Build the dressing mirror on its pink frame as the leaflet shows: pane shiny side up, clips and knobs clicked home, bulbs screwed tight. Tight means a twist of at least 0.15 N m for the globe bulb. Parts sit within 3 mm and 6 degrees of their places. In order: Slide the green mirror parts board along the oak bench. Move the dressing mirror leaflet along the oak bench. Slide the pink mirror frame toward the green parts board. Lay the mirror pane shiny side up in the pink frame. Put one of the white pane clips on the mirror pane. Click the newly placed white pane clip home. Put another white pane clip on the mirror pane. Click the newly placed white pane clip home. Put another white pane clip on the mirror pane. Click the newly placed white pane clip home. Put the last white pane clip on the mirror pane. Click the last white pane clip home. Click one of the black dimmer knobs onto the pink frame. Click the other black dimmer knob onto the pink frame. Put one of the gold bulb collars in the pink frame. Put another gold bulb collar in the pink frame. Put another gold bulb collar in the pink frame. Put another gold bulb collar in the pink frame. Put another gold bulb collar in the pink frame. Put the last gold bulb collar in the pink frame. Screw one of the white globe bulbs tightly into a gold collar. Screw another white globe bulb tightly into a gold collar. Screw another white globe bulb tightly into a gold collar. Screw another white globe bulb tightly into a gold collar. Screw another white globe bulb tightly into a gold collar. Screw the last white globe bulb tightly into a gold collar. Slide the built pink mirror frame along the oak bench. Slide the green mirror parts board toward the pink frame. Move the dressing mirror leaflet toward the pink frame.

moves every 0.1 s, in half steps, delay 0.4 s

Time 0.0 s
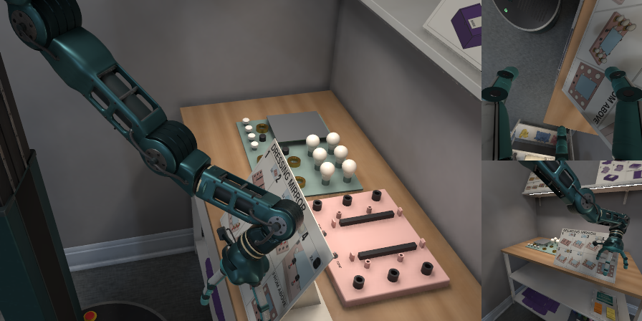C537 R505723426500600500600500503148t500416653i573542653m427542653e467646457

hold
R500500500500492500500t500506500i495497500m505497500
R497500501500480500500t500512500i490494500m510494500
R495498502500462500500t500511500i490494500m510494500
R490496502500446500500t500509500i491495500m509495500
R486494503500436500500t500506500i491495500m509495500
R481490505500432500500t500505500i491495500m509495500
R480488507498432499500t500505500i491495500m509495500
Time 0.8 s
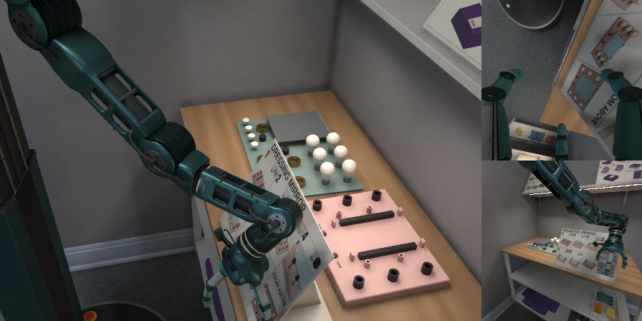C537 R504723426500600500599500514133t500425653i565537653m435537653e466648458

R478486510498432499500t500507500i491495500m509495500
R480482522500432500500t500508500i490494500m510494500
R481478535500432500500t500508500i490494500m510494500
R484468554500434500500t500508500i490494500m510494500
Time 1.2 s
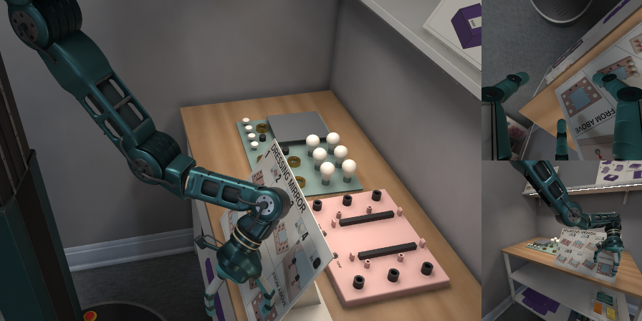C537 R501721427500600500582500558111t500433653i554531653m446531653e458658465

R485460576499436502500t500508500i490494500m510494500
R487454592500438500500t500508500i489494500m511494500
R489452599500440500500t500510500i489494500m511494500
R491452600502442501500t500512500i489493500m511493500
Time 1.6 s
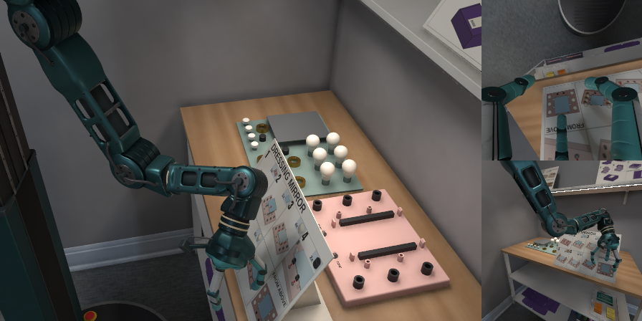C537 R497717433500600500543500590087t500443653i543525653m457525653e446668473

R491452598502444501500t500512500i495497500m505497500
R491454598502444501500t500513499i495497499m505497499
R493458599502444501500t500513499i496498499m504498499
R496460602502446501500t500505498i492495497m508495497
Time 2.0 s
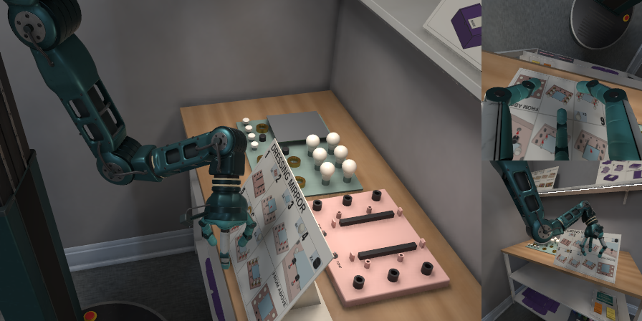C537 R495707453500600499498501600060t500454653i530517653m470517653e435673482

R500464604502450501500t500514494i477487489m523487489
R504470606502452501500t500503501i500500501m500500501
R507474607502454501500t500508498i493496497m507496497
R509476608502456501500t500496503i511507505m489507505
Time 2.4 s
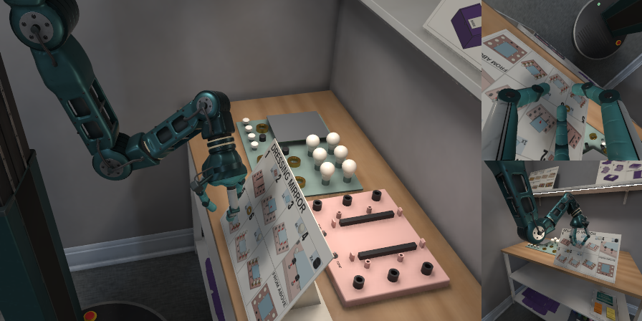C537 R493697474500600499457501590039t500471652i523513652m477513652e430675488

R514480608502460501500t500497502
R515486608502462501500
R517490609503464499500
R518492607503466499500
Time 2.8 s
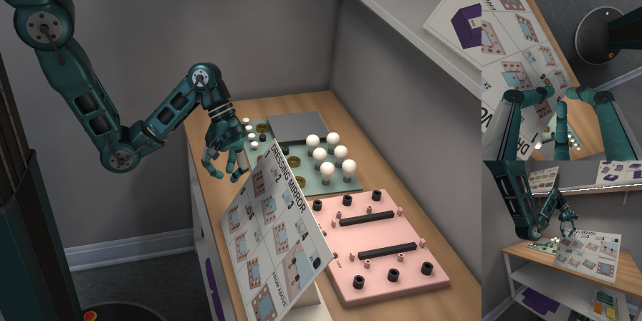C537 R494691494500600499431501573021t500477651i514508649m486508649e432674494

R520492608502468501500
R520494608502468501500
R520494608501468498500
R519494605501466498500
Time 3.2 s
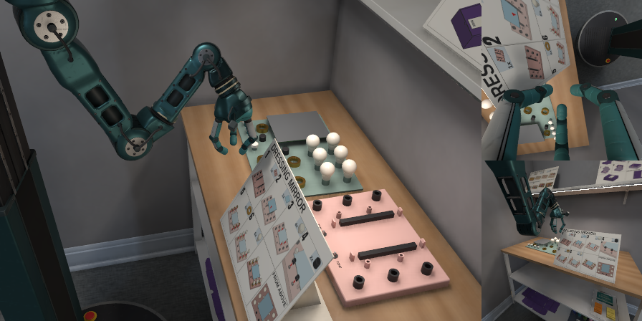C537 R498688521500600499412500547034t500474653i522513652m478513652e437672503

R520492608502466501500
R520492608502468501500
R521494606503468499500
R521494606503466499500
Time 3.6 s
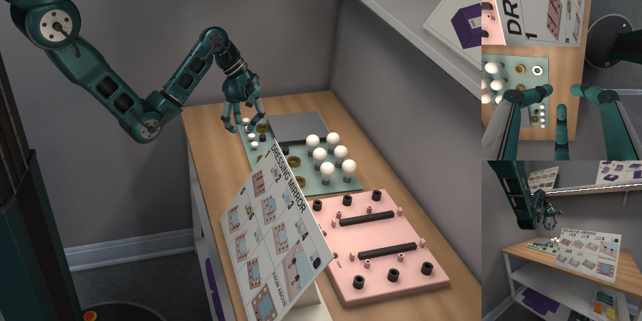C537 R503687544500600499403500524034t500474653i522513652m478513652e442667514

R520492608503466499500
R520492608501468498500
R521494606501468498500
R519494599503470499500
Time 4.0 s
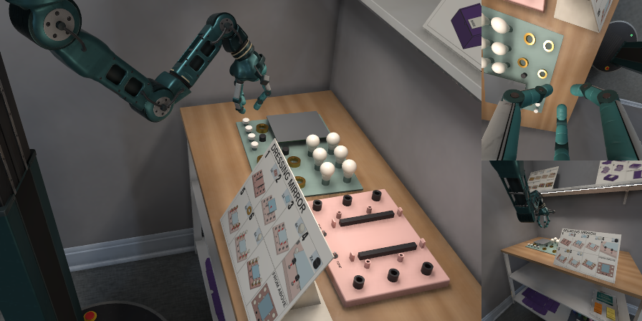C537 R507685564499600499400500502034t500474653i522513652m478513652e447659525

R518494586503474499500
R514496564503480499500
R509496541503486499500
R505498519
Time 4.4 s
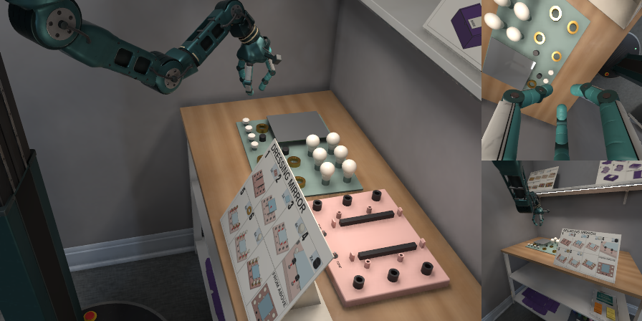C537 R512684590500600499403499475034t500474653i522513652m478513652e452647538

hold
hold
R501500498500500500500
hold
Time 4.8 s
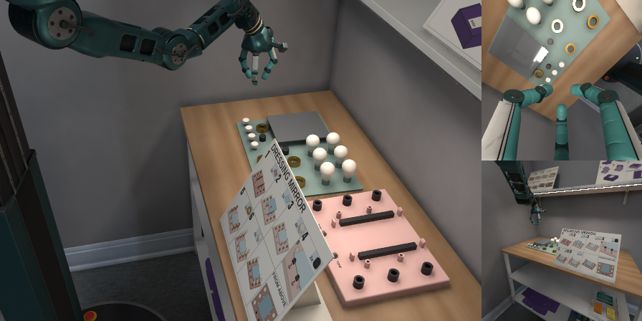C537 R514683603500600500408500462034t500474653i522513652m478513652e456634546

hold
R500504500
R500510500e500512500
R501520498e500524500
R501530498e500534500
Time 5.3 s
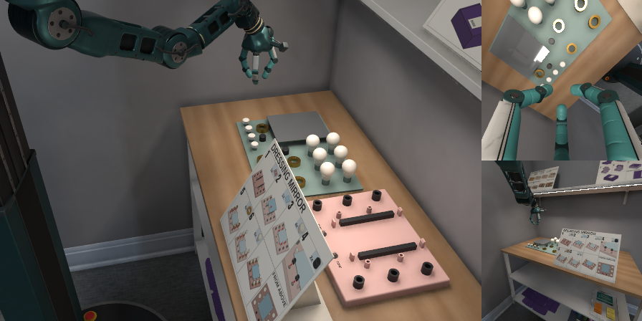C537 R514683603500600500408500462034t500474653i522513652m478513652e456634546

R500540500e500540500
R500550500e500544500
R500556500e498544499
R500548500e500542500
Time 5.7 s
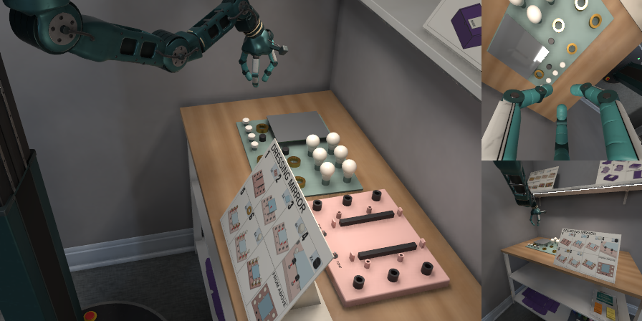C537 R514686603500600500408500462034t500474653i522513652m478513652e456636546

R500542500e500542500
R500540500e500542500
R500540500e500542500
R500540500e500542500
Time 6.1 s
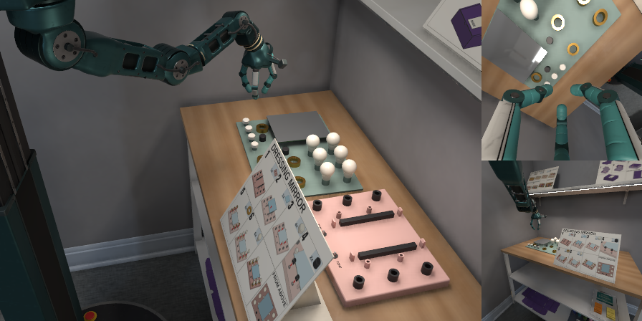C537 R514696603500600500408500462034t500474653i522513652m478513652e456645546

R500542500e500542500
R500540500e500542500
R500540500e500542500
R500542500e500544500
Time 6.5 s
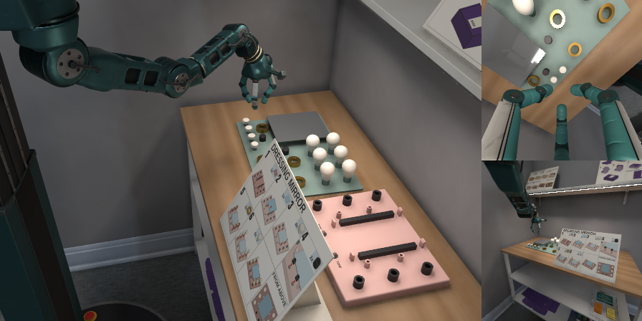C537 R514706603500600500408500462034t500474653i522513652m478513652e456654546

R500542500e500544500
R500544500e500544500
R500542500e500544500
R500542500e500544500
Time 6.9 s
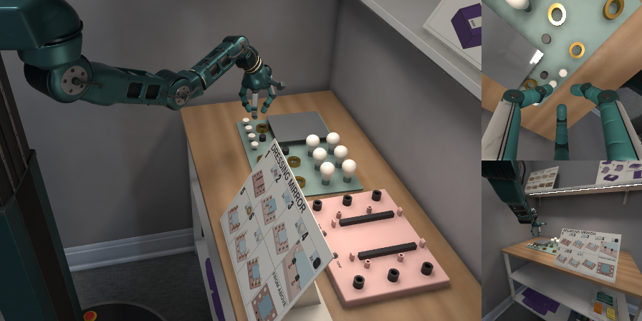C537 R514715603500600500408500462034t500474653i522513652m478513652e456663546

R500544500e500544500
R500542500e500544500
R501542498e500544500
R500538500e500544500
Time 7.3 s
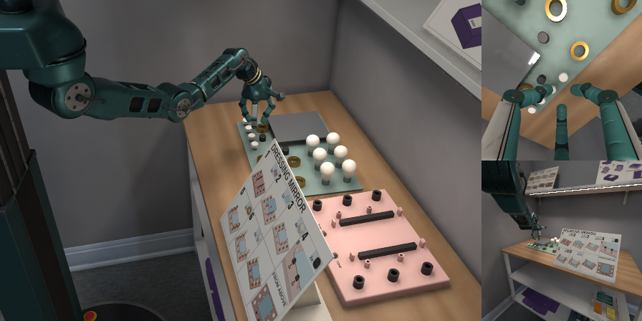C537 R514725603500600500408500462034t500474653i522513652m478513652e456673546

R500530500e500540500
R500520500e500528500
R500510500
hold
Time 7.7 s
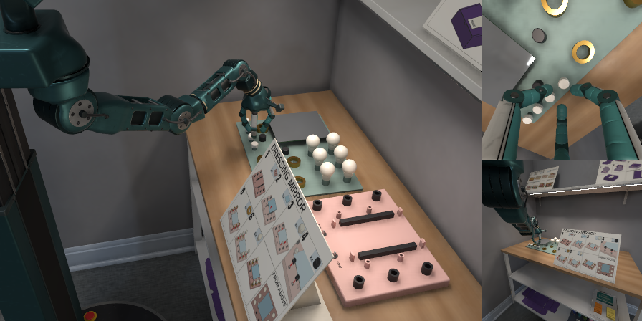C537 R514734603500600500408500462034t500474653i522513652m478513652e456683546

hold
hold
R498520495500498500500
R497538492
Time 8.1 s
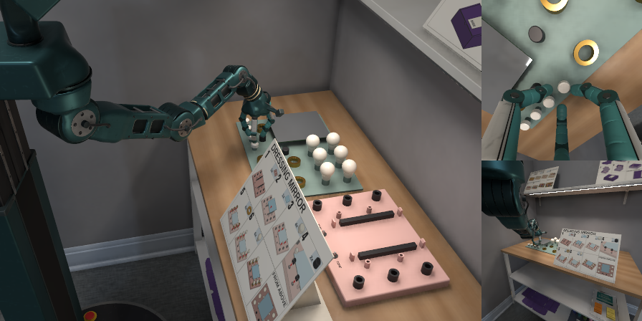C537 R515738603500600500408500462034t500474653i522513652m478513652e456688546

R498542495
R499532497t500503500i498499500m502499500
R500518500t500505500i496498500m504498500
Rt500505500
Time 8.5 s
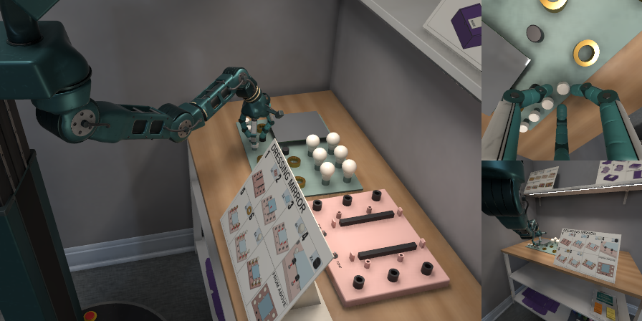C537 R514740603500600500408500461034t500474653i522513652m478513652e456689546

Rt500505500i496498500m504498500
Rt500505500i496498500m504498500
Rt500505500i496498500m504498500
Rt500501500i499500500m501500500
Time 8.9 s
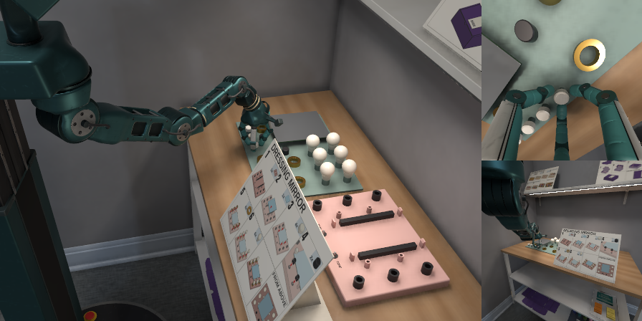C537 R514746602500600500408500461029t500478653i520511652m480511652e456691545

Rt500511495i487493493m513493493
Rt500521488i475486483m525486483
Rt500527483i467481475m532482475
R492500499i468482476m531482477
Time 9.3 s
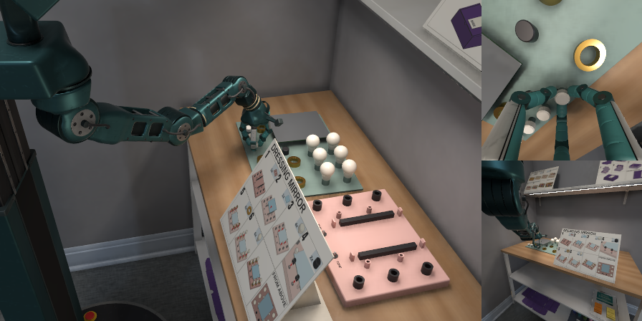C537 R514746602500600500408500461022t500482653i517510653m483510653e456691545

R481500499
R463500495
R446500495
R437500495
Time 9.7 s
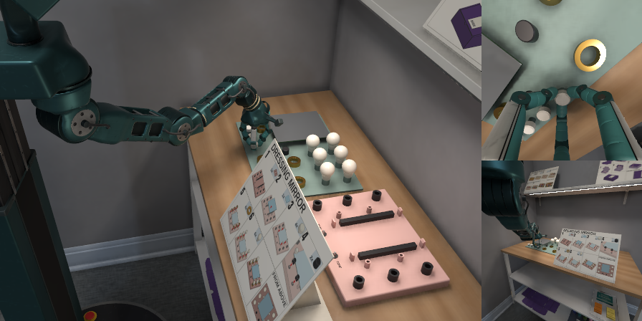C537 R514746602500600500408500461018t500484652i516509652m485509651e456691545

R434502496
R436502497
R437502495
R435502495
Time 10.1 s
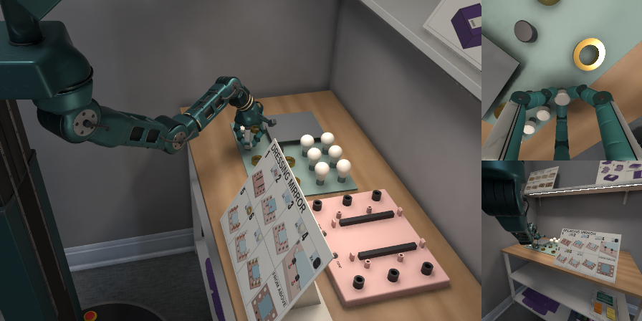C537 R509746602501600500408501461018t500484652i516509651m485509651e451697543

R434502496
R434502496
R434502496
R435502495
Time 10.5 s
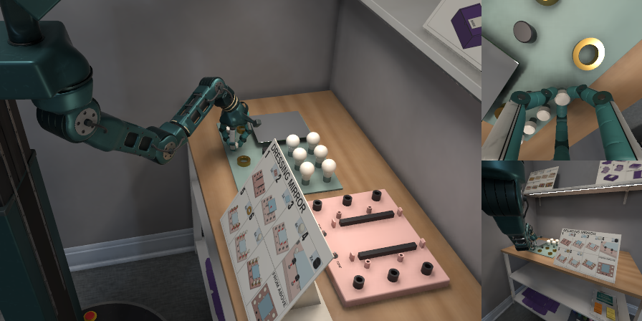C537 R496746601501600500408501461018t500484652i516509651m485509651e444704541

R435502495
R437502495
R441502497
R448504496
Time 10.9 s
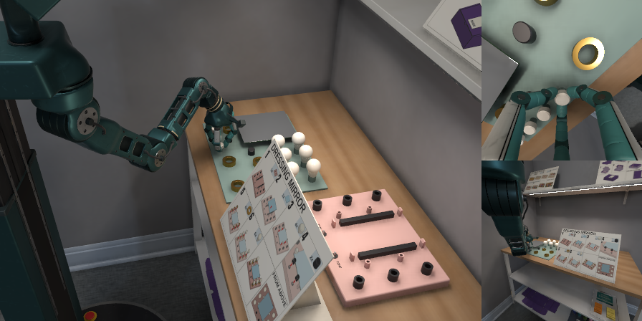C537 R485746600501600500408501461018t500484652i516509651m485509651e437710539

R456504497
R468502498
R475502498
hold
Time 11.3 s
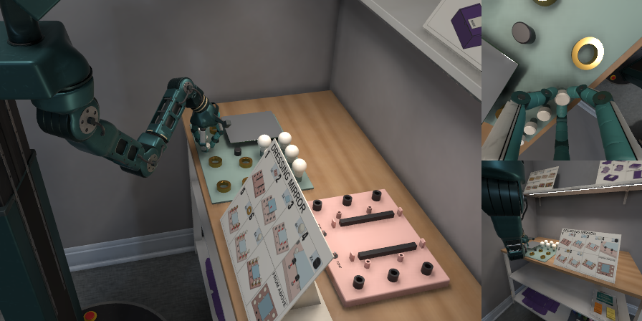C537 R474746600501600500408501461018t500484652i516509651m485509651e431713537

hold
R489502500
hold
hold
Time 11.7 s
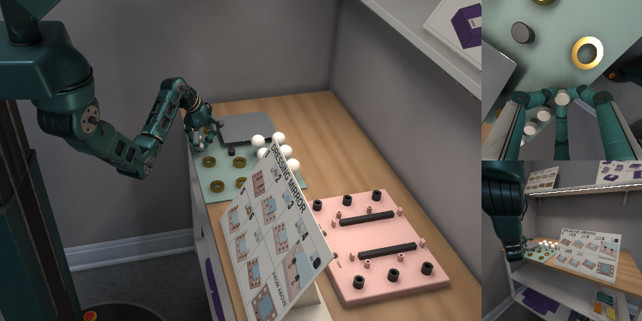C537 R469746599501600500408501461018t500484652i516509651m485509651e428715536

hold
hold
Rt500522488i473484481m527485482
Rt500509496i488493494m512493494
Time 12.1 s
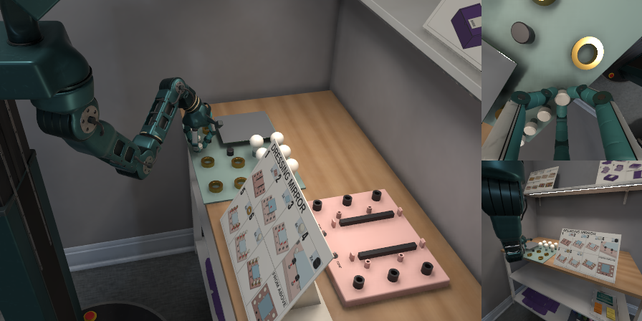C537 R467746599501600500408501461018t500484652i516509651m485509651e428715536

Rt500499500i500500501m500500501
Rt500499500i501500500m499500500
Rt500499499i501501499m499501499
Rt500499499i501501499m499501499
Rt500496500i503502500m497502500
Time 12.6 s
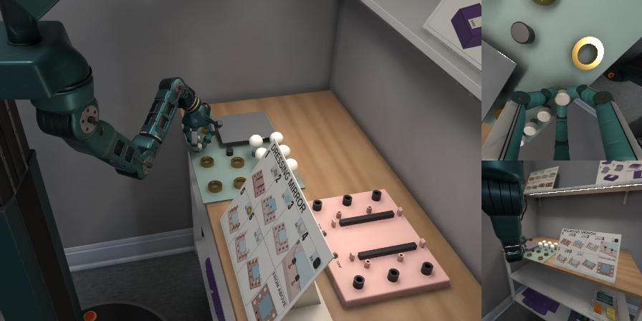C537 R467746599500600500408500461019t500484652i516509652m485509652e428715536

Rt500493500i505503500m495503500
Rt500494501m496502501
Ri502501501
R500496500
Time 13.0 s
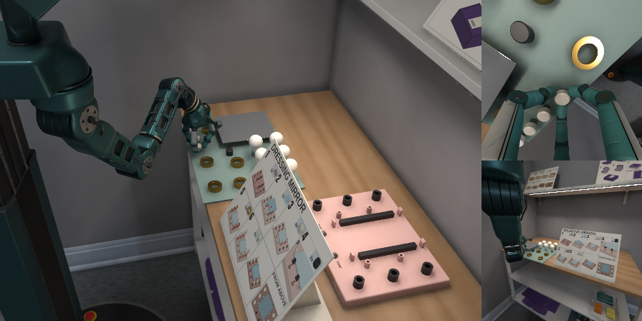C537 R467746599500600500408500461024t500480652i518511652m482510651e428715536

R500486500e500486500
R500474500e500474500
R500466500e501464498
R501460498e500460500
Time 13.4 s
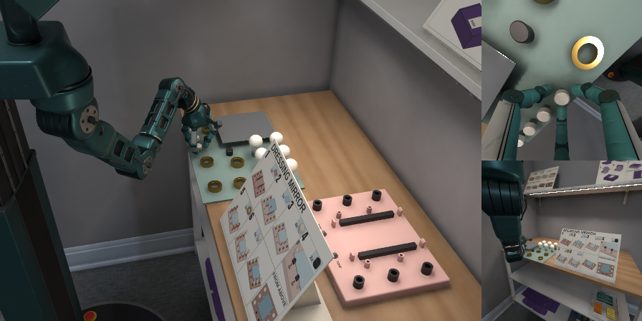C537 R467746599500600500408500461035t500474653i523513652m478513652e428715536

R501452498e502456501
R500448500e501456503
R500452500e501458503
R500458500e500460500
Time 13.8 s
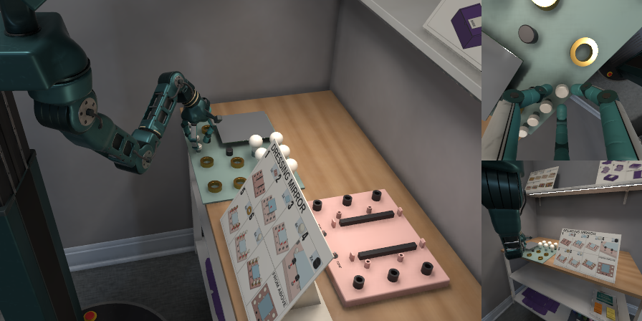C537 R467740599500600500408500461035t500474653i522513653m478513652e428710536

R500460500e500460500
R500462500e500460500
R500460500e500460500
R500460500e500460500
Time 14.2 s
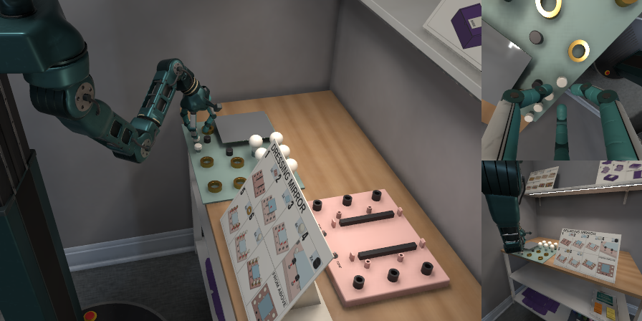C537 R467730599500600500408500461035t500474653i522513653m478513652e428701537

R500462500e500460500
R500460500e500460500
R500460500e500460500
R500460500e500460500
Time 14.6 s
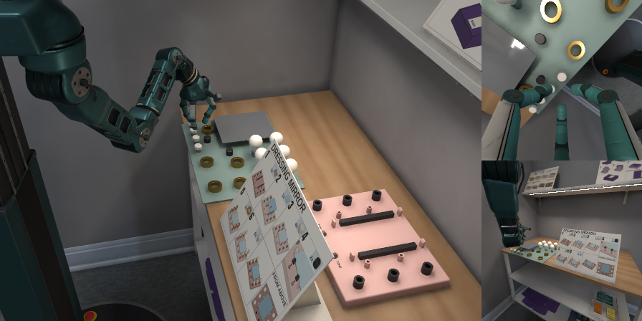C537 R467721599500600500408500461035t500474653i522513653m478513652e428692537

R500460500e500460500
R500462500e500460500
R500460500e500460500
R501462498e499460497
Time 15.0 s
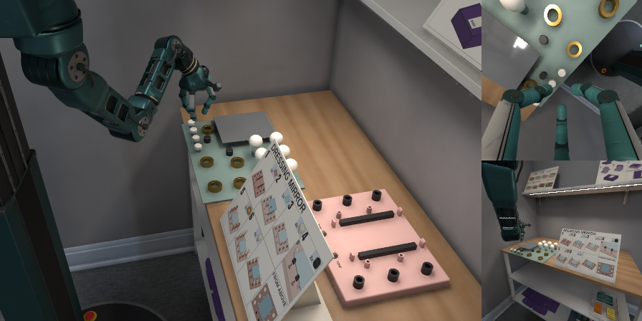C537 R467712599500600500408500461035t500474653i522513653m478513652e428683537

R501460498e501458498
R500458500e500458500
R500458500e500458500
R500458500e500458500
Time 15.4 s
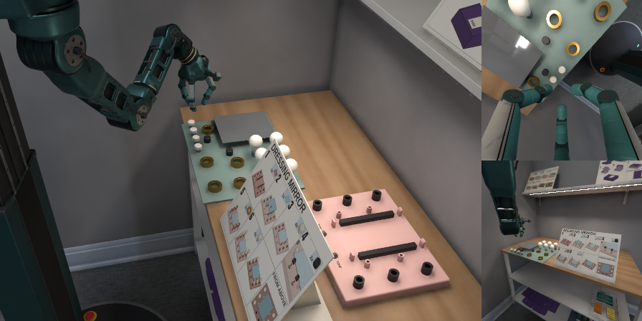C537 R467705599500600500408500461035t500474653i522513653m478513652e428675537

R500458500e500458500
R500460500e500460500
R500466500e499462497
R500476500e498466495
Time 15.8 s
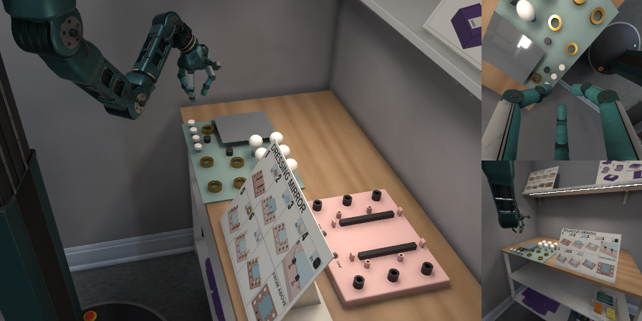C537 R467695599500600500408500461035t500474653i522513653m478513652e428666537

R498486499e499480497
hold
R500498500
hold
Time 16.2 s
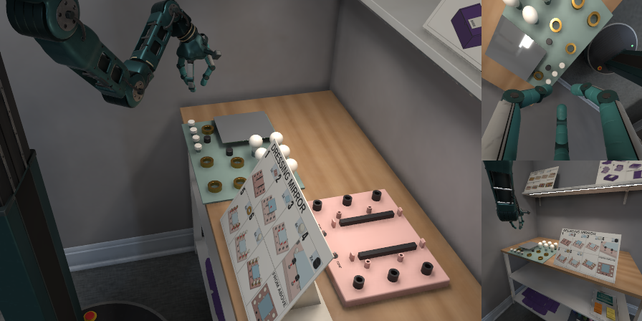C537 R467687599500600500408500461035t500474653i522513653m478513652e428657537

hold
hold
R493492486500496500500t500497500i503502500m496502500
R484482472500490500500t500491500i508505500m492505500
R469474450500484500500t500491500i509505500m491505500
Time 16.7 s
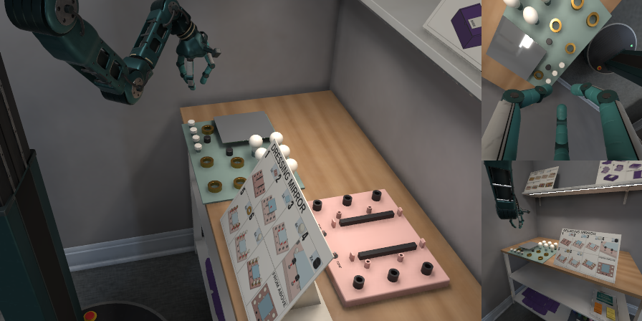C537 R467686599500600500408500461035t500474653i522513653m478513652e428654536

R459466433500478500500
R453466422500476500500
R451470419498474499500t500499500
R450476418497474501500
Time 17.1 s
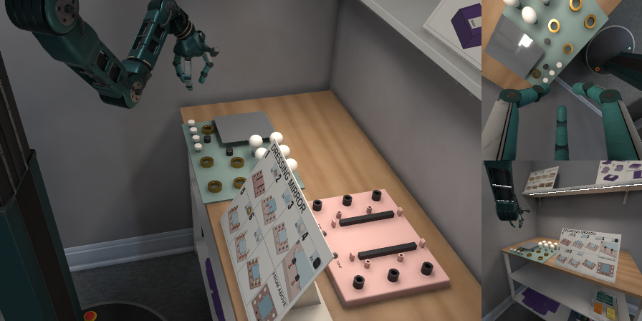C537 R464683595500600500410500456046t500468653i527516653m473516653e427656534

R453482420497474501500
R458488428499478502500
R466494442499482502500
R476498460497486501500
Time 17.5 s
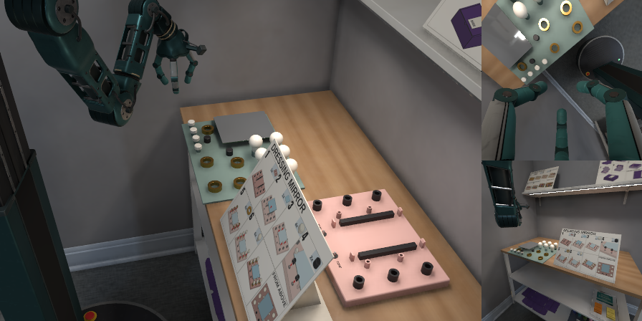C537 R455677581501600501418501443056t500464653i532518653m469518653e422663524

R486500477497492501500
R493500491
hold
hold
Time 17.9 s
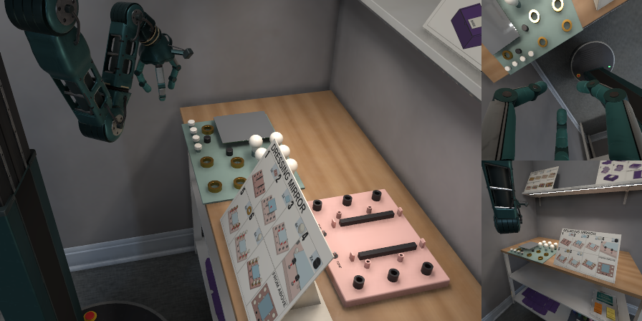C537 R446674566501600501428501430056t500464653i532518653m469518653e418667514

B499500500
B491500500
B476500499
B461500499
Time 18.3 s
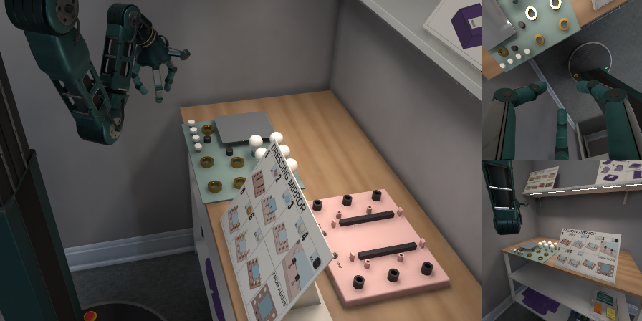C537 R444674563500600500431500428056t500464653i532518653m469518653e417668511

B451500499
B449500499
B453500499
B465500499
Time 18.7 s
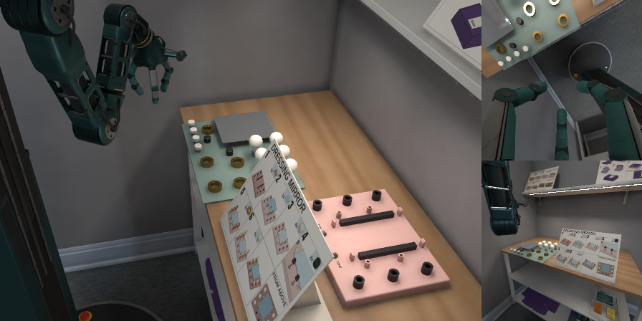C537 R439675563499600500431499428056t500464653i532518653m469518653e413668511

B481500499
B495500497
B501500490
B502500480
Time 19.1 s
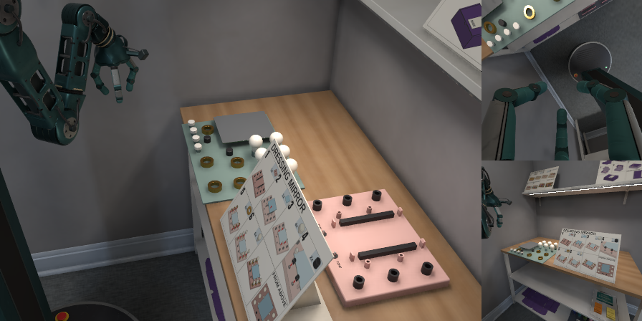C537 R417674562501600500431500428056t500464653i532518653m469518653e392668511

B501500469
R494498498 B500500459
B499500450
B499500442
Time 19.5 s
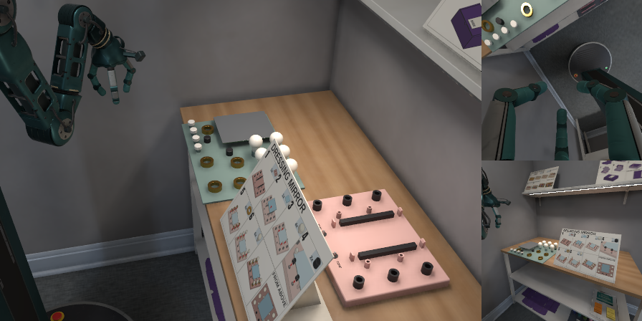C537 R415674561500600500430500429056t500464653i532518653m469518653e387668510

R504500499 B500500436
B500500430
B500500425
B500500422
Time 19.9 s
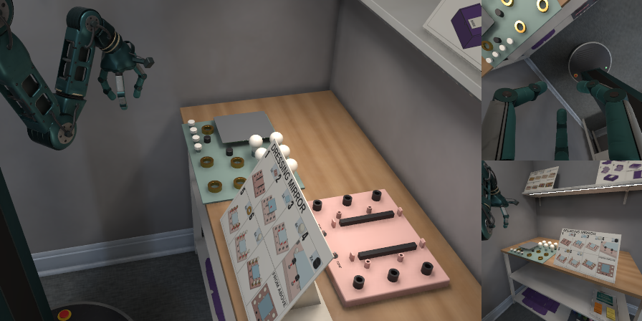C537 R424674553500600500421500439056t500464653i532518653m469518653e390668507

B500500420
B500500419
B500500419
B500500421
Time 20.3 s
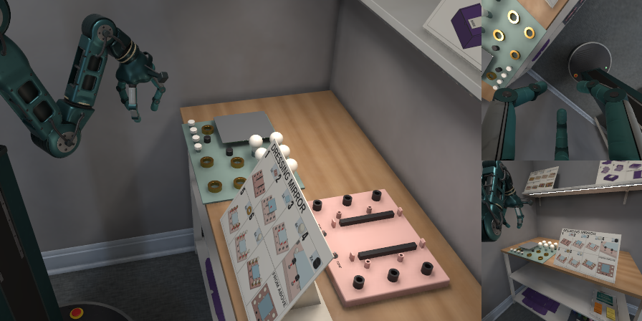C537 R438674537500600500410500457056t500464653i532518653m469518653e394668500

B500500425
B500500429
B500500435
B500500442
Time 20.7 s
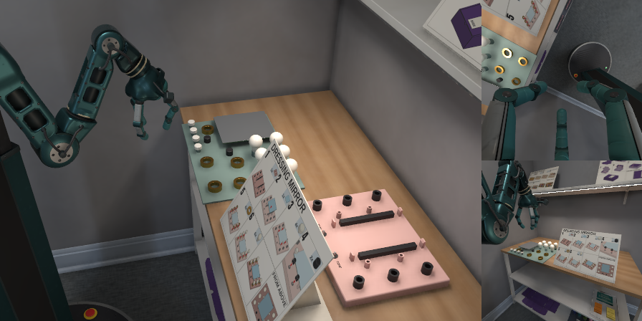C537 R447674516500600500402500480056t500464653i532518653m469518653e396668491

B500500449
B500500457
B500500467
B500500478
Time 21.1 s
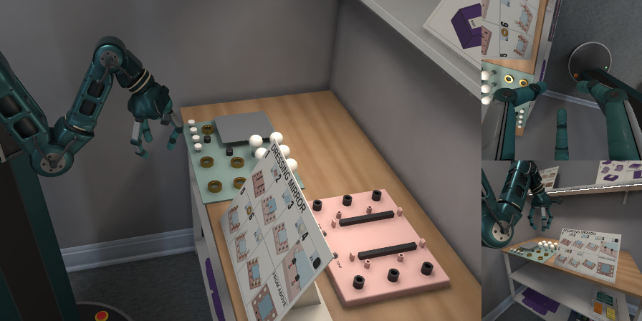C537 R451674497500600500400500501056t500464653i532518653m469518653e396668483

R499500503 B500500488
B502500496
B509500499
B519500499
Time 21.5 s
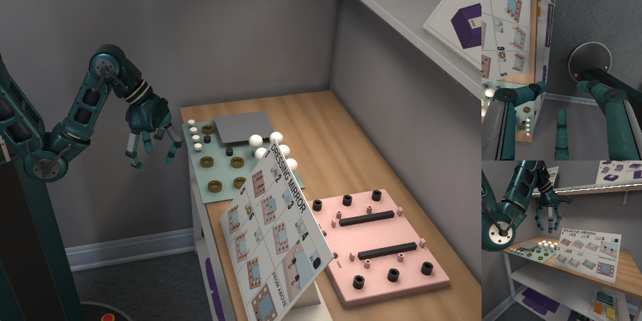C537 R452674486500600500401500513056t500464653i532518653m469518653e395668478

B529500497
B539500496
B548500495
B555500494
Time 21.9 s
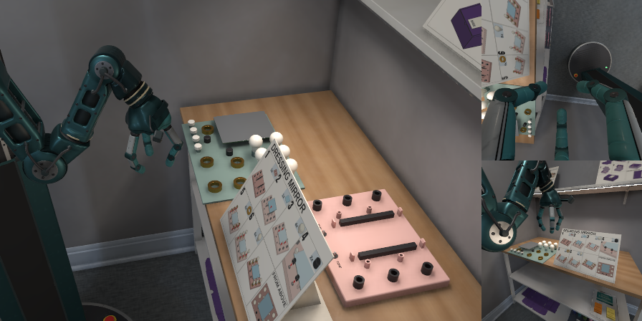C537 R452674485500600500401500514056t500464653i532518653m469518653e396668476

B561500493
B564500492
B568499492
B568499492
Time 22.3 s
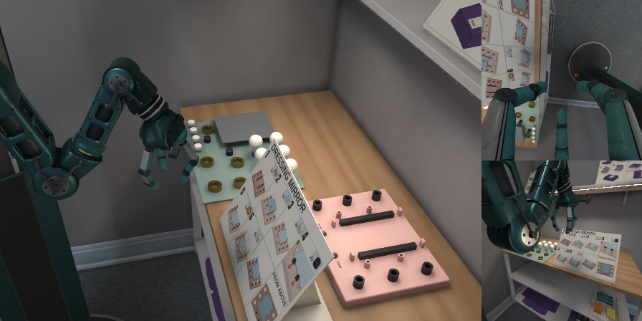C537 R462674471500600500401500515056t500464653i532518653m469518653e405668463

B567500494
B565500494
B561500493
B555499493
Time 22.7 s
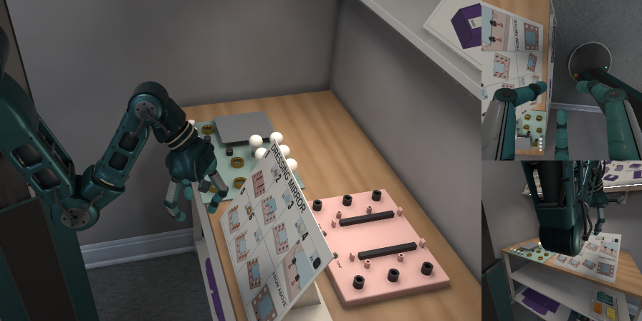C537 R481674443500600500402500518056t500464653i532518653m469518653e421668440

B548500495
B540500497
B531500497
B520500497
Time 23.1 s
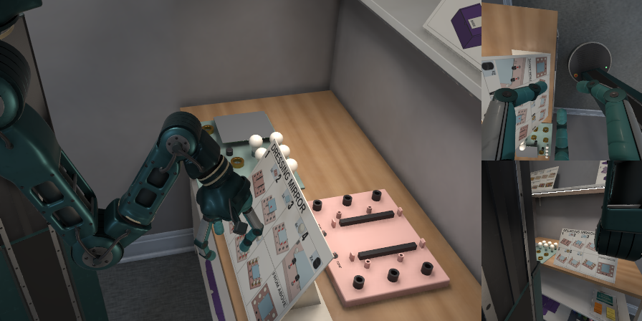C537 R495674421500600500402500519056t500464653i532518653m469518653e437668416

B509500499
B502500503
B500500509
B500500518
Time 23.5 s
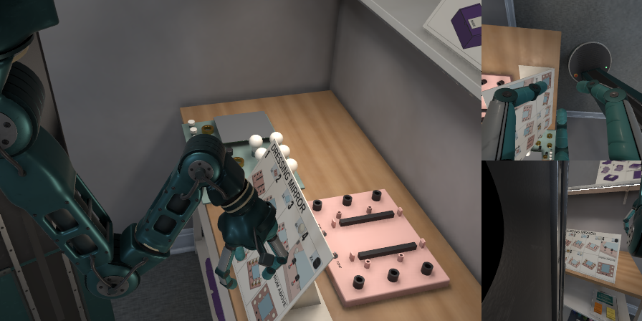C537 R506674403500600500402500521056t500464653i532518653m469518653e447668401

B500500527
B500500536
B500500543
R499500503 B500500550
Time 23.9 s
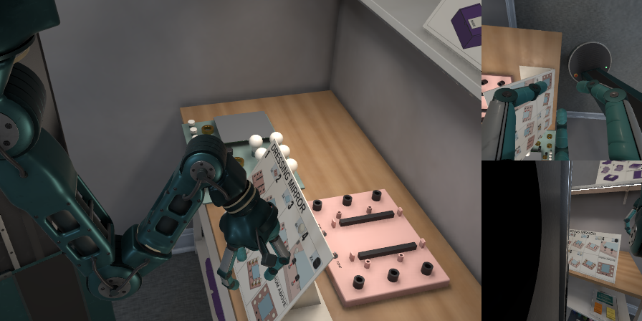C537 R506674405500600500402500519056t500464653i532518653m469518653e449668399

B500500556
R499500503500498500500 B500500562
B500500567
B500500572
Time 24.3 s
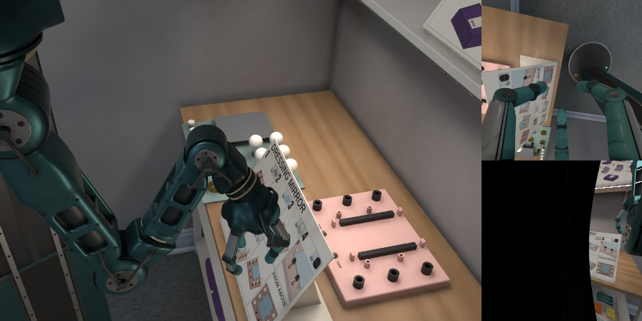C537 R506674414500600500400500508056t500464653i532518653m469518653e449668403

R500500500 B500500576
B500500580
B500500582
B500500583
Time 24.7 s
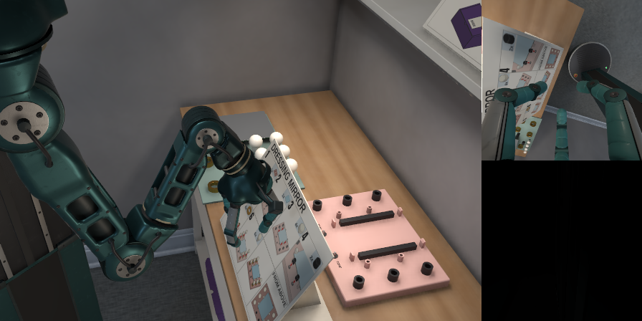C537 R504674430500600500400500491056t500464653i532518653m469518653e450668410

B500500583
B500500583
B500500582
B500500580
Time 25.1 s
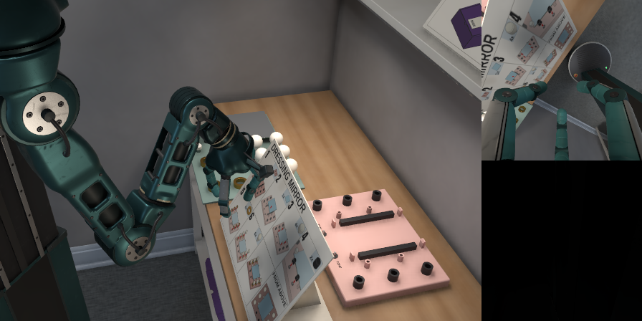C537 R496674454500600500406500465056t500464653i532518653m469518653e450668418

B500500577
B500500573
B500500568
B500500563
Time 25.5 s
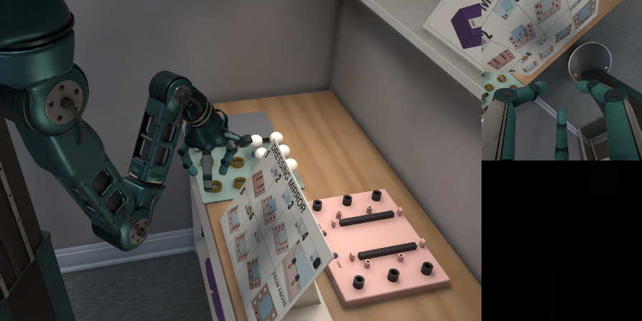C537 R483674473500600500418500443056t500464653i532518653m469518653e446668427

B500500557
B500500550
B500500543
B500500536
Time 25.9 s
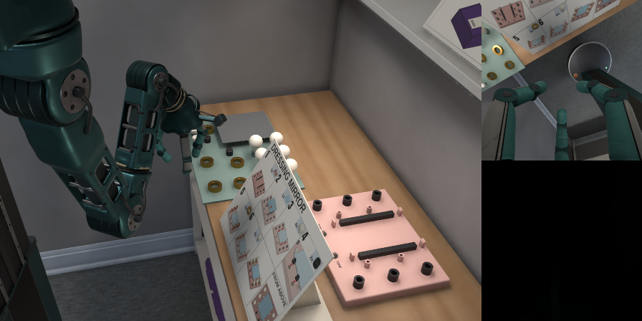C537 R468674487500600500432500427056t500464653i532518653m469518653e442668434

B500500528
R503500499 B500500520
B500500511
R501500498500502500500
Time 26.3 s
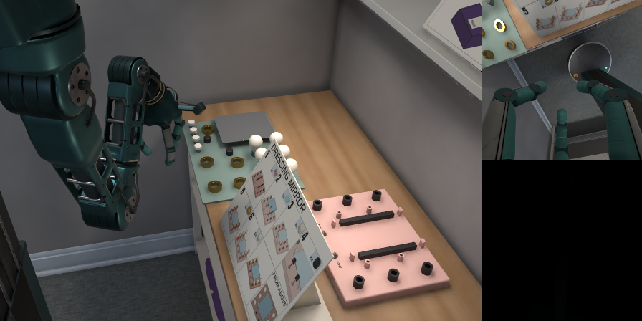C537 R456674494500600500443500418056t500464653i532518653m469518653e438668438

R501498498
hold
hold
hold
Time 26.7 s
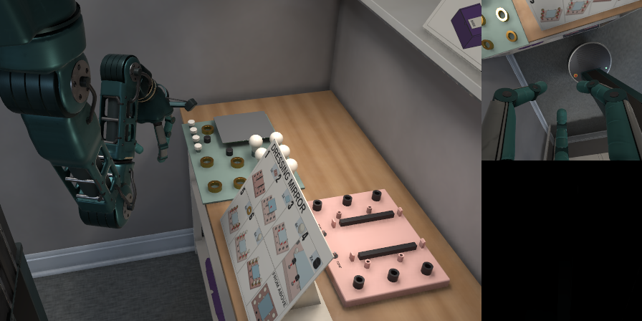C537 R452674496500600500448500415056t500464653i532518653m469518653e436668440

R518496495500508500500
R539490488501518498500
R568486481503526499500
R590484474504532498500
R601484472502538497500
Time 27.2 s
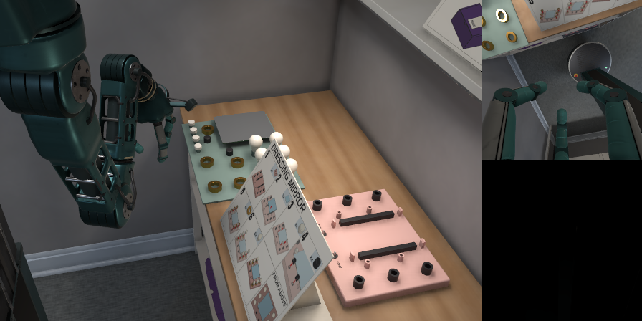C537 R452674496500600500447500415056t500464653i532518653m469518653e436668440

R602488470502542497500
R604492471502534497500
R601496472502524494500
R601500472502522494500
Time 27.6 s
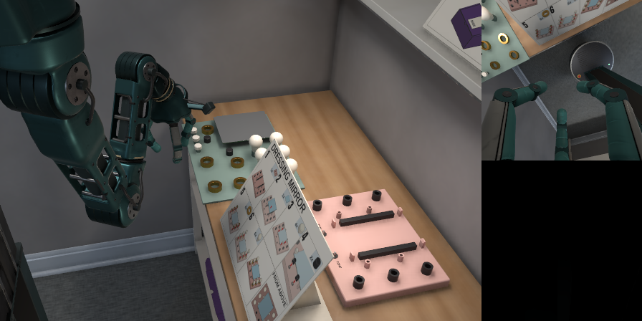C537 R466671492501600502432502426056t500464653i532518653m469518653e441667441

R602506470501524496500
R602510470501524496500
R601514472502524494500
R600518474502524494500
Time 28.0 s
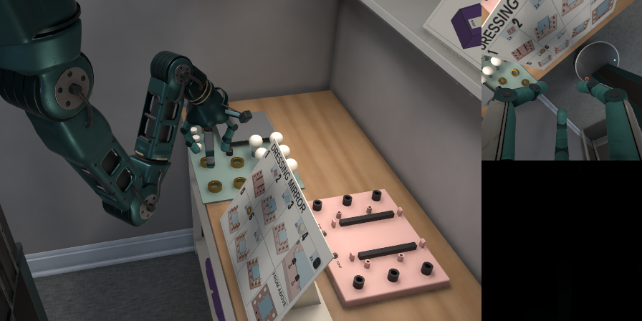C537 R488670485503600503416504445056t500464653i532518653m469518653e450666441

R595522475501522496500
R582524478501518496500
R563526482501514496500
R536526490501510496500
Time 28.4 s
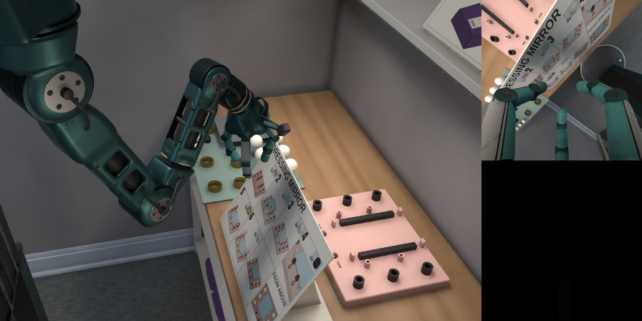C537 R510672479507600503408507461056t500464653i532518653m469518653e458664440

R514524497
R502514501
hold
hold
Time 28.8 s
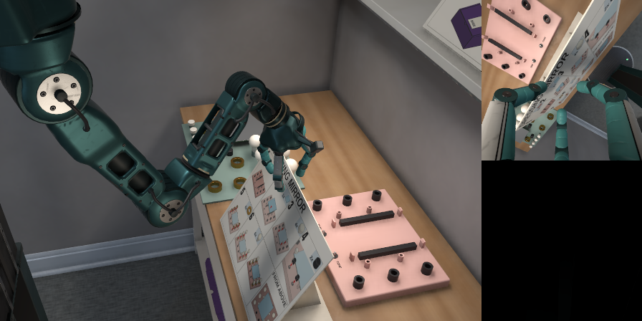C537 R528677473509600502404509475056t500464653i532518653m469518653e464663438

hold
R503518502
R505534506
R507544507500502500500
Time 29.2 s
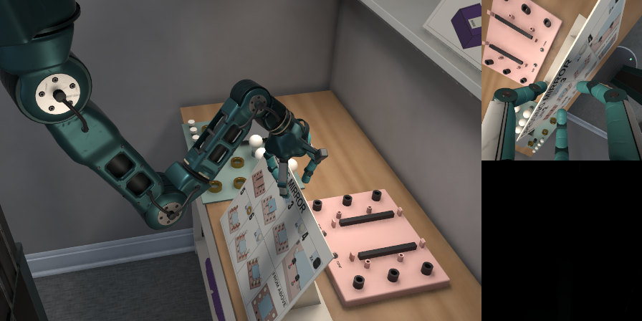C537 R530680473510599502403510477056t500464653i532518653m469518653e463663437

R505544506
R503540502
R502530501t500503500i497498500m503498500
R500516500t500506500i495497500m505497500
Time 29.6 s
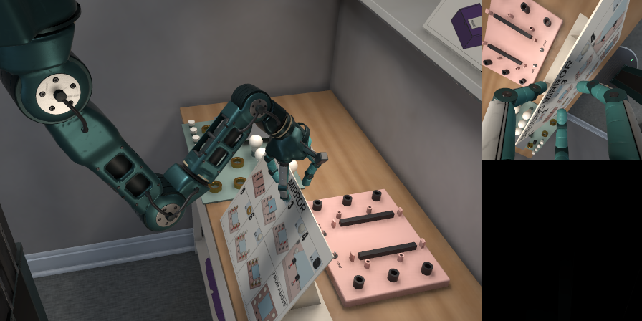C537 R530684473510599502403510477056t500464653i532518653m469518653e462664436

Ri495497500
Rt500506500i495497500m505497500
Rt500505500i495497500m505497500
Rt500505500i495497500
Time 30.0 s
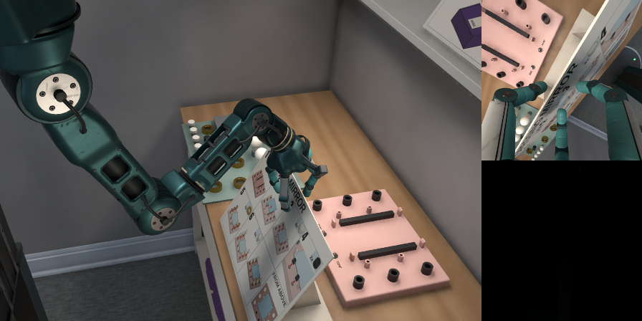C537 R531692474510599502403510478055t500464653i531518653m469518653e460665435

Rt500505500i495497500m505497500
Rt500505500i495497500m505497500
Rt500505500i495497500m505497500
Rt500505500i495497500m505497500
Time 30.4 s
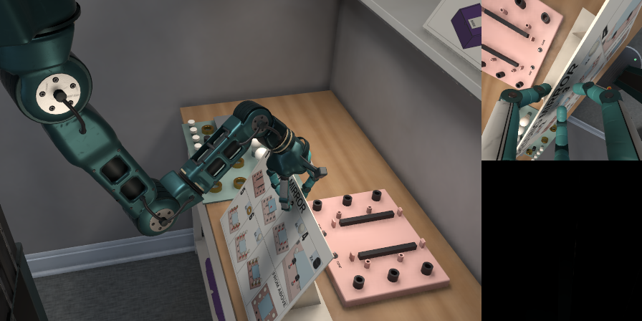C537 R531692474510599502403511478040t500472653i525514653m475514653e459665435

Rt500501500i495497500m505497500
Ri494497500m505497500
Ri494497500m505497500
Ri494497500m505497500
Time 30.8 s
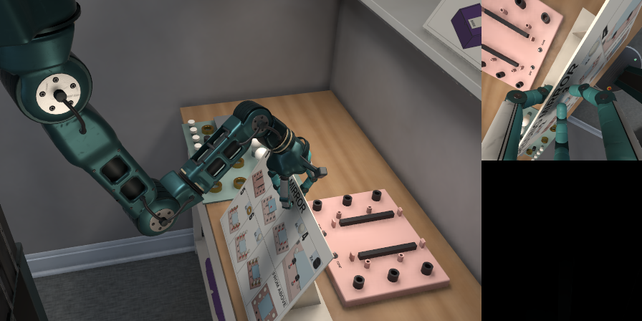C537 R531692474510599502403511478029t500478653i520511653m480511653e459665435

Ri493496499m505497500
Ri493496499m505497500
Ri492496498m506497499
Rt500501499m506496499
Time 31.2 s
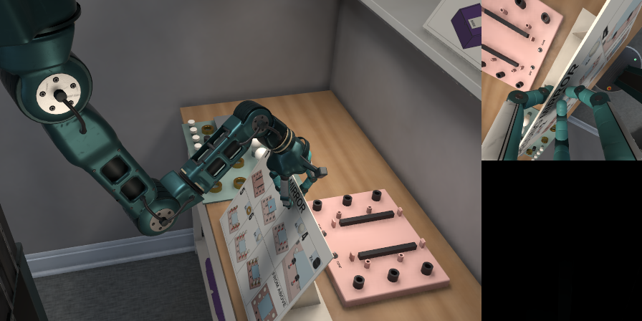C537 R531692474510599502403510478018t500479653i514508654m486508653e459665435

Rt500514494i483490489m515491490
R498500499t500525487i472484476m527485477
R486492495502500501500t500533480i464479463m534480464
R470486491501500503500i465480465m533481467
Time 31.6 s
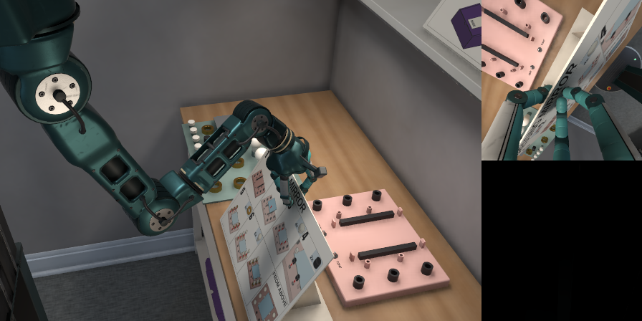C537 R531692474510599502403510478013t500478653i510506654m490506654e459665435

R455480489499500502500t500529483
R446480487499500502500
R442482485501500503500
R441484484499500504500
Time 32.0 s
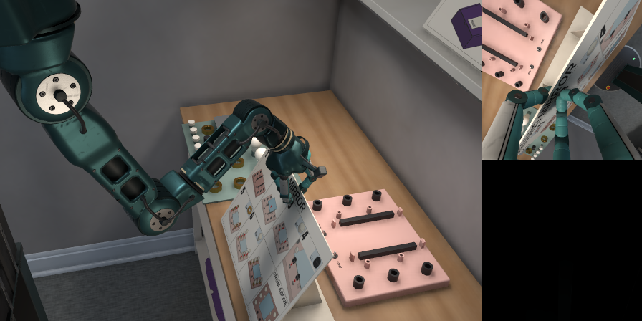C537 R530691474509600502403509478004t500481651i506503652m495503651e459665435

R440486486497500505500
R440488486497500505500
R441490484499500504500
R444488486499500504500
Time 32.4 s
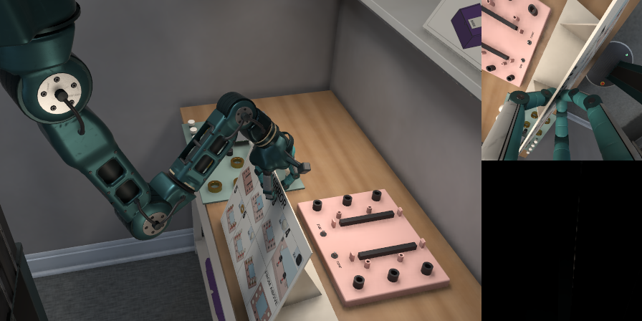C537 R521687472506600501403506477001t500485650i505503652m495503651e455667433

R462480491
R483474496t500521487
R497480498
hold
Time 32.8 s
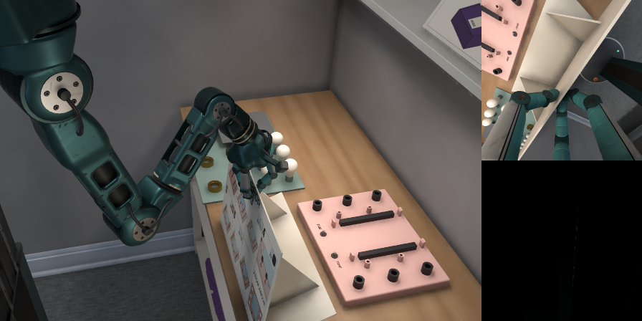C537 R506684468502600500403502477000t500488648i505503652m495503651e450669431

hold
R500498500
R500494500
R504480498500504500500t500521486
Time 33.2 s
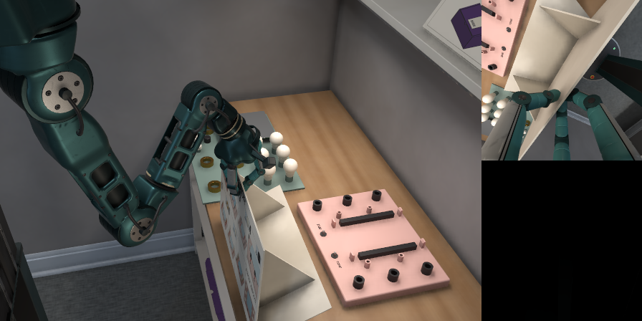C537 R501680467500600500403500477000t500489648i505503652m495503651e449669431

R513464492500508500500
R533460479500518500500
R552466465501530498500
R565472457501536498500
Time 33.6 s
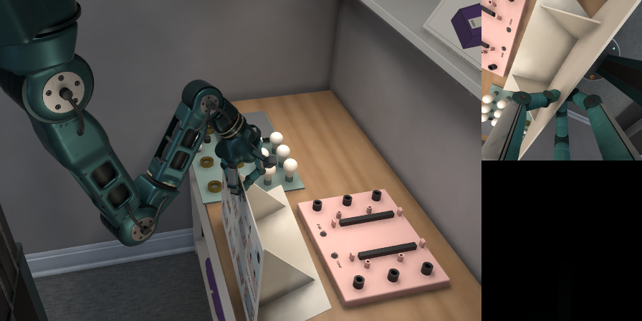C537 R501680467500600500403500477000t500489648i505503652m495503651e450668431

R569474455500538500500
R569476455498540499500
R565480457498538499500
R561486459498538499500
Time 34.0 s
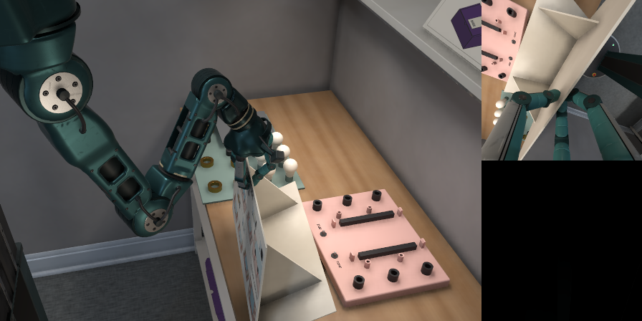C537 R508673463500600500400500490000t500489648i505503652m495503651e457666435

R556488463499538497500
R552490465499538497500
R551492467498538499500
R547494469498538499500
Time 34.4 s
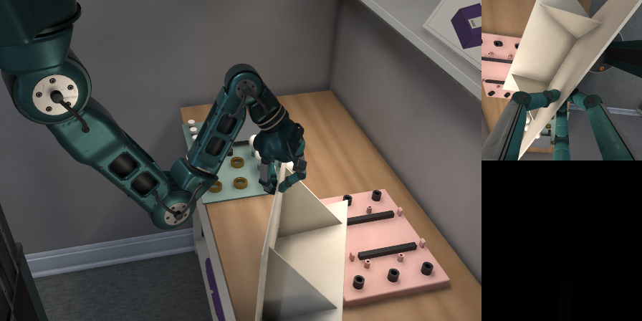C537 R522668453499600500402499519000t500489648i505503652m495503651e469661436

R546496471501538498500
R545498470501538498500
R545498470498538499500
R545500470498538499500
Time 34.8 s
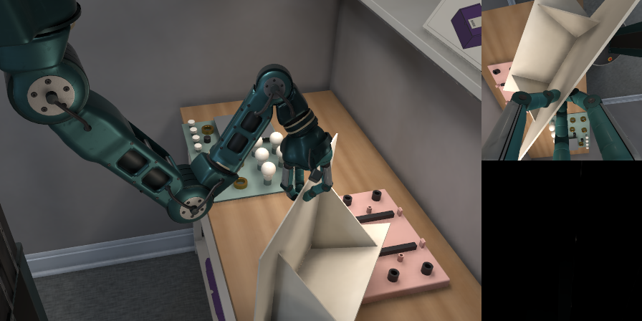C537 R534666445499600500411500546000t500489648i505503652m495503651e477656435

R546502471498538499500
R544502472499538497500
R540504474499538497500
R533512479500538500500
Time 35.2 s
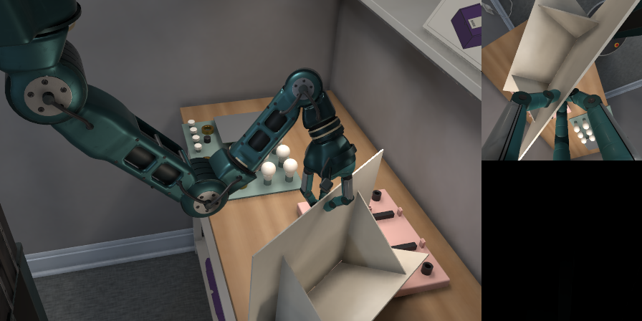C537 R544666439499600500428499570000t500489648i505503652m495503651e485651434

R527522482500536500500
R515538488498530499500
R505550496498522499500
R500546500498516499500
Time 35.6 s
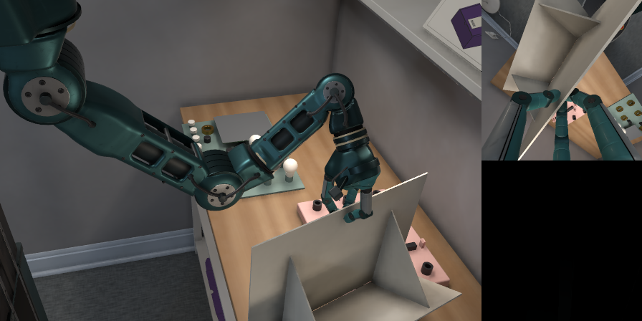C537 R554667432500600500451500587000t500489648i505503652m495503651e492646432

R499530502498510499500
R499514502
hold
hold
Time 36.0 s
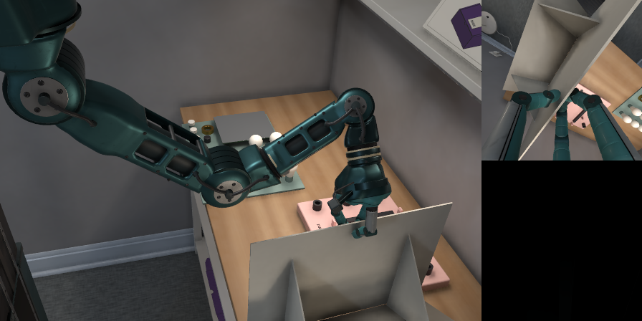C537 R557676430500600500472500596000t500489648i505503652m495503651e494644431

hold
R498498499500500500500
Rt500519488i468481469m530482471
R498506503t500514492i473484477m525485479
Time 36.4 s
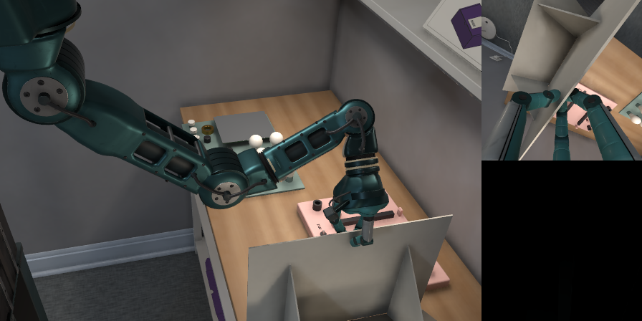C537 R558680430500600500476500597000t500489648i505503652m495503651e493644431

R499514504t500511494i476486481m522487483
R501518498t500509496i479488485m519489486
R503516488498500499500t500508496i481489486m517490487
R506510470497500498500t500507497i483490488m516491489
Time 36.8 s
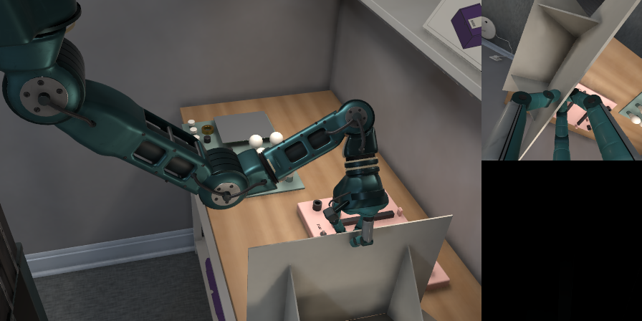C537 R557680430500600500476500597000t500489648i505503652m495503651e493644431

R510504453494500498500t500507497i484491489m515492490
R513506446494500498500t500507496m514492490
R513508446494500498500t500508496
R512510447494500498500t500508496i484491490m514492491
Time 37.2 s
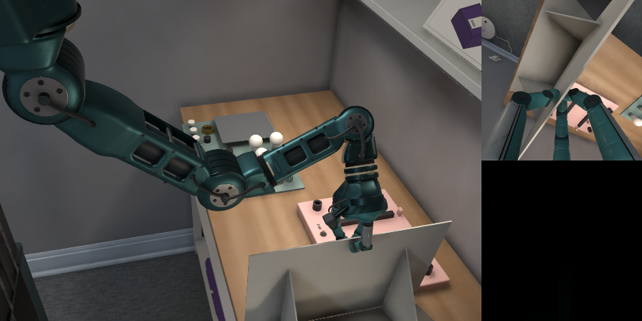C537 R558684429500600500476500597000t500487650i505503652m495503651e492645431

R512512447494500498500t500508496
R511514452494500498500i485491490
R510516456494500498500m513492492
R509516462
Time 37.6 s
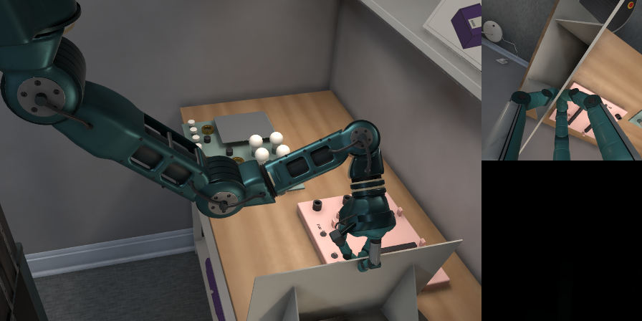C537 R560685420501600496476504597001t500486651i506503652m495503651e493646427

R509516465495500497500
R507516471494500498500
R506514477i485491491
hold
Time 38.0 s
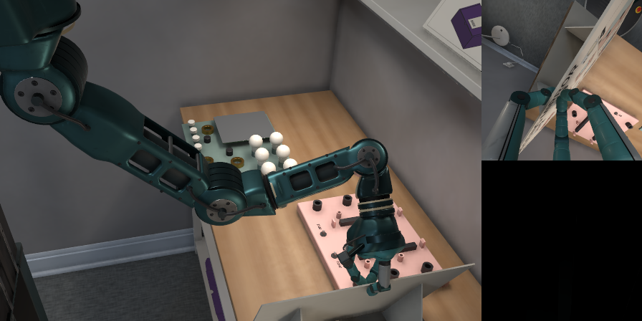C537 R562688409501600493476507597003t500483652i506503652m495503651e493646422

R499506497
hold
hold
Rt500513494i486492491m512493492
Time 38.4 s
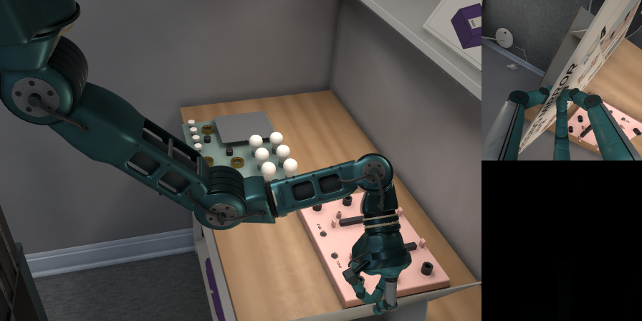C537 R564691402502600491477509597005t500480653i506503652m495503652e494646419

Rt500506496i495497495m504498496
Rt500493499i512507500m487508500
Rt500485500i524514501m475514502
R501500503t500483501i525515502m476514502
Ri517510501
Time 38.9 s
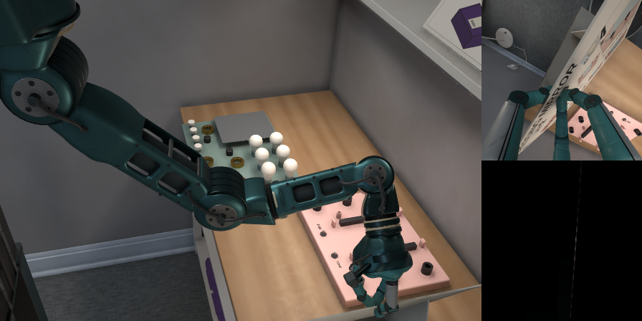C537 R564692401502600491477509597005t500480653i506503652m495503652e494646419

Rt500497500i507504500
hold
hold
hold
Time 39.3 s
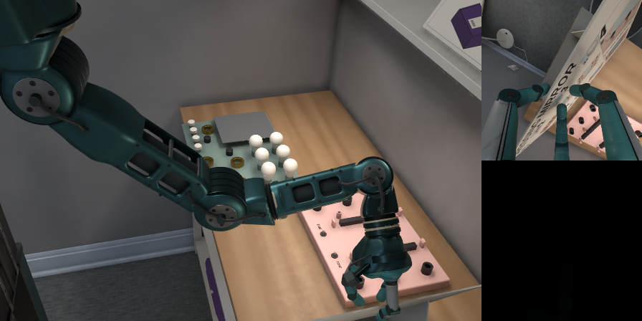C537 R564692401502599490476510597044t500467653i525514653m475514653e493646419

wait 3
R500498500
R500486500
R500472500
R499456502
R498448503
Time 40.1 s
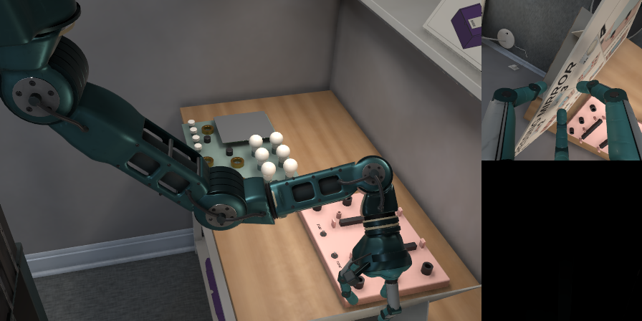C537 R564692401502599490476511597056t500464653i531518653m469518653e493646420

R498456506
R499472504
R499488502
hold
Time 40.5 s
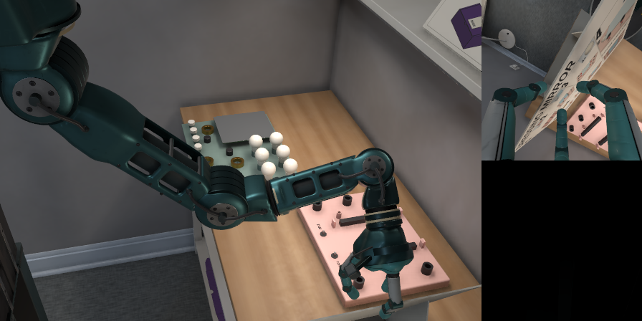C537 R564687401502599490476511597056t500464653i531518653m469518653e494645420

R500500500
hold
R501500503500498500500t500503500i497498500m503499500
R499496519500492500500t500505500i495497500m504497500
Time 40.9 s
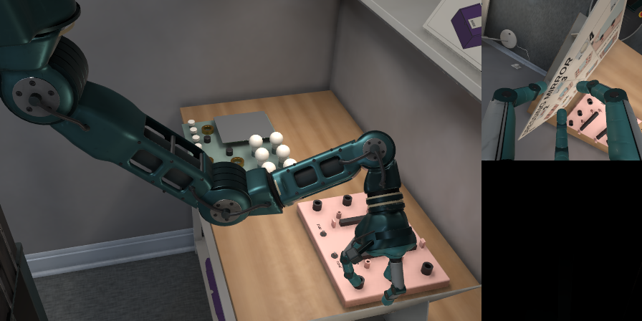C537 R564680402503599490477511597056t500464653i531518653m469518653e495644420

R499490540502484501500t500505500
R499484569502472501500t500505500i495497500m504497500
R498482593502460501500t500505500i495497500m504497500
R496482606504456501500t500505500i495497500m504497500
R496482609504456501500t500505500i495497500m504497500
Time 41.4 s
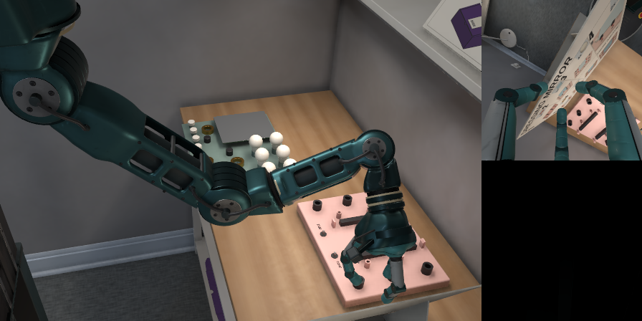C537 R564680403503599490474511596051t500466653i529517653m471517652e495644421

R497486607503454502500t500505500i495497500m504497500
R499490605503454502500t500505500i495497500m504497500
R500494607503456502500t500505500i495497500m504497500
R500498607503456502500t500505500i495497500m504497500
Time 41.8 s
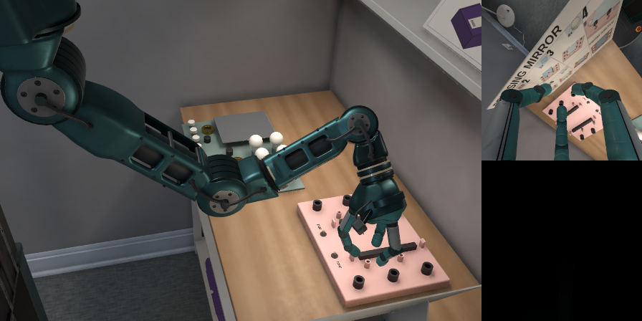C537 R564676422504600492450509586038t500473653i523513653m476514652e493645428

R497502607502454504500t500505500i495497500m505497500
R496504609502454504500t500505500i495497500m505497500
R497508607503456502500t500505500i495497500m505497500
R497512607503456502500t500505500i495497500m505497500
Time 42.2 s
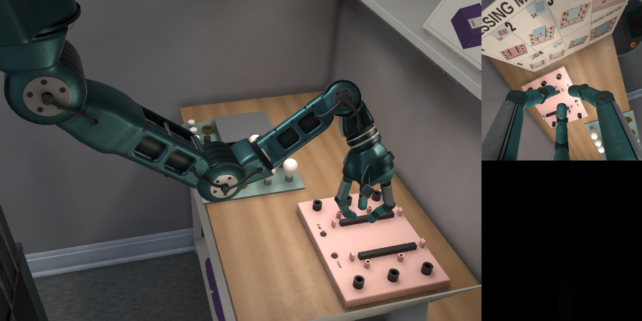C537 R564674445505600496424506565026t500479653i517510653m480511653e491644438

R499514605503456502500t500505500i494497500m505497500
R498516603501456503500t500505500i494497499m505497500
R499518591501462503500t500505500i495497499m505497500
R499518577502468501500t500505500m505497500
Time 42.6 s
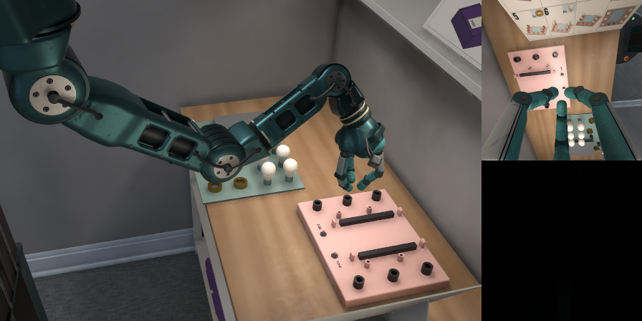C537 R564675468503600498407503536013t500486653i512507653m486508653e491640447

R500512553502478501500t500503499i496498498m503498498
R500506532502486501500t500505497i493496496m506496496
R501502513t500506497
hold
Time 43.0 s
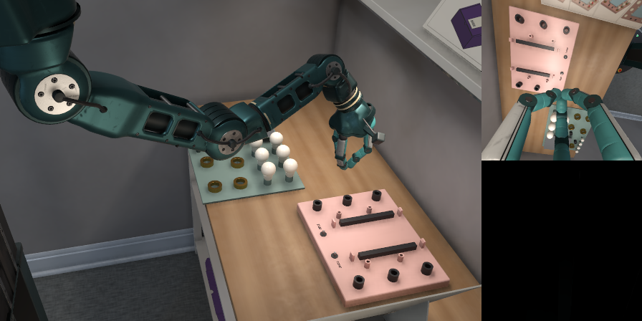C537 R563678488501600499400501508002t500491653i507504653m491505653e492633455

Rt500505498
hold
R500502500
R500506500
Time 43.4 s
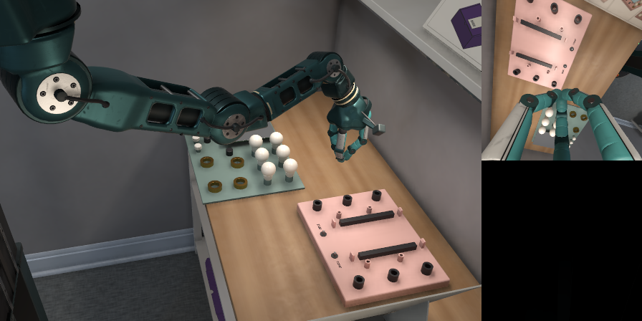C537 R563680499500600499400500493000t500492653i506504653m493504653e493629459

R500514500e498518499
R498524499e498532499
R498536499t500504497e498540499
R502542501e500540500
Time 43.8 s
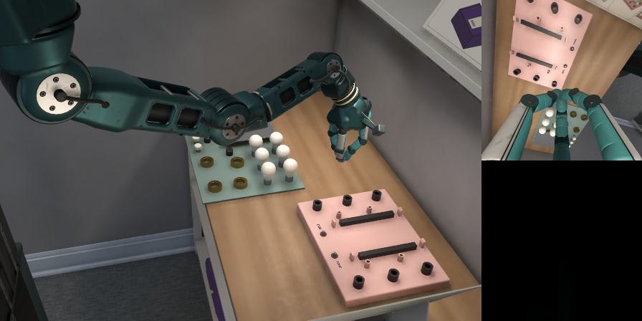C537 R563680499500600500400500493000t500492653i506504653m493504653e493629459

R500552500e498546499
R500554500t500504498i494497497e498548499
R500552500e498546499
R501546498e500544500
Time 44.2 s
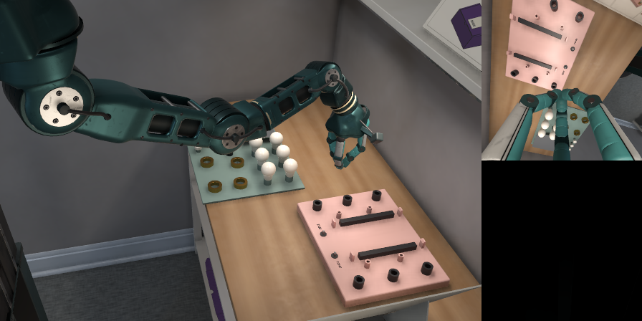C537 R563687498500600500400500493000t500492653i506504653m493504653e492634459

R501542498e500544500
R500542500e498546499
R500542500e498546499
R500544500t500504498e498546499
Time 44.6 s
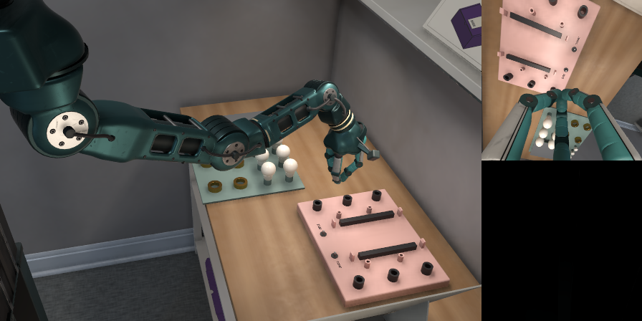C537 R563698499500600500400500493000t500492653i506504653m493504653e492644459

R500548500e498546499
R500546500e500546500
R500544500i495497497e500546500
R500544500e500546500
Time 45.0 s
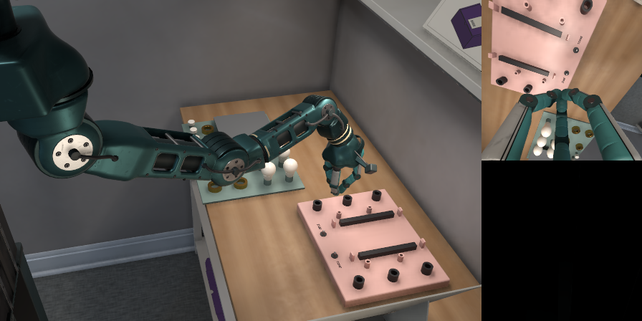C537 R563708498500600500400500493000t500492653i506504653m493504653e492654459

R500544500e498546499
R500544500e498546499
R500546500t500503498e498546499
R500546500e498546499
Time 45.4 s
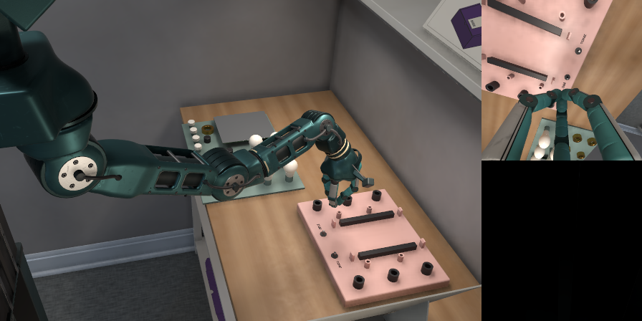C537 R563718498500600500400500493000t500492653i506504653m493504653e492664459

R500542500e500544500
R500536500e500544500
R500526500e500538500
R500516500e500522500
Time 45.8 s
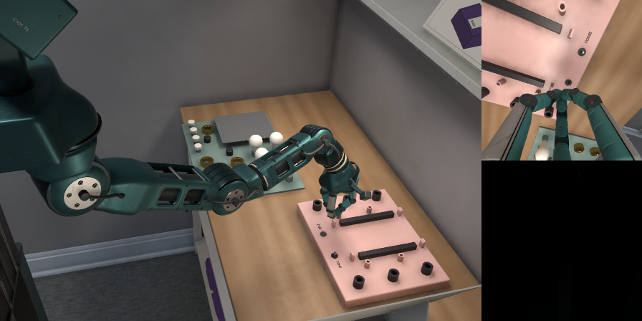C537 R563726498500600500400500493000t500492652i506504653m493504653e492674459

hold
hold
hold
hold
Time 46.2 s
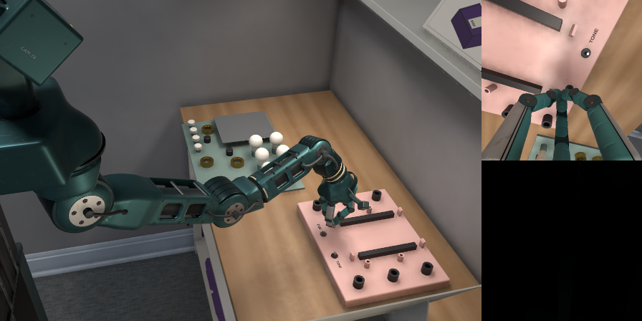C537 R563734498500600500400500493000t500492652i506504653m493504653e493683459

R500518500
R500534500
R498540499
R494534498
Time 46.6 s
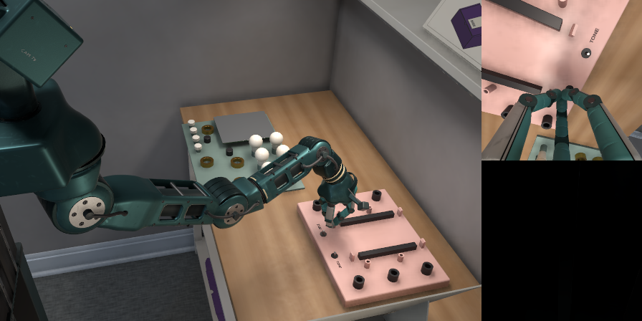C537 R563735498500600500400500493000t500492652i506504653m493504653e493684459

R478522497
R461506497i496497497
R442504497m505497497
R425504497
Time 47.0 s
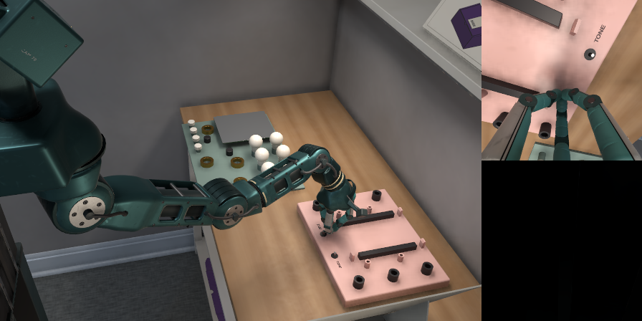C537 R563742498500600500400499493000t500492652i506504653m493504653e492684459

R416504496
R420504497m504498498
R422506498499498504500
R425506497t500503498i497498498
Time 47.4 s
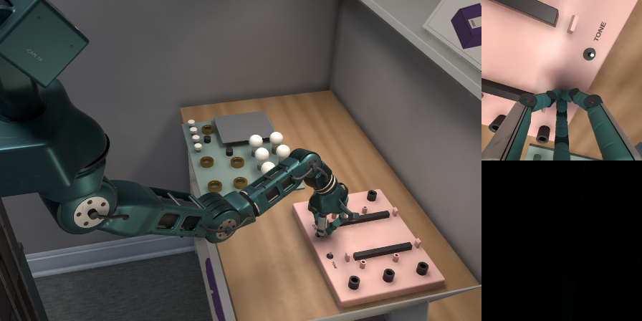C537 R558743497502600500400502493000t500492652i506504652m493504652e487692457

R423504496m504498498
R421504495
R421504495m503498498
R421504495
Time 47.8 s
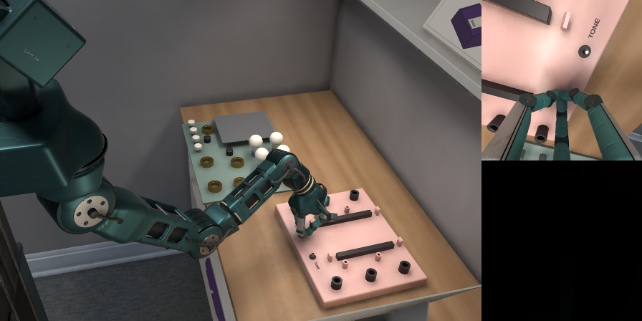C537 R544743497502600500400502493000t500491652i506503652m493504652e478702454

R424504494
R424506494
R422504493
R422504493m503498498
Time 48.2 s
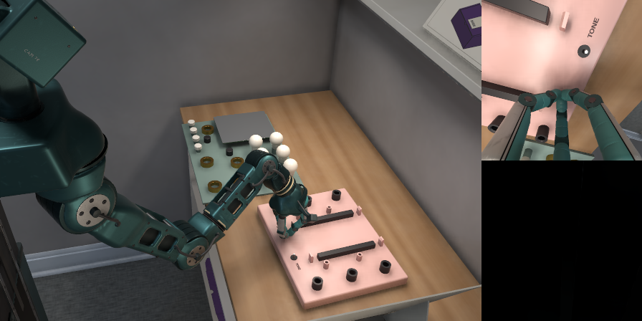C537 R532743496502600501400502493000t500491652i506503652m493504652e470709452

R422504493i498499498
R424504494
R422504493
R424504494i496498498
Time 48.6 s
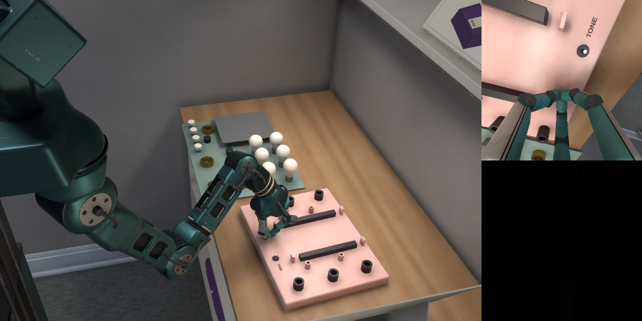C537 R521743495502600501400502493000t500491652i506503652m493504652e462714449

R436506495t500513494i488493493m511494493
R443508495t500536481i473484479m526485480
R450510495t500553466i462478461m537479462
R456510497t500554464i461478459m538478460
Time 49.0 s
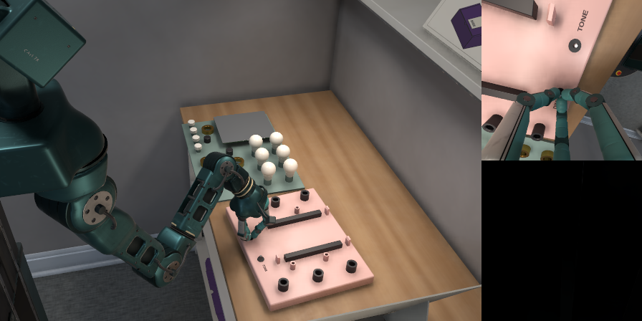C537 R507742494502600501400502493005t500483655i507504651m493504652e455717446

R468504500t500538472
Rt500540471m536479462
R493500500m535480463
R503496499i461477458m535480462
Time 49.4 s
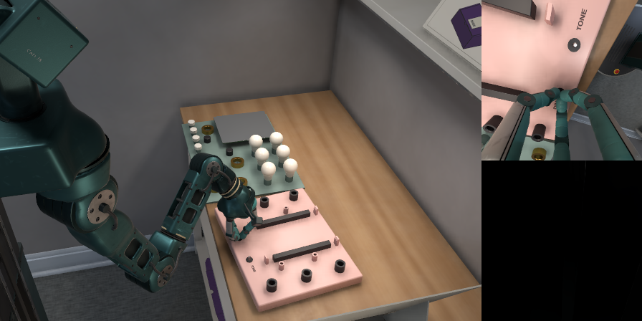C537 R500743493502600501400502493000t500488654i504502650m496502650e451719444

R506480499
R504462501t500538473i461478461m533481466
R501464498i461477460m533481465
R502474501t500534474i461477458m536479462
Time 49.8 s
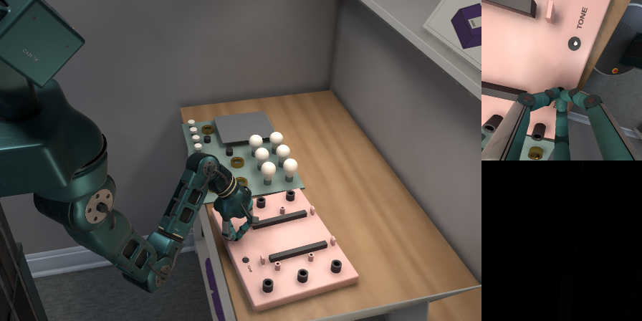C537 R498743493501600500400501492000t500488654i505503651m497502650e450720444

R500486500i461477457
hold
Ri460477456m536479461
Rt500535473
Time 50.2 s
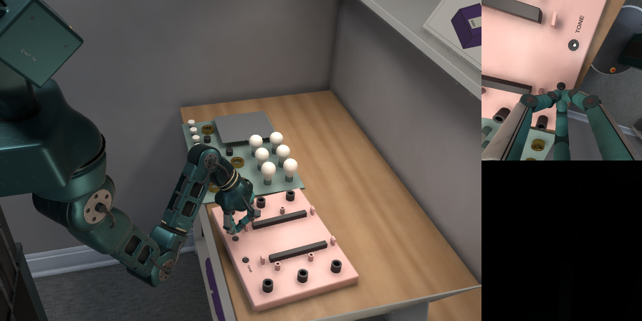C537 R499736493500600500400500492000t500493652i504503652m497502650e452718447

hold
R500494500t500530478i464479464m532482469
R500484500t500524483i470482473m526485477e500484500
R500472500t500518488i476486481m519489485e498470499
R500464500t500511492i484491488m511493491e498460499
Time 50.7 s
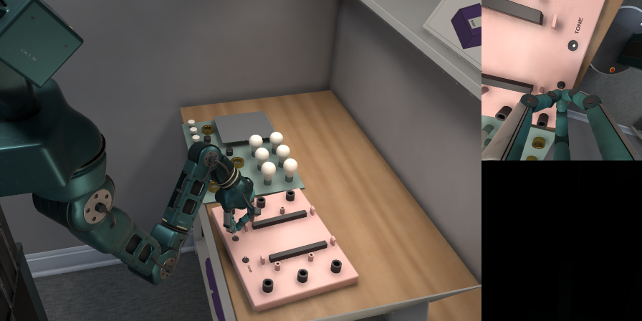C537 R499735493500600500400500492000t500493652i505503653m497502650e453717448

R500456500t500505497i492496495m503498498e499458502
R500446500t500502498i496498497m499500500e503454507
R500450500i496498497e502456504
R500456500e501458503
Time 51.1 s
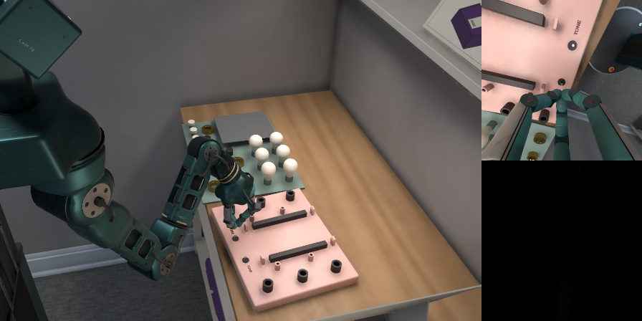C537 R499732493500600500400500492000t500493652i506503653m496502650e453714448

R500462500e498460499
R500460500e498458499
R498458499e498458499
R500456500t500498500i502501500m495503501e500458500
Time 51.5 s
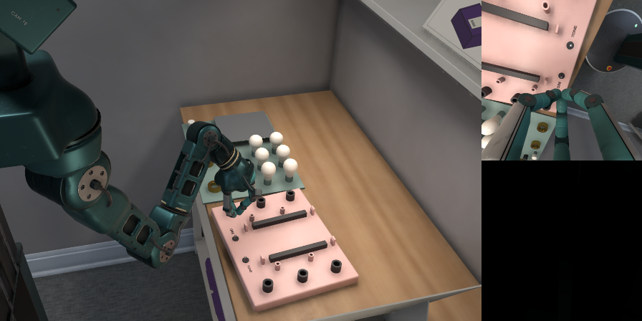C537 R499720493500600500400500492000t500491652i507504653m494503650e454705449

R500458500t500501500i501500500m497502501e500458500
R500460500t500501500m498501501e498458499
R500458500i499499500m499501501e500458500
R500460500t500502500i498499500m500500501e500460500
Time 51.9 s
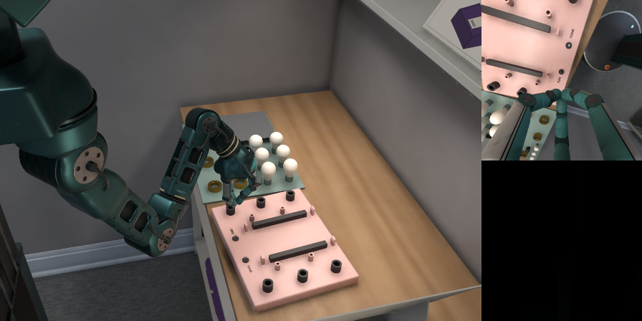C537 R499711493500600500400500492000t500491652i507504653m494504651e454696449

R500460500t500503500m501499500e500460500
R500460500t500499500i500500499m499501500e498460499
R500460500t500509494i487493491m512493492e498458499
R500458500t500513492i483490488m516491489e500458500
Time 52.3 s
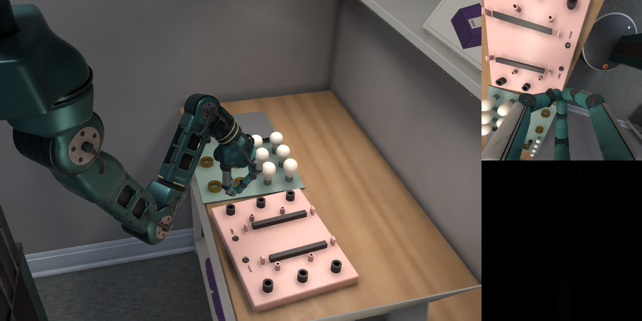C537 R499703493500600500400500492003t500491652i508505653m491505652e454686449

R500458500t500521486i474485478m525486480e500458500
R500462500t500514492i482489487m517490489e498460499
R500472500t500507496i490494493m508495495e495462494
R500482500t500500499i498499499m499500500e496476495
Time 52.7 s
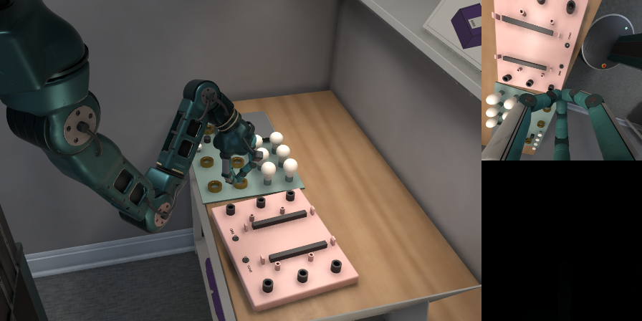C537 R499693493500600500400500492000t500493651i506503651m493504650e454678449

Rt500499499i499499499
hold
Rt500501500
hold
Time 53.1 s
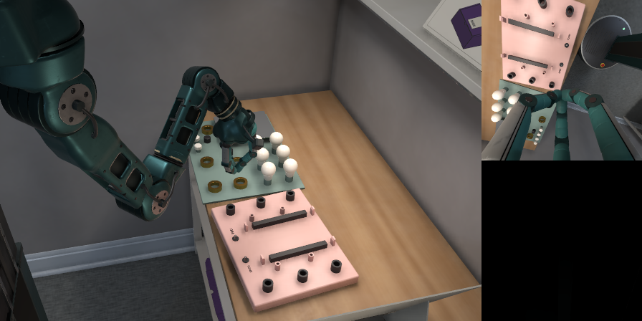C537 R499686493500600500400500492000t500493651i506503651m493504650e453669448

hold
Rt500502499
B498500500
Ri497498499m502499500 B490500500
B475500501
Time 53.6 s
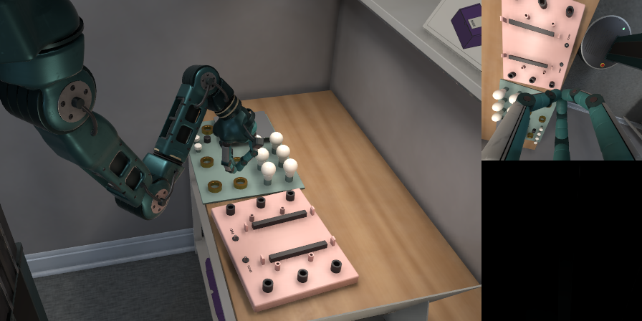C537 R499686493500600500400500492001t500491651i507504651m492505650e453668448

B460500501
B450500501
Rt500502499m502499499 B448500500
B454500500
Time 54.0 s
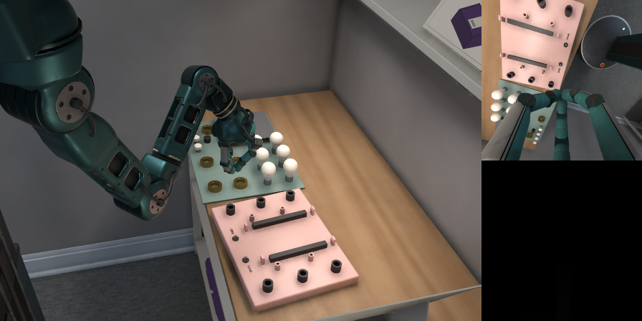C537 R498686493500600500400500492001t500491651i507504652m492505651e452668448

B466500500
Rt500503499m503499499 B483500500
B496500502
B502500508
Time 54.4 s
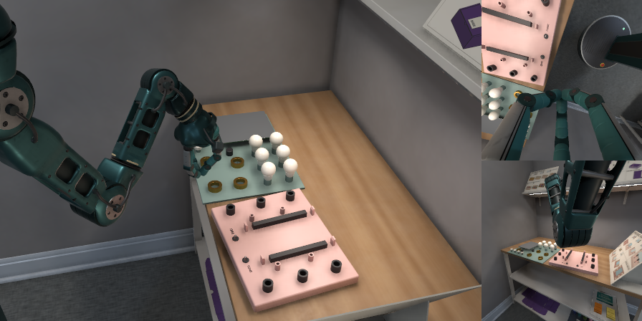C537 R474685488500600500400500492000t500491651i507504652m492504651e433668443

Ri496498498 B501500516
Rt500503499 B500500524
B500500531
R493498500 B500500538
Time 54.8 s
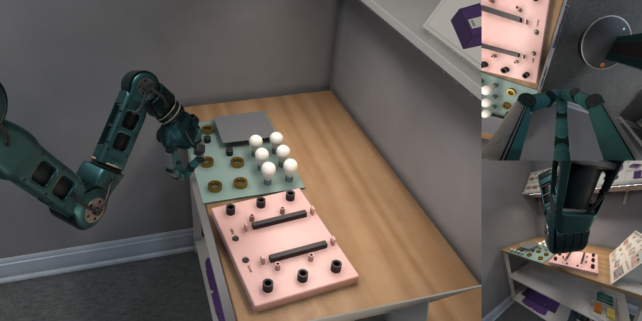C537 R468685486500600500400500492000t500492651i507504652m492504651e423668441

B500500544
B500500550
B500500556
B500500561
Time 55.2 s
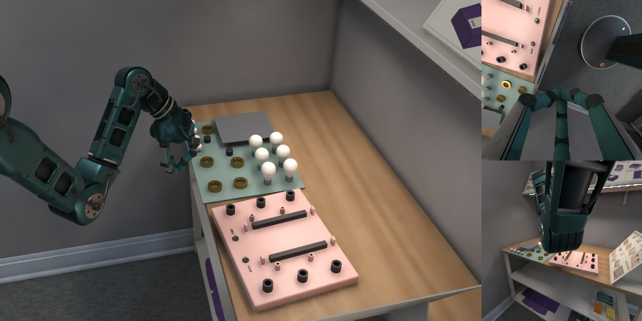C537 R462685493500600500401500484000t500492652i507504652m492504651e421668444

B500500566
B500500570
B500500575
R500500500 B500500578
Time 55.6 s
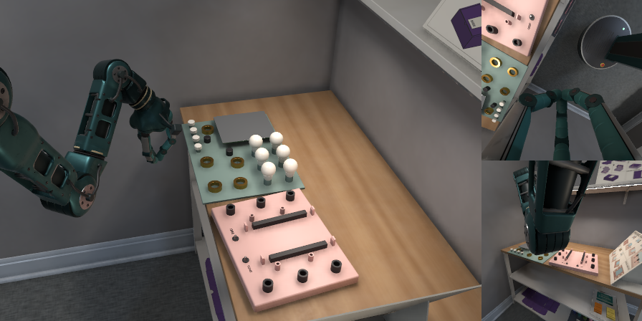C537 R450686503500600500404500471000t500492652i507504652m492504651e415668449

B500500581
B500500583
B500500585
B500500585
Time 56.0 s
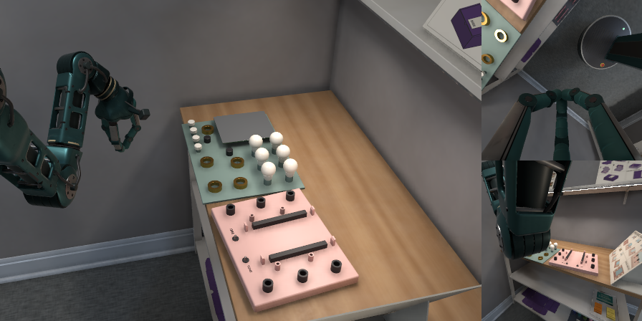C537 R424685516500600500414500449000t500492652i507504652m492504651e405668454

B500500585
B500500584
B500500583
B500500581
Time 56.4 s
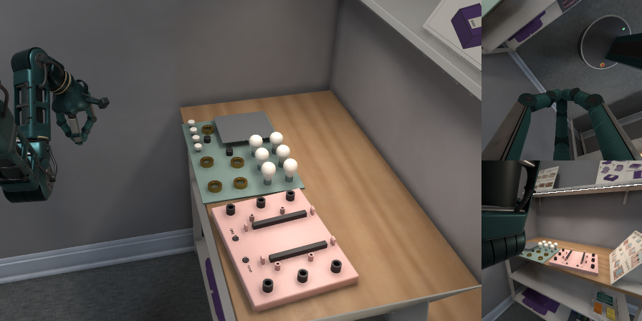C537 R399685522500600500427500432000t500492652i507504652m492504651e392668458

B500500578
B500500575
B500500571
B500500567
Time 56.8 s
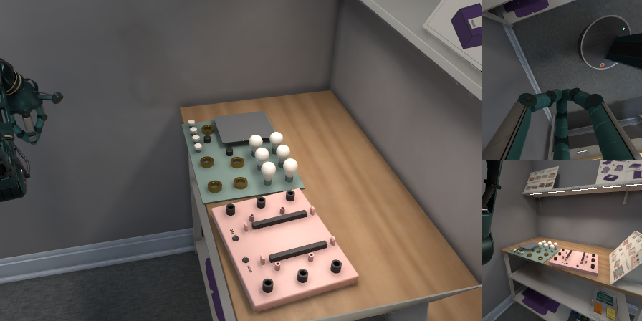C537 R365686521500600500449500414000t500492652i507504652m492504651e378668458

B500500562
B500500557
B500500551
B500500544
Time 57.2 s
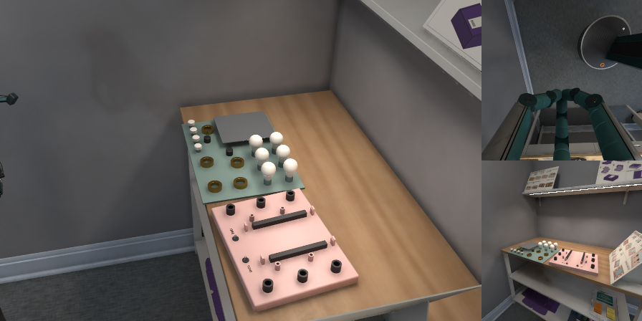C537 R339686514500600500469500405000t500492652i507504652m492504651e366668455

B500500537
R502500501 B500500531
B500500524
B500500517
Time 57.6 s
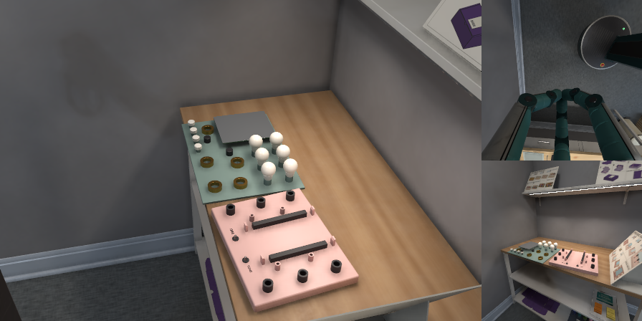C537 R322685505500600500485500401000t500492652i507504652m492504651e357668451

R501500503 B500500509
B502500502
R502498501 B510500495
B521500490
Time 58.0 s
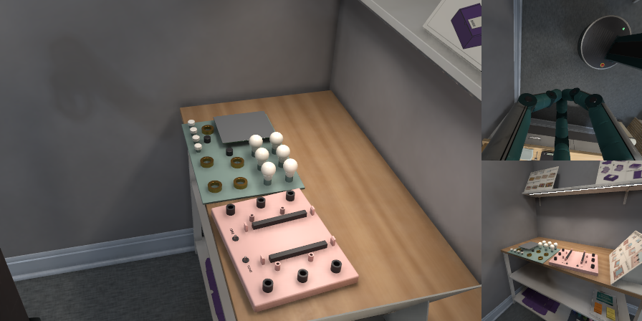C537 R313686500500600500494500400000t500492652i507504652m492504651e353668449

B533500485
B543499481
B552499476
R501504507 B558499475
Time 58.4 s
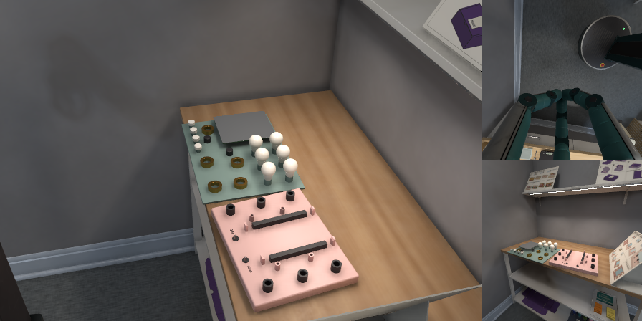C537 R313685501500600500494500400000t500492652i507504652m492504651e352668450

B563499473
R502500501 B565498471
B566498471
B563498474
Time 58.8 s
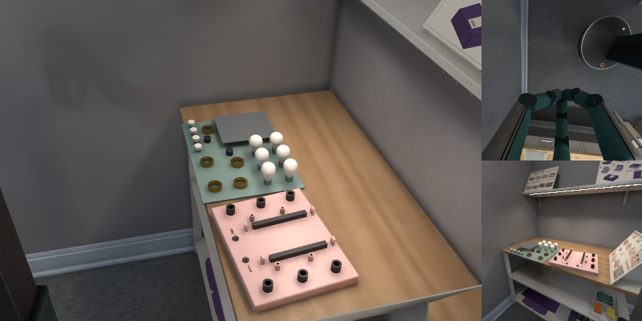C537 R317685526500600500488500401000t500492652i507504652m492504651e353668469

B559499476
B553499478
B545499480
B535499484
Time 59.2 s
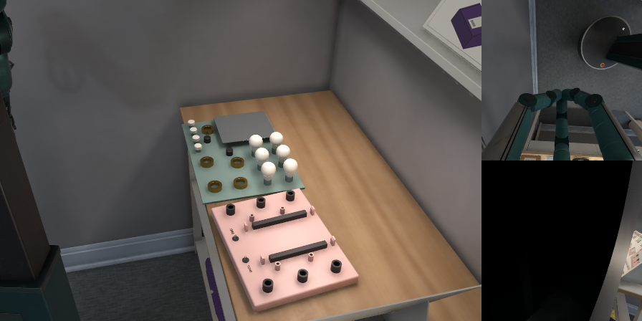C537 R325685555500600500481500402000t500492652i507504652m492504651e357668499

B524500490
B512500496
B504500497
B501500492
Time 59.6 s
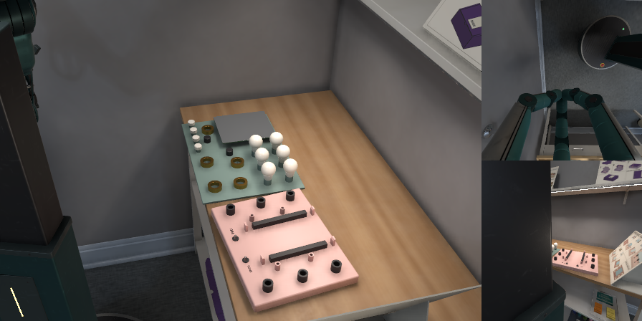C537 R334686583500600499474499403000t500492652i507504652m492504651e362668524

B503500483
R500500500 B505500473
R503502507 B507500465
B509499458
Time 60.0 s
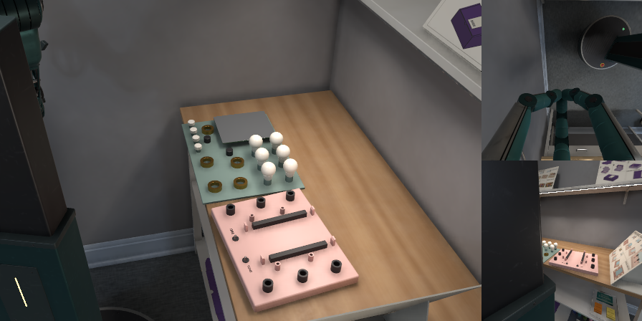C537 R337686590500600500472500404000t500492652i507504652m492504651e364668531

R502500502500502500500 B511499451
R502498498 B512499445
B513499439
B514499433
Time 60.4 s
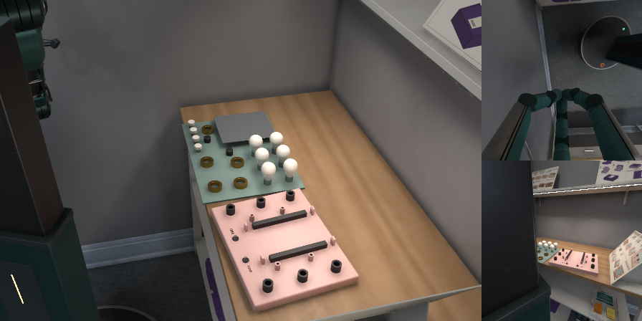C537 R347685596500600500464500407000t500492652i507504652m492504651e367668534

B516499428
B517499425
B517499422
R502500500 B517498419
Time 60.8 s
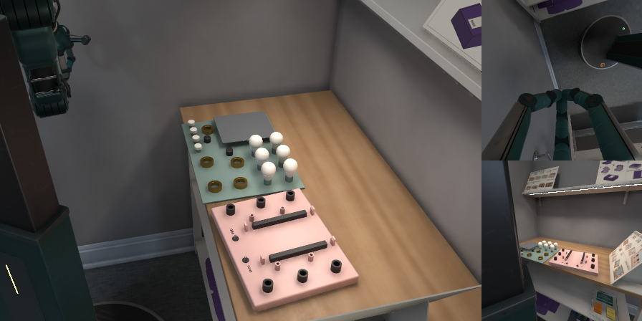C537 R369685606500600500448500415000t500492652i507504652m492504651e378668541

B517498418
B517498418
B517498419
B518498420
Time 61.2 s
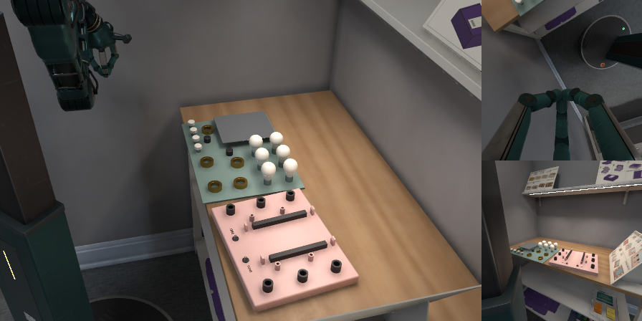C537 R396685613500600500432500427000t500492652i507504652m492504651e393668548

B517498422
B516498424
B515498429
B515499434
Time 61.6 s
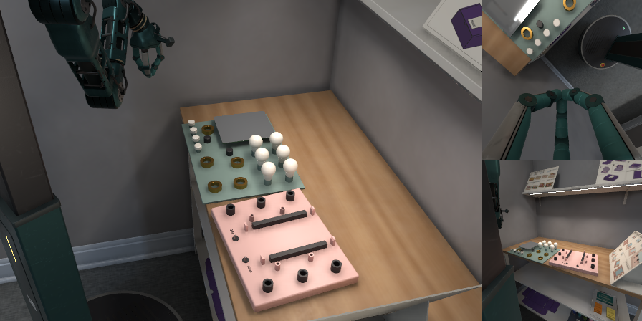C537 R434685612500600500414500449000t500492652i507504652m492504651e412668551

B513499439
B511499444
R499500501 B510499450
R497500500 B509499458
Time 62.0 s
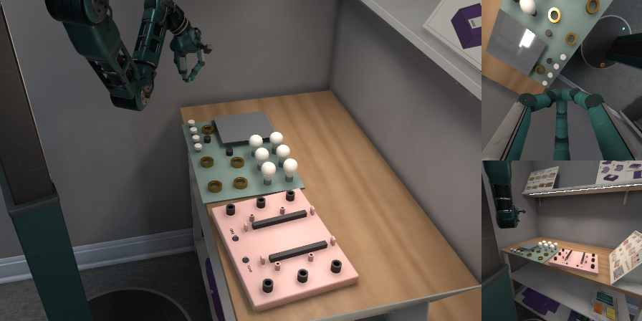C537 R465685605500600500405500469000t500492652i507504652m492504651e429668550

B507499465
B505499473
B504499481
R497498500 B502499490
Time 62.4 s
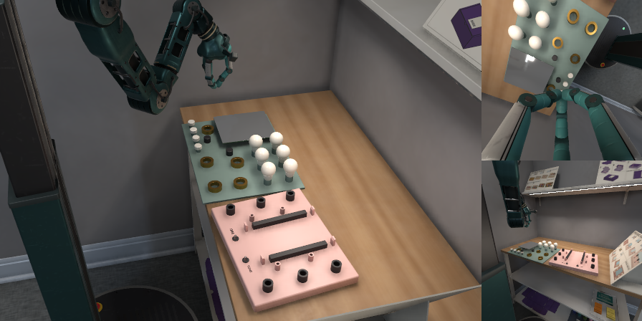C537 R483685596500600500401500484000t500492652i507504652m492504651e441668547

R496500502
hold
hold
R500500500500498500500
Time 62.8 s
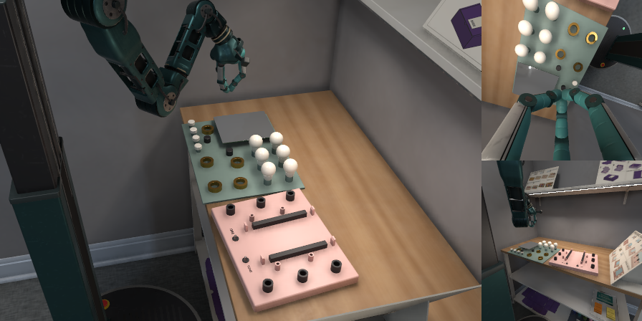C537 R493685590500600500400500492000t500492652i507504652m492504651e447668544

hold
hold
R494506515507510505500t500501499i498499498m501499499 B500500500
R487512537518520510500t500493500i505503500m495503500
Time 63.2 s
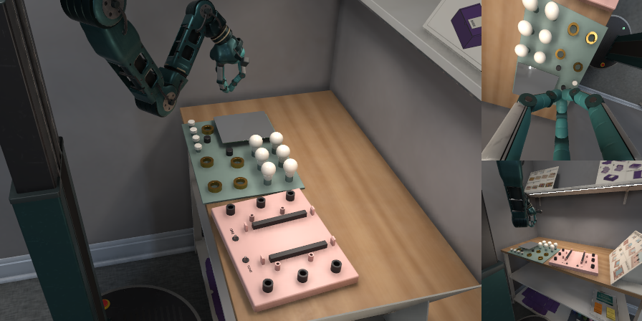C537 R492685590500600500400500492000t500492652i507504652m492504651e447668544

R480518561529534515500t500485501i513508501m488507501
R476522578538544519500t500483501i515509501m486508501
R474522584540550523500
R476518581537554523500t500495500
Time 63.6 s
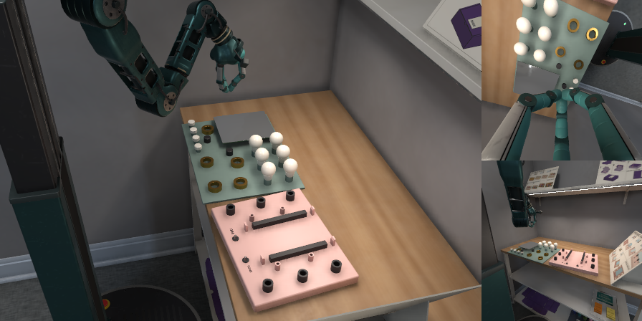C537 R491686592498600504400498497001t500491652i507504652m492504651e447668544

R482516575536556522500t500499500
R487514571535556524500
R491514566532558524500
R494514559530560523500
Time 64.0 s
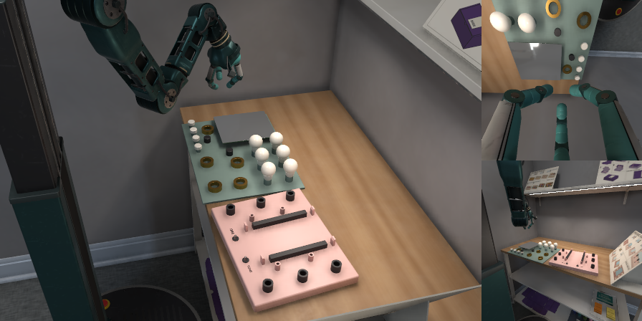C537 R486691609490594532405481526033t500474653i521512652m479512652e447667546

R499516550527562524500
R502516543523562523500
R504518537520562524500
R506520531519562522500
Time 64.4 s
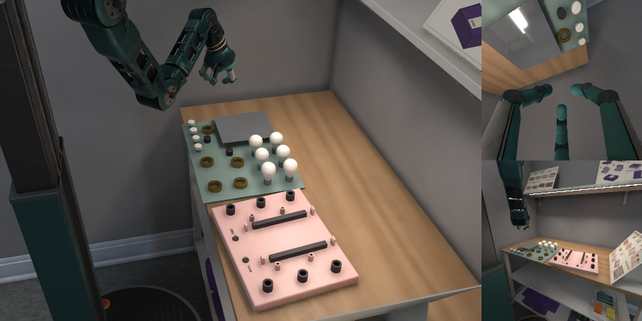C537 R484694625494582557429456555036t500474653i523513653m478513652e447666549

R509522523516564523500
R510526514513564523500
R509530504511566522500
R507532497508566520500
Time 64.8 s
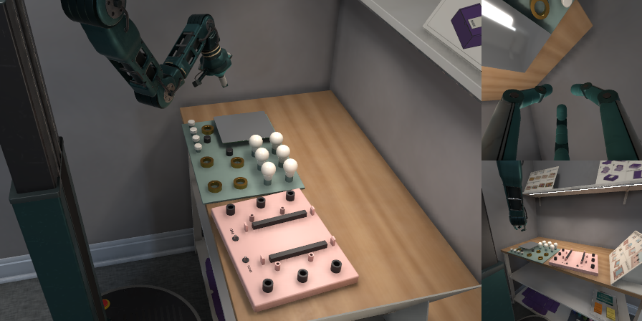C537 R485697634509572569462439569036t500474653i523513653m478513652e445665550

R502534489505566521500
R501536484502566521500
R499538477501566520500
R493540471498568518500
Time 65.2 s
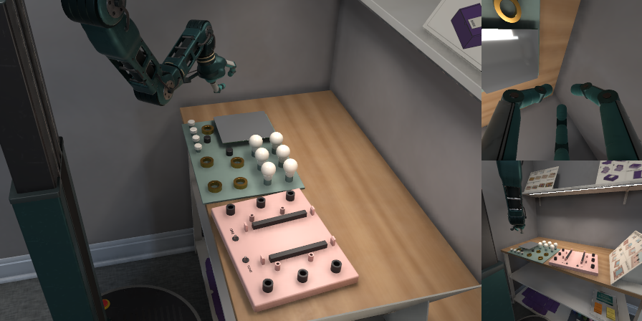C537 R487704637533568565513428568036t500474653i523513653m478513652e445664552

R487540462495568518500
R484540460493564517500
R483548464494554513500
R486554471495542511500
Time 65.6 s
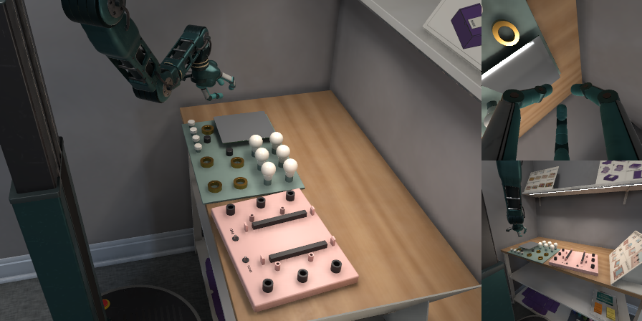C537 R488711634549573549549431553036t500474653i523513653m478513652e444664554

R492544483498524506500
R497530493499510502500
R499516497
hold
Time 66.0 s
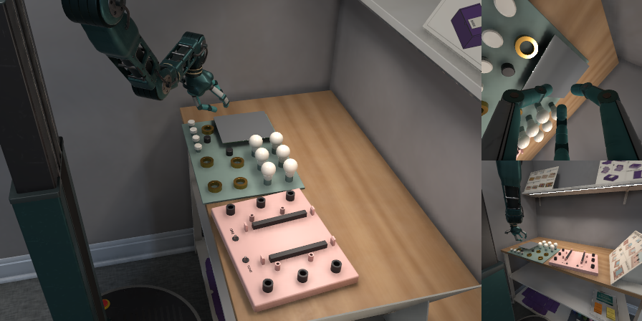C537 R484722624556581518577441524036t500474653i523513653m478513652e443663556

hold
hold
R502514501
R501530503
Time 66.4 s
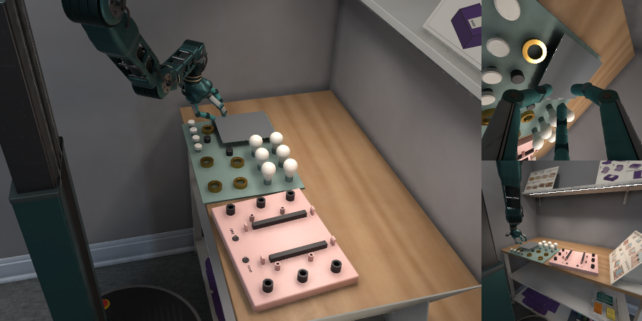C537 R483728622556582513580442518036t500474653i523513653m478513652e443662557

R501544503
R499552502
R500548500
R500540500501498498500
R503532499504500488500
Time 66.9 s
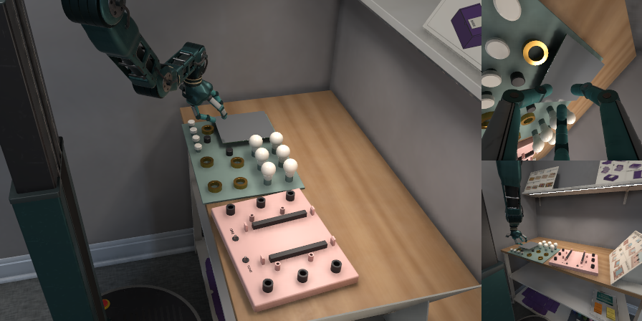C537 R483730622556582513580442518036t500474653i523513653m478513652e443662557

R504522501507500476500
R507514500509500470500
R511506502509500470500
R509500504507500476500
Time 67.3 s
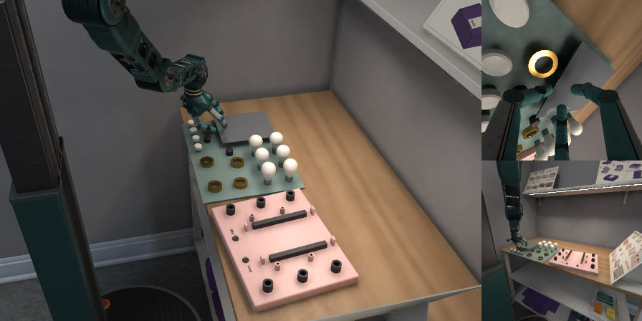C537 R484741623557581513579442519036t500474653i523513653m478513652e444659561

R508500503504498483500t500503500i497498500m502499500
Rt500505500i495497500m504498500
Rt500505500
Rt500505500i495497500m504498500
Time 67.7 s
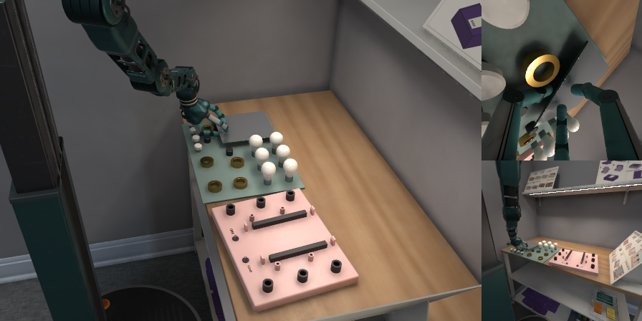C537 R486744623572568517566426515036t500474653i523513653m478513652e440660560

Rt500500499i495497500m504498500
Rt500499500i495497500
Ri495497500m504498500
Ri495497500m504498500
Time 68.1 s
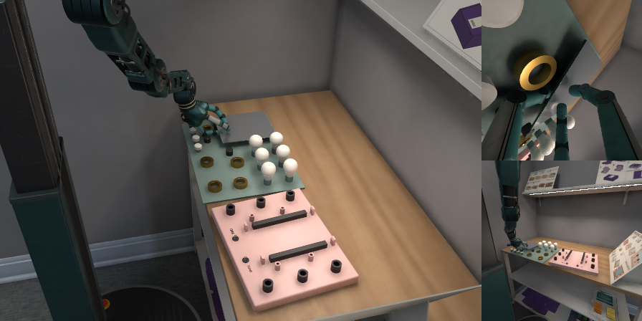C537 R487744624576562519560421514028t500478653i519511653m481511652e439660561

Ri495497500m504498501
Ri495497499m504498500
Ri494497499m505497500
R501500498i494497499m505497499
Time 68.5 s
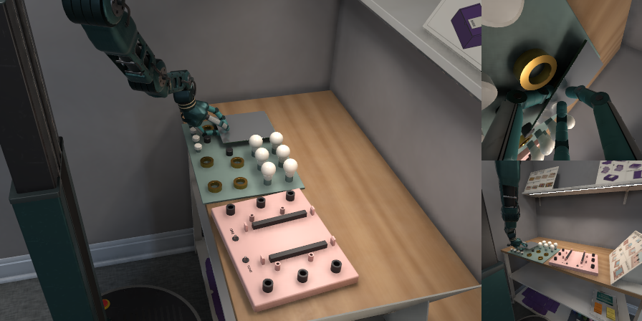C537 R487744624576562519560421514021t500478653i514508653m484509652e439660561

Ri494497499m505497500
Rm505497500
Rt500503499i497498498m502499500
Rt500513495i485491490m512493492
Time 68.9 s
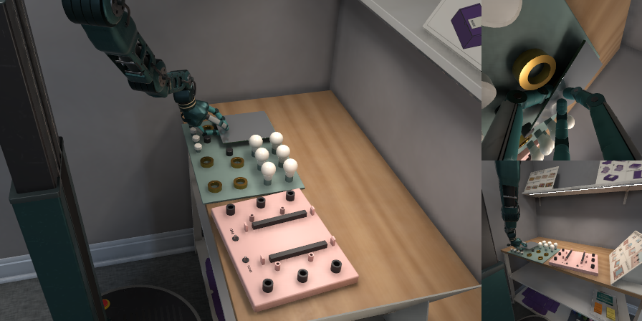C537 R487744624576562519560421514015t500477653i510506653m489506653e439660561

Rt500523489i473485479m523487481
R500500500t500532482i465480466m533481468
R498490499t500535477i461477458m536479461
R495476497500502500500t500535477i460477457
R495462497
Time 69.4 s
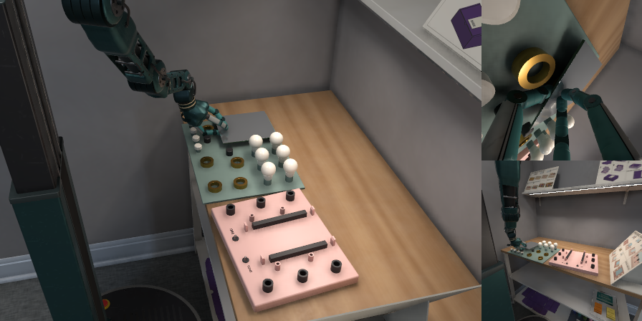C537 R487743624577561519560421514008t500478653i506504653m494503652e439660560

R498452499498500499500
R504442501499500497500
R511436502502500494500t500529480
R518434505503500492500
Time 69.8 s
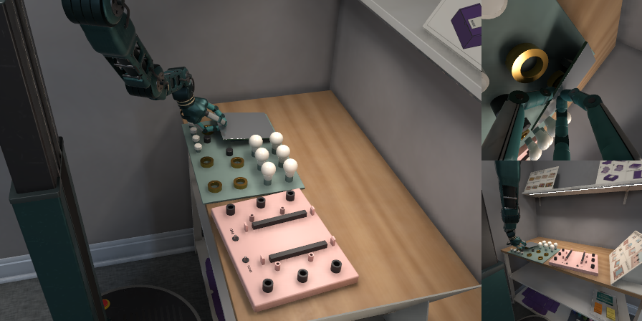C537 R487739623578559519558420513002t500483651i505503652m496502650e438663558

R524434507502500489500t500526482
R533436508502502489500
R536434508503502492500
R525424503t500524484
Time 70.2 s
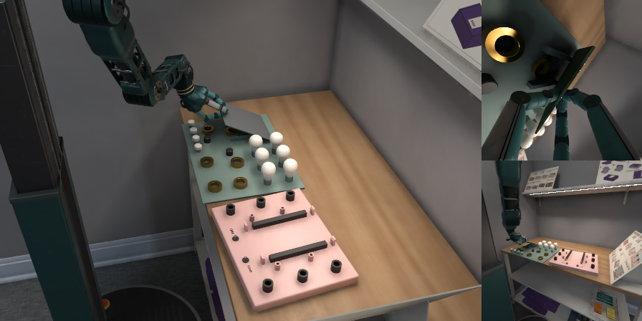C537 R489726624581556520554417513000t500488649i505503652m496503650e436666552

R512412494499500497500
R505412475499500497500
R506420456
R509442434501500498500
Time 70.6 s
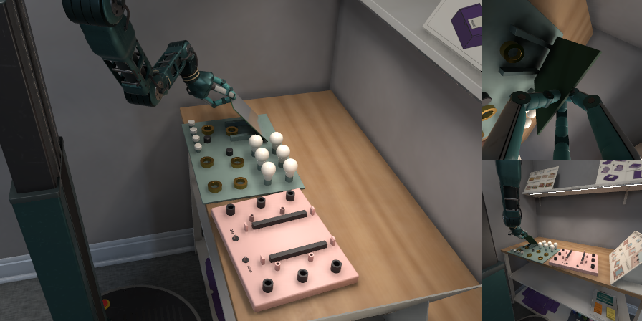C537 R495712625584551520550414511000t500489647i505503652m495503650e438666552

R511462418501498498500
R510482408
R511492406
R513496404499500497500
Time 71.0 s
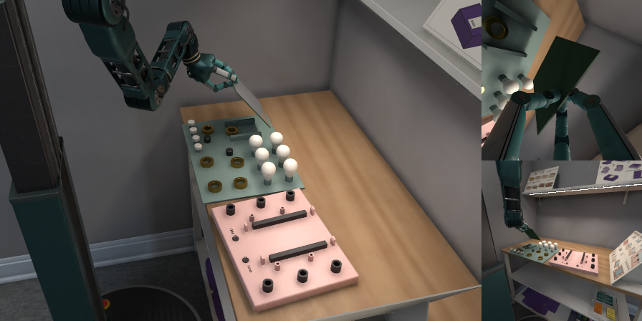C537 R497694619584551521549414511000t500489647i505503652m495503650e438667549

R511496406499498497500
R511496406
R513496404500500500500
R513496404
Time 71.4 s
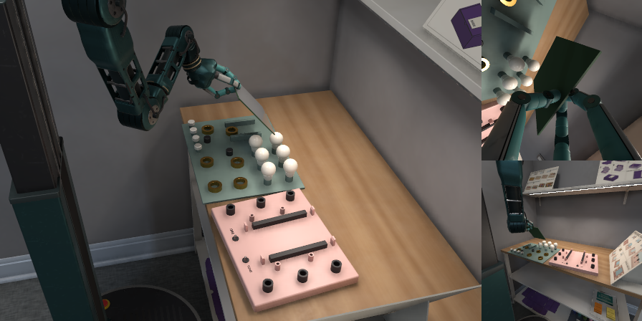C537 R498691601583551522549414512000t500489647i505503652m495503650e436673535

R511496406498498499500
R511496406
R511496406
R511496406501500498500
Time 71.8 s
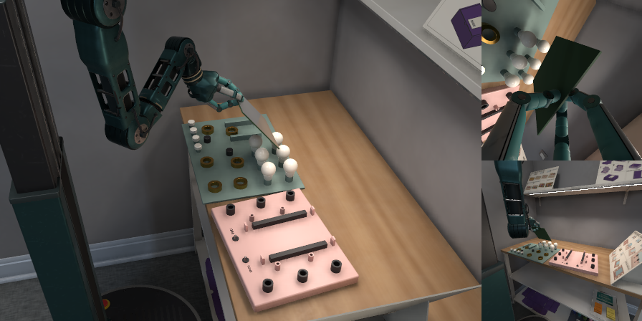C537 R501690581583550523549414513000t500489647i505503652m495503650e431676519

R511496406501498498500
R511496403
R511498403498500499500
R511498406498500499500
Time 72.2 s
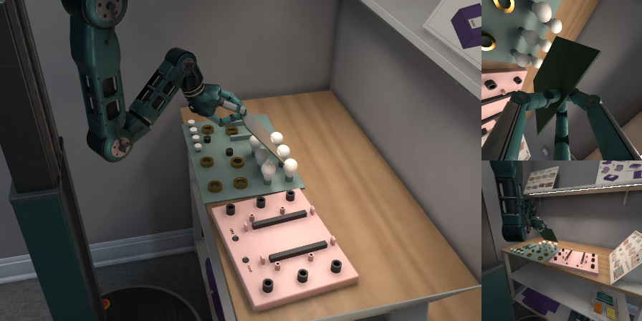C537 R503689558583551524549414514000t500489647i505503652m495503650e423677508

R511500406498498499500
R513502404
R513504404500500500500
R513504404500500500500
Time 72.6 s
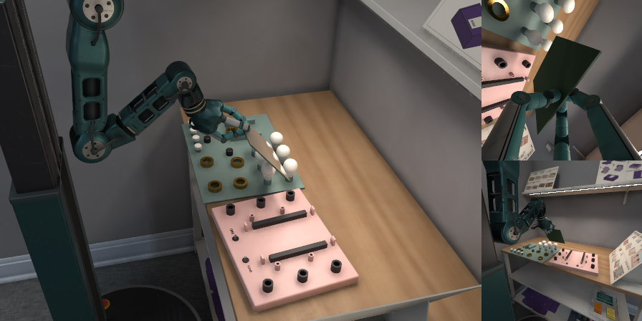C537 R505689537582550526548414514000t500489647i505503652m495503650e412675505

R513504404
R511508403498500499500
R511508406498498499500
R511514410
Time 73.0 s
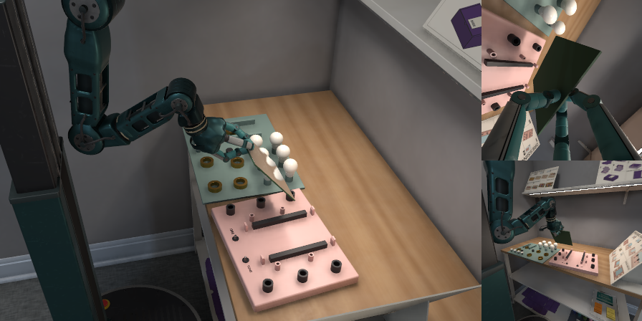C537 R507689517582550528548414515000t500489647i505503652m495503650e410675513

R508522421500500500500
R507532444
R504538469
R502532487
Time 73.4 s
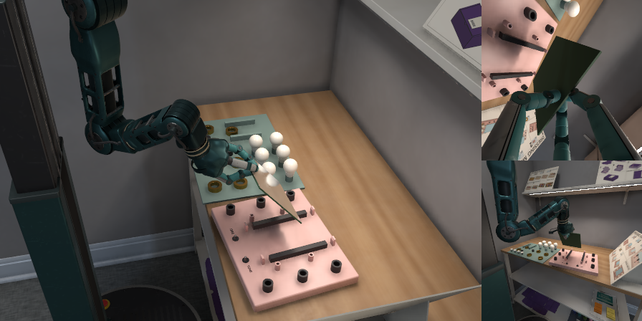C537 R510691496582550529547413516000t500489647i505503652m495503650e420677515

R498520496
R498508499
hold
R500500500
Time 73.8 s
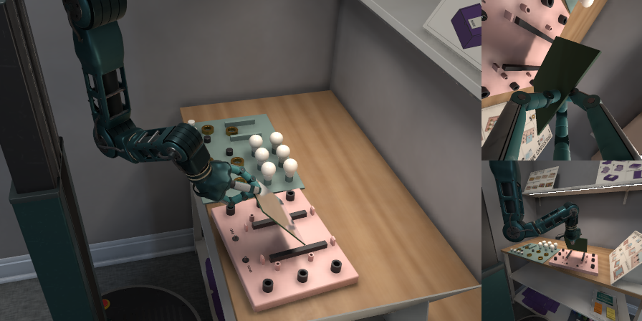C537 R511698486582550529547413516000t500489647i505503652m495503650e425677512

hold
R499502502500498500500
R496510502500494500500
R496520502500490500500
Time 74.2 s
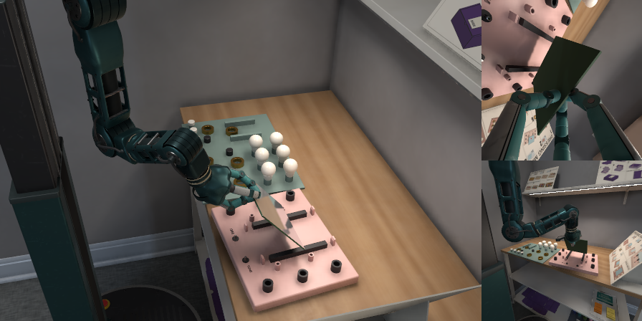C537 R511700485582550529547413516000t500489647i505503652m495503650e425677513

R494530501500492500500
R492534497500496500500
R478538492498498503500
R465542488496500509500
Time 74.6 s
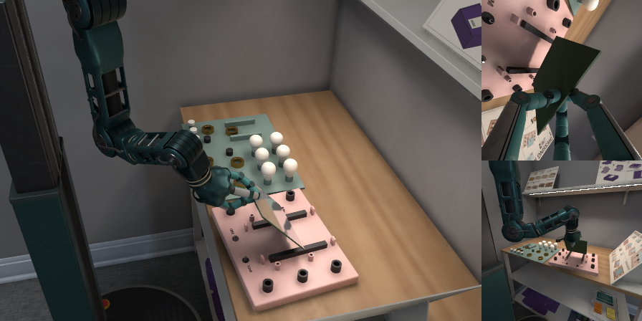C537 R510701486581550530547414517000t500489647i505503652m495503650e425677513

R459548486494500513500
R460554487493500514500
R466560489493500517500t500524483
R472564488492500519500
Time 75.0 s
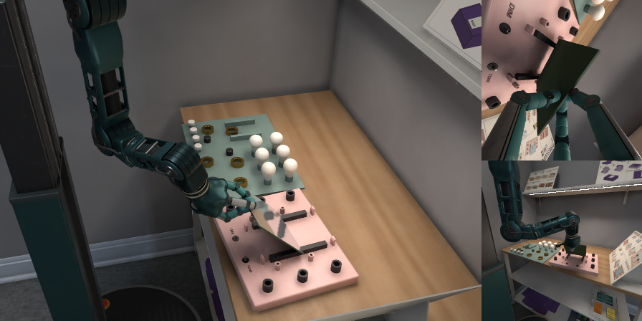C537 R507710485579552533548415520000t500489647i505503652m495503650e424677514

R477564491493500517500t500527481
R483560496494500515500
R489546498495502511500
R495530497494502508500t500531478
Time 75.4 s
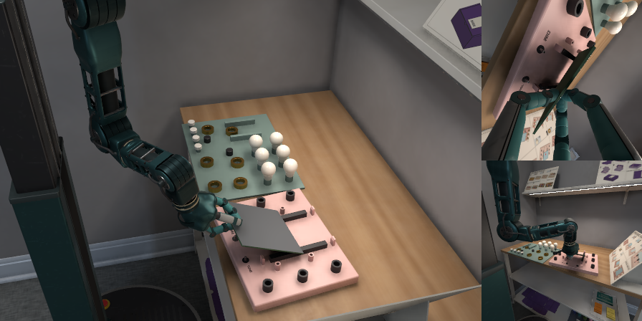C537 R499722482573561531557421524000t500486649i505503652m496503650e422677516

R498516499
R500508500t500533477
hold
R500504500497500508500
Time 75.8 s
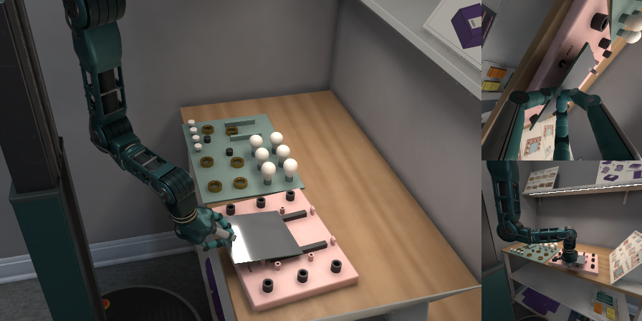C537 R496732481568567529562426525003t500482652i505503652m496502650e422677516

hold
hold
R488502496
R478502492
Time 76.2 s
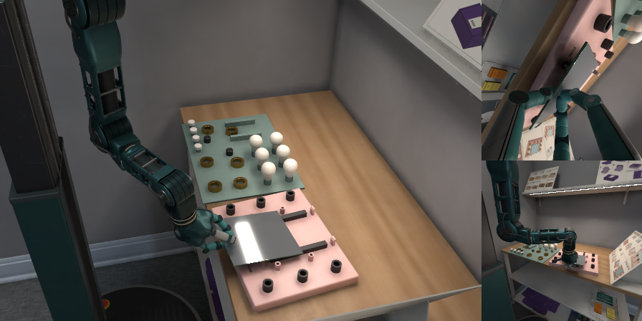C537 R495734481569567529562426525003t500481652i505503651m496502650e422677517

R475502490494502508500
R477502491
R485502494
R494502498
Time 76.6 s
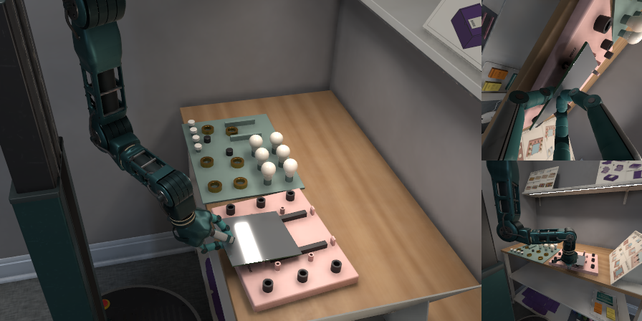C537 R494734480569567529562426525003t500481652i505503651m496502650e422677517

hold
hold
R508504503t500529482i465480467m531482471
R517504507t500525485i469482473m526485477
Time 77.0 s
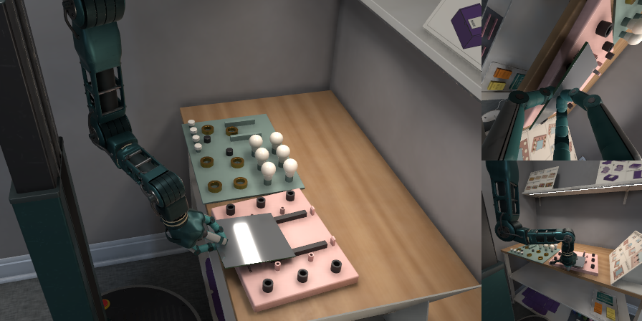C537 R490734479569567528562426525003t500481652i505503651m496502650e421676519

R525504510497500505500t500522488i472484478m523486481
R529506510t500520489i474485480m521488483
R532506510t500519490i476486482m520489485
R534504511t500518491i477487484m519489487
R537504513t500517491i478487484m518490487
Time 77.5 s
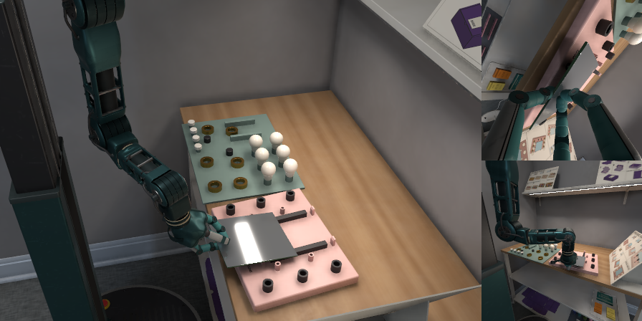C537 R492734480568567528563426525004t500481652i505503652m496502650e421676518

R540504516498500503500i479488485m517490488
R551504521t500517491i479488486
R564506530i480488486m517490488
R572510537m516491488
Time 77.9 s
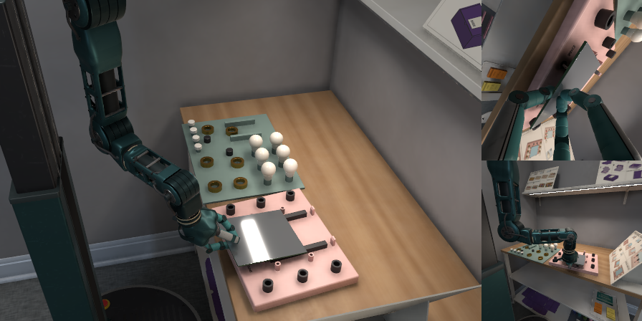C537 R499735482568568528563426525005t500479653i506503652m496503650e422677516

R571512541502498501500t500518493m516491489
R558514535501500498500
R542514527i480488486
R525516520502502501500
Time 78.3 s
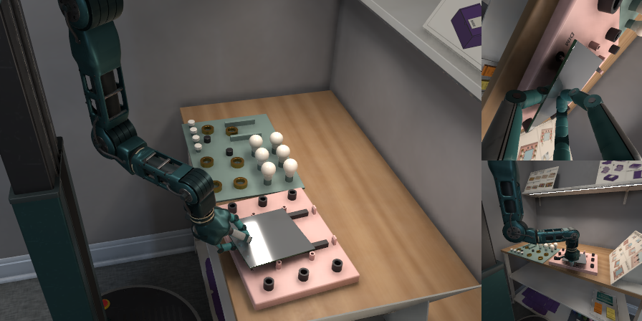C537 R507735483568568527563427525006t500477652i506503652m495503650e426677512

R521522519502500501500
R518522517
R516520516499502504500
hold
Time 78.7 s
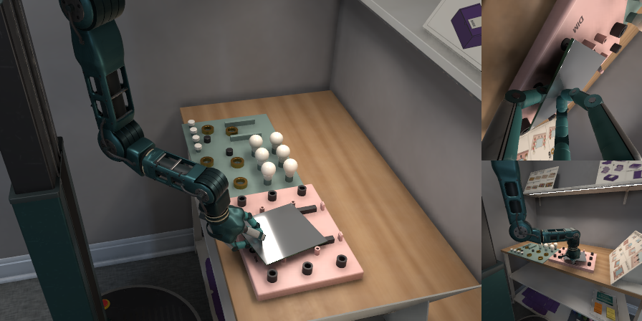C537 R514737486569567528561425526007t500477652i506504652m496502650e430677509

hold
R511512512t500524489i472484478m523487482
R507504507t500528486i468481472m527484476
R502494504t500529485i467481471m528484475
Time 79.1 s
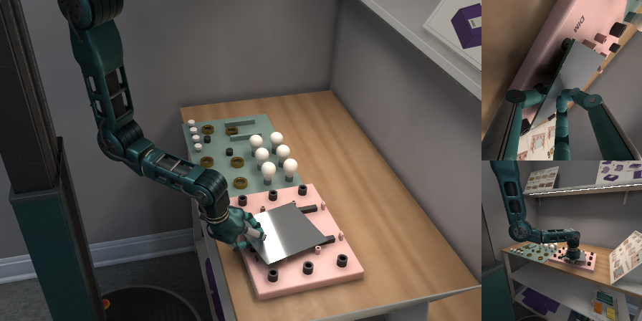C537 R515737486570565528560424525006t500478652i506504652m496502650e430677509

R496486502498502506500
R484488501497508508500
R476496503498514511500
R474500506498520511500
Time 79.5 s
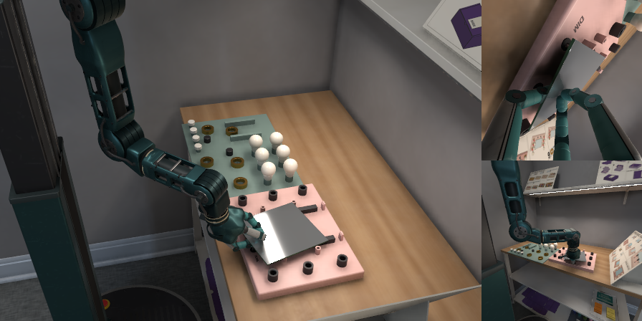C537 R515737486570565529560424525006t500478652i506504652m496502650e430677509

R474502509498522511500
R480504508499518509500
R487504508500514507500
hold
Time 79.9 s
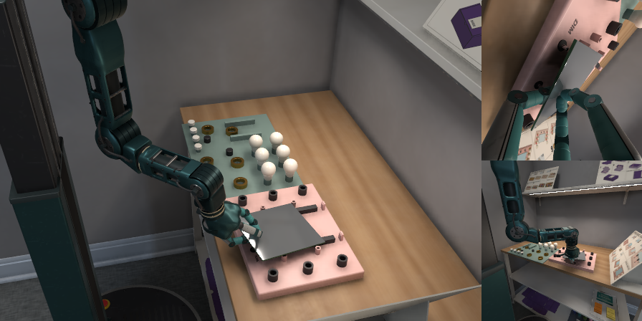C537 R512734487571566524563425521004t500480652i506503652m496502649e427677511

R496504502
hold
R498504499
hold
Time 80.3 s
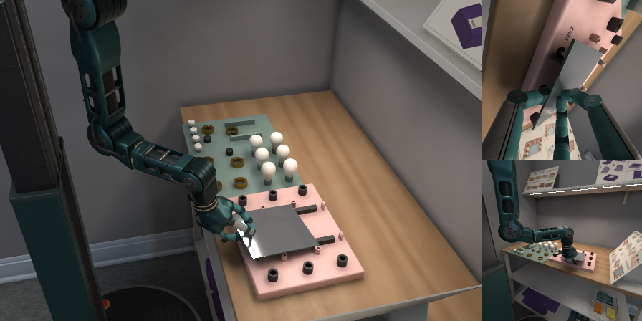C537 R508734488573567517565426514004t500480652i506503652m497502649e422677514

R501504506499506509500
R503504514499512509500
R506506519498514506500
R508508520498514506500
R512506518500514507500
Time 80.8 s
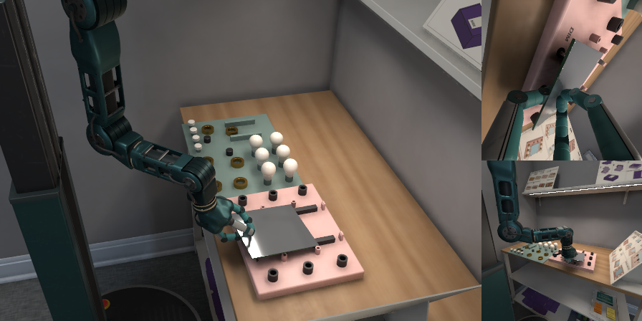C537 R508734488573567516565426514004t500480652i506503652m497502649e421677515

R515506517500512507500
R517506514
R516508509
R512506504
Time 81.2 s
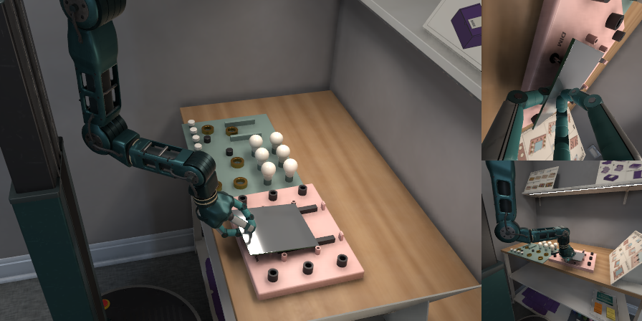C537 R509734491574567509566425509004t500480652i506503652m497502649e419676515

hold
hold
R503506502
R506506502t500525486i469482473m525486479
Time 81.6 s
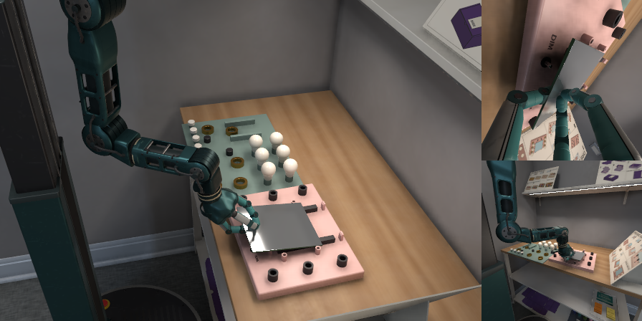C537 R511735494575566506566425506004t500480652i506503652m497502649e419677514

R517506504t500523488i472484477m522487482
R529508508500498507500t500521490i474485480m520488485
R538510509t500519491i476486482m518489487
R543510512t500518491i477487483m517490488
R541510514500500507500t500518492i478487484m516491489
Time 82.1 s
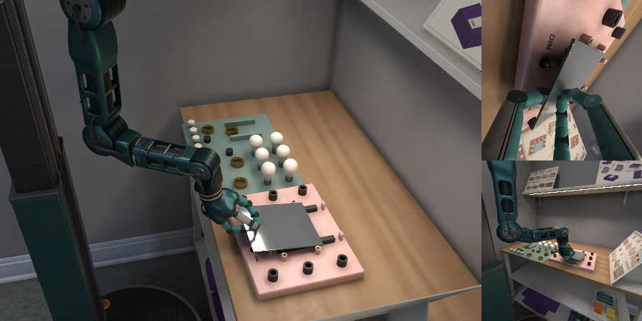C537 R512735494575566506566425505004t500480652i506504652m497502649e419677514

R538510512t500518492i478487485
R530510509501500506500t500517492i479488485m515491490
R522512508i479488486
R511516505499500504500
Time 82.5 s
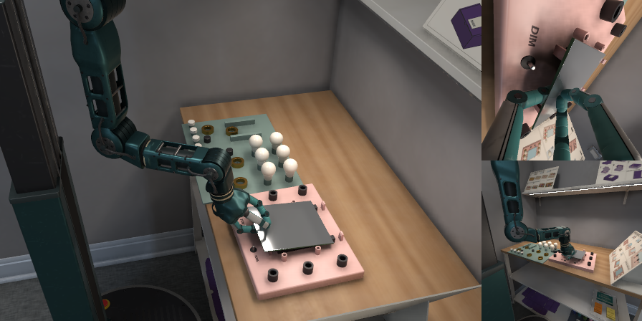C537 R520736496575566507566425506005t500479652i506504652m497502649e425677512

R502518504m515492490
R502514504499498504500t500518492
Rm514492491
hold
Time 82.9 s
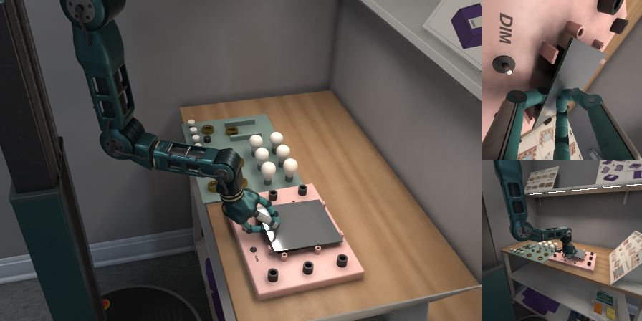C537 R525737497575566507565425505006t500477653i506504652m497502649e430677510

hold
R502504504i480489487
R501504503t500514494i487493491m507496495
R501504503499500509500t500507497i502501497m494503500
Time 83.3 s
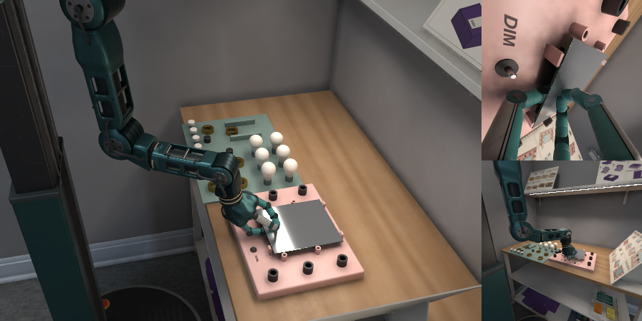C537 R525739497576564507564423506006t500477653i506504652m497502649e430677510

Rt500502499i512507500m485508503
Rt500501499i513507501m485509504
Ri513508502m486508504
R494498498i506503501m490506502
R486498495501500503500i501501501m497502501
R482498495500500507500i499499500m501499500
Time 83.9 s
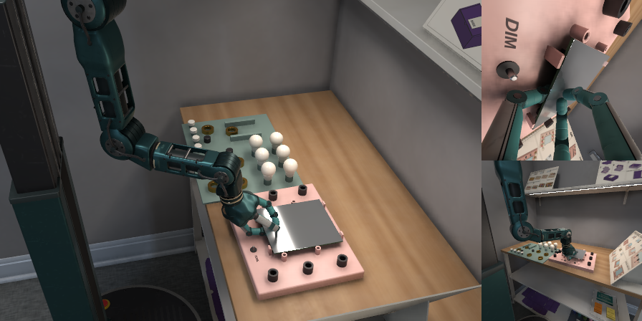C537 R525739497575566507565425506012t500477653i509505650m492504649e430677510

R482496495499500512500t500501500
R480496494498500513500
R480492494498500513500
R477478494
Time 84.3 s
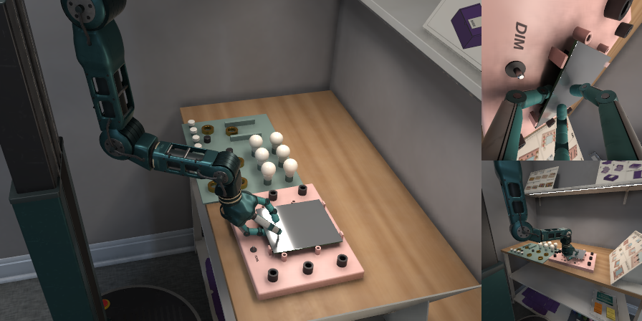C537 R523739497573568507567426506031t500477652i521512653m478513653e430677510

R477466494
R482466495
R489472498
R496486499
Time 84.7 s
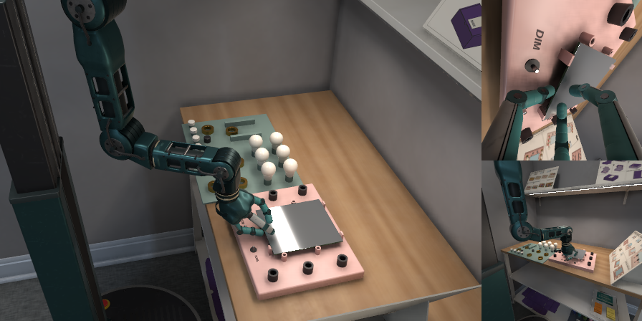C537 R518738496567574507574433507029t500478653i520511652m480511653e430677510

R500496500
hold
R500500500
R498498503500498500500t500497500i502501500m498501500
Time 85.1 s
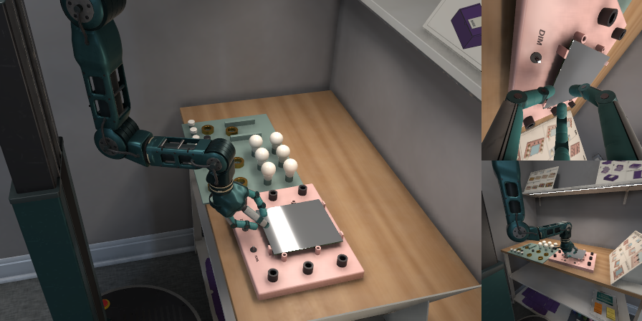C537 R515731495567574507574433507028t500478653i520511652m480511653e427677511

R491496516500490500500t500496500m497502500
R483494535500478500500i502501500
R471488560500460500500
R461486582500446500500
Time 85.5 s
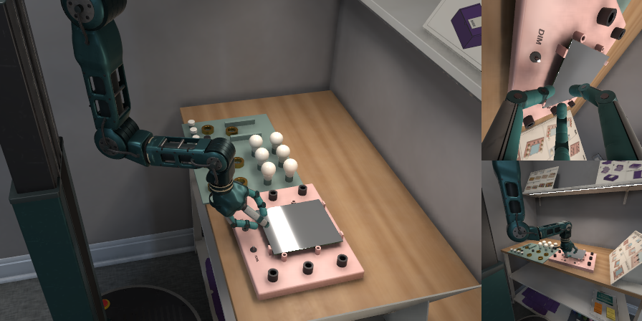C537 R515731495567574507574433507028t500478653i520511652m480511653e426677511

R455486593499440502500
R456488596499438502500
R457490594499438502500
R457494594498438503500
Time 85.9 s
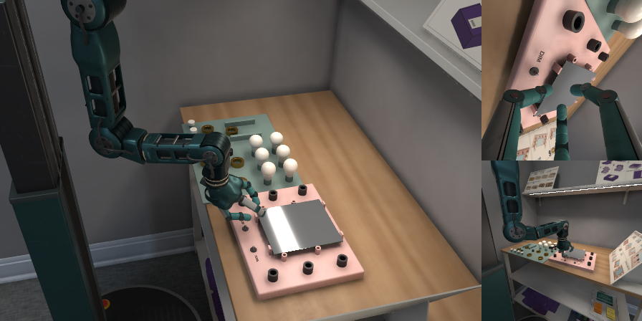C537 R510729505563574521571433523035t500474653i522513652m478513653e423677512

R458496597495438504500
R458496597494438505500
R458498597491438506500
R458502597487438505500
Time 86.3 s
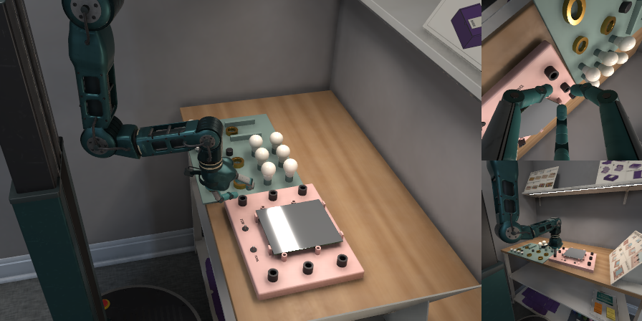C537 R500727526547576545554435553035t500474653i522513652m477513653e418676512

R458506600482438505500
R458506600481438504500
R458508600477438501500
R456512599472440498500
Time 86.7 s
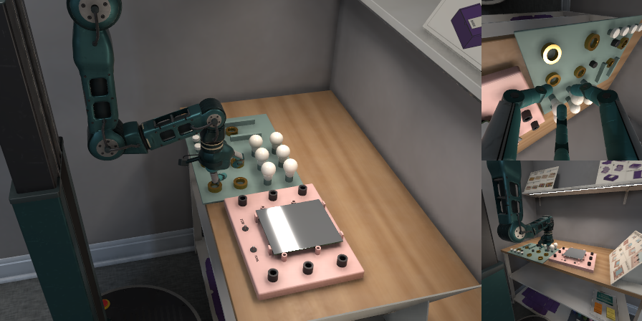C537 R490726548520581556526441576035t500474653i522513652m477513653e420677510

R458514597468442493500
R457514594468444490500
R458516593467446485500
R459518588468448480500
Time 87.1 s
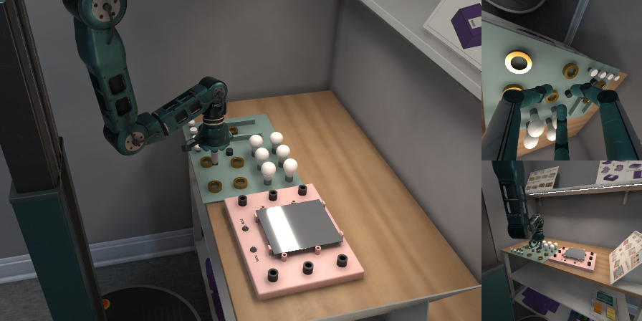C537 R481728569494590544488455589035t500474653i522513652m477513653e431677515

R462520576470454480500
R471522560476464481500
R483524535486478488500
R492524512496490495500
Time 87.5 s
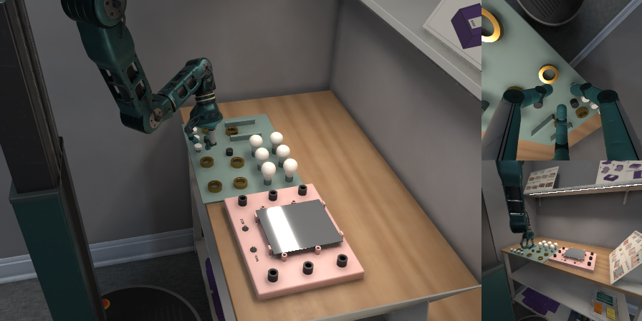C537 R472732589490598516449481584035t500474653i522513652m477513653e439673533

hold
R499504497
hold
R500502500
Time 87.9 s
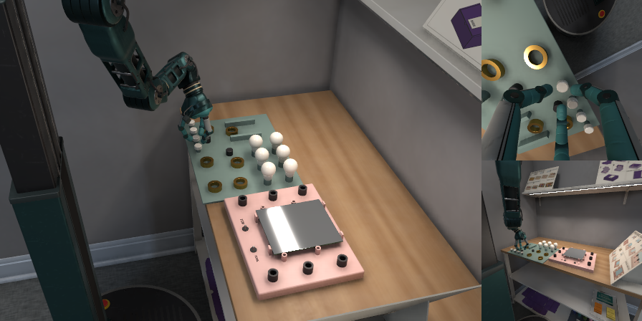C537 R467737599500600499430500571035t500474653i522513652m477513653e437667549

hold
R500502500500502500500
R500516500500506500500
R498530499500508500500
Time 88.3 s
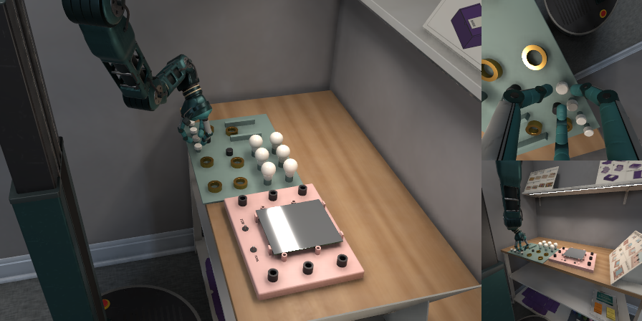C537 R467738599500600500429500571035t500474653i522513652m477513653e437667549

R498530499500506500500
R500524500t500503500i498499500m503498500
R500514500t500505500i496498500m505497500
R500506500t500505500
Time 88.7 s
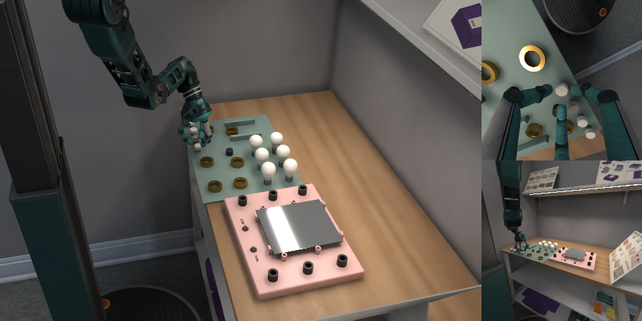C537 R467741599500600500431500573035t500474653i522513652m477513653e437667550

Rt500505500i496498500m505497500
Rt500505500i496498500m505497500
Rt500505500i496498500m505497500
Rt500502499i499499499m502499499
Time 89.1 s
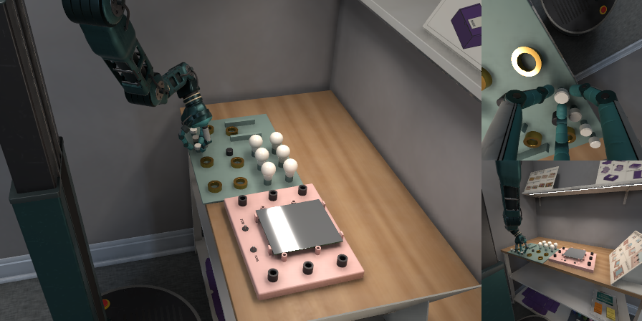C537 R467745599500600500433500574028t500478653i520511652m481511653e438666552

Rt500509495i489494494m512493493
R500500500t500517491i479488487m521488486
R500496500t500522488i474485482m527485481
R502480497i475485483m526485482
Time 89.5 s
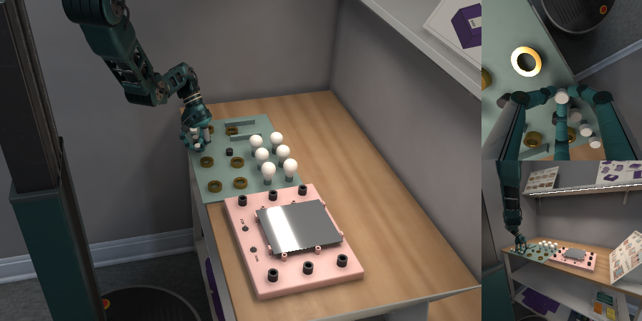C537 R467745599500600500433500574022t500481653i517510653m484509654e438666552

R507464490t500520489
R522462469
R539466447
R555472426
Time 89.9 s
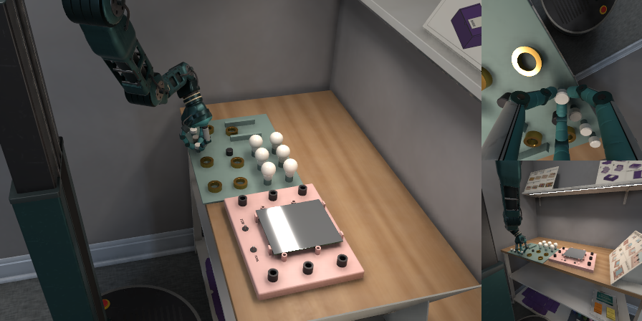C537 R467745599500600500433500574019t500483652i516509651m485509652e438666552

R565474416
R566476412
R566478412
R566480412
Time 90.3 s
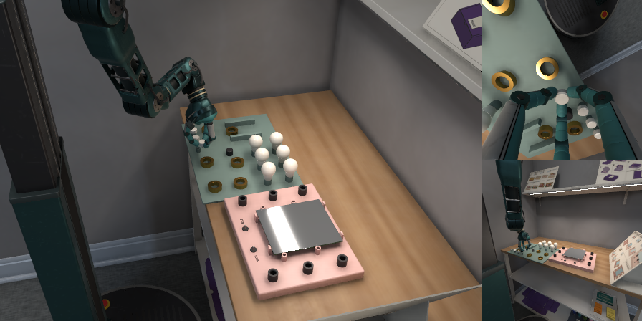C537 R471738593500600500433500574018t500483652i516509651m485509652e438670544

R566482412
R566484412
R566486412
R568486411
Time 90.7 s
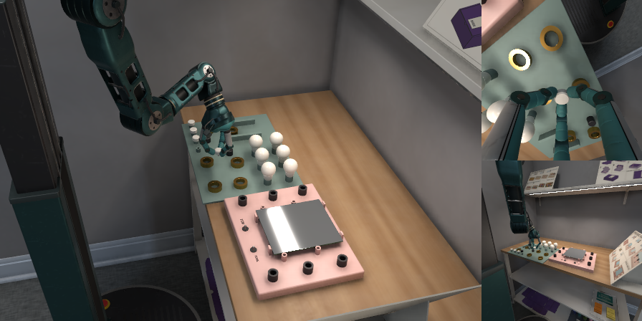C537 R487732571499600500433499574018t500483652i516509651m485509652e439674531

R568488411
R567490410
R567490413
R567492413
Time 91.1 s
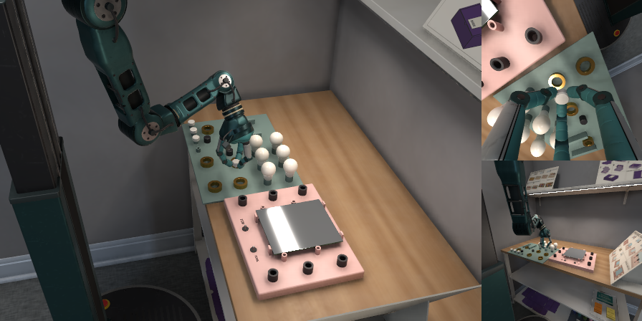C537 R499729555499600501433499574018t500483652i516509651m485509652e439675523

R568494411
R568496411
R568496411
R567498410
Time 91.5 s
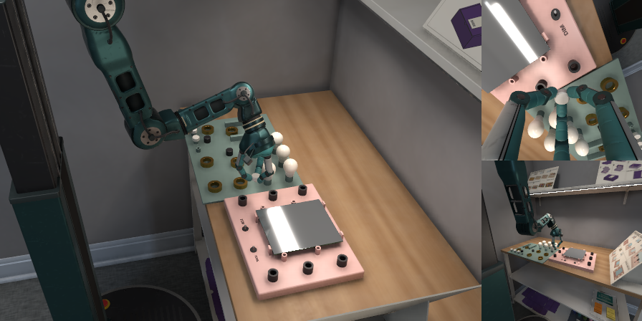C537 R513726535499600500433499574018t500483652i516509651m485509652e443675519

R567500410
R568502411
R567504413
R563506415
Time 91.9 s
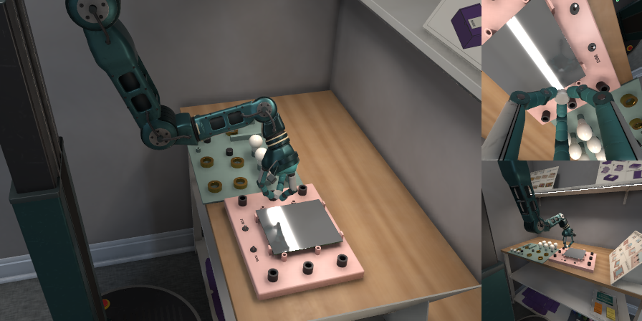C537 R528725515499600501433499574018t500483652i516509651m485509652e452673516

R559508422
R548518438
R531530458
R516532480
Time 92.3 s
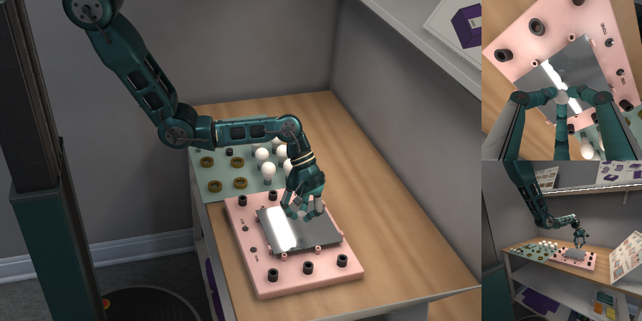C537 R542726496499600501433499574018t500483652i516509651m485509652e465668510

R506526495
R499516502
hold
hold
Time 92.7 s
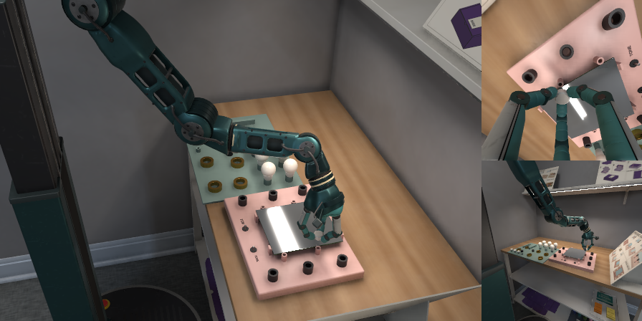C537 R552730481499600501433499574018t500483652i516509651m485509652e476661504

hold
R500508500
R498516499
R498520499
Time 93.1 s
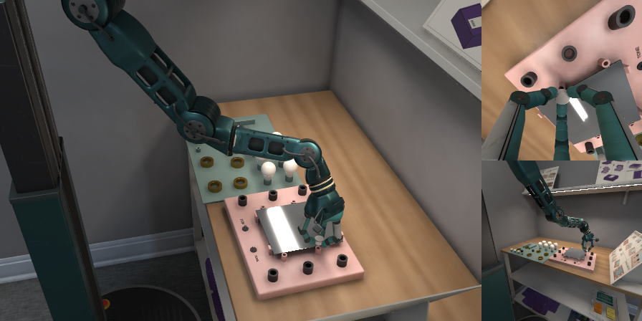C537 R553734481500600500433500574018t500483652i516509651m485509652e478659503

R500518500
R500512500
R500504500
hold
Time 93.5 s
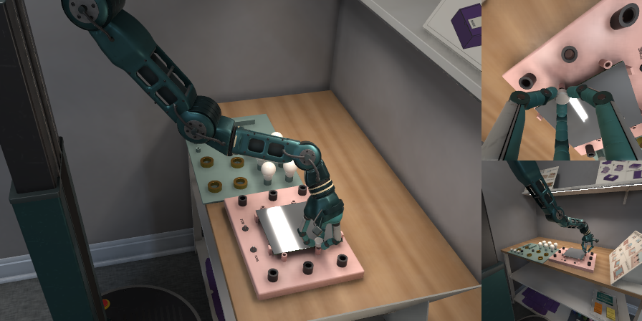C537 R553735481500600500433500574018t500483652i516509651m485509652e478659503

hold
Rt500511495i487492493m514492493
Rt500501500i499500500m501500500
Rt500499500i501500500m499500500
Rt500499500i501501500m499501500
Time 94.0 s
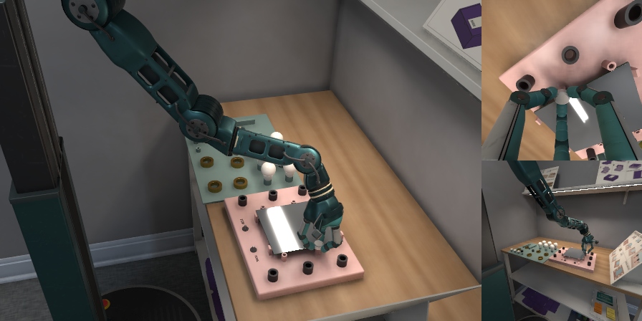C537 R553738481500600500433500574018t500483652i516509651m485509652e479658503

Rt500498499i501501499m499501499
hold
R500498500m499501499
R500482500
R499468502t500499500m499501500
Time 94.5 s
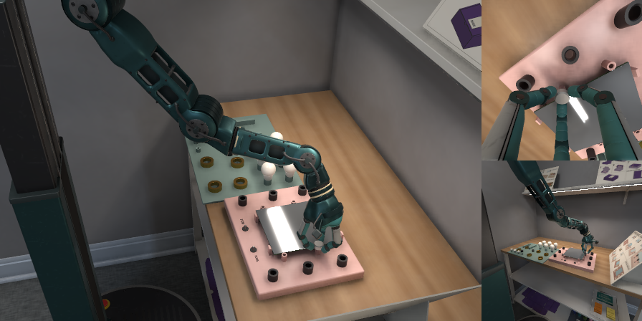C537 R553738481500600500433500574023t500481653i518510652m483510653e479658503

R499474502t500498501i501500501
R500488500t500501501i500500501m501500501
R500496500500498500500t500504501i498499501m503498501
Rt500505500i497498500
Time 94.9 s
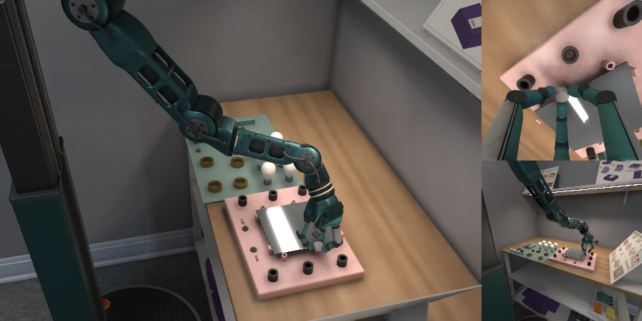C537 R553736481500600500433500574025t500479652i518511651m482510652e479659503

Rt500506500i496498500m504497500
Rt500506500i496498500m505497500
R500500500t500505500i496498500m505497500
Rt500505500i496498500m505497500
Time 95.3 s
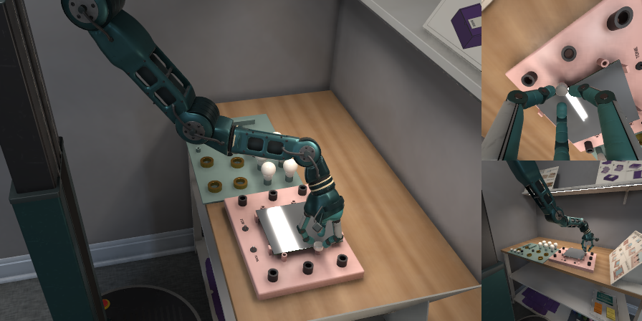C537 R553733481500600500432500574025t500480653i518511652m482510653e477660504

Rt500505500i496498500m505497500
R500502500t500505500i496498500m505497500
R500510500t500505500i496498500m505497500
R500518500i496497500m505497499
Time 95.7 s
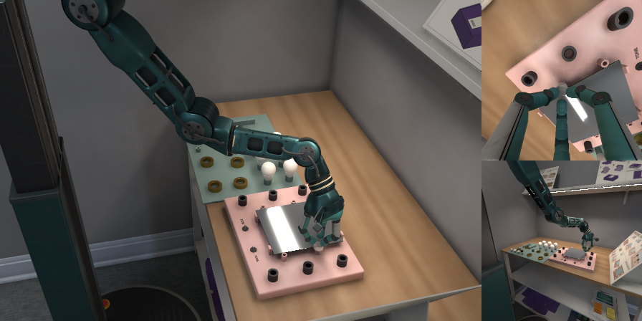C537 R553733481500600500432500573012t500487653i514508652m488507653e477660504

R500522500i496497500
R498528499i495497500
R497536501t500509495i490494494m511494493
R497540501t500523486i474485480m527484479
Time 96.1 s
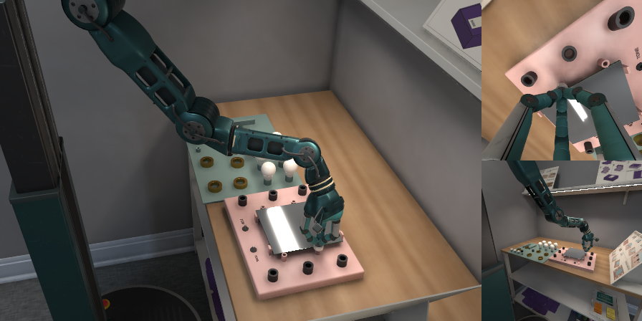C537 R553734481500600500432500573002t500493653i510506653m492504654e477660503

R497542501t500533475i463479463m539478461
Rt500535472i462478458m541477456
Ri462478459m540477457
hold
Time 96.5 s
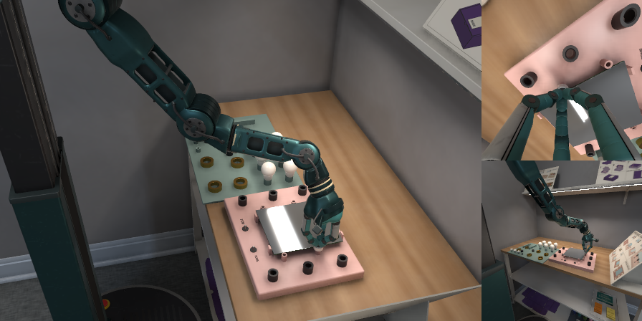C537 R553735481501600500432501573000t500493653i508504653m493504653e480658503

hold
R494520501
R492500504t500533474i463479461m539477459
R482484519t500522483i473484474m529483473
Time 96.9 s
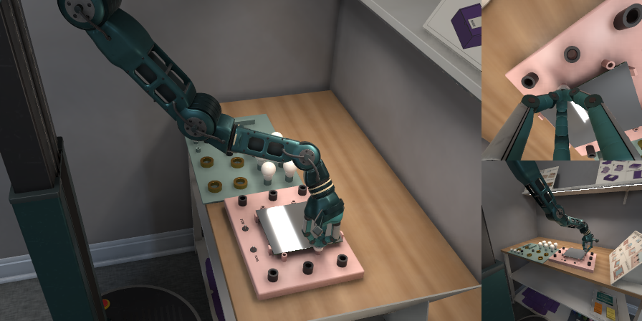C537 R553735480502600499432502573000t500495652i506503651m494503652e480658503

R471468538t500499496i496498494m505497493
R452466562t500482500i514508501m486508500
R439478582500498500500t500481501i516509502m483510501
R435488591
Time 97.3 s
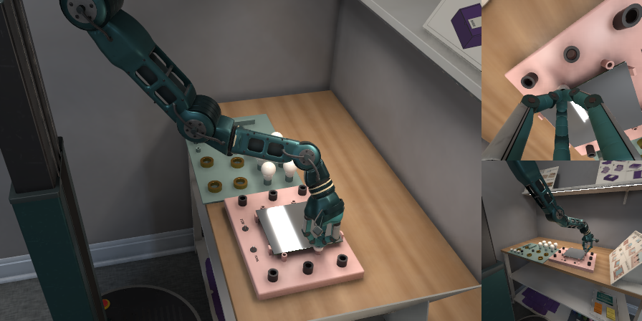C537 R553735481501600500432501573000t500495652i506503651m495503652e478659503

R439492592500498500500
R439494592502496501500
R436494592
R435494591501498503500
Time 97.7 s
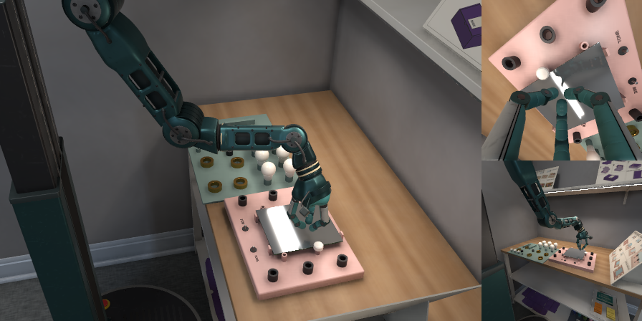C537 R544729493500600500432500573019t500481652i515509651m485508651e466667509

R435494591
R435496591500498500500
R437498592502496501500
R438500591
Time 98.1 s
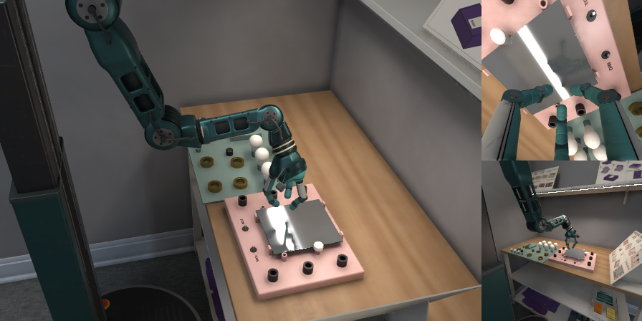C537 R531728513500600500430500572035t500475652i522513653m477513652e453673516

R438502591502498501500
R437504592
R437504592502496501500
R437504592
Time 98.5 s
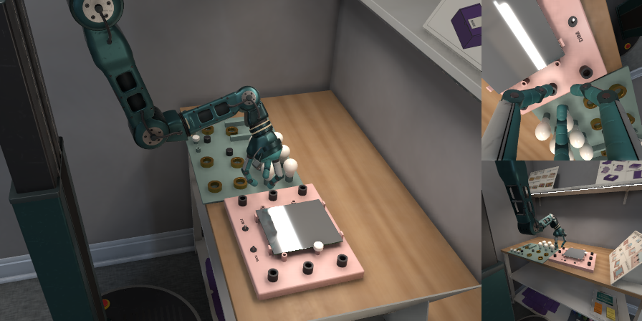C537 R517726533501600499429501570035t500475652i522513653m477513652e444675519

R438506591
R438508591501498503500
R438510591501496503500
R437510592
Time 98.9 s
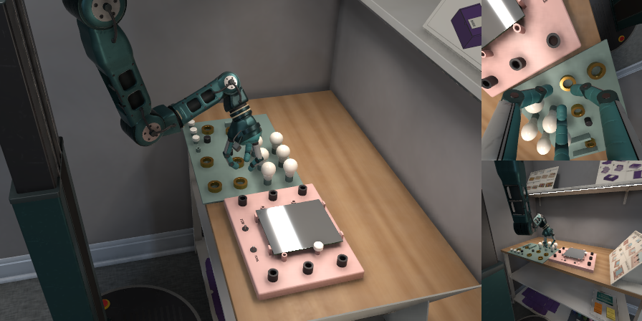C537 R504727553501600500428501569035t500475652i522513653m477513652e440675523

R437510592502498501500
R438512591
R436514589500498500500
R436516589500496500500
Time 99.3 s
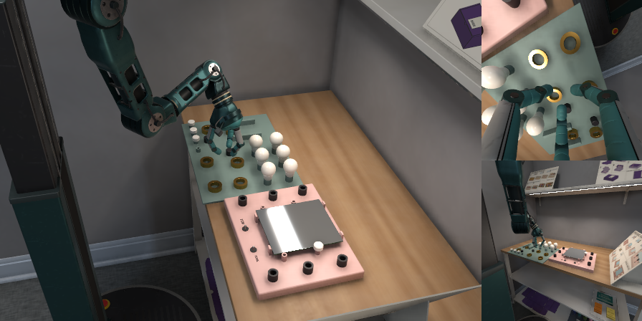C537 R492728570500600500427500568035t500475652i522513653m477513652e440674531

R440516587502496501500
R449518574
R459520559
R476522535
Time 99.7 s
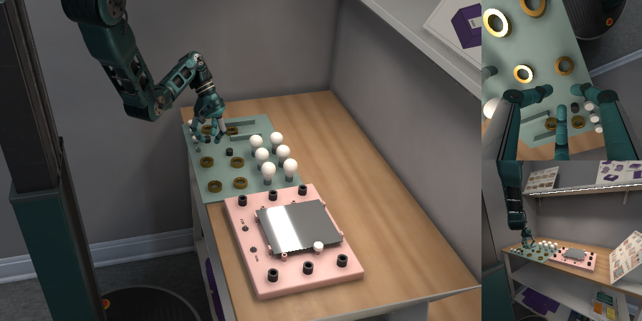C537 R477731593501600499426501567035t500475652i522513653m477513652e439670544

R490522515
R498516503
hold
R501500498
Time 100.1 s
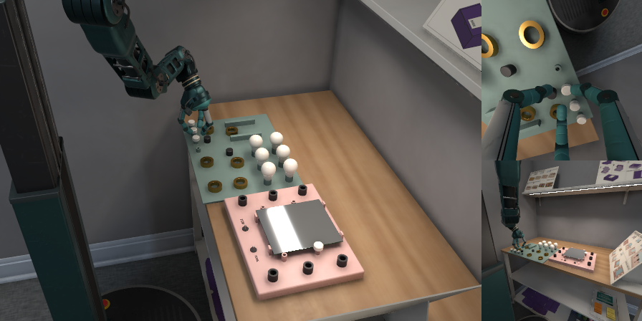C537 R465735609501600500424501565035t500475652i522513653m477513652e437662558

hold
R501502498
R501516498
R501530498
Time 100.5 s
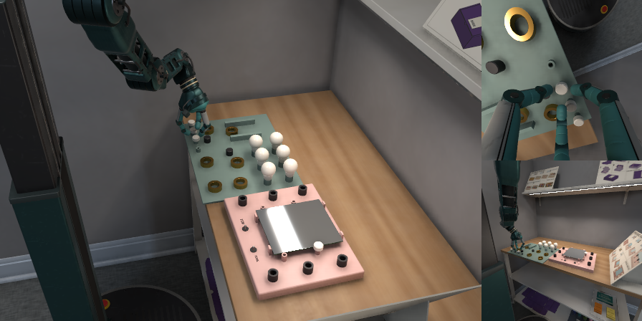C537 R464739611500600500424500565035t500475652i522513653m477513652e437660562

R500532500
R502524501t500502500i497498500m502499500
R500514500t500504500i495497500m504498500
R500504500t500504500
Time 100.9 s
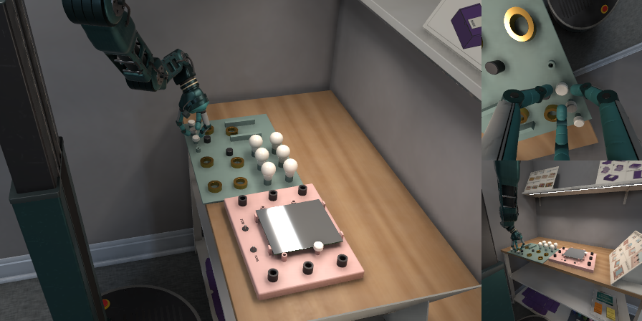C537 R464740611500600500424500565035t500475652i522513653m477513652e438660562

Rt500504500i495497500m504498500
Rt500504500i495497500m504498500
Rt500504500i499500499m504498500
Rt500504500i500500499m504498500
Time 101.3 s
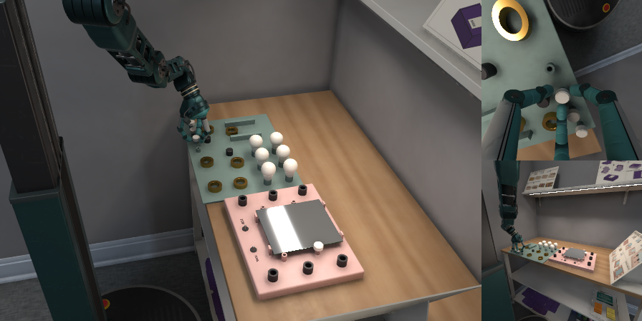C537 R464745611500600500424500565031t500476652i520511653m479512652e438657565

Rt500503499i492496497m505497498
Rt500509495i483490492m513493493
R500498500t500514492i478487487m519489488
R501482498i479488488
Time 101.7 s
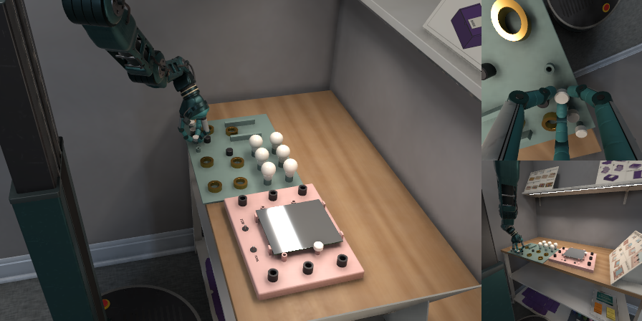C537 R464745611500600500424500565023t500481652i517510653m482510652e438657566

R506466492t500513494
R517462468m518490490
R527466443t500515493i477487486m520489488
R537472421t500517491i475485483m523487485
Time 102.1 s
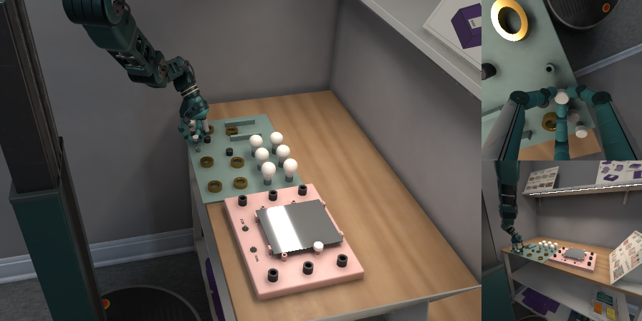C537 R464745611500600500424500565019t500483651i516509653m484509652e438657565

R545476410t500519489i473484481m525486483
R550478403t500519490
R549480405t500518490
R549482405
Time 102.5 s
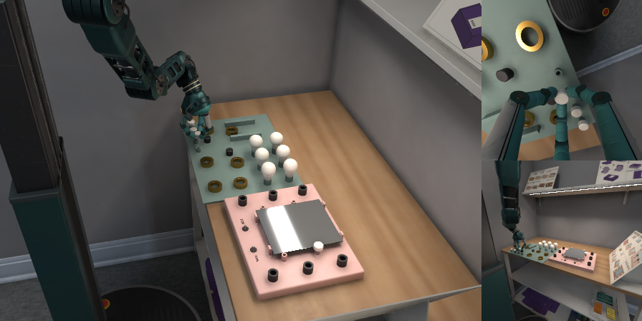C537 R467738605500600500424500565019t500483651i515509653m484509652e438665554

R549482405
R547484404
R547484404
R549486405
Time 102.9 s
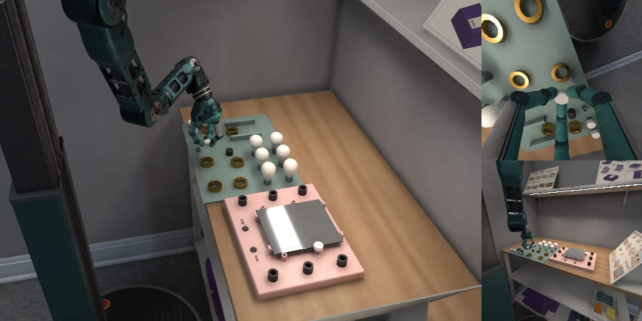C537 R477733585500600501424500565018t500483651i515509652m484509652e437673536

R549488405
R549490405
R549490405
R550492403
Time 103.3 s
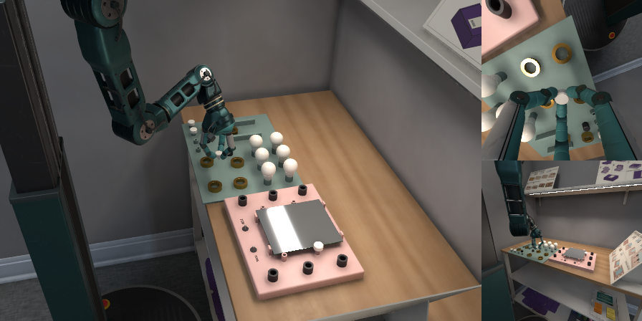C537 R487729564500600501424499565018t500483651i515509652m484509652e435676522

R550492403
R549494405
R550496406
R551498404
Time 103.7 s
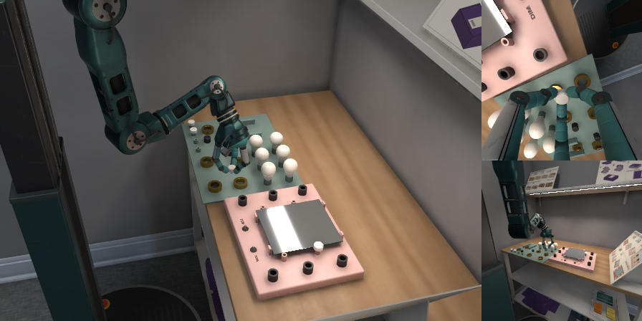C537 R497726543499600501424499565018t500483651i515509652m484509652e432677515

R550498403i473485482m525487483
R549500405i473485482m525487483
R549500405i473485482m525487483
R550502403i473485482m525487484
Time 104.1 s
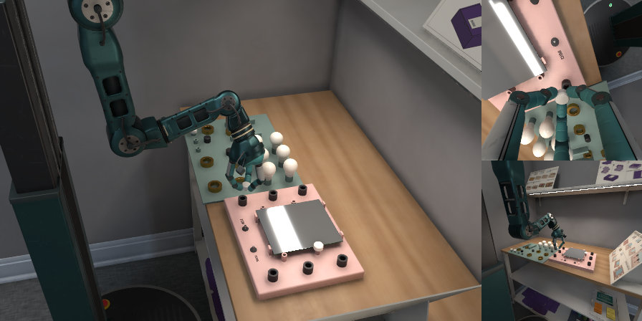C537 R506725524500600501424499565018t500483651i515509652m484509652e432677513

R549504405i473485482m525487484
R546506408i473485482m525487484
R543508416i473485482m525487483
R533518435i473485482m526487483
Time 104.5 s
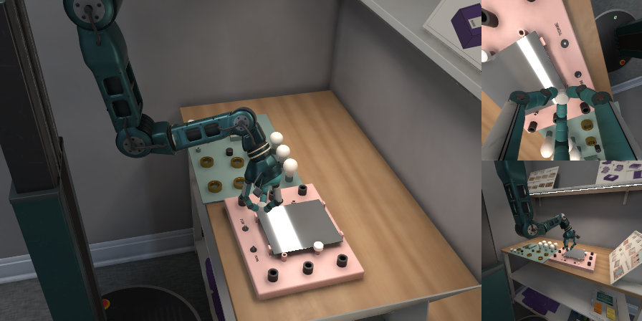C537 R518725500500600501424499565018t500483651i515509652m484509651e439676511

R522530457i473485482m526487484
R509532480i473485482m526487484
R502526497i473485482m526487483
R499514502t500516492i475486485m523489486
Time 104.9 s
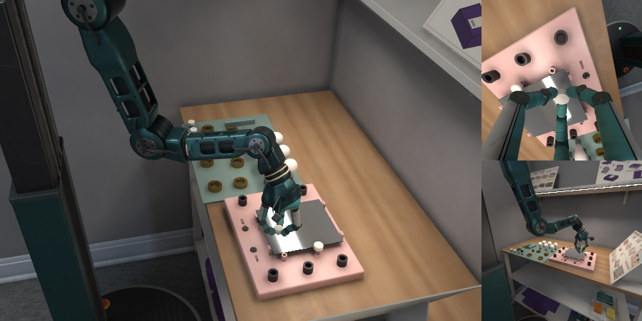C537 R528726480500600501424499565018t500483651i515509652m484509651e450673506

R499506502t500512494i480489488m519492489
Rm519492489
R500500500m519492489
R500500500m519492489
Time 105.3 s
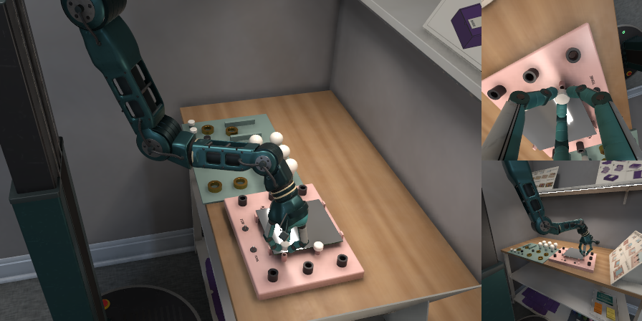C537 R531733474500600501424499565018t500483651i515509652m484509652e454672504

R500508500m519492489
R500516500m519492489
R501518498m519492489
R501518498m519492489
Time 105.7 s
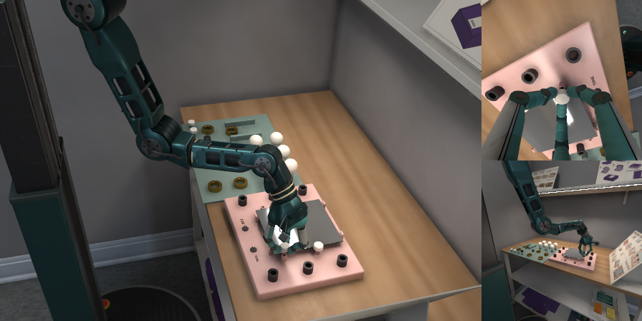C537 R530733475500600500424500565019t500483651i515509653m484509652e454672504

Rm519492489
Rm519492489
R500500500m519492490
Rm519492490
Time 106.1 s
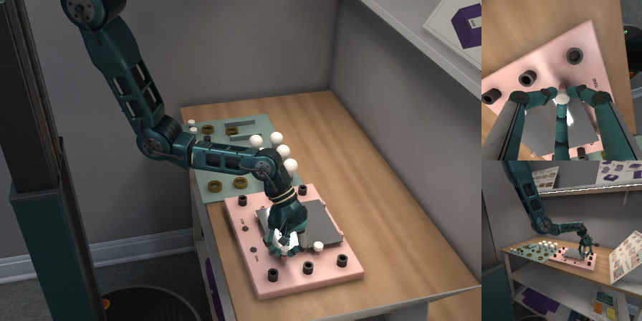C537 R531737474500600500424500565019t500483651i515509653m484509651e454672504

Rt500509496i484492492m515494493
Rt500503499i494497498m505498498
Rt500499500i501500500m499500500
Rt500499500
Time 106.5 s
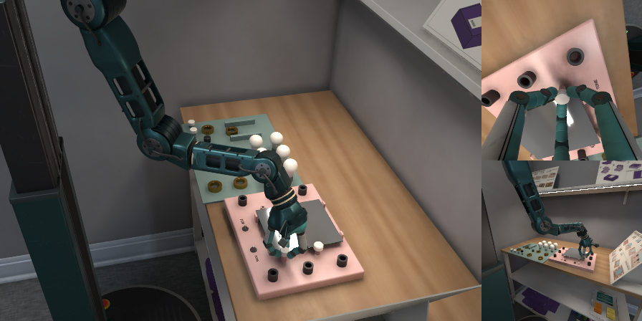C537 R531738474500600500424500565019t500483651i515509653m484509651e454672504

Rt500498499i501501499m499501499
Ri501501499
Rt500499500m499501500
hold
Ri502501500
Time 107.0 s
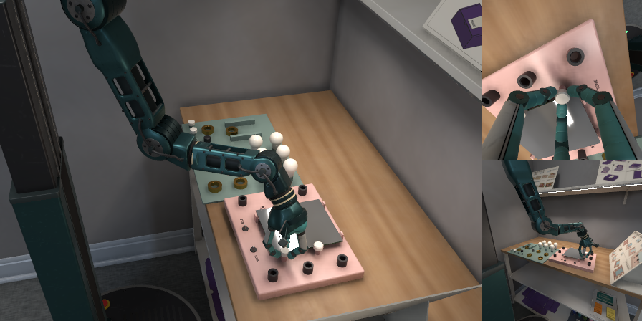C537 R531738474500600500424500565023t500481652i517510653m482510652e454672504

Rt500499500
R500496500t500498500
R499484502t500498501
R498472503
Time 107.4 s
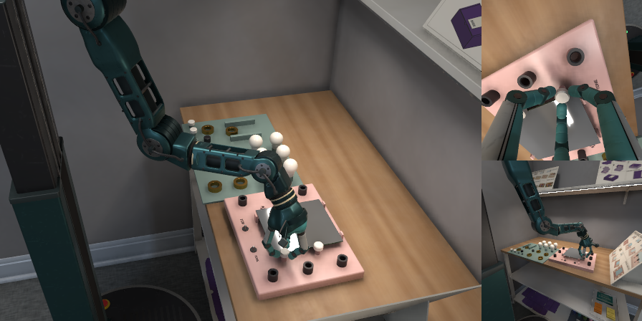C537 R531738474500600500424500565025t500480651i518510652m481511652e454672504

R499476502m499501501
R500488500t500502500i498499500m501500501
Rt500505500i496498500m503498501
Rt500505500m504498500
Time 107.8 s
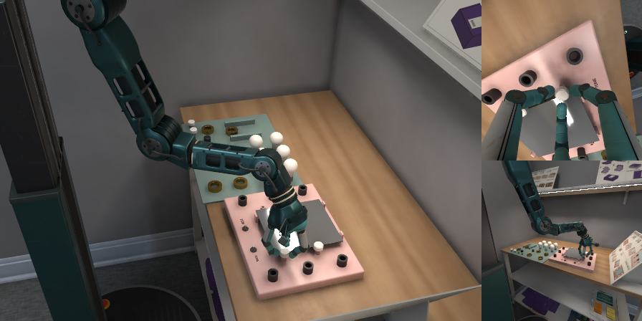C537 R530735475500600500424500565028t500478652i520511652m481511652e454672504

R502500501t500505500i496498500m505497500
Rt500505500i496498500m505497500
Rt500505500i496498500m505497500
Rt500505500i496497500m505497500
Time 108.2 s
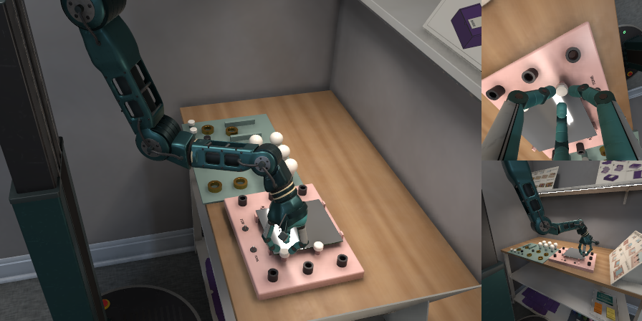C537 R530733475500600500424500565023t500481652i518510652m482510653e453672504

Rt500505500i496497500m505497500
R500502500t500505500i495497500m505497500
R500508500t500505500i495497500m505497500
R500518500t500505500i495497500m505497499
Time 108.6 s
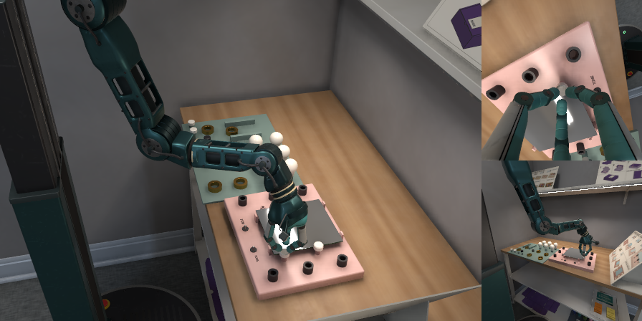C537 R531733475500600500424500565012t500487652i513508653m488507653e454672504

R500522500i495497500
R497526501t500505498i494497497m507496497
R497536501t500518489i479488484m523487484
R498540499t500530479i465480468m536479467
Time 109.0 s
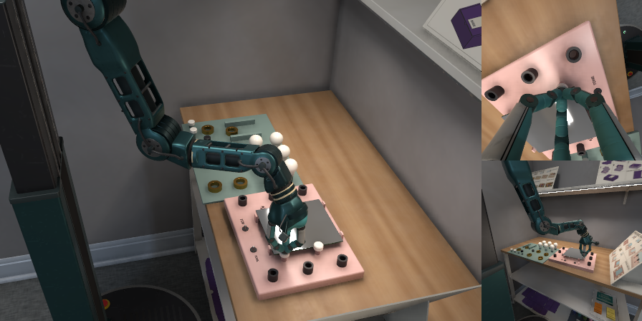C537 R530734475500600500424500565001t500492653i508505653m493504654e454672504

R498540499t500535472i460477457m542476455
R496540499
Rm541477457
hold
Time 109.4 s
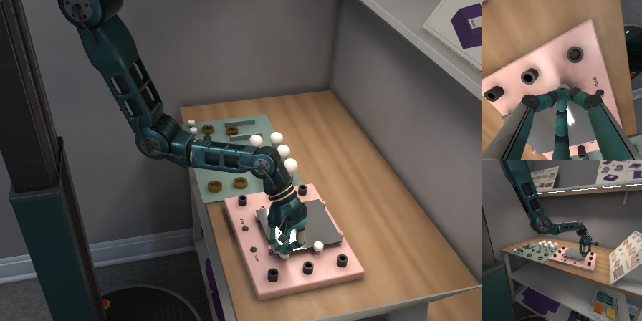C537 R531735475502600500424501565000t500494653i507504653m494504653e454672504

hold
R494520501
R493502503501498506500t500533474i462478460m540477458
R488484518499494504500t500522482i472484473m530483472
R478470539499488502500t500499495i495497492m505497492
R465468566500478500500t500482500i514508500m485508500
R454478585500470500500t500481502i516509502m483510501
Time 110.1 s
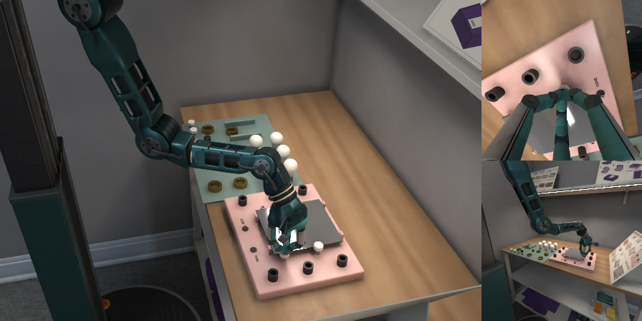C537 R531735475502600500424502565000t500495652i505503652m495503652e454672504

R451488595500468500500
R456492596502468501500
R456494596502468501500
R456494596502466501500i502501500
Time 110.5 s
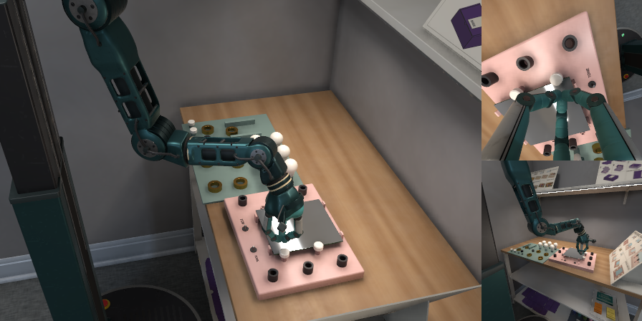C537 R527731482500600500419500558002t500489650i508504649m493504650e448674507

R453492596502466501500
R452494598502468501500
R452496598502468501500
R455498598502466501500
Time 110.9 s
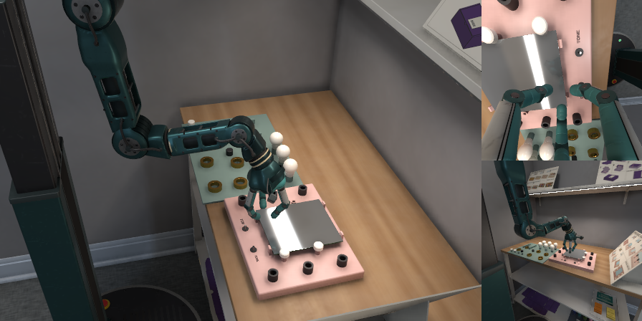C537 R517728503500600499407500537034t500474653i521512652m478513652e435677511

R455500598503466499500
R455500598503468499500
R452500598502468501500
R452502598502468501500
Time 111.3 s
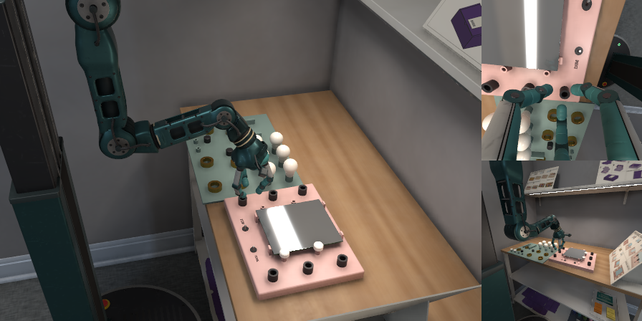C537 R507727525500600499401500513035t500474653i522513652m477513652e426677511

R454504599502468501500
R455504600502468501500
R456506599502466501500
R455508598502466501500
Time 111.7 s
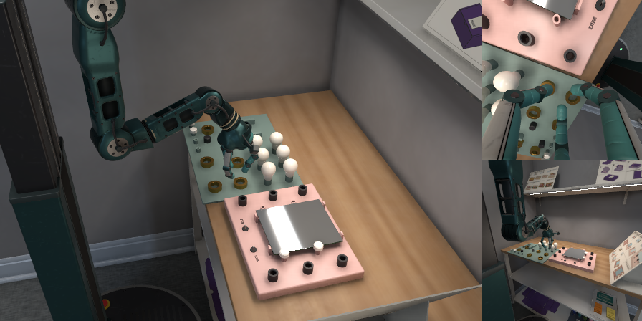C537 R499726543501600499400501491035t500474653i523513652m477513652e424677510

R454508599502468501500
R454508599502468501500
R454510599502468501500
R455512598502468501500
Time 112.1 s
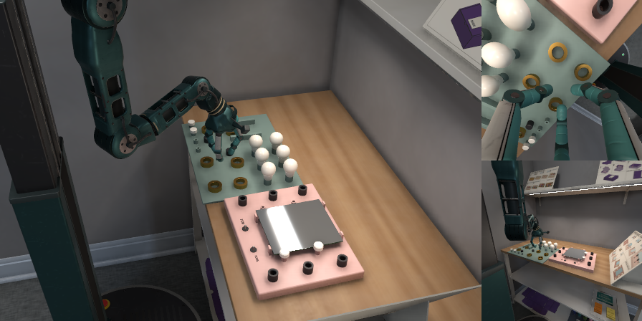C537 R487727567501600499407500464035t500474653i523513652m477513652e427677512

R453512596502468501500
R453512596502466501500
R454514595502466501500
R456516591502468501500
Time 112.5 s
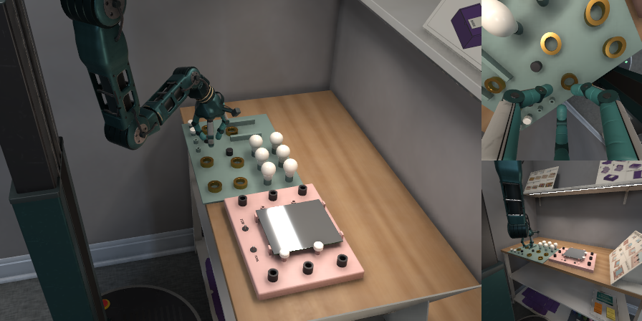C537 R479729586501600499417500444035t500474653i523513652m477513652e432676521

R463518579502474501500
R471518560502480501500
R483522535502488501500
R493522514
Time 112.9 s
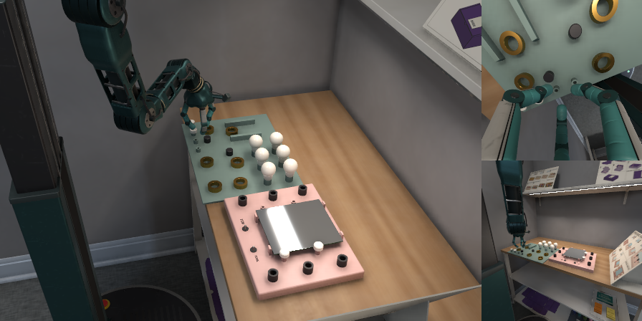C537 R468732609501600499436500424035t500474653i523513652m477513652e434674534

R499514502
hold
hold
hold
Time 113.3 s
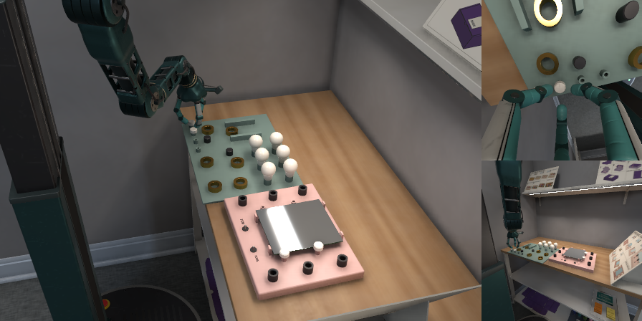C537 R462736622500600499448499415035t500474653i523513652m477513652e435670545

R500516500500498500500
R500532500500496500500
R500532500
R500524500t500504500i498499500m502499500
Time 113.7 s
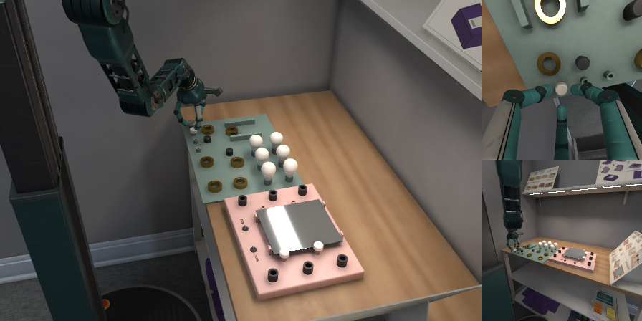C537 R461738623500600500448500414035t500474653i523513652m477513652e436669545

R500514500t500506500i496498500m504498500
Rt500506500i496498500
Rt500506500i496498500m504498500
Rt500506500i496498500m504498500
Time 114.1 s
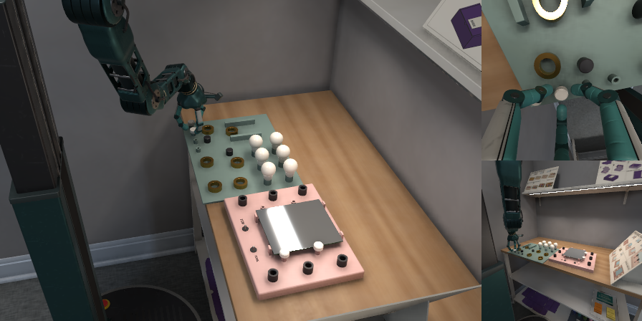C537 R461743623500600500450500414035t500474653i523513652m477513652e436669546

Rt500503500i496498500m504498500
Rt500500499i496497500m500500499
Rt500507497i495497497m506496497
Rt500515493i485491491m516491491
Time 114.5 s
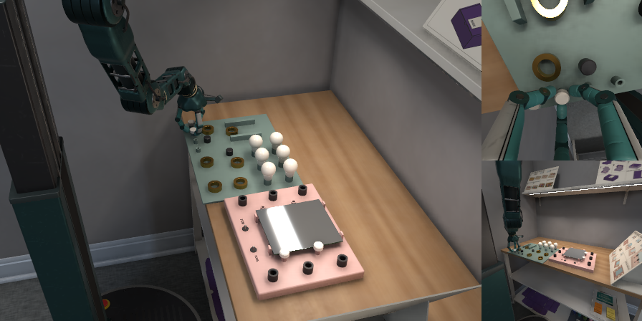C537 R461745623500600500450500414026t500480653i519511652m481511652e436669547

R500498500t500518491i482489488m520488489
R501482498t500517492i483490490
R505464493500502500500
R521460473500510500500
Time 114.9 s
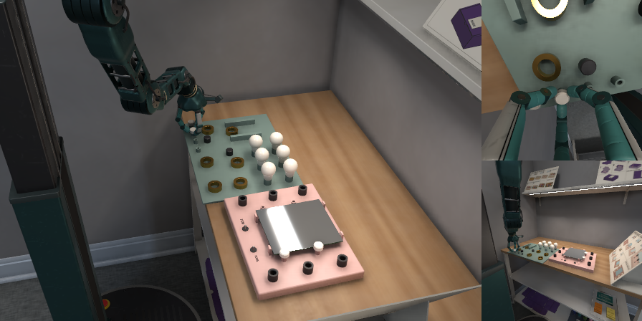C537 R461745623500600500450500414022t500482653i516509653m482511653e436669547

R537464453500518500500
R554468435500524500500t500517491i482490489m520488488
R564472425500526500500t500519490i479488487m523486486
R567476420500528500500t500521488i477487485m525485484
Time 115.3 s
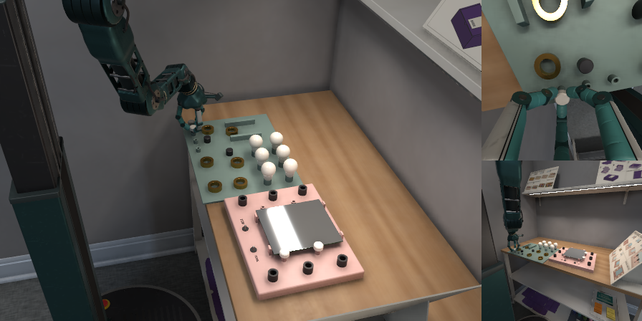C537 R462742623500600500449500414019t500484652i515509652m483510652e436669545

R567476420498530499500t500522488i476486484m526484483
R567478420498530499500m526484483
R567480420498530499500m526484483
R567484420497528501500
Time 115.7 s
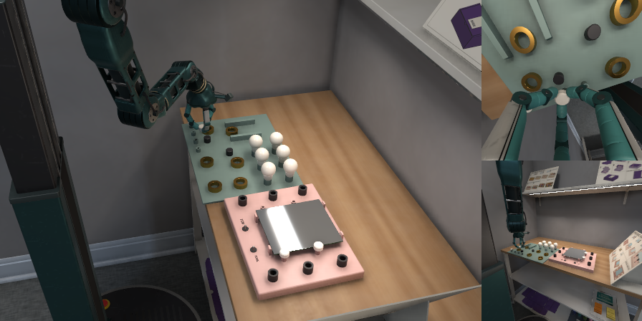C537 R470735612500600501438500422019t500484652i515509651m483510652e436673535

R570484419498528499500
R568486418498530499500
R568488418498530499500
R568490418500530500500
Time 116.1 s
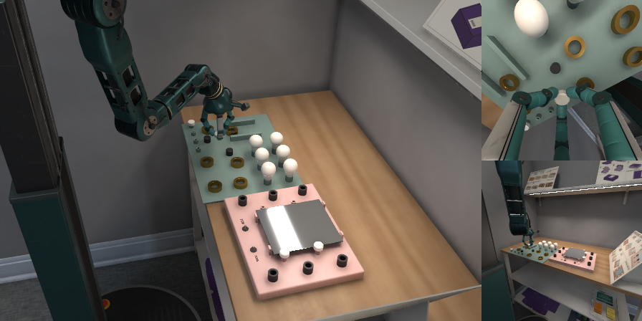C537 R486730592500600501421500439018t500485652i515509651m483510652e436675526

R568490418500530500500
R568490418498530499500
R569492421498528499500
R570498419498528499500
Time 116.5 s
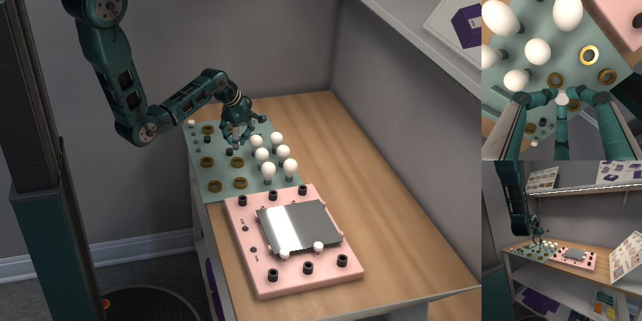C537 R499727576500600500410500456018t500485652i515509651m483510652e437676522

R568502418498530499500
R568504418498530499500
R567506420498530499500i476487484m526484482
R565506423498528499500t500519490i478489487m524485485
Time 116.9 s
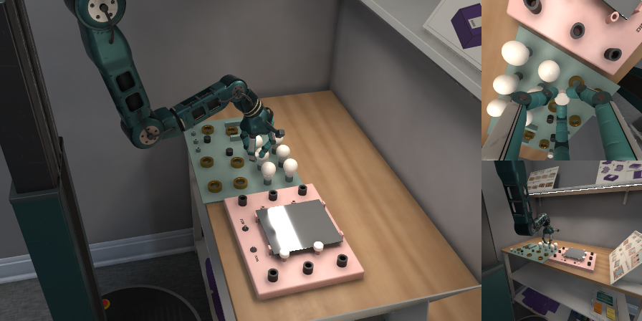C537 R515724556500600501402500479018t500485652i515509651m483510652e442675520

R562508428498526499500t500521488i476487484m526483482
R546520444498520499500i476487484m526483482
R529532464498512499500i476487484m526483482
R513534485500506500500i476487484m526483482
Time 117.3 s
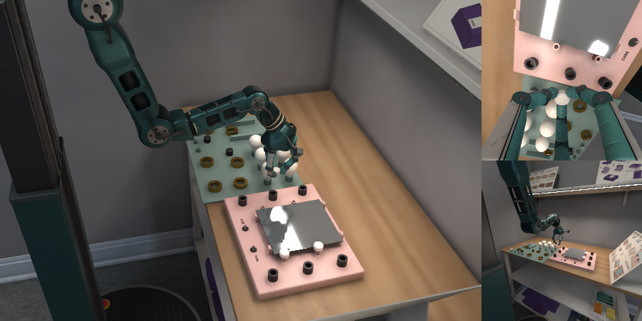C537 R528725541500600500400500499018t500485652i515509651m483510652e450673519

R502526497t499516492i482491490m520487488
R497514501t499515493i483492491m519487489
Ri483492491m519487489
R500500500t499516492i483492491m519487489
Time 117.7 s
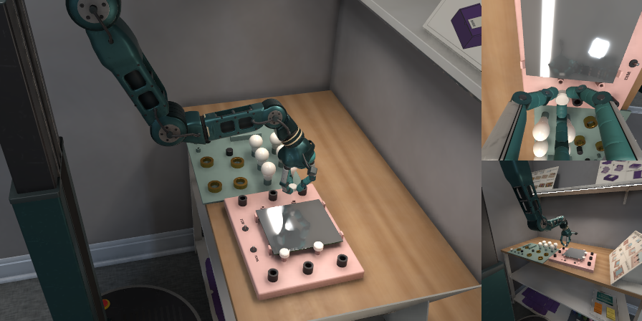C537 R539729527499600500401499516018t500484652i515509651m483510652e458671517

Rt499516492i483492491m519487489
Rt499516492i483492491m519487489
R501504498t499516492i483492491m519487489
R502510497t499516492i483492491m519487489
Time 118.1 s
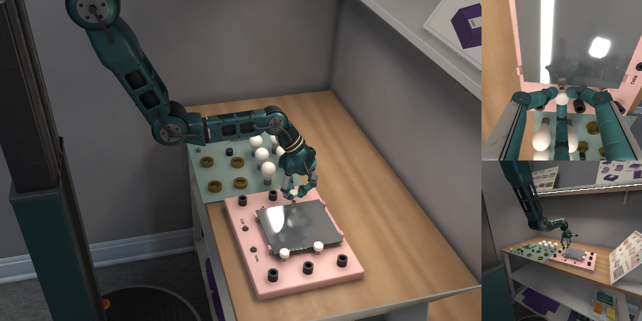C537 R540733526499600500402499518019t500484653i515509652m483510652e458671517

R502514497t499516492i483492491m519487489
R502514497t499516492i483492491m519487489
R501514498t499516492i483492491m519487489
R502512501t499516492i483492491m519487489
R500508500t499517492i481491490m520486488
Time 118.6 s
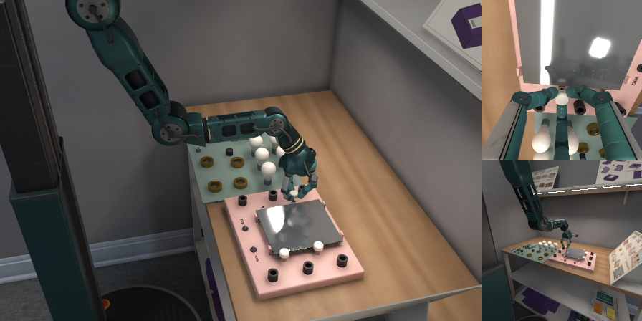C537 R541734525499600500402499517019t500484653i515509652m483510652e459670517

Rt499517492i481491490m520486488
Rt499516492i483492491m519487489
Rt499516492i483492490m519487489
Rt499512494i487494493m514490492
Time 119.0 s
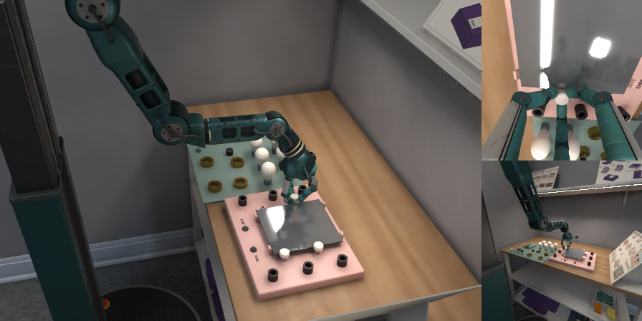C537 R541737525499600500402499517019t500484652i515509652m483510652e459670517

Rt500504498i495498498m505496498
Rt500499500i501500500m499500500
Rt500499500
Rt500499500i501501500m499501500
Rt500498500i502501500m499501500
Rt500497500i503502500m497501500
Ri502501500
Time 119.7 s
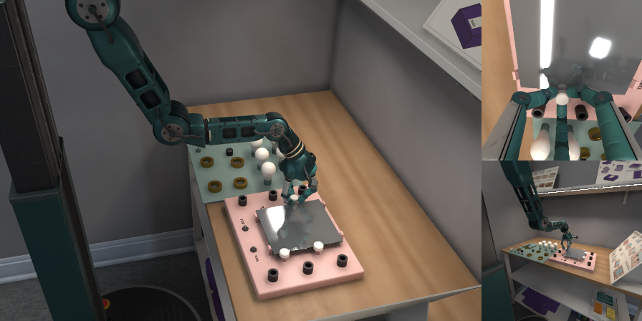C537 R541738525500600500402499517021t500483653i516509652m482511652e459670517

Rt500497500
R500498500t500498499m501500500
R499484502m502499500
R497470505
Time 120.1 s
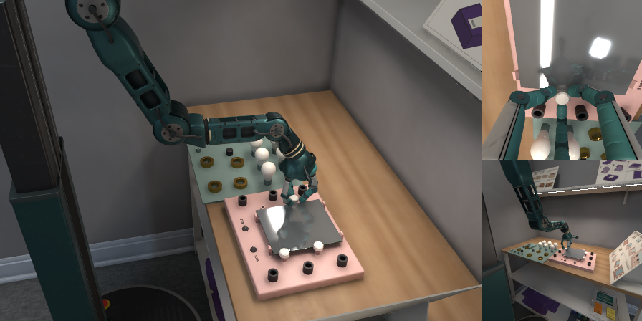C537 R541738525500600500402500517026t500480653i518511652m480512653e459670517

R495476504
R497490501t500502500i498499500m502499500
R500498500500498500500t500504500i496498500m504497500
Rt500504500
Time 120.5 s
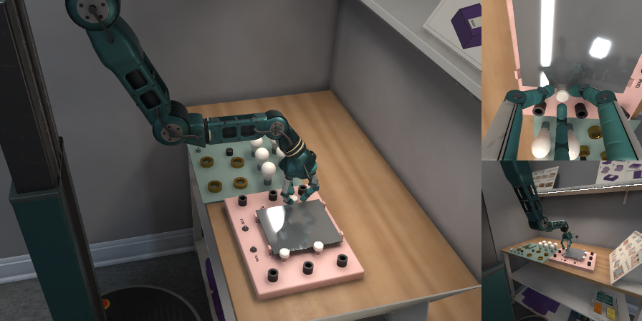C537 R541735525500600500402500517029t500477652i519511652m479512653e459670517

Rt500504500i496498500m505497500
Rt500504500i496498500m505497500
Rt500504500i496498500m505497500
Rt500504500i496498500m505497500
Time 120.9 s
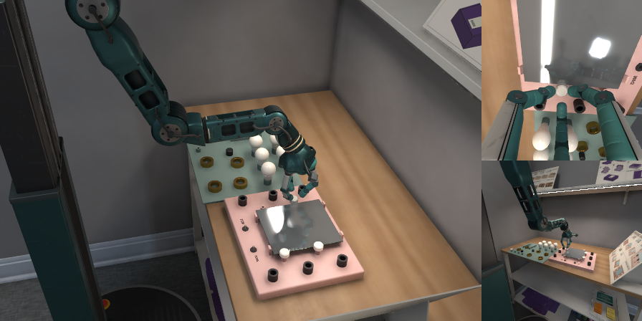C537 R540733525500600500401500517025t500479652i518510652m482511653e458671517

Rt500504500i496498500m505497500
Rt500504500i496498500m505497500
R500508500t500504500i496498500m505497499
R500518500t500504500i496498500m505497499
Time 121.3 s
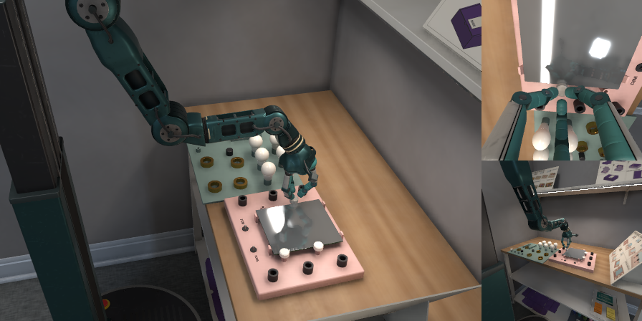C537 R541733525500600500401500517014t500485652i513508652m487507653e458671517

R500524500t500504500i496497500
R498526499t500505500i496497500
R497534501t500503498i496498498m504498498
R500540500t500504497i494497497m506496497
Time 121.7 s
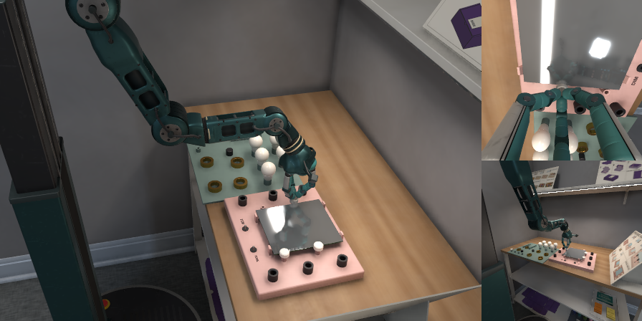C537 R540734525500600500401500517002t500490652i509505653m493504653e458671517

R500542500t500506496i491495495m509495495
Rm509495496
hold
hold
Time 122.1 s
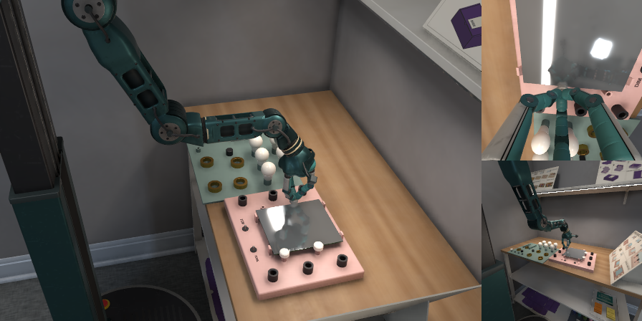C537 R541735526501600500401501516000t500491653i508504652m494504652e459670517

R498518499
R496498502i493496497
R483478517t500500499i498499498m502499498
R469458537t500490500i508505500m491505500
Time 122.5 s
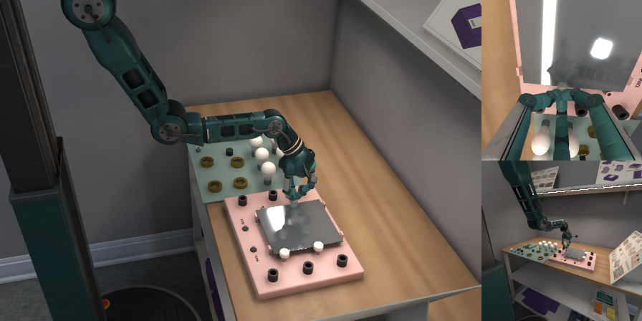C537 R541735526501600500401501516000t500492652i507504651m494503652e460670517

R449452560t500484500i514508500m484509500
R435458577t500485501i514508501m485509501
R432466584
R435472587t500497500
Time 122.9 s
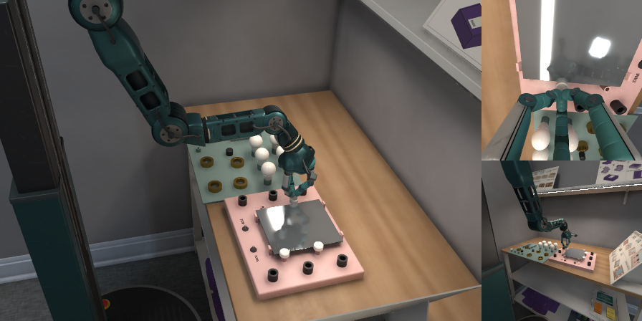C537 R539733528499600500401499517000t500491652i507504652m494504652e457671517

R438474586
R435472587
R433472587
R431474586
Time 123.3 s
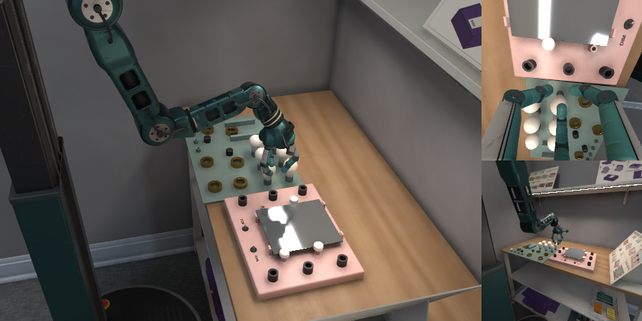C537 R526724545501600500401501517033t500475653i521512652m479512653e449673521

R433476587
R434480588
R434482588
R433482587
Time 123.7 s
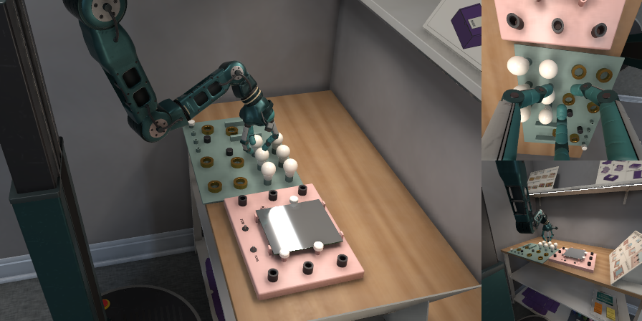C537 R514718561500600500401500517035t500474652i522513653m478513653e445674525

R433484587500502500500
R432486589
R432488589
R432488589501500503500
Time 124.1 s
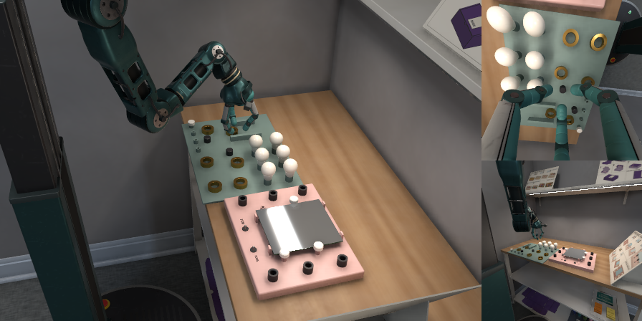C537 R498713583500600500401500517035t500474652i522513653m478513653e443673533

R432490589
R432492589
R433496587
R433496587
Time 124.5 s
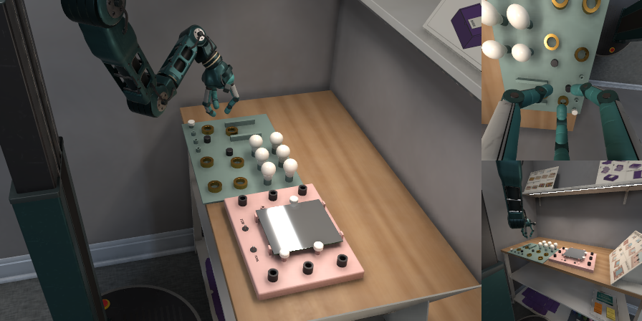C537 R483710602501600500402501518035t500474652i522513653m478513653e441669545

R438498579
R447498566
R464500546
R478500529
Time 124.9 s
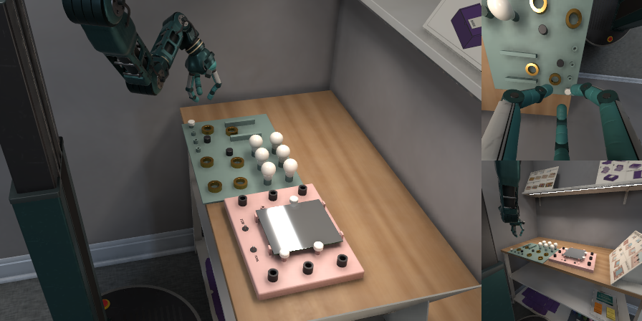C537 R468709622500600499402500518035t500474652i522513653m478513653e438661559

R492500512
hold
hold
R500500500
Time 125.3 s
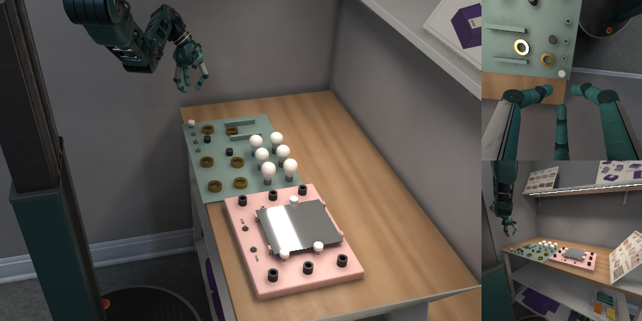C537 R459709634500600499402500518035t500474652i522513653m478513653e434652572

hold
R500508500e500508500
R500520500e500522500
R500534500e500536500
R500546500e500544500
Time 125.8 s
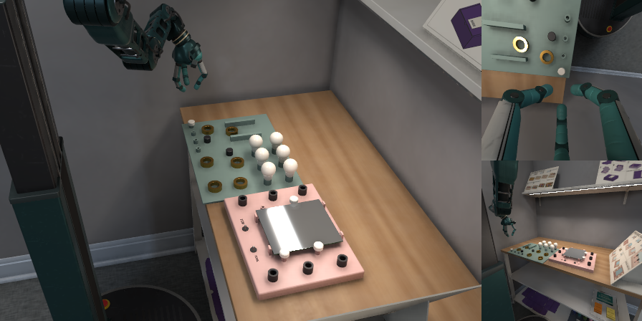C537 R458709635500600500402500518035t500474652i522513653m478513653e433650573

R500556500e500546500
R500554500e500544500
R500544500e500542500
R500538500e500542500
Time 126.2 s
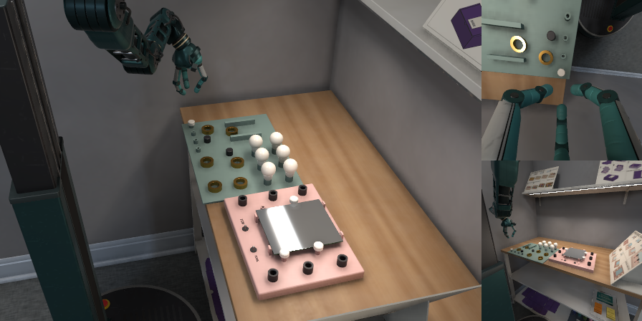C537 R458713635500600500402500518035t500474652i522513653m478513653e433655573

R501540498e500544500
R500544500e500544500
R500544500e500544500
R500542500e500544500
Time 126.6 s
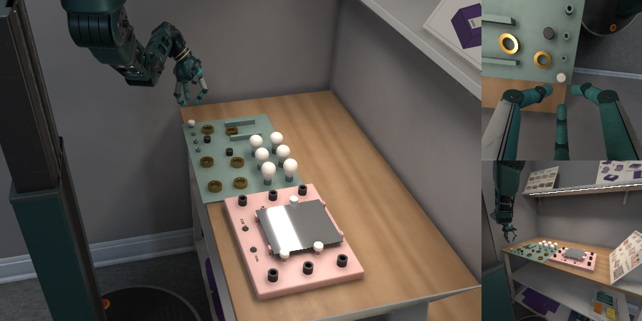C537 R458724635500600500402500518035t500474652i522513653m478513653e433664573

R500532500e498544499
R500520500e500534500
R500506500e500514500
hold
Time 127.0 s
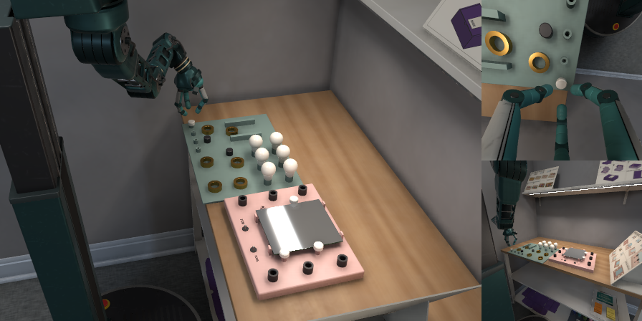C537 R458734635500600500402500518035t500474652i522513653m478513653e433674573

hold
hold
R500518500
R500532500
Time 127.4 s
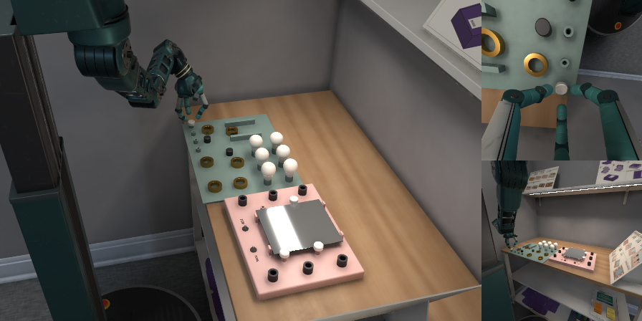C537 R458738636500600500402500518035t500474652i522513653m478513653e433680573

R500534500
R500526500t500503500i497498500m503498500
R500514500t500505500i495497500m505497500
hold
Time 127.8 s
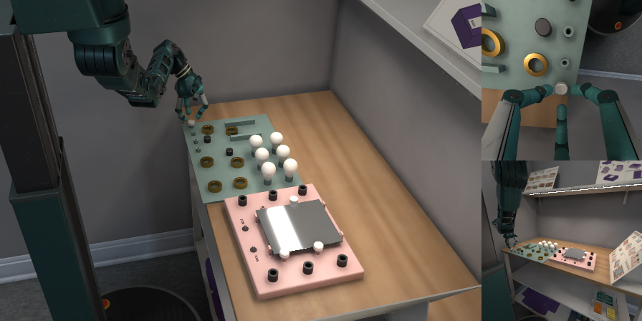C537 R458740635500600500402500518035t500474652i522513653m478513653e433680573

R500500500t500505500i495497500m505497500
Rt500505500i495497500m505497500
Rt500505500i495497500m505497500
Rt500504498i493496497m507496497
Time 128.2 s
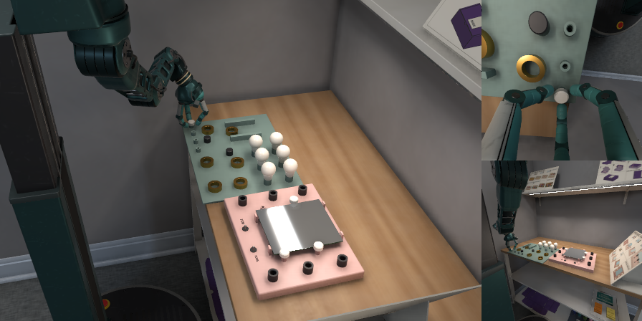C537 R458745635500600500402500518032t500476652i521512653m479512653e433680574

R500502500t500512494i483490490m517490490
Rt500520489i475485482m525485482
R500498500t500521488i474485481m526485481
R502482497i475485482
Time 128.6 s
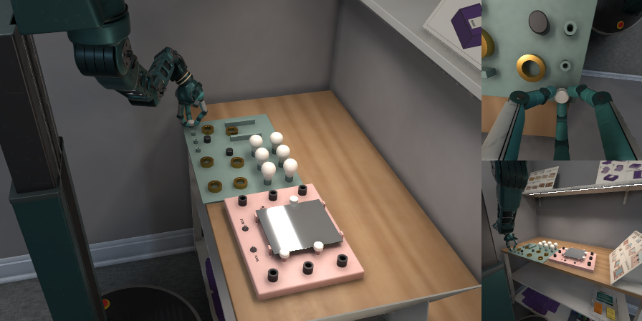C537 R458745636500600500402500518022t500481653i517510654m484509654e433679574

R504464491
R516460470t500520489
R531464444
R543470420
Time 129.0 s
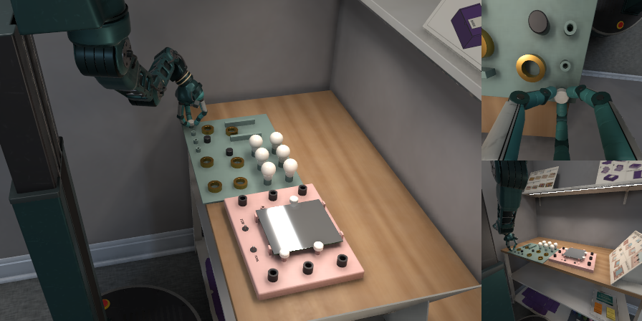C537 R458745636500600500402500518018t500482652i515509652m485509652e433679574

R549472408
R551474404500502500500
R551476404
R551480404
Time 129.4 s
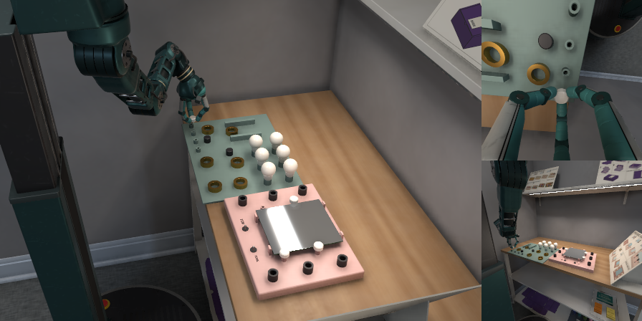C537 R461737629500600500402500518018t500482652i515509652m485509652e435686567

R553482405
R553482405
R551484404498502499500
R551486404
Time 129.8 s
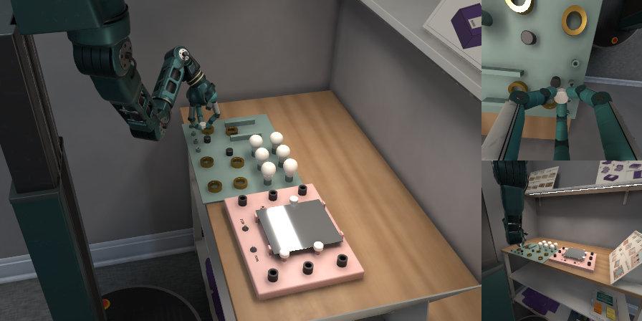C537 R470732612500600501402500518018t500482652i515509652m485509652e438696552

R551488404
R551490404
R552492403
R552494403
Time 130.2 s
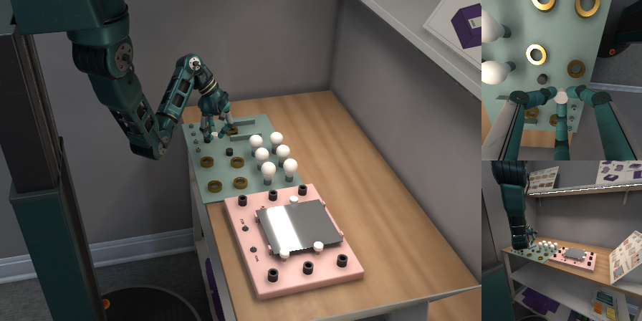C537 R481728591500600501402499519018t500482652i515509652m485509652e440701539

R552496403498502499500
R551498404
R551500404
R552502403
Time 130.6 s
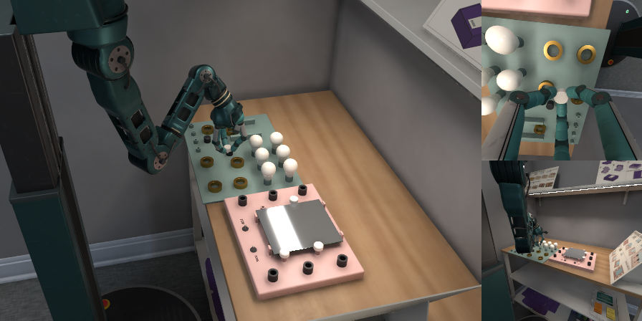C537 R492726570500600501402500519018t500482652i515509652m485509652e441704528

R551504404
R550506406498502499500
R547508414
R535520435
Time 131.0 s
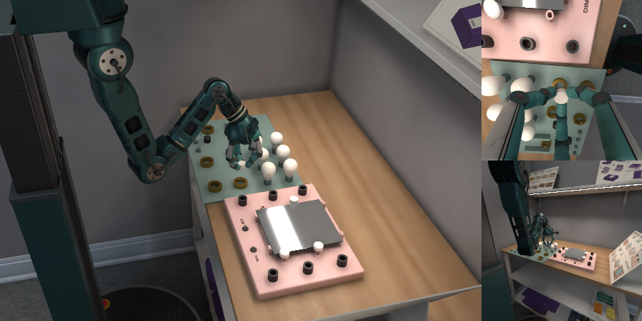C537 R505725546500600500402500520018t500482652i515509652m485509652e441705521

R522532457
R512534479
R505526493
R500514500
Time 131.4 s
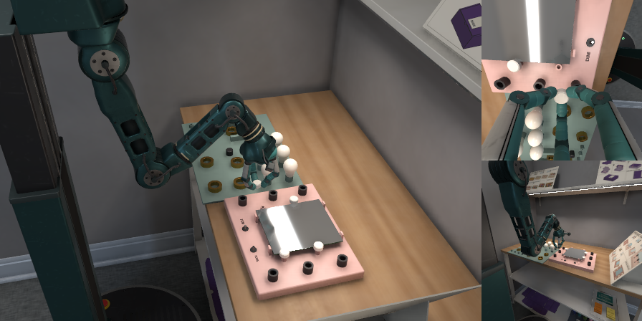C537 R515726525500600500402500521018t500482652i515509652m485509652e444705516

hold
hold
R500500500
R500502500
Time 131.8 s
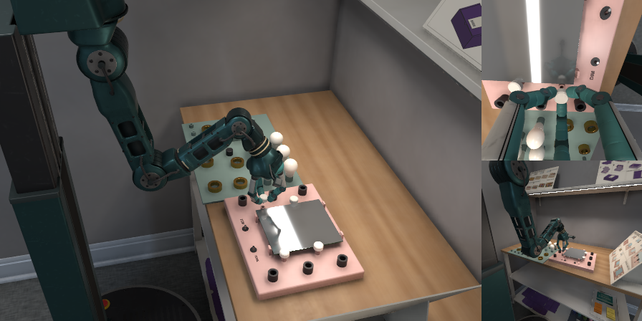C537 R518732519500600500402500521018t500482652i515509652m485509652e443705514

R500510500
R497516501
R497518501
R500518500
R500512500i476485483m525484482
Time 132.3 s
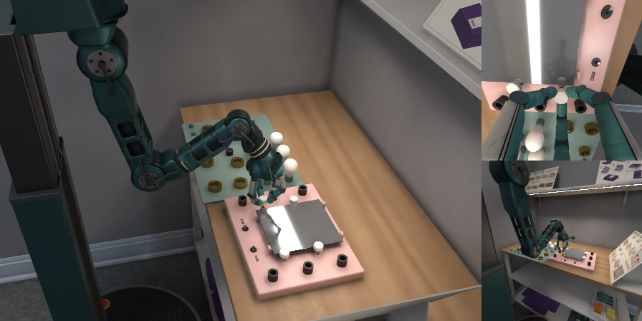C537 R518733519500600500402500521018t500482652i515509652m485509652e443705514

Ri476485483m525484482
Ri476485483m525484482
Ri476485483m525484482
Rt500515492i481488488m519488488
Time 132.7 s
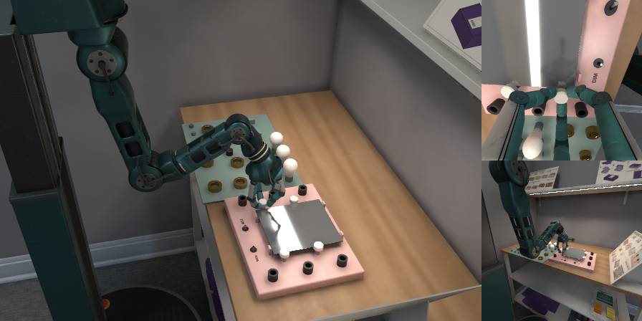C537 R518737519500600500402500521018t500482652i515509652m485509652e441706514

Rt500505498i493496497m507496497
Rt500499500i501500500m499500500
Rt500499500
Rt500499500i501501500m499501500
Rt500498499i501501499m499501499
Ri502501499m498501499
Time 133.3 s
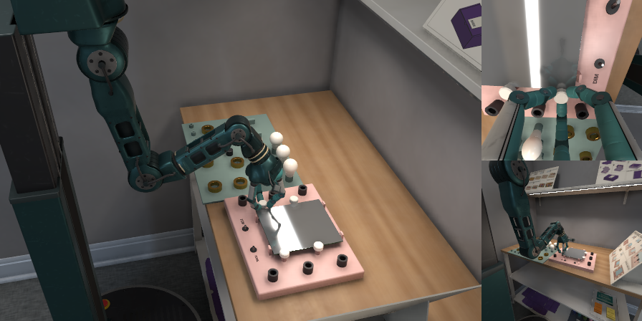C537 R518737519500600500402500521019t500481652i515509652m485509653e440706514

R500498500
R500484500i502501500m498501500
R502470501t500500501
R502476501
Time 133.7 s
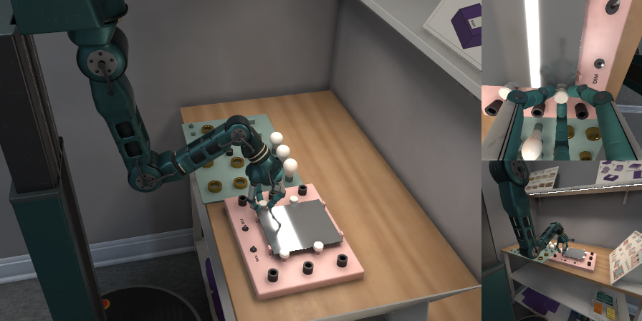C537 R518737519500600500402500521024t500479652i517510653m483510653e440706514

R502488501i498499501m502499501
Rt500504500i497498500m504498500
R500500500500498500500t500505500i496498500
Rt500505500i495497500m505497500
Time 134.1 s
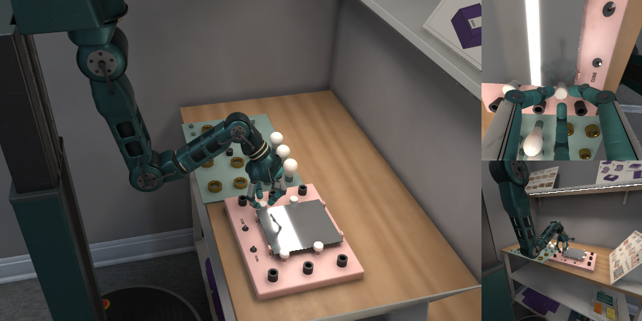C537 R518735519500600500402501521027t500478651i519511652m481511652e442705514

Rt500505500
Rt500505500i496497500m504498500
Rt500505500i495497500m505497500
Rt500505500i495497500m505497500
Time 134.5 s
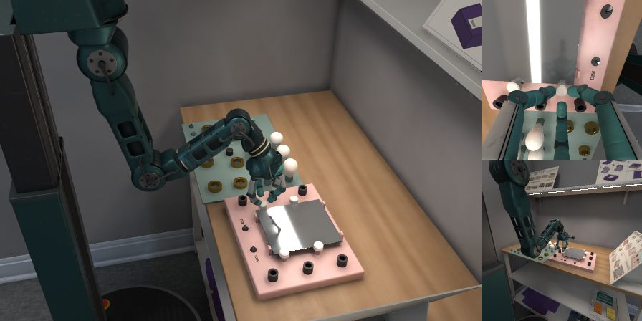C537 R518733520500600500402500521023t500480652i517510652m483510653e443705514

Rt500505500i495497500m505497500
R500508500t500505500i495497500m505497500
R500518500t500505500i495497499m505497499
R500524500t500504498i493496496m507496496
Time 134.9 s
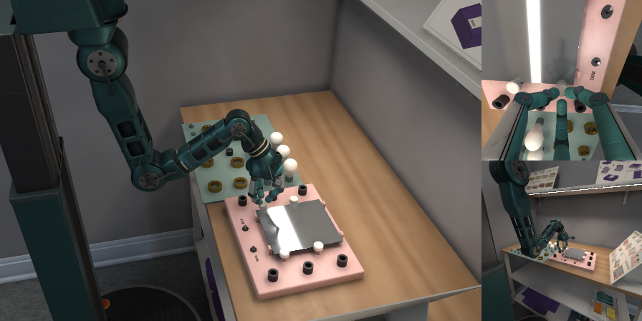C537 R518733520500600500402500520010t500487652i512507653m488507653e442705514

R498528499t500505498i494496497m506496497
R500534500501502503500t500517490i479488485m522488485
R500540500t500529480i465480469m535480469
R500540500t500534473i460477457m540477457
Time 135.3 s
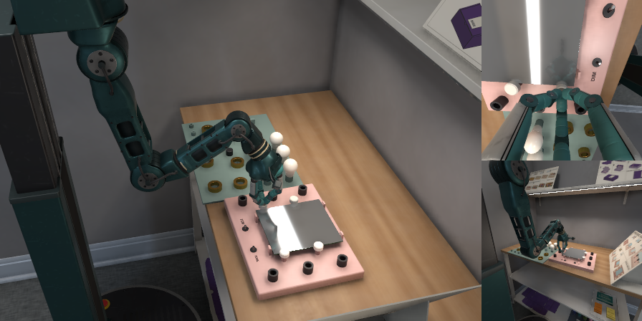C537 R518734520500600500402500520001t500492653i508504653m492504653e442705514

hold
hold
Ri461478459m539478459
hold
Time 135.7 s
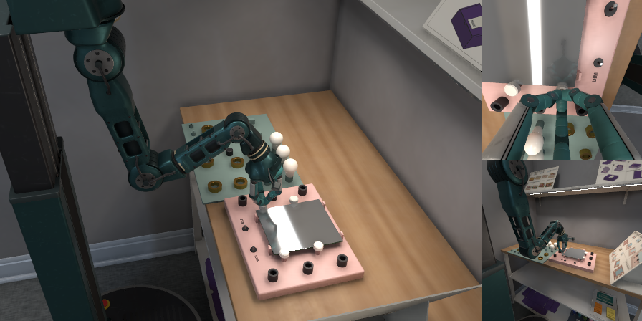C537 R518735520502600500402502521000t500494652i506503652m494503652e442705514

hold
R497520501
R496502502t500532475i462478460m538478460
R490484518t500521484i472484474m528484474
R484466537500502500500t500499496i496497493m504497493
R475464565500504500500t500482501i515508501m485508501
R467476587500506500500t500481502i517510502m483510502
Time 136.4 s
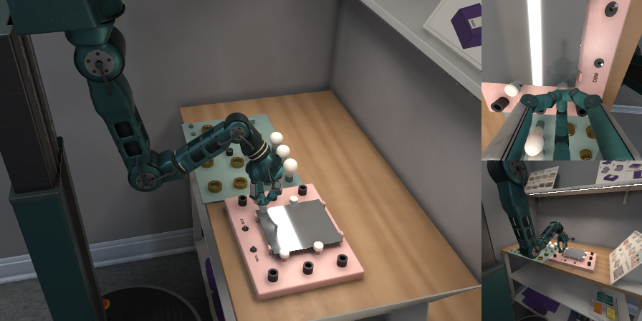C537 R518735519502600500402502521000t500494651i505503651m495503651e442705514

R466488598500506500500
R469494602502506501500
R467498601502506501500
R465500600500508500500
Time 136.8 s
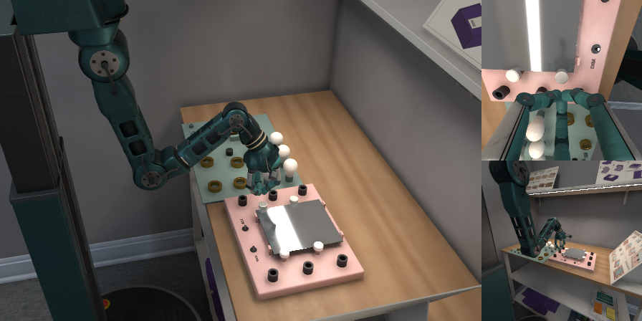C537 R516731525500600500402500522000t500492650i506504650m494504650e443705516

R465504600500508500500
R465510600502506501500
R465514600502506501500
R466518598502506501500
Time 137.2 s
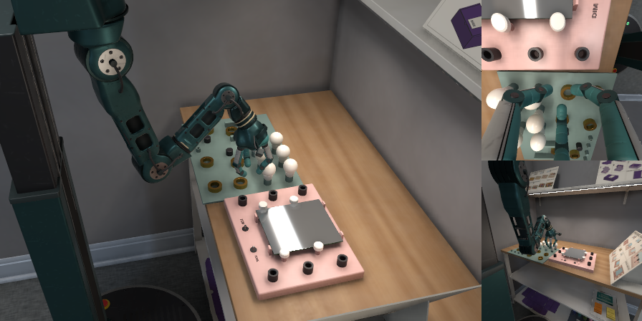C537 R508728549500600500404500527035t500474653i522513653m478513653e444704523

R468522597502506501500
R468524592502506501500
R472526580500506500500
R478530560500504500500
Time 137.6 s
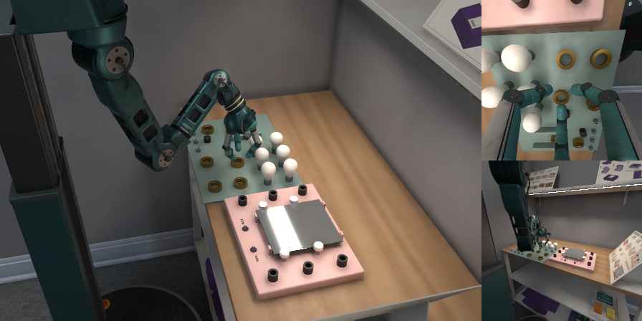C537 R502730568500600500405501531036t500474653i523513653m477513653e445702532

R488528535
R495524514
R499514502502500501500
hold
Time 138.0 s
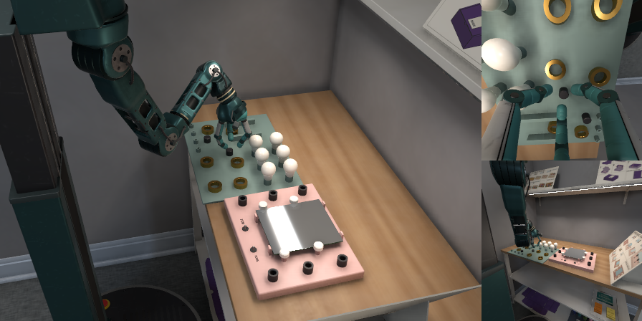C537 R495735591500600499407501537036t500474653i523513653m477513653e446698543

hold
hold
R501516498
R501530498
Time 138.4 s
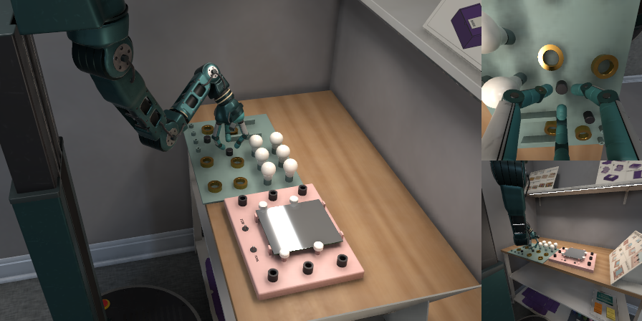C537 R493740595500600500407500537036t500474653i523513653m477513653e446697546

R499532497
R500526500t500503500i497498500m503498500
R500514500t500505500i495497500m505497500
R500504500t500505500m505497500
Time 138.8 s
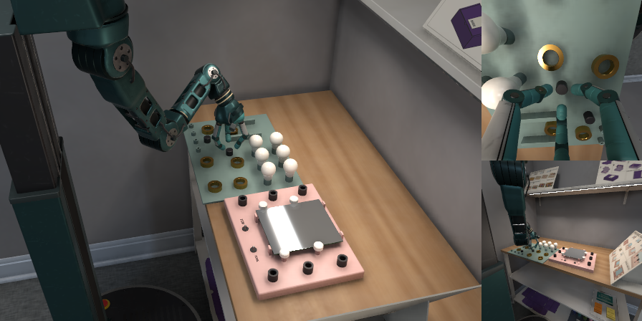C537 R493740595500600500407500537036t500474653i523513653m477513653e445697545

Rt500505500i495497500m505497500
Rt500505500i495497500m505497500
Rt500505500i495497500m505497500
Rt500502499i497498498m503498498
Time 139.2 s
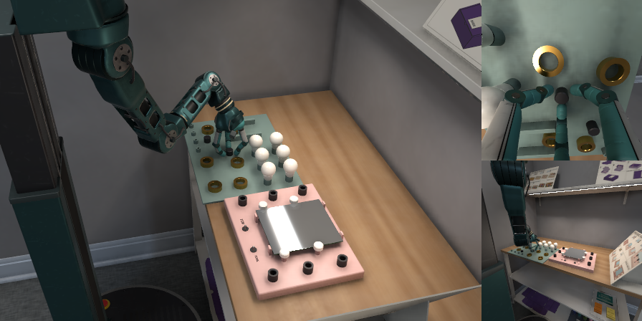C537 R493747595500600500407500537031t500477653i520512653m480512653e445698545

Rt500506497i492495495m508495495
Rt500510495i487492492m513492492
R500498500t500511495i486492492m515492492
R500482500
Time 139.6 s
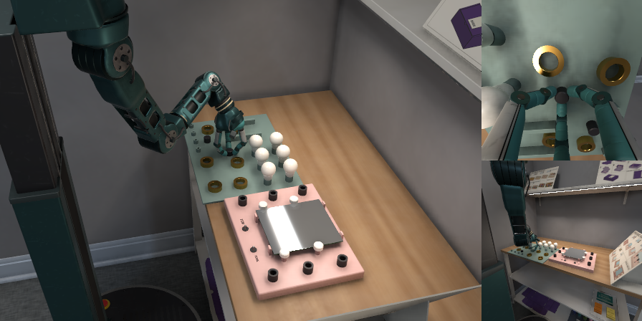C537 R493747595500600500407500537021t500481653i516509654m484509654e445698544

R499466497
R504458481500502500500
R508458457
R513464429500504500500
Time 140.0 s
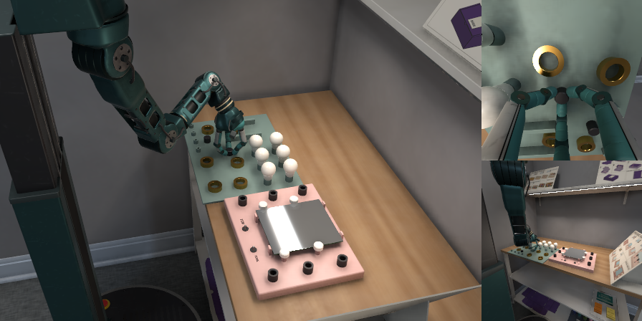C537 R493747595500600500407500537019t500482652i515509652m485509652e445698544

R516472409500506500500
R518476400500506500500
R517478398499506502500
R518482396497508501500
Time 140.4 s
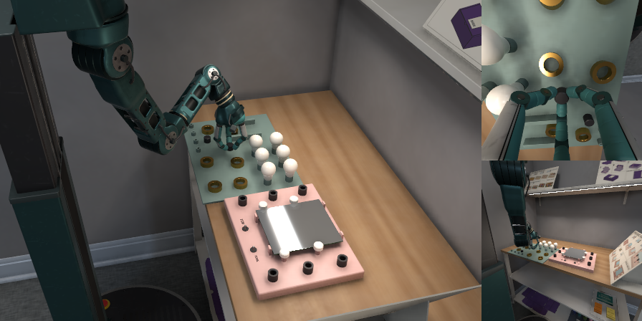C537 R494740592500600500407500538019t500482652i515509652m485509652e445699543

R517484398498508499500
R517486398498506499500
R517488398498506499500
R518490396499506502500
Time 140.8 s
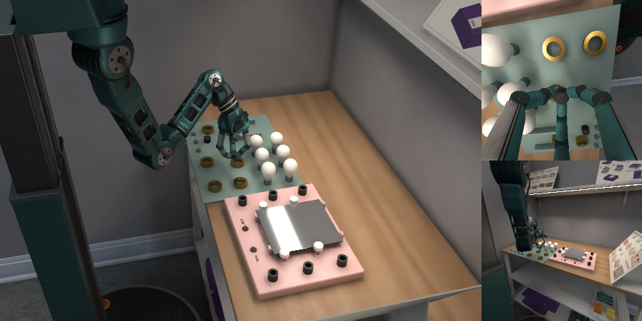C537 R497733570500600501409499542019t500482652i515509652m485509652e443703531

R520492397499506502500
R520496397498506499500
R517498398498506499500
R517500398498506499500
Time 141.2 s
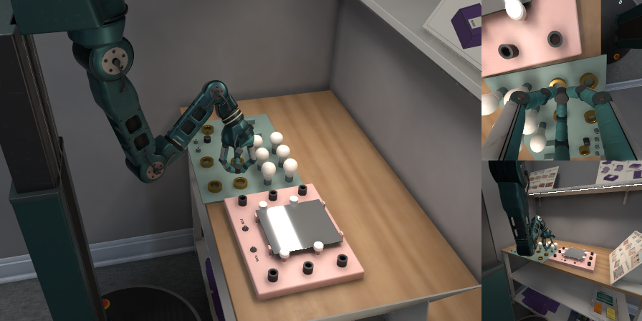C537 R500730550500600500411500546019t500482652i515509652m485509652e439705521

R518502396498508499500
R518504396498508499500
R520506397498506499500
R519510399498506499500
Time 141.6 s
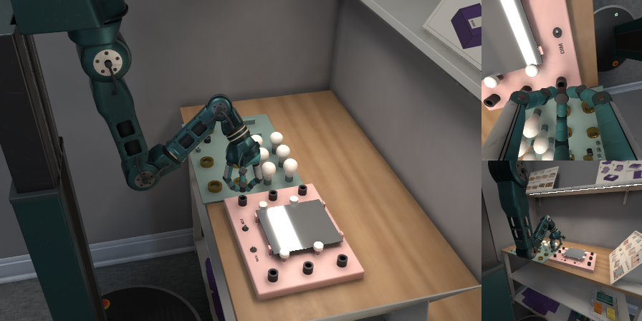C537 R504729528500600501413499550019t500482652i515509652m485509652e437706515

R518512403498506499500
R512516419497506501500
R510522439
R507524466498502499500
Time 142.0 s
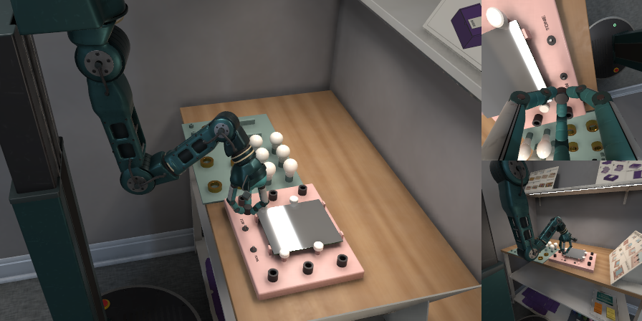C537 R508729503500600501416500555019t500482652i515509652m485509652e437706511

R502522487
R499514497
hold
hold
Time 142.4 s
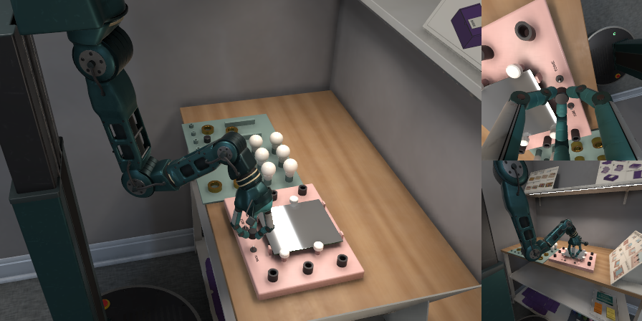C537 R511733485499600500419499558019t500482652i515509652m485509652e439706508

hold
R500506500t500518490i479488487m522487486
R502512501t500526484i469482477m531481476
R499516502t500526484i469482476m532481475
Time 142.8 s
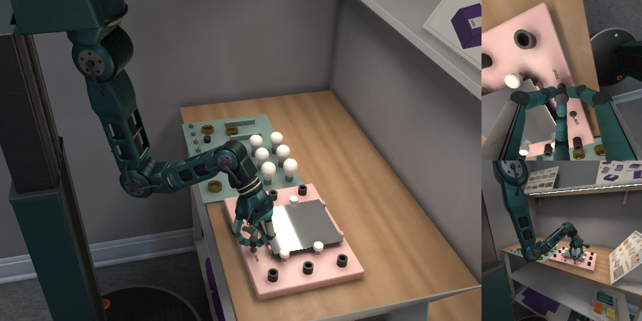C537 R511736483500600500419500558019t500482652i515509652m485509652e438706508

R499518502i468482476m532481475
R500518500
R500516500
R500520500
R500522500
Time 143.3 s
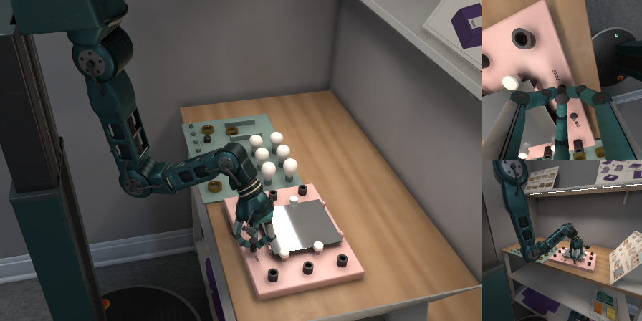C537 R511738483500600500419500558017t500484651i515509652m485509652e438706509

R497524501
R499528502
R499528502
R499524502
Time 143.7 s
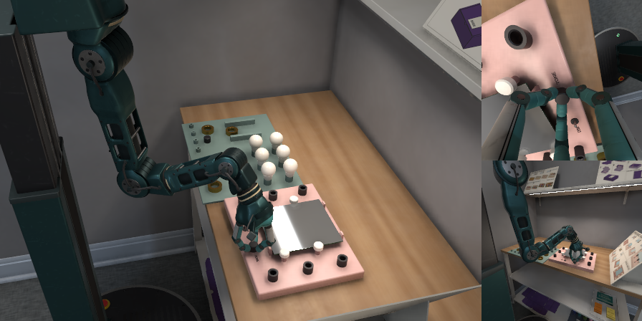C537 R511742483500600500419500558017t500484651i515509652m485509652e436706509

R499512502
R499498502
R499490502
R497484501
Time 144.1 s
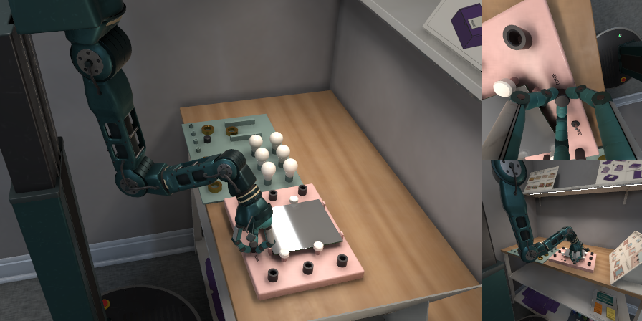C537 R511743483502600499419502558016t500485650i514508651m485508651e436706509

R497484501
Rt500524486i468481475
hold
hold
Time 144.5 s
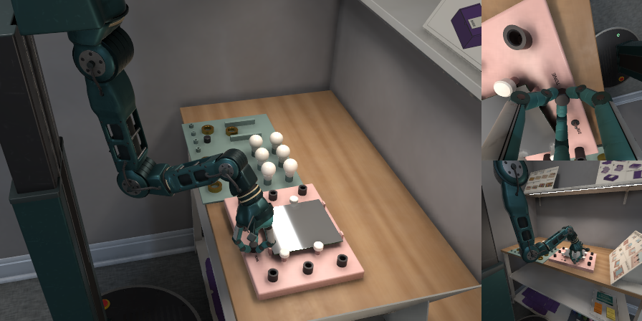C537 R511742483500600500419500558016t500485651i515508651m485508652e436706509

R501494498
R501498498t500518490i474485483m526485483
Rt500506497i491495495m509495495
Rt500499500i501500500m499500500
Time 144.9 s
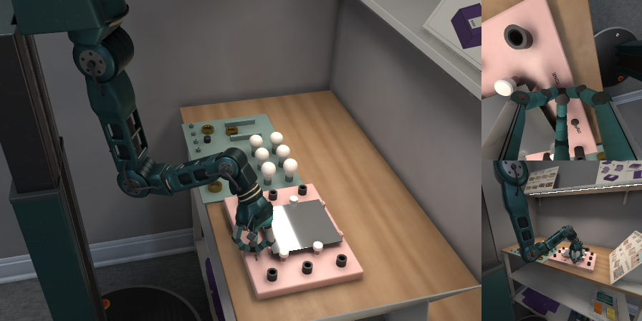C537 R511742483500600500419500558017t500484651i515509652m485509652e436706509

R501498498t500499500
Rt500498500i501501500m499500500
Ri501501499m499500499
Rt500496500i503501499m498501499
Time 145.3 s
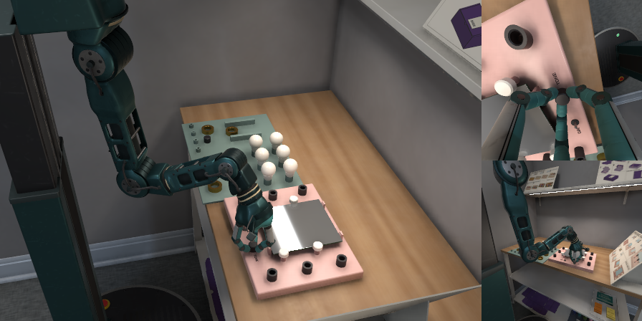C537 R511742483500600500419500558018t500484651i515509652m485509652e436706509

Rt500498500m498501499
R499498502
R498482503t500499500m498501500
R496466509500498500500t500496501i502501501m497501501
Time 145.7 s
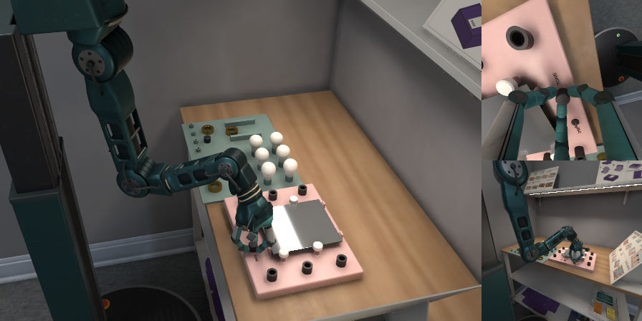C537 R511742483500600500419500558024t500481651i518510652m482511653e436706509

R490464532502496501500i502501501
R482470561502494501500t500496501i502501501
R474478584500492500500
R468482599500490500500
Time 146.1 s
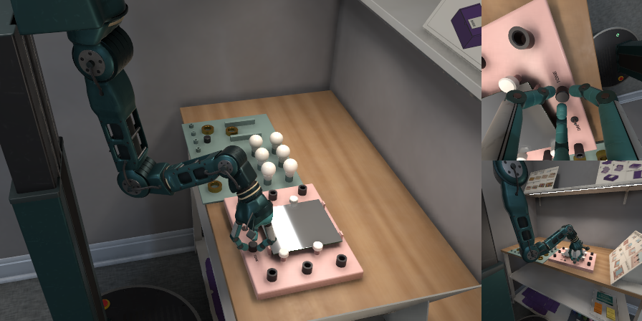C537 R511739483500600500419500558028t500479651i520511652m480512652e437706509

R466486605502490501500
R469488605502490501500
R469490605502490501500
R469492605502490501500
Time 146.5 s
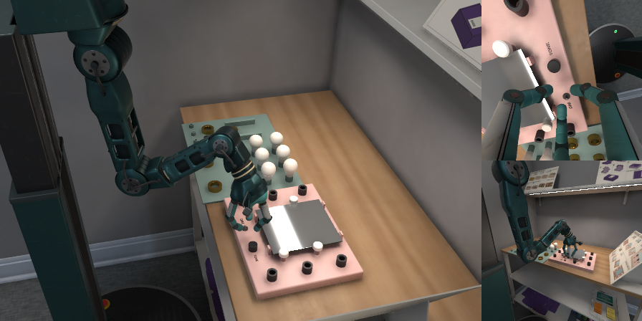C537 R507733498500600500416501554034t500475652i522512653m478513653e434706511

R468494607502490501500
R468496607502490501500
R470498608502490501500
R470498608502490501500
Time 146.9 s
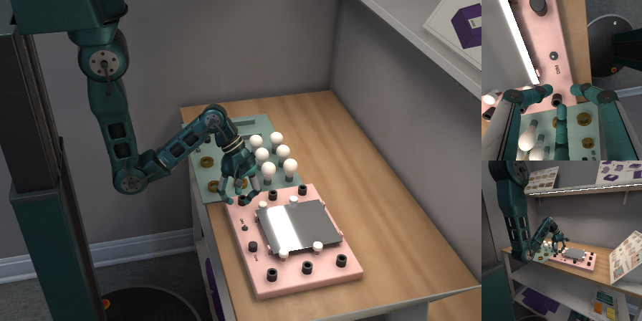C537 R500730520501600500412501547034t500474652i522512653m478513653e430707512

R468500607502490501500
R468502607502490501500
R468504607502490501500
R468506607501490503500
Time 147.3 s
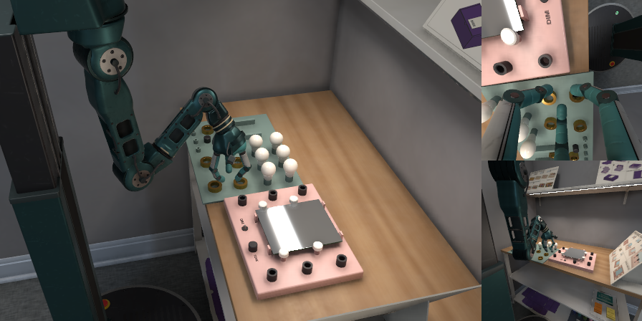C537 R494730543501600500409501541034t500474652i522512653m478513653e432706515

R469508605500490500500
R469510605502490501500
R470512603502490501500
R469512605502490501500
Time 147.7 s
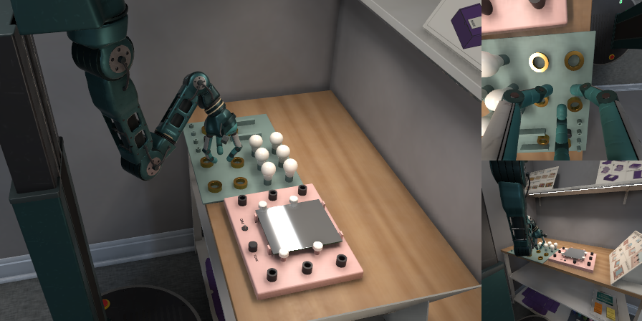C537 R487730567500600500406500534034t500474652i522512653m478513653e436705524

R469514602502490501500
R470516601503490499500
R473518586503492499500
R478520567502492501500
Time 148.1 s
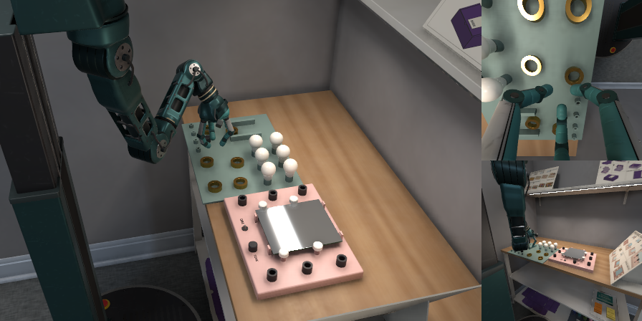C537 R480733590500600499404500527034t500474652i522512653m478513653e439702538

R487524540
R496524517
R501514503
hold
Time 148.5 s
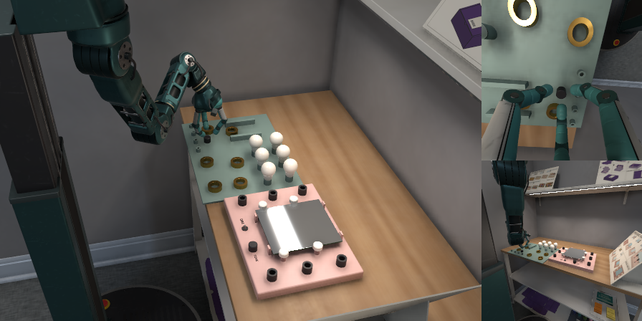C537 R474736610500600500402500520034t500474652i522512653m478513653e439696551

hold
R501516498
R501532498
R501534498
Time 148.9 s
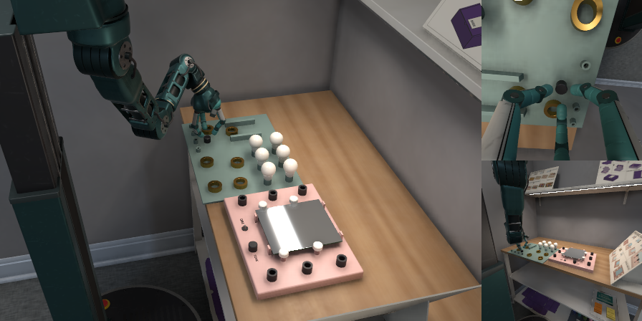C537 R473740614500600500402500519034t500474652i522512653m478513653e439694554

R501526498t500503500i497498500m503498500
R500514500t500505500i495497500m505497500
R500504500t500505500m505497500
Rt500505500i495497500m505497500
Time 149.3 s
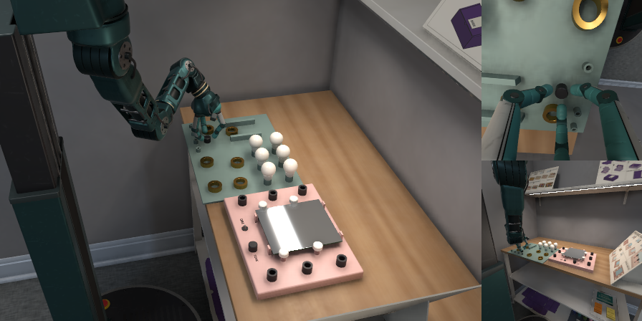C537 R473743613500600500402500519034t500474652i522512653m478513653e439695554

Rt500505500i495497500m505497500
Rt500505500i495497499m505497499
Rt500502499i496498498m505497498
Rt500506496i491495494m510494494
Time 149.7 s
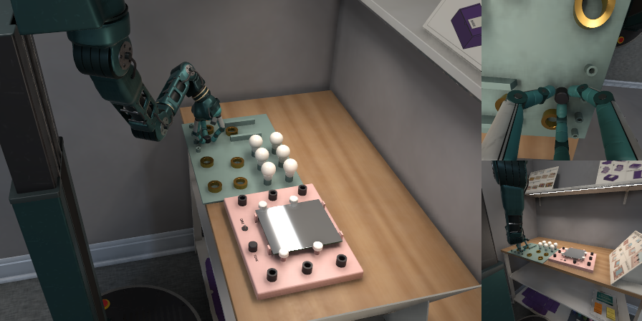C537 R474747613500600500402500519025t500479652i518510653m482510653e439695553

Rt500510494i486492491m515491491
R501498498t500511495i486492492
R503482492
R505466482
R513464456500502500500
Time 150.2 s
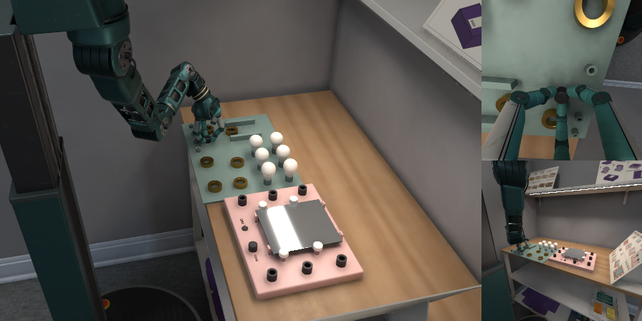C537 R474747613500600500402500519020t500481653i516509653m484509654e439695553

R522468425498504499500
R529472406498506499500
R531472398500506500500
R531476395500506500500
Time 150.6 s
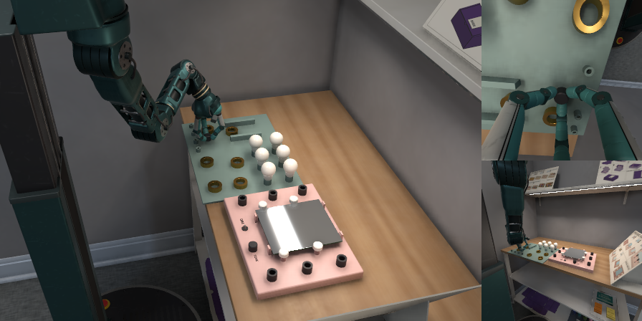C537 R474743612500600500402500519018t500482652i515509652m485509653e439695552

R533478396500506500500
R533480396497506501500
R532482393497506501500
R532486393498506499500
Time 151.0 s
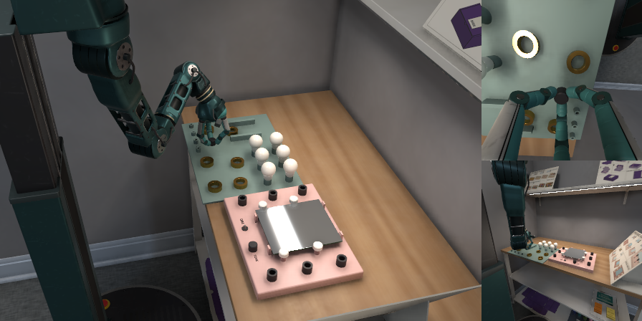C537 R479737596500600500402500522018t500482652i515509652m485509653e438701539

R534488395498506499500
R534490395498508499500
R534492395498506499500
R532496393500506500500i488492494
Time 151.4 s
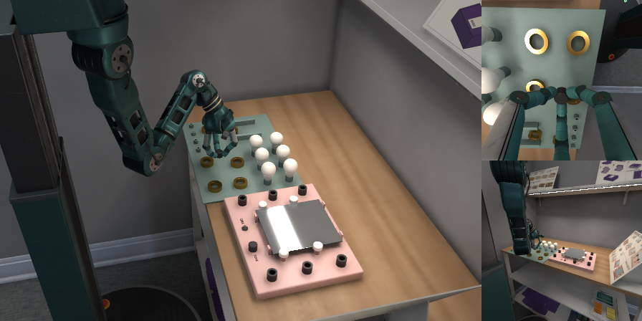C537 R485733573500600500404500526018t500482652i515509652m485509653e437705526

R532498393500506500500
R532500393498506499500
R532502393498506499500
R534506395498506499500
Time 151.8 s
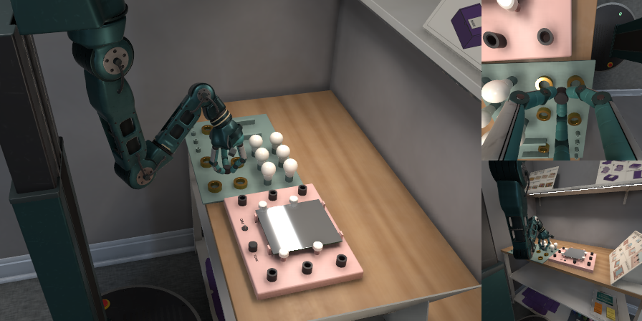C537 R493730547500600500405500532018t500482652i515509652m485509653e433706516

R531510398498506499500
R527514412498506499500
R520518432498506499500
R513524460
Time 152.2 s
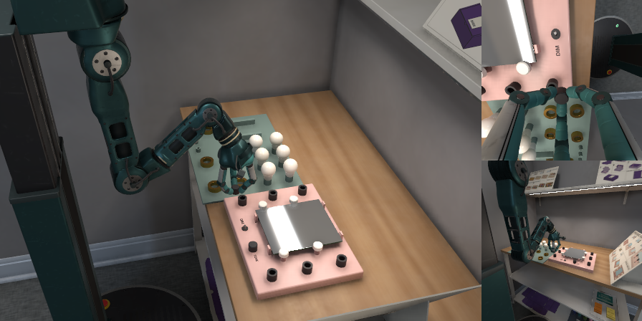C537 R500730524500600501407499536019t500482652i515509652m485509653e430707512

R506524485
R501516498
hold
R500500500
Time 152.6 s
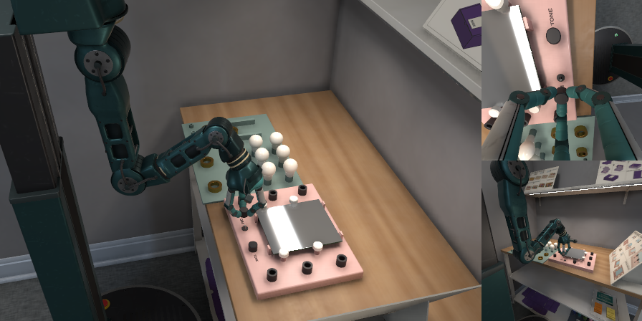C537 R505733504500600501408499540019t500482652i515509652m485509653e431707511

hold
hold
hold
R499506502t500517491i479487487m522486485
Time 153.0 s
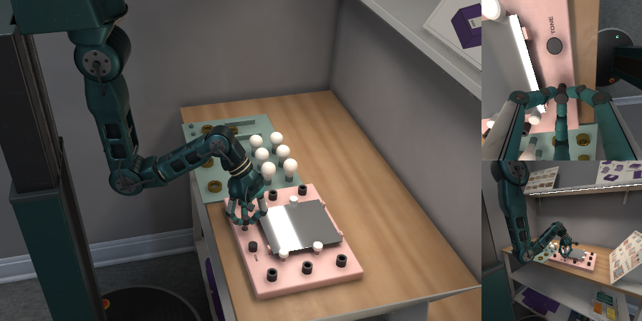C537 R506736503500600500408500540019t500482652i515509652m485509653e430707511

R499512502t500525485i470482477m532481475
R497516501t500526484i469482476m532481474
R498518499i470482477m532481474
R500518500i471482478m532481475
R500516500m532481475
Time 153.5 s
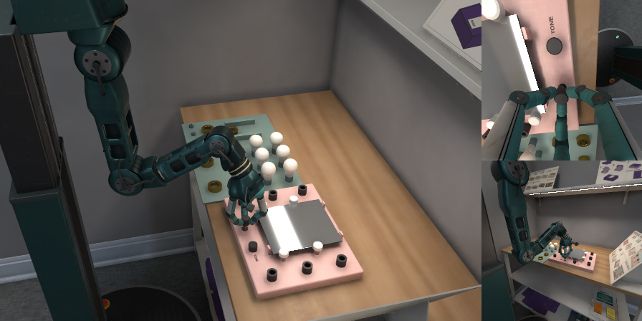C537 R506737503500600500408500540018t500482652i514508652m485509652e430707511

R501522498
R501524498
R500524500
R501530498t500524486i469482476
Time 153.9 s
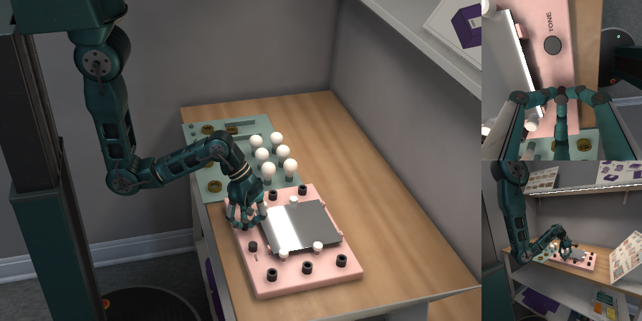C537 R505741503500600500408500540017t500483651i514508651m486508652e428707511

R501530498
R501524498
R501512498
R501500498
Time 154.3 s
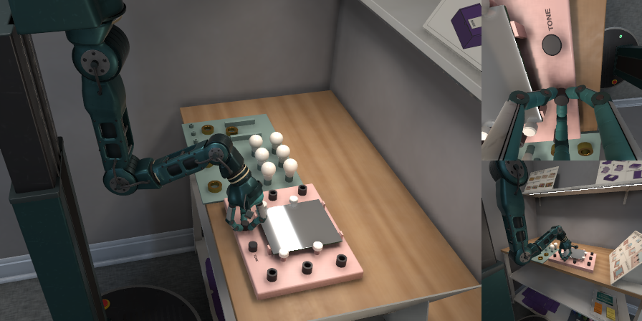C537 R505743503501600500408501540016t500484651i514508651m486508651e427707511

R501490498
R501484498
hold
R501486498
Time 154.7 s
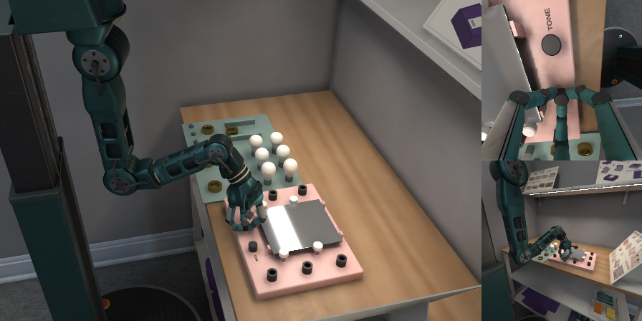C537 R505743503501600500408501540016t500483651i514508651m486508651e427707511

hold
hold
hold
R501496498
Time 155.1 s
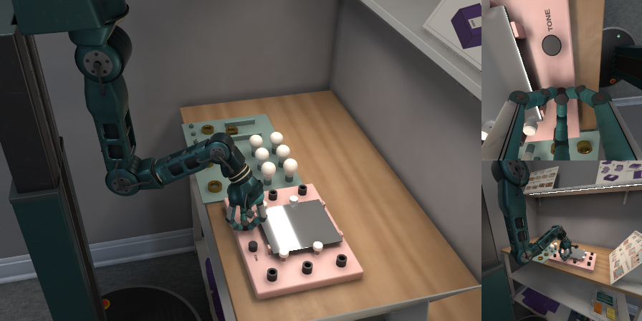C537 R505742503500600501408499540017t500483651i514508652m485508652e427707511

R501500498t500519490i475486483m526485483
Rt500507497i491495495m509495495
Rt500499500i500500499m499500500
Rt500499500i501500500
R500496500500498500500t500498500i501500500m499500500
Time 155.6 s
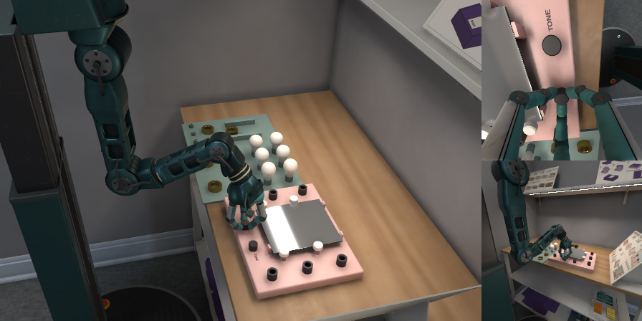C537 R505742503500600500408500540017t500483651i514508652m485508652e427707511

Rt500498499i501500499m499500499
R500502500499500502500t500497500i502501499m498501499
Rt500498500
hold
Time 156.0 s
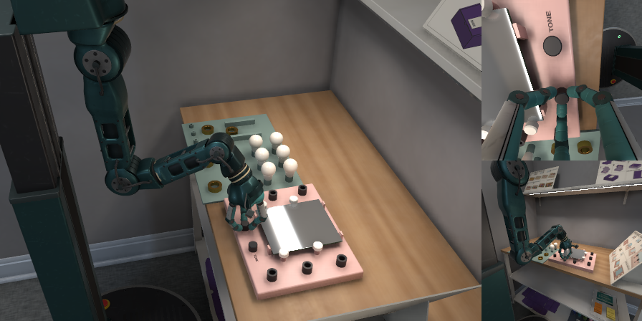C537 R506741502500600500408500540022t500482652i516509652m483510653e427707511

R497498501t500499500i502501500m498501500
R499484502t500498501i502501501
R498470506t500496501i504502501m497502501
R497466525t500490501i508505501m492504501
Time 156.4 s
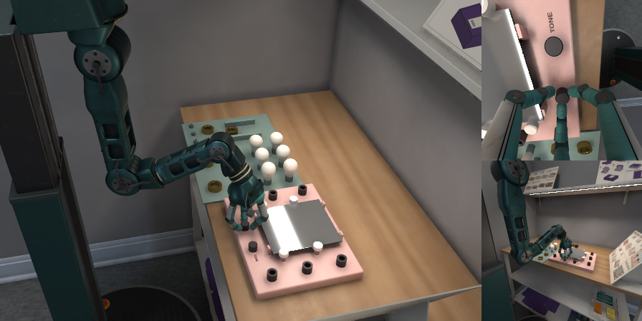C537 R506741502500600500408500540025t500479651i518510652m481511652e428707511

R496468548t500488500i510506500m490506500
R496476573t500491500
R494484590
R492490599
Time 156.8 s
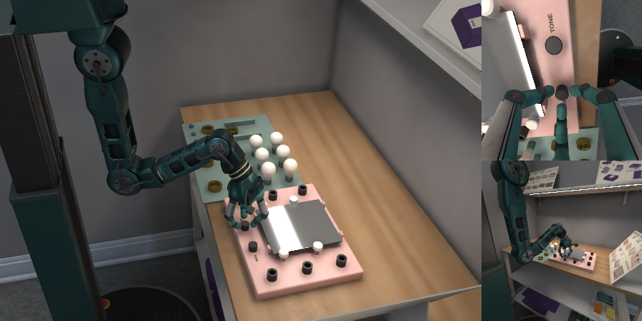C537 R505738503500600500408500540031t500477652i520512652m479512652e429707511

R492496599
R492504599
R494508598
R493512595
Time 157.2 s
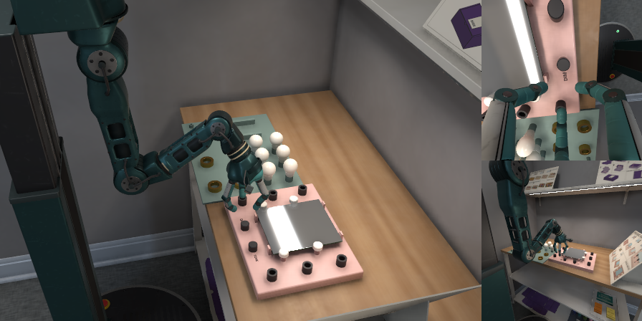C537 R505733517500600499408500540053t500465652i530517652m470517652e432707512

R495518589
R496526570
R497532547
R499530523
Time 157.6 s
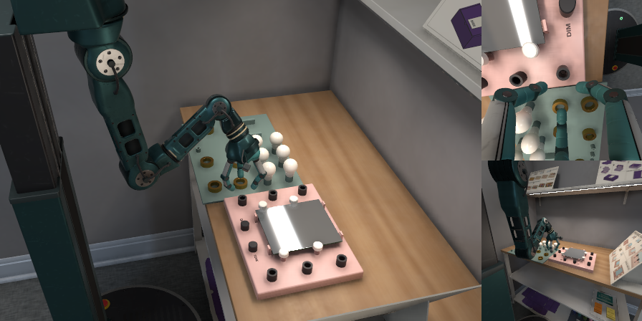C537 R503733539500600499408500540054t500465652i530518652m469518652e437706517

R500522507
R498512499
hold
R500500500
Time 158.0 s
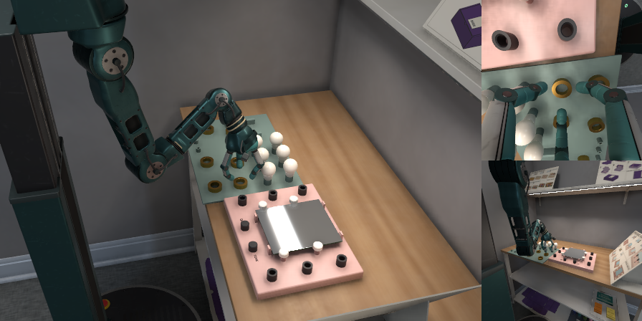C537 R503737553500600499408500540054t500465652i530518652m469518652e440705522

hold
R500502500
R500514500
R498528499
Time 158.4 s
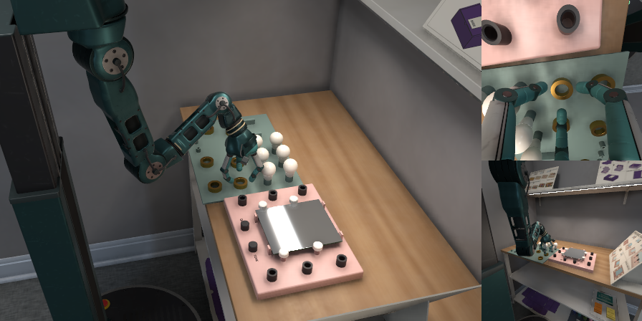C537 R502741555500600500408500540054t500465652i530518652m469518652e439705522

R498530499
R500524500t500503500i498499500m502499500
Rt500505500i496498500m504498500
R500504500
Rt500505500i496498500m504498500
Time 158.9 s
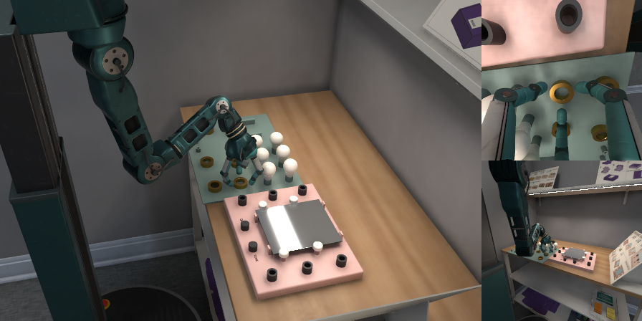C537 R502745555500600500408500540054t500465652i530518652m469518652e438705521

Rt500505500i496498500m504498500
Rt500505500i496498500
Rt500505500i496498500m504498500
Rt500502499i497498499m503498499
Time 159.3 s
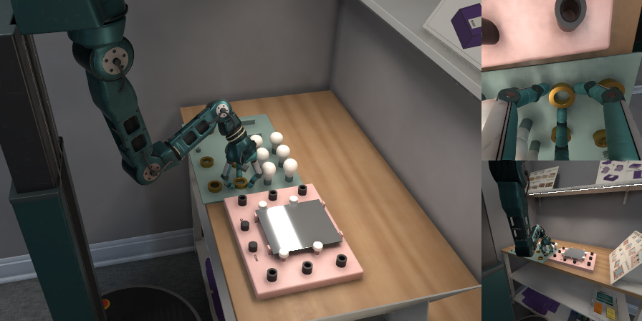C537 R502748555500600500408500540047t500469652i528516652m472516652e438706521

Rt500506498i492495497m508495497
R500496500t500510495i487493494m513493494
R500480500t500511496i486492494m514492494
R501462498
R511452488
R524448473500502500500m513493495
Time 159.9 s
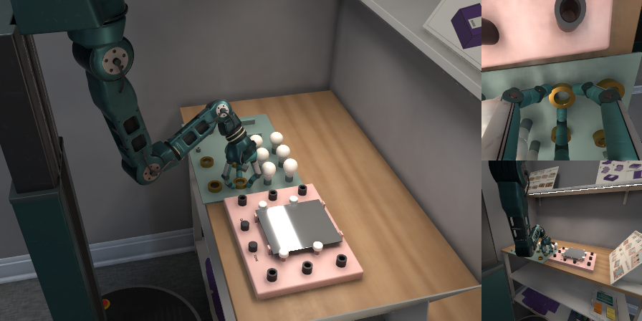C537 R502748555500600500408500540040t500473653i524514653m475515652e438706521

R542456449500504500500
R557468428500504500500
R564474418500506500500
R565476416500506500500
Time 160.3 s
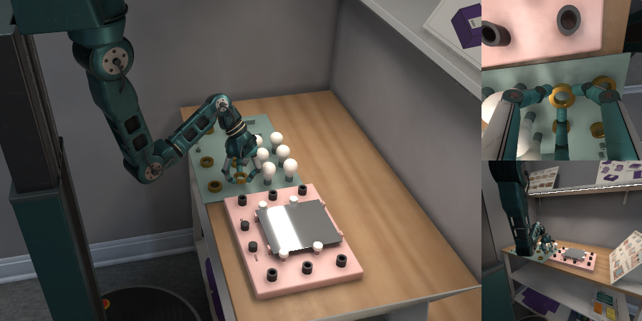C537 R503741554500600500408500540037t500474652i524514652m476514652e439705522

R567478417500504500500
R568482416498504499500
R568486416498504499500
R569488414498506499500
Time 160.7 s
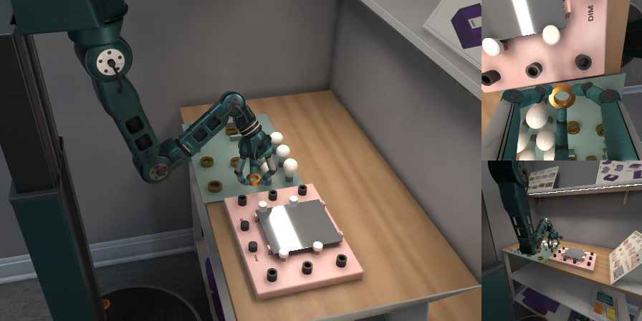C537 R514733540500600500410500543037t500474652i523514652m476514652e445704521

R569490414498506499500
R566492414498506499500
R568496416
R568498416501504498500
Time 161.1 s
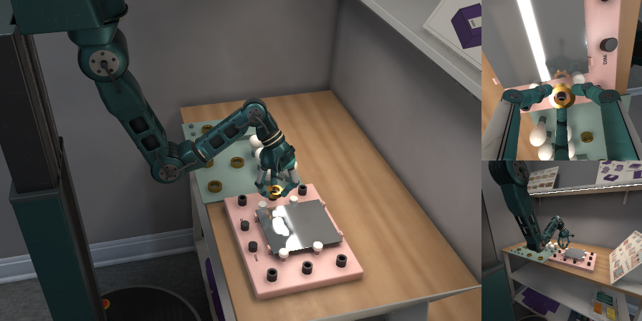C537 R528729522499600500411499546037t500474652i523514652m476514652e456701517

R568502416501506498500
R567506413498506499500
R567508417498504499500
R566510419499504497500
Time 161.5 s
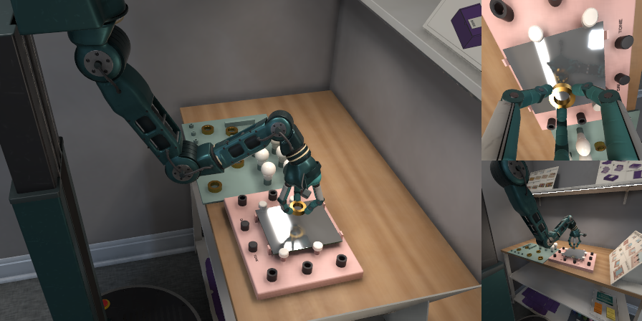C537 R543728503499600500413499549037t500474652i523514652m476514652e468696511

R555516431499504497500
R541522448498504499500
R525524471
R511524491
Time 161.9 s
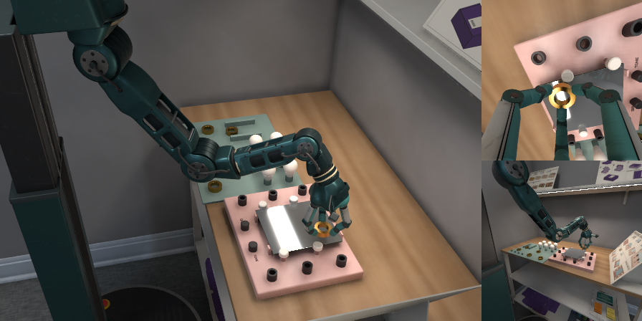C537 R557729484499600500415499552037t500474652i523514652m476514652e480688503

R502516501
hold
hold
R500500500
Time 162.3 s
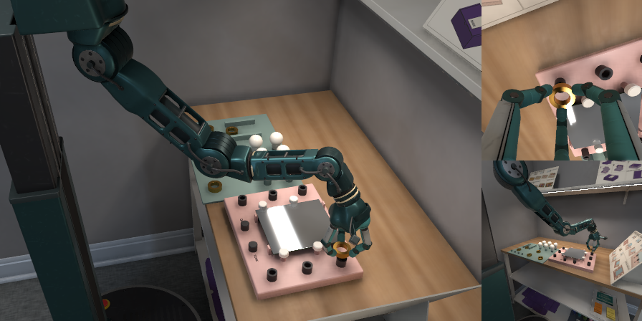C537 R566732472499600500416499554037t500474652i523514652m476514652e488679497

hold
R500508500
R501514498
R501524498
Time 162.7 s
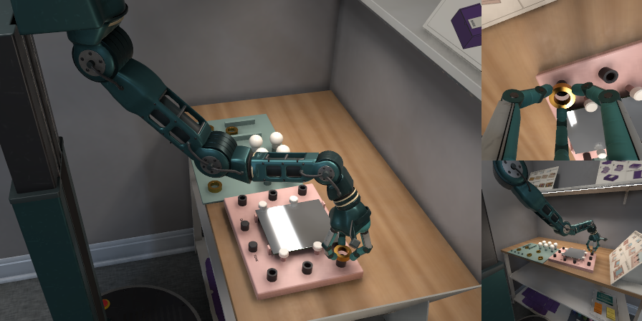C537 R566735472500600500416500554037t500474652i523514652m476514652e488679497

R500528500
R500528500
R500522500
R500512500
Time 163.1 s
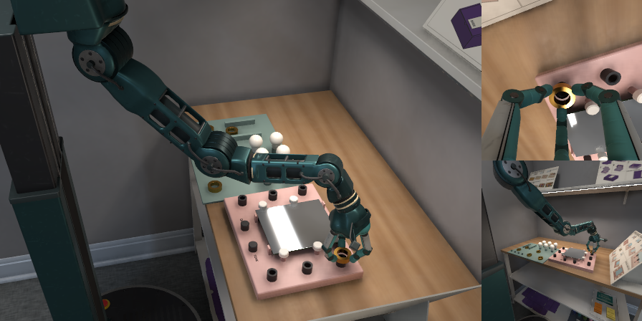C537 R567737472500600500416500554037t500474652i523514652m476514652e488679497

hold
hold
R500500500t500508497i490495496m510494496
Rt500503499i497498499m503498499
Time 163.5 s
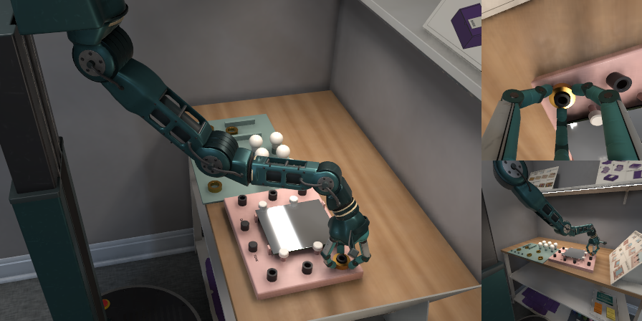C537 R567743472499600500416500554037t500474652i523514652m476514652e488679497

Rt500499500i501500500m499500500
Rt500499500m499501500
Rt500498500i501501500m499501500
Rt500498500i502501500m498501500
Rt500495500i504502500m496502500
Rt500495500
Rm499501500
R500496500
R500482500
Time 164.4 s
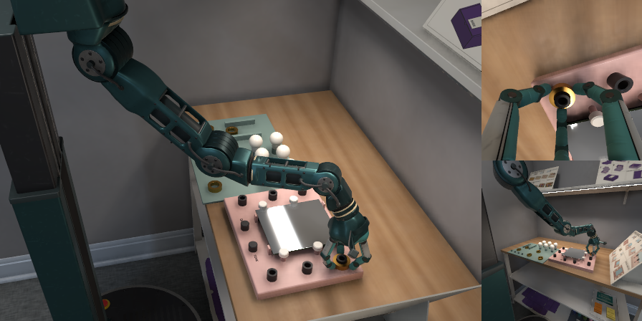C537 R567743472500600500416500554043t500471652i526515652m473515652e488679497

R498466503t500498500i502501500m499501500
R484458516
R466458532500498500500
R445468552
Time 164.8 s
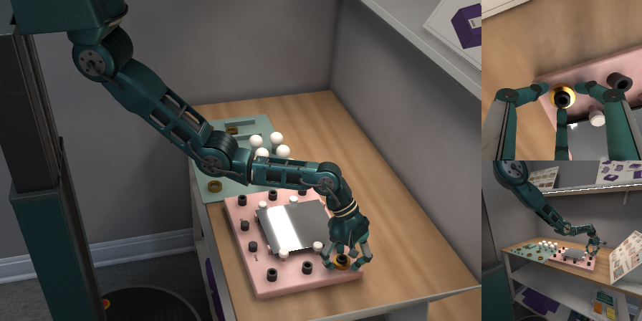C537 R567742472500600500416500554051t500466652i529517652m471517652e488679497

R430480563
R422488570
R421492572502498501500
R421494572
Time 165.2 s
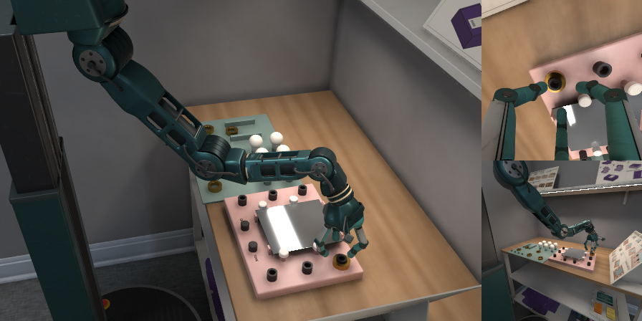C537 R562733476500600500416500554054t500465652i531518652m470517652e484683499

R421494572
R421496572
R423498573
R423502573501498503500
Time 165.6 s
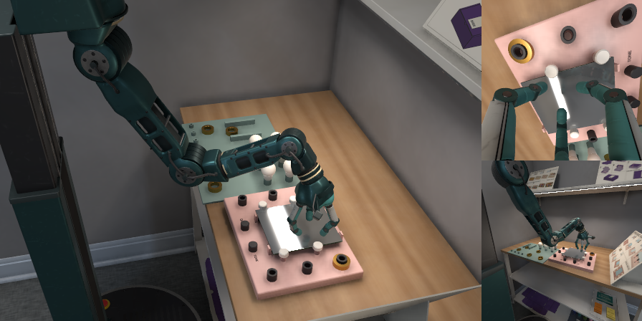C537 R546731492501600500415501553054t500465652i531518652m470517652e470695506

R421504572
R421506572
R423506573
R423510573500498500500
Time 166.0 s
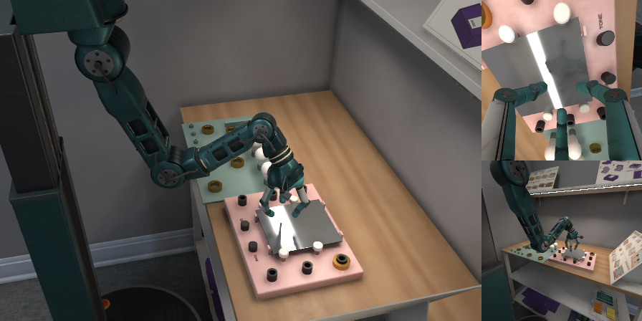C537 R529730507501600500415501553054t500465652i531518652m470517652e456701512

R422512570
R422514570
R424516572
R425518570501498503500
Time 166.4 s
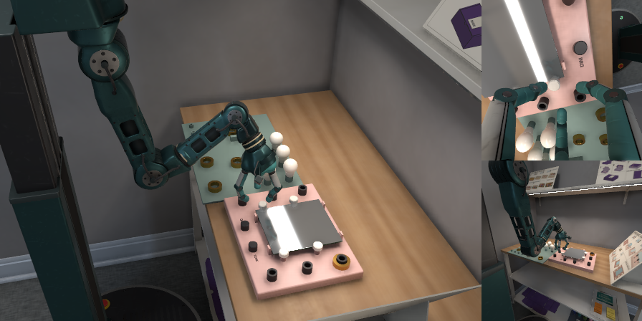C537 R512731523500600500415501552054t500465652i531518652m470517652e443705516

R427520567
R439524557502498501500
R452526545
R472526527
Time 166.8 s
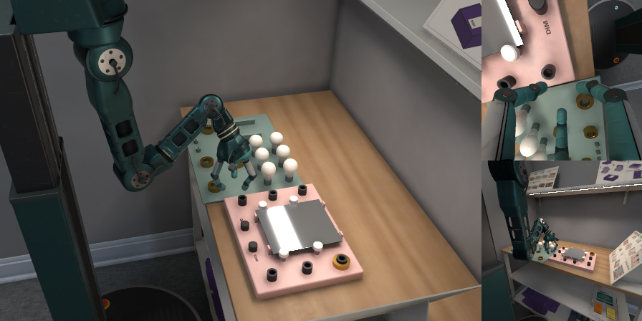C537 R496734539501600499414501551054t500465652i531518652m470517652e433706515

R489524512
R498514503
hold
hold
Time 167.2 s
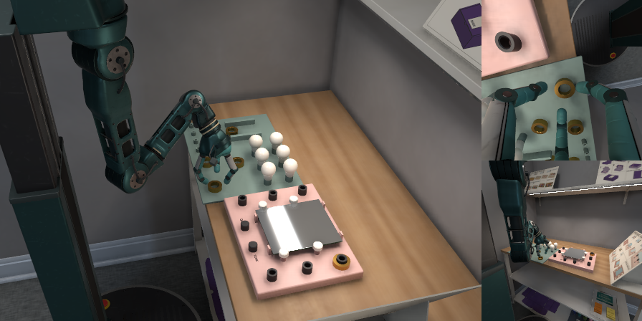C537 R483739550501600499414501550054t500465652i531518652m470517652e428707513

hold
R502514501
R503528499
R501530498
R500522500t500503500i498499500m502499500
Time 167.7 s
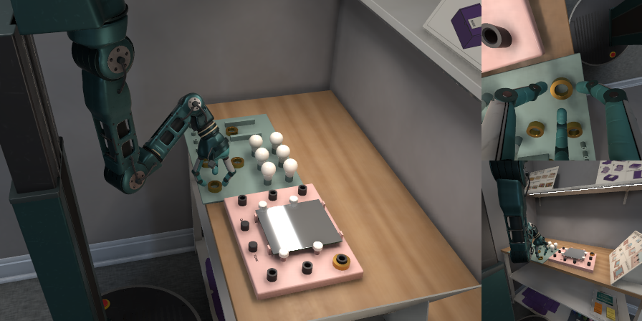C537 R483742551500600500414500550054t500465652i531518652m470517652e428707513

R498512499t500505500i496497500m504498500
R500504500t500505500
Rt500505500i496498500m504498500
Rt500505500i496498500m504498500
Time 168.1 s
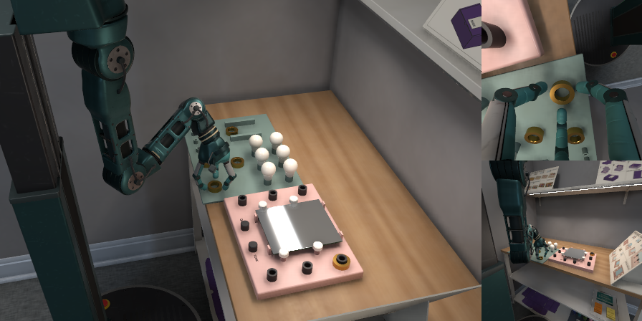C537 R483746551500600500414500550054t500465652i531518652m470517652e427707512

Rt500505500i496498500m504498500
Rt500502500i496497500m504498500
Rt500503499i496498499m503498499
Rt500507497i491495496m509495496
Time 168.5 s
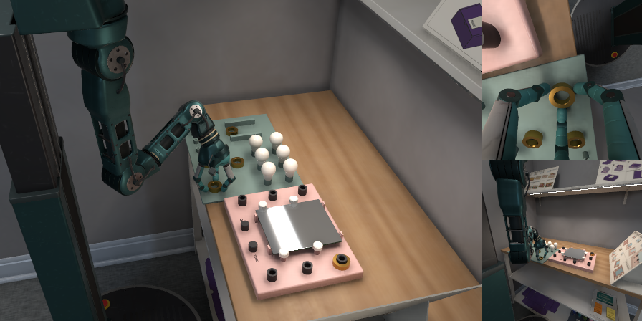C537 R483748551500600500413500550044t500470652i527515652m473515652e426707511

R500498500t500511496i486492494m514492494
R503484495t500511496i486492494
R508468488
R524460468500502500500
R539458447
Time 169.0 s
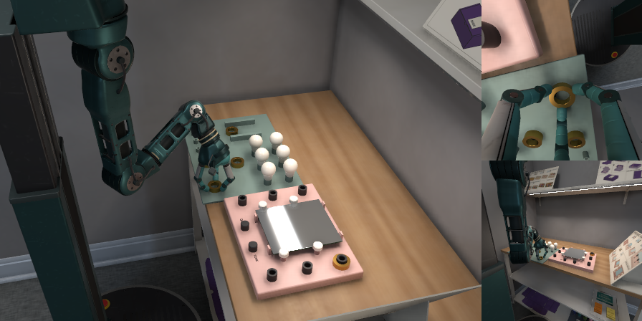C537 R483748551500600500413500550039t500473653i524514653m476514652e426707511

R550460430500504500500
R557464425500504500500
R560472420500504500500
R561480418498504499500
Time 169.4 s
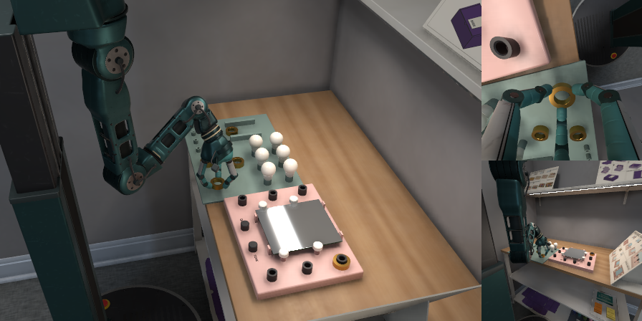C537 R487741546500600500414500551038t500474652i524514652m476514652e427707512

R561486418498504499500
R561486418498504499500
R562486417498504499500
R562488417498504499500
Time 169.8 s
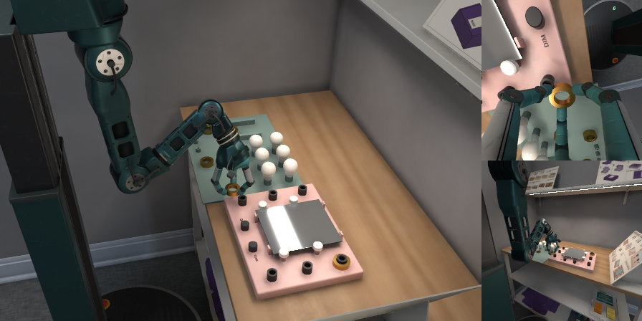C537 R498734529500600501415499553038t500474652i524514652m476514652e430707513

R561490418498504499500
R561490418498504499500
R561492418498504499500
R562494417498504499500
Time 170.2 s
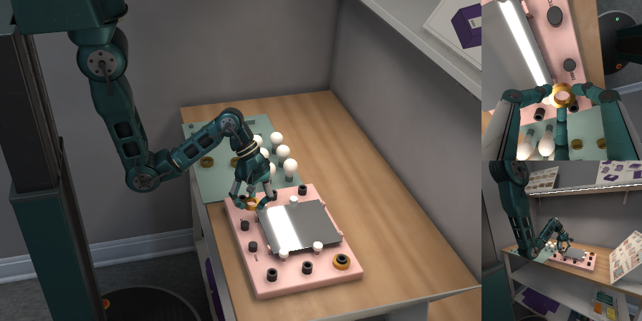C537 R512731511500600500417500556038t500474652i524514652m476514652e439706513

R562498417500504500500
R562500417500504500500
R561504418498504499500
R558506423499504497500
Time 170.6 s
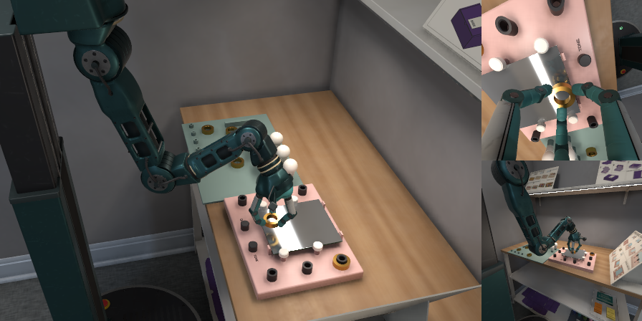C537 R523729495500600500418500558038t500474652i524514652m476514652e451703510

R548512438499504497500
R537518453
R521522473
R507522490
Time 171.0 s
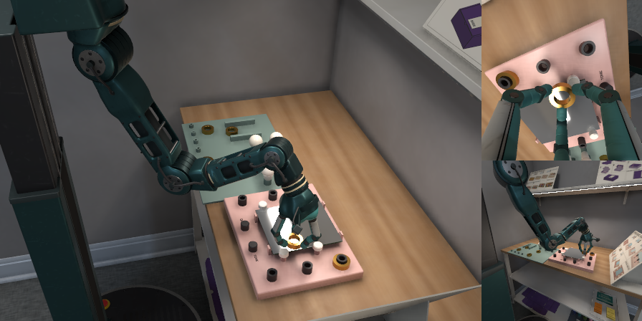C537 R538730475499600500420499561038t500474652i524514652m476514652e464698502

R500514500
hold
hold
R502508501
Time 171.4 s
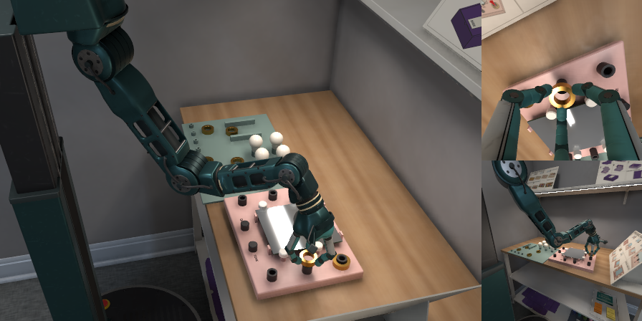C537 R544733466500600501421499562038t500474652i524514652m476514652e470693497

R502516501
R500524500
R500528500
R500528500
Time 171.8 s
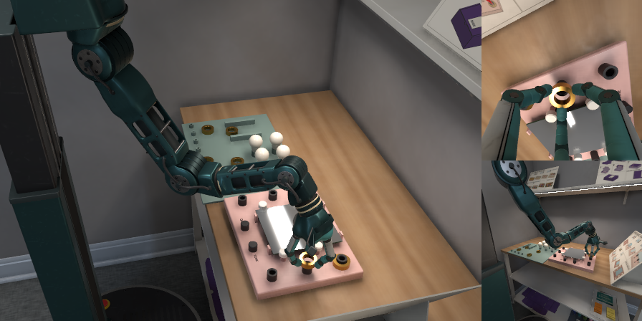C537 R544735466500600500421500562038t500474652i524514652m476514652e470694497

R500522500
R499514502
hold
hold
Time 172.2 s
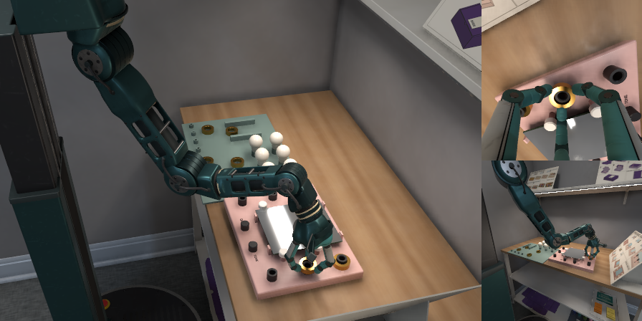C537 R545740466500600500421500562038t500474652i524514652m476514652e469694497

R500500500t500508497i490494496m509494496
Rt500503499i497498499m503498499
Rt500499500i501500500m499500500
Rt500499500i501501500
Rt500498500i501501500m499501500
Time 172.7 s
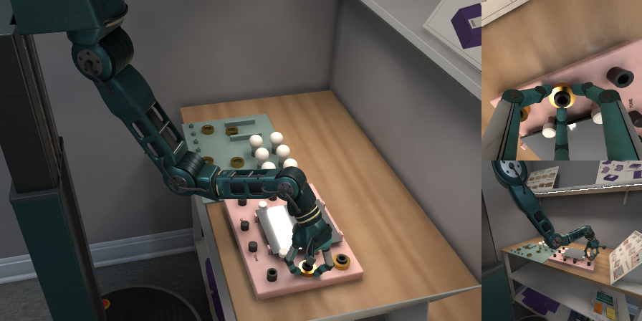C537 R545743466500600500421500562039t500473652i524514653m476514652e469694497

Rt500498500i502501500m498501500
Rt500494500i504502500m496503500
Rt500495500
Rm498501500
R500496500
R500480500
R498462503t500499500i501501500m499501500
R490456522
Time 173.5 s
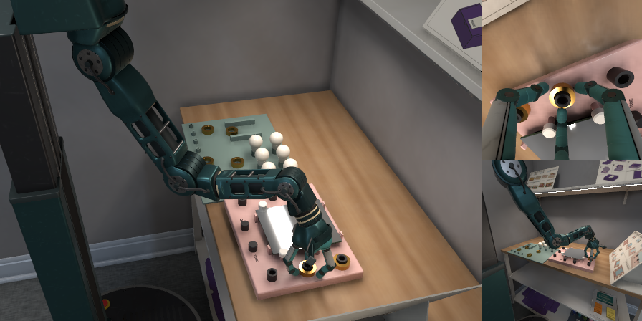C537 R545743466500600500421500562050t500467653i529517653m471517652e469694497

R481458545t500499500
R470466572
R464476592
R460484601
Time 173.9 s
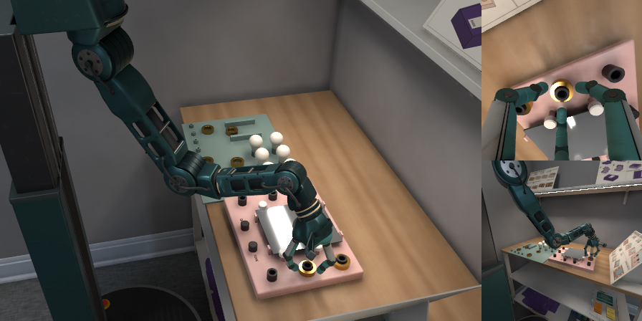C537 R544737467500600500421500562052t500466653i530517653m470517652e469694497

R460484601
R460486601
R459488603
R460490604
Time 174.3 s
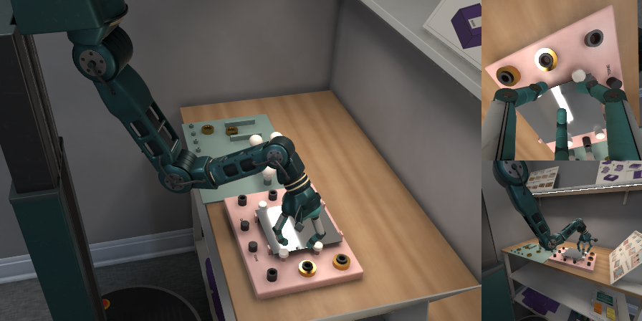C537 R538731483501600500421501562053t500465653i530518653m470517652e464698504

R460492604
R459494603
R459496603
R459498603
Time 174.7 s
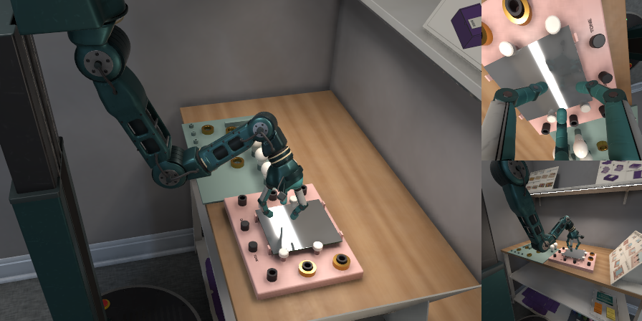C537 R529728505501600500421501562053t500465653i530518653m470517652e457701512

R460500601
R459500603
R459500603
R459502603
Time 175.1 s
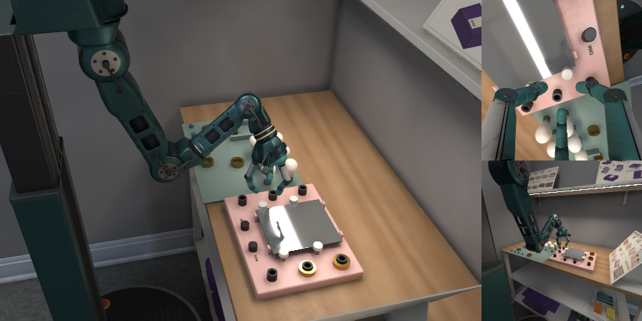C537 R521727528501600500421501562053t500465653i530518653m470517652e453702519

R460502604
R459508603
R461516599
R465522590502502501500
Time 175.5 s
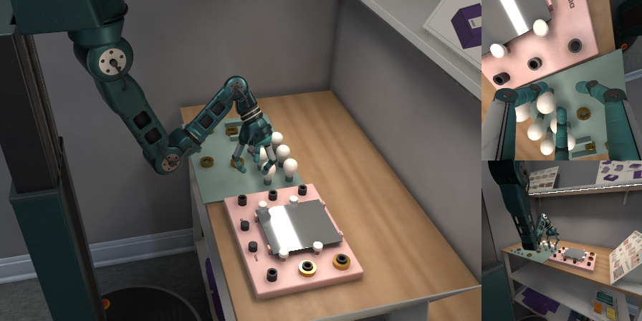C537 R512727550501600500421501562053t500465653i530518653m470517652e451702527

R468526578502506501500
R479540551502512501500
R491554523502518501500
R498548506502516501500
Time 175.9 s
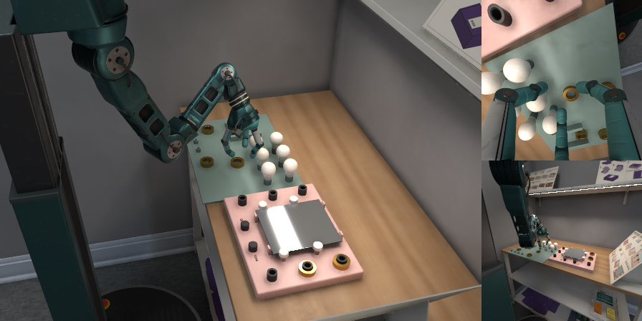C537 R503729572501600500421501562053t500465653i530518653m470517652e450699537

R500532500500510500500
R500516500500504500500
hold
hold
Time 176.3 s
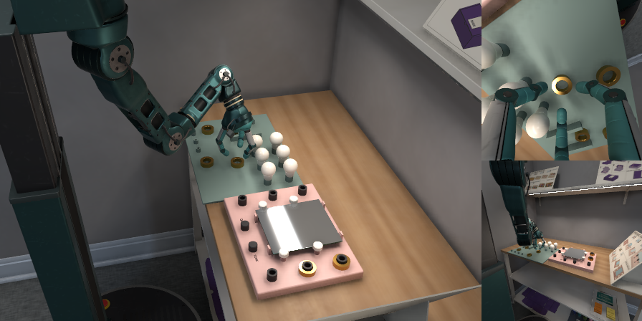C537 R500739581500600500428500570053t500465653i530518653m470517652e449698542

hold
R500514500
R500528500
R498530499
R498522499t500503500i497498500m502499500
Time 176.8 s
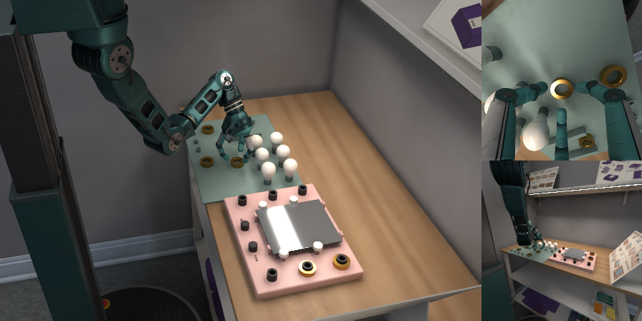C537 R500742581500600500430500572053t500465653i530518653m470517652e449698542

R500512500t500505500i495497500m504498500
Rt500505500m504498500
Rt500505500i495497500m504498500
Rt500505500i495497500m504498500
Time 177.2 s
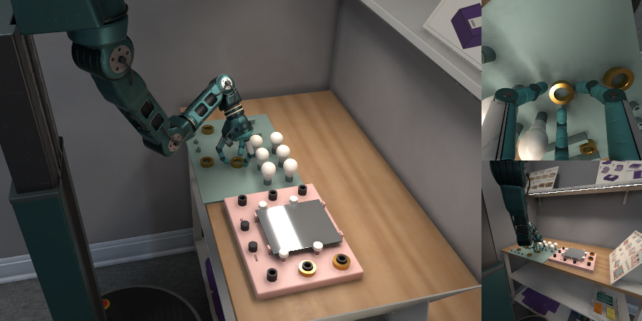C537 R500745581500600500430500572053t500465653i530518653m470517652e449698542

Rt500505500i495497500m504498500
Rt500502499i497498499m502499499
Rt500506497i492495496m508496497
Rt500510496i487492494m513493495
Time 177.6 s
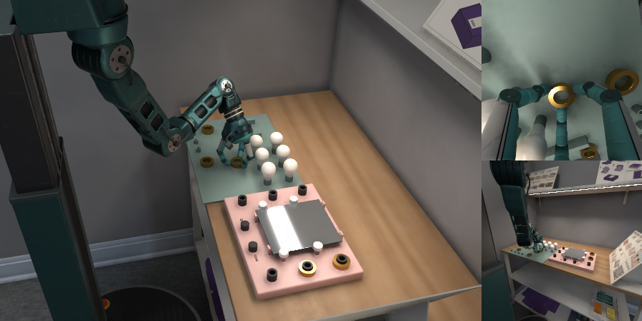C537 R500748581500600500430500572043t500471653i526515653m474515652e449698541

R500498500t500512496i485492493m514492494
R500480500t500511496
R501462498
R502448489500496500500
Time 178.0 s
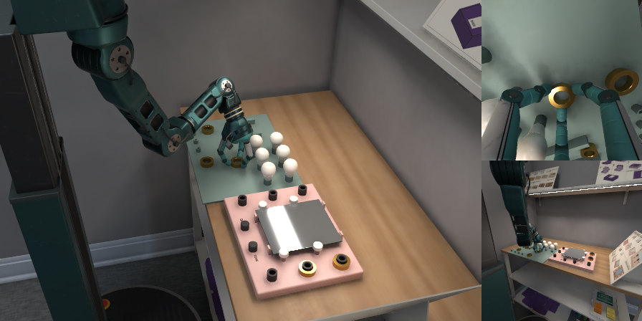C537 R500748581500600500430500572040t500472652i524514653m475514652e449698541

R504444476500492500500
R509454448500492500500
R516470421
R520478404
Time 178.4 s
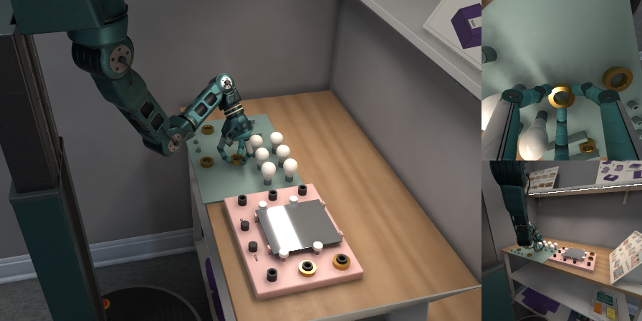C537 R500744581500600500430500572038t500473652i523513652m476514652e449698542

R521480398
R521482395
R520484397
R520486397
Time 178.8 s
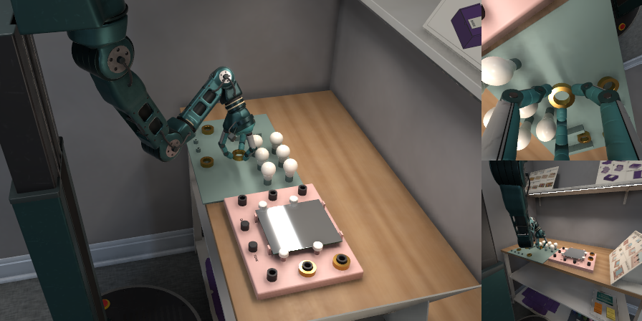C537 R502734571500600500427500568038t500473652i523513652m476514652e448700536

R521486395498502499500
R521488395
R521492395
R521494395499502502500
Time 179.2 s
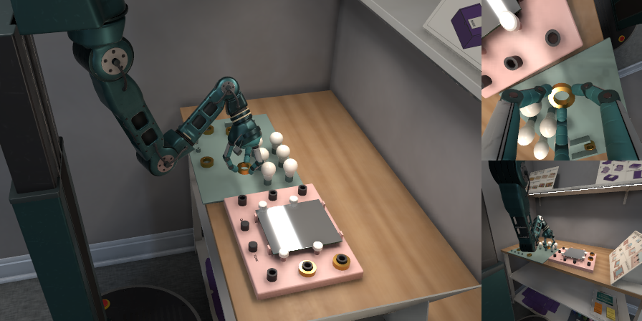C537 R506730549500600501427500568038t500473652i523513652m476514652e446703526

R521496395
R522496394498502499500
R521498395
R521502395498502499500
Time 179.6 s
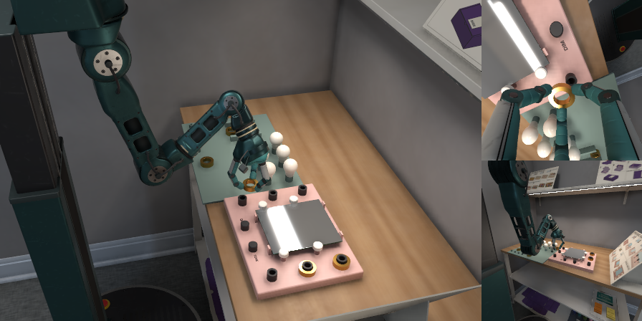C537 R510727526500600501427500569038t500473652i523513652m476514652e445705518

R521504395
R521506395
R521508395498502499500
R520510397
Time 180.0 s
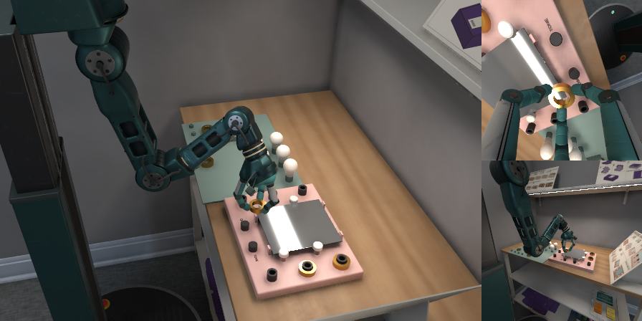C537 R514727506500600501428499570038t500473652i523513652m476514652e446704512

R519512402
R516516416
R511520437498502499500
R507524466
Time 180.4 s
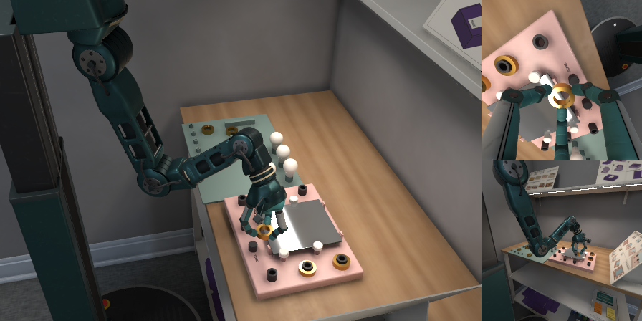C537 R518728480500600501429499571038t500473652i523513652m476514652e451703506

R504522488
R501514498
hold
hold
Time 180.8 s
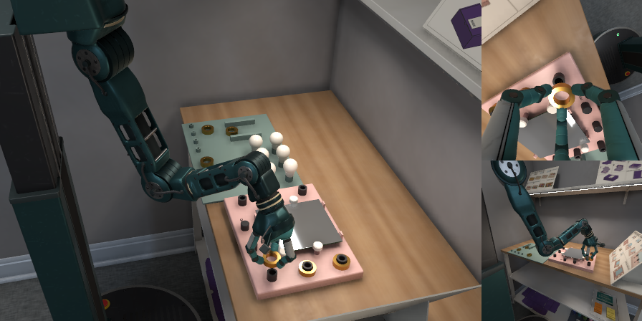C537 R522732462500600501430499571038t500473652i523513652m476514652e455701499

hold
R500506500
R498516499
R498524499
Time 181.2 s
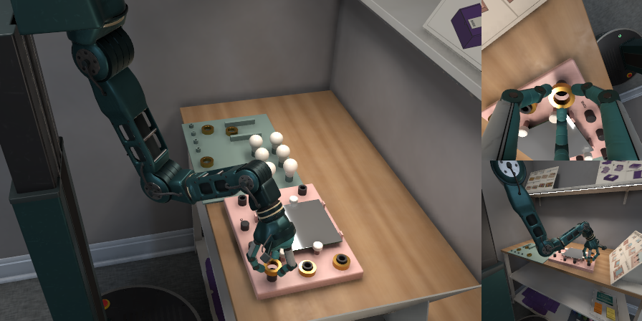C537 R522735460500600500430500571038t500473652i523513652m476514652e454701499

R500530500
R500528500
R500522500
R500512500
hold
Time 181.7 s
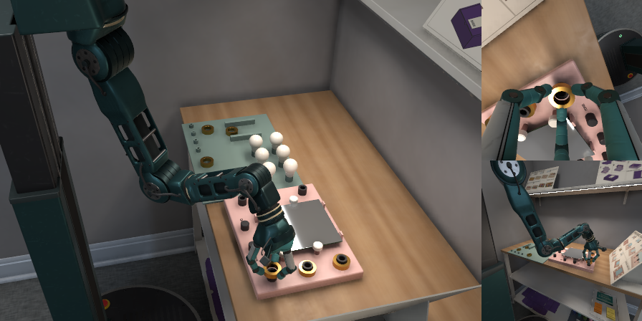C537 R522738460500600500430500571038t500473652i523513652m476514652e453702499

hold
hold
R500500500t500505498i493496497m507496497
R500500500500498500500t500499500i499500500m501500500
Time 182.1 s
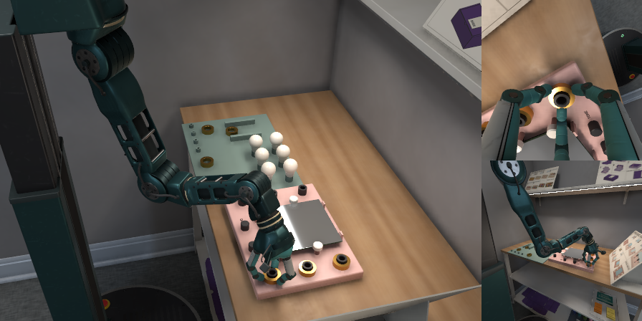C537 R522743460500600500430500571038t500473652i523513652m476514652e452702500

Ri501500500m499500500
Rt500499500i501501500m499501500
Rt500498500i502501500m498501500
Rt500497500i502501500m498501500
Rt500496500i504502500m496502500
Rm498501500
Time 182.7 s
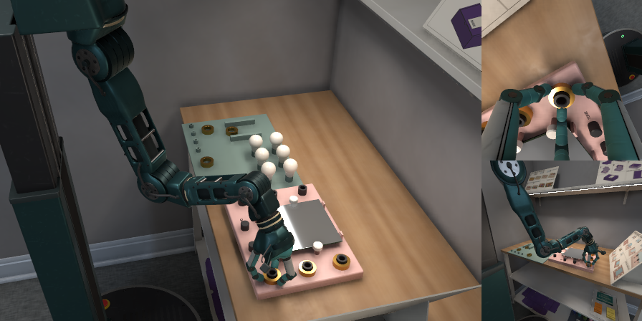C537 R522743460500600500429500571041t500471652i525514653m474515652e452702500

R500496500t500498500
R500482500
R499464504t500498500i502501500m498501500
R494458520500498500500
R484460540500494500500
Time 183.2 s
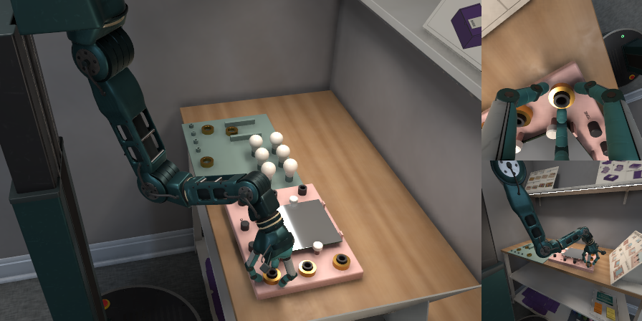C537 R522743460500600500429500571050t500467653i529516653m471517652e452702500

R472472568500490500500
R462482590502488501500
R458486600502488501500
R460488601500488500500
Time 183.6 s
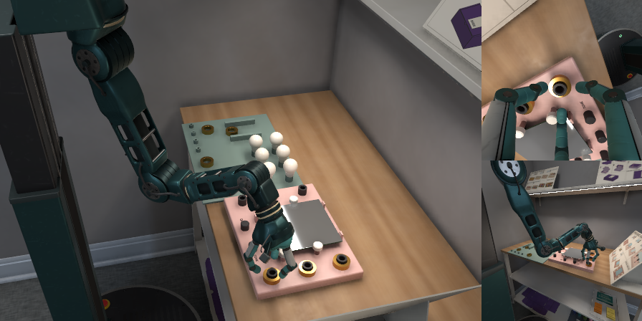C537 R521736463500600500429500570054t500465653i530517653m470518652e452702500

R460492601501486503500
R460494601502486501500
R460494604502486501500
R460496604502486501500
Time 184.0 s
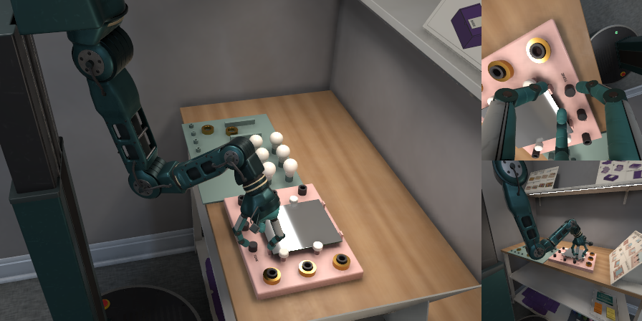C537 R514731479501600500424501564054t500465653i531518653m469518652e445705506

R460498601502488501500
R459500603502488501500
R460504601502486501500
R461506602502486501500
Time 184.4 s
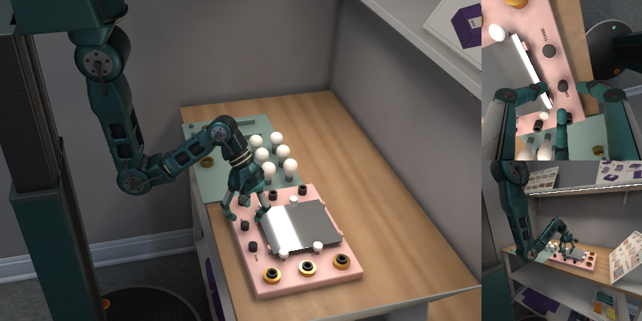C537 R505730504500600499417501555054t500465653i531518653m469518652e435706511

R460506604502488501500
R461508602502488501500
R460510601502486501500
R459512603502486501500
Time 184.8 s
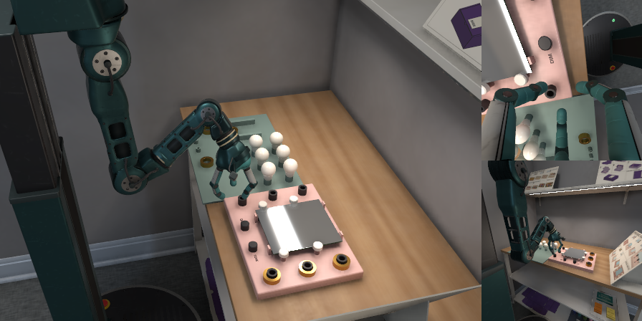C537 R496730526500600499412501547054t500465653i531518653m469518652e429707512

R461514602502486501500
R461516602502488501500
R461518602502488501500
R463518596502488501500
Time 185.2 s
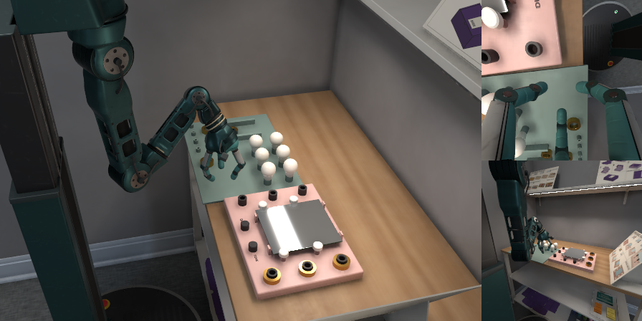C537 R488732548501600499407501538054t500465653i531518653m469518652e430707514

R468520582502488501500
R473524564502490501500
R484524537
R494522515502498501500
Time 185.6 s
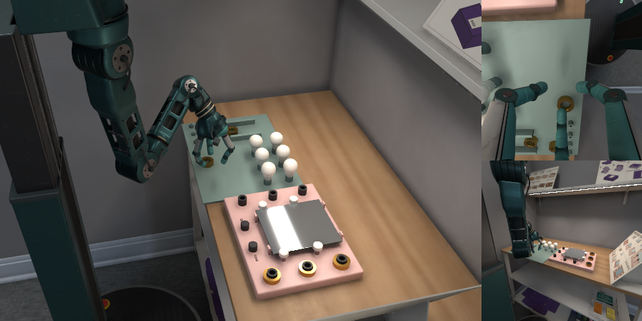C537 R480735570501600499404501529054t500465653i531518653m469518652e433706522

R499514502
hold
R500500500
hold
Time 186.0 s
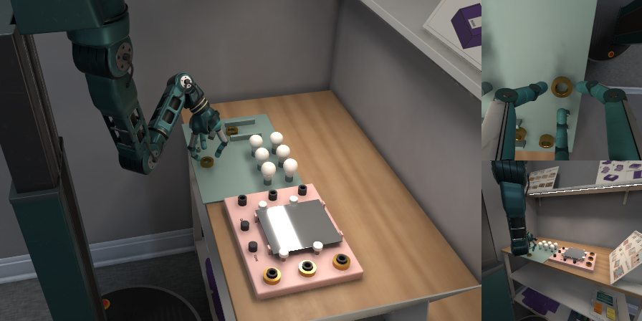C537 R475740582501600499403501524054t500465653i531518653m469518652e434705529

R500502500
R501514498
R501528498
R501530498
R500524500t500503500i497498500m502499500
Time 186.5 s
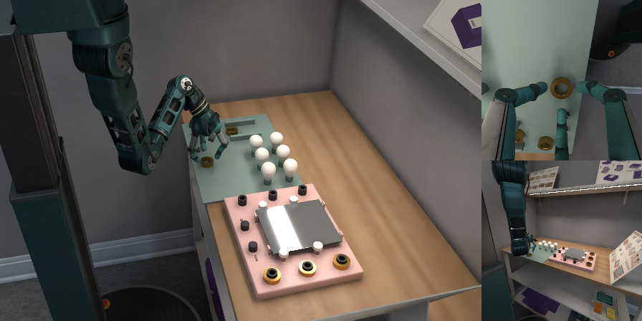C537 R475741582500600500403500524054t500465653i531518653m469518652e434705528

R500514500t500505500i495497500m504497500
Rt500505500i495497500
Rt500505500i495497500m504497500
Rt500505500i495497500m504497500
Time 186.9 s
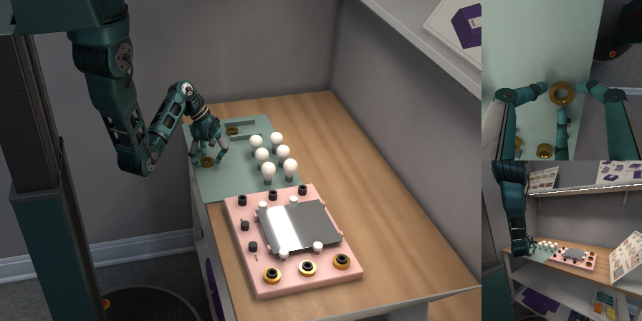C537 R475746582500600500403500523054t500465653i531518653m469518652e433705527

Rt500505500i495497500m504497500
Rt500501500i498499499m501499500
Rt500505498i493496497m506496498
Rt500509496i488493494m511493495
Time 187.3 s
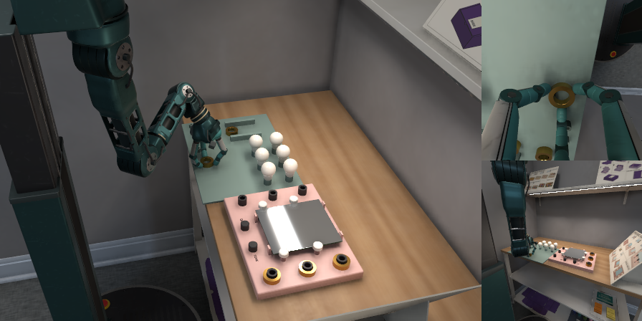C537 R475748582500600500403500523043t500471653i526515653m473515652e433705527

R501496498t500512495i485491493m514492493
R505482496m514492494
R515468493500502500500
R538460480500504500500
R562458467500506500500
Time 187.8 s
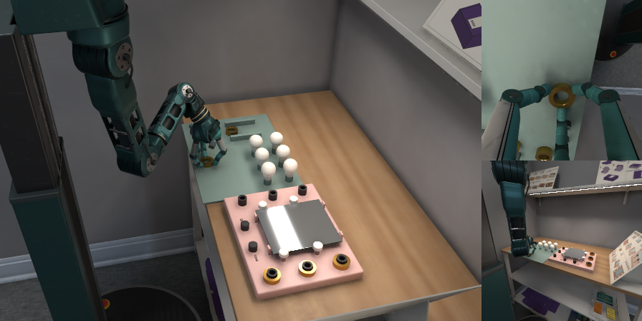C537 R475748582500600500403500524039t500473652i523514653m475514653e433705527

R579456460500508500500
R585456454500510500500
R586456452500510500500
R586456452498510499500
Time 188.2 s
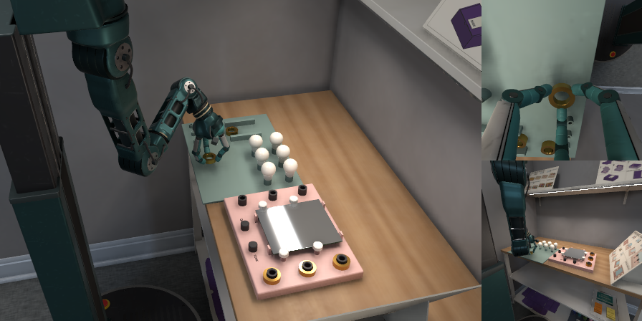C537 R479742580500600500403500525038t500473652i523513652m476514652e434705528

R588462454498510499500
R589468452498508499500
R592482451500508500500
R594494448501510498500
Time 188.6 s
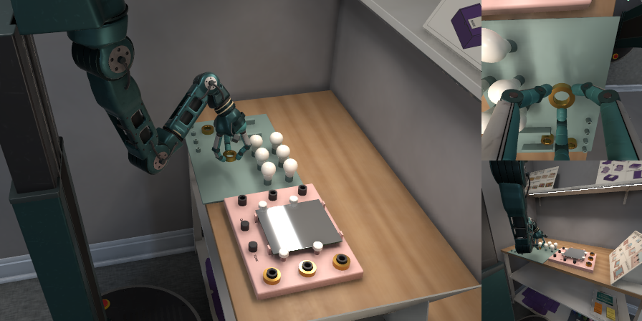C537 R496733570499600500405499531038t500473652i523513652m476514652e442703530

R594500448499512497500
R593502450498510499500
R593508450498510499500
R589516452499510497500
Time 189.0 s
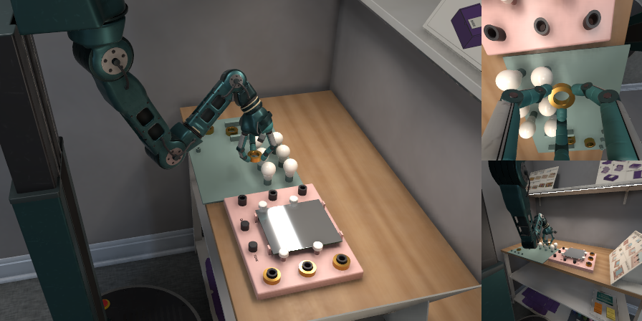C537 R515726559499600500407499538038t500473652i523513652m476514652e453700531

R573526461501508498500
R555534470501506498500
R530534484
R511526495
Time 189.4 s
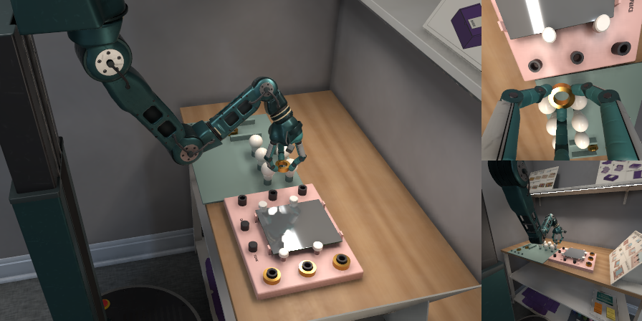C537 R536727548499600500411499545038t500473652i523513652m476514652e466695530

R502514501
hold
hold
hold
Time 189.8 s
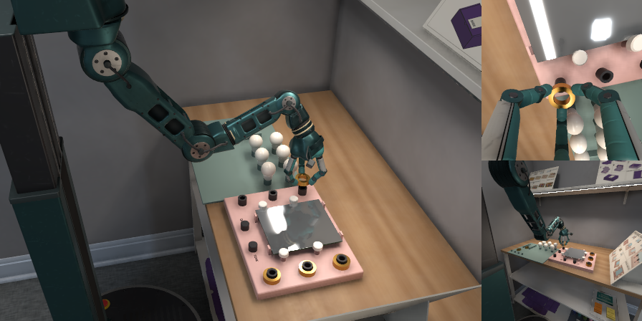C537 R548732541499600500413499549038t500473652i523513652m476514652e473691528

R499508497
R499516497
R499524497
R500528500
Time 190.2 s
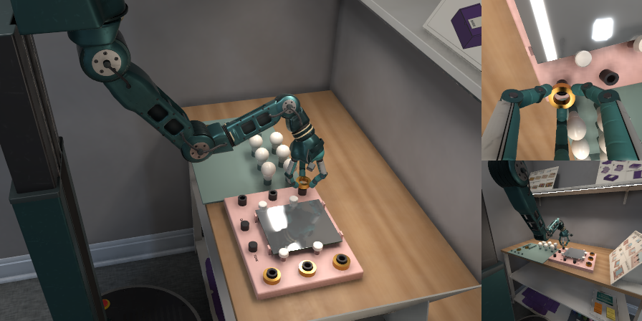C537 R548735541500600500413500549038t500473652i523513652m476514652e472692528

R500528500500502500500
R500522500
R500514500
hold
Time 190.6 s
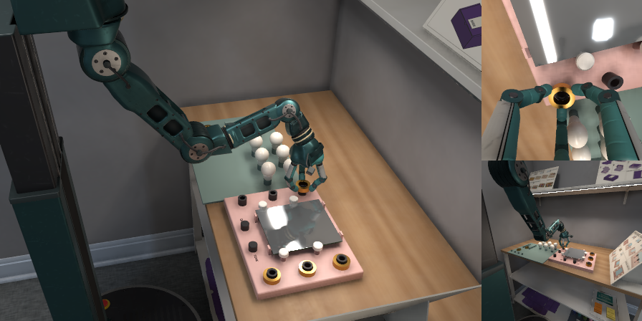C537 R548739540500600500413500549038t500473652i523513652m476514652e472692527

hold
hold
Rt500508497i489494496m510494496
R500500500500498500500t500503499i496498499m503498499
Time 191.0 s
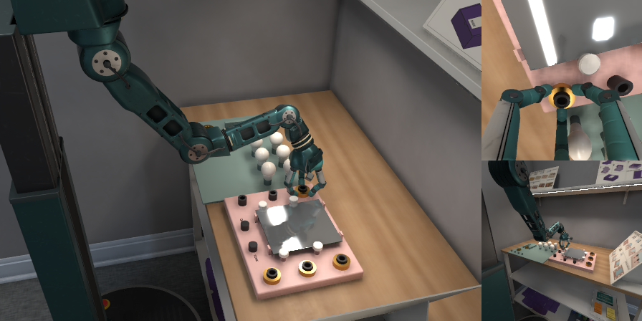C537 R548743540500600500413500549038t500473652i523513652m476514652e471693527

Rt500499500i501500500m499500500
Rt500499500i501501500
Rt500498500i501501500m499501500
R500500500t500498500i502501500m498501500
Rt500495500i505503500m496502500
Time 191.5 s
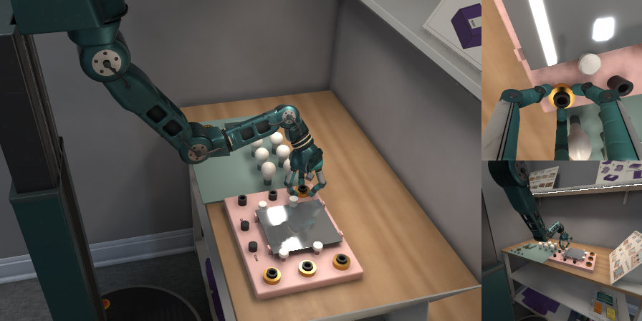C537 R548743540500600500413500549038t500473652i523514653m476514652e471693527

Rt500496500
Ri503502500m498501500
R500496500
R500480500
R499458502t500498500i501501500m499501500
R493438510
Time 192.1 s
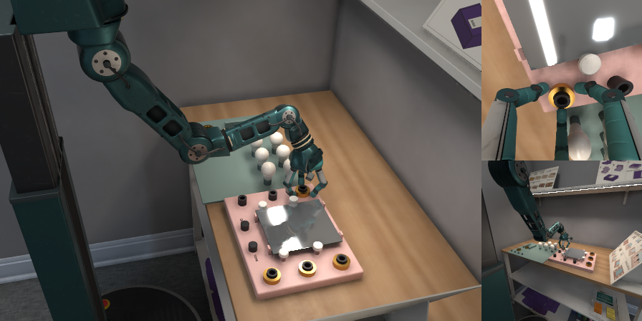C537 R548743540500600500413500549049t500467652i528516653m471517652e471693527

R481430521500498500500
R461444543500496500500
R443466565499494502500
R432486577499494502500
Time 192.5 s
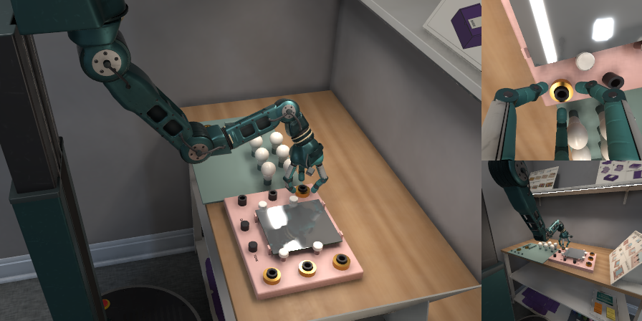C537 R548739540500600500413500549052t500466652i530517653m471517652e471692527

R429496582500494500500
R428502584500494500500
R428500584501492503500
R428500584501492503500
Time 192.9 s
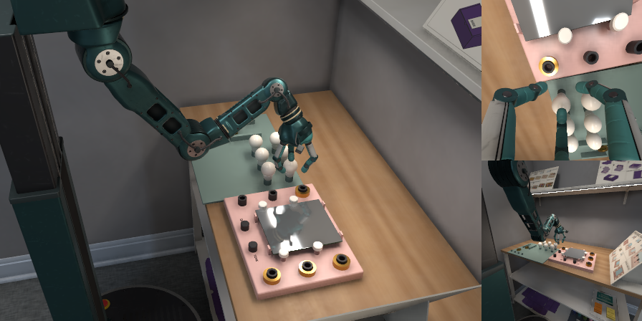C537 R539726551500600500411500546054t500465652i530518653m470517652e469693531

R428500584500494500500
R427502585500494500500
R426500583501494503500
R428500584502492501500
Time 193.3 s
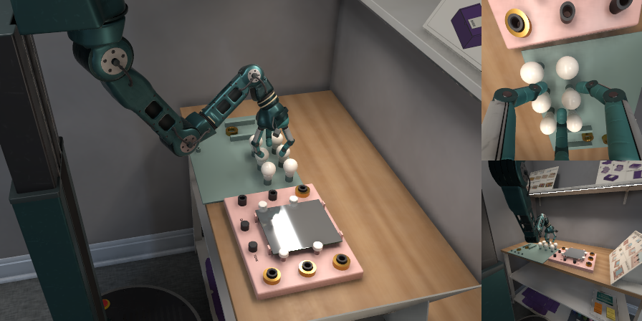C537 R525726567500600500409500542054t500465652i530518653m470517652e461695538

R428502584502492501500
R428510584502494501500
R429518582500494500500
R430526581500492500500
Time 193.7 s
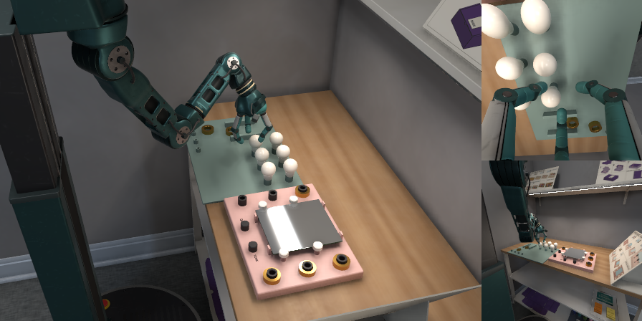C537 R508726588500600500407500537054t500465652i530518653m470517652e455694546

R430528581502492501500
R431530579502494501500
R433530576502494501500
R442530567502494501500
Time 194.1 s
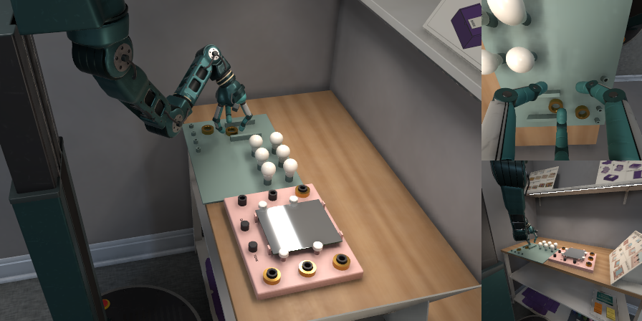C537 R492729606501600499405501532054t500465652i530518653m470517652e449692554

R453528555
R473526532500498500500
R489524512
R499514502
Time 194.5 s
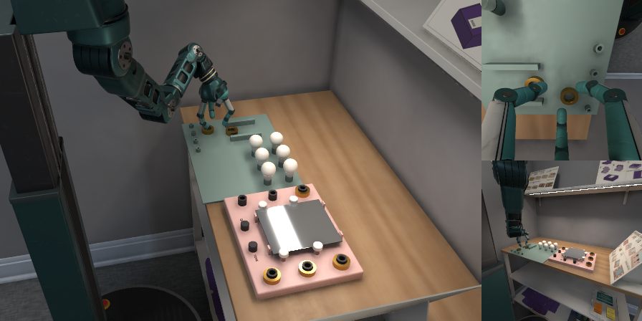C537 R478736623500600500404500527054t500465652i530518653m470517652e443687564

hold
hold
R500514500
R500528500
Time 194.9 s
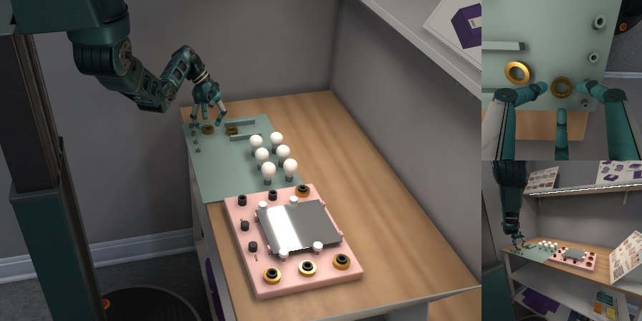C537 R473742629500600499403500526054t500465652i530518653m470517652e440682570

R501530498
R501522498t500503500i497498500m502499500
R500512500t500505500i495497500m504498500
R500504500t500505500m504498500
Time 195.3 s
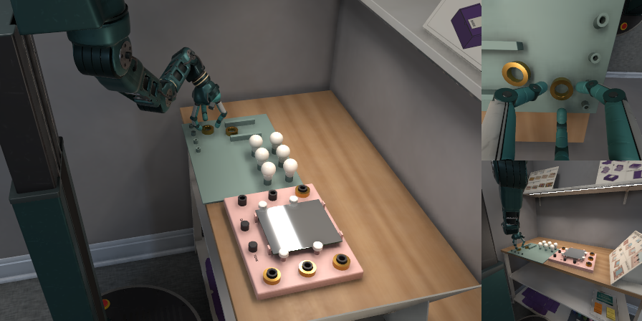C537 R473744629500600500403500526054t500465652i530518653m470517652e441682570

Rt500505500i495497500m504498500
Rt500505500i495497500m504498500
R500500500t500499500i499500500m504498500
Rt500501500i498499499m501499500
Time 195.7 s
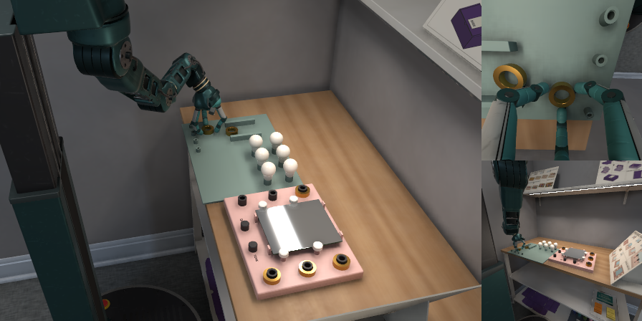C537 R473748629500600500403500526047t500468652i527516653m472516652e441682570

Rt500506498i493496497m506497498
Rt500510497i488493495m510494496
R501498498
R503482495i490494496m509495496
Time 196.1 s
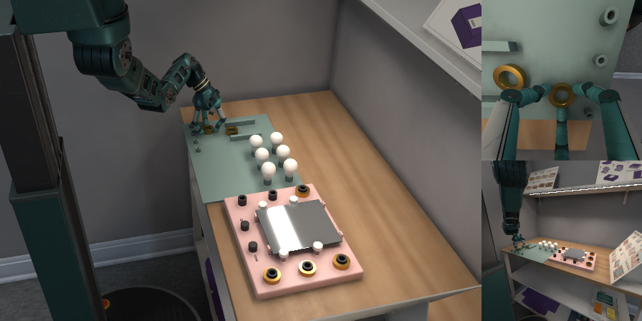C537 R473748629500600500403500526042t500470653i525514653m475514653e441682570

R507468486
R522464461500498500500
R537466436i490494496
R548468419500498500500
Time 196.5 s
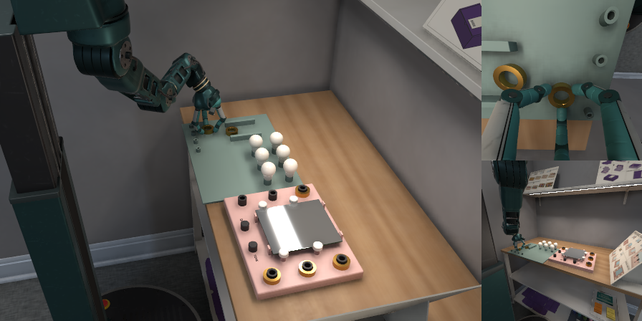C537 R473747629500600500403500526039t500472652i524514652m476514652e441682570

R551470411500498500500t500510497i488493495m511494496
R552472410500496500500t500511496i487492494m512493495
R552474410i486491494m513492495
R552474410
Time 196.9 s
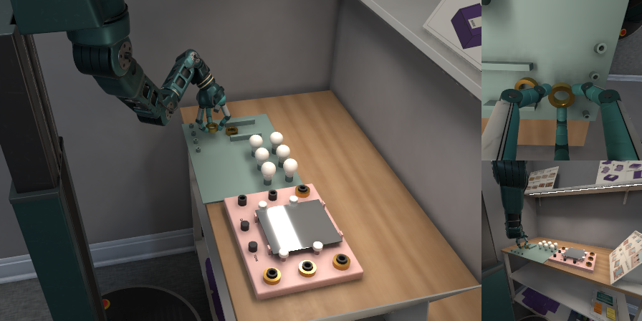C537 R479740619500600500403500525039t500472652i524514652m476514652e442688563

R552474410500498500500
R552474410
R552474410498496499500t500509497i489493496m510494496
R552478410t500508497i491494496m508495496
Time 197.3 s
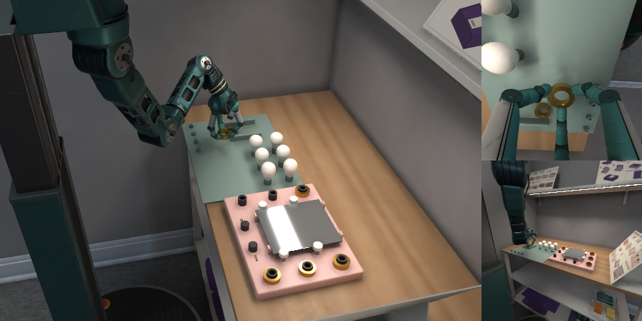C537 R490734599500600500403500523038t500472652i523513652m476514652e444696549

R552484410i491494496
R554490408498498499500i490493496
R555494409500496500500i491493496m508495497
R555496407
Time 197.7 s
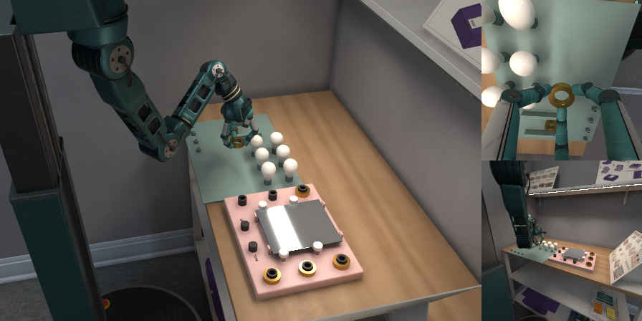C537 R501728580500600501402500521038t500472652i524514652m476514652e447700538

R555498407498498499500t500509497i489493496m510494497
R554504408498498499500t500510496i488492495m511493496
R550514413498498499500t500509497i489493496m510494496
R542528429498498499500t500508497i491493496m508495496
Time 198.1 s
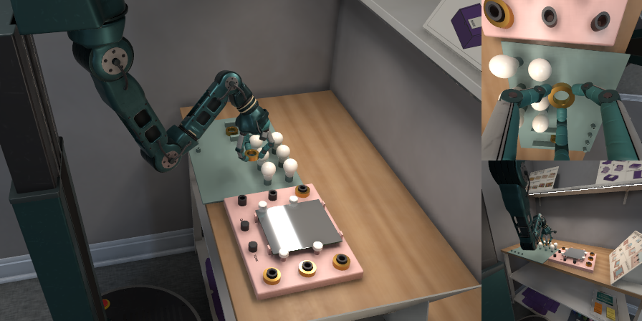C537 R512726560500600501402500519039t500472652i524514652m476514652e449702529

R532538447500498500500i491493496
R516536470i490493496m509494497
R505528489t500509496i488492495m510493496
R501514498t500511496i487491494m512493495
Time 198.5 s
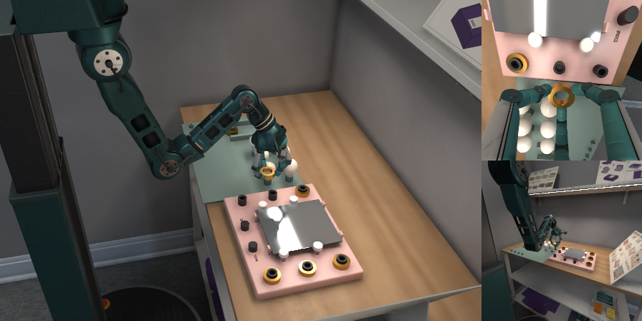C537 R522727542500600500402500517038t500472652i523514652m476514652e452702522

R500504500i486491494m513492495
Ri487491494
Ri487491494m512492495
Ri487491494
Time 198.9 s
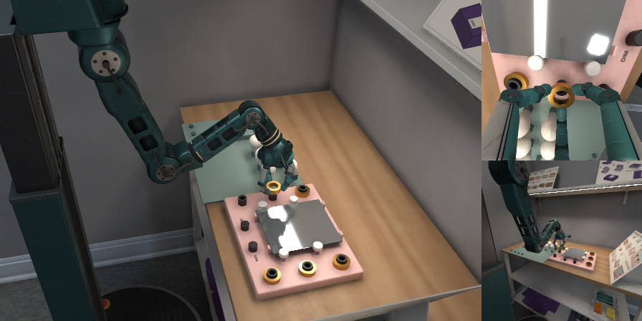C537 R526735534499600500401499516038t500472652i523514652m476514652e451703519

R499508502i487491494
R499516502i487491494m512492495
R500524500i487491494
R500528500i487491494m512492495
R498528499i487491494m512492495
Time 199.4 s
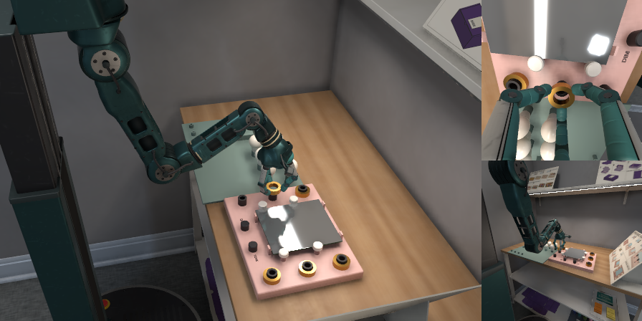C537 R526735534500600500401500516038t500472652i523513652m476514652e451703519

R500522500i487491494m512492495
R500512500i487491494m512492495
R500504500i487491494m512492495
Ri487491494m512492495
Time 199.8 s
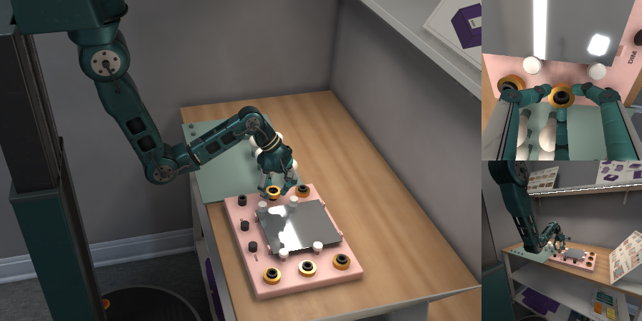C537 R526739535500600500401500516038t500472652i523513652m476514652e449703518

Ri487491494m512492495
Rt500508497i490493496m509494496
Rt500503499i497498499m503498499
R500500500500498500500t500499500i501500500m499500500
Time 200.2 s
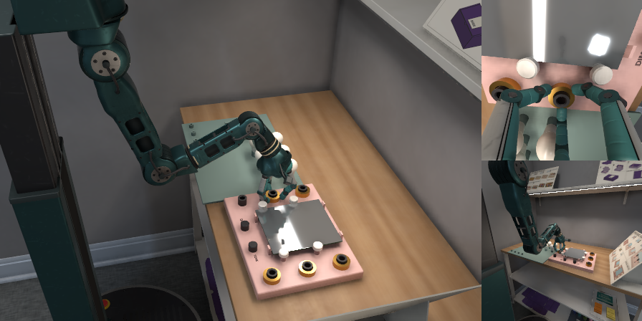C537 R526743534500600500401500516038t500472652i523513652m476514652e448704518

Rt500499500
Rt500498500i501501500m499501500
Rt500498500i502501500m498501500
Rt500497500i503502500m497502500
Ri503502500
R500496500t500498500
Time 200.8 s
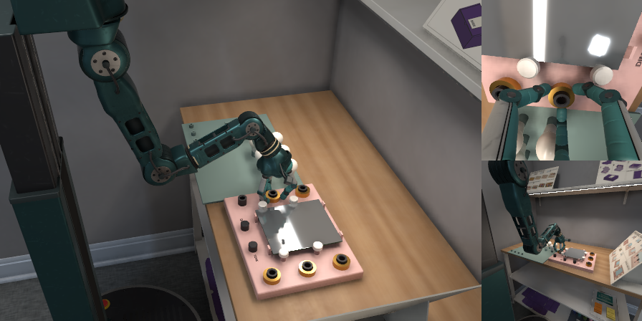C537 R526743534500600500401500516043t500470652i525515653m474515652e448704518

R500480500i503502500
R499462502t500501500i502501500m501500500
R495442514500498500500t500501500i500500499
R490430529500496500500i499499500
R481442552500492500500
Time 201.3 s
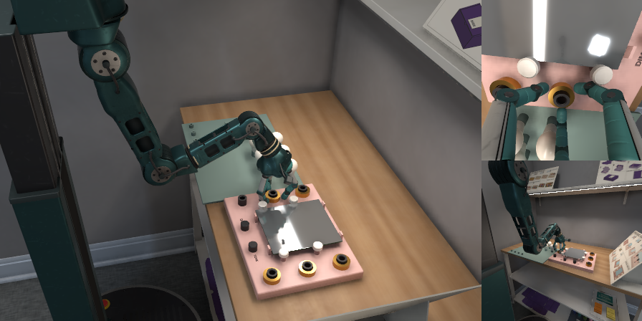C537 R526743535500600500401500516048t500467652i527516652m472516652e448704518

R473464574499490502500
R468484589499488502500m499500500
R468494597500486500500
R466500598500486500500
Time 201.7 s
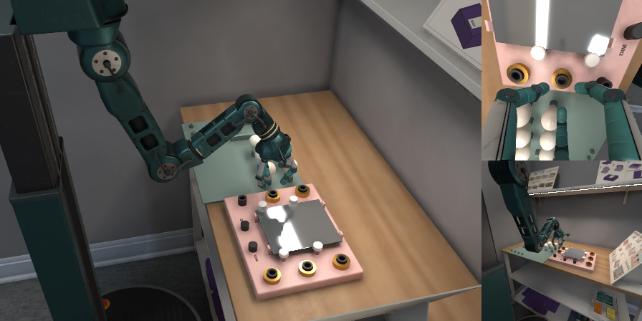C537 R525731537500600500401500514048t500468652i528516652m472516652e451703520

R464500599502486501500
R464500599502486501500
R465500600502486501500
R465500600500486500500
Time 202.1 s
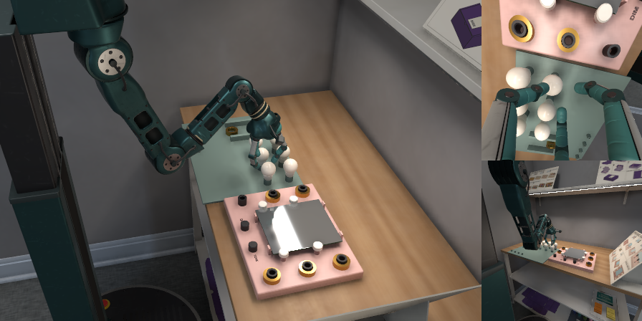C537 R519726556500600500400500505048t500468652i528516652m472516652e452701527

R464500599500486500500
R465502597502486501500
R466506598502484501500
R467518597502486501500
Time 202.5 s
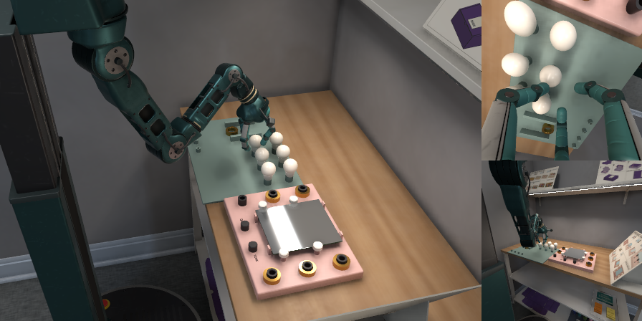C537 R511726577500600500400500495048t500468652i528516652m472516652e452699536

R467530594503486499500
R468536589501486498500
R469538588501488498500
R473536574502490501500
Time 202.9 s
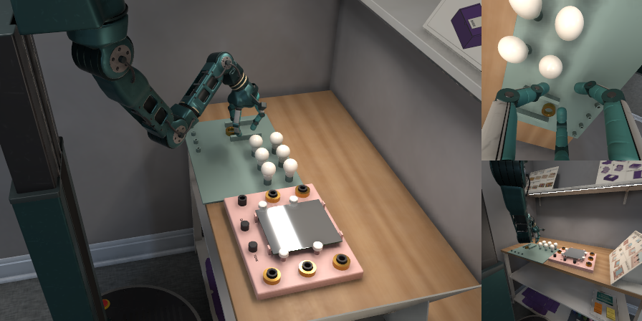C537 R503728602500600499402500482048t500468652i528516652m472516652e452695547

R479536556502492501500
R487530533
R495524514503498499500
hold
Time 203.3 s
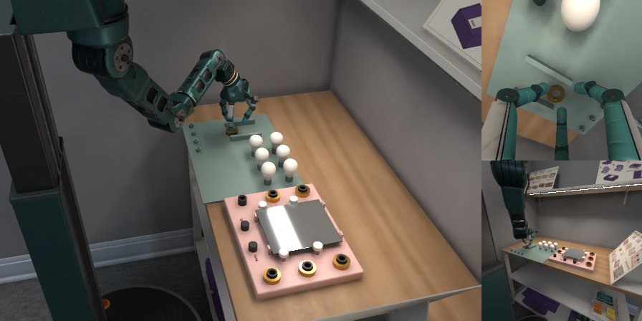C537 R497735621500600499404500473048t500468652i528516652m472516652e450689557

R501504498
R501500498500500500500
hold
R500502500
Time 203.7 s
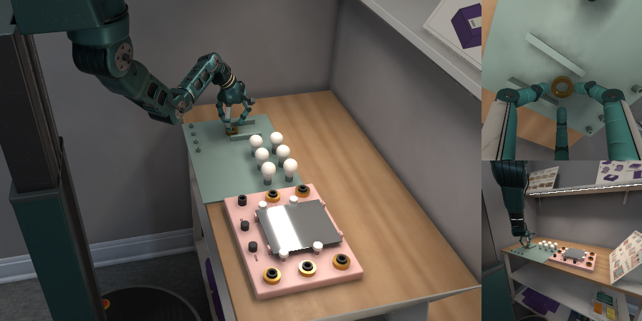C537 R494741627500600500405500470048t500468652i528516652m472516652e450686562

R501512498
R501524498500502500500
R501528498
R500522500t500502500i498499500m502499500
R500512500t500504500i496498500m504498500
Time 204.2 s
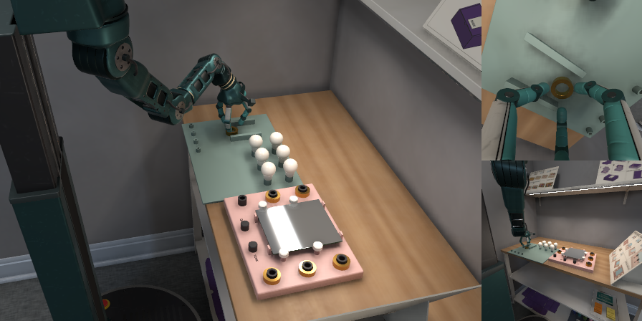C537 R494742627500600500405500470048t500468652i528516652m472516652e450686562

Rt500504500i496498500
Rt500504500i496498500m503498500
Rt500499500i501500500m504498500
Rt500502499i498499499m503499499
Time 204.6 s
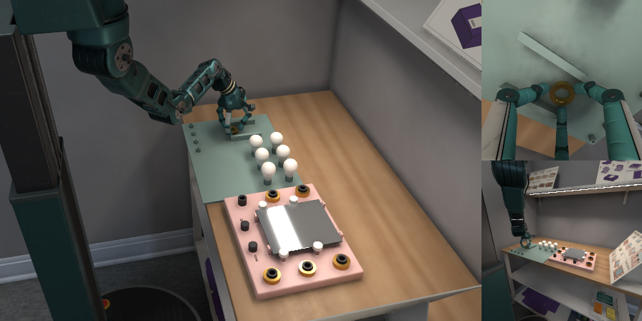C537 R494746627500600500404500471046t500468652i527515652m473516652e450686562

Rt500506498i492495497m507496497
Rt500511496i487493495m512493495
Rt500511496i486492494
R501496498m512493495
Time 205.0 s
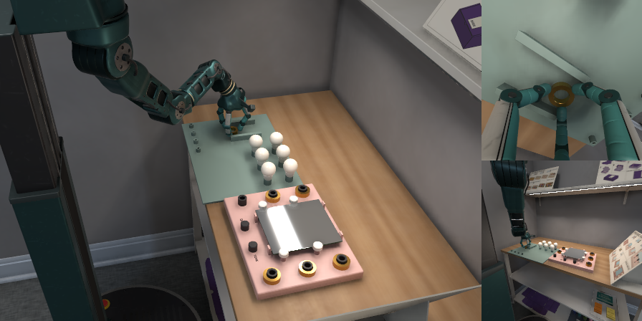C537 R494747627500600500404500471040t500471653i524514652m475514652e450686562

R499480497
R501464491500502500500
R504454466500504500500i488492495
R507452437500506500500
R510454415500510500500
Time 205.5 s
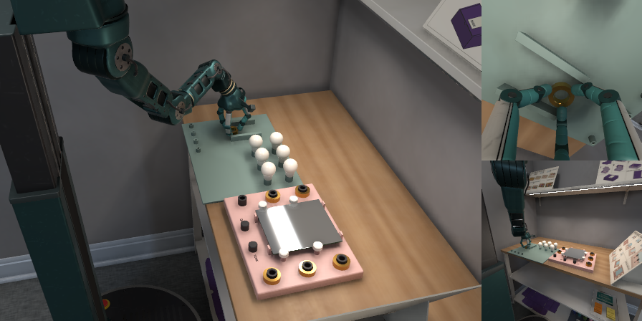C537 R495747627500600500404500471038t500472652i523513652m476514652e450686562

R511456403500512500500
R511460396499512502500
R511466396497510501500
R512478394497510501500
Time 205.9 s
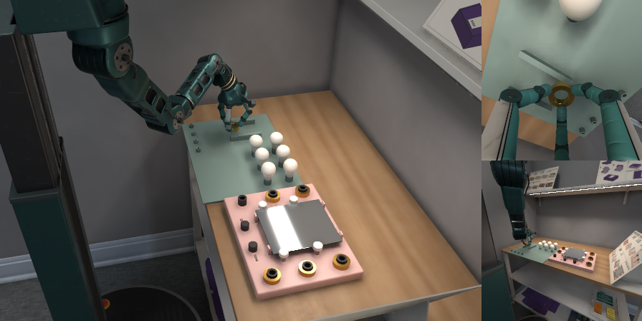C537 R495738620500600500404500474038t500472652i523513652m476514652e449690556

R513492390497512501500
R512498387500514500500
R513500390500512500500
R513500390497512501500
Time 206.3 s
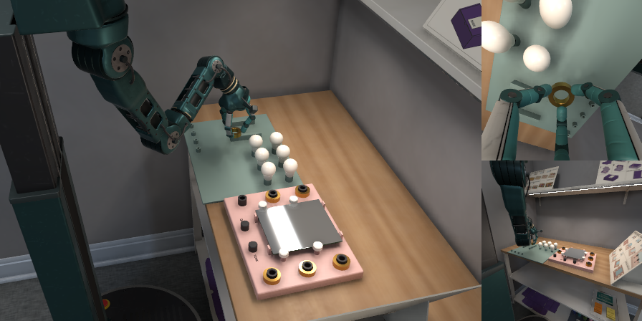C537 R497729595500600501402500483038t500472652i523513652m476514652e447698544

R513500390497512501500
R513500390498512499500
R513502390498512499500
R512506391499512502500
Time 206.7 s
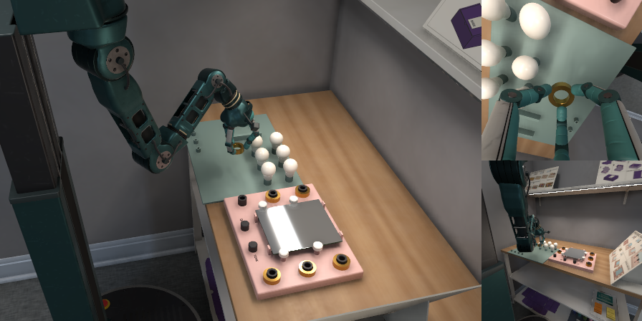C537 R500728571500600501400500492038t500472652i523513652m476514652e443703530

R511510396499512502500
R511514410498510499500
R507520430498508499500
R504524459
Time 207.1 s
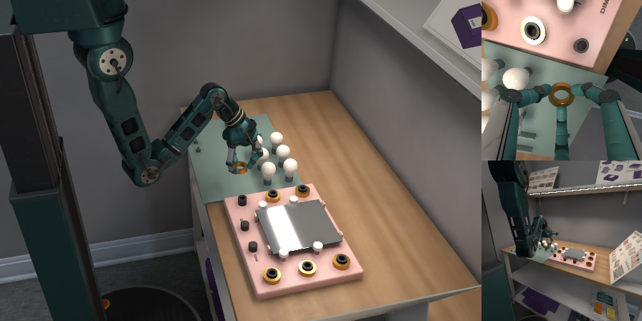C537 R502728550500600500400500500038t500472652i523513652m476514652e438706519

R501524484
R501514498
R500506500
hold
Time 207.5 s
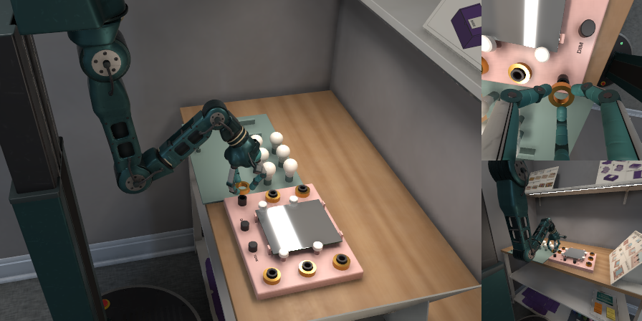C537 R504732529500600500400500508038t500472652i523513652m476514652e432707513

R500500500
hold
hold
R500506500
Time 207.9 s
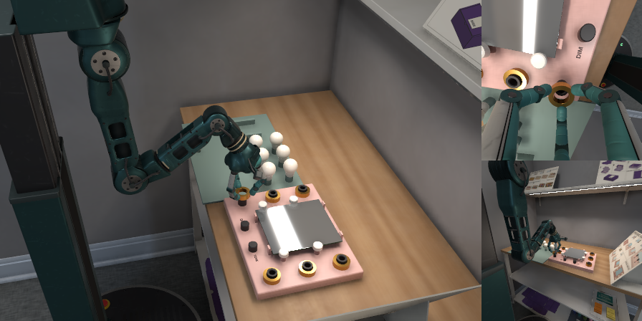C537 R504735529500600500400500508038t500472652i523513652m476514652e430707512

R498514499
R498524499
R500530500i488492495m512492495
R500526500i488492495
R500522500i488492495
R500512500i488491495
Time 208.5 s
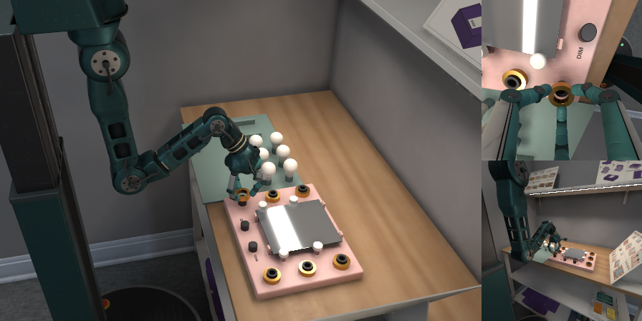C537 R504736528500600500400500508038t500472652i523513652m476514652e429707512

Ri488491495
Ri488491495m512492495
Ri488491495m512492495
R500500500t500508498i491493496m509494496
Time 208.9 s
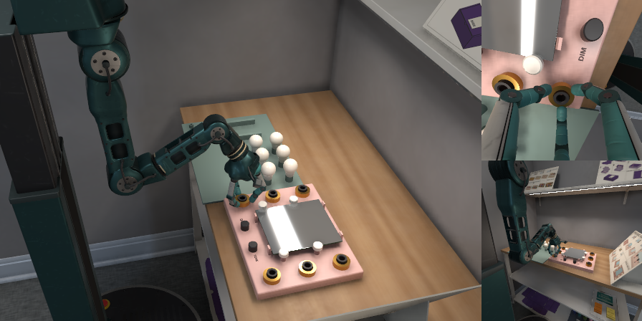C537 R504742528500600500400500508038t500472652i523513652m476514652e427707511

Rt500503499i497498499m503498499
Rt500499500i501500500m499500500
Rt500499500i501501500m499501500
Rt500498500i501501500m499501500
Rt500498500i502501500m498501500
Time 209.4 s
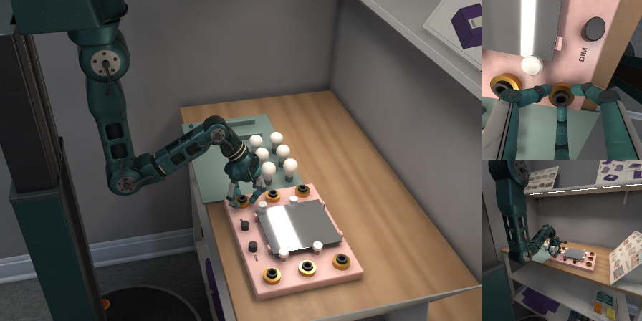C537 R504742528500600500400500508038t500472652i523513652m476514652e427707511

Rt500497500i503502500m497501500
Ri503502500
R500496500i503502500m498501500
R500480500t500499500
R505462503500498500500t500498500i502501500m498501500
R521450519500496500500
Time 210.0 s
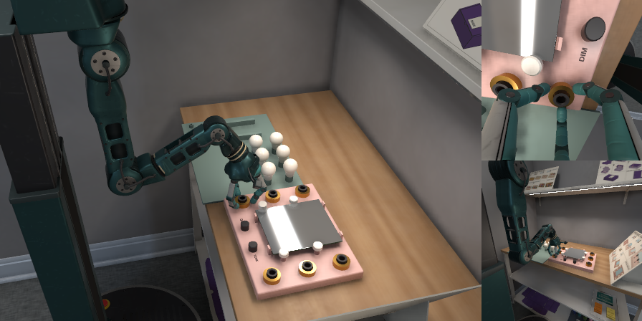C537 R504742528500600500400500508045t500469652i526515652m473515652e427707511

R540446537500494500500
R557450554500490500500
R571458566500488500500
R577464572500488500500
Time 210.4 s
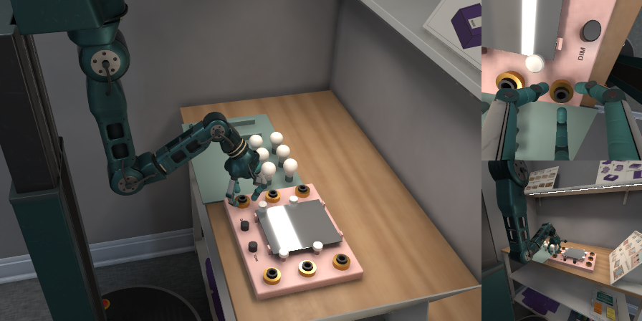C537 R504738529500600500400500507050t500467652i529517652m471517652e429707512

R578470573500488500500
R578476573500486500500
R576484569500486500500
R566494563501488498500
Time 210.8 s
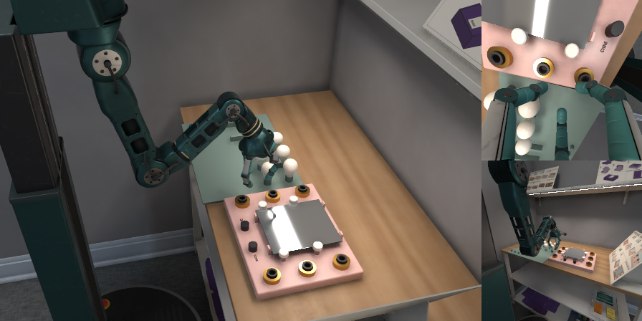C537 R516727539500600500400500501052t500466652i530517652m470517652e445704519

R553504551501492498500
R531514529501496498500
R514520512
R503514502
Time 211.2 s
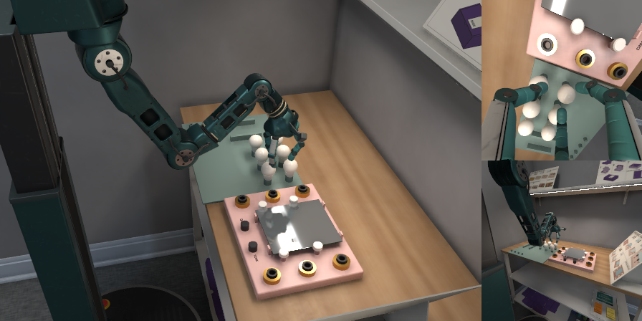C537 R533722554499600499400499491052t500466652i530517652m470517652e463697529

hold
hold
R500514500
R500528500
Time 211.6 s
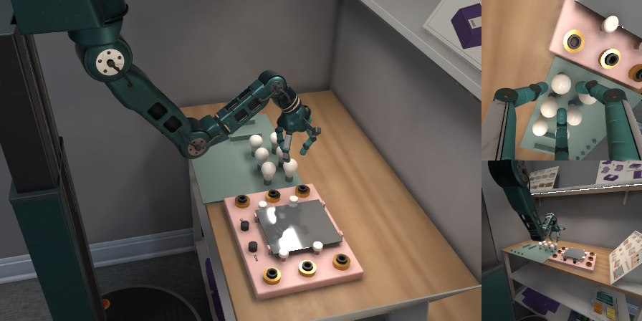C537 R540725562500600499401499487052t500466652i530517652m470517652e469693533

R498540499
R498544499
R500536500
R500522500t500502500i498499500m502499500
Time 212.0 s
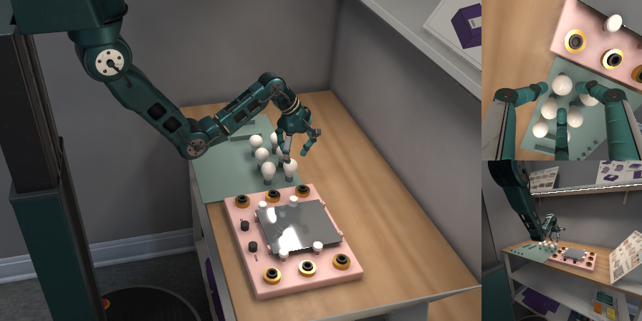C537 R541726562500600499401500487052t500466652i530517652m470517652e468693532

R500510500500498500500t500504500i496498500m504498500
Rt500504500
R500500500t500504500i496498500m504498500
Rt500504500i496498500m504498500
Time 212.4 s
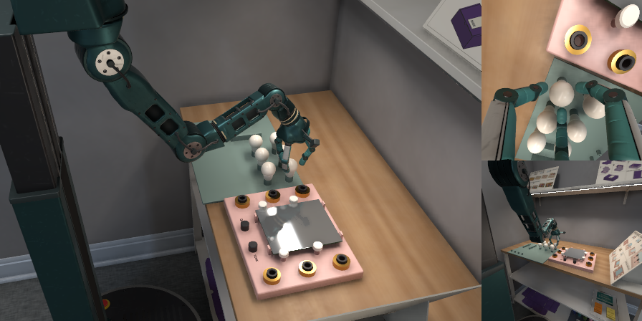C537 R540734562500600499401500487052t500466652i530517652m470517652e466694531

Rt500504500i496498500m504498500
Rt500499500i499500500m500500501
Rt500504499i494497498m506497498
Rt500509497i488493495m512493495
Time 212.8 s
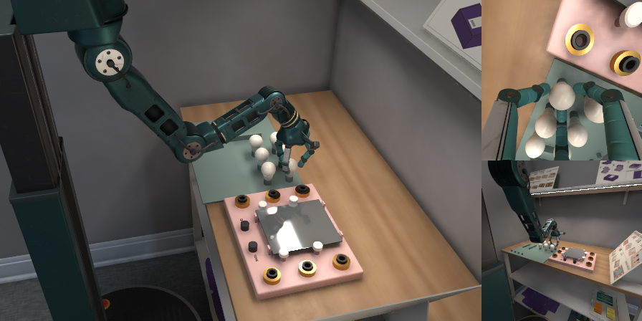C537 R540736562500600499401500486045t500470652i526515652m474515652e466695531

R500498500t500513495i485491493m515491493
R500482500
R502464494500502500500
R507454476500506500500t500511496
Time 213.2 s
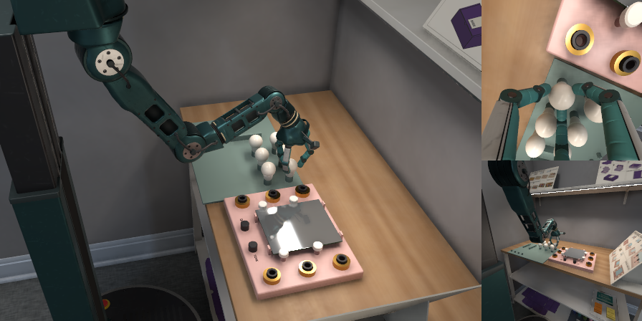C537 R540736562500600499401500486039t500472652i524514652m476514653e466695531

R515454454500510500500
R523460428500514500500
R529466408500518500500
R530472399500520500500
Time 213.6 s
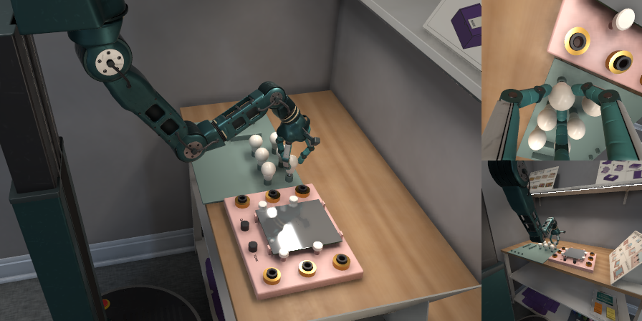C537 R541732561500600499401500487038t500473652i523513652m476514652e467694531

R531476398500520500500
R530478399500520500500
R530480399500520500500
R531486398499522502500
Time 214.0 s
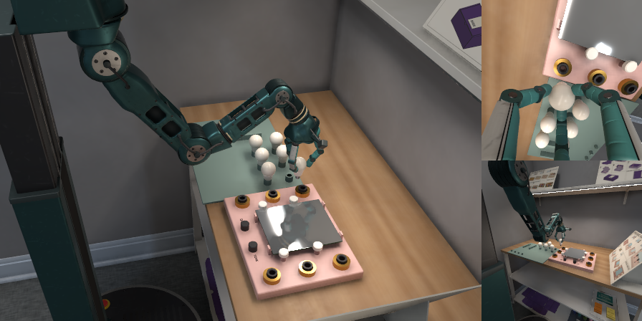C537 R545724547500600500400500497038t500473652i523513652m476514652e470693527

R531490398499522502500
R531492398498520499500
R531496398498520499500
R531500398498520499500
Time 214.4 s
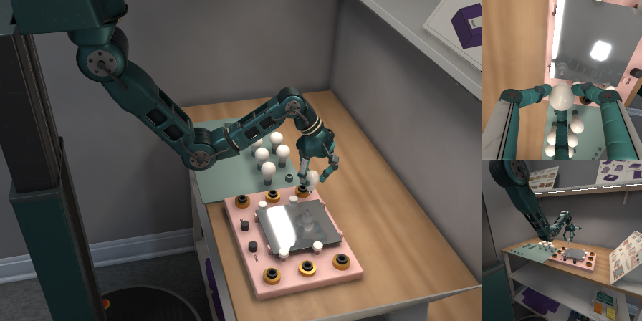C537 R552718522500600501401500514038t500473652i523513652m476514652e475691518

R531502398500520500500
R530506399500520500500
R530510404498518499500
R525518418498514499500
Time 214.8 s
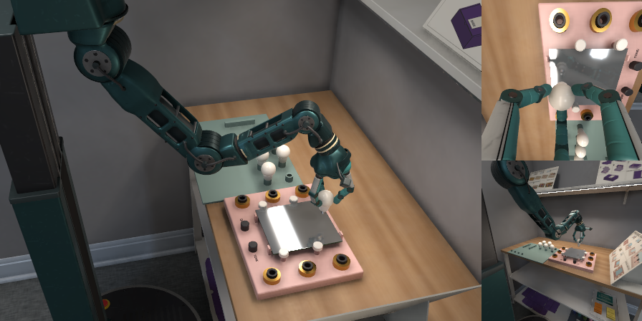C537 R558717500500600500404499529038t500473652i523513652m476514652e481687509

R520522439498508499500
R511524466
R504522488
R499514497
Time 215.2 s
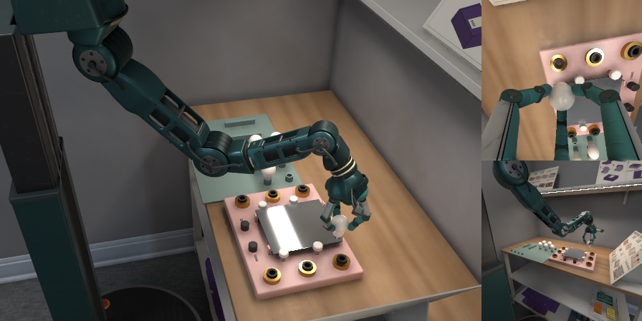C537 R565719478499600500409499542038t500473652i523513652m476514652e487681500

hold
Ri487492495m514491494
Rm514491494
Rm514491494
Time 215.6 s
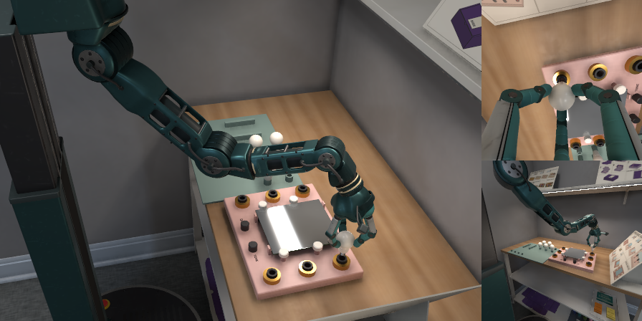C537 R567724472499600500410499544038t500473652i523513652m476514652e488678496

R500498500i487492494m514491493
Rm514491493e503510499
Rm514491493e504520498
R500498500m513491494e506526499
R502496501m513491494e508526498
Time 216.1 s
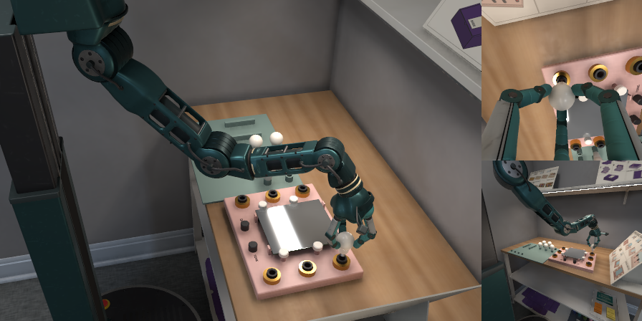C537 R567724472500600500410500544038t500473652i523513652m476514652e488679496

Rm513491494e508526498
Rm513491494e508526498
R500500500m513490494e507524497
Rm513490494e507520497
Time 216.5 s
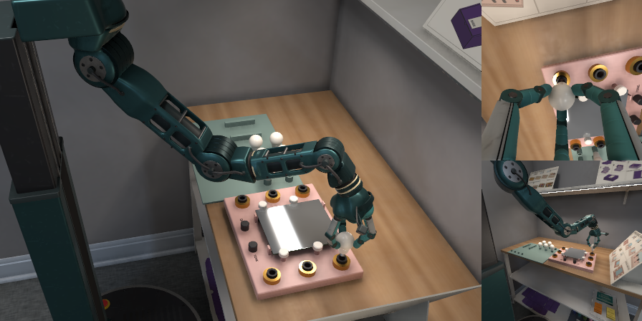C537 R566724472500600500410500544037t500473652i523513652m477514652e489682496

R500500500m513490494
Rm513490494e501506498
Rm513490494
Rm513490494
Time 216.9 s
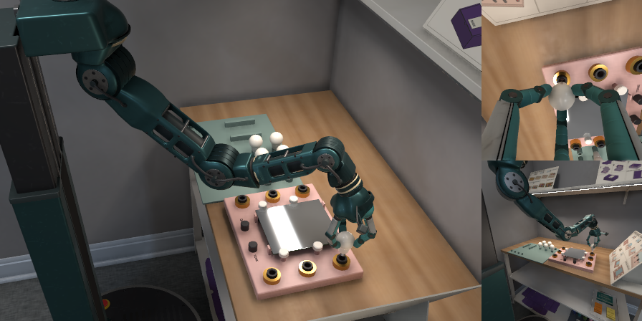C537 R567724472500600500410500544037t500473652i523513652m476514652e490688495

Rm513490494
Rm513490494
Rm513490494
R500504500m513490494
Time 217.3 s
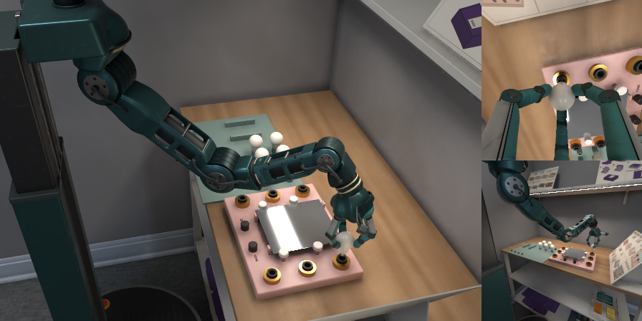C537 R567724472500600500410500544037t500473652i523513652m476514652e491690495

R498508499m513490494
R498512499m513490494
R499516497m513490494
R499516497m513490494
R500514500m513490494
R500510500m513490494
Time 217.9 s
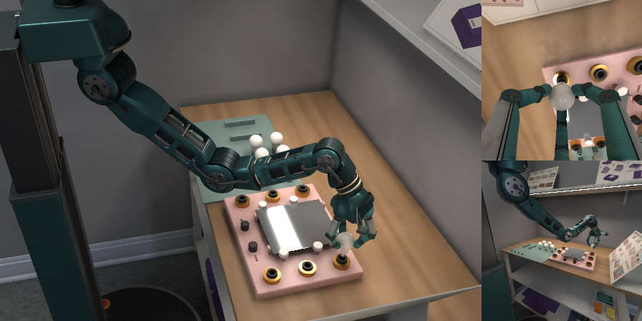C537 R567725472500600500410500544037t500473652i523513652m476514652e491690495

R500506500m513490494
Rm513490494
Rm513490494
Rm513490494
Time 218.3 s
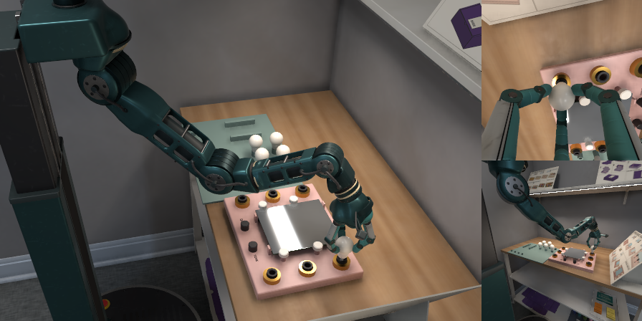C537 R566728471500600500410500544037t500473652i523513652m476514652e490691495

R500504500500526500500t500512495i486492494m514489493
R500504500500570500500m514489493
R500504500502600501500m514489493
R500504500500612500500m514489493
R500502500500608500500t500506498i493496497m507494497
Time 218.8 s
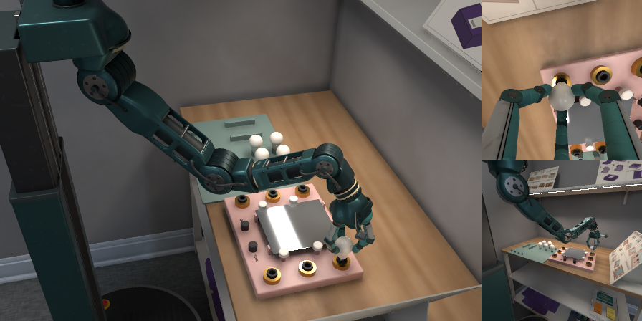C537 R566729472500600500410500544037t500473652i523513652m476514652e490691495

R501502498499600502500t500500501i499500500m500500501
R501502498499580502500t500499500i501500500m499500500
R501502498500514500500t500498500i501501500m499501500
R500502500500446500500t500498499i501501499m499501499
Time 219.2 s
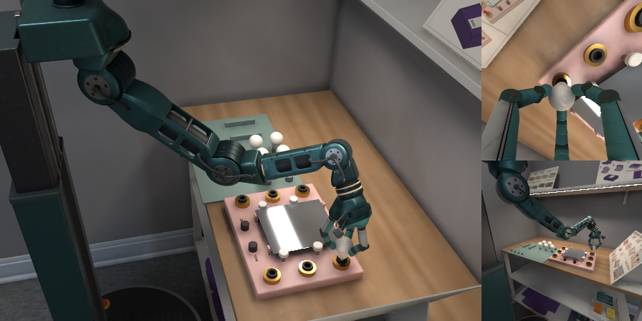C537 R566729472500600501455500589037t500473652i523513652m476514652e495686499

R498500499500408500500t500497500i501501500m498501500
R498498499500394500500i502501500m499501500
R500498500500390500500t500503501m503498501
R500500500500388500500
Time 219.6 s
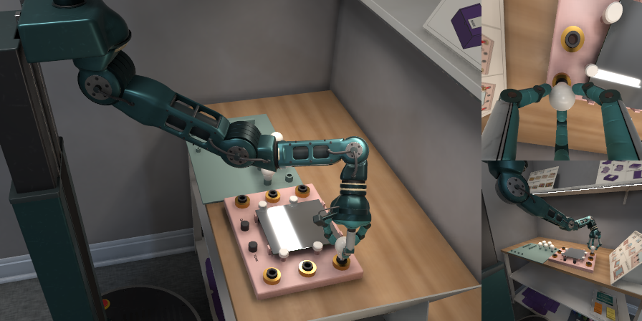C537 R566729472500600500505500600041t500472652i525514652m474515653e502675499

R500500500498418499500t500504500m504498500
R499500497499464497500t500505500m501499500
R498500499500522500500t500504499i496497499m506496498
R497500501502574501500t500508497i489494497m513493495
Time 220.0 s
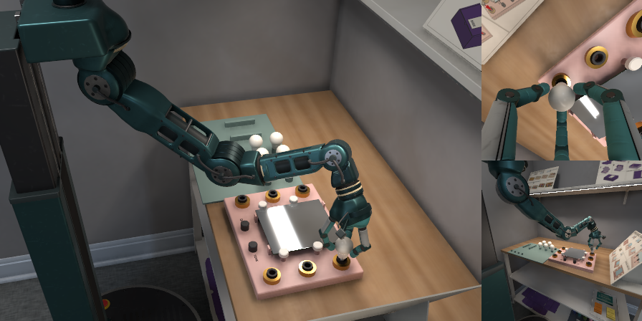C537 R566729472499600500433499574045t500469652i527515652m474515652e493688498

R499500502500602500500t500510495i486492495m517490492
R500500500500612500500t500509496i491495496m513493494
R500498500500606500500t500504499i496498499m506497498
R500498500499596502500t500499500i501500500m499500500
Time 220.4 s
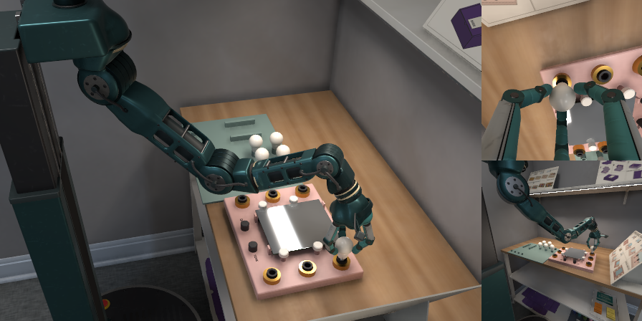C537 R567729472500600500412500547041t500473653i527516652m475515653e490691496

R500498500499574502500i501501500m499501500
R500498500498508499500t500498500i502501500m498501500
R499498502500440500500t500497500i502501500m498501500
R499500502500404500500t500496500i502501500m497502500
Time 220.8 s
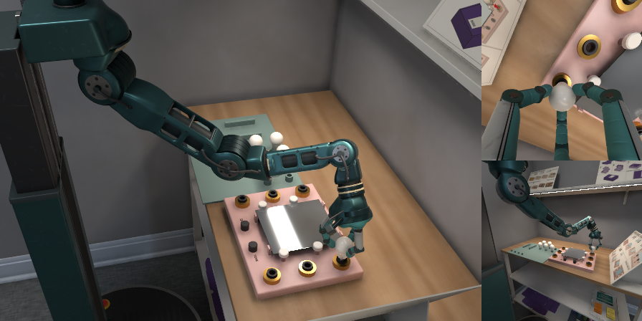C537 R567729472500600501475499597038t500474652i525514651m477514653e498682499

R500500500500394500500t500500501i500500501m502499500
R498500499500390500500t500505500i497498501m505497500
R498500499501390498500
R499500497501422498500i495497500m501499500
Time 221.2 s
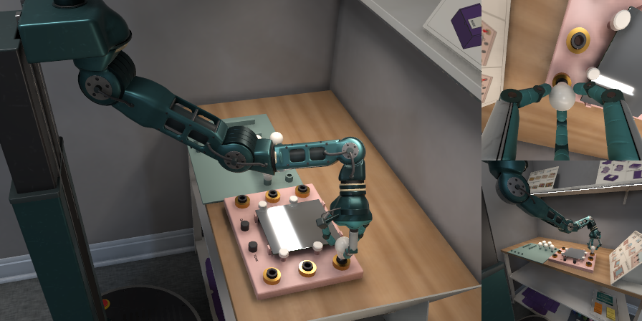C537 R567729472499600500485500599044t500471652i527516652m474515653e499679500

Rt500501500i495497500
R500502500500526500500t500504498i496498498m507496497
R499502502500578500500t500509497i491495496m514492495
R501500503500604500500t500511496i489494495m517490493
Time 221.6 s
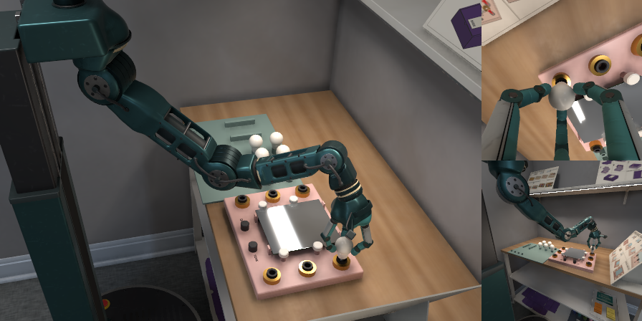C537 R566729472499600500425499566042t500471653i526515653m475514653e491690496

R502500501500610500500m515491494
R502500501499606502500t500505498i495497498m506496497
R502498501499598502500t500499500i501500500m499500500
R502498501497570501500t500498500i501501500m498501500
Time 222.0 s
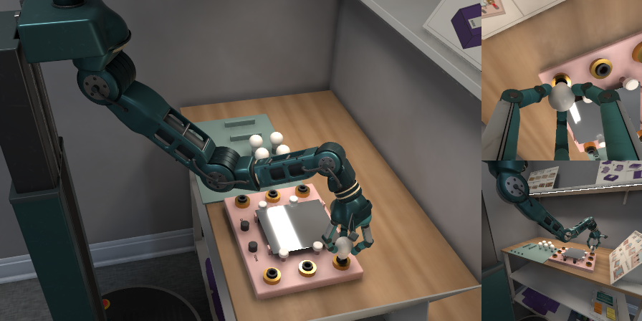C537 R566729472500600500420500560039t500472653i523513653m475514653e492690497

R500498500497500501500t500498500i502501500m498501500
R500500500500438500500t500498500i502501500m498501500
R498500499502404501500t500496500i503501500m497502500
R498498499500392500500t500502500i498499500m503498500
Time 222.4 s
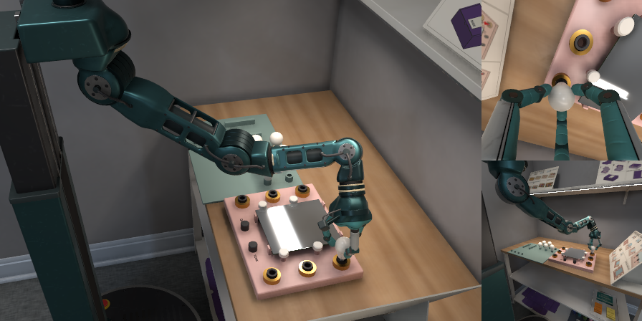C537 R566729472500600501485499599038t500473652i523513652m476514653e501677499

R498500499500390500500t500505500i495497500m506497500
R498502499500392500500
R501500498498426499500t500500499i498499500m502499500
R501502498498474499500t500505498i493496497m507496497
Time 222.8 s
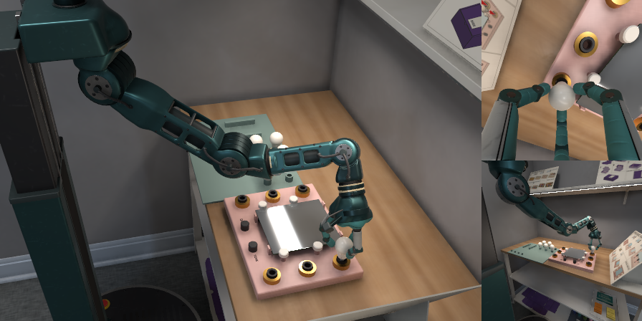C537 R567729472500600501465499594046t500469653i527515653m473516653e497683499

R500502500500532500500t500510496i487493494m513492494
R500502500502582501500t500514495i482490491m518489491
R500500500500606500500t500510497i487493495m513492494
R500500500500610500500t500508497i489494495m511494495
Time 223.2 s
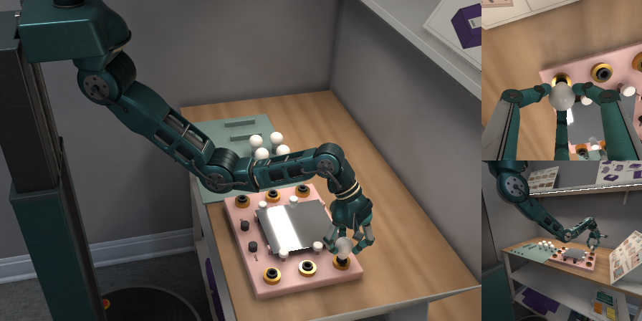C537 R567729472500600500412500547040t500471653i525514653m476514654e490691496

R500498500500604500500t500503499i495497498m505497498
R500498500500596500500t500499500i501500500m499500500
R500498500498562499500t500499500
R500498500498492499500t500498500i501501500m499501500
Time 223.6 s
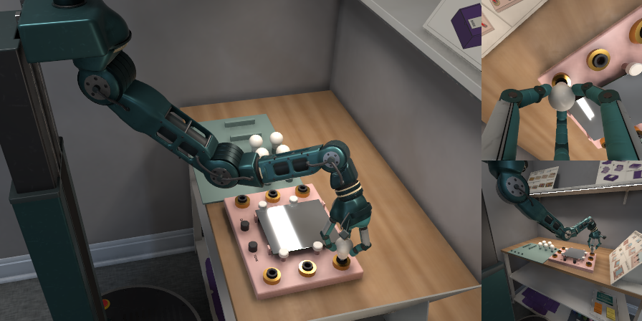C537 R566729472500600500443499582037t500473652i523513652m477513653e494687498

R500500500500432500500t500498500i501501500m498501500
R498500499502402501500t500496500i504502500m496502500
R498500499500392500500t500502500i500500499m503498500
R500500500500388500500t500505500i499500500m505497500
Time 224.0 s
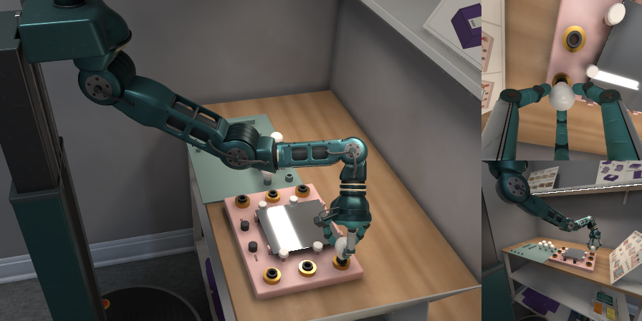C537 R567729472500600500505500600041t500471652i525514653m476514653e502675500

R501500498498392499500t500505500i499500500
R501500498498430499500t500502500i501500500m501499499
R497502498500480500500t500503498i494497498m508495496
R497502498502538501500t500508497i488493496m514492494
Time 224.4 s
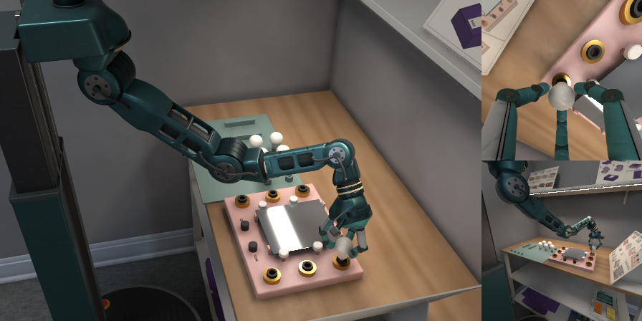C537 R566729472500600500445499583046t500468652i527516652m474515653e494687498

R498502499502586501500t500512495i484491493m519489491
R498500499500608500500i486492494
R498500499500610500500t500509497i489494496m515491494
R499498502499604502500t500503499i496498499m506497498
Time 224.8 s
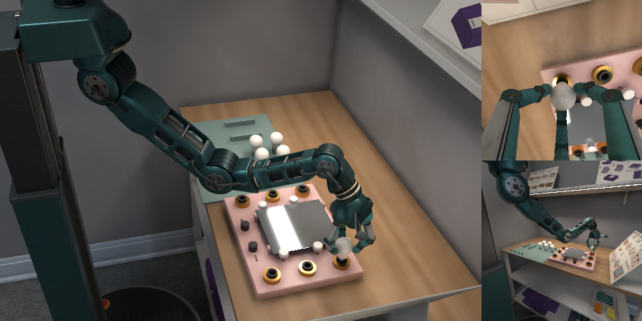C537 R567729472500600499411500546040t500473652i526515652m476514653e490691496

R499498502499596502500t500499500i501500500m499500500
R499498502498572499500t500498500i501501500m499501500
R500498500498536499500t500498500i502501500m499501500
Rt500498500i502501500m498501500
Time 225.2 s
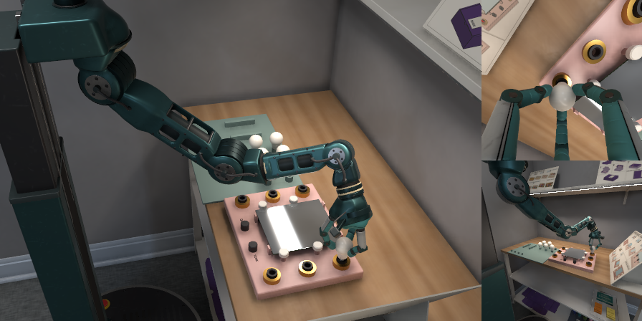C537 R567729472500600501463499593037t500474651i524514651m477513653e496684499

R500500500500502500500t500495500i504502500m495503500
Ri504502500
Rt500496500i502501500
R500500500500482500500m499501499
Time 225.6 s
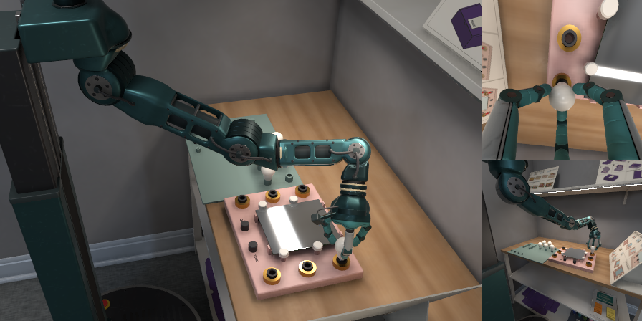C537 R566729472500600500514500599042t500471652i526515652m475515653e504672499

R500500500500446500500
R499500502502416501500t500499501
R499500502500400500500
R498500499500392500500t500502500i498499500m502499500
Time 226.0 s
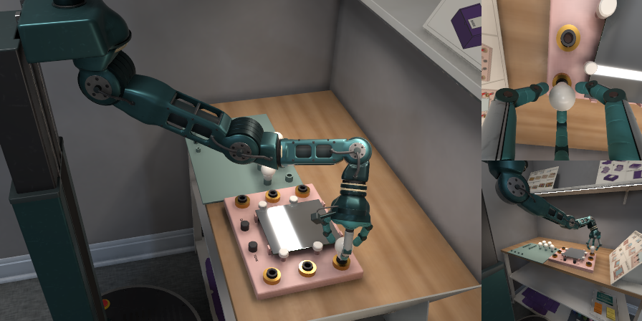C537 R566729472500600500515500599052t500466652i530517652m470517653e504671499

R498500499500388500500t500508500i494496500m507496500
R499500497498396499500t500509500i493496500
R501500498498434499500t500504499i496497499m505497499
R500500500500486500500t500507497i490494496m509495496
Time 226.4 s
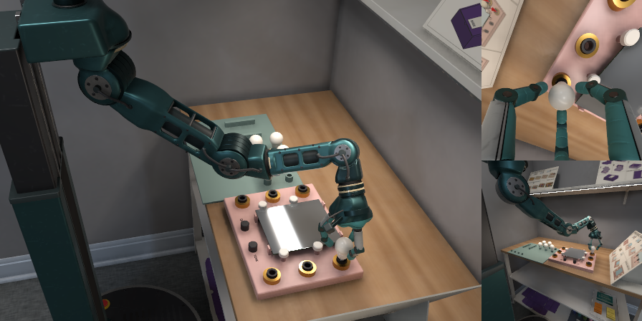C537 R567729472500600500461500592053t500465653i530517652m470517652e496684499

R500500500502544501500t500512495i485491493m515491493
R500500500502588501500i485491493
R500498500500608500500
R500498500498610499500t500508497i489494496m511494496
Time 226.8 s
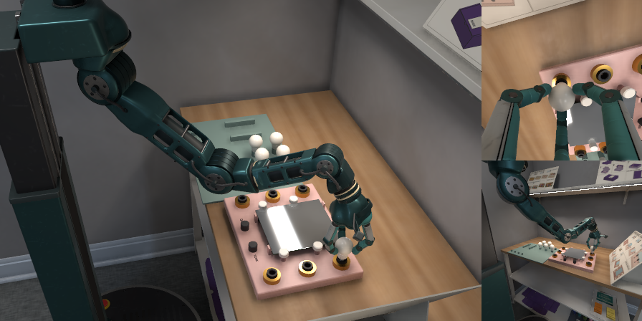C537 R566729472500600499411500546041t500472653i525514652m475514652e490691496

R500498500498602499500t500503499i496498499m504498499
R502498501500594500500t500499500i501500500m499500500
R500498500500550500500t500499500i501501500m499501500
R500498500500476500500t500498500i501501500m498501500
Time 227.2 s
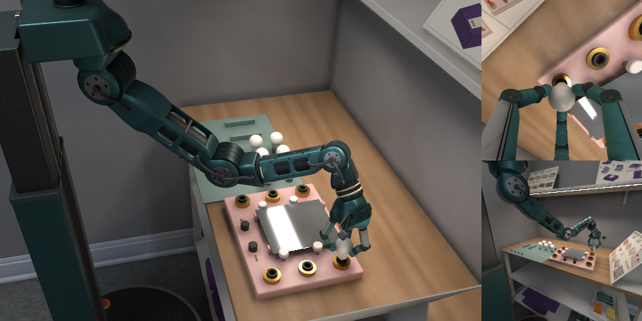C537 R566730472499600501446499584038t500473652i524514651m477514651e494687498

R500500500500422500500t500498500i501501500m498501500
R498500499500400500500t500496500i503501500m497502500
R498500499500392500500t500502501i498499501m502499501
R500502500498388499500
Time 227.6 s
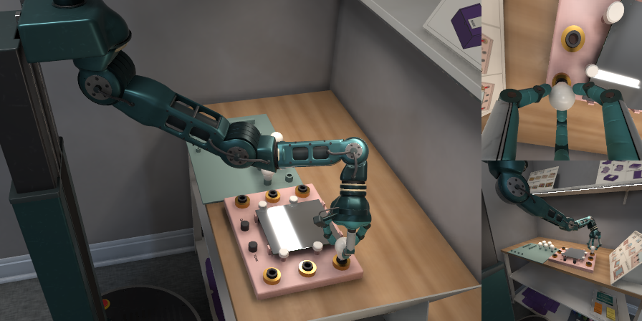C537 R567729472500600500505500600041t500472652i526515652m475514652e502674499

R500500500498398499500t500504500i496498500m504498500
R498500499500440500500t500505500i495497500m505497500
R498500499501490498500t500504499i496498499m504498499
R500502500500550500500t500508497i490494496m510494496
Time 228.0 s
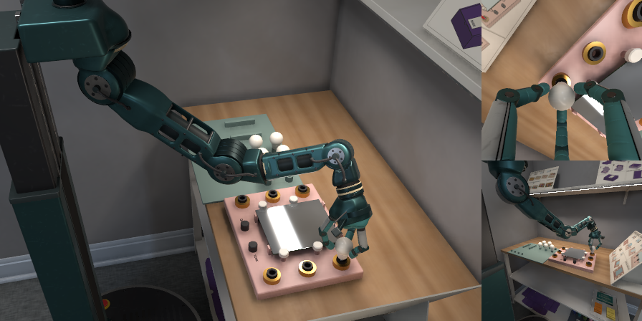C537 R566729472499600501441499581046t500469652i527516652m473515652e494687498

R499502502502592501500t500513495i485491493m517490492
R500500500500608500500t500514494i484491492m518490491
R500500500500610500500t500510496i489494495m512493495
R502500501499602502500t500502499i497498499m503498499
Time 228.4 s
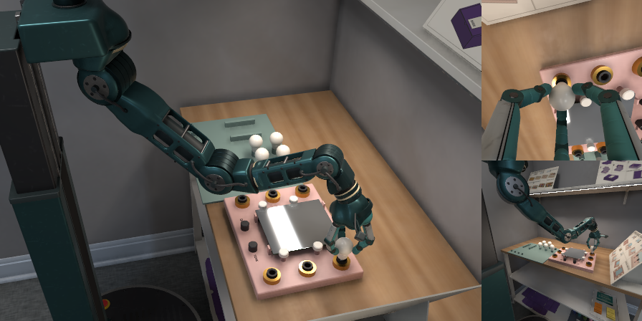C537 R567729472500600500412500547040t500472653i524514653m475514653e490691495

R502498501499594502500t500499500i501501500m499500500
R500498500498544499500t500498500i501501500m498501500
R500498500498470499500t500498500i502501500m498501500
R500500500500418500500t500498500i502501500m498501500
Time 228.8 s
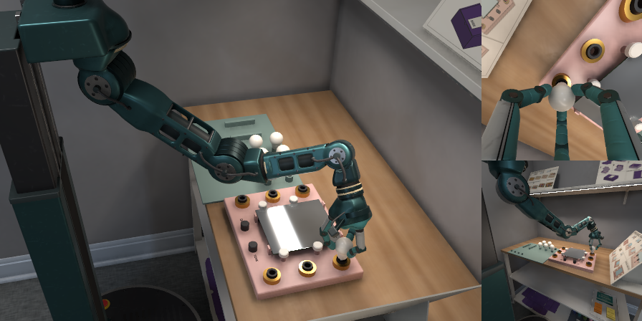C537 R566730472500600501457499590037t500473652i523513652m477514652e496684499

R498500499500398500500t500494500i505503500m495503500
R498500499500390500500t500504500i499500500m504498500
R500500500500388500500i499500500
R501500498500402500500t500505500i499500500
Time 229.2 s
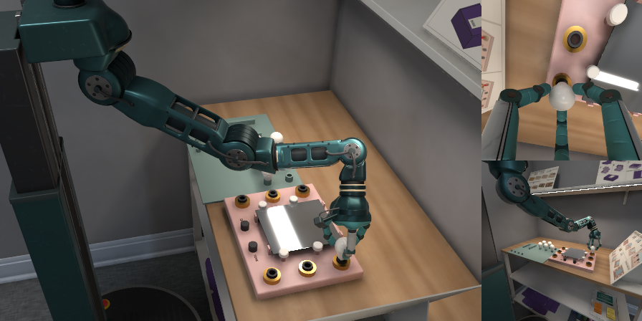C537 R567730472500600500494500600043t500470653i525515653m475515653e500678500

R499500497498444499500i499499500
R498502499500496500500t500505498i493496498m508496497
R496502499502554501500t500510496i486492495m514492494
R498502499502594501500t500512495i484491493m517490492
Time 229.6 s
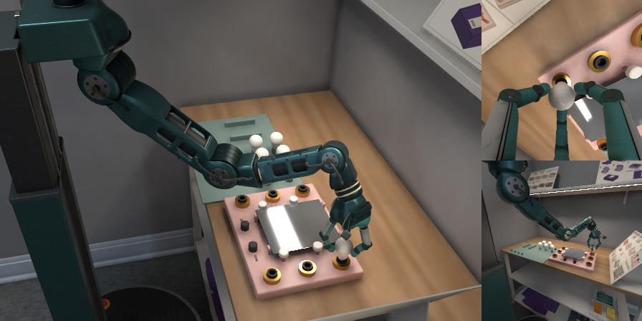C537 R566729472500600500424500565042t500471653i527516653m475514653e491690497

R498500499500610500500i486492494
R497500501499610502500t500507498i491495497m511494496
R499498502499600502500t500501500i498499500m502499500
R499498502499590502500t500499500i501500500m499500500
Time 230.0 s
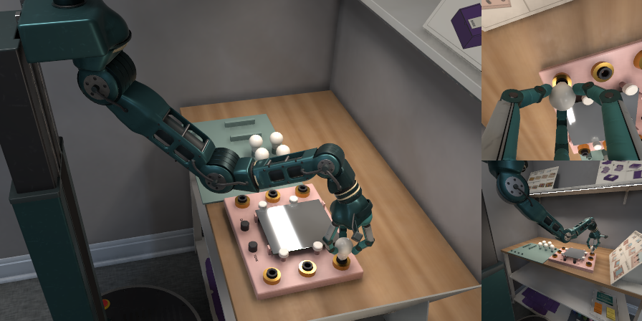C537 R567730472500600500420500560038t500473652i524514652m476514653e491690496

R499500502497540501500t500498500i501501500m499501500
R500500500498468499500t500498500i502501500m498501500
R500500500500420500500t500497500i502501500m498501500
R498498499500398500500t500494500i504502500m495503500
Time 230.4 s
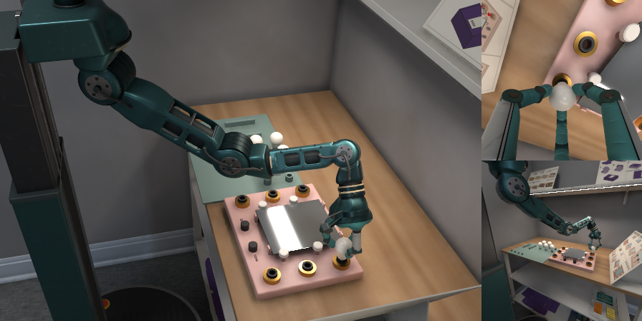C537 R567730472500600501485499599038t500473652i525514652m476514653e499680499

R500500500500390500500t500504500i496498500m505497499
R500500500500388500500t500504500m506497499
R499500497500402500500
R499500497501444498500t500499500i498499500m501500500
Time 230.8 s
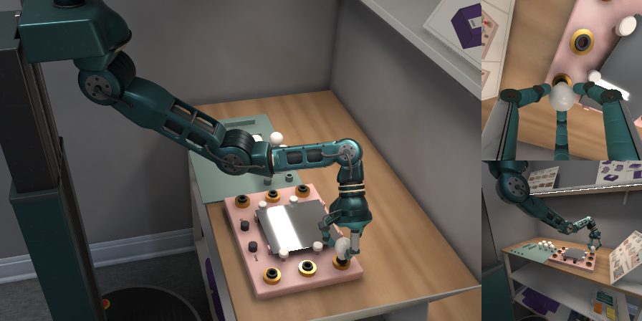C537 R567730472500600500476500597044t500470652i527515652m474515653e498681500

R498500499501496498500t500505499i494496498m506497498
R500500500500554500500t500510497i488493495m512493495
R500502500499594502500t500512496i486492494m515492494
R500500500500610500500t500510497i488493495m513493495
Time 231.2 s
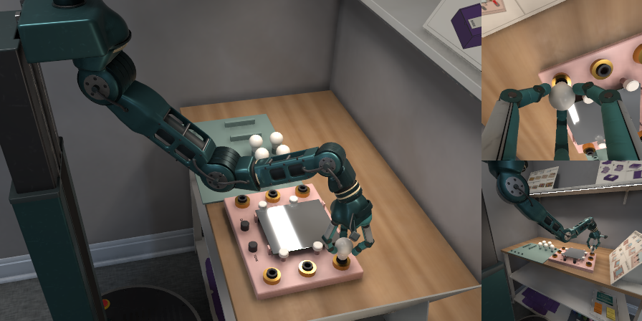C537 R567730472499600500414499552040t500471653i525514653m476514653e490691496

R500500500500608500500t500506498i492495497m508495497
R500500500500600500500t500501499i498499499m502499499
R500500500499590502500t500499500i501500500m499500500
R500498500499540502500t500499500i501501500m499501500
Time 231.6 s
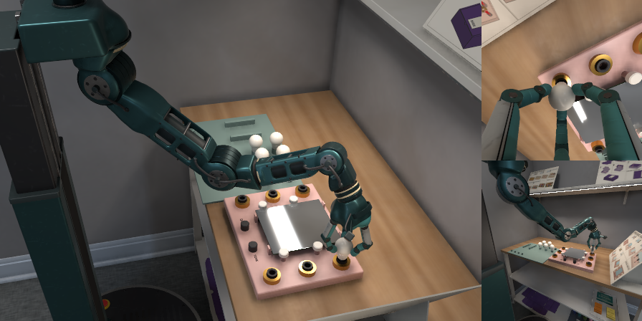C537 R566730472500600500426500567038t500472653i524514652m477513652e492689498

R500498500500468500500t500498500i502501500m498501500
R500500500501418498500t500497500i502501500m498501500
R498500499500398500500t500495500i505503500m495503500
R498500499500392500500t500505500i496498500m504498500
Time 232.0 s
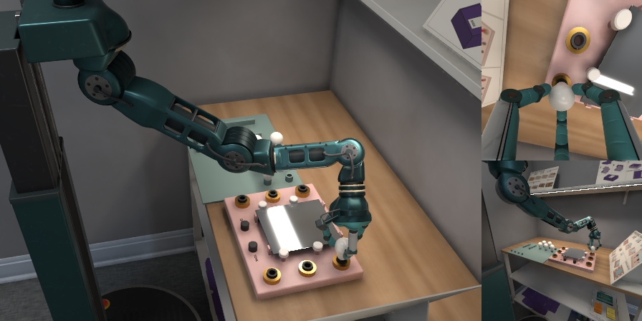C537 R566730472500600500501500600040t500471652i524514653m476514653e502675499

R500502500500388500500t500505500
R501500498499400497500t500505500m505497500
R501500498499444497500i498499499m502499499
R498500499500498500500t500506498i492495497m508495497
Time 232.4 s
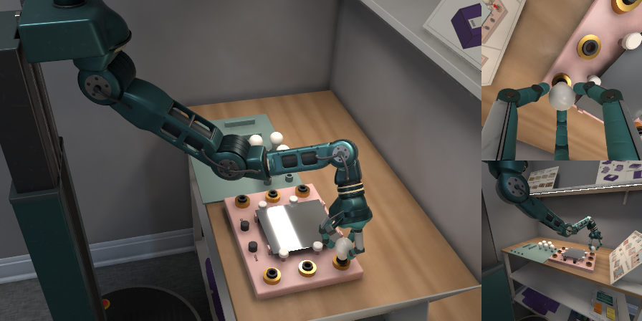C537 R566730472499600500457499590047t500468653i527516653m473515653e496685499

R498502499502554501500t500510496i486492494m514492494
R500500500500594500500t500511495i485491493m516491492
R500500500499610502500t500511496i485491493m517491492
R500498500499608502500t500507498i490494496m511494496
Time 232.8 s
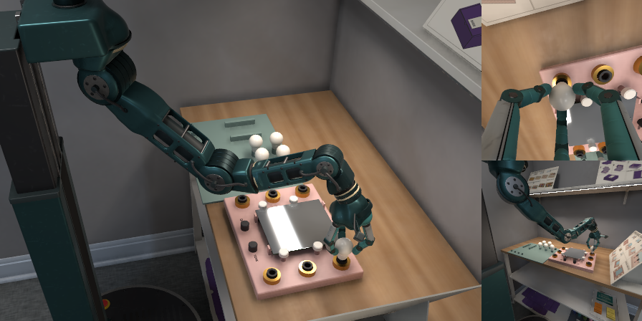C537 R567730472500600500411500546040t500472653i525514653m475514653e490691495

R500498500498598499500t500501500i498499500m502499500
R500498500498590499500t500499500i501500500m499500500
R500498500500564500500t500498500i501501500m499501500
R500500500500530500500t500498500i501501500m498501500
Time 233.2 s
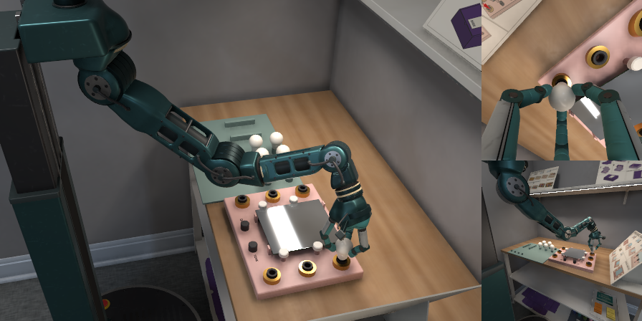C537 R567730472500600501450499587037t500474652i523514652m477514652e495686499

Rt500497500i502501500m498501500
Rt500495500i505503500m495503500
Rt500495500
hold
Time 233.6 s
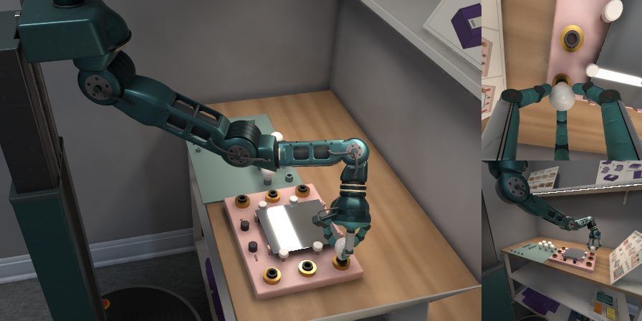C537 R566730472500600500507500600041t500472652i525514653m475515653e503672499

Ri501500499
R500500500500476500500
R500500500500438500500
R499500502500412500500
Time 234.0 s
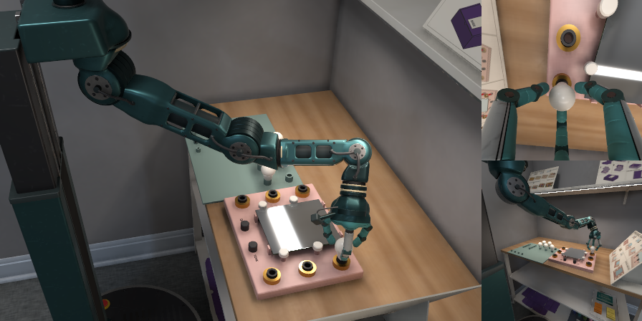C537 R566730472500600500514500599051t500467652i529517653m471517653e504671499

R498498499500398500500
R498500499500390500500t500504500i497498500m505497499
R498500499500388500500t500509500i492496500m509495499
R499500497498402499500m507496499
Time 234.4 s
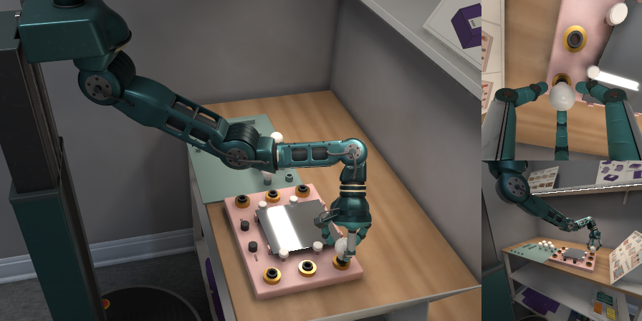C537 R567730472500600500493500600053t500465652i530517652m469518653e500678500

R501500498498446499500t500504499i495497499m505497499
R500502500500498500500t500506497i492495496m510494496
R500502500502554501500t500511495i486492493m516491493
R500500500502592501500
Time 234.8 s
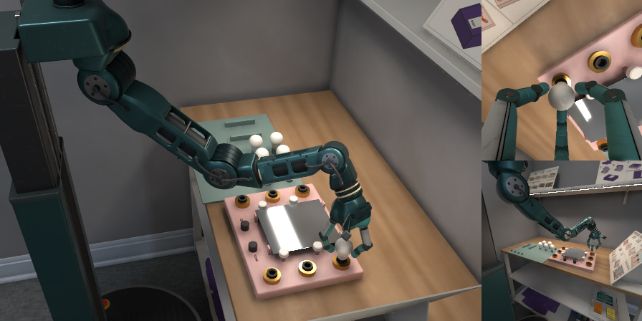C537 R566730472499600500424499565045t500470652i527516652m473515652e491690497

R500500500500610500500
R500500500498608499500t500506498i492495497m509495496
R500498500498598499500t500501499i498499499m502499499
R502498501500590500500t500499500i501500500m499500500
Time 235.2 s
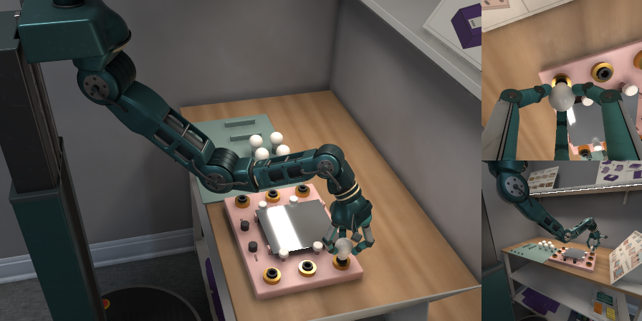C537 R566730472500600500415500553038t500473652i524514652m476514652e491690497

R500498500500542500500t500499500i501501500m499501500
R500498500500470500500t500498500i501501500m498501500
R499502502500422500500t500498500i501501500m498501500
R498500499500400500500t500496500i503502500m497502500
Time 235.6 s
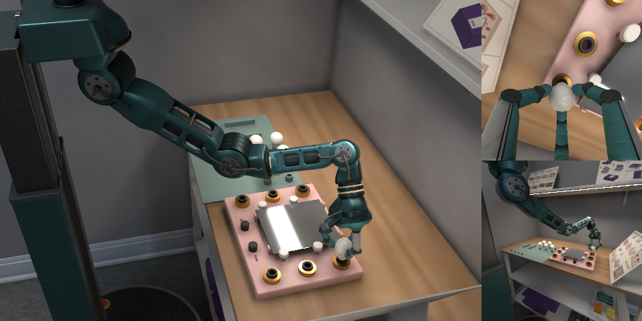C537 R566730472500600500485500599039t500472652i524514651m476514652e499680500

R498500499500392500500t500502501i499499501m502499501
R500500500500388500500i497498501
R501500498498398499500t500504500m504498500
R501500498498440499500t500505500i496497500m505497500
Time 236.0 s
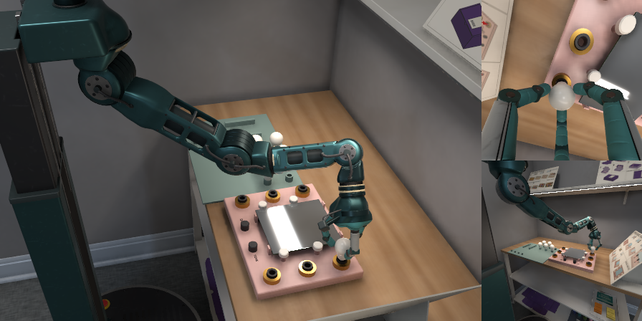C537 R567730472500600501477499597044t500470652i526515652m474515652e498681500

R498502499500492500500t500501499i499499499m502499499
R498502499500550500500t500506498i492496497m508495497
R499502502500590500500t500511496i487492494m515492493
R500500500500608500500t500514495i484491493m518489492
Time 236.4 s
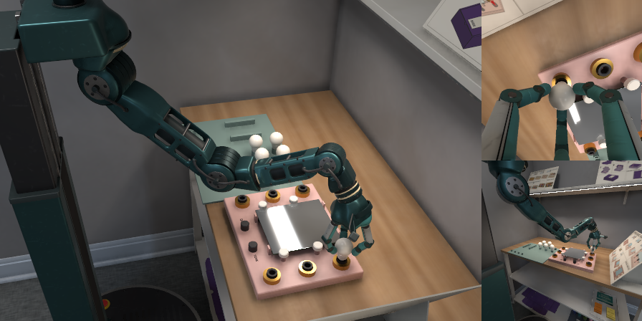C537 R567730472500600500415500552041t500471653i525515653m475514653e490691496

R500500500500610500500t500509497i489494496m512493495
R502498501500600500500t500502499i497499499m503498499
R503498499500592500500t500499500i501501500m499501500
R501498498499548502500t500498500i502501500m498501500
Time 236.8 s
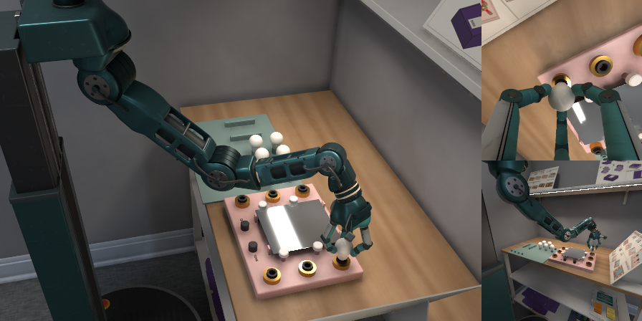C537 R566730472500600500432500573038t500472652i523513652m476514652e492689498

R500498500497478501500t500498500i502501500m498501500
R500500500500426500500t500497500i502501500m498501500
R499500502501402498500t500495500i504502500m495503500
R498500499500392500500t500503500i498499500m503498500
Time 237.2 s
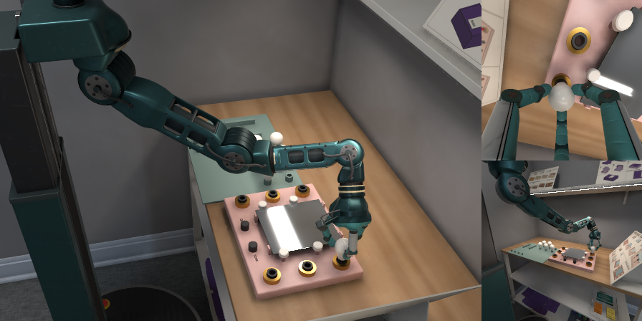C537 R566730472500600501500499600040t500472652i524514652m475514653e501676499

R498500499500388500500t500505500i496498500m505497500
R499500497500394500500m505497500
R501500498499436497500t500499500i496498500m505497500
R500500500500486500500t500503499i495497498m505497498
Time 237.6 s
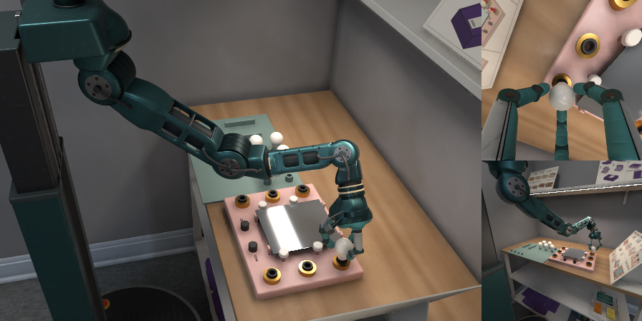C537 R567730472500600500461500592047t500468652i527516652m472516653e496684499

R498502499502544501500t500508497i490494496m511494495
R500502500500588500500t500513496i485491493m516491492
R500500500500608500500t500510496i487493494m514492493
R500500500500610500500t500507498i490494496m511493496
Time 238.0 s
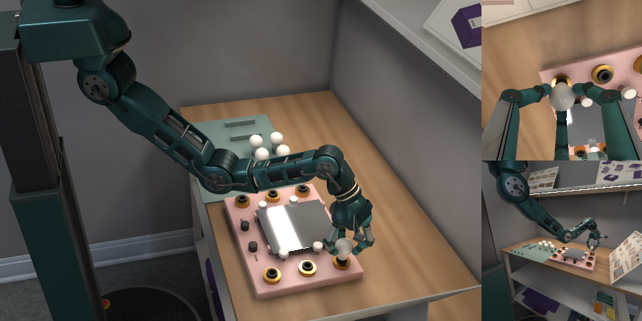C537 R567730472500600500411500546041t500471653i525514653m475514653e490692496

R500498500499602502500t500502499i497498499m504498499
R502498501499590502500t500499500i501500500m499500500
R502500501498552499500t500498500i501501500m499501500
R500498500498486499500t500498500i501501500m498501500
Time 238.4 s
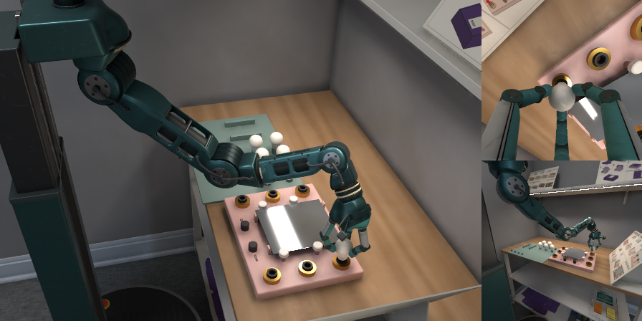C537 R566730472500600500438500578037t500474652i524514652m476514652e494687498

R499500502500432500500t500497500i501501500m498501500
R499500502502404501500t500495500i504502500m495503500
R498500499500392500500t500502501i498499500m503498500
R499500497500388500500i495497500m505497500
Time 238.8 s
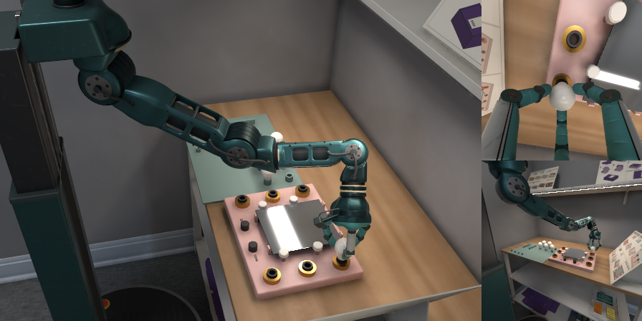C537 R567730472500600500505500600041t500472652i526515653m475514653e502674500

R499500497500394500500t500505500i495497500
R501500498499430497500t500501500i495497500m501499500
R500500500499478497500t500505498i496498498m505497498
R500502500500538500500t500509497i490494496m512493495
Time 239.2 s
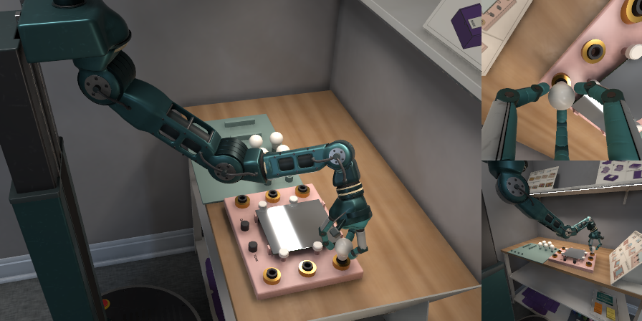C537 R567730472499600501454499589048t500468652i528516653m472516653e494687499

R499502502502586501500t500514494i484491492m518490491
R500500500500608500500t500514494i484491492m518489491
R502500501500610500500t500511496i487493494m514492494
R502498501499602502500t500504499i495497498m505497498
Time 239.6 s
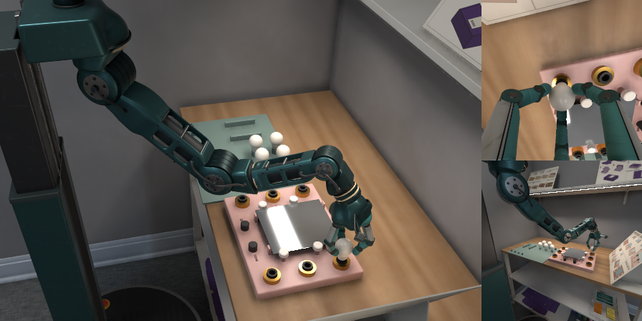C537 R566730472500600500411501546040t500472653i524514653m475514653e489692496

R502498501499594502500t500499500i501500500m499500500
R502498501499560502500t500498500i501501500m499501500
R500498500500492500500t500498500i502501500m498501500
R500498500500436500500t500498500m498501500
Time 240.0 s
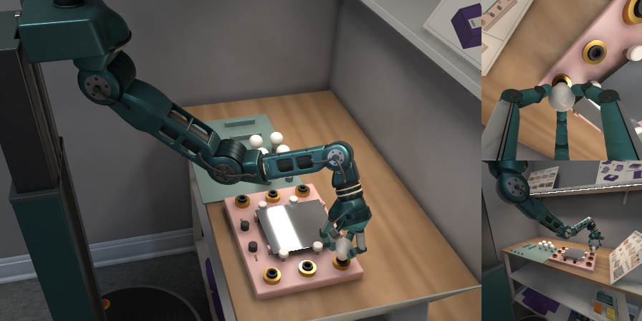C537 R566730472500600501462499593037t500473652i523513652m476514652e496685499

R497500501500406500500t500495500i504502500m495503500
R498500499500394500500t500502500i501500500m502499500
R498502499500388500500t500505500m505497500
R499500497500390500500t500505500m505497500
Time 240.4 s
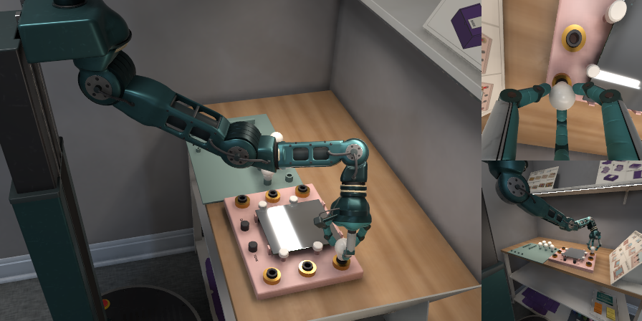C537 R567730472500600500498500600042t500470652i526515653m475515653e501676500

R501500498498426499500t500501500m505497500
R498500499498474499500t500504499i495497499m505497498
R496502499500532500500t500508497i489494496m512493495
R497502498502582501500t500513495i483490493m517490491
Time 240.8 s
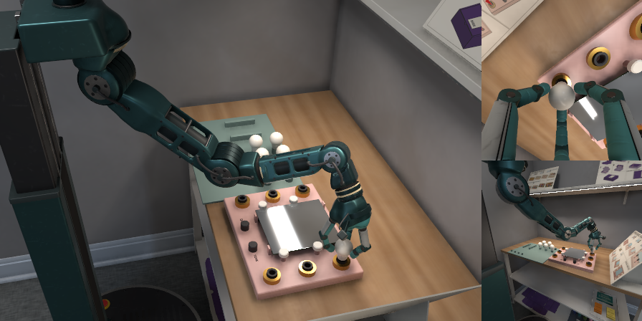C537 R566730472499600500430499572044t500471653i527516652m475515653e492689498

R498502499502608501500
R498500499500612500500t500510496i488493495m514492493
R497500501499604502500t500504499i495497498m506497498
R499500502499594502500t500499500i501500500m500500501
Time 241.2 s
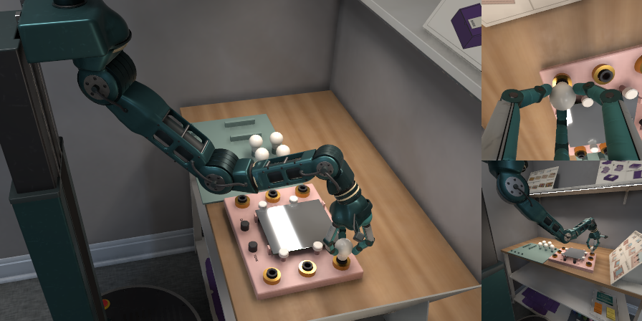C537 R567730472500600500416500554039t500473652i525514652m477514653e490691496

R499498502499576502500t500498500i501501500m499501500
R499498502500544500500t500498500i502501500m499501500
Rt500498500i502501500m498501500
R500500500t500495500i504502500m496502500
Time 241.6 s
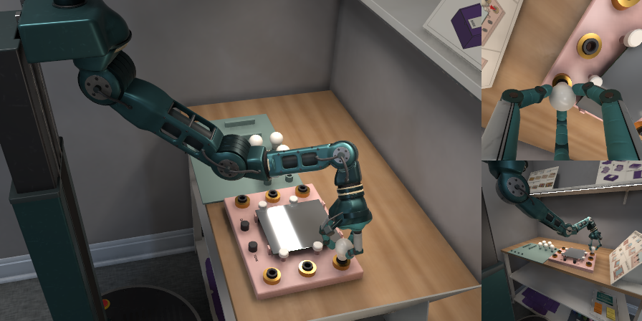C537 R567731472500600501478499598038t500474652i524514652m476514652e498681499

Rt500495500m495503499
Rt500496500
R500500500500488500500
R500500500500456500500
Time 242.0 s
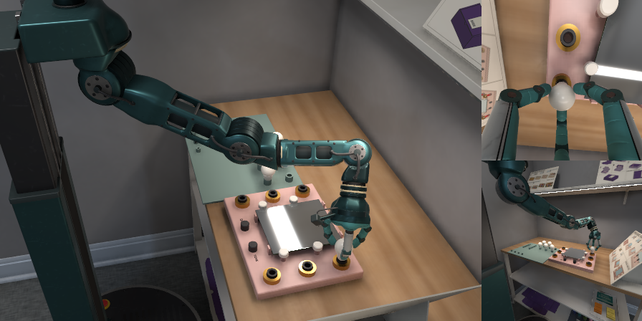C537 R566730472500600500515500599043t500471652i527515652m475515653e504671499

R500500500500424500500
R498500499500406500500
R498500499500396500500
R500500500500390500500t500506500i495497500m505497500
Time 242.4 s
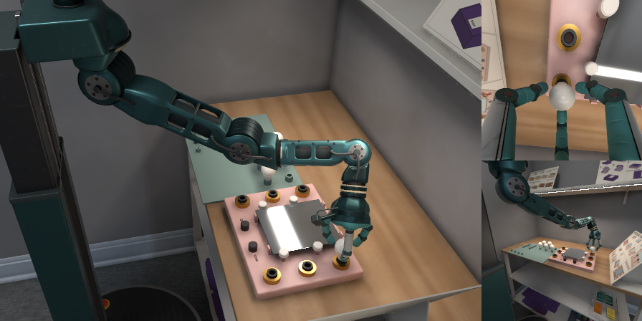C537 R567730472500600500511500599052t500466652i530517652m470517652e503672499

R500500500498388499500t500511500i490494500m509495500
R499500497498420499500m509495500
Rt500502499i497498499m503498499
R500502500500528500500t500505497i492495496m508496496
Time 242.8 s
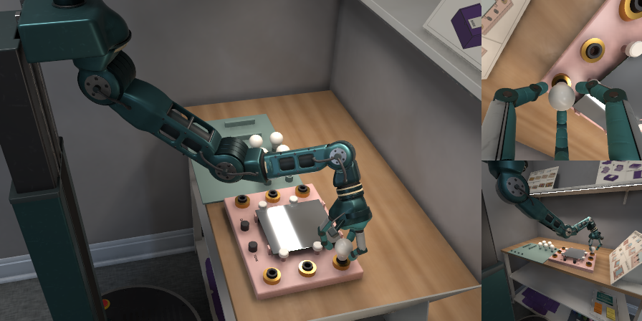C537 R566730472499600501449499586053t500466652i530517652m470518652e494686499

R499502502502578501500t500511495i486492493m514492493
R500500500500604500500i486492493
R500500500500610500500t500510496i488493494m511493495
R500498500498604499500t500504499i495497498m505497498
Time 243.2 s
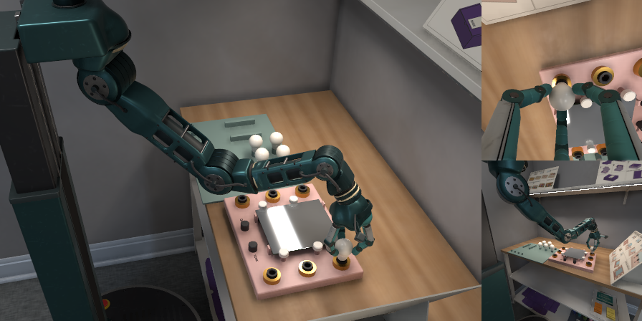C537 R567730472500600499411500545040t500472653i525514653m475514653e490691495

R500498500498594499500t500499500i500500501m499500500
R502498501500572500500t500498500i501501500m499501500
R500498500500508500500t500498500i501501500m498501500
R500498500500444500500t500498500i502501500m498501500
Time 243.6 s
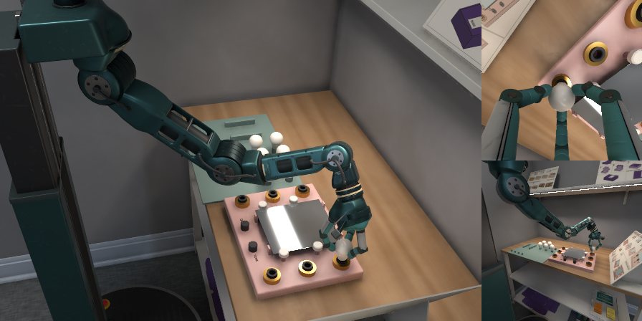C537 R566731472500600501459499591038t500473652i523514651m477514651e495685499

R497502501500408500500t500496500i503502500m497502500
R500500500500394500500t500499500i500500501m498501501
R500500500500390500500t500504500i496498500m502499501
R499500497500390500500t500507501m505497501
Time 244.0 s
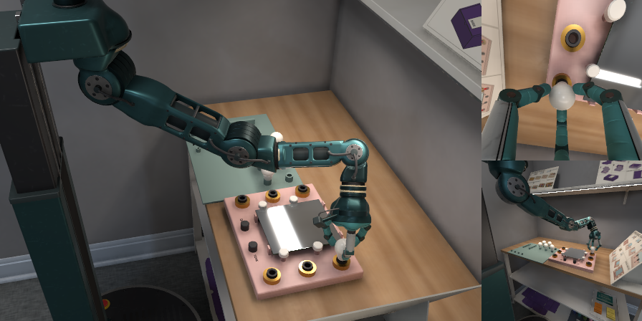C537 R567730472500600500501500600042t500471652i526515652m475514651e501676500

R499500497498418499500t500504500i495497499m504498500
R501500498499464497500t500498500i501500500m501499500
R499502502500520500500t500505498i494497498m508496497
R499502502502572501500t500510497i488493495m513493495
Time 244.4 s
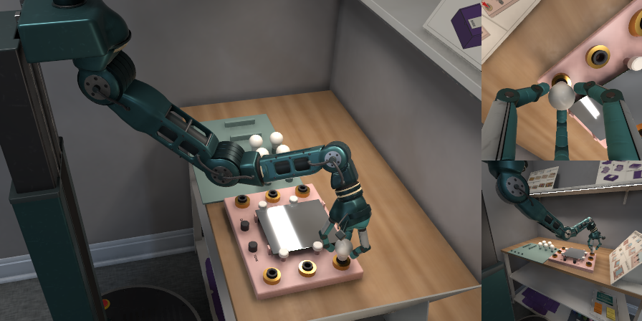C537 R567730472499600500433499574045t500469652i526515653m473516652e492689498

R500500500502602501500t500513495i485491493m516491493
R500500500500612500500t500513495i485491493m516491493
R502498501497606501500t500506498i493496497m508496497
R502498501497596501500t500499500i501500500m499500500
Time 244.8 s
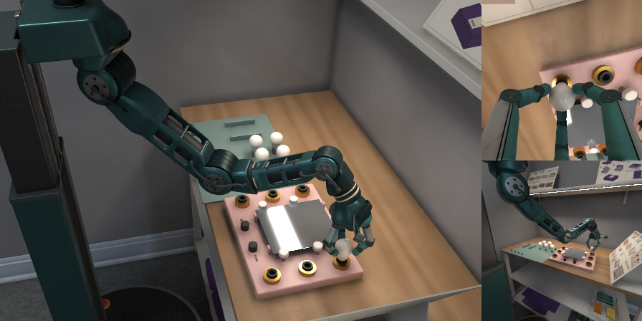C537 R566731472500600500415500552040t500472652i524514652m475514653e490691496

R503498499500576500500t500498500i501501500
R501498498500514500500t500498500i502501500m498501500
R500498500500448500500t500498500i502501500m498501500
R497500501500412500500t500497500i502501500m497502500
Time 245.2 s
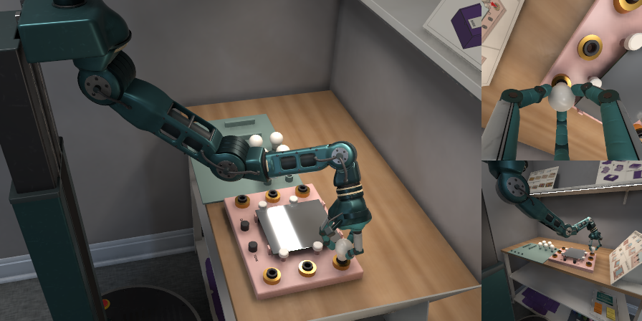C537 R566731472500600500475500597038t500473652i523513652m476514652e497682499

R498500499500396500500t500495500i504502500m496502500
R498500499500390500500t500504500i496498500m504497500
R498500499500388500500t500504500i496498500m504497500
R501500498498414499500t500505500
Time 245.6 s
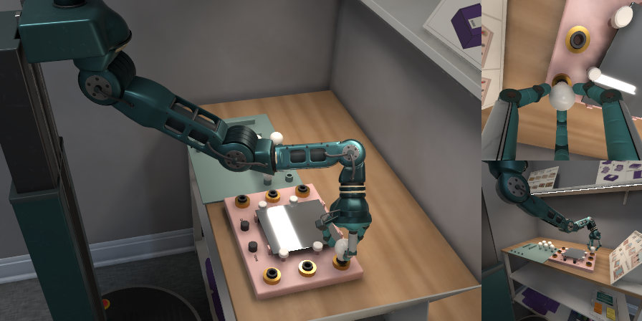C537 R567731472500600500488500599043t500470652i526515652m474515653e500679500

R501502498498458499500t500499500i500500501m505497500
R500502500500514500500t500502499i496498498m505497498
R497502501502568501500t500507497i489494495m511494495
R500500500502602501500t500513495i483490492m516491492
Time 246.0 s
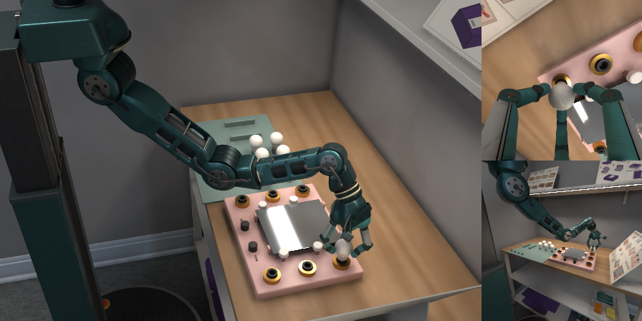C537 R566730472499600500427499569044t500470652i526515652m474515653e491690497

R501500498500612500500m516491492
R500498500498604499500t500506498i492495497m508495497
R500498500498594499500t500499500i501500500m500500501
R501498498500582500500t500498500i501501500m499501500
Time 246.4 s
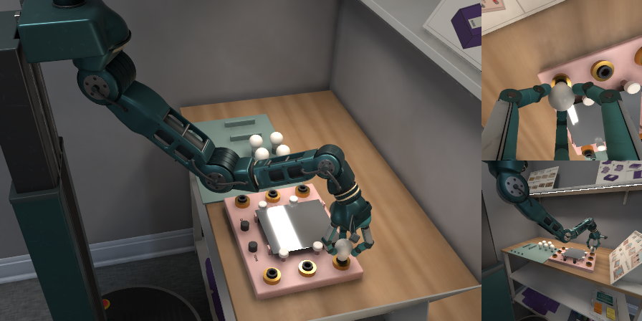C537 R566731472500600500423500564039t500472652i524514652m477514652e491690497

R501498498500526500500t500498500i502501500m498501500
R500498500500456500500t500497500i502501500m498501500
R499502502500416500500t500497500i502501500m497501500
R498500499500398500500t500497500i503502500m496502500
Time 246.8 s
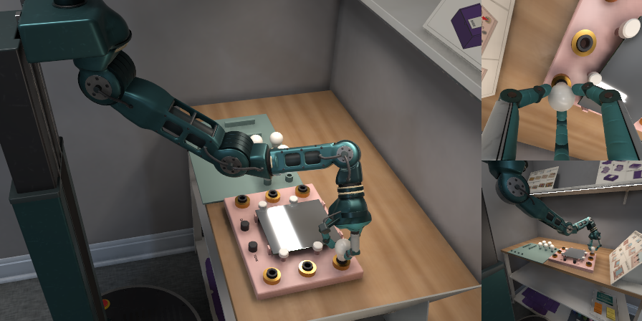C537 R566731472500600500489500599039t500472652i524514652m476514652e499679500

R500500500500390500500t500503501i497498500m504497500
R500500500498388499500t500509501m504497500
R498500499498406499500t500506501
R499500497500450500500t500500499i496498500m500500499
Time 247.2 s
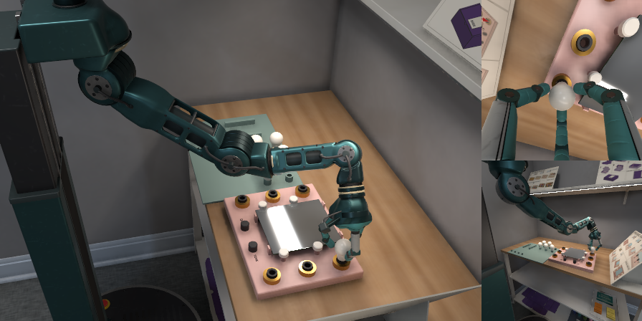C537 R567731472500600501483499598044t500469652i527515652m474515652e498682499

R498502499500502500500t500504498i495497498m507496497
R497502501500558500500t500510496i490494496m514492494
R499500502500596500500t500514495i485492493m520489491
R502500501500610500500m519489492
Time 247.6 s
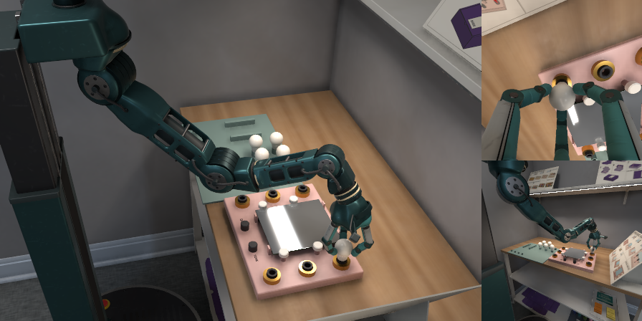C537 R567731472500600500414500551040t500472653i525515652m475514653e490691496

R500500500500608500500t500508497i492495497m511494496
R500498500500596500500t500501500i499499500m502499500
R502498501499588502500t500499500i501501500m499501500
R502498501499540502500t500498500i502501500m499501500
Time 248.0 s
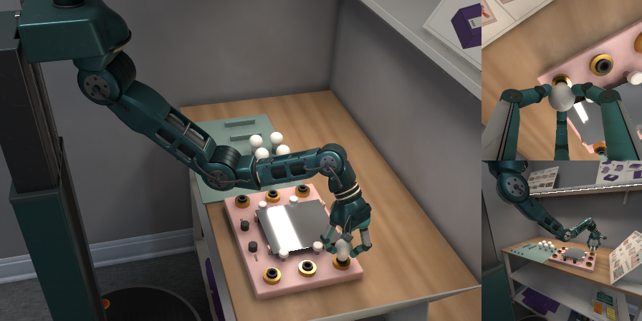C537 R566731472500600500435500576037t500473652i523513652m476514652e492689498

R500498500500470500500t500498500i501501500m498501500
R499500502500422500500t500497500i501501500m497502500
R498500499500402500500t500495500i504502500m496502500
R498500499500392500500t500504500i498499500m504498500
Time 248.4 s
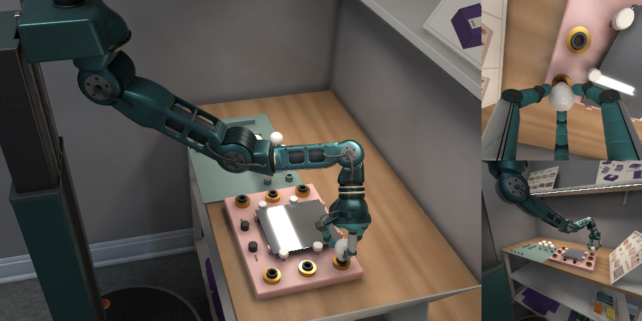C537 R566731472500600501501499600040t500472652i524514652m475514653e502675499

R498500499500388500500t500505500i496498500
R499500497499398497500i496498500
R501500498499440497500t500500499i496498500m505497500
R500500500500490500500t500504499i496498499m505497498
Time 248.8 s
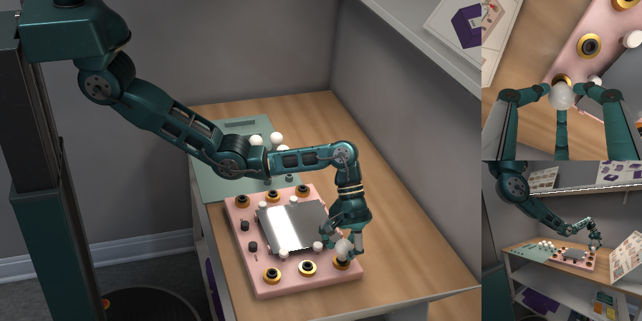C537 R567731472499600500468499595045t500469652i526515652m473516653e496685499

R500502500502544501500t500509497i490494496m511493495
R500502500500580500500t500514495i484491492m517490491
R498500499500596500500t500512495i485491493m515491493
R498500499500600500500t500513495i484491493m516491493
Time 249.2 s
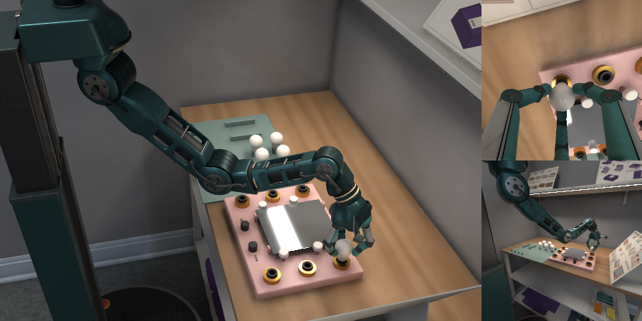C537 R567731472500600500412500548041t500472653i525514653m475514653e489692496

R500498500499600502500
R501498498497592501500t500514495i486492494
R501498498498556499500m517490492
R500496500500520500500
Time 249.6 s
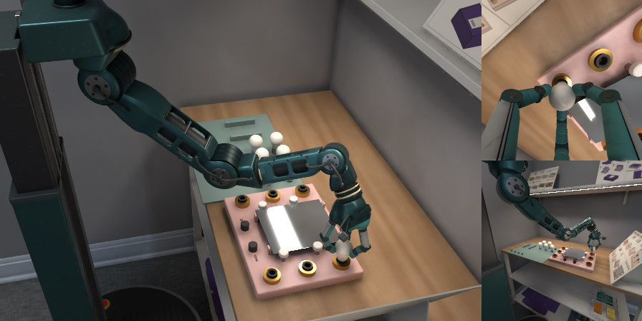C537 R567731472500600501442500582037t500473652i524514652m478513652e493688498

Ri483490492
hold
R497496501500506500500
R497498501500520500500
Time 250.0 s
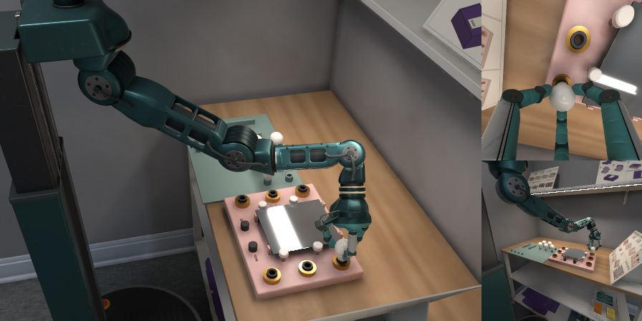C537 R567731472500600500498500600037t500474652i524514652m478513652e501677500

R497498501500530500500t500509497i488493495m511494495
R497498501500522500500t500503499i496498499m503498499
Rt500500499i501500500m499500500
Rt500499500m499501500
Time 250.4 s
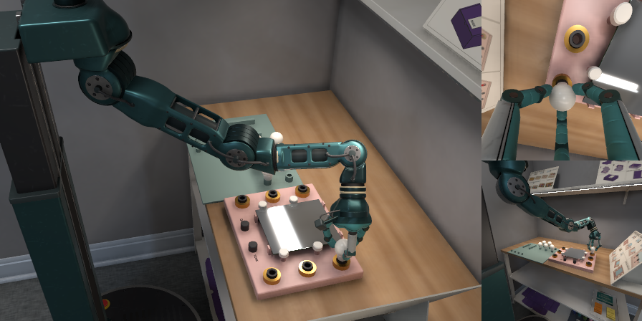C537 R567731472500600500500500600037t500474652i524514652m478513652e502676500

Rt500499500i502501500m499501500
Rt500498500i502501500m499501500
Rt500495500i505503500m495503500
Rt500495500i504502500m494503500
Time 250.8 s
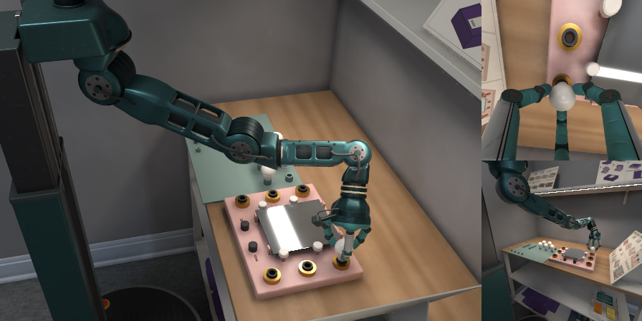C537 R567731472500600500513501599040t500472652i525514652m476514653e504671500

Rm496502500
R500498500500496500500
R500498500500484500500
R500500500500474500500
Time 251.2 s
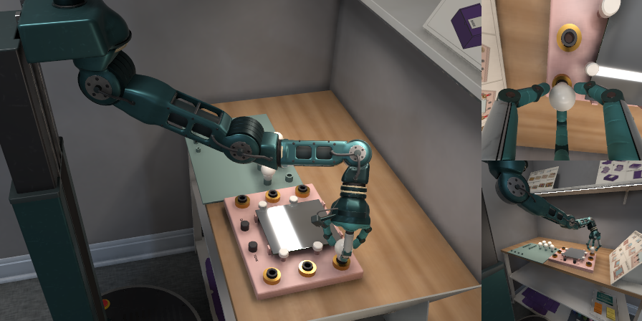C537 R567731472500600500514500599048t500468652i529516653m472516653e504671499

R497500501500468500500
R499500502500468500500
R500500500500468500500
R501500498500468500500
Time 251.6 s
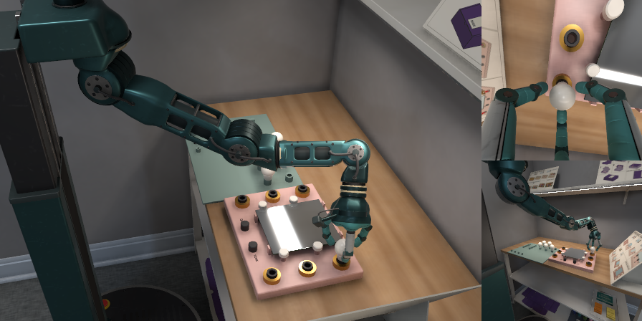C537 R567731472500600500506500600053t500466652i530517653m470517653e503673500

R500500500500468500500
R500500500501468498500
R500500500501468498500
R500500500500468500500
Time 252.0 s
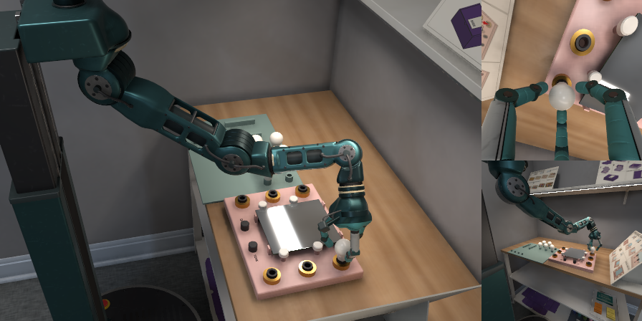C537 R566731472500600499482500598053t500466652i530517653m470517653e499680500

R500498500500468500500
R499496502500468500500
R500486500500472500500
R499472502500478500500
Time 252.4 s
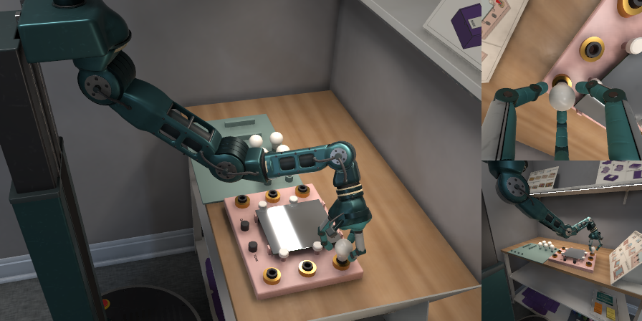C537 R567731472500600500459500591053t500466652i530517653m470517653e496685499

R494454508500486500500
R493446514
R495464511
R498488503
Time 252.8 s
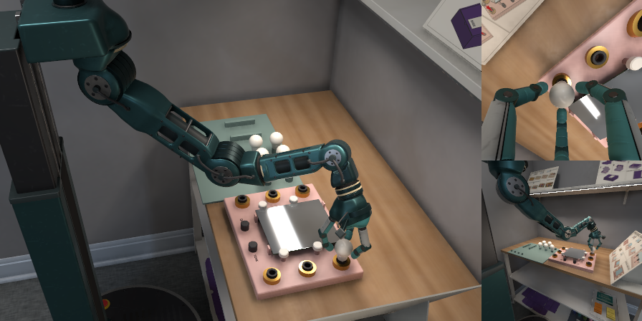C537 R567729472500600500440500580053t500466652i530517653m470517653e493688498

hold
hold
hold
hold
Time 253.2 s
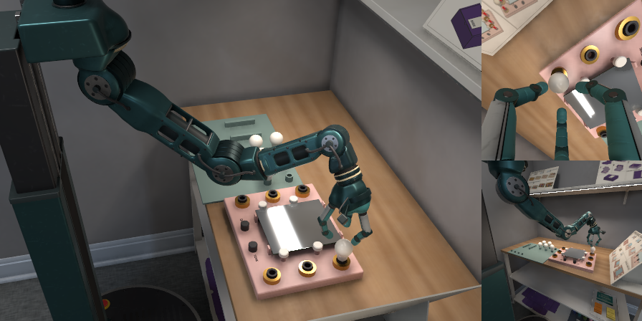C537 R565720474500600499436500577053t500466652i530517653m470517653e494687499

R500500500e498494499
Re496490499
R500502500e494486501
Re493484500
R500502500e493480500
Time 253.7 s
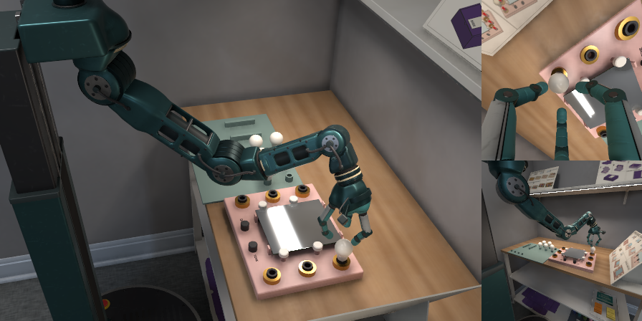C537 R565720474500600500437500577053t500466652i530517653m470517653e494687499

Re492476502
Re490472500
Re490470500
Re492470502
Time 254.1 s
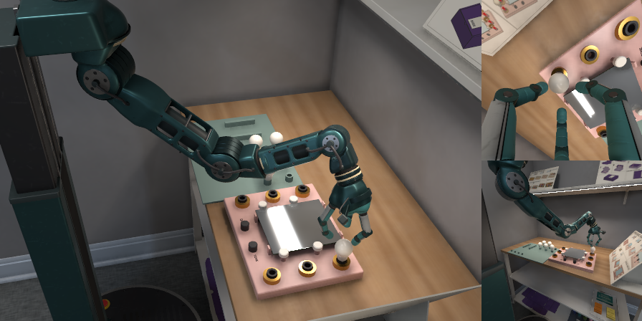C537 R565720474500600500437500577053t500466652i530517653m470517653e493684499

Re492470502
Re493468500
Re494466501
Re494464501
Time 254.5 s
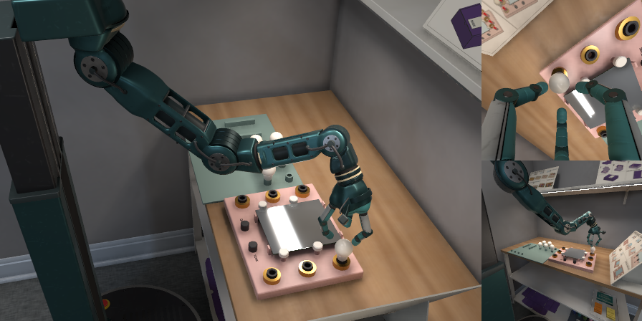C537 R566720474500600500437500577053t500466652i530517653m470517653e491678499

Re496462499
Re496462499
Re497466501
Re498472499
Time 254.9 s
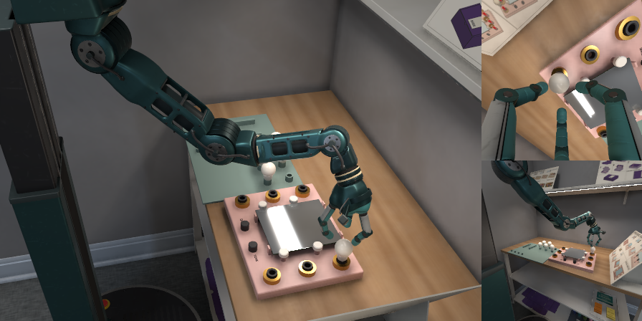C537 R566720474500600500437500577053t500466652i530517653m470517653e490671499

R500498500e500476500
Re500480500
hold
Re500492500
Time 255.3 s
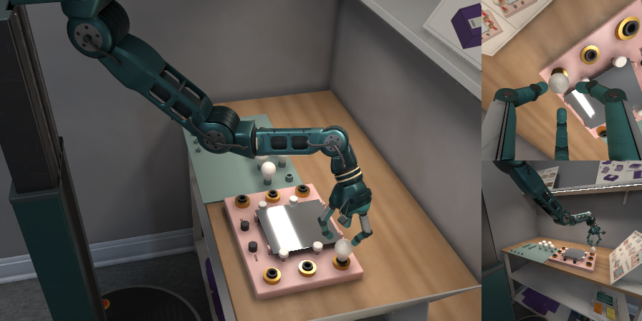C537 R565720474500600500437500577053t500466652i530517653m470517653e490663500

hold
hold
hold
R490494518
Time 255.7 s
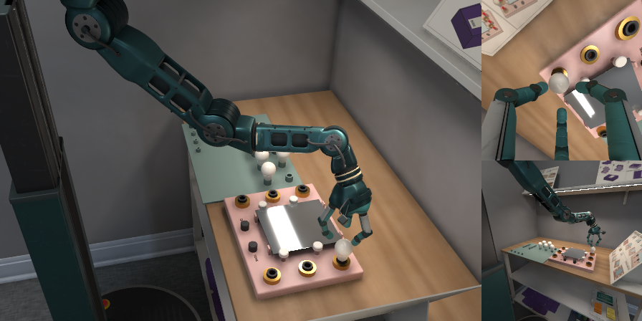C537 R565720474500600500437500577053t500466652i530517653m470517653e490659500

R480488540500502500500
R467484565500504500500
R457480584500506500500
R450482594500506500500
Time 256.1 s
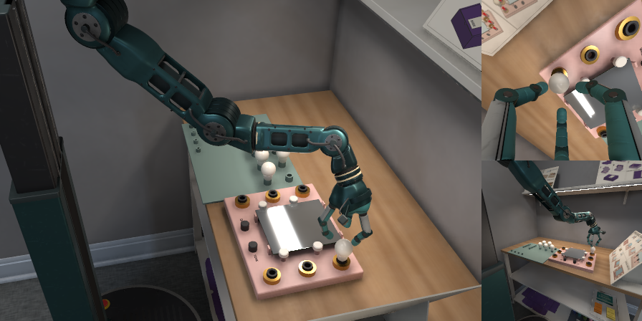C537 R566720474500600500437500577053t500466652i530517653m470517653e490658500

R450486597502506501500
R450490597502506501500
R450492597501508503500
R450496597501508503500
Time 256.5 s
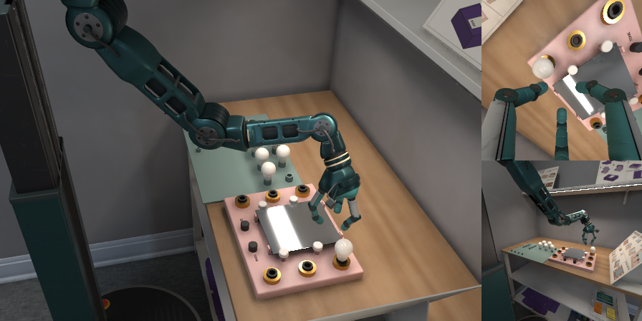C537 R559717486500600500439501579053t500466652i530517653m470517653e483666506

R450500597502506501500
R450504597502506501500
R450508597500506500500
R449512596499506502500
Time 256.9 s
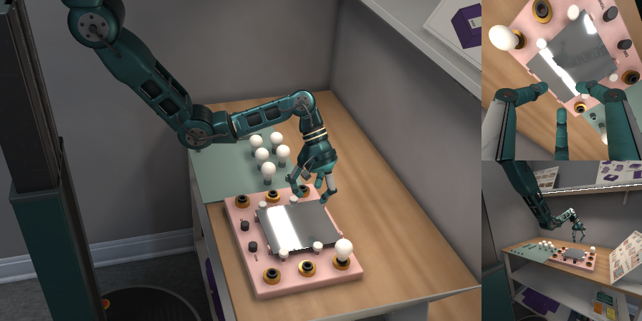C537 R549714507501600500443501582053t500466652i530517653m470517653e474672516

R449516596501506503500
R451520595502506501500
R454522592502506501500
R459524577502506501500
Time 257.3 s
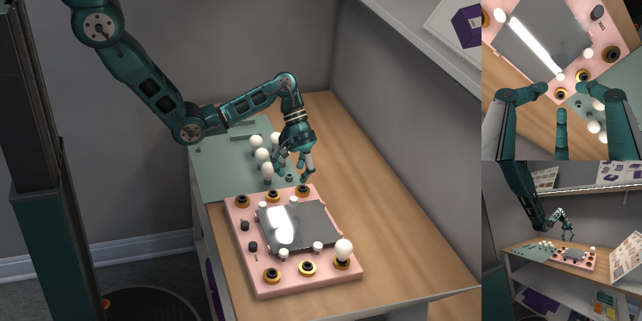C537 R538715528501600500447501585053t500466652i530517653m470517653e468675524

R469526559502506501500
R481526535
R493522514
R499514502
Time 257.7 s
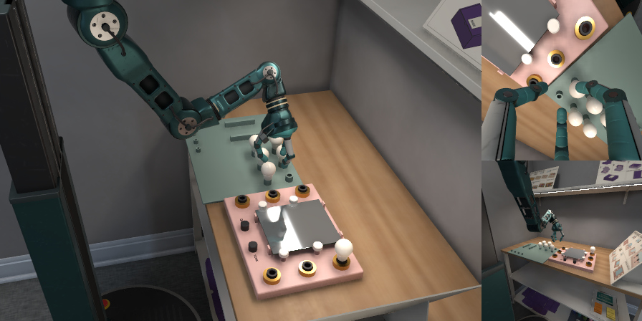C537 R528719549500600500451501587053t500466652i530517653m470517653e463676532

R500506500
hold
hold
R503512499
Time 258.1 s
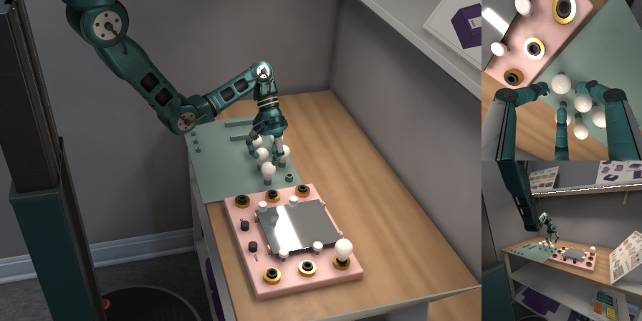C537 R523725558500600500453500588053t500466652i530517653m470517653e461676536

R503526499
R501538498
R501542498
R500536500
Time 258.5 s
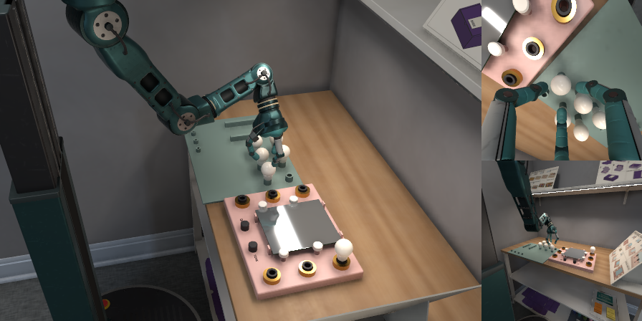C537 R523725558500600500453500588053t500466652i530517653m470517653e461676536

R500522500t500503500i497499500m503498500
R500510500t500505500i496497500m505497500
Rt500505500m505497500
R500500500t500505500i496497500m505497500
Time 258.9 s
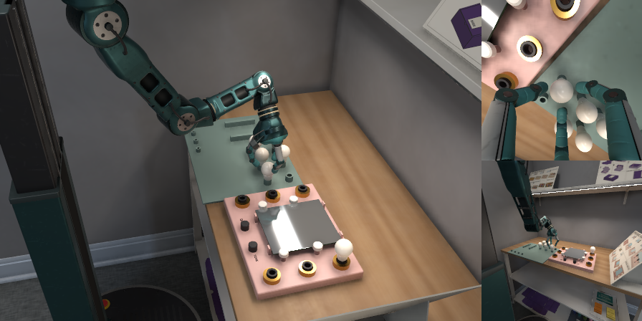C537 R523732558500600500453500588053t500466652i530517653m470517653e461676535

Rt500505500i496497500m505497500
Rt500501500i495497500m501499500
Rt500503499i496498499m505497498
Rt500508497i490494496m511494495
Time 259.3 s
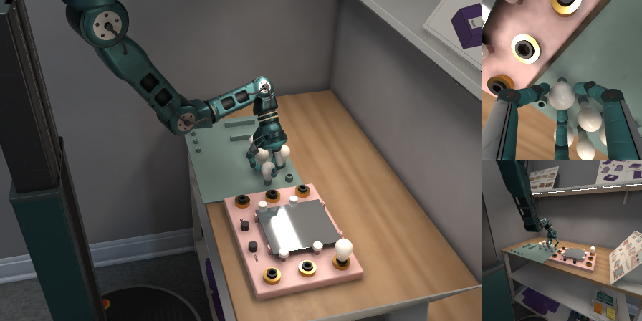C537 R524736558500600500453500588044t500470652i527515653m474515653e461676535

Rt500509496i489494495m512493494
R500496500
R500480500
R501464496m511494496
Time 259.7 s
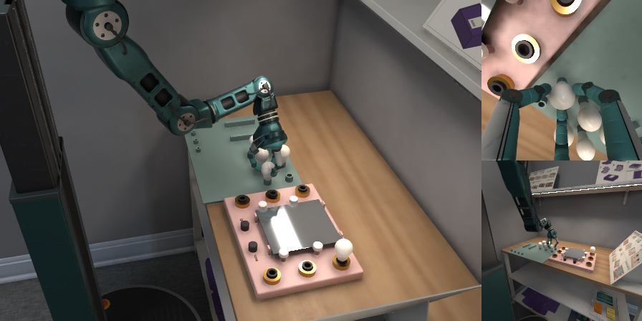C537 R523736558500600500453500588040t500472653i525514653m476514653e461676535

R505456475500496500500
R512456450500492500500
R518462425500488500500
R522466408500484500500
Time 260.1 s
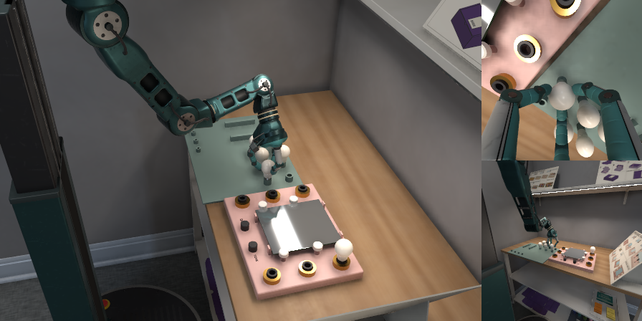C537 R524733558500600500453500588038t500472652i524514652m477514652e461676535

R524472398498482499500
R524476398498482499500
R524478398500484500500
R525482396500484500500
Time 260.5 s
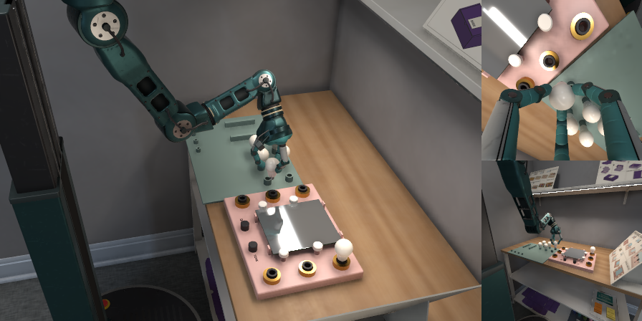C537 R526725548500600501448500586038t500473652i524514652m476514652e460678530

R527486397498482499500
R525488396498482499500
R525492396498484499500t500510497i488493495m513492495
R525496396498484499500i488492494m513491494
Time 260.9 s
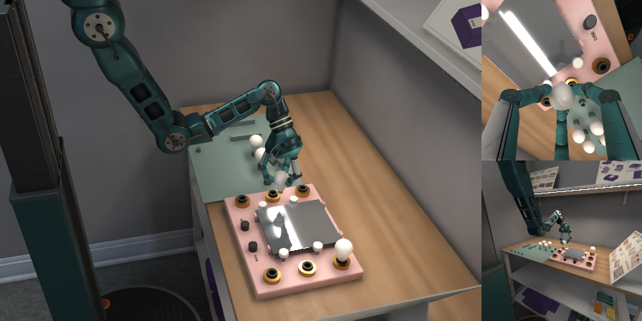C537 R531719523500600501437499577038t500473652i524514652m476514652e459680521

R525500396500482500500t500511496i487492494m514491494
R525502396500482500500i486491493m515490493
R525506396498482499500t500512496
R522512401498484499500m515490494
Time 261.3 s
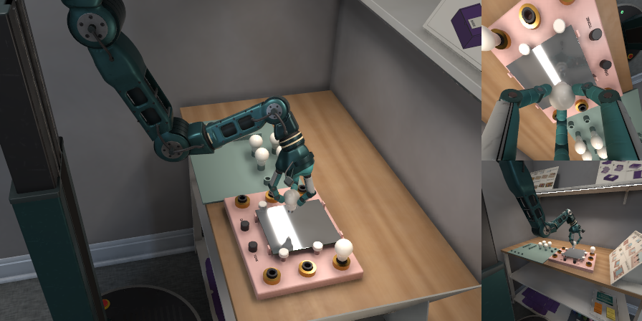C537 R537717500500600500427500569038t500473652i524514652m477513652e461680513

R519516416498486499500m515490494
R515522435498490499500m515490494
R508524464498494499500m515490493
R502522487m515490493
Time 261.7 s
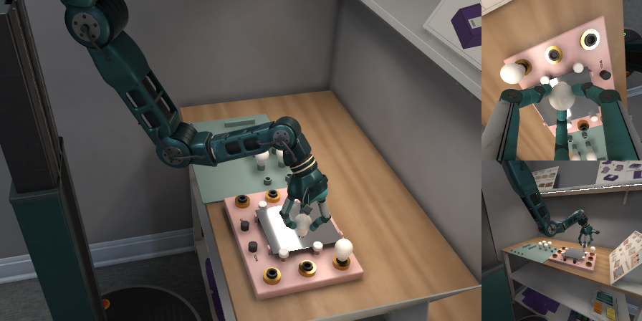C537 R542718478500600500419499558038t500473652i523514652m477513652e465677504

R500514500t500510496i489493495m512491494
Rt500508497i491494496m510492495
Ri491494496m510492495
Ri491494496m510492496
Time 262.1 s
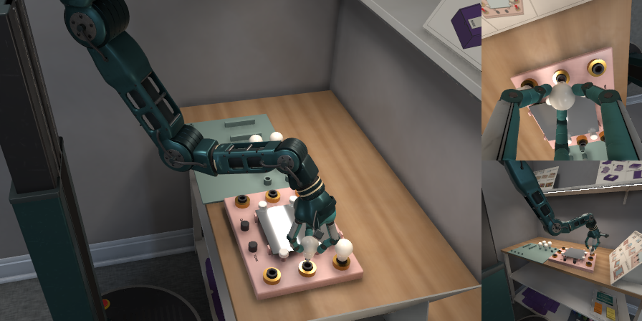C537 R544723466500600500415500553038t500473652i523514652m477513653e468675497

R500500500i491494496m510492496
R501504498i490493496m510492496
R501510498t500509497i490493496m511492495
R500514500i490493496m511491495
R500516500i490493496m511491495
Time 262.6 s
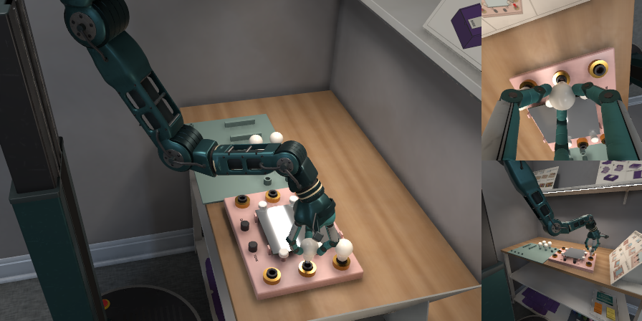C537 R544724466500600500415500553038t500473652i524514652m477513652e467675497

R500516500i490493496m511491495
R500514500i490493496m511491495
Ri490493496m511491495
Ri490493496m511491495
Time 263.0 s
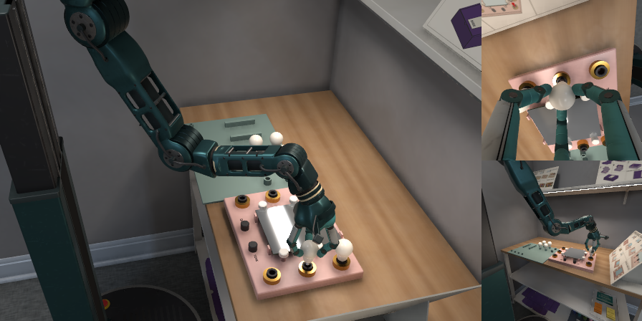C537 R544726466500600500415500553038t500473652i524514652m477514652e467675497

Rt500510496i489493495m511491494
Ri489492495m512490494
R500502500500508500500t500511496i488492495m513490494
R500502500502544501500i487491494m514489494
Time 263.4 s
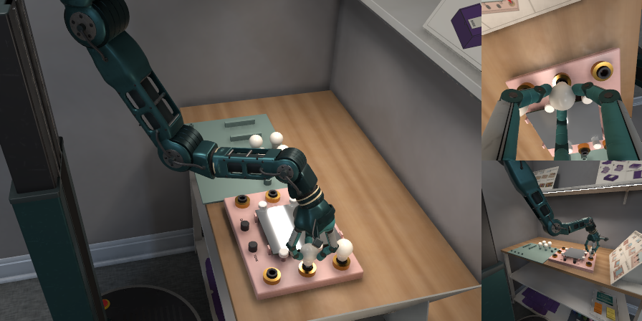C537 R544729466500600500415500553038t500473652i524514652m477514652e467675497

R500502500502584501500t500512495i486491493m515489493
R500502500500604500500t500513495i485490493m515488492
R499500502499608502500i486490493m515488492
R500500500499608502500i486491494m515488493
R502500501500608500500t500510497i489493496m512491495
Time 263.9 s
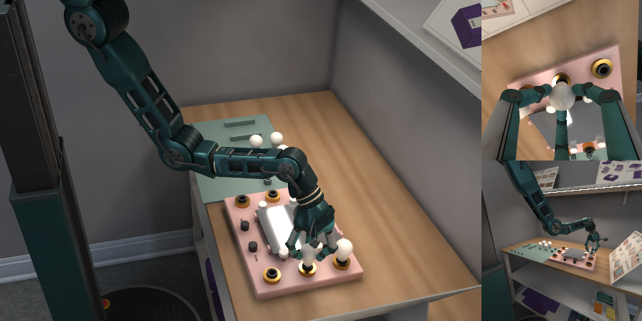C537 R544729466500600500423500564038t500473652i524514652m477514652e468675498

R502500501500604500500t500503499i496497499m504497499
R502500501500594500500t500499500i501500500m499500500
R500500500500532500500t500499500
R500500500500456500500t500499500i501501500m499501500
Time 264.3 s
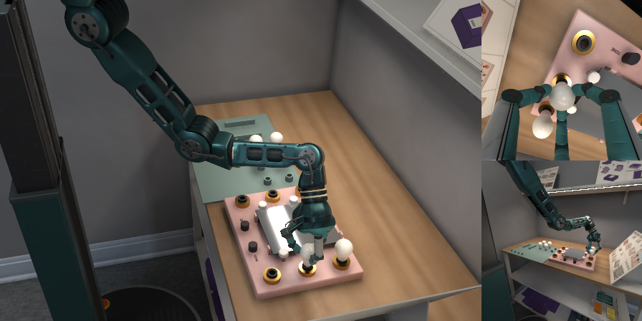C537 R544729466500600500490500600037t500473652i523513652m477513652e478668499

R499500502500410500500t500498500i501501500m498501500
R499498502500396500500t500495500i504502500m495503500
R498500499500394500500i504503500
R499502497500392500500t500499500i501500500m499500500
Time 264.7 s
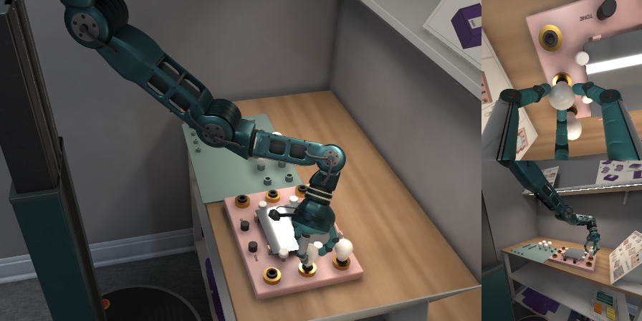C537 R544729466500600500548500588041t500471652i525514652m475514653e489658496

R499502497500392500500t500507500i496498500m504498500
R500500500498392499500t500510500i491495500
R498498499499420497500t500505500i496498500m504497500
Rt500499500i500500499m504497500
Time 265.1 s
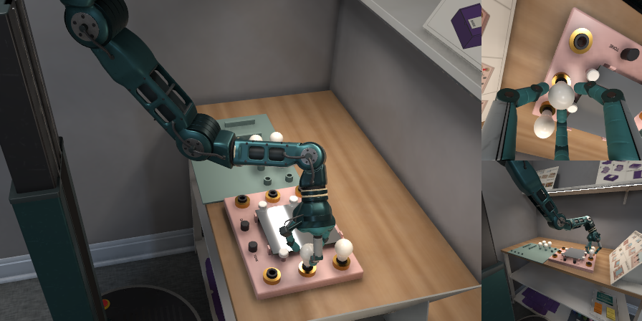C537 R544729466500600501485499599048t500467652i528516652m472516652e476670499

R499500502500520500500i500500499m502499500
R499500502499570502500t500508498i492495498m506497498
R500500500500600500500t500513496i487493496m510494496
R501500498500608500500t500515495i486492495m512493494
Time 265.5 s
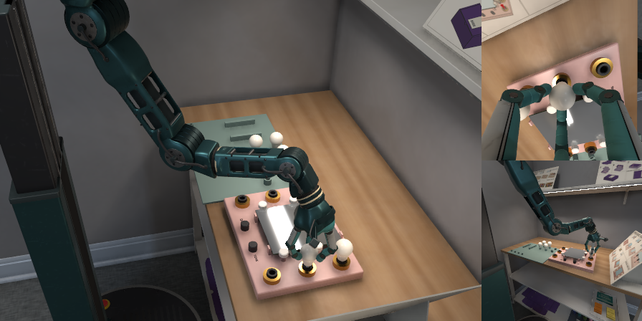C537 R544729466500600500417500556040t500472653i525514653m475514653e467675497

R502500501500608500500t500515494i486491493m514491493
R502500501500608500500t500515494i485491493m515491493
R502500501500608500500t500507497i493496497m507496497
R502498501500606500500t500499500i500500501m499500500
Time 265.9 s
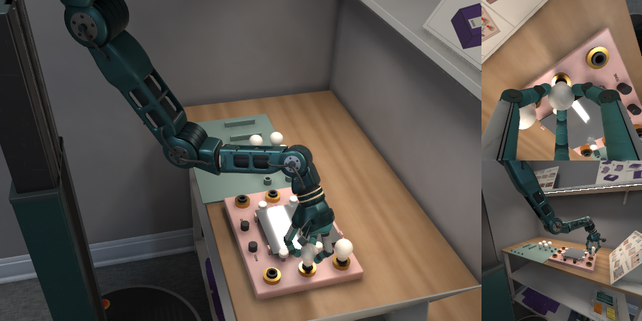C537 R544729466500600500446500584038t500472653i523513652m476514653e471673499

R500498500499552502500t500499500i501501500m499501500
R501498498500466500500t500499500i502501500m498501500
R500500500500410500500t500498500m498501500
R497500501500392500500t500497500i502501500m497502500
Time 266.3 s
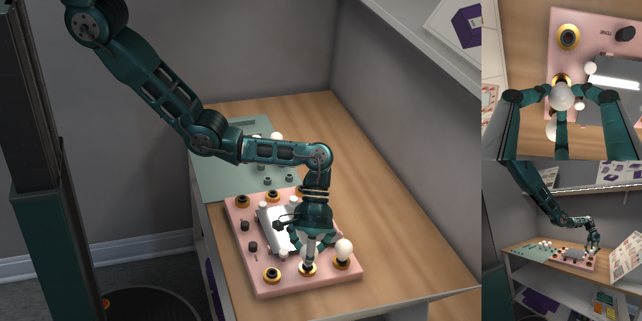C537 R544729466500600501513499599037t500472653i523513652m477513652e484663498

R497500501500392500500t500495500i505503500m495503500
R498500499500392500500t500499500i502501500m499500500
R499500497500392500500t500506499i496498500m504498500
R499500497499392497500i496497500
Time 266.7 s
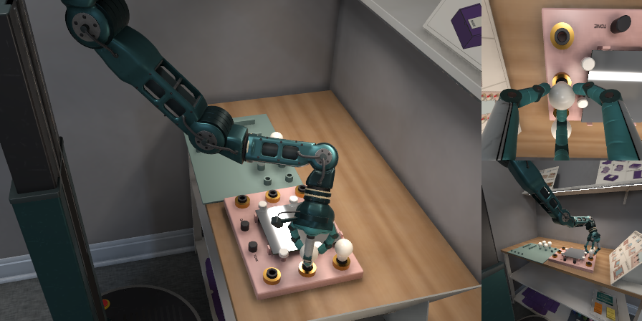C537 R545729466500600501525499597042t500470653i525515653m475515652e483664498

R499500497499420497500t500506500i496497500m504497500
Rt500499500i495497500m504497500
R499502502500520500500t500502499i496498499m504498499
R499502502500570500500t500508497i490494496m510494496
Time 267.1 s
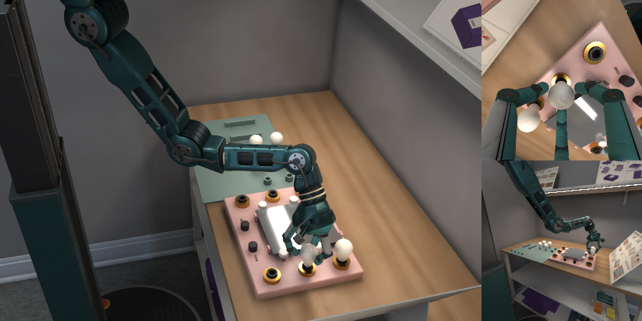C537 R544729466499600500439499579047t500468653i527516653m473516652e471673498

R502502501500598500500t500514495i486492493m515491493
R502502501500608500500t500515494i484491492m516491492
R500500500500608500500t500514495
R500500500499608502500t500513495i486491493m514491493
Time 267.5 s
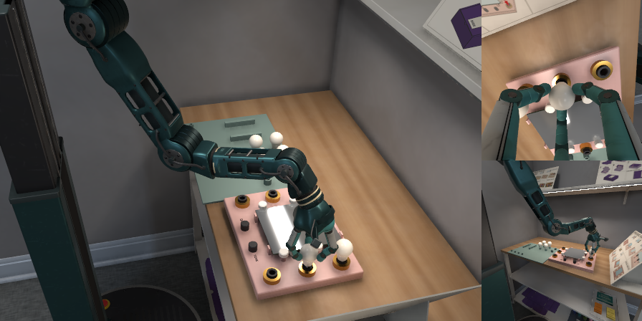C537 R544729466500600500417500555041t500471653i524514653m475514653e468675497

R502498501501608503500t500506498i493496497m507496497
R502498501502608501500t500499500i500500501m500500501
R500498500500552500500i501500500m499500500
R500498500500466500500t500499500i501501500m499501500
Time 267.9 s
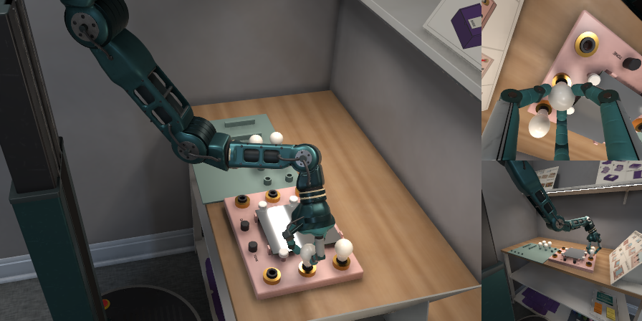C537 R544729466501600500482500598037t500472652i523513652m477513652e477670499

R499500502500410500500t500498499i501501499m498501499
R497500501500394500500t500497500i502501500m497502500
R498500499500392500500t500495500i505503499m495503500
R499500497498392499500t500499500i501501500m499501500
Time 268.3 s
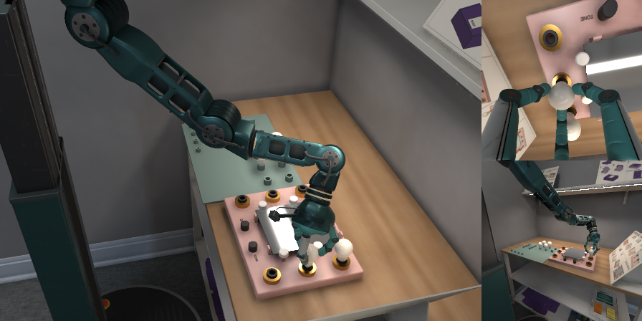C537 R544729466500600500546500589041t500470652i525514653m476514653e489658497

R499500497498392499500t500506500i496498500m504498500
R498500499500392500500t500511500i494496500m504498500
R500500500500420500500t500504500i496498500m504498500
Rt500498500i500500499m504498500
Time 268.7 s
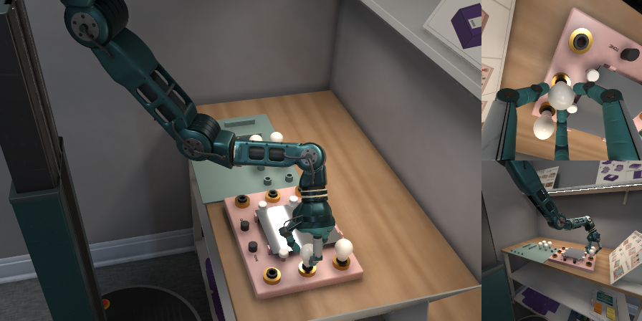C537 R544729466499600501485499599045t500468652i526515652m474515652e476670499

R499502502500520500500t500504499i496497499m503498499
R498502499500570500500t500510497i489494496m508495497
R500502500500598500500t500515495i484491493m515492493
R500500500500608500500t500515494i483490492m516491492
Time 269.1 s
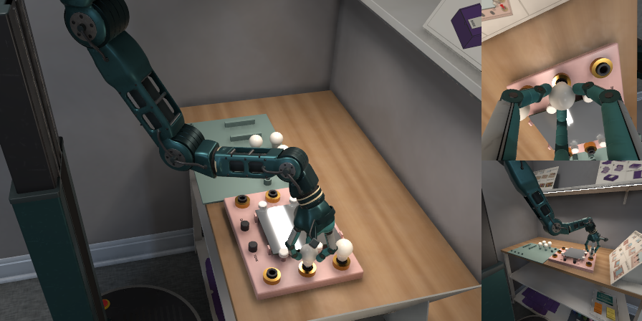C537 R544729466499600500420500560040t500472653i525514653m475514652e468675497

R500500500500608500500i484491493m515491493
R500500500500608500500t500514495m514492494
R500500500500606500500t500507498i493496497m507496497
R500498500500600500500t500499500i500500501m500500501
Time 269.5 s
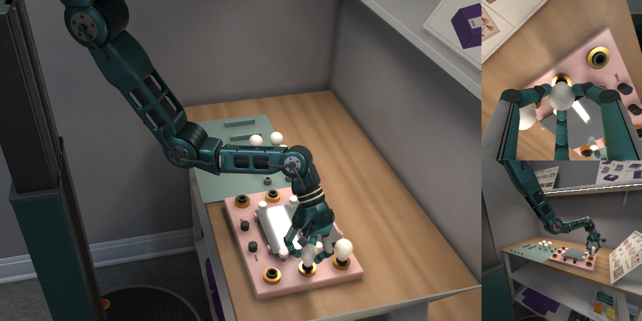C537 R544729466500600500438500578038t500472653i524514652m477513652e471673499

R500498500500580500500t500499500i501500500m499501500
R500500500499542502500t500498500i501501500m499501500
Ri501501499m498501499
Rt500497500i502501500m497501500
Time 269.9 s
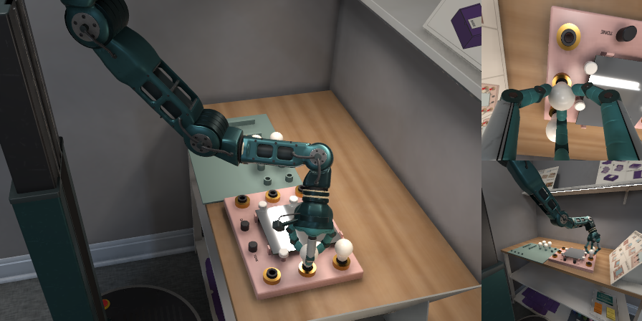C537 R544729466500600500513500599037t500473652i523514652m477513652e484663498

Rt500495500i504503500m495503500
hold
R500500500
R500500500501482498500
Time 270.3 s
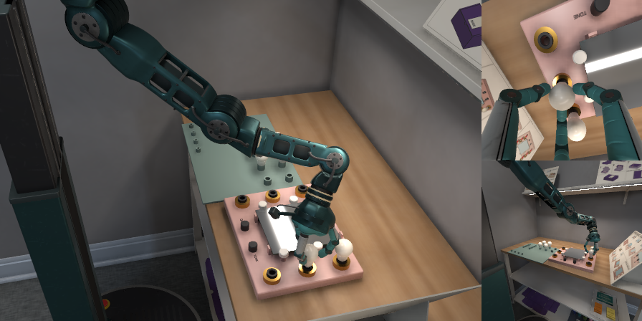C537 R544729466500600499556501583042t500470653i525515652m475514652e492654496

R500500500501444498500
R499500502500412500500
R497498501500398500500
R497500501500394500500
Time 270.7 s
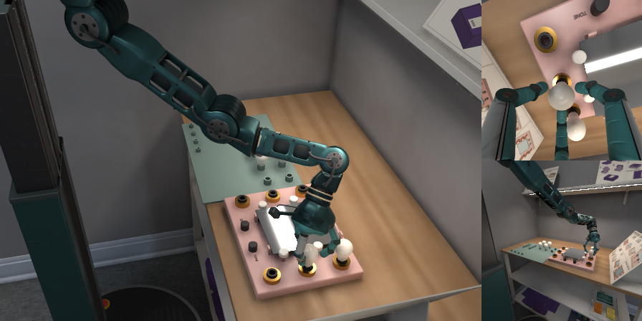C537 R544729466500600500556501583052t500465653i529517652m471517652e492654496

R498500499500392500500
R498500499498392499500t500505500i497498500m503498500
R499500497498392499500t500510500i492495500m508496500
R499500497498406499500t500502500i498499500m502499500
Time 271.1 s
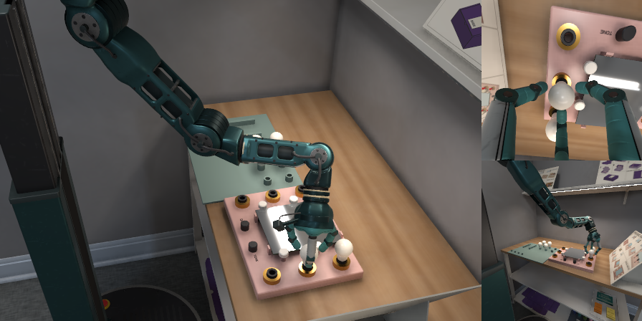C537 R544729466500600501503499600053t500465653i530517652m470517652e481666499

R501500498498448499500t500506498i493496498m507496498
R500502500500498500500t500510496i487493495m512493495
R499502502502552501500t500513495i483490493m516490493
R499502502502590501500
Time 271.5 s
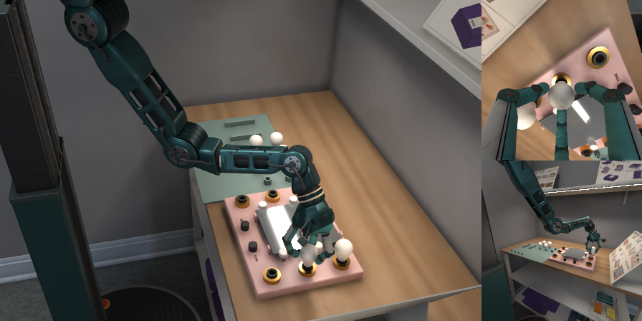C537 R544729466500600500430500571045t500470653i527516652m473516652e469674498

R499500502500606500500
R499500502500608500500
R499500502499608502500
R501500503499608502500t500507498i490494496m510494496
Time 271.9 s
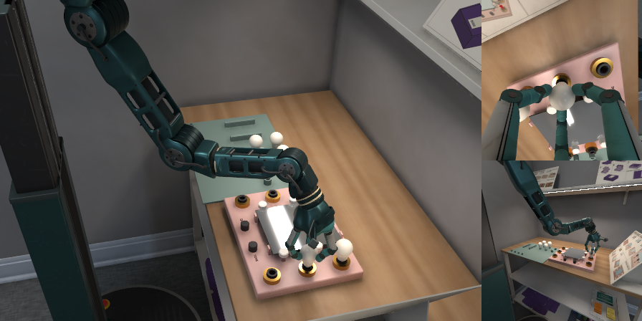C537 R544729466500600500425500567038t500473652i524514652m476514652e469675498

R501500503499604502500t500502499i498499499m502499499
R502500501499586502500t500499500i501500500m499500500
R500500500500516500500t500499500i501501500m499501500
R499498502502442501500t500498500i501501500m498501500
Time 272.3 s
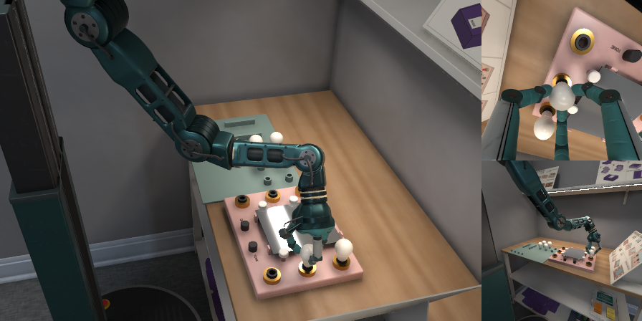C537 R544729466501600501484499599037t500474651i524514652m476514651e479668499

R498500503500404500500t500498500i501501500m498501500
R499498502500394500500t500496500i503502500m497502500
R497500501500392500500
R498500499500392500500t500501501i499499501m501500501
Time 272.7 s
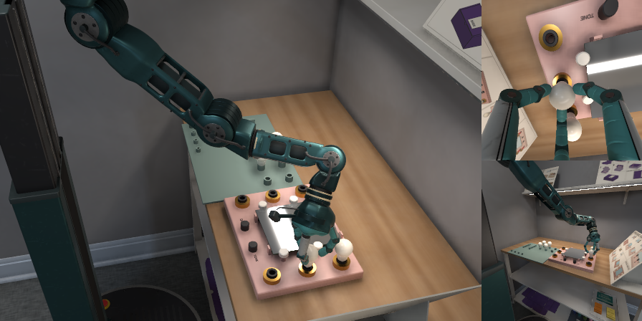C537 R545729466501600500543500590041t500472652i526515652m475514652e489658497

R499502497498392499500t500507501i495497501m506496501
R499500497498398499500t500504500i497498500m503498500
R499500497498434499500t500504499i494496498m505497498
R498500499500480500500t500508496i489494495m510494495
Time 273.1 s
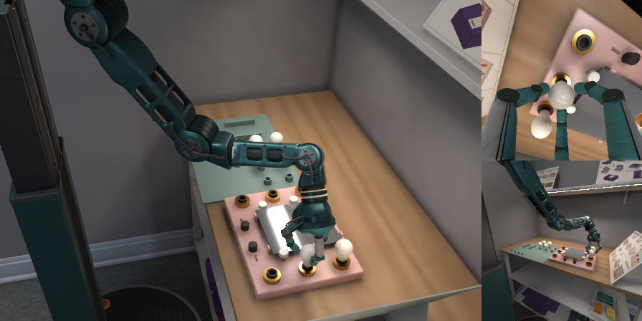C537 R544729466500600501469499595048t500468652i528516652m472516652e475670499

R499502502500536500500t500512495i484491493m516491493
R499500502500582500500
R499500502500602500500i486492494
R499500502500608500500
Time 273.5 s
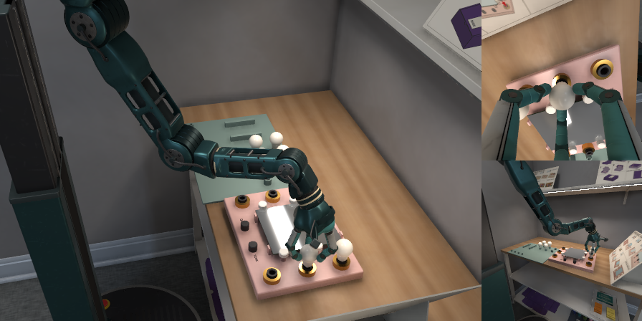C537 R544729466500600500416500555041t500472653i525514653m475514652e467675497

R500498500500608500500
R502498501499608502500t500509496i489494495m512493495
R502498501499606502500t500503499i496498499m505497499
R502498501500598500500t500499500i501500500m499500500
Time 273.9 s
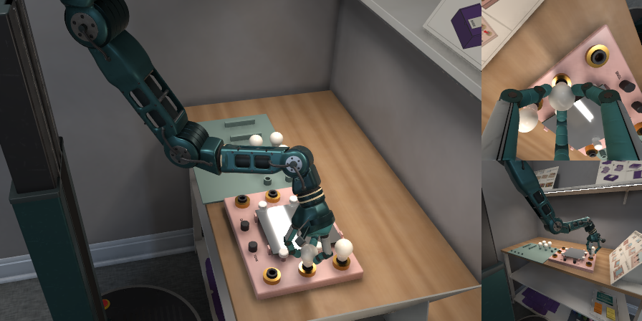C537 R544730466500600500450500587038t500473652i523513652m476514652e472673499

R500498500500538500500t500499500
R500498500501460503500t500499500i501501500m498501500
R499500502501410503500t500498500i501501500m498501500
R497500501500396500500t500496500i503502500m496502500
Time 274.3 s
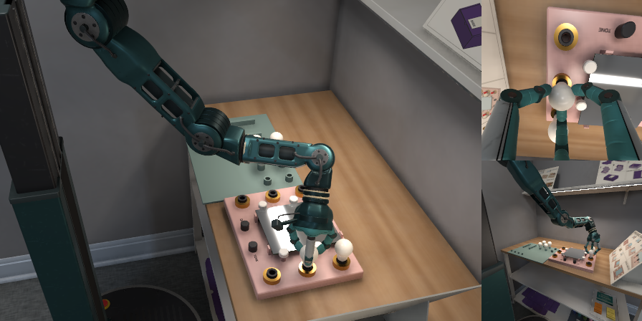C537 R544730466500600500527500596038t500472652i523513652m476514652e485662498

R497500501500392500500t500497500
R498500499500392500500t500499500i501500500m499500500
R498500499500392500500t500507500i496498500m504498500
R498500499500392500500t500510500m508495500
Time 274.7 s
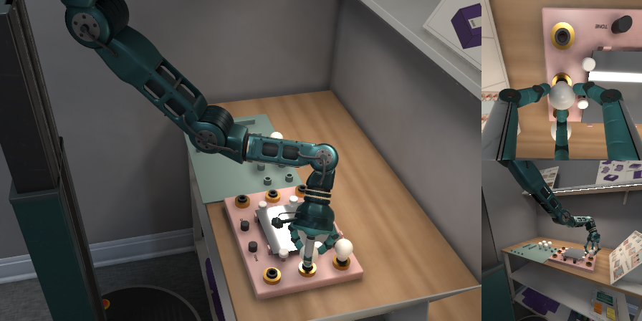C537 R545729466500600500524500597043t500470652i526515652m475515652e483664498

R499500497499420497500t500504500i496498500m503498500
Rt500498500i496498500m499501500
R499502502500520500500t500504498i495497498m505497498
R499502502502570501500t500510497i490494496m512493496
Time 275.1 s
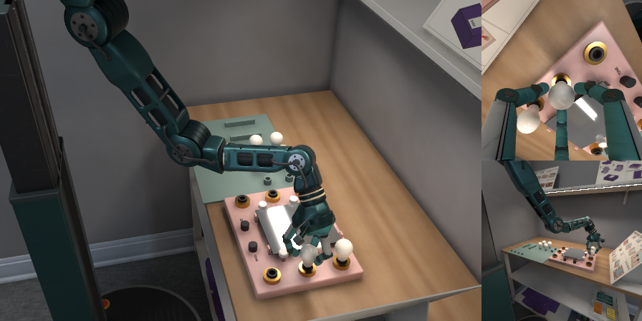C537 R544729466499600500439499579046t500469652i527516652m473516652e471673499

R502502501502600501500t500515495i485491493m517490493
R502500501499608502500i485491493
R502500501499608502500
R502500501499608502500
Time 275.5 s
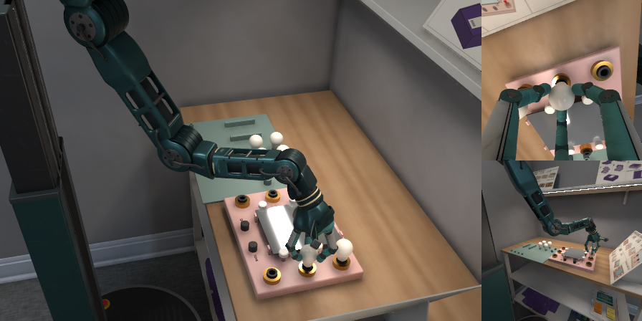C537 R544729466500600500420500559040t500471652i524514652m475515652e468675498

R502500501499606502500t500506498i493496497m507496497
R502500501499604502500t500499500i500500501m500500501
R500498500499564502500i501501500m499501500
R500498500499486502500t500499500i501501500m498501500
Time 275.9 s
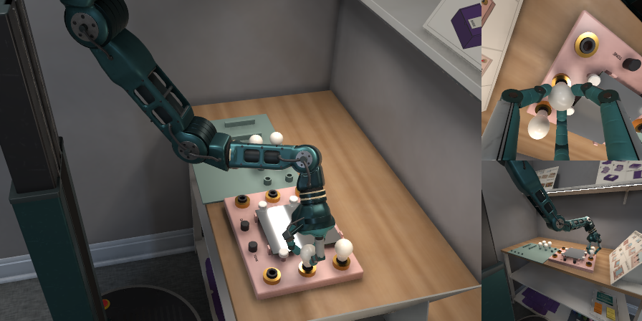C537 R544730466500600501482499598037t500473652i523513652m476514652e477669499

R500500500500426500500t500498499i501501499
R499500502500400500500t500497500i502501500m497502500
R497498501500394500500t500495500i505503500m496502500
R498500499500392500500t500496500i505503500
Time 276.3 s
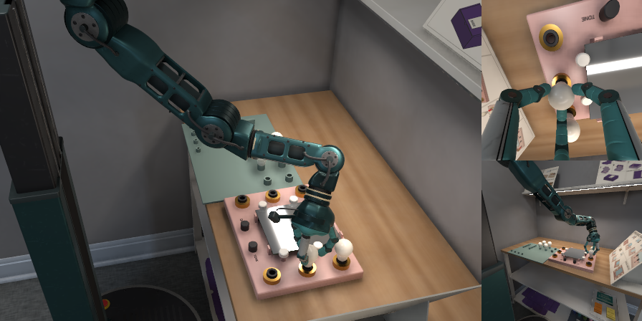C537 R544729466500600500545500589040t500471653i524514653m475514653e490657496

R499502497500392500500t500504500i497498500m504498500
R499500497500394500500t500511500i494497500m507496500
R498500499498406499500t500503500i499499500m501499500
R498500499498446499500t500504499i494496498m506497498
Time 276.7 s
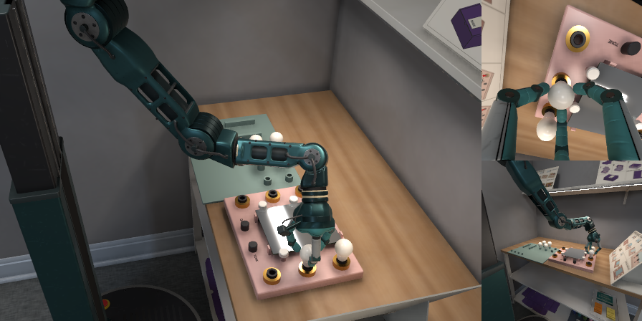C537 R544729466500600501483499599047t500467652i527516652m472516652e478669499

R498502499500496500500t500508496i488493495m512493495
R499502502500552500500t500512495i484491493m517490493
R499500502500590500500
R500500500500604500500m515491493
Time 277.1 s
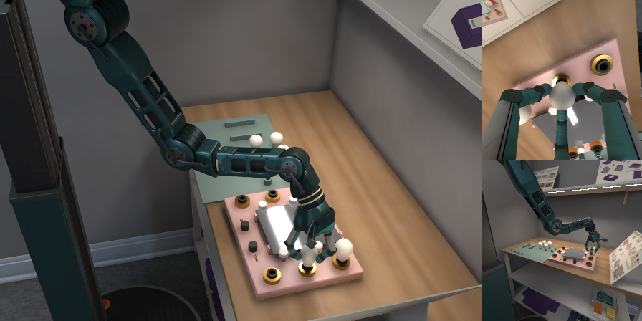C537 R544729466499600500420500560041t500472653i526515653m475514653e468675498

R502500501500608500500
R502498501500610500500t500511496
R502498501499606502500t500507497i491495496m510494496
R502498501499600502500t500502499i498499499m502499499
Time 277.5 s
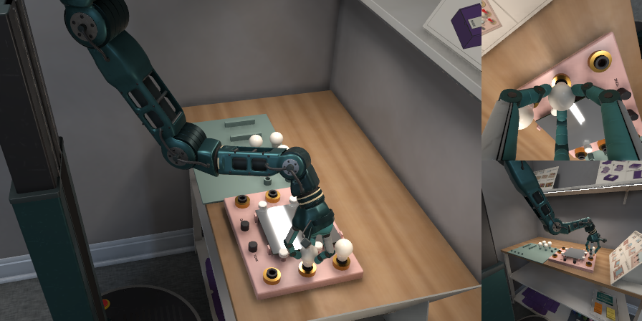C537 R544730466500600500439500579038t500472652i523513651m477514652e470674499

R502498501499592502500t500499500i501500500m499500500
R500498500500560500500t500499500i501501500m499501500
Rt500499500i501501500m498501500
R497498501502504501500t500498500i501501500m498501500
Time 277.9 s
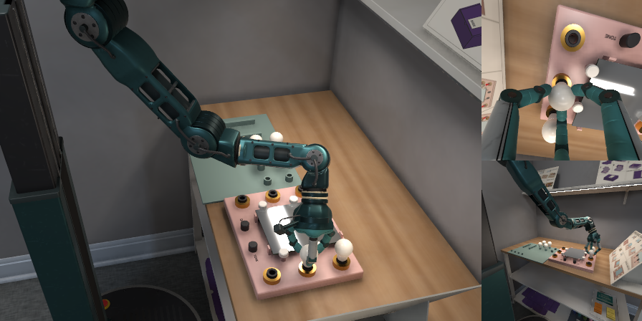C537 R544730466500600501514499599038t500472652i523513651m477514652e483665498

R499498502t500497500i503502500m497502500
R500500500i502501500
Ri502501500m498501500
R500500500500496500500t500498500i502501500m498501500
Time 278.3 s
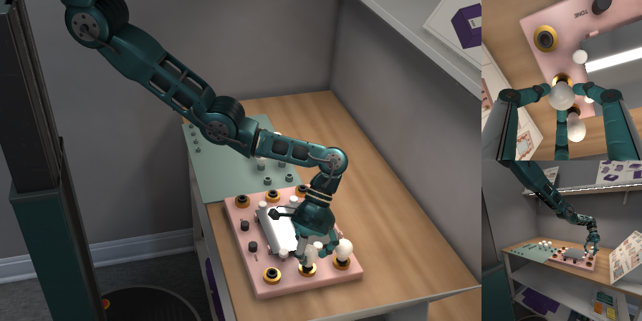C537 R544730466501600500555500583042t500470652i525515652m475515652e492655496

R500500500500464500500
R499500502500426500500i502501501
R497500501500404500500
R497500501498396499500
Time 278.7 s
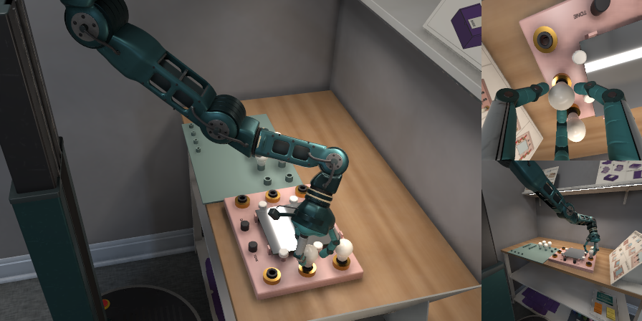C537 R544730466500600500555500583048t500467652i527516652m472516652e492654495

R497500501498392499500m499500500
R498500499500392500500i499499500m500500501
R499500497500394500500t500505501i494497500m505497501
R499502497500394500500t500511501i490494500m510494500
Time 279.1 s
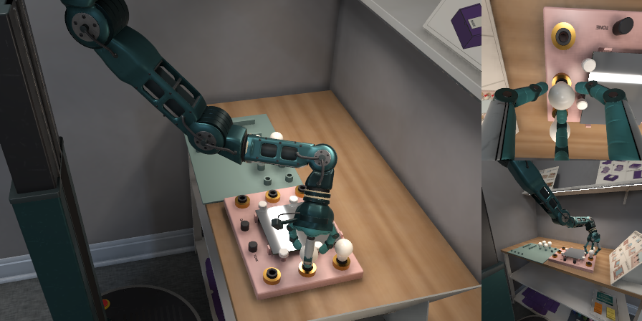C537 R544730466500600501513499599052t500466652i530517652m471517652e483664498

R499500497498424499500t500501500i497498499m503498499
R500500500t500504498i493496497m507496497
R499502502500526500500t500509496i487493494m512493494
R500500500502576501500t500513495i484491493m516491493
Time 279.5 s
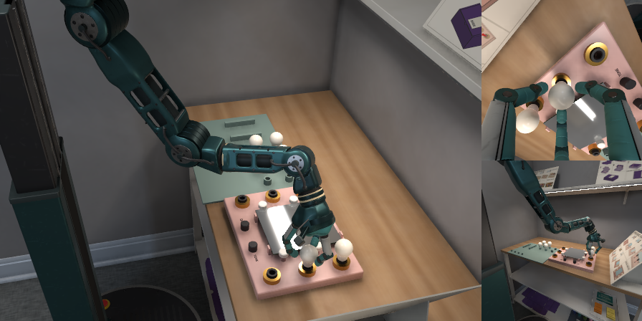C537 R544730466500600501438499578050t500467652i528516653m471517653e470674498

R500500500500602500500
R500500500500606500500t500511496
R500498500500608500500
R500498500500608500500t500510496i486492494m513493494
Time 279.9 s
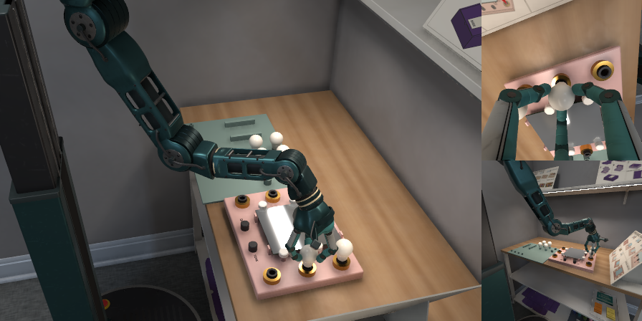C537 R544730466500600500420500560039t500472652i524514652m477513652e468675498

R500498500499602502500t500504499i494496498m506497498
R500498500499598502500t500499500i501500500m500500501
R500498500500558500500t500499500m499500500
R500498500500484500500t500499500i501501500m499501500
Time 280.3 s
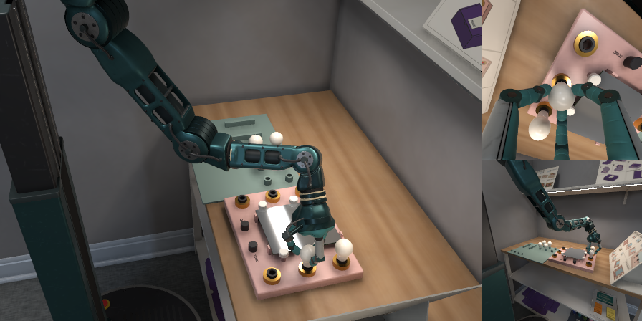C537 R544730466500600501485499599037t500472652i523513652m477513651e477669499

R499500502500424500500t500498500i501501500m498501500
R497500501500400500500t500496500i503501500m497502500
R498500499500394500500t500497500
R500500500500392500500i503502500m497502500
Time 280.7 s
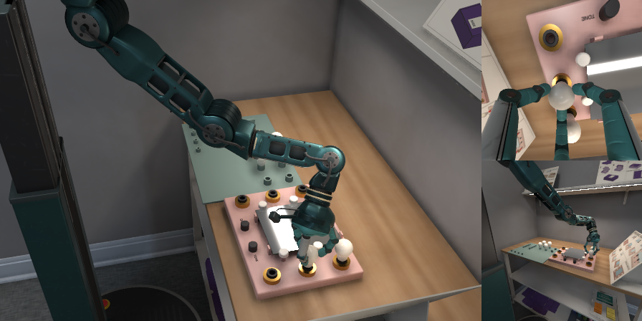C537 R544730466500600500547500588041t500470652i525514652m476514652e490657496

R500500500500392500500t500504500i497498500m503498500
R498500499500392500500t500509500
R499500497499406497500t500506500
R499500497499446497500t500498500i496498500m504498500
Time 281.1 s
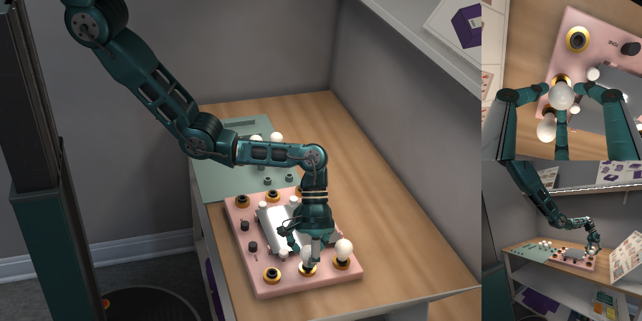C537 R544730466500600500493500600046t500467652i527515652m474515652e478669499

R498502499500496500500t500501500i499499500m501500500
R499502502500552500500t500507498i493496497m507496497
R499502502500590500500t500513496i487492494m513492494
R500500500500604500500t500515494i484490492m516491492
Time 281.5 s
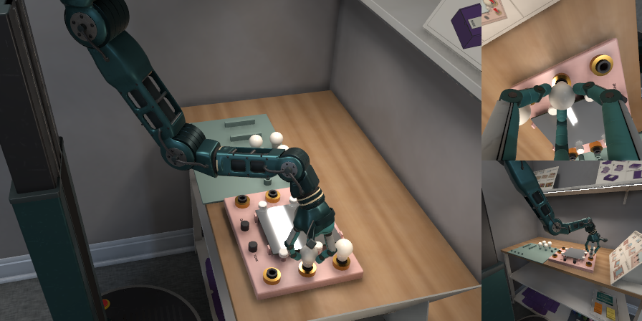C537 R544730466500600500420500559041t500472653i526515653m476514652e468675498

R500500500500608500500m515491493
R500500500500608500500
R500498500500606500500t500509497i490494496m510494496
R502498501501600503500t500502499i498499499m502499499
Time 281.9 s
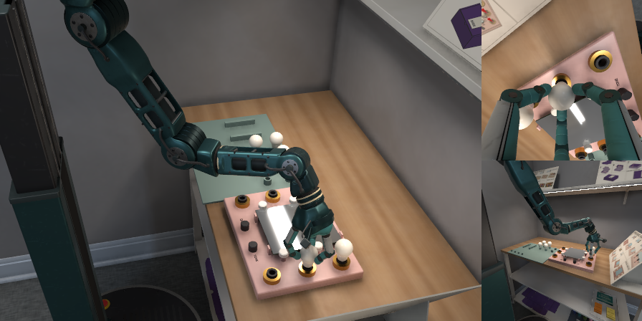C537 R544730466500600500439500579038t500472652i524514652m477513652e470674499

R502498501501588503500t500499500i501500500m499500500
R500498500500524500500t500499500i501501500m499501500
R500498500500448500500t500499500i501501500m498501500
R497500501500406500500t500498500i501501500m498501500
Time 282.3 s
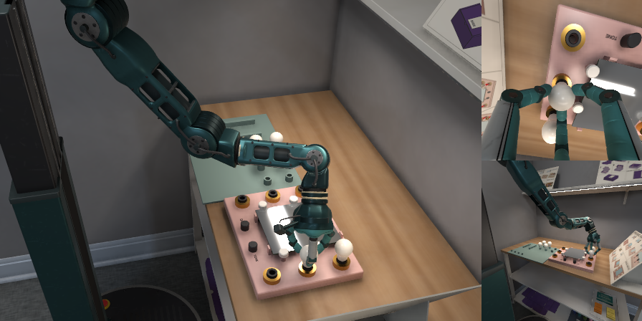C537 R544730466501600500514500599037t500473652i524514652m477513652e482665498

R497498501500396500500t500495500i504502500m496502500
R497500501501394498500t500495500m496502500
R500502500501392498500t500501500i500500501m500500501
R499502497498392499500t500507500i493496500m504498501
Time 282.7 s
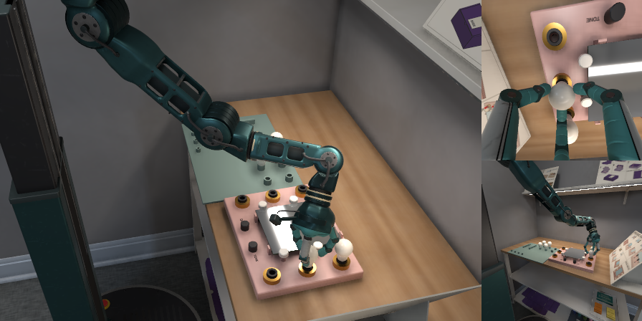C537 R545730466500600500539500592042t500471652i526515652m476514652e487661497

R499500497498394499500t500508500i494496500m505497500
R498500499498424499500t500504499i494497498m506497498
Rt500508497i489494496m511494496
R500500500500526500500t500509496i487492494m513493494
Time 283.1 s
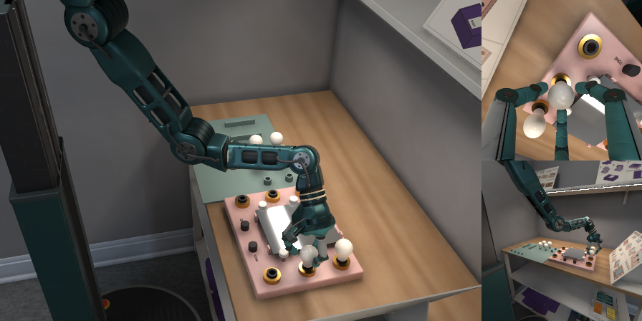C537 R544730466500600501455499589050t500466652i529517652m472516652e473672499

R500500500502576501500i488493495m512493495
R499500502502600501500t500509496i487492494m513492494
R499500502500608500500t500510496i485491493m515491493
R499500502499608502500
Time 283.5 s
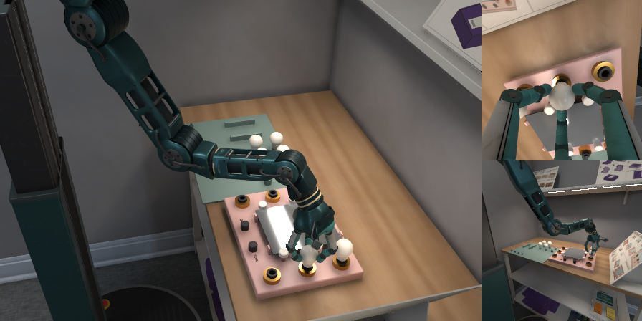C537 R544730466500600500416500554040t500472652i525514652m476514652e467675497

R499498502499608502500i487492494m514492494
R500498500499602502500t500504499i494496498m506496498
R502498501499596502500t500499500i501500500m499500500
R500498500500562500500
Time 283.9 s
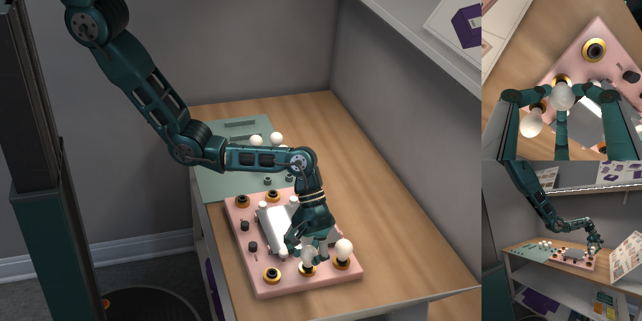C537 R544730466500600501465499594038t500473651i524514652m477514652e474671499

R500498500500492500500t500499500i501501500m499501500
R499498502500432500500t500498500i501501500m498501500
R499500502500404500500t500496500i503502500m497502500
R499500502500394500500t500496500m497502500
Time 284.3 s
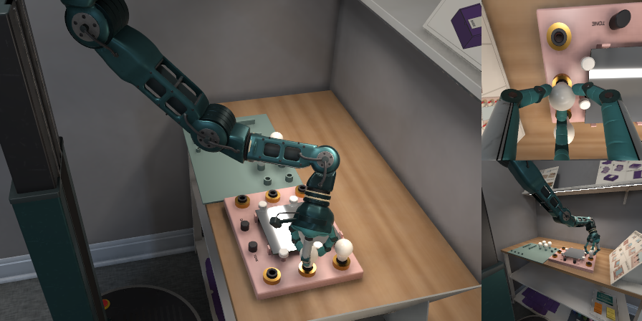C537 R544730466500600500539500592039t500472652i525514652m476514652e488659497

R500500500500392500500
R498500499500392500500t500502500i498499500m502499500
R498500499500392500500t500508500i494496500m504498500
R498500499499400497500t500509500i496498500
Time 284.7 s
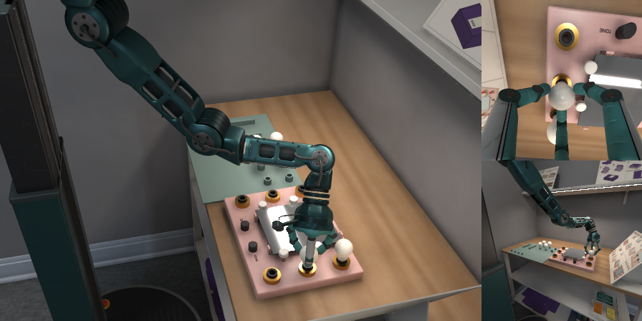C537 R544730466500600501507500600045t500469652i527515652m474515652e482665498

R499500497499438497500t500501500i496498500m504498500
R498502499500486500500t500497500i501500500m501500500
R499502502500542500500t500505498i494496498m506496498
R499502502500584500500t500511497i487493495m512493495
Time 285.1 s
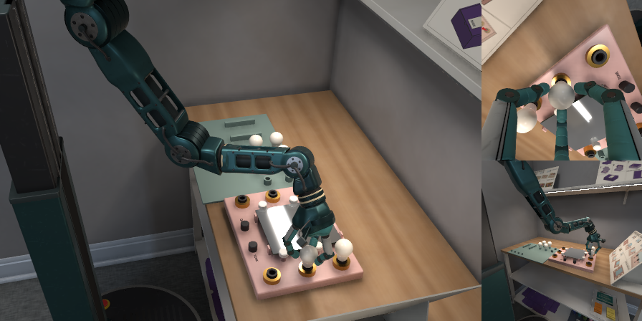C537 R544730466499600500433499574044t500470652i526515652m474515652e470674498

R502500501500604500500t500515495i483490492m516491493
R500500500500608500500
R500500500500608500500
R502500501499608502500t500510496i488493495m512493495
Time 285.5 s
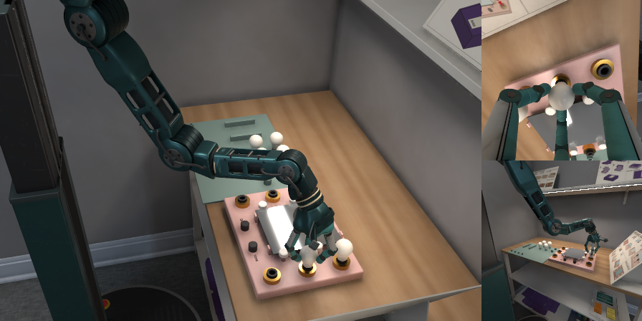C537 R544730466500600500423500564041t500471652i525514652m475514652e468675498

R502498501501600503500t500503499i496498499m504498499
R502498501502594501500t500499500i501500500m499500500
R500498500500568500500t500499500i501501500m499501500
R500498500499530502500t500498500i501501500m498501500
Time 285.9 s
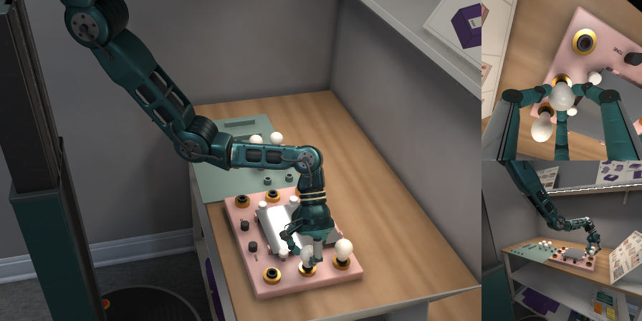C537 R544730466501600501491499600037t500473652i523513652m476514652e478668499

Rt500498500i501501500m498501500
Rt500495500i504502500m496502500
R499500502500500500500i504502500m496502500
Rt500497500
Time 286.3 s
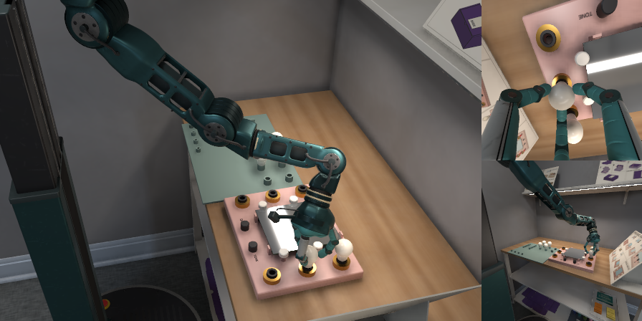C537 R544730466500600500553500585041t500471652i525515653m475514652e491655496

Rt500498500
R500500500500476500500
R500500500500438500500
R497500501500412500500
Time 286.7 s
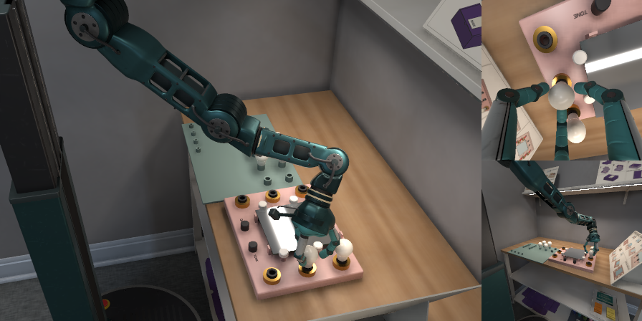C537 R544730466500600500555500583049t500467652i529517653m472516652e493653496

R497500501500400500500
R498500499500394500500
R498500499500392500500
R498500499500392500500t500504500i496498500m503498500
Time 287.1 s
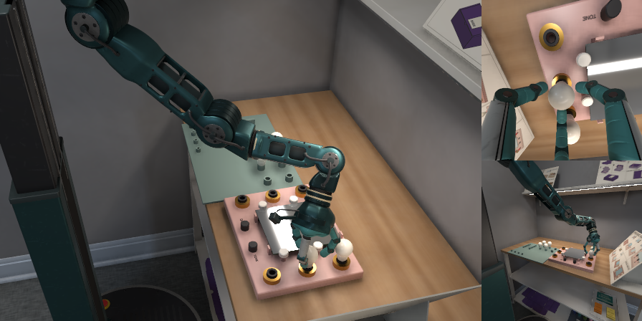C537 R544730466500600500537500593053t500465652i530517653m470517652e488659497

R498500499500394500500t500510500i491495500m508495500
R501500498499410497500t500502500i497498499m502499500
R501500498499452497500t500506498i492495497m508495497
R498502499500502500500t500509496i487493494m512493495
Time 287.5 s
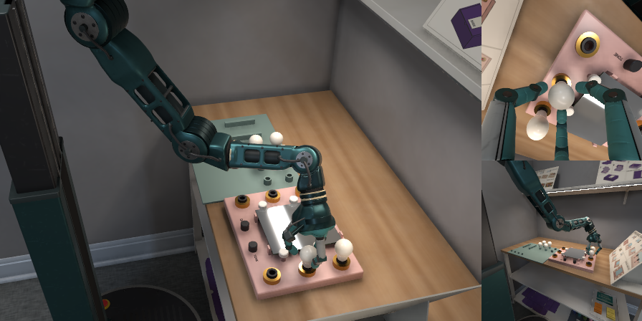C537 R544730466499600500461499592053t500465652i530517653m470517652e474671499

R500502500502556501500t500513495i484491493m516491493
R500500500500592500500t500511496
R500500500499606502500m514492494
R502500501499608502500
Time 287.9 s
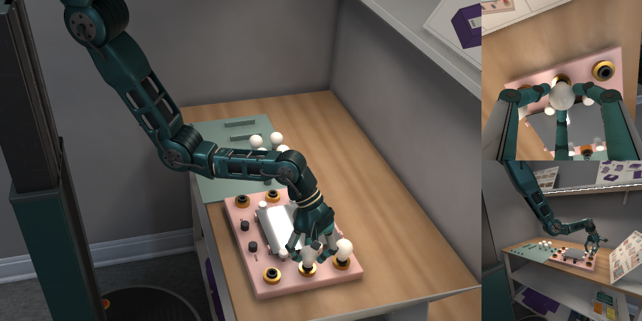C537 R544730466500600500416500554041t500471652i525514652m475514652e467675497

R502500501500608500500
R500498500500606500500t500507498i492495497m509495497
R500498500499598502500t500501500i498499500m502499500
R502498501499584502500t500499500i501500500m499500500
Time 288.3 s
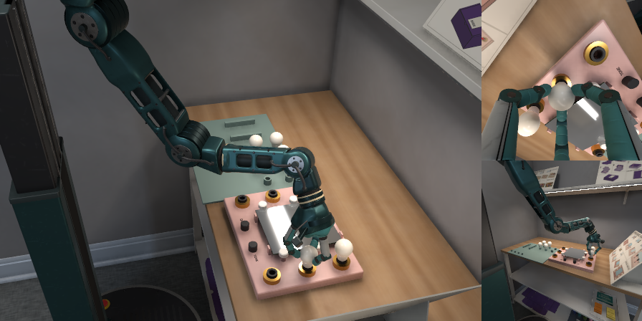C537 R544731466500600501458499591038t500472651i523513651m477514651e473672499

R500498500500522500500t500499500i501501500m499501500
R500500500500450500500t500498499i502501499m498501499
R499500502500410500500t500498500m498501500
R497498501500398500500t500497500i502501500m497502500
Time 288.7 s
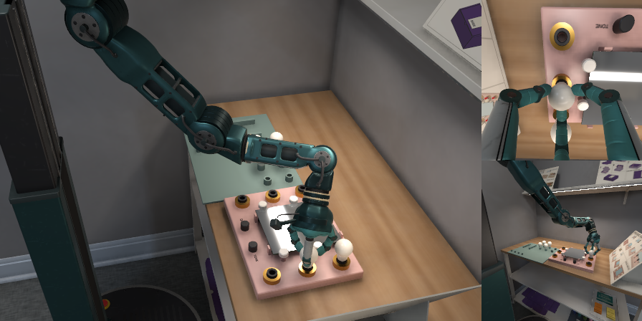C537 R544731466500600500525500597038t500472652i523513651m476514652e487660497

R498500499500394500500t500499500i502501500m498501500
R498502499500392500500t500499501i502501501m499501501
R499502497500392500500t500505501i498499501m504497501
R499500497500392500500t500509501i493496501m507496501
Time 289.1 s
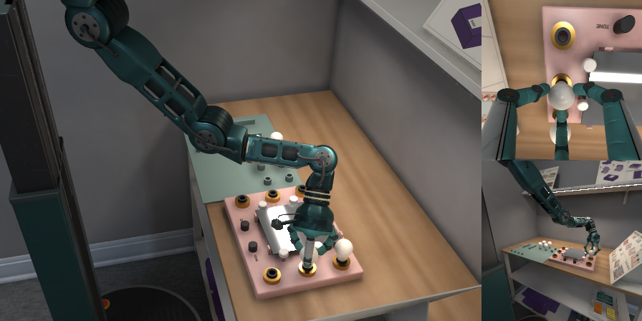C537 R544731466500600500514500599044t500469651i526515651m474515651e483664498

R499498497499420497500t500502499i497498499m503498499
R498500499t500506498i492495497m507496497
R499502502500518500500t500510495i486492493m514492493
R500500500500564500500t500513495i485491493m515491493
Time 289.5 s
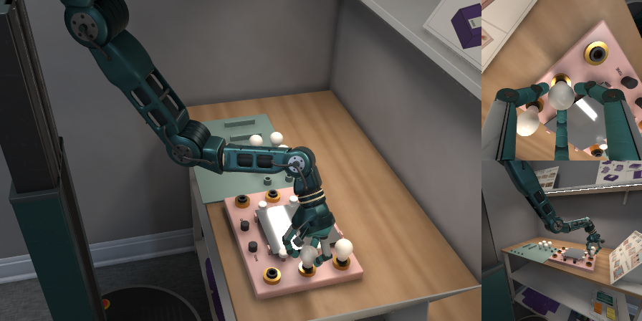C537 R544731466499600500439499579046t500468652i527516652m473516652e471673498

R500500500500590500500t500512495
R500498500500598500500i486492494
R500498500499598502500
R500498500499598502500
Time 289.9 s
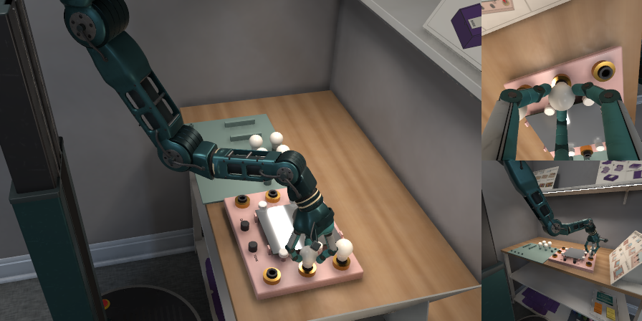C537 R544731466500600500419500559038t500472652i523514652m477513652e467675498

R500498500500598500500
R500498500500598500500
R500498500500574500500
R500496500500536500500
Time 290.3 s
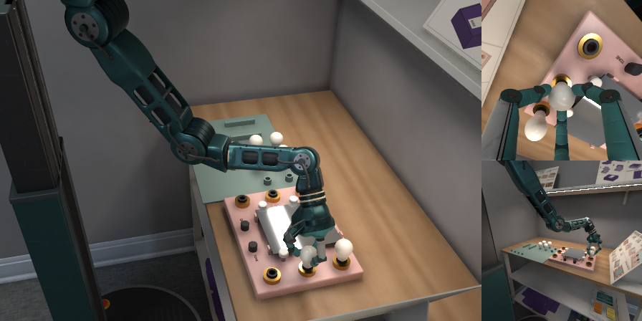C537 R544731466500600500467500594038t500472652i523513651m477513652e476670499

R499496497500510500500
hold
hold
R501498498500512500500i488493495m515490493
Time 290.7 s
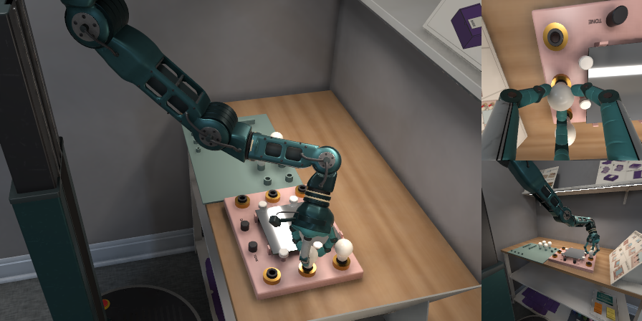C537 R544731466500600500536500593037t500472652i522513651m477513652e489659497

R501498498500526500500t500511496i489493495m514490494
R499498497501526498500t500505498i494496498m507495497
Rt500499500i499500500m501500500
R502498501t500497501i499500500m499500500
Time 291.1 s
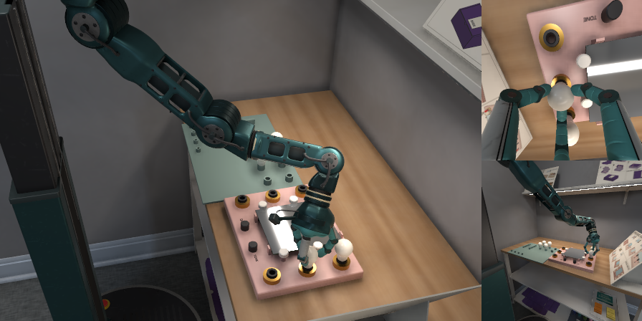C537 R544731466499600500543500590038t500472652i522513651m476514652e489658497

Rt500497501i500500499m499500500
Rt500497500i500500499m499501499
Rt500496500i501501499m497501500
Ri502501500m497502500
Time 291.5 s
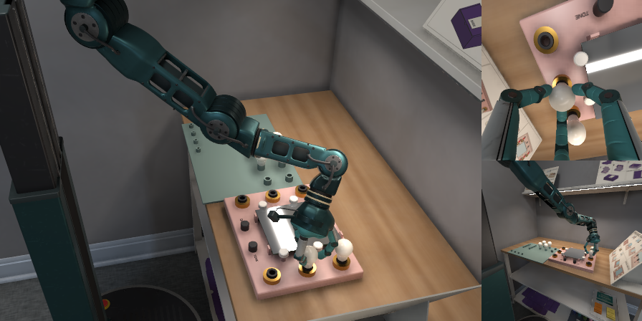C537 R544731466500600501554500584038t500473651i524514652m476514652e492654495

Ri502501500
R500488500
R500470500t500499500i502501500m499501500
R499454509500494500500i502501500
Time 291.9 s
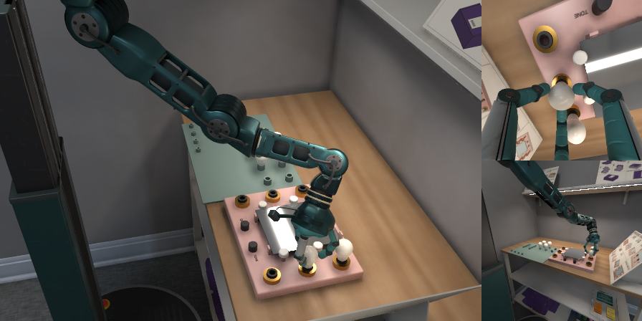C537 R544731466500600500555500584044t500469652i526515652m474515652e493653495

R495446521500488500500t500499500m499501500
R494454547499474502500i502501500
R492470575499456502500t500499500
R492482596500444500500
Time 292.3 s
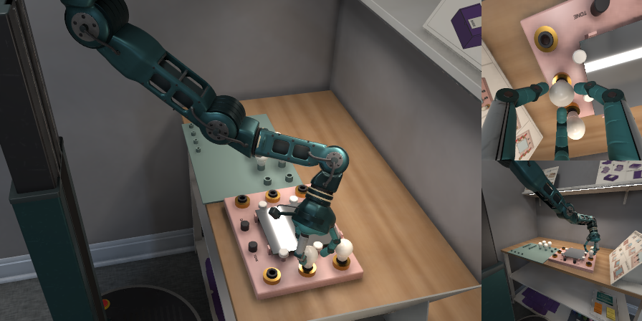C537 R544729466500600500555500584049t500467652i527516652m472516652e492655496

R491486605500440500500
R491488608500438500500
R490490607500438500500
R490492607502438501500
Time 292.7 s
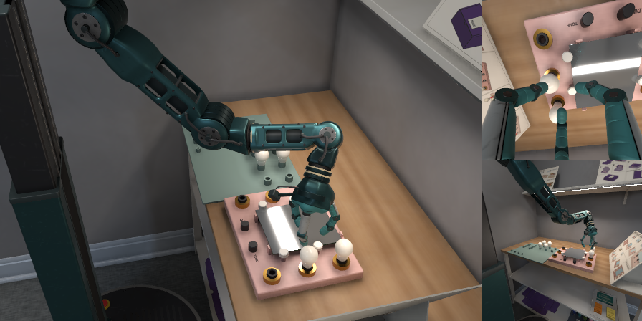C537 R544718475500600500537500593052t500466652i530517652m470517652e485663502

R491494608502438501500
R491496608500438500500
R491498608500438500500
R491502608503438499500
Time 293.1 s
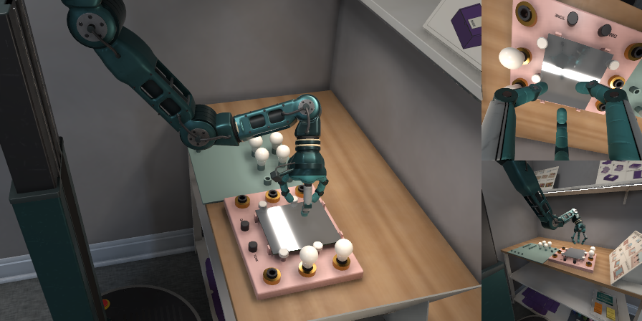C537 R542715498500600499492501600053t500465652i530517652m470517652e476671513

R491504605503440499500
R490506607502438501500
R491508608500438500500
R491512608501438498500
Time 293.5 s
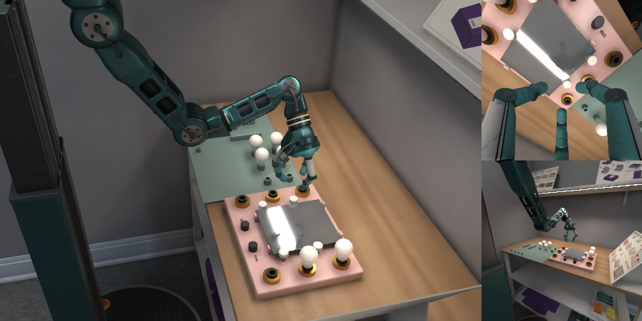C537 R540714522500600499448501585053t500465652i530517652m470517652e470674522

R492514606503440499500
R491516605502440501500
R492518604502440501500
R493522592503446499500
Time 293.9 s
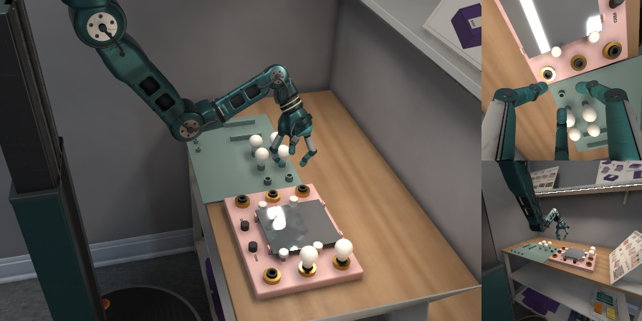C537 R538716545500600499415500553053t500465652i530517652m470517652e466675529

R494522576503456499500
R495524550501470498500
R499524523501486498500
R500518507
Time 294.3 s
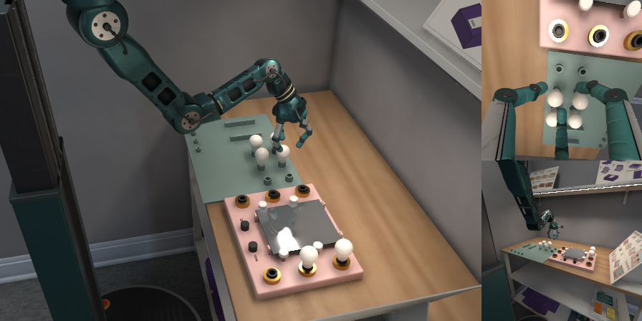C537 R537719568499600499400499510053t500465652i530517652m470517652e465674536

R500508500502500501500
hold
hold
R500502500
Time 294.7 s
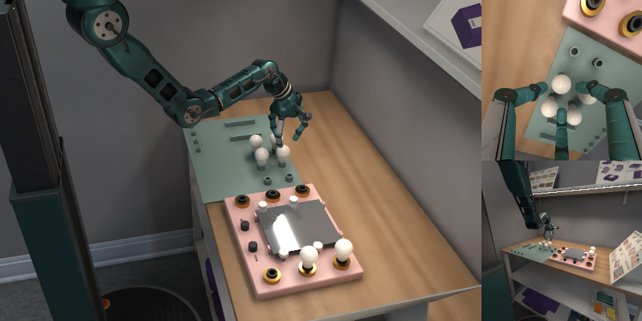C537 R536724580500600499401500486053t500465652i530517652m470517652e465672539

R500514500
R501526498
R499538497
R498542499
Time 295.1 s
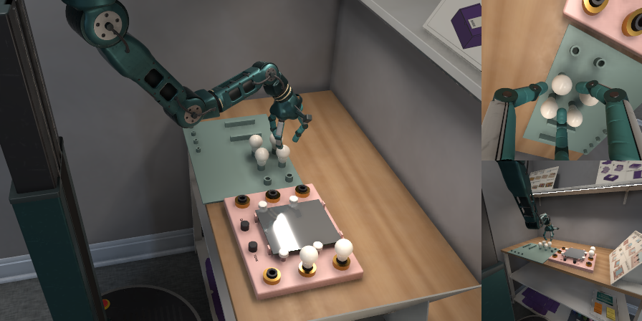C537 R536725580500600500401500486053t500465652i530517652m470517652e465672539

R500534500
R500522500t500502500i499499500m502499500
R500510500t500504500i497498500m504498500
R500504500500498500500t500504500
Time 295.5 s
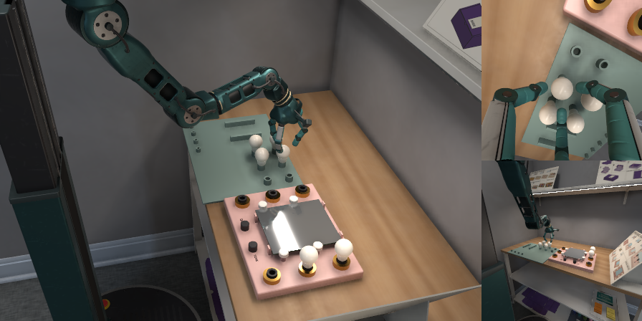C537 R536729580500600500401500486053t500465652i530517652m470517652e465672539

Rt500504500i497498500m504498500
Rt500504500i497498500m504498500
Rt500504500m504498500
Rt500501500i497498500m499500500
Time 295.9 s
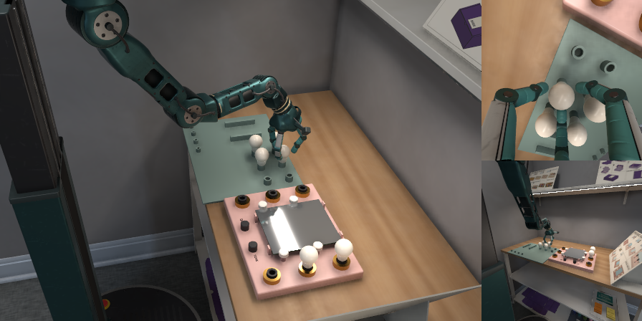C537 R536736580500600500401500486051t500466652i530517652m471517652e465672539

Rt500499500i497498501
Rt500503499i498499499m504497498
R500498500t500508497i492496497m511494496
R500482500500502500500t500513496i487493494m516491494
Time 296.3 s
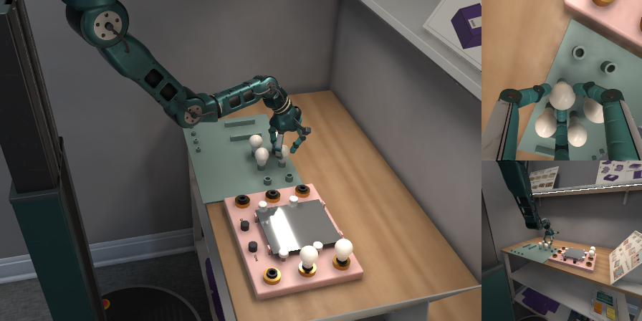C537 R536736580500600500401500485042t500471652i526515652m475514652e465672539

R499464494t500512496i486492494m516491494
R497456473500506500500
R495458448500510500500
R492466419500516500500i488493495
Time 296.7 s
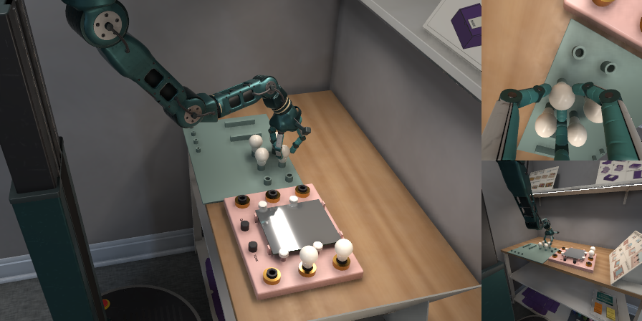C537 R536736580500600500401500485039t500472652i524514652m476514652e465672539

R490472401500520500500
R489476393500520500500
R487478392499520502500
R487480392499522502500
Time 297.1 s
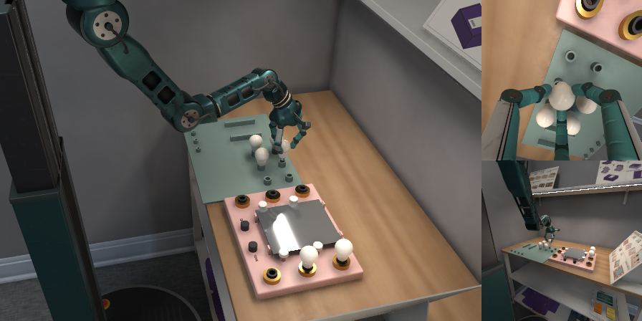C537 R535728574500600500401500490038t500473652i523513651m476514652e463675536

R489484393497522501500
R490486391497522501500
R490486391499522502500
R490488391500522500500
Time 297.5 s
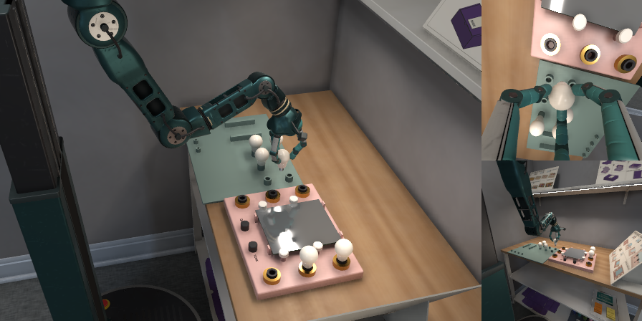C537 R533722552500600501400500505038t500473652i523513651m476514652e457680526

R490492391500520500500
R490494391497520501500
R488498390497522501500
R488500390497522501500
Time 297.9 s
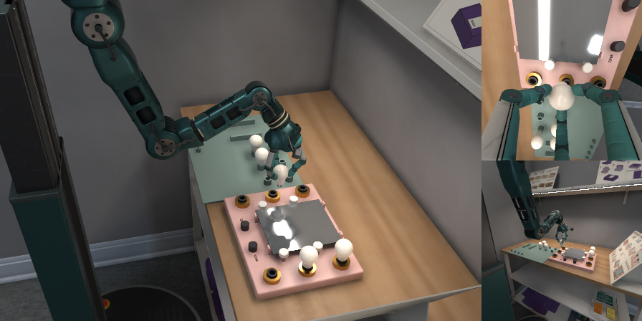C537 R530719532500600500402500519038t500473652i523513651m476514652e452683518

R490500391500522500500
R490502391500520500500
R490504391497520501500
R489508393497522501500
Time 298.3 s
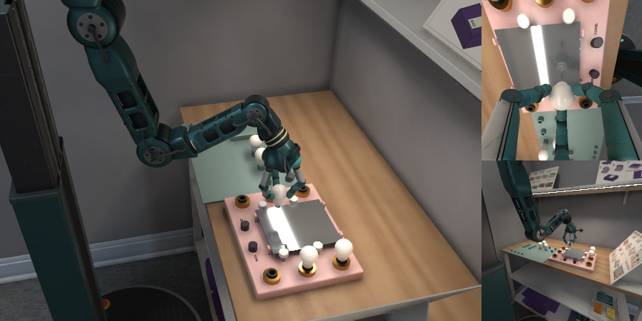C537 R527717505500600500407500536038t500473652i523513651m476514652e450684511

R489510396498522499500
R491516411500518500500
R493520432500514500500
R496522461
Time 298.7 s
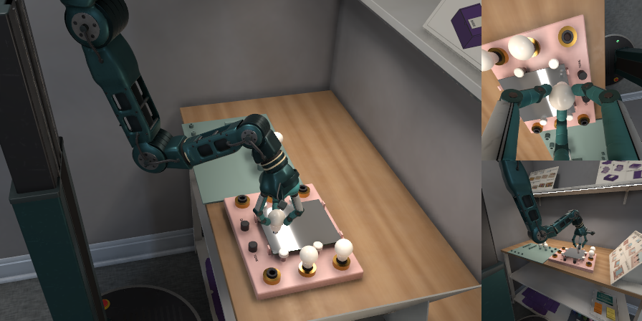C537 R525718481500600500414500550038t500473652i523513651m476514652e450683505

R499522484
R499514497497500501500
R499506502m516492493
hold
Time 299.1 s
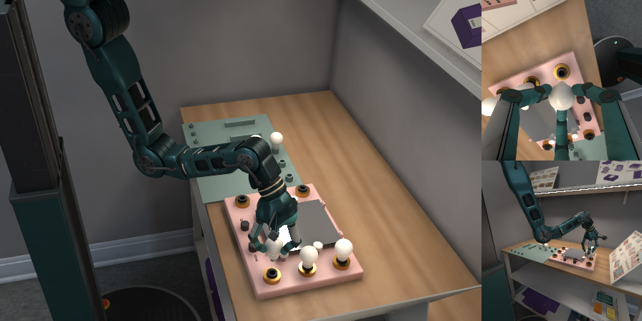C537 R522721462500600501421499562038t500473652i523513651m476514652e451682500

hold
R500508500
R500516500
R499520502
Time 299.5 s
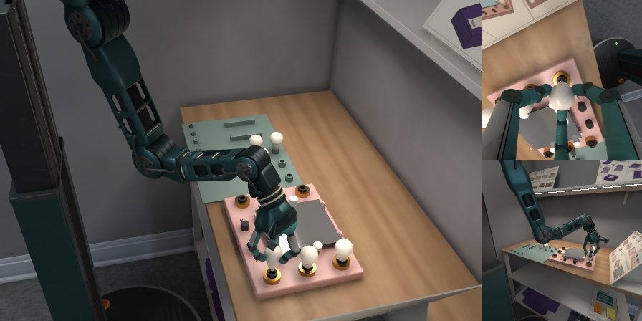C537 R522724460500600500422500563038t500473652i523513651m476514652e451682499

R499520502i489493495m516492493
R500512500i489493495m516492493
Ri489493495m516492493
Ri489493495m516492493
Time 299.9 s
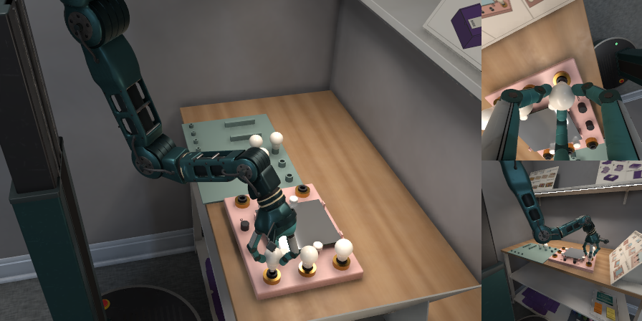C537 R522726460500600500422500563038t500473652i523513651m476514652e451683500

Ri489493495m516492493
R500502500500508500500t500512495i488492495m517492493
R500502500500546500500t500513495i488492495m517492492
R499502502502588501500i488492495m517492492
R499502502500610500500i488492495m518492492
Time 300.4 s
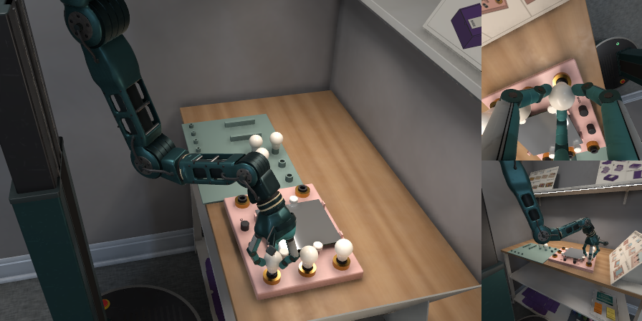C537 R522728460500600500422500563038t500473652i523513651m476514652e450683500

R499502502500612500500i488492495m517492492
R499502502500614500500i488492495m518492492
R500502500501614503500t500510497i491494497m513494495
R500500500501612503500t500503499i497498499m505498499
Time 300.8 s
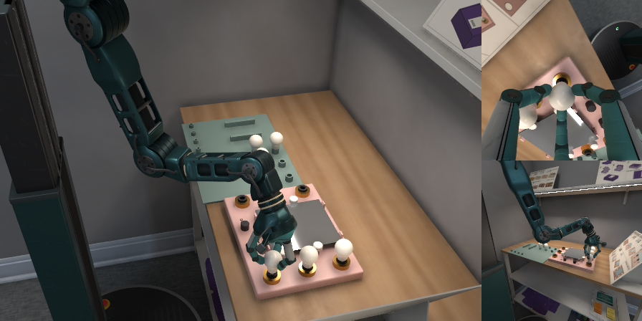C537 R522729460500600500447500585037t500473652i523513651m477514652e453682500

R500500500500596500500t500499500i501500500m499500500
R500500500500520500500t500499500i501501500
R500500500502436501500t500498500i502501500m499501500
R499500502500394500500t500498500i502501500m498501500
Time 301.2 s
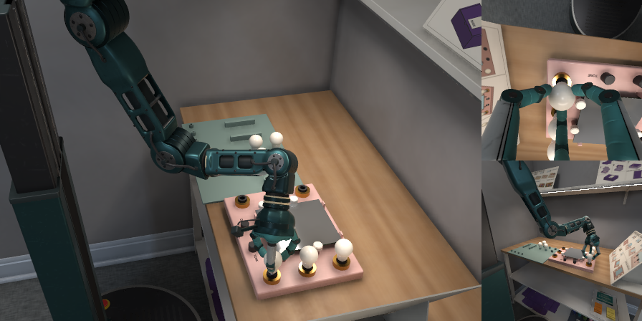C537 R522729460500600500527500596038t500473652i523513651m476514652e464677498

R499498502498388499500t500496500i504502500m496502500
R500500500500388500500t500496500m496502500
R501500498500388500500t500503500i498499500m502499500
R499500497501388498500i494497500m504498500
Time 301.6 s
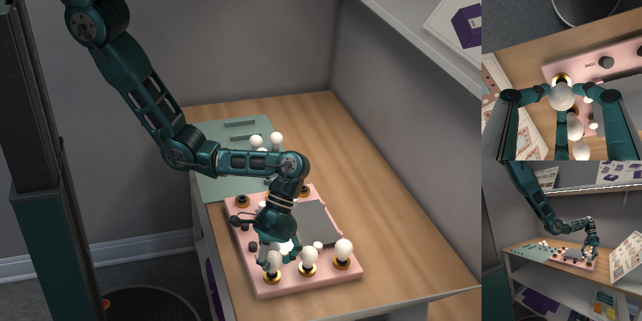C537 R522729460500600500552500585041t500471652i525514652m475514652e467675497

R499500497499396497500i492495500
R500500500498436499500t500499500i497498500m504498500
R499500502498484499500t500499500i501501500m504498500
R500500500500542500500t500503499i496498499m503498499
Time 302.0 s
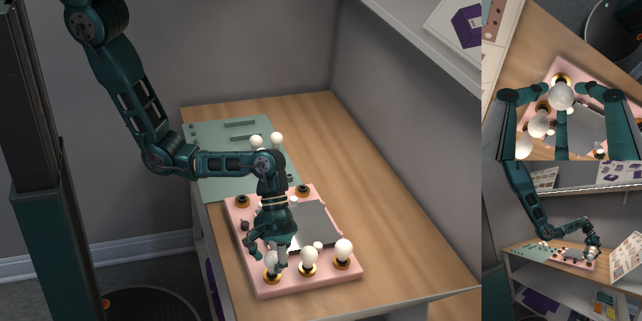C537 R522729460499600501462499592048t500468652i528516652m472516652e455681500

R500500500500588500500t500509497i489494496m509495496
R500500500500608500500t500514495i484491493m514492493
R502500501500612500500t500514495i484491492m516491492
R503500499500614500500i485491493
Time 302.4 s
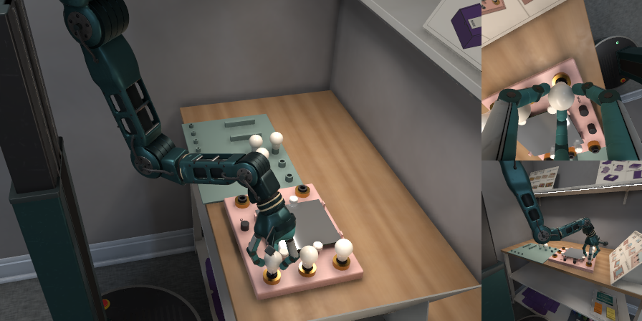C537 R522729460500600500424500565041t500469653i525514653m476514653e450683500

R501498498500612500500t500510497i489493495m512493495
R501498498500612500500t500503499i496498499m504498499
R501498498500596500500t500499500i501500500m499500500
R501498498500520500500t500499500i501501500m499501500
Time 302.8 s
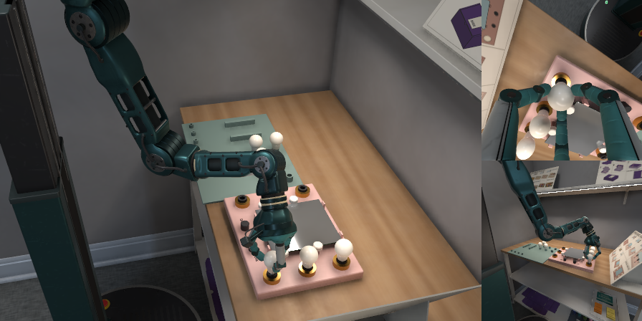C537 R522729460500600500476500597037t500471652i522513652m477513652e458680500

R500498500502436501500t500498500i501501500m499501500
R497500501502394501500t500498500i501500500m498501500
R497500501500388500500t500496500i504502500m495503500
R499500502498388499500i505503500m495503500
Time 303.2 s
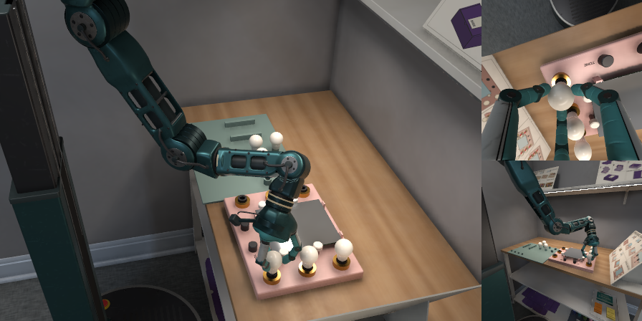C537 R522729460500600500561500580040t500470652i523513652m476514652e470673496

R500500500498388499500t500503500i497498500m502499500
R498500499500388500500t500510500i496497500
R499500497501396498500t500510500m505497500
R498500499499434497500t500499500i495497500m504498500
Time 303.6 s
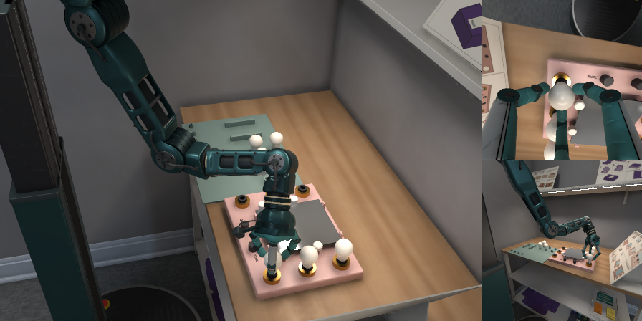C537 R522729460499600501503499600045t500467652i526515653m474515652e461679499

R499502502498484499500i499500499m501499500
R499502502500544500500t500507498i493496497m506496498
R502502501502588501500t500514496i487493494m512493495
R502500501500608500500t500517494i483490492m516491492
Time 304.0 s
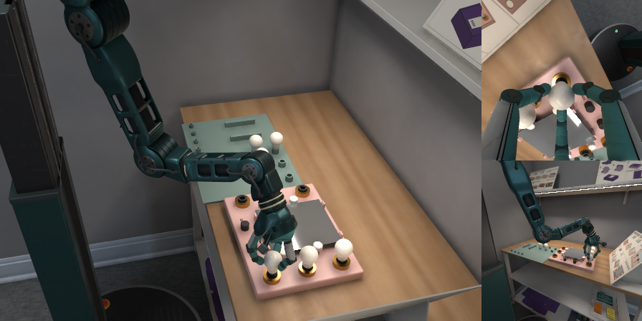C537 R522729460499600500436499577042t500471653i525514653m474515652e451682500

R500500500500612500500
R500500500500612500500
R500498500499614502500t500512496i488493495m511494495
R500498500502612501500t500504499i496498499m504498499
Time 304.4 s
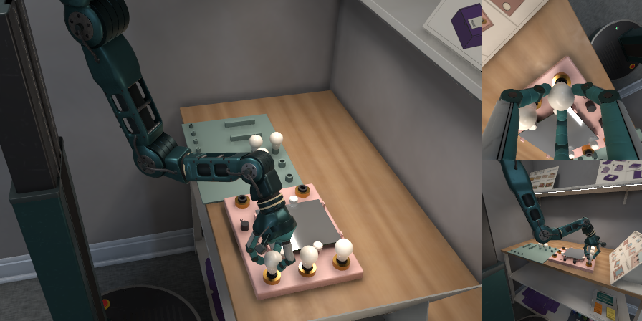C537 R522729460500600500447500585038t500472653i523513652m477513652e453682500

R500498500500596500500t500499500i501500500m499500500
R500498500500520500500t500499500
R500498500500436500500t500498500i501501500m499501500
R497500501500394500500t500498500i501501500m498501500
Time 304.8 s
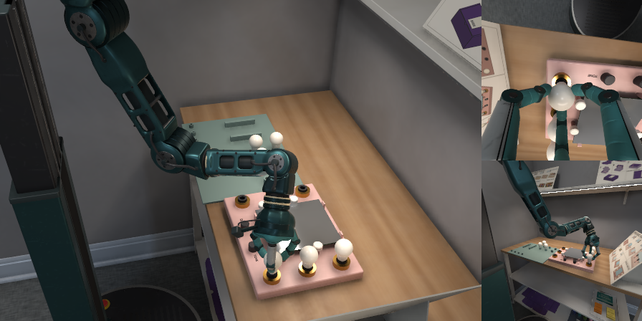C537 R522729460500600500517500599037t500472652i523513652m477513652e464677498

R497500501500388500500t500495500i504502500m495503500
R500500500500388500500m495503500
R501500498498388499500t500505499i497498500m502499500
R498500499498388499500
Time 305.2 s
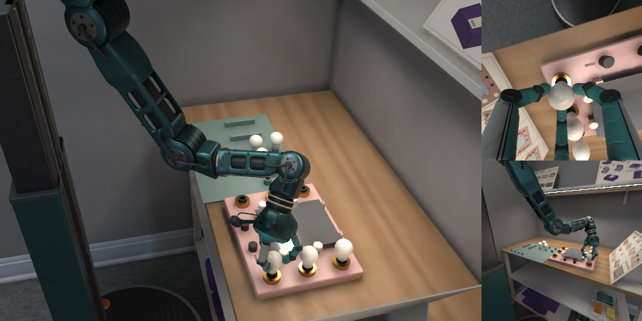C537 R522729460500600500543499590042t500470653i525515652m476514652e467675497

R498500499500396500500t500506500m508495500
R498500499498434499500t500499500m504498500
R500500500499484497500t500501500m501500500
R500502500500544500500t500505498i492496497m506497497
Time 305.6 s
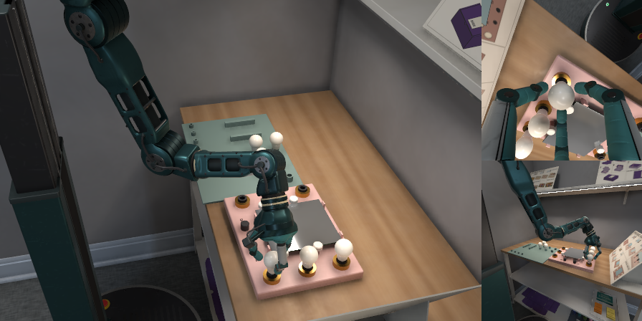C537 R522729460499600500462499593049t500467653i528516653m472516652e455681500

R500502500502588501500t500509497i489494496m509495496
R500500500500608500500t500507498i491495497m508495497
R500500500500612500500t500508498i490494496m509495497
R502500501500612500500t500509497i488493495m511494496
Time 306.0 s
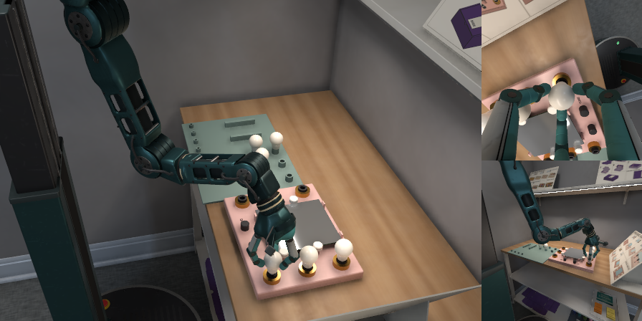C537 R522729460500600500424500565041t500471653i525514653m476514653e450683500

R502500501500612500500t500507497i490495496m509495496
R500498500500612500500t500502499i497498499m503498499
R500498500500604500500t500499500i501500500m499500500
R500498500501566503500t500499500i501501500m499501500
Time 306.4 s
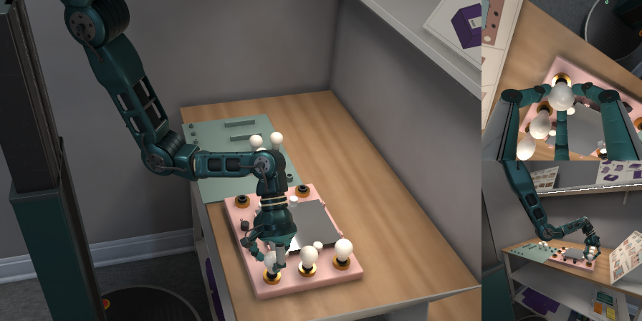C537 R522729460500600500476500597038t500472652i524514652m476514652e458680500

R500498500501524503500t500498500i502501500m498501500
R500498500500504500500t500497500i502501500m498501500
Rt500495500i505503500m496502500
Rm496502500
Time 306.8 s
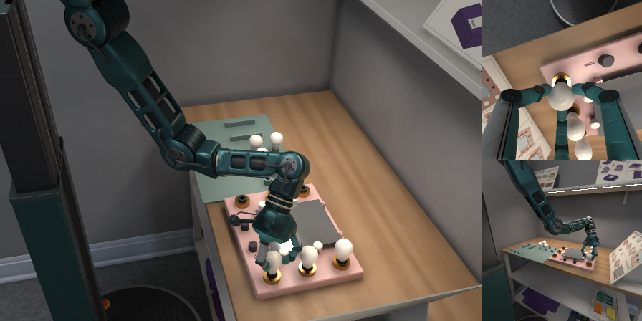C537 R522729460501600500562500578040t500471652i524514653m476514652e470673496

hold
R500502500500492500500
R500502500500454500500
R500500500500412500500
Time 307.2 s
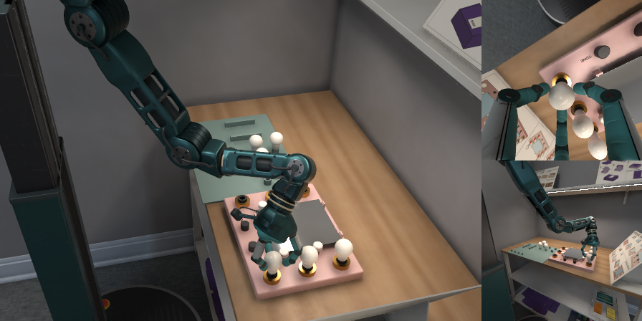C537 R522729460500600500571500571045t500469652i526515653m474515652e472672495

R499498502500392500500
R499498502500388500500
R498500499500388500500
R498500499500388500500t500503500i497498500m502499500
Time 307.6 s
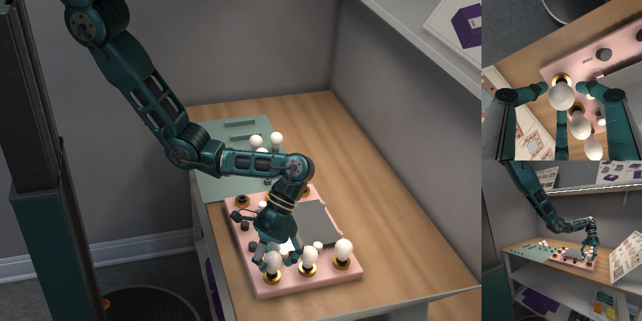C537 R522729460500600500560500580053t500465652i530518653m470517652e470673496

R498500499500388500500t500508500i492496500m507496500
R498500499499396497500t500503500i498499500m502499500
R498500499499434497500t500505499i493496498m507496498
R500502500498484499500t500509497i489493495m511493496
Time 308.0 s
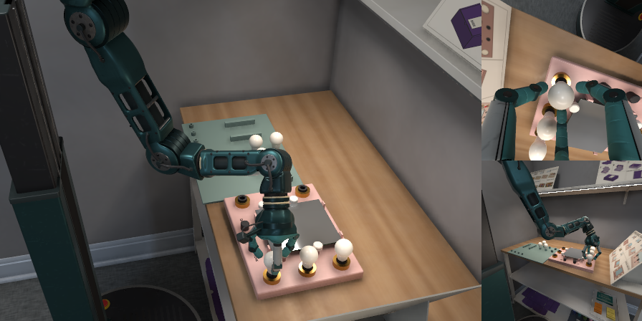C537 R522729460499600500482499598053t500465652i530518653m470517652e458680500

R500502500500544500500t500514495i483490493m517490493
R500500500502588501500
R502500501502608501500i486492494
R502500501500612500500
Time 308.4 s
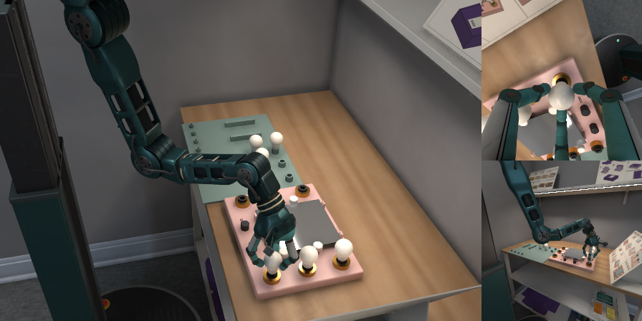C537 R522729460500600500423500564042t500470652i525515652m475515652e450683500

R502500501500614500500
R502500501499612502500t500509497i490494496m511493496
R502500501499612502500t500503499i497498499m504498499
R500498500499596502500t500499500i501500500m499500500
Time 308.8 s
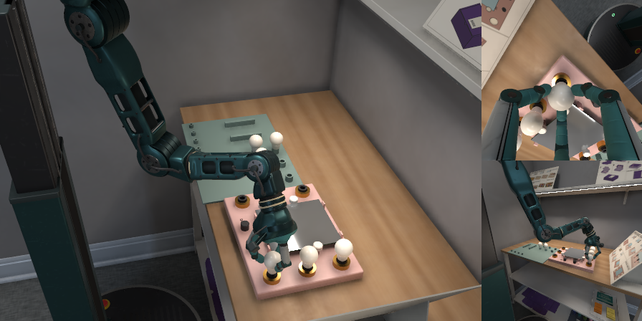C537 R522729460500600501466499594037t500472652i522513651m477514652e455681500

R500500500502520501500t500499500i501501500
R500500500502436501500t500498500i501501500m499501500
R500498500500396500500t500498500i501501500m498501500
R497498501498388499500t500496500i503502500m496502500
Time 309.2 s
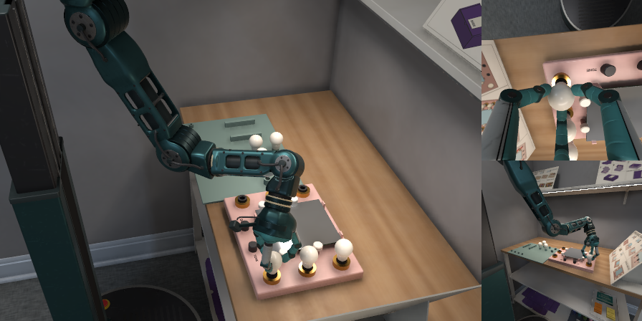C537 R522729460500600500537500593038t500472652i522513651m476514652e468675497

R498500499500388500500t500498500
R498502499500388500500t500503500i499499500m502499500
R501500498501388498500t500509500
R500500500499396497500t500504500i497498500
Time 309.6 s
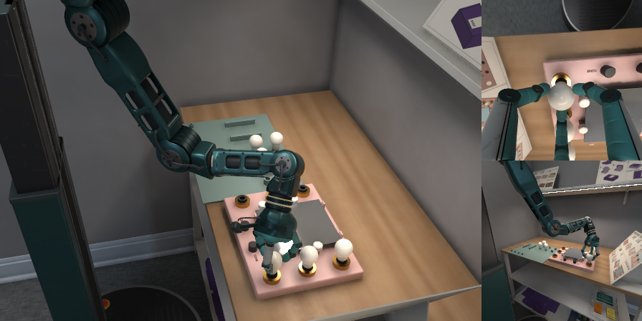C537 R522729460499600501524500597043t500469652i525515652m475515652e464677498

R498500499498436499500t500499500i497498501m503498501
R497502501498484499500i501500501m503498501
R500502500500542500500t500502500i499500500m501500500
R502502501502588501500t500508498i493496497m507496497
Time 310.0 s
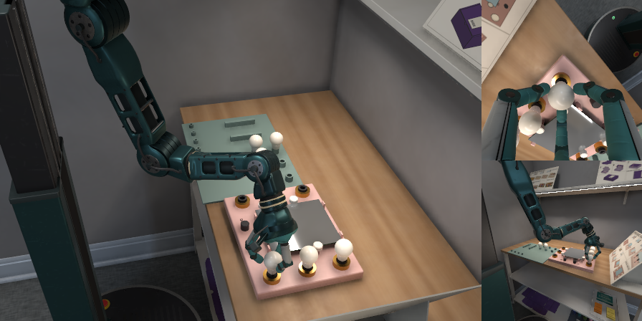C537 R522729460499600501444499583043t500470652i526515652m474515652e453682500

R502500501500610500500t500513496i487492494m512493494
R500500500500612500500t500515494i484491492m516491492
R500498500500612500500i485492493
R500498500500612500500t500511496i489494495m511494495
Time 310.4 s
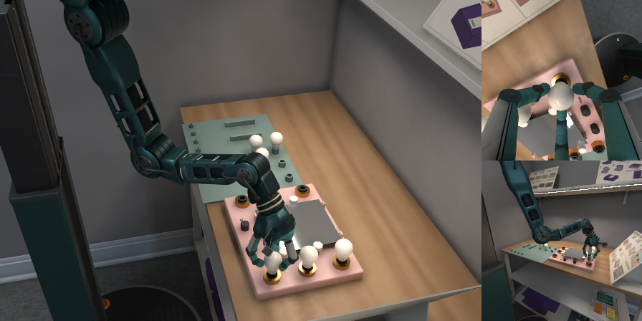C537 R522729460500600500432500573042t500470653i525515653m476514653e451683500

R500498500499612502500t500503499i497498499m504498499
R500496500499596502500t500499500i501500500m499500500
R500498500500520500500t500499500i501501500m499501500
R500498500502436501500t500498500i502501500m499501500
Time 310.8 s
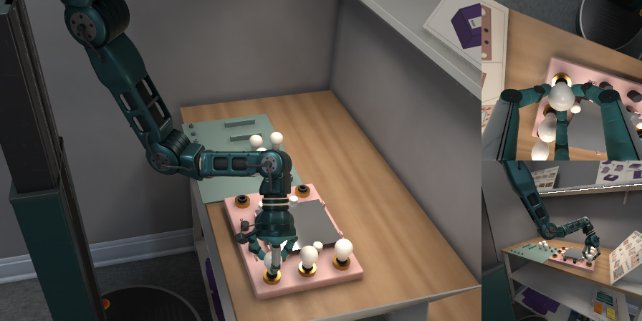C537 R522730460500600501507499600037t500472652i523513651m477513652e461679499

R497498501502396501500t500498500m498501500
R497498501500388500500t500496500i504502500m495503500
R497500501499388497500i504502500m495503500
R500500500499388497500t500504500i498499501m502499501
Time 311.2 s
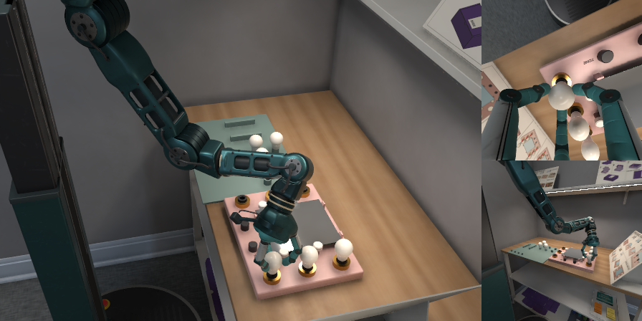C537 R522730460500600499562500578041t500470653i524514652m476514652e470673496

R500500500500388500500t500507500i495497500m504498500
R499500497500396500500t500505500i495497500
R499502497498434499500t500500499i496497500m505497500
R500502500498486499500t500499500i501500500
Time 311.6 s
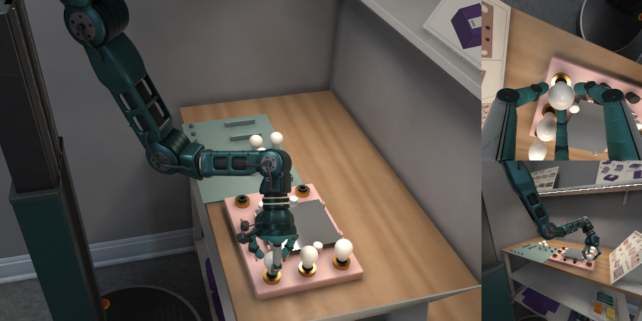C537 R522729460500600501482499598049t500466653i528516652m472516652e458680500

R499502502500544500500t500504499i496498499m504498499
R499502502500588500500t500510497i490494495m510494495
R500500500500608500500t500515495i484491493m515491492
R500500500500612500500t500515495i484491493
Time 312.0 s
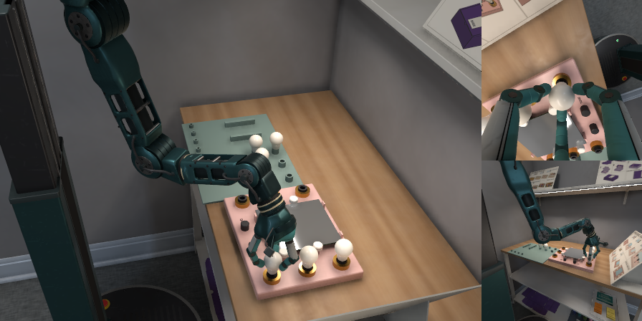C537 R522729460500600500423500564041t500471653i525514653m475514653e450683500

R500498500500612500500
R500498500500612500500t500511496i488493495m511494495
R500498500500612500500t500504499i496498499m504498499
R500498500500596500500t500499500i501500500m499500500
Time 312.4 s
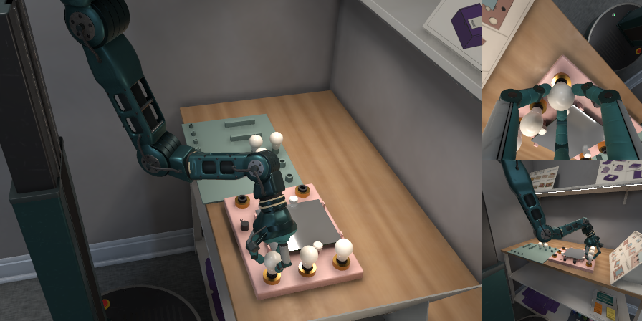C537 R522730460500600500466500594038t500472652i523513652m477513652e455681500

R498498499502518501500t500499500i501501500
R498498499502436501500t500498500i501501500m499501500
R497498501500396500500t500498500i501501500m498501500
R499498502498388499500t500495500i504502500m495503500
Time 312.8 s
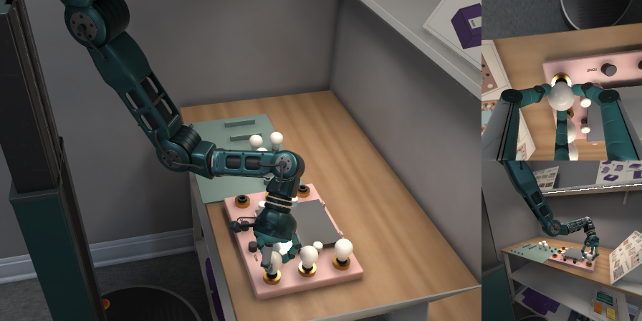C537 R522730460500600500547500588038t500472652i523513652m477513652e468675497

R499500502500386500500m494503500
R500500500500388500500t500504500i497498500m502499500
R499500497499388497500t500506500
R499500497499396497500
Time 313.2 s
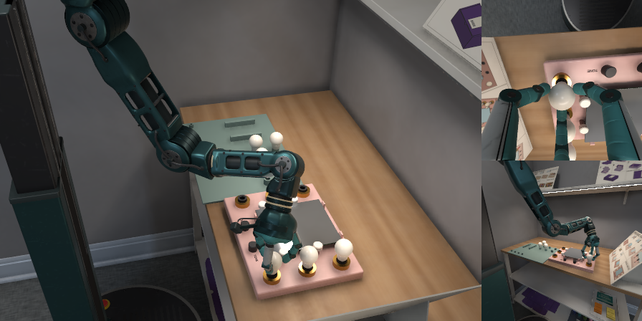C537 R522730460500600501524499597043t500469653i526515652m475515653e464677498

R498500499498436499500t500500499i495497500m504497500
R500502500498484499500t500499500i500500499m504497500
R499502502500544500500t500506499i494497498m506496498
R500502500502588501500t500511497i489493495m511493495
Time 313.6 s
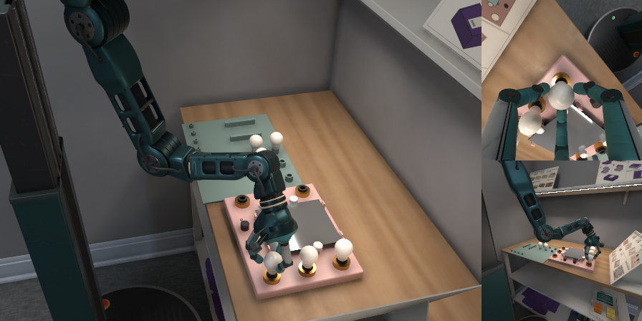C537 R522730460499600501453499588046t500469653i527515653m473516653e452682500

R501500498500608500500t500515494i483490492m516491492
R500500500500612500500m516491492
R500500500500614500500
R500498500500612500500t500510497i488493495m512493495
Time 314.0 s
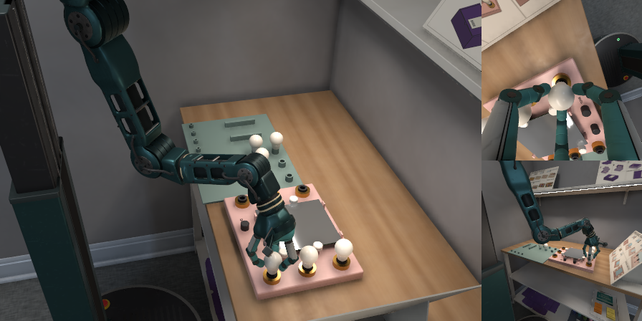C537 R522730460500600500432500573040t500471653i524514652m476514653e451683500

R500498500500612500500t500503499i496498499m504498499
R500498500499604502500t500499500i501500500m499500500
R500498500501566503500t500499500i501501500
Rt500498500i501501500m499501500
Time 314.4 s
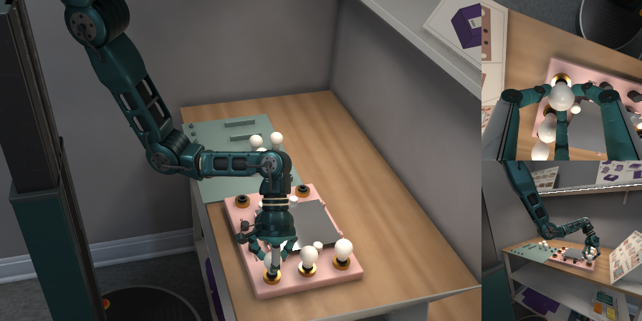C537 R522730460500600500507500600037t500473652i523513652m477513652e461679499

Rt500498500i501501500m498501500
Rt500495500i504502500m495503500
hold
Ri504502500
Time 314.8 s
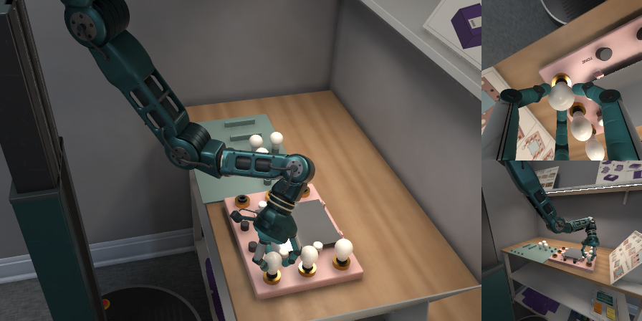C537 R522730460500600500569500572041t500471652i525514652m475514653e472672495

R501500498500492500500
R500500500500454500500
R499500502501412498500
R499500502501392498500
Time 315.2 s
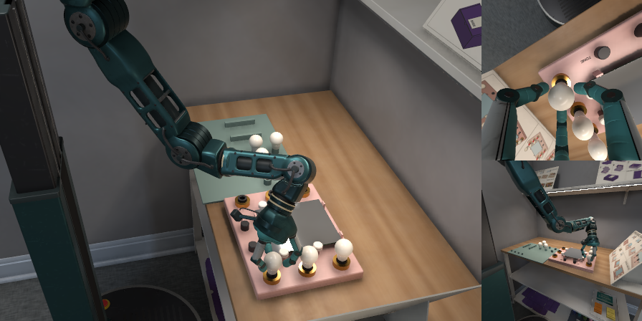C537 R522730460500600500570500571050t500466652i528516652m471517653e472672495

R497500501498388499500
R498500499498388499500
R498500499498388499500t500503500i498499500m503498500
R500500500500388500500t500508500i493496500m508496500
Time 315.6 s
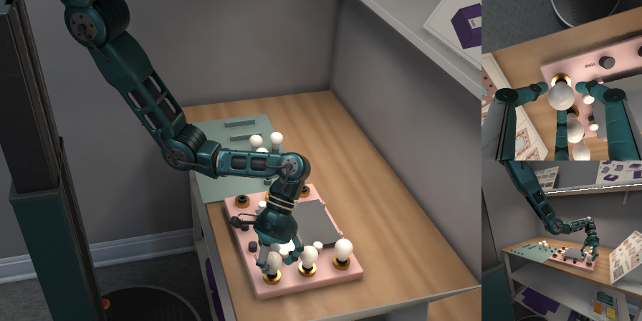C537 R522730460500600501543499590053t500466652i530517652m470517653e467675497

R500500500500396500500t500503500i498499500m502499500
R499500497498436499500t500505499i493496498m507496498
R498502499499486497500t500509497i489494496m511494495
R499502502500544500500t500514495i483490493m517490492
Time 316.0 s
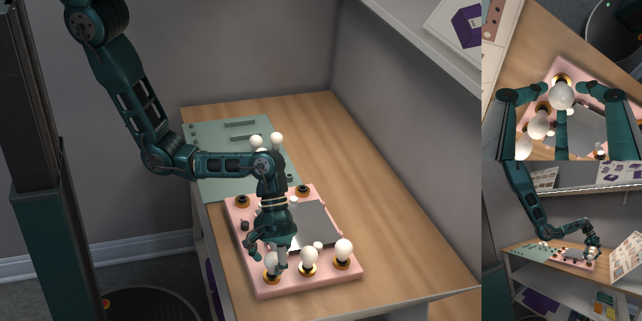C537 R522730460500600500462499592052t500466652i530517652m470517653e455681500

R499500502502588501500
R500500500500608500500i486492494
R502500501500614500500
R502500501500614500500
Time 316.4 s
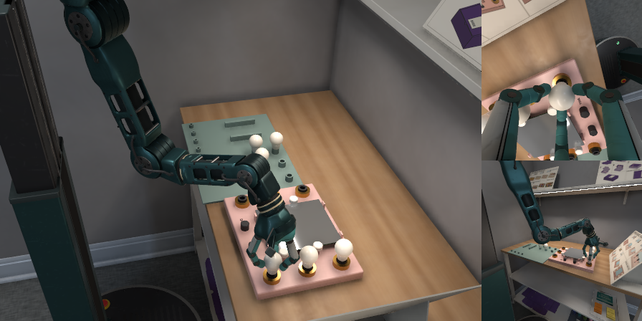C537 R522730460500600500424500565039t500472652i524514651m476514652e450683500

R502500501499612502500t500509497i490494496m512493496
R502498501501612503500t500503499i496498499m504498499
R500498500502596501500t500499500i501500500m499500500
R500498500500518500500t500499500
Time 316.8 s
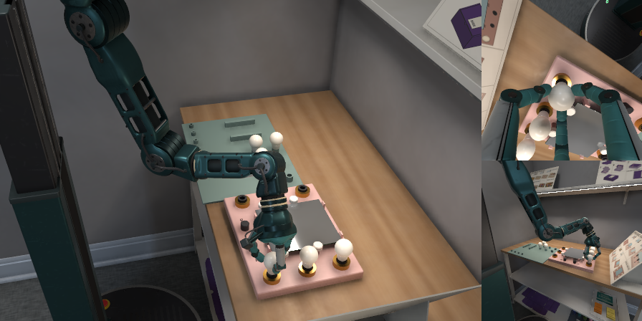C537 R522730460500600501486500599037t500472652i523513651m477514651e458680500

R500500500500436500500t500498500i501501500m499501500
R499500502500396500500t500498500i501501500m498501500
R497498501500388500500t500496500i503502500m496502500
R498500499500388500500t500497500
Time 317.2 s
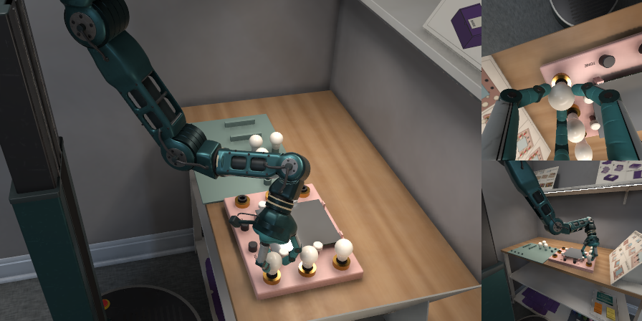C537 R522730460500600500560500580040t500471652i524514652m476514652e470673496

R498500499498388499500t500503500i498499500m502499500
R500500500498388499500t500508500
R500500500498396499500t500504500
R498500499498436499500t500499500i497498501m503498501
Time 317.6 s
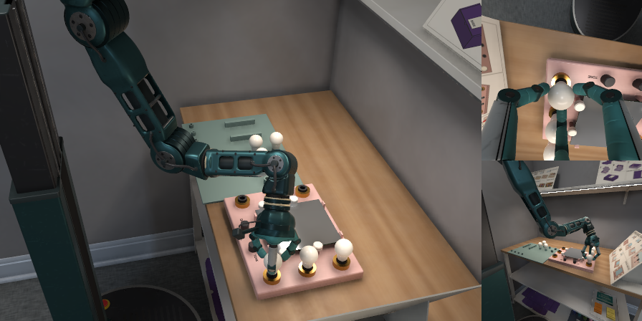C537 R522730460500600501513499599044t500469652i526515652m474515652e461679499

R498502499500484500500i501500501m503498501
R500502500502544501500t500502500i499500500m501500500
R502502501502588501500t500508498i493496497m507496497
R502500501500608500500t500513496i487492494m513493494
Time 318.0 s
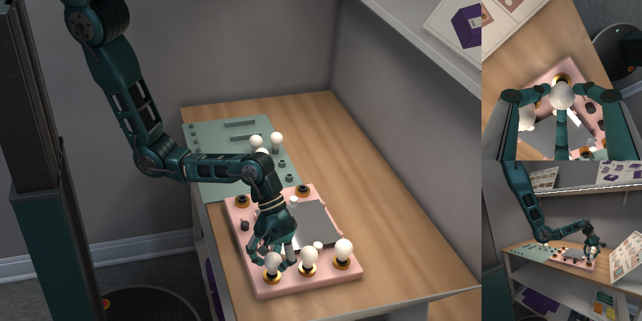C537 R522730460500600500430500571042t500471653i525515652m475514652e451683500

R500500500500612500500t500515494i484491492m515491492
R500500500500612500500i485491493
R500498500499612502500t500510496i489494495m511494495
R500498500499612502500t500503499i496498499m504498499
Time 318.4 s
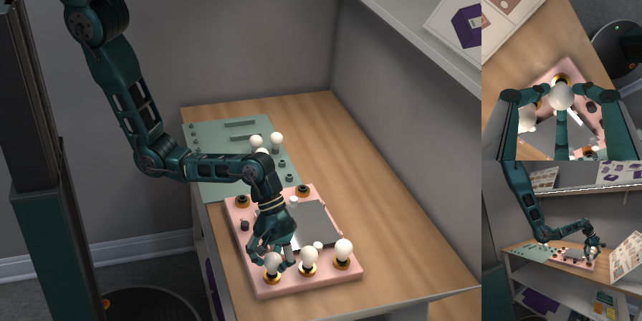C537 R522730460500600501439499579041t500470653i525514653m476514653e453682500

R500498500499596502500t500499500i501500500m499500500
R498496499500518500500t500499500i501501500m499501500
R498498499500436500500t500498500i502501500m498501500
R497498501500396500500t500498500i502501500m498501500
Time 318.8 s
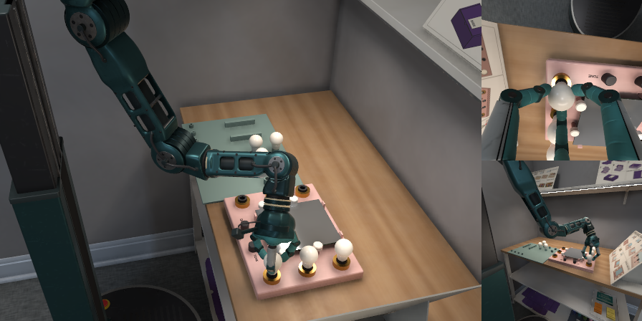C537 R522730460500600501527499596037t500472652i523513652m477513652e464677498

R497498501500388500500t500495500i504502500m495503500
R499500502500388500500m495503500
R500502500500388500500t500503500i498499500m502499500
R500502500501388498500t500511500i495497500m505497500
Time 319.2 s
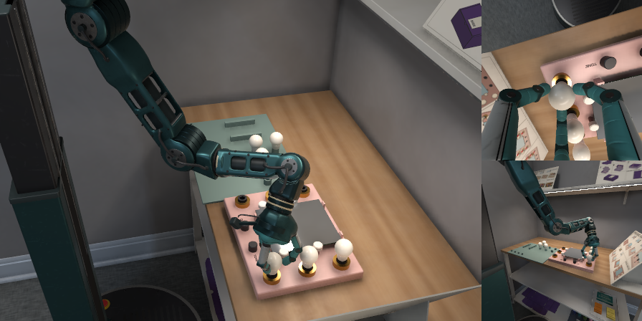C537 R522730460500600500543500590042t500470652i526515652m476514652e467675497

R498500499499396497500t500505500i497498500m503498500
R498498499498434499500t500503499i495497499m504498499
R500500500498484499500t500506497i490494496m509495496
R500502500500544500500t500511495i485491493m515491493
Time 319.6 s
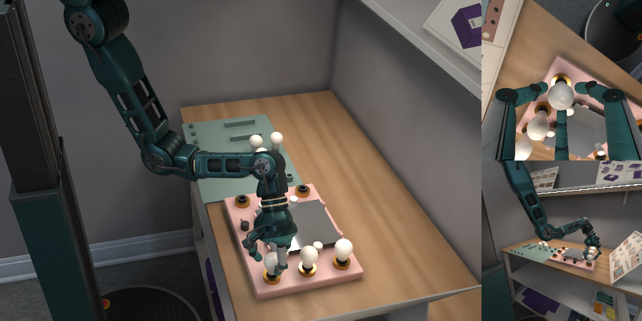C537 R522730460499600500462499593050t500466652i528516652m471516652e455681500

R499500502502588501500
R502500501500608500500
R500500500500612500500
R500498500500614500500
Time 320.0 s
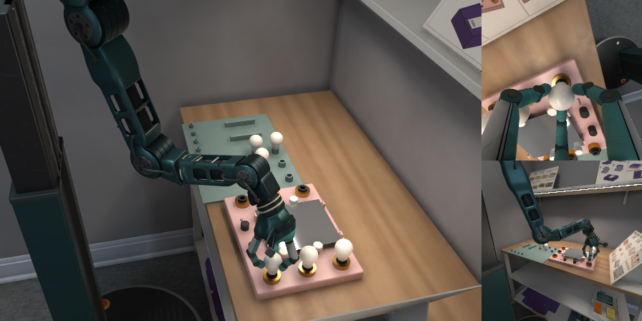C537 R522730460500600500424500565039t500472652i524514652m476514652e450683500

R502498501499612502500t500507498i490494496m510494496
R502498501499612502500t500502499i497498499m504498499
R500498500500596500500t500499500i501500500m499500500
R500498500500520500500t500499500
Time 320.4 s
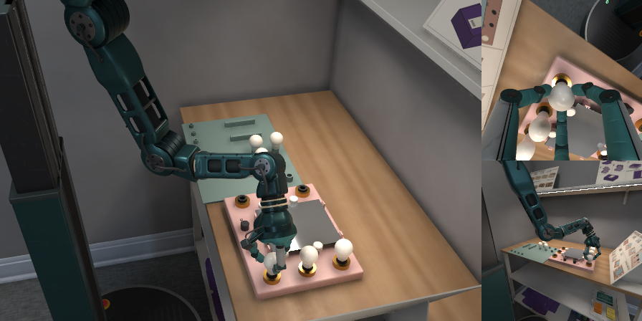C537 R522730460500600501486499599038t500473651i523513651m476514651e458680500

R500498500500436500500t500499500i501501500m499501500
R499500502500396500500t500498500i501501500m498501500
R497498501500388500500t500497500i503501500m497502500
R500500500500388500500m498501500
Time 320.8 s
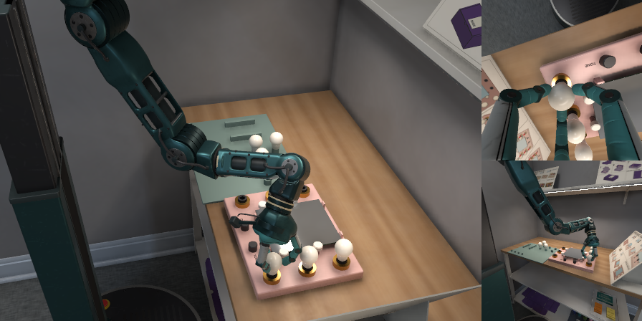C537 R522730460500600500560500580040t500472652i524514652m476514652e470673496

R500500500500386500500t500501501i499499501m501499501
R498500499500388500500t500507501i497498501m504498501
R498500499498396499500t500504500
R499500497499434497500i495497500m504498500
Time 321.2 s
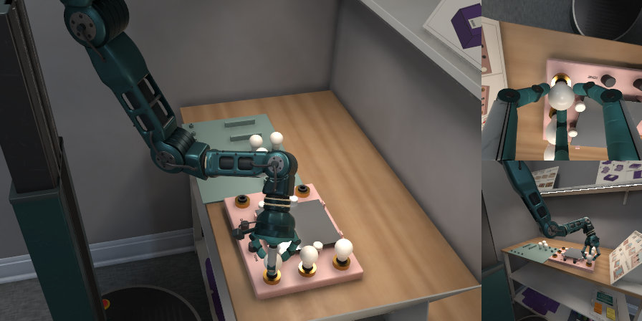C537 R522730460500600501514500599044t500469652i526515652m474515652e461679499

R498502499499484497500t500502499i497498499m501499499
R499502502500544500500t500507498i494496497m507496497
R499502502501588503500t500512496i488493494m513492494
R502500501500608500500t500514495i487492494m515491493
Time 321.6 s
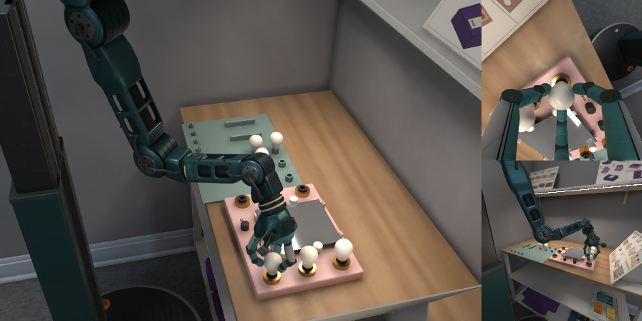C537 R522730460499600500430499571041t500471653i525515653m475514653e451683500

R502500501500612500500t500514495i486492494m516490493
R500498500500614500500t500514495i485491494m516490493
R500498500499614502500t500511496i489493495m512492495
R502498501499612502500t500504499i496498499m504497499
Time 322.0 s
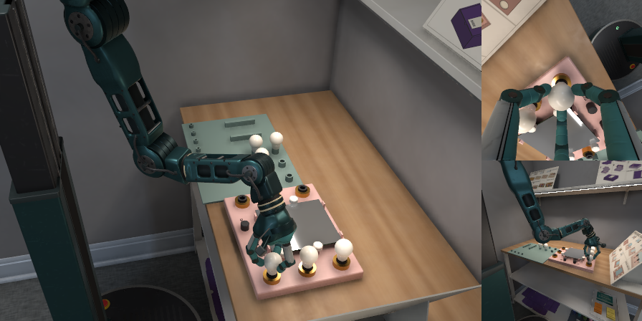C537 R522731460500600500447499585038t500472652i523513652m476514652e453682500

R500498500501604503500t500499500i501500500m499500500
R500498500502566501500t500499500i501501500
R500498500500524500500t500498500i502501500m499501500
Rt500498500i502501500m498501500
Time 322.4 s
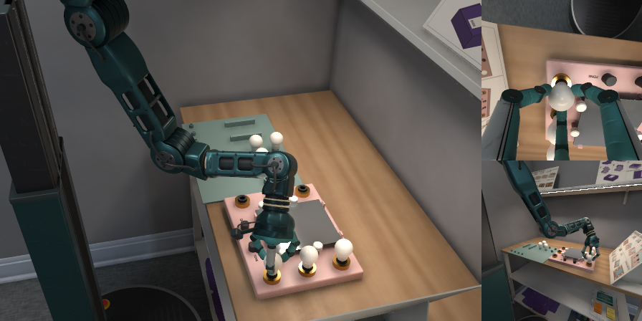C537 R522731460501600500528500596037t500473652i522513652m476514652e464677498

Rt500495500i505503500m496503500
hold
hold
R501502498500454500500i502501500
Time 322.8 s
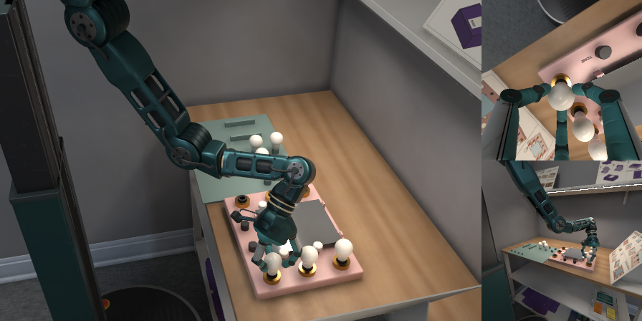C537 R522730460500600500571500571042t500470653i525514652m474515652e472672495

R500502500500406500500
R497500501500388500500
R497498501500388500500
R499498502500388500500
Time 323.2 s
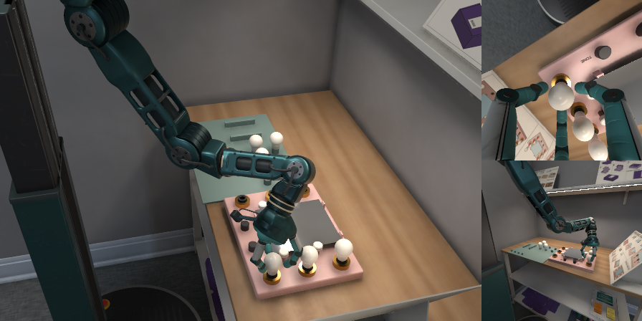C537 R522730460500600500570500571051t500466653i529517652m471517652e472672495

R500500500500388500500t500503500i498499500m502499500
R498502499498388499500t500509500i493496500m507496500
R498500499499396497500t500502500i498499500m502499500
R499500497499436497500t500506498i492496498m508496498
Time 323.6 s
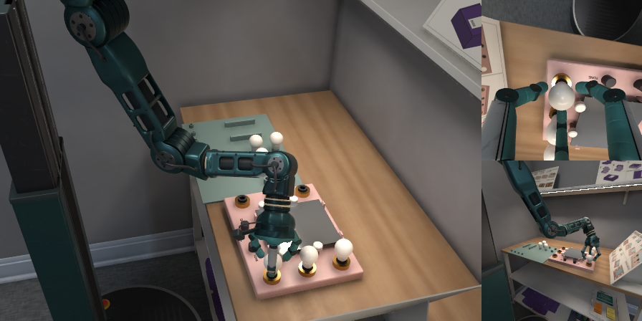C537 R522730460500600501503499600052t500465653i530517652m470517652e461679499

R498500499500484500500t500512496i486492495m514492495
R499502502500544500500t500515495i482490493m517490493
R501502503500588500500i484491493
R499500502500608500500
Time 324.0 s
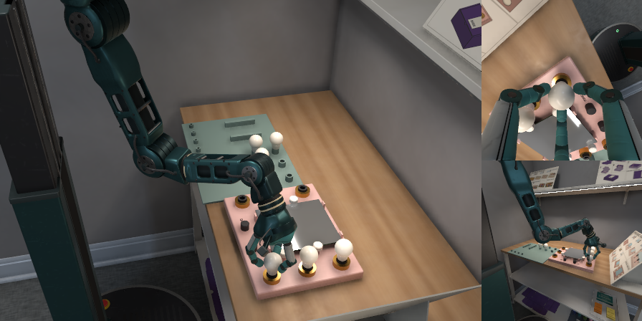C537 R522730460500600500429500571043t500470653i526515653m474515653e451683500

R500500500502612501500
R500500500501614503500
R502500501499612502500t500509496i488493495m512493495
R502500501499612502500t500503499i496498499m504498499
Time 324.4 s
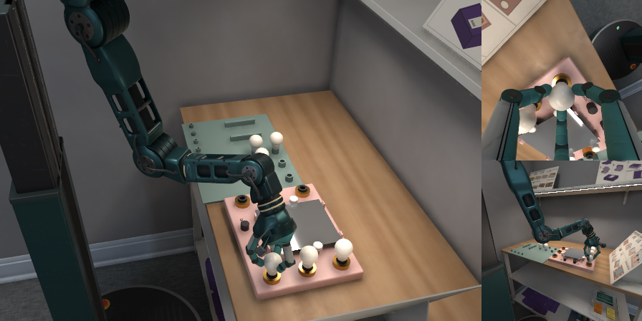C537 R522731460500600500447500585038t500473652i524514652m477513652e452682500

R500500500500596500500t500499500i501500500m499500500
R500500500500520500500t500499500m499501500
R499500502502436501500t500499500i502501500m498501500
R499498502500396500500t500498500i502501500m498501500
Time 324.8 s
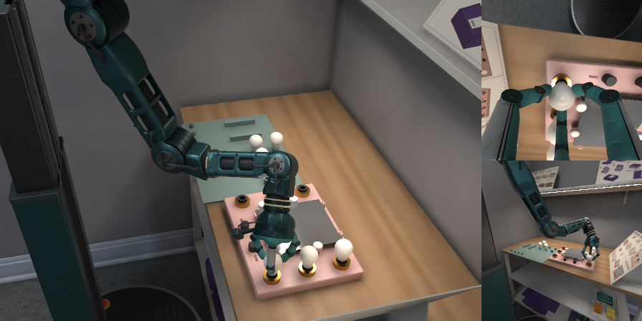C537 R522731460500600500517500599038t500473652i524514652m477513652e464677498

R497498501498388499500t500496500i504502500m496503500
R498500499500388500500t500496500m496502500
R501500498500388500500t500503500i498499500m502499500
R501500498500388500500t500505500i496498500
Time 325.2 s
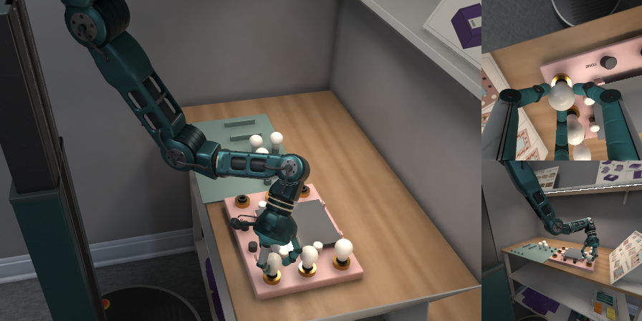C537 R522731460500600501543499590042t500470652i525515652m475514652e467675497

R498500499498396499500
R498500499499434497500t500499500i496498500m504498500
R498500499499484497500t500499500i500500501
R499500502500540500500t500501500i499499500m501500500
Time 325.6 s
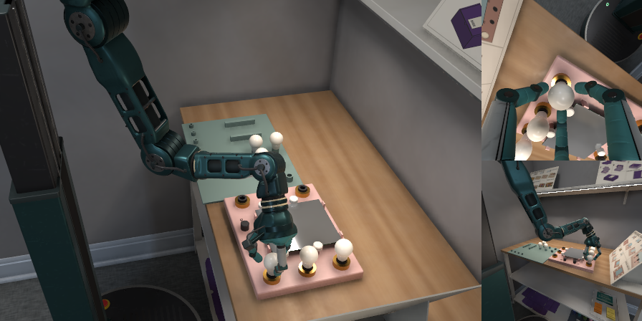C537 R522731460499600501462499593048t500467652i528516652m472516652e455681500

R499502502502580501500t500507498i493496497m507496497
R501500498500598500500t500512496i486492494m513493494
R500500500499602502500t500515495i484491493m515491493
R503498499500604500500t500514495i487492494
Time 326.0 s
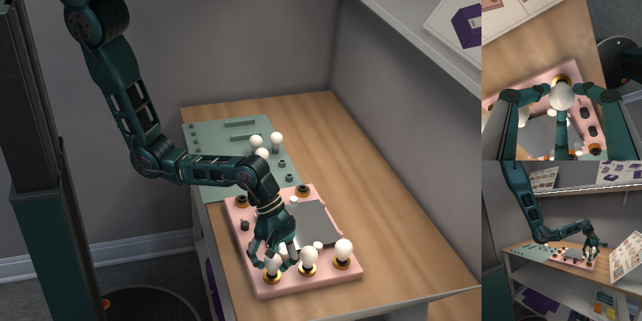C537 R522731460500600500424500565042t500470652i525515653m475514653e450683500

R501498498500604500500
R501498498500604500500
R500498500499598502500i485492493
R500498500499562502500
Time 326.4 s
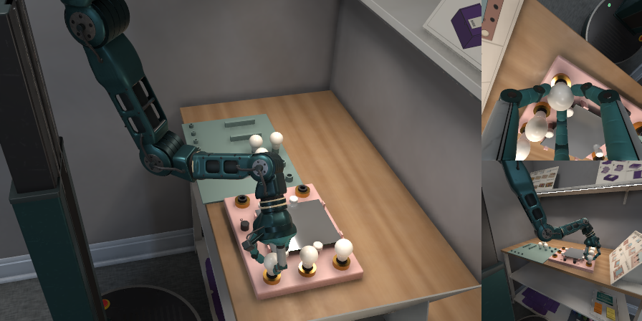C537 R522731460500600500479500598037t500472652i522513652m477513652e457681500

R498496499500524500500
R500496500m516490493
hold
hold
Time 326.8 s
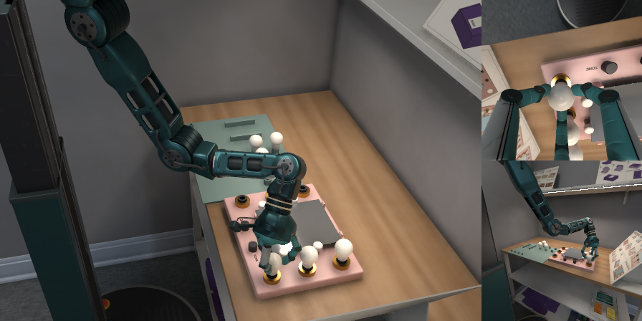C537 R522731460500600500543499590037t500472652i522513652m477513652e468675497

hold
R502496501t500511496i485493494m517490492
R502494501i485493494
Ri485493494
Ri485493494
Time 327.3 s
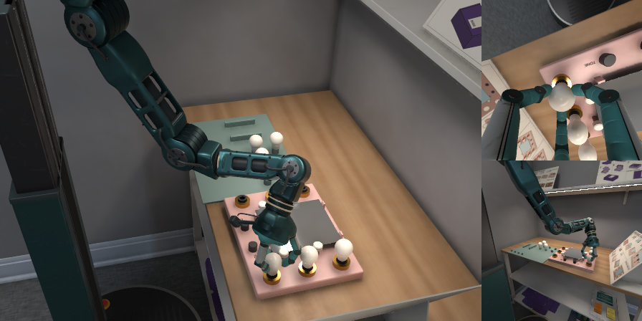C537 R522731460500600500559500581037t500474652i523513652m476514652e470674496

Ri484493494
Ri484494494
R502496501500512500500i484494493
R502496501500526500500i484494493
R502494501500528500500t500506498i492497497m509495497
R502496501t500501500i499500500m499500500
Rt500500499i500500499
Rt500499499i500500499m497502500
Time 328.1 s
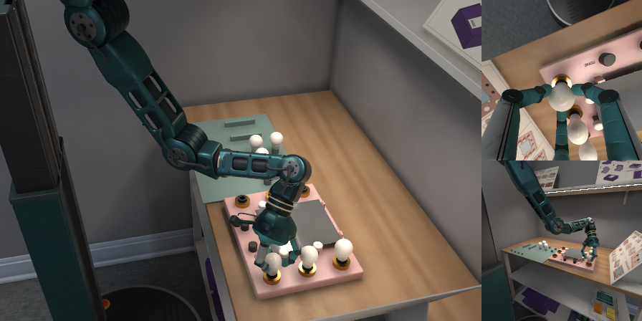C537 R522731460500600500559500581037t500474652i523513652m476514652e470673496

Rt500499499i501500499m497502500
Rt500498500i502501500m497502500
Rt500495500i505503500m496502500
hold
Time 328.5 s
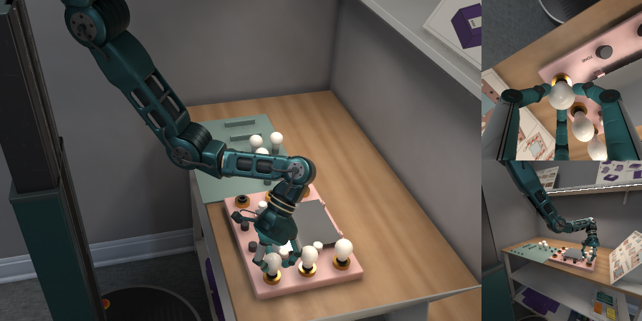C537 R522731460500600500569500572040t500472653i525514653m477514652e472672495

hold
R497502501m499501500
hold
hold
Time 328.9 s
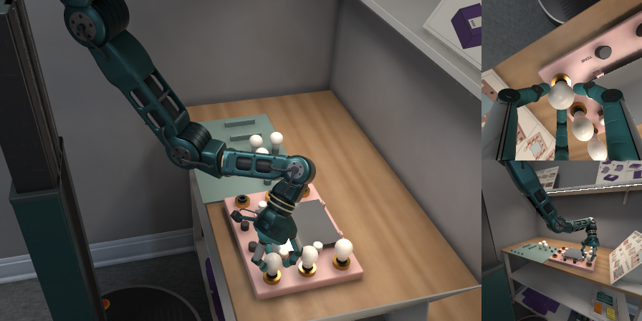C537 R522730460500600500570500572047t500468652i527516652m472516652e472672495

hold
R500482500500494500500
R499460502500488500500
R499450509500476500500
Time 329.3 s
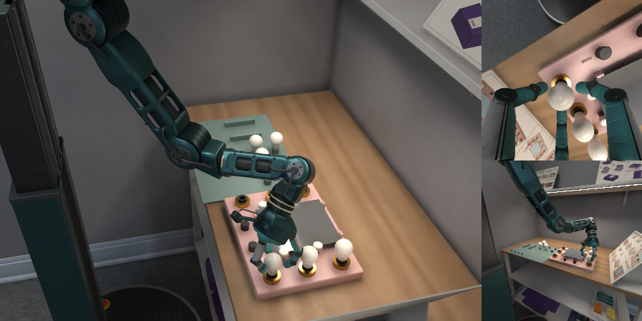C537 R522731460500600500570500572053t500465652i530517652m471517652e472672495

R499450523500464500500
R499462555500456500500
R498476584500450500500
R496482601500448500500
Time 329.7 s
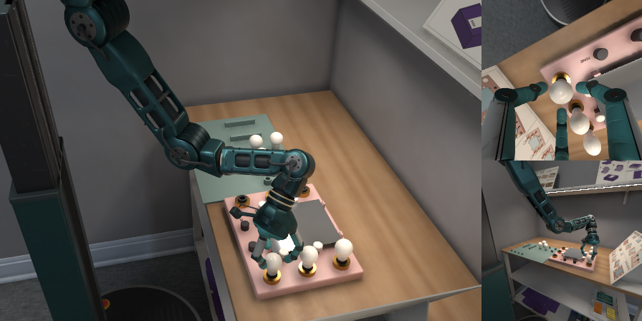C537 R522725460500600500565500576053t500465652i530517652m470517652e471672495

R496484609500450500500
R496488609500454500500
R496490609502456501500
R494492610502458501500
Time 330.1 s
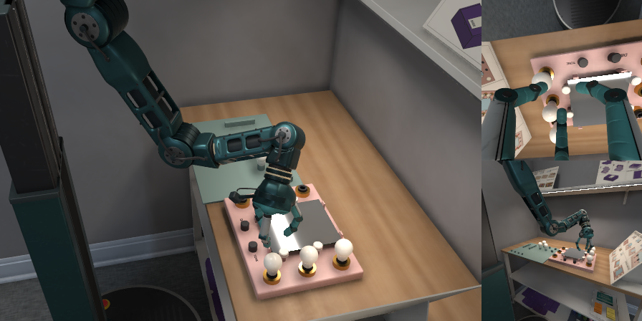C537 R522718471500600500540500592053t500465652i530517652m470517652e466676502

R496496609502460501500
R496498609502464501500
R496500611502466501500
R496502611501470498500
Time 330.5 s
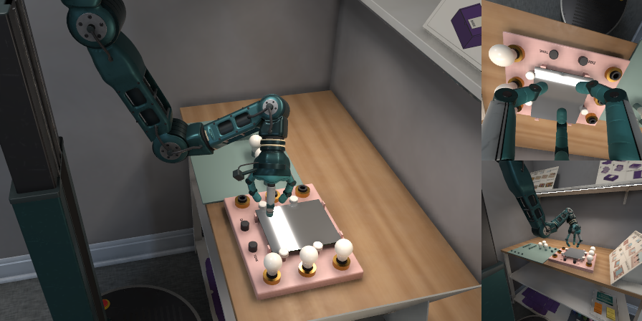C537 R521715498500600500501500600053t500465652i530517652m470517652e460680512

R497504610501474498500
R496506609502476501500
R494510610502478501500
R496512609503478499500
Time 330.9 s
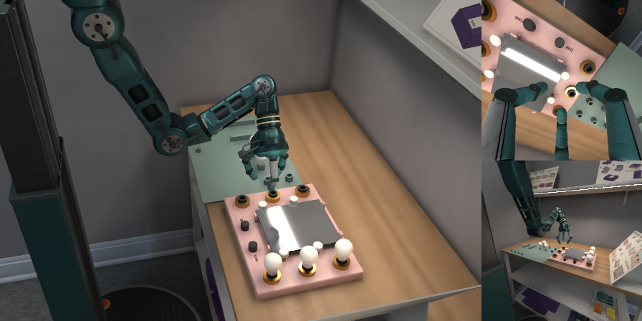C537 R520715518499600499478500597053t500465652i530517652m470517652e457681520

R497514610503480499500
R497516607500482500500
R496518604500482500500
R495522591503482499500
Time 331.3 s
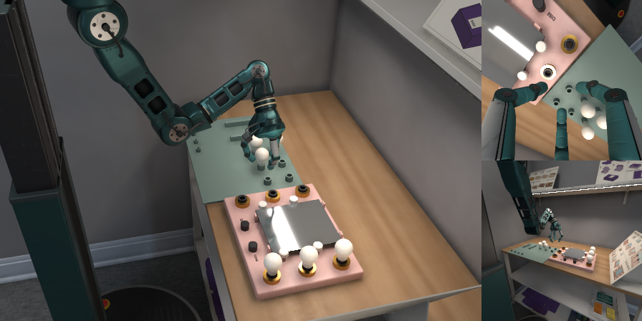C537 R520716545500600499458501591053t500465652i530517652m470517652e458679529

R497524571503486499500
R499524540
R499522516502498501500
R501514503
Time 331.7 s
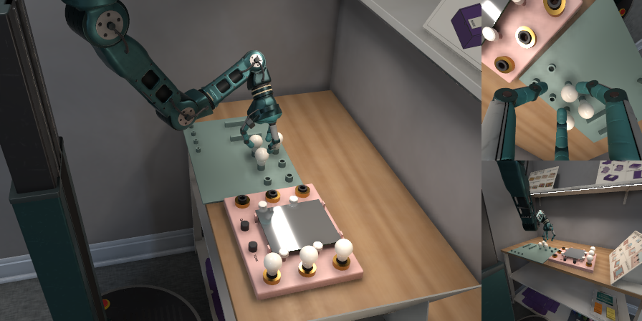C537 R519720568500600499446501584053t500465652i530517652m470517652e460675540

hold
hold
hold
hold
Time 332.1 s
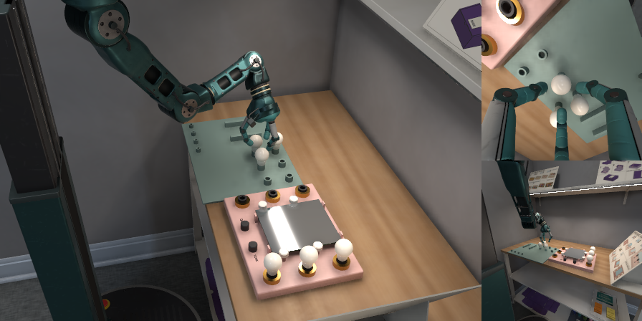C537 R519725576499600500442500581053t500465652i530517652m470517652e461672545

R500514500
R501528498
R501538498
R500542500
R500534500
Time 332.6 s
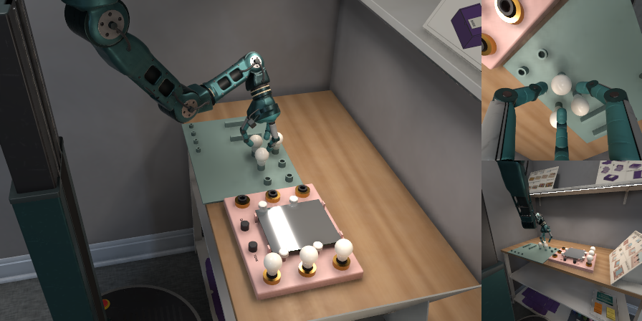C537 R519725576499600500442500581053t500465652i530517652m470517652e461672545

R500522500t500502500i499499500m502499500
R500512500501498498500t500504500i497498500m504498500
Rt500504500
R500500500t500504500i497498500m504498500
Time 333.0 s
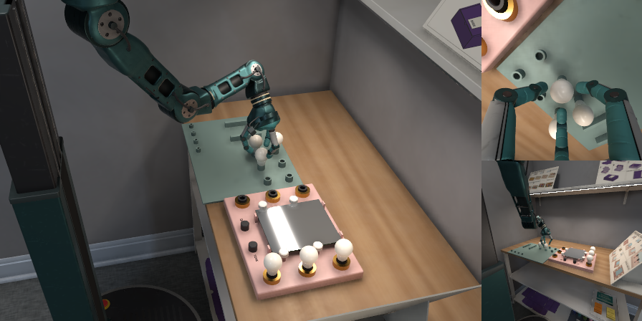C537 R519733576499600500442500581053t500465652i530517652m470517652e461672545

Rt500504500i497498500m504498500
Rt500504500
Rt500504500i497498500m504498500
Rt500501500i499499500m502499500
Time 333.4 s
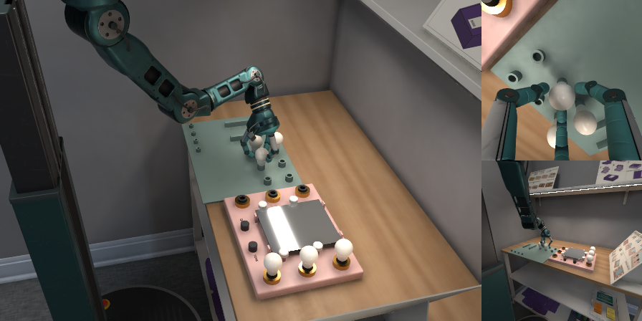C537 R519736576500600500441500581047t500469652i528516652m473516652e461672544

Rt500505498i493496498m508496497
R500496500t500510496i487493495m513493494
R500482500t500512495i485492494m515492493
R502466497500498500500t500511496
R515454481500486500500
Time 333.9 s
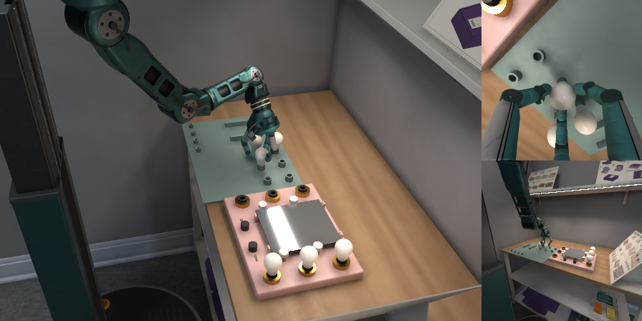C537 R519736576500600500441500581040t500472653i526515652m476514653e461672544

R529452464500472500500
R546458444500456500500
R559466429498442499500
R566474422498436499500
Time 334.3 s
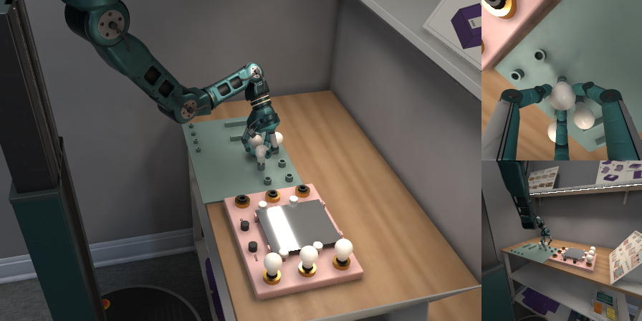C537 R519732576500600501440500580038t500473652i525514652m478513652e461672544

R567478420500436500500
R567486420500436500500
R565494423498438499500
R554504435498448499500
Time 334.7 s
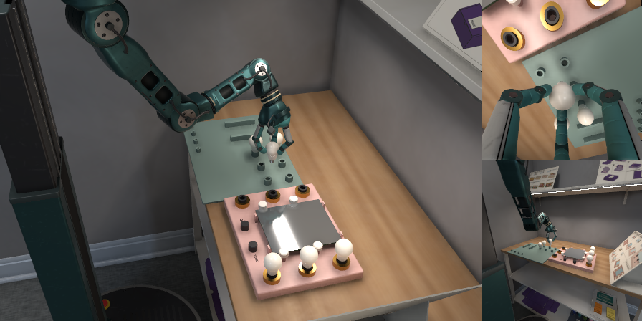C537 R527724567500600501423499563038t500473652i525514652m478513652e461675536

R540512452499460497500
R522520471501476498500
R508520488500490500500
R501514498
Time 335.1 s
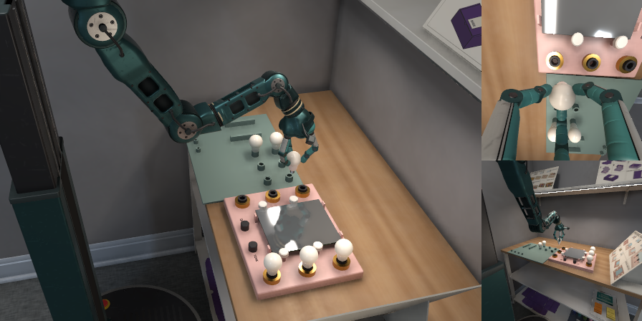C537 R543720548499600500401499515037t500473652i525514652m478513652e465676527

hold
hold
hold
R499508502
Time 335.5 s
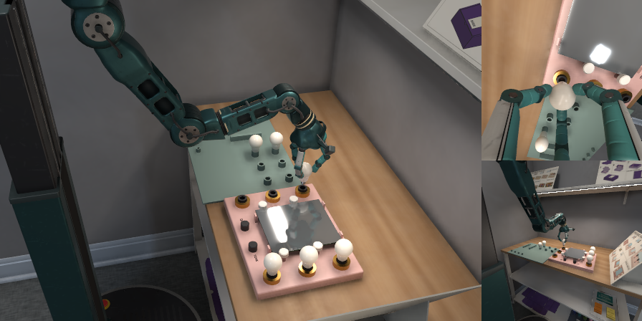C537 R548723540500600500400500496037t500473652i525514652m478513652e468675522

R499516502
R499522502
R499520502
R500512500
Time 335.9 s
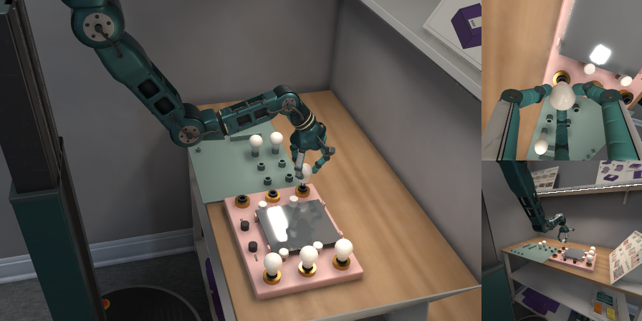C537 R548725540500600500400500495037t500473652i525514652m478513652e468675522

R500504500
hold
hold
R500502500500546500500t500511496i485491493
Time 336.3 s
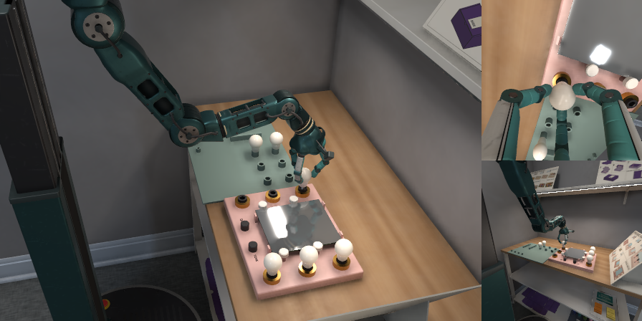C537 R548729541500600500400500495037t500473652i525514652m478513652e467676523

R499502502500592500500
R499502502500610500500
R499502502500612500500
R499502502500612500500
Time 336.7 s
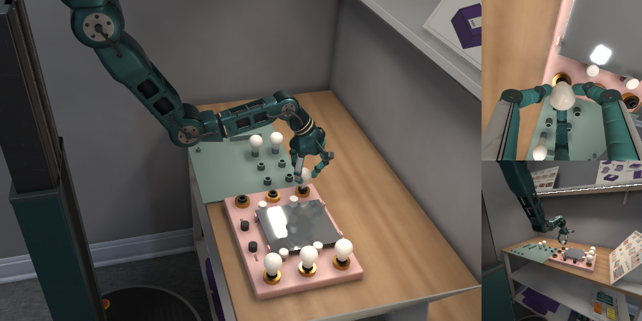C537 R548729541500600500400500499037t500473652i524514652m478513652e467676523

R499502502499612502500t500509497i489493496m511494496
R499502502499608502500t500503499i496498499m504498499
R499502502499598502500t500499500i501500500m499500500
R499500502499534502500t500499500
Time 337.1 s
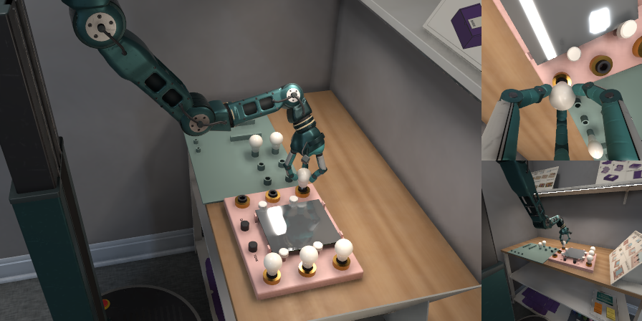C537 R548729541500600501423500564037t500473652i524514651m478513652e473671529

R499500502501454503500t500499500i501501500m498501500
R499500502502404501500t500498500i502501500m498501500
R497498501501390498500t500496500i504502500m495503500
R498498499501388498500t500495499i504502500m495503500
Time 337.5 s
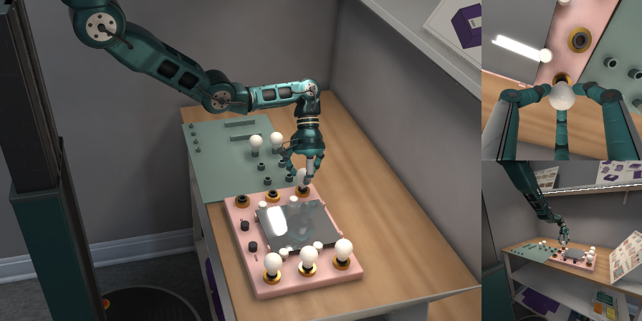C537 R549729541500600500494500600040t500471652i525515652m477513652e486658535

R499500497498390499500t500500499i500500501m500500501
R501502498498390499500t500507501i494497501m503498501
R499502497500390500500t500510501i491495501m505497501
R499498497501422498500t500504501i495497500m505497500
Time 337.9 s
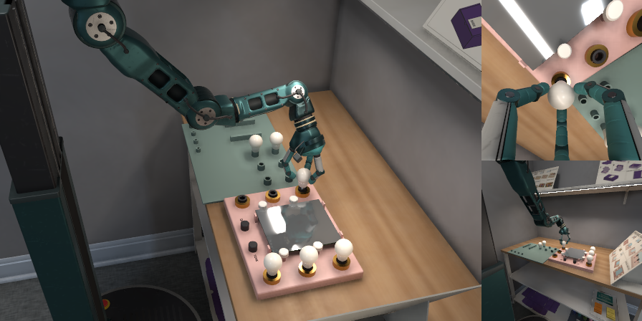C537 R548729541500600501432499573047t500467652i528516652m473515652e477668531

Rt500502499m503498499
R501500498500526500500t500507497i491495496m507496497
R500500500499576502500t500512495i485491493m512493494
R500500500499604502500t500511496i487492494
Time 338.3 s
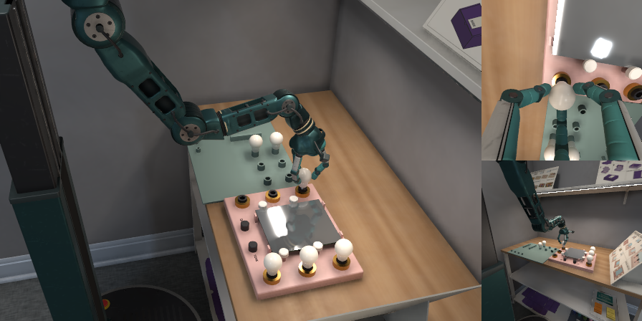C537 R548729541500600500400500503040t500472653i526515654m476514653e468675524

R500498500500612500500t500512496i486492494
R500498500498612499500t500513495i485491493m513492494
R500498500500610500500
R500498500500610500500t500506498i493496497m506497498
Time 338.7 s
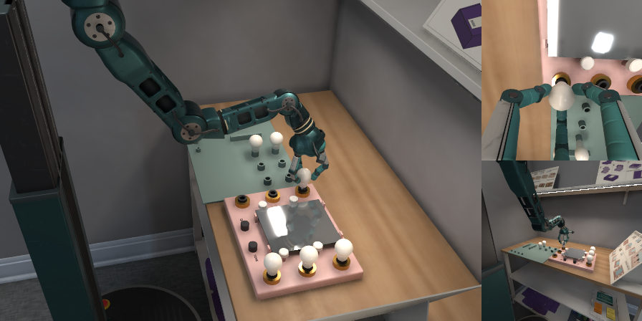C537 R548729541499600500405499532037t500473652i524514653m478513652e468675525

R500498500500606500500t500499500i501500500m499500500
R498496499499550502500
R498498499499466502500t500498500i501501500m498501500
R497500501500412500500t500498500i502501500m498501500
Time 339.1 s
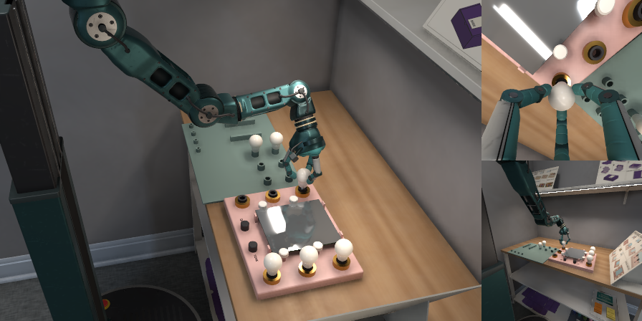C537 R548729541500600500450500587037t500473652i524514653m478513652e478667532

R497498501501392498500t500496500i503502500m497502500
R498498499501388498500t500495500i504503500m495503500
R501500498500388500500
R501502498500390500500t500506499i495497499m504498500
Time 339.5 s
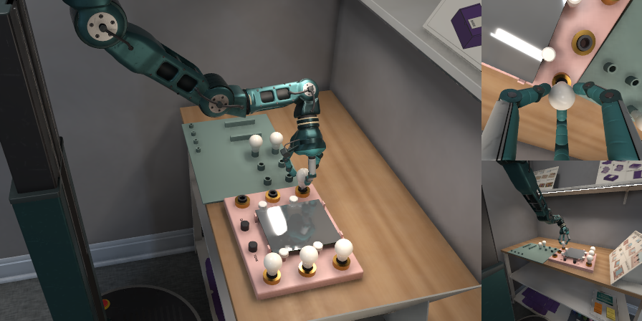C537 R548729541499600500471500596042t500470653i526515653m476514652e484660534

R499502497500390500500t500510499i495497499m505497500
R499500497499414497500t500505500i495497500
R501500498499458497500t500499500i499499500m504498500
R498502499500514500500t500502499i497498499m504498499
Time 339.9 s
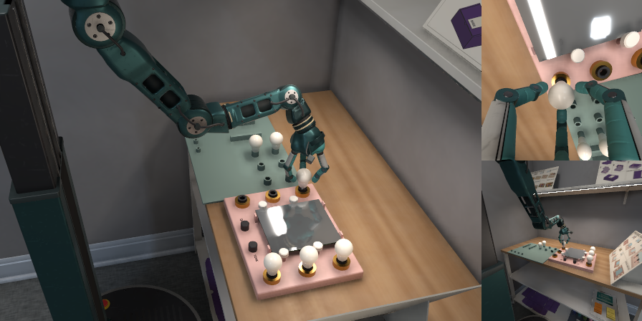C537 R548729541499600500410499543052t500465653i530517653m471517652e471672528

R497502501501568503500t500508497i491495496m510494496
R499502502500600500500t500512496i486492494m515492493
R500500500500610500500t500514495i484491493m516491493
R500498500500612500500
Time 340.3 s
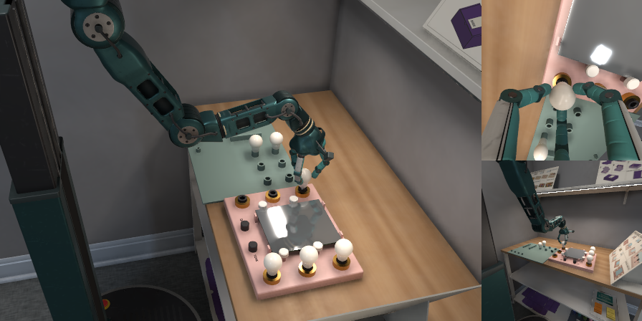C537 R548729541500600500400500496041t500472652i526515653m475514653e467676523

R500498500499612502500
R499498502499610502500t500506498i492495497m508495497
R499498502500608500500t500499500i500500501m501500500
R500498500498566499500t500499500i501501500m499500500
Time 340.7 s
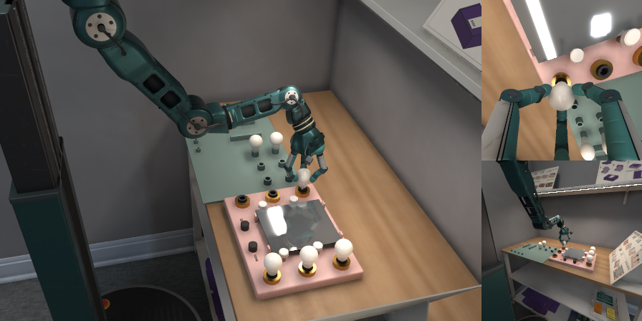C537 R548729541500600501423499564038t500473652i524514652m477513652e471672528

R500498500499484502500t500499500i501501500m499501500
R499500502500420500500t500498499i501501499m499501499
R497500501500394500500t500498500i502501500m498501500
R498498499500388500500t500495500i504502500m495503500
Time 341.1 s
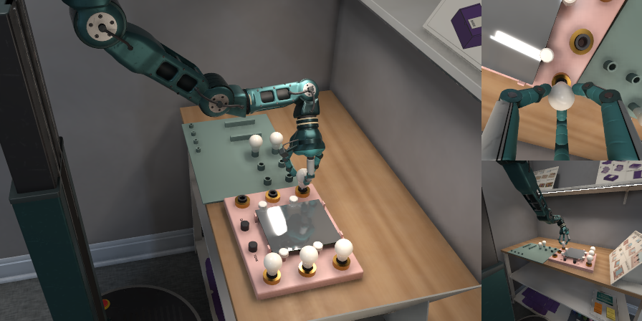C537 R548729541500600501490500600040t500471652i525514653m476514652e484660534

R501500498500388500500t500495500
R501502498501390498500t500504500i496498500m504498500
R501500498501390498500t500511500i494496500m504497500
R499500497499406497500t500508500i498499500m502499500
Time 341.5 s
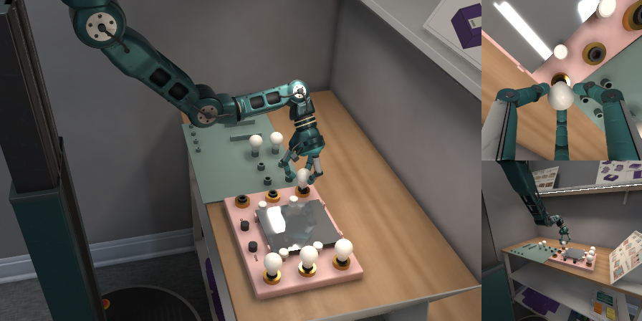C537 R548729541499600500438499579045t500469652i527515652m474515652e478667532

R501500498499450497500t500500499i496497498m504498498
R498500499500504500500t500504497i490494496m510494496
R497502501501558503500t500509496i484491493m516491493
R499500502499594502500i486492494
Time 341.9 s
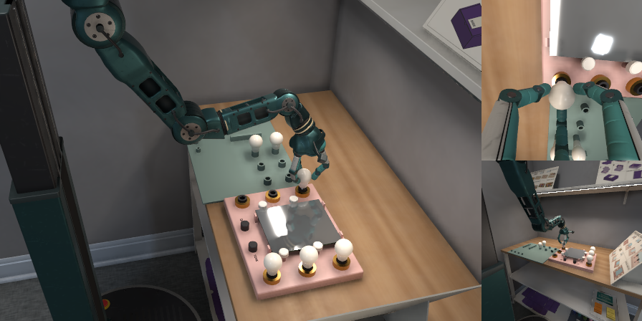C537 R548729541500600500400500509041t500472653i526515653m475514652e468675524

R500500500500610500500
R500500500500614500500
R499498502500612500500
R499498502497610501500t500505498i492495497m509495497
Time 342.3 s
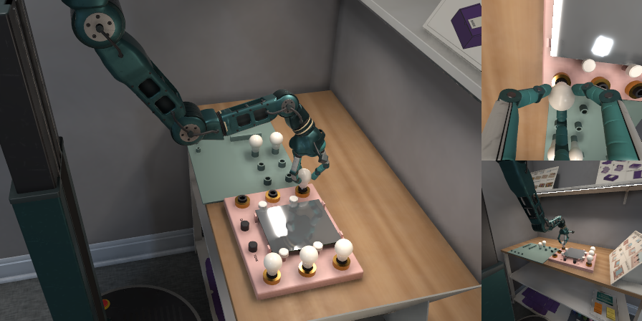C537 R548729540499600500403499524038t500473651i523513651m476514651e468675524

R499498502499606502500t500501500i499499500m502499500
R500498500499594502500t500499500i501500500m499500500
R500498500499556502500t500499500i501501500m499501500
Rt500498500i501501500m498501500
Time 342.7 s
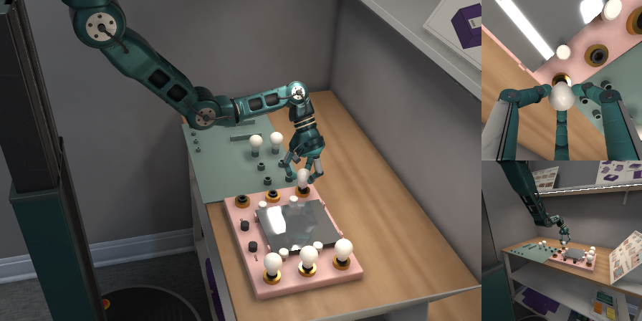C537 R548729540500600501443499582038t500473651i523513651m476514651e477668531

Rt500498500i502501500m498501500
R500498500500500500500t500497500i502501500m498501500
R500500500i503502500m498501500
Rt500498500m497502500
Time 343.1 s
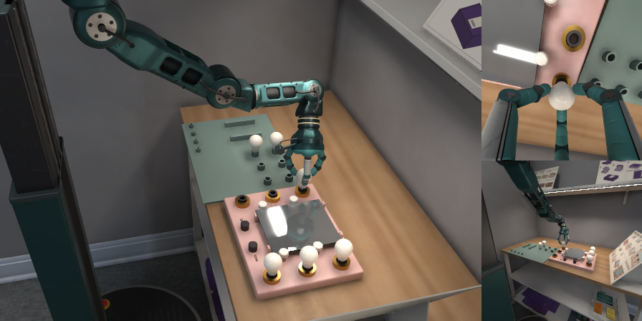C537 R548729541500600500503500600042t500471652i525515652m475515652e489655535

R500500500500490500500t500498500i502501500
R500500500500452500500i502501500
R497500501500414500500t500499501
R497500501500394500500t500499501
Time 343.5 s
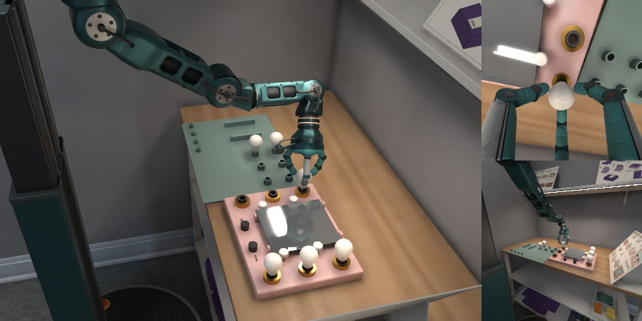C537 R548729541500600500504500600048t500468652i528516652m472516652e489654535

R498500499500390500500
R499500497500390500500
R499500497500388500500t500503500i498499500m502499500
R499500497501388498500t500509500i493496501m507496501
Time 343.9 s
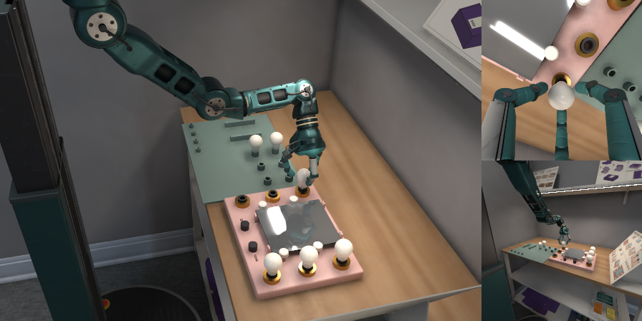C537 R548729541500600500471500596052t500466652i530517652m470517652e482662533

R501500498501396498500
R501500498499436497500t500504499i495497499m505497499
R500502500498486499500t500507497i491495496m509495496
R497502501500544500500t500510495i487492493m512493493
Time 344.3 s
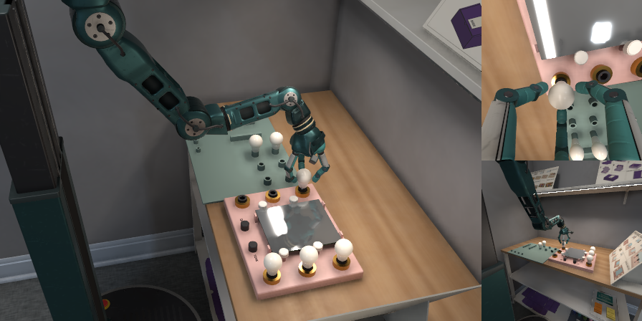C537 R548729541499600500410499543052t500466653i530517652m470517652e471673527

R499500502502588501500t500507497i491495496m509495496
R500500500500608500500t500509497i490494496m509495496
R500498500500612500500t500510497i488493495m511494496
R499498502500612500500t500511496i486492494m512493495
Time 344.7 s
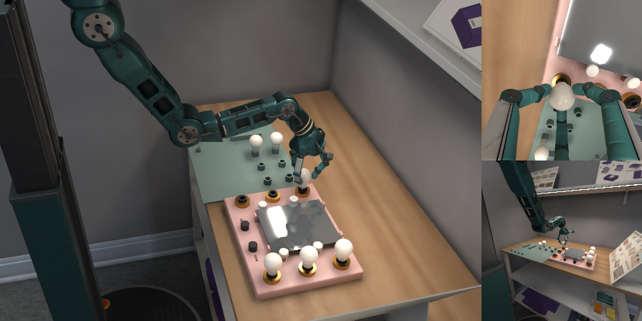C537 R548729540500600500400500498039t500472652i524514652m476514652e467676523

R499498502499612502500t500508497i490494496m509494496
R499498502499606502500t500503499i497498499m503498499
R499498502499598502500t500499500i501500500m499500500
R499498502499534502500t500499500i501501500m499501500
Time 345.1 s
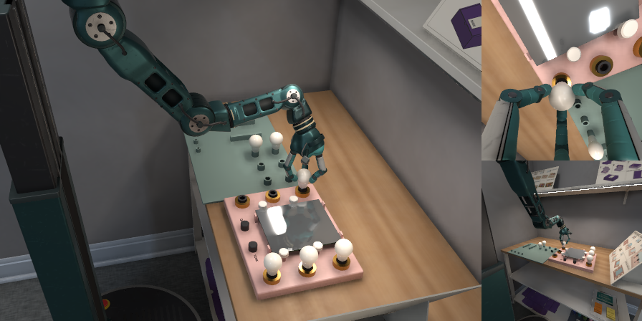C537 R548730540500600501430499572038t500473652i524514652m477513652e473671528

R499498502499452502500t500498500i502501500m498501500
R497500501500404500500t500498500i502501500m498501500
R497498498500390500500t500497500i503502500m497502500
R498500496500388500500t500497500
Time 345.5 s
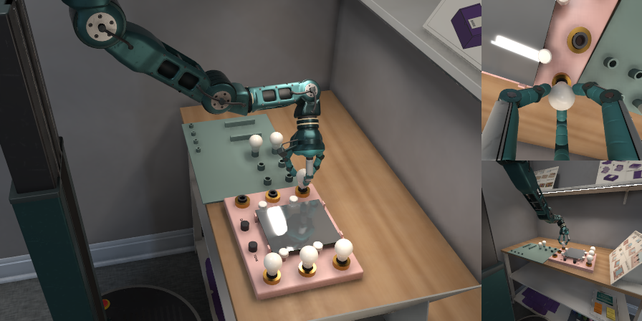C537 R548729541500600500494500600041t500471652i525515652m476514652e486658534

R499500497500388500500t500501500i500500501m500500501
R501502498500390500500t500507500i494497500m503498500
R501500498501392498500t500510500i492495500m503498500
R501500498499422497500t500505500i495497500m504498500
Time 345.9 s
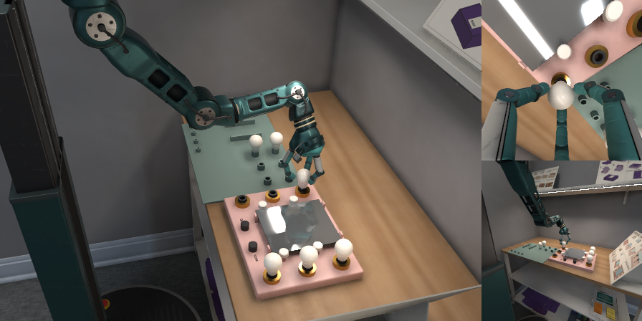C537 R548729541499600500432499573047t500467652i528516652m474515652e476668531

Rt500499500i500500499m503498501
R500502500500526500500t500503499i496498499m501499500
R500502500502578501500t500509497i490494496m507496497
R500502500500604500500t500513496i486492495m511493495
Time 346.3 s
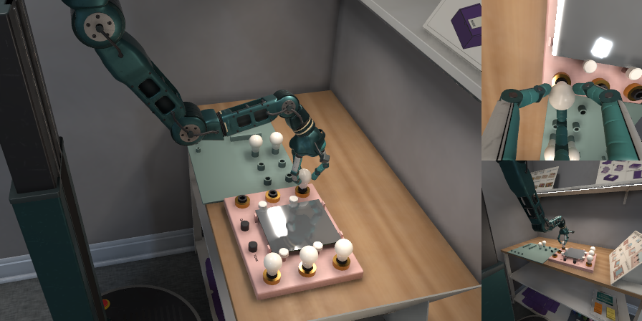C537 R548729541500600500400500503040t500472653i525514653m476514652e468675524

R499500502499610502500t500513495i486492494m512493494
R499500502499612502500t500514495i485491494m513492494
R499500502500612500500t500513495
R499498502500608500500t500506498i493496498m506497498
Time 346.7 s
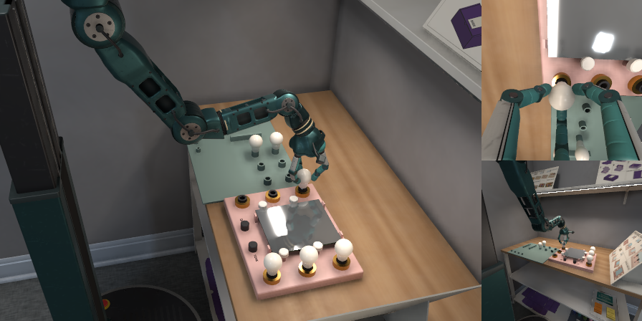C537 R548730541500600501405500532038t500472653i524514653m477513652e468675524

R499500502500604500500t500499500i501500500m499500500
R500498500500556500500t500499500m499501500
R500498500500474500500t500499500i502501500m498501500
R499500502500414500500t500498500i502501500m498501500
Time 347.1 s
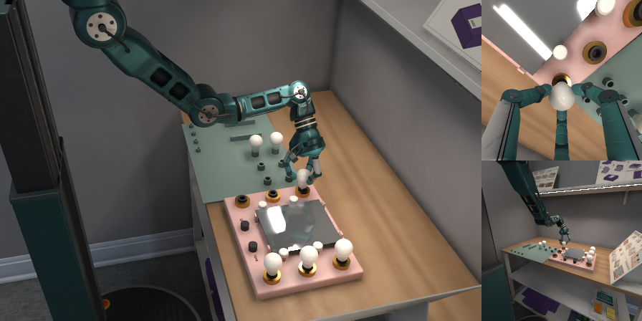C537 R548730540500600500459500591037t500473653i524514652m477513652e478666532

R497500501500392500500t500496500i503502500m497502500
R498498499500388500500t500494499i504502499m495503500
R501500498500388500500t500495499i503502500
R501502498500388500500t500505500i495497500m504498500
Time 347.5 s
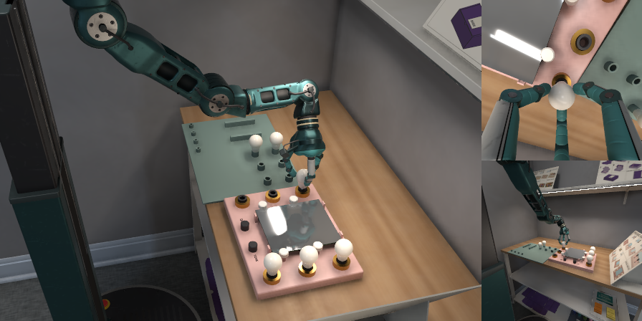C537 R548730541500600500473500596042t500470653i526515653m475514652e484660534

R499500497501390498500t500511500i492496500
R499500497499410497500t500511500i495497500m504498500
R501500498499454497500t500502500i499500500m504498500
R500502500500508500500t500502499i498499499m501500500
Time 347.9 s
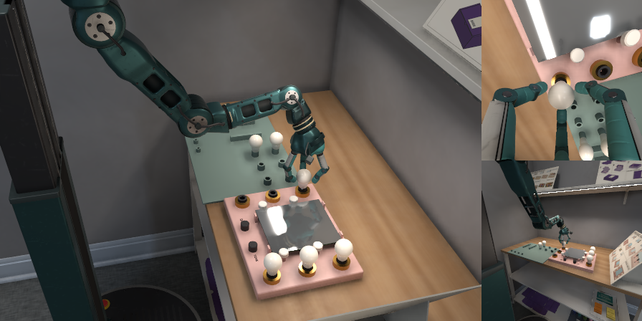C537 R548729541499600500411499545052t500464652i529517653m471517652e472672528

R497502501501564503500t500506498i491495497m507496498
R499502502501598503500t500512496i485492494m513493495
R499500502500610500500t500515494i481489492m517490492
R499500502498612499500
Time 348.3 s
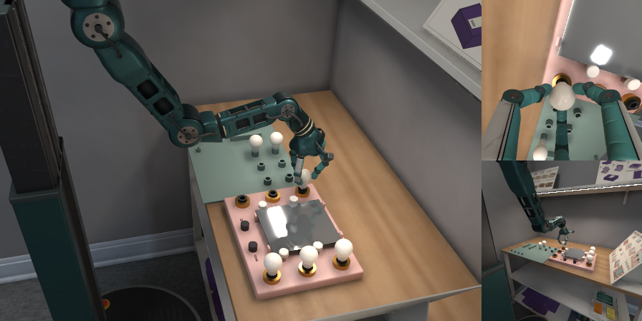C537 R548729540500600500400500496040t500473653i525515653m475514653e467676523

R499500502498612499500i482490492
R499498502499612502500t500508497i490494496m509495496
R499498502499608502500t500501500i499499500m501500500
R500498500499578502500t500499500i501500500m499500500
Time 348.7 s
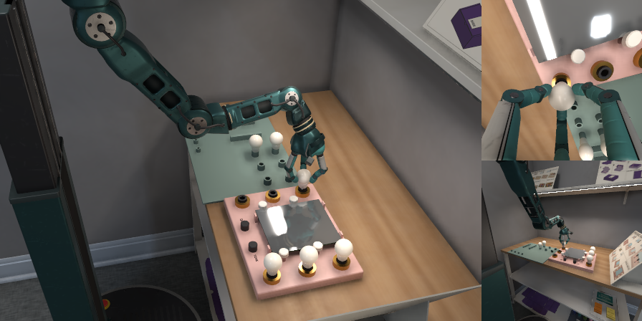C537 R548730540499600501416499554037t500473653i524514653m477513652e471672527

R500498500499500502500t500499500i501501500m499501500
R499498502500430500500t500498500i501501500m498501500
R497500501500396500500t500498500i501501500m497502500
R498500499500390500500t500494500i505503500m495503500
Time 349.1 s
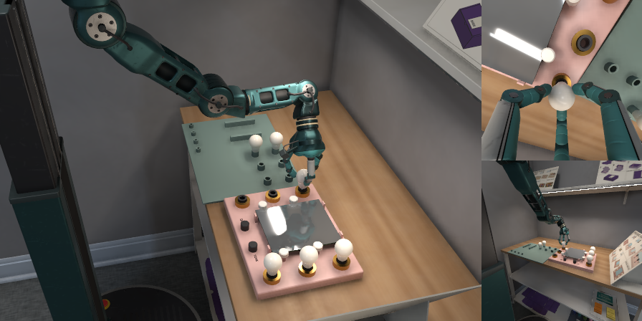C537 R548730540500600500488500599039t500472653i525514653m476514652e484660534

R498500499498388499500t500494499i504502499
R498500499498388499500t500506499i495497499m504498500
R499500497500390500500t500507500i495497500m504497500
R502500497501400498500t500510500m504497500
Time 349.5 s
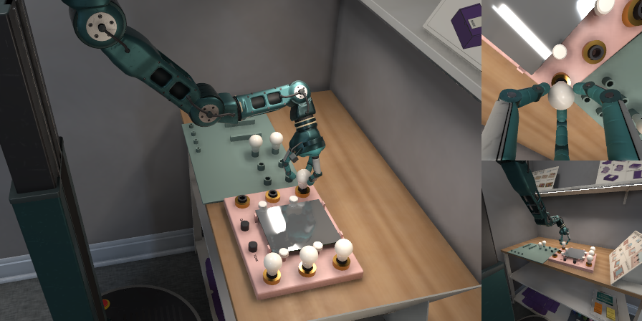C537 R548730541499600501442499581045t500469653i527515653m474515652e478666532

R501500498501440498500t500499500i499500500m505497500
R500502500500490500500t500502499i497499499m502499499
R497502501499548502500t500506498i491495497m508495497
R497502501499590502500t500509497i489494496m510494496
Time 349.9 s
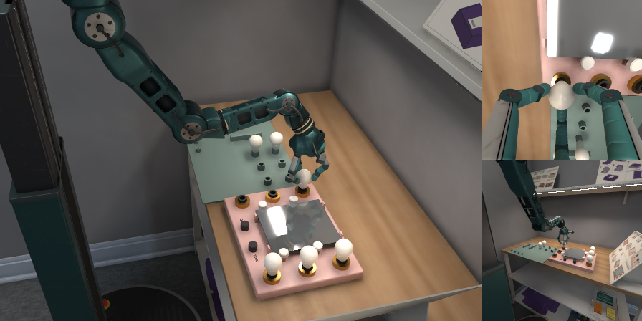C537 R548730541499600500401499513042t500471653i526515653m475514653e468675525

R500500500500608500500t500510496i489493495m511494495
R500500500500612500500t500511496i488493495m512493495
R500500500500612500500t500512496i486492494m514492494
R500500500497610501500t500509497i489494496m510494496
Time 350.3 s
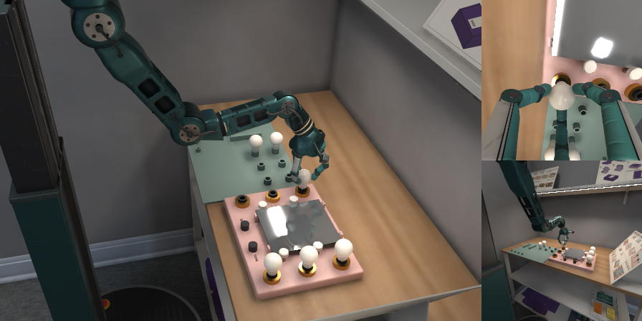C537 R548730541499600500402499520039t500472653i524514653m476514652e468675524

R499498502497606501500t500502499i497498499m503498499
R499498502500598500500t500499500i501500500m499500500
R500498500500564500500t500499500i501501500m499501500
R500498500500526500500t500498500i502501500m498501500
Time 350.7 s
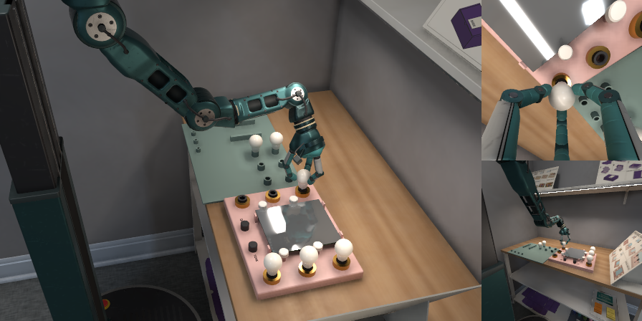C537 R548730541500600501448499585038t500473652i524514652m477514652e476668530

Rt500498500i502501500m498501500
Rt500495500i505503500m496503500
R500500500i504502500
Rm497502500
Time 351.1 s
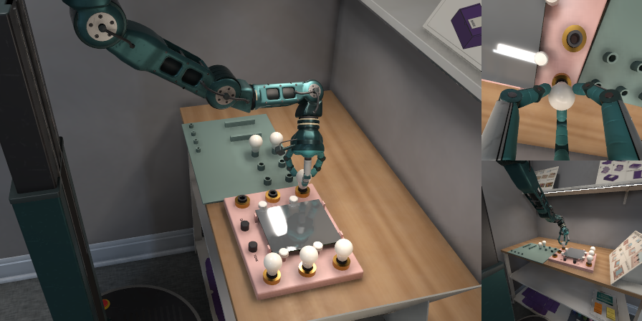C537 R548730541500600500503500600042t500471653i525515653m475514652e489655535

R500500500500484500500
R500500500500446500500
R498502499500412500500
R498500499500396500500
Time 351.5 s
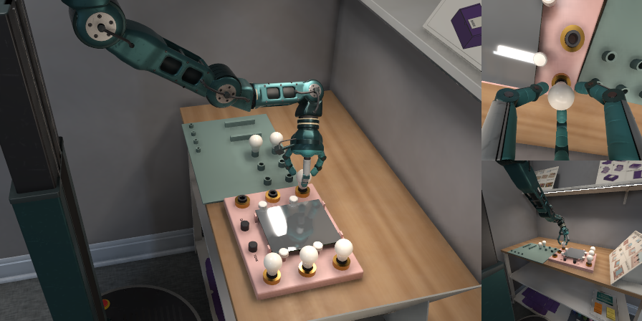C537 R548730541500600500504500600051t500466653i529517653m471517652e489654535

R498498499500390500500
R498500499500388500500
R498502499498390499500t500504500i497498500m503498500
R501500498498390499500t500509500i492495500m508495500
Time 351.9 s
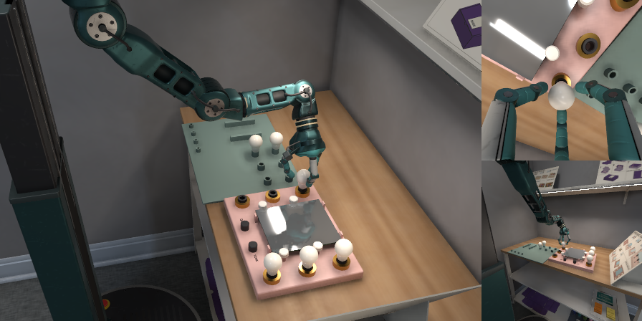C537 R548730541500600500459499591052t500466653i530517653m470517652e482663533

R501500498501400498500t500502499i497499499m502499499
R501500498501440498500t500506498i492495497m508495497
R501500498500490500500t500510496i487493495m512493495
R500502500500548500500t500513496i484491493m515491494
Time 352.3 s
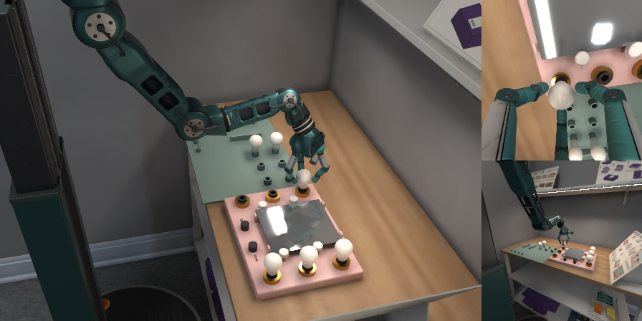C537 R548730541499600500405499532049t500468653i528516653m471516653e470673526

R499500502500590500500t500511496
R500500500500608500500
R500500500500612500500
R499500502499612502500
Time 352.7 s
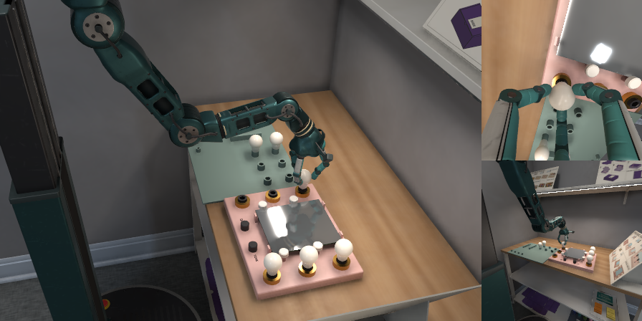C537 R548730540500600500400500498039t500472652i524514652m477513651e467676523

R499500502499610502500t500508497i490494496m509495496
R499500502500604500500t500502499i497498499m503498499
R499500502500594500500t500499500i501500500m499500500
R500498500499532502500t500499500i501501500m499501500
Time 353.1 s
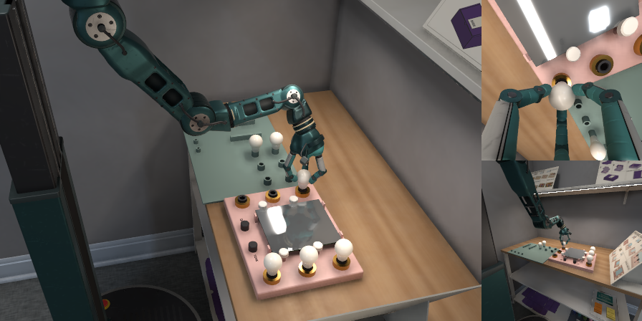C537 R548730541500600501432500573037t500472652i524514651m477513651e473671529

R500498500499454502500t500499500i502501500m498501500
R497500501500406500500t500498500i502501500m498501500
R498500499501392498500t500497500i503501500m497502500
R498500499501390498500
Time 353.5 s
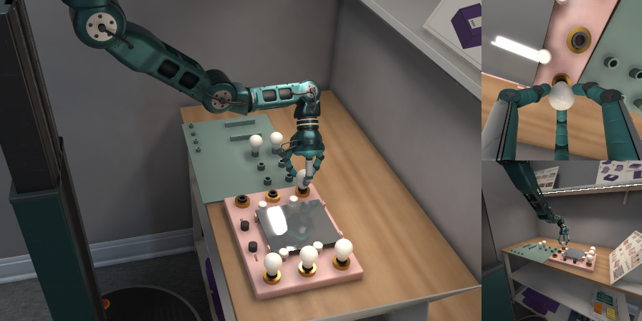C537 R548730541500600500491500600040t500471652i524514652m477514651e486658535

R499500497500388500500i501500500m498501501
R501500498500388500500t500506500i495497500m502499501
R501500498500390500500t500509501i492495501m507496501
R501500498499418497500t500502500i496498499m504498499
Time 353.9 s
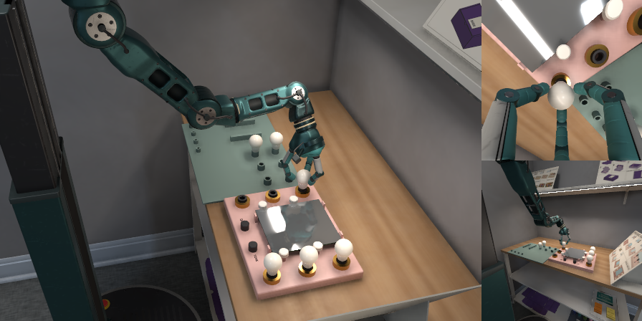C537 R548730541500600500434500575046t500468652i528516652m474515651e477668531

Rt500505497i491495496m509495496
R500502500500520500500t500509495i486492493m512493494
R500502500501572503500t500511495i486492493m512493494
R500500500500602500500i486492493m512493494
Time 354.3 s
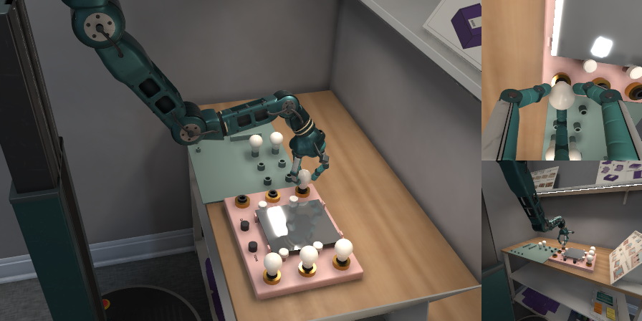C537 R548730541499600500401499512041t500471653i525515653m475514652e468675524

R500498500498610499500i486492494m512493495
R500498500500610500500
R500498500500612500500t500510497i487492495m511493496
R500498500500608500500t500505499i494496498m505497498
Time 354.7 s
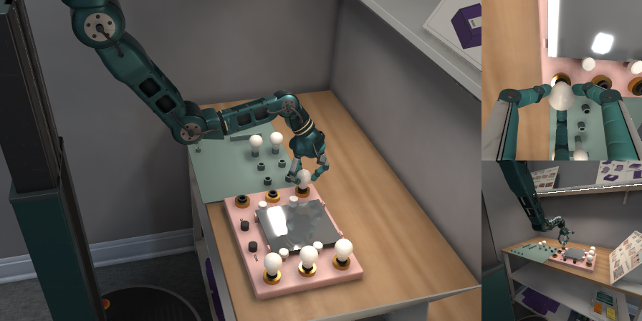C537 R548730541499600500405499530037t500472651i524514651m478513651e468675524

R500498500500602500500t500499500i500500499m500500499
R500498500500566500500i501500500m499500500
R500498500499490502500t500498500i501501500m499501500
R497500501499426502500t500498500i501501500m498501500
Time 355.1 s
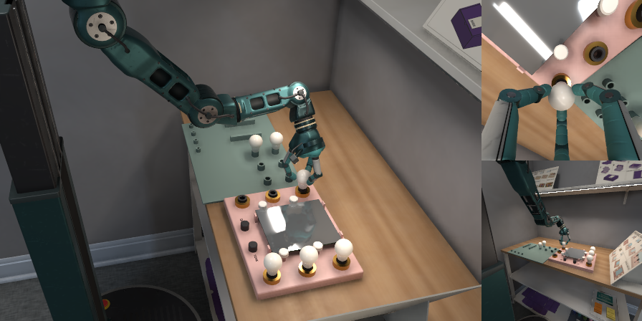C537 R548730541500600500457500590038t500472651i524514651m478513651e478667531

R497500501500398500500t500497500i502501500m498501500
R498500499501390498500t500498500m498501500
R499500497501390498500
R499500497500390500500t500502501i498499501m501500501
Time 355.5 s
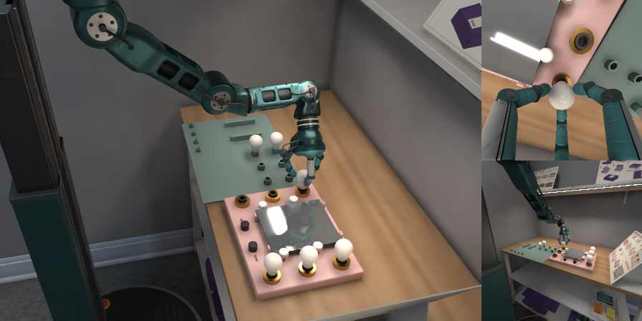C537 R548730541500600500485500599042t500470652i526515652m476514651e486659534

R501500498500388500500t500507501i497498501m502499501
R501500498499400497500t500509501
R501500498499440497500t500505500i495497500m504498500
R500500500500490500500t500499499i500500499m501499500
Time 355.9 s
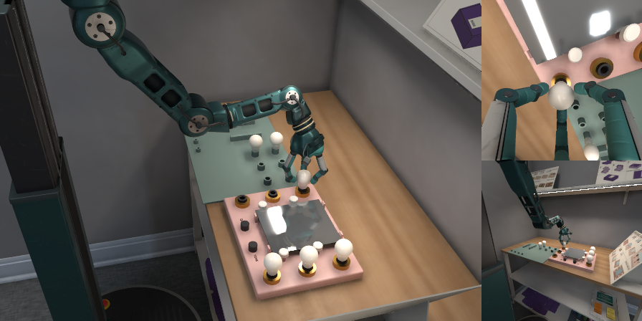C537 R548730541500600500414499551046t500468652i528516652m474515651e472672528

R497502501501548503500t500506497i493496497m507496497
R497502501502590501500t500512495i487493494m513492494
R499502502500608500500t500516494i483490492m517490492
R499500502497612501500m516491493
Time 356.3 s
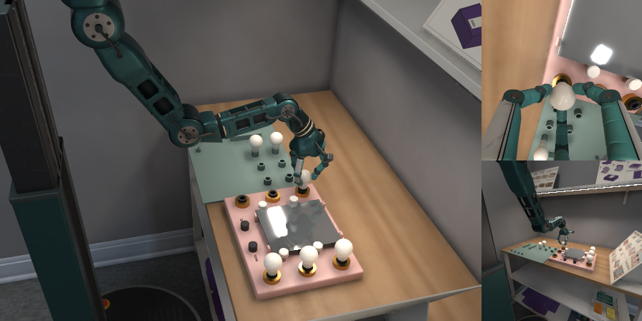C537 R548730540501600500400501497040t500473653i525515653m475514653e467676523

R499500502497614501500i484491493
R499498502500612500500t500510497i488493496m511494496
R499498502500606500500t500503499i497498499m503498499
R499498502499594502500t500499500i501500500m499500500
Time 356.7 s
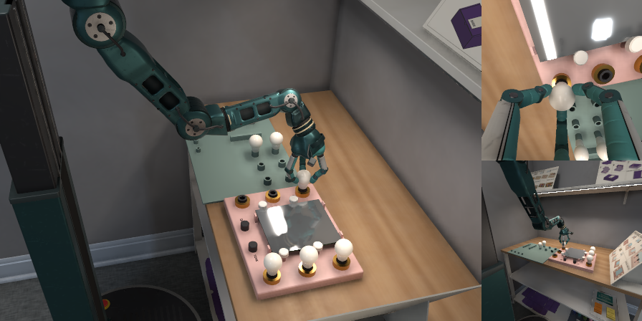C537 R548730540500600501412499548037t500474652i524514652m477513652e471673527

R499498502499532502500t500499500i501501500m499501500
R499498502499454502500t500498500i501501500m499501500
R499500502500408500500i501501500m498501500
R498498499500394500500t500495500i504502500m496503500
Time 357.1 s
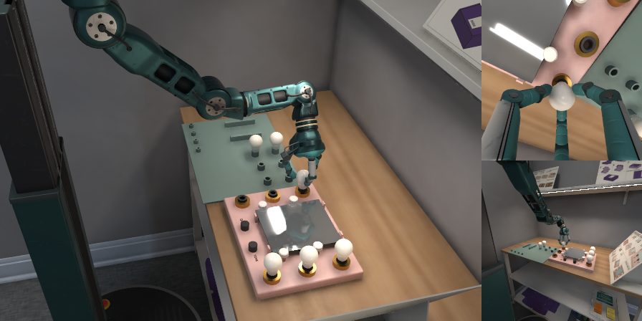C537 R548730540501600501483500599039t500473652i525514652m476514652e483662533

R498500499500390500500t500495499
R499500497498388499500t500499499i499500500m499500500
R499500497500390500500t500506500i495497500m504498500
R499500497500392500500t500511500i491495500m508496500
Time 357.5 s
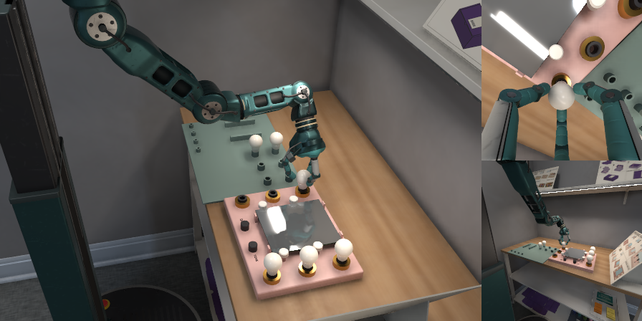C537 R548730541500600501450499587044t500469653i527515652m474515652e480665533

R501500498499418497500t500502500i497498499m503498499
R500502500501460498500t500503498i492496497m507496497
R500502500500514500500t500508496i487492494m513492494
R500502500500566500500t500510495i485491493m515491493
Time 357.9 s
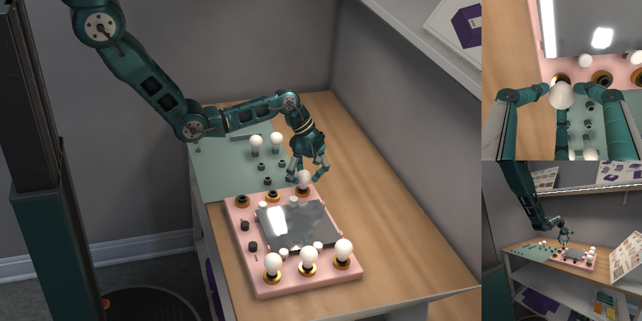C537 R548730541499600500403499523044t500470652i526515653m474515652e469674526

R500500500500596500500t500509496
R500500500500608500500m514492494
R500500500500612500500i487492494
R500498500500612500500
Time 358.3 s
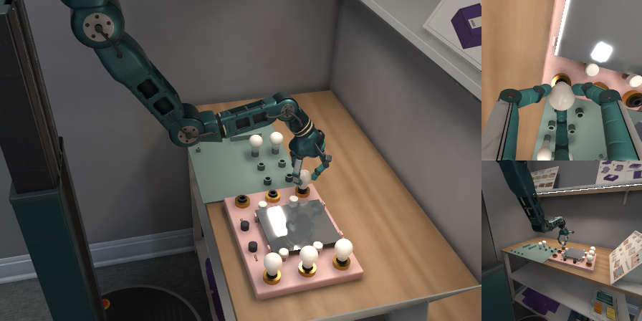C537 R548730540500600500400500502039t500472652i524514652m476514652e467676523

R502498501499606502500t500505498i493496497m508495497
R502498501499600502500t500501500i499500500m501499500
R500498500500588500500t500499500i501500500m499500500
R500498500500556500500t500499500i501501500m499501500
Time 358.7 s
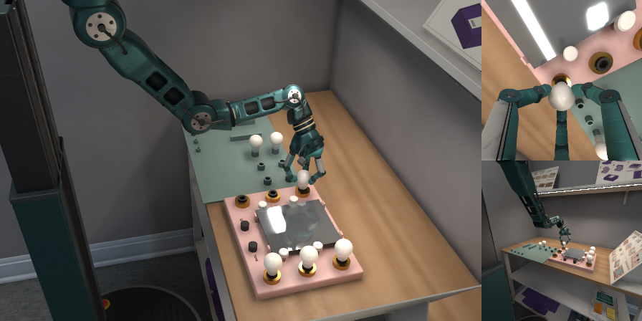C537 R548731541500600501429500571038t500472651i523513652m476514651e474670529

Rt500498500i501501500m498501500
Rt500497500i502501500m498501500
Rm498501500
R500500500500492500500t500499500i502501500m498501500
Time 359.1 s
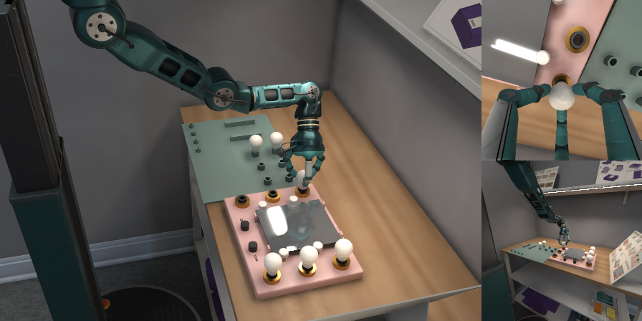C537 R548730540500600500500500600041t500471651i525514652m475514652e488656535

R500502500500460500500t500499500i503502500m498501500
R499502502500424500500t500498501m498501500
R497500501500402500500m498501500
R498498499501394498500t500498501
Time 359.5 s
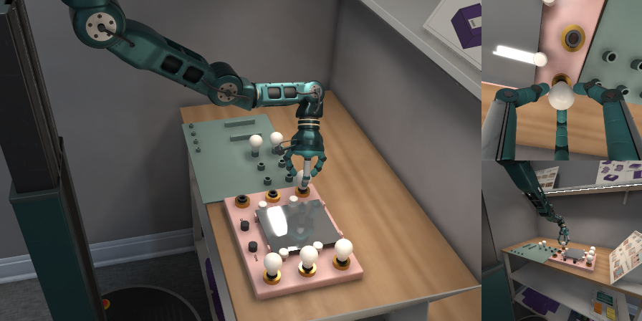C537 R548730541500600500503500600046t500468651i527515652m473516652e490653536

R497500498501390498500
R499500497498388499500t500501500
R501500498498390499500t500507500i495497500m505497500
R501500498500394500500t500511500i491495500m509495500
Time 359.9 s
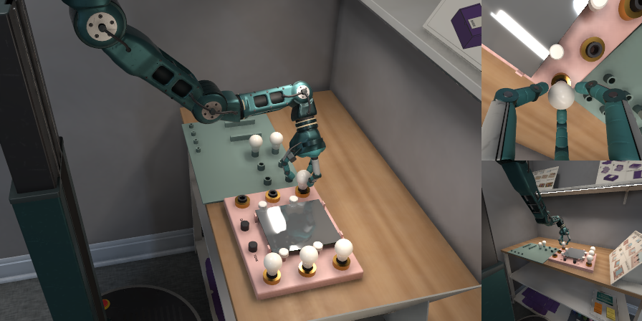C537 R548730541499600500448499586051t500466652i529517652m471517652e480665533

R501500498501422498500t500503499i495497499m504498499
Rt500507497i491495497m508495497
R498502499500520500500t500511495i486492493m513492494
R499502502499568502500i486492493
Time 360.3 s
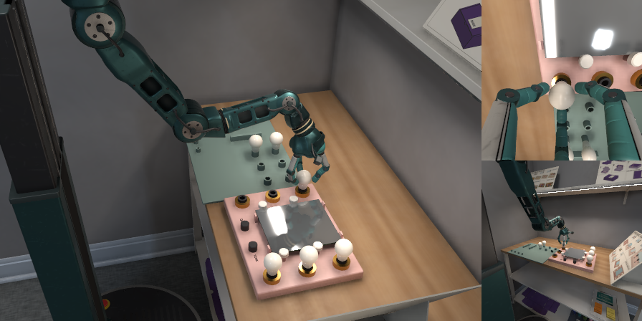C537 R548730541499600500402499521046t500470653i527516652m473516652e469674525

R499500502499598502500i487492494
R499500502500610500500t500511496
R499500502500612500500
R499500502500612500500
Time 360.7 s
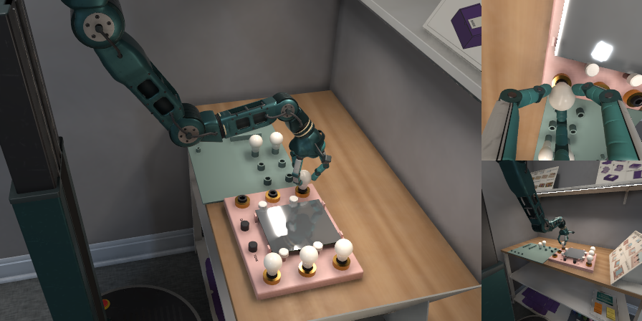C537 R548731540500600500401500510038t500472652i523514651m477513651e467676523

R499500502499608502500t500506498i494496498m506496498
R499498502499602502500t500500501i500500501m501500500
R499498502499578502500t500499500i501500500m499500500
R499500502499508502500t500499500i501501500m499501500
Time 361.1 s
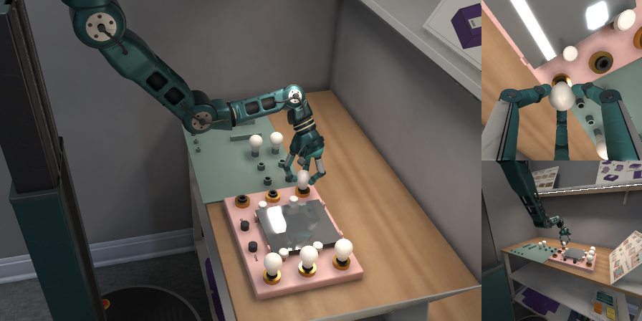C537 R548731540500600501430499571038t500472652i523514651m477513651e474670529

R500500500499440502500t500499499i502501499m498501500
R497498501500404500500t500498499i502501499m497502500
R497498498500392500500t500497500i502501500
R498500496500388500500t500498500i502501500
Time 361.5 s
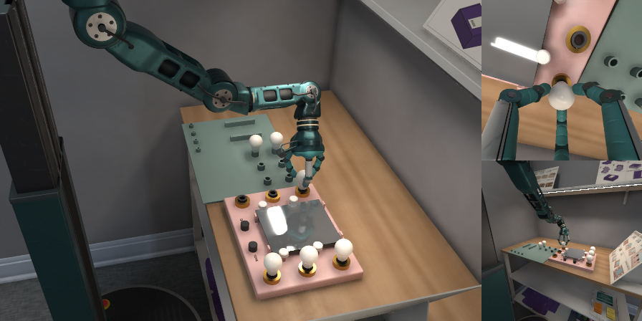C537 R548731541500600501493499600041t500470653i525514652m476514652e487657535

R499500497500388500500t500500501i501500501m500500501
R501500498498392499500t500506501i495497501m502499501
R501500498499396497500t500509501i492496501m503498501
R501500498501426498500t500506500i496498500m504498500
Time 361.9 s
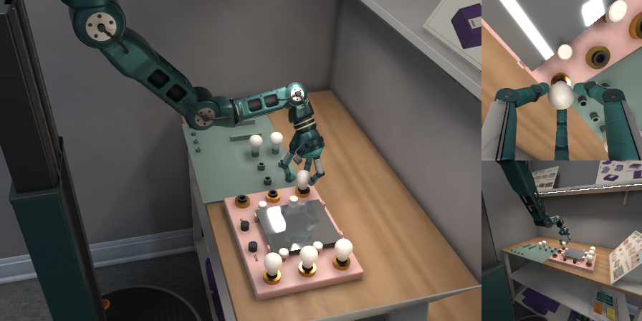C537 R548730541499600500430499572047t500467652i527516651m473515651e476668531

Rt500500499i501500499m504497500
R500502500500524500500t500504499i497498499m501499500
R499502502499570502500t500510497i490494496m507496497
R499502502500594500500t500513496i485491495m512493495
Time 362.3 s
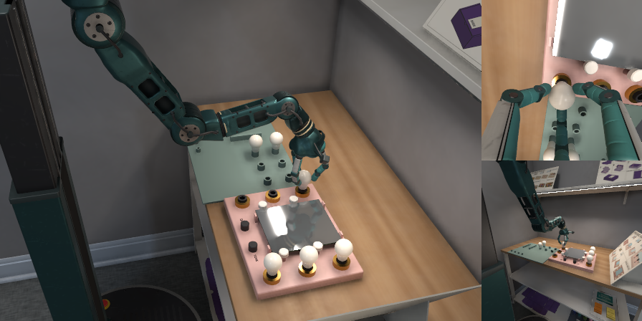C537 R548730541500600500400500503041t500472654i525514653m475514653e468675524

R497502501500602500500t500514495i484491494m513493494
R497500501500604500500t500515494i483490493m514492494
R499500502499604502500t500516494i482489492m515491493
R499500502499604502500
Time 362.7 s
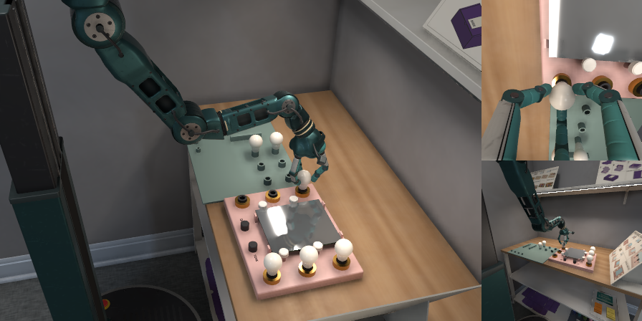C537 R548731541500600500404500529038t500473653i525514653m477514652e468675524

R501498503500602500500m517490492
R499496504500574500500
R494498501498536503500m514492494
hold
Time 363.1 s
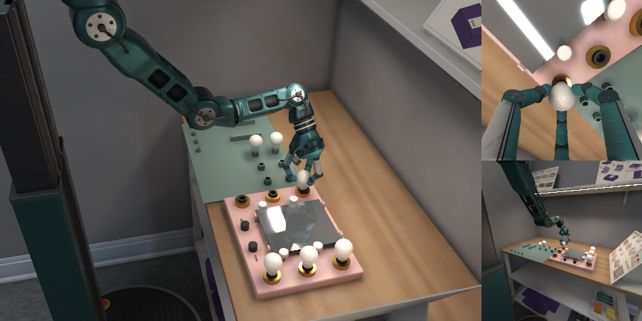C537 R548731540500600500441500581037t500474653i523513652m476514652e477668531

hold
R496498502502518501500i479487490m515492493
R496498502502530501500t500511496i485491493m512494495
R498498503500524500500t500504499i495497499m505498499
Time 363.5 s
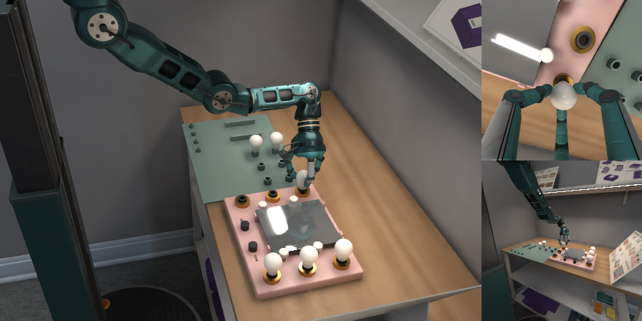C537 R549731540500600500488500599037t500474653i526515653m478513652e486658535

Rt500498500i501501500m501500500
Rt500498500i502501500m499500500
Rt500498500i502501500
Rt500498500i502501500m498501500
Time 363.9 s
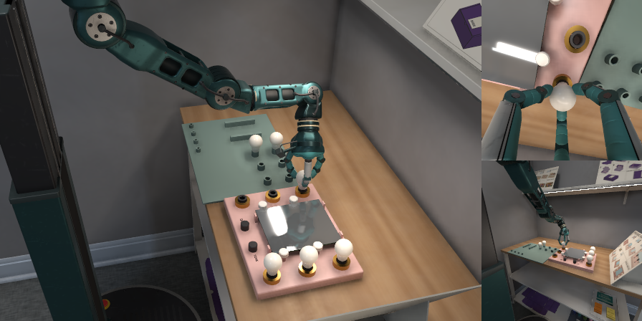C537 R548731540500600500501500600037t500475653i524514653m476514652e489655535

Rt500494500i504502500m496503500
Rt500492499i504502499m494503500
Rt500495499m496502500
Rt500499499
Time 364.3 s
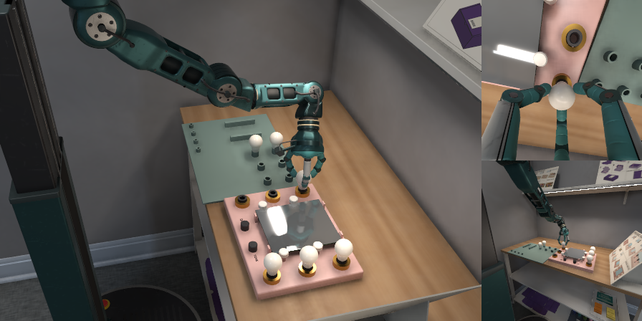C537 R548731541500600500503500600042t500471653i527515654m475514653e490654536

R500498500
R500482500
R499466502500498500500
R497452508500492500500
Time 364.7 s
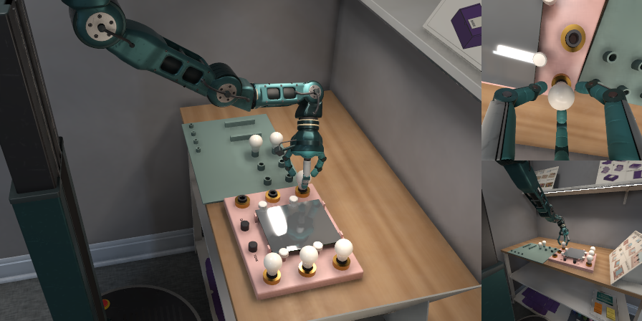C537 R548731541500600500503500600054t500464653i530517653m470517653e490654536

R492448519499484502500
R485458546499468502500
R478476570500452500500
R473486586500444500500
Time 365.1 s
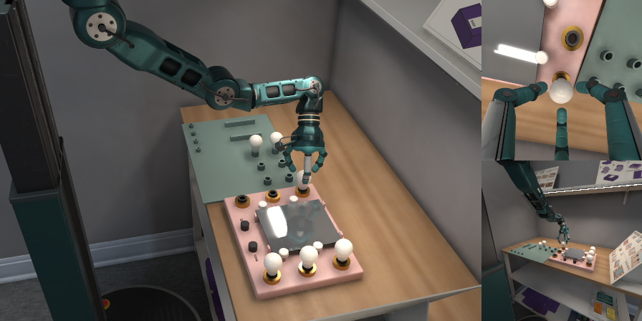C537 R548726541500600500502500600054t500465652i531518653m470517653e488656535

R471490592500438500500
R471494594500436500500
R471500594500436500500
R473504593502438501500
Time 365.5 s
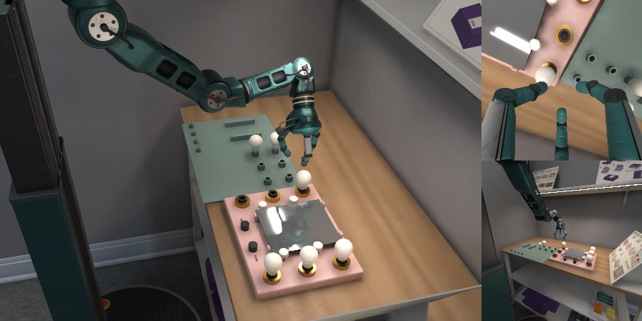C537 R546718550500600500480500598054t500465652i531518653m470517653e483660539

R471508592502438501500
R471514592501438498500
R473518588501440498500
R478522575502450501500
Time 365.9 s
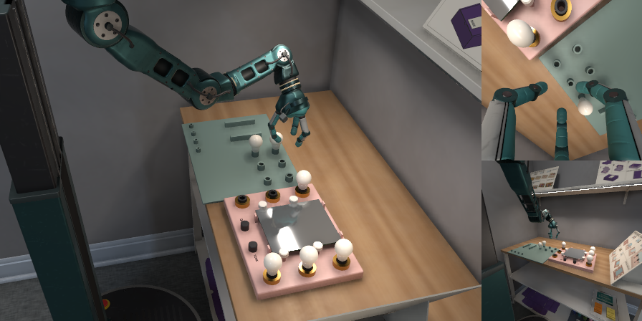C537 R539717573500600499433500575054t500465652i531518653m470517653e475663546

R483524556502462501500
R490526532503478499500
R496522512503492499500
R499514502
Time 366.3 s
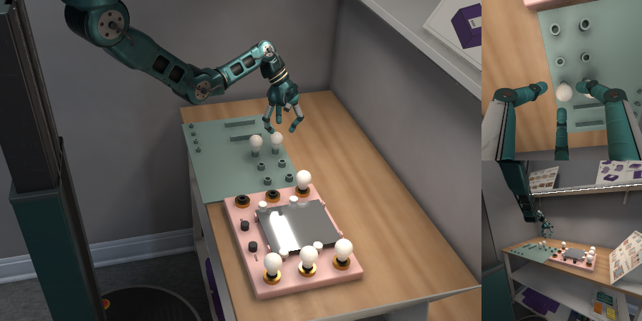C537 R533720592500600499407500538054t500465652i531518653m470517653e470663552

hold
R500500500500500500500
hold
R500502500
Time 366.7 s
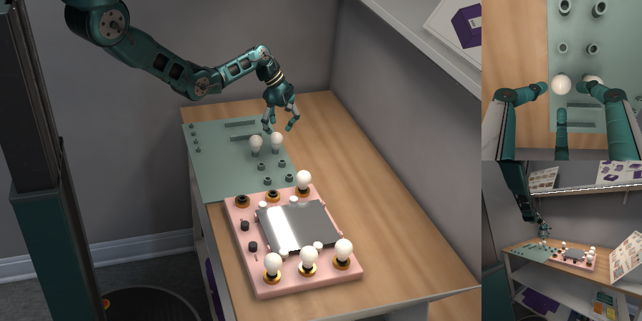C537 R531725598500600500403500524054t500465652i531518653m470517653e469662555

R501512498
R501526498
R501538498
R500542500
R500534500
R502522501t500502500i497498500m503498500
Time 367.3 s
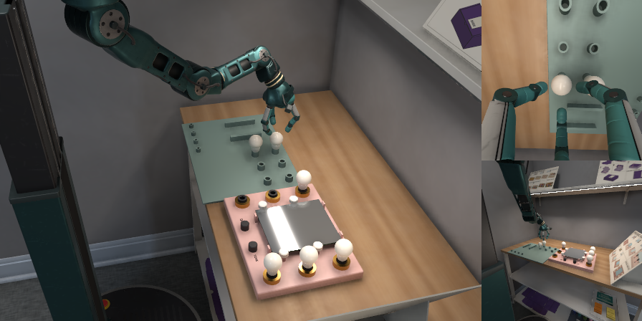C537 R531726598500600500403500524054t500465652i531518653m470517653e469661555

R500512500t500504500i495497500m505497500
Rt500504500
Rt500504500i495497500m505497500
Rt500504500i495497500m505497500
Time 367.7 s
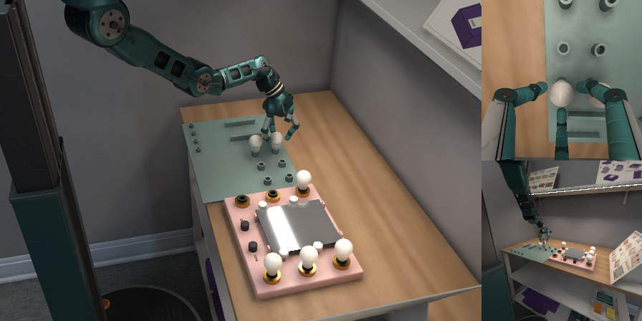C537 R532735598500600500403500524054t500465652i531518653m470517653e470659557

Rt500504500i495497500m505497500
Rt500501500i498499499m502499499
Rt500505498i492496496m508496496
Rt500509497i487492494m513492494
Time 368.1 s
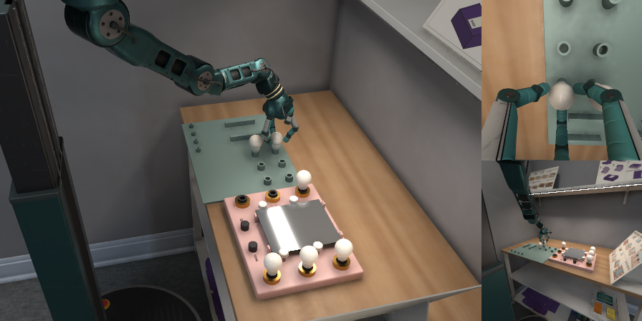C537 R532736598500600500403500524043t500469652i526515653m475514653e471659557

R500500500500498500500t500512496i484491493m516491493
R500498500500486500500
R500498500500472500500
R500500500500466500500
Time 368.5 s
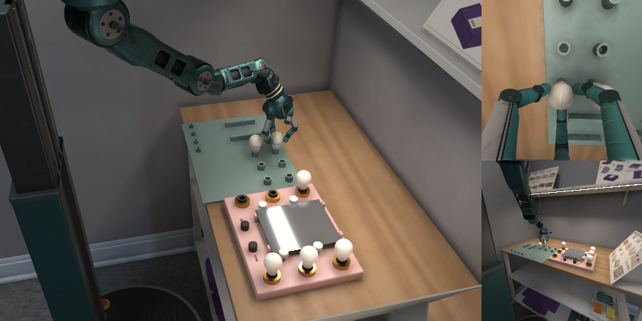C537 R532736598500600500403500524039t500471652i524514653m477513653e471659557

R500500500501464498500
R501500498500464500500
R501498498500466500500
R502498501500466500500
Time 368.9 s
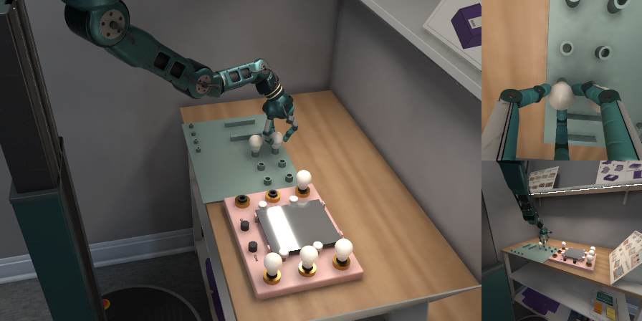C537 R532736598500600500401500514037t500472652i523513652m478513652e470661555

R500496500500466500500
R499480497500464500500
R500462493500466500500
R497454469
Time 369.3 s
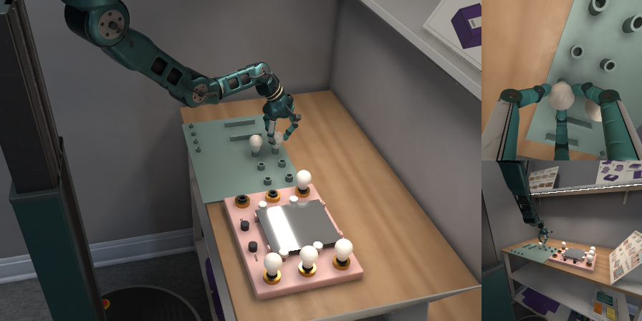C537 R532736598500600500401500487037t500472652i523513652m478513652e468665551

R496454442500502500500
R493462415502514501500
R492466399502518501500
R491472389499518502500
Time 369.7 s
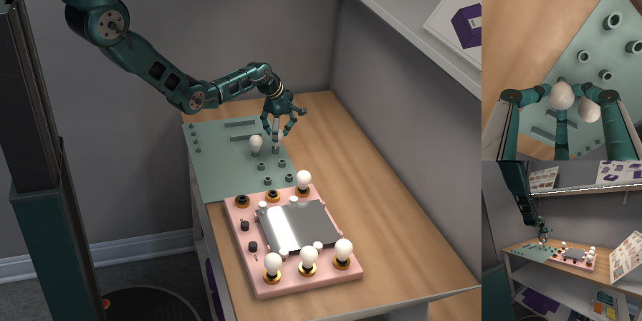C537 R532732598500600499407500462037t500472652i523513652m478513652e466668547

R492478388497520501500
R492484388499520502500
R492490388499520502500
R492496388498520499500
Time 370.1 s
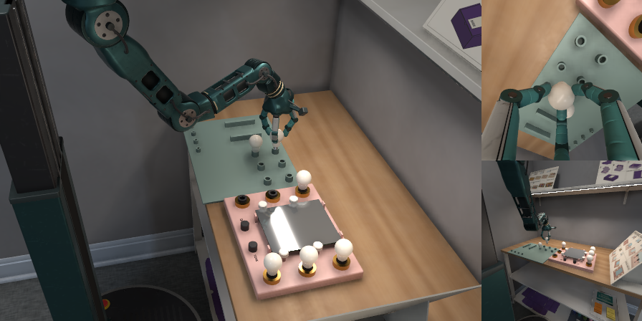C537 R530723581500600501405501468037t500472652i523513652m478513652e461676536

R492502392498520499500
R493510405499516502500
R495518426499512502500
R498524457497508501500
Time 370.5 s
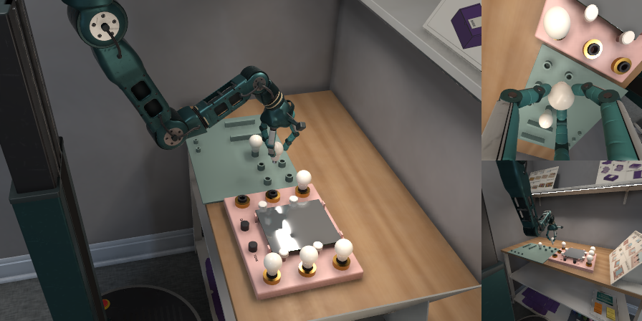C537 R528719560500600501402500480037t500472652i523513652m478513652e454681525

R499524484
R499516497
R500506500500500500500
hold
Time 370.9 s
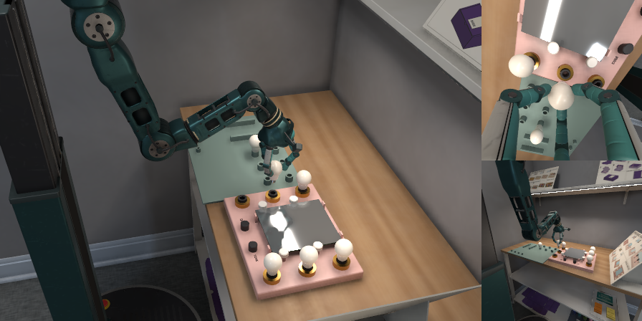C537 R526721537500600501400500494037t500472652i523513652m478513652e448684518

hold
hold
hold
R502498501
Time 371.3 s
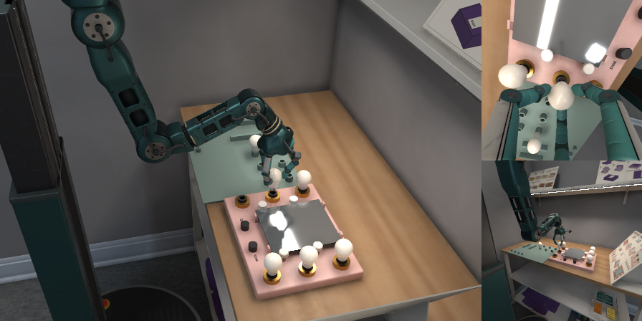C537 R526724534500600500400500496037t500472652i523513652m478513652e447684517

hold
hold
hold
Rt500512495i486491494m514492494
Re498492499
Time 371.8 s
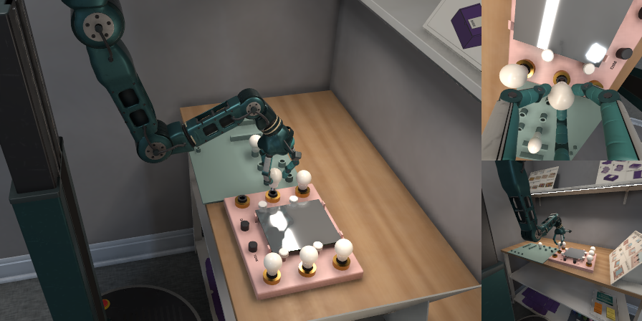C537 R526724535500600500400500496037t500472652i523513652m478513652e447684517

R500502500i486490494e496482499
Re494474498
Ri486490494e492470497
R500500500i486490494e494466498
Ri486490494e494464498
Ri486490494e494464498
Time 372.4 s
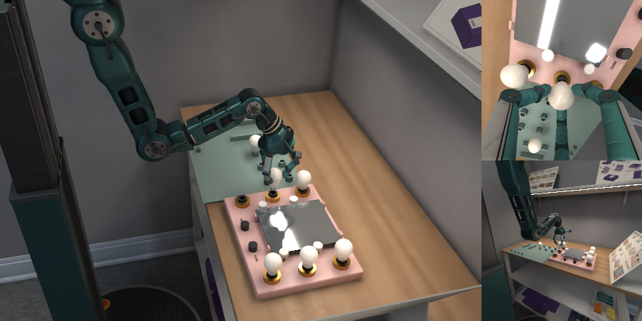C537 R526724535500600500400500496037t500472652i523513652m478513652e447682517

R499500502i486490494e496468499
Ri486490494e496476499
R500498500i486490494
Ri486490494e498492499
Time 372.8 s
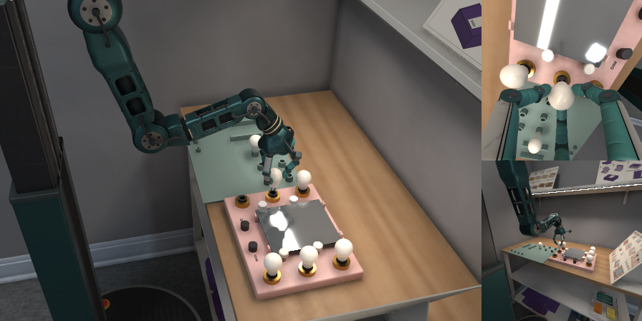C537 R526724534500600500400500496037t500472652i523514652m478513652e446675517

Ri486490494
Ri486490494
Ri486490494
Ri486490494
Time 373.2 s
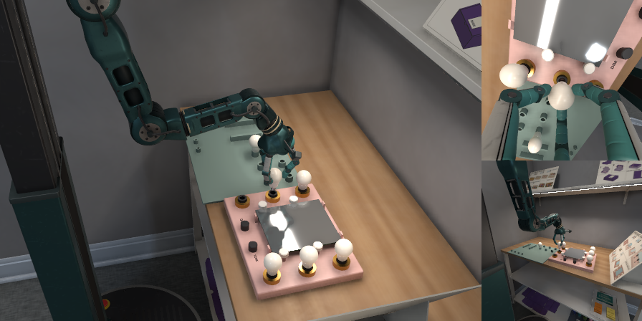C537 R526724535500600500400500496037t500472652i523514652m478513652e445670516

R500500500i486490494
R498504499i486490494
R498508499i486490494
R498514499i486490494
R498516499i486490494
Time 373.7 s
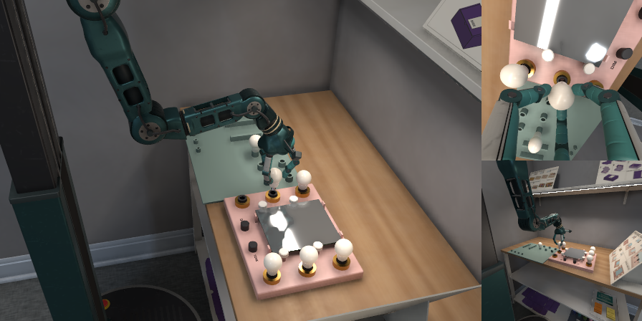C537 R526724535500600500400500496037t500472652i523514652m478513652e445669516

R500516500i486490494
R500512500i486490494
R500508500i486490494
Ri486490494
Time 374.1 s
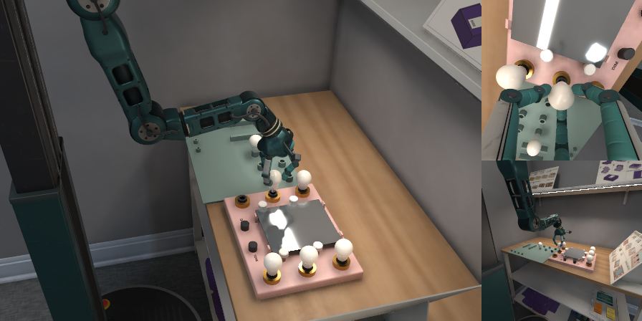C537 R526726534500600500400500496037t500472652i523514652m478513652e445669516

Ri486490494
Ri486490494
R501500498500502500500i485490493m515491493
R501500498500532500500t500512495i485489492
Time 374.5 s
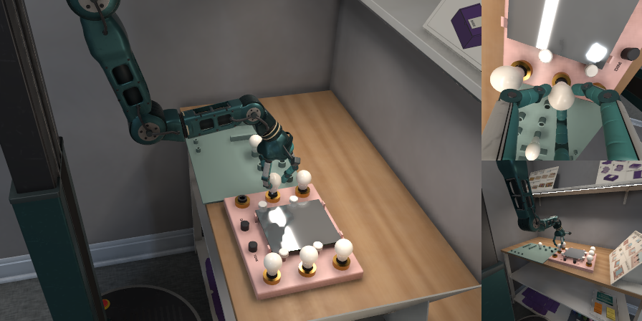C537 R526729535500600500400500496037t500472652i523514652m478513652e445669516

R500500500500572500500i484489492m516491493
R500500500500596500500i485490493
R500500500500606500500i485490493
R501500498499612502500i485490493
R501500498499612502500i485490493
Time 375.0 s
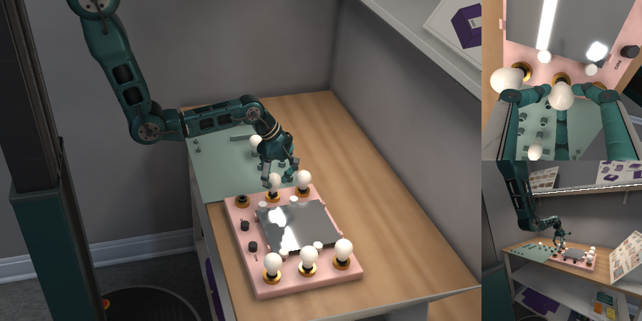C537 R526729535500600500400500505037t500472652i523513652m478513652e445669517

R500500500499612502500i485490493
R498500499500612500500i485490493
R499500497500612500500t500506498i492495497m508495497
R499500497500614500500t500501500i500500501m501500500
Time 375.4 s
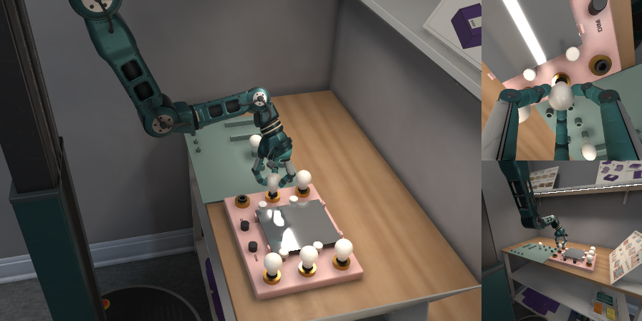C537 R526729535500600500424500564037t500472651i523513652m478513652e453667522

R498498499499564502500t500499500i501500500m499500500
R498500499501474503500t500498500i501501500m499501500
R498500499502410501500i501501499m499501499
R498500499501388498500t500497500i502501500m498501500
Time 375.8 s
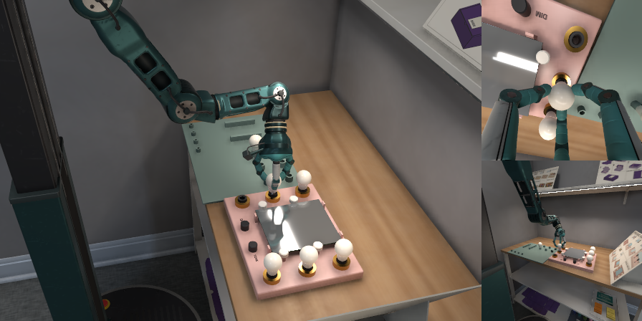C537 R526729535500600500507500600037t500472651i523514652m477513652e467660528

R497498501501386498500t500496500i504503499m494503499
R499498502499386497500i504502500m495503500
R502500501499388497500t500498501
R501500498500388500500
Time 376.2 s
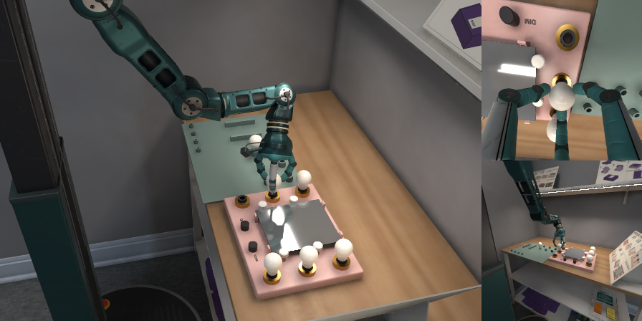C537 R526729534499600500504500600043t500470652i526515653m475515653e467660527

R501500498500390500500t500504500i495497500m505497500
R501500498501394498500t500510500i491495500m510494500
R501500498501414498500t500503499i497498499m503498499
R501500498499454497500t500506498i492496497m507496497
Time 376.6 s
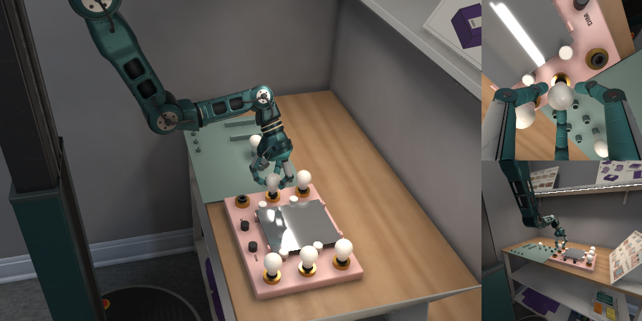C537 R526729535500600500428500570052t500466652i529517652m470517652e452667522

R500500500500502500500t500511496i487493494m512493494
R500500500500550500500t500512496i485491494m514492494
R500500500500584500500i486492494
R499500502500602500500
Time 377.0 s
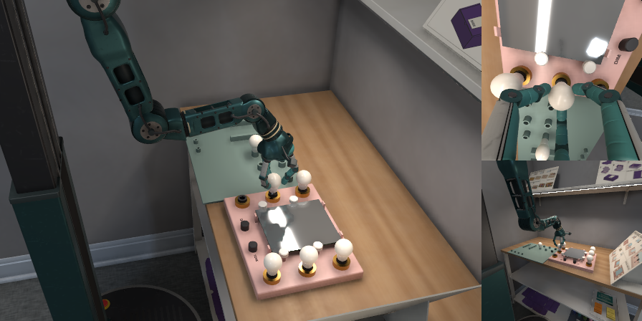C537 R526729534499600500400499509041t500471653i524514653m475514653e445669517

R500500500500610500500
R502500501500612500500
R502498501500612500500
R502498501500612500500
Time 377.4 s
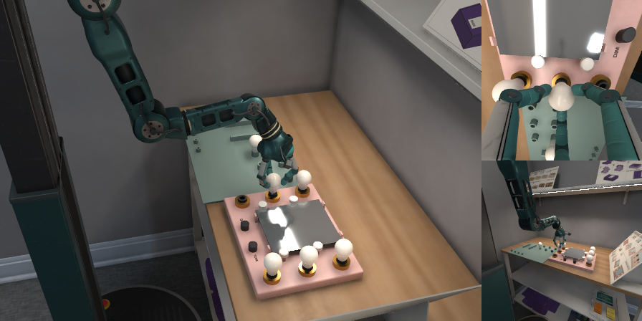C537 R526729534500600500405500530038t500472652i523513652m477513651e447669518

R502498501500612500500t500508497i490494496m510494496
R502498501502612501500t500503499i496498499m503498499
R500498500502596501500t500499500i501500500m499500500
R500498500499520502500t500499500m499501500
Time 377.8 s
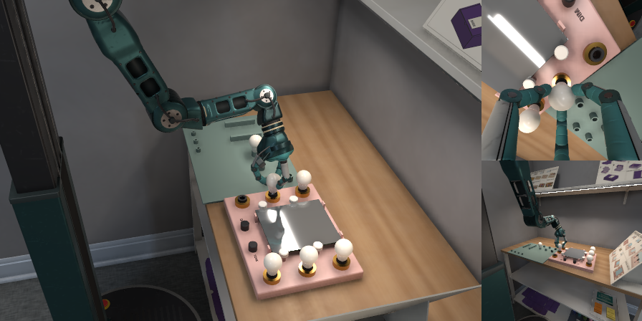C537 R526729534500600500457500590038t500472652i523513652m477513651e458665525

R502498501499436502500t500498500i501501500m499501500
R499500502500396500500t500498500i501501500m498501500
R497500498501388498500t500496500i502501500m497502500
R498500499500388500500t500497500
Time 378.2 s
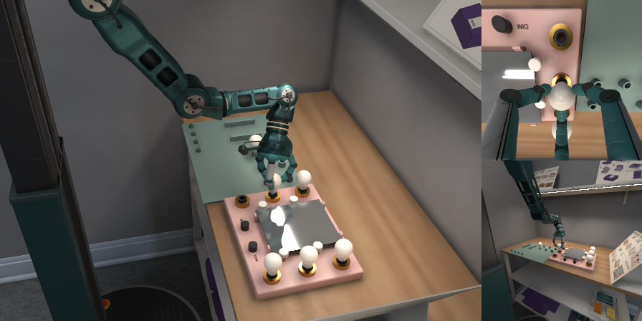C537 R526729534500600500534500594040t500471652i524514652m476514652e471657528

R500500500500388500500i503501500m498501500
R500500500500388500500m498501500
R499500497500388500500t500502500i498499500m501499501
R498500499501392498500t500508500i496498500m506496501
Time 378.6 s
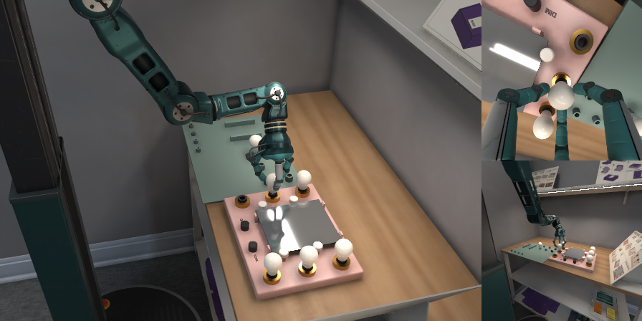C537 R526729535500600500473500596045t500468652i526515652m474515652e461663526

R498500499501400498500t500510500m508495500
R501500498499434497500t500504500i496498500m504497500
R501502498t500498500i499499500m501500500
R498504499500528500500t500504498i494496498m507496497
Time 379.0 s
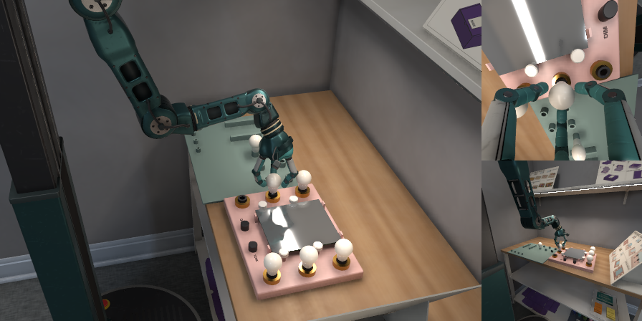C537 R526729535499600500410499544049t500467652i528516652m472516652e449668520

R498502499502572501500t500510496i488493495m513492494
R500502500500596500500t500515495i484491493m518490492
R500500500499606502500
R500500500499612502500t500514495
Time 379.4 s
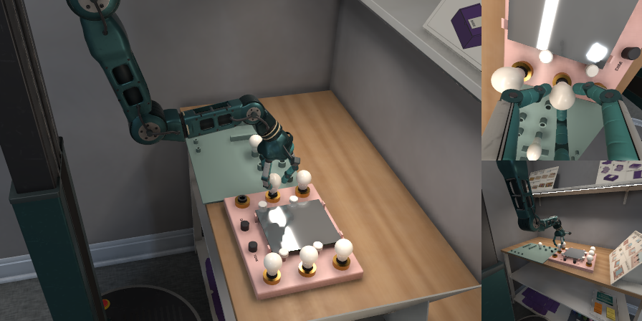C537 R526729535500600500400500497041t500471653i525515653m476514653e445669516

R500500500500612500500m516491493
R500500500500612500500
R500500500500612500500
R500498500500612500500t500507498i492495497m508495497
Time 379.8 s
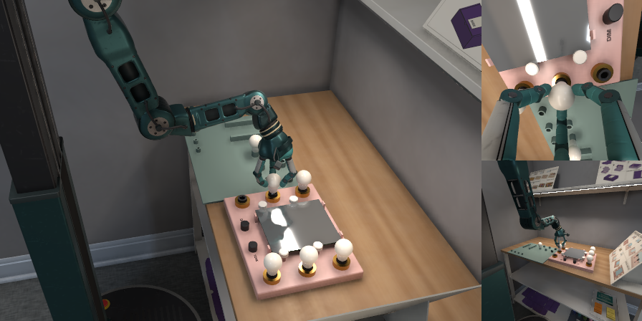C537 R526729535500600500418500557037t500472652i523514652m478513652e450668521

R500498500501610503500t500501500i500500501m501500500
R498498499501586503500t500499500i501500500m499500500
R498498499499544502500t500499500i501501500m499501500
Rt500498499i502501499m499501499
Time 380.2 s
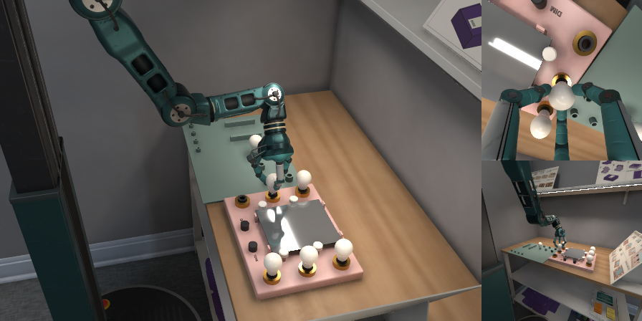C537 R526729535501600500487500599037t500472652i523514652m478513652e463662527

Rt500497499m498501499
Rt500495500i504502500m494503500
Rm494504500
Ri503502500m496502500
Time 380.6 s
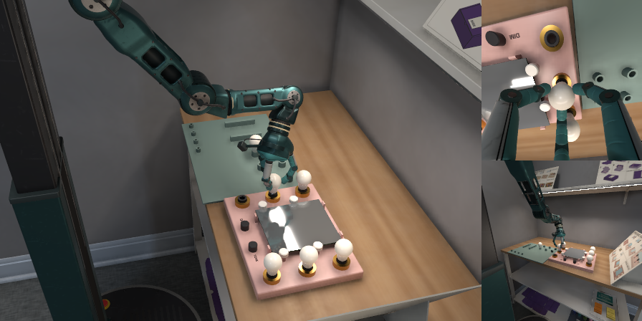C537 R526729534500600500545500589041t500470653i525514652m475514653e474655528

R502502501501474498500
R502502501501430498500i501501500
R500500500500400500500m501500500
R497498501500390500500
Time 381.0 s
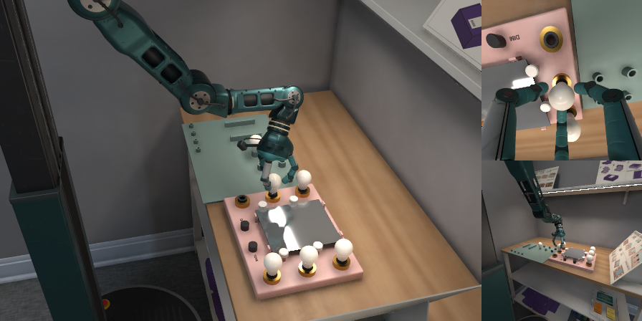C537 R526729534500600500546500589051t500466652i528516652m471517652e474655529

R497500501500388500500
R498500499498388499500
R498500499501388498500
R498500499501388498500
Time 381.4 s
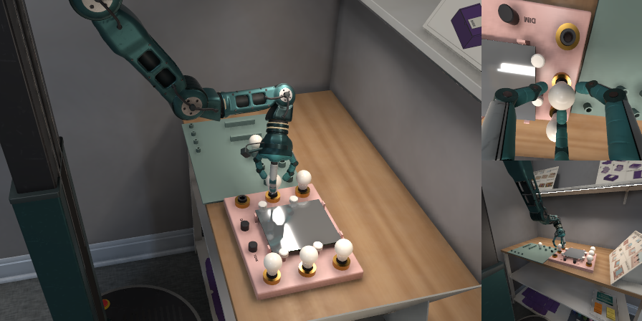C537 R526729535500600500504500600053t500465652i530517652m469518652e467660528

R501500498500392500500t500506500i496498500m504497500
R501500498498398499500t500511500i491495500m509495500
R501500498499414497500t500502499i497498499m503498499
R501502498501452498500t500506497i492495497m508495497
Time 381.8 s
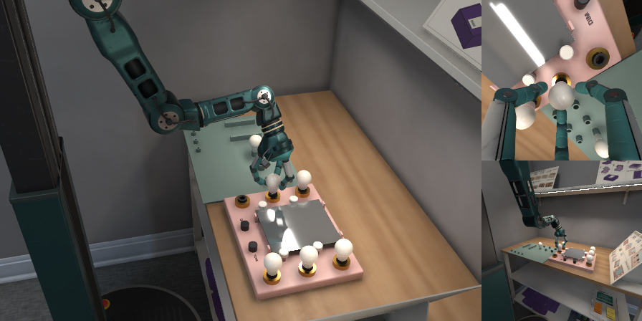C537 R526729535499600500428499570053t500465652i530517652m470517652e453667522

R500502500500496500500t500510496i487493495m512493495
R500500500500546500500t500512496i485491494m515491494
R500500500500582500500m514492494
R500500500500602500500
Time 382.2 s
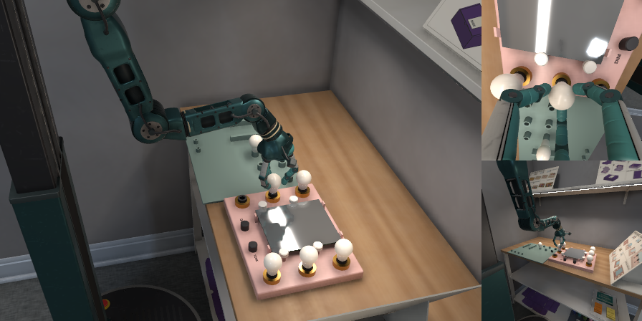C537 R526729535500600500400500503041t500471653i525514652m475514652e445669517

R500500500500610500500
R500500500500612500500
R500500500500612500500
R500500500500612500500
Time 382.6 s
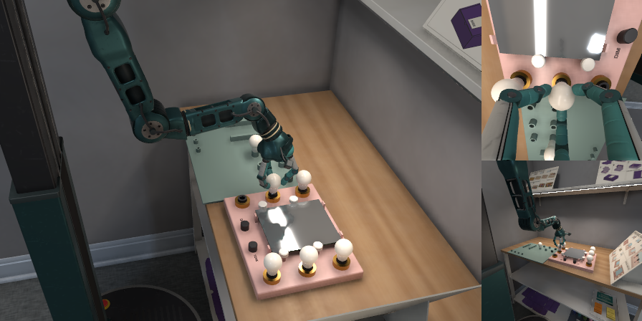C537 R526729535500600500402500519038t500473651i524514651m477513651e447669518

R500498500500612500500t500508497i489493495m511494495
R500498500501612503500t500503499i496497499m504498499
R500498500501602503500t500499500i501500500m499500500
R500498500500528500500t500499500
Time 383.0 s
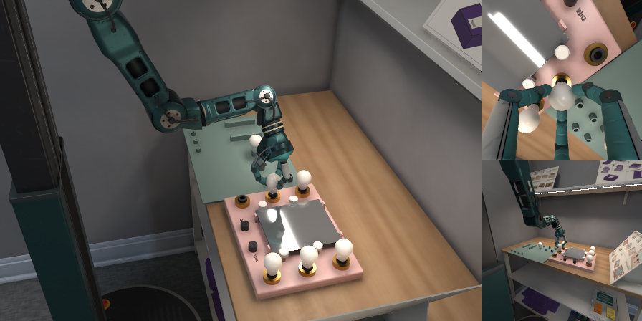C537 R526729535500600500455500589038t500473651i524514651m477513651e457665524

R500500500500442500500t500498500i501501500m499501500
R497500501500398500500t500498500i501501500m498501500
R497498501500388500500t500497500i502501500m497502500
R500498500499386497500
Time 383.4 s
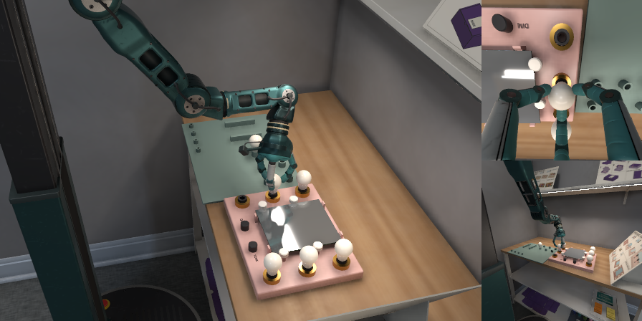C537 R526729535500600500533500594040t500472652i525514652m476514652e472657528

R501500498499388497500i502501500m498501500
R499502497500388500500t500499500i502501500m498501500
R499500497500388500500t500500501i499499501m500500501
R498500499501394498500t500506501i494496501m506497501
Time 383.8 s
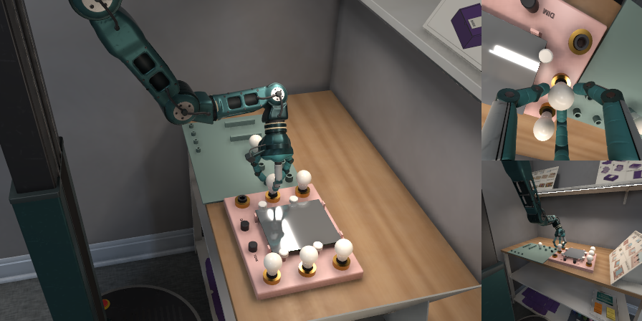C537 R526729535499600500475499597045t500469652i527515652m474515652e462663526

R500500500501400498500t500502500i499500500m500500501
R501500498499428497500t500506498i493496497m507496497
Rt500501500i499499500m504498500
R500502500500518500500t500499500i501500500m501500500
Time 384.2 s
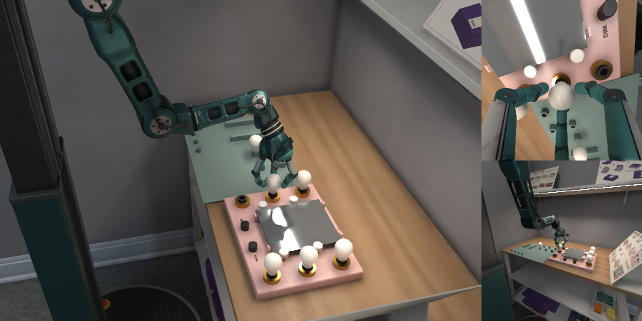C537 R526729535499600500411499546049t500467652i528516652m472516652e449668520

R500502500501564503500t500503499i495497498m505497498
R500502500500592500500t500509497i488493495m511494495
R500500500498604499500t500513495i484491493m515491493
R500498500500610500500
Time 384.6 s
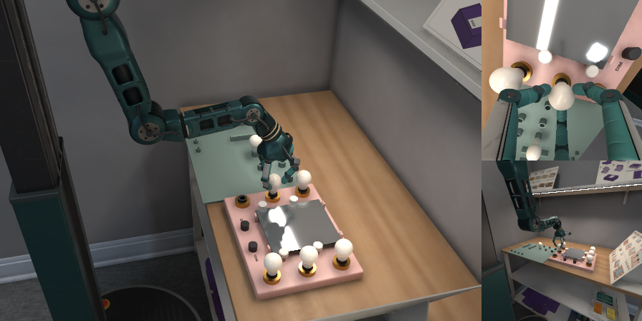C537 R526729534500600500400500497041t500471652i525514652m476514652e445669516

R502498501500612500500
R500498500500612500500i487492494
R500498500500612500500
R501498498500612500500t500507498i492495497m508495497
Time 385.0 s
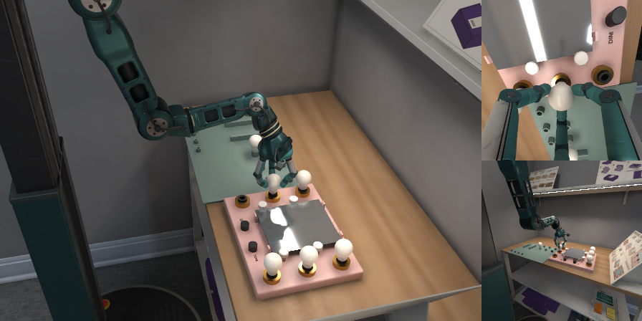C537 R526730535500600500415500553038t500471652i523513651m477513651e449668520

R500498500499612502500t500501500i499499500m501499500
R500498500499578502500t500499500i501500500m499500500
R501498498502492501500t500499500i501501500m499501500
R500498500502420501500t500498499i501501499m499501499
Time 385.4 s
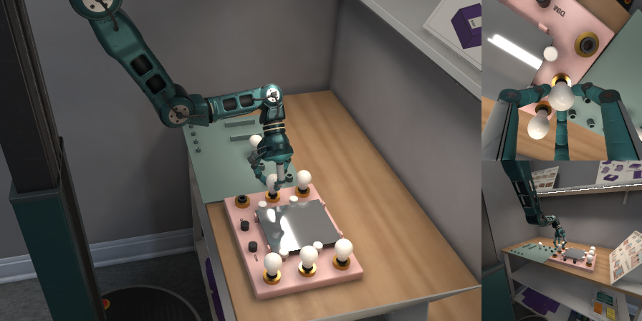C537 R526730535501600500482500598037t500472652i523513651m477513651e462662526

R496498499500390500500t500498500i501501500m498501500
R497498498498386499500t500497500i502501500m497502500
R498500499499388497500t500499500i502501500
R500502500501388498500t500499500i502501500m497502500
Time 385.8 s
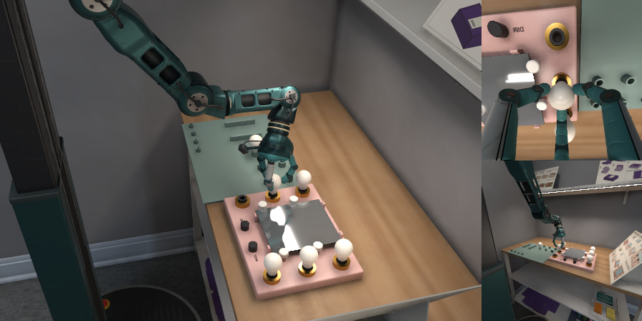C537 R526730535500600500527500596041t500470652i525515652m476514652e471657528

R500502500500388500500t500499500i502501500
R500500500500390500500t500503501i497498501m503498501
R499500497501396498500t500509501i492496501m508495501
R499500497501408498500t500502500i497498500m502499500
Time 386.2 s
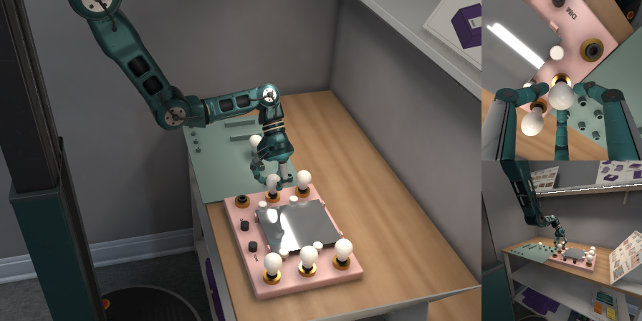C537 R526729535500600500457500590046t500467652i527515652m474515652e456665524

R501500498499444497500t500501500i499499500m501499500
R501502498498488499500t500506498i494497498m506496498
R500502500500538500500t500511497i487493495m513492495
R499500502502576501500t500514495i483490492m518490492
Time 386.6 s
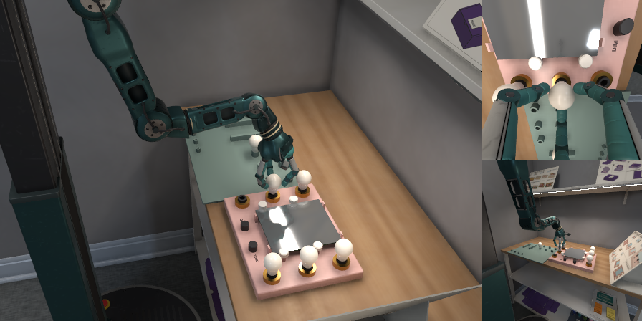C537 R526730535499600500402499521042t500470653i525515653m475514653e446669518

R499500502500598500500t500509497i488493495m513493495
R500500500499608502500t500510496i488493494m513492494
R500500500499612502500t500512496i486492494m515491494
R502500501500612500500t500513495i484491493m517490492
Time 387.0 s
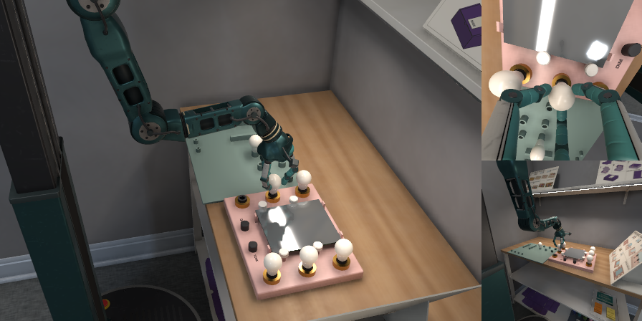C537 R526730534500600500400500509038t500472652i523513652m476514653e445669517

R502500501500612500500
R502498501499612502500t500512496i486492494m515491493
R502498501499612502500t500505498i493496497m507496497
R502498501500610500500t500499500i501500500m500500501
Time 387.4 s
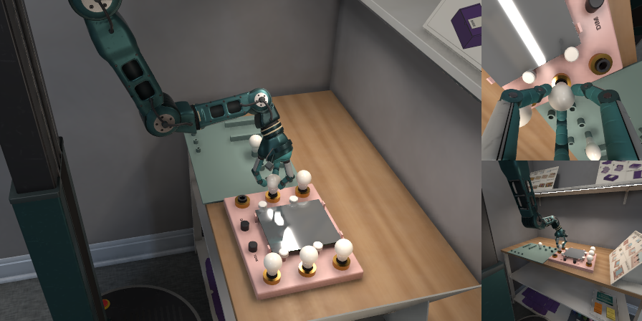C537 R526730534500600501434499576037t500473652i523513652m476514652e454666522

R500498500500578500500t500499500m499501500
R500498500502534501500t500499500i501501500m499501500
R500498500502508501500t500498500i501501500m498501500
Rt500496500i503502500m497502500
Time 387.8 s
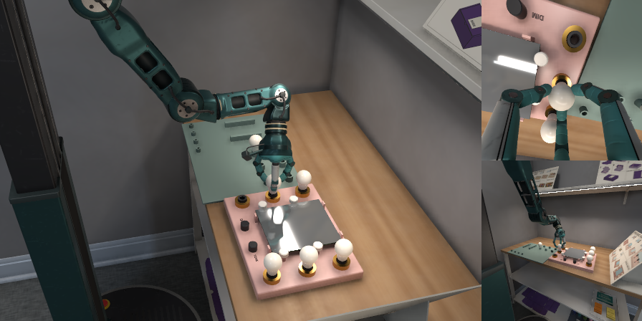C537 R526730534500600500512500599038t500473652i523513652m476514652e468659528

Rt500495500i505503500m495503500
Rm496502499
hold
R500502500500498500500
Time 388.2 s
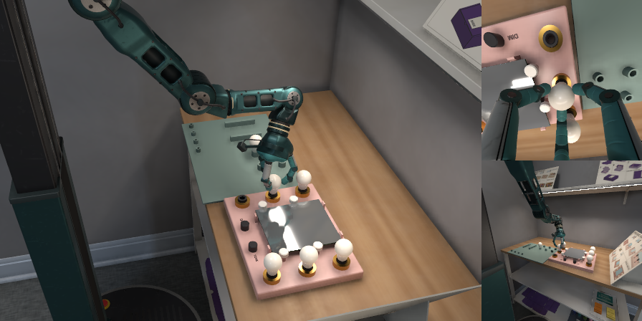C537 R526730535500600500546500589042t500471653i525514652m474515653e474655528

R500502500500466500500
R500500500500422500500
R500500500500396500500
R497500501500390500500
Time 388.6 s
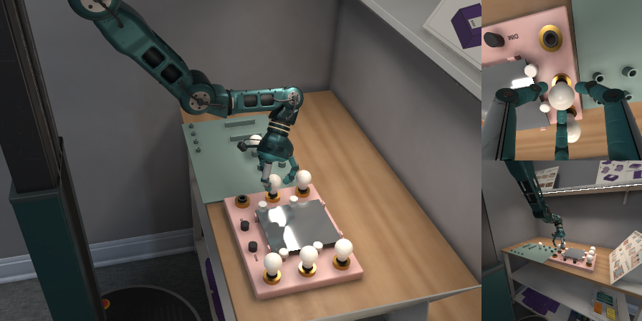C537 R526730535500600500546500589052t500465653i529517652m470517652e474655528

R497500501498388499500
R498500499499388497500
R498500499500388500500
R499500497500388500500t500501500i499499500
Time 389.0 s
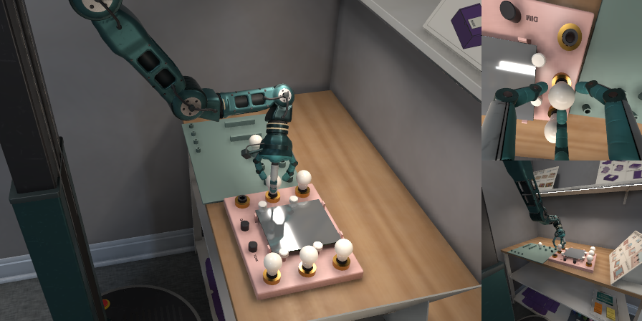C537 R526730535500600501500499600053t500465653i530517653m469518652e466660527

R501500498501392498500t500507500i494497500m505497500
R500500500501398498500t500511500i491495500m510494500
R501500498499420497500t500505500i496497500
R501500498501460498500t500500499m504498500
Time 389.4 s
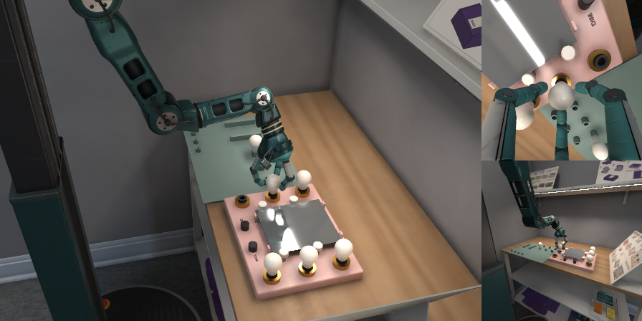C537 R526730535499600500426499567053t500465653i530517653m469518652e452667522

R500502500500508500500t500504498i495497498m503499498
R500502500499556502500t500510497i489494496m509495496
R500502500499588502500t500512497i487492495m511493495
R500500500500602500500t500512496i486492494m513493495
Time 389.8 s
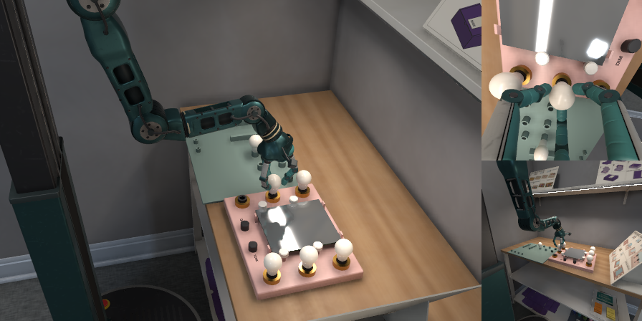C537 R526730535500600500400500501040t500472653i525514653m476514653e445669517

R500500500500608500500t500513495i485491493m514492494
R500500500500612500500t500514495i484490492m516491493
R500500500499614502500
R501500503499612502500
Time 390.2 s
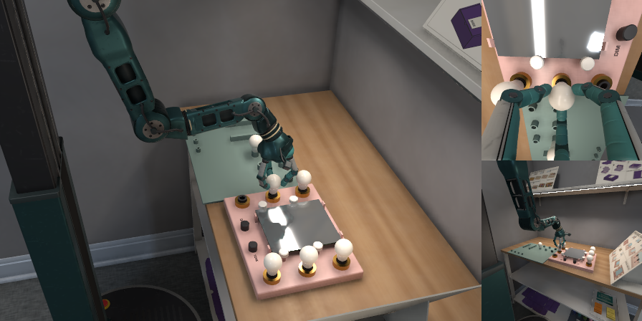C537 R526730535499600500403499523038t500473652i523514652m476514652e447669519

R502500501500612500500t500510496i489493495m511493495
R500498500500612500500t500503499i497498499m503498499
R500498500499592502500t500499500i501500500m499500500
R502498501501510503500t500499500m499501500
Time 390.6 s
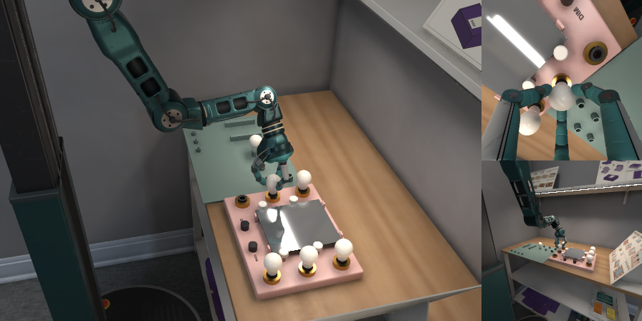C537 R526730534500600501459499591037t500473652i523513652m476514652e458664525

R502500501502430501500t500498500i501501500m499501500
R498500499501394498500t500498500i502501500m498501500
R498498499501388498500t500495500i505503500m495503500
R498498499500388500500i505503499m496502500
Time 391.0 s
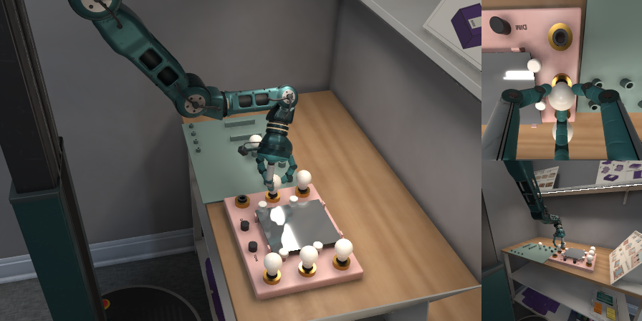C537 R526730534500600500534500594040t500472653i524514652m475514652e472657529

R500500500498386499500i504502500
R500502500498388499500
R498502499501390498500t500505499i497498500m503498500
R498500499501394498500t500510499i492495500m508496500
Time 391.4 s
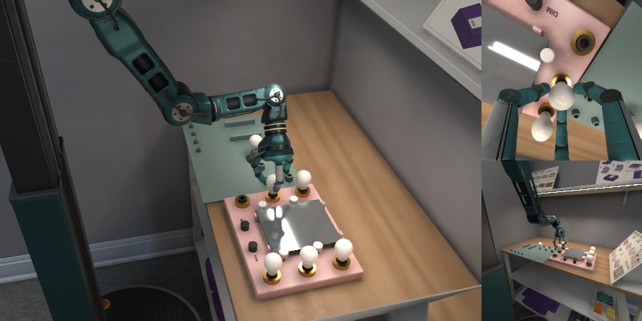C537 R526730535500600501471499596046t500468653i527516653m473516652e461663526

R499500497501404498500t500502500i498499500m501499500
R501500498501436498500t500505499i493496498m506496498
R501502498500476500500t500509496i488493495m511493495
R500502500499528502500t500514495i483490493m517490493
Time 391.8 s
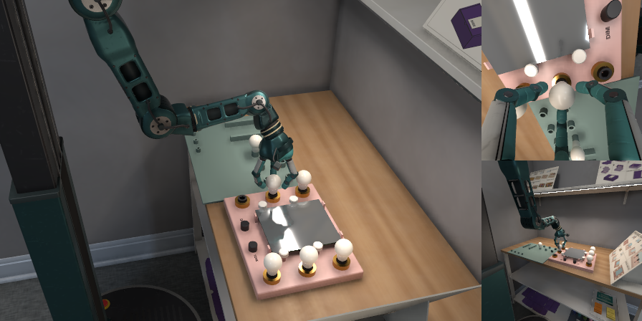C537 R526730535499600500409499543051t500466653i530517652m471517652e449668519

R500500500500572500500i485491494
R500500500500596500500i486492494
R500500500500606500500
R499500502500612500500
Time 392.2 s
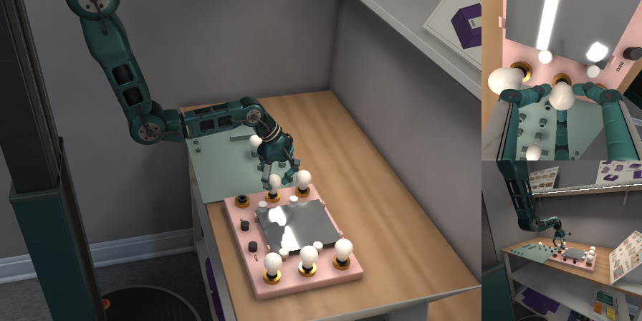C537 R526730534500600500400500497039t500472652i524514652m476514652e445669516

R499500502500614500500
R500500500499612502500
R502500501499610502500
R502500501499612502500t500506498i493496497m508495497
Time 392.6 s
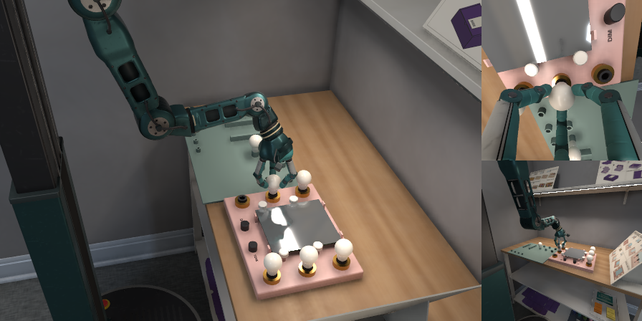C537 R526730534500600501417499556038t500473652i523513651m476514651e450668520

R502500501500612500500t500499500i499500500m500500501
R500498500500562500500i501500500m499500500
R500500500500472500500t500499500i501501500m499501500
R500500500502410501500t500498500i501501500m498501500
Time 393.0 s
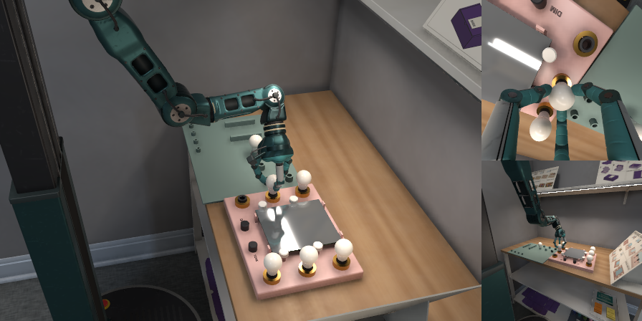C537 R526730534500600500487500599037t500473652i523513651m476514651e463662527

R499498502500390500500t500498500i502501500m497501500
R498498499500388500500t500497500i503502500m497502500
R498500499500388500500
R501502498500388500500t500498500m498501500
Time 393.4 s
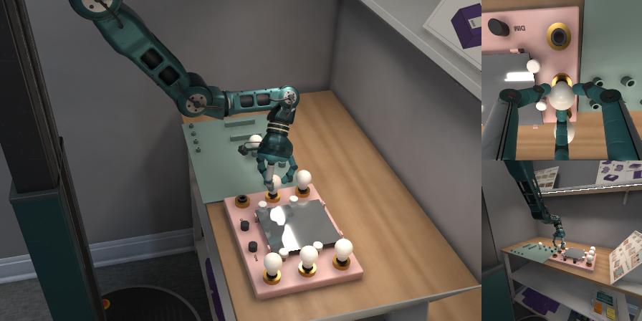C537 R526730534500600500531500595041t500471652i525514652m475514652e470658528

R500502500501388498500t500498500i502501500m498501500
R498500499501392498500t500505500i496498500m504497500
R498500499499398497500t500508500i494497500m506496500
R501500498499414497500t500503499i495497499m505497499
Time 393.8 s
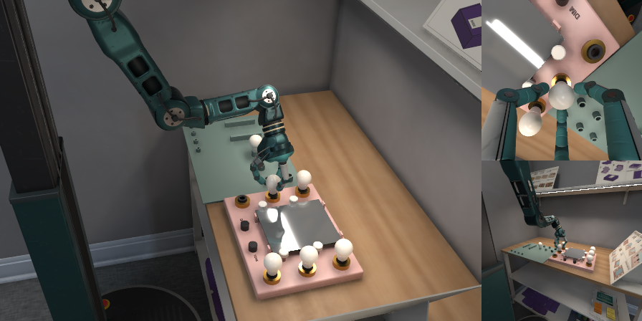C537 R526730535499600500453499588047t500468652i527516652m472516652e456665524

R501500498501452498500t500499500i499499500m501499500
R501502498500496500500t500503499i497498499m503498499
R500502500500546500500t500509498i491495497m510494497
R500500500499582502500t500513496i485491494m516491493
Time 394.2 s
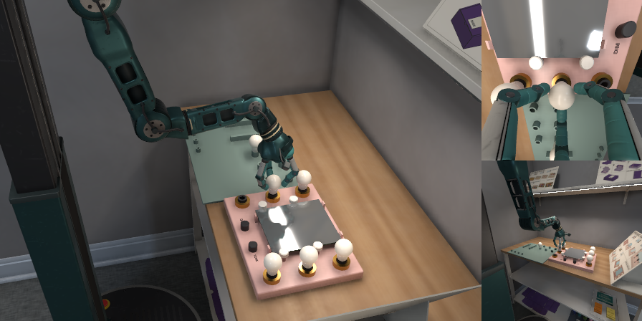C537 R526730535499600500402500518043t500471652i526515652m474515652e446669518

R500500500500602500500t500513495i485491493m517490492
R500500500500608500500m516491493
R500500500500612500500
R502500501500612500500t500512496i486492494
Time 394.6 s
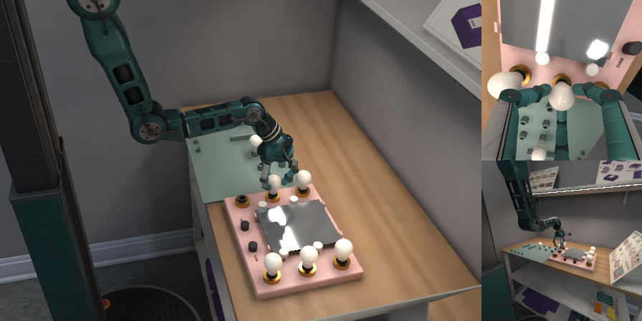C537 R526730535500600500401500511039t500472652i524514652m476514652e445669517

R502500501500612500500
R502498501499612502500t500510497i489494496m513492495
R502498501501612503500t500504499i496497499m505497499
R500498500502606501500t500500499i501500500m499500500
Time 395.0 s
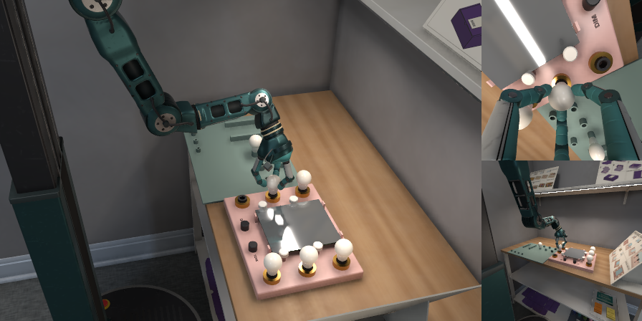C537 R526730534500600500438500578037t500473652i523513651m476514652e454666523

R500498500500570500500t500499500
R500498500500528500500t500498499i501501499m499501499
Rt500498500i501501500m498501500
R500500500t500496500i503502500m497502500
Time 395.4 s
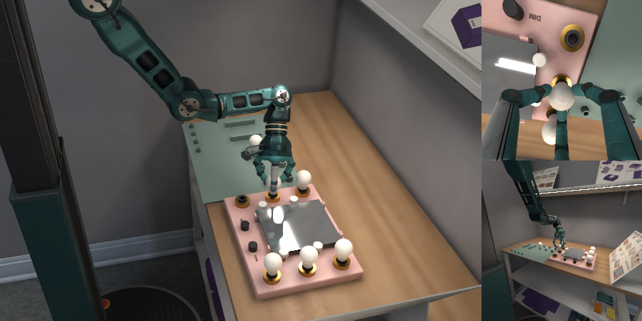C537 R526730535500600500516500599038t500473652i523513652m476514652e469659528

Rt500497500
R500500500500494500500i503502500m498501500
R502500501500458500500t500498500m498501500
R502502501500416500500i502501500
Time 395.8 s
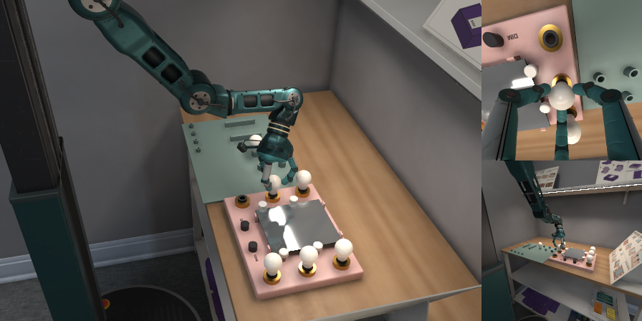C537 R526730534500600500546500589043t500470652i525515652m474515652e474655528

R497500501500392500500t500498501
R496500499500388500500
R498500499500388500500
R500500500500388500500
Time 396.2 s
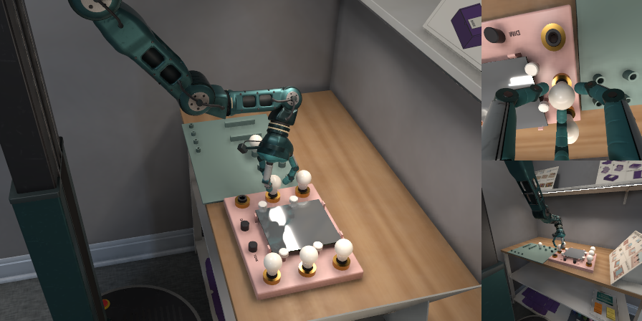C537 R526730535500600500534500594050t500467652i528516652m471517652e472656528

R498500499500388500500
R498500499499390497500t500503500i499499501m502499500
R501500498501394498500t500508500i494497501m506496500
R501500498501400498500t500509500i493496500m507496500
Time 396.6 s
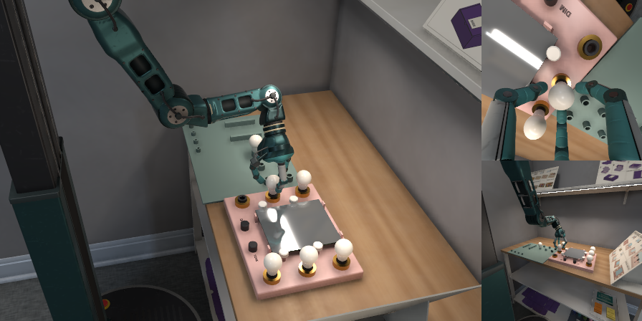C537 R526730535499600500455499589053t500465653i530517652m470517652e458664525

R501500498499428497500t500504498i494497498m506497498
Rt500508497i489494496m511494496
R500502500500518500500t500513495i484491493m516491493
R500500500502562501500
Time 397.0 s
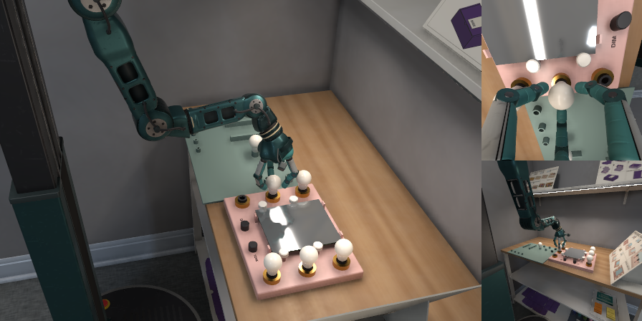C537 R526730535499600500407499537050t500467653i529517652m471517652e447669518

R500500500500592500500
R500500500500606500500i486492494
R499500502500610500500
R499500502499612502500
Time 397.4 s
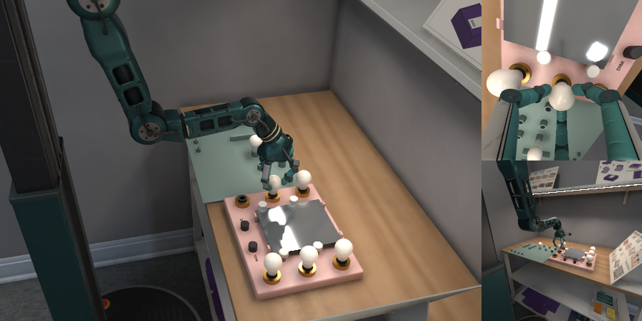C537 R526731534500600500400500503038t500473652i523513652m476514652e445669517

R502500501499612502500
R502500501500612500500
R502500501500612500500t500507498i492495497m509494497
R502498501502612501500t500501500i498499500m502499500
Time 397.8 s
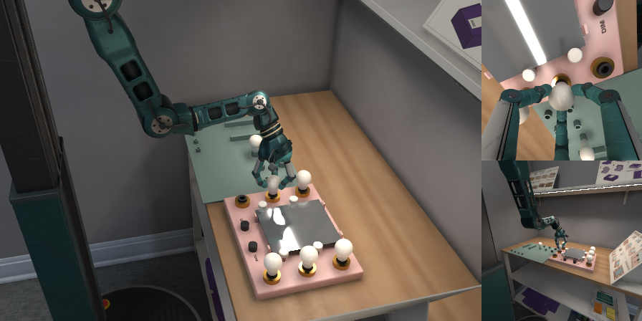C537 R526731534500600501421500562037t500473652i523513652m476514652e452667522

R500498500501578503500t500499500i501500500m499500500
R500500500499492502500t500499500i501501500m499501500
R502500501500420500500t500498499i501501499m499501499
R499500502503392499500t500498499i501501499m498501499
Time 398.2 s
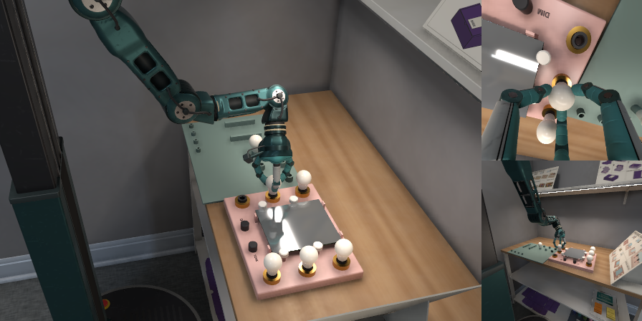C537 R526731534501600500503500600038t500473652i523513652m476514652e466660528

R497498501500388500500t500496500i504503500m496502500
R498500499498388499500t500496500i505503500
R501500498500388500500t500497501i504502501
R499502497500388500500m498501501
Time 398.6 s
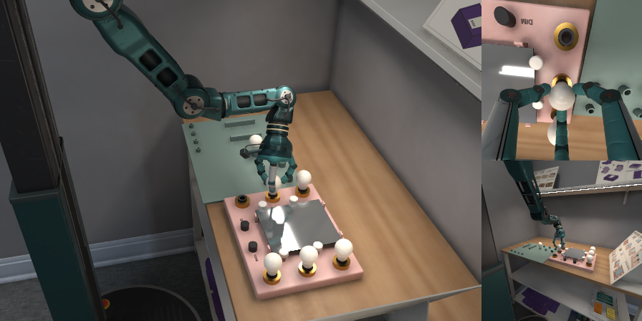C537 R526731535500600500508500600042t500470652i525515652m475515652e468659528

R498500499501390498500t500504500i496498500m503498500
R498500499501396498500t500510500i491495500m508495500
R501500498501408498500t500502499i497498499m503498499
R501500498501444498500t500505498i492496497m508496497
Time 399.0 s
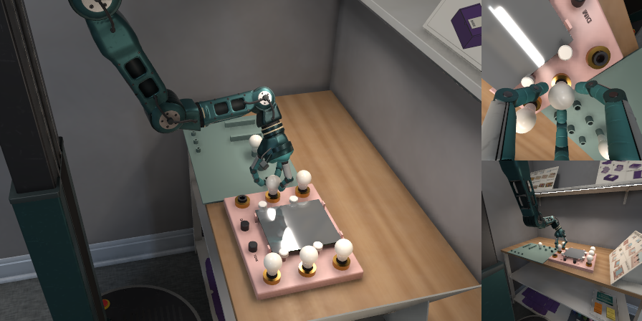C537 R526730535499600500431499573051t500466652i530517652m471517652e454666523

R501502498500488500500t500510496i488493495m512493495
R500502500499538502500t500512496i485491493m516491493
R498500499499578502500i486492494
R498500499500598500500
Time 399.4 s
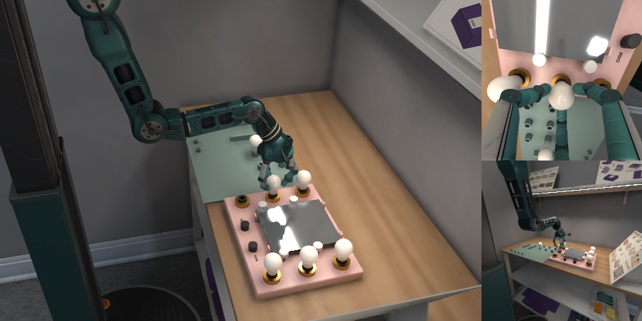C537 R526730535500600500400500505041t500471652i525515653m475514652e445669517

R500500500500606500500
R499500502498606499500
R499500502497606501500
R500498500500606500500m513493495
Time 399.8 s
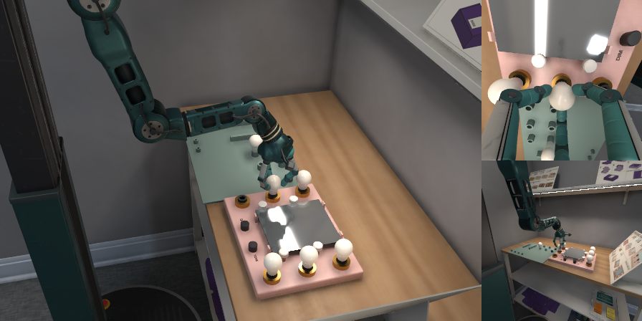C537 R526731535499600500401499516038t500473651i524514651m476514651e447669518

R504498498500608500500t500512495i489493495
R501498498499608502500
R500498500499602502500
R499498497500568500500
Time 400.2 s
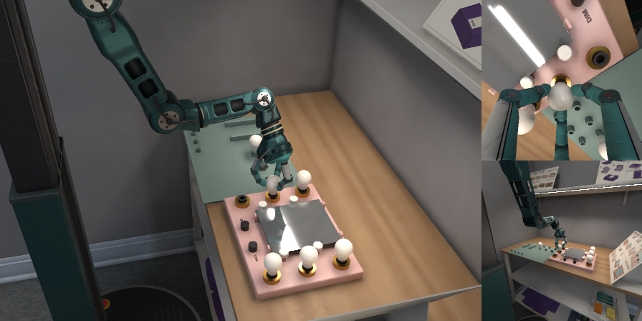C537 R526731535500600500447500585038t500472652i522513651m477513651e456665524

R500496500500528500500t500510496i487492494
hold
hold
R497498501502516501500
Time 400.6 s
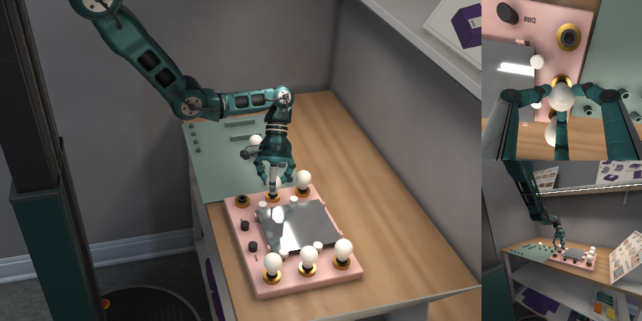C537 R526731535500600500512500599038t500473651i523513651m476514652e470658528

R497498501502530501500t500508498i489493496m509494496
R497498501500524500500t500503499i496498499m503498499
Rt500500499i501500500m499500500
Rt500500499i502501500
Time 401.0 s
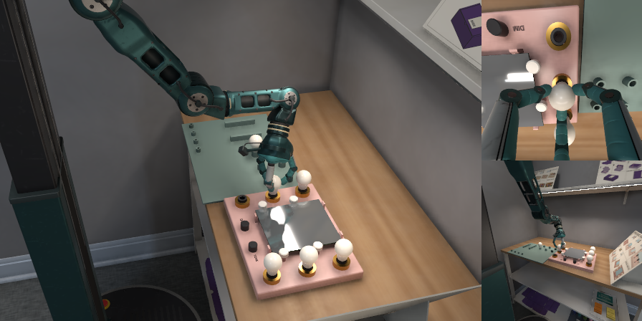C537 R526731534500600499532501595037t500473651i524514651m478513651e472656529

Rt500499500i502501500m499500500
Rt500498500i503502500m499501500
Rt500497500m498501500
Rt500498500m498501499
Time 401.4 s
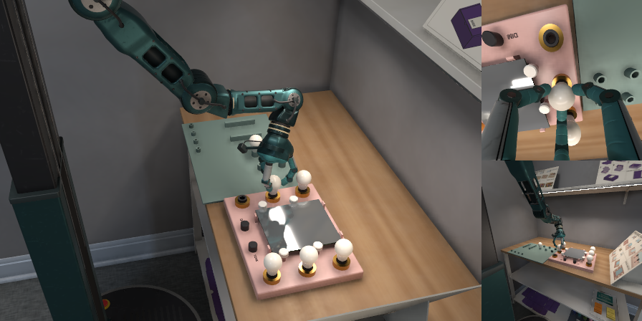C537 R526731534500600500545500589039t500471652i524514652m476514652e474655529

Rm498501500
R500492500500492500500t500499500i502501500m497502500
R500476500500482500500t500498501i502501501
R499462502500470500500t500498501
R498452506500460500500
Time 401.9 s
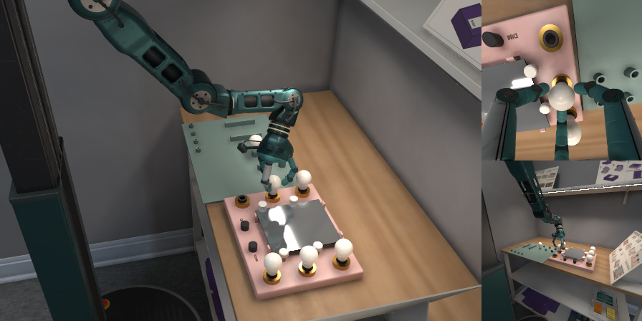C537 R526731534500600500545500589046t500468651i527516652m474515652e474655529

R494456523500454500500t500499500
R492466548500450500500m499500500
R486476573500446500500
R481484591500442500500
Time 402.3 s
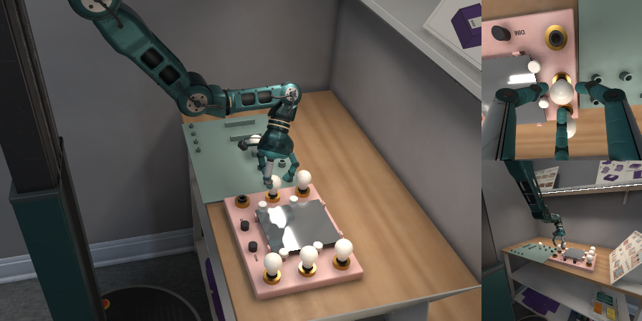C537 R526726535500600500534500594051t500466652i530517652m471517652e471657528

R479490602500438500500
R477494603500436500500
R480500603500434500500
R480506600503436499500
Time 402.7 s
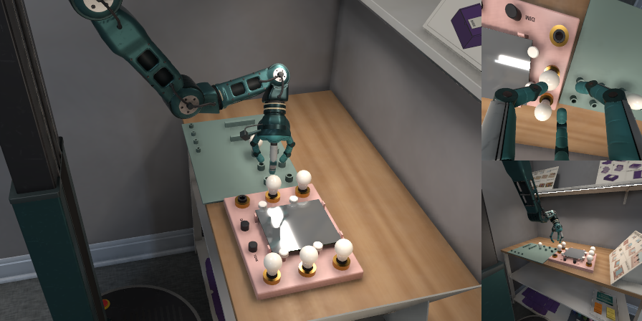C537 R524718544500600500497500600052t500465652i530517653m470517652e465660531

R480510600503436499500
R480514600502436501500
R481518591500442500500
R485524572501454498500
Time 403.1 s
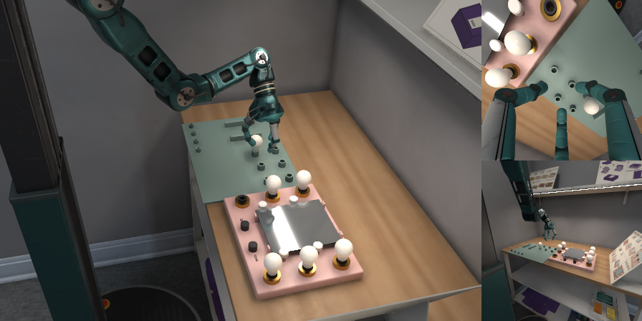C537 R520717566500600499451501587053t500465652i530517653m470517652e461659540

R490526549503470499500
R496526524502484501500
R498518506
hold
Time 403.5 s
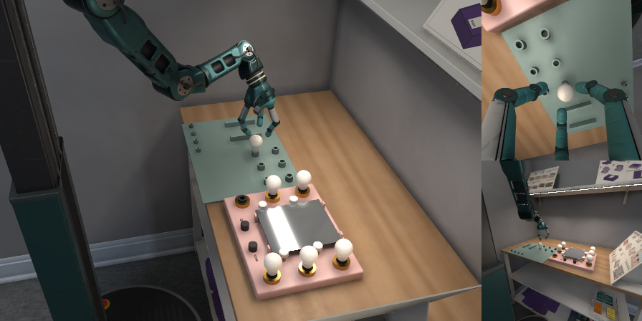C537 R516720587500600499417500556053t500465652i530517653m470517652e458656548

R500502500
hold
hold
R501514498
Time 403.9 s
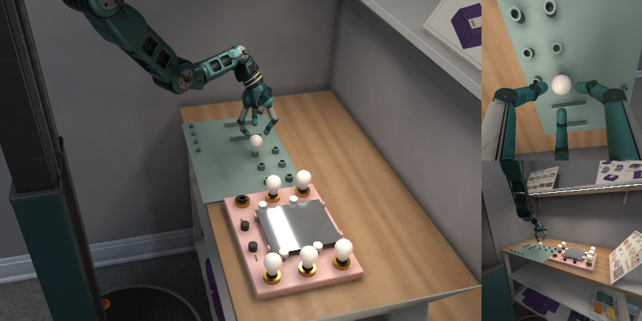C537 R515725594500600499410500543053t500465652i530517653m470517652e458655551

R501528498
R501538498
R502542501
R502536501
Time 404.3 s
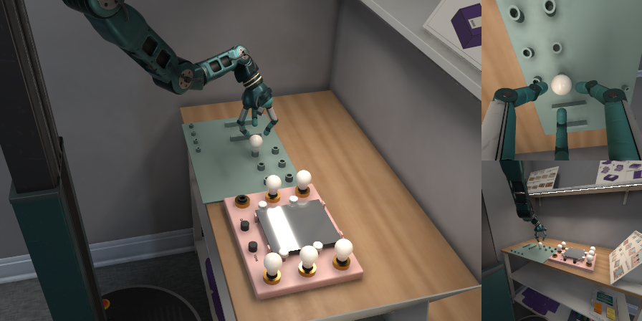C537 R515726594500600500410500543053t500465652i530517653m470517652e458655551

R500522500t500502500i497498500m502499500
R500510500t500504500i495497500m503498500
Rt500504500
Rt500504500i495497500m503498500
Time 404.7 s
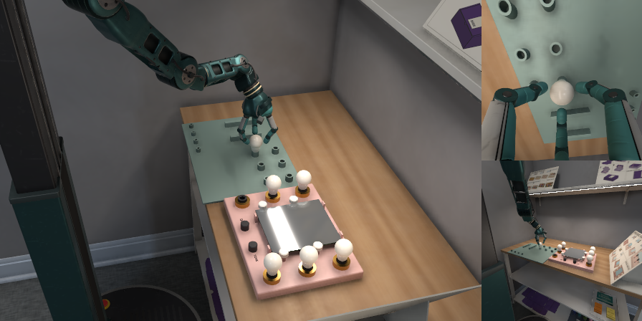C537 R515734594499600499410500543053t500465652i530517653m470517652e460652553

Rt500504500i495497500m503498500
Rt500504501i495497500m503498501
Rt500499500i500500499m500500501
Rt500504498i494496497m505497498
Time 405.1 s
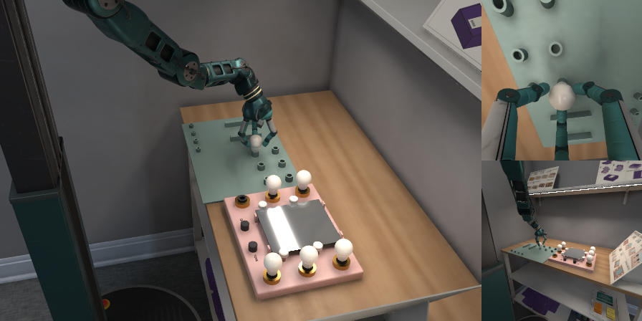C537 R515736594500600500410500543045t500469652i525515653m473516652e462651555

Rt500509496i488493495m511494495
Rt500512495i484491493m515491493
hold
R500490500t500511496i486492494
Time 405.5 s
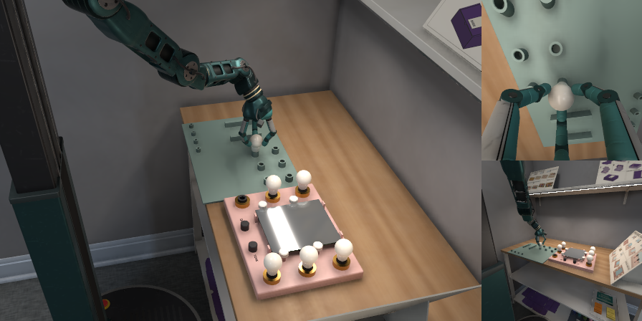C537 R515736594500600500410500543041t500471653i523513653m474515653e461651555

R500474500
R498462489500498500500
R495454468500492500500
R492456441500488500500
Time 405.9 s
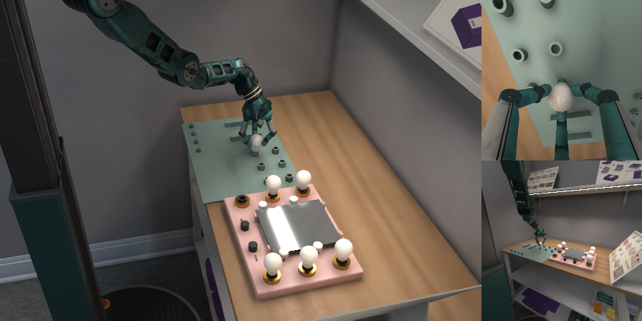C537 R515736594500600500410500543037t500472651i521512652m475514652e461651555

R486462418500484500500
R484470404500480500500
R484476399500478500500
R485480398500480500500
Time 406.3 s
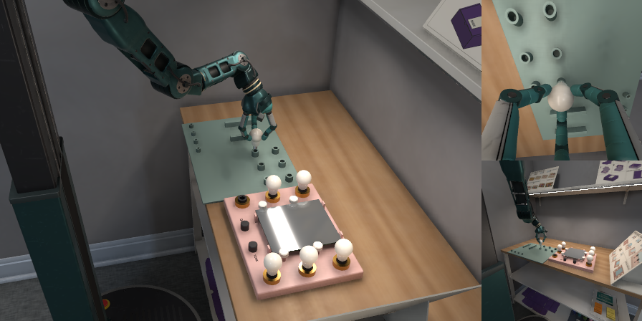C537 R514729591500600500409500541037t500472652i521512652m475514652e457657549

R487484399500480500500
R486488400500478500500
R484492399498478499500
R484498399497480501500
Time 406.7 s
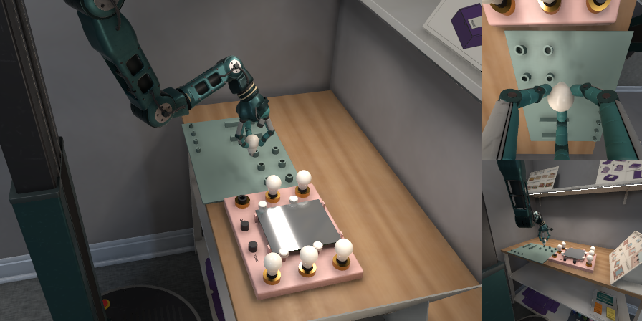C537 R510721569500600500403500526037t500472652i521512652m475514652e447667531

R484502399499480502500
R488508412500482500500
R490518430498486499500
R493522454498490499500
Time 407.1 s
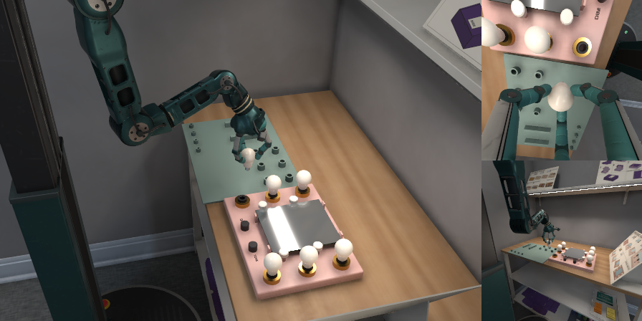C537 R507719550500600500401500512037t500472652i521512652m475514652e435671517

R496524478
R499518494
R500508500
R500502500
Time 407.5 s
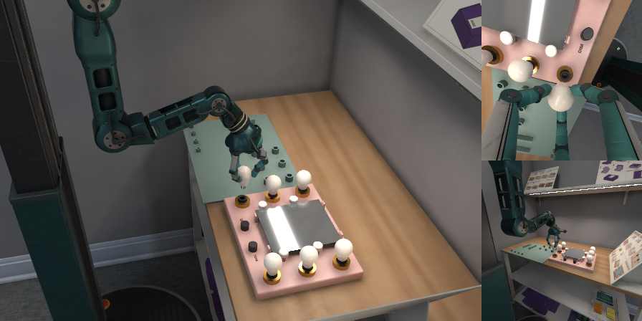C537 R504721531500600500400500499037t500472652i521512652m475514652e425672511

hold
hold
hold
R500506500
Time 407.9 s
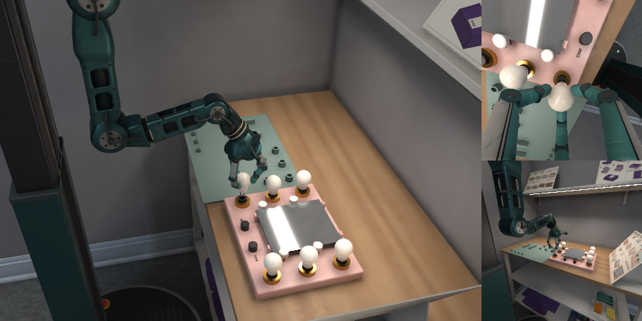C537 R504724529500600500400500497037t500472652i521512652m475514652e423671510

R499510497m514491493
R499514497m514491493
R499516497m513491494
R501516498500498500500m513491494
R500512500m513491494
R500508500i487492494m513491494
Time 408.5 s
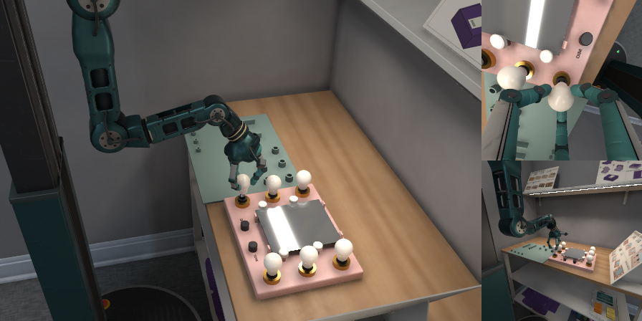C537 R504726528500600500400500497037t500472652i521512652m476514652e422671510

Rm513491494
Ri486492494m513491494
Rm513491494
R500502500499508502500m514490494
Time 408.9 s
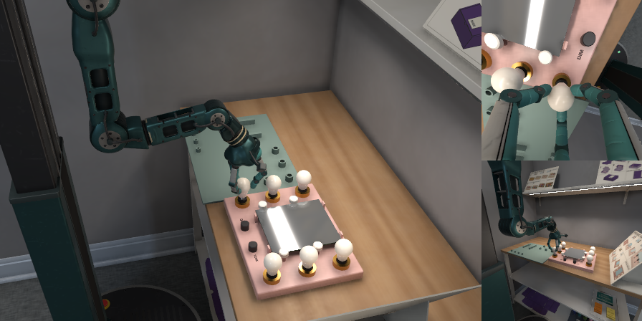C537 R504729528500600500400500497037t500472652i521512652m476514651e422671510

R500502500499540502500t500511496i485491493m515490493
R500502500499576502500m515490493
R500502500500600500500m515490493
R501502498500610500500m515490493
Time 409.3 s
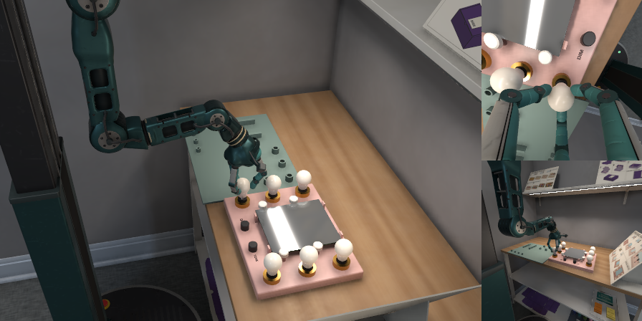C537 R504729528500600500400500496037t500473651i522512652m476514651e422671510

R501502498500612500500m515490493
R503502499499612502500t500510497i487492494m513490494
R503502499499614502500t500505499i494496498m506496498
R504500498499612502500t500499500i499500500m500500501
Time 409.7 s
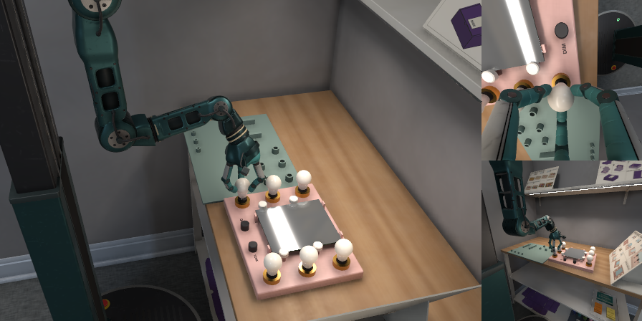C537 R503729528500600500410500543037t500473651i521512652m476514651e426672511

R502500497499548502500t500499500i501500500m499500500
R502502497499458502500t500498500i501500500m499501500
R501502498501402503500t500497500i500500499m498501499
R498498499500388500500t500496500i501501499m497502500
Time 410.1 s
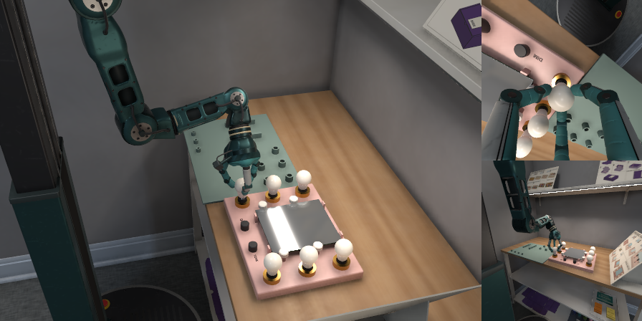C537 R503729528501600500481500598038t500473652i522513652m475514652e438671517

R498498499501388498500t500498500i502501499
R500500500501388498500t500499501i499500500m499500501
R502500501500392500500t500506501i496498500m505497501
R500500500500398500500i496498500m508495500
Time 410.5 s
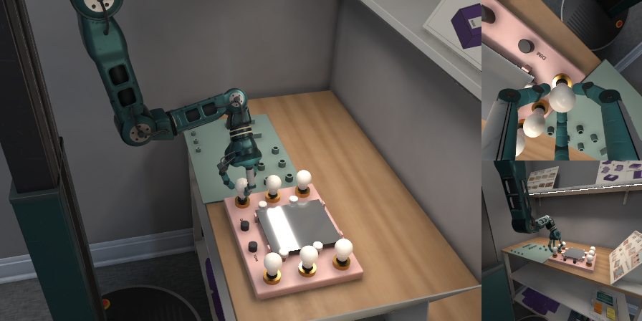C537 R504729528499600500460500592043t500470652i525514653m474515652e437671516

R500500500501420498500t500505500i496498500m504497500
R502498501501460498500i498499499m502499499
R501498503500508500500t500507497i492495497m508495497
R501500503500556500500t500512495i486492494m515491493
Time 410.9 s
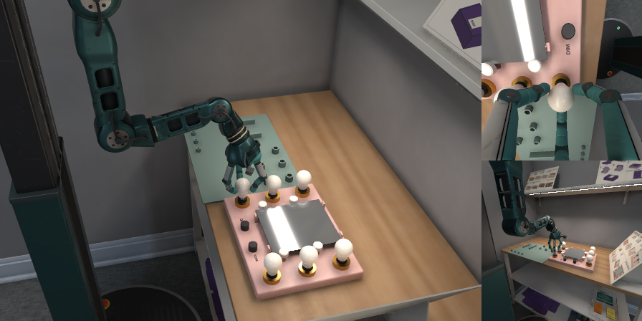C537 R504729528499600500403499524041t500471653i524514652m474515653e426672511

R501500503500588500500t500515494i484490492m517490492
R501498503500604500500
R501498503498610499500
R502498501498614499500
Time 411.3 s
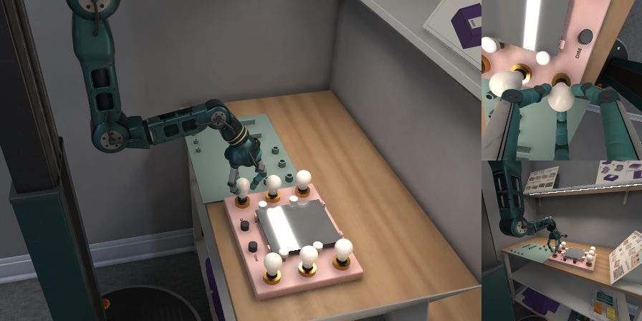C537 R504729528499600500400499508038t500472653i522513652m476514653e423671510

R503498502498614499500t500510496i489494495m511493495
R503498502498614499500t500503499i497498499m503498499
R503496499500594500500t500499500i501500500m499500500
R503496499499514502500t500499500i501501500m499501500
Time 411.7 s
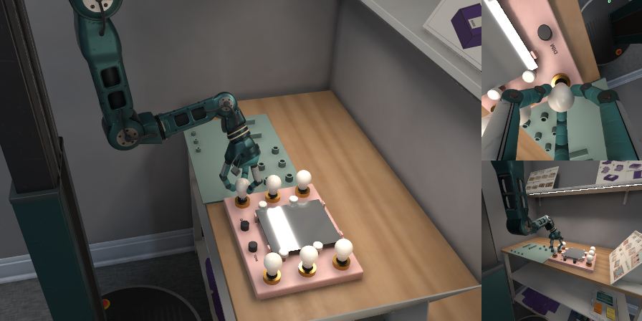C537 R503729528499600500433499574037t500473652i522512652m476514652e430671513

R503498499499432502500t500498500i501501500m499501500
R500498500498394499500t500498500i501501500m498501500
R498498499498388499500t500495500i505503500m495503500
R498500499500388500500i505503500
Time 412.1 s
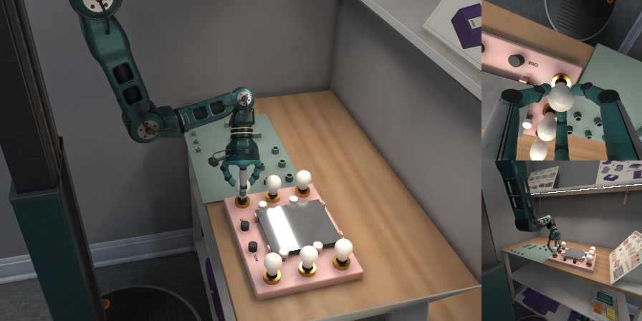C537 R503729529500600501494499600039t500472653i523513652m475514652e442670518

R499500497500390500500t500505500i497498500m504498500
R501500498501398498500t500506500i496497500
R501500498501404498500t500506500
R501500498501434498500t500501500i495497500m504497500
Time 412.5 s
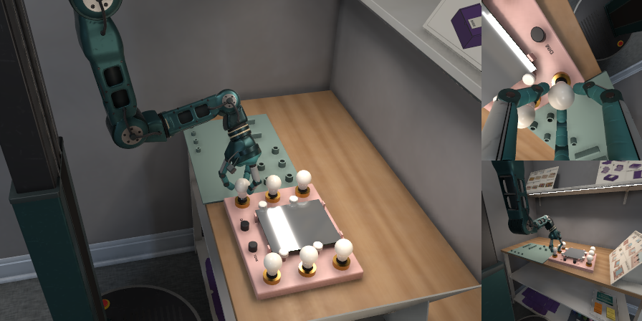C537 R504729529499600500435500576046t500468653i526515653m473516652e433671514

Rt500502499i498499499m501499499
R500502500500524500500t500507498i492495497m508496497
R500502500500568500500t500513496i486492494m514492494
R500500500500594500500t500515494i483490492m517490492
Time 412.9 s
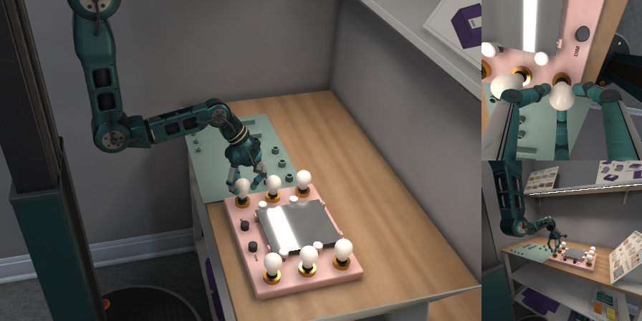C537 R504729529499600500400499503041t500471653i525515653m475514653e424671510

R500500500500606500500
R500500500500610500500
R500498500499612502500
R500498500499612502500t500508497i491495496m509495496
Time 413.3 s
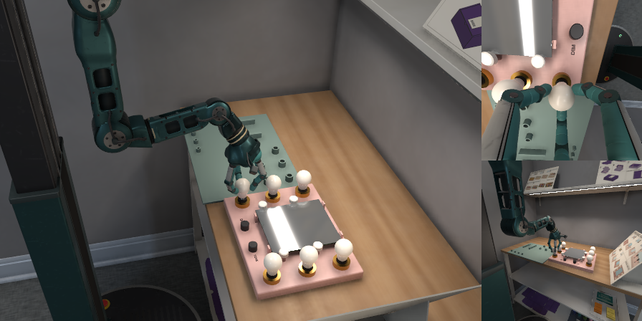C537 R504729529500600500404499530038t500473653i524514652m477513652e424671511

R500498500500612500500t500501500i499499500m501499500
R500498500500570500500t500499500i501500500m499500500
R500498500499482502500t500499500i501501500m499501500
R500500500499414502500t500498500i501501500m498501500
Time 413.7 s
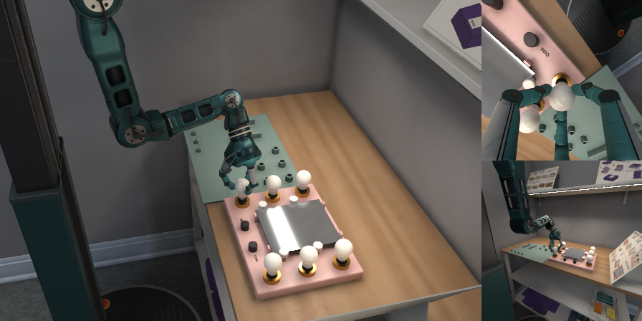C537 R504729529500600501447499585037t500473652i523513652m477513652e435671515

R498500499500390500500t500498500i501501500m498501500
R498500499501388498500t500495500i504502500m495503500
R498500499501388498500
R500500500501390498500t500506499i495497499m504498500
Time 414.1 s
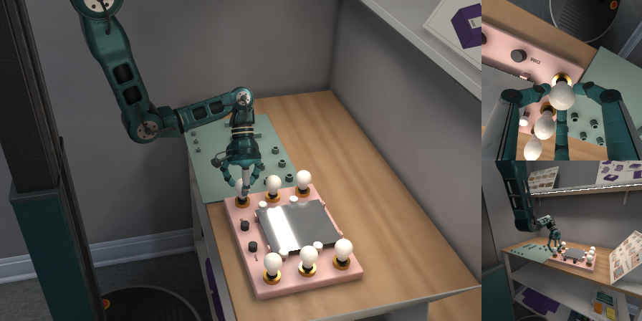C537 R504729529500600500476500597042t500471653i526515653m476514652e441670518

R500500500501398498500t500506500i495497500m504498500
R500500500501412498500t500506500i495497500m504498500
R500500500499446497500t500499500i499500500m504498500
R501500498498488499500m504498500
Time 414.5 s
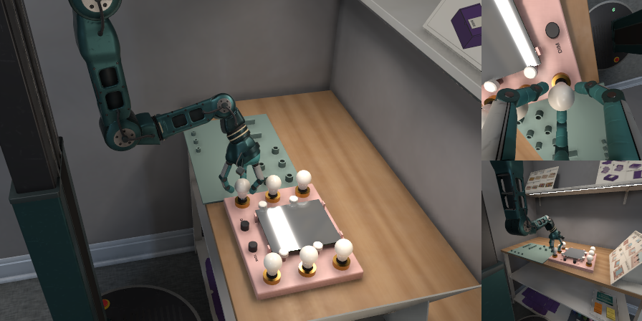C537 R504729529499600500412499547050t500467653i529517653m471517652e429671512

R498500499500538500500t500506498i493496497m506497498
R500500500500578500500t500511496i488493495m511494495
R502500501500598500500t500513496i486492494m513493494
R500500500500608500500
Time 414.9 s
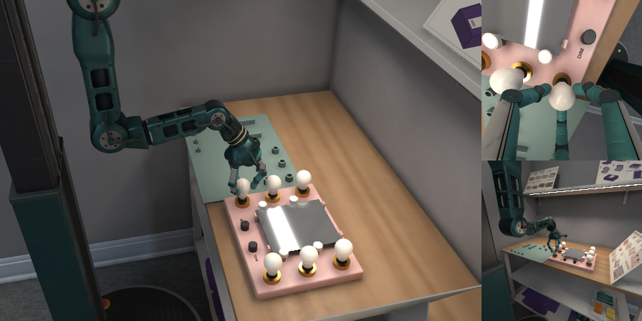C537 R504729529500600500400500498041t500472653i525515653m475514653e423671510

R500500500500612500500t500513496i485491494m514492494
R500500500500612500500t500512496
R502498501500612500500t500505498i493496497m506496497
R502498501499610502500t500499500i501500500m499500500
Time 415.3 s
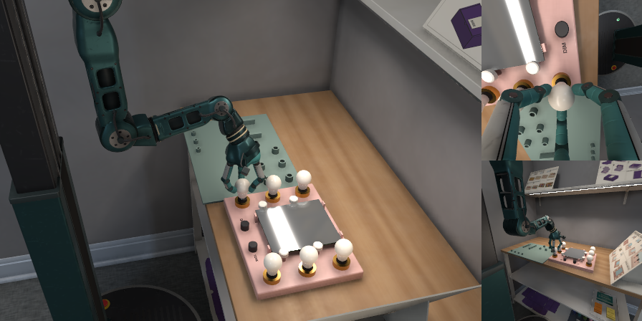C537 R504729529500600500415500552038t500473652i524514652m477513652e427672511

R501498498499578502500t500499500
R501498498500534500500t500498500i501501500m499501500
Rt500498500i501501500m498501500
R499500502502500501500t500496500i502501500m497502500
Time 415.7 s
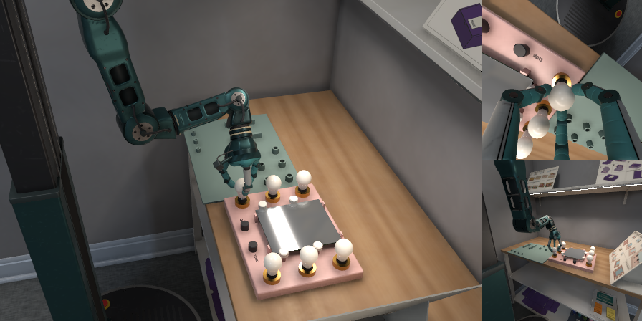C537 R504729529501600500472500596038t500473653i524514652m476514652e439670517

Rt500495500i505503500m495503500
Ri504502500
Ri502501500
R500500500500498500500
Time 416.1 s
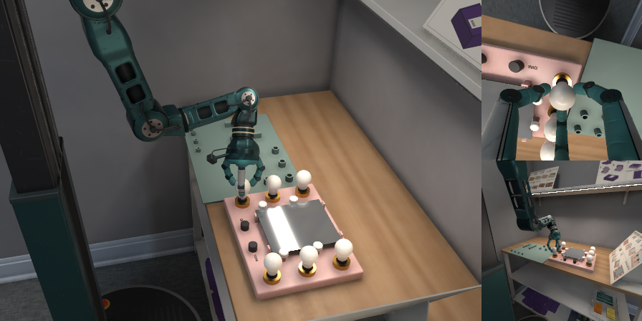C537 R504729528501600500507500600044t500470653i527515653m474515652e444669519

R500500500500466500500
R500500500500422500500
R498500499500396500500
R498500499500388500500
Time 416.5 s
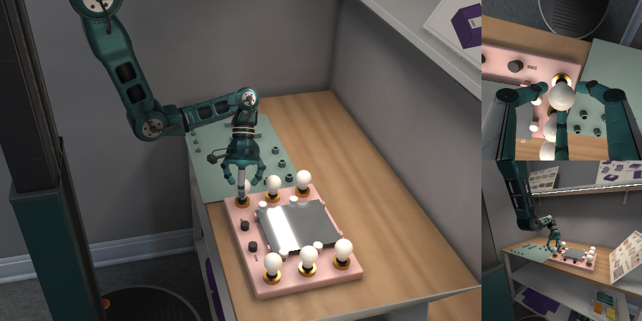C537 R504729529500600500507500600053t500466653i530517653m470517653e445669519

R498500499501388498500
R498500499501390498500t500502500i498499500m501499500
R500500500501394498500t500507500i494496500m506497500
R500500500500398500500t500511500i490494500m510494500
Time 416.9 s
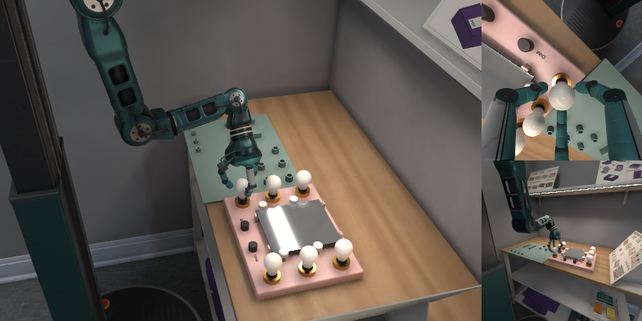C537 R504729529499600500450500587053t500466653i530517653m470518653e438671517

R501500498499420497500t500504499i495497499m505497499
R501500498499460497500t500507497i490494496m509495496
R500500500500508500500t500512494i485491492m515492492
R500500500500556500500t500511496i487493494m513493494
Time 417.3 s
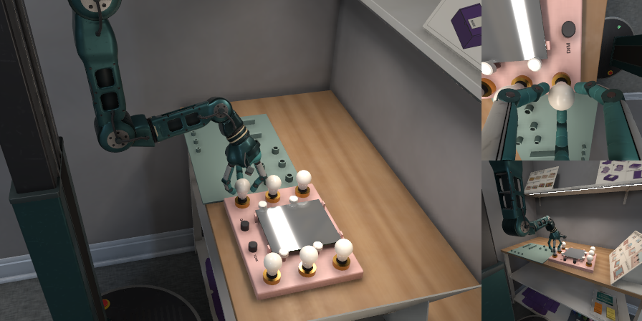C537 R504729529499600500403499524045t500470653i527515653m473516653e426672511

R500500500500586500500t500510496m512493495
R500498500500602500500t500511496i487492494m513492494
R500498500500610500500m514491494
R500498500500612500500
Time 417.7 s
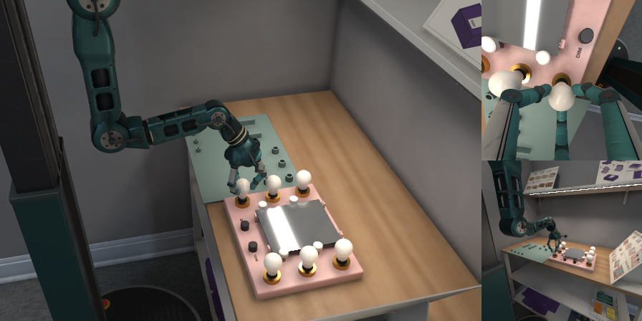C537 R504730529499600500400499508038t500473652i523513652m476514652e423671510

R500498500500612500500t500508497i490494496m510494496
R500498500500612500500t500502499i497498499m503498499
R500498500499592502500t500499500i501500500m499500500
R500498500499510502500t500499500i501501500m499501500
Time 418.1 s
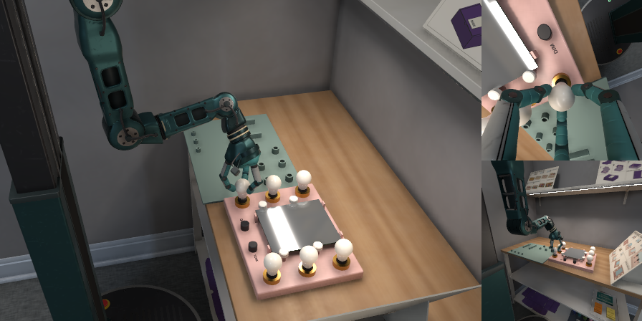C537 R504730529500600500426500567037t500473652i523513652m476514652e431671513

R500498500500430500500t500498500i501501500m499501500
R500498500500394500500t500498500i501501500m498501500
R498500499500388500500t500496500i504503500m496502500
R498500499500386500500t500496500i505503500
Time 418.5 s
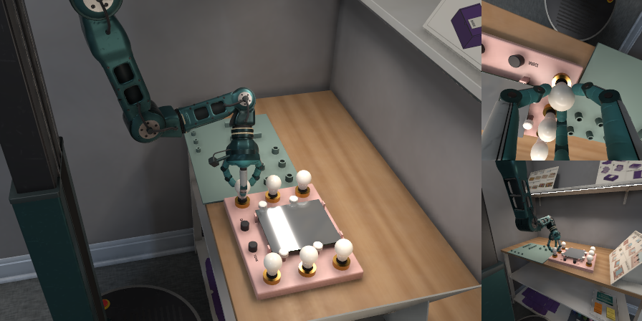C537 R504730529500600500496500600041t500471652i524514652m475515652e443670519

R500500500500388500500t500503500i497498500m503498500
R500500500501396498500t500507500i496498500m506497500
R498500499501402498500
R501500498501436498500t500501500i496497500m504498500
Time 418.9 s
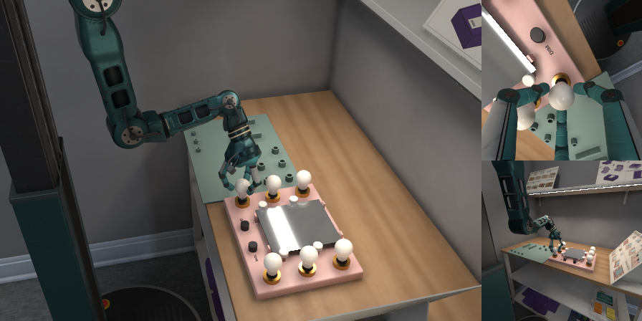C537 R504729529499600500428499569048t500468652i528516652m472516652e433671514

R501502498501478498500t500499500i496497500m499500500
R498502499500528500500t500502499i498499499m502499499
R498502499500570500500t500508498i493496497m509495497
R502500501500596500500t500512496i489494495m513492495
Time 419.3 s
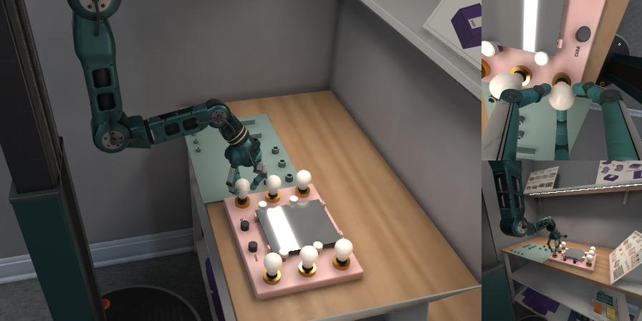C537 R504729529499600500400499508041t500471653i525515652m475514652e424671510

R502500501500606500500t500513496i487492494m515491494
R502500501500612500500t500513495i486492493m516491493
R502498501500612500500t500514495i485491493m517490493
R502498501499612502500t500507498i493496497m509495497
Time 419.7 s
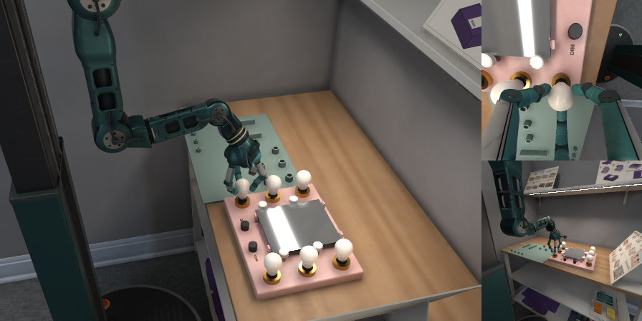C537 R503730528500600500405500531038t500472652i523513652m476514652e424671510

R503498499499612502500t500499500i500500501m500500501
R503498499499564502500i501501500m499501500
R501498498499474502500t500498500i501501500m499501500
R500500500502410501500t500498500i501501499m498501499
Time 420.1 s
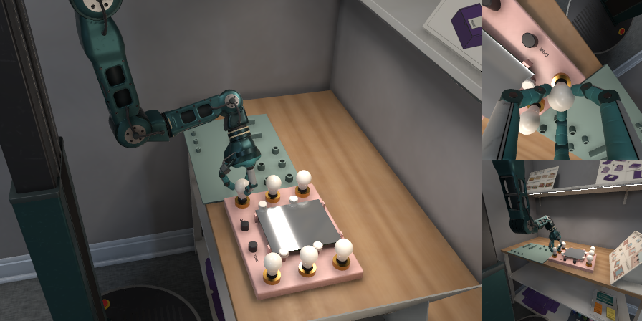C537 R503730529500600501449500586037t500473652i522513652m476514652e435671515

R497500501502390501500t500498499i501501499
R498500499500388500500t500495500i505503500m496503500
R500500500500388500500t500496500
R500500500501390498500t500504500i497498500m504498500
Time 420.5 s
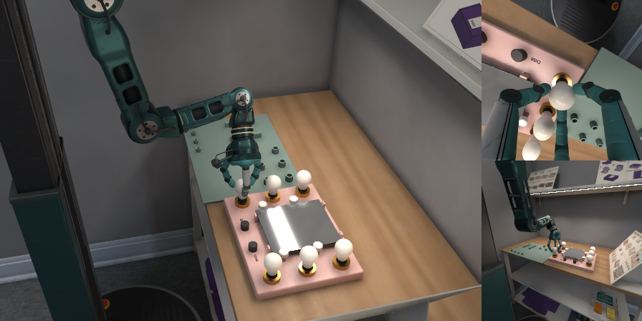C537 R504730529500600500474500597042t500470653i525515653m475514653e441670518

R500500500501396498500t500510500i493496500m504498500
R499500497501414498500t500507500i491495500m504498500
R499500497501452498500t500499500i496498500m504498500
R498502499500498500500t500502499i499499499m501499499
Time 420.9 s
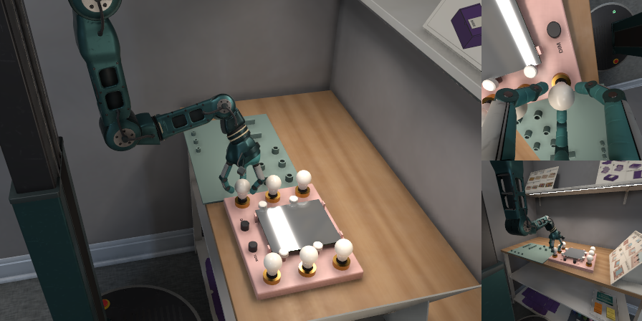C537 R504730529499600500416499554050t500466652i529517652m472516652e429671512

R499502502500548500500t500509497i493496497m507496497
R500502500500582500500t500513496i488493495m512493495
R502500501500600500500t500513496i488493495m512493495
R502500501500610500500t500513495i487492494m513492494
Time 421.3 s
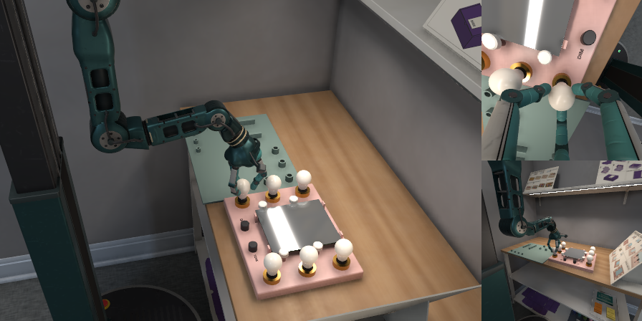C537 R504729528500600500400500498040t500471653i524514653m475514653e423671510

R502500501500612500500t500514495i486491494m515491494
R502498501499612502500t500512496i488493495m512492495
R502498501499612502500t500505498i495497498m505497498
R502498501499602502500t500499500i501500500m499500500
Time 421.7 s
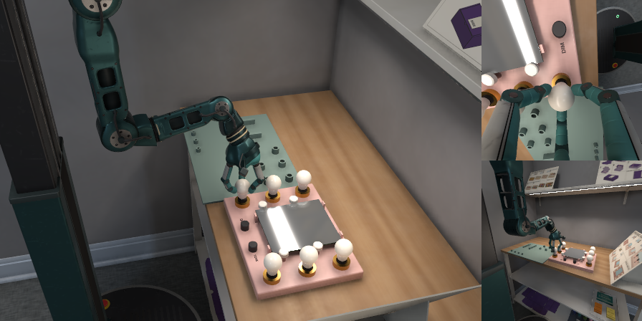C537 R504730528500600501417499556037t500473653i523513652m476514652e427672512

R503498499499530502500t500499500i501501500m499501500
R501500498500444500500t500498500i501501500m498501500
R498500499500398500500t500498500i501501500m498501500
R497498498500388500500t500495500i504502500m495503500
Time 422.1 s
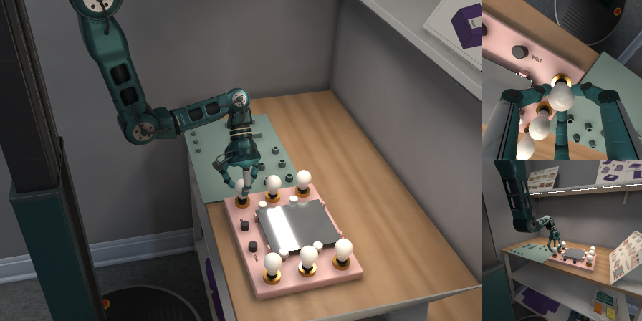C537 R504730529500600500475500597038t500472653i523513652m476514652e439670517

R498498499500386500500i505503499m496502500
R500500500500388500500t500504500i498499500m502499501
R502502501500394500500m507496500
R500502500500400500500t500506499i492495500m505497500
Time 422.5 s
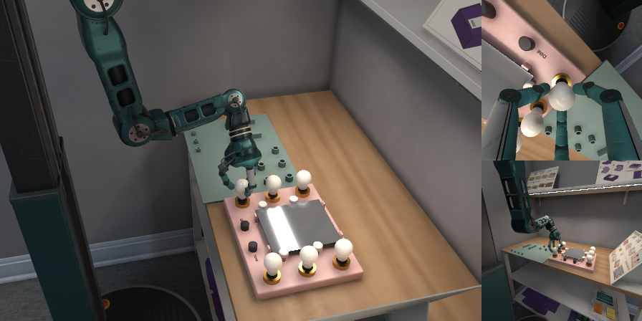C537 R504730529500600500447500585044t500469653i526515653m474515652e437671516

R501500498501428498500t500506500i496497500m505497500
R501500498501468498500t500503499i499499499m501499499
R500500500500518500500t500507497i492496496m508495496
R498500499500564500500t500511495i486492493m514492493
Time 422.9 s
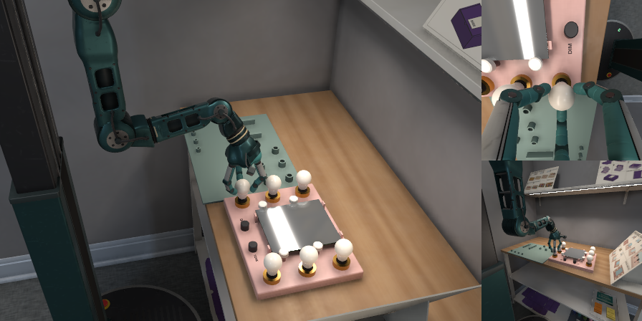C537 R504730529499600500402499521042t500471653i526515653m475514653e426672511

R500500500500592500500t500510496i488493495m512493495
R500498500500604500500t500511496
R500498500498610499500t500512496i487492495m513492495
R500498500498612499500t500513495i485491494m515491494
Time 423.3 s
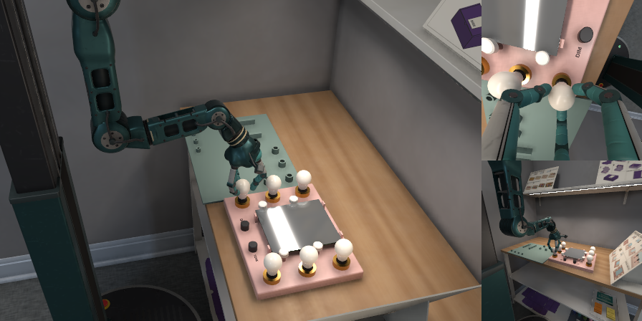C537 R504730529499600500401499511038t500472653i524514652m477513652e423671510

R500498500500612500500t500508497i491495496m509495496
R500498500502612501500t500501499i499499499m501499499
R500498500499594502500t500499500i501500500m499501500
R500498500499552502500t500499500i501501500m499501500
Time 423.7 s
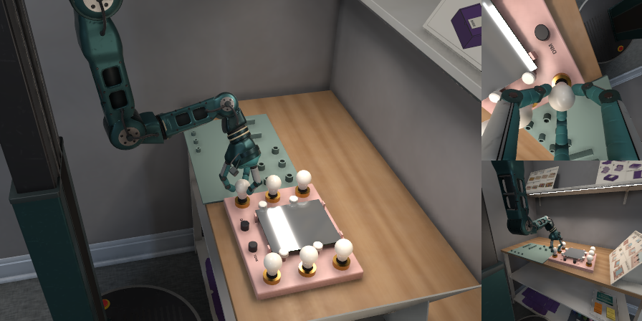C537 R504730529500600500437500578037t500473652i524514652m477513652e431671513

Rt500498500i501501500m498501500
Rt500498500i502501500m498501500
Rt500495500i504502500m495503500
hold
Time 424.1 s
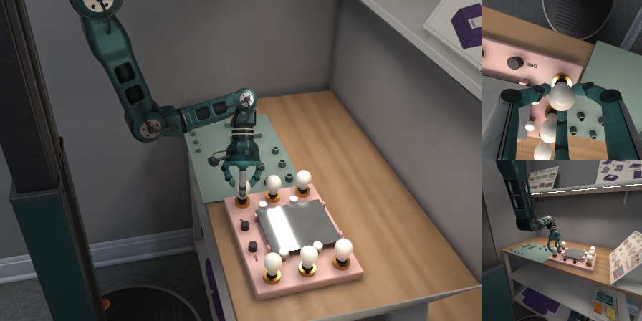C537 R504730529500600500504500600041t500471652i525515652m476514652e443670519

R500500500
R500502500
hold
hold
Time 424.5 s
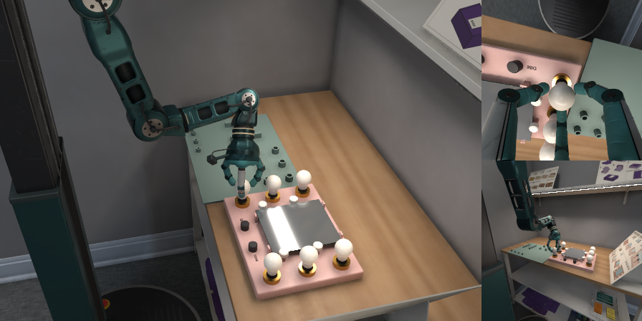C537 R504730529500600500507500600048t500467653i528516652m473516652e445669519

hold
R500500500500454500500m499500500
R500500500500408500500
R498500499500390500500i501500500
R498498499500388500500
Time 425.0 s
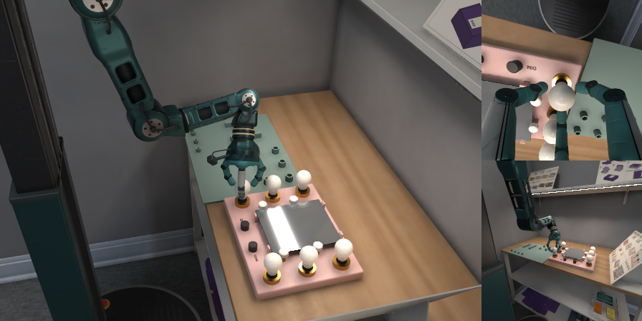C537 R504730529500600500506500600052t500465653i530517652m471517652e445669519

R498498499501388498500
R498500499501390498500t500503500i498499500m502499500
R500500500501394498500t500509500i493496500m507496500
R501500498501400498500t500506500i495497500m505497500
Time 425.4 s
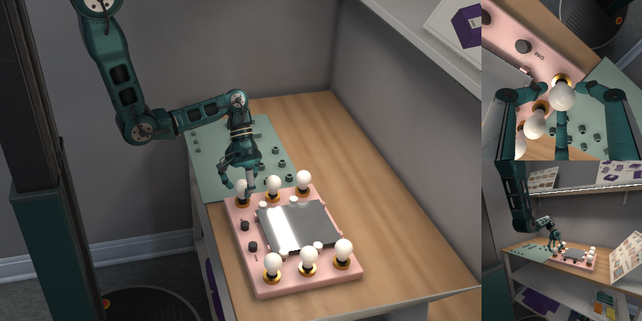C537 R504730529499600500454499589053t500465653i530517652m470517652e437671516

R501500498499432497500t500505498i494497498m506497498
Rt500508497i490494496m510494496
R500502500500524500500t500512495i485491493m516491493
R500500500500568500500i486492494
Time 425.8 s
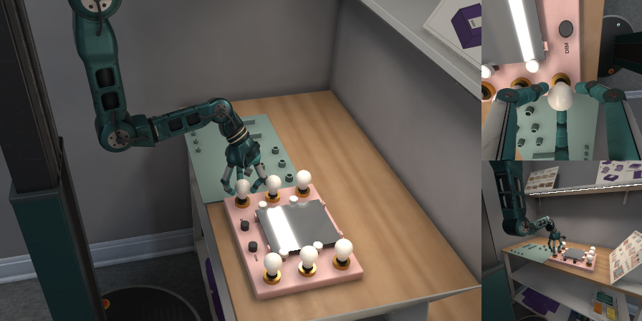C537 R503730529499600500404499527047t500469653i528516652m472516652e425672511

R500500500500594500500m514492494
R500500500500606500500
R500498500500610500500
R500498500500612500500
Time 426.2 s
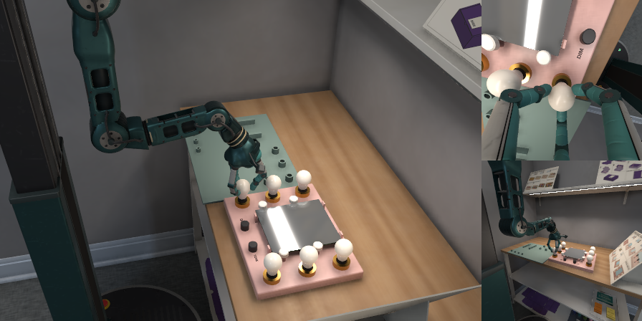C537 R504730529500600500400500505038t500473652i523513651m476514651e423671510

R500498500500612500500t500506498i493496497m508495497
R500498500500612500500t500501500i499500500m501500500
R500498500499570502500t500499500i501500500m499500500
R500498500499482502500t500498500i501501500m499501500
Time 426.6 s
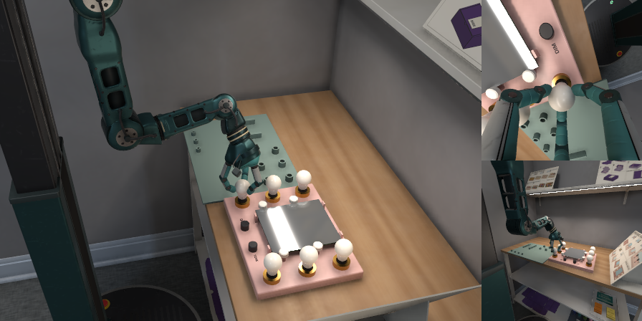C537 R504730529500600500431500572038t500473651i523513651m476514651e431671514

R500500500500414500500t500498500i501501500m499501500
R497500501500390500500t500498500i501501500m498501500
R498500499500388500500t500497500i502501500m497501500
R500500500500388500500i502501500
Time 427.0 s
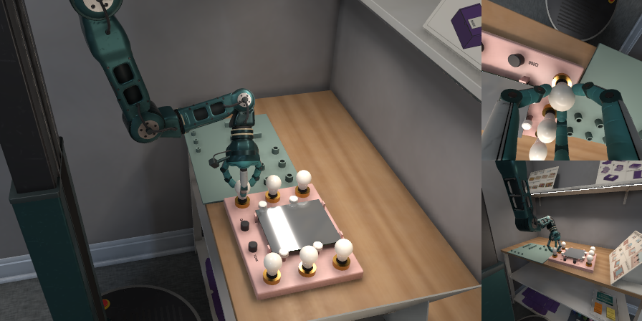C537 R504730528500600500495500600040t500472652i525514652m475515652e443670519

R500500500501392498500t500504501i497498501m503498501
R500500500501396498500t500504501i497498501
R499500497501410498500t500505500
R499500497501448498500t500501500m505497500
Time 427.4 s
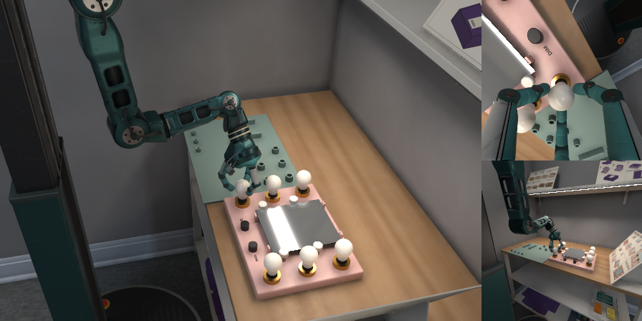C537 R503730529499600500430500572045t500469652i526515652m473516652e432671514

R500500500500492500500t500505498i495497498m505497498
R500502500499542502500t500510496i489494495m511494495
R500502500500580500500t500511496i488493495m512493494
R500500500500600500500t500511496i488493495
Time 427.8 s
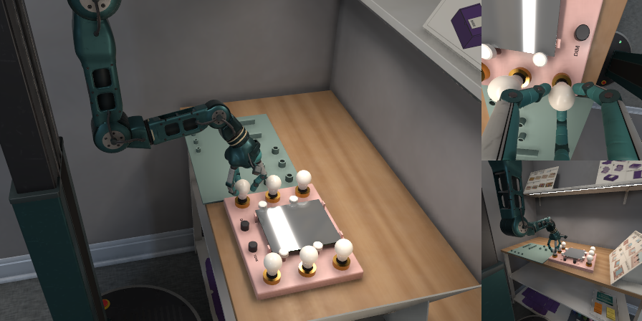C537 R504730529499600500400499505041t500471653i525514653m475514653e423671510

R500500500500608500500t500512496i486492494m513492494
R500498500498612499500t500514495i485491493m515491493
R500498500500612500500t500512496i487492494m514492494
R500498500500612500500t500505498i494497498m506497498
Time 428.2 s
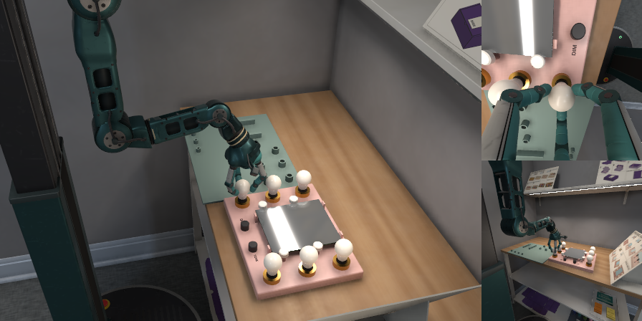C537 R504731529499600500404499527038t500472652i523514652m477513652e425672511

R500498500499606502500t500499500i501500500m499500500
R500498500499538502500t500499500
R500498500500450500500t500498500i501501500m499501500
R500498500500400500500t500498500i501501500m498501500
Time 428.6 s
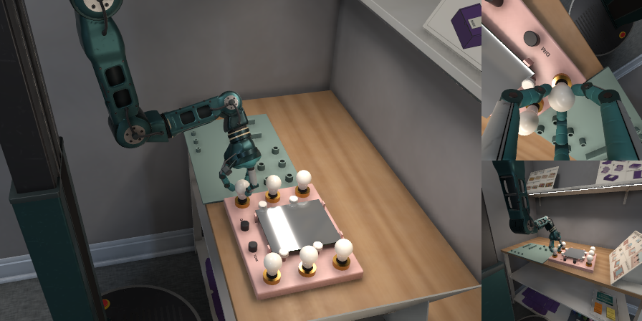C537 R504731529500600500445500583037t500473652i523513652m477513652e436671516

R498500499500388500500t500496500i503502500m495503500
R498500499500386500500t500496500i504503500m495503500
R498500499500388500500t500502500i499499500m502499500
R500500500501392498500t500505500i496498500
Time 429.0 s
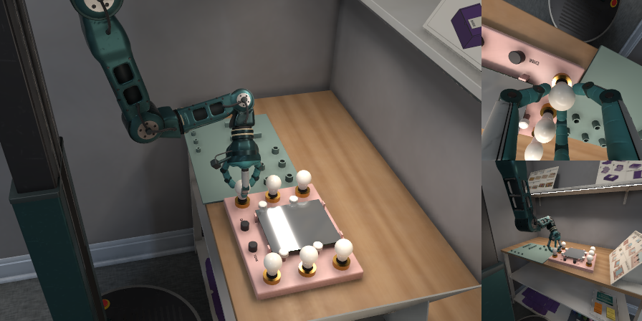C537 R504731529500600500478500598041t500470653i526515652m476514652e440670518

R500500500501398498500t500505500
R501500498501424498500t500505500i496498500m505497500
R501500498501464498500t500500499i499500500
R500500500500512500500t500503499i496498499m503498499
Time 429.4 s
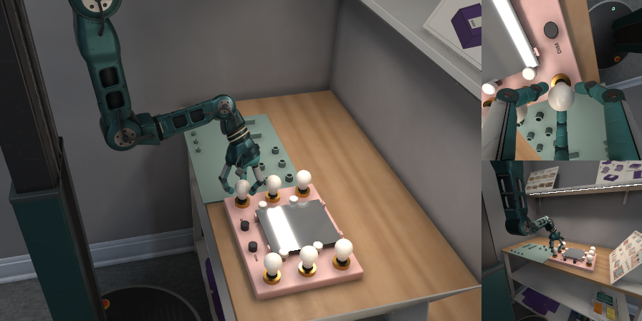C537 R503730529499600500413499549049t500467653i528516652m472516653e428672512

R498502499500560500500t500507497i490494496m509495496
R500502500500590500500t500510496i487492494m512493494
R500500500500604500500t500510497
R500500500499610502500t500511496i486492494m513492494
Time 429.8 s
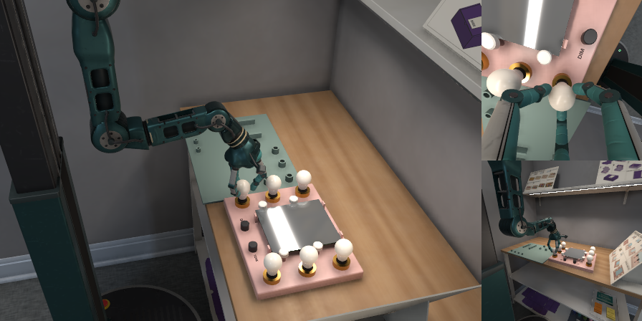C537 R504730529500600500400500498040t500472653i525515653m476514653e423671510

R500498500499614502500t500512496i485491493m515491493
R500498500500614500500t500508498i490494496m510494496
R500498500500612500500t500502499i498499499m502499499
R500498500499584502500t500499500i501500500m499500500
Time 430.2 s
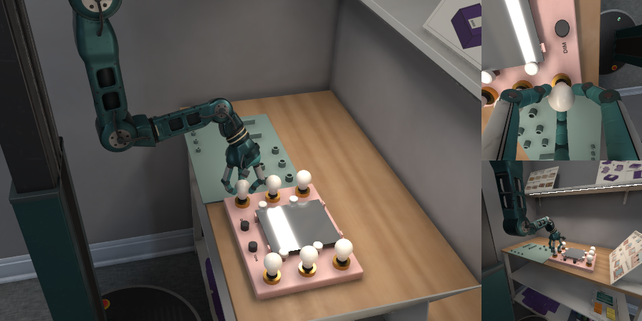C537 R504731529500600501415500552038t500473652i524514652m477513652e428672512

R500498500499502502500t500498500i501501500m499501500
R500498500500424500500t500498500i501501500m498501500
R497500501500392500500t500497500i501501500m498501500
R498500499500386500500t500495500i504502500m495503500
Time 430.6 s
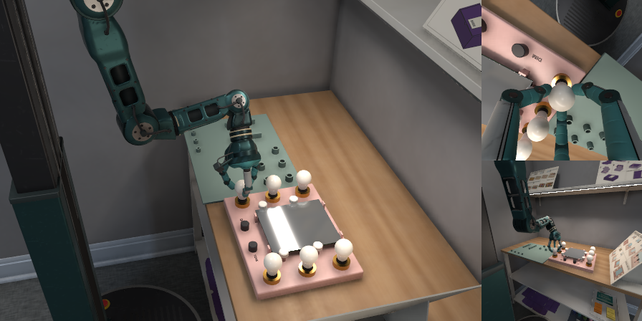C537 R504731529501600501482500598038t500473652i524514652m476514652e440670518

R498500499500388500500
R500500500501390498500t500504500i496498500m504498500
R500500500501398498500t500508500i496497500m504497500
R501500498501406498500t500505500i496497500
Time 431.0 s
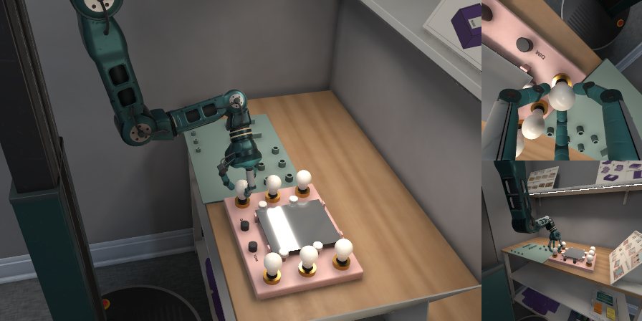C537 R504731529500600500460500592043t500470652i526515652m475515652e436671516

R501500498501438498500t500499500i495497500m505497500
R500500500499480497500t500502499i498499499m503499499
R498500499500530500500t500508498i492496497m509495497
R500500500500570500500t500513495i486492493m514492493
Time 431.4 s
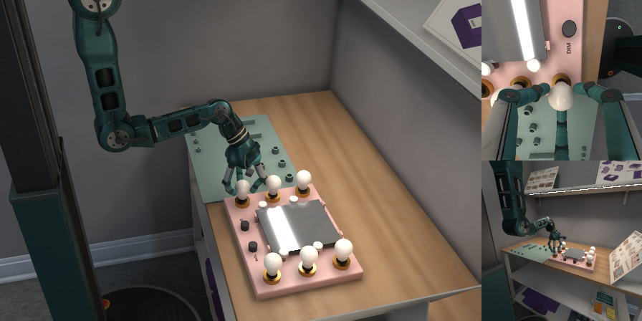C537 R503731529499600500403499524042t500471652i526515653m474515653e425672511

R500500500499594502500t500515495i484491492m517490492
R500500500500606500500t500514495
R500500500500612500500
R500498500500612500500
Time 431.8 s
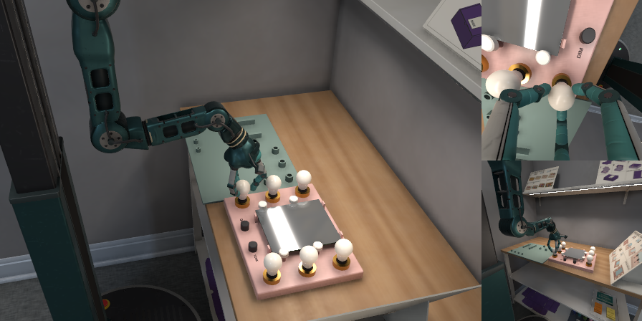C537 R503731529500600500400500507039t500472652i524514652m476514653e423671510

R500498500499612502500t500507498i492496497m508495497
R500498500499612502500t500501500i500500501m501500500
R501498498499588502500t500499500i501500500m499500500
R501498498500542500500t500499500i501501500m499501500
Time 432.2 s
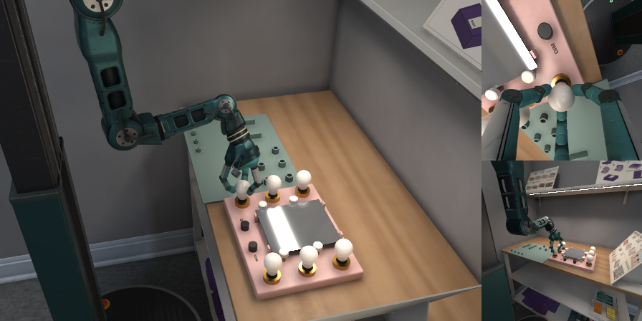C537 R504731529500600500425500566037t500473652i523513652m477513652e432671514

R500498500500510500500t500498499i501501499m499501499
Rt500497499i501501499m498501499
Rt500495500i505503500m495503500
hold
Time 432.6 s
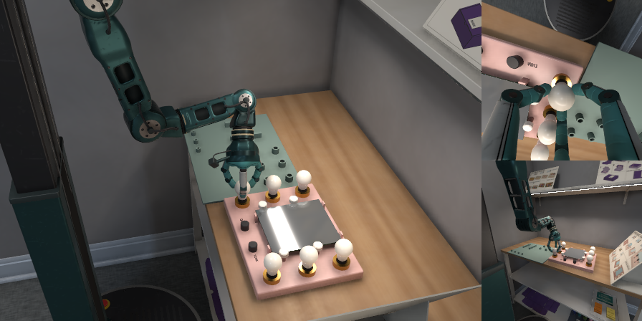C537 R504731529500600500502500600040t500471653i524514653m475514653e444669519

hold
R500502500502454501500
R500502500502408501500t500499500
R497500498500388500500
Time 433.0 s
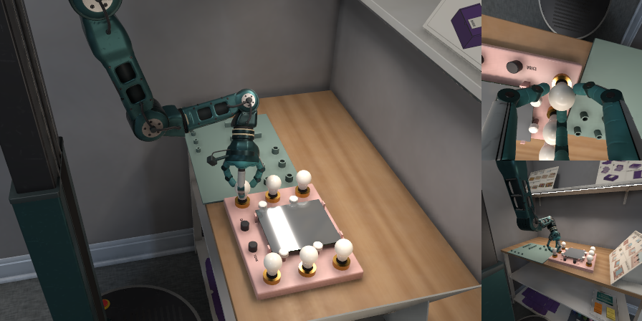C537 R504731528500600500507500600044t500469652i526515652m474515652e445669519

R498498499499388497500
R498500499499388497500
R500500500501390498500t500502500i498499500m502499500
R500500500501396498500t500508500i493496500m507496500
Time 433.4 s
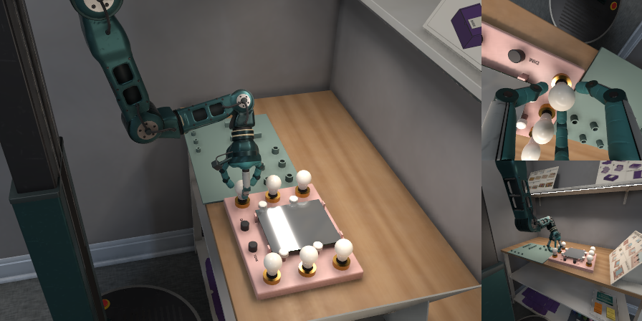C537 R504731529499600501474499597053t500466652i530517652m470517652e440670518

R500500500500402500500t500504500i498499500m502499500
R501500498498432499500t500504499i494497498m506496498
R501500498499470497500t500508497i489494496m511493496
R498500499501518498500t500513495i483490493m517490493
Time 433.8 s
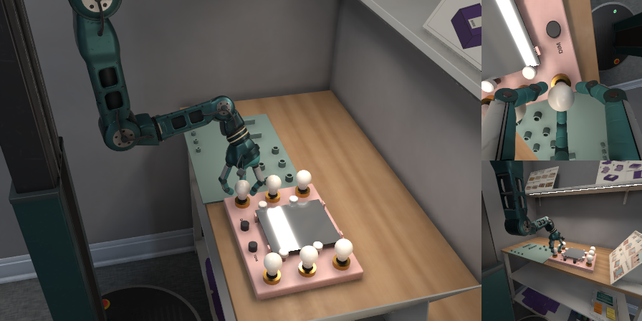C537 R503731529499600500411499546053t500466652i530517652m470517652e427672512

R500500500502564501500
R500500500500592500500
R500500500500604500500
R500498500500610500500
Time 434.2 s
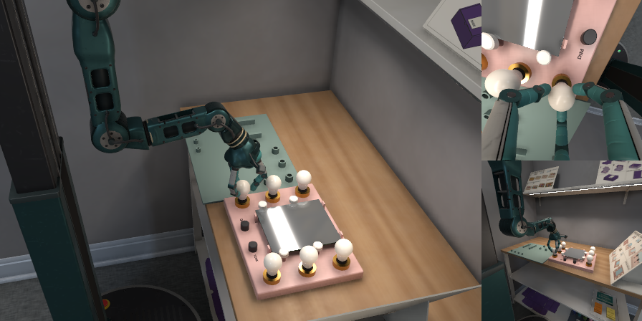C537 R504731529500600499400500498039t500472652i524514651m476514651e423671510

R500498500500612500500
R500498500500612500500t500507498i491495497m509495497
R500498500499612502500t500501500i498499500m502499500
R501498498499578502500t500499500i501500500m499500500
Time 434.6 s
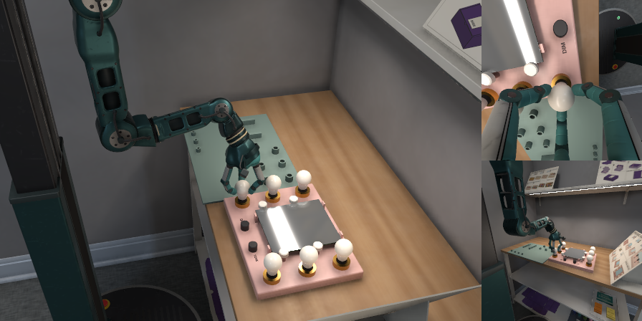C537 R504731529500600500416500554037t500473651i523514651m477513651e428672512

R500500500499494502500t500499500i501501500m499501500
R499500502500420500500t500498499i501501499m498501499
R497498501500390500500t500498500i502501500m498501500
R497498498500386500500t500497500m497502500
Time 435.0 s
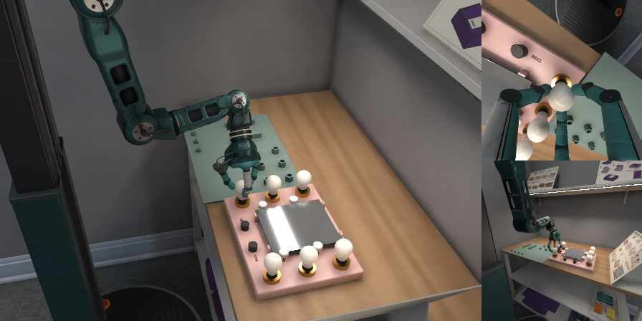C537 R504731529500600500483500599039t500472652i524514652m477513652e441670518

R499500497500388500500t500499500i502501500m498501500
R501500498501392498500t500503501i497499501m502499501
R502500501501398498500t500509501
R500500500501408498500t500503501
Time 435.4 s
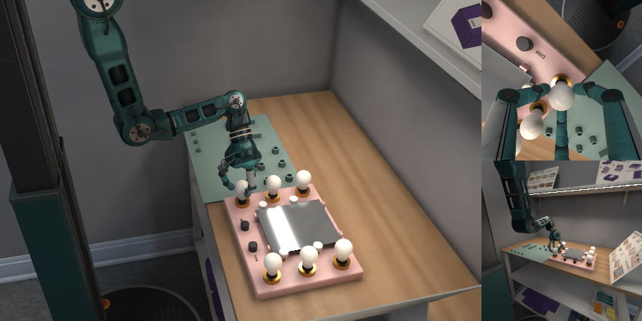C537 R504731529500600500449500586043t500469651i526515651m475515651e435671516

R500500500501442498500t500499500i496497500m504498500
R500500500501484498500i499500499m504497500
R500500500500532500500t500507498i494496498m506497498
R500502500499570502500t500513496i487493495m511493495
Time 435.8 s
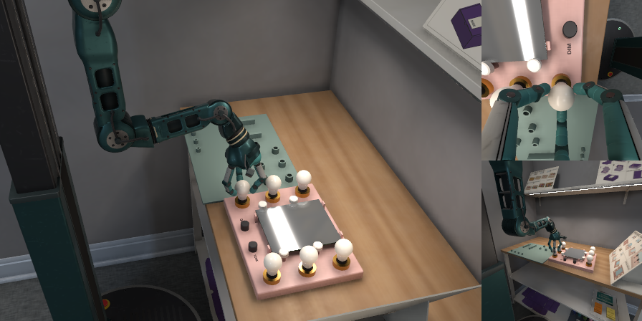C537 R504731529499600500403499523042t500471653i526515652m475515652e425672511

R501502498500592500500t500514496i486492494m513493494
R499500497500600500500
R499500497500604500500t500513495i485491493m513493494
R498500499499604502500t500515494i483490492m515492493
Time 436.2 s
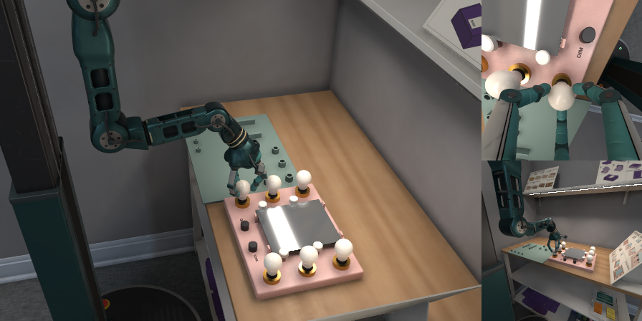C537 R503731529500600500400500508040t500471653i525514653m477513653e423671510

R502498501499604502500i485492494m517490492
R501498503500604500500m518490492
R497498501499574502500i483491493
R500498500499534502500i485492493m516491493
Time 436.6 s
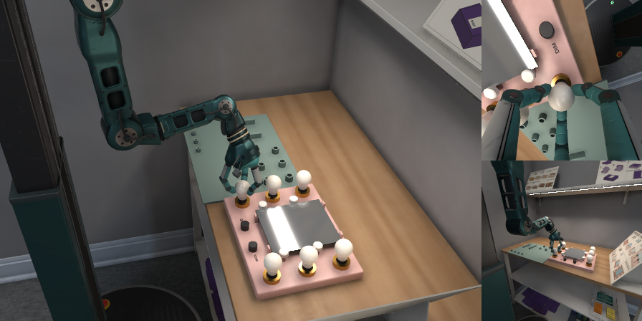C537 R503731529500600501429500571037t500473653i523513652m476514652e431671513

hold
Ri484492492
Ri484492493m517490492
R501498503500514500500i483492493
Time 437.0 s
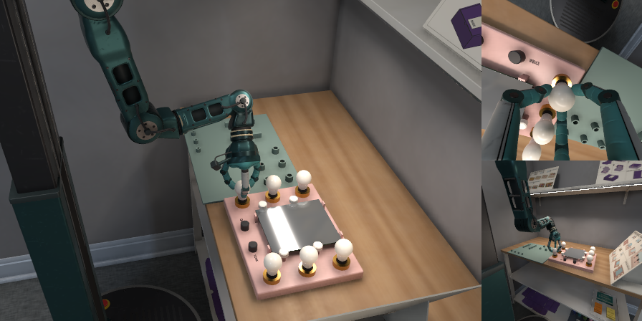C537 R504731528500600500488500599037t500474652i523513652m476514652e441670518

R501498503501528498500t500511496i485493494m516491493
R501498503501526498500t500505498i493497497m508496497
Rt500499500i499500500m500500501
Rt500499500i500500499m499501500
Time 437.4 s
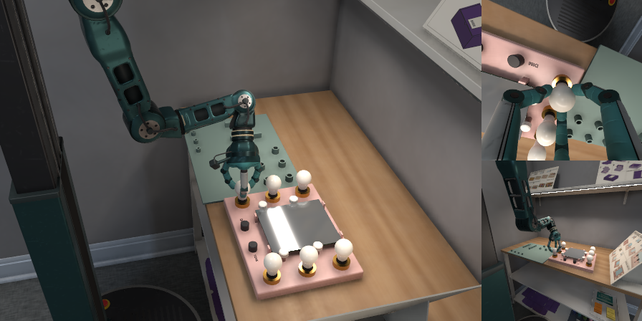C537 R504731528499600500492500600037t500475652i523513652m476514652e443670519

Rt500499500i501500500m498501500
Rt500499499m498501499
Rt500497500i503501500m496502500
Rt500494500i505503500m495503500
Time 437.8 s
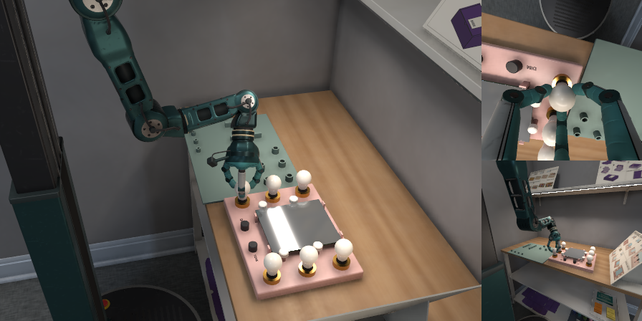C537 R504731528500600500505500600039t500473652i525514653m476514653e444669519

Rt500494500i504502500
Rt500497500m498501500
R500494500500498500500
R500480500500494500500
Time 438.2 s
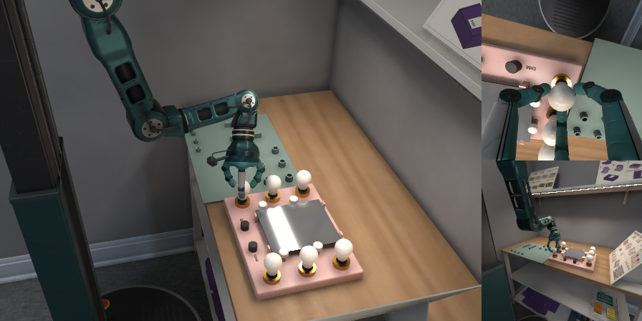C537 R504731529500600500506500600045t500470652i527515653m473516652e444669519

R498464496500488500500t500496500i504502500m497502500
R497452491500482500500t500491500i508505500m492505500
R493454478499476502500t500486500i512507500m488507500
R485470455499468502500t500484500i515508500m485509500
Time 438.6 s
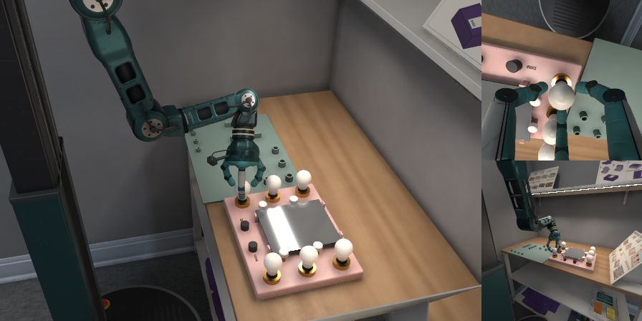C537 R504730529500600500505500600053t500465652i530517653m470517653e444669519

R474490431500462500500t500483500i516509500m484509500
R469498415500456500500t500485500i513508500m487508500
R467504407500454500500t500491500
R469518408498454499500
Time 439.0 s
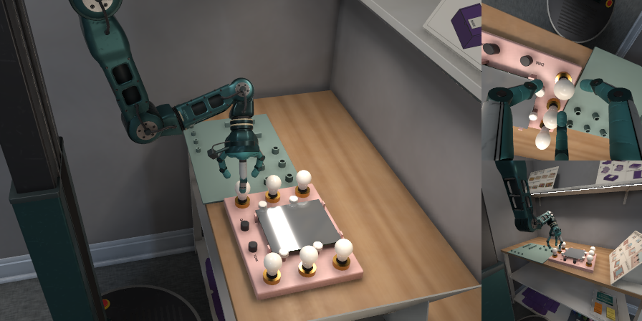C537 R503721525500600500490500599074t500454653i539523653m461523653e442670518

R469536415498456499500
R472554425498460499500
R477566435498466499500
R482566449500474500500
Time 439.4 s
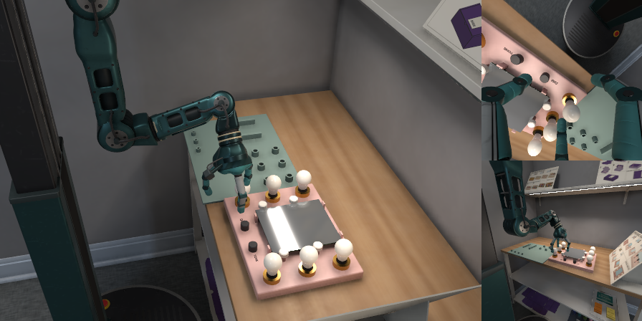C537 R496721507499600501458499591108t500437653i554531653m446531653e427672511

R487556462500480500500
R494540481
R497526493498496499500
hold
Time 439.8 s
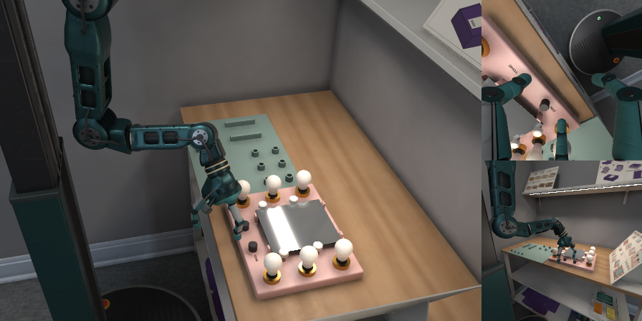C537 R490732492499600500435500576109t500437653i554531653m446531653e414671512

hold
hold
R502518501
R502534501
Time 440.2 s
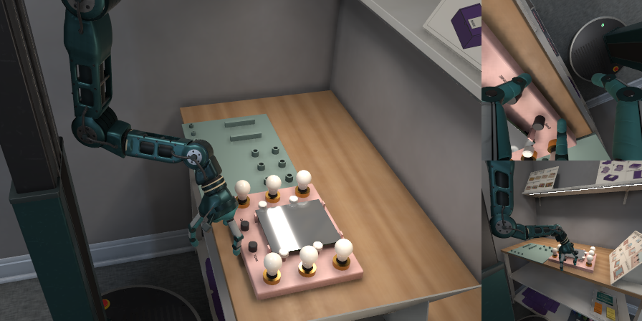C537 R489740488499600500430500571109t500437653i554531653m446531653e413670514

R503538502
R508532503
R515518503
R524506504
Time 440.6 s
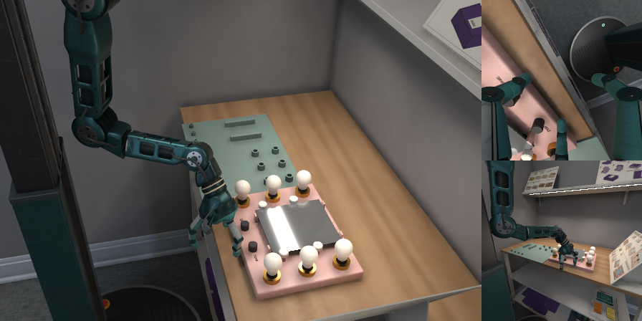C537 R489743488500600500429500571109t500437653i554531653m446531653e413670514

R527500504
R530500502
R538500497
R546500497m498501500
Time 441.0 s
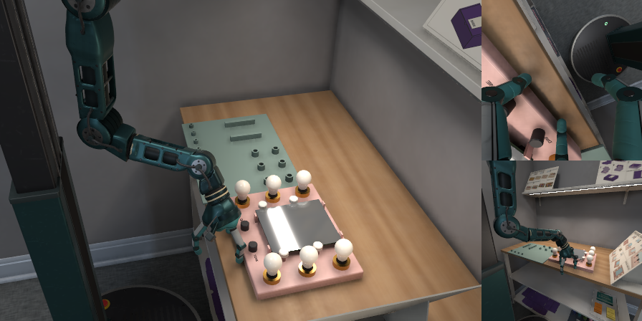C537 R490748488500600500430500571109t500437653i554531653m446531653e416671513

R556500497m498501500
R563500497t500497500
R570500497m498501500
R572500498t500494500
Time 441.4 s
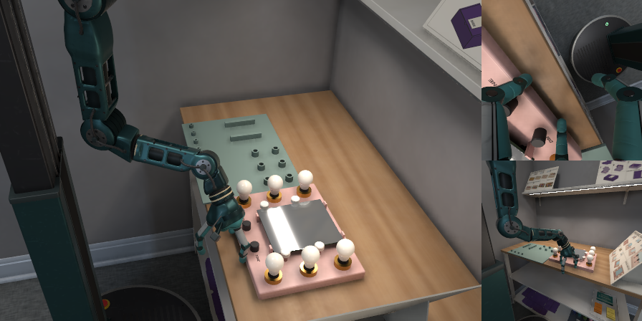C537 R493748489499600500428499570108t500438653i554531653m446531653e420671513

R574500498t500493499
R573500497t500493499
R577500497t500492499
R573498497501510498500t500491499
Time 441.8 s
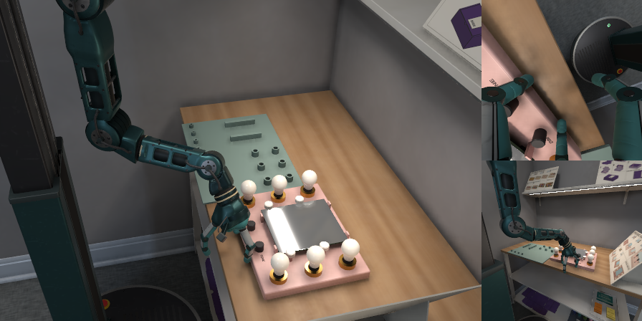C537 R497748488499600500427499569107t500441653i554531653m445532653e424671512

R573498497t500490499
R567498495498510499500t500491499
R561498496
R564498495
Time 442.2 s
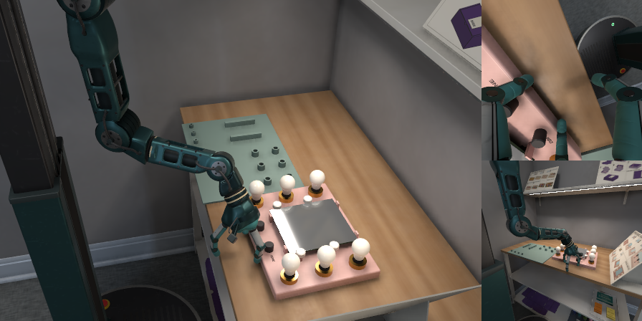C537 R502748488499600500427499568107t500441652i554531653m445532652e430671511

R567498495
R569498494t500493499m497502499
R571498496
R571498496m496502500
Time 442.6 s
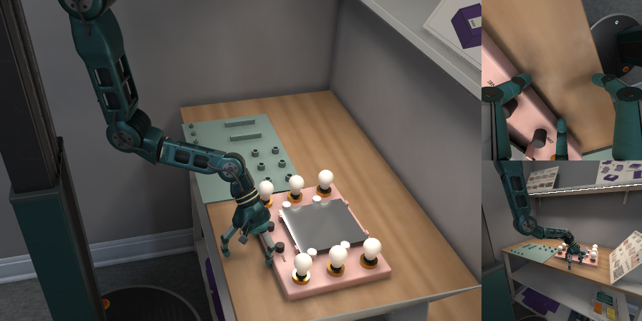C537 R509748487499600501427498568109t500437652i554531653m446531653e436671510

R561496496t500495500
R563496497t500496500m495503500
R568496496
R568496496t500498500
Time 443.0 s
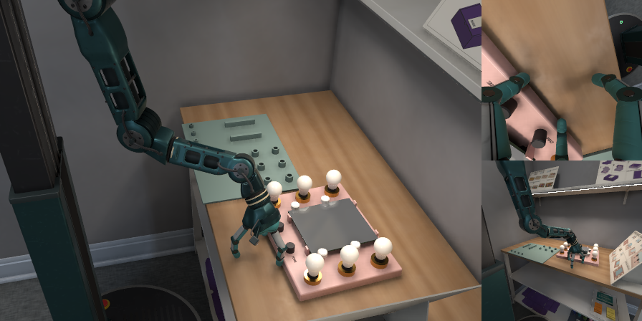C537 R516749487499600501427498568110t500434652i554531653m447531652e443670509

R571496496498514496500t500498500
R568496496t500499500
R564496495t500501500
R563496497t500504500
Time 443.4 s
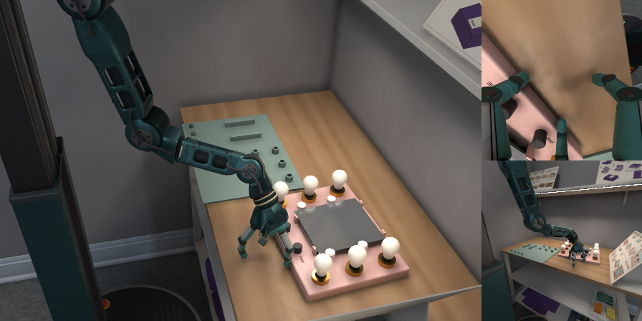C537 R521749486499600501426498568112t500433652i554531653m446531652e449669508

R567496498t500504500
R566496497
R568496496m497502501
R571494496
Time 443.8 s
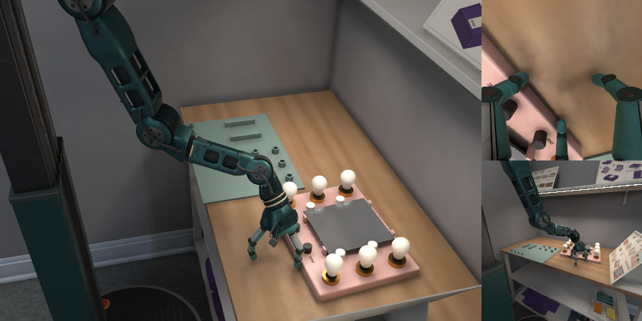C537 R527749486499600501426499567113t500433652i554531653m444532652e455667507

R571496496m498501501
R568496496
R560494498497520498500m500500501
R556494497t500503500i496498500m504498501
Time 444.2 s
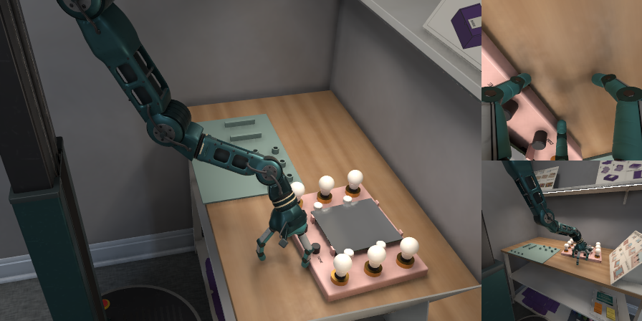C537 R533749485499600501425498566111t500437652i554531653m444533652e462664506

Rt500508500i490494500m511494501
Rt500513500i484491499m517490500
Rt500497500i504503500m501499500
R525494495t500492500
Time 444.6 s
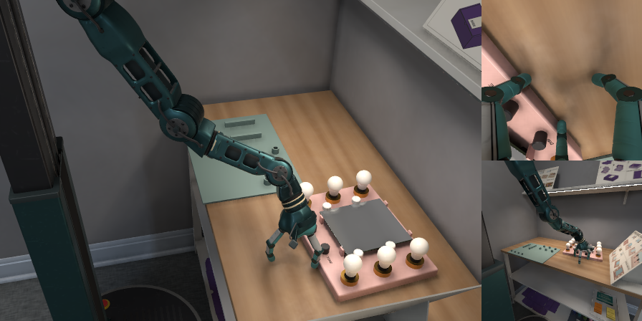C537 R539749485500600501425499566112t500437652i554531653m442533653e470659504

Rm494503500
Rm495503500
Rm495503500
R516494499
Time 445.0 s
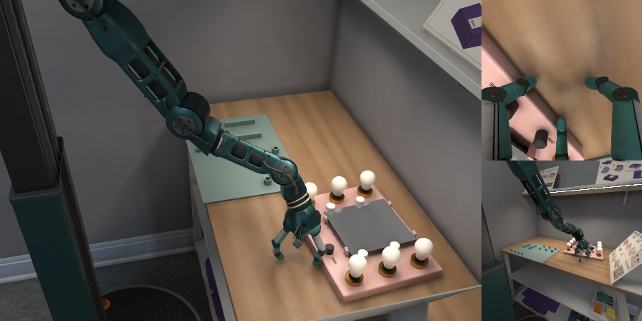C537 R541749485500600501426499568097t500442653i548527653m450529653e473657504

R505494496
R495490494m496502499
R492476494m496502499
R491462499m498501499
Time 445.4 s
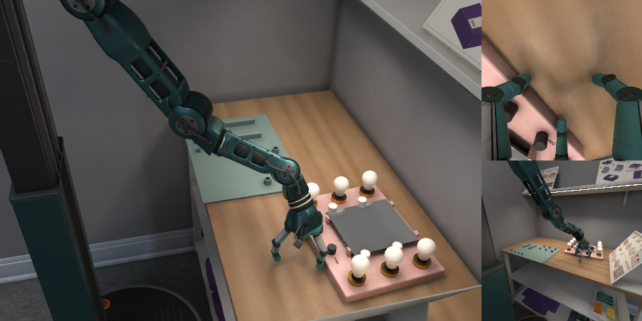C537 R542749484500600501428500570109t500437652i554531653m446531653e474657504

R496462499m502499500
R497472501
R499486502
hold
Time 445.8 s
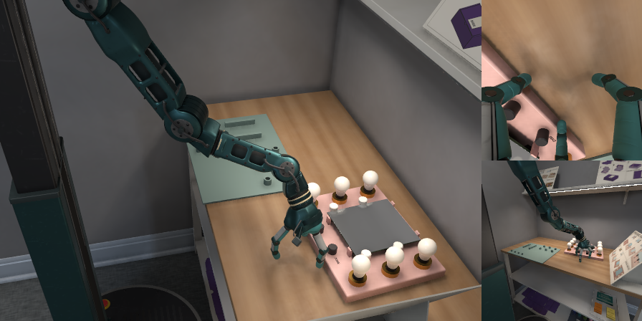C537 R542745483500600500430500572112t500437652i554531653m443533652e470659505

hold
hold
R490490508
R478482521
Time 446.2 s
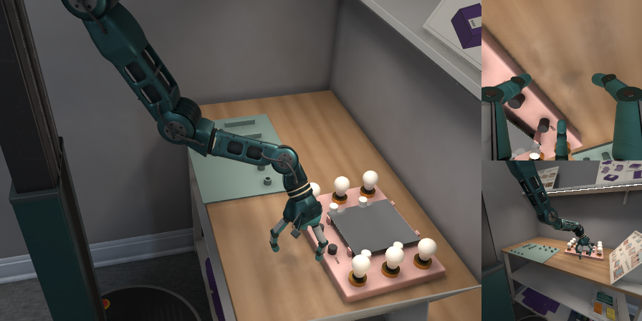C537 R541740484500600500431500572110t500437652i554531653m444532652e467661505

R458482544
R441482561
R428484572
R422486578
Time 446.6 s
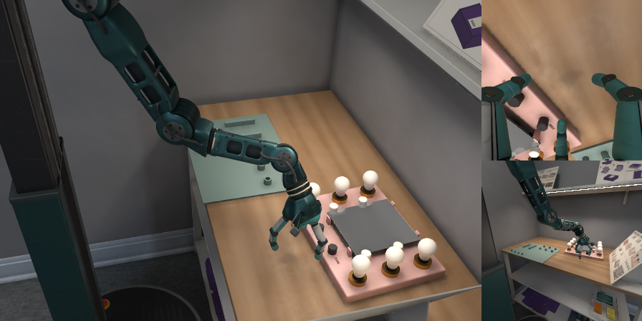C537 R540739485500600500431500572110t500437652i554531653m445532652e466662506

R421488579
R421488579
R423492580
R423494580
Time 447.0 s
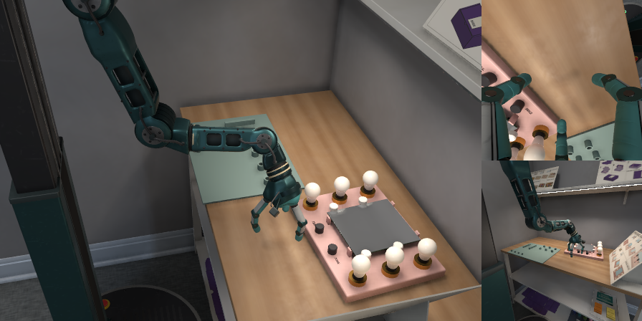C537 R527735498501600500431501572110t500437652i554531653m445532652e451668511

R423496580
R421498579
R420500581
R422502582
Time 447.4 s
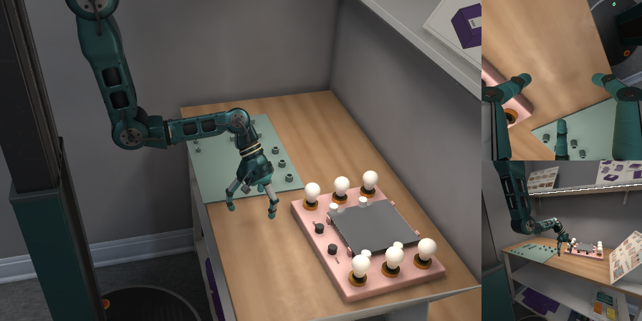C537 R510733516501600499431501572110t500437652i554531653m445532652e435671513

R422504582
R422506582
R422508582
R422510582
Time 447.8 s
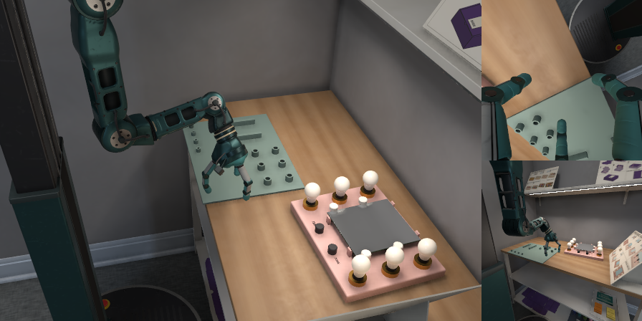C537 R495732531501600499431501572110t500437652i554531653m445532652e426672511

R422512582
R423514583
R423516583
R424518582
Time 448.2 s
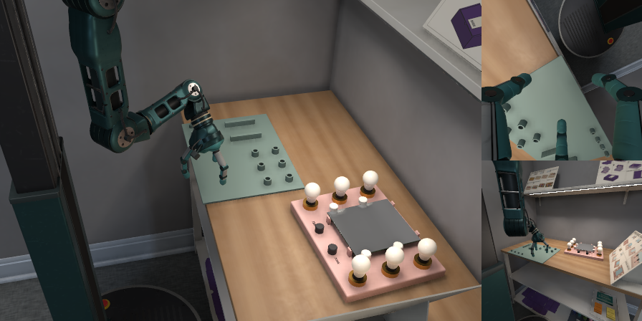C537 R478733549501600499431501572110t500437652i554531653m445532652e425672510

R432520570
R447522556
R469524534
R487522515
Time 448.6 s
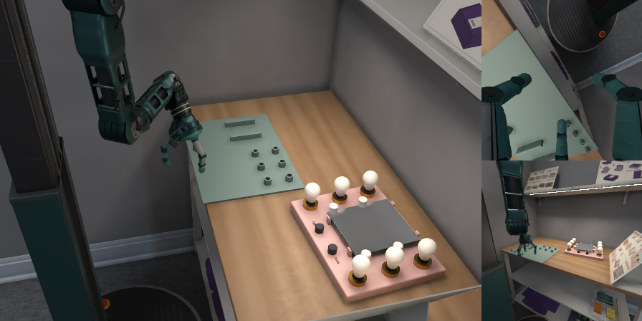C537 R460736568501600499431501572110t500437652i554531653m445532652e428671517

R497514505
hold
hold
hold
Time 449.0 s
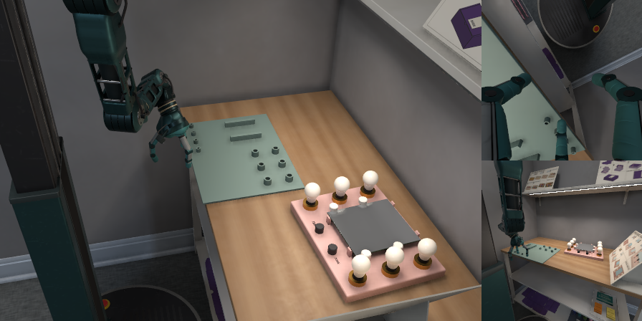C537 R451741578501600499431501572110t500437652i554531653m445532652e429670527

R500516500
R501532498
R503538499
R506534502
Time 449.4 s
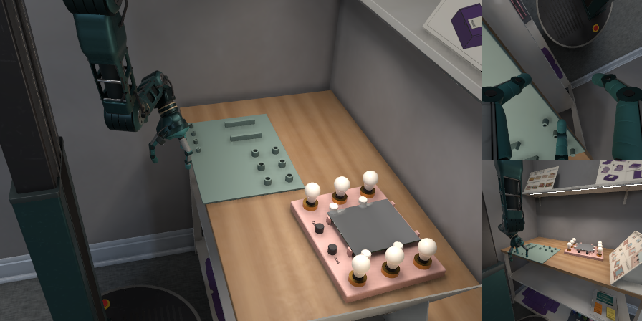C537 R450742578500600500431500572110t500437652i554531653m445532652e429670528

R518520505
R530506506
R544500506500502500500
R558500508
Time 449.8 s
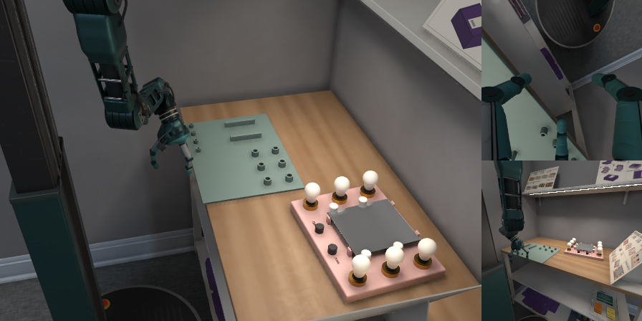C537 R451748578500600500431500572110t500437652i554531653m445532652e429670529

R568500511
R571500510
R572500511501504498500m496502500
R570500512t500498500m495503500
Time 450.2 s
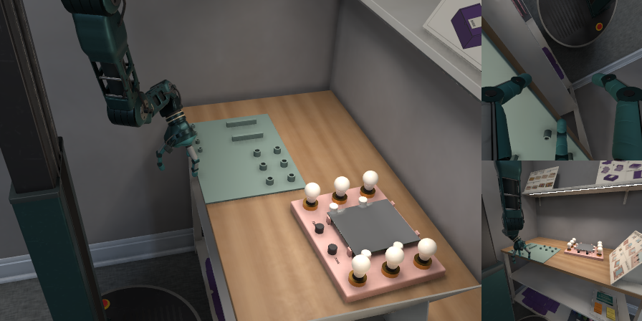C537 R456750579499600499431500572108t500437652i555531653m446531652e431669532

R568500510m493504500
R568500510501504498500
R570500512t500498500m491505500
R570500512499506497500m491505499
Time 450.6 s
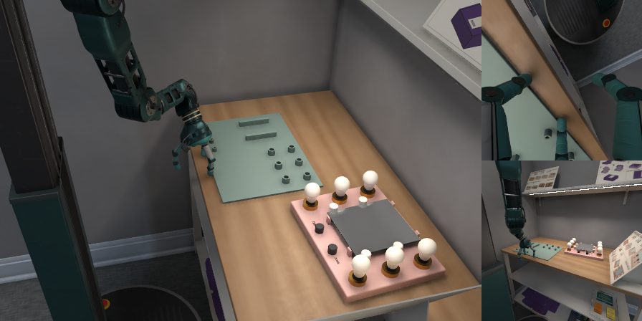C537 R467750581499600500431500572106t500438652i555531653m449529653e435667536

R570500512m490506499
R568500510
R559500509t500501500m490506499
R550500508m490506499
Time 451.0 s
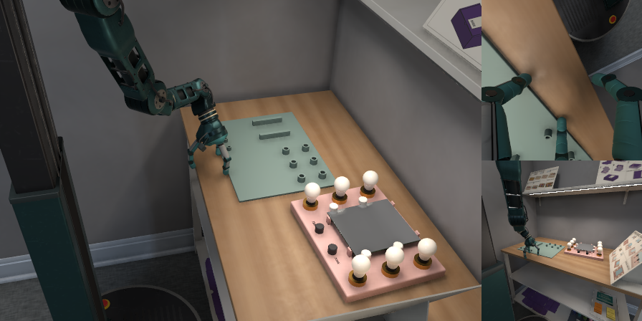C537 R481750582499600500431499572107t500437653i555531653m449530653e442665541

R538500504m490506498
R528500505m490506498
hold
R511498502
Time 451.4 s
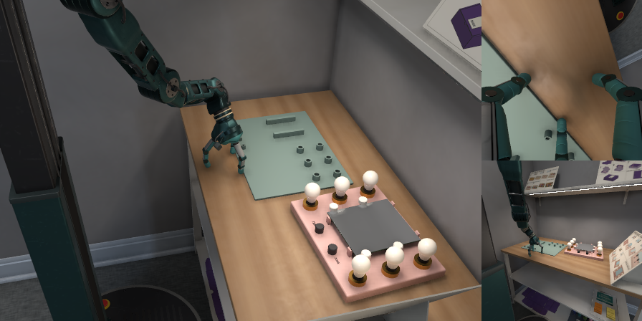C537 R492750584499600500431499573109t500436653i555531653m447531653e450660548

R500498500500506500500
R488494499
R488476499
R492462497m501500500
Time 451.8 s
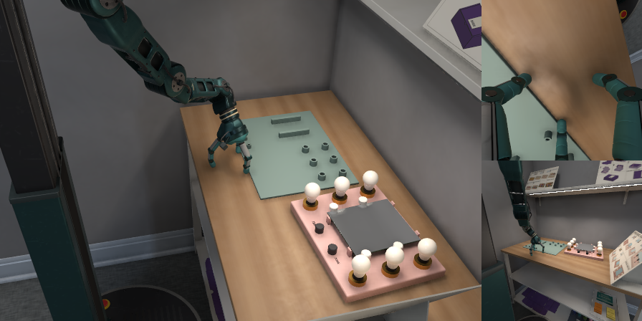C537 R496750584499600500431500573110t500437653i555532653m445532652e453657551

R496462499m506496501
R497472498m507496501
R498486499m505497501
hold
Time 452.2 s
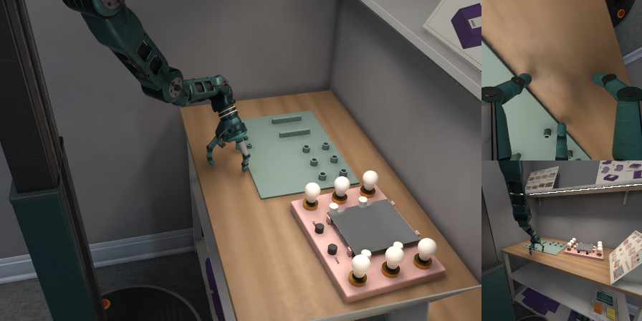C537 R495747584500600500433500574116t500437653i555532653m437536651e451659548

hold
R491484506500492500500i499499500m503498500
R480464511501482498500t500506500i494496500m507496500
R466442518500470500500t500510500i491495500m511494500
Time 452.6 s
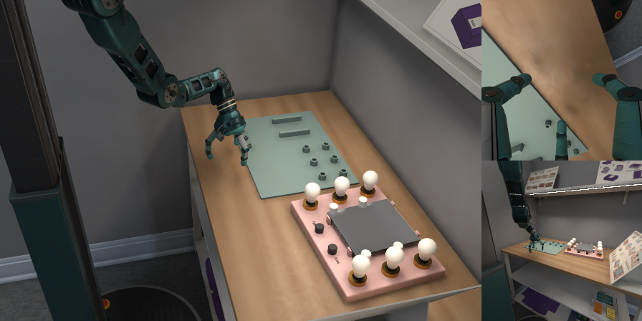C537 R494742583500600500433500574111t500437653i555532653m443533652e448662545

R455422523500460500500t500510500i490495500m511494500
R450412526500454500500t500507500i490494500m511494500
R447412527500454500500t500504500i490494500m510494500
R446414529500452500500t500504500i490494500m510494500
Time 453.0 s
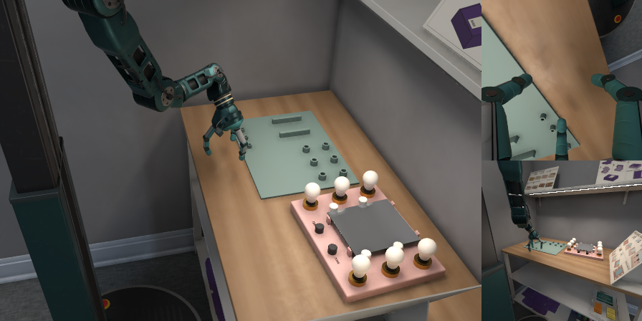C537 R491737585500600500427500568102t500440653i552530653m449530652e446663543

R445414530499450502500t500508500i490494500m504498500
R445414530499450502500t500512500i495497500m504498500
R444414532500450500500t500508500i499499500m501500500
R442416531500450500500t500509498i487492496m515492496
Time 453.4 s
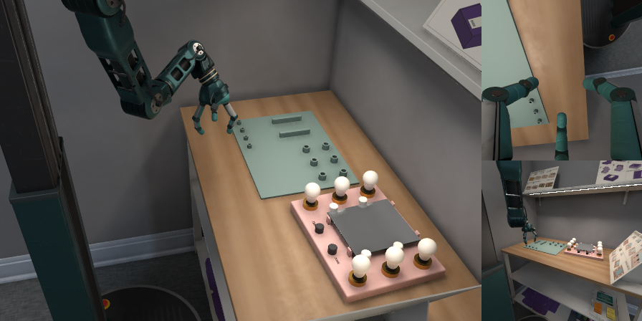C537 R480718591500600500408500540077t500449653i540523653m462522652e439666538

R441418532499448502500t500502500i498499500m502499500
R441418532499446502500t500508498i491495497m508496498
R441422532499448502500t500500501i505503501m496503502
R446430529500452500500
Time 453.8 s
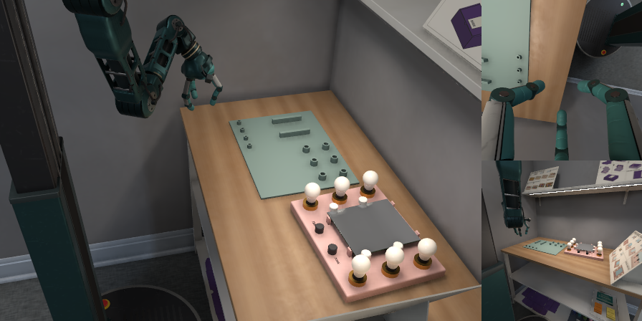C537 R468699598501600500400501504061t500460653i533519653m466519652e435667539

R454444524500460500500
R469460517500472500500
R482476509501484503500
R492490504501492503500
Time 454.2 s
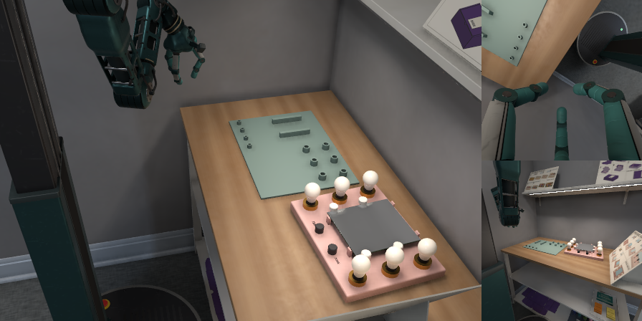C537 R456682605500600500406500465050t500465652i528516651m472516652e432664546

hold
hold
hold
B500500498
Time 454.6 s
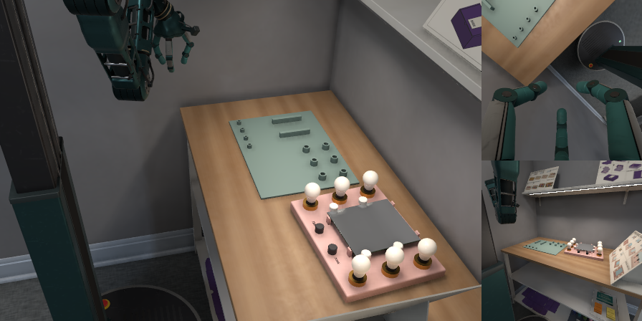C537 R450674608500600500414500448056t500464653i531518652m469518653e430662551

B499500493
B497500486
B495500477
R501498498 B493500469
B491500462
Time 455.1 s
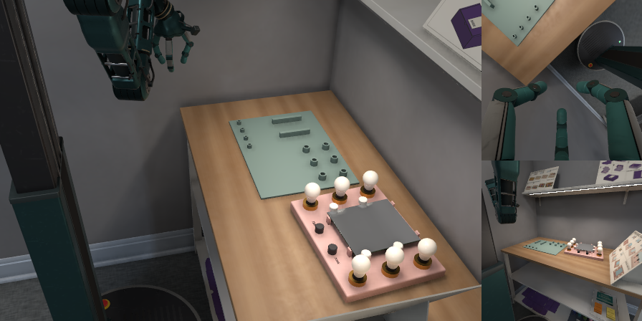C537 R450674609500600500415500448056t500464653i531518652m469518653e430662551

B490500456
B489500449
R501500498 B488501443
B486501438
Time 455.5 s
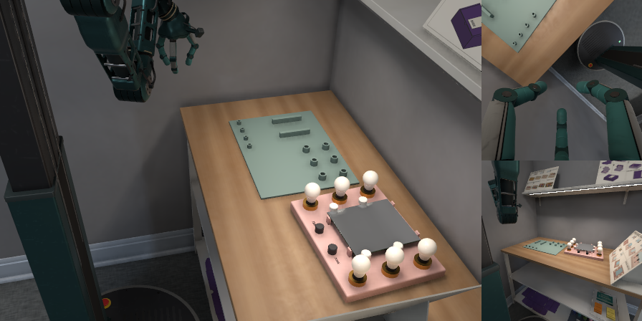C537 R454674605500600500411500454056t500464653i531518652m469518653e431662549

B485501434
B484501429
B483501424
R500500500 B483501421
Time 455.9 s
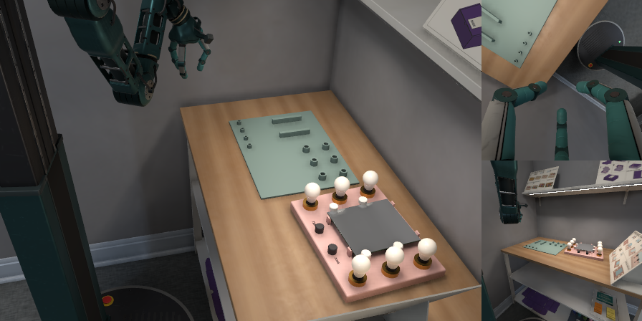C537 R462674598500600500406500465056t500464653i531518652m469518653e433662544

B482501419
B482502417
B481502415
B481502415
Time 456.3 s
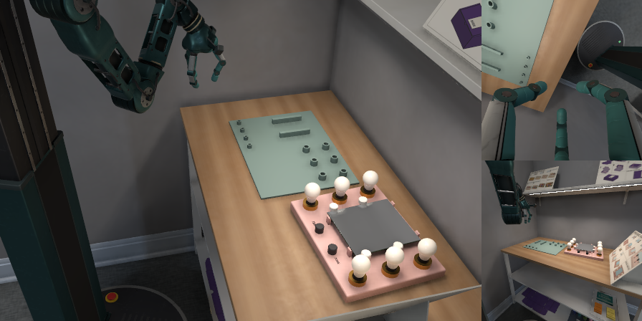C537 R475674581500600500401500488056t500464653i531518652m469518653e433662537

B481502417
B482502418
B482502419
B483502422
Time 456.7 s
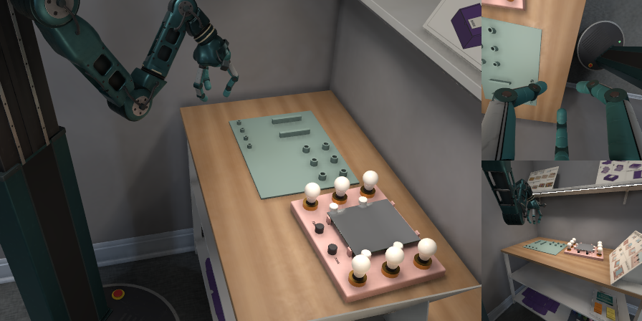C537 R483674564500600500400500510056t500464653i531518652m469518653e432662529

B484502426
B484501430
B485501434
B486501438
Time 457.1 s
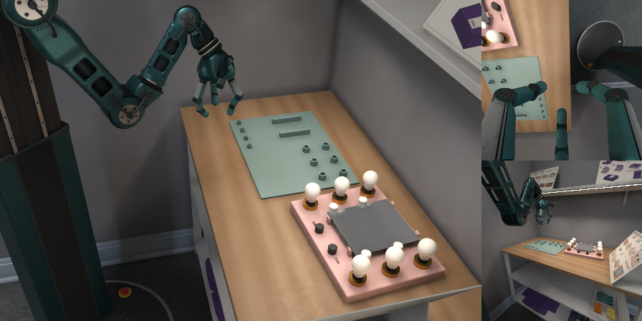C537 R487674539500600500407500537056t500464653i531518652m469518653e429662521

B488501443
B489501450
B491501456
B492501463
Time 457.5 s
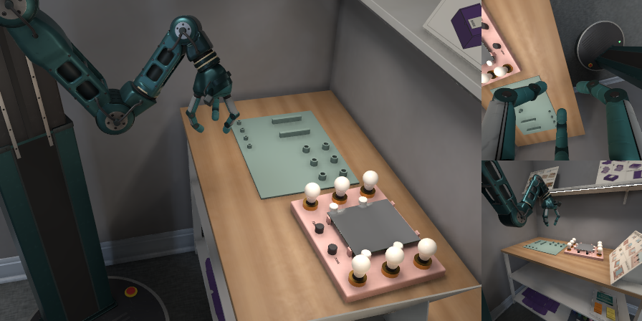C537 R485674521500600500417500556056t500464653i531518652m469518653e425662515

R501500502 B493501471
B495501478
B497501485
R501500501 B499501492
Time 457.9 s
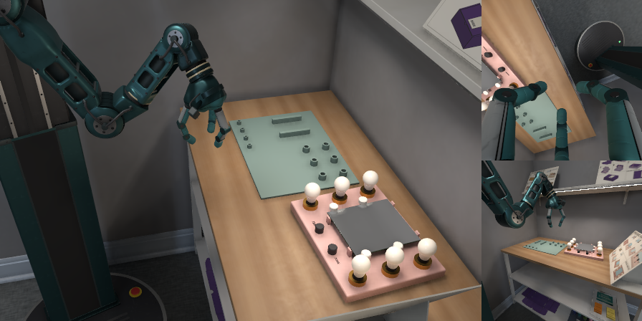C537 R481674508500600500427500568056t500464653i531518652m469518653e421662511

B503501496
B511501496
B520501493
B530500487
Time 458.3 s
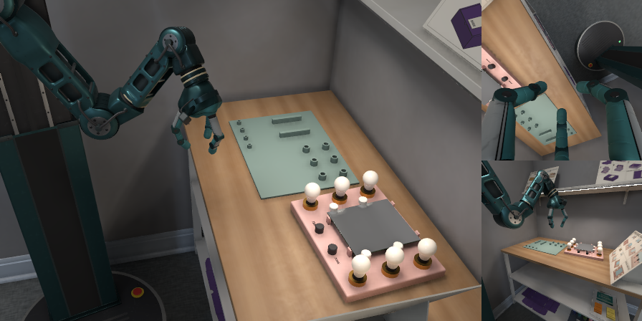C537 R479674502500600500432500573056t500464653i531518652m469518653e419662510

B538500482
B546499480
B554499478
R499500496 B560498477
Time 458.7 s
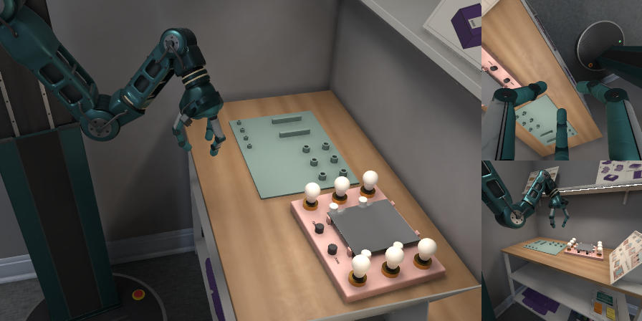C537 R481674499500600500432500573056t500464653i531518652m469518653e421661506

B563498476
B567498476
B569498477
B570498477
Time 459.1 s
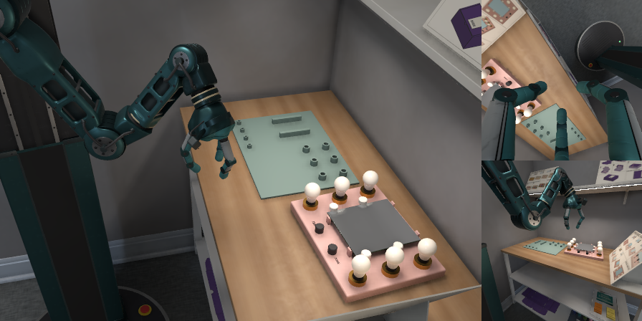C537 R488674476500600500436500576056t500464653i531518652m469518653e428661486

B568498477
B566498478
B562498480
B558498483
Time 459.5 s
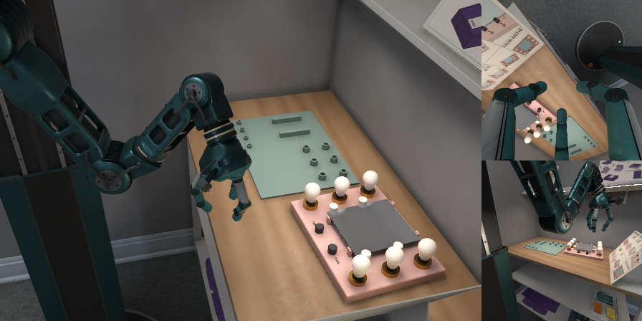C537 R496674442500600500441500580056t500464653i531518652m469518653e437662457

B551498486
B544498488
B536499491
B528499495
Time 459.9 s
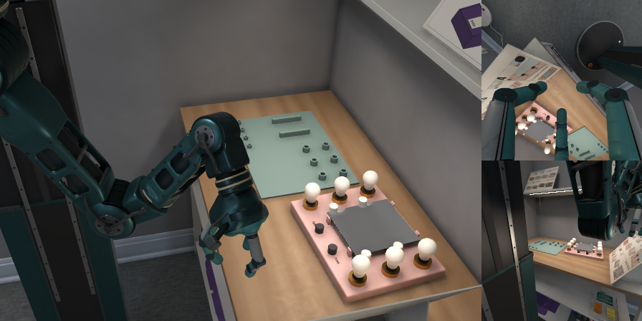C537 R502674408500600500446500584056t500464653i531518652m469518653e444662426

B518499497
B508499498
B501499504
B499499511
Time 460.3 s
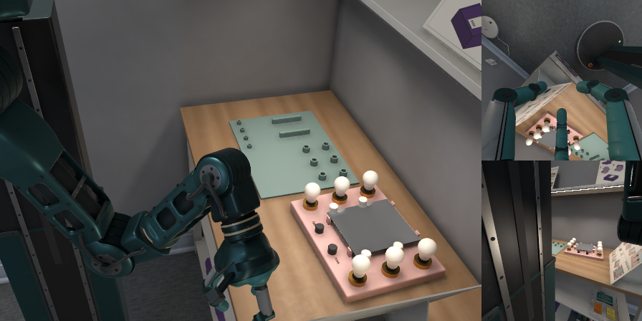C537 R505674386500600501450499586056t500464653i531518652m469518653e448662405

B500499521
R502500501 B500499531
B500499541
B500499549
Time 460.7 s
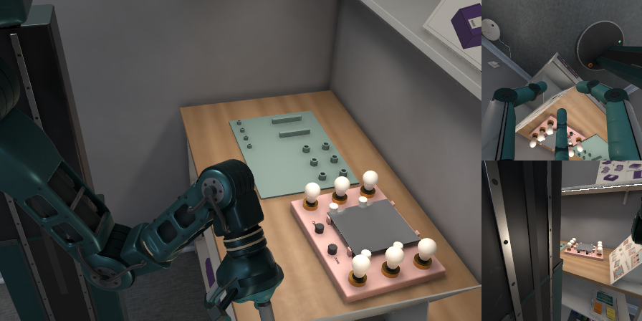C537 R506674379500600501450499587056t500464653i531518652m469518653e449662400

R500500503 B500499556
B500499563
B500499569
B500499574
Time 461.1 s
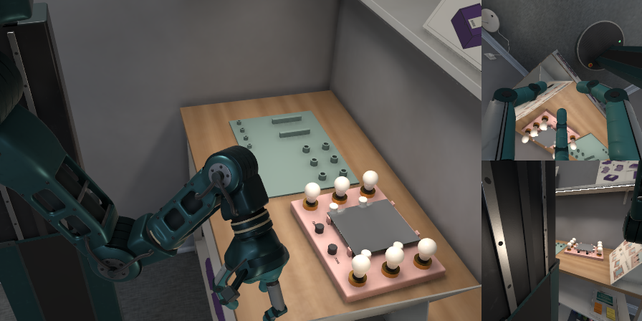C537 R509674389500600500443500582056t500464653i531518652m469518653e451662405

B501499577
R500500500 B501499580
B500499582
B500499582
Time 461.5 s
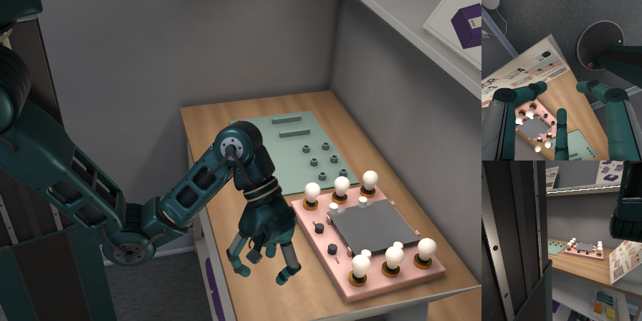C537 R514674409500600500428500570056t500464653i531518652m469518653e454661414

B501499580
B501499578
B500499576
B500499571
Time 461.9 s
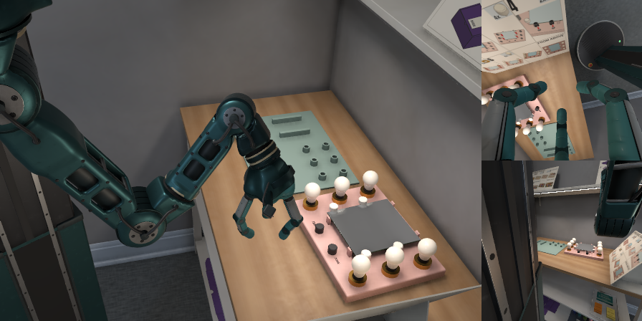C537 R515674436500600500414500551056t500464653i531518652m469518653e455661426

B501499565
B501499557
B501499551
R502500498 B501498543
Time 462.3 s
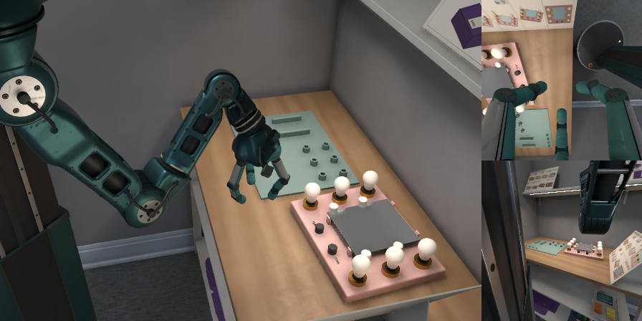C537 R509674462500600500404500529056t500464653i531518652m469518653e453661438

B501498534
B501498525
R500500498 B501498515
hold
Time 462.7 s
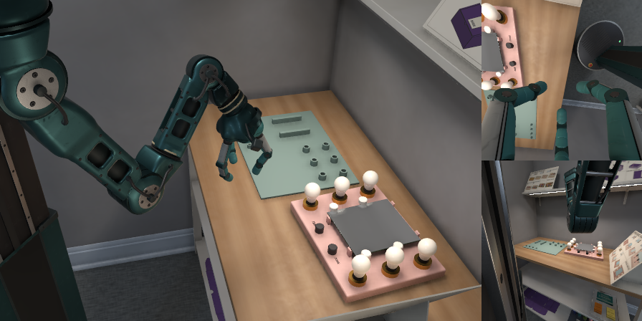C537 R502674478500600500401500514056t500464653i531518652m469518653e450661446

R502500498
hold
hold
hold
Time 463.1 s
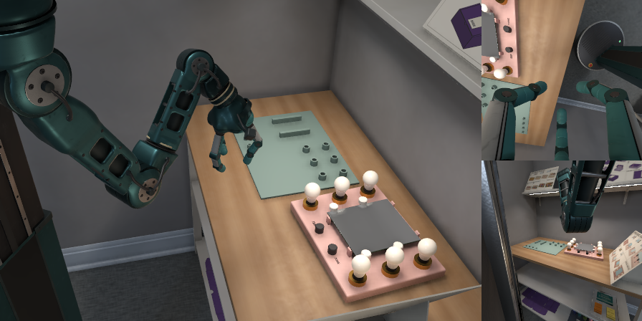C537 R497674487500600500400500504056t500464653i531518652m469518653e449662450

R512496484500506500500 B500500500
R529490465500514498500
R547486441500522498500
R562484423500528498500
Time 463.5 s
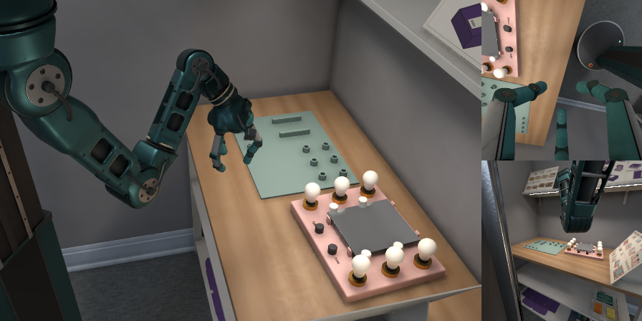C537 R497674487500600500400500504056t500464653i531518652m469518653e449662450

R570484413500532498500
R572486413498534496500
R570490413498536496500
R568490415498538496500
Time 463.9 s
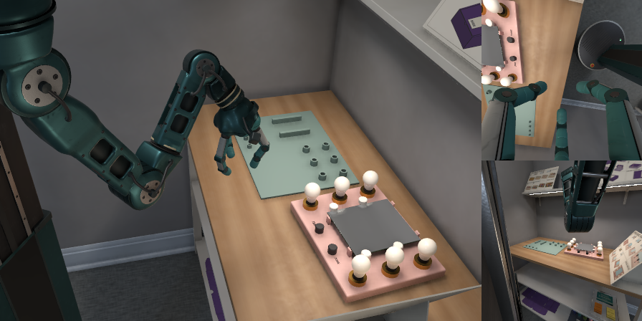C537 R502673480501600500401501513056t500464653i531518652m469518653e452661448

R570494413496540496500
R570498413496540496500
R570500413498540498500
R572502413498538498500
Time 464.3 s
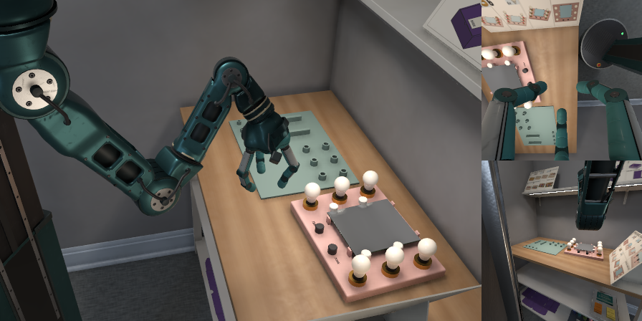C537 R517670461502600500407502538056t500464653i531518652m469518653e460659442

R572506413496538496500
R570510415496540496500
R568512415496540496500
R570514415496540496500
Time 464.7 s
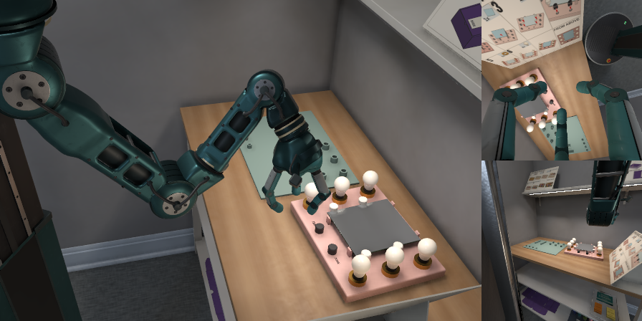C537 R532669442504600497423505563056t500464653i531518652m469518653e470656437

R570518415498540498500
R568520417498538498500
R557522429496532498500
R545524445496526498500
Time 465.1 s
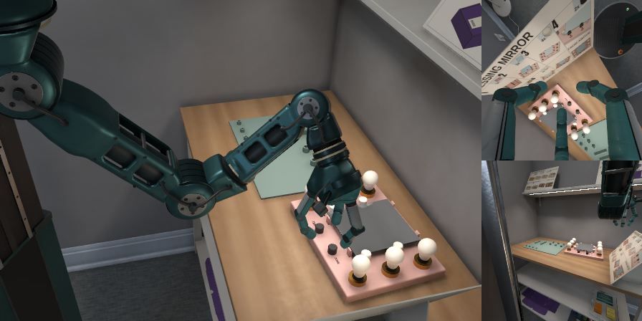C537 R547671423504600494445507583056t500464653i531518652m469518653e480649430

R527526469498516498500
R510524488
R502514500
R500504502
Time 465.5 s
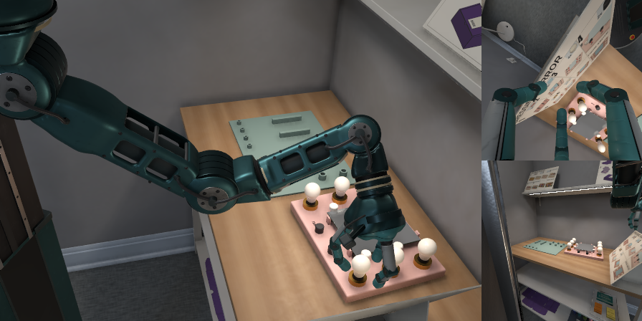C537 R561675405502600491469509595056t500464653i531518652m469518653e491639423

hold
R500500500
R500502500
R502516498
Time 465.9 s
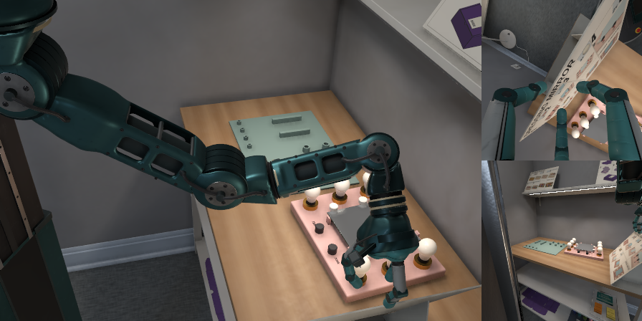C537 R564680400502600490476510597056t500464653i531518652m469518653e494635421

R504532498
R504542496
R504546496
R502538498
R500528500t500503500i498499500m503498500
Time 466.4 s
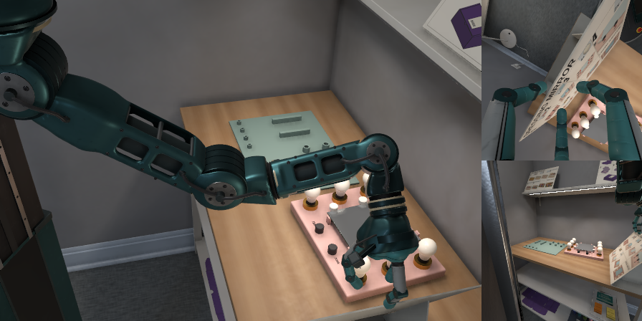C537 R565681400503599490476510597056t500464653i531518652m469518653e494635421

R500514500t500505500i496498500m505497500
Rt500505500
Rt500505500i496498500m505497500
Rt500505500i496498500m505497500
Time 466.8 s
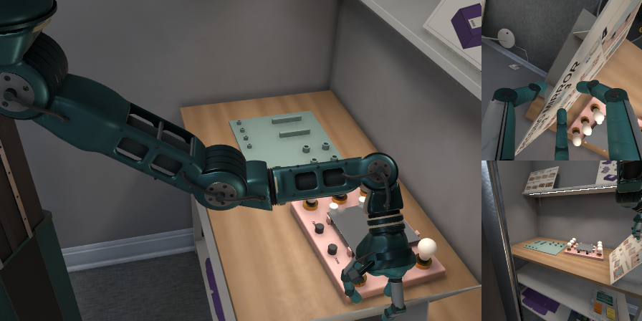C537 R565690400502599490476510597056t500464653i531518652m469518653e494635421

Rt500505500i496498500m505497500
Rt500505500i496498500m505497500
Rt500505500i496498500m505497500
Rt500505500i496498500m505497500
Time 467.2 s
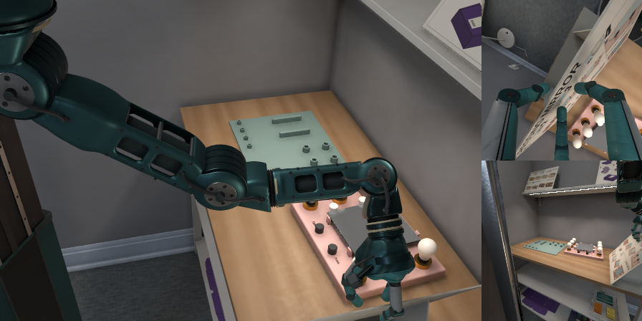C537 R565692400502599490476510597045t500469653i528516652m474515653e494635421

Rt500505500i496498500m505497500
Rt500505500i496498501m505497500
Rt500505500i496498501m505497500
Rt500505500i496497500m505497500
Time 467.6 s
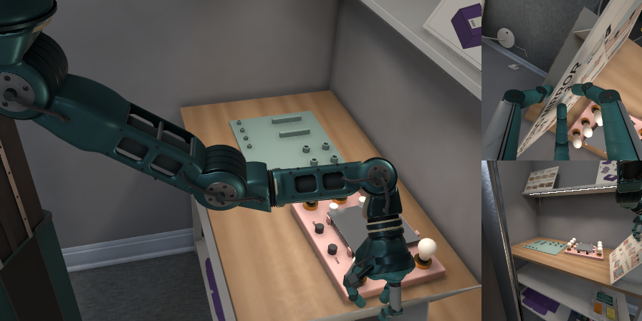C537 R565692400502599490476510597033t500476653i523513652m480512653e494635420

Rt500500499i494497499m506496499
Rt500500499i494497499m507496498
Ri495497500m508495498
Ri496498500
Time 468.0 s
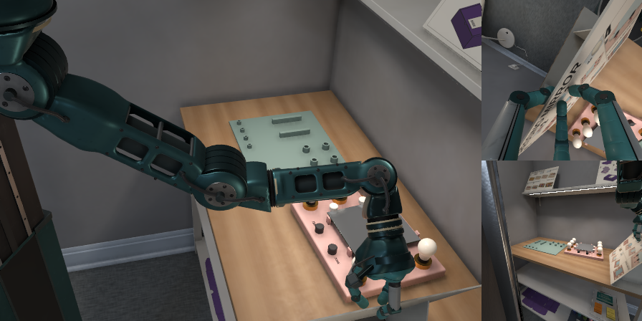C537 R565692400503599490476510597022t500481653i519511653m485509653e494635420

Ri496498500m507496499
Ri495497500m508496499
R498502502m507496498
R496496514i495497500
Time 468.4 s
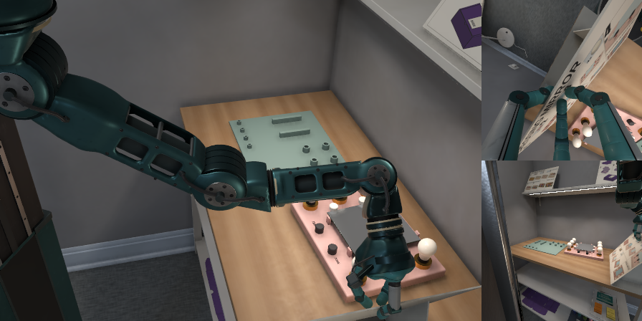C537 R565692400503600490476510597016t500480653i513508652m488507654e494635420

R491486532502500502500t500508497i493496496m512493493
R489480548504500502500t500520490i480488484m525486481
R485478556506500502500t500529483i469482470m535480467
R485480560506500502500t500530481i467481466m537479462
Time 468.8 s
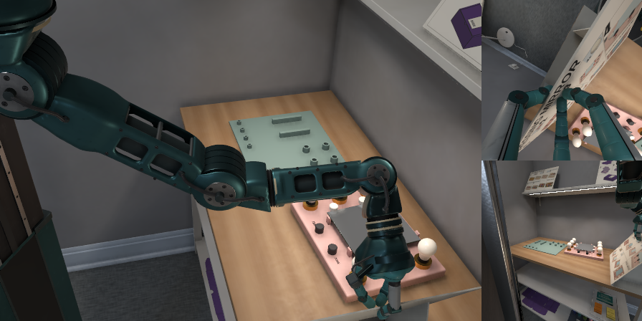C537 R565692400503600491476510597011t500478653i508504653m491505655e494635421

R485484558504500502500t500528482i468481467m537479463
R485486558504500502500i468481468
R485490558506500502500m536479464
R485490558t500525484
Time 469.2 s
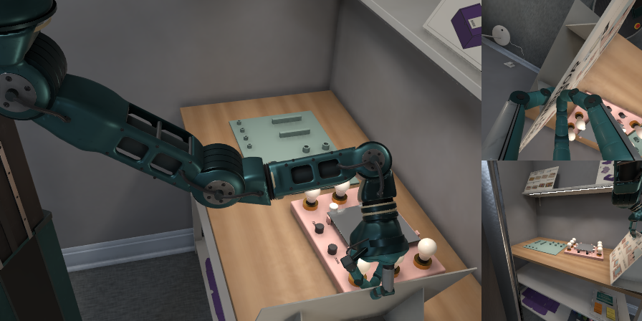C537 R563688409502600494476507597002t500484651i505503651m495503653e492637424

R485488554504500500500
R489480536t500523485
R496472516
R500478504500500500500
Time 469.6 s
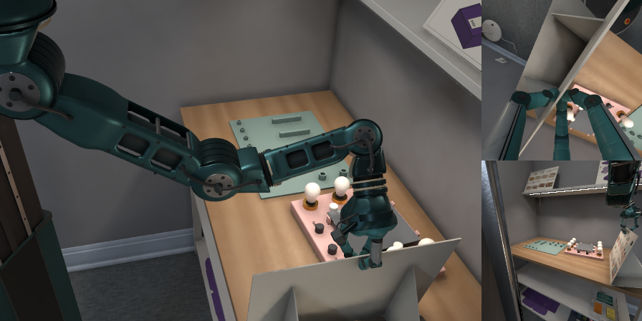C537 R560684422501600498476502597000t500487649i505503651m495503652e491637429

hold
hold
hold
hold
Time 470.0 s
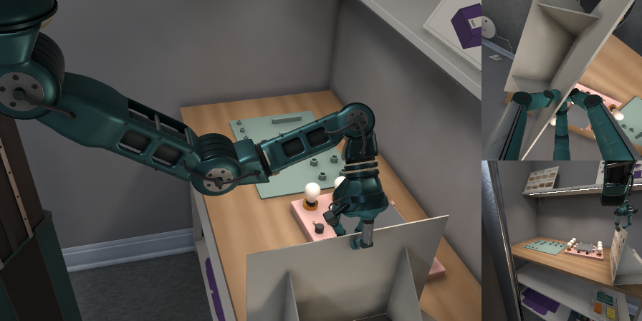C537 R558681430501600500476500597000t500489649i505503651m495503652e490638433

hold
R498496500
hold
R498496500
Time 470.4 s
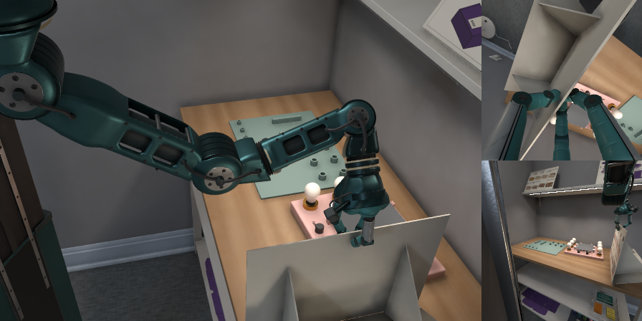C537 R558680430500600500476500597000t500489649i505503651m495503652e491637433

hold
hold
hold
R500484494498494500500
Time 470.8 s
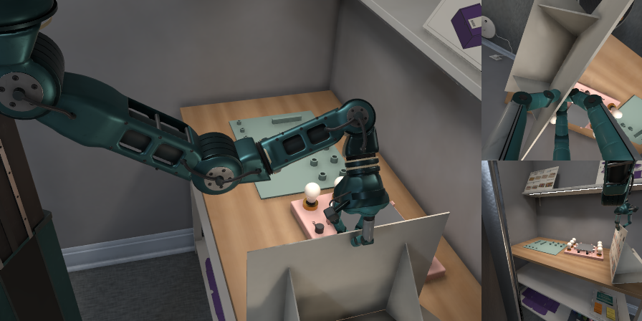C537 R558680430500600500476500597000t500489649i505503651m495503652e491637433

R500466488498486500500
R500444480500476500500
R499428474500468500500
R499420472500466500500
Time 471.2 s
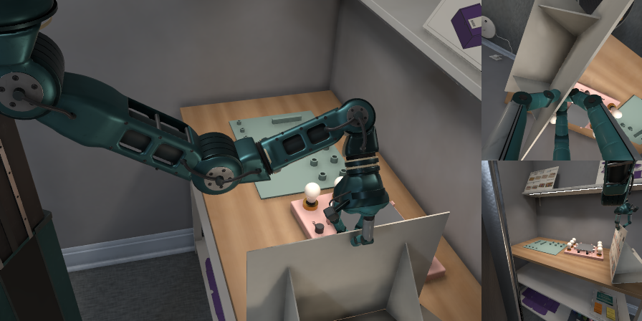C537 R558680430500600500476500597000t500489649i505503651m495503652e491637433

R499420474500466500500
R498422476498464500500
R496428484498464500500
R486444502500464500500
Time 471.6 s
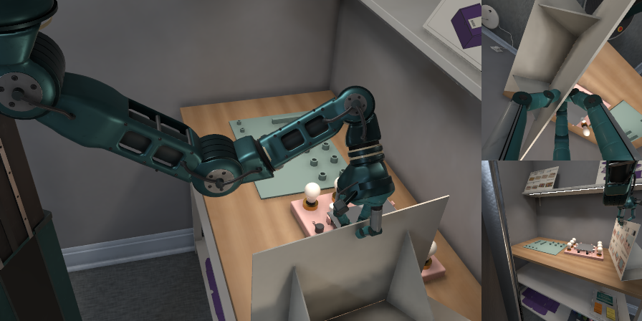C537 R558669426500600500461500592000t500489649i505503651m495503652e491637431

R474462521500462500500
R461484543500462500500
R453502557500464500500
R447516561500466500500
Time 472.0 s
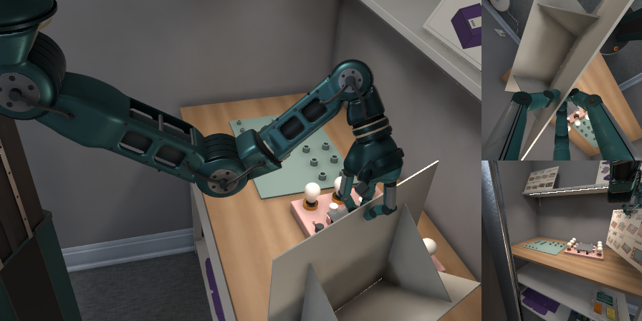C537 R557653421500600500438500578000t500489649i505503651m495503652e494634428

R445524555500468500500
R441532549500470502500
R439536545500472502500
R439536543500472500500
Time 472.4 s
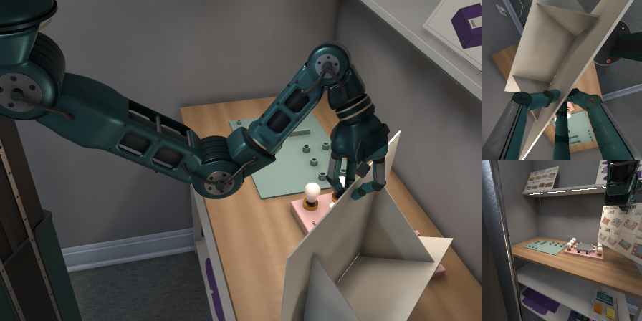C537 R552648428500600500421500561000t500489649i505503651m495503652e490638431

R439536541500472500500
R441536543500472500500
R441534541500474500500
R441532541500474500500
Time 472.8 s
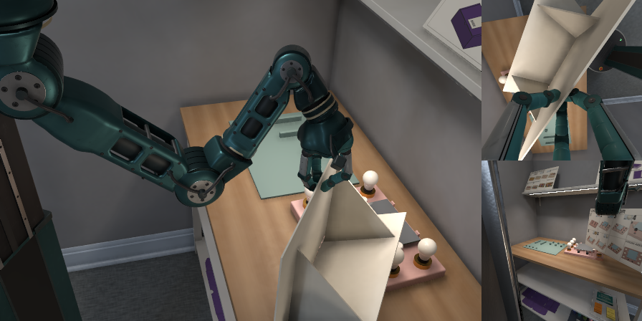C537 R538655441500600500408500538000t500489649i505503651m495503652e480648435

R441532539500476500500
R443530537500476500500
R443530535500476500500
R443528537500476500500
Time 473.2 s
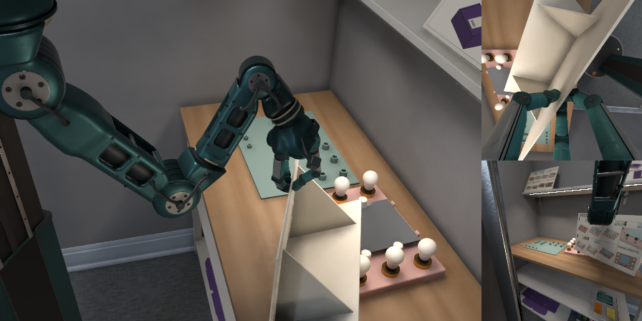C537 R527662449500600500402500520000t500489649i505503651m495503652e469656437

R443528537502478500500
R445528535502478500500
R449526533500478500500
R461518525500484500500
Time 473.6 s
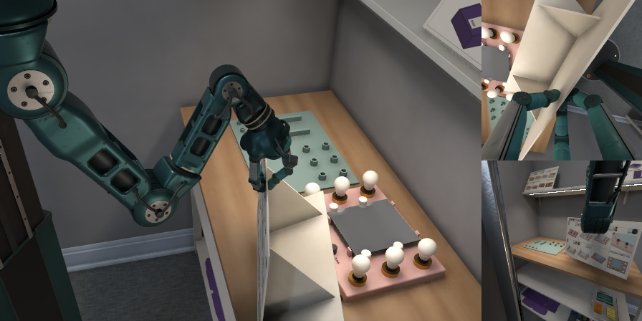C537 R513670458500600499400500500000t500489649i505503651m495503652e457662437

R476512516500490500500
R490504506
R498500500
R500498500502500500500
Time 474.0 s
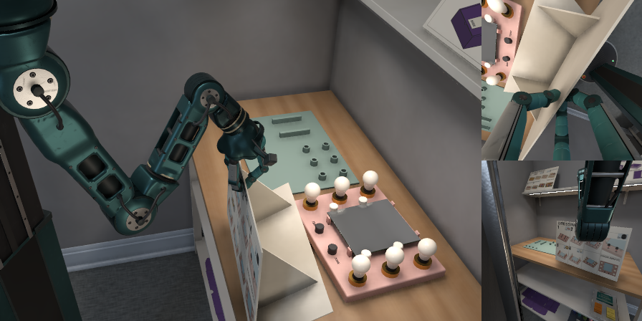C537 R502676465500600500401500485000t500489649i505503651m495503652e447666436

hold
hold
R500508498t500520487i470483471m534480467
R502518498t500515491i475486478m529483475
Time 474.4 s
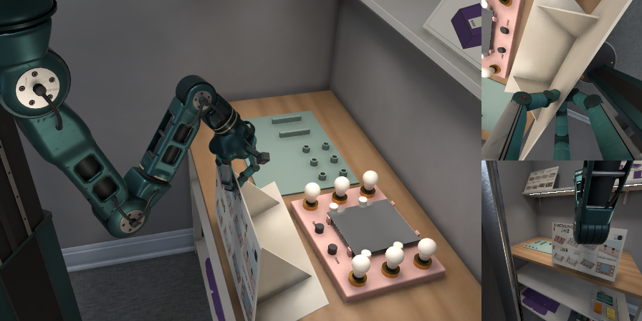C537 R498679468500600499402500478000t500489649i505503651m495503652e444667435

R508522500t500512494i478488483m525485480
R518518502500502498500t500510495i481489486m523487483
R534512507500502496500t500508496i483490488m521488485
R548506513502500494500t500508496i485491489m519489486
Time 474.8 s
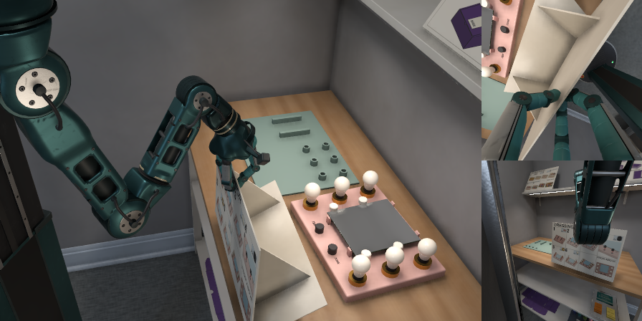C537 R498679468500600500402500478000t500489649i505503651m495503652e444667435

R556504515502498494500t500507496i486492490m518489487
R558508513502500494500m518490488
R558512513502500494500t500507496i487493491m517490488
R554514513502500494500m516490489
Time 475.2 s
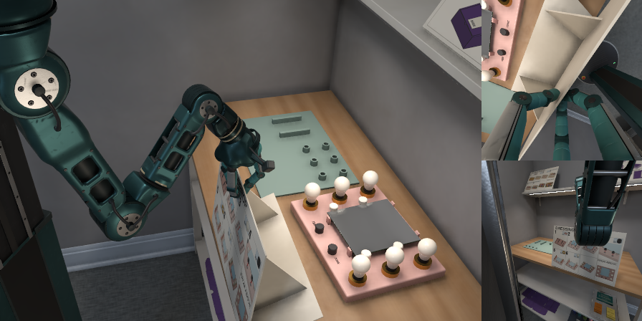C537 R501683469500600500402500479000t500488650i505503651m495503653e444668434

R550516511500500492500t500508496i488493492
R546518511
R540518509502502494500
R536518509502502494500
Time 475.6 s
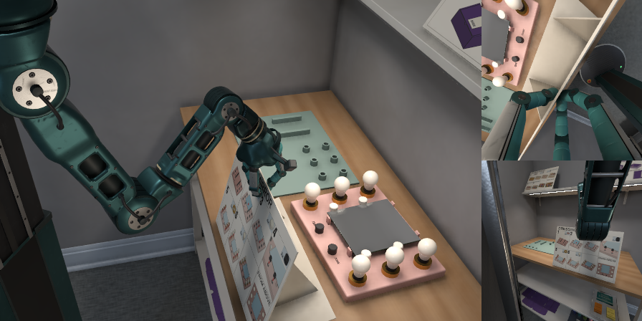C537 R515686472504600501402504479002t500485651i505503651m495503653e450665436

R530516509502500494500m515491490
R524514506i488493492
R514508502
R504504500
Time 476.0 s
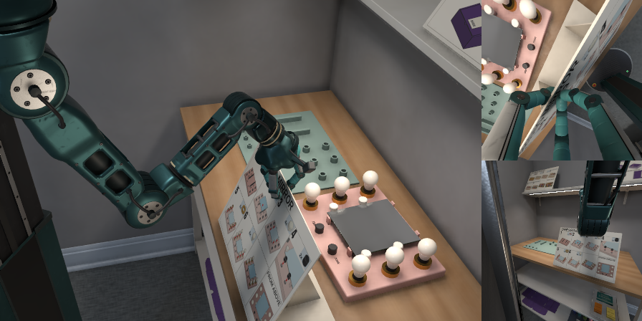C537 R525689474507600502403507479004t500482652i505503651m495503653e454663438

hold
hold
Rt500512495i489494493
Rt500506497i497499497m505497495
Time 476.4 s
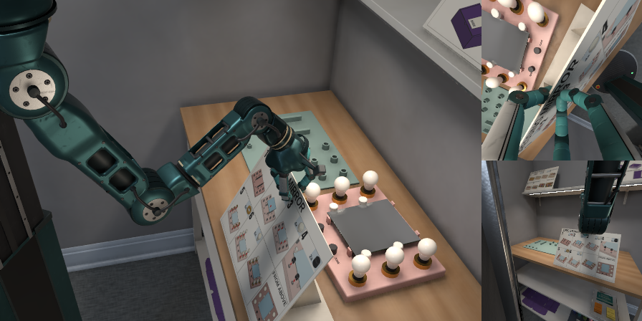C537 R530691476508600503403509479005t500480653i505503651m494503653e457662439

Rt500493499i514508501m488507500
Rt500485499i524514501m476514500
R498502500t500483500i523513501m474515501
Rt500487501i515509501m483510501
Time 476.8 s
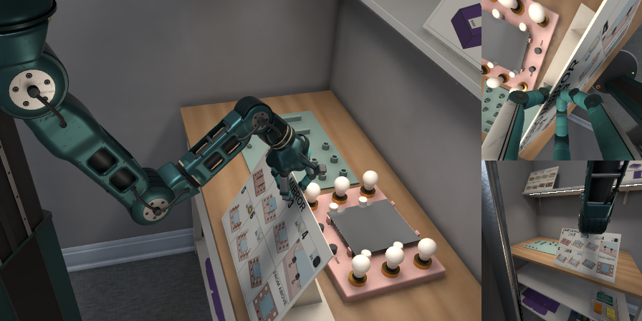C537 R530691476509600503403509479005t500480653i505503651m494503653e457662439

Rt500495500m493504500
Rt500500501
Rt500502500
hold
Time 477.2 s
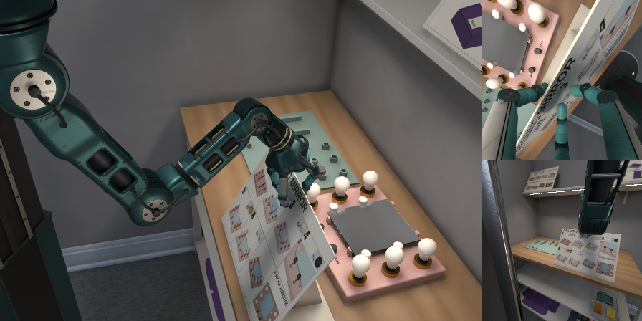C537 R530692476509600502403510479043t500467652i525514652m476514652e456662439

hold
hold
hold
R500498500
R500486500
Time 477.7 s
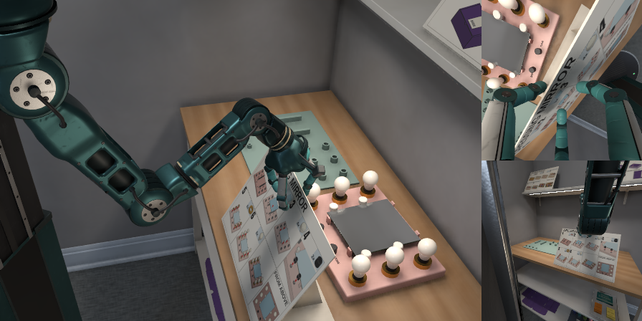C537 R530692476510599503403510479056t500463653i531518653m469518652e456663439

R500470500
R498456500
R496450498
R496458498
R496472498
R498486500
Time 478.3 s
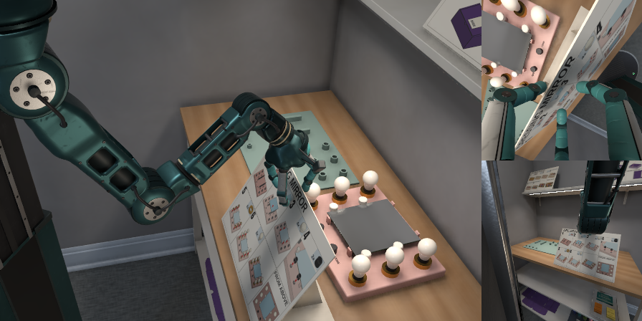C537 R530688476510599503403510479056t500463653i531518653m469518652e457662439

hold
R500500500
hold
hold
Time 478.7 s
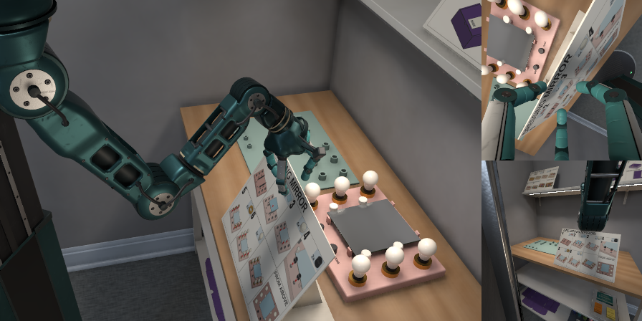C537 R529680475510599503403510479056t500463653i531518653m469518652e459660441

hold
R486492500498502506500t500495500i505503500m495503500
R468486499496504514500t500493500i506504500m494504500
R442486499496506514500
R420492496498508512500
R406498494500508508500
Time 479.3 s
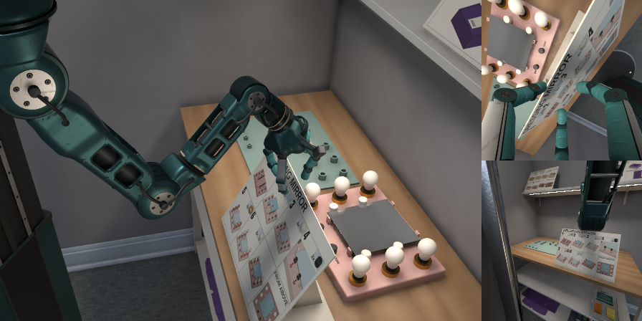C537 R529680475509600502403510479056t500463653i531518653m469518652e460660441

R404502494500508504500
R416504494498508500500
R434504497498506500500
R454504499500504502500
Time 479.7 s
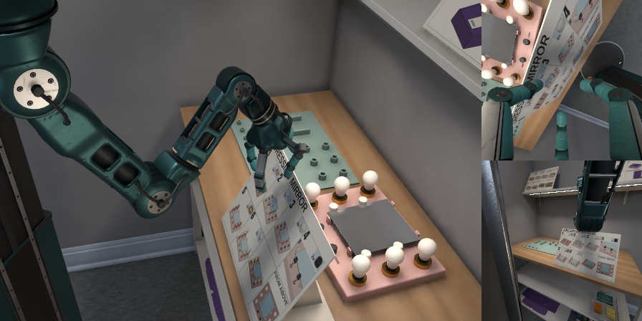C537 R515677475500600500401501484069t500457653i537521653m463521652e457661442

R474502499
R488500500500502502500
hold
hold
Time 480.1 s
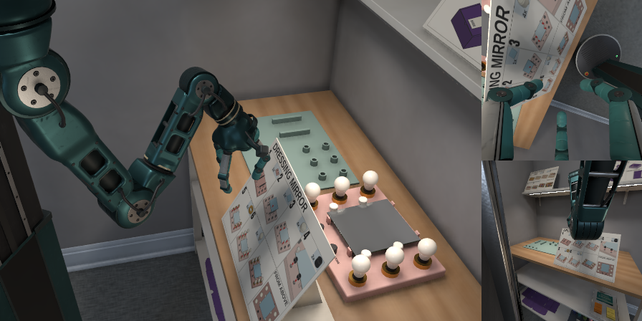C537 R498678474501600500401501489070t500457653i537521653m463521652e447665440

hold
hold
hold
hold
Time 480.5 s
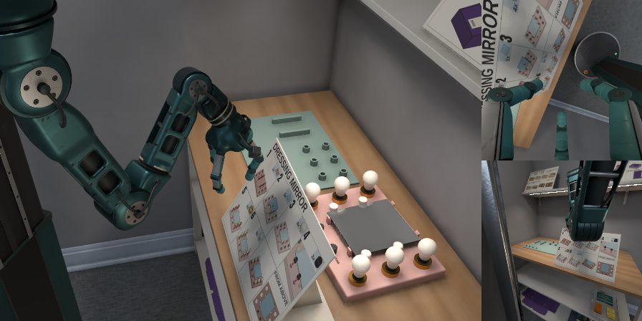C537 R496678475500600500401500490070t500457653i537521653m463521652e445666439

hold
hold
hold
hold
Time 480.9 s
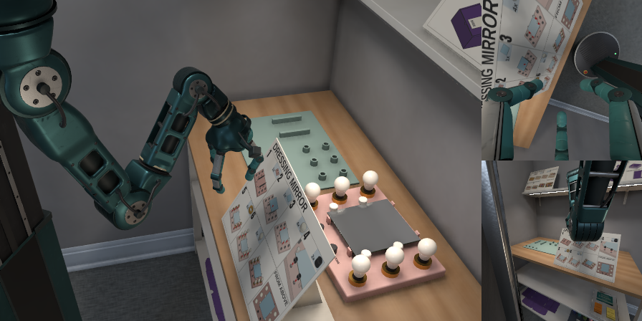C537 R496678475500600500401500490070t500457653i537521653m463521652e445666439

hold
hold
hold
hold
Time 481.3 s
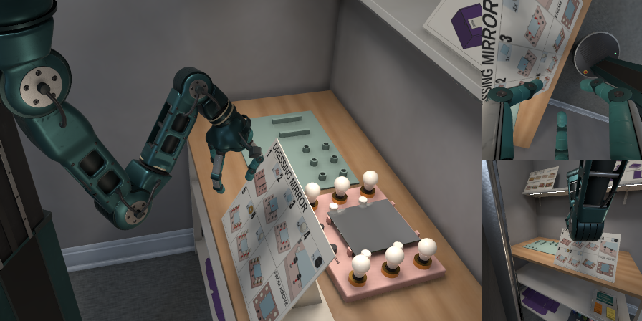C537 R496678474500600500401500490070t500457653i537521653m463521652e445666440

done
